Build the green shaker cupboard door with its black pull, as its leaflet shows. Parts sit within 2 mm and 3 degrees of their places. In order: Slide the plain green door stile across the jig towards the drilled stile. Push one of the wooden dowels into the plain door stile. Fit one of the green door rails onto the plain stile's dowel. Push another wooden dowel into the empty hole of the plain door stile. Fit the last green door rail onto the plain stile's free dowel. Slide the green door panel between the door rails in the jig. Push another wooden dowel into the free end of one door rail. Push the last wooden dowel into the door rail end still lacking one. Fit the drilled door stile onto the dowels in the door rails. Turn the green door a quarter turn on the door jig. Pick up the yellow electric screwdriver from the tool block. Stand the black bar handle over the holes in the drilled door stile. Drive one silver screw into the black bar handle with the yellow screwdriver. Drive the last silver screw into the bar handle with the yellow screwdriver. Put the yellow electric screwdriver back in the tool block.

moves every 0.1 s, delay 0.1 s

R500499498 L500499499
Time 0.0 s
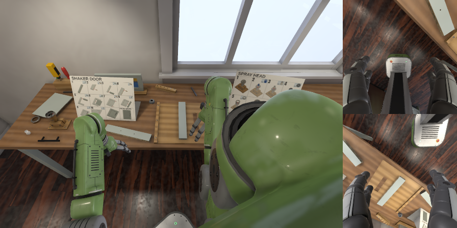C551 R540653352500600500421500439126t518426647i518574647m482574647r482426647e533618280 L432668322500600500579500561126t518574647i518426647m482426647r482574647e446621247 E462551

hold
L500500498500499501500
L501501497501498502500
L501501497501498504500
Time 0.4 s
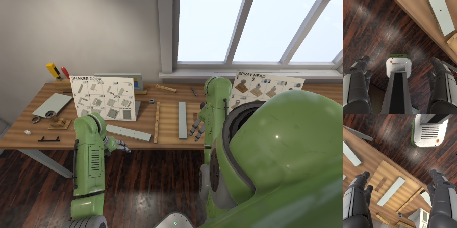C551 R541653352500600500421500439126t518426647i518574647m482574647r482426647e533618280 L432668322499600500579501561126t518574647i518426647m482426647r482574647e446621248 E462551

L501501497501497505500
L502501497501495506500e506499495
L503502497502494508500
L503501497503493510500
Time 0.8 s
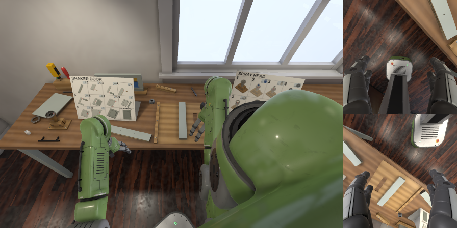C551 R541653352500600500421500439126t518426647i518574647m482574647r482426647e533618280 L433669321491600501575506566126t518574647i518426647m482426647r482574647e448622246 E462551

L503500497505492511500e509502489
R500499499 L504498497506492512500
L503497497508492512500e509500486
L501496498510491514500
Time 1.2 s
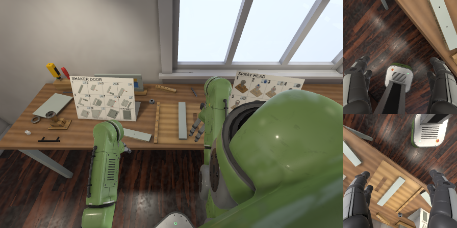C551 R540654352500600500421500439126t518426647i518574647m482574647r482426647e533618280 L434669321477597505567512574126t518574647i518426647m482426647r482574647e452623242 E462551

L494493501513492517500e507502483
L485490504516494519500e505502481
L478486508518497520500e503502480
L477482510520499520500e502503480
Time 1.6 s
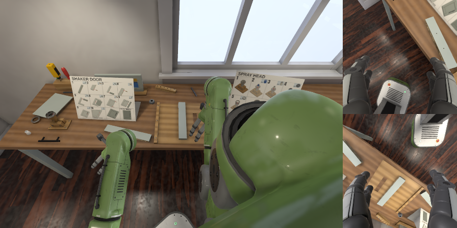C551 R540654352500600500421500439126t518426647i518574647m482574647r482426647e532618280 L429665323451584521554511583126t518574647i518426647m482426647r482574647e454624234 E462551

L481478512521502520500e501503479
L487474514523505519500e500503478
L496469516524508518500e500502477
L505466517525511516500e499501476
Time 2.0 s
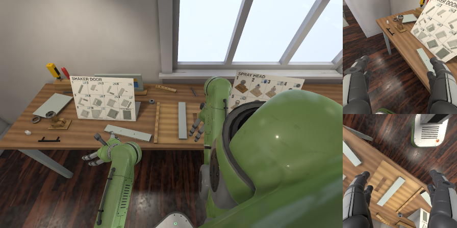C551 R540654352500600500421500439126t518426647i518574647m482574647r482426647e533618280 L422657329434562542555502584126t518574647i518426647m482426647r482574647e455625226 E462551

L516465517526515514500e498500475
L527465515525519512500e497499474
L539467513523524510500e496498474
L550471509521528507500e495497474
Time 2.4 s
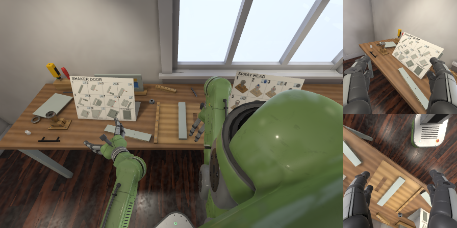C551 R540654352500600500421500439126t518426647i518574647m482574647r482426647e533618281 L430639338439523576574485565126t518574647i518426647m482426647r482574647e454625216 E462551

L559478504518531505500e494497474
L558482498513532507500e494499475
L541485493507528517500e495504475
Re500499500 L518486488504523530500e498510475
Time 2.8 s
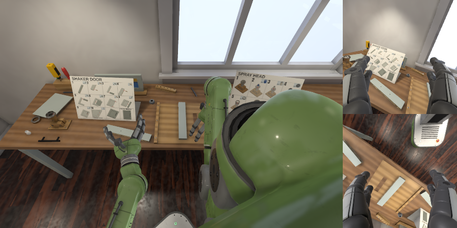C551 R540653352500600500421500439126t518426647i518574647m482574647r482426647e533618281 L454629340476500597596484524126t518574647i518426647m482426647r482574647e452623206 E462551

L504490484503519539500
L510495483502518541500
L531504487500522537500
L550515490495527532500
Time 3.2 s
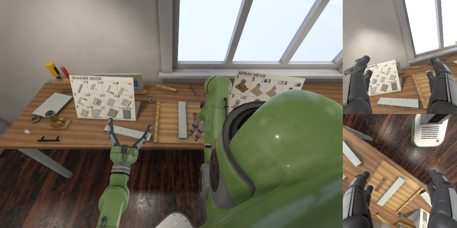C551 R540652352500600500421500439126t518426647i518574647m482574647r482426647e533616281 L459625335503493600596529500126t518574647i518426647m482426647r482574647e452625196 E462551

L500500499500500500500
L477492503
hold
hold
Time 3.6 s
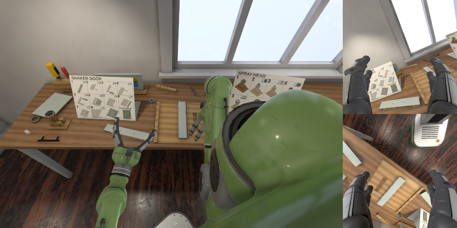C551 R540652352500600500421500439126t518426647i518574647m482574647r482426647e532617281 L464626334512495599591541491126t518574647i518426647m482426647r482574647e452626195 E462551

hold
hold
L501500499
L505500500500502500500
L511501501499505500500
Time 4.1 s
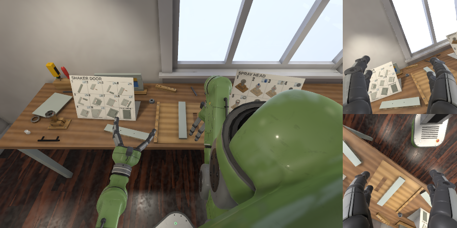C551 R540652352500600500421500439126t518426647i518574647m482574647r482426647e533617281 L464626334512494599591541491126t518574647i518426647m482426647r482574647e452626195 E462551

L518502502498509500500
L524503502496512500500
L530506502494515500500e501499510
L535510500492517501500e501502512
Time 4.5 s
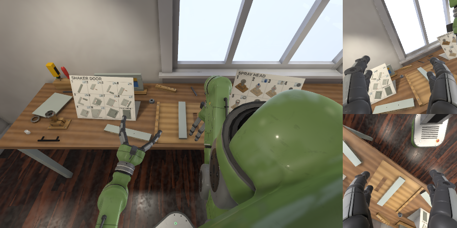C551 R540652352500600500421500439126t518426647i518574647m482574647r482426647e533617281 L470627335521496598590541482126t518574647i518426647m482426647r482574647e452626197 E462551

L538514498490519501500e501502514
L539518495487520502500e501500516
L537523491484520504500e501499517
L532528487480519506500e501499518
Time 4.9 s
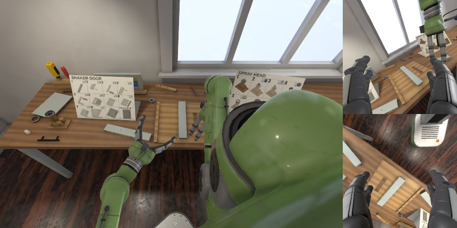C551 R540652352500600500421500439126t518426647i518574647m482574647r482426647e533616281 L488633334547511587580537452126t518574647i518426647m482426647r482574647e453626203 E462551

L525532483477518508500e501499520
L517535480475516510500e502498521
L507537478474513513500e502497521
L497536477473510515500e502496521
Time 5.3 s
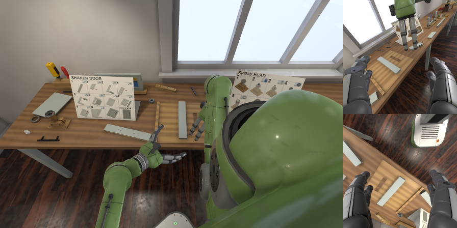C551 R540652352500600500421500439126t518426647i518574647m482574647r482426647e533616281 L499647328564541565561525424126t518574647i518426647m482426647r482574647e453626210 E462551

L488533476473506517500e502496521
L479529477474503519500e502495520
L472524478476500520500e502495519
L467518480479498521500e502495518
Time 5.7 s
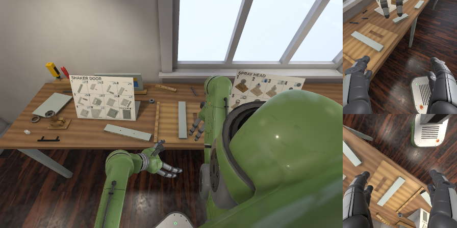C551 R540652352500600500421500439126t518426647i518574647m482574647r482426647e533617280 L495663317555575537549506413126t518574647i518426647m482426647r482574647e454625218 E462551

L464512483482496521500e502495517
L464506486485496520500e502495515
L465502488487495519500e502495514
L469499490490495517500e502495512
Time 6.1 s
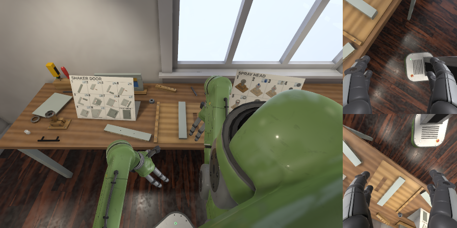C551 R540652352500600500421500439126t518426647i518574647m482574647r482426647e533617280 L480669310529594516553498415126t518574647i518426647m482426647r482574647e454623224 E462551

L475497492492496514500e502496509
L481497493494497511500
L487497496497498507500
L494498498499499504500
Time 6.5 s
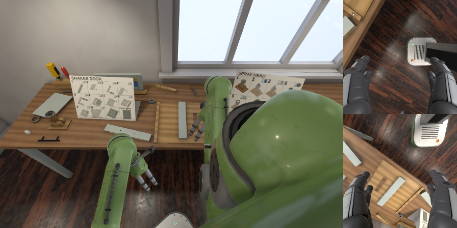C551 R540652352500600500421500439126t518426647i518574647m482574647r482426647e533617280 L468669306509599505558499419126t518574647i518426647m482426647r482574647e455622228 E462551

L498499498
hold
hold
hold
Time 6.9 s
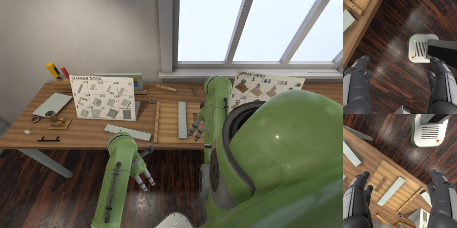C551 R540652352500600500421500439126t518426647i518574647m482574647r482426647e533617280 L466669306505600504559500419126t518574647i518426647m482426647r482574647e455621228 E462551

hold
hold
L500499498
L500499497
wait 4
R503500499500499499500
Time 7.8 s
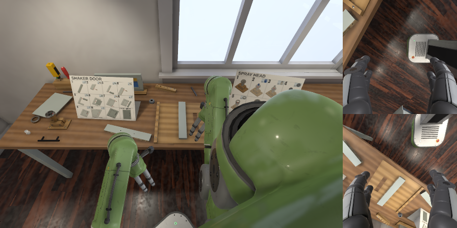C551 R540652352500600500421500439126t518426647i518574647m482574647r482426647e533617280 L466669306505600504559500419126t518574647i518426647m482426647r482574647e455621228 E462551

R509502499500499497500
R516505499500498494500
R523506499500496491500
R529507500500495489500
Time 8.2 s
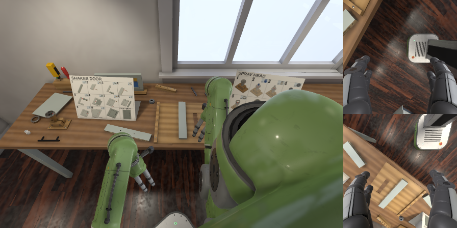C551 R545654352506600500422504437126t518426647i518574647m482574647r482426647e533618281 L466669306505600504559500419126t518574647i518426647m482426647r482574647e455621228 E462551

R534508500500494486500e501506499
R540508500500492484500e500505497
R545507501500491482500e501505496
R549505502499490480500
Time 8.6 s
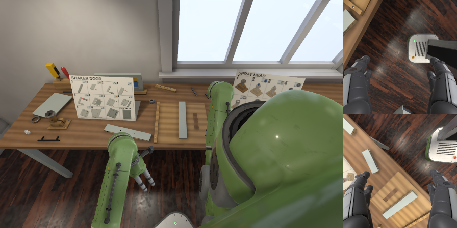C551 R561657353526597501431519430126t518426647i518574647m482574647r482426647e533620280 L466668306505600504559500419126t518574647i518426647m482426647r482574647e455621228 E462551

R552503504498489478500
R554500506498488476500
R554497507498486475500
R553494509498484474500
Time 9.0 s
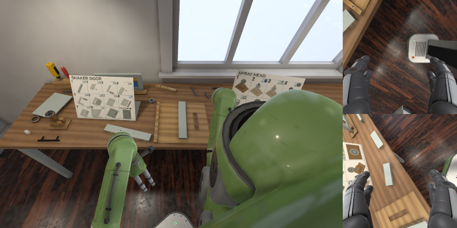C551 R584658356554584504452534419126t518426647i518574647m482574647r482426647e534623280 L466668306505600504559500419126t518574647i518426647m482426647r482574647e455621228 E462551

R551491511497483474500
R547488513496482473500
R542486516495481473500
R536485519495480472500
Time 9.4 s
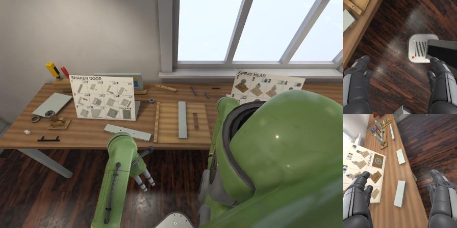C551 R606654362578560516488540409126t518426647i518574647m482574647r482426647e534628279 L466668306505600504559500419126t518574647i518426647m482426647r482574647e455621228 E462551

R529484521495479473500
R521486523494478474500
R514487524494477475500
R507490524493477475500
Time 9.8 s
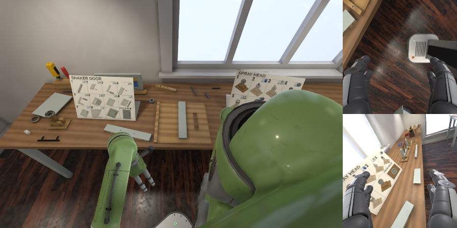C551 R618647372587532537529528409126t518426647i518574647m482574647r482426647e534632277 L466668306505600504559500419126t518574647i518426647m482426647r482574647e455621228 E462551

R500493524493477476500
R493498523493477478500
R487501522493477480500
R482504520493477481500
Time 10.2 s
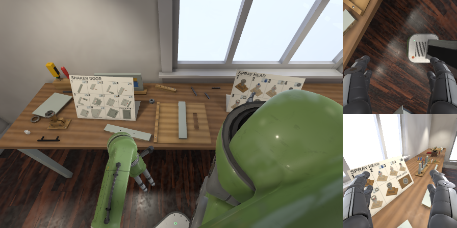C551 R617645383578510562562504422126t518426647i518574647m482574647r482426647e534635275 L466668306505600504559500419126t518574647i518426647m482426647r482574647e455621228 E462551

R479507517493478482500
R477510513493479484500
R475512510494480486500
R474513508494481487500e498509496
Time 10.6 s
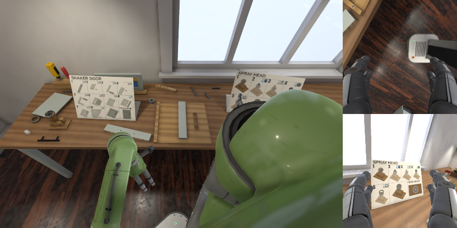C551 R608648391557501582581479445126t518426647i518574647m482574647r482426647e533638273 L466668306505600504559500419126t518574647i518426647m482426647r482574647e455621228 E462551

R475513506495482489500
R477512503496484490500
R479513500496486492500
R481511499497489493500
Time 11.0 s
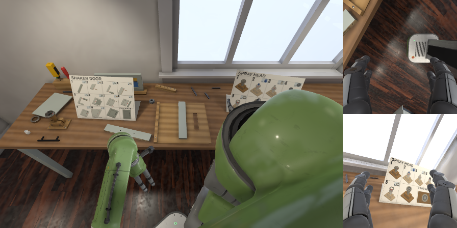C551 R597654394535500594587462467126t518426647i518574647m482574647r482426647e533642272 L466668306505600504559500419126t518574647i518426647m482426647r482574647e455621228 E462551

R484510498497491495500
R488507499498493496500
R492505499499494497500
R496502498
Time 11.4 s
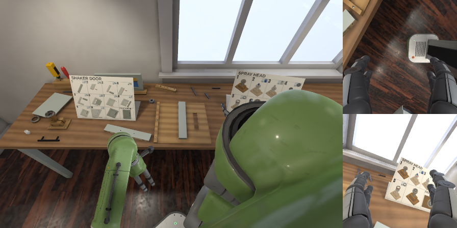C551 R591658394524501597587455480126t518426647i518574647m482574647r482426647e532642271 L466668306505600504559500419126t518574647i518426647m482426647r482574647e455621228 E462551

R498501498
hold
hold
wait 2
R500498498
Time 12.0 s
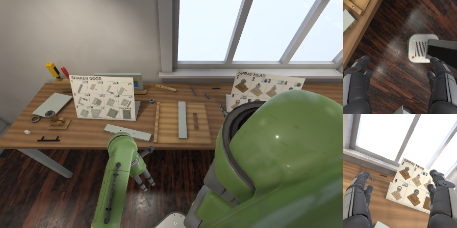C551 R590659394522501598587454481126t518426647i518574647m482574647r482426647e532643271 L466668306505600504559500419126t518574647i518426647m482426647r482574647e455621228 E462551

R500498497
hold
hold
hold
R498498499499499499500
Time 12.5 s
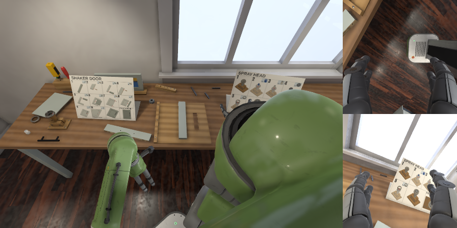C551 R590659394522501598587454481126t518426647i518574647m482574647r482426647e532643271 L466668306505600504559500419126t518574647i518426647m482426647r482574647e455621228 E462551

R494496501499497497500
R486493503499494492500
R476490507499489487500
R466488508498485482500
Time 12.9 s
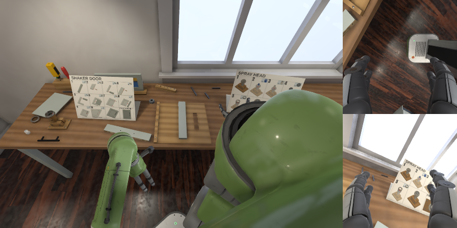C551 R587658395518502598585449486126t518426647i518574647m482574647r482426647e532642271 L466668306505600504559500419126t518574647i518426647m482426647r482574647e455621228 E462551

R457487508498481477500
R449489506498477471500
R444492503498473467500
R440497497498470464500
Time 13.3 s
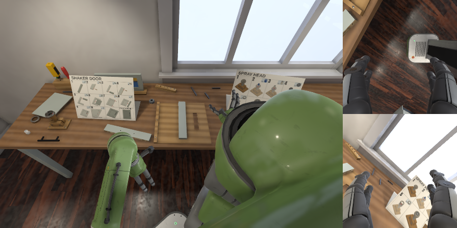C551 R569653398493503600565424507126t518426647i518574647m482574647r482426647e532642271 L466668306505600504559500419126t518574647i518426647m482426647r482574647e455621228 E462551

R439503490498467461500e503494506
R441510482498465458500
R448516475498463456500
R458523467498461455500
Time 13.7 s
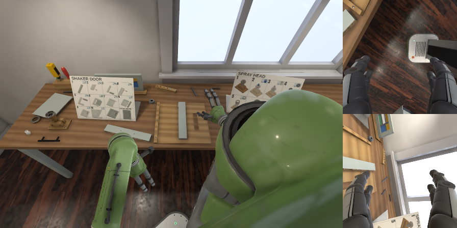C551 R543656395456521587507404527126t518426647i518574647m482574647r482426647e533641273 L466669306505600504559500419126t518574647i518426647m482426647r482574647e455621228 E462551

R470525462498460456500
R484527459497461457500
R498525457496461458500
R510521457495462460500
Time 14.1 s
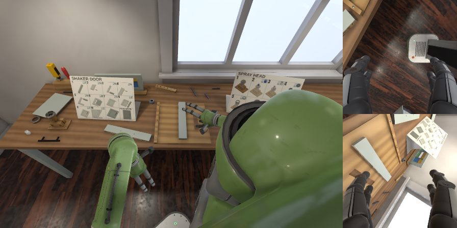C551 R530668380441558556436424513126t518426647i518574647m482574647r482426647e534640275 L466669306505600504559500419126t518574647i518426647m482426647r482574647e455621228 E462551

R520516459494464463500
R527510462492467466500
R532504466491470469500
R533498470491473472500
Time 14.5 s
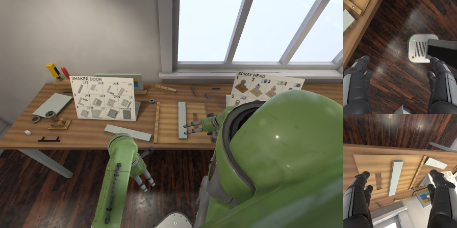C551 R537676362461589525409467476126t518426647i518574647m482574647r482426647e534638277 L466669306505600504559500419126t518574647i518426647m482426647r482574647e455621228 E462551

R532494475492477476500
R528492480492481481500
R523492484493486485500
R516493489495490489500
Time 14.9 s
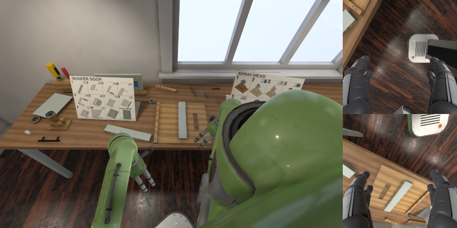C551 R551675352489599505415494448126t518426647i518574647m482574647r482426647e534636279 L466669306505600504559500419126t518574647i518426647m482426647r482574647e455621228 E462551

R509495493497494493500
R504497496
hold
hold
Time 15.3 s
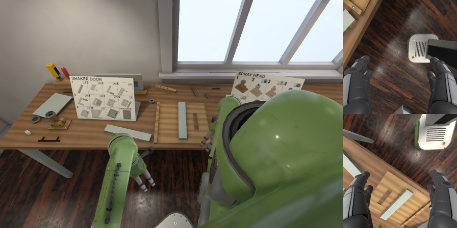C551 R556673349500600500420500439126t518426647i518574647m482574647r482426647e534635279 L466669306505600504559500419126t518574647i518426647m482426647r482574647e455621228 E462551

hold
B501499499
B506497494
B513493488
B521489481
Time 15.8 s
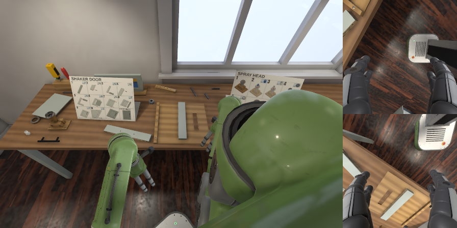C551 R556673349500600500420500440126t518426647i518574647m482574647r482426647e534635280 L466669306505600504559500419126t518574647i518426647m482426647r482574647e455621229 E462551

B529485474
B535481467
B541477461
B546474457
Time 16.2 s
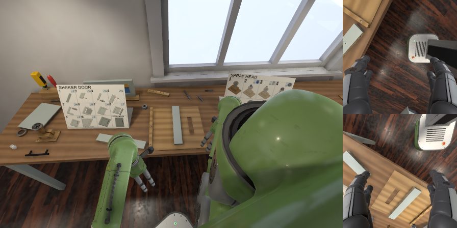C551 R556673349500600500420500440126t518426647i518574647m482574647r482426647e534635280 L466669306505600505559501419126t518574647i518426647m482426647r482574647e455621229 E462551

B551472453
B554470449
B557467446
B558466444
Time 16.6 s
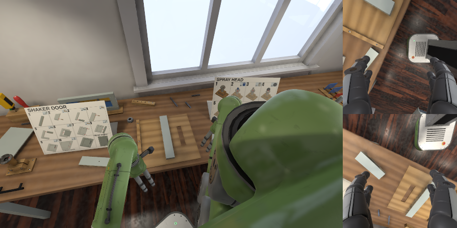C551 R556673349500600500420500440126t518426647i518574647m482574647r482426647e534635280 L466669306505600504559500419126t518574647i518426647m482426647r482574647e455621228 E462551

B560465443
B560466443
B559466444
B557467446
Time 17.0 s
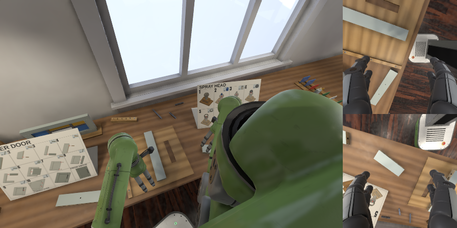C551 R557673348500600500420500440126t518426647i518574647m482574647r482426647e535635279 L466669306505600504559500419126t518574647i518426647m482426647r482574647e455621228 E462551

B555469448
L501499498500500500500 B551471452
B547474455
B541477461
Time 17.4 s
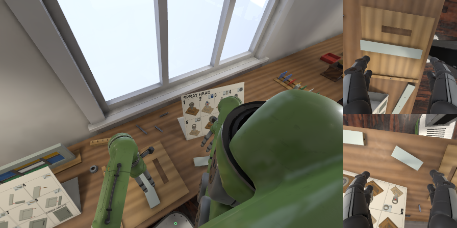C551 R557673348500600500420500440126t518426647i518574647m482574647r482426647e535635278 L466669305505600504559500419126t518574647i518426647m482426647r482574647e455621227 E462551

B535481467
B529484473
B523488479
B515492486
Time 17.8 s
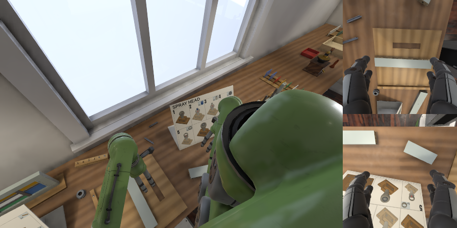C551 R557673347500600500420500440126t518426647i518574647m482574647r482426647e534635277 L466669305505600504559500419126t518574647i518426647m482426647r482574647e455621226 E462551

B507496493
hold
hold
hold
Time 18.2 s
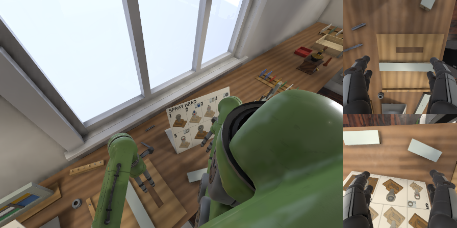C551 R556673347500600500420500440126t518426647i518574647m482574647r482426647e534635277 L466669305505600504559500419126t518574647i518426647m482426647r482574647e455621226 E462551

hold
hold
hold
hold
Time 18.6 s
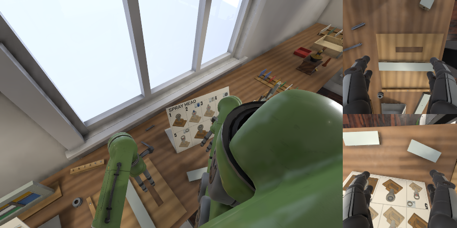C551 R556673349500600500420500440126t518426647i518574647m482574647r482426647e534635280 L466669306505600504559500419126t518574647i518426647m482426647r482574647e455621229 E462551

hold
hold
L502508494t500499500i500501500m500501500r500499500
R500499499 L504519491t500493500i500507500m500507500r500493500
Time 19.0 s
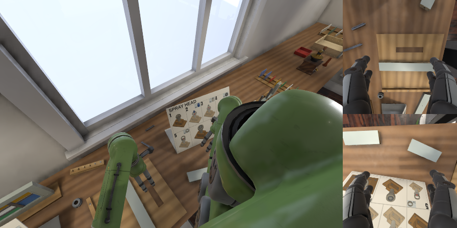C551 R556673348500600500420500440126t518426647i518574647m482574647r482426647e534635279 L466669306505600504559500419126t518574647i518426647m482426647r482574647e455621228 E462551

L506531487t500488500i500512500m500512500r500488500
L508538484t500489500i500511500m500511500r500489500
L509541482t500491500i500511500m500511500r500489500
L508537484501499500500t500494500i500511500m500511500r500489500
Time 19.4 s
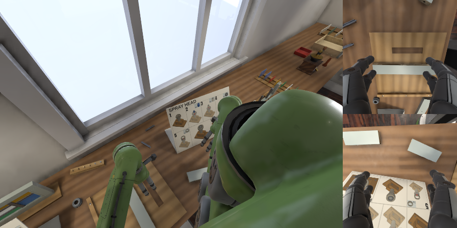C551 R556673349500600500420500440126t518426647i518574647m482574647r482426647e534635279 L468679302505600504559500419113t518565647i518436647m482436647r482565647e455626223 E462551

L506527487t500495500i500511500m500511500r500489500
L504517491t500495500i500511500m500511500r500489500
L502507496t500493500i500511500m500511500r500489500
L500502498t500492500i500511500m500511500r500489500
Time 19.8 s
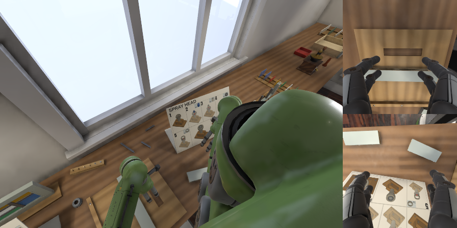C551 R556673349500600500420500440126t518426647i518574647m482574647r482426647e534635279 L471693297505600504560500420089t518555647i518450647m482450647r482550647e454630218 E462551

Lt500492500i500504500m500504500r500496500
Lt500492500i500505500m500505500r500495500
Lt500491500
Lt500500499i500506499m500506499r500494499
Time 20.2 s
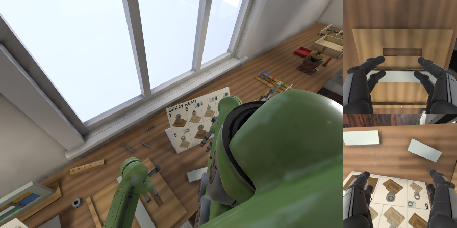C551 R556673349500600500420500440126t518426647i518574647m482574647r482426647e534635279 L471694296505600504560500420071t518546647i518459647m482459647r482542647e454630217 E462551

Lt500486498i500525495m500525495r500475495
Lt500497500i500501500m500501500r500499500
Li500495501m500495501r500505501
hold
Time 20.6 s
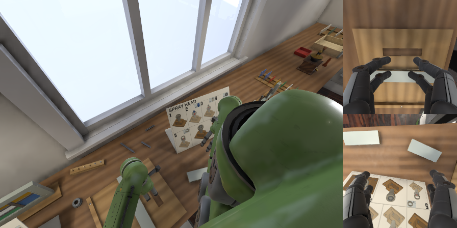C551 R556673349500600500420500440126t518426647i518574647m482574647r482426647e534635279 L471694296505600504560500420045t518535646i518474645m482474645r482526645e454630218 E462551

L500500499t500501500
hold
L500500499
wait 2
E508502
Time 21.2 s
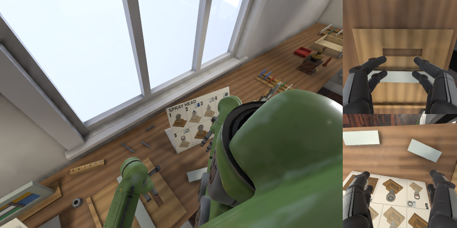C551 R556673349500600500420500440126t518426647i518574647m482574647r482426647e534635279 L471694296505600504560500420059t518538647i518463647m482463647r482538647e454630218 E462551

E532508
E565516
E596523
E613527
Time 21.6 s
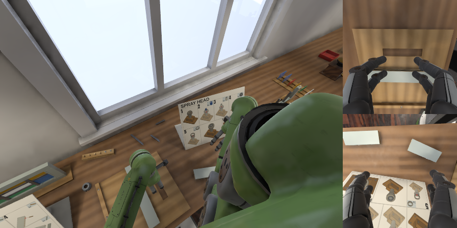C553 R574672339500600500412500453126t518426647i518574647m482574647r482426647e541635274 L482693300506600503547500412059t518538647i518463647m482463647r482538647e453629225 E471553

E611527
E590522
E557514
hold
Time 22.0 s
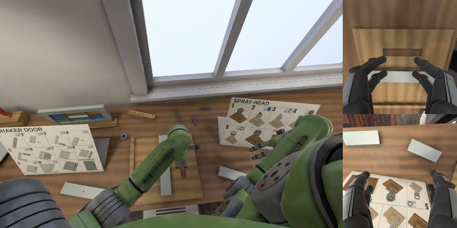C559 R613670299500600500400500495126t518426647i518574647m482574647r482426647e556633254 L513692303507600501505500400059t518538647i518463647m482463647r482538647e455627247 E497559

hold
hold
hold
hold
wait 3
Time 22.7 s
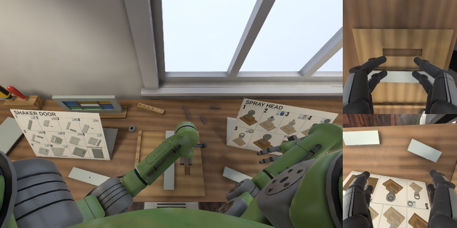C560 R617670292500600500400500501126t518426647i518574647m482574647r482426647e557632251 L518691302507600500498500400059t518538647i518463647m482463647r482538647e456627250 E500560

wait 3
L496511500
L494524500
L491535500
L489538500500500499500
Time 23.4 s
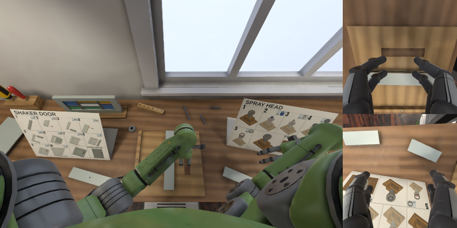C560 R617670292500600500400500501126t518426647i518574647m482574647r482426647e557632251 L516698303507600500498500400059t518538647i518463647m482463647r482538647e456628250 E500560

L488534500
L487525499
L483514499
L479505499
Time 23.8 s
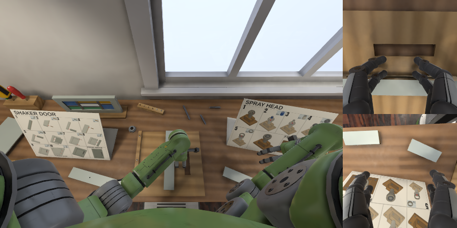C560 R617670292500600500400500501126t518426647i518574647m482574647r482426647e557632250 L511711303507600500498500400059t518538647i518463647m482462647r482538647e454632249 E500560

L474500499
L471500499500499500500
L469500499
L469500500
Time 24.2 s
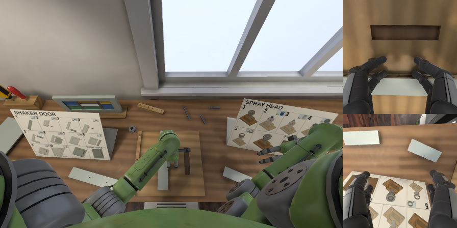C560 R617670292500600500400500501126t518426647i518574647m482574647r482426647e557632251 L501712303508600500499500400059t518538647i518463647m482462647r482538647e450632245 E500560

L470499500
L470500500500499501500
L470500499
L470500500
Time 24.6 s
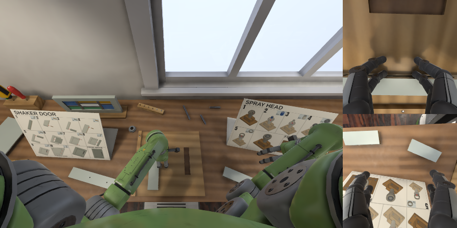C560 R617670292500600500400500501126t518426647i518574647m482574647r482426647e557632251 L488711303508600499500499400059t518538647i518463647m482462647r482538647e446631239 E500560

L470500499
L472500499e499501487
L478500499500499500500e500502490
L485500500
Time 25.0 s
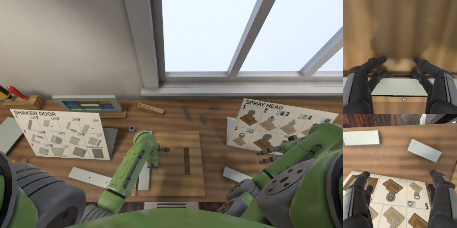C560 R617670292500600500400500501126t518426647i518574647m482574647r482426647e557632251 L476711303508600500500500400059t518538647i518463647m482462647r482538647e446631234 E500560

L489500500
L490500500
hold
L491501499m500498500
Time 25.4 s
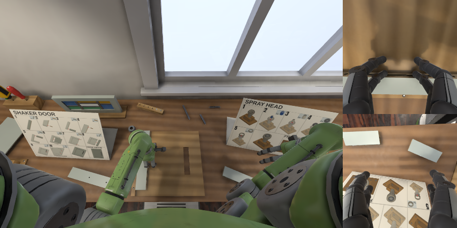C560 R616670292500600500400500501126t518426647i518574647m482574647r482426647e556632251 L473711303509600500501500400059t518538647i518463647m482463647r482539647e445631232 E500560

hold
hold
L496490498500500502500t500497500i500503500m500502500r500497500
L500477499501500503500t500492500i500509500m500508500r500491500
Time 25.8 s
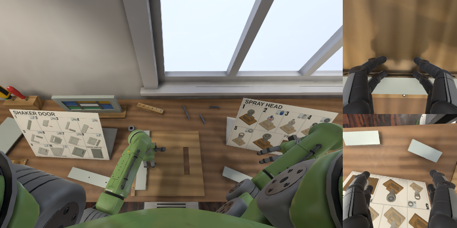C560 R616670292500600500400500501126t518426647i518574647m482574647r482426647e555632251 L473710303509600500501500400059t518538647i518463647m482463647r482539647e445631232 E500560

L499465504502504502500t500488500i500512500m500512500r500488500
L497460512503510501500t500488500i500512500m500512500r500488500
L493471526506520501500t500488500i500513500m500513500r500487500
L488488537508528501500t500488500i500513500m500513500r500487500
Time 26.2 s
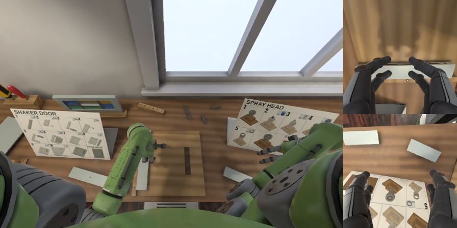C560 R617669292500600500400500501126t518426647i518574647m482574647r482426647e558632251 L474696307506600503490504401034t518525647i518475647m482474647r482527647e446628231 E500560

L485497543510532501500t500496499i500507498m500507498r500493498
L483499543510533501500t500484494i500523491m500523491r500477491
L482499543510533501500t500498500i500502500m500502500r500496500
L481499543511533501500t500491497i500513496m500513496r500487496
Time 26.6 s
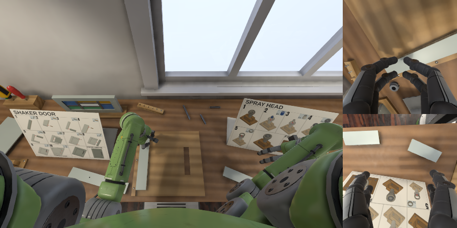C560 R617669292500600500400500501126t518426647i518574647m482574647r482426647e557632251 L467694323508599512452514413011t518515645i518487645m482487645r482514645e449631239 E500560

L482498542511533502500t500505503i500492504m500492504r500507504
L483498542512533503500
L483498543512533505500
L483498542513533506500
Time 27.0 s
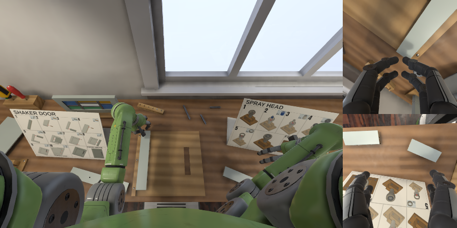C560 R617669292500600500400500501126t518426647i518574647m482574647r482426647e557632251 L459694343515596523415524454009t518513646i518488646m482487646r482513646e450633251 E500560

L483498542513532507500m500499500
L483498541514531508500
L483498541514531508500
L483498541514531509500
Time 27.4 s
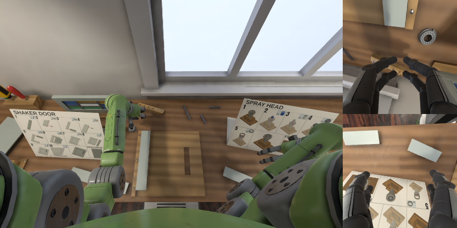C560 R617669292500600500400500501126t518426647i518574647m482574647r482426647e557632250 L452693362518593533402519501012t518514647i518486646m482486646r482514647e449634263 E500560

L484499541514530508500
L485499539513528508500
L488498530511522506500
L492498520508516504500
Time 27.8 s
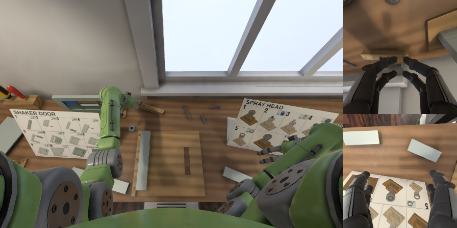C560 R617669292500600500400500501126t518426647i518574647m482574647r482426647e557632250 L446693379524588540410504544012t518514647i518486646m482486646r482514647e445632276 E500560

L496499509504508502500
hold
hold
hold
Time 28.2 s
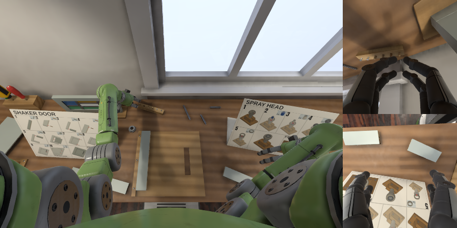C560 R617669292500600500400500501126t518426647i518574647m482574647r482426647e557632250 L444693383526587542415499553012t518514647i518486646m482486646r482514647e443631281 E500560

hold
L500500499
hold
hold
L501510500
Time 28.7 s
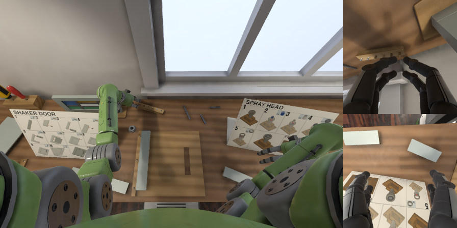C560 R617669292500600500400500501126t518426647i518574647m482574647r482426647e557632250 L444693383526587542415499553012t518514647i518486646m482486646r482514647e443631281 E500560

L501520501
L502528502500501500500
L502530503501501499500
L501526501
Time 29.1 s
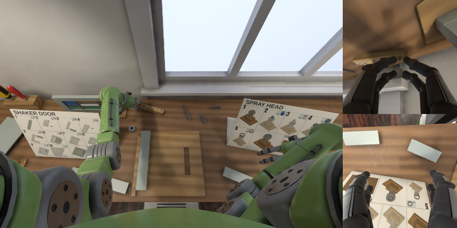C560 R617669292500600500400500501126t518426647i518574647m482574647r482426647e557632250 L445700384526587542416499553012t518514647i518486646m482486646r482514647e443631283 E500560

L500518500
L500511499
L500508498
hold
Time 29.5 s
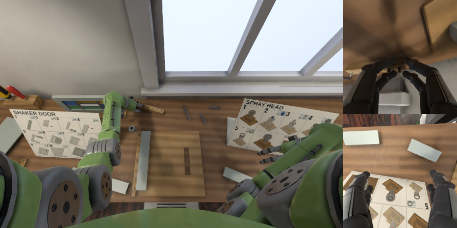C560 R617669292500600500400500501126t518426647i518574647m482574647r482426647e557632250 L446709384527586542416500554012t518514647i518486646m482486646r482514647e443631285 E500560

L499501499
hold
hold
L500500500
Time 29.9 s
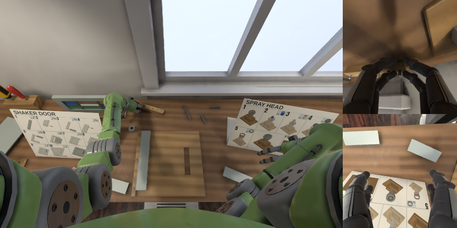C560 R617669292500600500400500501126t518426647i518574647m482574647r482426647e557632250 L445710384527586543416500554012t518514647i518486646m482486646r482514647e442631286 E500560

L501500501
hold
hold
hold
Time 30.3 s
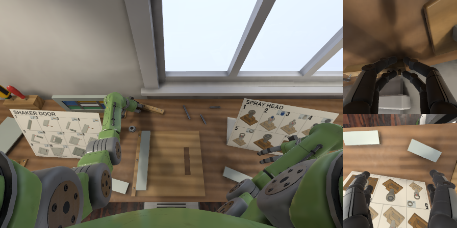C560 R617669292500600500400500501126t518426647i518574647m482574647r482426647e557632250 L446710385527586543416500554012t518514647i518486646m482486646r482514647e442631286 E500560

Lt500495500i500505500m500504500r500495500
hold
Lt500495500i500505500m500505500r500495500
Lt500495500i500505500m500505500r500495500
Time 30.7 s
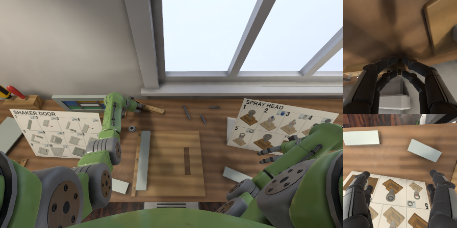C560 R617669292500600500400500501126t518426647i518574647m482574647r482426647e557632250 L446710385527586543416500554006t518511647i518489647m482488646r482512647e442631286 E500560

Lt500495500i500505500m500501500r500499500
Lt500499499i500501499m500502499r500497499
L500500499t500496497i500507496m500509496r500491496
Lt500490494i500516491m500518491r500482491
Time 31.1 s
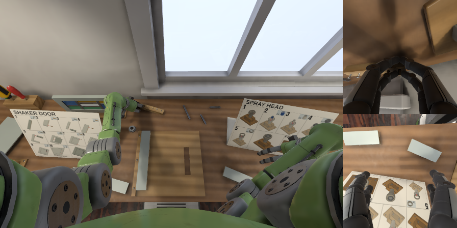C560 R617669292500600500400500501126t518426647i518574647m482574647r482426647e557632250 L446710385527586543416500554000t518507647i518493647m482489647r482511647e442631286 E500560

Lt500484492i500523487m500526487r500474486
Lt500491496i500514493m500517492r500482492
Lt500499499i500503498m500506497r500493497
Lt500501500i500501500m500504499r500495499
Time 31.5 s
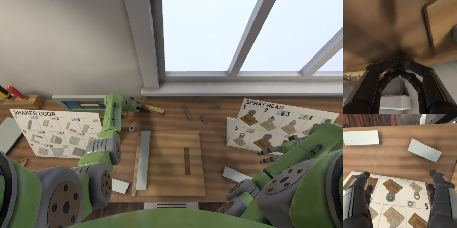C560 R617669292500600500400500501126t518426647i518574647m482574647r482426647e557632250 L446710385527586543416500554000t518505645i518495645m482491646r482509646e442631286 E500560

L500497499i500501499r500495498
L500492499m500505498
L500486499
L499482500
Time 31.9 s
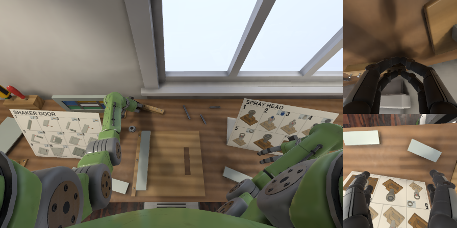C560 R617669292500600500400500501126t518426647i518574647m482574647r482426647e557632250 L446709384527587542416500554000t518507646i518494645m482490647r482510647e443631285 E500560

L500482499
L500482499
L500486499
hold
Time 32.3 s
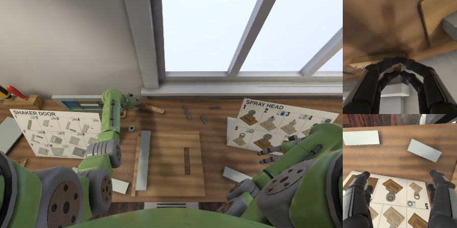C560 R617669292500600500400500501126t518426647i518574647m482574647r482426647e557632250 L446702385527586543416499554000t518507646i518493645m482490646r482510647e443631284 E500560

Lt500498499i500503499
hold
hold
L501493490497504506500
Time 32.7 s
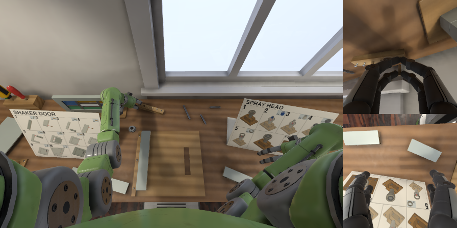C560 R617669292500600500400500501126t518426647i518574647m482574647r482426647e557632250 L446700385527586542416500554000t518507645i518494645m482490646r482510647e443631283 E500560

L502488480493507513500t500498500
L504490469489511520500
L505496461486513525500
L505499457484515527500
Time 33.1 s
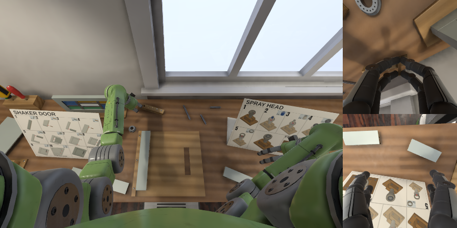C560 R617669292500600500400500501126t518426647i518574647m482574647r482426647e557632250 L447697375512595530424489564000t518507646i518493645m482490646r482510647e446631280 E500560

L504500456483515528500i500503499
L504500456483515529500
L504501456484515529500
L504501455484515528500
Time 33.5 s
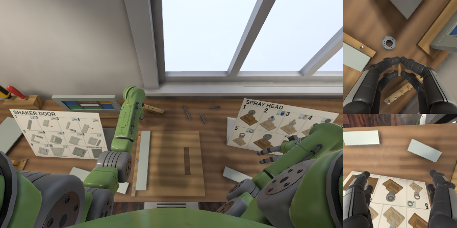C560 R617669292500600500400500501126t518426647i518574647m482574647r482426647e557632250 L447698356477597509446480582000t518507646i518493645m482490646r482510647e453632275 E500560

L504501455484515528500
L504501455483515529500
L504502455483515529500
L504502456484515528500
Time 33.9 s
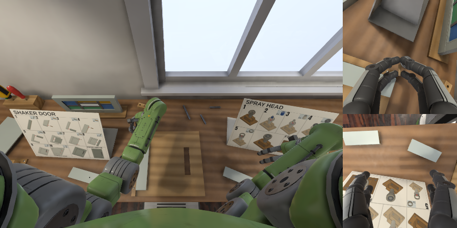C560 R617669292500600500400500501126t518426647i518574647m482574647r482426647e557632250 L448698338440580498474483595000t518507646i518493645m482490646r482510647e458634269 E500560

L503503457485515527500
L502501466488511521500
L501501476491507515500
L500501487495504508500
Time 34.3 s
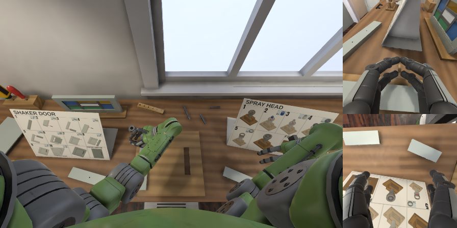C560 R617669292500600500400500501126t518426647i518574647m482574647r482426647e557632250 L449698323416555498496497600000t518507646i518493645m482490646r482510647e462635264 E500560

hold
hold
hold
B497498500
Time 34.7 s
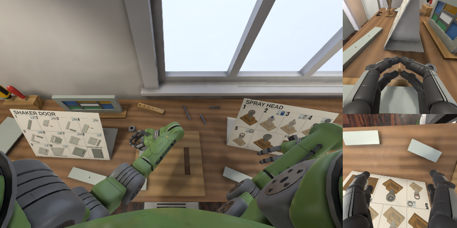C560 R617669292500600500400500501126t518426647i518574647m482574647r482426647e557632250 L449698321414551499499500600000t518507646i518493645m482490646r482510647e463636263 E500560

L499499499 B489494500
B477487500
B465480500
B455474501
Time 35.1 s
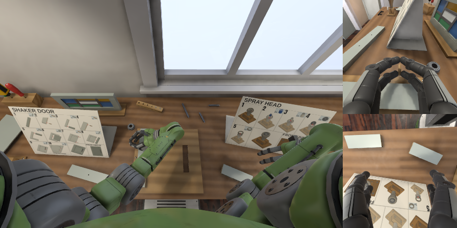C560 R618669290500600499400500501126t518426647i518574647m482574647r482426647e558632249 L450698319414551498498500600000t518507646i518493645m482490646r482510647e463635261 E500560

B448471501
B445469501
B445469500
B448470500
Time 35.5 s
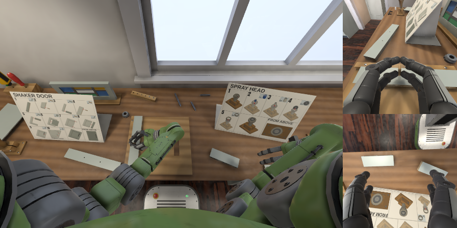C560 R617669292500600500400500501126t518426647i518574647m482574647r482426647e555632254 L449697321414551499498499600000t518507646i518493645m482490646r482510647e460636267 E500560

B453473500
B462478501
B472484501
B484491500
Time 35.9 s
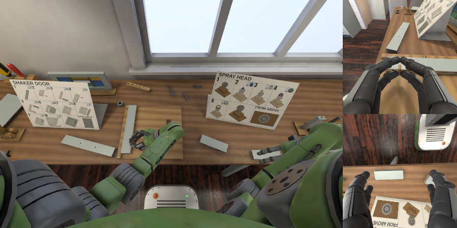C560 R616669293500600500400500501126t518426647i518574647m482574647r482426647e555632253 L448697321414551499498499600000t518507646i518493645m482490646r482510647e461636266 E500560

hold
hold
hold
hold
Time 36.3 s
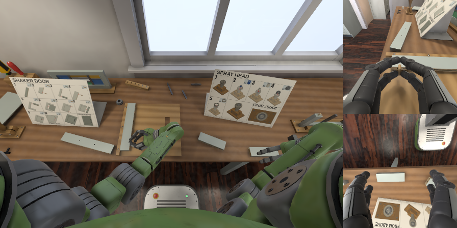C560 R616669292500600500400500501126t518426647i518574647m482574647r482426647e557632251 L449698321414551499498500600000t518507646i518493645m482490646r482510647e462636263 E500560

hold
hold
hold
hold
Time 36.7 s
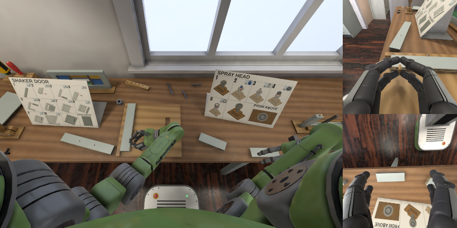C560 R617669292500600500400500501126t518426647i518574647m482574647r482426647e557632250 L449698320414551499498499600000t518507646i518493645m482490646r482510647e462636263 E500560

hold
hold
hold
hold
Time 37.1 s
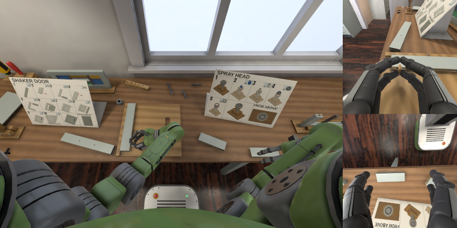C560 R617669292500600500400500501126t518426647i518574647m482574647r482426647e557632250 L449698321414551499498500600000t518507646i518493645m482490646r482510647e463636263 E500560

hold
L501504497
L501508496
L501509496
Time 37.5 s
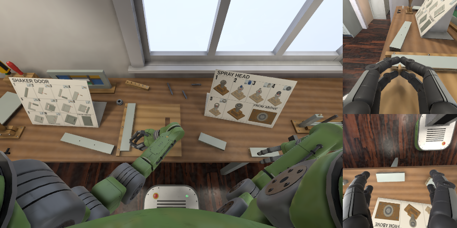C560 R617669292500600500400500501126t518426647i518574647m482574647r482426647e557632251 L449699320414551499498500600000t518507646i518493645m482490646r482510647e463636263 E500560

L501507497
L501504498500500499500
hold
hold
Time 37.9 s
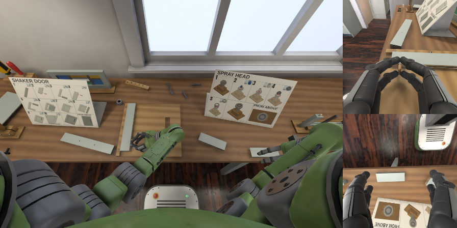C560 R617669292500600500400500501126t518426647i518574647m482574647r482426647e557632250 L450702319414551499498500600000t518507646i518493645m482490646r482510647e464636264 E500560

hold
hold
hold
L499507498
L499514497499499500500
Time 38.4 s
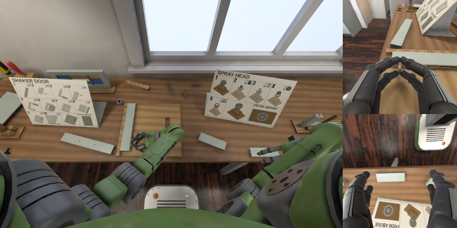C560 R617669292500600500400500501126t518426647i518574647m482574647r482426647e557632251 L450702319414551499498500600000t518507646i518493645m482490646r482510647e463636264 E500560

L497516497
L496514498500500500500
L493508498
L492503498
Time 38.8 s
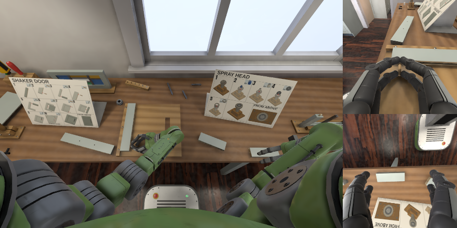C560 R617669292500600500400500501126t518426647i518574647m482574647r482426647e557632250 L449708319414551498498501600000t518507646i518493645m482490646r482510647e465636266 E500560

L494500499
L497500499
hold
hold
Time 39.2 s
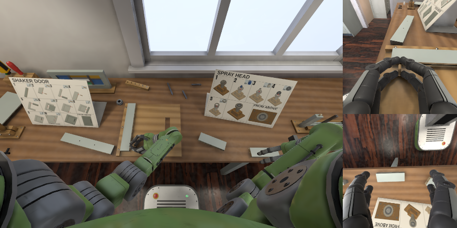C560 R617669292500600500400500501126t518426647i518574647m482574647r482426647e557632250 L447708319414551498498500600000t518507646i518493645m482490646r482510647e464637265 E500560

hold
hold
hold
L498499499
L497499499
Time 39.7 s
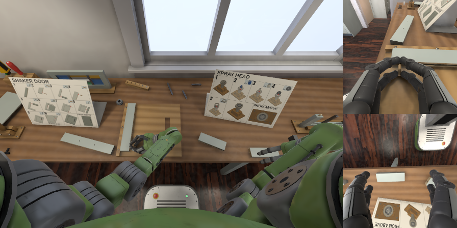C560 R617669292500600500400500501126t518426647i518574647m482574647r482426647e557632250 L447709318414551498498500600000t518507646i518493645m482490646r482510647e464637265 E500560

L496500499
L496500500
L495499500
L495499499
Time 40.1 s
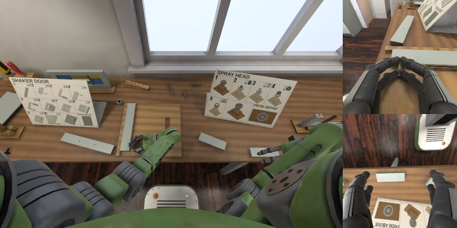C560 R617669292500600500400500501126t518426647i518574647m482574647r482426647e557632250 L446709319414551498498500600000t518507646i518493645m482490646r482510647e463637265 E500560

L496500499
L496500499
L495500499
hold
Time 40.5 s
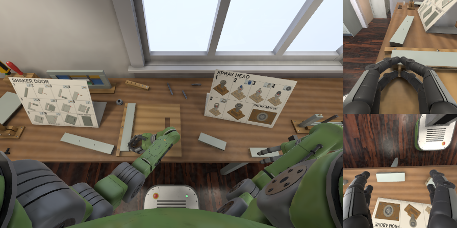C560 R617669292500600500400500501126t518426647i518574647m482574647r482426647e557632250 L444708319414551498498500600000t518507646i518493645m482490646r482509646e462637264 E500560

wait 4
Lt500499499i500502499m500504498r500496498
Lt500503500i500497500m500500499r500500499
Lt500508500i500493501m500496500r500505500
Lt500509501i500491501m500495501r500506501
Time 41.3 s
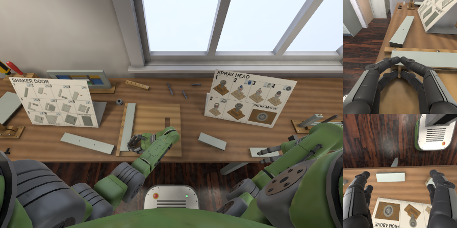C560 R617669292500600500400500501126t518426647i518574647m482574647r482426647e557632250 L444708319414551498498500600000t518507646i518493645m482489646r482510646e462637264 E500560

Lm500495501r500506501
L499499499
Lm500499500r500502500
hold
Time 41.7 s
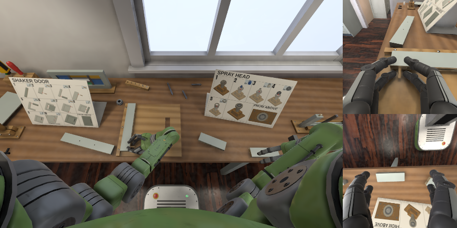C560 R617669292500600500400500501126t518426647i518574647m482574647r482426647e557632250 L444709319414551498498500600015t518516647i518485646m482484647r482516647e462637264 E500560

hold
L509500499500500497500
L517500499500500492500
L518499499500500483500
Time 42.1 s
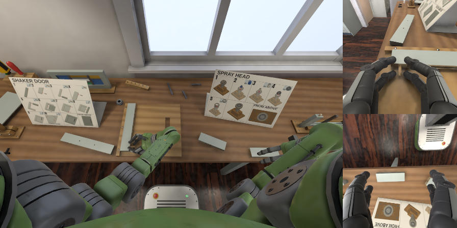C560 R617669292500600500400500501126t518426647i518574647m482574647r482426647e557632250 L447709319416554498498501600016t518516647i518484646m482484647r482516646e462637264 E500560

L515500498500500475500
L513500498501500470500
L511500499501500469500
L508500501501500470500
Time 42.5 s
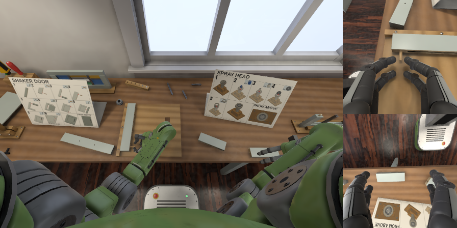C560 R617669292500600500400500501126t518426647i518574647m482574647r482426647e557632250 L454709318440580498498501600016t518516647i518484646m482484647r482516646e456637256 E500560

L505501503500500470500
L500502506500500470500
L496502507501500470500
L494502507501500473500
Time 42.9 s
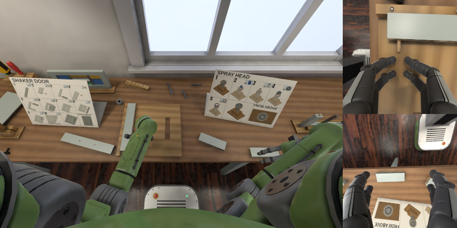C560 R617669292500600500400500501126t518426647i518574647m482574647r482426647e557632251 L457711320480598498499501600016t518516647i518484646m482484647r482516646e451637248 E500560

L495502505501501478500
L497501503501501487500
L498500500500500495500
hold
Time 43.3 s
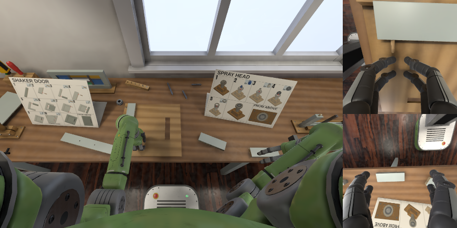C560 R617669292500600500400500501126t518426647i518574647m482574647r482426647e557632251 L456711323507600500500500600016t518516647i518484646m482484647r482516646e450637247 E500560

hold
hold
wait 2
L500500498
hold
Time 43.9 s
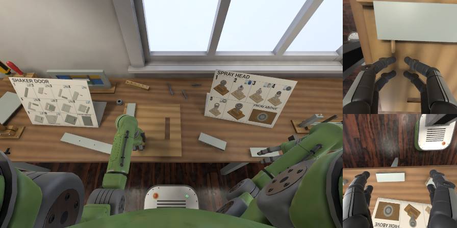C560 R617669292500600500400500501126t518426647i518574647m482574647r482426647e557632251 L456711322507600499499501600016t518516647i518484646m482484647r482516646e450637247 E500560

hold
hold
L495499500
L490499500501500500500
L487499499
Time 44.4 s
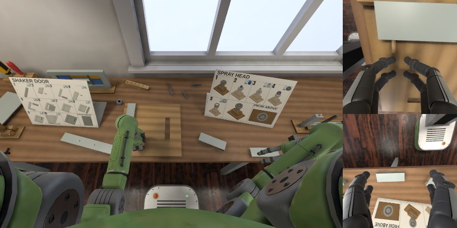C560 R617669292500600500400500501126t518426647i518574647m482574647r482426647e557632251 L455711322507600499499501600016t518516647i518484646m482484647r482516646e450637247 E500560

L488500499
L487500499
L485500499
L482500499500501501500
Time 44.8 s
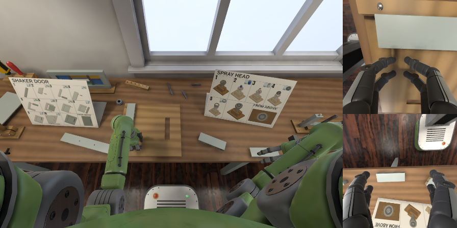C560 R617670292500600500400500501126t518426647i518574647m482574647r482426647e557632251 L451711323508600500499500600017t518516647i518484647m482484647r482516646e450637246 E500560

L481500499
L483500499i500501500
Li500502500
hold
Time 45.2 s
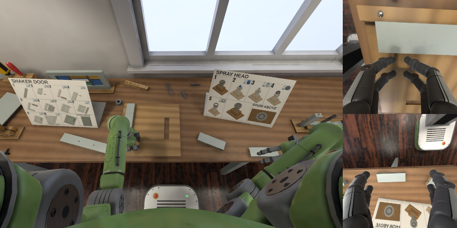C560 R616670292500600500400500501126t518426647i518574647m482574647r482426647e555632250 L447711323509600501498500600018t518516647i518483647m482484647r482516646e448637247 E500560

L487500498500502502500
Li500503499
hold
L493500499500502502500
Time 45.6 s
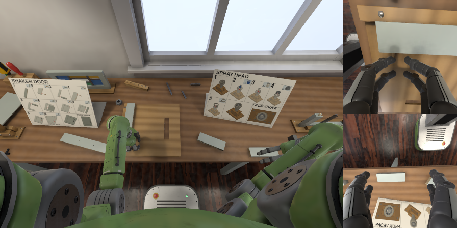C560 R615670292500600500400500501126t518426647i518574647m482574647r482426647e554632250 L447711323509600501498499600017t518516647i518483647m482484647r482516646e448637246 E500560

L499500499500501501500i500503498
L503500500
L506499500500500500500
L506498500
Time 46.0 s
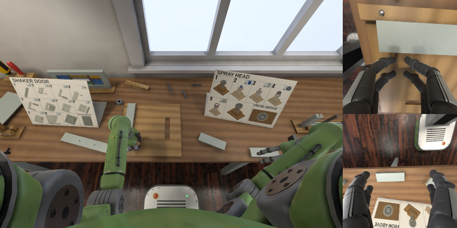C560 R616669292500600500400500501126t518426647i518574647m482574647r482426647e556632250 L450711323509600501498499600016t518516647i518484646m482484647r482516646e450637246 E500560

Li500501500
Li500499501
hold
hold
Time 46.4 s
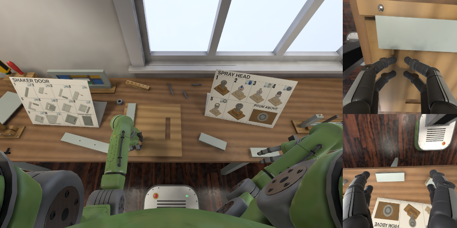C560 R617669292500600500400500501126t518426647i518574647m482574647r482426647e557632251 L452711323509600501498500600015t518516647i518485646m482484647r482516646e450637246 E500560

Li500499500
hold
L499500499
hold
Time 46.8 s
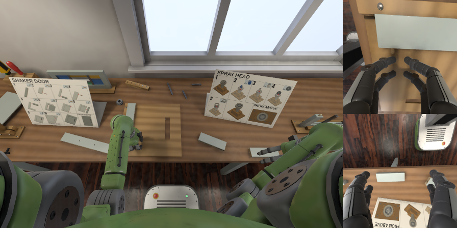C560 R617669292500600500400500501126t518426647i518574647m482574647r482426647e557632251 L452711323509600501498499600016t518516647i518484646m482484647r482516646e450637246 E500560

hold
hold
R499499511t500505500i500495500m500495500r500505500 L503487499t500505500i500495500m500495500r500505500
R499499525t500511500i500490500m500490500r500510500e509494510 L507473499501500499500t500510500i500489500m500489500r500510500e500499498
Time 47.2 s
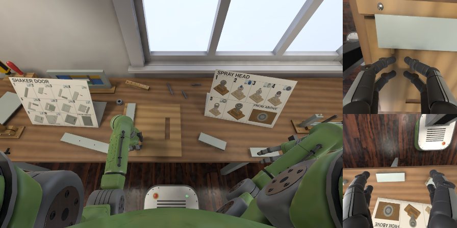C560 R617669292500600500400500501126t518426647i518574647m482574647r482426647e557632251 L452711323509600501498500600017t518516647i518484646m482484647r482517646e450637246 E500560

R500500539t500512500i500489500m500489500r500511500 L510462500500495499500t500515500i500485500m500484500r500515500e500494497
R500500548500499500500t500510500i500489500m500489500r500511500 L513462500499489500500t500517500i500482500m500482500r500518500
R500499552t500506500i500489500m500489500r500511500 L521474501498478500500t500518500i500482500m500481500r500519500
R499500549t500505500i500489500m500489500r500511500 L530490502497469500500t500514500i500485500m500485500r500515500
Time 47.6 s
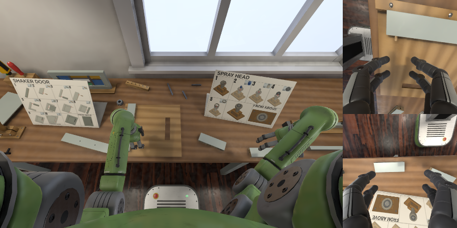C560 R617670310500600499400500500104t518440647i518560647m482560647r482440647e563630258 L457697323509600502486499599051t518534647i518467647m482467647r482533647e450635245 E500560

R499499537t500505500i500489500m500489500r500511500 L533497502497465500500
R499499523t500506500i500489500m500489500r500511500 L533499502497465500500
R499499510t500507500i500489500m500489500r500511500 L533499500497465500500
Rt500508500i500489500m500489500r500511500 L533498501498464499500
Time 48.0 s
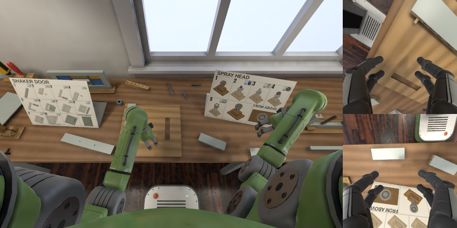C560 R617671324500600499400500500084t518447647i518546647m482546647r482454647e568628267 L471696324507600502441503580074t518545647i518455647m482455647r482545647e450633246 E500560

Rt500509500i500489500m500489500r500511500 L532498501498464499500
Rt500509500i500488500m500488500r500512500 L532498502498464500500
R499499499t500509500i500488500m500488500r500512500 L533499502497464500500
Rt500509500i500487500m500487500r500513500 L533499502497464500500
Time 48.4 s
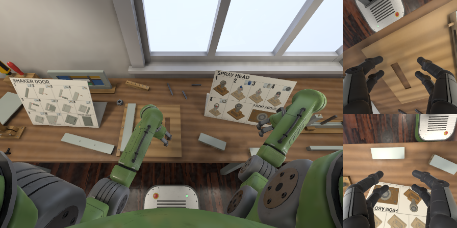C560 R617671324500600500400500500059t518458647i518533647m482533647r482467647e568628268 L485695325505600502409504540074t518545647i518455647m482455647r482545647e453631252 E500560

Rt500512500i500487500m500487500r500513500 L533498502498464500500
Rt500512500i500487500m500487500r500513500 L533498502499464499500
Rt500513499i500494499m500494499r500506499 L532499501499465499500
Rt500513499i500494499m500494499r500506499 L532499501499465500500
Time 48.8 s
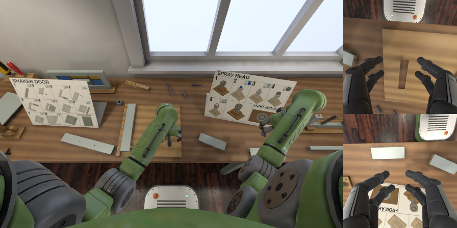C560 R617671324500600500400500500031t518472647i518518647m482518647r482482647e568628267 L499695326504600502401504489074t518545647i518455647m482455647r482545647e457629257 E500560

Rt500507499i500498499m500498499r500502499 L533498501499464500500
Rt500507498i500485495m500485495r500515495 L533498502499464500500
Rt500501500i500499500m500499500r500501500 L532498502499464500500
Rt500503501 L532498502499464499500
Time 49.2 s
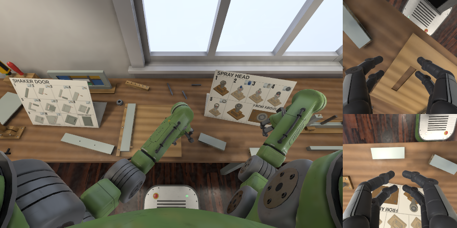C560 R617671324500600500400500500011t518483645i518510644m482510644r482490644e568628267 L513695327502600501419503441074t518545647i518455647m482455647r482545647e464625264 E500560

L532498501499465499500
Rt500503499i500496499m500496499r500504499 L532498501499465500500
Rt500513494i500480491m500480491r500520491 L533498501500464500500
Rt500501501i500501501m500501501r500499501 L532498501500465500500
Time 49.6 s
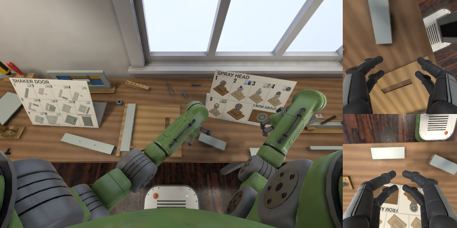C560 R616671324500600500400500500010t518486646i518511645m482511645r482489645e568628267 L527694328501600501459501409074t518545647i518455647m482455647r482545647e473621270 E500560

Rt500498502 L528498501499469500500
Rm500508503r500492503 L522499501499476500500
L512499500500486499500
Rt500499500i500502500
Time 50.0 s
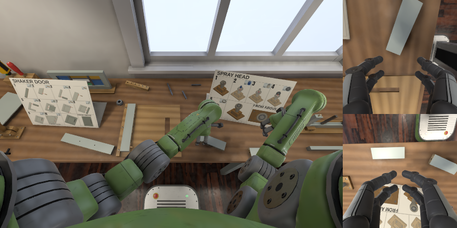C560 R616671324500600500400500500011t518486647i518513647m482513647r482487647e568628267 L538694329500600500499500400074t518545647i518455647m482455647r482545647e482616276 E500560

hold
L498499499500500500500
hold
hold
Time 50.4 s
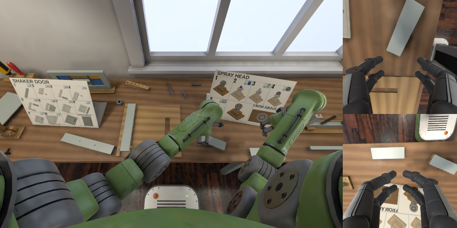C560 R616670324500600500400500500013t518486647i518514646m482514647r482486647e568628267 L539694329500600500501500400074t518545647i518455647m482455647r482545647e483616276 E500560

hold
hold
B499498500
B498493500
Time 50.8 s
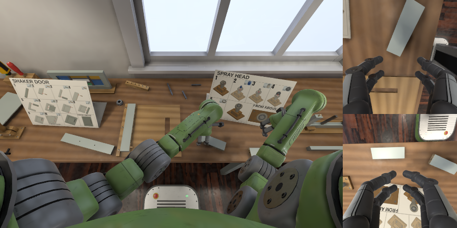C560 R616671324500600500400500500013t518486647i518514646m482514647r482486647e568628267 L539694329500600500501500400074t518545647i518455647m482455647r482545647e483616276 E500560

B497485500
B496477499
B494470499
B492463499
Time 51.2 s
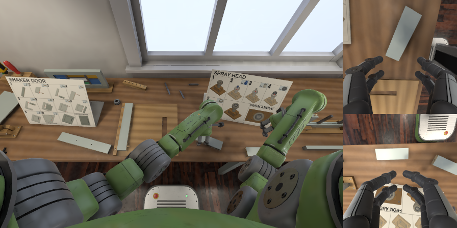C560 R617670324500600500400500500013t518486647i518514646m482514647r482486647e568628267 L540694328501600500501500400074t518545647i518455647m482455647r482545647e484616276 E500560

B490457500
B490452499
B489448499
B488444499
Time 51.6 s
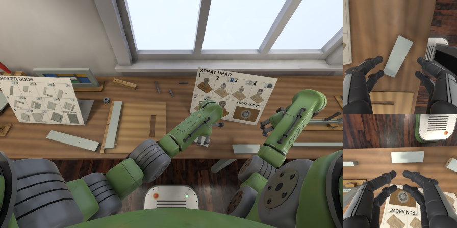C560 R617670324500600500400500500013t518486647i518514646m482514647r482486647e565628268 L539694329500600500501500400074t518545647i518455647m482455647r482545647e481616277 E500560

B488443499
B488442499
B488442499
B487442499
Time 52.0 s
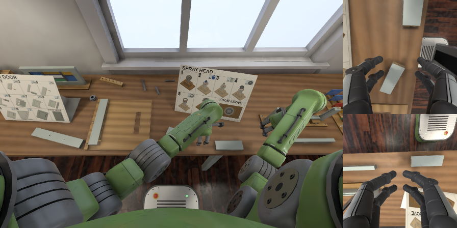C560 R616671324500600500400500500013t518486647i518514646m482514647r482486647e565628268 L539694329500600500501500400074t518545647i518455647m482455647r482545647e480616277 E500560

B488444499
B489448499
B490452499
B491458499
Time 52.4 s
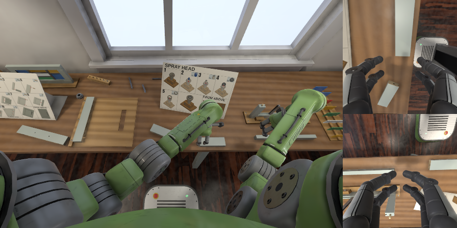C560 R616671324500600500400500500013t518486647i518514646m482514647r482486647e564628268 L538694329500600500501500400074t518545647i518455647m482455647r482545647e480616277 E500560

B492464499
B494471500
B495478500
B497485500
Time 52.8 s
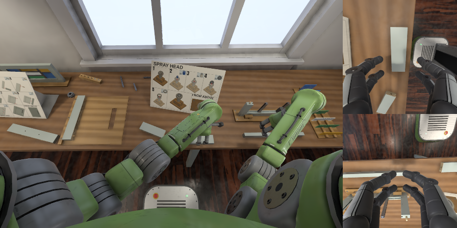C560 R615671324500600500400500500013t518486647i518514646m482514647r482486647e565628268 L538694329500600500501500400074t518545647i518455647m482455647r482545647e480616277 E500560

hold
hold
hold
hold
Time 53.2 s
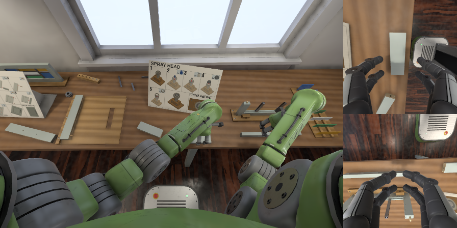C560 R616671324500600500400500500013t518486647i518514646m482514647r482486647e567628267 L538694329500600500501500400074t518545647i518455647m482455647r482545647e482616276 E500560

hold
hold
L502504501
L502509503500499500500
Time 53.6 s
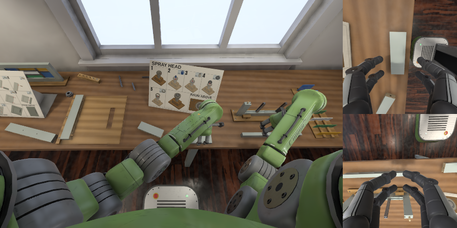C560 R617671324500600500400500500013t518486647i518514646m482514647r482486647e568628267 L539694329500600500501500400074t518545647i518455647m482455647r482545647e484616276 E500560

L501511504
L500509503
L499505501500500500500
hold
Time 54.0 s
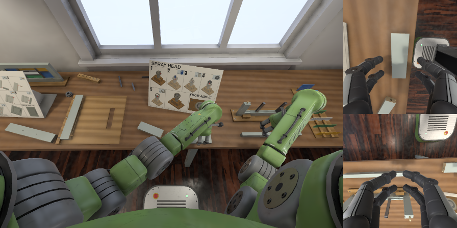C560 R616671324500600500400500500013t518486647i518514646m482514647r482486647e568628267 L540698330500600500501500400074t518545647i518455647m482455647r482545647e485616278 E500560

hold
hold
hold
hold
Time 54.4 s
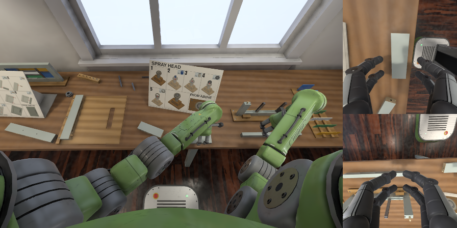C560 R616671324500600500400500500013t518486647i518514646m482514647r482486647e568628267 L540698330500600500502500400074t518545647i518455647m482455647r482545647e485616279 E500560

hold
hold
L499500499
L498501499
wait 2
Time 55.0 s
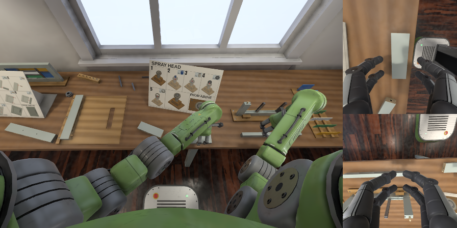C560 R616671324500600500400500500013t518486647i518514646m482514647r482486647e568628267 L539699330500600500501500400074t518545647i518455647m482455647r482545647e485616279 E500560

hold
L498510500
L498522500
L497528499
L498526499
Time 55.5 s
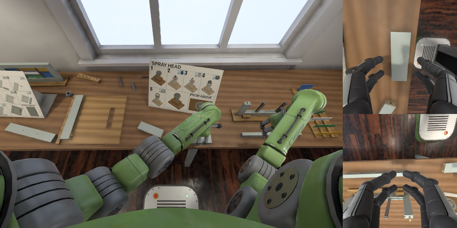C560 R616671324500600500400500500013t518486647i518514646m482514647r482486647e568628267 L539704331500600500502500400074t518545647i518455647m482455647r482545647e486617280 E500560

L498522499
L499515499
L499508499
hold
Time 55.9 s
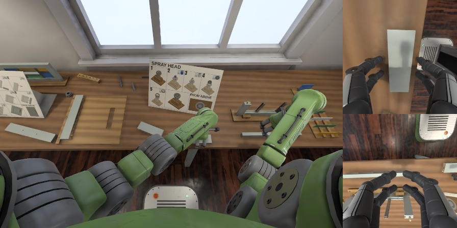C560 R616671324500600500400500500013t518486647i518514646m482514647r482486647e568628267 L539713331500600500501500400074t518545647i518455647m482455647r482545647e488618282 E500560

L499499499
hold
Lt500498500i500503500m500503500r500497500
Lt500492500i500508500m500508500r500492500
Lt500489500i500512500m500512500r500488500
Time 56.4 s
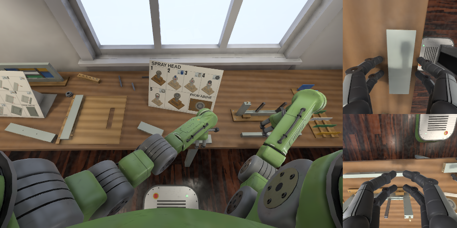C560 R616671324500600500400500500013t518486647i518514646m482514647r482486647e568628267 L539714331500600500501500400074t518545647i518455647m482455647r482545647e488619282 E500560

Lt500488500i500512500m500512500r500488500
Lt500497499i500505499m500505499r500495499
Lt500484496i500523494m500523494r500477494
Lt500471490i500540484m500540484r500460484
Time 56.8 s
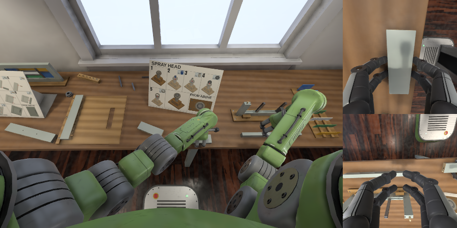C560 R616671324500600500400500500013t518486647i518514646m482514647r482486647e568628267 L539714331500600500501500400050t518533647i518467647m482467647r482533647e488619282 E500560

Lt500464485i500548476m500548476r500451476
Lt500467487i500544480m500544480r500455479
Lt500471489i500540483m500540483r500459482
Lt500474491i500537486m500537486r500463485
Lt500476492i500534487m500534487r500465487
Lt500477492i500533488m500533488r500467487
L499497499t500478493i500531489m500531489r500468489
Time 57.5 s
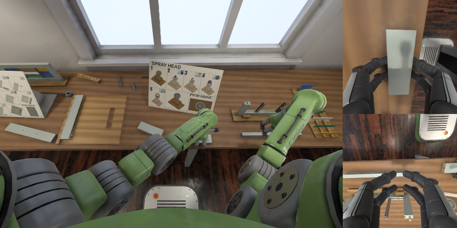C560 R616671324500600500400500500013t518486647i518514646m482514647r482486647e568628267 L539714331500600500501500400044t518531646i518470645m482470646r482530646e488619282 E500560

L497486499r500469489
L491475499t500479494i500530490m500530490
L473477499
L454486500
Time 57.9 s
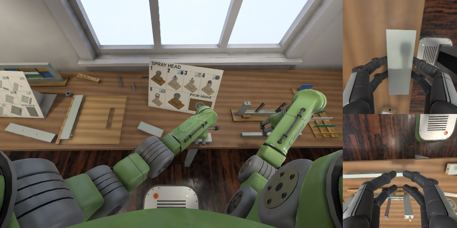C560 R616671324500600500400500500013t518486647i518514646m482514647r482486647e568628267 L537709330500600500501500400045t518531646i518470645m482470646r482531646e485618279 E500560

L443495501
L441499501
L440502501
L442501501
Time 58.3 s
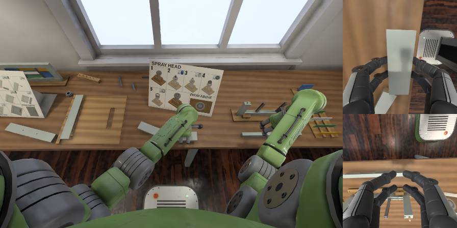C560 R616670324500600500400500500013t518486647i518514646m482514647r482486647e568628267 L514705331501600500502500400045t518531646i518470646m482470646r482531646e471622272 E500560

L442501501e474508482
L442501501e477508483
L441502501
L441501501
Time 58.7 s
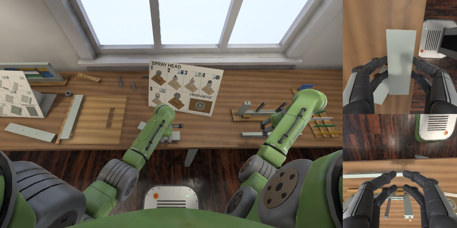C560 R617670324500600500400500500013t518486647i518514646m482514647r482486647e568628267 L489706332501600500501500400045t518531646i518470646m482470646r482530646e459625264 E500560

L441501501
L441501501
L441501502
L441501502
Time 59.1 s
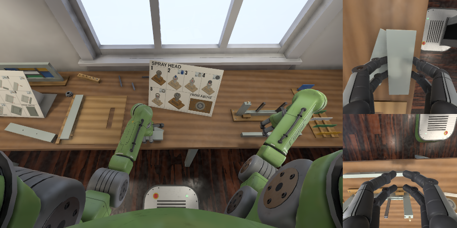C560 R617670324500600500400500500013t518486647i518514646m482514647r482486647e568628267 L465706333501600500501500400045t518531646i518470646m482470646r482530646e453627259 E500560

L441501501
L442501501
L442501502
L441501502
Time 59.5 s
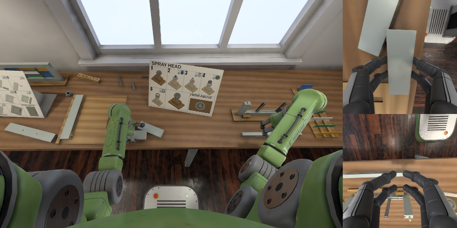C560 R617670324500600500400500500013t518486647i518514646m482514647r482486647e568628267 L441707334501600500501500400045t518531646i518470646m482470646r482530646e449627259 E500560

L441500502
L441501502
L442501502
L442501502
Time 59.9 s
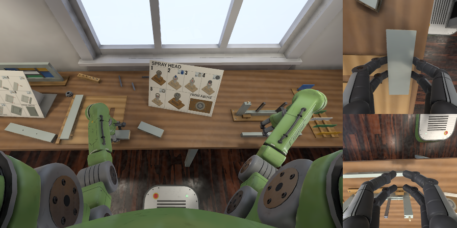C560 R617670324500600500400500500013t518486647i518514646m482514647r482486647e568628267 L416707335501600500501500400045t518531646i518470646m482470646r482530646e444627264 E500560

L441500502
L441500502
L444500502
L449500502
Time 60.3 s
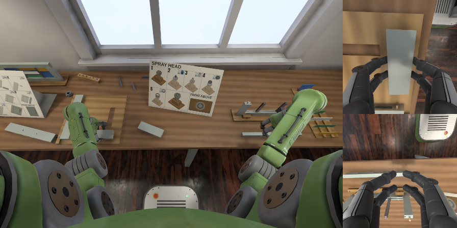C560 R617670324500600500400500500013t518486647i518514646m482514647r482486647e569628267 L392708336501600500501500400045t518531646i518470646m482470646r482530646e434626272 E500560

L462499501
L475499500
L489499500
L497498500
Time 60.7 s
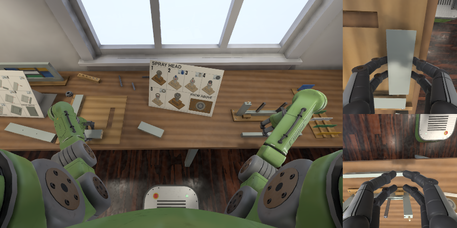C560 R617670324500600500400500500013t518486647i518514646m482514647r482486647e569628267 L378708336501600500501500400045t518531646i518470646m482470646r482530646e424623278 E500560

hold
hold
hold
hold
hold
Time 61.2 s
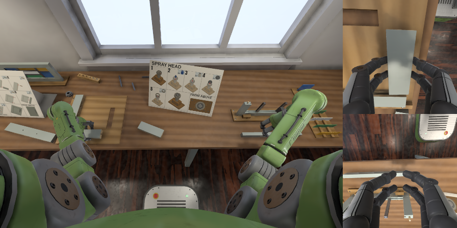C560 R617670324500600500400500500013t518486647i518514646m482514647r482486647e569628267 L378708336500600500501500400045t518531646i518470646m482470646r482530646e423623278 E500560

hold
L501499499
L502499499
hold
hold
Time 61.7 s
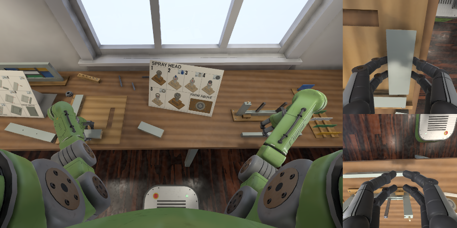C560 R617670324500600500400500500013t518486647i518514646m482514647r482486647e569628267 L378708336500600500502500400045t518531646i518470646m482470646r482530646e424623278 E500560

hold
L497505500499500500500
L493511501497500501500
L490510501497499501500
L490505500
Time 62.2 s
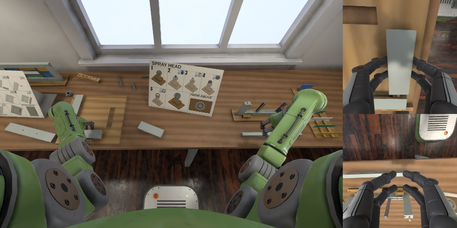C560 R617670324500600500400500500013t518486647i518514646m482514647r482486647e569628267 L377711337500600498502498400045t518531646i518470646m482470646r482531646e422622281 E500560

L490501499500500500500
L491499498
L492499498
L493499499
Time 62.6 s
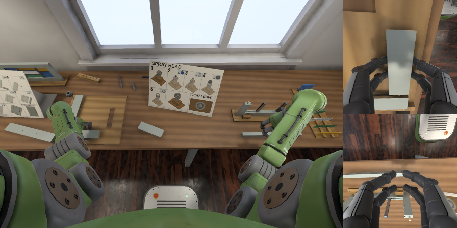C560 R617670324500600500400500500013t518486647i518514646m482514647r482486647e569628267 L373713336500600496502496400045t518531646i518470646m482470646r482530646e418621283 E500560

L492498499
L490498500
hold
hold
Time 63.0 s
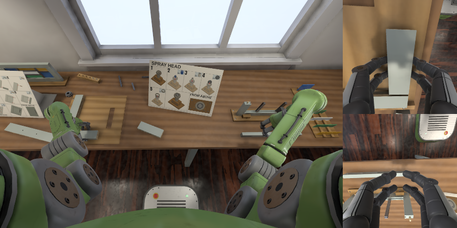C560 R617670324500600500400500500013t518486647i518514646m482514647r482486647e568628267 L370713336500600496502496400045t519531646i518470646m482470646r482531646e415620285 E500560

hold
L495499500t500489498i500515497m500515497r500484497
Lt500501500i500501500m500501500r500499500
Li500499500m500499500r500501500
L495499499t500501500i500499500m500499500r500501500
Lt500501500i500499500m500499500r500501500
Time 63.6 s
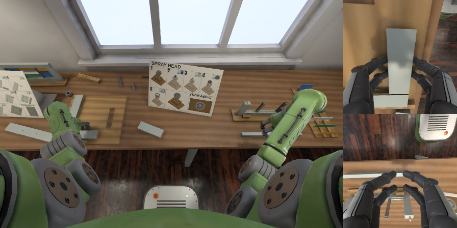C560 R616670324500600500400500500013t518486647i518514646m482514647r482486647e568628267 L369712337500600496502496400049t519533646i518468646m482468646r482533646e415619285 E500560

R499499499 Lt500502500i500498500m500498500r500502500
Lt500505500i500494500m500495500r500505500
Lm500495500
Lt500502500r500503500
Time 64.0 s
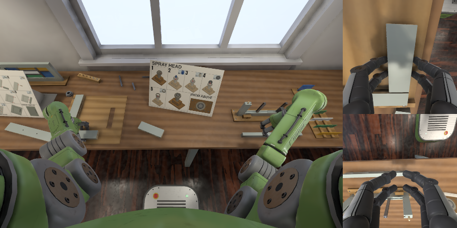C560 R617670324500600500400500500013t518486647i518514646m482514647r482486647e569628267 L369712337500600497502497400054t519536646i518466646m482466646r482535646e416619285 E500560

hold
hold
hold
L504489499
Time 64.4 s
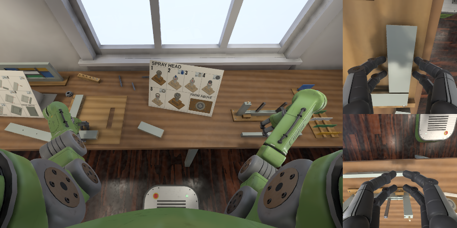C560 R617670324500600500400500500013t518486647i518514646m482514647r482486647e569628267 L369712337499600497502497400060t519538646i518462646m482462646r482538646e415619285 E500560

L510479499500500499500
L523481500501500498500
L535491499501500498500
L542497499501500497500e525510486
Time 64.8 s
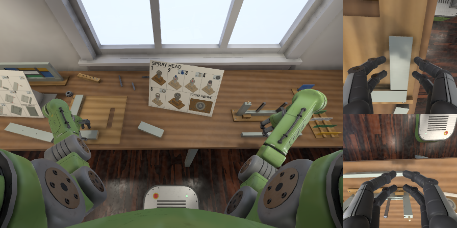C560 R617670324500600500400500500013t518486647i518514646m482514647r482486647e569628267 L375706337501600497502497400060t519538646i518462646m482462646r482538646e420620282 E500560

L543498499501500497500e523510486
L542499499501500496500e521508487
L539499500501500496500
L530499500
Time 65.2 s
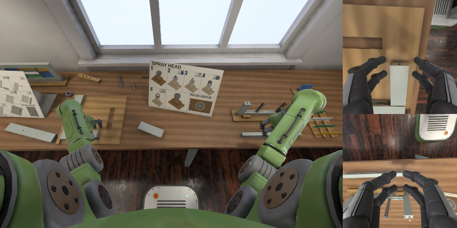C560 R617671324500600500400500500013t518486647i518514646m482514647r482486647e568628267 L393706337505600499502499400060t519538646i518462646m482462646r482538646e430624275 E500560

L520499499501500498500
L510500499
hold
hold
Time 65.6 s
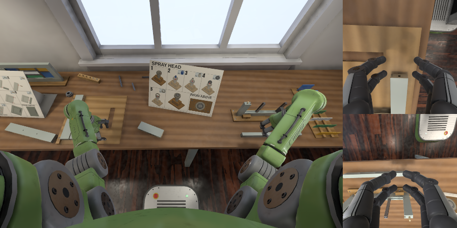C560 R617671324500600500400500500013t518486647i518514646m482514647r482486647e568628267 L400706337507600500502500400060t519538646i518462646m482462646r482538646e434625272 E500560

L499499499
Lt500497500i500503500m500503500r500497500
Lt500492500i500508500m500508500r500492500
Lt500488500i500512500m500512500r500488500
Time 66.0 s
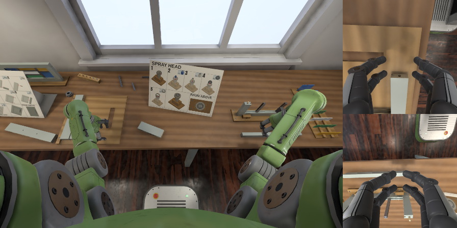C560 R617671324500600500400500500013t518486647i518514646m482514647r482486647e569628267 L400706337507600500502500400059t519537646i518462646m482463646r482537646e434625272 E500560

Lt500488500i500512500m500512500r500488500
Lt500488500i500511500m500511500r500488500
Lt500490500i500511500m500511500r500489500
Lt500495500i500504500m500504500r500495500
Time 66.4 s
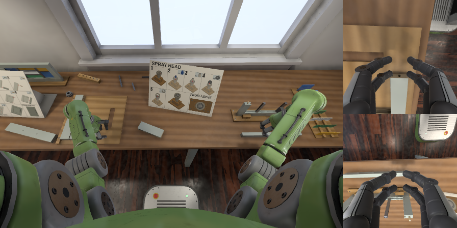C560 R617671324500600500400500500013t518486647i518514646m482514647r482486647e568628267 L400706337507600500502500400028t519521646i518477646m482477646r482523647e434625272 E500560

Lt500497500i500504500m500504500r500496500
Lt500498499m500503499r500497499
Lt500492497i500511496m500512496r500488496
Lt499500500i500500501m500500501r500499500
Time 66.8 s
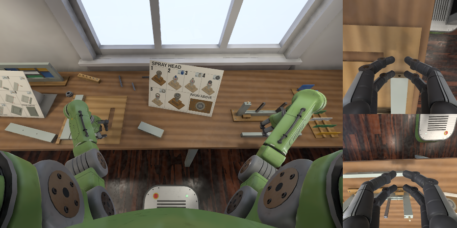C560 R617671324500600500400500500013t518486647i518514646m482514647r482486647e569628267 L400706337507600500502500400018t519516646i518482646m482483646r482517646e434625272 E500560

Lt500495499i500507498m500507498r500493498
Lt500504502i500497502m500496502r500505502
hold
hold
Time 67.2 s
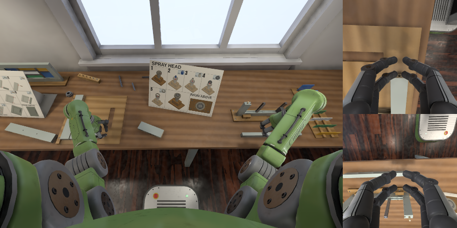C560 R617671324500600500400500500013t518486647i518514646m482514647r482486647e569628267 L400706337507600500502500400012t519514646i518486645m482487645r482513645e434625272 E500560

L499506499
L498513499
L497515499
L497511499
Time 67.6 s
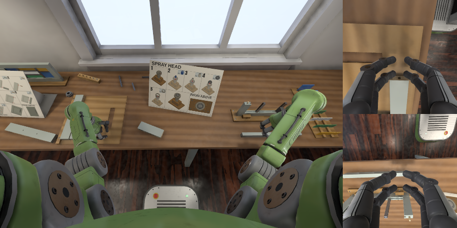C560 R617671324500600500400500500013t518486647i518514646m482514647r482486647e568628267 L400709337507600500502499400017t519517647i518484646m482484646r482516646e433626273 E500560

L499506499
hold
hold
hold
L495500499
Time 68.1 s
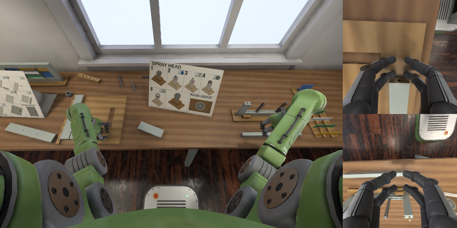C560 R617671324500600500400500500013t518486647i518514646m482514647r482486647e569628267 L399712337507600500502500400017t519517647i518484646m482484646r482516646e433626274 E500560

L490500499
L487500499
L488499498
L488499499
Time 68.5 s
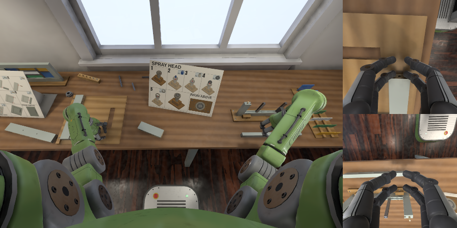C560 R617671324500600500400500500013t518486647i518514646m482514647r482486647e568628267 L396712337508600500502500400017t519517647i518484646m482484646r482516646e431626275 E500560

L485498499501501501500
L482498499
L481499499
L481498500
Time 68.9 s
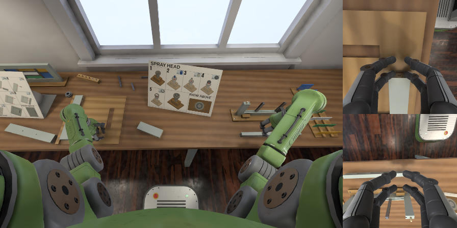C560 R616671324499600500400499500013t518486647i518514646m482514647r482486647e566628267 L392712336508600500501500400017t519517647i518484646m482483646r482516646e427626276 E500560

hold
L481498501r500501501
hold
L482498500r500502501
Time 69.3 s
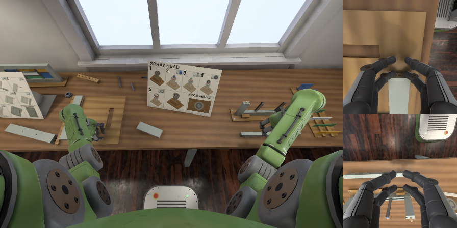C560 R615671324499600500400499500013t518486647i518514646m482514647r482486647e565628267 L391712336508600500501500400017t519517647i518484646m482483646r482516646e425626276 E500560

L489498500
L497499500500500501500
L502500500500500500500m500502500r500503501
L506500499
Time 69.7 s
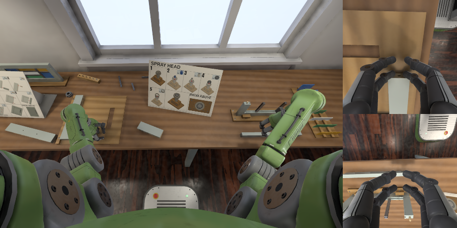C560 R615671324500600500400500500013t518486647i518514646m482514647r482486647e566628267 L393712336507600500500500400017t519517647i518484646m482482647r482515646e427626275 E500560

L506499498m500502500r500503501
hold
Lr500500499
Lm500499500r500499499
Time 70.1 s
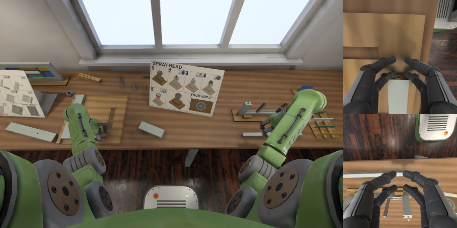C560 R617670324500600500400500500013t518486647i518514646m482514647r482486647e569628267 L397712336508600500501500400017t519517647i518484646m482484647r482518647e432626274 E500560

Lm500499500
hold
hold
hold
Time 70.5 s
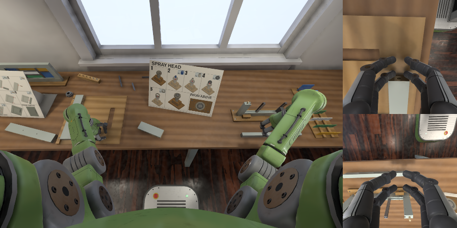C560 R617671324500600500400500500013t518486647i518514646m482514647r482486647e568628267 L397712336508600500501500400017t519517647i518484646m482484647r482517646e431626274 E500560

hold
hold
hold
R500498487 L504488499t500499500i500501500m500502500r500499500
R501497473 L507475500500501500500t500494498i500508497m500508497r500492497
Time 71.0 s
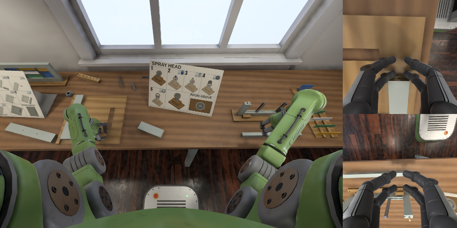C560 R617671324500600500400500500013t518486647i518514646m482514647r482486647e569628267 L397712336508600500501500400017t519517647i518484646m482483647r482517646e431626274 E500560

R501499458 L507463501501503500500t500498500i500502500m500502500r500498500
R502500449 L506459503503507499500t500496498i500506498m500506498r500494498
R502500446 L509470511506517499500t500502501i500497502m500497502r500502502
R502500451 L512485518508527500500i500498501m500498501
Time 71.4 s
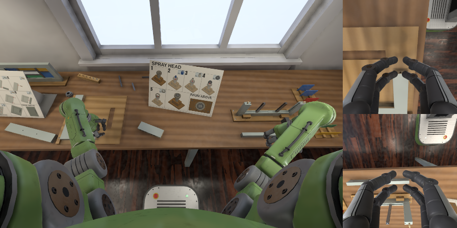C560 R617670309500600500400500500013t518486647i518514646m482514647r482486647e563629258 L399699337507600502496502400009t519513646i518488645m482488646r482513645e434624271 E500560

R501500464e486497484 L514494522509532501500t500502501
R501501477e490494490 L513495524510532501500r500501500
R501500488 L513496523511532500500
L513495522511532500500
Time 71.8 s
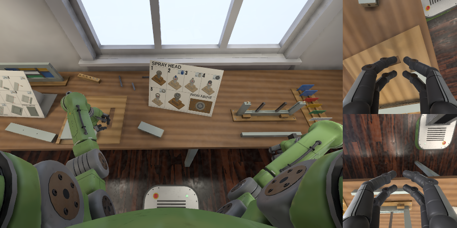C560 R618670293500600500400500500013t518486647i518514646m482514647r482486647e558629251 L405694347509599511455514412012t519514646i518486646m482486647r482514647e436624273 E500560

L514496521511532501500
L514495522511532502500
L514495521512532503500
L514495521512531504500
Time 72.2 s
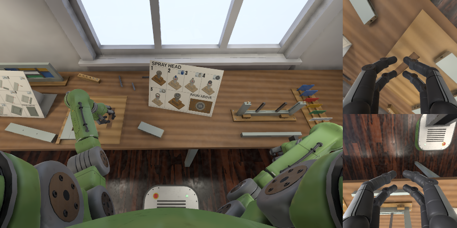C560 R618670292500600500400500500013t518486647i518514646m482514647r482486647e557629250 L411693356515597520420524445012t519514646i518486646m482486647r482514646e435625275 E500560

L514496521513530506500
L514495523514530507500
L513496521514530507500
L513496521514530508500
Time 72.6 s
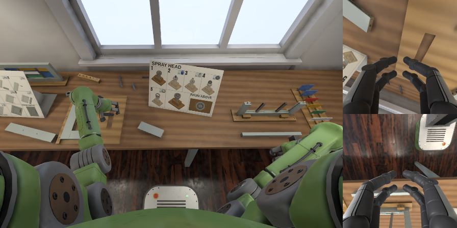C560 R618670292500600500400500500013t518486647i518514646m482514647r482486647e557629250 L417691366519594530403523490012t519514646i518486646m482486647r482514646e436626277 E500560

L514496521514530508500
L513495521514530508500
L512496519513527507500
L510497516511522505500
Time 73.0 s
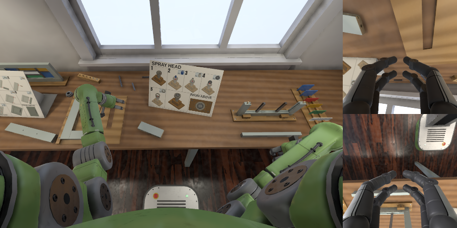C560 R618670292500600500400500500013t518486647i518514646m482514647r482486647e557629250 L423689376524589539407509535012t519514646i518486646m482486647r482514646e436627280 E500560

L505498509506513503500
hold
hold
L500499498
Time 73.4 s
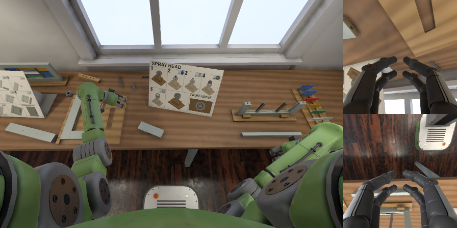C560 R618670292500600500400500500013t518486647i518514646m482514647r482486647e557629250 L426689381528587542416500555012t519514646i518486646m482486647r482514646e436627283 E500560

hold
L500499499
R500501500
R500502500
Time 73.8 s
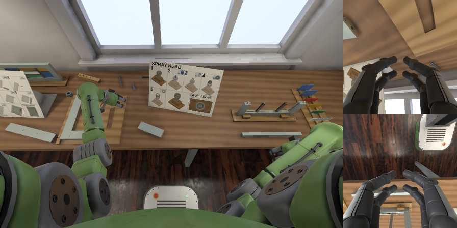C560 R618670292500600500400500500013t518486647i518514646m482514647r482486647e557629250 L426689381528587542416500555012t519514646i518486646m482486647r482514646e436627283 E500560

R500502499
hold
hold
hold
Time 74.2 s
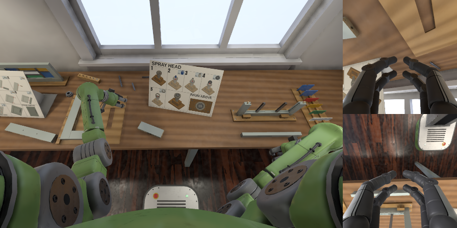C560 R618671292500600500400500500013t518486647i518514646m482514647r482486647e557629250 L426689381528587542416500555012t519514646i518486646m482486647r482514646e436627283 E500560

B502503500
B506511501
B513523501
B519535501
B524545501
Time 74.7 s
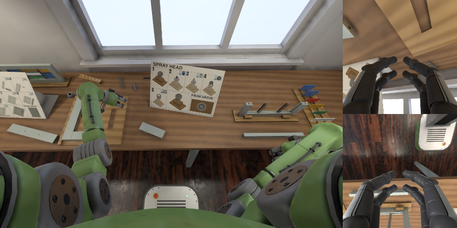C560 R617672293499600500400499500013t518486647i518514646m482514647r482486647e554629252 L424688381527587542416500555012t519514646i518486646m482486647r482514646e433627284 E500560

B528552502
B530555503
B531556503
B529553502
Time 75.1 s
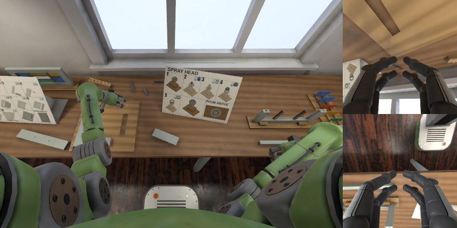C560 R618671292500600500400500500013t518486647i518514646m482514647r482486647e557629250 L425689381528587542416501555012t519514646i518486646m482486647r482514646e436627283 E500560

B526547501
B521539501
B516529501
B509517501
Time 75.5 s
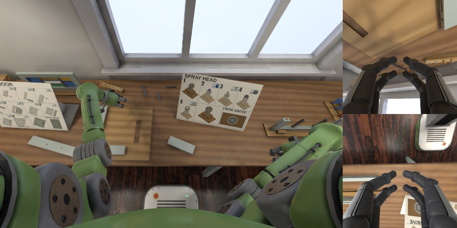C560 R619671291500600500400500500013t518486647i518514646m482514647r482486647e558629249 L426689380528587542416501555012t519514646i518486646m482486647r482514646e437627281 E500560

B505507501
B508507500
R504501498 B516515500
B526525500
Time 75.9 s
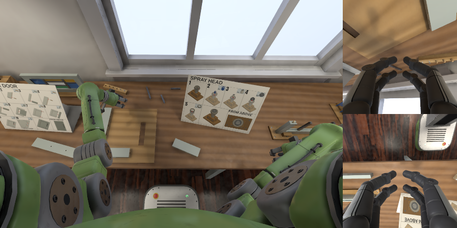C560 R619671292500600500400500500013t518486647i518514646m482514647r482486647e558629250 L426688381528586542416500555012t519514646i518486646m482486647r482514646e437627283 E500560

B535533501
B543539501
B547544501
B548545501
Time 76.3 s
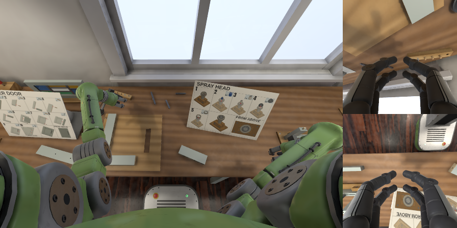C560 R617671293500600500400500500013t518486647i518514646m482514647r482486647e555629251 L424688382527586542416500555012t519514646i518486646m482486647r482514646e434627285 E500560

B546543500
B543539500
B536534500
B529528501
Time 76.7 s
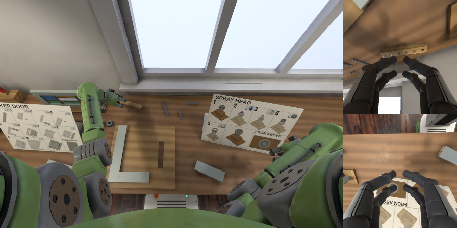C560 R619671291500600499400500500013t518486647i518514646m482514647r482486647e557629251 L426689380528587541416501555012t519514646i518486646m482486647r482514646e435627283 E500560

B521519501
B512510500
hold
hold
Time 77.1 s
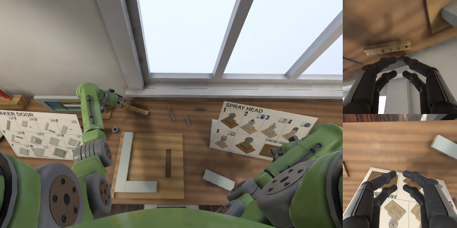C560 R619670291500600499400500500013t518486647i518514646m482514647r482486647e559629248 L427689379528587541416501555012t519514646i518486646m482486647r482514646e438627281 E500560

hold
hold
hold
hold
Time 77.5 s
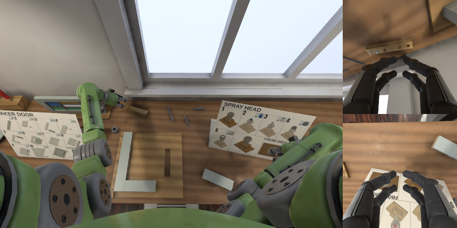C560 R618671292500600500400500500013t518486647i518514646m482514647r482486647e556629251 L425688381528587542416500555012t519514646i518486646m482486647r482514646e435627283 E500560

hold
hold
L501498498501500500500
hold
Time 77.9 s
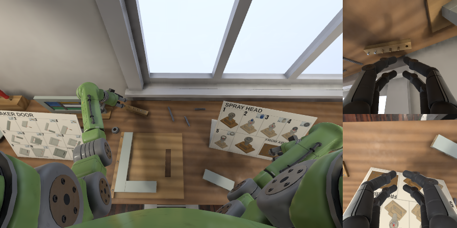C560 R618671292500600500400500500013t518486647i518514646m482514647r482486647e558629249 L426689380528587542416501555012t519514646i518486646m482486647r482514646e436627282 E500560

L501500498500500500500
L502504498
L503508498
L503510498
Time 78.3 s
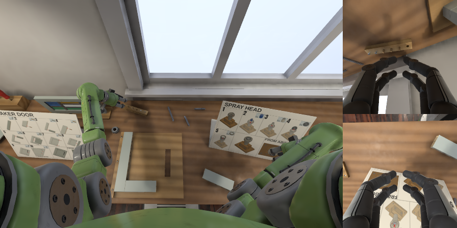C560 R618671292500600500400500500013t518486647i518514646m482514647r482486647e557629250 L426689381528586542416500555012t519514646i518486646m482486647r482514646e436627283 E500560

L503508498
L502503499501500501500
hold
hold
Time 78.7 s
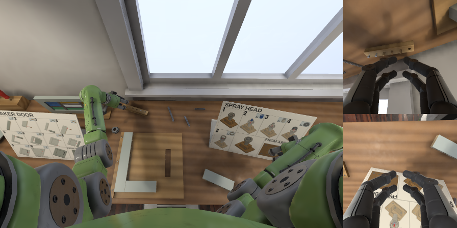C560 R618671292500600500400500500013t518486647i518514646m482514647r482486647e557629250 L427693380527586542416500555012t519514646i518486646m482486647r482514646e437628282 E500560

hold
hold
L500511500
L500522500
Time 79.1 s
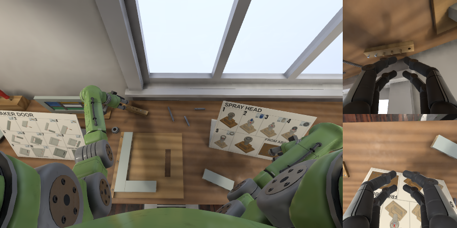C560 R618671292500600500400500500013t518486647i518514646m482514647r482486647e557629250 L427693380527586542416499555012t519514646i518486646m482486647r482514646e437628282 E500560

L500530500499500499500
L500531500
L500527500
L500521500
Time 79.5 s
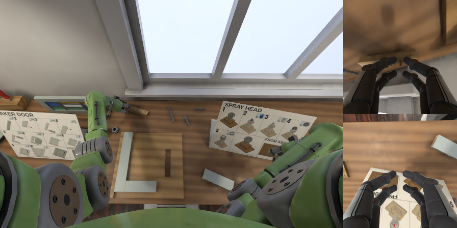C560 R618671292500600500400500500013t518486647i518514646m482514647r482486647e557629250 L427704381528587541416501555012t519514646i518486646m482486647r482514646e435628285 E500560

L500514499
L500509498
L500504498
hold
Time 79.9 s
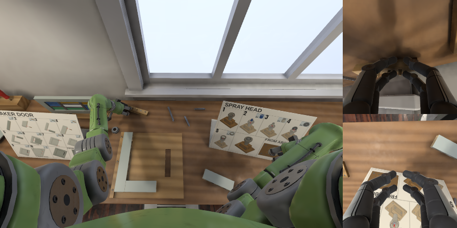C560 R618671292500600500400500500013t518486647i518514646m482514647r482486647e557629250 L427711381528587541416501555012t519514646i518486646m482486647r482514646e435628287 E500560

L500500499
hold
Lt500498500i500502500m500503500r500498500
Lt500496500i500504500m500505500r500496500
Lt500496500i500504500
Lt500496500i500505500m500505500r500496500
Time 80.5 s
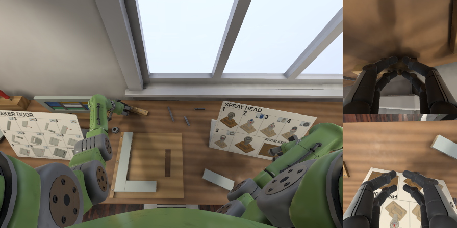C560 R618671292500600500400500500013t518486647i518514646m482514647r482486647e557629250 L427711381528587542416501555009t519513646i518487646m482488647r482513646e435628287 E500560

Lt500496500i500505500m500505500r500495500
Lt500496500i500505500m500501500r500501500
Lt500496500i500505500m500500499
Lt500498499i500503498m500506497r500495498
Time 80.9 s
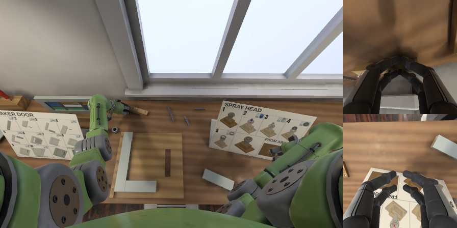C560 R618671292500600500400500500013t518486647i518514646m482514647r482486647e557629250 L427711381528587542416501555000t519507647i518493647m482490647r482511647e434628288 E500560

Lt500493496i500511494m500514494r500486494
Lt500498498i500504497m500507498r500493498
hold
Li500503499
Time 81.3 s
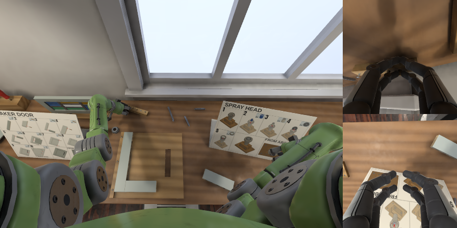C560 R618671292500600500400500500013t518486647i518514646m482514647r482486647e557629250 L427711381528587542416501555000t519507646i518494646m482491646r482511646e435628287 E500560

L500499499
L500495499
L500490499r500493498
L500484500
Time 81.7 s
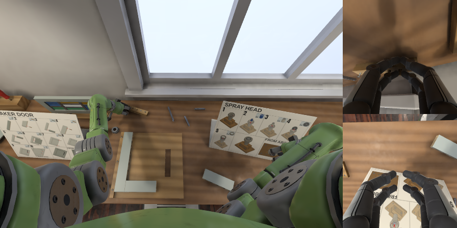C560 R618671292500600500400500500013t518486647i518514646m482514647r482486647e557629250 L427710381528587541416501555000t519507646i518494646m482491647r482511647e435628287 E500560

L500482500
L500481499
L500483499
L500489499
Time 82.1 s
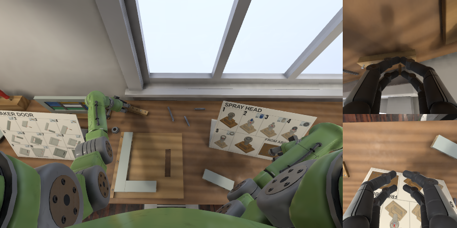C560 R618671292500600500400500500013t518486647i518514646m482514647r482486647e557629250 L427703381528587542416501555000t519507646i518494646m482491647r482511647e436629285 E500560

hold
L500499500500500500500
hold
hold
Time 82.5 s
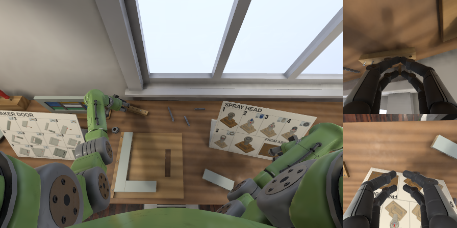C560 R618671292500600500400500500013t518486647i518514646m482514647r482486647e557629250 L427701381528587542416501555000t519507646i518494646m482491647r482511647e436628284 E500560

L504494492497503506500
L509490484493507513500
L515492477489511520500
L518498472487514525500
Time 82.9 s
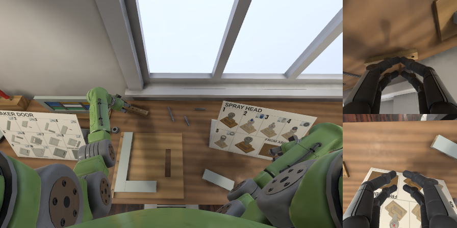C560 R618671292500600500400500500013t518486647i518514646m482514647r482486647e557629250 L430699377519592534420494560000t519507646i518494646m482491647r482511647e439629282 E500560

L520501470485515528500
L520502469485515528500
L519502469485516528500
L518503468484516528500
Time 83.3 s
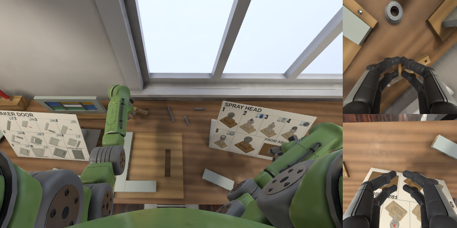C560 R618671292500600500400500500013t518486647i518514646m482514647r482486647e557629250 L436700364486598514440481578000t519507646i518494646m482491647r482510647e447630279 E500560

L519502469484515528500
L519503468485515528500
L519503468485515528500
L519504468485515527500
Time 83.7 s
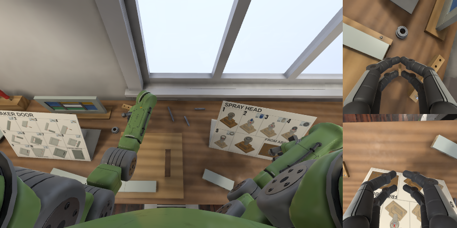C560 R618671292500600500400500500013t518486647i518514646m482514647r482486647e557629250 L443701350449586500468481593000t519507646i518494646m482491647r482510647e457630277 E500560

L519504469485515527500
L517505469486514527500
L514504473488512523500
L510503479490509517500
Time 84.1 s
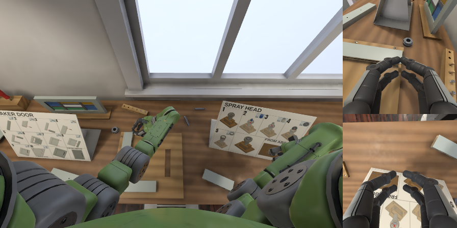C560 R618671292500600500400500500013t518486647i518514646m482514647r482486647e557629250 L450702338420559499494494600000t519507646i518494646m482491647r482510647e466631277 E500560

L505501488494505509500
hold
L499500499
hold
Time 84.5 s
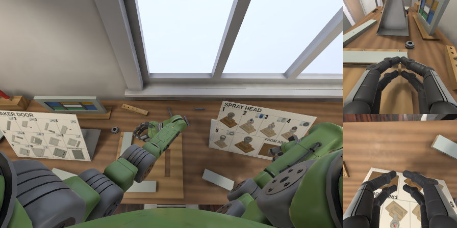C560 R618671292500600500400500500013t518486647i518514646m482514647r482486647e557629250 L452702334413549501501500600000t519507646i518494646m482491647r482510647e471631278 E500560

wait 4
L499500499
hold
hold
L499500499
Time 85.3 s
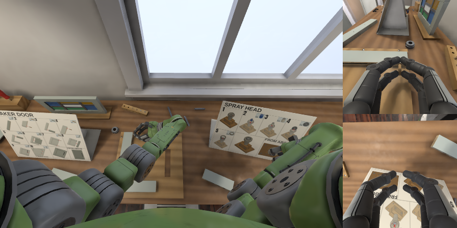C560 R618671292500600500400500500013t518486647i518514646m482514647r482486647e557629250 L452702334413550501501500600000t519507646i518494646m482491647r482510647e471631278 E500560

hold
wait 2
L498507499
L497514499
L495516499
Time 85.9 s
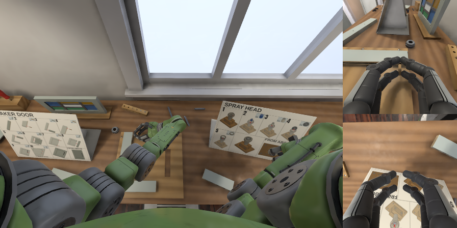C560 R618671292500600500400500500013t518486647i518514646m482514647r482486647e557629250 L452705334413550500501501600000t519507646i518494646m482491647r482510647e471631279 E500560

L494514500501501501500
L492510499
L491504499
L493501499500500499500
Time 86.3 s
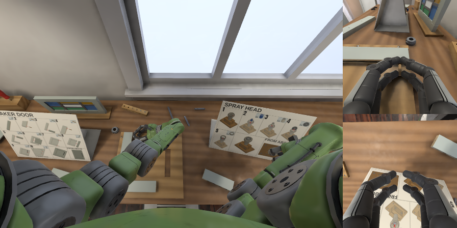C560 R618671292500600500400500500013t518486647i518514646m482514647r482486647e557629250 L449710334413549501502500600000t519507646i518494646m482491647r482510647e473630282 E500560

hold
hold
hold
hold
hold
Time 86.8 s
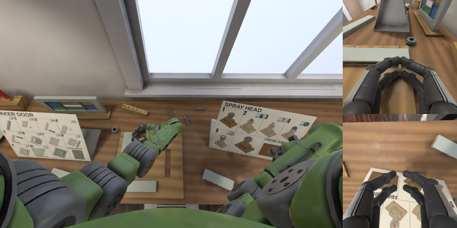C560 R618671292500600500400500500013t518486647i518514646m482514647r482486647e557629250 L448710334413549501502500600000t519507646i518494646m482491647r482510647e472631281 E500560

L499499500
L497499500
L496499499
L495499499
L495499499
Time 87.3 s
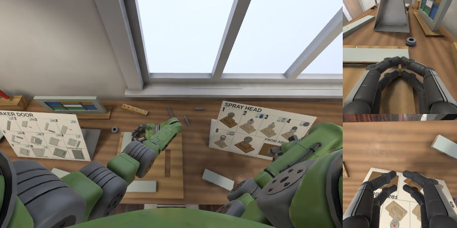C560 R618671292500600500400500500013t518486647i518514646m482514647r482486647e557629250 L448710334413549501501500600000t519507646i518494646m482491647r482510647e471631281 E500560

L496499499
L496500499
L495500499
L495500499
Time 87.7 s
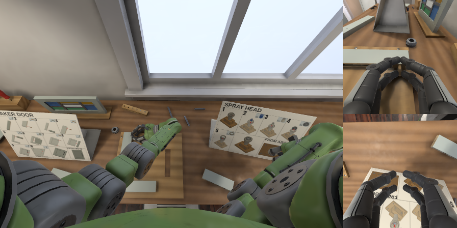C560 R618671292500600500400500500013t518486647i518514646m482514647r482486647e557629250 L446710334413550501502500600000t519507646i518494646m482491647r482510647e470632280 E500560

hold
hold
L497500499
hold
hold
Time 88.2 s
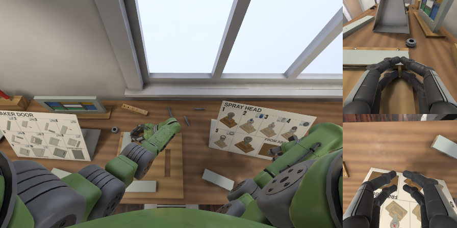C560 R618671292500600500400500500013t518486647i518514646m482514647r482486647e557629250 L445710334413550501502500600000t519507646i518494646m482490647r482510647e470632280 E500560

hold
Lt500501500i500500499m500503498r500497498
Lt500505500i500494500m500498499r500502499
Lt500508501i500491501m500494500r500505500
Lt500507501i500491501m500494500r500506500
hold
Lr500502500
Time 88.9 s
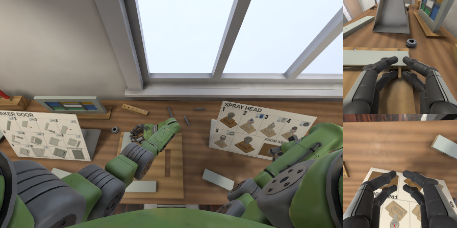C560 R618671292500600500400500500013t518486647i518514646m482514647r482486647e557629250 L445710334413549501502500600011t519514647i518487646m482486646r482514646e470632280 E500560

hold
hold
hold
L508499499500500497500
L517499499500500492500
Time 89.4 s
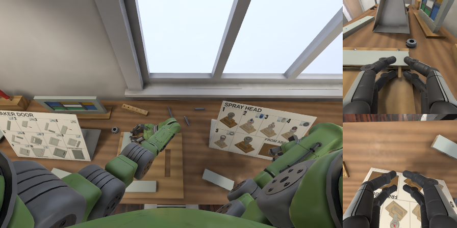C560 R618671292500600500400500500013t518486647i518514646m482514647r482486647e557629250 L445710334413549501502500600016t519516647i518484647m482484646r482516646e470632280 E500560

L518500499500499483500
L514500499500499474500
L512500499500500470500
L511500499500500469500
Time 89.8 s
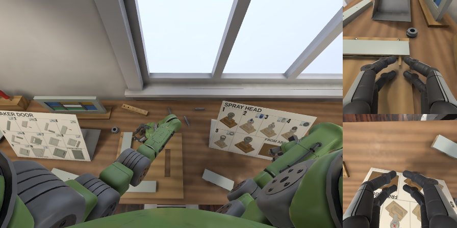C560 R618671292500600500400500500013t518486647i518514646m482514647r482486647e557629250 L452710334427568500501500600016t519516647i518484647m482484646r482516646e465633273 E500560

L508501501500500469500
L504501503499500469500
L499502505499500469500
L496502507500500470500
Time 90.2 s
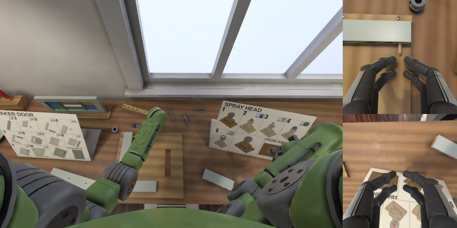C560 R618671292500600500400500500013t518486647i518514646m482514647r482486647e557629251 L458711335464593500501500600016t519516647i518484647m482484646r482516646e457634264 E500560

L494502507500500473500
L495501506500499477500
L496501502500499486500
hold
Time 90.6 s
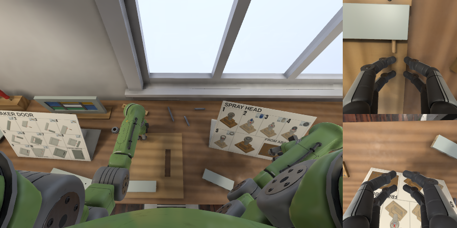C560 R618671292500600500400500500013t518486647i518514646m482514647r482486647e557629250 L457712338499600500501500600016t519516647i518484647m482484646r482516646e451634263 E500560

hold
hold
hold
L495500499
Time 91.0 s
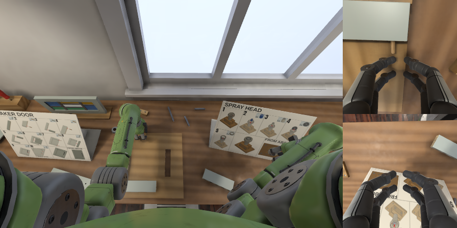C560 R618671292500600500400500500013t518486647i518514646m482514647r482486647e557629250 L457713338507600500500500600016t519516647i518484647m482484646r482516646e451634263 E500560

L490499500
L488499500501500500500
L487499500
L486500499
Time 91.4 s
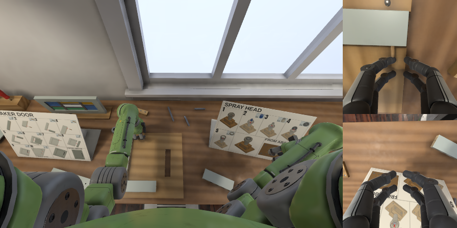C560 R618671292500600500400500500013t518486647i518514646m482514647r482486647e557629250 L454713338507600500500500600016t519516647i518483647m482484646r482516646e450634263 E500560

L485500499500501501500
L482500498
L481500498i500502499
L482500498
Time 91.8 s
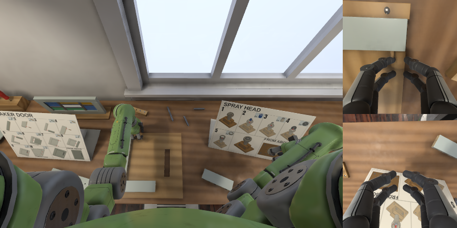C560 R617671292500600500400500500013t518486647i518514646m482514647r482486647e555629250 L451712339508600501500499600017t519516647i518483647m482484646r482516646e448634263 E500560

hold
Li500503499
hold
L487500499
L493500499500502502500i500503499
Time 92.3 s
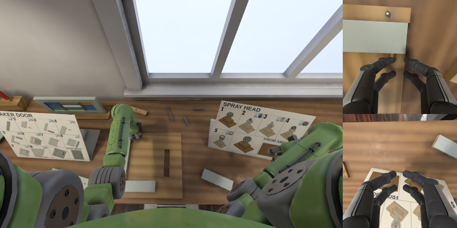C560 R617671292500600500400500500013t518486647i518514646m482514647r482486647e554629250 L448712338509600501499499600017t519516647i518483647m482484646r482516646e447634263 E500560

L499500499500502501500i500504499
L503500499500501500500
L506499499
L506499499i500503499
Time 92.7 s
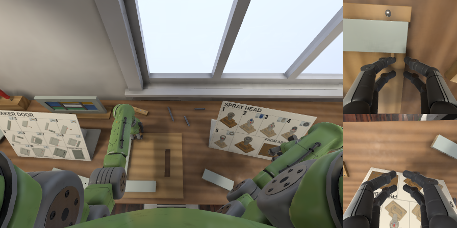C560 R617671292500600500400500500013t518486647i518514646m482514647r482486647e556629250 L451713339509600501499499600016t519516647i518484647m482484646r482516646e449634263 E500560

Li500502499
Li500499500
Li500498500
Li500498501
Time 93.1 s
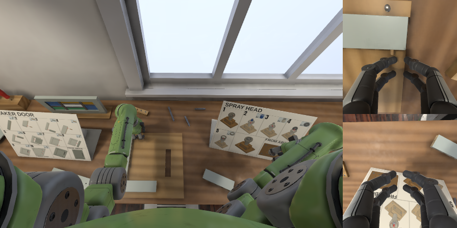C560 R618671292500600500400500500013t518486647i518514646m482514647r482486647e557629250 L453712338508600501500499600013t519516647i518486646m482484646r482516646e450634262 E500560

hold
hold
hold
hold
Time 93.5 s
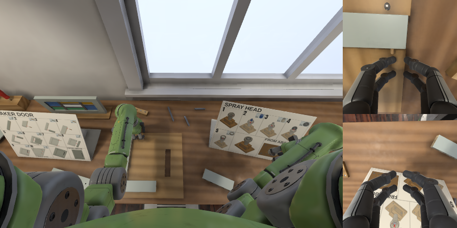C560 R618671292500600500400500500013t518486647i518514646m482514647r482486647e557629250 L453712338508600501500499600015t519516647i518484647m482484646r482516646e450634262 E500560

hold
hold
L503487499t500505500i500495500m500495501r500505501e501501497
L506474499501499499500t500511500i500489500m500490501r500510501
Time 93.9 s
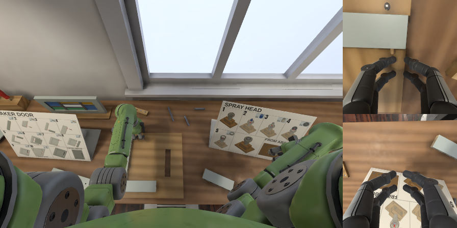C560 R618671292500600500400500500013t518486647i518514646m482514647r482486647e557629250 L453712338508600501500499600016t519516647i518484647m482484646r482516646e450634262 E500560

L508463498500496499500t500515500i500485500m500485500r500515500
L511460496499491500500t500517500i500482500m500483500r500518500
L519472493498480500500t500517500i500481500m500481500r500519500
L527488489498471500500t500514500i500484500m500484500r500516500
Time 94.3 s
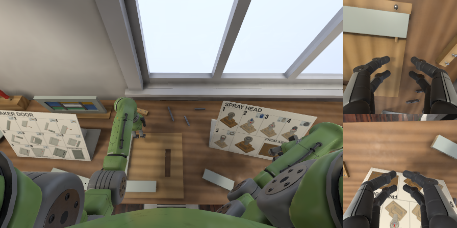C560 R618671292500600500400500500013t518486647i518514646m482514647r482486647e557629250 L458697338508600502490499599050t519534647i518467647m482468647r482533647e451632260 E500560

L531497487497467500500
L532498487497466500500
L532499487497465500500
L532499487497465500500
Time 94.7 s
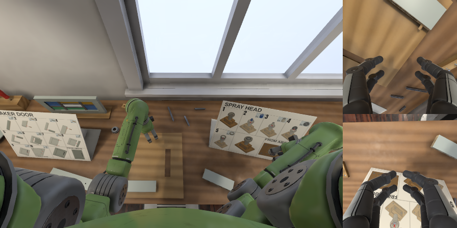C560 R618671292500600500400500500013t518486647i518514646m482514647r482486647e557629250 L471695333507600502445502583074t519545647i518455647m482455647r482545647e452630256 E500560

L531499487498466500500
L531499487498466500500
L531498488498466500500
L531498487497466500500
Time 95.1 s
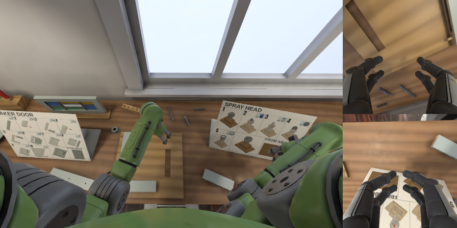C560 R618671292500600500400500500013t518486647i518514646m482514647r482486647e557629250 L484695328505600502412503547074t519545647i518455647m482455647r482545647e454628255 E500560

L531498487498465500500
L530499488498466500500
L530499488499466499500
L531498488499466499500
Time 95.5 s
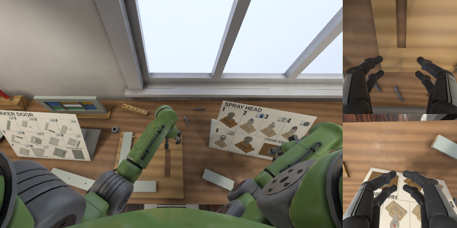C560 R618671292500600500400500500013t518486647i518514646m482514647r482486647e557629250 L498695323503600501400503499074t519545647i518455647m482455647r482545647e456625256 E500560

L531498487499466500500
L531498487499466500500
L531498487499465500500
L530499488499465500500
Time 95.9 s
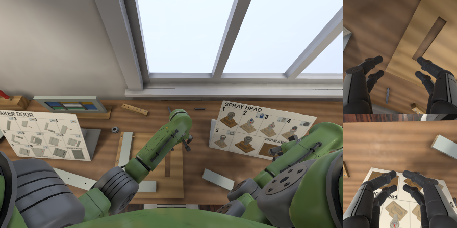C560 R618671292500600500400500500013t518486647i518514646m482514647r482486647e557629250 L511694318502600501413502451074t519545647i518455647m482455647r482545647e460623258 E500560

L531498488499466500500
L529498488499467500500e515496506
L525498489499471500500e514497505
L519499491499477500500e511497504
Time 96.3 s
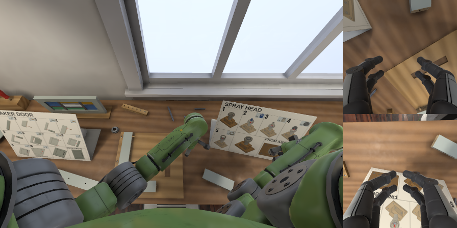C560 R618670292500600500400500500013t518486647i518514646m482514647r482486647e557629250 L524693313500600501446501416074t519545647i518455647m482455647r482545647e467620260 E500560

L511499495500487500500
L503499498
L499499499500500499500
hold
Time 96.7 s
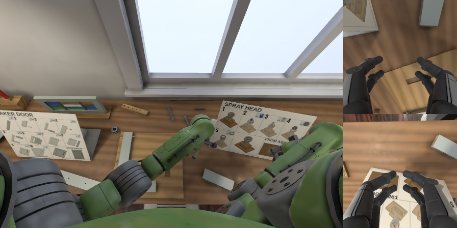C560 R618670292500600500400500500013t518486647i518514646m482514647r482486647e557629250 L528693311499600500460500408074t519545647i518455647m482455647r482545647e470619262 E500560

hold
B494495500
B484486500
B473476499
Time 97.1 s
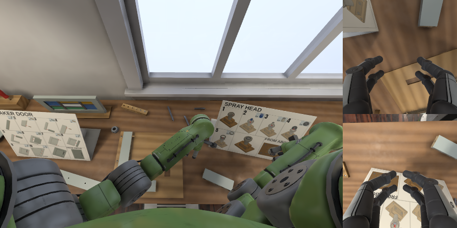C560 R619670292500600499400500500013t518486647i518514646m482514647r482486647e557629250 L529693311501600500460500408074t519545647i518455647m482455647r482545647e470619261 E500560

B464468498
B457462498
B454459499
B454459499
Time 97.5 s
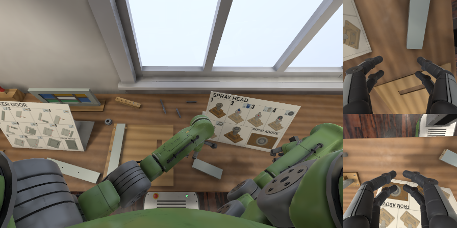C560 R618670291500600500400500500013t518486647i518514646m482514647r482486647e555629252 L528693310500600500460500408074t519545647i518455647m482455647r482545647e468619263 E500560

B458463498
B466469498
B475477499
B486487500
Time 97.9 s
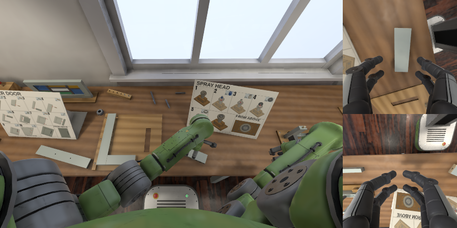C560 R617671293500600500400500500013t518486647i518514646m482514647r482486647e554629254 L527693312500600501460501408074t519545647i518455647m482455647r482545647e466619265 E500560

hold
hold
hold
hold
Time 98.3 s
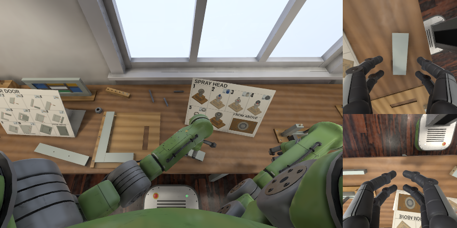C560 R617670293500600500400500500013t518486647i518514646m482514647r482486647e556629250 L527693312500600500460500408074t519545647i518455647m482455647r482545647e469619262 E500560

hold
hold
hold
hold
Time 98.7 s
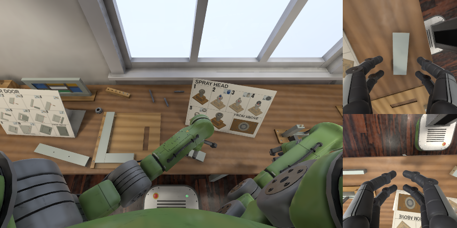C560 R618671292500600500400500500013t518486647i518514646m482514647r482486647e557629250 L528693311500600500460500408074t519545647i518455647m482455647r482545647e469619262 E500560

hold
hold
L498505500
L498511499
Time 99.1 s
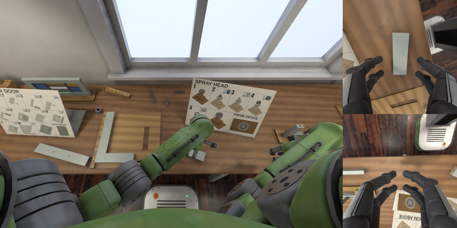C560 R618670292500600500400500500013t518486647i518514646m482514647r482486647e557629250 L528693311500600500460500408074t519545647i518455647m482455647r482545647e470619261 E500560

L498512499
L498509499
L498504499
hold
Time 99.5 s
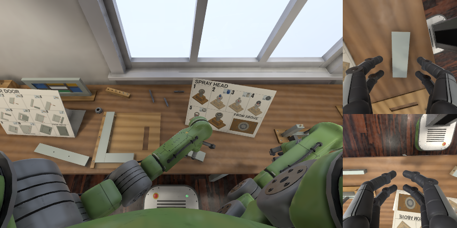C560 R618671292500600500400500500013t518486647i518514646m482514647r482486647e557629250 L527698311500600500460500408074t519545647i518455647m482455647r482545647e470621262 E500560

hold
hold
hold
hold
hold
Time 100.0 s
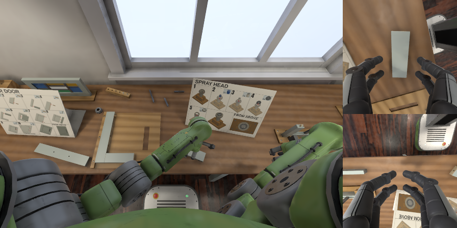C560 R618670292500600500400500500013t518486647i518514646m482514647r482486647e557629250 L527698311500600500460500408074t519545647i518455647m482455647r482545647e470621262 E500560

L499499499
L499498499
L499498499
hold
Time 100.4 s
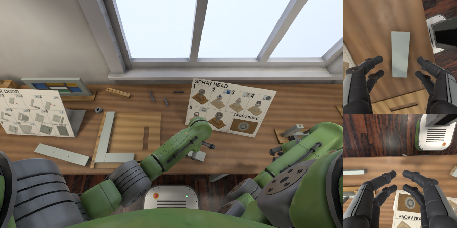C560 R618670292500600500400500500013t518486647i518514646m482514647r482486647e557629250 L527698311500600500460500408074t519545647i518455647m482455647r482545647e469621262 E500560

hold
L500511499
L501522498499499500500
L500528498
L500527499
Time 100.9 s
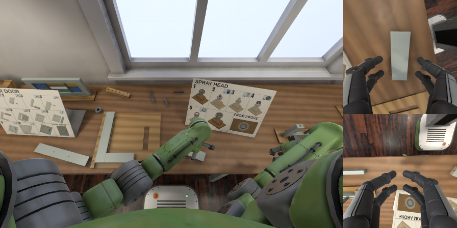C560 R618670292500600500400500500013t518486647i518514646m482514647r482486647e557629251 L528702311500600499460499408074t519545647i518455647m482455647r482545647e471622263 E500560

L500523498
L499516498
L499508499
L499502499
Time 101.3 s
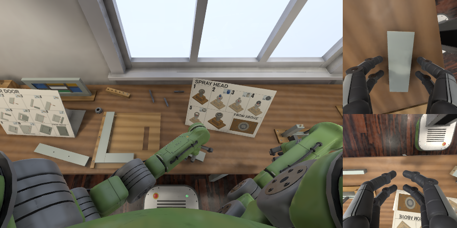C560 R618670292500600500400500500013t518486647i518514646m482514647r482486647e557629250 L528712311500600499461499408074t519545647i518455647m482455647r482545647e472624264 E500560

hold
hold
Lt500498500i500502500m500502500r500498500
Lt500492500i500508500m500508500r500492500
Lt500489500i500511500m500512500r500489500
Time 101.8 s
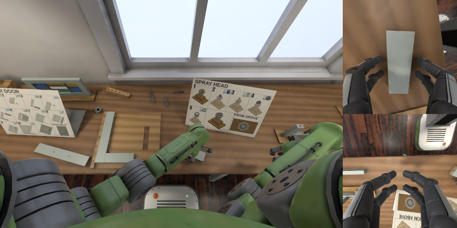C560 R618670292500600500400500500013t518486647i518514646m482514647r482486647e557629250 L528713311500600499461499408074t519545647i518455647m482455647r482545647e472625264 E500560

Lt500488500i500512500m500512500r500488500
Lt500499499i500502499m500502499r500498499
Lt500489498i500516497m500516497r500484497
Lt500476493i500533489m500533489r500467489
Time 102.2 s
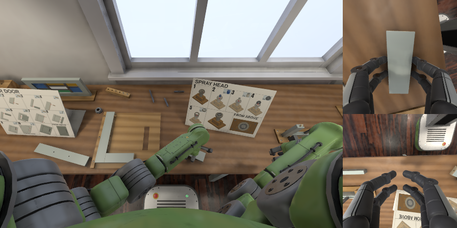C560 R618670292500600500400500500013t518486647i518514646m482514647r482486647e557629250 L528713311500600499461499408051t519533647i518465647m482466647r482534647e472625264 E500560

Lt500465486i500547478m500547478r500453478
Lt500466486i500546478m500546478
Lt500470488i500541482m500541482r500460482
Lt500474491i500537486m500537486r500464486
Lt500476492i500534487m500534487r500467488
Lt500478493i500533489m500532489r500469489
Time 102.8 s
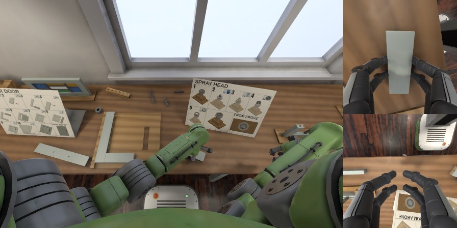C560 R618670292500600500400500500013t518486647i518514646m482514647r482486647e557629250 L528713311500600499461499408045t519530646i518469646m482469646r482530646e472625264 E500560

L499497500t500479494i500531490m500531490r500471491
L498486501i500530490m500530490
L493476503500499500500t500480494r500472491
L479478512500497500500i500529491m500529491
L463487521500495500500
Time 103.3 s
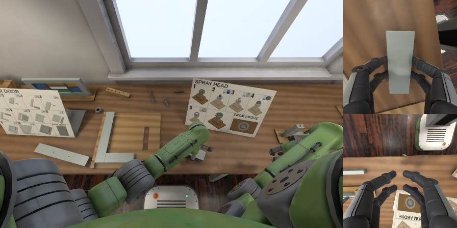C560 R618670292500600500400500500013t518486647i518514646m482514647r482486647e557629250 L527708312500600499461500408046t519530646i518469646m482469646r482531646e471623263 E500560

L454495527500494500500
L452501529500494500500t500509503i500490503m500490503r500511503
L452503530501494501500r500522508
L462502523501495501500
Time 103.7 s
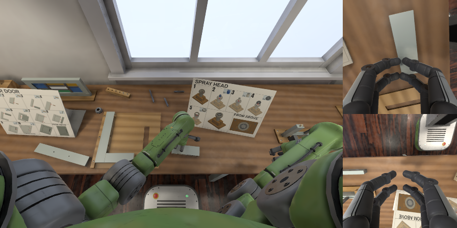C560 R618670292500600500400500500013t518486647i518514646m482514647r482486647e557629250 L510705322501600499468499405007t519515642i518492640m482491640r482509640e464623264 E500560

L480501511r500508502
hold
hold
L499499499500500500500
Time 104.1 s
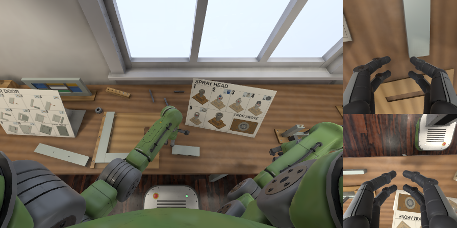C560 R618670292500600500400500500013t518486647i518514646m482514647r482486647e557629250 L500706328500600500473500404042t519529647i518471646m482472646r482528647e462624264 E500560

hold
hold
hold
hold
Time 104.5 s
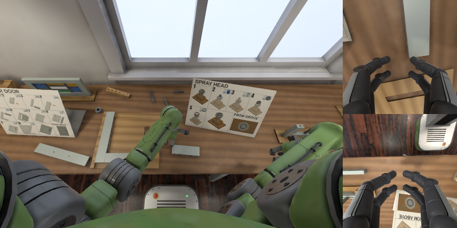C560 R618670292500600500400500500013t518486647i518514646m482514647r482486647e557629250 L500706329500600499473500404042t519529647i518471646m482471646r482529647e462624265 E500560

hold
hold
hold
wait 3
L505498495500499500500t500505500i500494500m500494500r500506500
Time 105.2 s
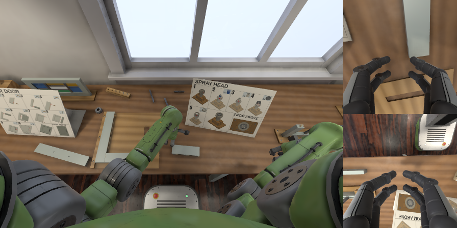C560 R618670292500600500400500500013t518486647i518514646m482514647r482486647e557629250 L500706329500600499473500404042t519529647i518471646m482471646r482529647e462624265 E500560

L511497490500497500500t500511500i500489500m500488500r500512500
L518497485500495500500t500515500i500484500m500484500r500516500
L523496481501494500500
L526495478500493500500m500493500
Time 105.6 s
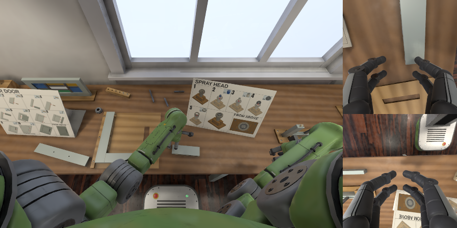C560 R618670292500600500400500500013t518486647i518514646m482514647r482486647e557629250 L506705324500600500478500403067t519542647i518459647m482459646r482541647e463623263 E500560

L527495477500492500500
L525495480500493500500i500499500
L520497484500495499500
L514497489500496499500
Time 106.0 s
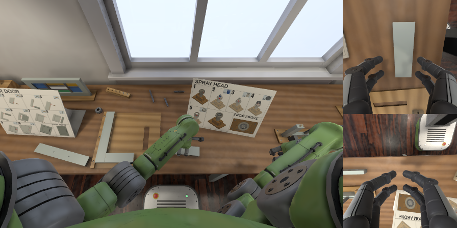C560 R618670292500600500400500500013t518486647i518514646m482514647r482486647e557629250 L516703316499600500488500401074t519545647i518455646m482455646r482545647e465622261 E500560

L508498492
L504498496500499500500
hold
hold
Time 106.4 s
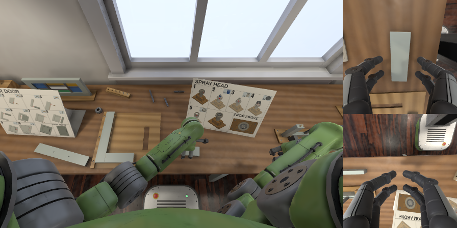C560 R618670292500600500400500500013t518486647i518514646m482514647r482486647e557629250 L520702313500600500491500400074t519545647i518455646m482455646r482545647e466621261 E500560

L498500499
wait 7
L500508499
L500517499
L500520499
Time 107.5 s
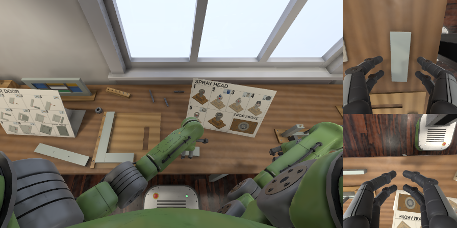C560 R618670292500600500400500500013t518486647i518514646m482514647r482486647e557629250 L520703314500600500491500400074t519545647i518455646m482455646r482545647e467622261 E500560

L500518499
L499516499
L498512499
L499506499
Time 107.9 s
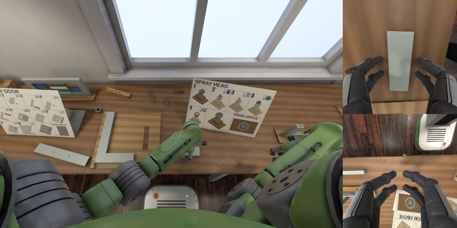C560 R618670292500600500400500500013t518486647i518514646m482514647r482486647e557629250 L520712313499600500491500400074t519545647i518455646m482455646r482545647e468624262 E500560

hold
hold
hold
Lt500495500i500506500m500506500r500495500
Lt500489500i500511500m500511500r500489500
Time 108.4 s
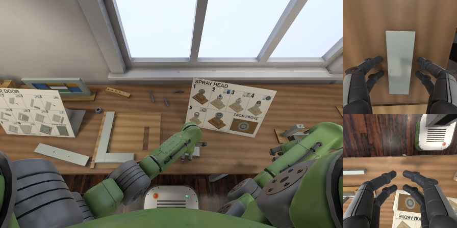C560 R618670292500600500400500500013t518486647i518514646m482514647r482486647e557629250 L520713313500600500491500400074t519545647i518455646m482455646r482545647e468624263 E500560

Lt500488500i500512500m500512500r500488500
Lt500489500i500512500m500512500r500488500
Lt500491498i500514498m500514498r500487498
Lt500499500i500501500m500501500r500498500
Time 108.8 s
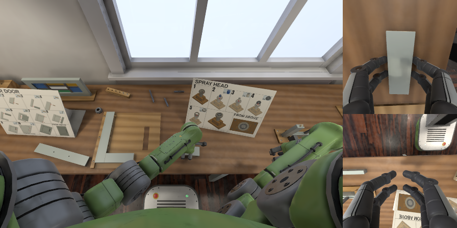C560 R618670292500600500400500500013t518486647i518514646m482514647r482486647e557629250 L520713313500600500491500400049t519532647i518467647m482467647r482533647e468624263 E500560

Lt500489498i500514497m500514497r500485497
Lt500478494i500529491m500529491r500471491
Lt500470489i500540483m500540483r500460483
Lt500474491i500537486m500537486r500464486
Lt500479493i500532489m500532489r500470489
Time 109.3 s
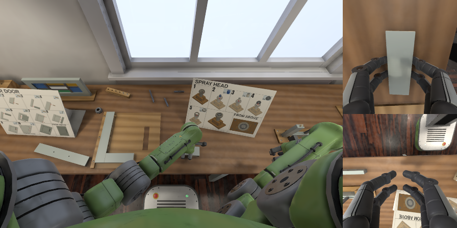C560 R618670292500600500400500500013t518486647i518514646m482514647r482486647e557629250 L520713313500600500491500400045t519530646i518469646m482469646r482530646e468624263 E500560

Lt500482494i500528491m500528491r500474491
Lt500484495i500526492m500526492r500476493
Li500524493m500524493r500478494
Lt499485496
L498492500
L496479501t500484496i500525493
L486475508500499500500
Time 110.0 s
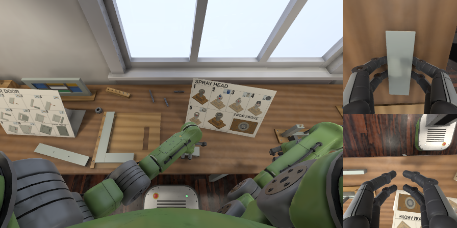C560 R618670292500600500400500500013t518486647i518514646m482514647r482486647e557629250 L520712313500600500491500400045t518530646i518469646m482469646r482530646e468624262 E500560

L469482519
L456492527500499500500
L452498531500498500500
L451502532
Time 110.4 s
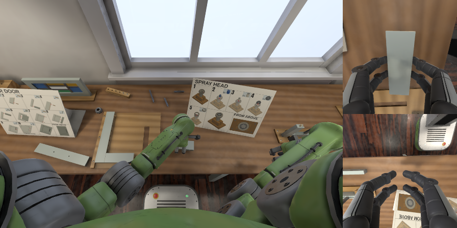C560 R618670292500600500400500500013t518486647i518514646m482514647r482486647e557629251 L509705321500600500492500400045t519530646i518469646m482469646r482530646e463622262 E500560

L452502532500499500500
L452501532501498500500
L452501531501498501500
L451502531
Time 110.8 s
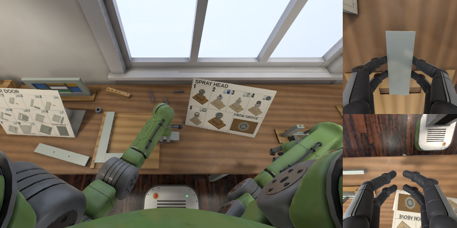C560 R618670292500600500400500500013t518486647i518514646m482514647r482486647e557629250 L489706334501600500495500400045t519530646i518469646m482469646r482530646e459623266 E500560

L451502532501499501500
L451501532501498501500t500485496i500524493m500523493r500478494
L451501532
L452501532500499500500
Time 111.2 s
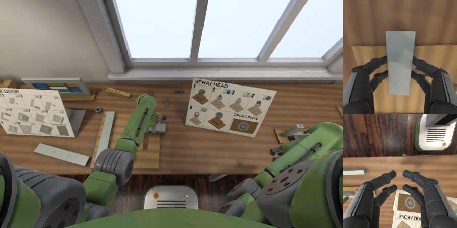C560 R618670292500600500400500500013t518486647i518514646m482514647r482486647e557629250 L469707348500600500497500400045t519530646i518469646m482469646r482530646e456623275 E500560

L452501532500498500500
L453501531
L455501529501499501500
L463500524501499501500
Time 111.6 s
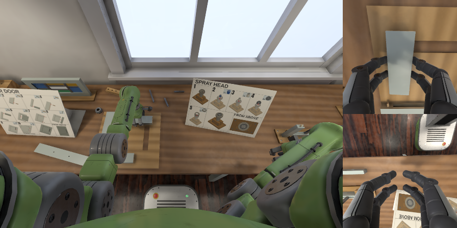C560 R618670292500600500400500500013t518486647i518514646m482514647r482486647e557629250 L451708359501600499499499400045t519530646i518469646m482469646r482530646e449620289 E500560

L474500517501499501500
L486499509
L494498503
hold
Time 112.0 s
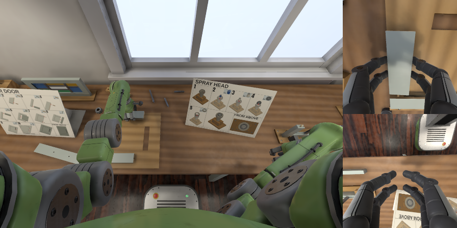C560 R618670292500600500400500500013t518486647i518514646m482514647r482486647e557629250 L437709369500600500500500400045t519530646i518469646m482469646r482530646e445616298 E500560

hold
hold
hold
hold
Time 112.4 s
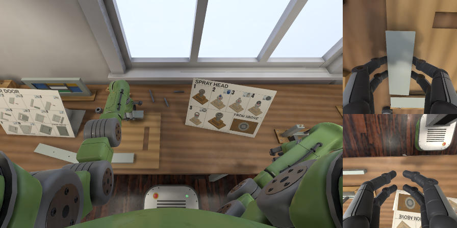C560 R618670292500600500400500500013t518486647i518514646m482514647r482486647e557629250 L437709369500600500500500400045t519530646i518469646m482469646r482530646e445616298 E500560

hold
L497506499502500500500
L494511499504500500500
L491509498504500500500
L489503499
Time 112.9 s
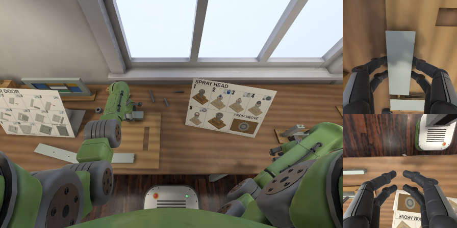C560 R618670292500600500400500500013t518486647i518514646m482514647r482486647e557629250 L436711369500600502500502400045t519530646i518469646m482469646r482530646e444618297 E500560

L490501499
L492500499
L492500499
L491500499
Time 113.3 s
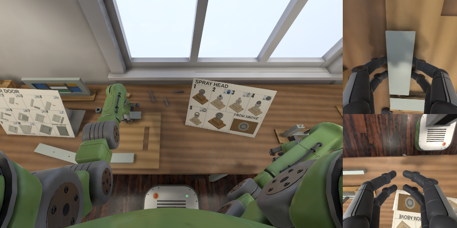C560 R618670292500600500400500500013t518486647i518514646m482514647r482486647e557629250 L432712369500600504500504400045t519530646i518469646m482469646r482530646e443618297 E500560

L491500499
L490500499
hold
hold
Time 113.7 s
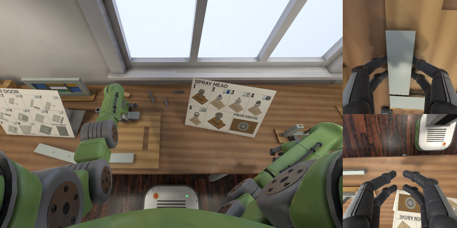C560 R618671292500600500400500500013t518486647i518514646m482514647r482486647e557629250 L429712369500600504500504400045t519530646i518469646m482469646r482530646e441618297 E500560

hold
Lt500492498i500513497m500513497r500488497
Lt499500500i500501500m500501500r500499500
Lt500501500i500499500m500499500r500501500
Lt500501500i500498500m500498500r500501500
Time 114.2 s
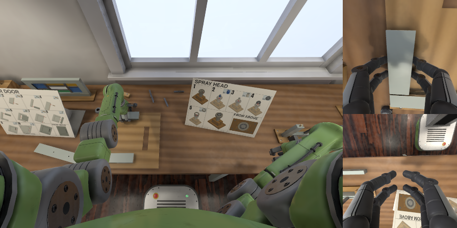C560 R618671292500600500400500500013t518486647i518514646m482514647r482486647e556629250 L429712369500600504500504400048t519532646i518468646m482468646r482532646e440618297 E500560

Lt500501500i500498500m500498500r500501500
Lt500502500i500498500m500498500r500502500
Lt500506500i500495500m500495500r500506500
Li500496500m500496500r500506500
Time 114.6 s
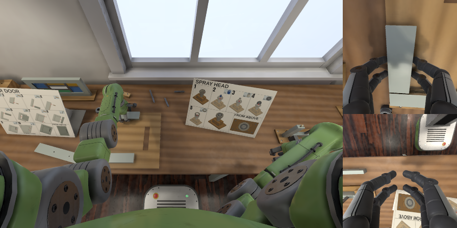C560 R618670292500600500400500500013t518486647i518514646m482514647r482486647e557629250 L428712369500600504500504400052t519534646i518465646m482465646r482534646e441618297 E500560

Lt500503500r500504500
Lr500501500
hold
hold
L503489499500500499500
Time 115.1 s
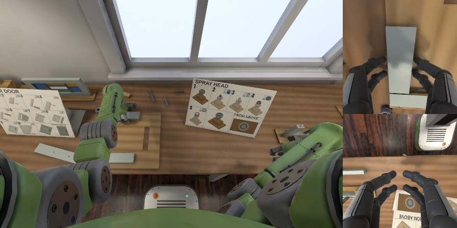C560 R618670292500600500400500500013t518486647i518514646m482514647r482486647e557629250 L428712369500600504500504400060t519538646i518462646m482462646r482538646e441618297 E500560

L508479499
L521481500499500499500
L534491499498500498500
L541496500498500497500e514500502
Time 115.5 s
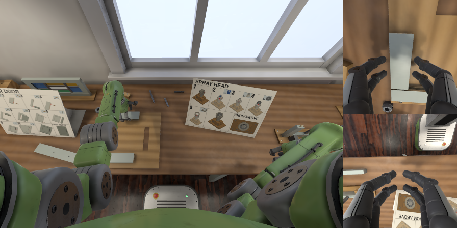C560 R618670292500600500400500500013t518486647i518514646m482514647r482486647e557629250 L433707369501600504500504400060t519538646i518462646m482462646r482538646e443617295 E500560

L542498499498500496500
L541498500
L538498500499500497500
L529498499499500497500
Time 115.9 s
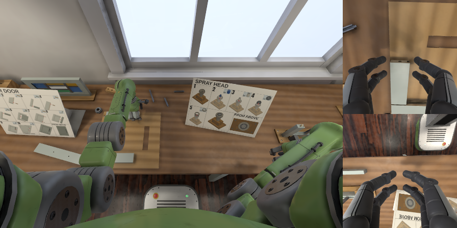C560 R618670292500600500400500500013t518486647i518514646m482514647r482486647e557629250 L450705369505600501500501400060t519538646i518462646m482462646r482538646e449617295 E500560

L519498499
L509499499
hold
hold
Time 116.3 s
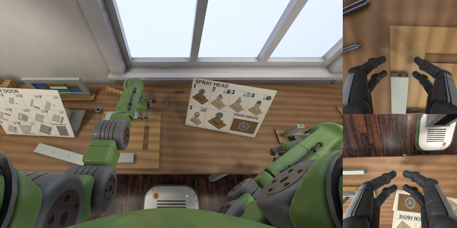C560 R618670292500600500400500500013t518486647i518514646m482514647r482486647e557629250 L459705370507600500500500400060t519538646i518462646m482462646r482538646e452616297 E500560

hold
Lt499495500i500506500m500505500r500494500
Lt499489500i500511500m500511500r500489500
Lt500488500i500512500m500512500r500488500
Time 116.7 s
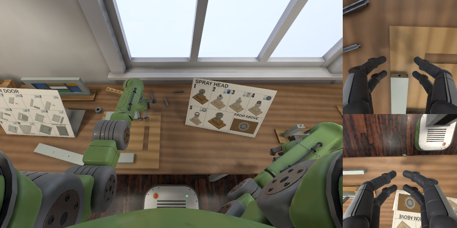C560 R618670292500600500400500500013t518486647i518514646m482514647r482486647e557629250 L459705369507600500500500400058t519537646i518463646m482463646r482537647e452616296 E500560

Lt500488500i500512500m500512500r500488500
Lt500488500i500512500m500512500r500488500
Lt500497499i500505499m500505499r500495499
Lt500485495i500522492m500522492r500478492
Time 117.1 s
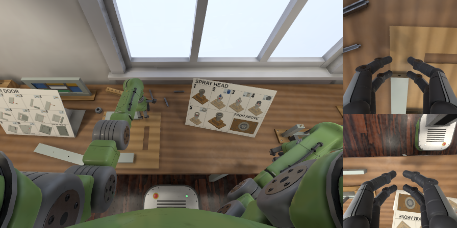C560 R618670292500600500400500500013t518486647i518514646m482514647r482486647e557629250 L459705369507600500500500400032t518523647i518475647m482475647r482525647e452616296 E500560

Lt500497500i500503500m500503500r500497500
Lt500493498i500510497m500510497r500490497
Lt500484493i500522490m500521490r500478490
Lt500503501i500495502m500496502r500504502
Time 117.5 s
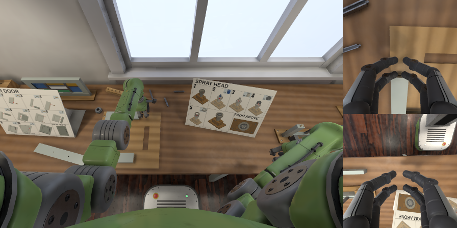C560 R618670292500600500400500500013t518486647i518514646m482514647r482486647e557629250 L459705369507600500500500400009t518514645i518488644m482488644r482512644e452616296 E500560

Lt500508504i500489505m500490505
hold
Lr500506502
hold
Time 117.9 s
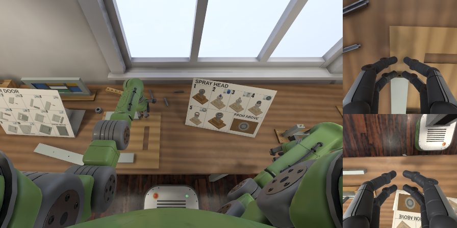C560 R618670292500600500400500500013t518486647i518514646m482514647r482486647e557629250 L459705369507600500500500400014t518516646i518485646m482485646r482514646e452616296 E500560

L499503499
L498509499
L497513499
L497513499
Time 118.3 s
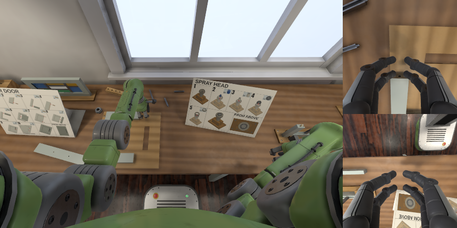C560 R618670292500600500400500500013t518486647i518514646m482514647r482486647e557629250 L459707369507600500500500400017t518517647i518484647m482484647r482516647e452616297 E500560

L498509499
L499503499500500500500
hold
hold
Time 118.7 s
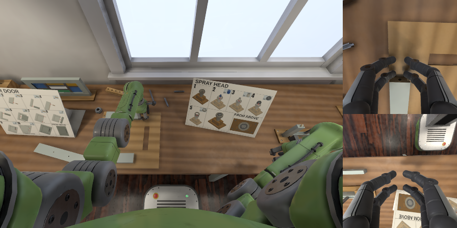C560 R618670292500600500400500500013t518486647i518514646m482514647r482486647e557629250 L458711369507600500500500400017t518517647i518484647m482484647r482516647e452617299 E500560

hold
L495500499
L490500499
L487500499
L487499499
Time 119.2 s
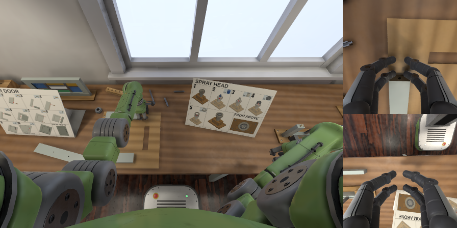C560 R618670292500600500400500500013t518486647i518514646m482514647r482486647e557629250 L457711369507600500500500400017t518517647i518484647m482484647r482516647e451617299 E500560

L488499499
L485499499
L482500499
L480500499
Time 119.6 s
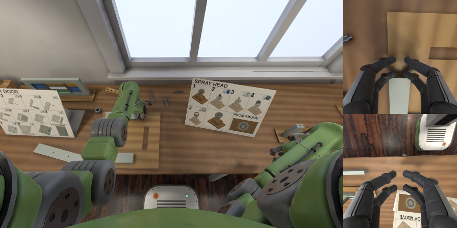C560 R618670292500600500400500500013t518486647i518514646m482514647r482486647e556629250 L453711369508600500500500400017t518517647i518484647m482484647r482517647e448617299 E500560

L480500499
Lm500499500r500499500
hold
hold
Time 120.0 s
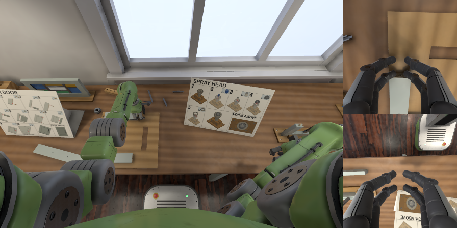C560 R616671292499600500400499500013t518486647i518514646m482514647r482486647e553629250 L450711370508600500501500400017t518517647i518484647m482484647r482517647e445617299 E500560

L489500499m500498500
L497500499500500501500
L502499499500500500500
L506499499500501499500r500499499
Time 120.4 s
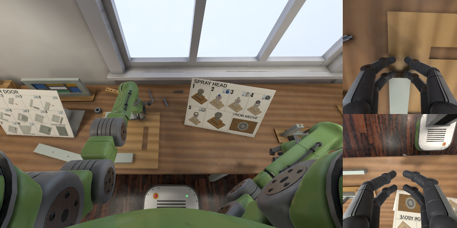C560 R616670292500600500400500500013t518486647i518514646m482514647r482486647e554629250 L452711370508600500501500400017t518517647i518484647m482484647r482517647e447617299 E500560

L505499499
hold
hold
Lm500501500r500501501
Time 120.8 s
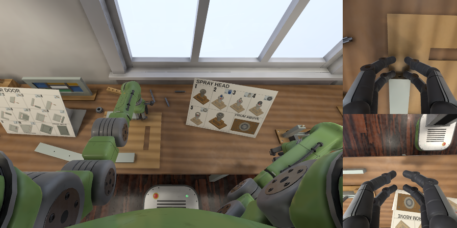C560 R618670292500600500400500500013t518486647i518514646m482514647r482486647e558629250 L456711370509600500500500400017t518517647i518484647m482483647r482516646e451617299 E500560

hold
hold
L503488499500499500500t500506500i500494500m500495500r500506500
L506474499t500511500i500489500m500489500r500511500
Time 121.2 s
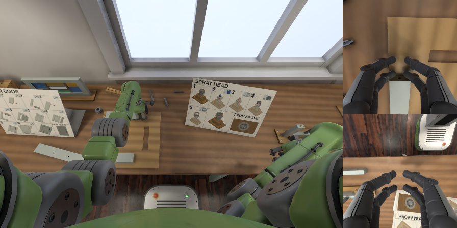C560 R618670292500600500400500500013t518486647i518514646m482514647r482486647e557629250 L456711370509600500500500400017t518517647i518484647m482484647r482517647e450617299 E500560

L503460498501502500500t500516500i500484500m500484500r500516500
L494453496501506501500t500517500i500482500m500482500r500518500
L478456492501515501500t500517500i500481500m500481500r500518500
L463463489501524501500t500517500i500481500m500481500r500519500
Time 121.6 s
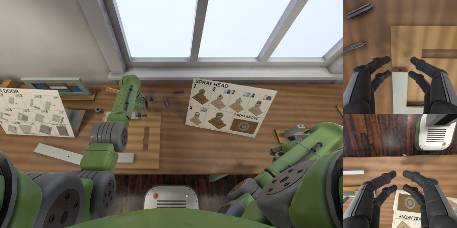C560 R618670292500600500400500500013t518486647i518514646m482514647r482486647e557629250 L457697369508600501497502400048t518533647i518469647m482469647r482531647e451614293 E500560

L455468487500528501500t500518500i500481500m500481500r500519500e485498489
L454468487501529502500t500518500i500481500m500481500r500519500e485498490
L454469486501530502500t500517499i500482499m500481499r500518499e486497491
L454469486501530502500t500516499i500482499m500482499r500518499e485496493
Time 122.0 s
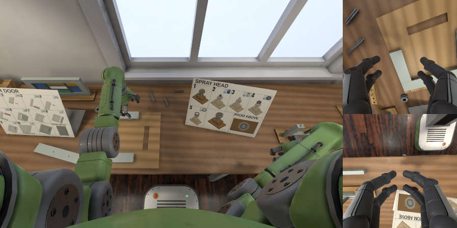C560 R618670292500600500400500500013t518486647i518514646m482514647r482486647e557628250 L442683365507600501466503406088t518552647i518449647m482449647r482551647e445613288 E500560

L455469486501529502500t500512500i500486499m500486499r500514499
L455468486501530502500m500492500
L454468486500531502500t500504500i500497500
L454469486500531501500
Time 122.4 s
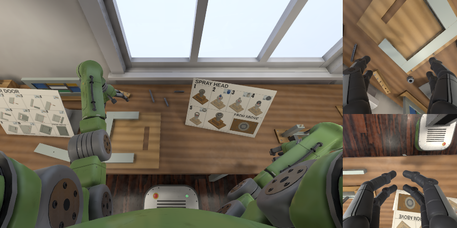C560 R618670292500600500400500500013t518486647i518514646m482514647r482486647e557629250 L421669359504600501426504433126t518572647i518426646m482426646r482573646e439611284 E500560

L455469487500530501500
L456469487500531502500
L456468487500531502500
L456468486500531502500
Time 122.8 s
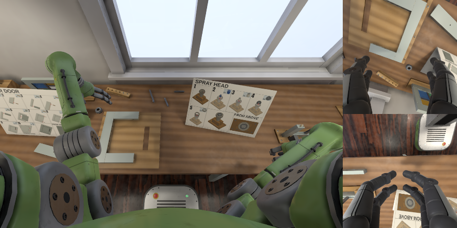C560 R618670292500600500400500500013t518486647i518514646m482514647r482486647e557629250 L403656354503600500404503473126t518574646i518426646m482426647r482574646e432607285 E500560

L458470487501530502500
L462473488501527502500
L472480490500520501500
L482487493500513501500e491488502
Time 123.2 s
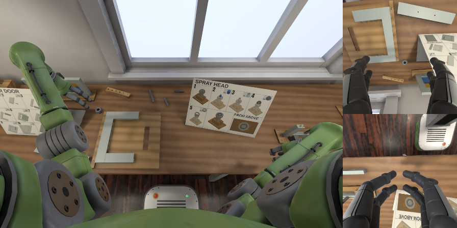C560 R618670292500600500400500500013t518486647i518514646m482514647r482486647e557629250 L385643349501600501401501516126t518574646i518426646m482426647r482574646e424602286 E500560

L491493497500506501500
hold
hold
hold
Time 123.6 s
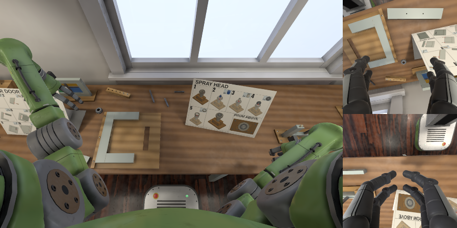C560 R618671292500600500400500500013t518486647i518514646m482514647r482486647e557629250 L380641347500600500404500527126t518574646i518426646m482426647r482574646e422599286 E500560

L501499498500500500500
hold
B500501500
B500505500
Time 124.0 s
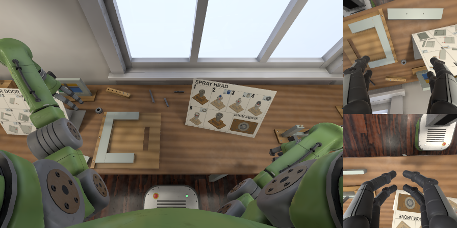C560 R618671292500600500400500500013t518486647i518514646m482514647r482486647e557629250 L380641347500600500404500527126t518574646i518426646m482426647r482574646e422599286 E500560

B501510500
B502515500
L497501500 B502520500
B502526500
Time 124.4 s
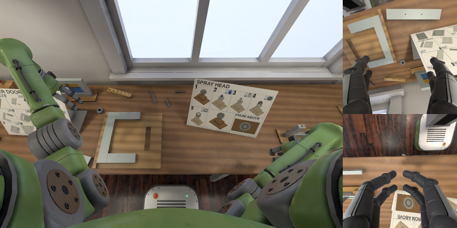C560 R618671292500600500400500500013t518486647i518514646m482514647r482486647e556629250 L379640347500600500404500527126t518574646i518426646m482426647r482574646e421599286 E500560

B503531500
B504535500
B504539499
B504544499
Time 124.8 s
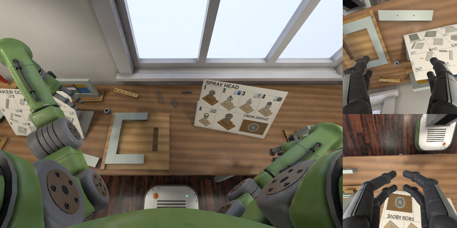C560 R618671292500600500400500500013t518486647i518514646m482514647r482486647e557629250 L380641348500600500404500527126t518574646i518426646m482426647r482574646e421599286 E500560

B504548500
B505551500
B505554500
B505558499
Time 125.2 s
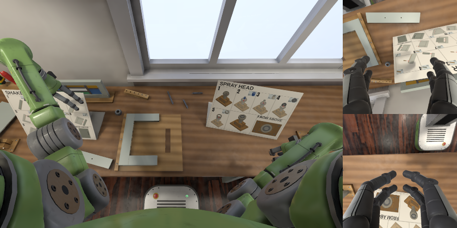C560 R618671292500600500400500500013t518486647i518514646m482514647r482486647e554629250 L380640347500600500404500527126t518574646i518426646m482426647r482574646e418599286 E500560

B505560500
B506562499
B506564500
B506566499
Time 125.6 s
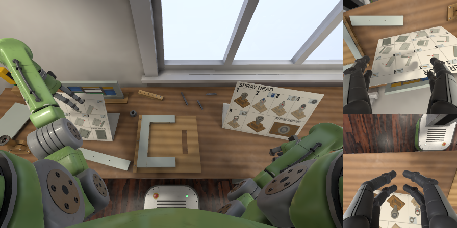C560 R618671292500600500400500500013t518486647i518514646m482514647r482486647e557629250 L380641348500600500404500527126t518574646i518426646m482426647r482574646e422599286 E500560

B507567500
B507568500
B506568500
B506568499
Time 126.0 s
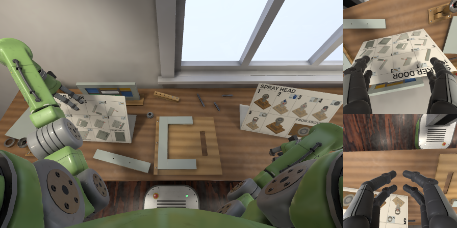C560 R618671292500600500400500500013t518486647i518514646m482514647r482486647e557629250 L380641348500600500404500527126t518574646i518426646m482426647r482574646e422599286 E500560

B507568499
B507566500
B506565500
B506564499
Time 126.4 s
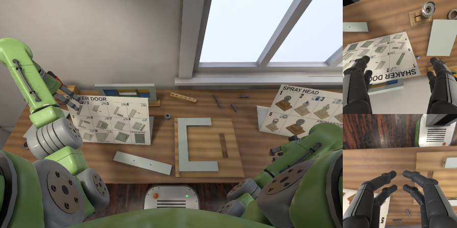C560 R618671292500600500400500500013t518486647i518514646m482514647r482486647e558629250 L380641347500600500404500527126t518574646i518426646m482426647r482574646e422599286 E500560

B505561499
B505559500
B505556500
B505552500
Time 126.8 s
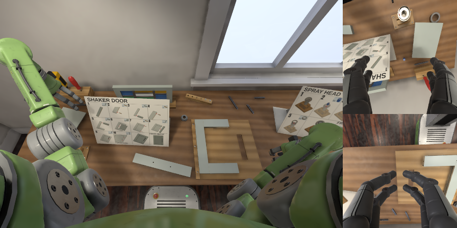C560 R618671292500600500400500500013t518486647i518514646m482514647r482486647e558629250 L380641347500600500404500527126t518574646i518426646m482426647r482574646e422599286 E500560

B505549500
B504545500
B504541499
B503536499
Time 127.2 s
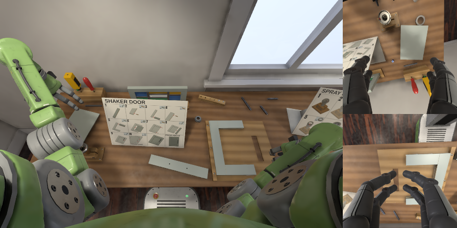C560 R619671292500600500400500500013t518486647i518514646m482514647r482486647e558629250 L380641347500600500404500527126t518574646i518426646m482426647r482574646e423599286 E500560

B503532500
B503527500
B502522500
B502517500
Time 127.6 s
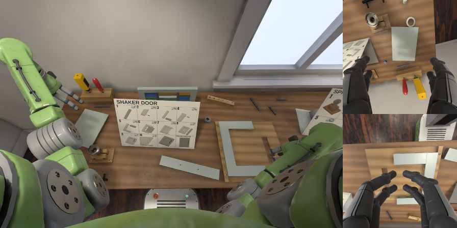C560 R619671292500600500400500500013t518486647i518514646m482514647r482486647e558629250 L380641347500600500404500527126t518574646i518426646m482426647r482574646e423599286 E500560

B501512500
B501507500
hold
hold
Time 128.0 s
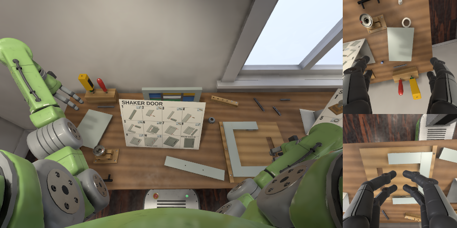C560 R619671292500600500400500500013t518486647i518514646m482514647r482486647e558629250 L380641347500600500404500527126t518574646i518426646m482426647r482574646e423599286 E500560

hold
hold
hold
hold
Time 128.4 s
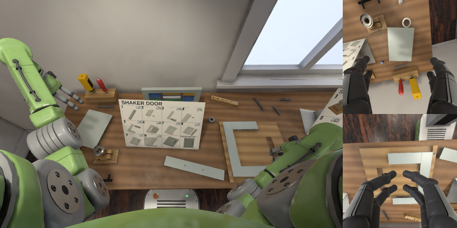C560 R618671292500600500400500500013t518486647i518514646m482514647r482486647e557629250 L380641347500600500404500527126t518574646i518426646m482426647r482574646e421599286 E500560

L500508499
L501519498
L501532497
L501541497
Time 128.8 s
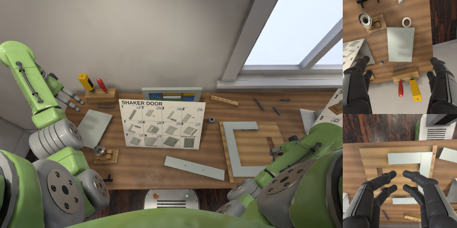C560 R618671292500600500400500500013t518486647i518514646m482514647r482486647e558629250 L380645347500600500404500527126t518574646i518426646m482426647r482574646e422602286 E500560

L502548497
L502549498
L501550498
L501550497
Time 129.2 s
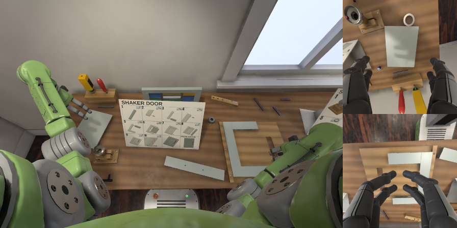C560 R618671292500600500400500500013t518486647i518514646m482514647r482486647e557629250 L380664347500600500404500527126t518574646i518426646m482426647r482574646e423612284 E500560

L501549497
L502548497
L502545498
L501540498
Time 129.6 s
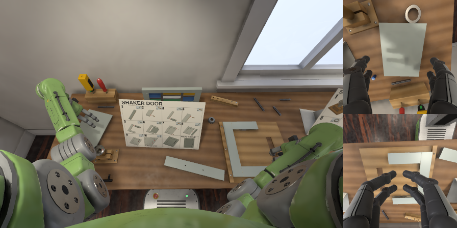C560 R618671292500600500400500500013t518486647i518514646m482514647r482486647e557629250 L381685346500600500404501527126t518574646i518426646m482426647r482574646e424620283 E500560

L501530498
L501518498
L501508499
hold
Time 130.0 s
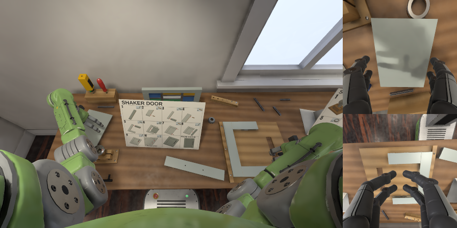C560 R618671292500600500400500500013t518486647i518514646m482514647r482486647e557629250 L381698346500600500404500527126t518574646i518426646m482426647r482574646e424623283 E500560

hold
hold
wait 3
L501500499
L501501499
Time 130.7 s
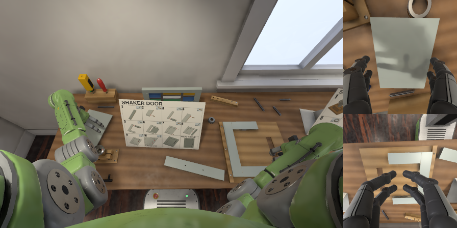C560 R618671292500600500400500500013t518486647i518514646m482514647r482486647e557629250 L381699346500600500404500527126t518574646i518426646m482426647r482574646e424624283 E500560

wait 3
Lt500501500i500499500m500499500r500501500
Lt500508496i500492496m500492496r500508496
Lt500517489i500482490m500482490r500518490
Lt500523484i500476485m500476485r500524485
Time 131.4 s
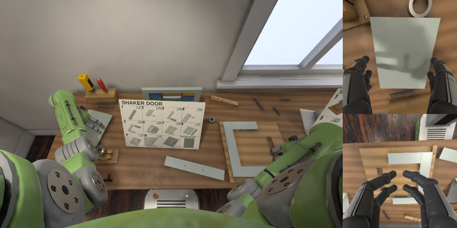C560 R618671292500600500400500500013t518486647i518514646m482514647r482486647e557629250 L381699346500600500404500527126t518577646i518424646m482424646r482576646e424624283 E500560

Lt500519484i500479485m500479485r500521485
Lt500511490r500513490
Li500494495
Lt500501499
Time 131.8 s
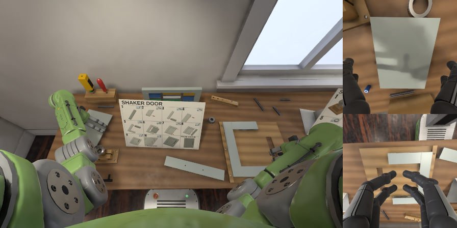C560 R618671292500600500400500500013t518486647i518514646m482514647r482486647e557629250 L381699346500600500404500527126t518600628i518400630m482400630r482600630e424624283 E500560

hold
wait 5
L497511502500499500500
L495522504
L494528504500499500500
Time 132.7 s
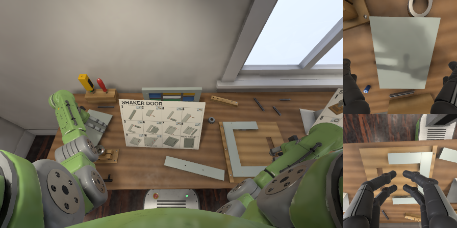C560 R618671292500600500400500500013t518486647i518514646m482514647r482486647e557629250 L381701346500600500404500527126t518601627i518397628m482400630r482602629e424624284 E500560

L495527503
L497521501
L500514499
L501506498
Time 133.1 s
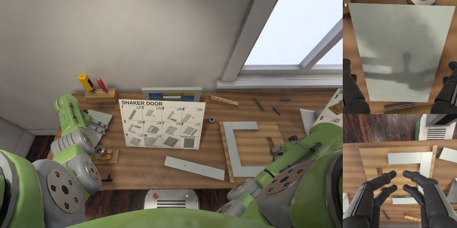C560 R618671292500600500400500500013t518486647i518514646m482514647r482486647e558629250 L379711347500600499403501526126t518601627i518397628m482400630r482602629e420622288 E500560

hold
L500499499
hold
hold
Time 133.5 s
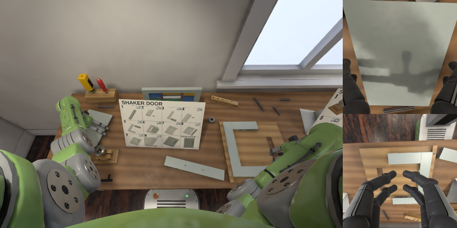C560 R618671292500600500400500500013t518486647i518514646m482514647r482486647e557629250 L379714348500600500403500526126t518601627i518397628m482400630r482602629e420622289 E500560

Lt500497502i500504502m500503502r500497502
Lt500491507i500510506m500510506r500490506
Lt500488510i500513509m500512508r500487509
Lt500498501i500502502m500503502r500497502
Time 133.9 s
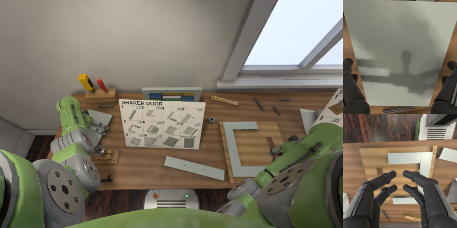C560 R618671292500600500400500500013t518486647i518514646m482514647r482486647e557629250 L379714347500600500403500526126t518598629i518403632m482403632r482598631e420622289 E500560

Lt500497502i500507504m500506504r500494504
Lt500495502i500511505m500511505r500490505
Li500512506m500512506r500489506
Lt500495503
Lm500509505r500489506
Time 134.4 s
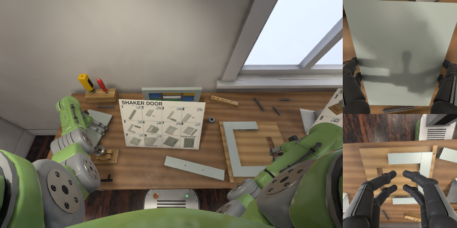C560 R618671292500600500400500500013t518486647i518514646m482514647r482486647e557629250 L379714348500600500403500526126t518592634i518410636m482410636r482592635e420622289 E500560

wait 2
L501486499
L501471499500499500500
L500455500
L500445499500499500500
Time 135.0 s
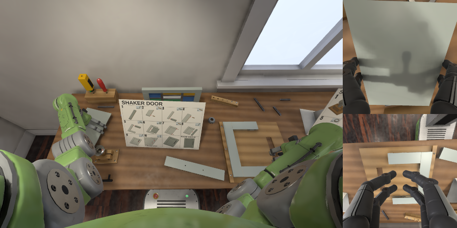C560 R618671292500600500400500500013t518486647i518514646m482514647r482486647e558629250 L379707347500600500403500525126t518592634i518411637m482411637r482592635e422623286 E500560

L500441500500498500500
L500441500
L500441500499498499500
L500441500499497499500
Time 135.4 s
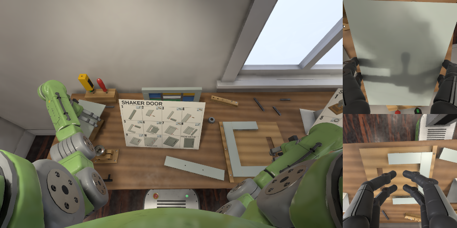C560 R618671292500600500400500500013t518486647i518514646m482514647r482486647e557629250 L379683348500600500403499523126t518592634i518411637m482411637r482592635e423619284 E500560

L500442500500497500500
L501441499500498500500
L506442497499498499500
L514447496499497499500e504477501
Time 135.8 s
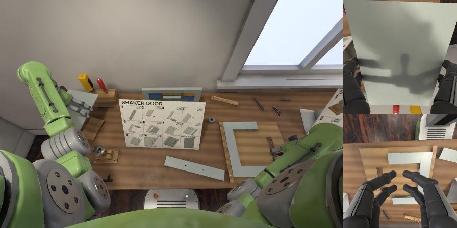C560 R618671292500600500400500500013t518486647i518514646m482514647r482486647e558629250 L380659347499600500402499519126t518592634i518411637m482411637r482592635e423611284 E500560

L530463492500497499500
L546480488500497500500
L555491485
L557496485499498499500
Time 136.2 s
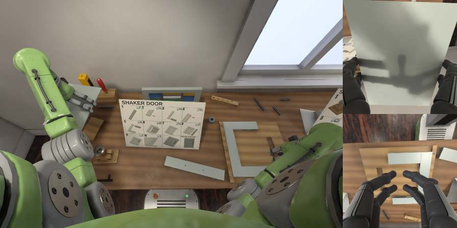C560 R618671292500600500400500500013t518486647i518514646m482514647r482486647e558629250 L391647344499600501401499515126t518592634i518411637m482411637r482592635e430605280 E500560

L556499485499497499500e526502477
L556500485e524505478
L556500486499498498500i500508504m500508504r500488506e521507479
Re500500500 L556500486499498498500e518507480
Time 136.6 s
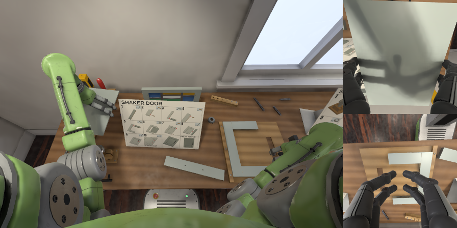C560 R618671292500600500400500500013t518486647i518514646m482514647r482486647e557629250 L414645339499600500401499512126t518592634i518411637m482411637r482592635e441606270 E500560

Re500499500 L556500485500498499500e517506480
L556499485500498499500e514502480
L556499485m500509505e512500483
L556500485499499499500e510500485
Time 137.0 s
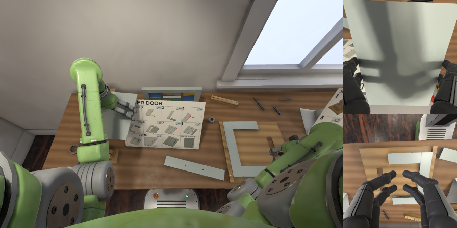C560 R618670292500600500400500500013t518486647i518514646m482514647r482486647e557628250 L437645333499600501400499509126t518591635i518410636m482410636r482591635e448609261 E500560

Re500499500 L556500485499498499500t500496502e508502488
L556500485e507500490
L556500484500499498500e506498492
L556500484500499498500e506498495
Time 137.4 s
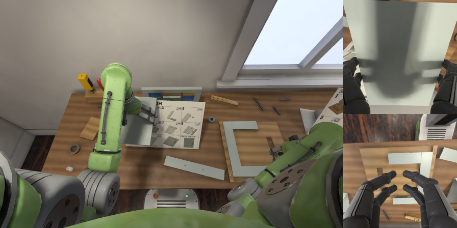C560 R618670292500600500400500500013t518486647i518514646m482514647r482486647e557628250 L463645326499600500400499507126t518591634i518410636m482410636r482591635e452610255 E500560

L556500484500498498500i500509505e507498500
L556499485e509498504
L556499485499499499500e512500508
L556500485499499499500e514500510
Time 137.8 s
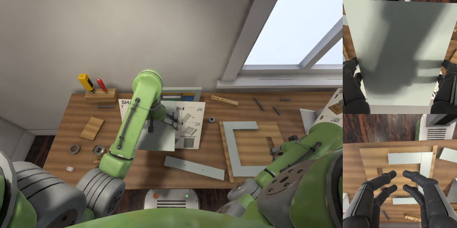C560 R618671292500600500400500500013t518486647i518514646m482514647r482486647e557628250 L483646321499600501400499505126t518591634i518410636m482410636r482591635e454609255 E500560

L556500485500498499500e516498510
L556501484e519497510
Re500499500 L552509485500498499500e520504509
Re500498500 L546519487t500497502e518510507
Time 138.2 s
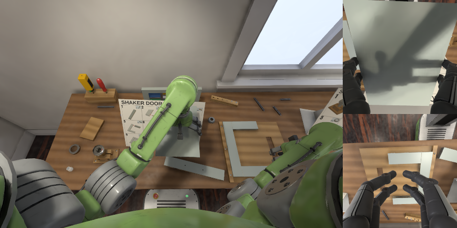C560 R618671292500600500400500500013t518486647i518514646m482514647r482486647e557628250 L509646314499600500400499502126t518591634i518410636m482410636r482591635e461608258 E500560

L529533491500498498500
L513542495
L502537498
L499525499
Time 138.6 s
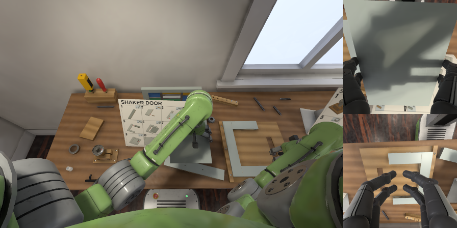C560 R618670292500600500400500500013t518486647i518514646m482514647r482486647e556627250 L519660312499600500400499500126t518591634i518410636m482410636r482591635e466615260 E500560

L499512499
hold
L501499499500499500500
L500499499
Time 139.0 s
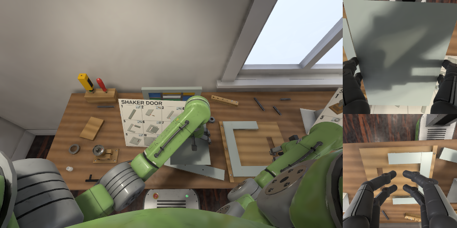C560 R618670292500600500400500500013t518486647i518514646m482514647r482486647e557627250 L520665312500600500400500500126t518591634i518410636m482410636r482591635e465618260 E500560

hold
hold
hold
L498499498
L498499498r500488507
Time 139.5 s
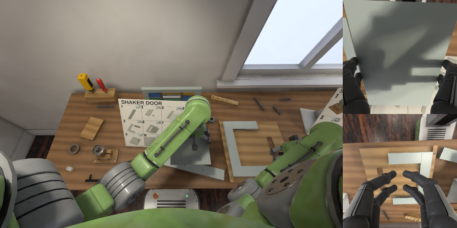C560 R618670292500600500400500500013t518486647i518514646m482514647r482486647e557627250 L520665312500600500400500499126t518591634i518410636m482410636r482591635e465618260 E500560

hold
hold
hold
B500497500
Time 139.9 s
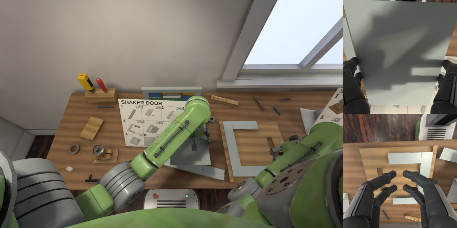C560 R618670292500600500400500500013t518486647i518514646m482514647r482486647e557627250 L520665312500600500400500499126t518591634i518410636m482410636r482591636e465618260 E500560

L498499499 B499492500
B498485500
B497479500
B497474500
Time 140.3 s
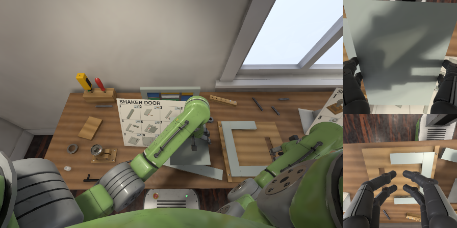C560 R619670292500600500400500500013t518486647i518514646m482514647r482486647e557627250 L520665311500600499400500499126t518591634i518410636m482410636r482591636e466618259 E500560

B496468500
L502499499 B495463501
B495458501
B495454501
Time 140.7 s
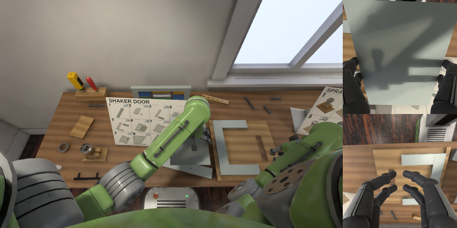C560 R618670292500600500400500500013t518486647i518514646m482514647r482486647e555627250 L520665311500600500400500499126t518591634i518410636m482410636r482591636e463618260 E500560

B494450500
B493447500
B493443500
B493440501
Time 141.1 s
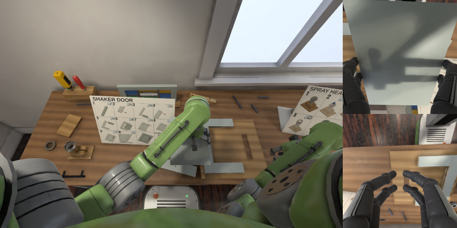C560 R618670292500600500400500500013t518486647i518514646m482514647r482486647e554627250 L520665311500600499400500499126t518591634i518410636m482410636r482591636e463618260 E500560

B493439501
B492438501
B492437500
B492436500
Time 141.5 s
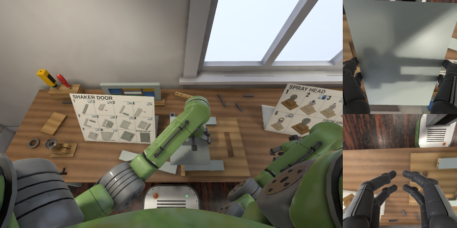C560 R618670292500600500400500500013t518486647i518514646m482514647r482486647e553627251 L519665312500600499400500499126t518591634i518410636m482410636r482591636e462618260 E500560

B492437501
B492438501
B493439501
B493442500
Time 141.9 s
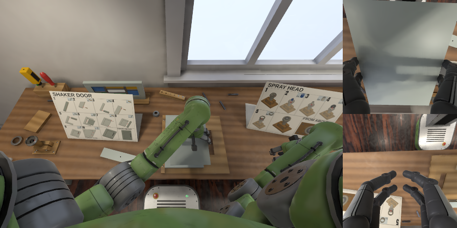C560 R618670292500600500400500500013t518486647i518514646m482514647r482486647e553627251 L519665312500600500400500499126t518591634i518410636m482410636r482591636e462618260 E500560

B493444500
B493447501
B494451501
B495455500
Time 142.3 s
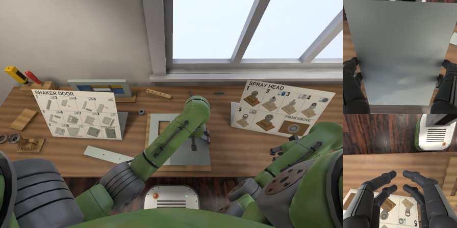C560 R618670292500600500400500500013t518486647i518514646m482514647r482486647e553627250 L519665312500600500400500499126t518591634i518410636m482410636r482591636e462618260 E500560

B495460500
Lt500497501 B496465500
B496470501
B497476500
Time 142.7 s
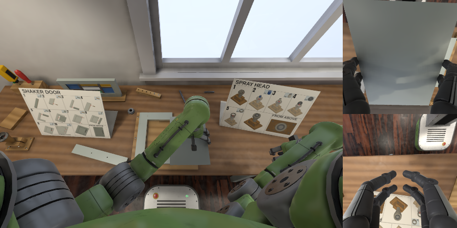C560 R617670292500600500400500500013t518486647i518514646m482514647r482486647e554627250 L519665312499600500400499499126t518591634i518410636m482410636r482591636e462618260 E500560

B498481500
B499488500
Lt500497502 B499494501
hold
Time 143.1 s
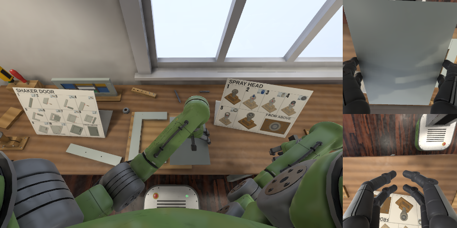C560 R617670292500600500400500500013t518486647i518514646m482514647r482486647e555627250 L519665312499600500400499499126t518591634i518410636m482410636r482592636e463618260 E500560

hold
hold
hold
hold
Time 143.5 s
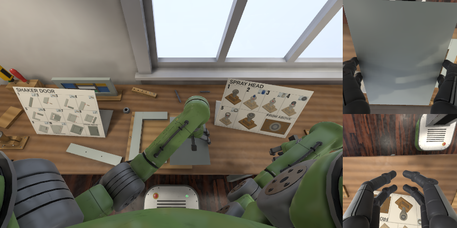C560 R618670292500600500400500500013t518486647i518514646m482514647r482486647e557627250 L520665312500600500400500499126t518592634i518410636m482410636r482592636e466618259 E500560

L501511499
L500525498
L498540498
L498548498
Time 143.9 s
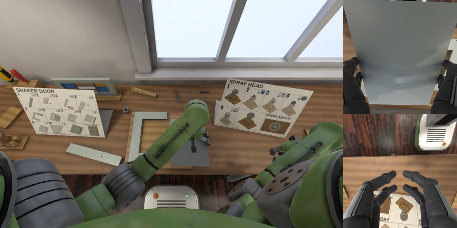C560 R618670292500600500400500500013t518486647i518514646m482514647r482486647e556627250 L520672312499600499400499499126t518591634i518410636m482410636r482592636e465621259 E500560

L499551498
L499547497501501499500
L500536498
L500524498
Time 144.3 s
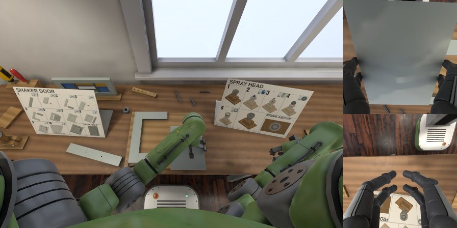C560 R618670292500600500400500500013t518486647i518514646m482514647r482486647e557627250 L520693311500600499400500500126t518591634i518410636m482410636r482592636e464628258 E500560

L499510498
hold
L499499499
hold
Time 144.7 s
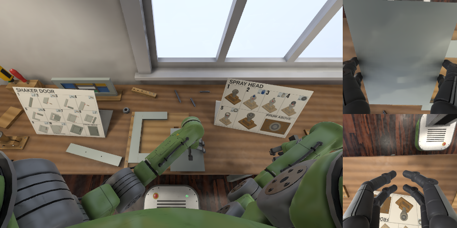C560 R618670292500600500400500500013t518486647i518514646m482514647r482486647e557627250 L520697311500600500400500500126t518592634i518410636m482410636r482592636e464630258 E500560

hold
hold
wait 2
L499497499
L499496499
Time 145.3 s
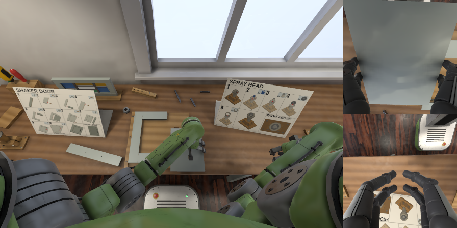C560 R618670292500600500400500500013t518486647i518514646m482514647r482486647e557627250 L520697311500600500400500500126t518592634i518410636m482410636r482592636e464630258 E500560

hold
hold
L499505508
L499511517
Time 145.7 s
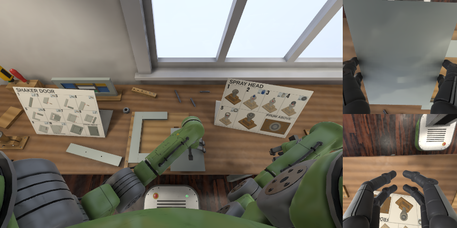C560 R618670292500600500400500500013t518486647i518514646m482514647r482486647e557627250 L520697311500600500400500500126t518592634i518410636m482410636r482592636e464630258 E500560

L499514523
L499515526501500500500
L500516527
L499516527
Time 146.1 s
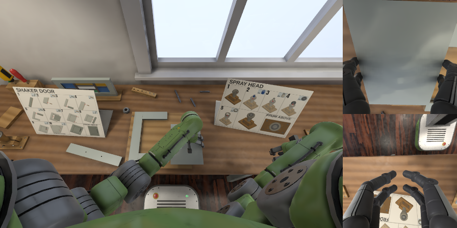C560 R618670292500600500400500500013t518486647i518514646m482514647r482486647e557627250 L520704321500600500400500500126t518592634i518410636m482410636r482592636e468630264 E500560

L499516526
L499515525m500508504
L497514521
L494512515
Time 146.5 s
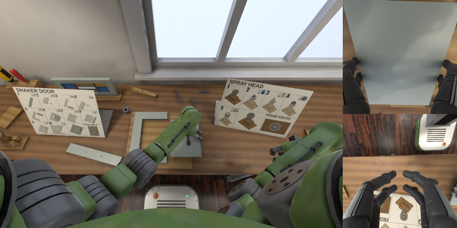C560 R618670292500600500400500500013t518486647i518514646m482514647r482486647e556627250 L520711333500600500400500500126t518592634i518410636m482410636r482592636e473629273 E500560

L492509508
L491504502
L492500499
L493499499501500500500
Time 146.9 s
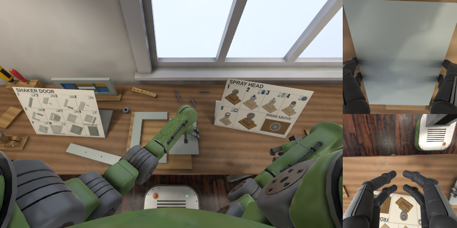C560 R618670292500600500400500500013t518486647i518514646m482514647r482486647e556627250 L517714336500600500400500500126t518592634i518410636m482410636r482592636e473629276 E500560

L495499499
hold
hold
Lt500496502
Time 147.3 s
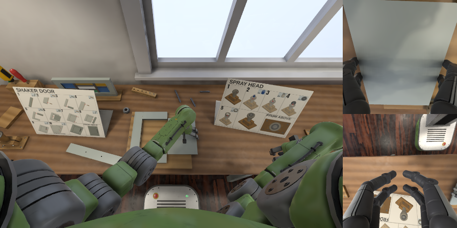C560 R618670292500600500400500500013t518486647i518514646m482514647r482486647e557627250 L516714336500600501400500500126t518592634i518410636m482410636r482592636e472629275 E500560

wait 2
L499500498
L498500498
L498500498
hold
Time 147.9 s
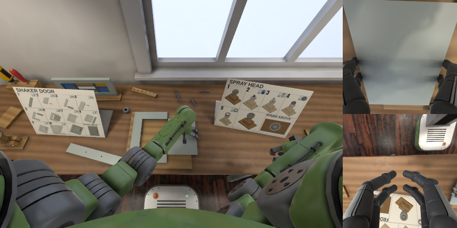C560 R618670292500600500400500500013t518486647i518514646m482514647r482486647e556627250 L515715335500600501400500500126t518591634i518410636m482410636r482591636e472629275 E500560

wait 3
L498499499
L497499499
L496499499
L495498499
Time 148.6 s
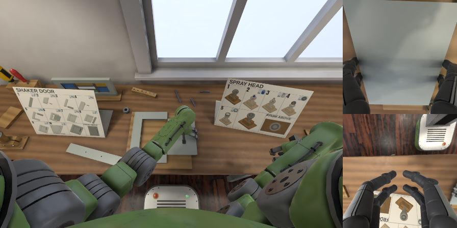C560 R618670292500600500400500500013t518486647i518514646m482514647r482486647e556627250 L515715335500600501400500500126t518591634i518410636m482410636r482592636e472630275 E500560

L495498499
L495499499
hold
L498499500
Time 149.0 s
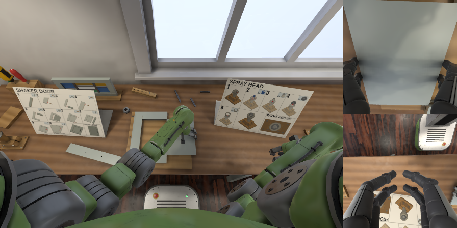C560 R618670292500600500400500500013t518486647i518514646m482514647r482486647e557627250 L513715335500600501400500500126t518591634i518410636m482410636r482591636e471630274 E500560

hold
hold
Lr500488506
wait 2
L489499499
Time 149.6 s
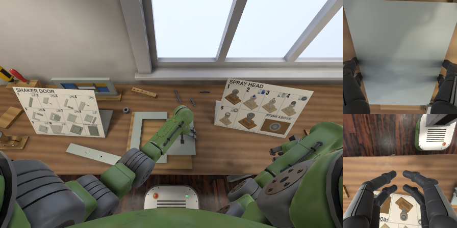C560 R618670292500600500400500500013t518486647i518514646m482514647r482486647e556627250 L513715335500600501400500500126t518591634i518410636m482410636r482591636e471630274 E500560

L478499499
L471499499
L470499499
L470499499
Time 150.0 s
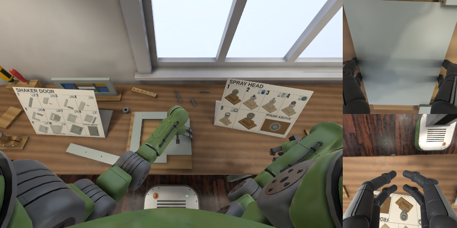C560 R618670292500600500400500500013t518486647i518514646m482514647r482486647e556627250 L505715335500600501400500500126t518591634i518410636m482410636r482591636e466631272 E500560

L469499499
L469499499m500509505
L470499499500499500500
L475499499
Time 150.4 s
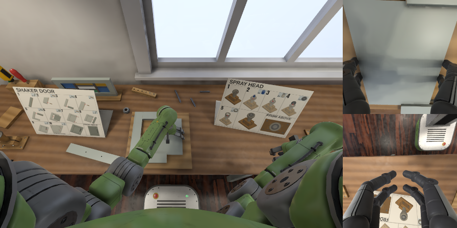C560 R618670292500600500400500500013t518486647i518514646m482514647r482486647e557627250 L493715335500600501400500500126t518591634i518410636m482410636r482591636e461633267 E500560

L480499499
L489499499
L496499499
hold
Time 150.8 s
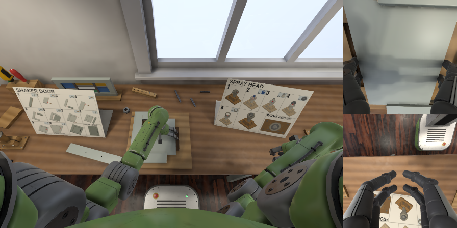C560 R618670292500600500400500500013t518486647i518514646m482514647r482486647e557627250 L485715335501600501400501499126t518591634i518410636m482410636r482591636e458634265 E500560

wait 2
Lt500497502i500507504m500507504r500492505
Lt500499500i500502501m500502501r500497501
Lt500501500i500499500m500499500r500501500
Lt500501499i500499499m500499499r500501499
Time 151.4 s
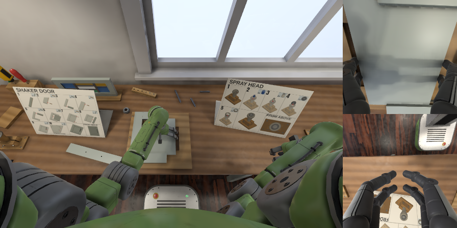C560 R618670292500600500400500500013t518486647i518514646m482514647r482486647e557627250 L485715335500600501400500499126t518591634i518410636m482410636r482592635e458634265 E500560

Lt500502498i500498498m500498498r500502498
L499500499t500503497i500497498m500497498r500503498
Lt500505496i500491495m500491495r500508495
Lt500506496i500490494m500490494r500509494
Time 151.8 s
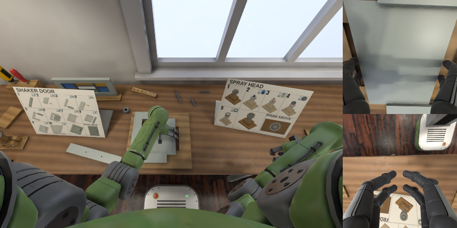C560 R618670292500600500400500500013t518486647i518514646m482514647r482486647e557627250 L485715336500600501400500499126t518594632i518408635m482408635r482594634e458634265 E500560

Lt500505497r500506496
hold
Lt500502499
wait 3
L498496499500500506500
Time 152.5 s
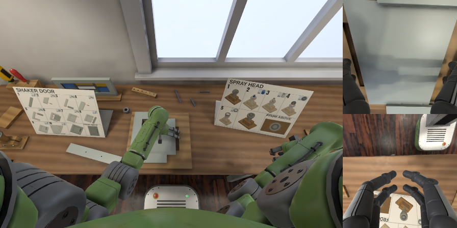C560 R618670292500600500400500500013t518486647i518514646m482514647r482486647e557627250 L485715336500600501400500499126t518601627i518398629m482398629r482601629e458634265 E500560

L496492499500501512500
L493491500500501514500
L489493499500500512500
L485496499500500507500
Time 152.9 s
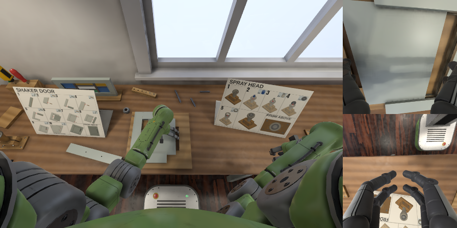C560 R618670292500600500400500500013t518486647i518514646m482514647r482486647e557627250 L483712336487599501401487500126t518601627i518398629m482398629r482601629e460633267 E500560

L482498499
L481499499
L481500499
L485500499
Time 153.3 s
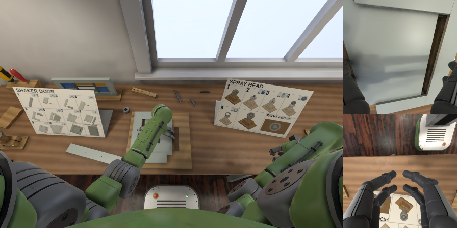C560 R618670292500600500400500500013t518486647i518514646m482514647r482486647e557627250 L476711335481598500402481500126t518601627i518398628m482398628r482601629e459633266 E500560

L488499499
L491499499
L492500500
L494500500
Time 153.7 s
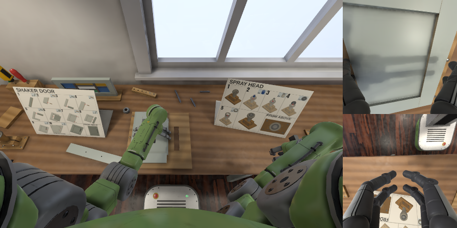C560 R618670292500600500400500500013t518486647i518514646m482514647r482486647e557627250 L471711335481598500402481500126t518601627i518398628m482398628r482601629e457633264 E500560

hold
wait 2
Li500502502m500502502
hold
Li500503502m500503502
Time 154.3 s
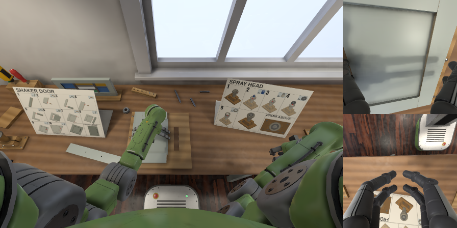C560 R618670292500600500400500500013t518486647i518514646m482514647r482486647e556627250 L470711336481598500402481500126t518601627i518396627m482396627r482601629e457633264 E500560

Li500504503m500504503
Li500505503m500504503
L498499499i500504503
L501493499m500503502e501501500
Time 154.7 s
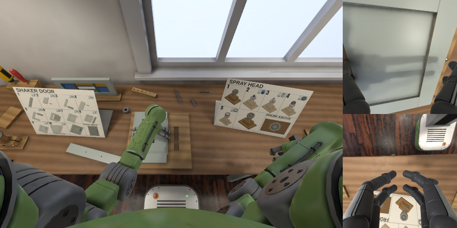C560 R618670292500600500400500500013t518486647i518514646m482514647r482486647e556627250 L470711336481598501402481500126t518601627i518398629m482397628r482601629e456633264 E500560

L504485499e501500499
L505475499e501497499
L504469499i500499499m500498499
L503472499i500498498m500497498
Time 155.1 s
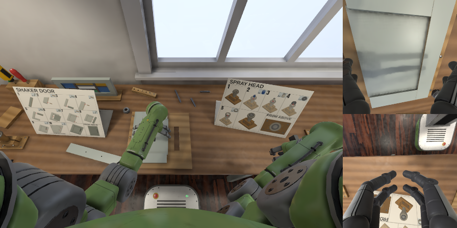C560 R618670292500600500400500500013t518486647i518514646m482514647r482486647e557627250 L472705335481598501402481500126t518601627i518400630m482400630r482601629e457633263 E500560

L502478499
L500487499i500498498
hold
hold
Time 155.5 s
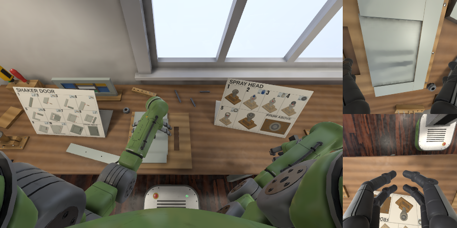C560 R618670292500600500400500500013t518486647i518514646m482514647r482486647e557627250 L473696336481598501402481500126t518601627i518400630m482398629r482601629e457631263 E500560

Li500497498
hold
Lt500497503i500501501m500503503r500498502
Lt500489510i500511509m500512509r500489509
Lt500480515i500521514m500521514r500479514
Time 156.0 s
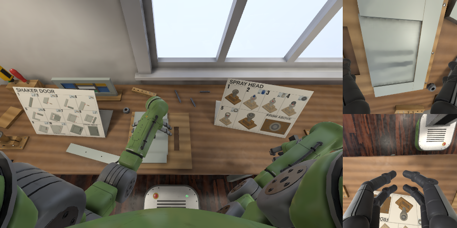C560 R618670292500600500400500500013t518486647i518514646m482514647r482486647e557627250 L473696335481598500402481500126t518600628i518398629m482398629r482601629e457631263 E500560

Lt500477515i500524515m500524515r500476515
Lt500483510i500519510m500518510r500482510
hold
hold
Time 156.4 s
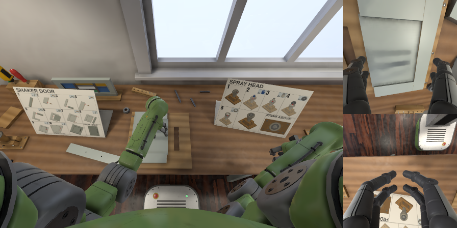C560 R618670292500600500400500500013t518486647i518514646m482514647r482486647e557627250 L473696335481598500402481500126t518577645i518421644m482421645r482579645e457631263 E500560

hold
Lt500510496i500505501m500504500r500497500
Lt500497500i500509502m500506501r500494501
Lt500496501i500521506m500522506r500478506
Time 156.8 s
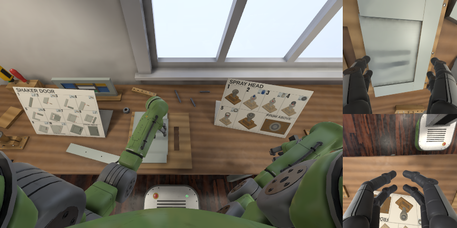C560 R618670292500600500400500500013t518486647i518514646m482514647r482486647e557627250 L473696336481598500402481500126t518576646i518427646m482427647r482574647e457631263 E500560

Lt500478507i500522505m500522505r500478505
Lt500466508i500522504m500522504r500478504
Lt500467506i500522502m500522502r500478502
Lt500477502i500522500m500522500r500478500
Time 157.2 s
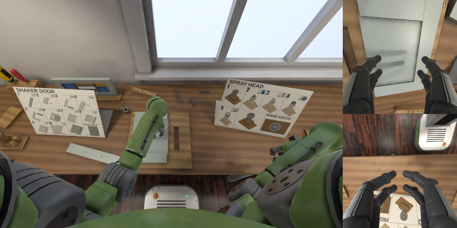C560 R618670292500600500400500500013t518486647i518514646m482514647r482486647e557627250 L473696335481598500402481500081t518550653i518453652m482452652r482549652e457631263 E500560

Lt500487499i500518499m500519499r500480499
Lt500489497i500513498m500514498r500486498
Lt500488496i500509497m500510497r500490497
Lt500487494i500507497m500507497r500493497
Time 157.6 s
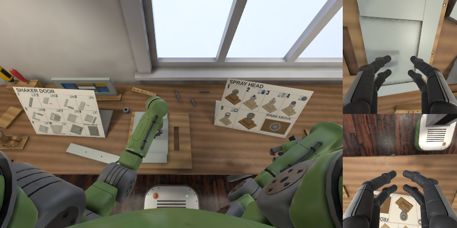C560 R618670292500600500400500500013t518486647i518514646m482514647r482486647e557627250 L473696336481598500402481500039t518529652i518474651m482473651r482527651e457631263 E500560

Li500506497m500506497r500494497
L500498499t500492497i500508497m500508497r500491497
L500492499r500493498
L499484499
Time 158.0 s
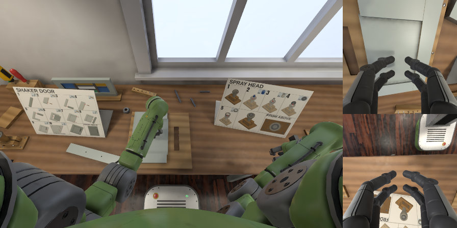C560 R618670292500600500400500500013t518486647i518514646m482514647r482486647e557627250 L473695335481598500402481500018t518517647i518482647m482482647r482518647e457631263 E500560

L499477499
L499474499i500501500
L499478499
L499486499
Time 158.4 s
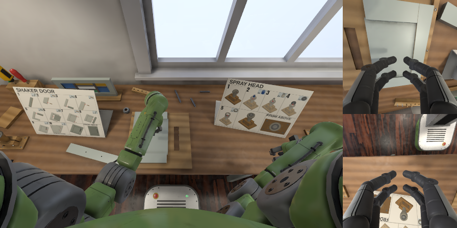C560 R618670292500600500400500500013t518486647i518514646m482514647r482486647e557627250 L473686335481598501402481500014t518515646i518485647m482485647r482515647e457628263 E500560

L499493500
hold
L499499499
hold
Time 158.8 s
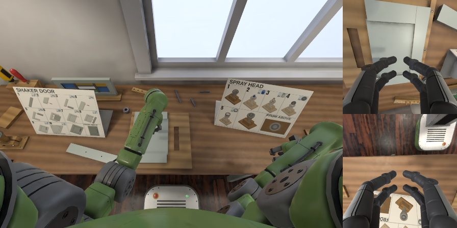C560 R618670292500600500400500500013t518486647i518514646m482514647r482486647e557627250 L473684336481598500402481500014t518515646i518485647m482485647r482515647e457627263 E500560

hold
B504494500
B512484500
B521473501
B528464501
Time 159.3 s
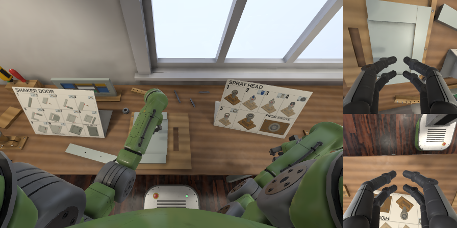C560 R619670293500600500400500500013t518486647i518514646m482514647r482486647e559627252 L473683336481598501402481500014t518515646i518485647m482485647r482515647e460627265 E500560

B534456501
B538450501
B539449501
B538450501
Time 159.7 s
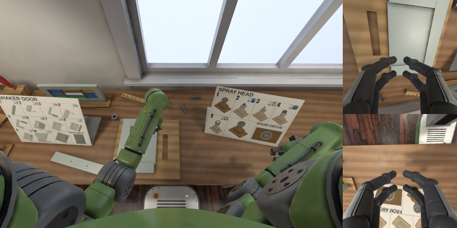C560 R618670292500600500400500500013t518486647i518514646m482514647r482486647e557627250 L473684336481598501402481500014t518515646i518485647m482485647r482515647e458627263 E500560

B534455501
B529462501
B523471501
B515481501
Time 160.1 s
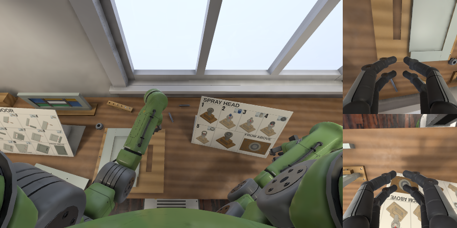C560 R617670292500600500400500500013t518486647i518514646m482514647r482486647e555627249 L472684335480598500402480500014t518515646i518485647m482485647r482515647e455627262 E500560

hold
hold
hold
hold
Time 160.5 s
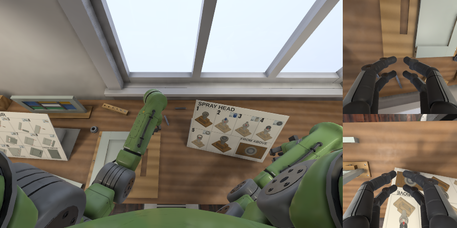C560 R617670291500600500400500500013t518486647i518514646m482514647r482486647e554627248 L471684334481598500402481500014t518515646i518485647m482485647r482515647e455627261 E500560

hold
hold
hold
hold
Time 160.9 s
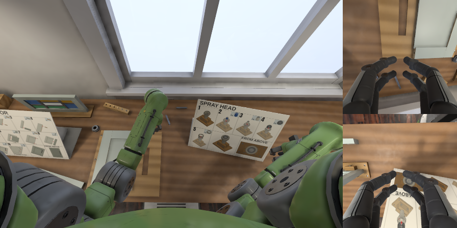C560 R618670292500600500400500500013t518486647i518514646m482514647r482486647e557627251 L473684336481598501402481500014t518515646i518485647m482485647r482515647e458627264 E500560

hold
hold
hold
L490501505502502498500
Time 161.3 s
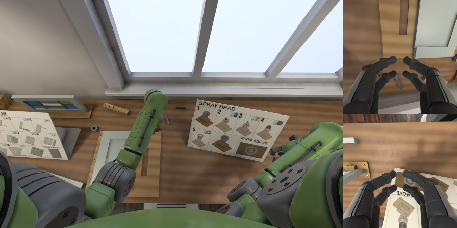C560 R618670292500600500400500500013t518486647i518514646m482514647r482486647e556627250 L473684335481598500402481500014t518515646i518485647m482485647r482515647e457627263 E500560

L480502512503505497500
L469504518505508495500
L461504522506510494500
L456505524507511493500
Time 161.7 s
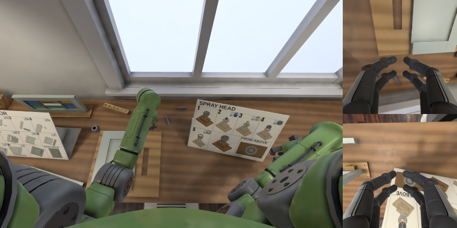C560 R618670292500600500400500500013t518486647i518514646m482514647r482486647e557627250 L465685340485599505401485506014t518515646i518485647m482485647r482515647e455629263 E500560

L455505525508512493500
L454506525508512493500
L455505526508512494500
L455505526509511494500
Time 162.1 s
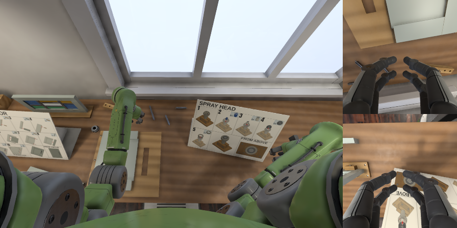C560 R618670292500600500400500500013t518486647i518514646m482514647r482486647e557627250 L448687351498599516402494521014t518515646i518485647m482485647r482515647e450631264 E500560

L455505526509511494500
L454505526509511495500
L455506526510510495500
L455506526510509495500
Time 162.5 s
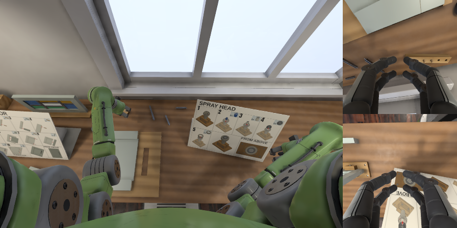C560 R618670292500600500400500500013t518486647i518514646m482514647r482486647e557627250 L429689363510596527407499537014t518515646i518485647m482485647r482515647e443631272 E500560

L455505525510509495500
L458505524510509495500
L463504521509509496500
L472503516506506497500
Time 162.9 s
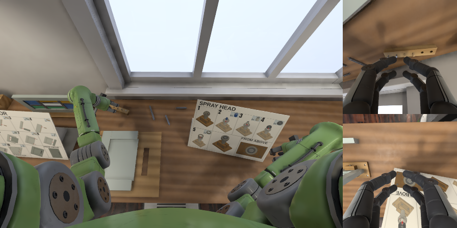C560 R618670292500600500400500500013t518486647i518514646m482514647r482486647e557627250 L411692374522590538413501549014t518515646i518485647m482485647r482515647e432628282 E500560

L482501510504504498500
L492500504
hold
hold
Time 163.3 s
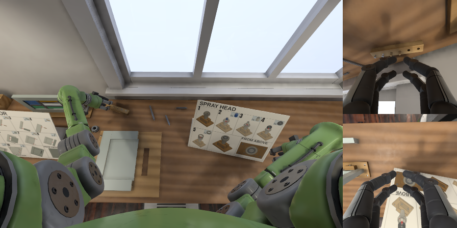C560 R618670292500600500400500500013t518486647i518514646m482514647r482486647e557627250 L403693379528587542417501555014t518515646i518485647m482485647r482515647e424624288 E500560

hold
L501499499
hold
hold
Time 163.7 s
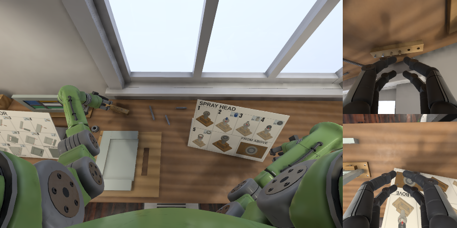C560 R618670292500600500400500500013t518486647i518514646m482514647r482486647e557627250 L403693379528587542416500555013t518515646i518485647m482485647r482515647e424624288 E500560

hold
hold
L502499499
hold
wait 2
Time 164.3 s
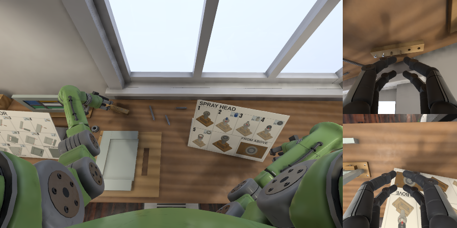C560 R618670292500600500400500500013t518486647i518514646m482514647r482486647e557627250 L403693379528587542416500555013t518515646i518485647m482485647r482515647e425624288 E500560

L501510500
L501521500
L502528500
L501529500
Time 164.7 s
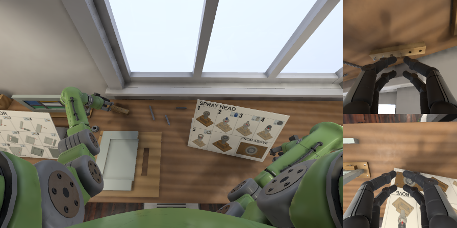C560 R618670292500600500400500500013t518486647i518514646m482514647r482486647e557627250 L404698380528587541416501555013t518515646i518485647m482485647r482515647e424624289 E500560

L501525499
L501518499
L501511499501499501500
L501508499
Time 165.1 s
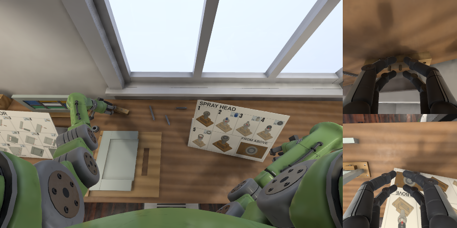C560 R618670292500600500400500500013t518486647i518514646m482514647r482486647e557627250 L404707380528587542417501555013t518515646i518485647m482485647r482515647e422622293 E500560

L500504499
L500500499500500500500
hold
hold
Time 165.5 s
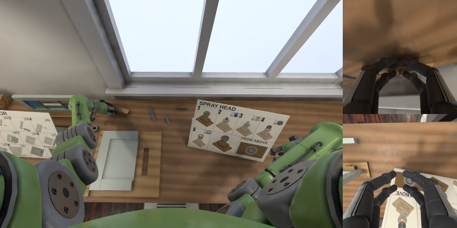C560 R618670292500600500400500500013t518486647i518514646m482514647r482486647e557627250 L404710380527586542416500555013t518515646i518485647m482485646r482515647e422622294 E500560

Lt500498500i500503500m500503500r500497500
Lt500495500i500505500m500505500r500495500
Li500505500
Lt500495500i500505500m500505500r500495500
Lt500495500i500505500m500505500r500495500
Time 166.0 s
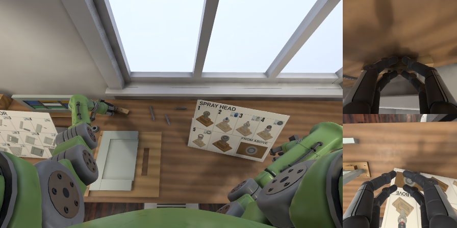C560 R618670292500600500400500500013t518486647i518514646m482514647r482486647e557627250 L404710380527587542416500554006t518511646i518489647m482489647r482511647e422622294 E500560

Lt500495500i500505500m500500499r500499500
Lt500499500i500502499m500503499r500497499
Lt500496498i500508496m500510496r500490496
Lt500490494i500516491m500519492r500482491
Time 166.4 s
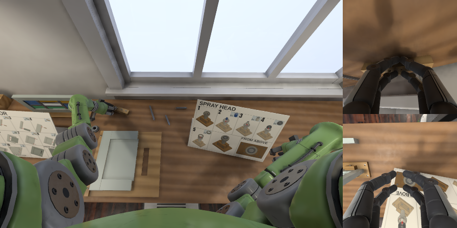C560 R618670292500600500400500500013t518486647i518514646m482514647r482486647e557627250 L404710380527586542416500554000t518507647i518493647m482489647r482510647e422622294 E500560

Lt500489494i500517491m500519491r500480490
Lt500497498i500506497m500508496r500491496
Lt500500499i500503499m500505498r500494498
Li500502499
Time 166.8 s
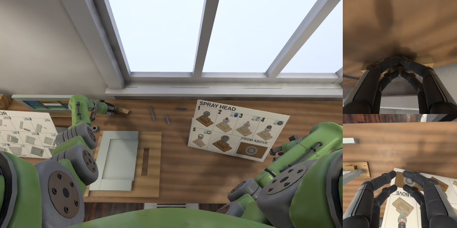C560 R618670292500600500400500500013t518486647i518514646m482514647r482486647e557627250 L404710380527587542416500554000t518506646i518495646m482491646r482509647e422622294 E500560

L500494499t500499499r500494498
L500489499
L500484499
L501482499
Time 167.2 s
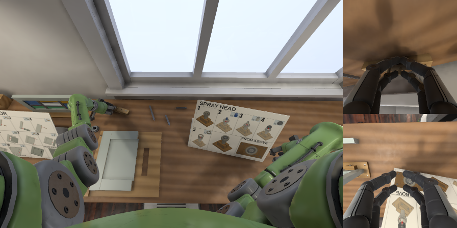C560 R618670292500600500400500500013t518486647i518514646m482514647r482486647e557627250 L404709380527587542416500554000t518508646i518494646m482490647r482510647e423623292 E500560

L501481499
L501483499
L500489499
Lt500498500i500503499
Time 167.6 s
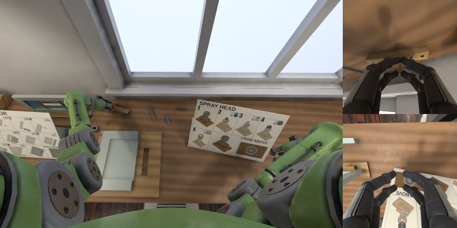C560 R618670292500600500400500500013t518486647i518514646m482514647r482486647e557627250 L404701380527587542416500554000t518508646i518494646m482490647r482510647e424624290 E500560

hold
hold
hold
L508494494498502505500t500498499
L518490487495505512500
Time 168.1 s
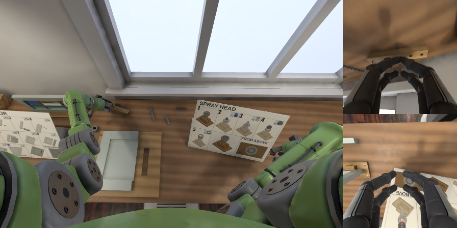C560 R618670292500600500400500500013t518486647i518514646m482514647r482486647e557627250 L404700380527587542416500554000t518507646i518494646m482490647r482510647e424624289 E500560

L531493478491508520500
L539498471489510526500t500498499
L544501468488511529500
L544502468487511530500
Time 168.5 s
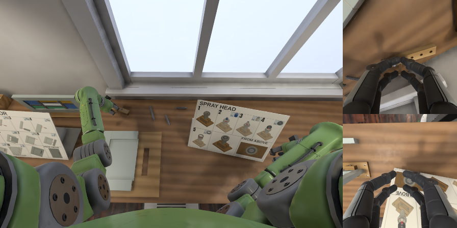C560 R618670292500600500400500500013t518486647i518514646m482514647r482486647e557627250 L415698372507595530424485564000t518507646i518494646m482490647r482510647e437630281 E500560

L543504468487511530500
L543505468487511530500
L543505467487511529500
L543504467487511529500
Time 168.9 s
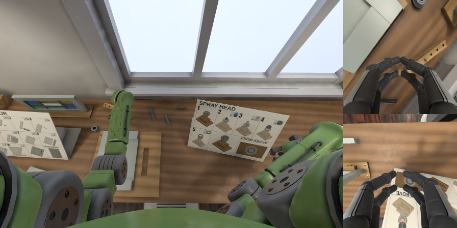C560 R618670292500600500400500500013t518486647i518514646m482514647r482486647e557627250 L431700358469594515446470578000t518507646i518494646m482490647r482510647e450634272 E500560

L543505467486511529500
L542505467486511529500
L540505469488511528500
L537505471489510526500
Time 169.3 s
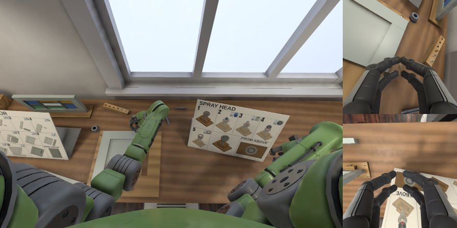C560 R618670292500600500400500500013t518486647i518514646m482514647r482486647e557627250 L448701344434574507473468591000t518507646i518494646m482490647r482510647e461634272 E500560

L528503478491507519500
L517501485494504512500
L507501492497502506500
hold
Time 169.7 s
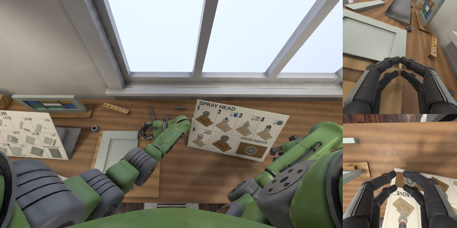C560 R618670292500600500400500500013t518486647i518514646m482514647r482486647e556627250 L460702335415552508493474596000t518507646i518494646m482490647r482510647e473632276 E500560

hold
hold
hold
hold
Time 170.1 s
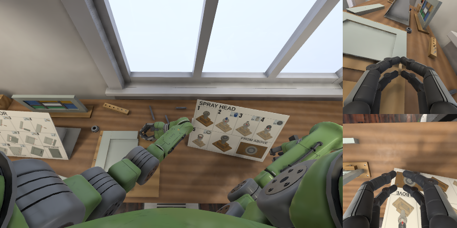C560 R618670292500600500400500500013t518486647i518514646m482514647r482486647e557627250 L461702335414551508494475597000t518507646i518494646m482490647r482510647e474632276 E500560

hold
hold
L498500499
hold
hold
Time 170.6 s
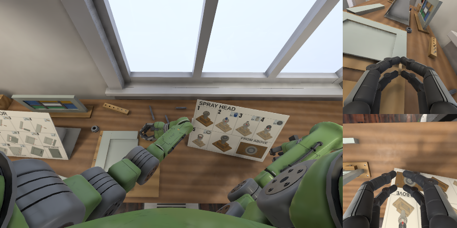C560 R618670292500600500400500500013t518486647i518514646m482514647r482486647e556627250 L461702335414551508494475597000t518507646i518494646m482490647r482510647e474632276 E500560

L499500499
hold
hold
L498507499
L496514498499500499500
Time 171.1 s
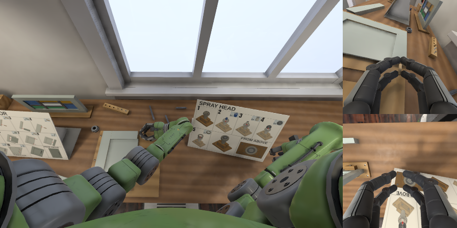C560 R618670292500600500400500500013t518486647i518514646m482514647r482486647e557627250 L460702335414551508494475597000t518507646i518494646m482490647r482510647e474632276 E500560

L494516498
L493514499
L492509500
L492504499
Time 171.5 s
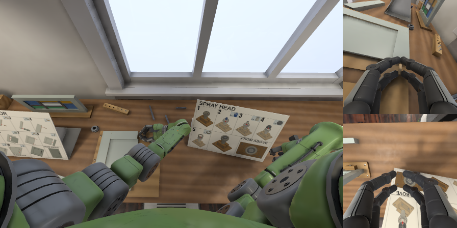C560 R618670292500600500400500500013t518486647i518514646m482514647r482486647e557627250 L459707334414551507494476597000t518507646i518494646m482490647r482510647e475631279 E500560

L494500499
L497500498500500500500
hold
L499500499
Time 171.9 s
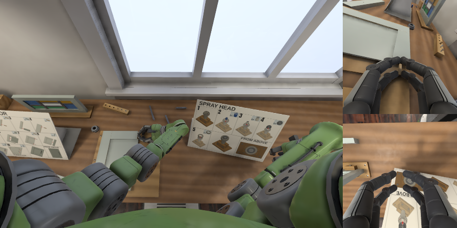C560 R618670292500600500400500500013t518486647i518514646m482514647r482486647e557627250 L456709334415551507494476597000t518507646i518494646m482491646r482510647e474632279 E500560

hold
hold
L498500499
L497500500
L496500500
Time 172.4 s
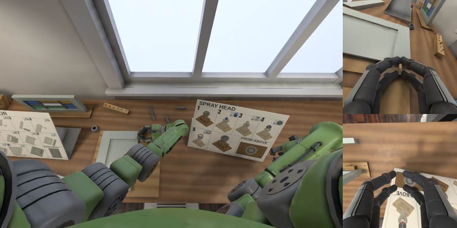C560 R618670292500600500400500500013t518486647i518514646m482514647r482486647e556627250 L456709334414551507494476597000t518507646i518494646m482491646r482510647e474632279 E500560

L495500499
L495500499
L495500499
L495500500
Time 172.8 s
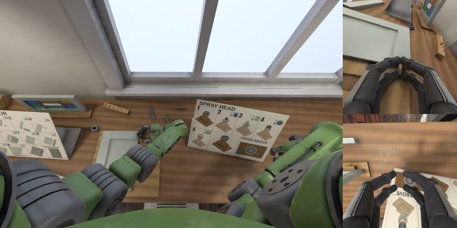C560 R618670292500600500400500500013t518486647i518514646m482514647r482486647e556627250 L455709334415551507494477597000t518507646i518494646m482491646r482510647e473632278 E500560

L495500499
L495500499
L494500499
hold
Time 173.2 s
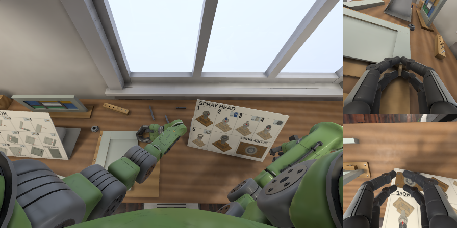C560 R618670292500600500400500500013t518486647i518514646m482514647r482486647e556627250 L454709335415552507494476597000t518507646i518494646m482491646r482510647e472633278 E500560

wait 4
Lt500499500i500502499m500504499r500495498
Lt500503500i500497500m500500499r500499499
Lt500507500i500492500m500495500r500504499
Lt500508501i500491501m500493501r500506500
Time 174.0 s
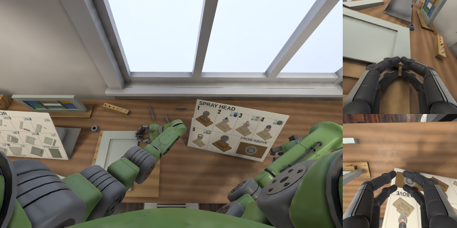C560 R618670292500600500400500500013t518486647i518514646m482514647r482486647e556627250 L453709334415552507494476597000t518509646i518493646m482490646r482511647e471633277 E500560

Lt500506501m500493502
Li500496501m500493502
Lt500501500m500492502r500501500
Li500499500m500492502
Lm500492502
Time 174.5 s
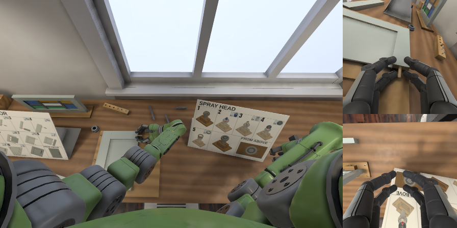C560 R618670292500600500400500500013t518486647i518514646m482514647r482486647e557627250 L453709335414551507494476597015t518516647i518485647m482487645r482516647e471633277 E500560

Lm500492503
Lm500492503
Lm500491503
hold
L504501499500500498500
L513501499499501495500m500491503
L518501499498502488500m500491503
L517501500496503478500m500491502e481509477
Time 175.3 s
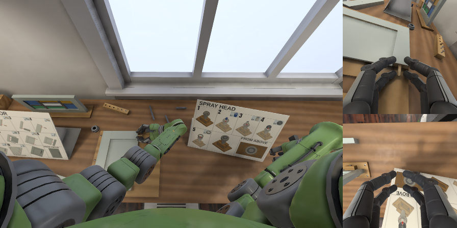C560 R618670292500600500400500500013t518486647i518514646m482514647r482486647e557627250 L455709335416553507494477597016t518516647i518484647m482485646r482516647e472633277 E500560

L514502500495504472500e473511472
L513502500495505469500
L511502502495506469500
L508503503495506469500
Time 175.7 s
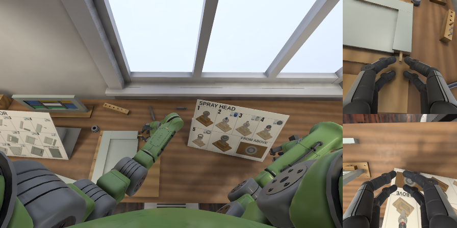C560 R618670292500600500400500500013t518486647i518514646m482514647r482486647e557627251 L463709335440580507492486599016t518516647i518484647m482483646r482516647e463636268 E500560

L503503505495505469500
L498503506495505469500m500496502
L496503507496505471500m500498502
L495503507497504474500m500501501
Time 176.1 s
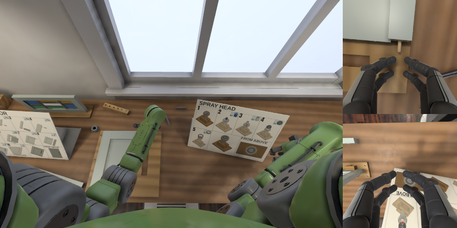C560 R618670292500600500400500500013t518486647i518514646m482514647r482486647e557627250 L466711337475597504496495600016t518516647i518484647m482479647r482516647e456637263 E500560

L496501505498503482500m500503500
Lm500506498
L499499499500501498500
Lm500504498
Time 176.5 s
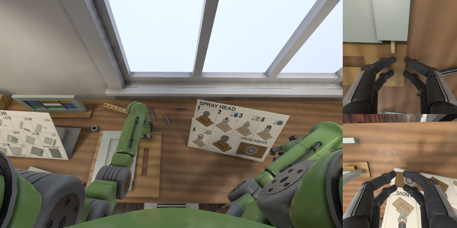C560 R618670292500600500400500500013t518486647i518514646m482514647r482486647e557627250 L465712339507600500500500600016t518516647i518484647m482479649r482516647e452637264 E500560

hold
L498500499
L494500499
L490500499
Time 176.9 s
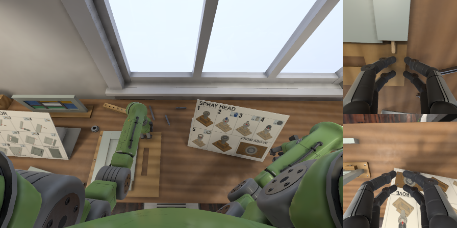C560 R618670292500600500400500500013t518486647i518514646m482514647r482486647e557627250 L465712339507600500501500600016t518516647i518484647m482483646r482516647e452637264 E500560

L489500499
L490500499
L489500499
L487500499
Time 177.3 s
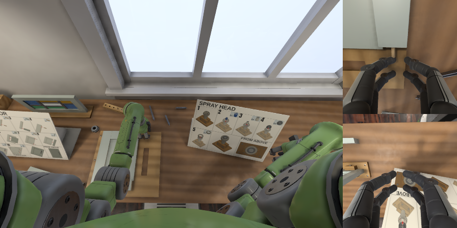C560 R618670292500600500400500500013t518486647i518514646m482514647r482486647e557627250 L461712339508600500501500600016t518516647i518484647m482483646r482516647e451637263 E500560

L485500499500500501500
L483500499
L482500498
L482500498
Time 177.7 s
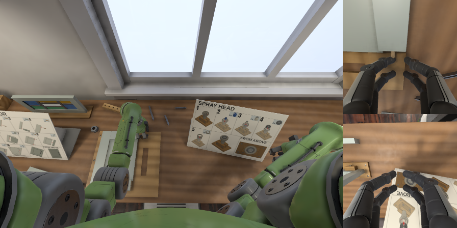C560 R617670292500600500400500500013t518486647i518514646m482514647r482486647e555627250 L458712340508600500499500600017t518516647i518483647m482483646r482516647e449637263 E500560

Li500502499
hold
hold
L492501498500501501500i500503498
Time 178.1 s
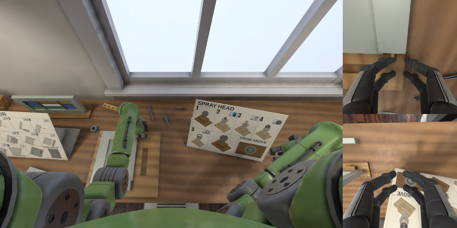C560 R617670292500600500400500500013t518486647i518514646m482514647r482486647e554627250 L456712340509600501499500600018t518516647i518482647m482483646r482516647e448637263 E500560

L499500498
L503500499500501501500i500503498
L506499500500501500500i500502499
L506499500
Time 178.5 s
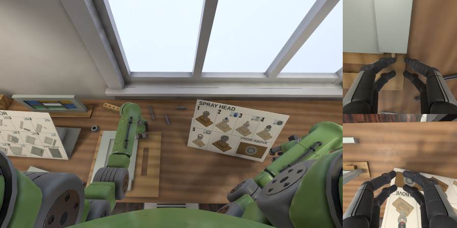C560 R617670292500600500400500500013t518486647i518514646m482514647r482486647e556627250 L459712339509600501498500600016t518516647i518484646m482483646r482516647e450637263 E500560

hold
Li500499501
L501499498500500500500
hold
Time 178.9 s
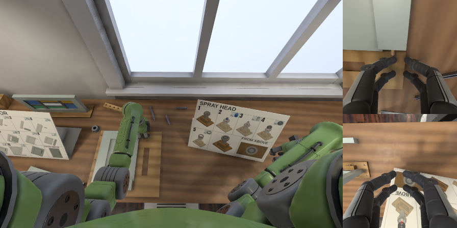C560 R618670292500600500400500500013t518486647i518514646m482514647r482486647e557627250 L461712340509600500499500600015t518516647i518485646m482483646r482516647e451637263 E500560

L499500499
hold
hold
hold
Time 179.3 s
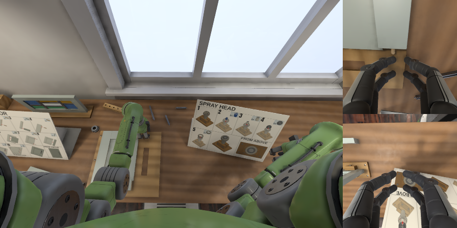C560 R618670292500600500400500500013t518486647i518514646m482514647r482486647e557627250 L461712340509600500499500600016t518516647i518484646m482483646r482516647e451637263 E500560

hold
L503486499t500498500i500501500m500502500r500499500
L506473500t500496499i500504499m500504499r500495499
L500462504501497499500t500499500i500501500m500502500r500499500
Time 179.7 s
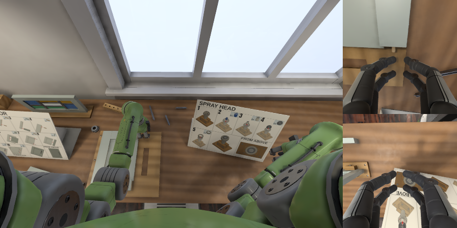C560 R618670292500600500400500500013t518486647i518514646m482514647r482486647e557627250 L462708339509600501499500600014t518515647i518485646m482484646r482515647e451637263 E500560

L489459508501493497500
L473470518503486494500
L460488526504480491500
L453497531505477490500
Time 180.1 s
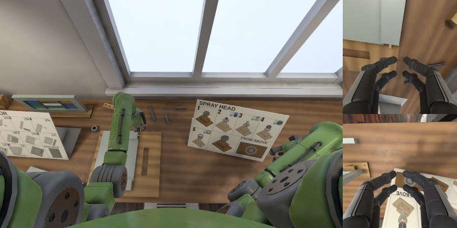C560 R618670292500600500400500500013t518486647i518514646m482514647r482486647e557627250 L455695345514599506484497599013t518514647i518486646m482486646r482514647e450634264 E500560

L452498532505476490500
L452498531506475491500
L453498529506475491500
L454497530506476491500
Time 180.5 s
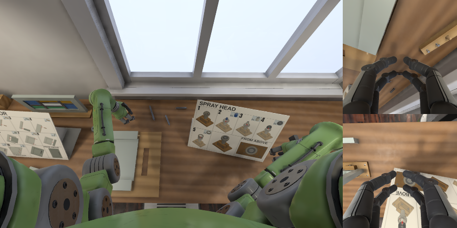C560 R618670292500600500400500500013t518486647i518514646m482514647r482486647e557627250 L436694359525595519450495587013t518514647i518486646m482486646r482514647e443632271 E500560

L454497530506476491500
L456498529506477491500
L460498527505479492500
L470498520504484495500
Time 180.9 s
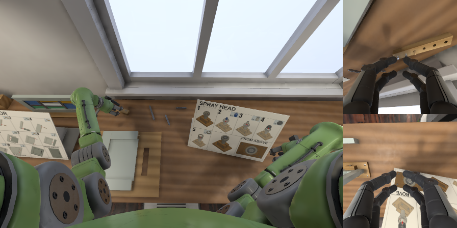C560 R618670292500600500400500500013t518486647i518514646m482514647r482486647e557627250 L418693372529589535424499565013t518514647i518486646m482486646r482514647e434629280 E500560

L481499512503489497500
L492499505
L498499501501498500500
hold
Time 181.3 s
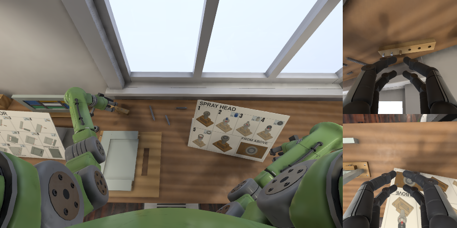C560 R618670292500600500400500500013t518486647i518514646m482514647r482486647e557627250 L411693377528587542416500555013t518514647i518486646m482486646r482514647e430627283 E500560

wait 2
L500499499
hold
L500504499
L500515500
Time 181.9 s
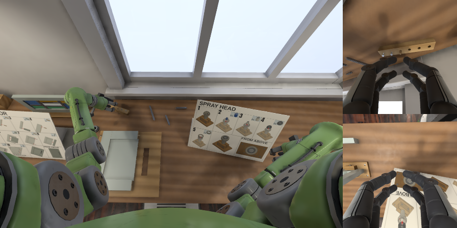C560 R618670292500600500400500500013t518486647i518514646m482514647r482486647e557627250 L411693377527587542416500555013t518514647i518486646m482486646r482514647e430627283 E500560

L500524500
L500530500
L500528500
L500522500
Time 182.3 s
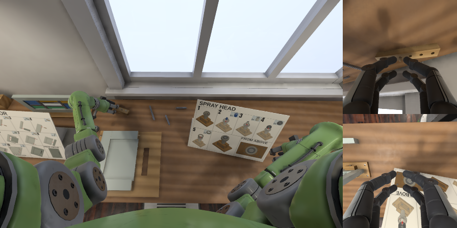C560 R618670292500600500400500500013t518486647i518514646m482514647r482486647e557627250 L411702377528587542416500555013t518514647i518486646m482486646r482514647e428627286 E500560

L500514499
L500510498
L500506498
hold
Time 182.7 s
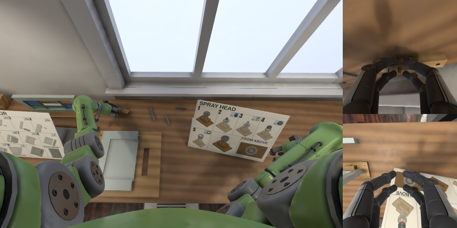C560 R618670292500600500400500500013t518486647i518514646m482514647r482486647e557627250 L411710377527587542416500555013t518514647i518486646m482486646r482514647e427627288 E500560

hold
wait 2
L501499499
hold
hold
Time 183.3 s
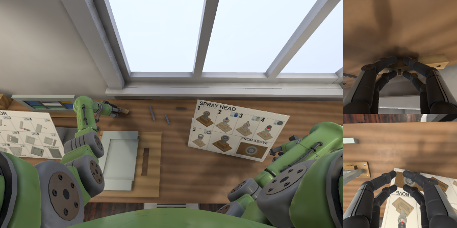C560 R618670292500600500400500500013t518486647i518514646m482514647r482486647e557627250 L411710377527587542416500555013t518514647i518486646m482486646r482514647e427627288 E500560

hold
Lt500495500i500504500m500504500r500495500
hold
Lt500494500i500504500m500505500r500495500
Lt500495500i500505500m500505500r500494500
L501499499t500495500m500499500r500499500
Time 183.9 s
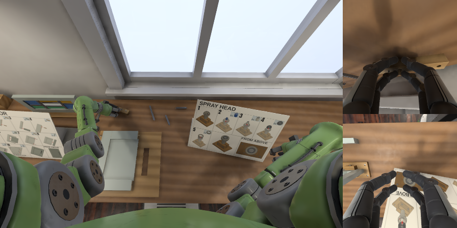C560 R618670292500600500400500500013t518486647i518514646m482514647r482486647e557627250 L411710377527587542416500555004t518510647i518489646m482489647r482511647e427627288 E500560

Lt500496500i500505500m500499500
Lt500499500i500501500m500503499r500496499
Lt500495497i500507496m500511496r500489495
Lt500494497i500508496m500512496r500488496
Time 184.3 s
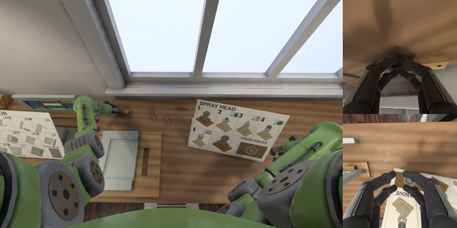C560 R618670292500600500400500500013t518486647i518514646m482514647r482486647e557627250 L411710377527587542416500555000t518506647i518492647m482488647r482510647e427627288 E500560

Lt500495497m500510496
Lt500498499i500504499m500506498r500493498
L500496499r500493497
L500491499i500503499
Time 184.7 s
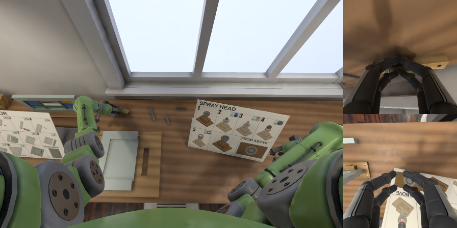C560 R618670292500600500400500500013t518486647i518514646m482514647r482486647e557627250 L411710377527587542416500555000t518505646i518493646m482490647r482509647e427627288 E500560

L500486500i500503498
L500483499m500507497
L500482499
L500482499
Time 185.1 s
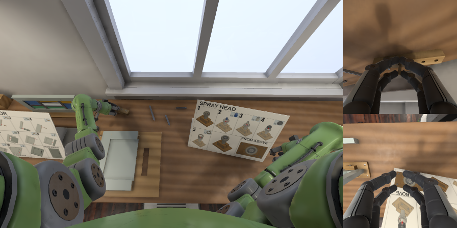C560 R618670292500600500400500500013t518486647i518514646m482514647r482486647e557627250 L411705377527587542416500555000t518505646i518492646m482489647r482509647e428627286 E500560

L500486500
hold
L500498499
L500499499
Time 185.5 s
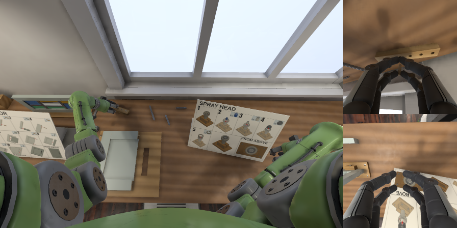C560 R618670292500600500400500500013t518486647i518514646m482514647r482486647e557627250 L411700378527587542416500554000t518505646i518492646m482489647r482509647e429627285 E500560

hold
hold
L507493492497503505500
L516488483493506511500
L527491472489510519500
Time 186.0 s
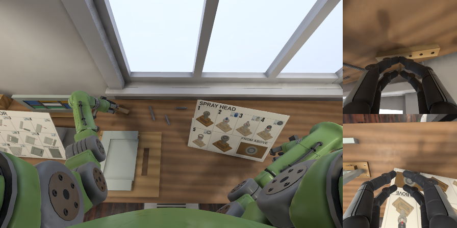C560 R618670292500600500400500500013t518486647i518514646m482514647r482486647e557627250 L412699376526588540417499556000t518505646i518492646m482489647r482509647e430628284 E500560

L534496464485513525500
L538499459483515527500
L538500459483515528500
L537501459483515528500
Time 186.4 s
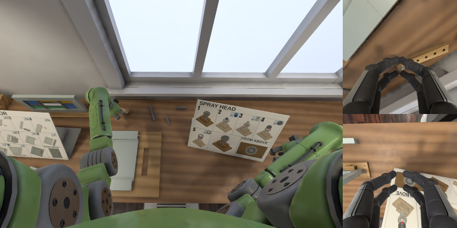C560 R618670292500600500400500500013t518486647i518514646m482514647r482486647e557627250 L423697363500598520431486571000t518505646i518492646m482489647r482509647e442631275 E500560

L537501459483515528500i500504499
L537502459482514528500
L537502458482514528500
L536502458482515528500
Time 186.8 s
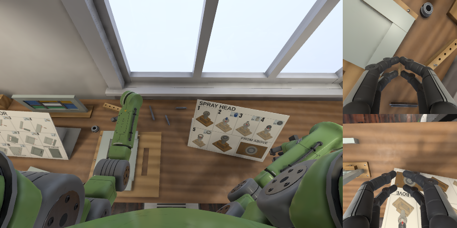C560 R618670292500600500400500500013t518486647i518514646m482514647r482486647e557627250 L438698345463593501454481587000t518505646i518492646m482489647r482509647e453633268 E500560

L536503458483515528500
L535503459483514527500
L533502462484513525500
L525501470488510520500
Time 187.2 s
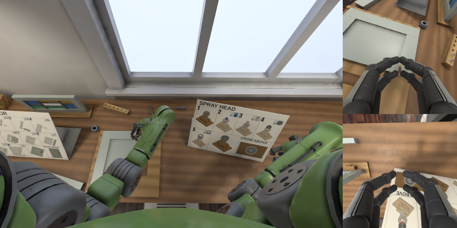C560 R618670292500600500400500500013t518486647i518514646m482514647r482486647e557627250 L452698328429570492480490597000t518505646i518492646m482489647r482509647e462633267 E500560

L515501480492506513500
L506501489495503506500
hold
hold
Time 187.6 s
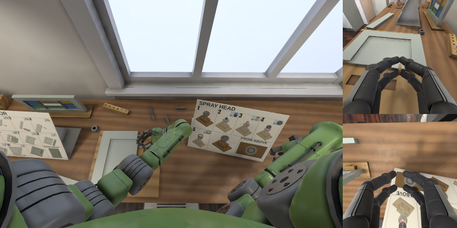C560 R618670292500600500400500500013t518486647i518514646m482514647r482486647e556627250 L459698319415552493492500600000t518505646i518492646m482489647r482509647e469631269 E500560

hold
hold
hold
hold
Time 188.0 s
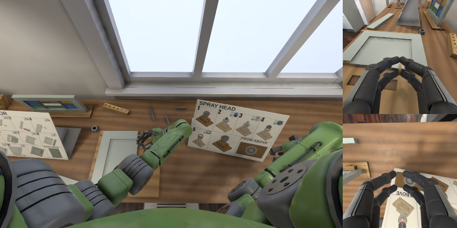C560 R618670292500600500400500500013t518486647i518514646m482514647r482486647e557627250 L459698319415552493492500600000t518505646i518492646m482489647r482509647e469631269 E500560

L499500499
hold
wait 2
B497500500
B487500499
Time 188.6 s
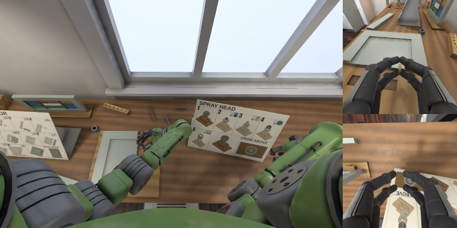C560 R618670292500600500400500500013t518486647i518514646m482514647r482486647e557627250 L459698319415552493492500600000t518505646i518492646m482489647r482509647e469631269 E500560

Li500503498 B473500499
B459500498
B448499498
B441499498
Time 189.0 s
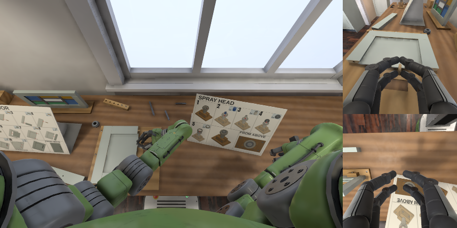C561 R618670290500600499400500500013t518486647i518514646m482514647r482486647e556627249 L459698317415552492492501600000t518505646i518492646m482489647r482509647e469631268 E500560

B438500498
B440500498
B445500498
B454500498
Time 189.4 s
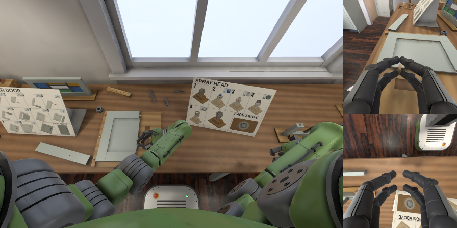C560 R618670293500600500400500500013t518486647i518514646m482514647r482486647e556627252 L459698320415552493492500600000t518505646i518492646m482489647r482509647e469631271 E500560

B466500498
B481500499
hold
hold
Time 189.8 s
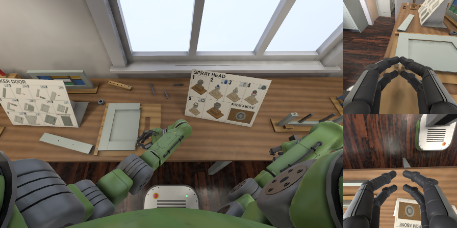C560 R618670294500600501400500500013t518486647i518514646m482514647r482486647e557627253 L459697321415552493492500600000t518505646i518492646m482489647r482509647e469631273 E500560

hold
hold
Li500504499
hold
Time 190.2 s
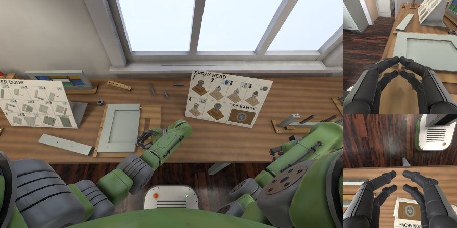C560 R618670292500600499400500500013t518486647i518514646m482514647r482486647e557627248 L459698319415552493492501600000t518505646i518492646m482489647r482509647e469631268 E500560

hold
hold
hold
hold
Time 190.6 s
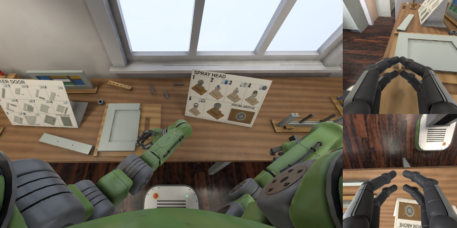C560 R618670293500600500400500500013t518486647i518514646m482514647r482486647e557627251 L459698320415552493492500600000t518505646i518492646m482489647r482509647e469631270 E500560

hold
hold
hold
L499504497
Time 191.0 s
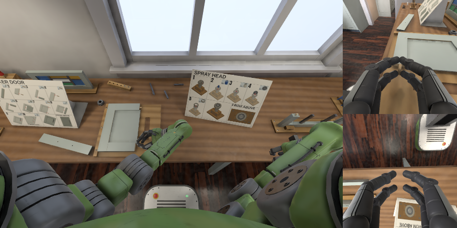C560 R618670292500600500400500500013t518486647i518514646m482514647r482486647e557627250 L459698319415552493492500600000t518505646i518492646m482489647r482509647e469631269 E500560

L499509498
L499510498
L499508499
L499505499
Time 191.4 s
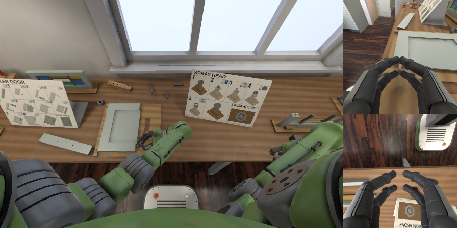C560 R618670292500600500400500500013t518486647i518514646m482514647r482486647e557627250 L459701319415552493492500600000t518505646i518492646m482489647r482509647e470632270 E500560

hold
hold
hold
hold
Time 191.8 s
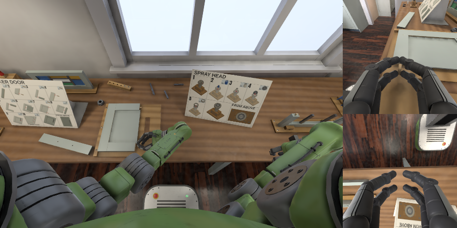C560 R618670292500600500400500500013t518486647i518514646m482514647r482486647e557627250 L459702319415552493492500600000t518505646i518492646m482489647r482509647e470632270 E500560

hold
L497507499500499500500
L495513498
L494515498
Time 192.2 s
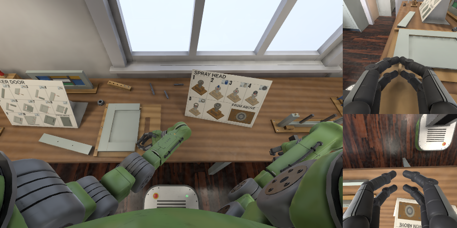C560 R618670292500600500400500500013t518486647i518514646m482514647r482486647e557627250 L458704319415552492491500600000t518505646i518492646m482489647r482509647e470632271 E500560

L493513498
L491508499501500499500
L491503499
L494501499
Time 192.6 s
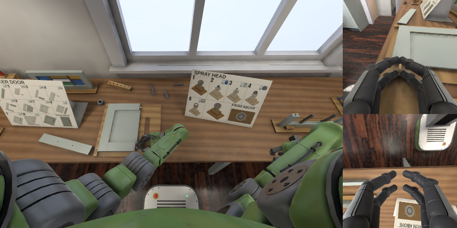C560 R618670292500600500400500500013t518486647i518514646m482514647r482486647e556627250 L455709318415552492491500600000t518505646i518492646m482489647r482509647e470633272 E500560

hold
hold
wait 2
L499499499
L498499499
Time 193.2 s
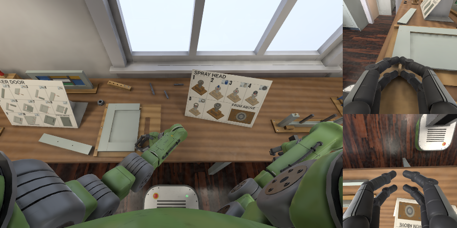C560 R618670292500600500400500500013t518486647i518514646m482514647r482486647e557627250 L455709318415553492491500600000t518505646i518492646m482489647r482509647e469634271 E500560

L496500499
L495500499
L495500499
L496499499
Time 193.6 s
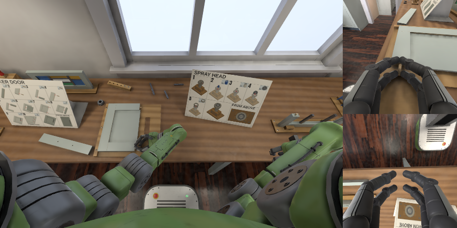C560 R618670292500600500400500500013t518486647i518514646m482514647r482486647e557627250 L453709318415553492491500600000t518505646i518492646m482489647r482509647e469634271 E500560

L496500499
L495500499
L495500498
L495499498
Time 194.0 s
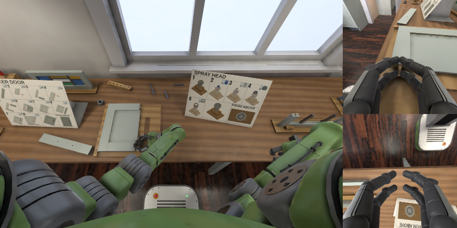C560 R618670292500600500400500500013t518486647i518514646m482514647r482486647e556627250 L452709318415553492491500600000t518505646i518492646m482489647r482509647e468634270 E500560

hold
L496500499
hold
hold
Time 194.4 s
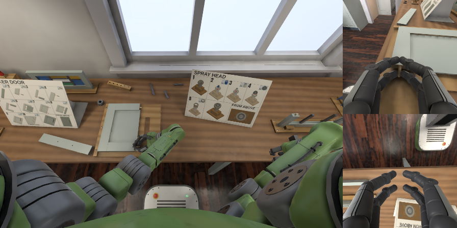C560 R618670292500600500400500500013t518486647i518514646m482514647r482486647e556627250 L452709318415553492491500600000t518505646i518492646m482489647r482509647e467634270 E500560

hold
hold
Lt500499499i500502499m500506498r500495498
Lt500504500i500498500m500502499r500500499
Lt500509500i500493500m500497499r500505499
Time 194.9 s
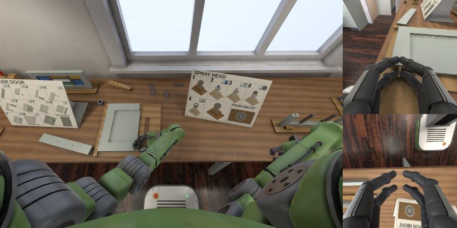C560 R618670292500600500400500500013t518486647i518514646m482514647r482486647e556627250 L451709318415553492491500600000t518506646i518492646m482489647r482509647e467634270 E500560

Lt500510500i500491501m500495500r500507500
Lt500507500i500494501m500495500r500507500
Lr500504500
Li500499500m500499500r500501500
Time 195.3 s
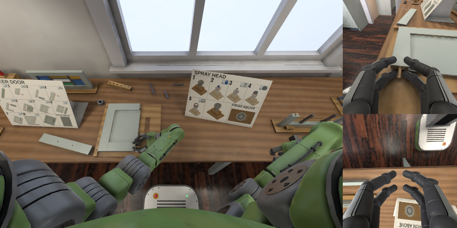C560 R618670292500600500400500500013t518486647i518514646m482514647r482486647e557627250 L451709318415553492491500600015t518516646i518485647m482485647r482516646e467635270 E500560

hold
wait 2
L508499499500500497500
L517500499500500493500
L519500499501501484500
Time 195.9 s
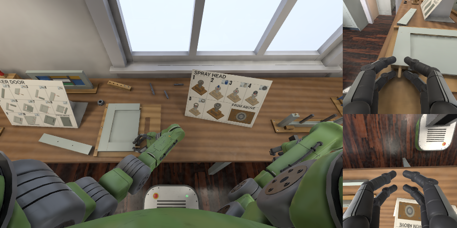C560 R618670292500600500400500500013t518486647i518514646m482514647r482486647e557627250 L452709318416554492491500600016t518516646i518484647m482484647r482516646e467634270 E500560

L515500499502502475500
L512499498502502470500
L511500498501502469500
L508500501501502470500
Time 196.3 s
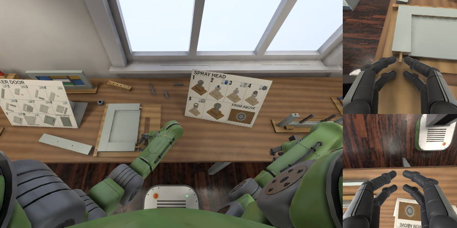C560 R618670292500600500400500500013t518486647i518514646m482514647r482486647e556627250 L460710318437577495493501600016t518516646i518484647m482484647r482516646e460635260 E500560

L504501504502502470500
L500502506502502470500
L496502506502502471500
L495502507502502473500
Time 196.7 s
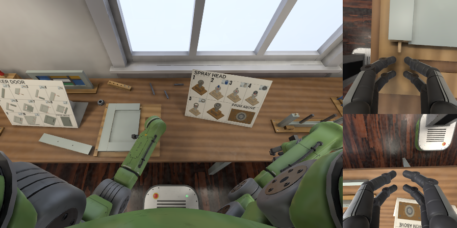C560 R618670292500600500400500500013t518486647i518514646m482514647r482486647e557627250 L464711320476597498496501600016t518516646i518484647m482484647r482516646e452636250 E500560

L495502506502501478500
L496501503501501487500
hold
hold
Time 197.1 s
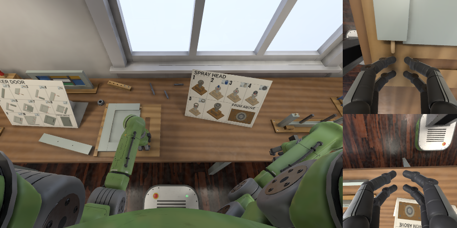C560 R618670292500600500400500500013t518486647i518514646m482514647r482486647e557627250 L463712323507600500498500600016t518516646i518484647m482484647r482516646e451636247 E500560

hold
hold
hold
L499500498
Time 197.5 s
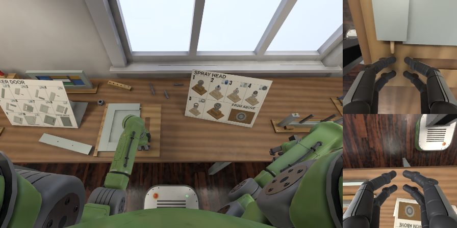C560 R618670292500600500400500500013t518486647i518514646m482514647r482486647e557627250 L463712323507600500499500600016t518516646i518484647m482484647r482516646e450636247 E500560

hold
hold
hold
L495500499
L490500499
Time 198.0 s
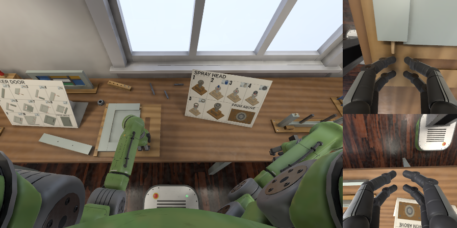C560 R618670292500600500400500500013t518486647i518514646m482514647r482486647e557627250 L463712322507600500499500600016t518516646i518484647m482484647r482516646e450636247 E500560

L488500499
L488499499
L486499499
L484500499
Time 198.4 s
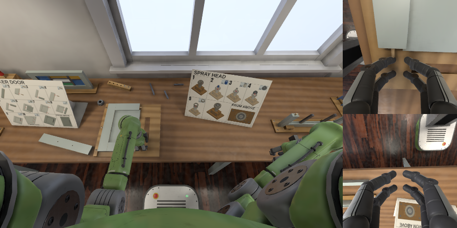C560 R618670292500600500400500500013t518486647i518514646m482514647r482486647e556627250 L459712322508600500498500600017t518516646i518484647m482484647r482516646e450636246 E500560

L482500498500501501500
L480500498
Li500502499
hold
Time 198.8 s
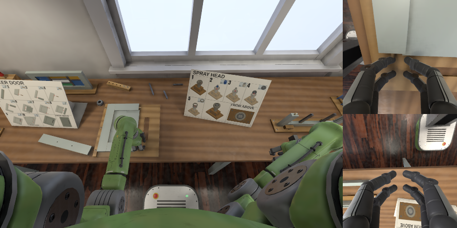C560 R617671292499600500400499500013t518486647i518514646m482514647r482486647e554627250 L455712322509600501498499600017t518516646i518483647m482484647r482516646e448636246 E500560

hold
L492500498500502501500i500503499
L499500499500501501500
L504500499
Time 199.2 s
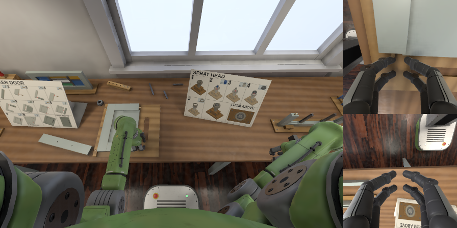C560 R617670292500600500400500500013t518486647i518514646m482514647r482486647e554627250 L455712322509600501497499600017t518516646i518483647m482484647r482516646e448636246 E500560

L506499499500501500500i500502499
L506499499i500502499
hold
Li500499500
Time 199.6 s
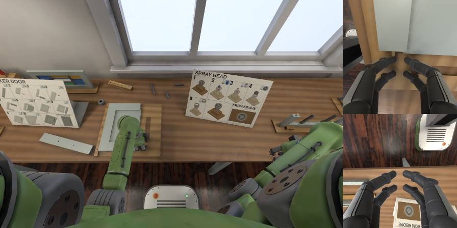C560 R618670292500600500400500500013t518486647i518514646m482514647r482486647e558627250 L460712322509600501497499600015t518516646i518485646m482484647r482516646e451636246 E500560

hold
hold
hold
L499499500
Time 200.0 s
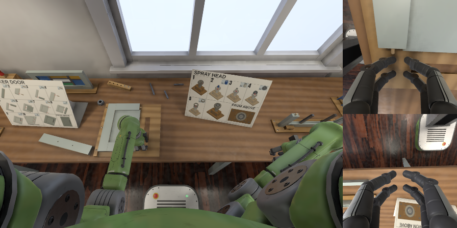C560 R618670292500600500400500500013t518486647i518514646m482514647r482486647e556627250 L459712322509600501498499600016t518516646i518484646m482484647r482516646e450636246 E500560

hold
hold
hold
hold
hold
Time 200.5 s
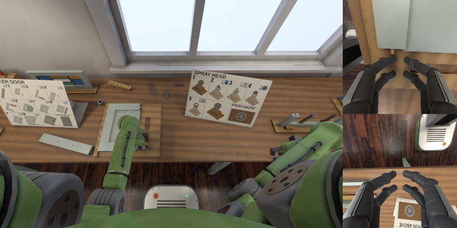C560 R618670292500600500400500500013t518486647i518514646m482514647r482486647e557627250 L460711323509600501498499600016t518516646i518484646m482484647r482516646e450636246 E500560

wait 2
L499500500
L501495500t500505500i500494500m500494500r500506500
L504483499t500511500i500488500m500489500r500511500
L503470499500498500500t500516500i500484500m500484500r500516500
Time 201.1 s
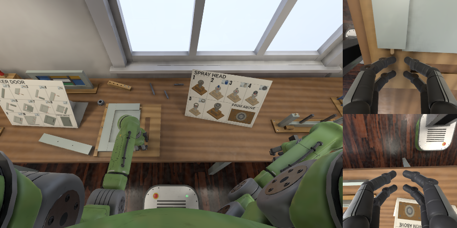C560 R618670292500600500400500500013t518486647i518514646m482514647r482486647e557627250 L460711323509600501498499600018t518517646i518483646m482483647r482517646e450636246 E500560

L496461499500494500500t500517500i500482500m500482500r500518500
L484464499499486500500t500518500i500481500m500481500r500519500
L468480499498476500500t500513500i500485500m500485500r500515500
L457495499498469501500t500508500
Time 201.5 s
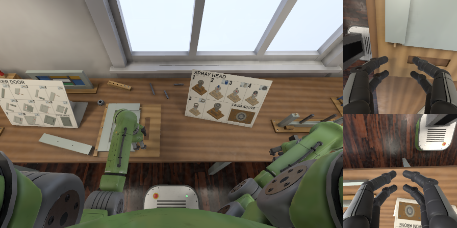C560 R618670292500600500400500500013t518486647i518514646m482514647r482486647e557627250 L458697323509600502488499599058t518537647i518464646m482464647r482536647e450633245 E500560

L452501499497467501500
L452502499497466501500
L453501499498466501500
L453501499498466501500
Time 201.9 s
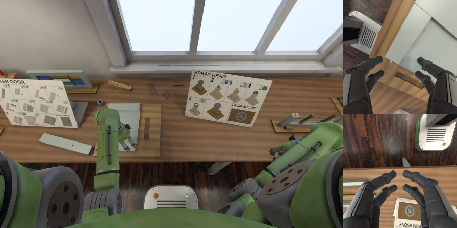C560 R618670292500600500400500500013t518486647i518514646m482514647r482486647e557627250 L439696323508600502444503583074t518545647i518455646m482455647r482545647e450632246 E500560

L453501499498467501500e493501513
L452501499497466501500e491501515
L453501499497466501500e489500516
L453501500498467502500
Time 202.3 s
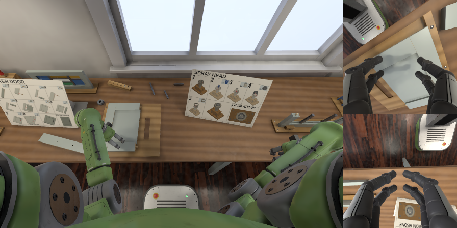C560 R618670292500600500400500500013t518486647i518514646m482514647r482486647e557627250 L419696323507600502412505546075t518545647i518455646m482455647r482545647e447631251 E500560

L454501499498467502500
L453501499498466501500
L453500499499466501500
L453500499499467502500
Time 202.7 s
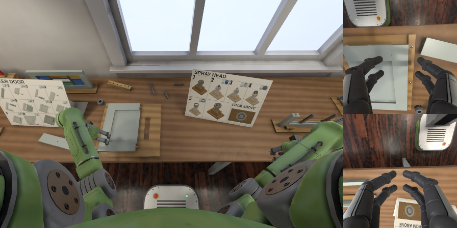C560 R618669292500600500400500500013t518486647i518514646m482514647r482486647e557627250 L400697322505600501400505499075t518545647i518455646m482455647r482545647e441630259 E500560

L454501499499467502500
L454501499499467502500
L454500499499466501500
L453500498499466501500
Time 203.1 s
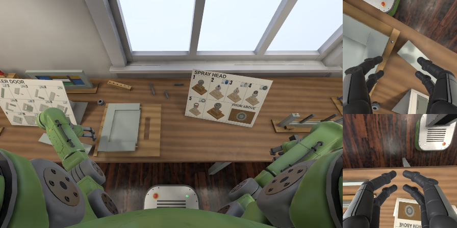C560 R618669292500600500400500500013t518486647i518514646m482514647r482486647e557627250 L380697322503600501412503452075t518545647i518455646m482455647r482545647e431627266 E500560

L453500499499466502500
L454500499499467502500
L456500499500468502500
L462500499500472501500
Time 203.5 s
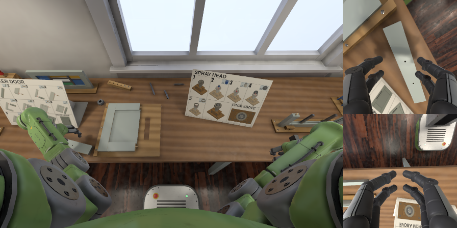C560 R618669292500600500400500500013t518486647i518514646m482514647r482486647e557627250 L361698322502600500446501416075t518545647i518455646m482455647r482545647e418622273 E500560

L472499499500480501500
L484499499500488501500
L493499499
L500499499500499501500
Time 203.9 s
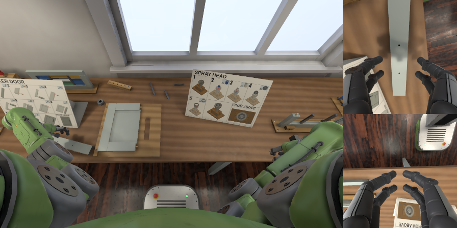C560 R618669292500600500400500500013t518486647i518514646m482514647r482486647e558627250 L348698322501600501475501403075t518545647i518455646m482455647r482545647e408617277 E500560

hold
hold
hold
L500499499
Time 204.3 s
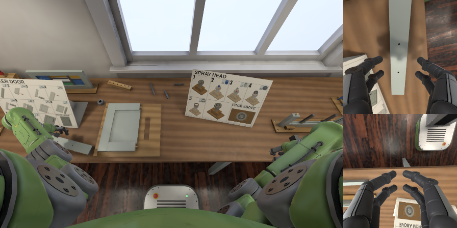C560 R618669292500600500400500500013t518486647i518514646m482514647r482486647e557627250 L348698322500600500476500403075t518545647i518455646m482455647r482545647e408617277 E500560

hold
hold
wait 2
L502499499
hold
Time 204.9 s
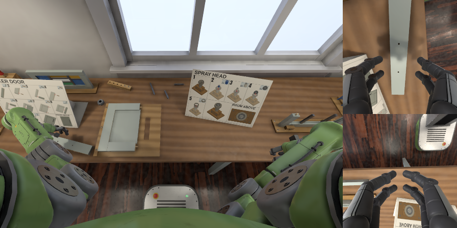C560 R618669292500600500400500500013t518486647i518514646m482514647r482486647e557627250 L347698322500600500476500403075t518545647i518455646m482455647r482545647e408617277 E500560

L502499499
hold
hold
L500510501
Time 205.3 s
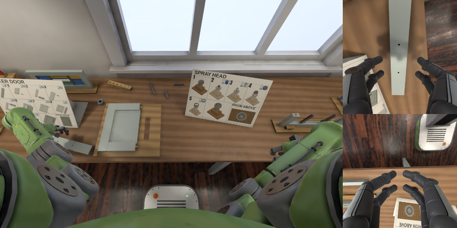C560 R618669292500600500400500500013t518486647i518514646m482514647r482486647e557627250 L348698322500600500476500403075t518545647i518455646m482455647r482545647e408617277 E500560

L500521502
L500527501
L499526501
L500521500
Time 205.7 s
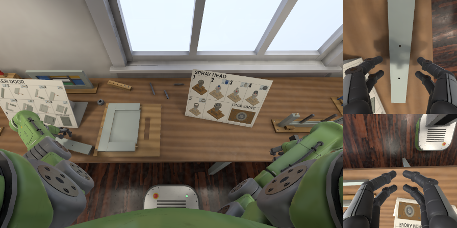C560 R618669292500600500400500500013t518486647i518514646m482514647r482486647e557627250 L348707323500600500476500403075t518545647i518455646m482455647r482545647e406617279 E500560

L500514500
L501507499
hold
L501499499
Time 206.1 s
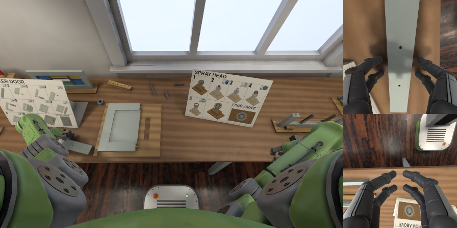C560 R618669292500600500400500500013t518486647i518514646m482514647r482486647e558627250 L348712323500600500476500403075t518545647i518455646m482455647r482545647e403617281 E500560

hold
L501499499499500500500t500497500i500503500m500503500r500497500
Lt500491500i500509500m500508500r500492500
Lt500488500i500512500m500512500r500488500
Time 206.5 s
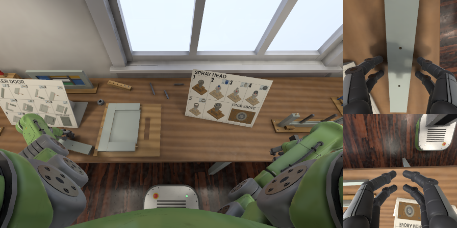C560 R618669292500600500400500500013t518486647i518514646m482514647r482486647e557627250 L348712323500600500476500403072t518544647i518456646m482456647r482544647e403617281 E500560

Lt500488500i500512500m500512500r500488500
Lt500497500i500505500m500505500r500495500
Lt500485497i500522495m500522495r500478495
Lt500473490i500538485m500538485r500462485
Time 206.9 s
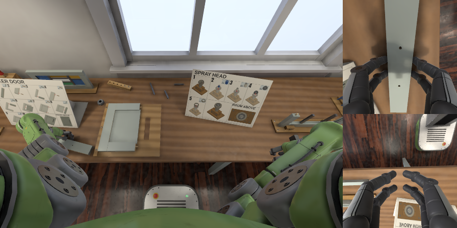C560 R618669292500600500400500500013t518486647i518514646m482514647r482486647e557627250 L348712323500600499476500403050t518533647i518467646m482467647r482533647e403616281 E500560

Lt500467487i500545480m500545480r500456480
Lt500471489i500540483m500540483r500461483
Lt500475491i500536486m500536486r500465486
Lt500478493i500533488m500533488r500468489
Lt500479493i500531489m500531489r500471490
Lt500480494i500530490m500530490r500472491
Lt500481494i500529490m500529490r500473491
Li500529491m500528491
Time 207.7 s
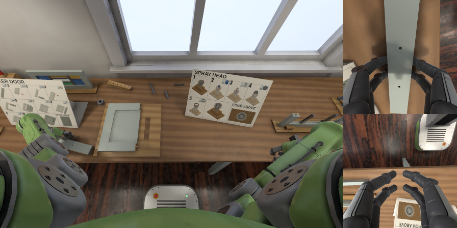C560 R618669292500600500400500500013t518486647i518514646m482514647r482486647e558627250 L348713323500600499476499403045t518530646i518469646m482469646r482530646e403616281 E500560

hold
hold
L500497499
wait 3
L502485500
L505472500501501500500
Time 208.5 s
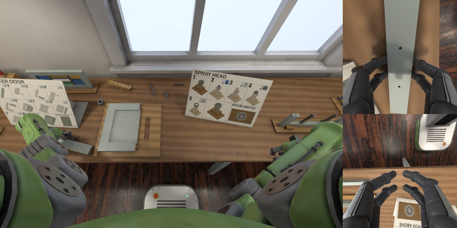C560 R618669292500600500400500500013t518486647i518514646m482514647r482486647e558627250 L348712323500600499476500403045t518530646i518469646m482469646r482530646e403616281 E500560

L517463501501505500500
L531461501500509500500
L542464503500513500500e536510486
L548470504500515500500e536511486
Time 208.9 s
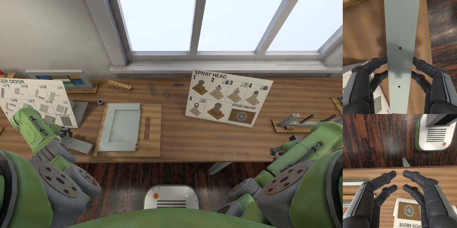C560 R619669292500600500400500500013t518486647i518514646m482514647r482486647e558627250 L352701323500600500471500404045t518530646i518469646m482469646r482530646e413619276 E500560

L552480504499515499500
L554487504499515499500
L555494505500515499500
L555497505500515499500
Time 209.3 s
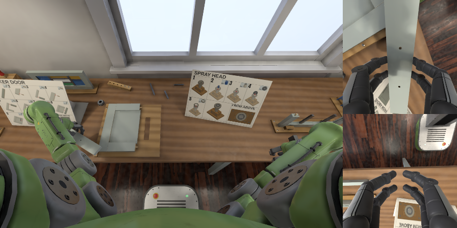C560 R618670292500600500400500500013t518486647i518514646m482514647r482486647e557628250 L374691326499600500450499414045t518530646i518469646m482469646r482530646e427624269 E500560

L556500505500515499500
L557500504500516499500
L556500504500516499500
L556500504500515499500
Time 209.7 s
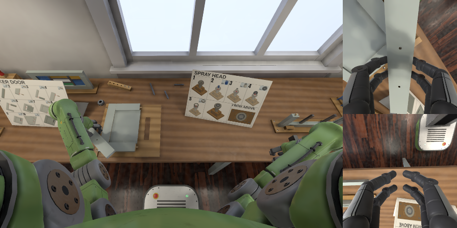C560 R618670292500600500400500500013t518486647i518514646m482514647r482486647e557627250 L397690328499600500432500427045t518530646i518469646m482469646r482530646e439626263 E500560

L556500505500515499500
L556500505500515499500
L556499505500515499500
L556500504500515499500
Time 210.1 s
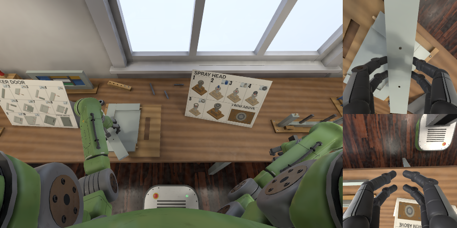C560 R618670292500600500400500500013t518486647i518514646m482514647r482486647e557627250 L420690330499600500418499443045t518530646i518469646m482469646r482530646e446626257 E500560

L555500504500515499500
L556500504500515499500
L555501504500515499500
L555504504500515499500
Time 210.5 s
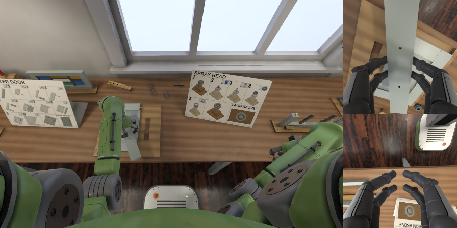C560 R618670292500600500400500500013t518486647i518514646m482514647r482486647e557627250 L444690333499600500407499462045t518530646i518469646m482469646r482530646e450626256 E500560

L554510504500516499500
L552516504500516499500
L547521504500515499500
L542523503500513499500
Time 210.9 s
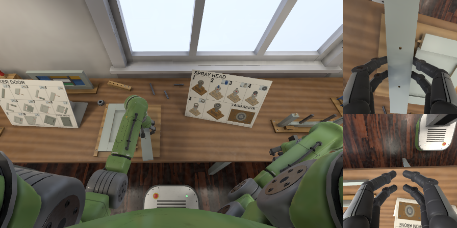C560 R618670292500600500400500500013t518486647i518514646m482514647r482486647e557627250 L466694335499600500401499484045t518530646i518469646m482469646r482530646e453627259 E500560

L531519502500510499500
L520512501501507499500t500482495r500474492
L510505500
hold
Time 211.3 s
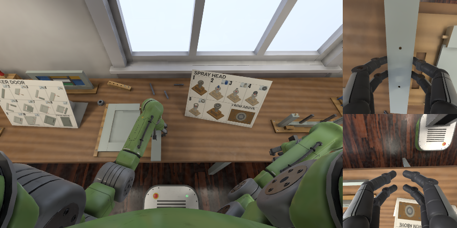C560 R618670292500600500400500500013t518486647i518514646m482514647r482486647e557627250 L479702336499600500400499499045t518530646i518469646m482469646r482530646e456628263 E500560

L499499499500500499500
hold
hold
hold
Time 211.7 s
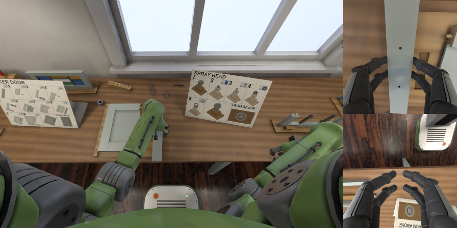C560 R618670292500600500400500500013t518486647i518514646m482514647r482486647e557627250 L481703336500600500400500500045t518530646i518469646m482469646r482530646e456629264 E500560

hold
L499499499
L498500499
hold
hold
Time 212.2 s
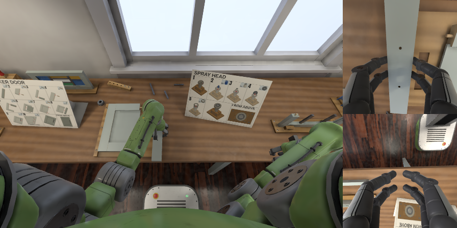C560 R618670292500600500400500500013t518486647i518514646m482514647r482486647e557627250 L480703336500600500400500500045t518530646i518469646m482469646r482530646e456629263 E500560

hold
B503503500
B512512501
B524522502
B533530503
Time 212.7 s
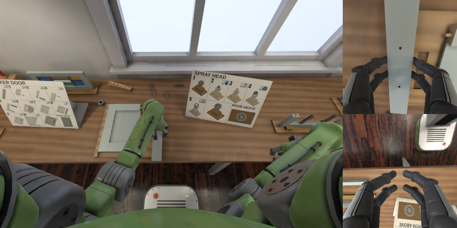C560 R617671293499600500400499500013t518486647i518514646m482514647r482486647e555628252 L479703337500600500400500500045t518530646i518469646m482469646r482530646e455629265 E500560

B534531503
B528526502
B516515501
hold
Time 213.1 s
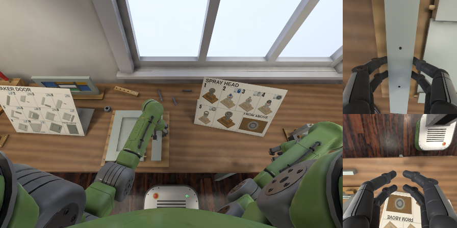C560 R619670291501600499400501500013t518486647i518514646m482514647r482486647e558627248 L481704335501600499400501500045t518530646i518469646m482469646r482530646e458629261 E500560

hold
hold
hold
hold
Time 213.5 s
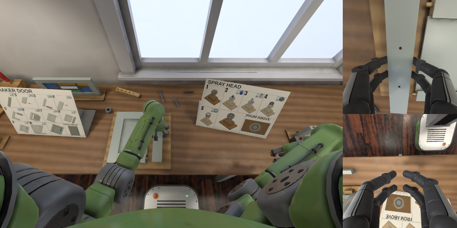C560 R618670292500600500400500500013t518486647i518514646m482514647r482486647e556628251 L480703336500600500400500500045t518530646i518469646m482469646r482530646e455629264 E500560

hold
hold
hold
hold
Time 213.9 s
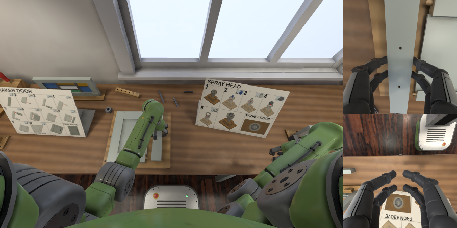C560 R618670292500600499400500500013t518486647i518514646m482514647r482486647e557627249 L480704336500600500400500500045t518530646i518469646m482469646r482530646e457629263 E500560

hold
R501500498 L502505496
L502512497
L501510498
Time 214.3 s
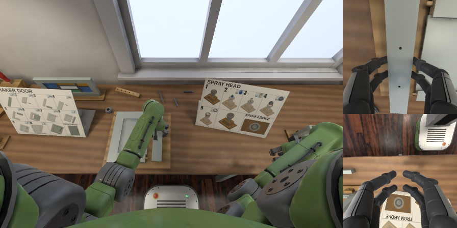C560 R618671292500600500400500500013t518486647i518514646m482514647r482486647e556628251 L480704336500600500400500500045t518530646i518469646m482469646r482530646e456629264 E500560

L500502501501500500500
hold
L499498498
hold
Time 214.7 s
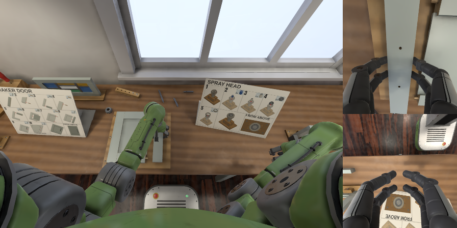C560 R618671292500600500400500500013t518486647i518514646m482514647r482486647e557627250 L481707335500600500400500500045t518530646i518469646m482469646r482530646e457630263 E500560

hold
hold
hold
hold
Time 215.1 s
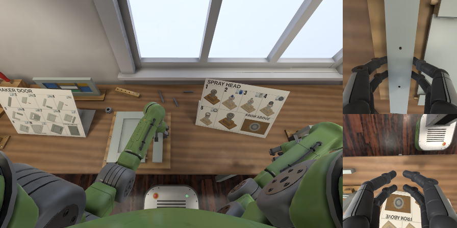C560 R618671292500600500400500500013t518486647i518514646m482514647r482486647e557628250 L481707335500600501400500500045t518530646i518469646m482469646r482530646e456630263 E500560

hold
hold
L499499499
hold
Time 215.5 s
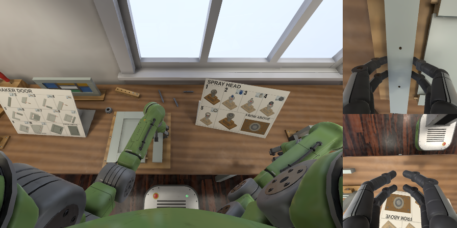C560 R618671292500600500400500500013t518486647i518514646m482514647r482486647e557627250 L481707335500600500400500500045t518530646i518469646m482469646r482530646e456630263 E500560

hold
hold
L496503500500500499500
L492507500499500498500
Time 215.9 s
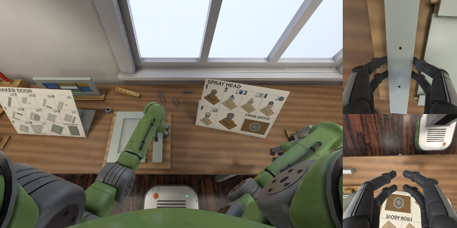C560 R618671292500600500400500500013t518486647i518514646m482514647r482486647e557627250 L481707335500600501400500500045t518530646i518469646m482469646r482530646e456630263 E500560

L491509500
L492508500500501498500
L494508499
L497506499
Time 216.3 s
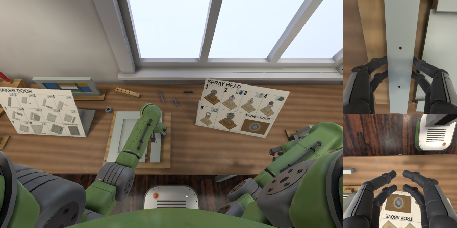C560 R618671292500600500400500500013t518486647i518514646m482514647r482486647e557627250 L478711336503600499400503501045t518530646i518469646m482469646r482530646e456631264 E500560

L499503499
hold
hold
Lt500491498i500515497m500514497r500487497
Lt500499500i500501500m500501500r500499500
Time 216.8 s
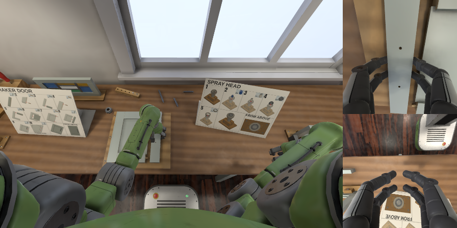C560 R618671292500600500400500500013t518486647i518514646m482514647r482486647e557628250 L477712336503600500400503501045t518530646i518469646m482469646r482530646e455631264 E500560

Lt500501500i500499500m500499500r500501500
Lt500501500i500498500m500498500r500501500
Lt500501500i500498500m500498500r500501500
Lt500502500i500498500m500498500r500502500
Lt500503500i500497500m500497500r500503500
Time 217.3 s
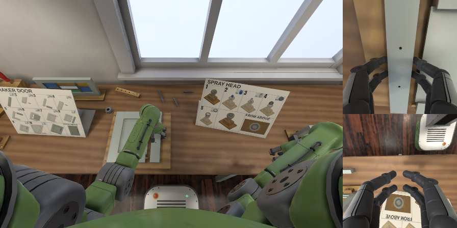C560 R618671292500600500400500500013t518486647i518514646m482514647r482486647e557627250 L477712336503600500400503501051t518533646i518466646m482466646r482533646e455631264 E500560

hold
L499500500t500502500r500502500
Lr500502500
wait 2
L501497499500499509500
L503494499500499519500
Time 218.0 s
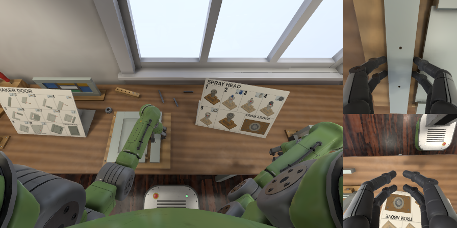C560 R618671292500600500400500500013t518486647i518514646m482514647r482486647e557627250 L477713336503600500400503501056t518536646i518464646m482464646r482535646e455631264 E500560

L505492499500500524500
L504492499500500523500
L500494499500500517500t500501500m500499500
L495496499500500510500
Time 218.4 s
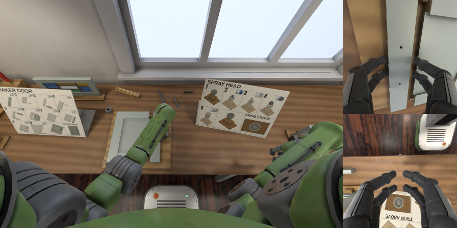C560 R618671292500600500400500500013t518486647i518514646m482514647r482486647e557627250 L478710336473596499404473500056t518536646i518464646m482464646r482537646e462629269 E500560

L491498499
L489499499500500501500
L489500499
L491500499i500500501
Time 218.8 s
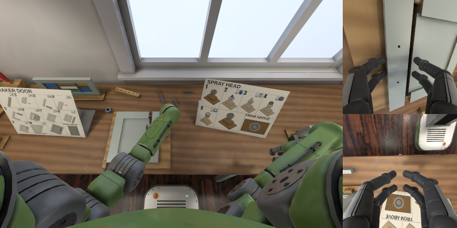C560 R618671292500600500400500500013t518486647i518514646m482514647r482486647e556627250 L475709336464593499407464500058t518537646i518463646m482463646r482537646e463628270 E500560

L492500499
L493500499
L494500499
Lm500503500
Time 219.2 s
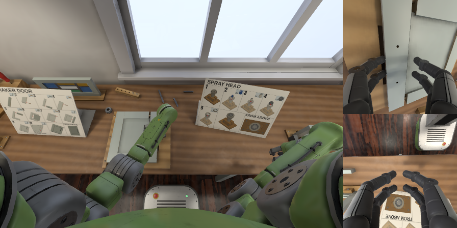C560 R618671292500600500400500500013t518486647i518514646m482514647r482486647e556627250 L472709336464593499407464500060t518537646i518461647m482461646r482537646e462629270 E500560

Li500504500m500504501
Lm500505501
L498500499t500498500i500501499m500501500r500497500
L505497499t500492501i500500499r500492501
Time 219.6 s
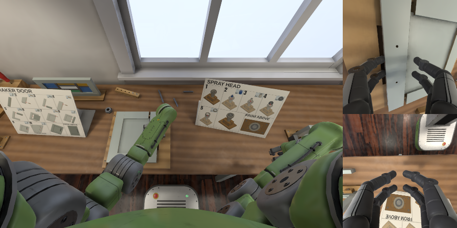C560 R618671292500600500400500500013t518486647i518514646m482514647r482486647e556627250 L472709336465594499406465500061t518537646i518460647m482460647r482537646e462629269 E500560

L513492500500498500500t500488500m500500499r500488500
L516486506501492498500t500488500r500488500
L514483512502484496500t500498500i500503501m500503500r500498500
L510489518503475495500t500491497i500518498m500519498r500487496
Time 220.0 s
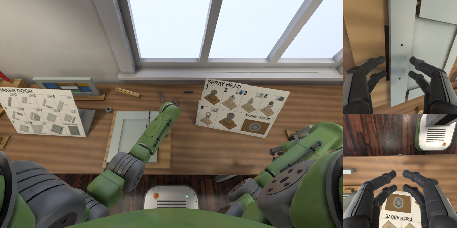C560 R618670292500600500400500500013t518486647i518514646m482514647r482486647e557627250 L477706337465594498406465496050t518526647i518460646m482460646r482527647e464627272 E500560

L508497522504470494500t500498500i500502500m500502500r500498500
L506502523505468493500t500496500i500503500m500503500r500496500
L506503523505468493500i500503501m500503501
L506502523505468493500i500511501m500511501r500499501
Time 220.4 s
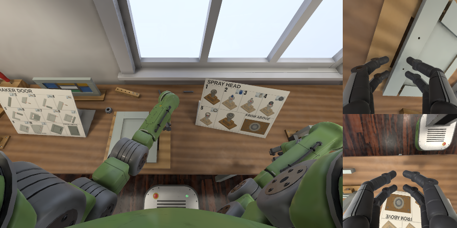C560 R618671292500600500400500500013t518486647i518514646m482514647r482486647e557627250 L480704344474596492412473462037t518521646i518468646m482469646r482520645e466622283 E500560

L507501523506468493500i500512500m500512500
L507502522506469493500t500489497i500514496m500514496r500484495
L507502523506469493500t500477490i500529486m500529486r500468484
L507502523506468493500t500500501i500502500m500502500r500499500
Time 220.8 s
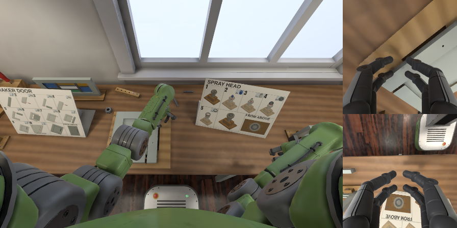C560 R618671292500600500400500500013t518486647i518514646m482514647r482486647e557627250 L484705355489599490441486421023t518518646i518479646m482480646r482517646e467618292 E500560

L506502522505468493500t500510504i500493504m500492504r500514505
L506504522505468493500
L505506521505471493500
L501511513504481496500m500498501
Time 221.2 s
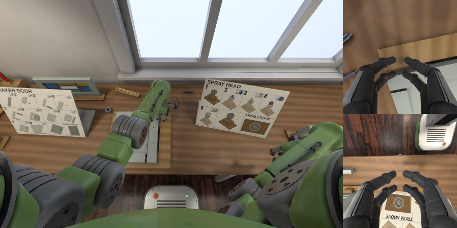C560 R618671292500600500400500500013t518486647i518514646m482514647r482486647e557627250 L488707365502600495483496402020t518518646i518482646m482482646r482517646e466614300 E500560

L497515504502492498500
L496511499
hold
hold
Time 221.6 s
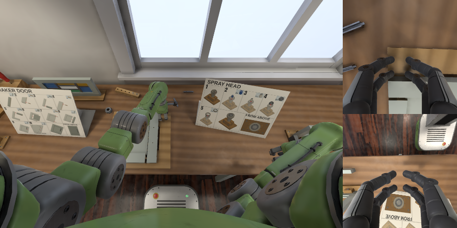C560 R618671292500600500400500500013t518486647i518514646m482514647r482486647e557627250 L488712369507600499501499400023t518520647i518481646m482480647r482520646e466614303 E500560

hold
L495499499
L491499499501500500500
L489499499
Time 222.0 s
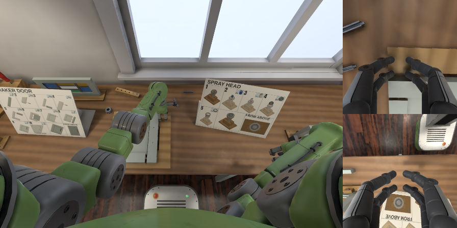C560 R618671292500600500400500500013t518486647i518514646m482514647r482486647e557627250 L487712369507600499500499400023t518520647i518481646m482480647r482520646e465615303 E500560

L490499499
L488499499
L486499498
L485499498
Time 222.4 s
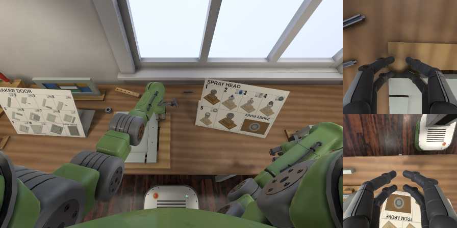C560 R618671292500600500400500500013t518486647i518514646m482514647r482486647e556627250 L484712369507600500500500400023t518520647i518481646m482480647r482520647e463616301 E500560

L483500498
L481500498m500501499
L479499497500501501500
L480500497
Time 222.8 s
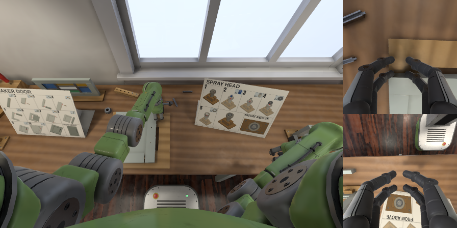C560 R617671292500600500400500500013t518486647i518514646m482514647r482486647e554627249 L481711369508600501501500400023t518520647i518481646m482480647r482520647e460616300 E500560

hold
hold
hold
L491500498500501501500
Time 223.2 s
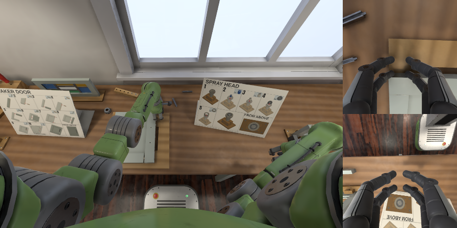C560 R616671292499600500400499500013t518486647i518514646m482514647r482486647e553627249 L479711369509600501501501400023t518520647i518481646m482480647r482520647e458617300 E500560

L502499497501500500500r500499500
L511499492e507505493
L517499484m500502500e508509486
L515499470m500502500
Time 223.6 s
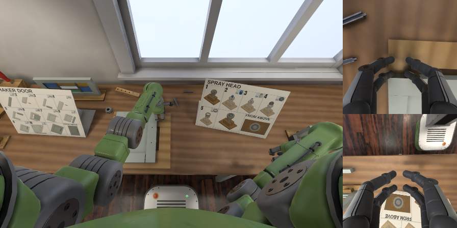C560 R617670292500600500400500500013t518486647i518514646m482514647r482486647e556627249 L484711368509600502501502400023t518520647i518481646m482479646r482519647e462617298 E500560

L509499458500501501500m500501500r500501500
L504500451m500499500
L502500451m500499500
L500501452499500500500
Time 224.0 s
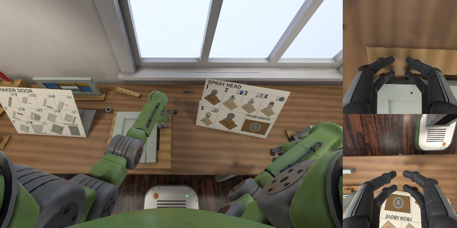C560 R618671292500600500400500500013t518486647i518514646m482514647r482486647e556628250 L488711353508600502500502400023t518520647i518480646m482481646r482520647e461624282 E500560

L499501452
L499501452
L500501452
L501501452
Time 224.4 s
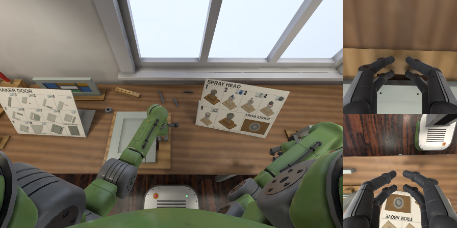C560 R618671292500600500400500500013t518486647i518514646m482514647r482486647e557628250 L489711334508600502500502400023t518520647i518480646m482480646r482520647e458627264 E500560

L501501452
L501501452499500501500
L499500455
L496500463
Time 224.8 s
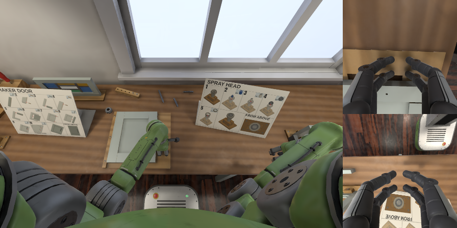C560 R618671293500600500400500500013t518486647i518514646m482514647r482486647e557628250 L490712314507600501500501400023t518520647i518480646m482480646r482520647e451627248 E500560

L493501473
L495501486
L497500495
hold
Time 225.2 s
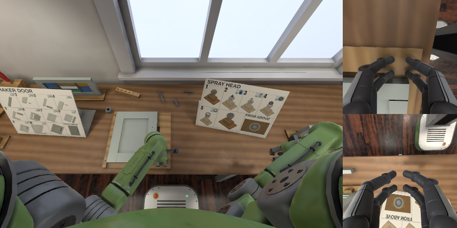C560 R618671293500600500400500500013t518486647i518514646m482514647r482486647e557628251 L488712303507600501500501400023t518520647i518480646m482480646r482520647e447626239 E500560

hold
L500500500
hold
L497500499
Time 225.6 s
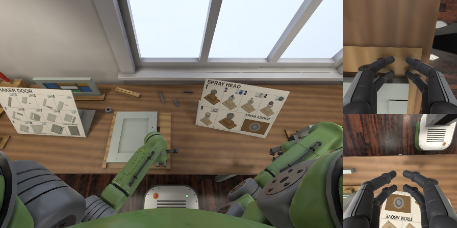C560 R618671292500600500400500500013t518486647i518514646m482514647r482486647e557628250 L488712302507600501500501400023t518520647i518480646m482480646r482520647e446626238 E500560

L494500499
L491500499
L490499500
L490499500
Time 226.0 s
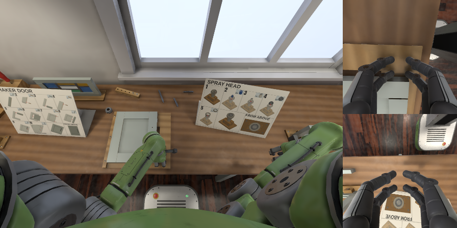C560 R618671293500600500400500500013t518486647i518514646m482514647r482486647e557628250 L486712302507600500500500400023t518520647i518480646m482480646r482520647e446626238 E500560

L490499500
L489500499
L487500499r500499500
L484500499499500501500
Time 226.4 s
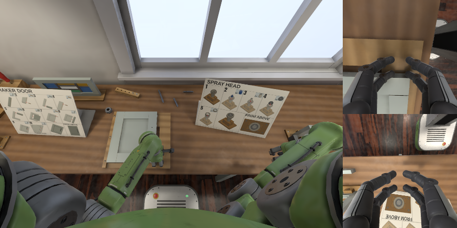C560 R618671293500600500400500500013t518486647i518514646m482514647r482486647e556628250 L482712303508600501500501400023t518520647i518480646m482481646r482521647e445626236 E500560

L482500499r500498499
L481501499r500497499
L481502498m500497501
Lr500495499
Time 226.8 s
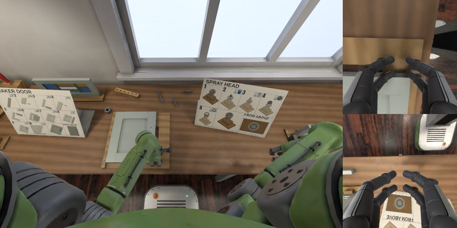C560 R616671293499600500400499500013t518486647i518514646m482514647r482486647e554628250 L479711303509600500500500400023t518520647i518480646m482482646r482523647e443625236 E500560

Lm500496501
Lr500494498
L486502498m500495500
L493501499500500502500r500493498
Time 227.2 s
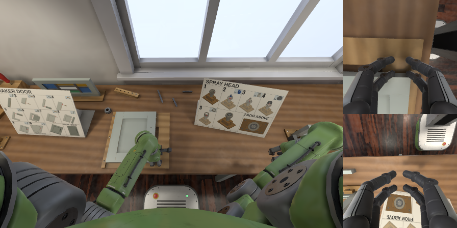C560 R616671293500600500400500500013t518486647i518514646m482514647r482486647e553627250 L479711303510600500500500400023t518520647i518480646m482482647r482523647e443625235 E500560

L500500499500500501500m500495500r500493498
L505499500500500500500
L506499501
L505499501500500500500
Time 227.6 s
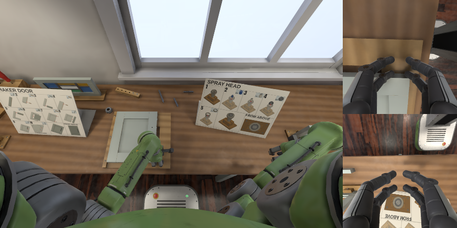C560 R617671293500600500400500500013t518486647i518514646m482514647r482486647e555628250 L482712303509600500500500400023t518520647i518480646m482480646r482520647e445625236 E500560

Lm500500501r500501500
Lm500502500r500504501
hold
hold
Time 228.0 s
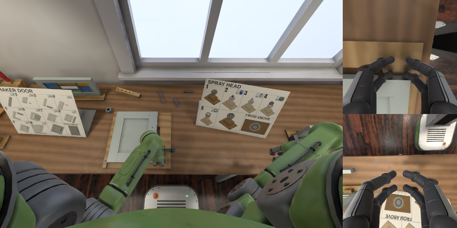C560 R618671292500600500400500500013t518486647i518514646m482514647r482486647e557628250 L485711303509600500500500400023t518520647i518480646m482478647r482517646e446626237 E500560

Lm500501500
Lm500501500
hold
hold
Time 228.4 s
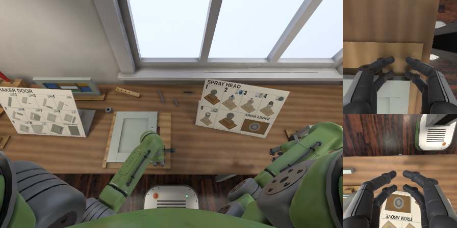C560 R618671293500600500400500500013t518486647i518514646m482514647r482486647e557628250 L485711303509600500500500400023t518520647i518480646m482479647r482519646e446626237 E500560

hold
L503487499t500502500i500498500m500498500r500502500
L505474500t500508500i500492500m500493500r500508500
L503463506500503499500t500513500i500487500m500487500r500513500
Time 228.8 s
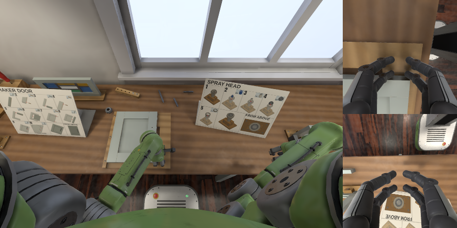C560 R618671292500600500400500500013t518486647i518514646m482514647r482486647e557628250 L485710303509600500500500400024t518520647i518480646m482480647r482520646e446625237 E500560

L497460515501507500500t500516500i500483500m500484500r500517500
L490472531501514501500t500517500i500482500m500482500r500518500
Re500499500 L485489545501521502500t500518500i500481500m500481500r500519500e516508533
L482498553501524502500t500518500i500481500m500481500r500519500
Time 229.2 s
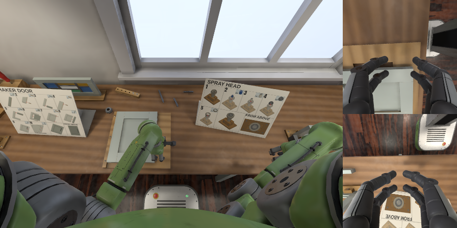C560 R618671293500600500400500500013t518486647i518514646m482514647r482486647e557628251 L485695310509600501489502401058t518538647i518464647m482464647r482537647e448622240 E500560

L482500554502524501500t500518500i500481500m500481500r500519500
L482499554502524501500t500517500i500482500m500482500r500518500
L481500553502524502500t500512499m500488499
L481499552503524502500
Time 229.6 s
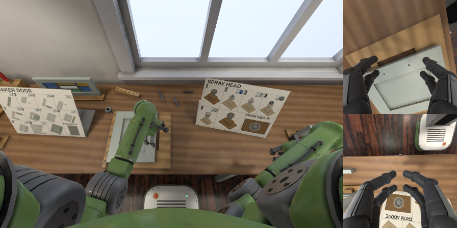C560 R618670292500600500400500500013t518486647i518514646m482514647r482486647e557627250 L477694332508600499455503411104t518560647i518440647m482440647r482560647e453624258 E500560

L482499551503524502500t500501499
L482499551503525502500
L480500545502526502500
L475503519502527502500
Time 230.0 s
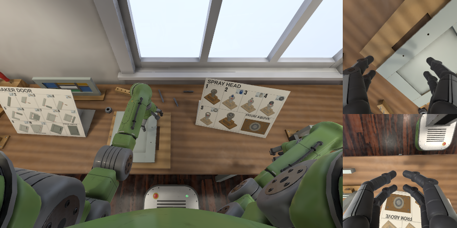C560 R618670292500600500400500500013t518486647i518514646m482514647r482486647e557627250 L469694354505600499427503432115t518566646i518434647m482434646r482566647e455622279 E500560

L469506491502528502500
L467508467502527501500
L468506456501525501500
L469507454501523502500
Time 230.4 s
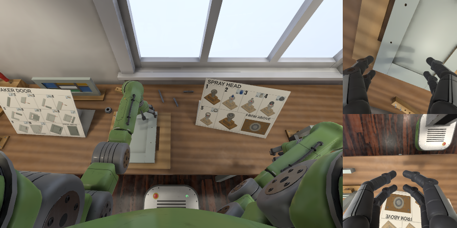C560 R618670292500600500400500500013t518486647i518514646m482514647r482486647e557627249 L457696354503600499406503466115t518565646i518434647m482434646r482566647e452624277 E500560

L472507459501521502500
L479506470500516501500
L486504481499511501500
L493502491
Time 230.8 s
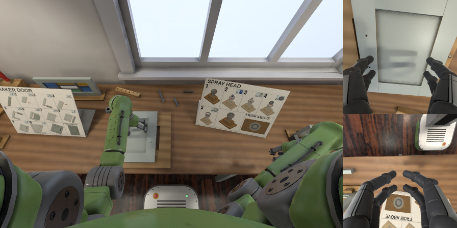C560 R618670293500600500400500500013t518486647i518514646m482514647r482486647e557627251 L446699339501600500400501495115t518566646i518434647m482434646r482566647e450629262 E500560

hold
L500500499500500500500
L500499499
hold
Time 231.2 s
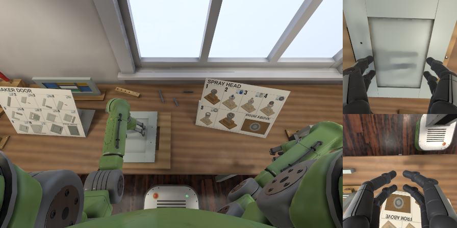C560 R618670292500600500400500500013t518486647i518514646m482514647r482486647e557627250 L444700336501600500400501500115t518566646i518434647m482434646r482566647e449629259 E500560

hold
hold
L500508500
L500516501501500501500
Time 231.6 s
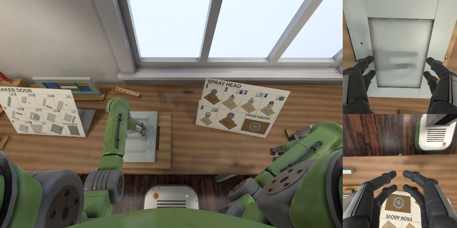C560 R618670292500600500400500500013t518486647i518514646m482514647r482486647e557627250 L445699336501600500400501500115t518566646i518434647m482434646r482566647e449629260 E500560

L500519501
L500517500
L500513500
L500510498
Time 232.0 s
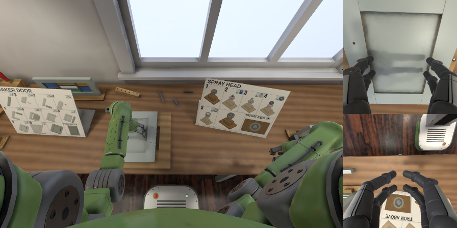C560 R618670292500600500400500500013t518486647i518514646m482514647r482486647e557627250 L445707337500600500400500500115t518566646i518434647m482434646r482566647e449631261 E500560

L500505499
hold
hold
Lt500502501i500498500m500498501r500502500
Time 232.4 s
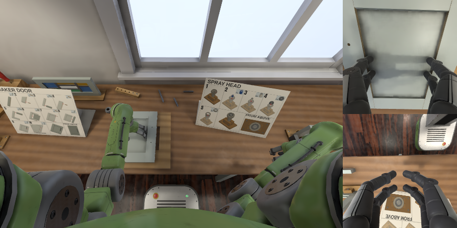C560 R618670292500600500400500500013t518486647i518514646m482514647r482486647e557627250 L445709337500600500400500500116t518566646i518434647m482434646r482566647e449631261 E500560

Lt500508500i500491499m500492500r500508499
Lt500507500i500491499m500493500r500507500
Li500495500
Li500495499m500496499r500504499
Lt500504499m500495498
Lt500505499i500494498m500494498r500505498
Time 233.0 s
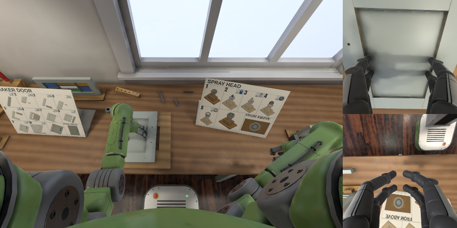C560 R618670292500600500400500500013t518486647i518514646m482514647r482486647e557627250 L445709337500600500400500500124t518571647i518430648m482430648r482570648e449631261 E500560

Li500493498r500506498
Lt500506498i500492497m500493498
Li500491497r500507498
Lt500507498i500491496m500491497
L501501498500501500500t500507497i500490495m500491496r500508497
L510501494500503500500t500508497i500489495m500490496
L520501490500507500500t500508496i500488495m500489495r500509496
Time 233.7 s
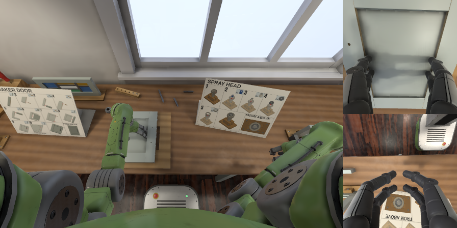C560 R618670292500600500400500500013t518486647i518514646m482514647r482486647e557627250 L445709337500600501400500501124t518571648i518431648m482431649r482571648e449631261 E500560

L526501485500513500500i500487495m500488495
L528501482500519500500t500508496i500486494m500487494r500509496
L527501480499523500500i500486494m500486494
L524501480499526500500t500510496i500485493m500486493r500510495
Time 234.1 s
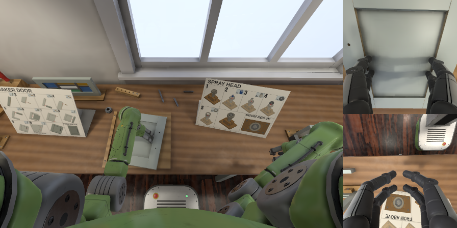C560 R618670292500600500400500500013t518486647i518514646m482514647r482486647e557627250 L456709331500600501402500521125t519571647i518430648m482430648r482571648e451632256 E500560

L519501481500527500500i500485493m500485493r500511495
L514501481500527500500i500484493
L509502481500527500500i500484493m500484493r500511495
L506502481499527499500t499510496i500483492m500483492r500512494
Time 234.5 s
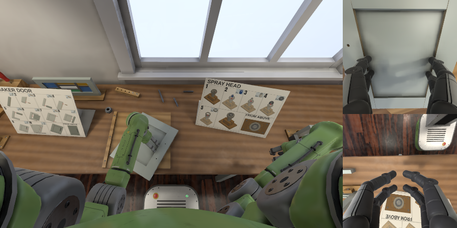C560 R618670292500600500400500500013t518486647i518514646m482514647r482486647e557627250 L463709324499600501416499555125t519570647i518429648m482430648r482571647e451632249 E500560

L503502480499528499500m500483492
L501502480499528500500i500483492m500482492
L499502481499527500500t499510497i500483492m500482492r500513495
L499502481499527499500i500483492m500481492r500514495
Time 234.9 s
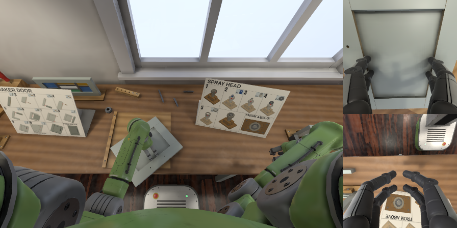C560 R618670293500600500400500500013t518486647i518514646m482514647r482486647e557627250 L465709316499600501443498582125t519569647i518428647m482430647r482571647e450633242 E500560

L499502481499527499500m500481491
L499502480499528500500i500483492m500480491r500515494
L499502482499528500500t498511496m500480490r500515493
L499502484499527500500t498512495i500483491m500479489r500516492
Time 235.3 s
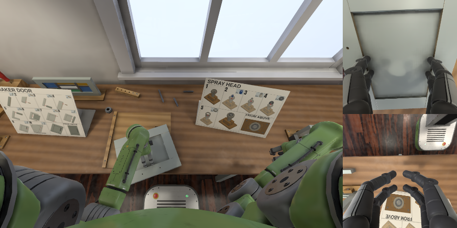C560 R618670293500600500400500500013t518486647i518514646m482514647r482486647e557627250 L465709309499600501477498597125t519568648i518427647m482430648r482571648e448632235 E500560

L499502487499524500500m500479489
L499502490499520500500m500478489r500517492
L499502495499513500500t499513495m500478489r500517492
Lt500513494i500483492m500477488r500518491
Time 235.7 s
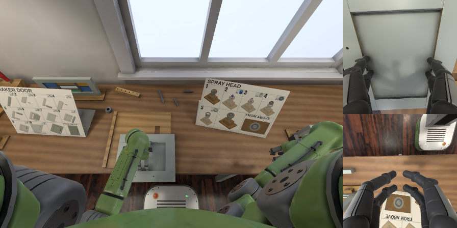C560 R618670293500600500400500500013t518486647i518514646m482514647r482486647e557627251 L465709305499600502506499600125t518568648i518427646m482429648r482571648e447632231 E500560

Lt500514494
Lm500476488r500519491
Lr500520491
Lm500476487r500521490
L499502499
Lm500475486r500522489
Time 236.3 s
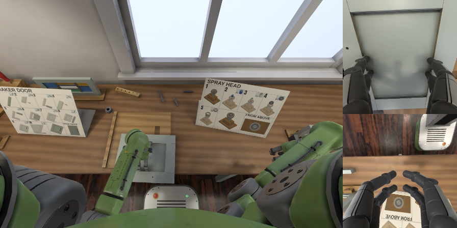C560 R618670293500600500400500500013t518486647i518514646m482514647r482486647e557627251 L465709305500600501510499599125t518568648i518427647m482429648r482570648e447632231 E500560

Lm500474486
Lm500474486r500523489
Lt501514495r500523488
Lt501506497i500492496m500485492r500513493
Lt501500499i500502499m500499498r500502497
Lt501499499i500504500m500502499r500498499
Lt500499500i500506500m500503500r500496500
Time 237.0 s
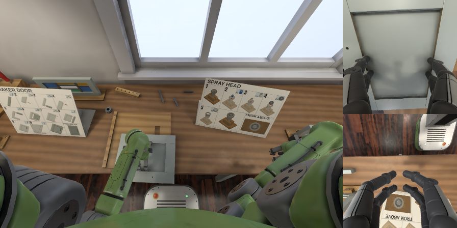C560 R618670293500600500400500500013t518486647i518514646m482514647r482486647e557627251 L465709305499600501511499599125t518568647i518427646m482429647r482571647e446632231 E500560

Lt500488503i500520505m500519504r500480505
Lt500480503i500530505m500531504r500469504
Lt500483502i500526504m500528503r500473503
Lt500509498i500493498m500492498r500509498
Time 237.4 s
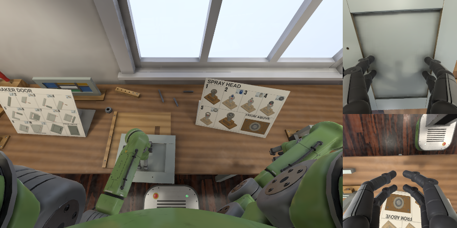C560 R618670293500600500400500500013t518486647i518514646m482514647r482486647e557627251 L465709305499600501511500599101t519558649i518440649m482441649r482558649e447632231 E500560

Lt500516497i500483495m500479496r500521495
Li500479494m500474494r500526494
Li500490497m500483495r500517495
Lt500502500i500498500m500490497r500504499
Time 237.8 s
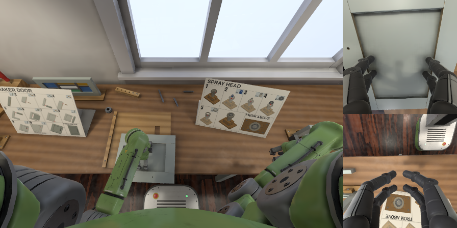C560 R618670293500600500400500500013t518486647i518514646m482514647r482486647e557627250 L465709304499600500511500599116t519566647i518434646m482433647r482567646e447632231 E500560

Lt500503500i500502501m500498500r500498501
Lt500501500i500503501m500499500r500497501
Lt500500499m500501500
hold
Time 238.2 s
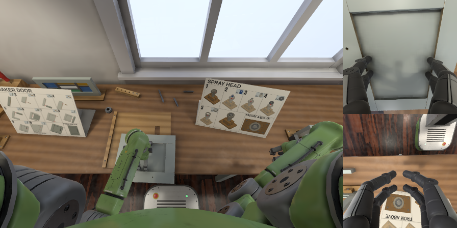C560 R618670293500600500400500500013t518486647i518514646m482514647r482486647e557627250 L465710305499600501511499599120t519568647i518431646m482430646r482569646e447632231 E500560

Lm500501500
Lm500502500
Lt500500501i500502501m500503501
hold
Lr500498501
hold
L500500499500500499500i500502500r500499500
hold
Li500502501
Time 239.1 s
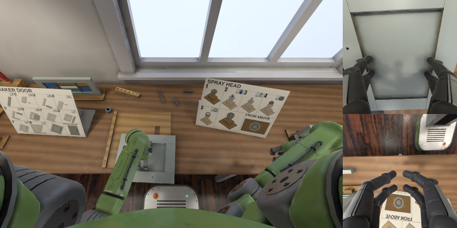C560 R618670293500600500400500500013t518486647i518514646m482514647r482486647e557627250 L465710304500600500511500599119t519567647i518432647m482432646r482567647e447632231 E500560

hold
hold
Li500502500
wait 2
L499500500500500500500i500501500
hold
L499494500t500495500i500505500m500505500r500495500
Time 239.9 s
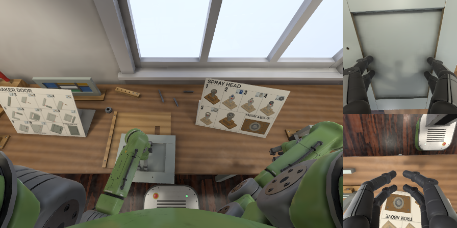C560 R618670293500600500400500500013t518486647i518514646m482514647r482486647e557627250 L465710304500600500511500599117t519567647i518434647m482433646r482567647e447632231 E500560

L500482499t500490500i500510500m500511500r500489500
L500468499t500489500i500512500m500512500r500488500
L499457499t500492499i500512500m500512500r500488500
L497456506500495498500t500494500i500512500m500512500r500488500
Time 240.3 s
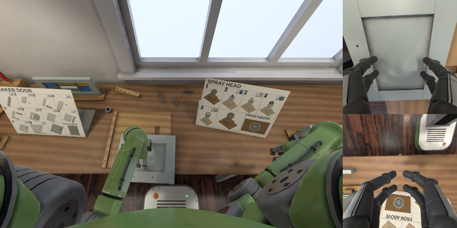C560 R618670292500600500400500500013t518486647i518514646m482514647r482486647e557627250 L465700304500600500511500599096t519557647i518445647m482444647r482556647e447630230 E500560

L494465519501486495500t500496500i500512500m500512500r500488500
L491477531502477492500t500494500i500510500m500511500r500489500
L488490539503471490500t500493500i500505500m500505500r500495500
L487497542504468489500t500491500i500503500m500504500r500496500
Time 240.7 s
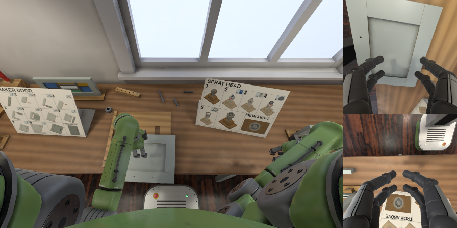C560 R618670293500600500400500500013t518486647i518514646m482514647r482486647e557627251 L462687314508600504487497599076t519550647i518458647m482457647r482542647e449627234 E500560

L487500543504467489500t500495500i500501500m500501500r500499500
L487500542504467489500t500490499i500521497m500521497r500479497
L488500541504467489500t500499500i500501500m500501500r500499500
L488500541505467489500t500496500i500503500m500503500r500497500
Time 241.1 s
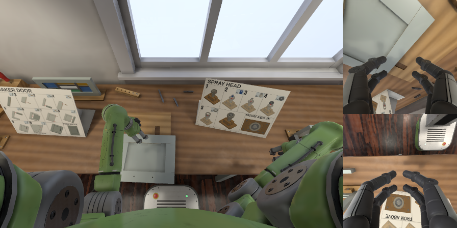C560 R618670292500600500400500500013t518486647i518514646m482514647r482486647e557627250 L457687332520597515442499582056t519540646i518468646m482467646r482532646e450628244 E500560

L488500542505467489500t500501500i500491501m500491501r500509501
L488500541505467489500
L489501541504467489500
L489501541504467489500
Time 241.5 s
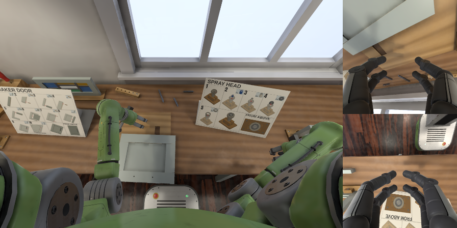C560 R618670292500600500400500500013t518486647i518514646m482514647r482486647e557627250 L453687350524592531411508546063t519540646i518461647m482461646r482538647e449629253 E500560

L489500541505467490500
L489500542505466490500r500501500
L490500541505467489500
L490500542505467489500
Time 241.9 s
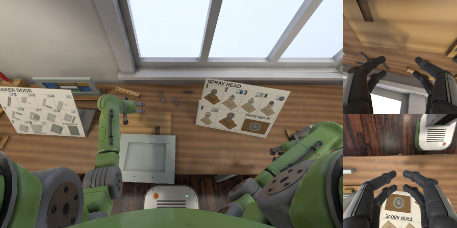C560 R618670292500600500400500500013t518486647i518514646m482514647r482486647e557627250 L448687369519586547402521500064t519540646i518461647m482460646r482539647e448629262 E500560

L490500542505467489500
L490500542504467489500
L490500542504468487500
L490500544504470484500
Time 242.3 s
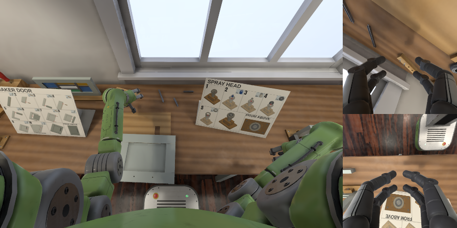C560 R618670292500600500400500500013t518486647i518514646m482514647r482486647e557627250 L443687387508581558418538458064t519540646i518461647m482460646r482540647e447628273 E500560

L489500545504473480500
L488500545504476476500
L488501545505479473500
L487498540505480471500
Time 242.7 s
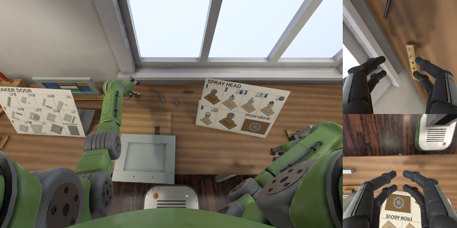C560 R618670292500600500400500500013t518486647i518514646m482514647r482486647e557627250 L438688407509575565455561435064t519540646i518461647m482460646r482540647e444623289 E500560

L485493532505481471500
L483487519505481471500
L481479503506481471500
L480472488506481471500
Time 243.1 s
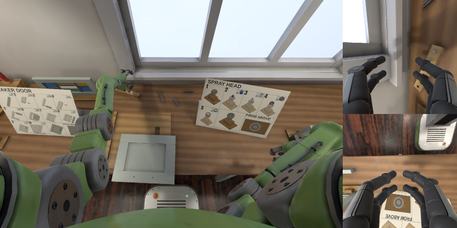C560 R618670292500600500400500500013t518486647i518514646m482514647r482486647e557627249 L432684418519564574503575434064t519540646i518461647m482460646r482540647e437616301 E500560

L479467480505482472500
L478464477505481471500
L478465477506481471500
L479466477506482471500
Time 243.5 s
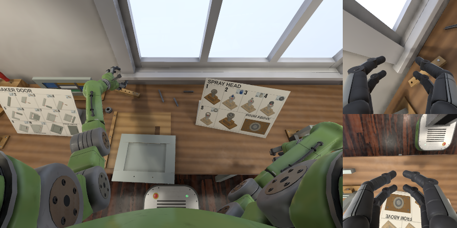C560 R618670292500600500400500500013t518486647i518514646m482514647r482486647e557627250 L422669412521550584551568447064t519540646i518460647m482460646r482540647e435621290 E500560

L479465477505482472500
L479464477505481471500
L479464477506481471500
L479465477506481472500
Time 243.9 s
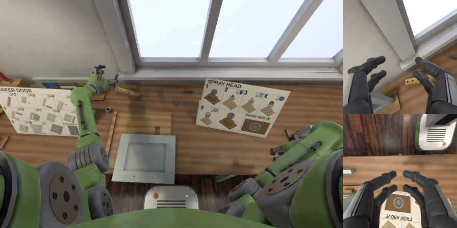C560 R618670292500600500400500500013t518486647i518514646m482514647r482486647e557627250 L413655402514536592586541471064t519540646i518460647m482460646r482540647e436623276 E500560

L479465477505482472500
L482469480505484475500
L487477485504488482500
L492487491502493489500
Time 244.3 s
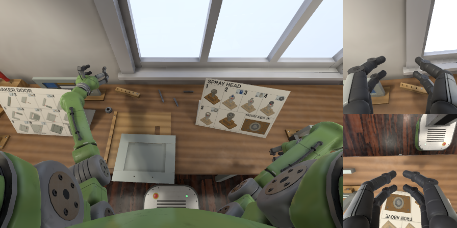C560 R618670292500600500400500500013t518486647i518514646m482514647r482486647e557627250 L404641394502526597600506496064t519540646i518460647m482460646r482540647e439622267 E500560

L496494496501497495500
hold
hold
hold
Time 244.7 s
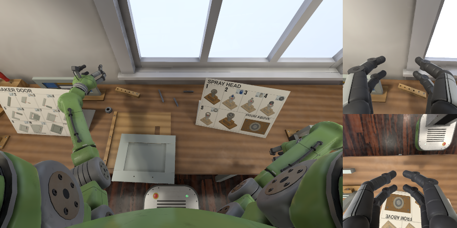C560 R618670292500600500400500500013t518486647i518514646m482514647r482486647e557627250 L402639393500525597600499500064t519540646i518460647m482460646r482540647e440621264 E500560

hold
hold
L501499498
hold
L501499499
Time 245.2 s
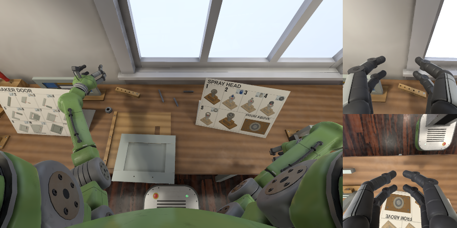C560 R618670292500600500400500500013t518486647i518514646m482514647r482486647e557627250 L403639393500525597600500500064t519540646i518460647m482460646r482540647e440621264 E500560

hold
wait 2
B500502500
B501507500
B501512500
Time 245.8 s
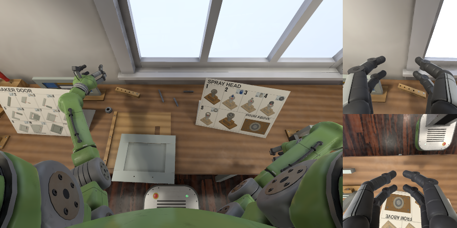C560 R618670292500600500400500500013t518486647i518514646m482514647r482486647e557627250 L403639393500525597600500500064t519540646i518460647m482460646r482540647e440621264 E500560

B502518500
B502523500
B503529500
B503533500
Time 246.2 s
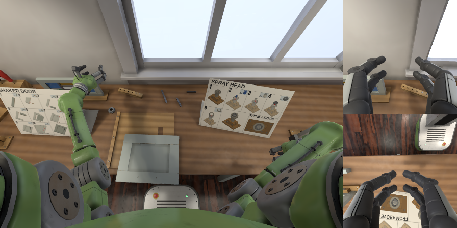C560 R617670292500600500400500500013t518486647i518514646m482514647r482486647e556627250 L402638393500525597600500500064t519540646i518460647m482460646r482540647e438621264 E500560

B503538501
B503542501
B504546500
B505550500
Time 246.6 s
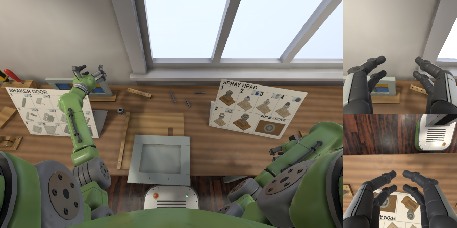C560 R618670292500600500400500500013t518486647i518514646m482514647r482486647e556627250 L403638393500525597600500500064t519540646i518460647m482460646r482540647e439621264 E500560

B505554500
B505557501
B505560500
B506563500
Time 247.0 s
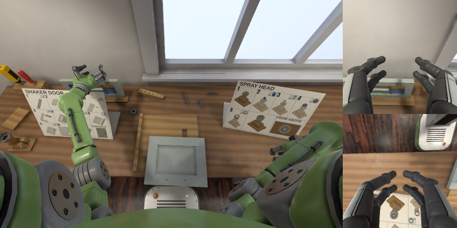C560 R618670292500600500400500500013t518486647i518514646m482514647r482486647e556627250 L403638393500525597600500500064t519540646i518460647m482460646r482540647e439621264 E500560

B506565500
B506566501
B506568501
B506569501
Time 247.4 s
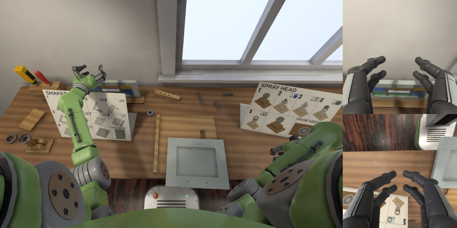C560 R618670292500600500400500500013t518486647i518514646m482514647r482486647e553627250 L403638393500525597600500500064t519540646i518460647m482460646r482540647e436621265 E500560

B506570500
B506570500
B507570500
B507569501
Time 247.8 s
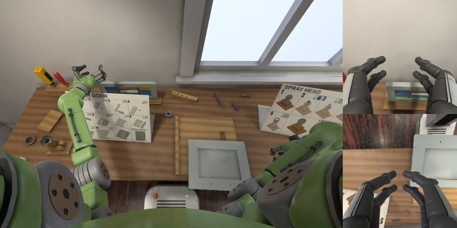C560 R618670292500600500400500500013t518486647i518514646m482514647r482486647e557627250 L403639393500525597600500500064t519540646i518460647m482460646r482540647e440621264 E500560

B506568501
B506567500
B506565500
B505562500
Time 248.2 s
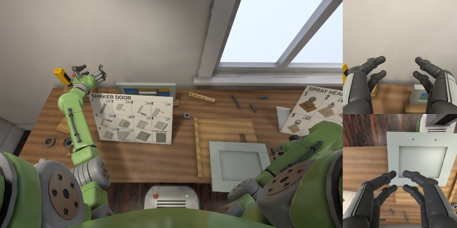C560 R618670292500600500400500500013t518486647i518514646m482514647r482486647e557627250 L403639393500525597600500500064t519540646i518460647m482460646r482540647e440621264 E500560

B505560501
B505557500
B505553500
B504549500
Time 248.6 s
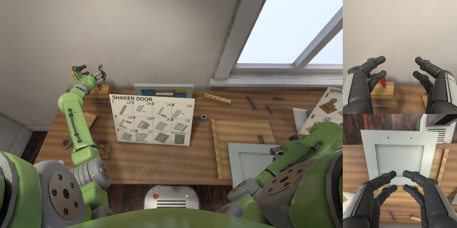C560 R618670292500600500400500500013t518486647i518514646m482514647r482486647e557627250 L403639393500524597600500500064t519540646i518460647m482460646r482540647e440621264 E500560

B504545501
B504541501
B504537500
B503531500
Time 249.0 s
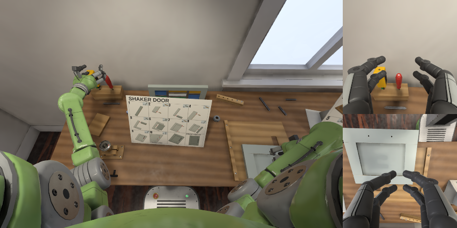C560 R618670292500600500400500500013t518486647i518514646m482514647r482486647e558627250 L403639393500525597600500500064t519540646i518460647m482460646r482540647e440621264 E500560

B502527500
B502521500
B501517500
B501511500
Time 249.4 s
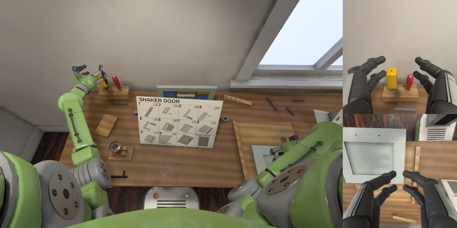C560 R619670292500600500400500500013t518486647i518514646m482514647r482486647e557627250 L403639393500525597600500500064t519540646i518460647m482460646r482540647e440621264 E500560

B500506500
hold
hold
hold
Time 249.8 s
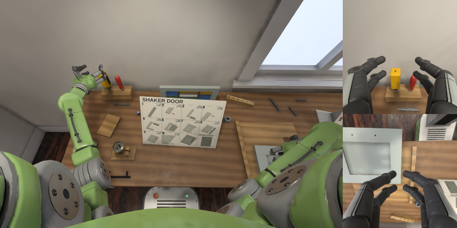C560 R619670292500600500400500500013t518486647i518514646m482514647r482486647e558627250 L403639393500525597600500500064t519540646i518460647m482460646r482540647e441621264 E500560

hold
hold
hold
L497512500
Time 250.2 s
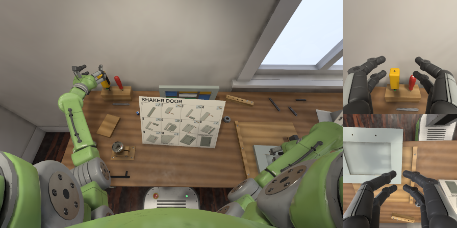C560 R618670292500600500400500500013t518486647i518514646m482514647r482486647e557627250 L403638393500525597600500500064t519540646i518460647m482460646r482540647e439621264 E500560

L496525500
L495540501
L494549502
L493552502
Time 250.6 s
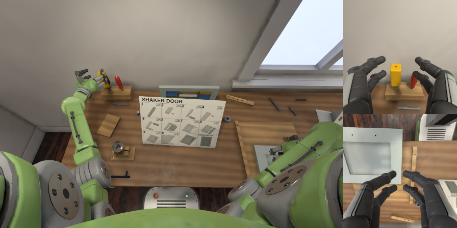C560 R618670292500600500400500500013t518486647i518514646m482514647r482486647e557627250 L402648393500525597600500500064t519540646i518460647m482460646r482540647e439624266 E500560

L493548502
L495535500
L497523499
L499511499
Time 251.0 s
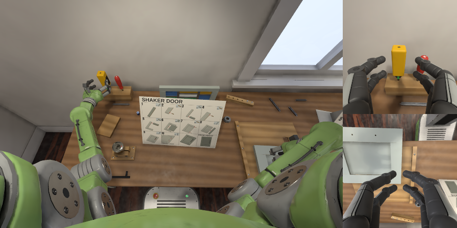C560 R618670292500600500400500500013t518486647i518514646m482514647r482486647e557627250 L399668394500524597600500500064t519540646i518460647m482460646r482540647e436631269 E500560

hold
hold
hold
hold
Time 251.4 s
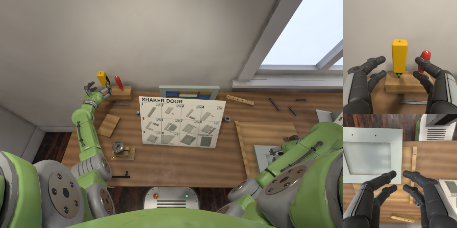C560 R618670292500600500400500500013t518486647i518514646m482514647r482486647e557627250 L399671395500524597600500500064t519540646i518460647m482460646r482540647e436632270 E500560

hold
hold
L499501507501501500500
L499502515
L499503519500501500500
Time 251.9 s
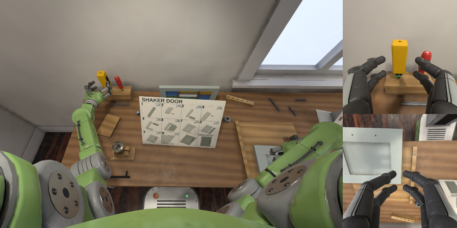C560 R618670292500600500400500500013t518486647i518514646m482514647r482486647e557627250 L398671397501524597600500499064t519540646i518460647m482460646r482540647e435632272 E500560

L499504518
L499503517500501500500
L500503515
L501503512
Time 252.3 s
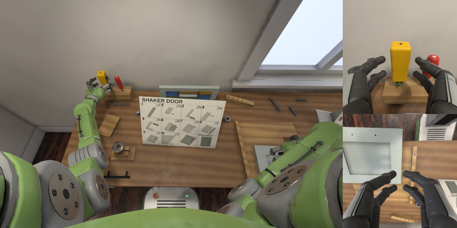C560 R618670292500600500400500500013t518486647i518514646m482514647r482486647e557627250 L398673405502524597600500498064t519540646i518460647m482460646r482540647e432630279 E500560

L501502510
L500500506
L500499502
hold
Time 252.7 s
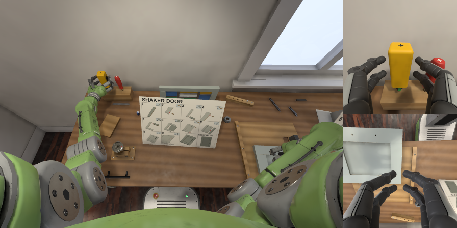C560 R618670292500600500400500500013t518486647i518514646m482514647r482486647e557627250 L398674409502524597600500498064t519540646i518460647m482460646r482540647e430628285 E500560

hold
Lt500497500i500503500m500503500r500497500
Lt500492500i500508500m500508500r500492500
Lt500488500i500512500m500512500r500488500
Lt500488500i500512500m500512500r500488500
Lt500496499i500506499m500506499r500494499
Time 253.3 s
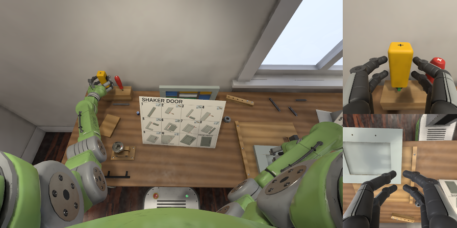C560 R618670292500600500400500500013t518486647i518514646m482514647r482486647e557627250 L398674409502524597600500498050t519533647i518467647m482467647r482533647e430628285 E500560

Lt500484496i500523493m500523493r500477493
Lt500473489i500538483m500538483r500462483
Lt500467486i500544477m500544477r500455477
Lt500470487i500542479m500541479r500458479
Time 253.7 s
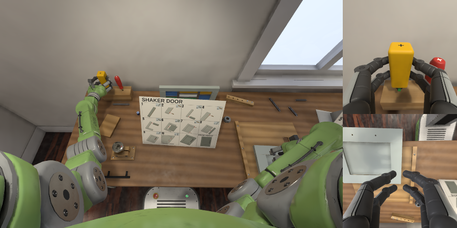C560 R618670292500600500400500500013t518486647i518514646m482514647r482486647e557627250 L398674409502524597600500498036t519526646i518474646m482474646r482526646e430628285 E500560

Lt500473488i500539481m500539481r500461481
Lt500475490i500537483m500537483r500464483
Lt500476490i500535484m500535484r500465484
Lt500477491i500535485m500534485r500466485
L500497499i500534486m500533486r500467486
L500489499t500478492
L500480499i500533486
L500473498
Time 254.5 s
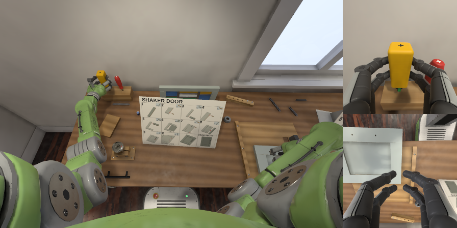C560 R618670292500600500400500500013t518486647i518514646m482514647r482486647e557627249 L398672408502524597600500498035t519526646i518474646m482474646r482526646e430628284 E500560

L501470498
L501468498
L500469499
L500475499
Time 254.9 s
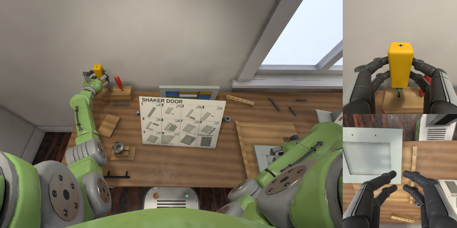C560 R618670292500600500400500500013t518486647i518514646m482514647r482486647e557627250 L398660408502524597600500498035t519526646i518474646m482474646r482526646e432625281 E500560

L500481499m500532487r500468487
L501490499
hold
hold
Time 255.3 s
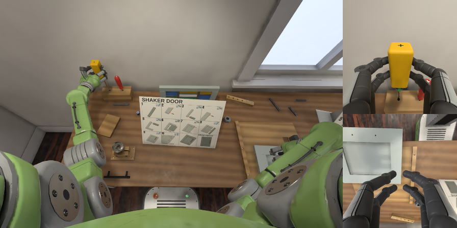C560 R618670292500600500400500500013t518486647i518514646m482514647r482486647e557627250 L398654408502524597600500498035t519526646i518474646m482474646r482526646e432623280 E500560

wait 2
Rt500497501i500503501m500503501r500497501
Rt500483505i500517505m500517505r500483505
Rt500465505i500538505m500538505r500462505
Rt500449500i500551500m500551500r500449500
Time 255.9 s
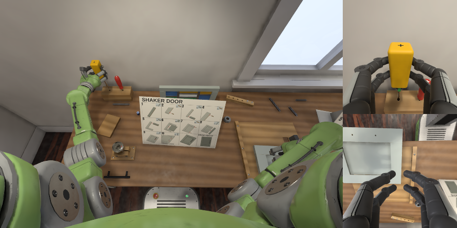C560 R618670292500600500400500500022t518481648i518519648m482519648r482481648e557627250 L399654408502524597600500498035t519526646i518474646m482474646r482526646e432623280 E500560

Rt500460496i500544495m500544495r500456495
Rt500474494
hold
hold
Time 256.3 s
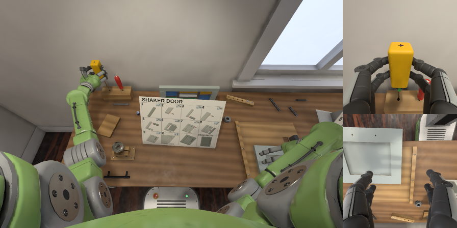C560 R618670292500600500400500500119t518432649i518567649m482567649r482433649e557627250 L399654408502524597600500498035t519526646i518474646m482474646r482526646e432623280 E500560

hold
Rt500501500
Rt500501500 B498502500
B492509500
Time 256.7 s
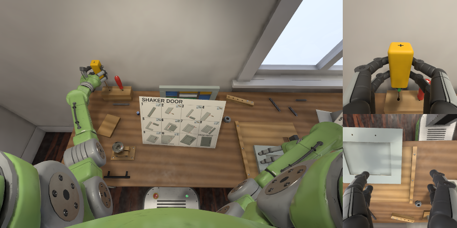C560 R618670292500600500400500500126t518425646i518574647m482574647r482426647e557627250 L399654408502524597600500498035t519526646i518474646m482474646r482526646e432623280 E500560

B483519500
B474530499
B467538499
B462545499
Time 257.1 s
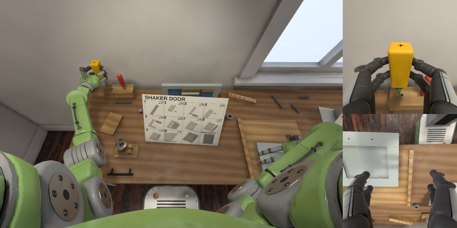C560 R617671291499600499400499500126t518426646i518574647m482574647r482426647e554626247 L397654407502524597600500498035t519526646i518474646m482474646r482526646e429623277 E500560

B459548500
B458548499
B459547499
B463543499
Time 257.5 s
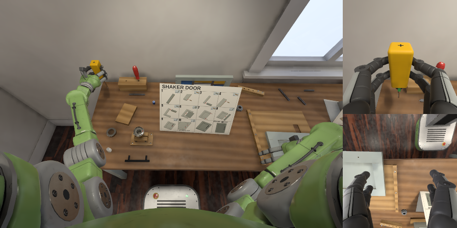C560 R619669292500600500400500500126t518426646i518574646m482574647r482426647e558627250 L399654408502524597600499498035t519526646i518474646m482474646r482526646e433623281 E500560

B469537499
B475529499
B483519500
B492509500
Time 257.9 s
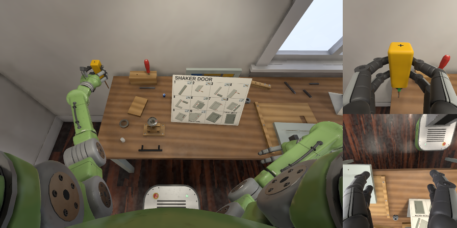C560 R619669293500600500400500500126t518426646i518574646m482574647r482426647e559627251 L399654409502524597600499498035t519526646i518474646m482474646r482526646e433623282 E500560

hold
hold
hold
hold
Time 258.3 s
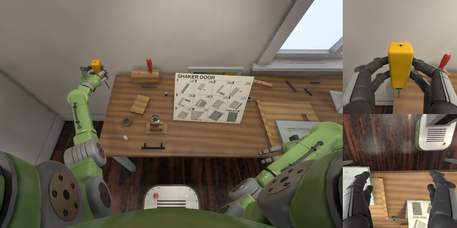C560 R619670292500600500400500500126t518426646i518574646m482574647r482426647e558627250 L399654409502524597600500498035t519526646i518474646m482474646r482526646e433623281 E500560

hold
hold
hold
hold
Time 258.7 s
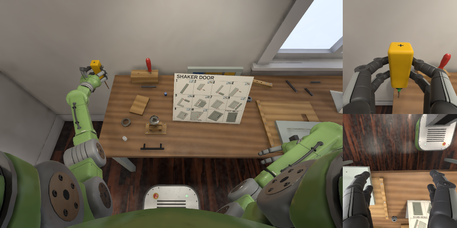C560 R618670292500600500400500500126t518426646i518574646m482574647r482426647e557627250 L399654408502524597600500498035t519526646i518474646m482474646r482526646e432623280 E500560

hold
hold
hold
Re501503501
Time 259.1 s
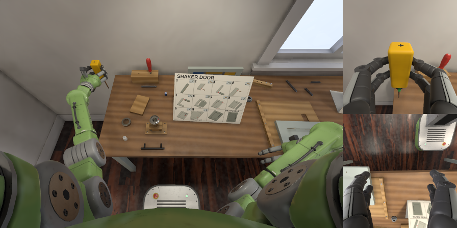C560 R618670292500600500400500500126t518426646i518574646m482574647r482426647e557627250 L398654408502524597600500498035t519526646i518474646m482474646r482526646e432623280 E500560

Re502507501 Le500500500
R497499502500501500500t500505500i500495500m500496500r500504500
R490497511500504500500t500511500i500490500m500490500r500510500
R481496521500508500500t500512500i500488500m500489500r500511500
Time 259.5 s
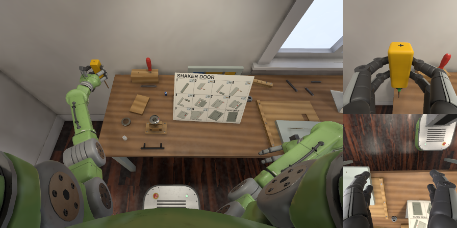C560 R618669293500600500400500501126t518427646i518573647m482573647r482427647e557627250 L399653408502524597600500498035t519526646i518474646m482474646r482526646e432622280 E500560

R472495532500511500500t500510500i500489500m500489500r500511500
R466494539500513500500t500507500i500489500m500490500r500511500
R463493541501514500500t500505500i500489500m500489500r500511500
R462493540501515501500t500504500i500489500m500489500r500510500
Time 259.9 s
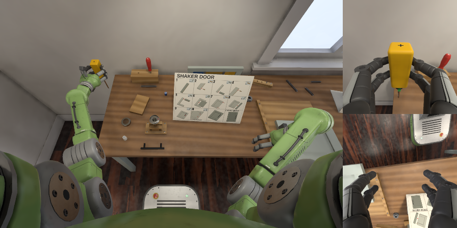C560 R607667305501600499401501515101t518442647i518558647m482559647r482441647e556624251 L399653408502524597600500498035t519526646i518474646m482474646r482526646e432622280 E500560

R460494539501516501500t500505500i500489499m500489500r500511500
R457494534501516501500t500507500i500488494m500489496r500511496
R451496524501515501500t500508500i500488489m500489491r500511492
R446497513501515501500t500509499i500487486m500488486r500512486e490495495
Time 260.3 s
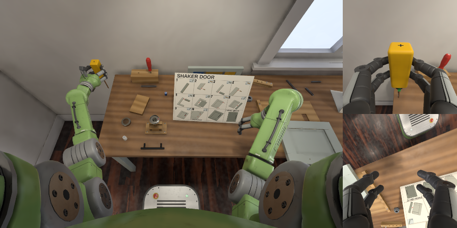C560 R590664321501600499407501537080t518448647i518544645m482545646r482455646e555620255 L399653408502524597600500498035t519526646i518474646m482474646r482526646e432622280 E500560

R444498504501515501500t500509495i500489489m500489487r500511487e490497490
R443499500501515501500t500509492i500490494m500489492r500510491e491500489
R443500498500515501500t500509489i500491498m500490497r500510497e493500491
R443500498500515501500t500511488i500495499m500494499r500506499e495498494
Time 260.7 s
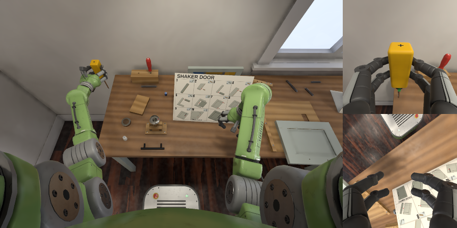C560 R567664325501600500417501556053t518460642i518529631m482530631r482470631e551619251 L399654408502524597600500498035t519526646i518474646m482474646r482526646e432622280 E500560

R443499500500515501500t500510492i500496500m500495500r500505500 L501498499
R443500500500515501500t500508496r500503500
R443500499500514502500t500506499m500498500
R443499499501514502500t500505500e494497508
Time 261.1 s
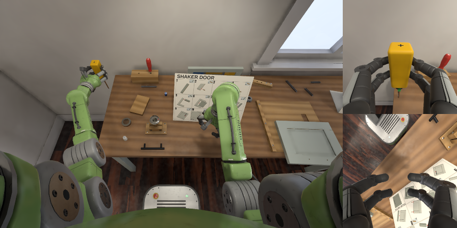C560 R543665325501600499431501573034t518472631i518523631m482523631r482477631e549617250 L399654408502524597600500498035t519526646i518474646m482474646r482526646e432622280 E500560

R443499499501514501500t500504500e492499512
R444500499500514501500
R444502498500514501500
R446508497500514502500
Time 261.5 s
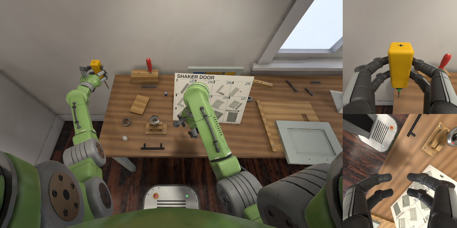C560 R519664325501600500448501585028t518478631i518522631m482522631r482478631e546615255 L399654408502524597600500498035t519526646i518474646m482474646r482526646e432622280 E500560

R449519494501515502500
R456530492501515501500
R462539490500514501500
R466542489500514501500
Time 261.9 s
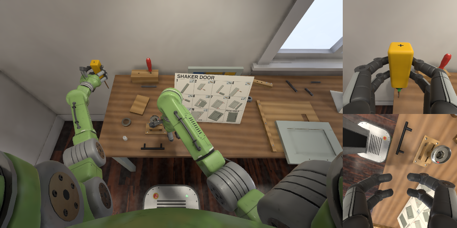C560 R497672323501600500467500594028t518478631i518522631m482522631r482478631e540616259 L399654408502524597600500498035t519526646i518474646m482474646r482526646e433622280 E500560

R467544488501514501500
R468544488501514502500
R469543489501513502500
R473537490501511501500
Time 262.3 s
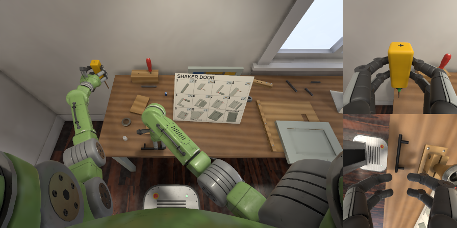C560 R483690319501600500486501599028t518478631i518522631m482522631r482478631e534620262 L399654408502524597600500498035t519526646i518474646m482474646r482526646e433622280 E500560

R481526493501508501500
R489515495500505501500
R496507497
hold
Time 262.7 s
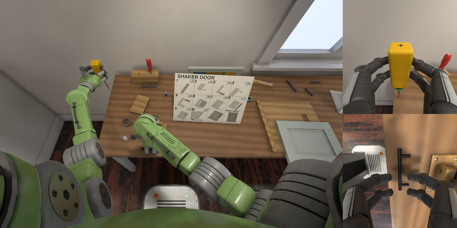C560 R474702316501600500499500600028t518478631i518522631m482522631r482478631e529623264 L399654408502524597600500498035t519526646i518474646m482474646r482526646e433622280 E500560

hold
hold
hold
hold
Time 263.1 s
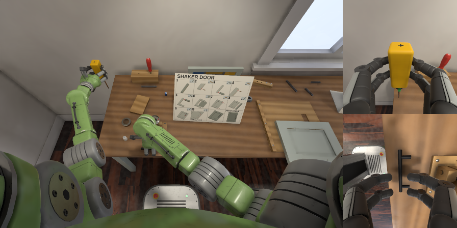C560 R473703316500600500499500600028t518478631i518522631m482522631r482478631e528623264 L399654408502524597600500498035t519526646i518474646m482474646r482526646e433622280 E500560

hold
R501498499
R502497499
hold
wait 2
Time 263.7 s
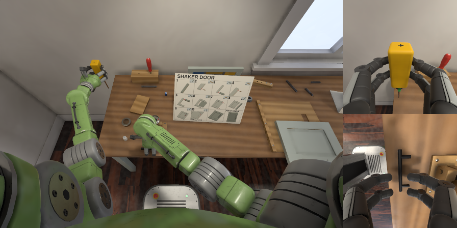C560 R474702316500600500499500600028t518478631i518522631m482522631r482478631e529623264 L399654408502524597600500498035t519526646i518474646m482474646r482526646e433622280 E500560

R501509499t500501500i500499500m500499500r500501500
R501520499501501500500t500501499i500496498m500496498r500504498
R501525499t500501500i500499500m500499500r500501500
R500523499
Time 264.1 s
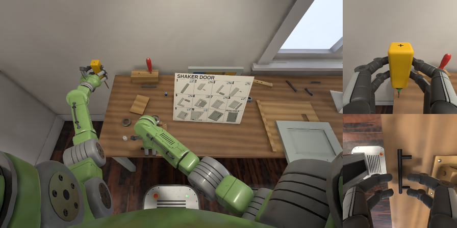C560 R474707316500600500500500600026t518479630i518521630m482521631r482479630e528624265 L399654408502524597600500498035t519526646i518474646m482474646r482526646e433622280 E500560

R501518499500500501500
R501513499
R501510499
R501509498
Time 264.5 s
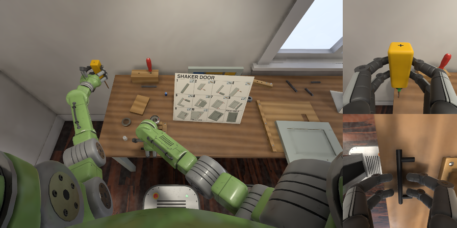C560 R474715316500600500500500600026t518479631i518521631m482521631r482479631e527626266 L399654408502524597600500498035t519526646i518474646m482474646r482526646e433622280 E500560

R501506498
hold
hold
hold
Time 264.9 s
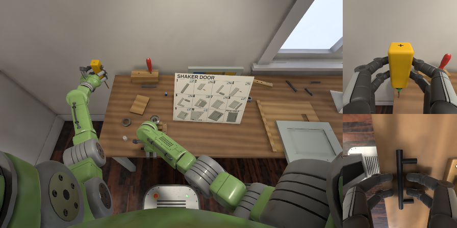C560 R474718316500600500500500600026t518479631i518521631m482521631r482479631e526626267 L399654408502524597600500498035t519526646i518474646m482474646r482526646e433622280 E500560

Rt500504500i500495500m500495500r500505500
hold
Rt500504500i500495500m500495500r500505500
Rt500503500i500495500m500495500r500505500
Rt500503500i500495500m500495500r500505500
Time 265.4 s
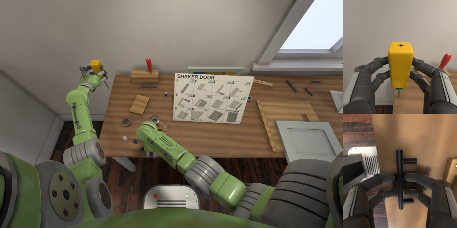C560 R474718316500600500500500600017t518483631i518516631m482516631r482484631e526626266 L399654408502524597600500498035t519526646i518474646m482474646r482526646e433622280 E500560

Rt500503500i500495500m500495500r500505500
Rt500504500i500495500m500495500r500505500
R501499499t500504500i500499500m500500499r500500499
Rt500500499i500498499m500498499r500502499
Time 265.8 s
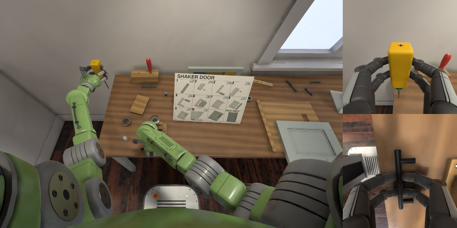C560 R473717316500600500500500600009t518487631i518511631m482512632r482488632e526626266 L399654408502524597600500498035t519526646i518474646m482474646r482526646e433622280 E500560

Rt500501498i500495497m500494497r500505497
Rt500503497i500491495m500491495r500509496
Rt500505497i500491495m500491495r500509495
hold
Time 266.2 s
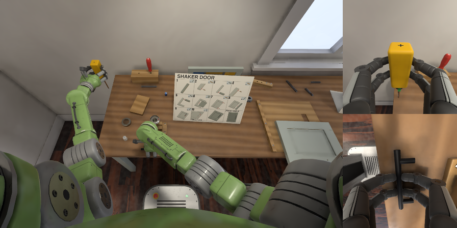C560 R474718316500600500500500600007t518487630i518510630m482511631r482488631e526626266 L399654408502524597600500498035t519526646i518474646m482474646r482526646e433622280 E500560

Ri500493496
Rt500504498
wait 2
R501494499
R501489499
R501484499
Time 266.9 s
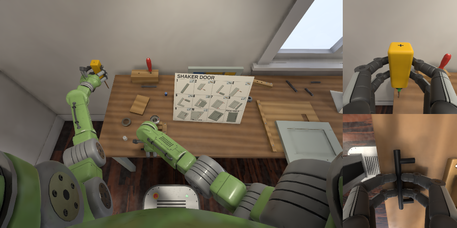C560 R474717316500600500500500600007t518487630i518510630m482511630r482489630e526626266 L399654408502524597600500498035t519526646i518474646m482474646r482526646e433622280 E500560

R501481499
R501480499e503498497
R501483499e502499498
R501490499
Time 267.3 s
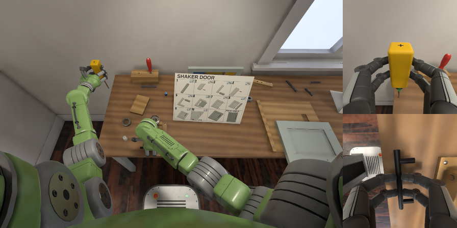C560 R474710316499600500500500600007t518487630i518510630m482511630r482489630e528625265 L399654408502524597600500498035t519526646i518474646m482474646r482526646e433622280 E500560

hold
hold
hold
hold
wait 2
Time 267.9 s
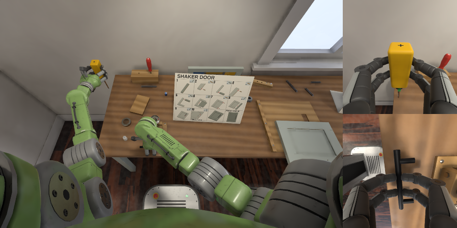C560 R474707316500600500500500600007t518487630i518510630m482511630r482489630e528625265 L399654408502524597600500498035t519526646i518474646m482474646r482526646e433622280 E500560

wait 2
R501491499 L502492489
R501482499 L503484478
R501475498 L505476466
R501473497 L506471459
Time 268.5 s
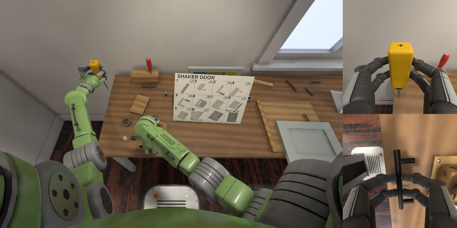C560 R474704316500600500500500600007t518487630i518510630m482511630r482489630e529624263 L399651404502524597600500498035t519526646i518474646m482474646r482526646e435622275 E500560

R501477498 L506470457
R501485499 L505473461
R501493500 L504480471
L503487482
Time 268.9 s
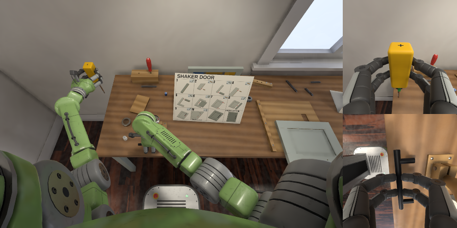C560 R473695316500600500500500600007t518487630i518510630m482511630r482489630e529621264 L401640388502524597600500498035t519526646i518474646m482474646r482526646e440621262 E500560

R501499500 L502493492
L501496497
hold
hold
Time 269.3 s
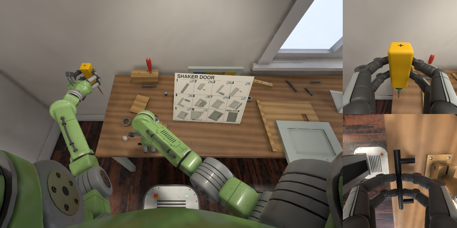C560 R474695316500600500500500600007t518487630i518510630m482511630r482489630e530621264 L401637383502524597600500498035t519526646i518474646m482474646r482526646e443621258 E500560

hold
hold
L502498498
L502498498
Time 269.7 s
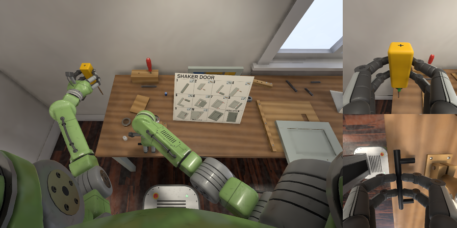C560 R474695316500600500500500600007t518487630i518510630m482511630r482489630e530621264 L401637383502524597600500498035t519526646i518474646m482474646r482526646e443621258 E500560

hold
hold
B500499500
B499496500
B499490500
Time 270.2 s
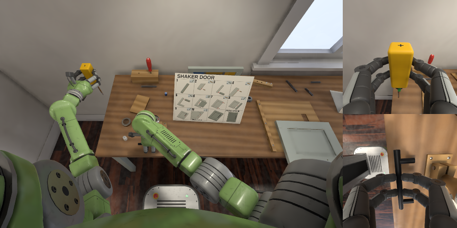C560 R474695316500600500500500600007t518487630i518510630m482511630r482489630e530621264 L402637383502524597600500498035t519526646i518474646m482474646r482526646e443621257 E500560

B498484500
B498479500
B497474500
B496469499
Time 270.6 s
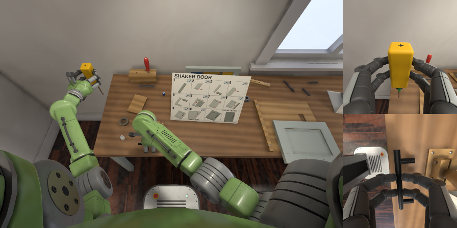C560 R475695316500600500500500600007t518487630i518510630m482511630r482489630e531621263 L403637383502524597600499498035t519526646i518474646m482474646r482526646e444621257 E500560

B495464499
B495459500
B495455500
B494450499
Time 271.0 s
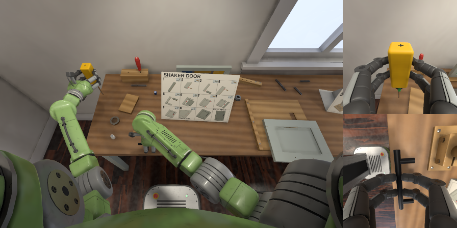C560 R474695316500600500500500600007t518487630i518510630m482511630r482489630e533621263 L402637383502524597600500498035t519526646i518474646m482474646r482526646e446621257 E500560

B494446499
B493443500
B493440500
B492437499
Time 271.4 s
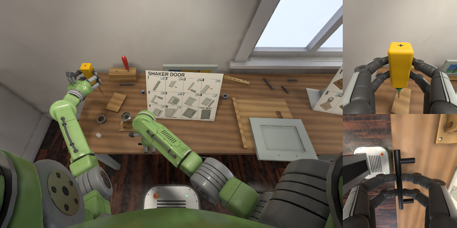C560 R474695316500600500500500600007t518487630i518510630m482511630r482489630e530621263 L402637383502524597600500498035t519526646i518474646m482474646r482526646e443621257 E500560

B492434499
B492432499
B492430499
B492427499
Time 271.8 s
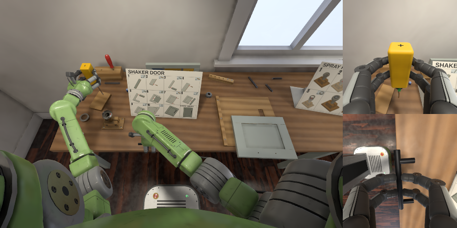C560 R474695316500600500500500600007t518487630i518510630m482511630r482489630e530621264 L402637383502524597600500498035t519526646i518474646m482474646r482526646e443621257 E500560

B491426499
B491426499
B491425499
B491425500
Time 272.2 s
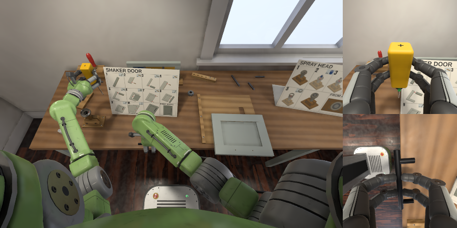C560 R474695316500600500500500600007t518487630i518510630m482511630r482489630e534621263 L402637383502524597600500498035t519526646i518474646m482474646r482526646e447621257 E500560

B491426500
B491427499
B492427499
B492429499
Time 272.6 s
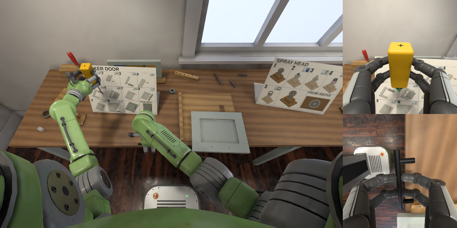C560 R474695316500600500500500600007t518487630i518510630m482511630r482489630e529621264 L401637383502524597600500498035t519526646i518474646m482474646r482526646e442621258 E500560

B492431499
B492433499
B492436499
B493439500
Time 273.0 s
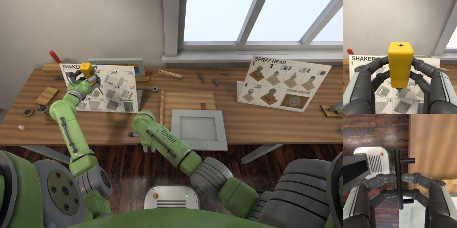C560 R473695316500600500500500600007t518487630i518510630m482511630r482489630e533621263 L401637383502524597600500498035t519526646i518474646m482474646r482526646e446621257 E500560

B493442500
B494445500
B494449499
B494453499
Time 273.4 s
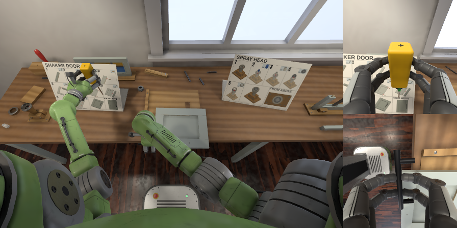C560 R473695316500600500500500600007t518487630i518510630m482511630r482489630e529621264 L401637383502524597600500498035t519526646i518474646m482474646r482526646e442621258 E500560

B495458499
B496463500
B496467500
B496472500
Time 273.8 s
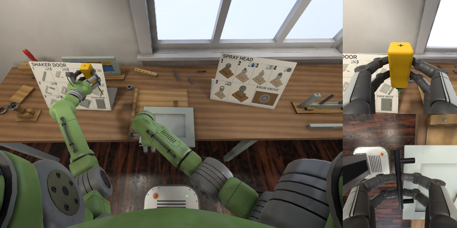C560 R473695316499600500500500600007t518487630i518510630m482511630r482489630e528621264 L401637383502524597600500498035t519526646i518474646m482474646r482526646e442621258 E500560

R499499499 B497477499
B498483500
B499488500
B499493500
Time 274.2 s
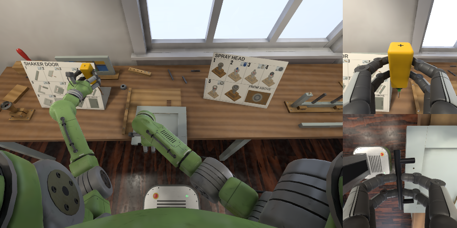C560 R473695316499600500500500600007t518487630i518510630m482511630r482489630e529621264 L401637383502524597600500498035t519526646i518474646m482474646r482526646e443621257 E500560

hold
hold
hold
hold
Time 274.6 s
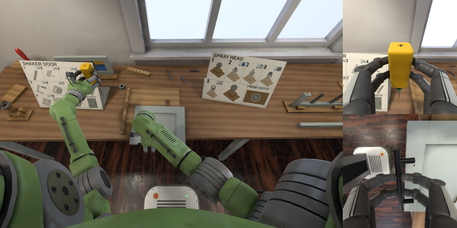C560 R473695316500600500500500600007t518487630i518510630m482511630r482489630e529621264 L401637383502524597600500498035t519526646i518474646m482474646r482526646e442621257 E500560

hold
hold
R510499506500492500500
R518500514500484500500
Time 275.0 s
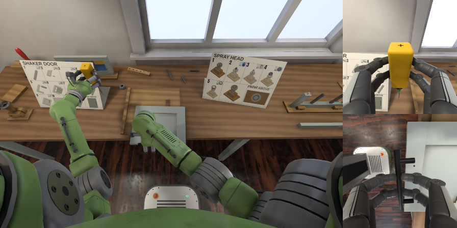C560 R474695316500600500500500600007t518487630i518510630m482511630r482489630e530621264 L402637383502524597600500498035t519526646i518474646m482474646r482526646e443621257 E500560

R527501521500476500500
R532502525500471500500
R535502528501468500500
R536502529501468500500
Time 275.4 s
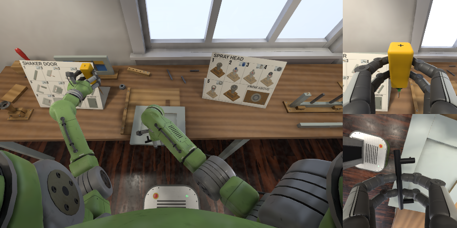C560 R483696325500600499469500595007t518487630i518510630m482511630r482489630e532622266 L402637383502524597600500498035t519526646i518474646m482474646r482526646e443621257 E500560

R536502528501467500500
R535502528501467500500
R535501528501467500500
R535501528501468499500
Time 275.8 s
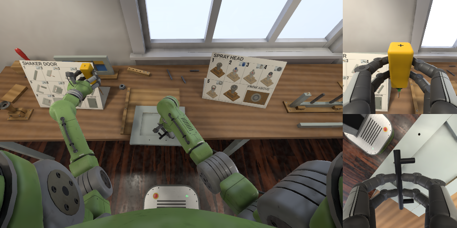C560 R498697337499600500429499570007t518487630i518510630m482511630r482489630e536624270 L402637383502524597600500498035t519526646i518474646m482474646r482526646e443621257 E500560

R535502528501468499500
R535503528500468499500
R534505526500468500500
R531508524501471500500
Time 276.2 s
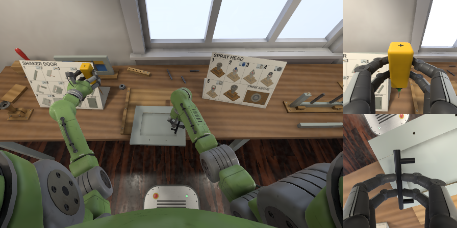C560 R512698349500600500405500531007t518487630i518510630m482511630r482489630e538625277 L401637383502524597600500498035t519526646i518474646m482474646r482526646e443621257 E500560

R520513515501482500500
R509516505501492500500
R502512499
hold
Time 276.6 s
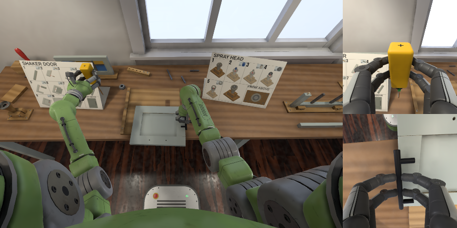C560 R521704356499600499400499503007t518487630i518510630m482511630r482489630e540625283 L401637383502524597600500498035t519526646i518474646m482474646r482526646e442621257 E500560

hold
hold
hold
R500506500500500499500
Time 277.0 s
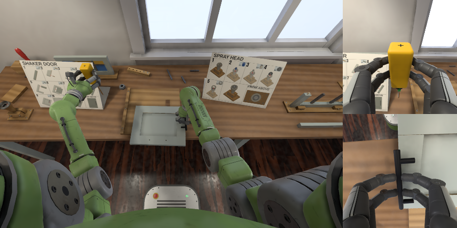C560 R521705357499600500400499503007t518487630i518510630m482511630r482489630e540626283 L401637383502524597600500498035t519526646i518474646m482474646r482526646e443621257 E500560

R499513501
R499514500
R500510500
R500505499
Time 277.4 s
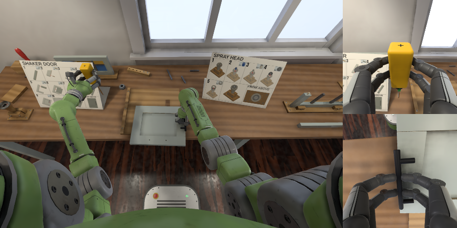C560 R520710357501600500400501503007t518487630i518510630m482511630r482489630e539626285 L401637383502524597600500498035t519526646i518474646m482474646r482526646e443621257 E500560

hold
L501498498
hold
R501500499t500503498i500495497m500494497r500506497
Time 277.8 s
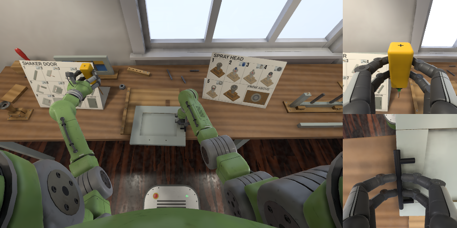C560 R520711357500600500400500503007t518487630i518510630m482511630r482489630e539626285 L401637383502524597600500498035t519526646i518474646m482474646r482526646e443621257 E500560

Rt500501499i500498499m500498499r500502499
Rt500499500i500501500m500501500r500499500
Rt500499500i500501500m500501500r500499500
Rt500498500i500502500m500502500r500498500
Rt500497500i500502500m500502500r500498500
Rt500494501i500508500m500506500r500494500
Rt500496500i500507500m500506500
Rt500498500m500507500
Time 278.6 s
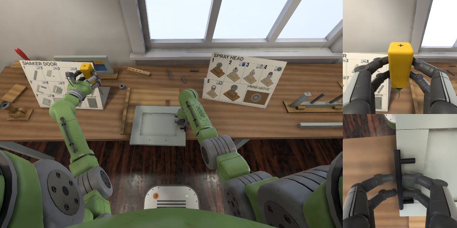C560 R520711357500600500400500503015t518483630i518514630m482514630r482485631e539626285 L401637383502524597600500498035t519526646i518474646m482474646r482526646e443621257 E500560

hold
Rm500502500
Rm500499500
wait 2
R501499499500499509500
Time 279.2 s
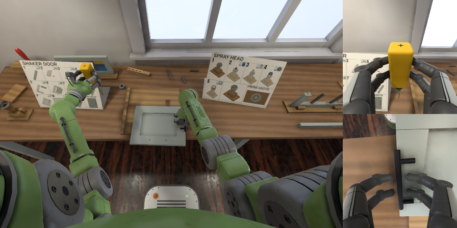C560 R520711357500600500400500503022t518481630i518519630m482520630r482481631e539626285 L401637383502524597600500498035t519526646i518474646m482474646r482526646e443621257 E500560

R501499499500499518500
R502500498501500522500
R502500498501500524500
R502500498501500525500
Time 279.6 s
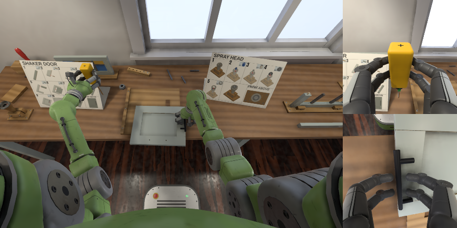C560 R520711357480598500402480502022t518481630i518519630m482519630r482481631e544627283 L401637383502524597600500498035t519526646i518474646m482474646r482526646e443621257 E500560

R502500499500500524500
R501500499500500521500
R500500499501500517500
R500499499501501510500
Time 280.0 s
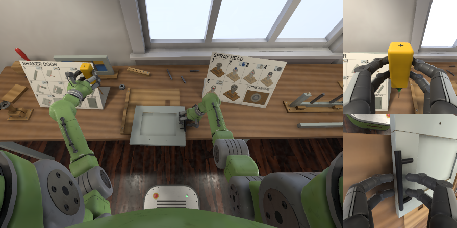C560 R519711357449586500414449502022t518481630i518519630m482519630r482481631e550628285 L401637383502524597600500498035t519526646i518474646m482474646r482526646e442621257 E500560

hold
hold
R501500498
hold
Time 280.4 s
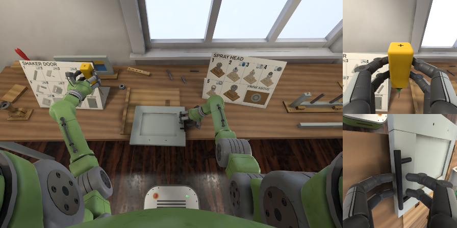C560 R519711357442581502419442502023t518481630i518519630m482519630r482481631e552629285 L401637383502524597600500498035t519526646i518474646m482474646r482526646e442621257 E500560

hold
hold
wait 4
Rt500502500i500498500m500498500r500502500
Rt500505500i500495500m500496500r500505500
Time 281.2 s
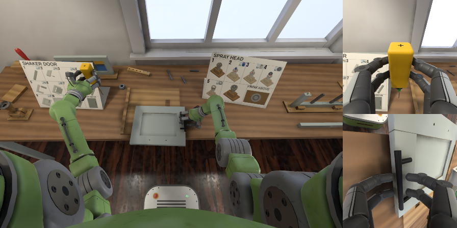C560 R519711357442581502419442502022t518481630i518519630m482519630r482481631e552629285 L401637383502524597600500498035t519526646i518474646m482474646r482526646e442621257 E500560

Rm500496500
Rt500504500i500495500m500495500r500505500
Rt500503500i500495500m500495500r500505500
Ri500495500r500505500
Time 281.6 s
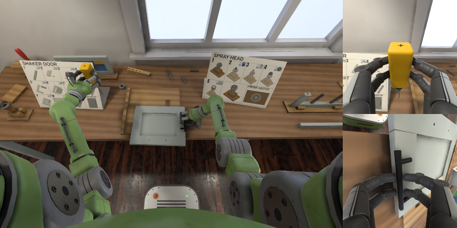C560 R519711357442581501419442502012t518486630i518514630m482514630r482486631e552629285 L401637383502524597600500498035t519526646i518474646m482474646r482526646e442621257 E500560

Rt500498500i500495500m500501500r500500499
Rt500500499i500498499m500498499r500503498
Rt500503498i500495497m500495497r500506496
Rt500505497i500493495m500492496r500509495
R500499499
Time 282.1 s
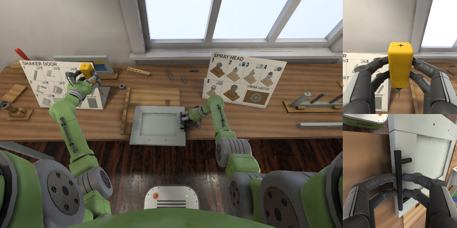C560 R519711357442581502419442502009t518486630i518511630m482512630r482486631e552629285 L401637383502524597600500498035t519526646i518474646m482474646r482526646e442621257 E500560

hold
Ri500494497
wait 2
R500490499
R500481499
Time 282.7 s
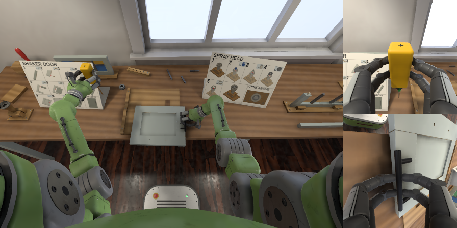C560 R519711357442581501419442502008t518487629i518511630m482511629r482487630e552629285 L401637383502524597600500498035t519526646i518474646m482474646r482526646e442621257 E500560

R500477499
R500477498
R501479499
R501483499
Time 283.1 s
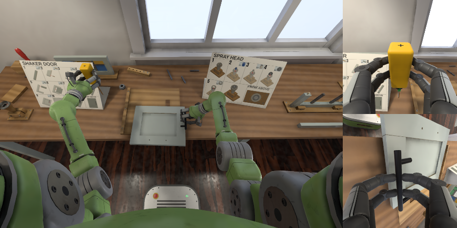C560 R519702357442581502419442502008t518487629i518511630m482511629r482488630e552628282 L401637383502524597600500498035t519526646i518474646m482474646r482526646e443621257 E500560

R501489500
hold
hold
hold
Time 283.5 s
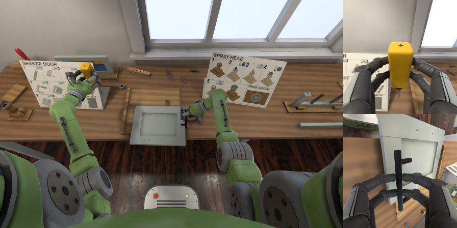C560 R519698357442581502419442502008t518487629i518511630m482511629r482488630e551627281 L401637383502524597600500498035t519526646i518474646m482474646r482526646e442621257 E500560

hold
R500499498
hold
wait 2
L501486500
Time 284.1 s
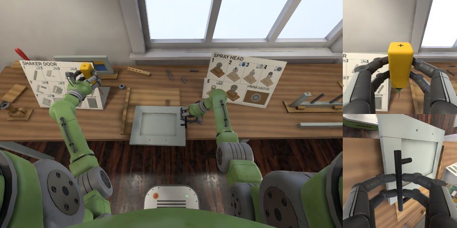C560 R519699357442581501419442502008t518487629i518511630m482511629r482488630e551627281 L401637383502524597600500498035t519526646i518474646m482474646r482526646e442621257 E500560

R501499499 L502474503
L507465514501502499500
L512464526501503498500
L516462533502504498500
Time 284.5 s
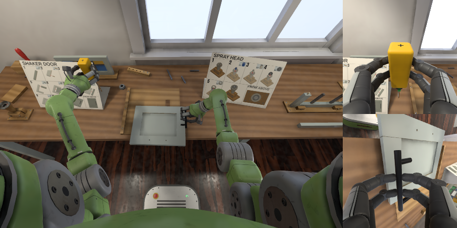C560 R519698357442581502419442502008t518487629i518511630m482511629r482488630e552627281 L402629386503524597600499497035t519526646i518474646m482474646r482526646e442618259 E500560

L519462534502504499500
L521462533501504500500
L522462532501503501500
L524462531501503501500
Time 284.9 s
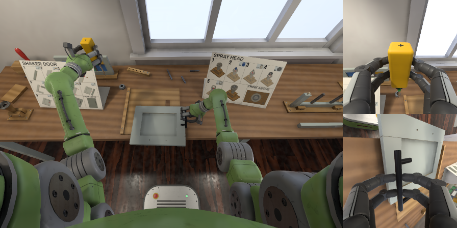C560 R519699357442581501419442502008t518487629i518511630m482511629r482488630e552627281 L410614400509522597600497491035t519526646i518474646m482474646r482526646e438612270 E500560

L525462530501503502500
L526462530501502503500
L527463530501501503500
L528464530501501503500
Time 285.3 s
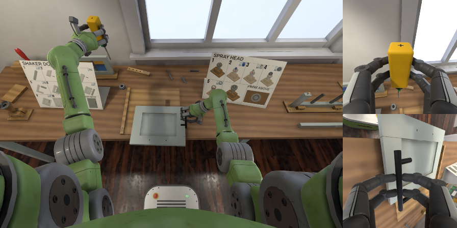C560 R519699357442581502419442502008t518487629i518511630m482511629r482488630e551627281 L420599414512521597599500487035t519526646i518474646m482474646r482526646e437603282 E500560

L528464530501500504500
L528464530501499504500
L529463530501498503500
L529464530500497502500
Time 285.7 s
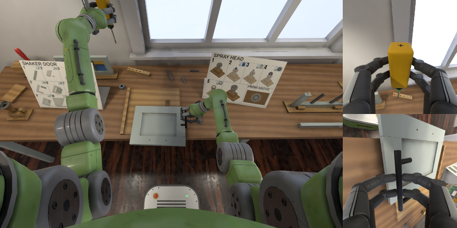C560 R519699357442581502419442502008t518487629i518511630m482511629r482488630e551627281 L431585428511521597599505487035t519526646i518474646m482474646r482526646e440593294 E500560

L529463529500496501500
L527464528499494499500e515469532
Ri500495498r500508496 L525466527499493496500e516472533
L520473522499493495500e514476527
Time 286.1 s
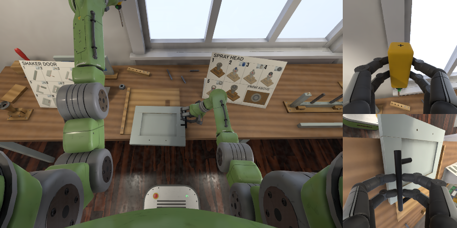C560 R519698356442581502419442502008t518487629i518511630m482511629r482488630e551627280 L442570441506522597600506493035t519526646i518474646m482474646r482526646e445580306 E500560

L514480514499494496500e511481520
L507489505499496497500
R499496498501499500500 L501495499
R494485499507494496500
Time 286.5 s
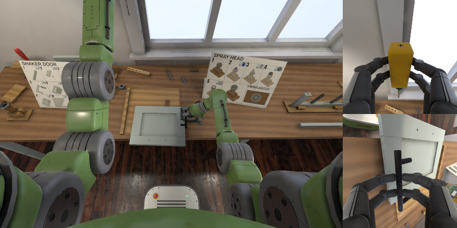C560 R519699356442581501419442502008t518487629i518511630m482511629r482488630e551627280 L448562448499524597600500501035t519526646i518474646m482474646r482526646e449573314 E500560

R488472501513489491500
R481459500519484487500
R477450498523480484500
R474447494524477482500
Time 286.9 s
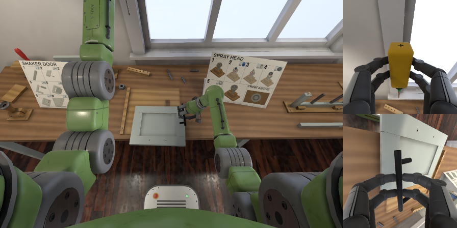C560 R515689357451587508414453481008t518487629i518511630m482511629r482488630e548627274 L448562448499524597600499501035t519526646i518474646m482474646r482526646e450572314 E500560

R473447492523477482500
R474448489523477482500 L501498498
R475449486523477481500e490501485 Le500497502
R475450483522479481500
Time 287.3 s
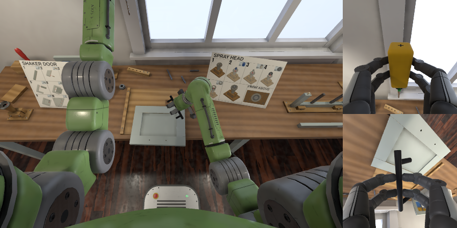C560 R504667355469591527419490442008t518487629i518511630m482511629r482488630e544626265 L448562449499524597600499501035t519526646i518474646m482474646r482526646e450572314 E500560

R476450481521480481500
R478450478521481481500
R480452475521482480500
R481452473521484480500
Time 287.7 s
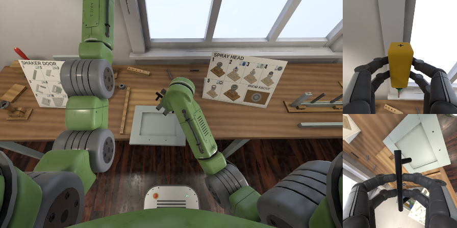C560 R495644348484586549443532425008t518487629i518511630m482511629r482488630e541625258 L448561449499524597600499501035t519526646i518474646m482474646r482526646e450571314 E500560

R482451472521486481500
R484453470520488482500
R486454470519490482500
R486456470518492483500
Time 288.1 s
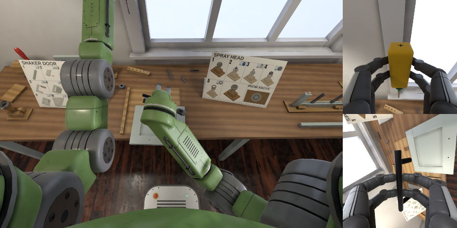C560 R487624338494570571473567431008t518487629i518511630m482511629r482488630e539625253 L448561449499524597600499501035t519526646i518474646m482474646r482526646e450571314 E500560

R485458471516494484500
R487466477512496488500
R490477485508498492500
R495489492
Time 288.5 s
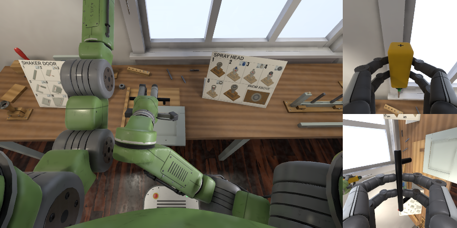C560 R481606327500553585496585447008t518487629i518511630m482511629r482488630e534624250 L448561449499524597600499501035t519526646i518474646m482474646r482526646e450571314 E500560

R499496496501500499500
hold
R502499499500500500500
hold
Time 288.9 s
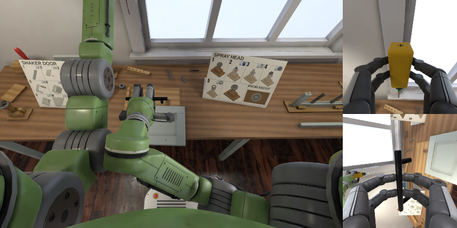C560 R480603325502550586499586450008t518487629i518511630m482511629r482488630e533623250 L448561449499524597600499501035t519526646i518474646m482474646r482526646e450571314 E500560

R501501498 L501500497
R500505498 L501503497
R500509498e497512502 L501507498e500510502
R501512498e496517502 L501511498e500514503
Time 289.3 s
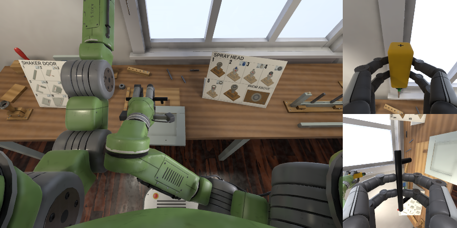C560 R480604325502550586499586450008t518487629i518511630m482511629r482488630e533624250 L448562449499524597600499501035t519526646i518474646m482474646r482526646e450572314 E500560

R501515499e497519501 L501516498e500517502
R501518499e498519501 L501516498e500518501
R501523498e499524501 L501521498e500523502
R501525498e499526501 L501524498e500525502
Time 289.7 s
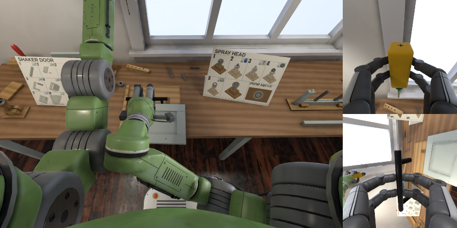C560 R480604325502550586499586450008t518487629i518511630m482511629r482488630e532624250 L448562449499524597600499501035t519526646i518474646m482474646r482526646e450572314 E500560

R501527498e501526500 L501527498e500526501
R501529498e502526500 L501529497e500527500
R501527498e502525500 L501526497e500525501
R501523498e500523501 L501521498e500523501
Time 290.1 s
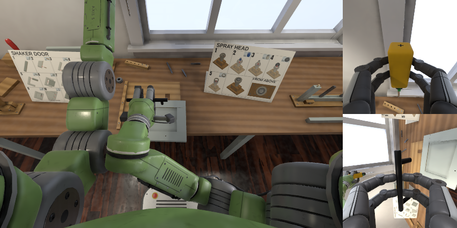C560 R480606325502550586499586450008t518487629i518511630m482511629r482488630e533625250 L448564449499524597600499501035t519526646i518474646m482474646r482526646e450573314 E500560

R501521498e499522501 L501519498e500521502
R501521499e499522501 L501520498e500521502
R501522499e499522501 L501521498e500521501
R501521498e499521501 L501519498e500521501
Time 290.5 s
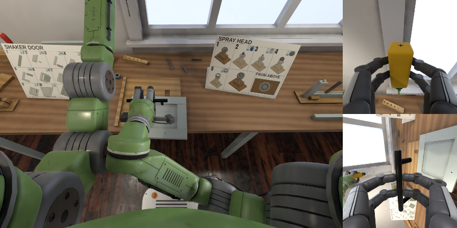C560 R480606325502550586499586450008t518487629i518511630m482511629r482488630e533625250 L448564449499524597600499501035t519526646i518474646m482474646r482526646e450573314 E500560

R501521498e499521501 L501519498e500521501
R501520498e499521501 L501519498e500520501
R501520499e499521501 L501519498e500520501
R500521499e499521501 L501519498e500521501
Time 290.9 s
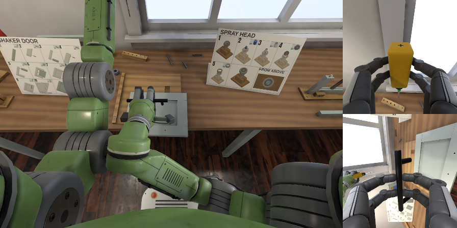C560 R480606325502550586499586450008t518487629i518511630m482511629r482488630e533625250 L448564449499524597600499501035t519526646i518474646m482474646r482526646e450573314 E500560

R500521498e499521501 L501519498e500521501
R501519498e499521501 L501519498e500520501
R501520498e500521501 L501519498e500520501
R501520499e500521501 L501519498e500520501
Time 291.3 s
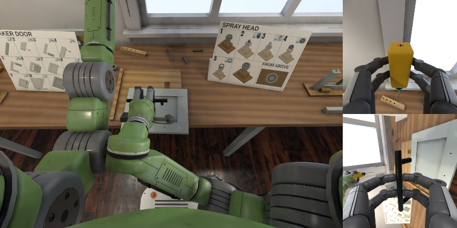C560 R480606325502550586499586450008t518487629i518511630m482511629r482488630e533625250 L448564449499524597600499501035t519526646i518474646m482474646r482526646e450573314 E500560

R501519499e499520501 L501518498e500520501
R501520499e500520501 L501519498e500520501
R501520498e500520500 L501518498e500520501
R501519498e499520501 L501518498e500519501
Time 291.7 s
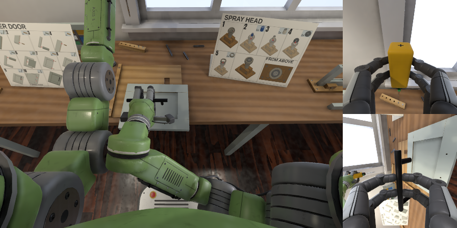C560 R480606325502550586499586450008t518487629i518511630m482511629r482488630e533626250 L448564449499524597600499501035t519526646i518474646m482474646r482526646e450574315 E500560

R501518498e499520501 L501517498e500519501
R501519499e499520501 L501518498e500520501
R501520499e499520501 L501519498e500520501
R500519499e499520501 L501518498e500519501
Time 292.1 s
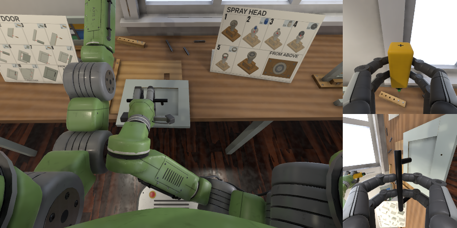C560 R480606325502550586499586450008t518487629i518511630m482511629r482488630e533626250 L448564449499524597600499501035t519526646i518474646m482474646r482526646e450574315 E500560

R500519498e499519500 L501518498e500519501
R501518498e499519500 L501517498e500518501
R501519498e500520500 L501518498e500519501
R501519499e499519501 L501517498e500519501
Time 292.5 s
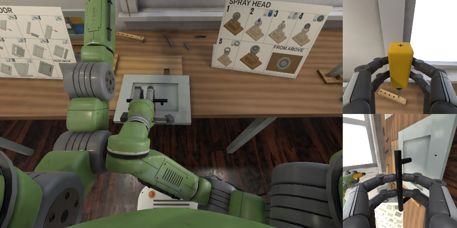C560 R480606325502550586499586450008t518487629i518511630m482511629r482488630e533627250 L448564449499524597600499501035t519526646i518474646m482474646r482526646e450575315 E500560

R501519499e499519501 L501518498e500519501
R501518499e499519501 L500516498e500518501
R501516498e498518501 L500514498e500517501
R500512498e496516502 L501511498e500515502
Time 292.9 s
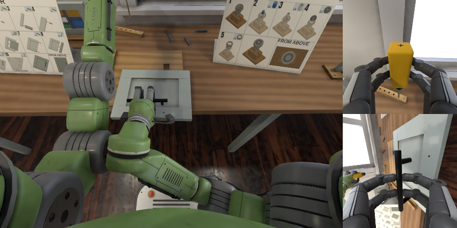C560 R480606325502550586499586450008t518487629i518511630m482511629r482488630e533627250 L448564449499524597600499501035t519526646i518474646m482474646r482526646e450574315 E500560

R500508499e496512502 L501508498e500511502
R501504499 L501503498
hold
R501500498
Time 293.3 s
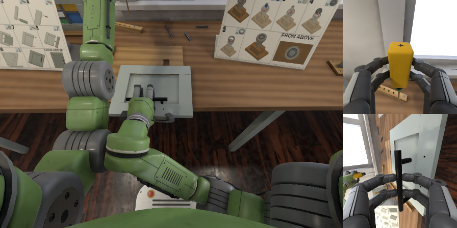C560 R480605325502550586499586450008t518487629i518511630m482511629r482488630e532625251 L448562449499524597600499501035t519526646i518474646m482474646r482526646e450573315 E500560

hold
Rt500503499i500494497m500493496r500507497
hold
hold
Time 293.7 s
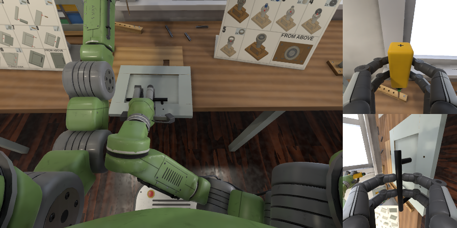C560 R480605325502550586499586450008t518487629i518511630m482511629r482488630e532625251 L448563449499524597600499501035t519526646i518474646m482474646r482526646e450573315 E500560

hold
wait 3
R502490504503503503500
R503480509506506506500
R504470514509508510500
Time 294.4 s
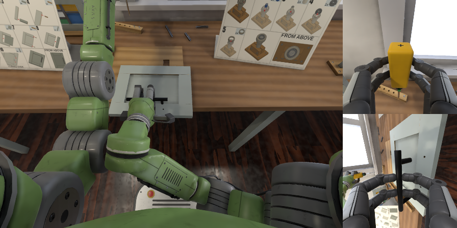C560 R480605325502550587499587450008t518487630i518511630m482511629r482488630e532625251 L448563449499524597600499501035t519526646i518474646m482474646r482526646e450573315 E500560

R506465517510508511500
R505474514507502509500
R503490506503495505500
R499513496496488498500
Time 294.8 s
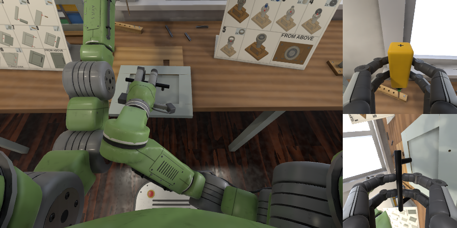C560 R482592333504540592481590462008t518487630i518511630m482511629r482488630e527623254 L448563449499524597600499501035t519526646i518474646m482474646r482526646e450573315 E500560

R496531488490486493500
R495540486486489491500
R496541488484495491500
R499532496487503493500 L500499499
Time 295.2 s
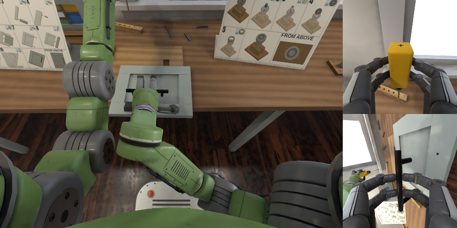C560 R480602330492550586495586449008t518487630i518511630m482511629r482488630e534625252 L448563449499524597600499501035t519526646i518474646m482474646r482526646e450573315 E500560

R502522503492508495500
R502516504496506498500
R502513501
R502507499
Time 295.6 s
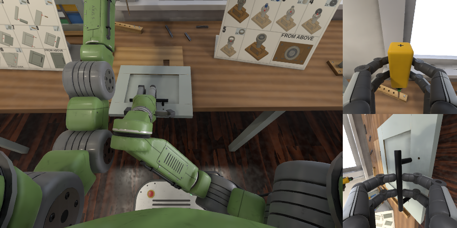C560 R480614330502562579497579438008t518487630i518511630m482511629r482488630e532624253 L448563449499524597600499501035t519526646i518474646m482474646r482526646e450573315 E500560

R501501498
hold
Li500532487r500468486
hold
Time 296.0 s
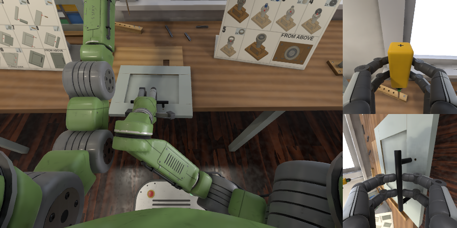C560 R480616330502562579497579438008t518487630i518511630m482511629r482488630e533625253 L448563449499524597600499501035t519526646i518474646m482474646r482526646e450573315 E500560

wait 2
R500504498500501500500
R500508497501501500500 L501498498
R500508498
R501506498
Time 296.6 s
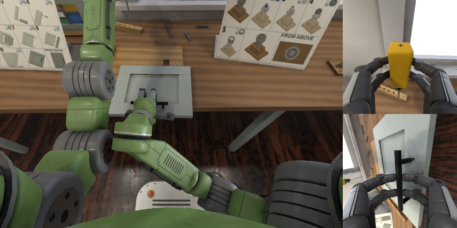C560 R480618330502562579496579439008t518487630i518511630m482511629r482488630e534625252 L448563449499524597600499501035t519526646i518474646m482474646r482526646e450573315 E500560

hold
hold
hold
hold
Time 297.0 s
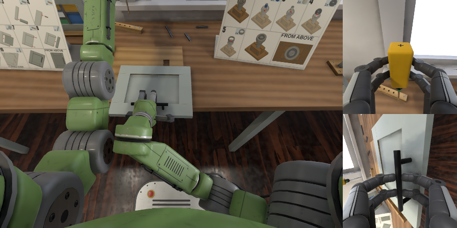C560 R480619329502561579496579439007t518486630i518510630m482511629r482488630e535626252 L448563449499524597600499501035t519526646i518474646m482474646r482526646e450573315 E500560

hold
Rt500504497i500496498m500495498
hold
hold
hold
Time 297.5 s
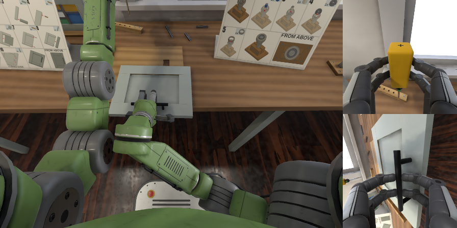C560 R480619329502561579496579439007t518486630i518510630m482511629r482488630e534626252 L448563449499524597600499501035t519526646i518474646m482474646r482526646e450573315 E500560

R501501501496500500500
R501501502492500500500
R501501501493500500500
hold
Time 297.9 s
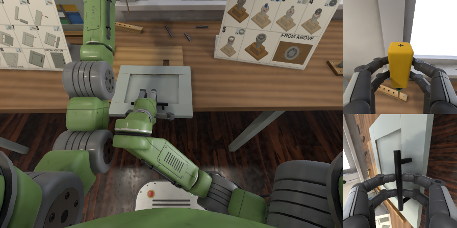C560 R480619330502566575496575434008t518487629i518510630m482511629r482488630e533624253 L448563449499524597600499501035t519526646i518474646m482474646r482526646e450573315 E500560

hold
hold
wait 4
Rt500503498i500497498m500496498r500505497
Rt500501500i500499500m500499500r500501500
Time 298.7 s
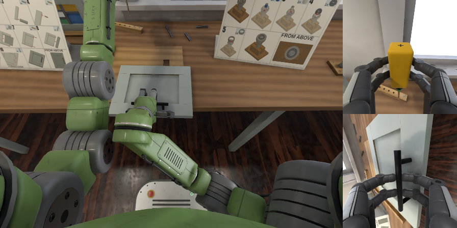C560 R480620330502568573496573432008t518487629i518510630m482511629r482488630e532624254 L448563449499524597600499501035t519526646i518474646m482474646r482526646e450573315 E500560

Rt500499500i500501500m500501500r500499500
Rt500498500i500502500m500502500r500499500
Rt500498500i500503500m500502500r500499500
Rt500498499i500504500m500503500r500498499
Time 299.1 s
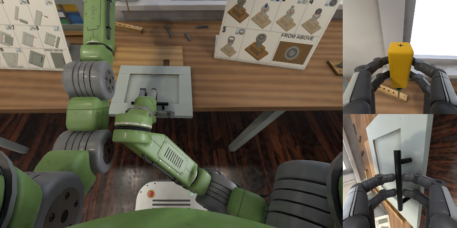C560 R480619330502568573496573432010t518485630i518511630m482512629r482486631e532624254 L448563449499524597600499501035t519526646i518474646m482474646r482526646e450573315 E500560

Rt500498499i500504500m500504500r500497499
Ri500505501m500505501
Ri500505501m500505501r500499500
Rm500505501
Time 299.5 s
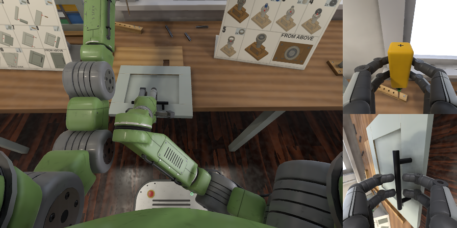C560 R480619330502568573496573432014t518482629i518513629m482513628r482483630e532624254 L448563449499524597600499501035t519526646i518474646m482474646r482526646e450573315 E500560

Ri500505501
Ri500505502
hold
Rm500504502
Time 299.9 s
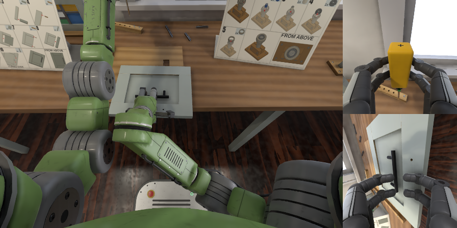C560 R480619330502568573496573432016t518482629i518514629m482515629r482483630e532623254 L448563449499524597600499501035t519526646i518474646m482474646r482526646e450573315 E500560

hold
R500500497i500505502
R500496493i500505502m500504502
R500493489i500505502
R500490488m500501500
R501490490t500500501i500499500m500499500
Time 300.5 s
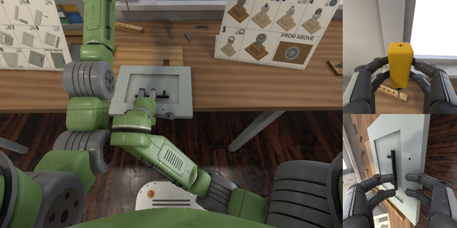C560 R480617327502568573496573432021t518482629i518519631m482519630r482483630e532623253 L448563449499524597600499501035t519526646i518474646m482474646r482526646e450573315 E500560

R501494494r500499500
Rt500500501
hold
hold
hold
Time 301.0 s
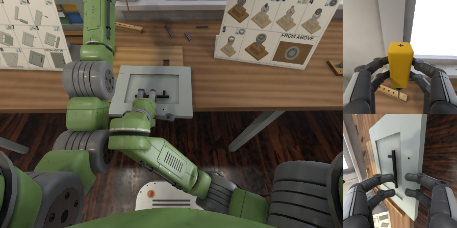C560 R480616325502568573496573432019t518482630i518517631m482517630r482482630e532622253 L448563449499524597600499501035t519526646i518474646m482474646r482526646e450573315 E500560

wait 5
R501497499 L501496498
R501493499 L501492498
R500488499e498490501 L501487498e500488501
R500483498e499483501 L501481498e500481501
R500477498e499479501 L501475498e500477501
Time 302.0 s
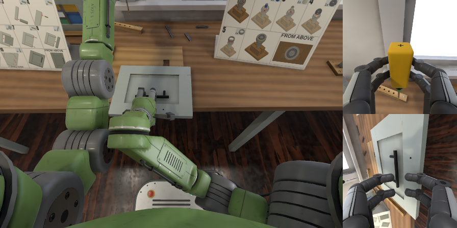C560 R480614325502568573496573432019t518482630i518517631m482517630r482482630e531621253 L448562449499524597600499501035t519526646i518474646m482474646r482526646e450572315 E500560

R501474498e497478502 L501473498e500476502
R501474499e498477502 L501473499e500476502
R501477499e500477501 L501475499e500477501
R501478499e500477500 L501477498e500477501
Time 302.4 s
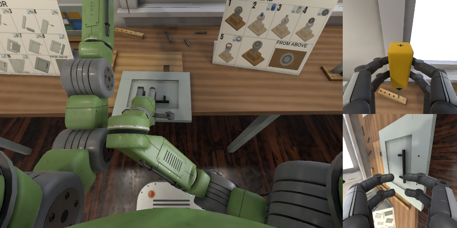C560 R480613325502568573496573432019t518482630i518517631m482517630r482482630e531621254 L448560449499524597600499501035t519526646i518474646m482474646r482526646e450571315 E500560

R500477499e500477501 L501476498e500477501
R500477499e499478501 L501475498e500477501
R501479499e500479500 L500477498e500478501
R501478499e500479500 L500477498e500478501
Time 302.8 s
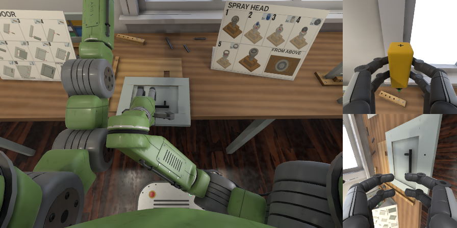C560 R480613325502568573496573432019t518482630i518517631m482517630r482482630e531621253 L448560449499524597600499501035t519526646i518474646m482474646r482526646e450571315 E500560

R501478498e500478500 L501477498e500478501
R501477498e499478501 L501476498e500477501
R501478499e499479501 L501476498e500478501
R501480499e500480501 L501479498e500480501
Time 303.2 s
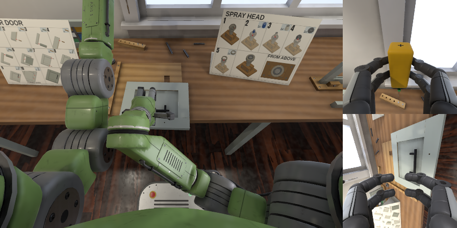C560 R480613325502568573496573432019t518482630i518517631m482517630r482482630e531621253 L448560449499524597600499501035t519526646i518474646m482474646r482526646e450571315 E500560

R500479499e500479500 L501478498e500479501
R501478498e500479500 L501477498e500478501
R501479498e499479501 L501476498e500478501
R501480498e500480501 L501478498e500479501
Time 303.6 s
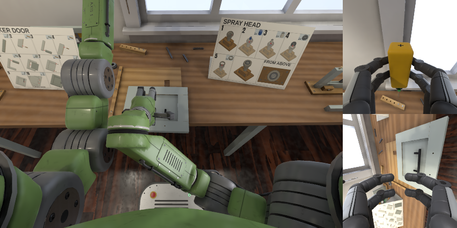C560 R480613325502568573496573432019t518482630i518517631m482517630r482482630e531621253 L448560449499524597600499501035t519526646i518474646m482474646r482526646e450571315 E500560

R500479499e499480501 L501478498e500479501
R501481499e500481500 L501480498e500480501
R501486499e502483499 L501485498e500484501
R501492499e502489499 L501491498e500490501
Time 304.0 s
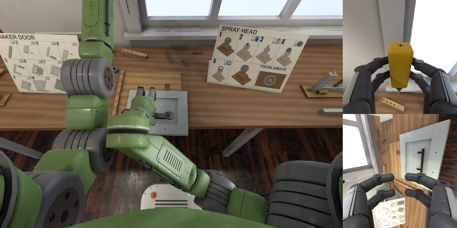C560 R480613325502568573496573432019t518482630i518517631m482517630r482482630e531621253 L448560449499524597600499501035t519526646i518474646m482474646r482526646e450571315 E500560

hold
hold
hold
hold
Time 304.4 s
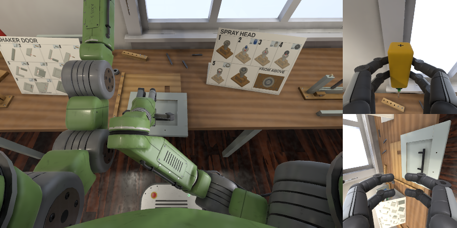C560 R480614325502568573496573432019t518482630i518517631m482517630r482482630e532621253 L448562449499524597600499501035t519526646i518474646m482474646r482526646e450572315 E500560

hold
R501510502494500500500
R501522507488501501500
R501528511485504504500
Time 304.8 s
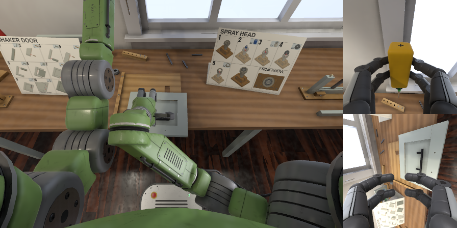C560 R480617326502572569496569428019t518482630i518517631m482517630r482482630e531621254 L448561449499524597600499501035t519526646i518474646m482474646r482526646e450572315 E500560

R501528511485509507500
R501522508489517513500
R501516505492525517500
R501512503494529519500
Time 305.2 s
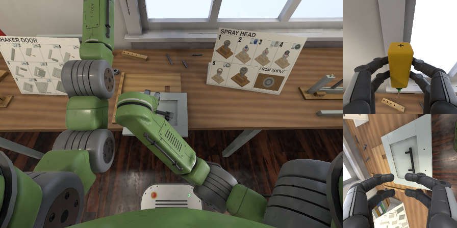C560 R480629330502584554473553419019t518482630i518517631m482517630r482482630e531619257 L448562449499524597600499501035t519526646i518474646m482474646r482526646e450572314 E500560

R501512503494530518500
R502512504494531518500
R501512504494531517500
R501512504494531516500
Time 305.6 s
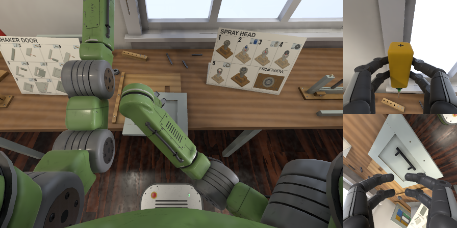C560 R480634332502589546434536434019t518482630i518517631m482517630r482482630e531616260 L448561449499524597600499501035t519526646i518474646m482474646r482526646e450572315 E500560

R501512504494532515500
R501512504494533514500
R501512504494532513500
R501512504494533513500
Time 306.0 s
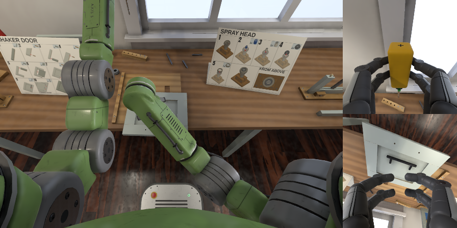C560 R480640334502593536404511476019t518482630i518517631m482517630r482482630e530613262 L448562449499524597600499501035t519526646i518474646m482474646r482526646e450572315 E500560

R501512504494533512500
R501512504494533511500
R501512504494534510500e496496509
R501513504494534509500e496497511
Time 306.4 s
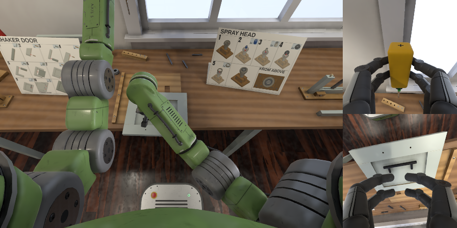C560 R481646336501596526403495524019t518482630i518517631m482517630r482482630e530610265 L448562449499524597600499501035t519526646i518474646m482474646r482526646e450572314 E500560

R501513504494534508500
R501512504494534507500
R501513504494535507500
R501512504494535506500
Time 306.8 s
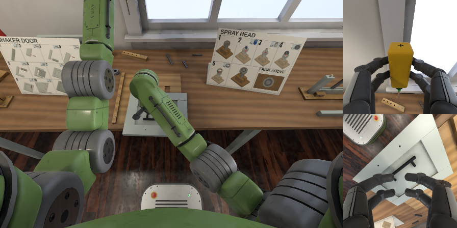C560 R481652338501599516427490568019t518482630i518517631m482517630r482482630e528608269 L448562449499524597600499501035t519526646i518474646m482474646r482526646e450572314 E500560

R501512504494535505500
R501512504494535504500
R501512504494535503500
R501511504494531502500
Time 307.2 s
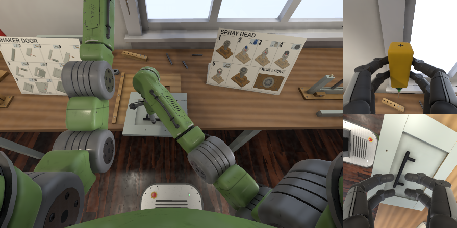C560 R481658340501600506471494596019t518482630i518517631m482517630r482482630e527605274 L448562449499524597600499501035t519526646i518474646m482474646r482526646e450572314 E500560

R501509503495527502500
R501505501497516501500
hold
R501500498501501500500
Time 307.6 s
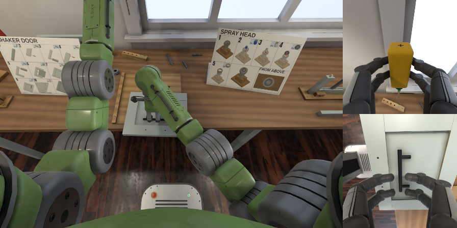C560 R481661341500600500502500600019t518482630i518517631m482517630r482482630e525602278 L448562449499524597600499501035t519526646i518474646m482474646r482526646e450572314 E500560

R501499498501500500500
hold
hold
hold
R501509500
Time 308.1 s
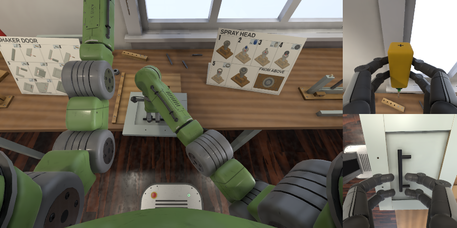C560 R481661341500600500503500600019t518482630i518517631m482517630r482482630e525603278 L448562449499524597600499501035t519526646i518474646m482474646r482526646e450572314 E500560

R500519500
R501524500
R500523499500499501500
R501519499
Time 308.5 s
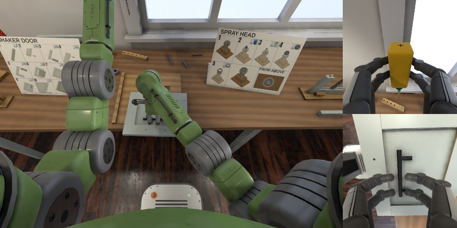C560 R480668342501600500503500600019t518482630i518517631m482517630r482482630e525605278 L448562449499524597600499501035t519526646i518474646m482474646r482526646e450572314 E500560

R501513499
R501510499
R501509499
hold
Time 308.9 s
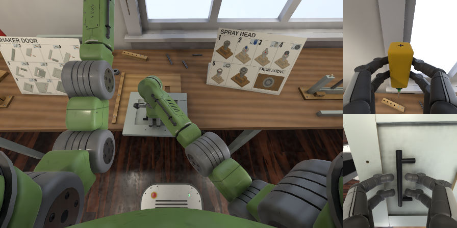C560 R481675342500600500502500600019t518482630i518517631m482517630r482482630e525608278 L448562449499524597600499501035t519526646i518474646m482474646r482526646e450572314 E500560

Rt500500501
R501501498
Rr500500501
Rt500503501i500497500m500498501r500502501
Rt500505500i500495499m500495500r500505500
Ri500495500r500505500
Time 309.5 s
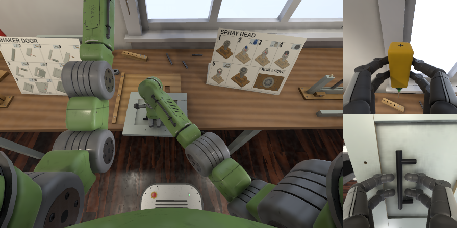C560 R480676342499600500502500600018t518483631i518517631m482517631r482482631e525608279 L448562449499524597600499501035t519526646i518474646m482474646r482526646e450572314 E500560

Rt500504500i500495500m500495500r500505500
Rt500504500i500495500m500495500r500505500
Ri500495500m500495500r500505500
Rt500499499i500499499m500499499r500501499e500505501 Le500498501
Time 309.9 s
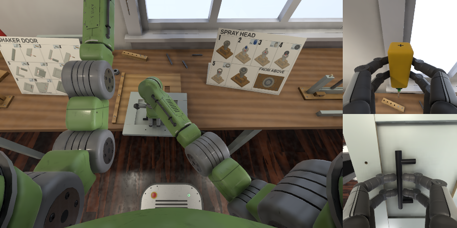C560 R480676342500600500502500600008t518487631i518512631m482512631r482487631e525608279 L448562449499524597600499501035t519526646i518474646m482474646r482526646e450572315 E500560

Rt500501498i500496497m500496497r500504497
Rt500504496i500493495m500493495r500507495
Ri500492496m500492496r500508496
Rt500504498
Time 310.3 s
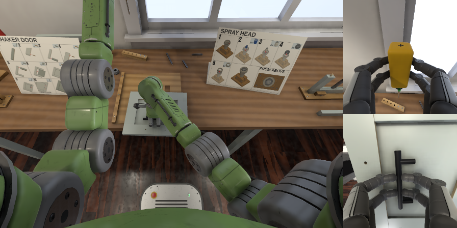C560 R480675342500600500502500600007t518487630i518510630m482511630r482488630e525609279 L448561449499524597600499501035t519526646i518474646m482474646r482526646e450571314 E500560

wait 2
R501498498
R501494498
R501488498
R501484499
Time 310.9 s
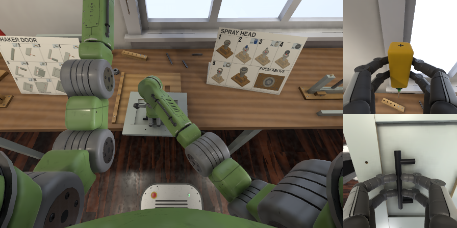C560 R480674342500600500502500600006t518488630i518510630m482510630r482488630e525608278 L448561449499524597600499501035t519526646i518474646m482474646r482526646e450571314 E500560

R501484499
R501487499
R501491499
hold
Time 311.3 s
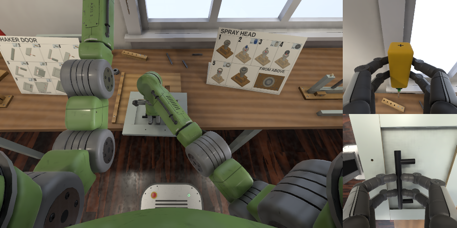C560 R481669342500600500502500600006t518488630i518510630m482510630r482488630e525606278 L448561449499524597600499501035t519526646i518474646m482474646r482526646e450571314 E500560

hold
hold
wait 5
R502500491
R503501483
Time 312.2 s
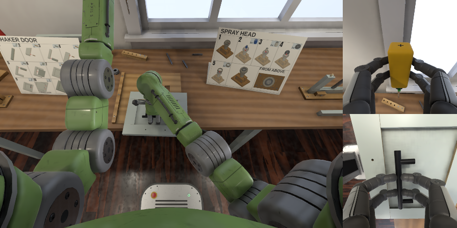C560 R481668342500600500502500600006t518488630i518510630m482510630r482488630e525606278 L448561449499524597600499501035t519526646i518474646m482474646r482526646e450571314 E500560

R504501477500501500500
R504501476
R504501476
R503502477
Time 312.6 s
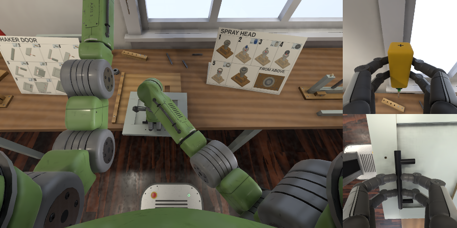C560 R482669333500600500503500600006t518488630i518510630m482510630r482488630e528607272 L448561449499524597600499501035t519526646i518474646m482474646r482526646e450571314 E500560

R503502477500501500500
R504501477
R504501480
R503500485
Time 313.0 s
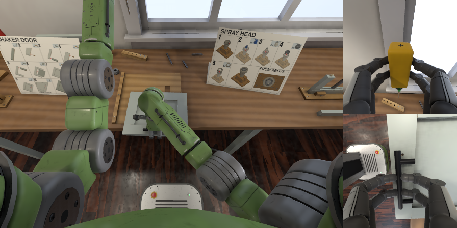C560 R483670323500600501504499600006t518488630i518510630m482510630r482488630e533608264 L448561449499524597600499501035t519526646i518474646m482474646r482526646e450571314 E500560

R502500491
hold
hold
hold
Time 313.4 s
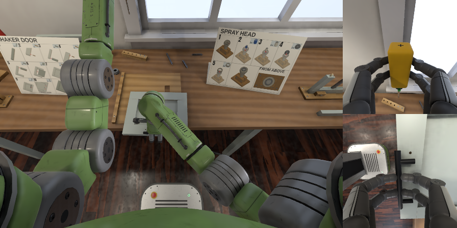C560 R483670321500600500504500600006t518488630i518510630m482510630r482488630e534609262 L448561449499524597600499501035t519526646i518474646m482474646r482526646e450571314 E500560

hold
hold
R501503499500501499500
R500506500
R500507500
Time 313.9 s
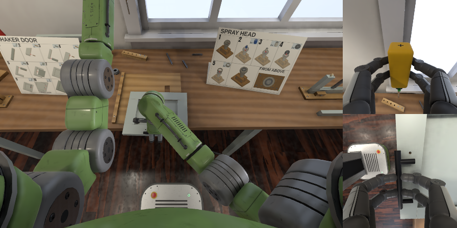C560 R483671321500600500504500600006t518488630i518510630m482510630r482488630e534609262 L448561449499524597600499501035t519526646i518474646m482474646r482526646e450571314 E500560

R500504500
R501502499
hold
hold
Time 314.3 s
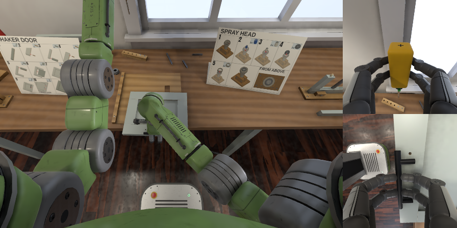C560 R483673321501600500504500600006t518488630i518510630m482510630r482488630e534609262 L448561449499524597600499501035t519526646i518474646m482474646r482526646e450571314 E500560

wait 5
Rt500502500i500496498m500496498r500504498
Rt500501500i500499500m500499500r500501500
Rt500499500i500501500m500501500r500499500
Rt500498500i500502500m500502500r500498500
Rt500497500i500502500m500502500r500498500
Rt500497500i500503500m500503500r500497500
Rt500495500i500507500m500507500r500495500
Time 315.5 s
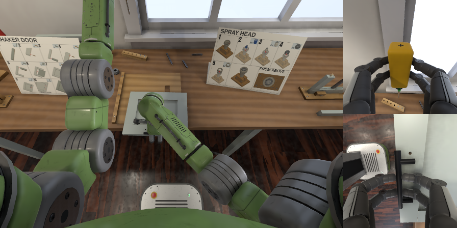C560 R483673321501600500504500600010t518485630i518512630m482512631r482486630e534609262 L448561449499524597600499501035t519526646i518474646m482474646r482526646e450571314 E500560

Rt500497500m500506500
Ri500505500
hold
hold
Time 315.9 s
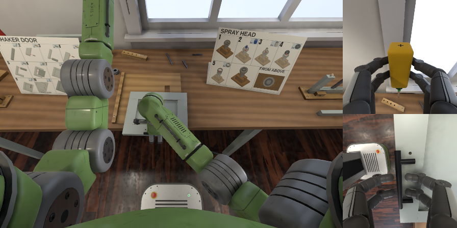C560 R483673321501600500504500600021t518481630i518518630m482518631r482482631e534609262 L448561449499524597600499501035t519526646i518474646m482474646r482526646e450571314 E500560

hold
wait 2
R501501498510499500500
R501501497521499500500
R501501496526499500500
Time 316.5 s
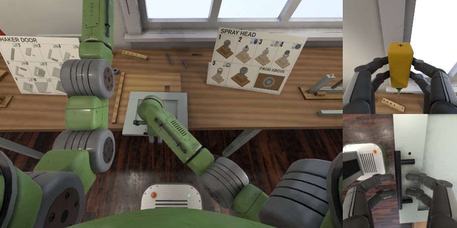C560 R483673321501600505504495600022t518481630i518519631m482519631r482481631e535610260 L448561449499524597600499501035t519526646i518474646m482474646r482526646e450571314 E500560

R501500497528499500500
R501500497528499499500
R501500498528500499500
R501500499528500499500
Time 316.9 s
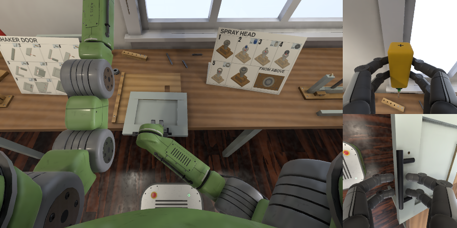C560 R483673322501588547502453588022t518481630i518519631m482519631r482481631e544616248 L448561449499524597600499501035t519526646i518474646m482474646r482526646e450571315 E500560

R501501499528500499500
R501500499526500500500
R500499499522499500500
R500499499513499500500
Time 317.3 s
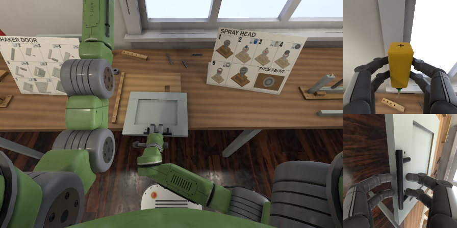C560 R483673323502565576502424565022t518481630i518519631m482519631r482481631e551622243 L448561449499524597600499501035t519526646i518474646m482474646r482526646e450571315 E500560

hold
hold
hold
hold
R500499499496501500500
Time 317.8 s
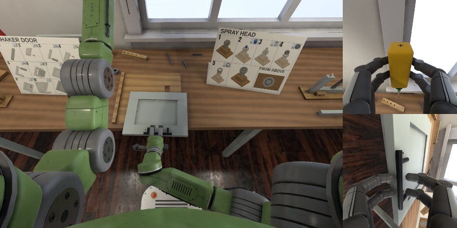C560 R483673323501559581502419559022t518481630i518519631m482519631r482481630e553623243 L448561449499524597600499501035t519526646i518474646m482474646r482526646e450571315 E500560

R500499498493501499500
R500499498492501500500
R501500499493501500500
hold
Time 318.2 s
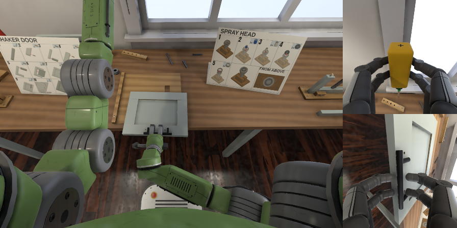C560 R483673322503566575502425566022t518481630i518519631m482519631r482481630e552622243 L448561449499524597600499501035t519526646i518474646m482474646r482526646e450571315 E500560

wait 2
Rt500503500i500497500m500497500r500503500
Rt500506500i500495500m500495500r500505500
Ri500495500m500495500
Ri500495500m500495500r500505500
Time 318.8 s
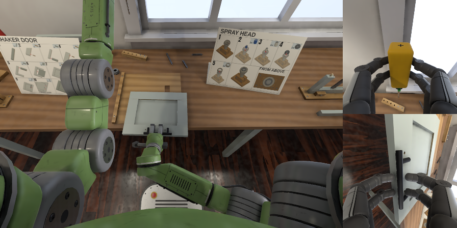C560 R483673322503568573503426568017t518484630i518517631m482517631r482483630e551622244 L448561449499524597600499501035t519526646i518474646m482474646r482526646e450571315 E500560

R500499499500500500500t500498500i500495500m500495500r500505500
Ri500499500m500500499r500502500
Rt500500499i500497498m500497498r500503498
Rt500503499i500496497m500495497r500505497
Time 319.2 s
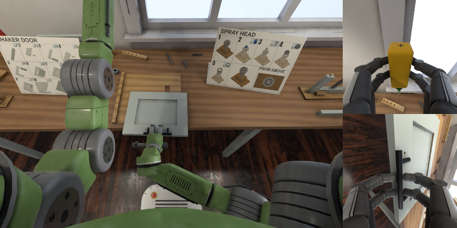C560 R483673322503568573502427568013t518484630i518513631m482513631r482486631e551622244 L448561449499524597600499501035t519526646i518474646m482474646r482526646e450571315 E500560

Rr500505497
Rt500502499
R501499499t500502499i500496498m500496498r500505497
Rm500495498r500506497
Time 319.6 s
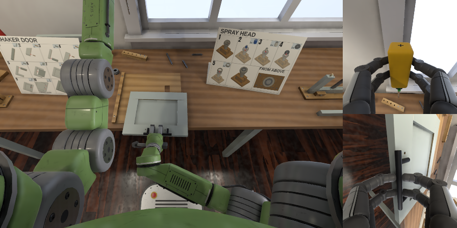C560 R483673322503568573503427568009t518486630i518511629m482511630r482487630e551622244 L448561449499524597600499501035t519526646i518474646m482474646r482526646e450571315 E500560

Rt500503499i500495498m500495497r500507497
Rt500503498i500495497m500494497
hold
R500498499
R500491500r500507497
R500483500500499499500i500495498
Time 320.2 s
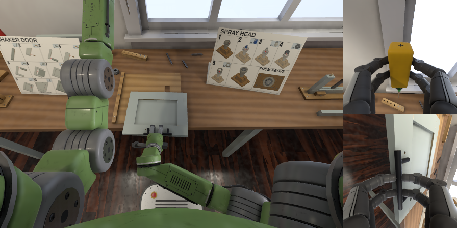C560 R483673322503568573502427568008t518487629i518511629m482511629r482487630e551622244 L448561449499524597600499501035t519526646i518474646m482474646r482526646e450571315 E500560

R500478502499493492500
R500477503499486485500
R499480505498480479500
R499484507498477475500
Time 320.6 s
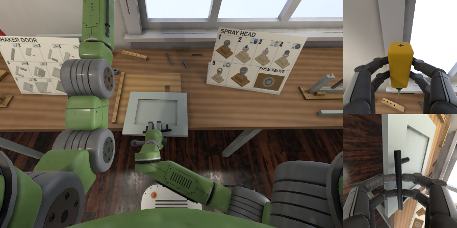C560 R483665323503568573487428568008t518487629i518510629m482511629r482488630e551619244 L448561449499524597600499501035t519526646i518474646m482474646r482526646e450571315 E500560

R499487507498475474500
R499488507498475474500
R499489506498474474500
R499489505498474475500
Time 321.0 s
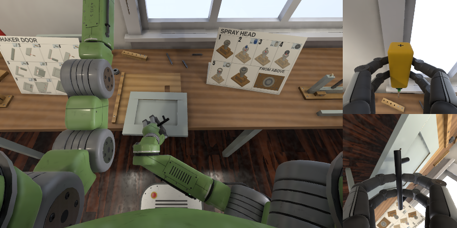C560 R483660327503570572441444557008t518487629i518510629m482511629r482488630e549617245 L448561449499524597600499501035t519526646i518474646m482474646r482526646e450571315 E500560

R499490504498475475500
R499491504499475475500
R499492504499474474500
R500495503498474474500
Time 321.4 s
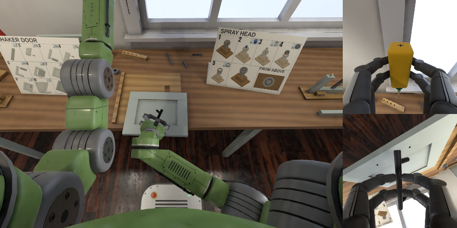C560 R482656329502571571408473530008t518487629i518510629m482511629r482488630e547616246 L448561449499524597600499501035t519526646i518474646m482474646r482526646e450571315 E500560

R499496501498474475500
R499497500498474475500
R499499500499474475500
R499500500499474475500
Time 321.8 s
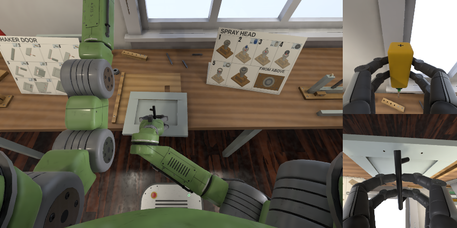C560 R481654330502572569401510493008t518487629i518510629m482511629r482488630e546615246 L448561449499524597600499501035t519526646i518474646m482474646r482526646e450571314 E500560

R499501498498473475500
R499502497498473475500
R499503497499474476500
R499504497499473476500
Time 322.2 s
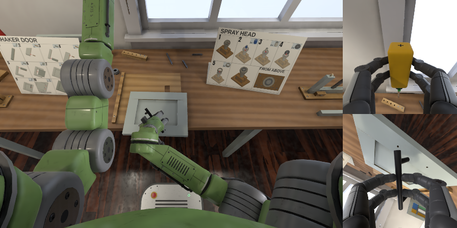C560 R481655330502573568421543457008t518487629i518510629m482511629r482488630e545614247 L448561449499524597600499501035t519526646i518474646m482474646r482526646e450571314 E500560

R500506496498473476500
R500507496498473476500
R499507495499473476500
R499509495499475477500
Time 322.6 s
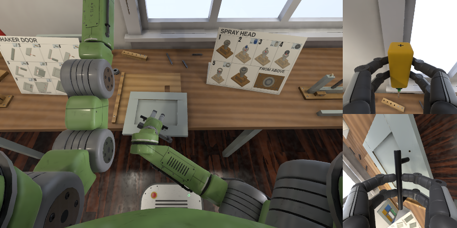C560 R480658329501574567462562432008t518487629i518510629m482511629r482488630e546614247 L448561449499524597600499501035t519526646i518474646m482474646r482526646e450571315 E500560

R500513496499483484500
R500515498500491493500
R500510498500497498500
hold
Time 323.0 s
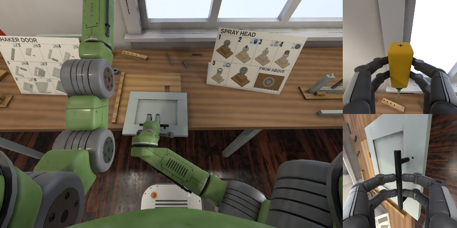C560 R480664328501575567496567426008t518487629i518510629m482511629r482488630e546615247 L448561449499524597600499501035t519526646i518474646m482474646r482526646e450571315 E500560

Rm500494496
hold
R501499499
Rt500502499
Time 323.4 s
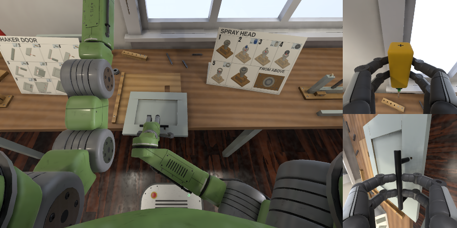C560 R480665328501575566497566425008t518487629i518510629m482511629r482488630e545615247 L448561449499524597600499501035t519526646i518474646m482474646r482526646e450571315 E500560

Rm500494497
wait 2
R501504499
R501508499499500501500
R501508499
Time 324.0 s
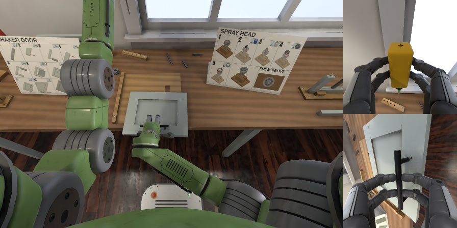C560 R480665328501575566497566425008t518487629i518510629m482511629r482488630e545616247 L448561449499524597600499501035t519526646i518474646m482474646r482526646e450571315 E500560

R501505499499500501500
R501502499
Rt500503499
hold
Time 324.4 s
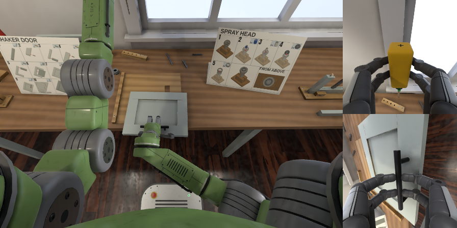C560 R480668329500576565496565424008t518486629i518510629m482511629r482488630e546616247 L448561449499524597600499501035t519526646i518474646m482474646r482526646e450571315 E500560

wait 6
R501500499500501500500
hold
R501500499500501500500
hold
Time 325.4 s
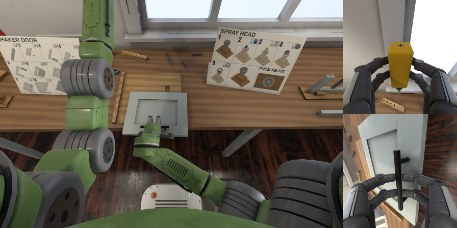C560 R480668329501576565495565424008t518486630i518510629m482511629r482488630e545616247 L448561449499524597600499501035t519526646i518474646m482474646r482526646e450571315 E500560

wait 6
Rt500502499i500498499m500497499r500504498
Rt500501500i500499500m500499500r500501500
Rt500499500i500501500m500501500r500499500
Rt500498500i500502500m500502500r500499500
Rt500497500i500502500m500502500r500498500
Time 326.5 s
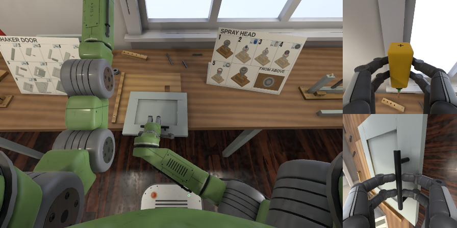C560 R480668329501576565495565424009t518486630i518510629m482511630r482487630e545616247 L448561449499524597600499501035t519526646i518474646m482474646r482526646e450571315 E500560

Ri500503500m500502500
R500499499i500502500m500502500r500498500
hold
Ri500502500m500502500
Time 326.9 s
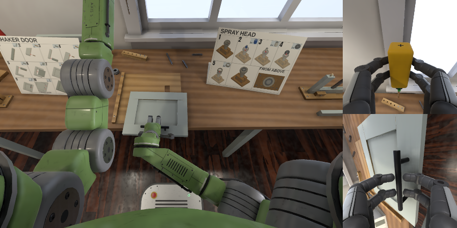C560 R480668328501576565495565424015t518483630i518514629m482514630r482484630e545616247 L448561449499524597600499501035t519526646i518474646m482474646r482526646e450571315 E500560

Ri500503500
Ri500503501m500502501
Rt500500501
hold
R501498498
R501495495
R500491491
R500488488
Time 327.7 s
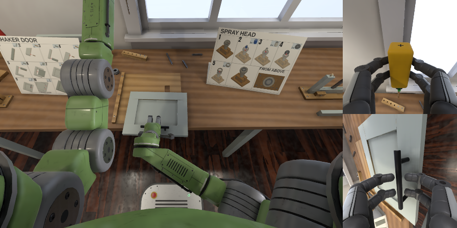C560 R480667328501576565495565424018t518483631i518517630m482516630r482484630e546616246 L448561449499524597600499501035t519526646i518474646m482474646r482526646e450571315 E500560

R500485487
R500483486
R500484486
R501487488
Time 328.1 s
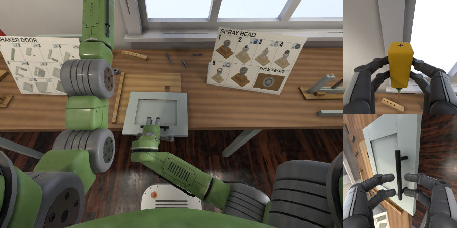C560 R480661323501576565495565424018t518483631i518517630m482516630r482484630e548614245 L448561449499524597600499501035t519526646i518474646m482474646r482526646e450571315 E500560

R501491491
hold
hold
hold
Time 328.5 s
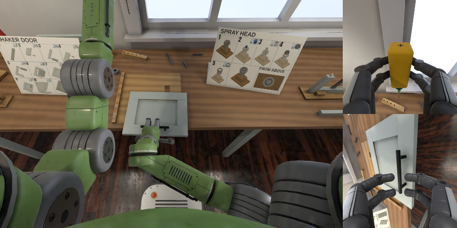C560 R480657320501576565495565424018t518483631i518517630m482516630r482484630e549612244 L448561449499524597600499501035t519526646i518474646m482474646r482526646e450571315 E500560

hold
hold
hold
hold
hold
hold
hold
R500499498
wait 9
R500491496506500500500e503505498 Le500498501
R500483492513500499500
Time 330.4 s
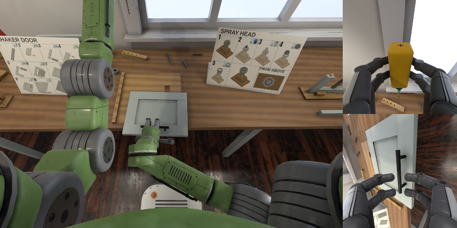C560 R480657319501575566495566425018t518483631i518517630m482516630r482484630e549612244 L448561449499524597600499501035t519526646i518474646m482474646r482526646e450571315 E500560

R500478490516500499500
R500476490517500499500
R500477490517500499500
R500476490518500498500
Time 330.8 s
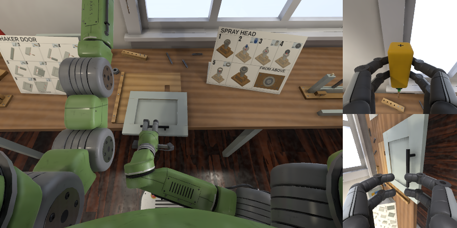C560 R480647316502559581496581442018t518483631i518517630m482516630r482484630e552613243 L448560449499524597600499501035t519526646i518474646m482474646r482526646e450570315 E500560

R500476490518500498500
R500477490517500499500
R500481492515500500500
R500486493511500499500
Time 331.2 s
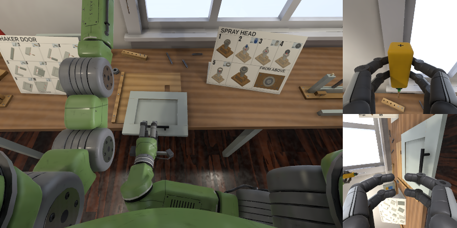C560 R480636313502537593498593463018t518483631i518517630m482516630r482484630e554614243 L448560449499524597600499501035t519526646i518474646m482474646r482526646e450570315 E500560

R501492496506500499500
hold
R500499499
hold
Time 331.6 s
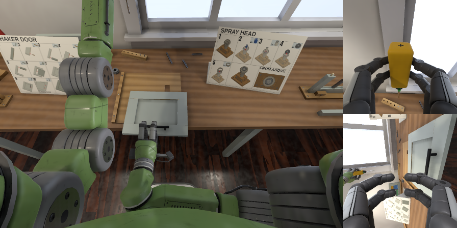C560 R480633312503530595498595470018t518483631i518517630m482516630r482484630e555615244 L448560449499524597600499501035t519526646i518474646m482474646r482526646e450570315 E500560

Ri500501501m500501501r500499501
Rt500494506i500507506m500507506r500493506
Rt500479515i500524516m500524516r500476516
Rt500458517i500544517m500544517r500456517
Rt500453509i500548509m500549509r500451509
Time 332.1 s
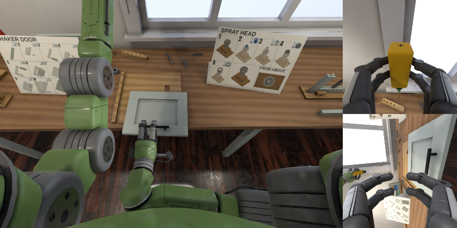C560 R480633312503530595498595470034t518475638i518525638m482524638r482476638e555615244 L448560449499524597600499501035t519526646i518474646m482474646r482526646e450570315 E500560

hold
Rt500483497i500517497m500517497
hold
hold
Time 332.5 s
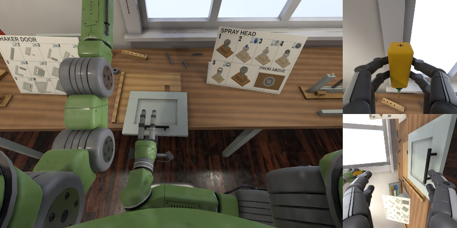C560 R480633312503530595498595470126t518429647i518572647m482572647r482428647e555615244 L448560449499524597600499501035t519526646i518474646m482474646r482526646e450570315 E500560

R501492495507500500500t500505500i500497500m500498500r500502500
R500484492513500499500t500513500i500491500m500492500r500508500
R500479491515500499500t500513500i500488500m500488500r500511500
R500478491516500499500t500510500i500489500m500489500r500510500
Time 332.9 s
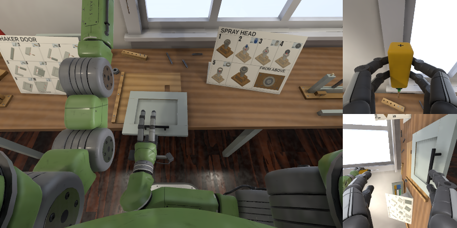C560 R480630311503521598499598479121t518432647i518570647m482570647r482430647e555616244 L448560449499524597600499501035t519526646i518474646m482474646r482526646e450570315 E500560

R500481492515500499500t500506500i500489500m500490499r500510499
R500485494511500499500t500504500i500488500m500489499r500510499
R501492496506500500500t500504500i500488500m500489500r500510500
Rt500505500i500496500m500495500r500510500e499508499
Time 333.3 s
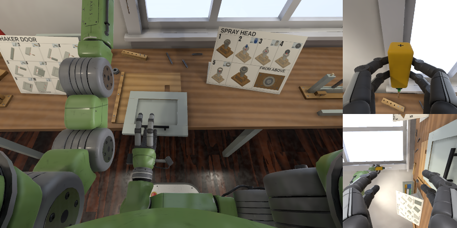C560 R479622308503502600500600498095t518444647i518555647m482556647r482444647e555617244 L448560449499524597600499501035t519526646i518474646m482474646r482526646e450570315 E500560

R500499499501500500500t500507500i500495500m500494500r500505500
R500499499t500508500r500504500
Rt500502501i500489500m500489500r500509500
Rt500498500i500498500m500498500r500502500
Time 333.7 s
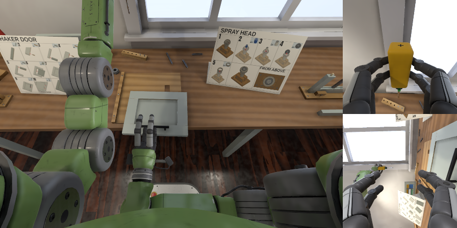C560 R479621308503500600500600500081t518451647i518548647m482548646r482452647e555618244 L448560449499524597600499501035t519526646i518474646m482474646r482526646e450570315 E500560

R501501498t500502500e500504500 L501499498
R501505498r500497500e500508500 L501503498
R500510499i500502500e499513500 L501510498e500509501
R500516499e498517500 L500515498e500514500
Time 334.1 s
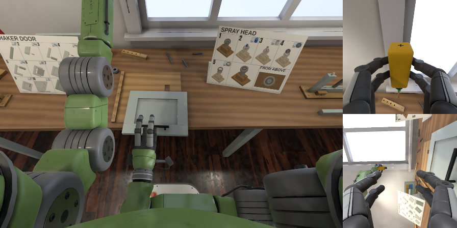C560 R480621308503500600500600500076t518452647i518544647m482545646r482455647e555619244 L448560449499524597600499501035t519526646i518474646m482474646r482526646e450570315 E500560

R500521499e499523500 L500520498e500521501
R501526499e500526500 L500524498e500526501
R501529499e500526500 L501528499e500528501
R501528498e499525500 L501526499e500526501
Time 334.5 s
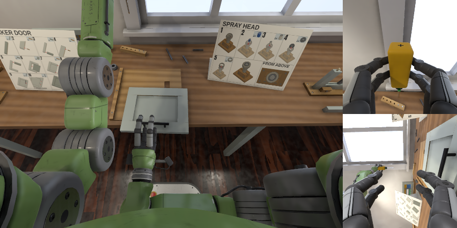C560 R479621308503500600500600500075t518454647i518545647m482545646r482454647e555619244 L448560449499524597600499501035t519526646i518474646m482474646r482526646e450570315 E500560

R500525498e499524500 L501523498e500524501
R500522499e499523500 L501520497e500523500
R500521499e499523500 L500520498e500522501
R501522499e500523500 L500520498e500522501
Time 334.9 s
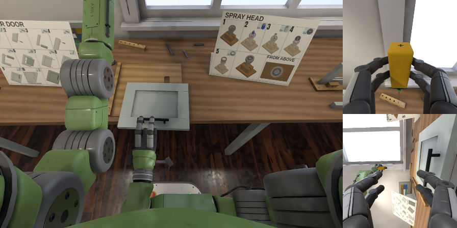C560 R479623308503500600500600500075t518454647i518546647m482545646r482454647e555619244 L448562449499524597600499501035t519526646i518474646m482474646r482526646e450571314 E500560

R501522499e500523500 L500521498e500521501
R500523499e499522500 L501521498e500522501
R500522498e499522500 L501521498e500522501
R501520498e500522500 L501519498e500521501
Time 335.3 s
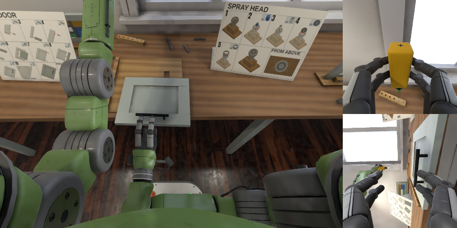C560 R479623308503500600500600500075t518454647i518546647m482545646r482454647e555619244 L448562449499524597600499501035t519526646i518474646m482474646r482526646e450571314 E500560

R501520499e500522500 L500519498e500520501
R500521499e499522500 L500520499e500521501
R500521499e499522500 L501520499e500521501
R500521499e500521500 L501519498e500521501
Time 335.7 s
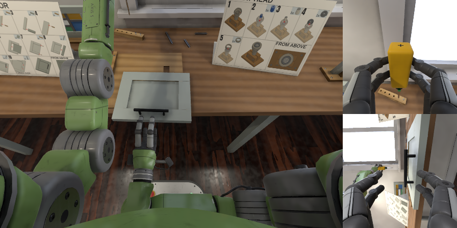C560 R479623308503500600500600500075t518454647i518546647m482545646r482454647e555619244 L448562449499524597600499501035t519526646i518474646m482474646r482526646e450571315 E500560

R501518499e500520500 L501515498e500519501
R501513498e500518500 L500511498e500515502
R500507498e500512500 L500505498e500509502
R500502499
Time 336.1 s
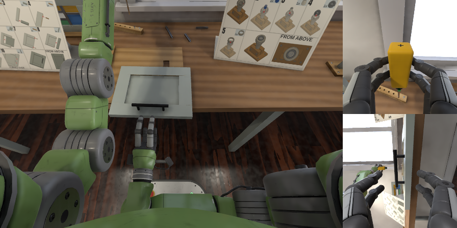C560 R480622308503500600500600500075t518454647i518546647m482545646r482454647e555619244 L448561449499524597600499501035t519526646i518474646m482474646r482526646e450570315 E500560

hold
hold
hold
hold
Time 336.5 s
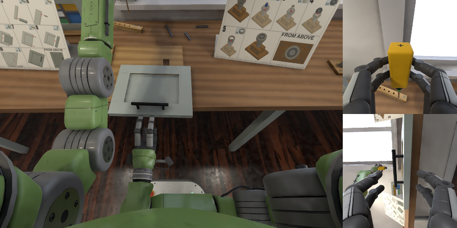C560 R479621308503500600500600500075t518454647i518546647m482545646r482454647e555619244 L448560449499524597600499501035t519526646i518474646m482474646r482526646e450570315 E500560

hold
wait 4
R501501510
R501503521
R502503524
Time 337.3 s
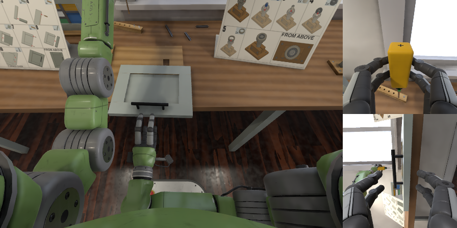C560 R480622311503500600500600500075t518454647i518546647m482545646r482454647e555619244 L448560449499524597600499501035t519526646i518474646m482474646r482526646e450570315 E500560

R502501522
R501500520500500500500
R501500517
R501500515
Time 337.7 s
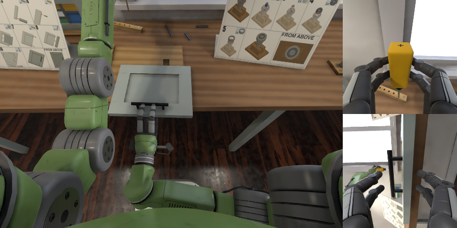C560 R480622321503500600500600500075t518454647i518546647m482545646r482454647e554619244 L448560449499524597600499501035t519526646i518474646m482474646r482526646e450570315 E500560

R501499513
R501499508
hold
hold
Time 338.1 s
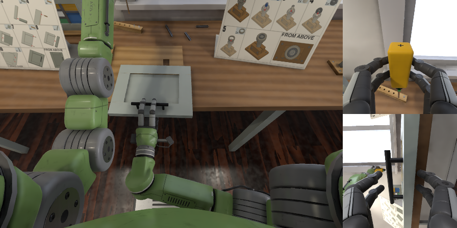C560 R480622325503500600500600500075t518454647i518546647m482545646r482454647e553619243 L448560449499524597600499501035t519526646i518474646m482474646r482526646e450570315 E500560

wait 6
Rt500504500i500495500m500495500r500505500
Rt500510500i500490500m500489500r500510500
Rt500511500i500488500m500488500r500512500
Rt500511500i500489500m500489500r500511500
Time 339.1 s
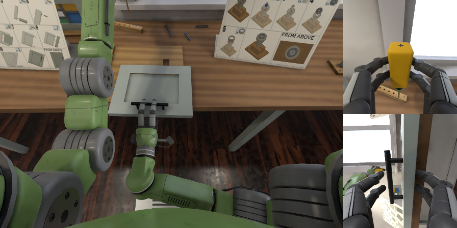C560 R480622325503500600500600500063t518461647i518539647m482539646r482460647e553619243 L448560449499524597600499501035t519526646i518474646m482474646r482526646e450570315 E500560

Rt500506499i500490499m500491499r500510499
Rt500515496i500479495m500479495r500522495
Rt500524492i500466488m500466488r500534488
Rt500525492i500464487m500464487r500537487
Ri500466488m500466488r500535488
Rt500523493i500467488r500534488
Rt500522494i500468489m500468489r500533489
Rr500532489
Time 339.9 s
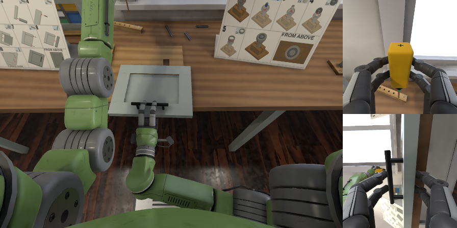C560 R480622325503499600500600501050t518467646i518532646m482532646r482467646e553619243 L448560449499524597600499501035t519526646i518474646m482474646r482526646e450570315 E500560

Rt500521494i500469490m500469490
Rr500531490 L501501504
Ri500470490e500499500 L501506515e500499515
L501513523e500500521
L500519526e500497521
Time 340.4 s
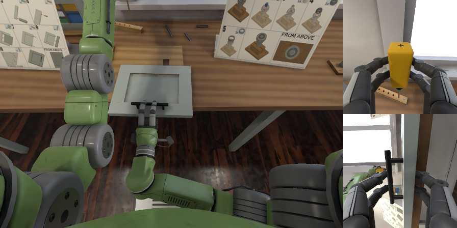C560 R480622326503499600500600501050t518467646i518532646m482532646r482467646e553619244 L448562454499524597600499501036t519526646i518474646m482474646r482526646e450570318 E500560

L500521520e500496515
L500519509
L501514500
hold
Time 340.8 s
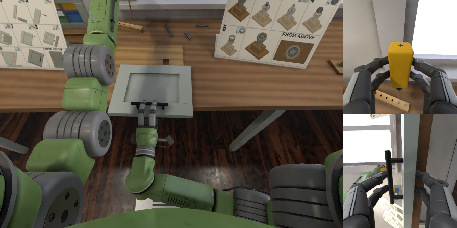C560 R480622325503500600500600500050t518467646i518532646m482532646r482467646e553619243 L448571461499524597600499501036t519526646i518474646m482474646r482526646e450569323 E500560

L501500498
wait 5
L500498498
hold
hold
L500498498
hold
hold
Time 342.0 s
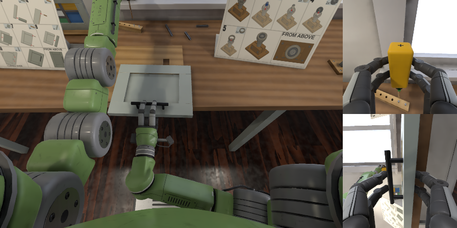C560 R480622325503499600500600500050t518467646i518532646m482532646r482467646e553619243 L448572461499524597600499501036t519526646i518474646m482474646r482526646e450570323 E500560

L501506497
L501513496
L501515497500501501500
L501510498
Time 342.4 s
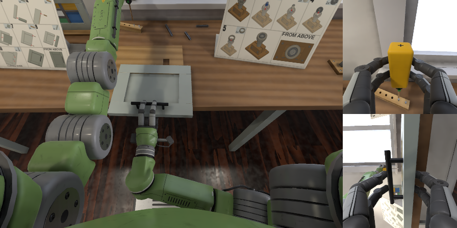C560 R480622325503499600500600501050t518467646i518532646m482532646r482467646e553619243 L448576460499524597600500501036t519526646i518474646m482474646r482526646e450572323 E500560

L501507498501500500500
L501505498
L500503498
L500503498
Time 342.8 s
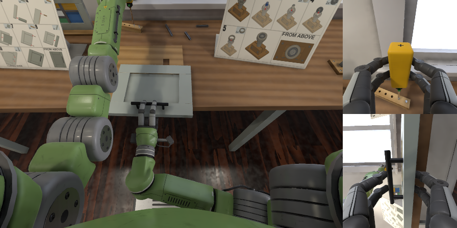C560 R480622325503500600500600500050t518467646i518532646m482532646r482467646e553619243 L448580460499523597600500501036t519526646i518474646m482474646r482526646e450575322 E500560

L500503498
hold
hold
hold
hold
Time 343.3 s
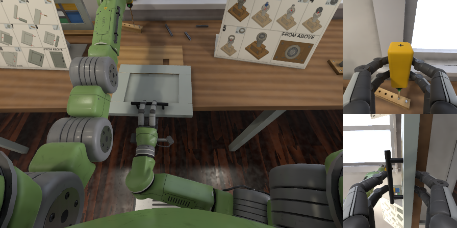C560 R480622326503499600500600501050t518467646i518532646m482532646r482467646e553619244 L448580460499523597600500501035t519526646i518474646m482474646r482526646e450576323 E500560

hold
hold
hold
hold
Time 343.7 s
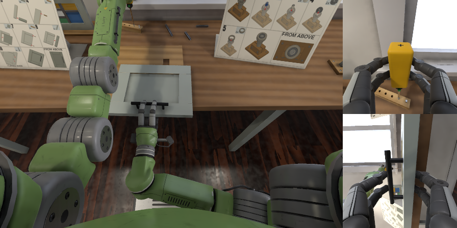C560 R480622326503499600500600501050t518467646i518532646m482532646r482467646e553619244 L448580460499523597600500501036t519526646i518474646m482474646r482526646e450576323 E500560

hold
hold
hold
L500497499
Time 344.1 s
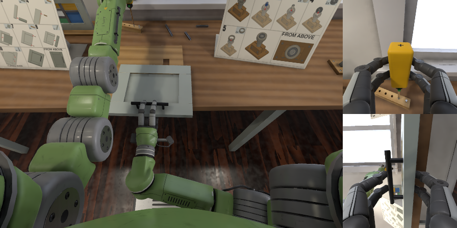C560 R480622326503499600500600501050t518467646i518532646m482532646r482467646e553619244 L448580460499523597600500501036t519526646i518474646m482474646r482526646e450576323 E500560

L500492499
L501487499
L501482498
L501480498
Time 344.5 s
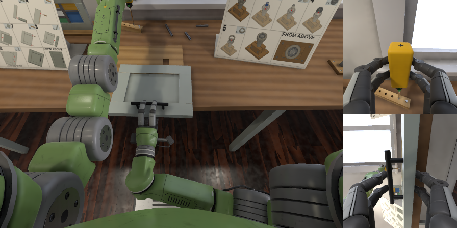C560 R480622325503500600500600500050t518467646i518532646m482532646r482467646e553619243 L448579460499524597600500501036t519526646i518474646m482474646r482526646e450574323 E500560

L500480498
L500480498
L500481498
L501487498
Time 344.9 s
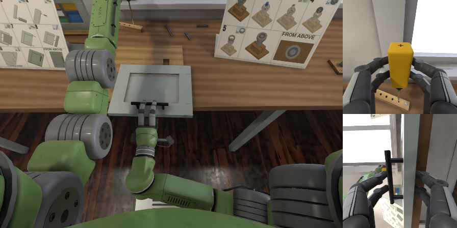C560 R480622325503499600500600500050t518467646i518532646m482532646r482467646e553619243 L448573460499523597600500501036t519526646i518474646m482474646r482526646e450571323 E500560

L501494498
hold
hold
hold
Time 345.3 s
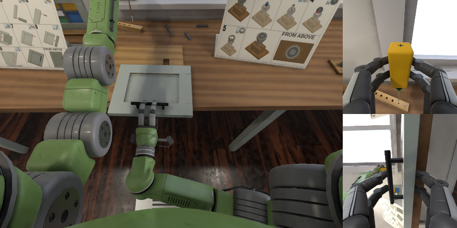C560 R480622325503500600500600500050t518467646i518532646m482532646r482467646e553619243 L448569460499523597600500501036t519526646i518474646m482474646r482526646e450569323 E500560

hold
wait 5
L495483493501501501500
L489467486503502501500
L478456475504502500500
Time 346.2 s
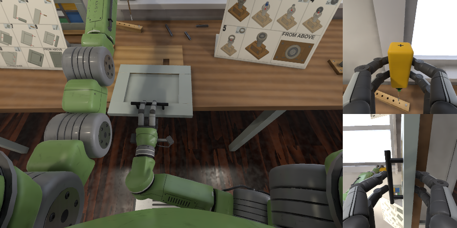C560 R480622325503500600500600500050t518467646i518532646m482532646r482467646e553619243 L447565459500522597600501500036t519526646i518474646m482474646r482526646e449569323 E500560

L470460467503501500500
L462469459502498500500
L458482454500495500500
L455495450499492499500
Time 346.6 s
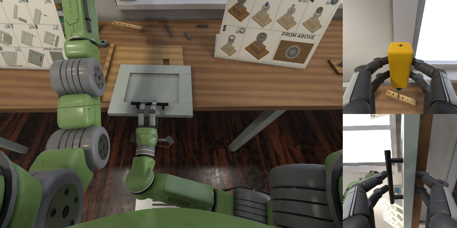C560 R480622325503499600500600501050t518467646i518532646m482532646r482467646e553619244 L434551445499519598600501501036t519526646i518474646m482474646r482526646e443572316 E500560

L456502448499490498500
L458508447498489497500
L461510445499488496500
L464511443500488496500
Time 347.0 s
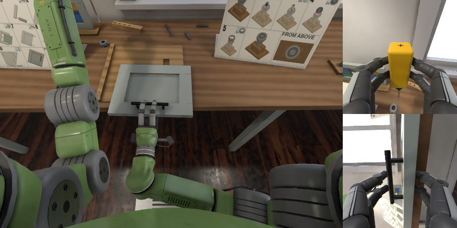C560 R480622325503499600500600500050t518467646i518532646m482532646r482467646e553619244 L418552426488520597599498512036t519526646i518474646m482474646r482526646e438582303 E500560

L467511441501489497500
L470509439502489498500
L473508437503490499500
L475505437504492502500
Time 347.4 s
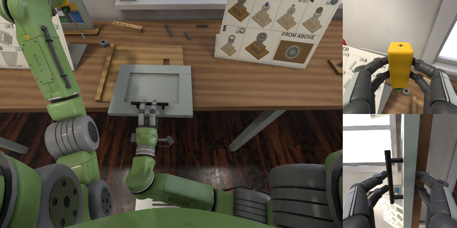C560 R480622326503499600500600501050t518467646i518532646m482532646r482467646e553619244 L402557399472519594595493530036t519526646i518474646m482474646r482526646e438593286 E500560

L475503436505492505500
L470503439507491510500
L464505445507490515500
L455511454504487518500
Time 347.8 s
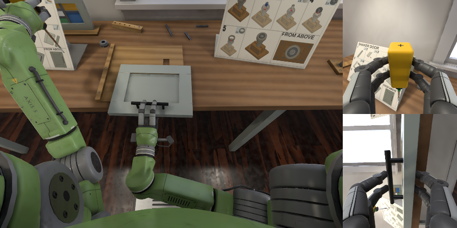C560 R480622326503499600500600501050t518467646i518532646m482532646r482467646e553619244 L391558376462510592592498538036t519526646i518474646m482474646r482526646e440604268 E500560

L449516462501484518500
L446522466498482516500
L447527468496480514500
L448530468494479513500
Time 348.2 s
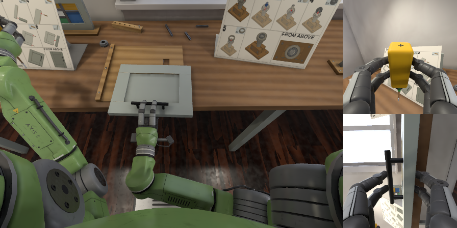C560 R480622326503500600500600500050t518467646i518532646m482532646r482467646e553619244 L368565357441495580578520559036t519526646i518474646m482474646r482526646e442614258 E500560

L451534467491479512500
L455536465489480512500
L458539463488480511500
L462542462486479511500
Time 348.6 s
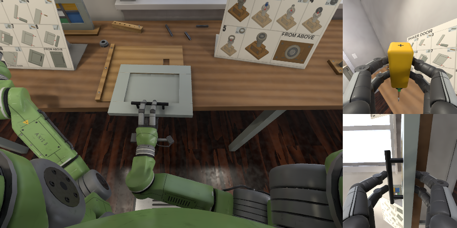C560 R480622326503500600500600500050t518467646i518532646m482532646r482467646e553619244 L347579343421492561554541574036t519526646i518474646m482474646r482526646e442620255 E500560

L466544461484480511500
L471547461481481511500
L477550461479481512500
L485553462476483512500
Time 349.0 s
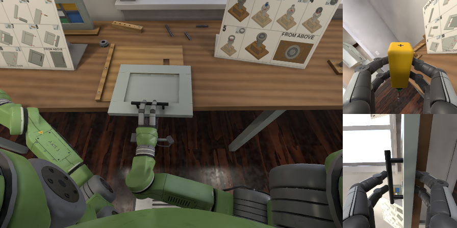C560 R480622326503500600500600500050t518467646i518532646m482532646r482467646e553619244 L333598327409491540525566571036t519526646i518474646m482474646r482526646e443627252 E500560

L493556465473485512500
L503560471470487513500
L513561479469490513500
L524561490469495513500
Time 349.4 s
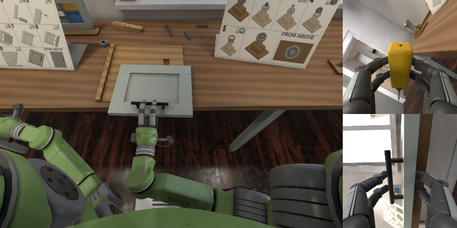C560 R480622326503500600500600500050t518467646i518532646m482532646r482467646e553619244 L330619314404487526501588547036t519526646i518474646m482474646r482526646e448636248 E500560

L533557499470500513500
L541551508473505513500
L546545515476508512500
L549539520480511512500
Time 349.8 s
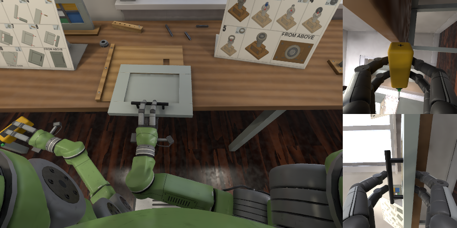C560 R480622326503500600500600500050t518467646i518532646m482532646r482467646e553619244 L346645314408480533480598503035t519526646i518474646m482474646r482526646e456642240 E500560

L552535523483512511500
L555531524485513510500
L556528523487514510500
L557526521488515510500
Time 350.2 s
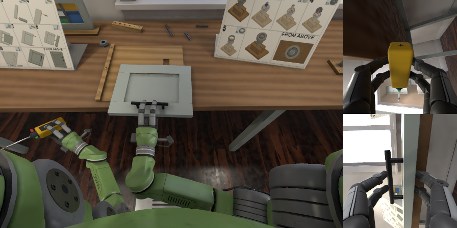C560 R480622326503499600500600500050t518467646i518532646m482532646r482467646e553619244 L368660324418478553465592484035t519526646i518474646m482474646r482526646e459643234 E500560

L559525520489515510500
L560524518490514510500
L562523516490514510500
L562522513490513511500
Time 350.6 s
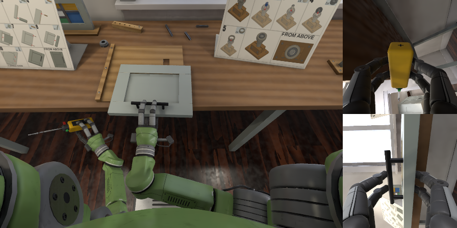C560 R480622326503499600500600501050t518467646i518532646m482532646r482467646e553619244 L393671333434477572449583479035t519526646i518474646m482474646r482526646e458642229 E500560

L563523510489512513500
L563524507488511515500
L562525503487510517500
L562525499486509520500
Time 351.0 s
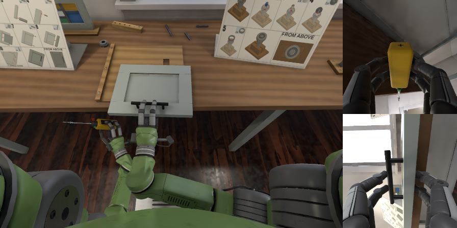C560 R480622326503499600500600500050t518467646i518532646m482532646r482467646e553619244 L420682337451480585431568477035t519526646i518474646m482474646r482526646e452643227 E500560

L562524495485509523500
Rt500520495 L562520490487510527500
L562515486490512531500
L561505482496515531500
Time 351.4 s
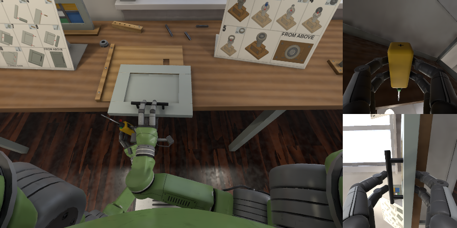C560 R480622326503499600500600500050t518467646i518532646m482532646r482467646e553619244 L446691334470483594409535477035t519526646i518474646m482474646r482526646e444643230 E500560

L555495480500517528500
L539484484502514519500
L522479490503509511500
L509484496502504505500
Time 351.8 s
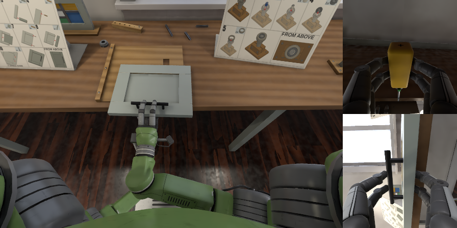C560 R480622326503499600500600501050t518467646i518532646m482532646r482467646e553619244 L466688327496477597400503497035t519526646i518474646m482474646r482526646e438643231 E500560

hold
L501498500
hold
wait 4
L500501501
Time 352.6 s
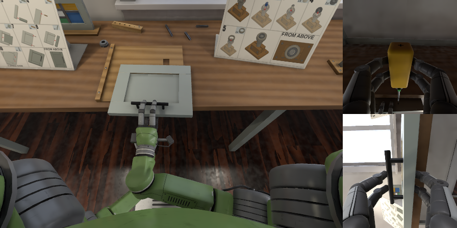C560 R480622326503499600500600501050t518467646i518532646m482532646r482467646e553619244 L468686327499476597400500499035t519526646i518474646m482474646r482526646e436642228 E500560

hold
hold
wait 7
L501497499
L501494499
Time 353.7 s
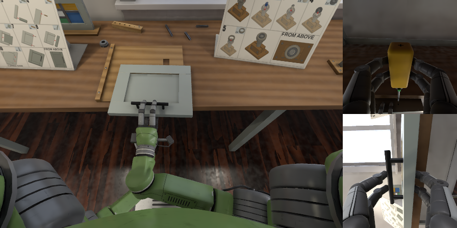C560 R480622326503499600500600501050t518467646i518532646m482532646r482467646e553619244 L468686327499476597400500499035t519526646i518474646m482474646r482526646e437642229 E500560

L501492499
L501493498
L501496498
hold
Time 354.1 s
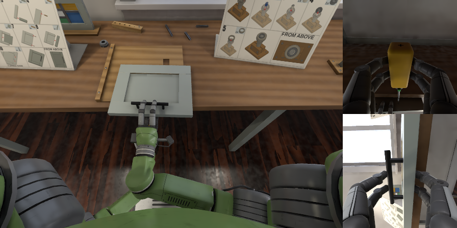C560 R480622326503499600500600501050t518467646i518532646m482532646r482467646e553619244 L468684327499476597400500499035t519526646i518474646m482474646r482526646e435641227 E500560

hold
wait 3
L501494500
L501489500
L500487499
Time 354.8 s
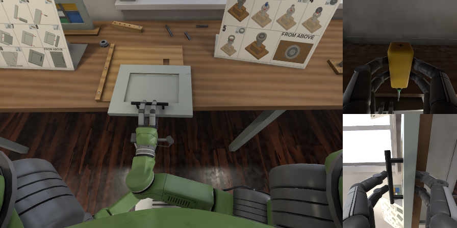C560 R480622326503499600500600501050t518467646i518532646m482532646r482467646e553619244 L468683327499476597400500499035t519526646i518474646m482474646r482526646e434641227 E500560

L500488499
L500491499
L501492500
L500494500
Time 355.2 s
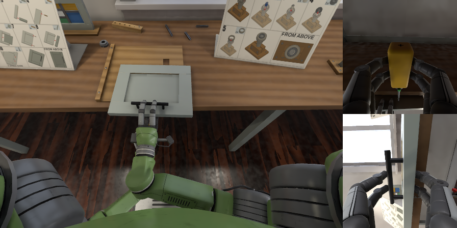C560 R480622326503499600500600501050t518467646i518532646m482532646r482467646e553619244 L468678327499476597400500499035t519526646i518474646m482474646r482526646e432640224 E500560

L500495500
L500495500
L501495500
hold
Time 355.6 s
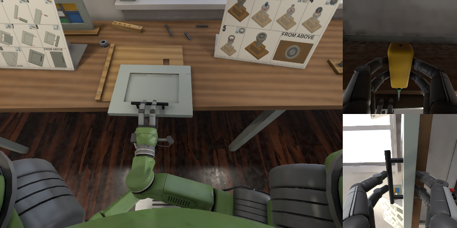C560 R480622326503499600500600501050t518467646i518532646m482532646r482467646e553619244 L468677327499476597400500499035t519526646i518474646m482474646r482526646e431639223 E500560

hold
hold
L500495499
L500491499
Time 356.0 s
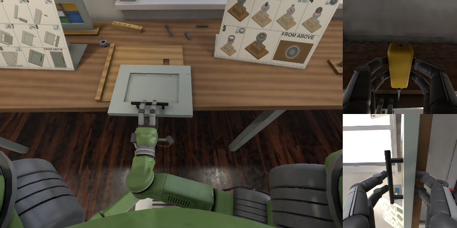C560 R480622326503499600500600501050t518467646i518532646m482532646r482467646e553619244 L468676327499476597400500499035t519526646i518474646m482474646r482526646e431639223 E500560

L500489500
L500490500
L501492500
L501494500
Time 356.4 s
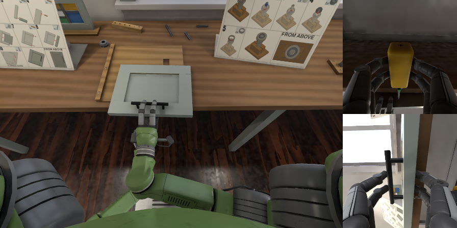C560 R480622326503499600500600501050t518467646i518532646m482532646r482467646e553619244 L468672327499476597400500499035t519526646i518474646m482474646r482526646e429638222 E500560

L501493500
L501493500
hold
hold
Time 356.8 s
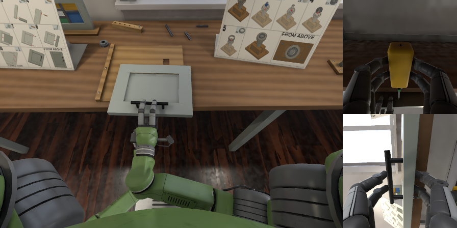C560 R480621326503499600500600501050t518466646i518532646m482532646r482466646e553619244 L468671326499477597400500499035t519526646i518474646m482474646r482526646e429638221 E500560

hold
hold
hold
hold
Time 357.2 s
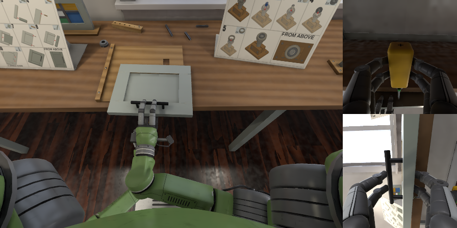C560 R480621326503499600500600501050t518466647i518532646m482532646r482466646e553619244 L468671326499477597400500499035t519526646i518474646m482474646r482526646e429638221 E500560

L500496500
hold
hold
hold
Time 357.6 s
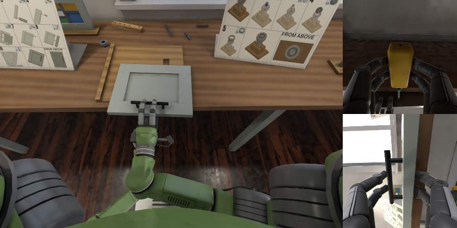C560 R480621326503499600500600501050t518466647i518532646m482531646r482466646e553619244 L468671326499477597400500499035t519526646i518474646m482474646r482526646e429638221 E500560

hold
hold
hold
L501496500
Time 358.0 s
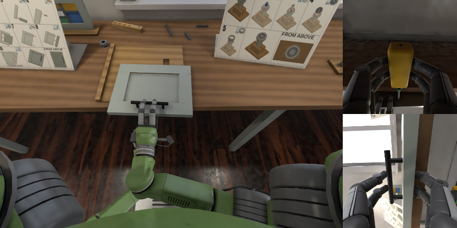C560 R480621326503499600500600501050t518466647i518532646m482531646r482466646e553619244 L468671326499476597400500499035t519526646i518474646m482474646r482526646e429638221 E500560

hold
hold
hold
hold
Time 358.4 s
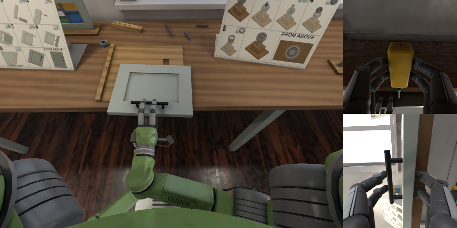C560 R480621326503499600500600501050t518466647i518532646m482531646r482466646e553619244 L468671326499477597400500499035t519526646i518474646m482474646r482526646e429637221 E500560

hold
hold
hold
hold
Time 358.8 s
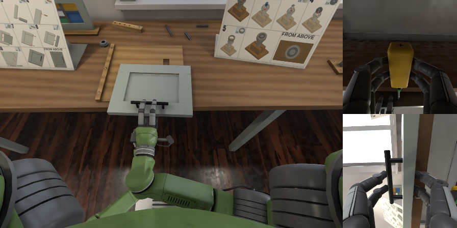C560 R480621326503499600500600501050t518466647i518532646m482531646r482466646e553619244 L468670327499476597400500499035t519526646i518474646m482474646r482526646e429637221 E500560

hold
hold
hold
hold
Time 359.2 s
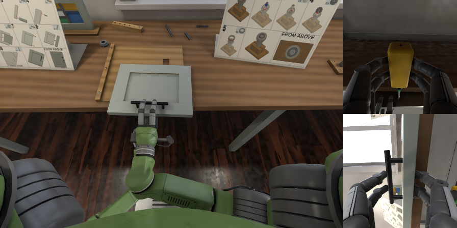C560 R480621326503499600500600501050t518466647i518532646m482531646r482466646e553619244 L468670327499476597400500499035t519526646i518474646m482474646r482526646e429637221 E500560

hold
hold
Li501533486m501532487r501468486
hold
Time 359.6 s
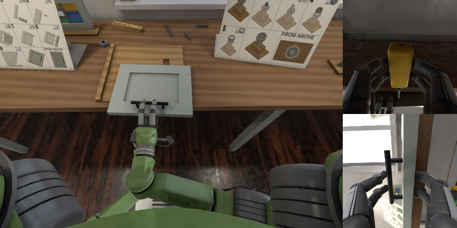C560 R480621326503499600500600501050t518466647i518532646m482531646r482466646e553619244 L468670327499476597400500499035t519526646i518474646m482474646r482526646e429637221 E500560

hold
hold
L501496500
hold
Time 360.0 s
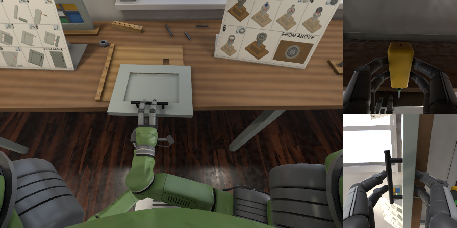C560 R480621326503499600500600501050t518466647i518532646m482531646r482466646e553619244 L468670327499476597400500499035t519526646i518474646m482474646r482526646e429637221 E500560

hold
hold
hold
hold
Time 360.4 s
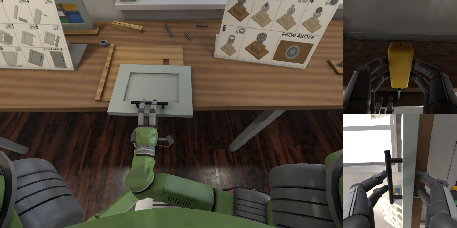C560 R480621326503499600500600501050t518466647i518532646m482531646r482466646e553619244 L468670327499476597400500499035t519526646i518474646m482474646r482526646e429637221 E500560

hold
hold
hold
hold
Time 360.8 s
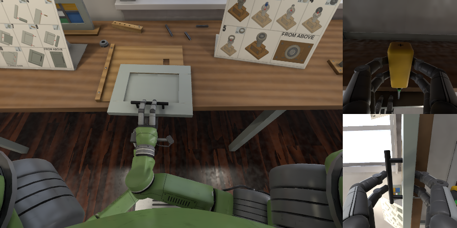C560 R480621326503499600500600501050t518466647i518532646m482531646r482466646e553619244 L468670327499476597400500499035t519526646i518474646m482474646r482526646e429637221 E500560

hold
hold
Rt500521494i500471491m500470489r500533489
hold
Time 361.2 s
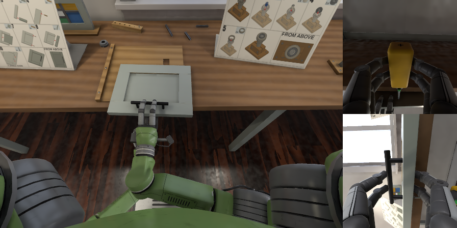C560 R480621326503499600500600501050t518466647i518532646m482531646r482466646e553619244 L468670327499476597400500499035t519526646i518474646m482474646r482526646e429637221 E500560

L500496500
hold
hold
Rt500523494m500470489r500534488
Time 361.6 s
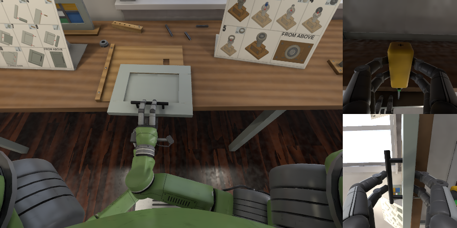C560 R480621326503499600500600501050t519466647i518531646m482531646r482466646e553619244 L468670327499476597400500499035t519526646i518474646m482474646r482526646e429637220 E500560

Lt499478492i501533486m501532487r501468486
Li501533486m501532487r501468486
Li501533486m501532487r501468486
Li501533486m501532487r501468486
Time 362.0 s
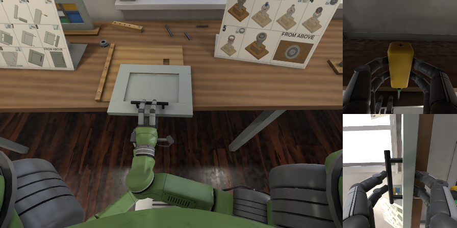C560 R480621326503499600500600501050t519466647i518531646m482531646r482466646e553619244 L468670327499476597400500499035t518526646i518474646m482474646r482526646e429637220 E500560

Li501533486m501532487r501468486
Li501533486m501532487r501468486
Li501533486m501532487r501468486
Li501533486m501532487r501468486
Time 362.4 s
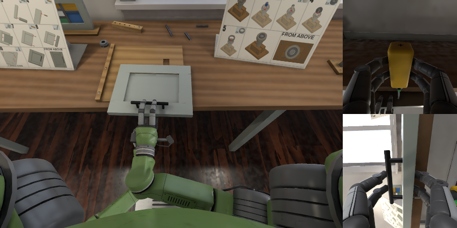C560 R480621326503499600500600501050t519466647i518531646m482531646r482466646e553619244 L468670327499476597400500499035t518526646i518474646m482474646r482526646e429637220 E500560

Li501533486m501532487r501468486
Li501533486m501532487r501468486
hold
hold
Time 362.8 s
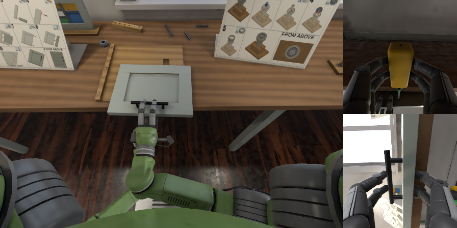C560 R480621326503499600500600501050t519466647i518531646m482531646r482466646e553619244 L468670327499476597400500499035t518526646i518474646m482474646r482526646e429637220 E500560

hold
hold
hold
hold
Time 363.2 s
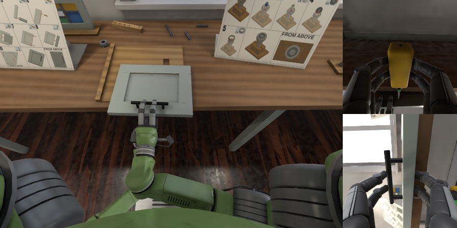C560 R480621326503499600500600501050t519466647i518531646m482531646r482466646e553619244 L468670327499476597400500499035t518526646i518474646m482474646r482526646e429637220 E500560

hold
hold
hold
hold
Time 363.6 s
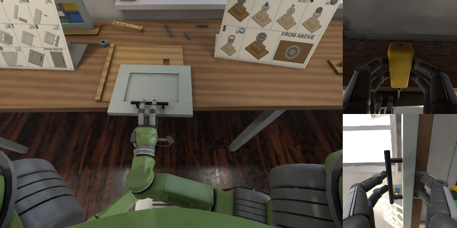C560 R480621326503499600500600501050t519466647i518532646m482531646r482466646e553619244 L468670327499476597400500499035t518526646i518474646m482474646r482526646e429637220 E500560

hold
hold
hold
L500496500
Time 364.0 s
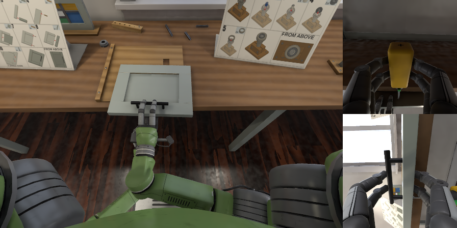C560 R480621326503499600500600501050t519466647i518531646m482531646r482466646e553619244 L468670327499476597400500499035t518526646i518474646m482474646r482526646e429637220 E500560

hold
hold
L501497500
hold
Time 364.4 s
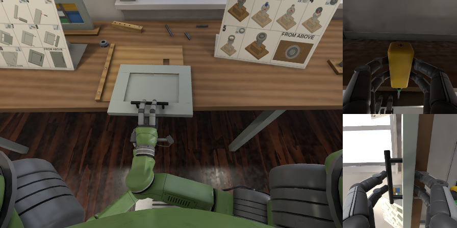C560 R480621326503499600500600501050t519466647i518531646m482531646r482466646e553619244 L468670327499476597400500499035t518526646i518474646m482474646r482526646e428637220 E500560

hold
hold
hold
hold
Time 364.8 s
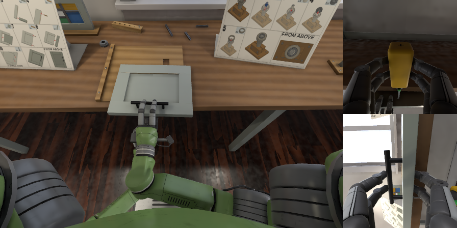C560 R480621326503499600500600501050t519466647i518531646m482531646r482466646e553619244 L468670326499476597400500499035t518526646i518474646m482474646r482526646e428637220 E500560

hold
hold
hold
hold
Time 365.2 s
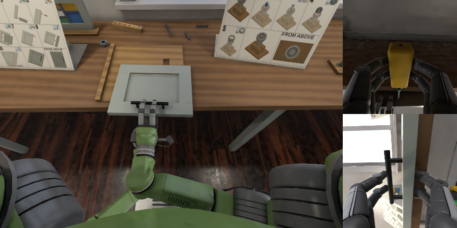C560 R480621326503499600500600501050t519466647i518531646m482531646r482466646e553619244 L468670326499476597400500499035t518526646i518474646m482474646r482526646e428637220 E500560

hold
L500496500
hold
hold
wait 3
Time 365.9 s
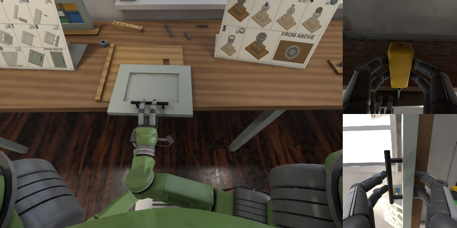C560 R480621326503499600500600501050t519466647i518531646m482531646r482466646e553619244 L468669326499477597400500499035t518526646i518474646m482474646r482526646e428637220 E500560

hold
hold
hold
hold
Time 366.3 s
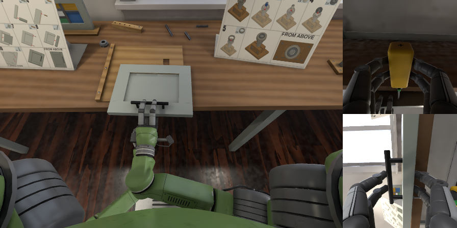C560 R480621326503499600500600501050t519466647i518531646m482531646r482466646e553619244 L468669326499477597400500499035t518526646i518474646m482474646r482526646e428637220 E500560

hold
hold
hold
hold
hold
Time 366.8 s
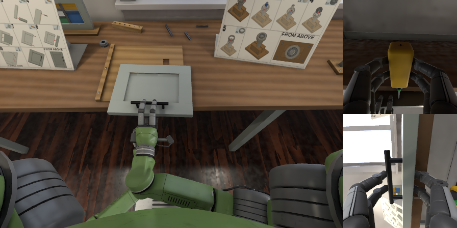C560 R480621326503499600500600501050t519466647i518531646m482531646r482466646e553619244 L468669326499477597400500499035t518526646i518474646m482474646r482526646e428637220 E500560

hold
hold
hold
hold
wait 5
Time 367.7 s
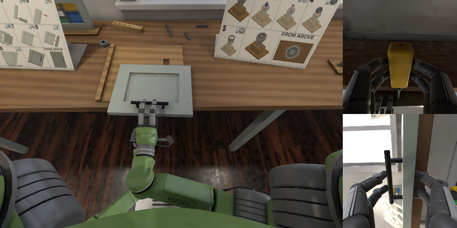C560 R480621326503499600500600501050t519466647i518531646m482531646r482466646e553619244 L468669326499477597400500499035t518526646i518474646m482474646r482526646e428637220 E500560

hold
hold
hold
hold
hold
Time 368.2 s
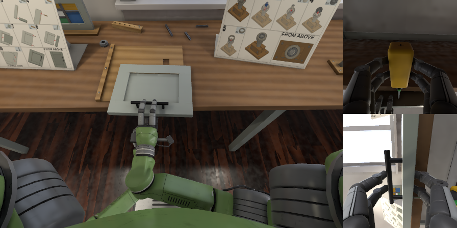C560 R480621326503499600500600501050t519466647i518531646m482531646r482466646e553619244 L468669326499477597400500499035t518526646i518474646m482474646r482526646e428637220 E500560

hold
hold
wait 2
L501502500
L500509500
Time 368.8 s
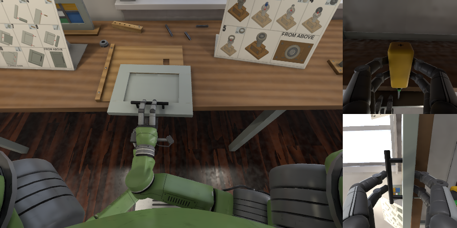C560 R480621326503499600500600501050t519466647i518531646m482531646r482466646e553619244 L468669326499477597400500499035t518526646i518474646m482474646r482526646e428637220 E500560

L499518501
L495527502499498498500
L484532507496494491500
L471532514494490483500
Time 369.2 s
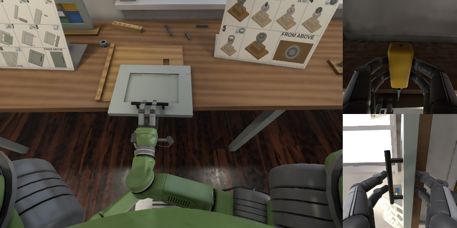C560 R480622326503499600500600501050t519467647i518532646m482532646r482467646e553619244 L467676327498476597400501498035t518526646i518474646m482474646r482526646e432639224 E500560

Rt500521494i501471491m501470490r501532489 L455522520495486474500
L443510521498484467500
L436494516505485466500
L433482510511487469500
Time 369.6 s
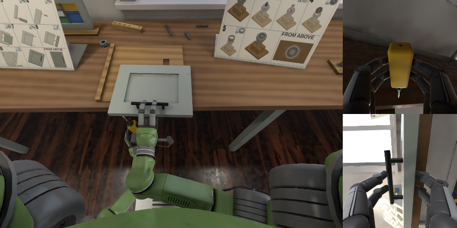C560 R480622326503499600500600501050t519467646i518532646m482532646r482467646e553619244 L450686335474486596408534480035t518526646i518474646m482474646r482526646e440642225 E500560

L434475503514489474500
L435472499515489479500
L435470494515488483500
L434470491514487485500
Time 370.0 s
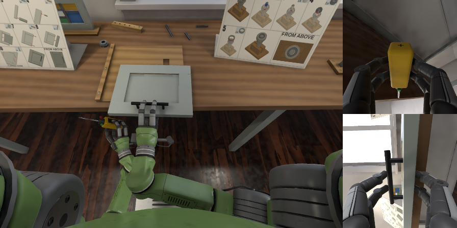C560 R480622326503499600500600501050t519467646i518532646m482532646r482467646e553619244 L422677337454484587432570477035t518526646i518474646m482474646r482526646e451641221 E500560

L435472486512487487500
L436472483511486489500
L437471480511485490500
L439470478512485491500
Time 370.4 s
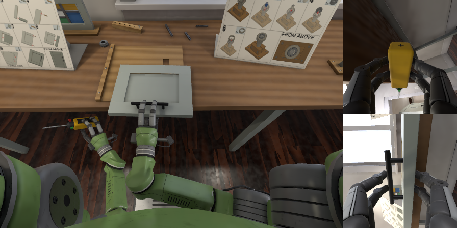C560 R480622326503499600500600501050t519467646i518532646m482532646r482467646e553619244 L394666332435480574451585481035t518526646i518474646m482474646r482526646e459641224 E500560

L440468476513485491500
L442467474514485491500
L443463473515485491500
L446461473517486490500
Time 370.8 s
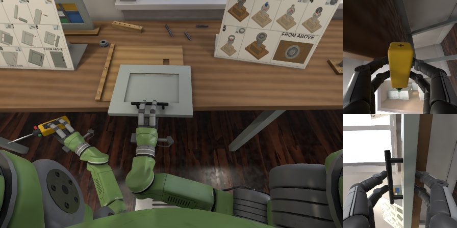C560 R480622326503499600500600501050t519467646i518532646m482532646r482467646e553619244 L368653322419478555467594489036t518526646i518474646m482474646r482526646e462641230 E500560

L448456475520487490500
L452452478523489489500
L457445486527493487500
L464439495531498486500
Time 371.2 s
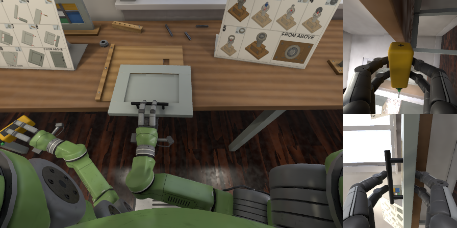C560 R480622326503499600500600501050t519467646i518532646m482532646r482467646e553619244 L346637311408479533481598511036t518526646i518474646m482474646r482526646e459642238 E500560

L477435509533505485500
L489433522534510484500
L503436534531515484500
L514441542528518485500
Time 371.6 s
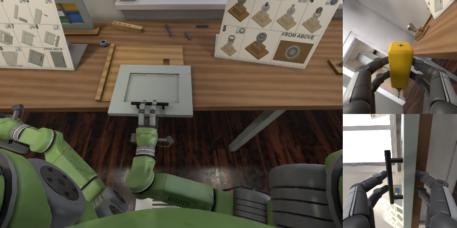C560 R480622326503499600500600501050t519467646i518532646m482532646r482467646e553619244 L334612314405486528504584555036t518526646i518474646m482474646r482526646e450637246 E500560

L524447545524520486500
L531452545520522486500
Re500501500 L538456544516523487500e496478507
L543460543514523488500
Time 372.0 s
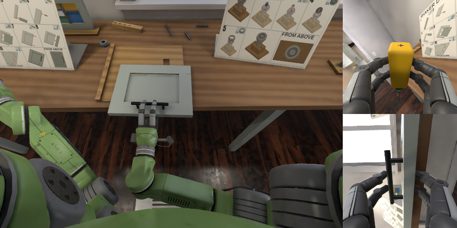C560 R480622326503499600500600501050t519467646i518532646m482532646r482467646e553619244 L342590333414493550538555574036t518526646i518474646m482474646r482526646e445629252 E500560

L548464541511523487500
L552468539508523486500
L555470537506522486500
L557474536504521485500
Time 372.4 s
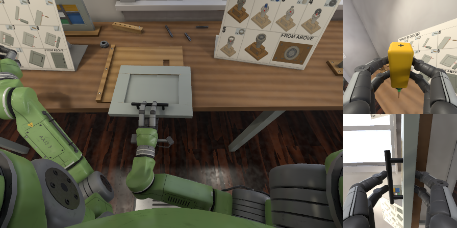C560 R480623326503499600500600501050t519467646i518532646m482532646r482467646e553620244 L359579349430497571566535566036t518526646i518474646m482474646r482526646e443622255 E500560

L557479538500519483500
L555484541497516481500
L548489549494512481500e490476541
L539493557491509483500e488476555
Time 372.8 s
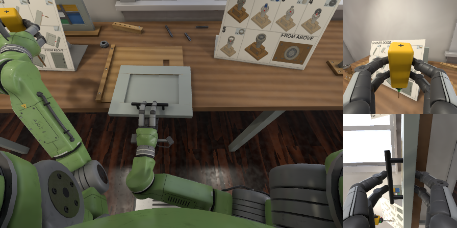C560 R480623326503499600500600501050t519467646i518532646m482532646r482467646e553620244 L385569368455511589589512544036t518526646i518474646m482474646r482526646e441614263 E500560

L532492563492507488500
L528489564494507494500
L530486563496508498500
L533483561498510500500
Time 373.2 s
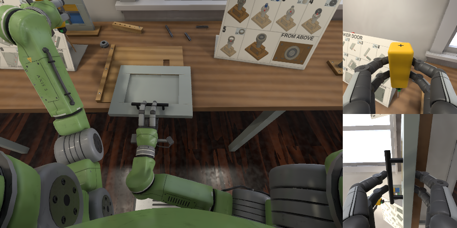C560 R480623326503499600500600501050t519467646i518532646m482532646r482467646e553620244 L399567394469529591595500533036t518526646i518474646m482474646r482526646e437602284 E500560

L537482559499511501500
L539481556501512502500
L543480554502512503500t501478492i499532487m499532487r499468486
L546481551503512503500
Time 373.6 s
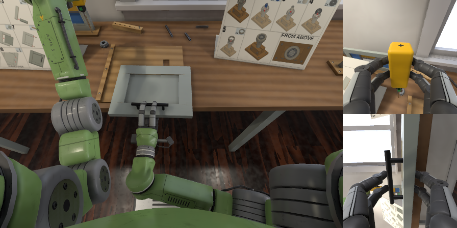C560 R480623325503499600500600501050t519467646i518532646m482532646r482467646e553620244 L414561419483531593598501518036t518526646i518474646m482474646r482526646e438589301 E500560

L550483548504511502500
L551487546505510501500
L553496545505508500500
L552508542504505499500
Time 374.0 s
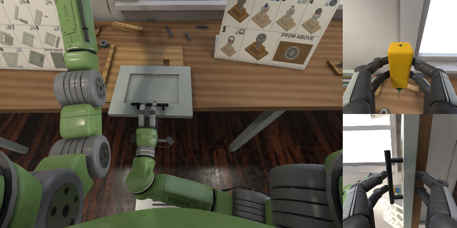C560 R480623325503499600500600501050t519467646i518532646m482532646r482467646e553620244 L431555438495528596600503504036t519526646i518474646m482474646r482526646e443577314 E500560

L545525535503501498500
L536537528502498498500
L522541516
L512534507502498500500
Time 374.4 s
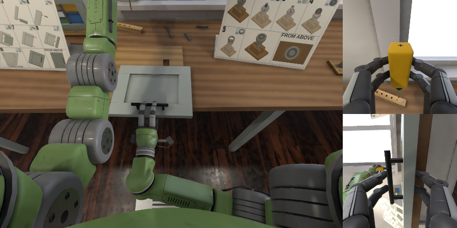C560 R480623325503499600500600501050t518467646i518532646m482532646r482467646e553620244 L452564456500524597600500499036t519526646i518474646m482474646r482526646e451572321 E500560

L504521501501499500500
L502507499
hold
hold
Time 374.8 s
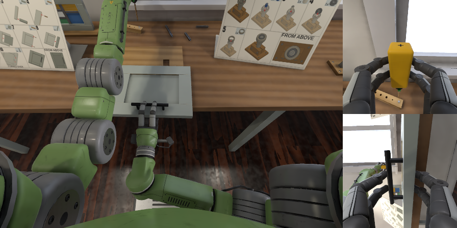C560 R480623325503499600500600501050t518467646i518532646m482532646r482467646e553620243 L455574458499523597600500501036t519526646i518474646m482474646r482526646e453576322 E500560

hold
hold
L500497498
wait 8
L501505497
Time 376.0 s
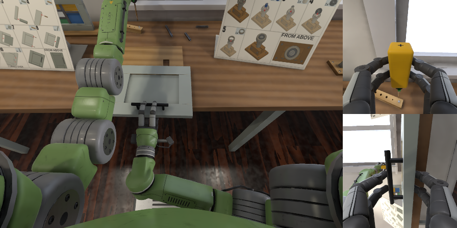C560 R480623325503499600500600501050t518467646i518532646m482532646r482467646e553620243 L455573458499523597600500501036t519526646i518474646m482474646r482526646e453576322 E500560

L502512497
L502514497
L501508498500500500500
Ri501470490m501469489r501532489 L501506498
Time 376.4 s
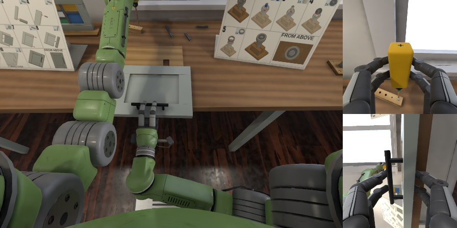C560 R480623325503499600500600501050t518467646i518532646m482532646r482467646e553620243 L456578458499523597600500501036t519526646i518474646m482474646r482526646e454579321 E500560

L500504498
L500504498
L500502498
hold
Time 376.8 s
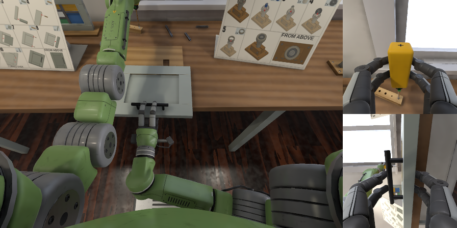C560 R480623325503499600500600501050t518467646i518532646m482532646r482467646e553620243 L456581458499523597600500501036t519526646i518474646m482474646r482526646e453581321 E500560

L501501499
hold
hold
L500499498
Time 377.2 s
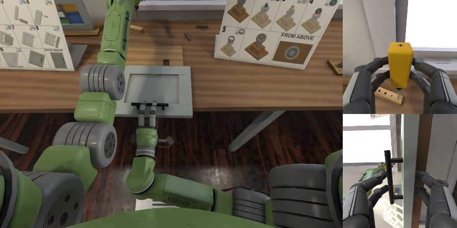C560 R480623325503499600500600501050t518467646i518532646m482532646r482467646e553620244 L456581458499523597600500501036t519526646i518474646m482474646r482526646e454581321 E500560

hold
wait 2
L500495499
L500490499
L500485499
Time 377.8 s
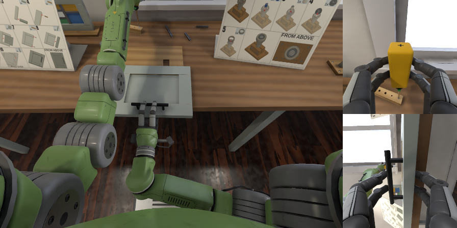C560 R480623325503499600500600501050t518467646i518532646m482532646r482467646e553620244 L456581458499524597600500501036t519526646i518474646m482474646r482526646e454581321 E500560

L501483498
L501482498
L501481498
L500480498
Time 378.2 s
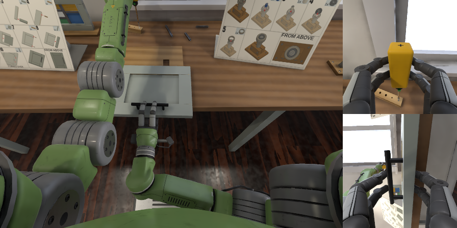C560 R480623325503499600500600501050t518467646i518532646m482532646r482467646e553620243 L456576458499524597600500501036t519526646i518474646m482474646r482526646e454578321 E500560

L500481498
L500488498
hold
hold
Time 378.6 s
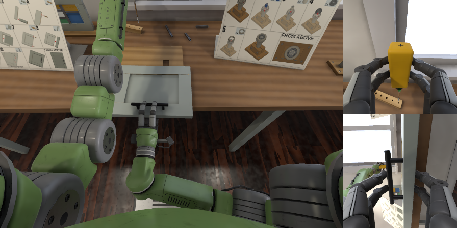C560 R480623325503499600500600501050t518467646i518532646m482532646r482467646e553620243 L456569458499524597600500501036t519526646i518474646m482474646r482526646e454574322 E500560

hold
hold
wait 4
L493482492501502501500
L483467485502504501500
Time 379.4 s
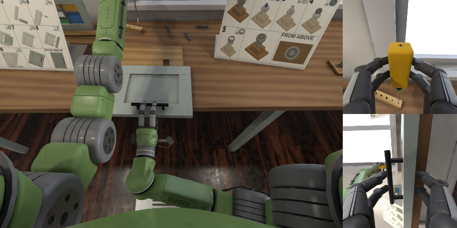C560 R480623325503499600500600501050t518467646i518532646m482532646r482467646e553620243 L456569457500524597600500500036t519526646i518474646m482474646r482526646e453574322 E500560

L470458474502504502500e480502490
Re499497500 L460463465501503502500e476510488
L453474458500500502500e475515482
L449487453499497501500e477517475
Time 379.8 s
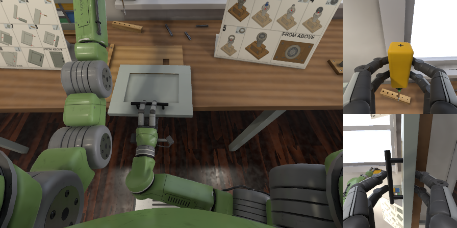C560 R480622325503499600500600501050t518467646i518532646m482532646r482467646e553620243 L442553446503521598600503496036t519526646i518474646m482474646r482526646e446576318 E500560

Re500501500 L449502449498494501500e480524472
L452507447498492500500
L455513445497491499500
L458514443498490499500
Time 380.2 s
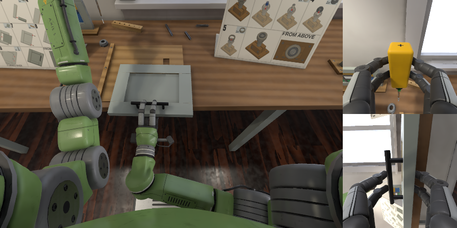C560 R480621325503499600500600501050t519467646i518532646m482532646r482467646e553618244 L424553428496523597600504503036t519526646i518474646m482474646r482526646e438584306 E500560

L462515441499489499500
L466515439499489499500
L469513436500489500500
L472511434502490501500
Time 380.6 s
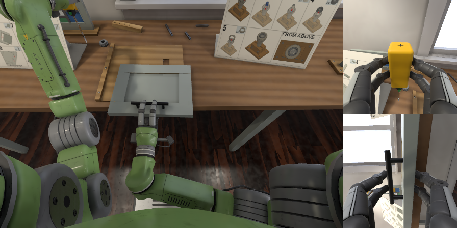C560 R480621326503499600500600501050t519467646i518532646m482532646r482467646e553618244 L405560401481525595598502519036t519526646i518474646m482474646r482526646e436596290 E500560

L475508432504491503500
L475506432505492506500
L469505436507490511500
L461506443508488515500
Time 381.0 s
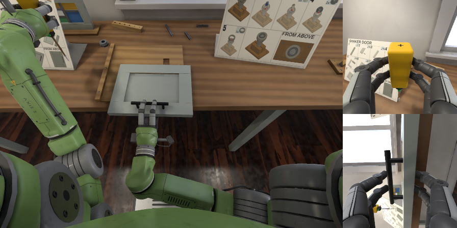C560 R480621326503499600500600501050t519467646i518532646m482532646r482467646e553618244 L394563373468517593595507532036t519526646i518474646m482474646r482526646e438608271 E500560

L452511453505484516500
L445518459502481515500
L444524463499479514500
Ri501470490m501469489r501532489 L445528465496478513500
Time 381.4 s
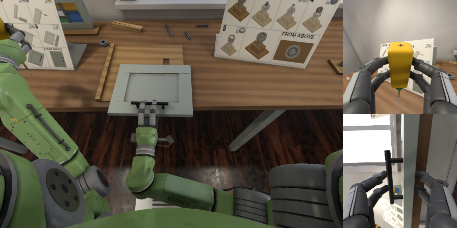C560 R480621326503499600500600501050t519467646i518532646m482532646r482467646e553619244 L372569354445502584582524553036t519526646i518474646m482474646r482526646e441619257 E500560

Ri501470490m501469489r501532489 L448531464494477513500
Ri501470490m501469489r501532489 L451534462492477512500
Ri501470490m501469489r501532489 L456538460489477512500
Ri501470490m501469489r501532489 L459541458487477512500
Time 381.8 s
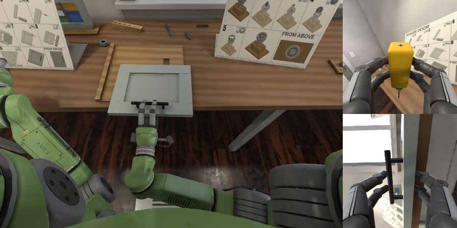C560 R480621326503499600500600501050t519467646i518532646m482532646r482467646e553619244 L350582338422497563556542571036t519526646i518474646m482474646r482526646e444625253 E500560

Ri501470490m501469489r501532489 L465545457484478512500
Ri501470490m501469489r501532489 L471548457481479512500
Ri501470490m501469489r501532489 L479553458477480513500
Ri501470490m501469489r501532489 L487557461473482514500
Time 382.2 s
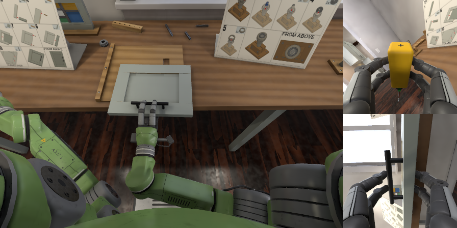C560 R480621326503499600500600501050t519467646i518532646m482532646r482467646e553619244 L336601320408494538524567570036t519526646i518474646m482474646r482526646e447631249 E500560

Ri501470490m501469489r501532489 L498562468470486515500
Ri501470490m501469489r501532489 L509565477468490515500
Ri501470490m501469489r501532489 L522565490467495514500
Ri501470490m501469489r501532489 L533560502469500514500
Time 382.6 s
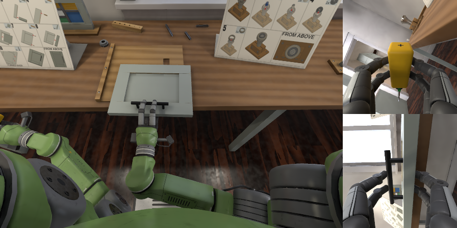C560 R480621326503499600500600501050t519467646i518532646m482532646r482467646e553618244 L336628308404487525497593536036t519526646i518474646m482474646r482526646e453639243 E500560

Ri501470490m501469489r501532489 L542554512472505513500
Ri501470490m501469489r501532489 L547548520475509512500
Ri501470490m501469489r501532489 L551542525479512512500
Ri501470490m501469489r501532489 L553537526483514511500
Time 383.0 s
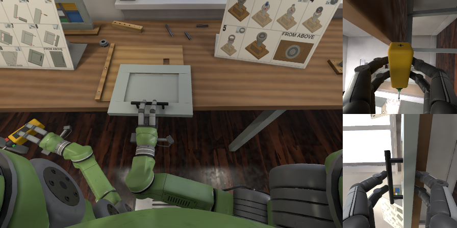C560 R480621326503499600500600501050t519467646i518532646m482532646r482467646e553619244 L354650315410482539480598499036t519526646i518474646m482474646r482526646e460643235 E500560

Ri501470490m501469489r501532489 L556533526485515510500
Ri501470490m501469489r501532489 L558530526487516510500
Ri501470490m501469489r501532489 L560528525488516511500
Ri501470490m501469489r501532489 L562526524489516511500
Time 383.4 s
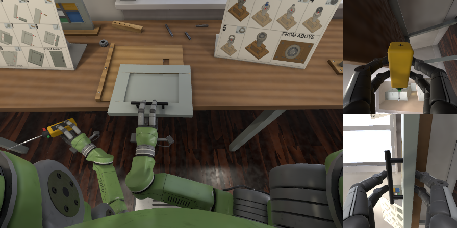C560 R480621326503499600500600501050t519467646i518532646m482532646r482467646e553619244 L378664326423480561464592485036t519526646i518474646m482474646r482526646e461642229 E500560

Ri501470490m501469489r501532489 L563524521490516510500
Ri501470490m501469490r501532490 L564523519491515511500
Ri501470490m501469490r501532490 L566523516491514512500
Ri501470490m501469489r501532489 L566522513491513513500
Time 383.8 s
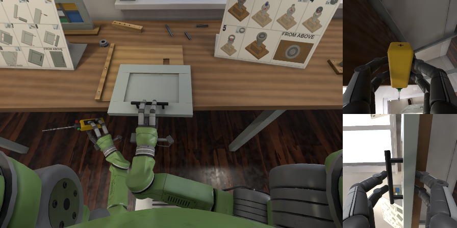C560 R480621326503499600500600501050t519467646i518532646m482532646r482467646e553619244 L404675335441480578448583482036t519526646i518474646m482474646r482526646e456642226 E500560

Ri501470490m501469489r501532489 L567522509490512514500
Ri501470490m501469489r501532489 L567523506489511516500
Ri501470490m501469490r501532490 L567524502487510518500
Ri501470490m501469490r501532490 L567524499487509520500
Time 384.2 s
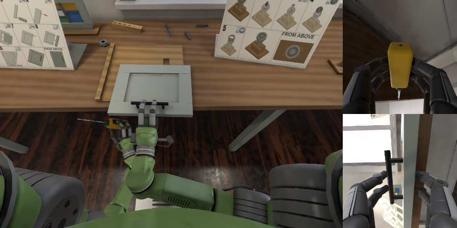C560 R480621326503499600500600501050t519467646i518532646m482532646r482467646e553619244 L433686339458482589429568481036t519526646i518474646m482474646r482526646e448643228 E500560

Ri501470490m501469489r501532489 L568521494488509523500
Ri501470490m501469489r501532489 L568518489489510526500e497500522
Ri501470490m501469490r501532490 L567512483493512527500
Ri501470490m501469490r501532490 L566504480497514527500
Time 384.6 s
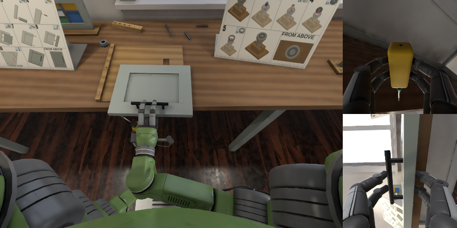C560 R480622326503499600500600501050t519467646i518532646m482532646r482467646e553619244 L461695336476486596409537483036t519526646i518474646m482474646r482526646e444645237 E500560

Ri501470490m501469490r501532490 L564496476502516525500
Ri501470490m501469489r501532489 L558488475506516522500
Ri501470490m501469490r501531490 L541481480506513515500
Ri501470490m501469490r501531490 L524477488504508508500
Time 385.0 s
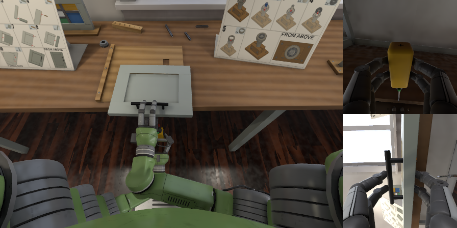C560 R480622326503499600500600501050t518467646i518532646m482532646r482467646e553619244 L487692326503479598400505504036t519526646i518474646m482474646r482526646e445645242 E500560

Ri501470490m501469489r501532490 L510484495502504504500
Ri501470490m501469489r501532490
Ri501470490m501469490r501532490
Ri501470490m501469490r501532490 L501498500501500500500
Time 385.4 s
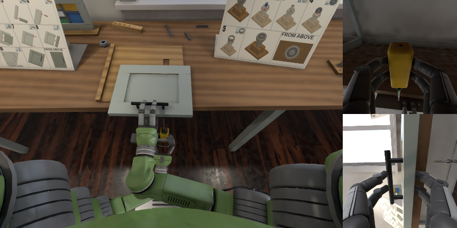C560 R480622326503499600500600501050t518467646i518532646m482532646r482467646e553619244 L491687324509477597400500509036t519526646i518474646m482474646r482526646e441644240 E500560

Ri501470490m501469490r501531490
Ri501470490m501469489r501531490 L500499499
Ri501470490m501469489r501531490
Ri501470490m501469489r501531490
Ri501470490m501469489r501532490
Ri501470490m501469489r501532490
Ri501470490m501469489r501532490
Ri501470490m501469489r501532490
Ri501470490m501469489r501531490
Ri501470490m501469489r501531490
Ri501470490m501469489r501531490 L501497501t499478492i501532487m501531488r501468487
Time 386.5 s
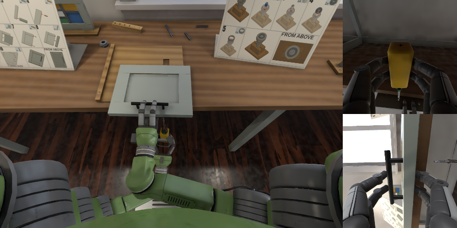C560 R480622326503499600500600501050t518467646i518532646m482532646r482467646e553619244 L491687324509476597400500509036t519526646i518474646m482474646r482526646e441644240 E500560

Ri501470490m501469489r501532490 L501495502
Ri501470490m501469489r501532490 L501493503i501532487m501531488r501468487
Ri501470490m501469489r501532490 L500494503i501532487m501532488r501468487
Ri501470490m501469489r501532490 L500494503i501532487m501532488r501468487
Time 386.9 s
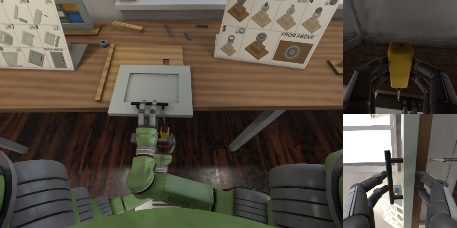C560 R480622326503499600500600501050t518467646i518532646m482532646r482467646e553619244 L492685325509476597400500509036t518526646i518474646m482474646r482526646e440644240 E500560

Ri501470490m501469489r501531490 L500494502i501532487m501532488r501468487
Ri501470490m501469489r501531490 L501495501i501532487m501532487r501469487
Ri501470490m501469489r501531490
Ri501470490m501469489r501532490
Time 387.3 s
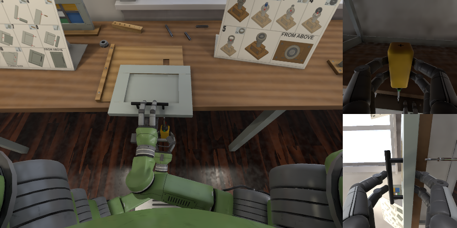C560 R480622326503499600500600501050t518467646i518532646m482532646r482467646e553619244 L492684326509476597400500509036t518526646i518474646m482474646r482526646e439644239 E500560

Ri501470490m501469489r501532490
Ri501470490m501469489r501532490
Ri501470490m501469489r501531490
Ri501470490m501469489r501531490
Ri501470490m501469489r501531490
Ri501470490m501469489r501532490
Ri501470490m501469489r501532490
Ri501470490m501469489r501532490 L500500500
Ri501470490m501469489r501531490 L500500501
Ri501470490m501469489r501531490
Ri501470490m501469489r501531490
Ri501470490m501469489r501532490
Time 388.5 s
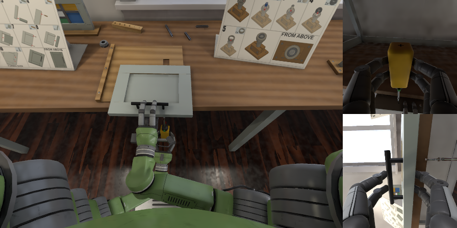C560 R480622326503499600500600501050t518467646i518532646m482532646r482467646e553619244 L492684326509476597400500509036t518526646i518474646m482474646r482526646e440644239 E500560

Ri501470490m501469489r501532490
Ri501470490m501469489r501531490 L500497499
Ri501470490m501469489r501531490 L500492499
Ri501470490m501469489r501531490 L500489499
Ri501470490m501469489r501532490 L500488499
Ri502470490m501469489r501531490 L499489498
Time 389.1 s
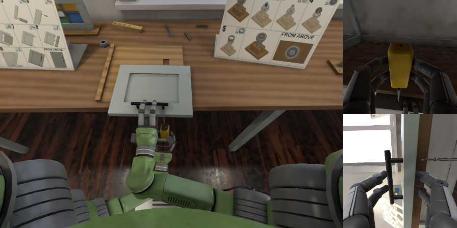C560 R480622326503499600500600501050t518467646i518532646m482532646r482467646e553619244 L492682326509476597400500509036t518526646i518474646m482474646r482526646e438644238 E500560

Ri502470490m501469489r501531490 L499491499
Ri502470490m501469489r501531490 L500493499
Ri502470490m501469489r502531490 L501494500
Ri502470490m501469489r502531490 L500495500
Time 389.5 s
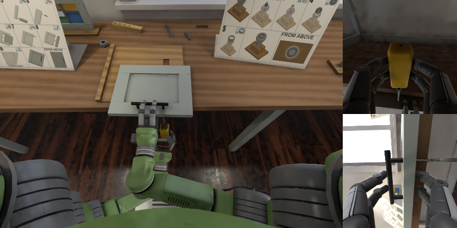C560 R480622326503499600500600501050t518467646i518532646m482532646r482467646e553619244 L491678326509476597400500509036t518526646i518474646m482474646r482526646e435643236 E500560

Ri502470490m501469489r502531490 L500495500
Ri502470490m501469489r502531490 L500496499
Ri502470490m502469489r502531490
Ri502470490m502469489r502531490
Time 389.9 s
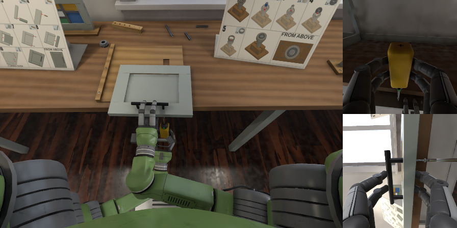C560 R480622326503499600500600501050t518467646i518532646m482532646r482467646e553619244 L491677326509476597400500509036t518526646i518474646m482474646r482526646e434643236 E500560

Ri502470490m502469489r502531490
Ri502470490m502469489r502531490
Ri502470490m502469489r502531490
Ri502470490m502469489r502531490
Ri502470490m502469489r502531490 L500497500
Ri502470490m502469489r502531490 L500493500
Ri502470490m502469489r502531490 L500490500
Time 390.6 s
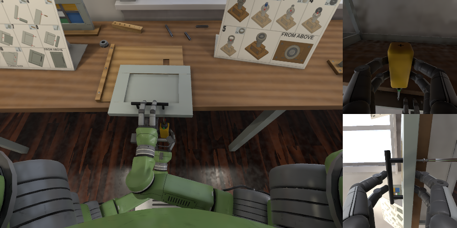C560 R480622326503499600500600501050t518467646i518532646m482532646r482467646e553619244 L491676326509476597400500509036t518526646i518474646m482474646r482526646e434643236 E500560

Ri502470490m502469489r502531490 L500490499
Ri502470490m502469489r502531490 L501490499
Ri502470490m502469489r502531490 L501493500
Ri502470490m502469489r502531490 L500495500
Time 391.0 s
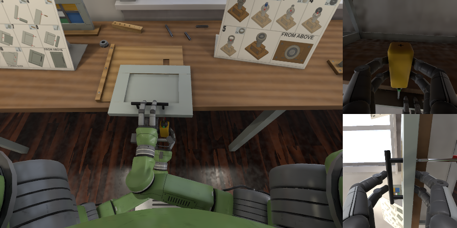C560 R480622326503499600500600501050t518467646i518532646m482532646r482467646e553619244 L491672326509477597400500509036t518526646i518474646m482474646r482526646e432642235 E500560

Ri502470490m502469489r502532490 L500494500
R500500499i502470490m502469489r502532490 L501494499
Ri502470490m502469489r502532490 L501494500
Ri502470490m502469490r502532490 L501495500
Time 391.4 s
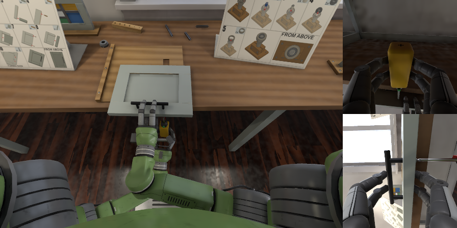C560 R480621326503499600500600501050t518466646i518532646m482532646r482466646e553619244 L491672326509477597400499509036t518526646i518474646m482474646r482526646e431642234 E500560

Rt500522494i502470490m502469489r502533489
Ri502470490m502469489r502534489
Ri502469490m502469489r502534489
Rt500523494i502469490m502469489r502534489
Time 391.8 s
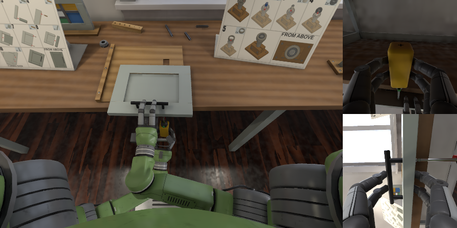C560 R480621326503499600500600501050t518466646i518532646m482532646r482466646e553619244 L491671326509476597400499509036t518526646i518474646m482474646r482526646e431642234 E500560

Ri502469490m502469489r502534489
Ri502470490m502469489r502534489
Ri502470490m502469489r502534489
Ri502470490m502469490r502534489
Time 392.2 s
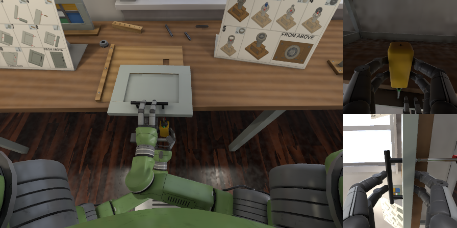C560 R480621326503499600500600501050t518466646i518532646m482531646r482466646e553619244 L491671326509476597400500509036t518526646i518474646m482474646r482526646e431642234 E500560

Ri502470490m502469490r502534489
Ri502470490m502469489r502533489
Ri502470490m502469489r502533489 L500496500
Ri502470490m502469490r502533489
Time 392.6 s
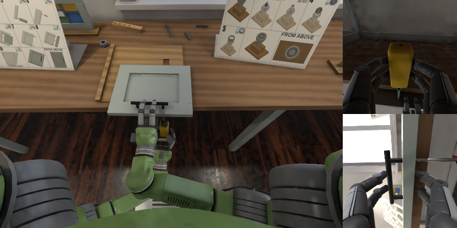C560 R480621326503499600500600501050t518466646i518532646m482531646r482466646e553619244 L491671326509476597400500509036t518526646i518474646m482474646r482526646e431642234 E500560

Ri502470490m502469490r502534489
Ri502470490m502469490r502534489
Ri502470490m502469490r502534489
Ri502470490m502469490r502534489
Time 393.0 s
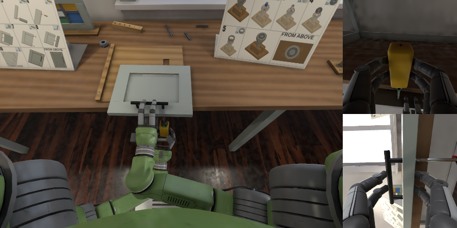C560 R480621326503499600500600501050t518466647i518531646m482531646r482466646e553619244 L491671326509476597400499509036t518526646i518474646m482474646r482526646e431642234 E500560

Ri502470490m502469490r502533489
Ri502470490m502469490r502533489
Ri502470490m502469490r502533489
Ri502470490m502469490r502533489
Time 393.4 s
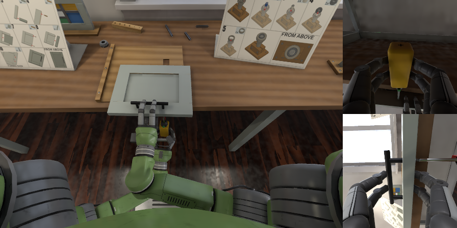C560 R480621326503499600500600501050t518466647i518531646m482531646r482466646e553619244 L491671326509476597400499509036t518526646i518474646m482474646r482526646e431642234 E500560

Ri502470490m502469490r502533489
Ri502470490m502469490r502533489
Ri502470490m502469490r502533489
Ri502470490m502469490r502533489
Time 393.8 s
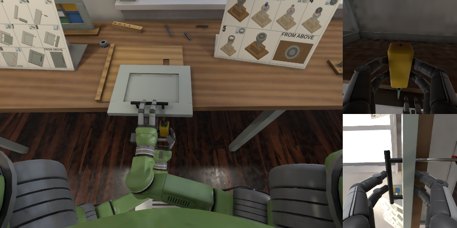C560 R480621326503499600500600501050t518466647i518532646m482531646r482466646e553619244 L491671326509476597400499509036t518526646i518474646m482474646r482526646e431642234 E500560

Ri502470490m502469490r502533489 L501496500
Ri502470490m502469490r502533489
Ri502470490m502469490r502534489
Ri502470490m502470490r502534489
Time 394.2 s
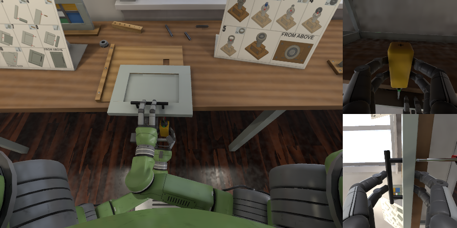C560 R480621326503499600500600501050t518466647i518531646m482531646r482466646e553619244 L491671326509476597400500509036t518526646i518474646m482474646r482526646e431641234 E500560

Ri502470490m502469490r502533489
Ri502470490m502469490r502533489
Ri502470490m502470490r502533489
Ri502470490m502470490r502533489
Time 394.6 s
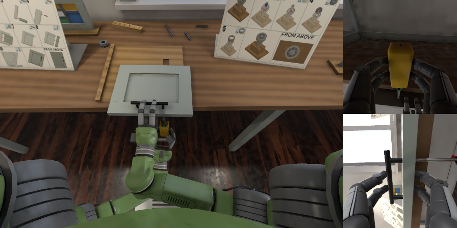C560 R480621326503499600500600501050t518466647i518531646m482531646r482466646e553619244 L492671326509476597400500509036t518526646i518474646m482474646r482526646e431642234 E500560

Ri502470490m502470490r502533489
Ri502470490m502469490r502534489
Ri502470490m502469490r502534489
Ri502470490m502469490r502534489
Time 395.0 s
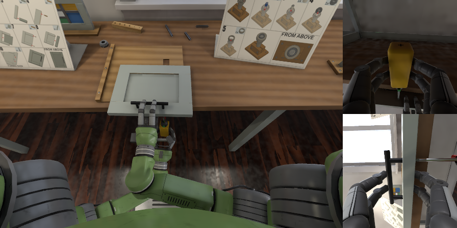C560 R480621326503499600500600501050t518466647i518532646m482531646r482466646e553619244 L492671326509476597400500509036t518526646i518474646m482474646r482526646e431642234 E500560

Ri502470490m502469490r502533489
Ri502470490m502470490r502533489
Ri502470490m502470490r502533489
Ri502470490m502470490r502533489
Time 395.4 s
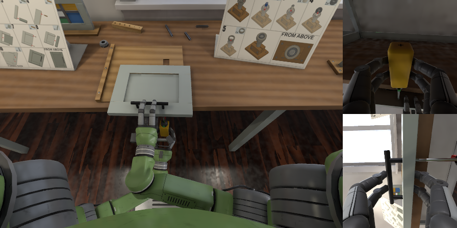C560 R480621326503499600500600501050t518466647i518532646m482531646r482466646e553619244 L492671326509476597400500509036t518526646i518474646m482474646r482526646e431641234 E500560

Ri502470490m502469490r502533489
Ri502470490m502469490r502533489
Ri502470490m502469490r502533489
Ri502470490m502470490r502533489
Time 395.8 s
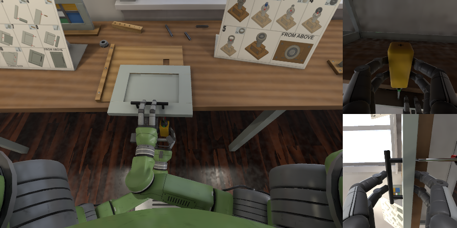C560 R480621326503499600500600501050t518466647i518532646m482531646r482466646e553619244 L492671326509476597400500509036t518526646i518474646m482474646r482526646e431641234 E500560

Ri502470490m502470490r502533489 L500496500
Ri502470490m502470490r502533489
Ri502470490m502470490r502533489
Ri502470490m502469490r502534489
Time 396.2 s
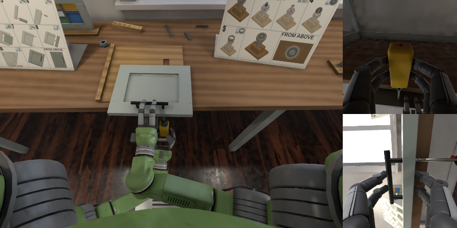C560 R480621326503499600500600501050t518466647i518531646m482531646r482466646e553619244 L491670326509476597400500509036t518526646i518474646m482474646r482526646e431641234 E500560

Ri502470490m502469490r502534489
Ri502470490m502469490r502534489
Ri502470490m502470490r502533489
Ri502470490m502470490r502533489
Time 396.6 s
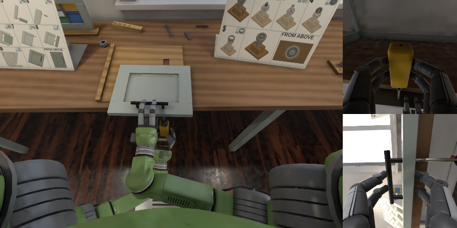C560 R480621326503499600500600501050t518466647i518532646m482531646r482466646e553619244 L491670326509476597400500509036t518526646i518474646m482474646r482526646e431641234 E500560

Ri502470490m502470490r502533489
Ri502470490m502470490r502533489
Ri502470490m502470490r502533489
Ri502470490m502469490r502533489
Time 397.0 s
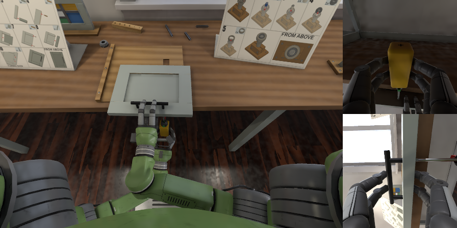C560 R480621326503499600500600501050t518466647i518532646m482531646r482466646e553619244 L491670326509476597400500509036t518526646i518474646m482474646r482526646e431641234 E500560

Ri502470490m502469490r502533489
Ri502470490m502470490r502533489
Ri502470490m502470490r502533489
Ri502470490m502470490r502533489
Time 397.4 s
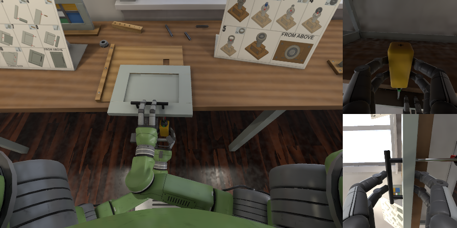C560 R480621326503499600500600501050t518466647i518532646m482531646r482466646e553619244 L491670326509476597400500509036t518526646i518474646m482474646r482526646e431641234 E500560

Ri502470490m502470490r502533489
Ri502470490m502470490r502533489
Ri502470490m502470490r502533489
Ri502470490m502470490r502533489
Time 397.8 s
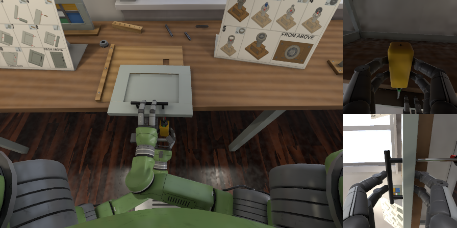C560 R480621326503499600500600501050t518466647i518532646m482531646r482466646e553619244 L491670326509476597400500509036t518526646i518474646m482474646r482526646e431641234 E500560

Ri502470490m502470490r502533489
Ri502470490m502470490r502533489
Ri502470490m502470490r502533489
Ri502470490m502470490r502533489
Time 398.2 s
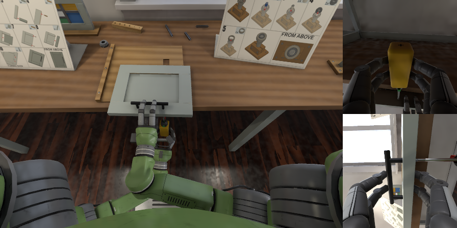C560 R480622326503499600500600501050t518466647i518532646m482531646r482466646e553619244 L491670326509476597400500509036t518526646i518474646m482474646r482526646e431641234 E500560

Ri502470490m502470490r502533489 L500497499
Ri502470490m502470490r502533489
Ri502470490m502470490r502533489
Ri502470490m502470490r502533489 L501497500
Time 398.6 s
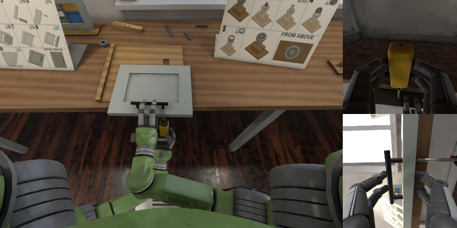C560 R480622326503499600500600501050t518466647i518532646m482531646r482466646e553619244 L491670326509476597400499509036t518526646i518474646m482474646r482526646e431641234 E500560

Ri502470490m502470490r502533489
Ri502470490m502470490r502533489
Ri502470490m502470490r502533489
Ri502470490m502470490r502533489 L500497500
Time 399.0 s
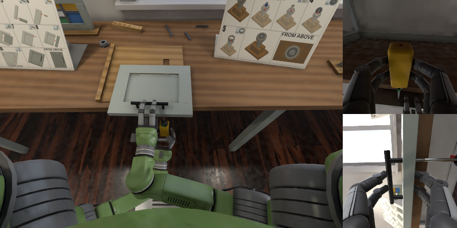C560 R480622326503499600500600501050t518466647i518532646m482531646r482466646e553619244 L492670326509476597400500509036t518526646i518474646m482474646r482526646e431641234 E500560

Ri502470490m502470490r502533489
Ri502470490m502470490r502533489
Ri502470490m502470490r502533489
Ri502470490m502470490r502533489
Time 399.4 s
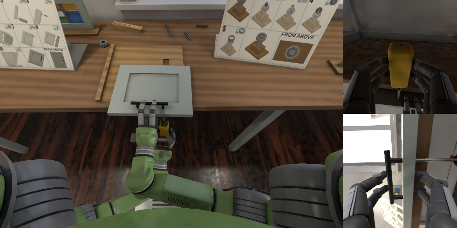C560 R480622326503499600500600501050t518466647i518532646m482531646r482466646e553619244 L491670326510476597400500510036t518526646i518474646m482474646r482526646e431641234 E500560

Ri502470490m502470490r502533489
Ri502470490m502470490r502533489
Ri502470490m502470490r502533489 Lt500478492i499531488m499532487r499469488
Ri502470490m502470490r502533489
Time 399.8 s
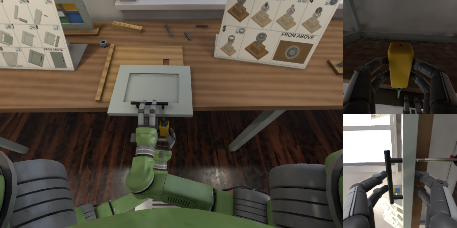C560 R480622326503499600500600501050t518466647i518532646m482531646r482466646e553619244 L491670326510476597400500510036t518526646i518474646m482474646r482526646e431641234 E500560

Ri502470490m502470490r502533489 L500496500
Ri502470490m502470490r502533489
Ri502470490m502470490r502533489
Ri502470490m502470490r502533489 L501497500
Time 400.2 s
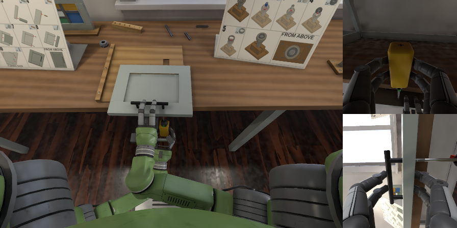C560 R480621326503499600500600501050t518466647i518532646m482531646r482466646e553619244 L491670326510476597400499510036t519526646i518474646m482474646r482526646e430641233 E500560

Ri502470490m502470490r502533489
Ri502470490m502470490r502533489
Ri502470490m502470490r502533489
Ri502470490m502470490r502533489
Ri502470490m502470490r502533489
Ri502470490m502470490r502533489
Ri502470490m502470490r502533489 L500496500
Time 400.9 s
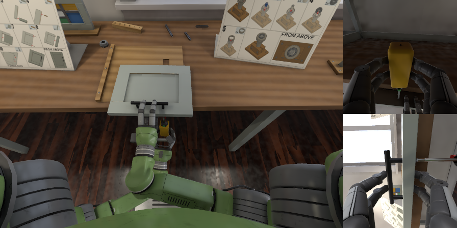C560 R480621326503499600500600501050t518466647i518531646m482531646r482466646e553619244 L492670326510476597400500510036t519526646i518474646m482474646r482526646e431641234 E500560

Ri502470490m502470490r502533489
Ri502470490m502470490r502534489
Ri502470490m502470490r502534489
Ri502470490m502470490r502534489
Ri502470490m502470490r502534489
Ri502470490m502470490r502533489
Ri502470490m502470490r502533489
Ri502470490m502470490r502533489
Ri502470490m502470490r502534489
Ri502470490m502470490r502534489
Ri502470490m502470490r502534489
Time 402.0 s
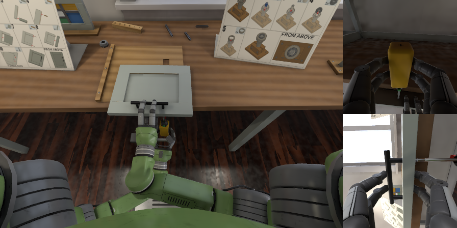C560 R480621326503499600500600501049t518466647i518531646m482531646r482466646e553619244 L492670326510476597400499510036t519526646i518474646m482474646r482526646e430641233 E500560

Ri502470490m502470490r502534489
Ri502470490m502470490r502534489
Ri502470490m502470490r502534489
Ri502470490m502470490r502533489
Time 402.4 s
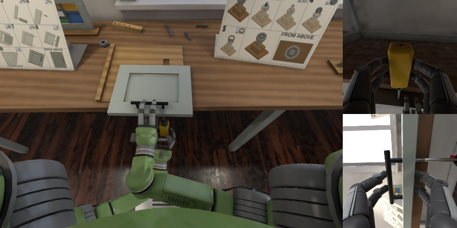C560 R480621326503499600500600501049t518466647i518531646m482531646r482466646e553619244 L492670326510476597400499510036t519526646i518474646m482474646r482526646e430641233 E500560

Ri502470490m502470490r502533489
Ri502470490m502470490r502534489
Rt499523493i502470490m502470490r502534489
Ri502470490m502470490r502534489
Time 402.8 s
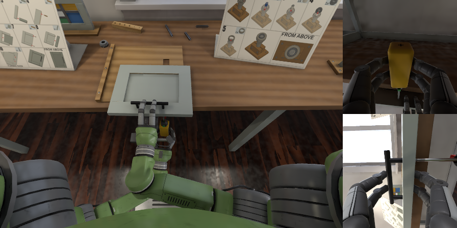C560 R480621326503499600500600501049t518466647i518531646m482531646r482466646e553619244 L492670326510476597400499510036t519526646i518474646m482474646r482526646e430641233 E500560

Rt500523493i502470490m502470490r502534489
Ri502470490m502470490r502534489
Ri502470490m502470490r502534488
Ri502470490m502470490r502534488
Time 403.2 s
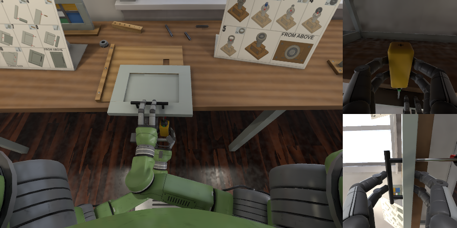C560 R480621326503499600500600501049t518466646i518531646m482531646r482466646e553619244 L492670326510476597400500510036t519526646i518474646m482474646r482526646e430641233 E500560

Ri502470490m502470490r502534488
Ri502470490m502470490r502534489
Ri502470490m502470490r502534488 L500497500
Ri502470490m502470490r502534488 L500501500
Ri502470490m502470490r502534488 L500505500
Ri502470490m502469490r502534489 L500508500
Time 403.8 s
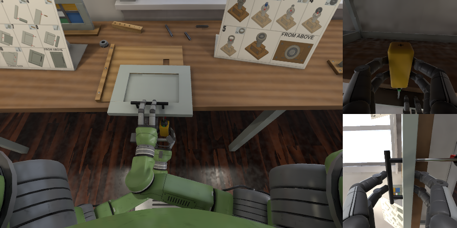C560 R480621326503499600500600501049t518466646i518532646m482532646r482466646e553619244 L492670326510476597401500510036t519526646i518474646m482474646r482526646e431641234 E500560

Ri502469490m502469490r502533489 L499510500
Ri502469490m502468490r502533489 L499517499
Ri502469490m502469490r502533489 L499522499
Ri502469489m502469489r502533489 L500522500
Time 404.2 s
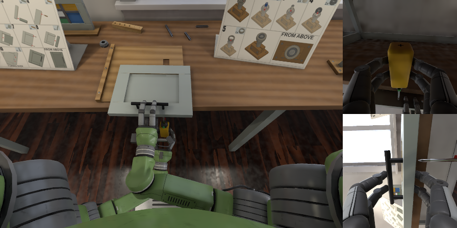C560 R480622326503499600500600501049t518467646i518532646m482532646r482467646e553619244 L491675326509476597400500510036t518526646i518474646m482474646r482526646e433642235 E500560

Rt500522494i502469489m502469489r502533489 L500518500
Ri502469489m502469489r502533489 L500510500
Ri502469489m502469489r502533489 L500503499
Ri502469490m502469490r502532490
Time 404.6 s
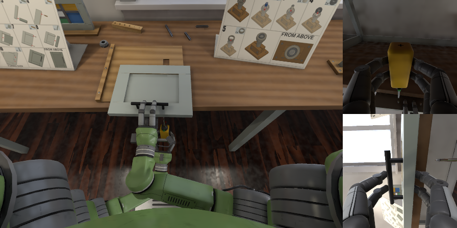C560 R480622326503499600500600501049t518467646i518532646m482532646r482467646e553619244 L491682326509476597400500509036t518526646i518474646m482474646r482526646e438644238 E500560

Ri502469490m502469490r502532490
Ri502469490m502469490r502532490 Li499531488m499531487r499469487
Ri502469490m502469490r502532490 Li499531488m499531487r499469487
Ri502470490m502469490r502532490 Li499531488m499532487r499469487
Rt500521494i502470490m502469490r502532490 Li499531488m499532487r499469487
Ri502470490m502469490r502532490
Ri502470490m502469490r502532490
Rt500522494i502469489m502469489r502532489
Rt500519495i501473492m501473492r501528492
Rt500508499i501488498m501488498r501512498
Rt500499500i500500501m500500501r500500501
Rt500499500i500501500m500501500r500499500
Rt500499500i500501500m500501500r500499500
Rt500498499i500502499m500502499r500498499
Rt500496500i500504500m500504500r500496500
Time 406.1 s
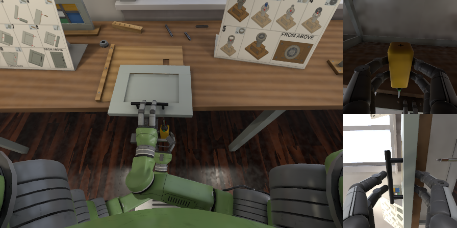C560 R480622326503500600500600500054t518464647i518535647m482535647r482464647e553619244 L492682326509476597400500509036t518526646i518474646m482474646r482526646e438644238 E500560

Rt500495500i500506500m500506500r500495500
Rt500497500i500504500m500504500r500497500
Rt500499500
hold
hold
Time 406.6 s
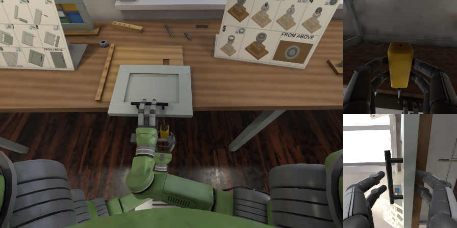C560 R480622326503500600500600500064t518460646i518540647m482540646r482460646e553619244 L492682326509476597400500509036t518526646i518474646m482474646r482526646e438644238 E500560

hold
hold
hold
R499500500
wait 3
R500499490
R500499480
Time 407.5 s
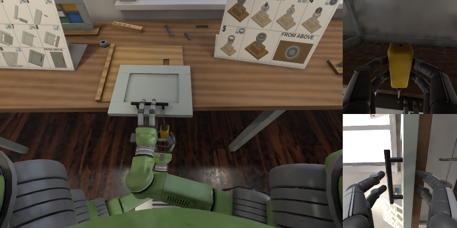C560 R480622326503500600500600500064t518460646i518540647m482540646r482460646e552619244 L492682326509476597400500509036t518526646i518474646m482474646r482526646e438644238 E500560

R500500475
R500499476499500500500
R499492485493501500500
R499486495488501501500
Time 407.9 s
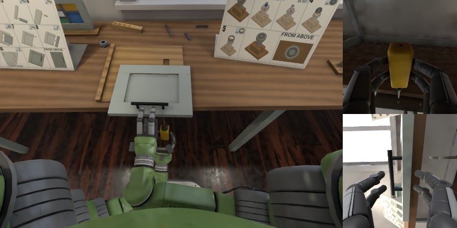C560 R480622317503500600500600500064t518460646i518540647m482540646r482460646e554619244 L492682326509476597400500509036t518526646i518474646m482474646r482526646e438644238 E500560

R500483502486500501500e496496500
R500486507487500500500e495502500 Le498501499
R501491511492500500500e494506500 Le499499499
R501496514 L500499500
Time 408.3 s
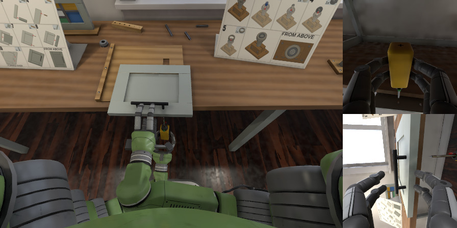C560 R480616317503518598500598482064t518460646i518540647m482540646r482460646e553617245 L491682326509476597400500509036t518526646i518474646m482474646r482526646e438644238 E500560

R501499516
R501500518
R501500517
R501500515
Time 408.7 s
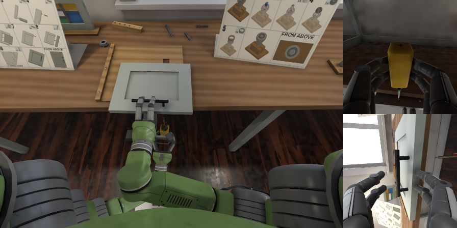C560 R480616324503521598500598479064t518460646i518540647m482540646r482460646e551618245 L491682326509476597400500509036t518526646i518474646m482474646r482526646e438644238 E500560

R500500509
hold
hold
hold
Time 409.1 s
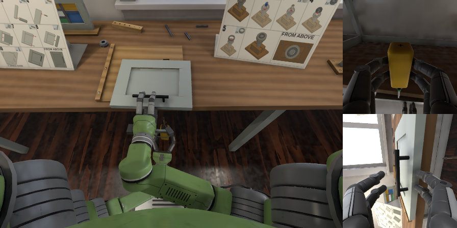C560 R480616328503521598500598479064t518460646i518540647m482540646r482460646e550618245 L491682326509476597400500509036t518526646i518474646m482474646r482526646e438644238 E500560

Ri500501500
Li499531488m499532487r499469487
Li499531488m499532487r499469487
Li499531488m499532487r499469487
Li499531488m499532487r499469487
Re500504500 Li499531488m499532487r499469487e500499500
Re498512501 Li499531488m499532487r499469487e500498500
Re496518501 Li499531488m499532487r499469487e500498500
Re495519501 Li499531488m499532487r499469487e500498500
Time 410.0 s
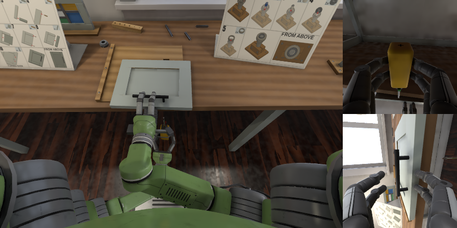C560 R480616328503521598500598479065t518460646i518540646m482540646r482460646e550621245 L491682326509476597400500509036t518526646i518474646m482474646r482526646e438644238 E500560

Ri500499500e495519502 Li499531488m499532487r499469487e501499500
Re494518502 Li499531488m499532487r499469487e500499501
Re494517502 Li499531488m499532487r499469487e500499500
R501499494e497512501 L495501501499498499500i499531488m499532487r499469487
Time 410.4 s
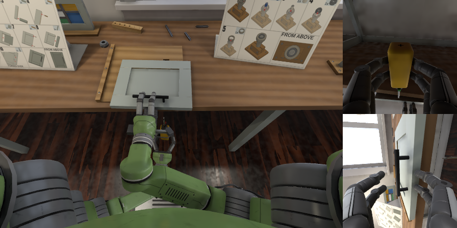C560 R480616328503521598500598479065t518460646i518540646m482540646r482460646e548629246 L491683326509476597400500509036t518526646i518474646m482474646r482526646e438643238 E500560

R500499483e502506499 L484503505498494496500i499531488m499532487r499469487
R505503479498502500500e503503499 L471507509496489493500i499531488m499532487r499469487e499501498
R515511487494506500500 L459509512494485490500i499531488m499532487r499469487
R526520500490510500500 L452511513493482487500i499531488m499532487r499469487
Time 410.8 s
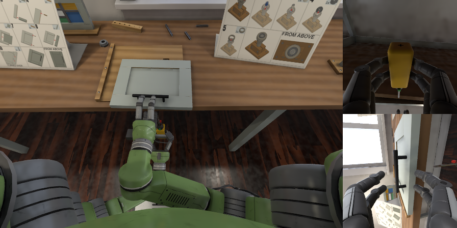C560 R481616323504522598499598478064t518460646i518540647m482540646r482460646e548631245 L485684328500479598400505501036t518526646i518474646m482474646r482526646e438643237 E500560

R535526512487513500500 L449511513493480485500i499531488m499532487r499469487
R540529518486515500500 L449510514493478482500i499531488m499532487r499469487
R542530518485516501500 L449509515493476479500i499531488m499532487r499469487
R543529515484516501500 L450506517494476476500i499531488m499532487r499469487
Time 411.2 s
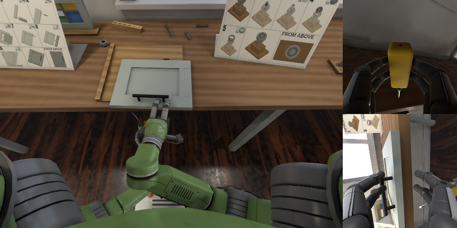C560 R495627326520538590494593463064t518460646i518540647m482540646r482460646e549631245 L463689334470493595407525473036t518526646i518474646m482474646r482526646e440643235 E500560

R545529512484516502500r500500501 L449504518496475474500i499531488m499532487r499469487
R548535510482516502500t500508500i500495500m500495500r500511501 L450500520498475472500i499531488m499532487r499469487
R551541509480516503500t501519500i500491499m500491499r500523501 L451497521500476471500i499531488m499532487r499469487
R554545508478517505500 L451493521503477470500i499531488m499532487r499469487
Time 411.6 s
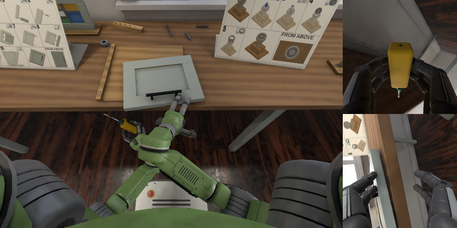C560 R513636331537554575482584449081t518442645i518539647m482539646r482434643e550631246 L441692342441515579437552443036t518526646i518474646m482474646r482526646e445643236 E500560

R556550506476517508500r500540506 L450489520506478470500i499531488m499532487r499469487
R556550502475517509500m500498500 L449485517508479470500i499531488m499532487r499468487
R501502503499500501500 L513503498498504507500i499531488m499532487r499468487
Li499531488m499532487r499468487
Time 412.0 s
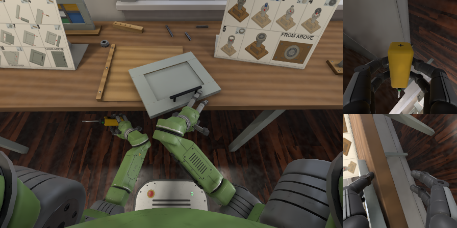C560 R527641333546563563470577444077t518439644i518531646m482531645r482412636e551630246 L419689349431539561485574435036t518526646i518474646m482474646r482526646e450642239 E500560

Li499531488m499532487r499469487
R501511499 Li499531488m499532487r499468487
L500500500i499531488m499532487r499468487
Li499531488m499531487r499469487
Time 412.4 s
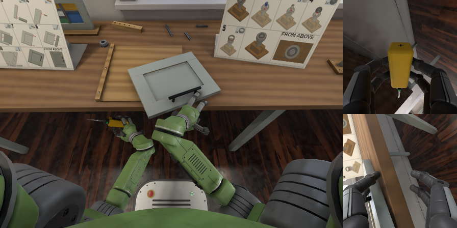C560 R527638332546561564469579447065t518451646i518531646m482531646r482424640e550630245 L427691346432530566466567434036t518526646i518474646m482474646r482526646e448643237 E500560

Lt500479492i499531488m499531487r499469487
Li499531488m499531487r499469487
Li499531488m499532487r499469487
Li499531488m499532487r499468487
Li499531488m499532487r499468487
Li499531488m499532487r499468487
Li499531488m499532487r499468487
Li499531488m499532487r499469487
Li499531488m499531487r499469487
Li499531488m499531487r499469487
Li499531488m499532487r499468487
Li499531488m499532487r499468487
Li499531488m499532487r499468487
Li499531488m499532487r499468487
Li499531488m499532487r499468487
Li499531488m499531487r499469487
Li499531488m499531487r499469487
Li499531488m499531487r499469487
Li499531488m499532487r499468487
Li499531488m499532487r499468487
Li499531488m499532487r499468487
Li499531488m499532487r499468487
Li499531488m499532487r499468487
Li499531488m499531487r499469487
Li499531488m499531487r499469487
Li499531488m499531487r499469487
Li499531488m499532487r499468487
Li498531488m499532487r499468487
Li498531488m499532487r499468487
Li498531488m499532487r499468487
Li498531488m499532487r499468487
Li498531488m499532487r499469487
Li498531488m499531487r499469487
Li498531488m499531487r499469487
Li498531488m499532487r499468487
Li498531488m499532487r499468487
Li498531488m499532487r498468487
Li498531488m498532487r498468487
Li498531488m498532487r498468487
Li498531488m498532487r498468487
Li498531488m498531487r498469487
Li498531488m498531487r498469487
Li498531488m498532487r498469487
Li498531488m498532487r498468487
Li498531488m498532487r498468487
Li498531488m498532487r498468487
Li498531488m498532487r498468487
Li498531488m498532487r498468487
Li498531488m498532487r498468487
Li498531488m498531487r498469487
Li498531488m498531487r498469487
Li498531488m498531487r498469487
Li498531488m498532487r498468487
Li498531488m498532487r498468487
Li498531488m498532487r498468487
Li498531488m498532487r498468487
Li498531488m498532487r498468487
Li498531488m498532487r498468487
Li498531488m498532487r498468487
Li498531488m498531487r498469487
Li498531488m498531487r498469487
Li498531488m498532487r498468487
Li498531488m498532487r498468487
Li498531488m498532487r498468487
Li498531488m498532487r498468487
Li498531488m498532487r498468487
Li498531488m498532487r498468487
Li498531488m498532487r498468487
Li498531488m498531487r498469487
Li498531488m498531487r498469487
Li498531488m498532487r498468487
Li498531488m498532487r498468487
Li498531488m498532487r498468487
Li498531488m498532487r498468487
Li498531488m498532487r498468487
R501511498 Li498531488m498532487r498468487
R501507495 Li498531488m498532487r498468487
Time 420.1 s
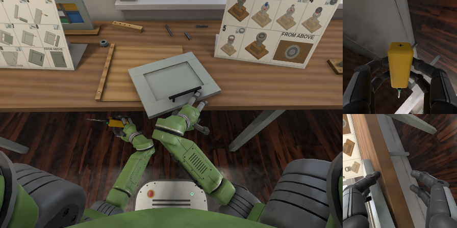C560 R527638333546562564469579446065t518451646i518531646m482531646r482424640e550630245 L427691346432530566466567434036t518526646i518474646m482474646r482526646e448643237 E500560

R501503492 Li498531488m498532487r498468487
R501499488 Li498531488m498532487r498468487
R501497484 Li498531488m498531487r498469487
R501495480 Li498531488m498531487r498469487
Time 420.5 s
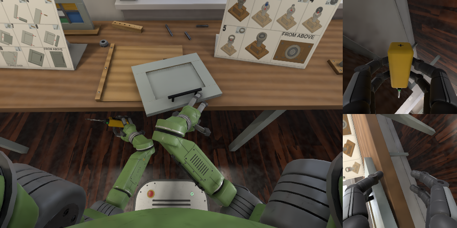C560 R527636329546563563469578445057t518459646i518531646m482531646r482430643e551629244 L427691346432530566466567434036t518526646i518474646m482474646r482526646e448643236 E500560

R502493477t500497501i500509501m500509501r500531503 Li498531488m498532487r498468487
R505494473r500532501 Li498531488m498532487r498468487
R507496473r500531500 Li498531488m498532487r498468487
R507498478r500531499 Li498531488m498532487r498468487
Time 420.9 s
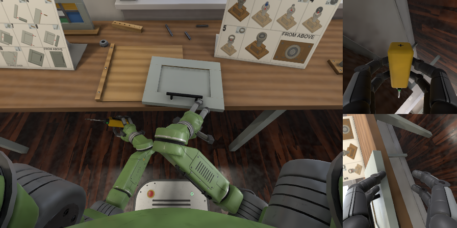C560 R527632322545564562469577444057t519462646i518535646m482535646r482444646e555627241 L427691346432530566466567434036t518526646i518474646m482474646r482526646e448643236 E500560

R505500485t500498500r500529498 Li498531488m498532487r498468487
Rr500528497 Li498531488m498532487r498468487
Rt500497500r500528496 Li498531488m498532487r498468487
Rt500499500r500526496 Li498531488m498532487r498468487
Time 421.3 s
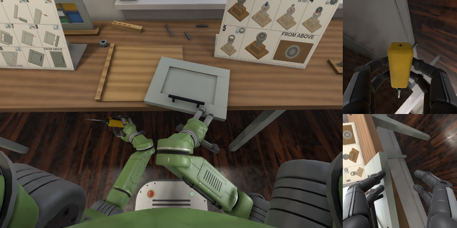C560 R530630314546564562468577444063t519461647i518540647m482539646r482457646e560625239 L427691346432530566466567434036t518526646i518474646m482474646r482526646e448643236 E500560

Li498531488m498532487r498468487
R499503499 Li498531488m498532487r498468487
Li498531488m498532487r498468487
Rr500524497 Li498531488m498531487r498468487
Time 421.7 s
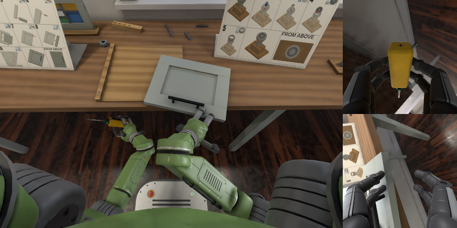C560 R530630314546564562468577444064t519460647i518540647m482539646r482460646e560625239 L427691346432530566466567434036t518526646i518474646m482474646r482526646e448643236 E500560

Rr500523497 Li498531488m498531487r498468487
Li498531488m498532487r498468487
Li498531488m498532487r498468487
Rr500521497 Li498531488m498532487r498468487
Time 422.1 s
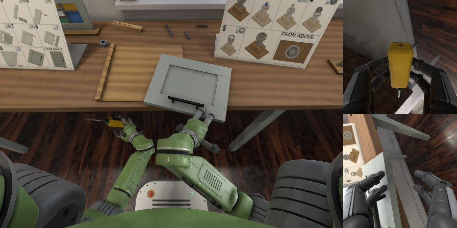C560 R530630314546564562468577444064t519460647i518540647m482539646r482462647e560625239 L427691346432530566466567434036t518526646i518474646m482474646r482526646e448643237 E500560

Rr500520497 L500499500i498531488m498532487r498468487
Rr500519497 Li498531488m498532487r498468487
Rr500518497 Li498531488m498532487r498468487
Rr500517497 Li498531488m498532487r498468487
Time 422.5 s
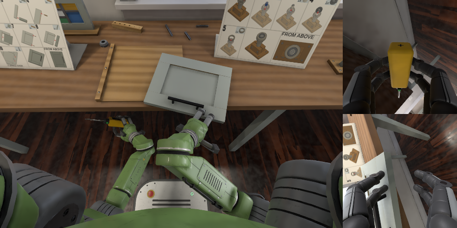C560 R530630314546564562468577444064t519460647i518540647m482539646r482463647e560625239 L427691346432530566466567434036t518526646i518474646m482474646r482526646e448643237 E500560

Li498531488m498532487r498468487
Rr500516497 Li498531488m498532487r498468487
R500502500r500515497 Li498531488m498532487r498468487
R500499500r500514498 Li498531488m498532487r498468487
R500497500r500513498 Li498531488m498532487r498468487
R500496500 Li498531488m498532487r498468487
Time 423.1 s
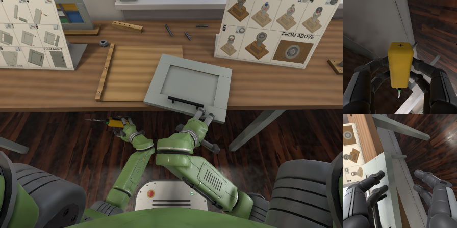C560 R530629314546564562468577444064t519460647i518540647m482539646r482464646e560624239 L427691346432530566466567434036t518526646i518474646m482474646r482526646e448643237 E500560

R500496499r500512498 Li498531488m498532487r498468487
R499494499 Li498531488m498532487r498468487
R499491497r500506499 Li498531488m498532487r498468487
R499488495r500503500 Li498531488m498532487r498468487
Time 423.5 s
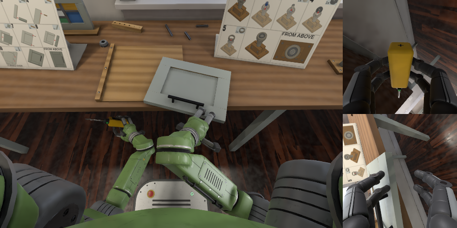C560 R530628314546564561468576443064t519460647i518540647m482539646r482469646e559623239 L427691346432530566466567434036t518526646i518474646m482474646r482526646e448643236 E500560

R500486494r500494501 Li498531488m498532487r498468487
R500486493r500489502 Li498531488m498532487r498468487
R500490494r500489501 Li498531488m498532487r498468487
R500495497 Li498531488m498532487r498468487
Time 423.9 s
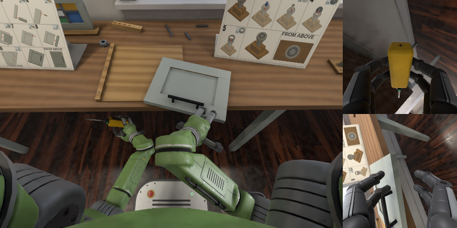C560 R530622311545565561469576443064t519460647i518540647m482539646r482468646e559620240 L427691346432530566466567434036t518526646i518474646m482474646r482526646e448643236 E500560

Rr500496500 Li498531488m498532487r498468487
Li498531488m498532487r498468487
R500500499 Li498531488m498532487r498468487
Li498531488m498532487r498468487
Li498531488m498532487r498468487
Li498531488m498532487r498468487
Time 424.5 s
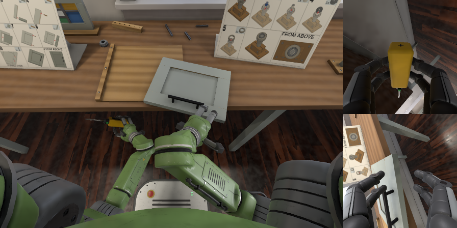C560 R530621311545565561469576443064t519460647i518540647m482539646r482460647e559619240 L427691346432530566466567434036t518526646i518474646m482474646r482526646e448643236 E500560

Li498531488m498532487r498468487
Li498531488m498532487r498468487
Li498531488m498532487r498468487
Li498531488m498532487r498468487
R505499500503500498500 Li498531488m498532487r498468487
R515497501507500495500 Li498531488m498532487r498468487
R522495502510500492500 Li498531488m498532487r498468487
R526493503512500491500 Li498531488m498532487r498468487
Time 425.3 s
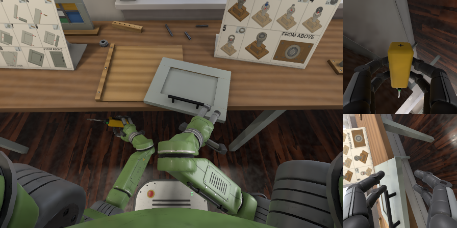C560 R534620311548559565472581448064t519460647i518540647m482539646r482460647e560622239 L427691346432530566466567434036t518526646i518474646m482474646r482526646e448643236 E500560

R523493505511500492500 Li498531488m498532487r498468487
R516495508508500494500 Li498531488m498532487r498468487
R508498511 Li498531488m498532487r498468487
R504499513 Li498531488m498532487r498468487
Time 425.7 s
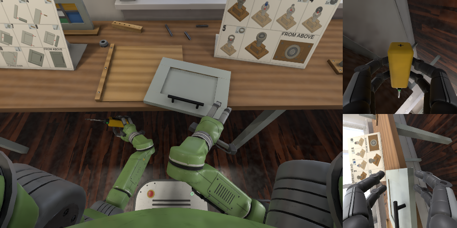C560 R542617315553545572481589459064t519460647i518540647m482539646r482460647e567625235 L427691346432530566466567434036t518526646i518474646m482474646r482526646e448643236 E500560

R502500513 Li498531488m498532487r498468487
R502500513 Li498531488m498532487r498468487
R502500514 Li498531488m498532487r498468487
R502499514 Li498531488m498532487r498468487
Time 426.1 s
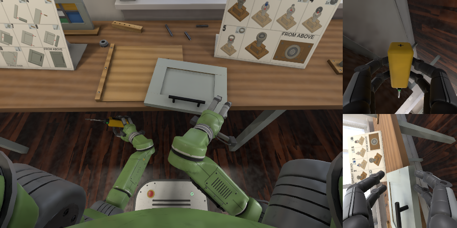C560 R543617321554544572481589459064t519460647i518540647m482541646r482460647e564626234 L427691346432530566466567434036t518526646i518474646m482474646r482526646e448643236 E500560

R500499507 Li498531488m498532487r498468487
R499499495e502502500 Li498531488m498532487r498468487
R499500489e506501499 Li498531488m498532487r498468487
Re504501499 Li498531488m498532487r498468487
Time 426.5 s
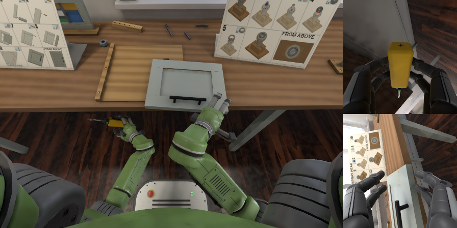C560 R543617323553544572481589459064t519460647i518540647m482540647r482460647e562626235 L427691346432530566466567434036t518526646i518474646m482474646r482526646e448643236 E500560

Li498531488m498532487r498468487
R500500499 Li498531488m498532487r498468487
Li498531488m498532487r498468487
Li498531488m498532487r498468487
Li498531488m498532487r498468487
Li498531488m498532487r498468487
Li498531488m498532487r498468487
Li498531488m498532487r498468487
Li498531488m498532487r498468487
Li498531488m498532487r498468487
L495500503501499497500i498531488m498532487r498468487
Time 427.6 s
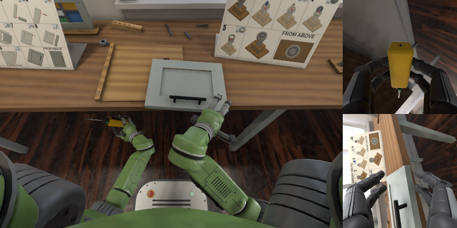C560 R543617321553544572481589459064t519460647i518540647m482540647r482460647e563626235 L427690346432530566466567434036t518526646i518474646m482474646r482526646e448643236 E500560

L485503509504497492500i498531488m498532487r498468487
L472505515508495486500i498531488m498532487r498468487
L459507517510492481500i498531488m498532487r498468487
L450507514512490478500i498531488m498532487r498468487
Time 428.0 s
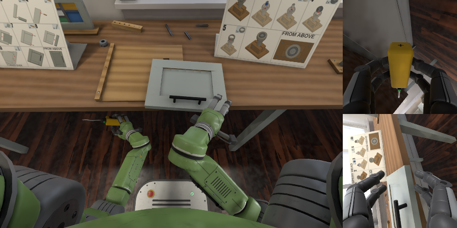C560 R543617321553544572481589459064t519460647i518540647m482540647r482460647e563626235 L421692349433534565476574437036t518526646i518474646m482474646r482526646e449643238 E500560

L445506506512488477500i498531488m498532487r498468487
L444505496513487477500i498531488m498532487r498468487
L445503488513486478500i498531488m498532487r498468487
L447501480513485478500i498531488m498532487r498468487
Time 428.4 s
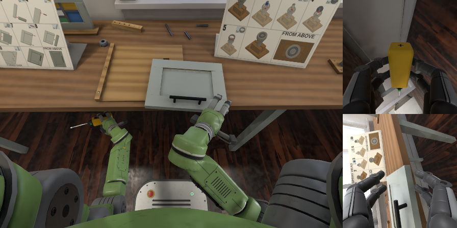C560 R543617321553544572481589459064t519460647i518540647m482540647r482460647e563626235 L399696352435545562512586450036t518526646i518474646m482474646r482526646e451643242 E500560

L450498473514483478500i498531488m498531487r498468487
L454495466516482478500i498531488m498532487r498468487
L459491463517481477500i498531488m498532487r498468487
L464487464519481476500i498531488m498532487r498468487
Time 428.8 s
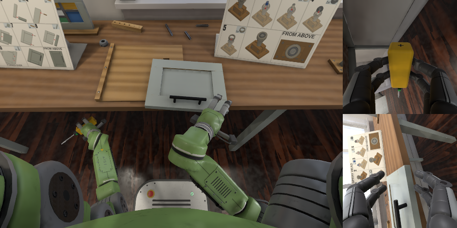C560 R543617321553544572481589459064t519460647i518540647m482540647r482460647e563626235 L378696342438554557549583475036t518526646i518474646m482474646r482526646e453642241 E500560

L470480468522482476500i498531488m498532487r498468487
L473472473524483478500i498531488m498532487r498468487
L474463479526485480500i498531488m498532487r498468487
L473456485526487483500i498531488m498532487r498468487
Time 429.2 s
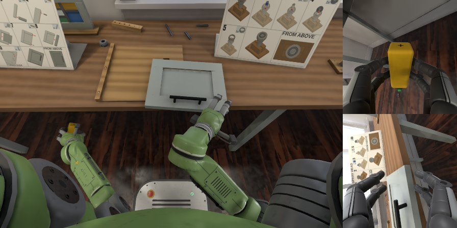C560 R543617321553544572481589459064t519460647i518540647m482540647r482460647e563626235 L364689328443557559577563514036t518526646i518474646m482474646r482526646e456640240 E500560

L472453487525488486500i498531488m498532487r498468487
L470453487523489489500i498531488m498532487r498468487
L470455486521490492500i498531488m498532487r498468487
L469454485520490494500i498531488m498532487r498468487
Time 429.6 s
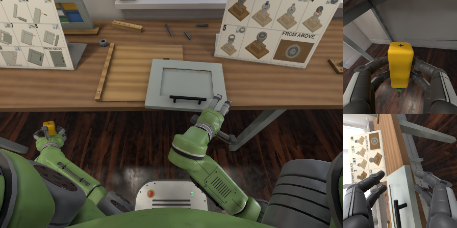C560 R543617321553544572481589459064t519460647i518540647m482540647r482460647e563626235 L352670323443547568582534546036t518526646i518474646m482474646r482526646e455639243 E500560

L469456483518490495500i498531488m498532487r498469487
L469457481517491496500i498531488m498532487r498469487
L470460479515491497500i498531488m498532487r498468487
L474465480513492498500i498531488m498532487r498468487
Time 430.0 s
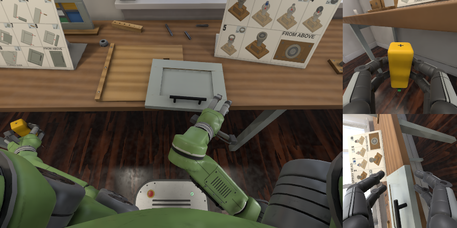C560 R543617321553544572481589459064t519460647i518540647m482540647r482460647e563626235 L339652316437533570577512563036t518526646i518474646m482474646r482526646e451638245 E500560

L482475484509494499500i498531488m498532487r498468487
L489484490506496500500i498531488m498532487r498468487
Li498531488m498532487r498468487
Li498531488m498532487r498468487
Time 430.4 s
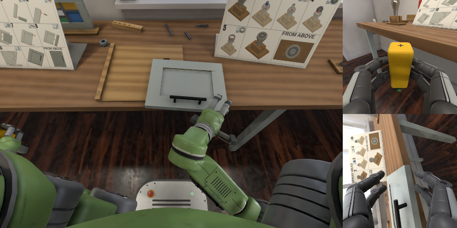C560 R543617321553544572481589459064t519460647i518540647m482540647r482460647e563626235 L330641309432524569571501570036t518526646i518474646m482474646r482526646e447637246 E500560

Li498531488m498532487r498468487
Li498531488m498532487r498469487
R501499499e500500500 L501498499i498531488m498532487r498469487e500498500
R501496499e500497500 L501495499i498531488m498532487r498468487e500495500
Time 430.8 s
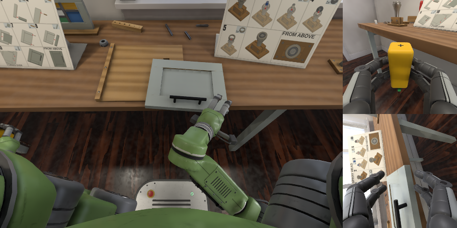C560 R543617321553544572481589459064t519460647i518540647m482540647r482460647e563626235 L330641309431524569571500571036t518526646i518474646m482474646r482526646e447637246 E500560

R501493500e500493500 L501491499i498531488m498532487r498468487e500492500
R501490500e500489500 L501487500i498531488m498532487r498468487e500489500
R501486500e500486500 L501484500i498531488m498532487r498468487e499486500
R501482499e499484501 L501480500i498531488m498532487r498468487e499484500
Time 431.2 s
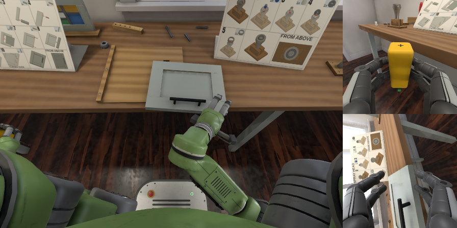C560 R543617321553544572481589459064t519460647i518540647m482540647r482460647e563627235 L330641309431524569571500571036t518526646i518474646m482474646r482526646e447638246 E500560

R501478499e498484502 L501477499i498531488m498532487r498468487e499483500
R500480499e499484501 L501479499i498531488m498532487r498468487e499483500
R501482499e500483500 L500481499i498531488m498532487r498468487e499483500
R501483499e500483500 L500482500i498531488m498532487r498468487e499483500
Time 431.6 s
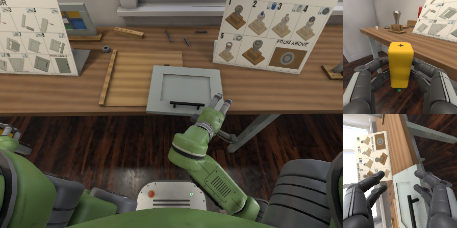C560 R543615321553544572481589459064t519460647i518540647m482540647r482460647e562627235 L330639309431524569571500571036t518526646i518474646m482474646r482526646e447638246 E500560

R501483500e500483500 L501481499i498531488m498532487r498468487e500483500
R501482500e500483500 L501481499i498531488m498532487r498468487e500483500
R501482499e500483500 L501481499i498531488m498532487r498468487e500483500
R501484499e501484500 L501482500i498531488m498532487r498468487e500483500
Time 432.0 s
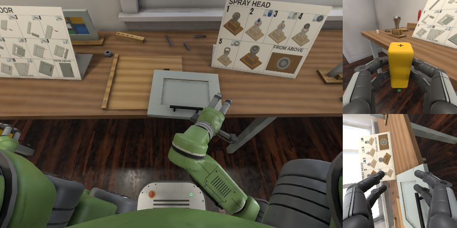C560 R543615321553544572481589459064t519460647i518540647m482540647r482460647e562627235 L330639309431524569571500571036t518526646i518474646m482474646r482526646e447638246 E500560

R501484500e501484500 L501482500i498531488m498532487r498468487e500483500
R501482500e500483500 L501481499i498531488m498532487r498468487e500483500
R501483499e501483500 L501481499i498531488m498532487r498468487e500483500
R501483499e501483500 L501481499i498531488m498532487r498468487e500483500
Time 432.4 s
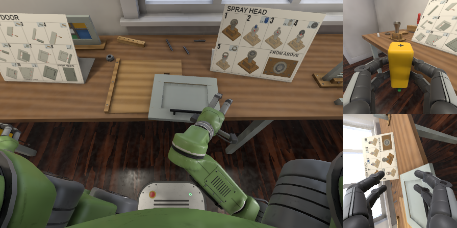C560 R543615321553544572481589459064t519460647i518540647m482540647r482460647e562627235 L330639309431524569571500571036t518526646i518474646m482474646r482526646e446638246 E500560

R501483499e501483500 L501482500i498531488m498532487r498468487e500483500
R501484499e501483500 L501482499t501479493i498531488m498532487r498468487e500483500
R501483499e500484500 L501482499i498531488m498532487r498468487e500483500
R501483500e500484500 L501481499i498531488m498532487r498468487e500483500
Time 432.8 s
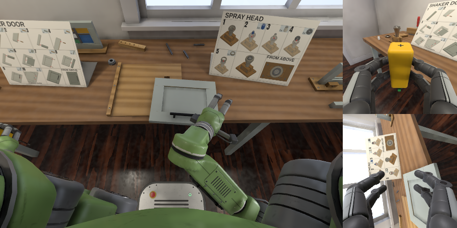C560 R543615321553544572481589459064t519460647i518540647m482540647r482460647e562627235 L330639309431524569571500571036t519526646i518474646m482474646r482526646e447638246 E500560

R501483500e500483500 L501482500i498531488m498532487r498468487e499483500
R501484499e501483499 L501483500i498531488m498531487r498469487e500483500
R501482499e500483500 L501481499t500480493i498531488m498531487r498469487e499483500
R501482499e500484500 L501480499i498531488m498531487r498469487e500483500
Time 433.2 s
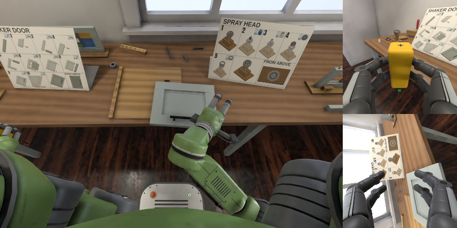C560 R543615321553544572481589459064t519460647i518540647m482540647r482460647e562627235 L330639309431524569571500571036t519526646i518474646m482474646r482526646e447638246 E500560

R501483499e500483500 L501481499i498530488m498531487r498469487e500483500
R501484500e501483500 L501483499i498530488m498531487r498469487e500483500
R501484500e501483499 L501482499i498530488m498531487r498469487e500483500
R502482499e500484500 L501481500i498530488m498531487r498469487e499483500
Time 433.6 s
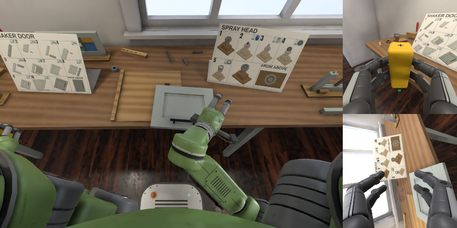C560 R543615321553544572481589459064t519460647i518540647m482540647r482460647e562627235 L330639309431524569571500571036t519526646i518474646m482474646r482526646e447638246 E500560

R501482499e500484500 L501481500i498530488m498531487r498469487e499483500
R501483499e500483500 L501482499i498530488m498531487r498469487e500483500
R501484499e501483499 L501483499i498530488m498531487r498469487e500483500
R501483499e500483500 L501481499i498530488m498531487r498469487e500483500
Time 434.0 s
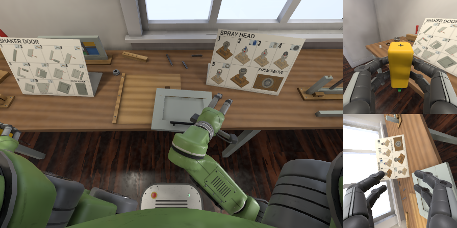C560 R543615321553544572481589459064t519460647i518540647m482540647r482460647e562627235 L330639309431524569571500571036t519526646i518474646m482474646r482526646e447638246 E500560

R501484500e500484500 L501482499i498530488m498531487r498469487e500484500
R501483500e500484500 L501481499i498530488m498531487r498469487e500484500
R502484499e500484500 L501483499i498530488m498531487r498469487e500484500
R501483499e500484500 L501482500i498530488m498531487r498469487e500484500
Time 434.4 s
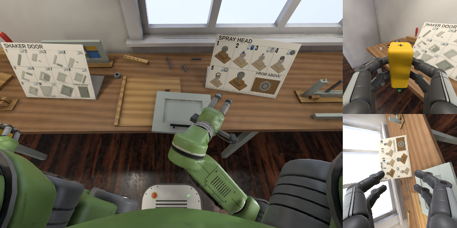C560 R543615321553544572481589459064t519460647i518540647m482540647r482460647e562627235 L330639309431524569571500571036t519526646i518474646m482474646r482526646e447638246 E500560

R501484499e501484500 L501483499i498530488m498531487r498469487e500484500
R501484499e501484500 L501482499i498530488m498531487r498469487e500484500
R501484499e500484500 L501483499i498530488m499531487r499469487e500484500
R501484499e500484500 L502482500i499530488m499531487r499469487e500484500
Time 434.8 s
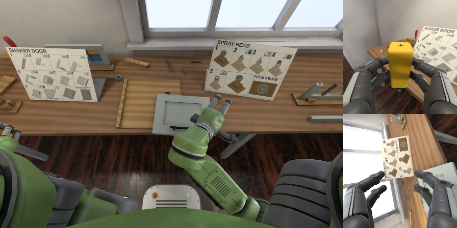C560 R543615321553544572481589459064t519460647i518540647m482540647r482460647e563627235 L330639309431524569571500571036t519526646i518474646m482474646r482526646e446638246 E500560

R501484500e500485500 L502482500i499530488m499531487r499469487e500484500
R502485500e500485500 L501483499i499530488m499531487r499469487e500484500
R502484499e501484500 L501483499i499530488m499531487r499469487e500484500
R501484499e501484500 L501483499i499530489m499531487r499469487e500484500
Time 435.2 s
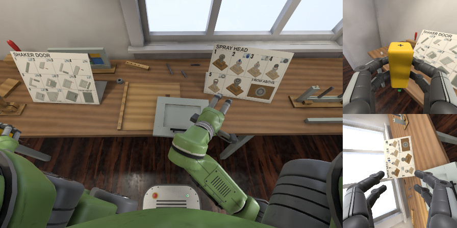C560 R543615321553544572481589459064t519460647i518540647m482540647r482460647e562627235 L330639309431524569571500571036t519526646i518474646m482474646r482526646e447638246 E500560

R501483499e500484500 L501482499i499530489m499531487r499469487e500484500
R501484499e500484500 L501482499i499530488m499531487r499469487e500484500
R501485499e501484500 L501483499i499530488m499531487r499469487e500484500
R501487499e501485499 L501485499i499530488m499530487r499470487e500484500
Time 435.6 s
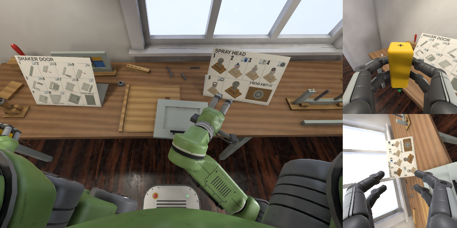C560 R543615321553544572481589459064t519460647i518540647m482540647r482460647e563627235 L330639309431524569571500571036t519526646i518474646m482474646r482526646e447638246 E500560

R502489499e502485498 L501488499i499530488m499530487r499470487e501485500
R502493499e502490498 L502493499i499530488m499530487r499470487e501490499
Li499530488m499531487r499469487e500496500
R501500500
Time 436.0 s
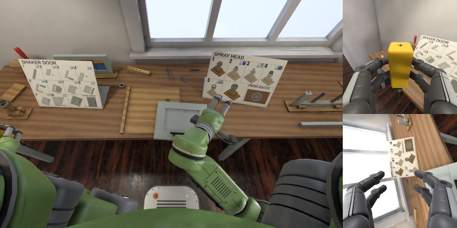C560 R543617321553544572481589459064t519460647i518540647m482540647r482460647e563627235 L330641309431524569571500571036t519526646i518474646m482474646r482526646e447637246 E500560

L501497500
hold
R501499499
hold
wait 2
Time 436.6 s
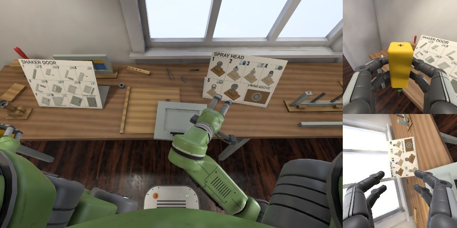C560 R543617321553544572481589459064t519460647i518540647m482540647r482460647e563627235 L330641309431524569571500571036t519526646i518474646m482474646r482526646e447637246 E500560

L501498499
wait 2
B501503500
B503508500
B506514500
L498500500500500499500 B508520501
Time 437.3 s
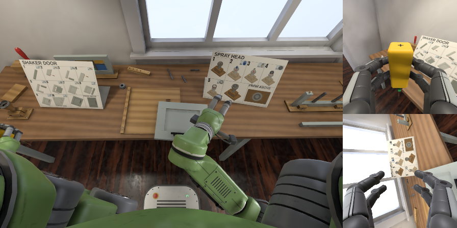C560 R543617321553544572481589459064t519460647i518540647m482540647r482460647e562627235 L329640309431523569571501571036t519526646i518474646m482474646r482526646e446637246 E500560

B510526501
B513531500
B515535500
B516540500
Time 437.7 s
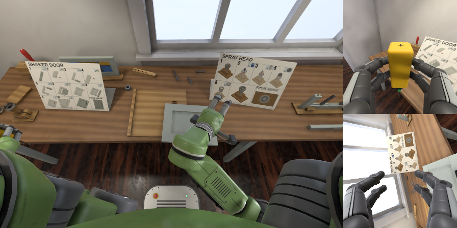C560 R543617321553544572481589459064t519460647i518540647m482540647r482460647e565627234 L330640309431524569571500571036t519526646i518474646m482474646r482526646e448637246 E500560

B518544501
B520549501
B521552501
B522556500
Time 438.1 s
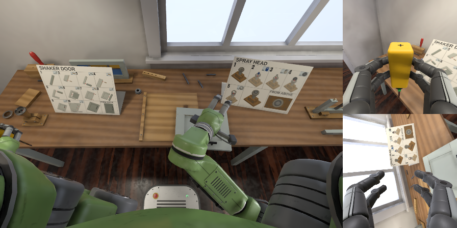C560 R543617321553544572481589459064t519460647i518540647m482540647r482460647e565626234 L330640309431524569571500571036t519526646i518474646m482474646r482526646e449637246 E500560

B524558500
B525561501
B525562501
B526564501
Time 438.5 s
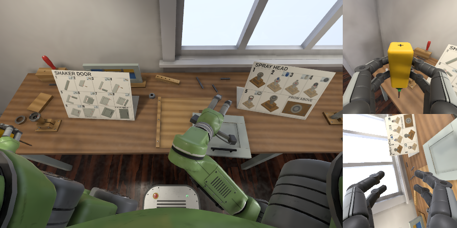C560 R543617321553544572481589459064t519460647i518540647m482540647r482460647e566626233 L330641309431524569571500571036t519526646i518474646m482474646r482526646e450637245 E500560

B527566500
B527566501
B527566501
B527566501
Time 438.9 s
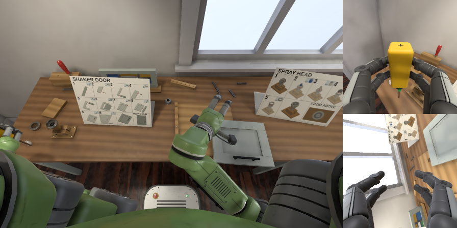C560 R543617321553544572481589459064t519460647i518540647m482540647r482460647e567626233 L330641309431524569571500571036t519526646i518474646m482474646r482526646e450637245 E500560

B526565500
B526563500
B525561501
B524559501
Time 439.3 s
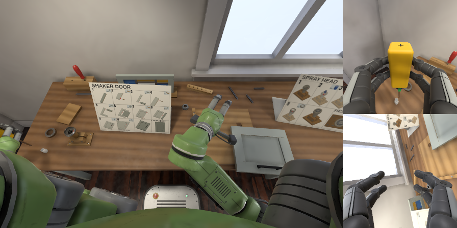C560 R543617321553544572481589459064t519460647i518540647m482540647r482460647e567627233 L330641309431524569571500571036t519526646i518474646m482474646r482526646e450637245 E500560

B523557501
B522554500
B520550501
B519546501
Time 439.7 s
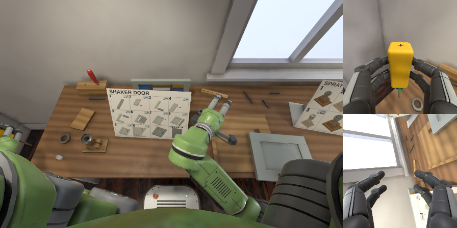C560 R543617321553544572481589459064t519460647i518540647m482540647r482460647e566626233 L330641309431524569571500571036t519526646i518474646m482474646r482526646e450637245 E500560

B517541501
B515537500
B513532500
B511527500
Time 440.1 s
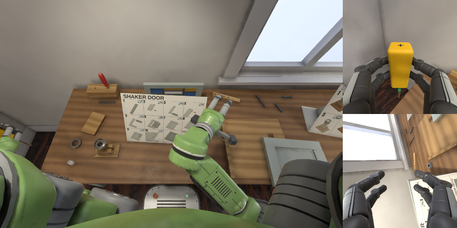C560 R544617321554544572481589459064t519460647i518540647m482540647r482460647e566626233 L330641309431524569571500571036t519526646i518474646m482474646r482526646e449637245 E500560

B509522500
B506516500
B504510500
B502505500
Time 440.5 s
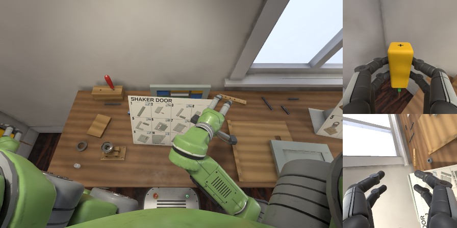C560 R544617321554544572481589459064t519460647i518540647m482540647r482460647e565626234 L331641309431524569571500571036t519526646i518474646m482474646r482526646e449637246 E500560

hold
hold
hold
hold
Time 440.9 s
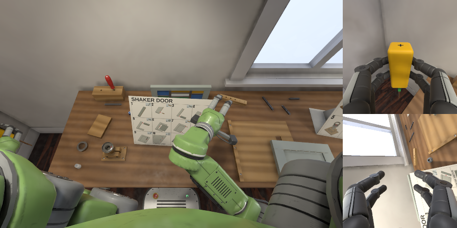C560 R543617321553544572481589459064t519460647i518540647m482540647r482460647e563626235 L330640309431524569571500571036t519526646i518474646m482474646r482526646e447637246 E500560

hold
L506499510500502500500
L513499521500505500500
L521499533500508500500
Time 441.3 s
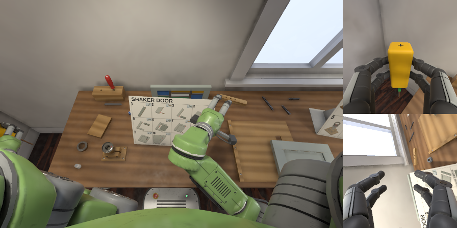C560 R543617321553544572481589459064t519460647i518540647m482540647r482460647e563627235 L332641312433524570572500569036t519526646i518474646m482474646r482526646e447637246 E500560

R503500499 L526499541500510500500
L529499546500512500500
L528499547500512500500
L528500548501512500500
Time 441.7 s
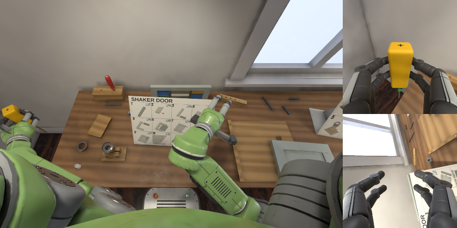C560 R543617321553544572481589459064t519460647i518540647m482540647r482460647e563626235 L342641330444525579581500558036t519526646i518474646m482474646r482526646e446637247 E500560

L528500548501512500500
L528500547500512500500
L528498547500512500500
L528499548500512500500
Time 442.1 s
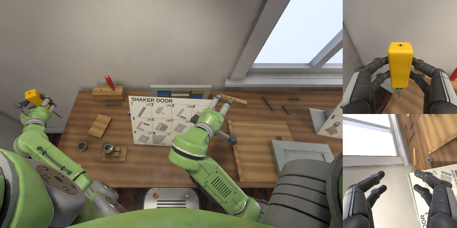C560 R543617321553544572481589459064t519460647i518540647m482540647r482460647e563626234 L353642350457525587590500544036t519526646i518474646m482474646r482526646e443636250 E500560

L528499548500512500500
L528499547500512500500
L528499547501512500500
L528499547501512500500
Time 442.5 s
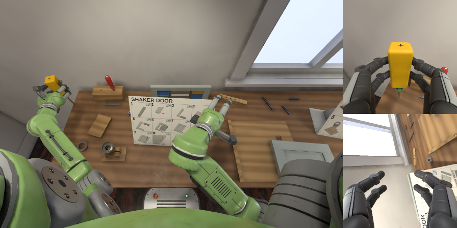C560 R543617321553544572481589459064t519460647i518540647m482540647r482460647e563626234 L365642371472525593596500529036t519526646i518474646m482474646r482526646e438635258 E500560

L528498547500512500500
L528498547500512500500
L527499546500511500500
L526501545500511500500
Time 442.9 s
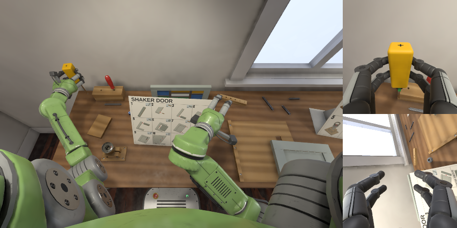C560 R543617321553544572481589459064t519460647i518540647m482540647r482460647e563626234 L377643392488524596599500512036t519526646i518474646m482474646r482526646e432633269 E500560

L524504541500510500500
L516511526500507500500
L508517510
L502512501
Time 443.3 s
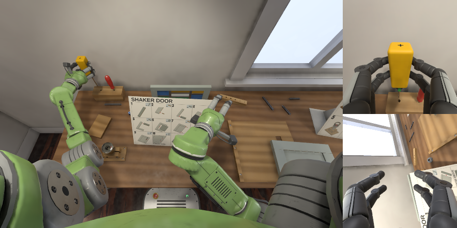C560 R543617320553544572481589459064t519460647i518540647m482540647r482460647e563626234 L385647406500525597600500500036t519526646i518474646m482474646r482526646e428628280 E500560

hold
hold
Lt499480493i501530488m501530488r501470488
hold
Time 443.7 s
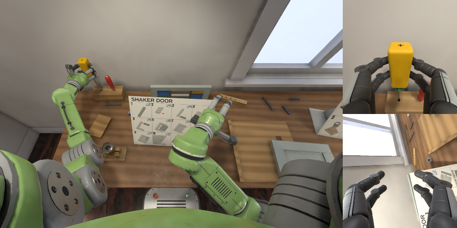C560 R543617321553544572481589459064t519460647i518540647m482540647r482460647e563626234 L385649407500525597600500500036t519526646i518474646m482474646r482526646e428629281 E500560

hold
Li501530488m501531487r501470487
hold
L502497498
L503497498
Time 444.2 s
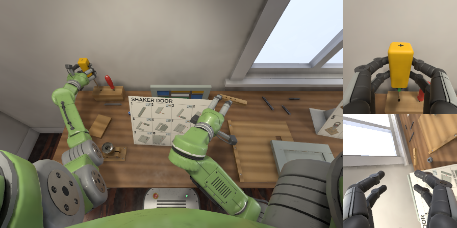C560 R543617321553544572481589459064t519460647i518540647m482540647r482460647e563626234 L385649406500525597600500500036t518526646i518474646m482474646r482526646e427629281 E500560

L502497498
hold
hold
L502504499
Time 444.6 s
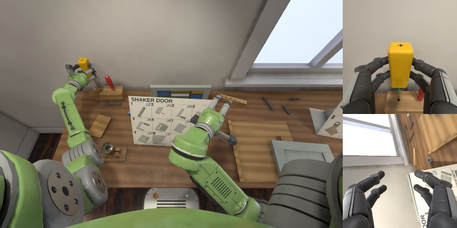C560 R543617321553544572481589459064t519460647i518540647m482540647r482460647e563626234 L386649406500525597600500500036t518526646i518474646m482474646r482526646e428629281 E500560

L503511500
L503515499
L501513499
L501513499
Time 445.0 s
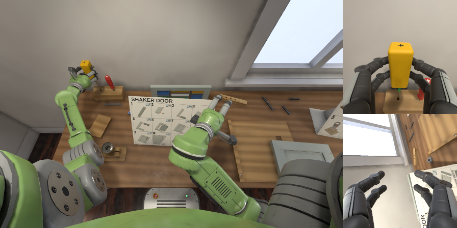C560 R543617321553544572481589459064t519460647i518540647m482540647r482460647e563626234 L386654407500525597600500500036t518526646i518474646m482474646r482526646e428629281 E500560

L501513499
L501519498
L501523498
L502533497
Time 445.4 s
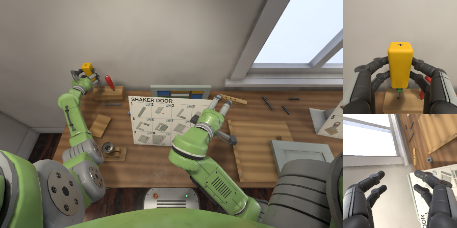C560 R543617321553544572481589459064t519460647i518540647m482540647r482460647e563627235 L385658408500523597600500500036t519526646i518474646m482475645r482526645e427630283 E500560

L503541497t500478492i500532487r500468488
L499520502i500532487m500533486r500468487
L500511500
L501502498
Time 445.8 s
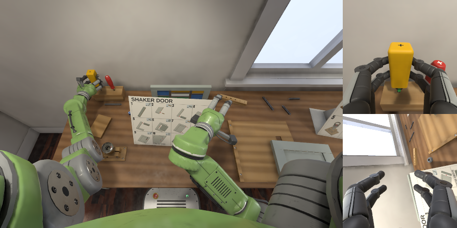C560 R543617321553544572481589459064t519460647i518540647m482540647r482460647e564626233 L386671406500525597600500500036t519526646i518474646m482474646r482526646e426630283 E500560

hold
hold
hold
hold
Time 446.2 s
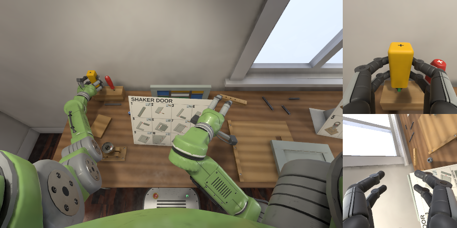C560 R543617321553544572481589459064t519460647i518540647m482540647r482460647e563626234 L386671407500524597600500500036t519526646i518474646m482474646r482526646e425630285 E500560

L501499499
Lt500489497i500517495m500517495r500483495
L501498498t500501500i500501500m500501500r500499500
Li500499500m500499500r500501500
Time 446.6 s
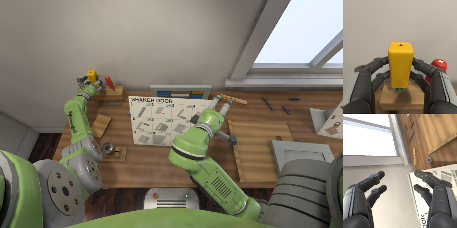C560 R543617320553544572481589459064t519460647i518540647m482540647r482460647e563626234 L386671407500525597600500500036t519526646i518474646m482474646r482526646e426630284 E500560

Lt500501500i500499500m500499500r500501500
Lt500501500i500498500m500499500r500501500
Lt500502500i500498500m500498500r500502500
Lt500509500i500491500m500491500r500508500
Lt500508500i500492500
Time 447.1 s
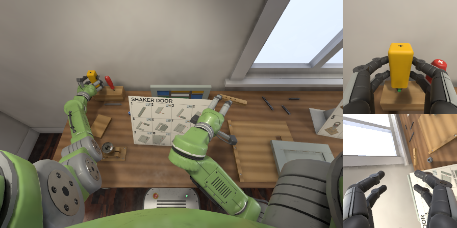C560 R543617321553544572481589459064t519460647i518540647m482540647r482460647e563626234 L386671407500525597600500500042t519529646i518471646m482471646r482529646e425630285 E500560

hold
hold
hold
hold
L501497491
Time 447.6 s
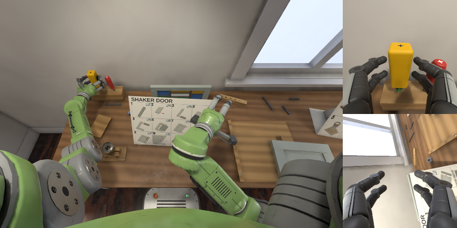C560 R543617321553544572481589459064t519460647i518540647m482540647r482460647e563626234 L386671407500525597600500500057t519537646i518463646m482463646r482536646e425630285 E500560

L501495482
L501493476
L501491475
L501488475
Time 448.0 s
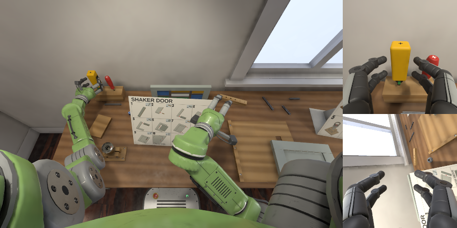C560 R543617321553544572481589459064t519460647i518540647m482540647r482460647e563626234 L386669400500525597600500500057t519537646i518463646m482463646r482536646e428633279 E500560

L501483475
L500476476
L501472479
L501475484
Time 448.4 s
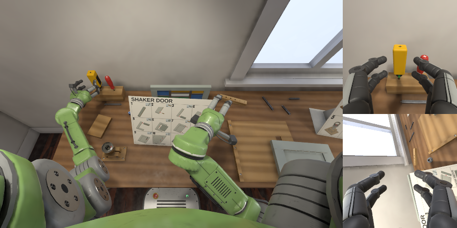C560 R543617321553544572481589459064t519460647i518540647m482540647r482460647e563626234 L386662390500525597600500500057t519537646i518463646m482463646r482536646e432636269 E500560

L501483490
L500491495
L500496498
hold
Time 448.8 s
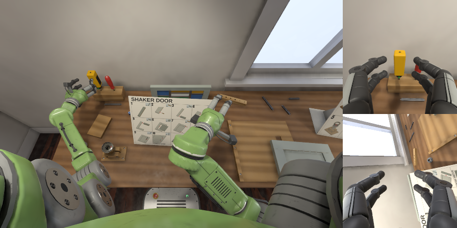C560 R543617321553544572481589459064t519460647i518540647m482540647r482460647e563626235 L386656386500525597600500500057t519537646i518463646m482463646r482536646e434637266 E500560

hold
hold
hold
hold
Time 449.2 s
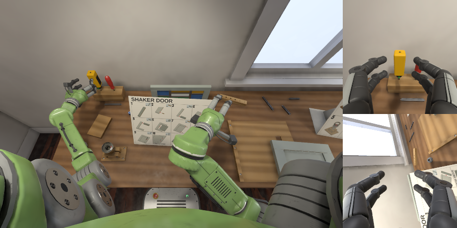C560 R543617321553544572481589459064t519460647i518540647m482540647r482460647e563626234 L386656386500525597600500500057t519537646i518463646m482463646r482536646e434637265 E500560

hold
hold
hold
hold
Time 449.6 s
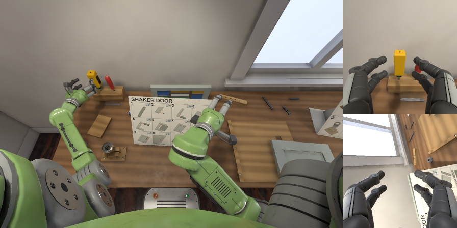C560 R543617321553544572481589459064t519460647i518540647m482540647r482460647e563626234 L386656386500525597600500500057t519537646i518463646m482463646r482536646e434637265 E500560

done
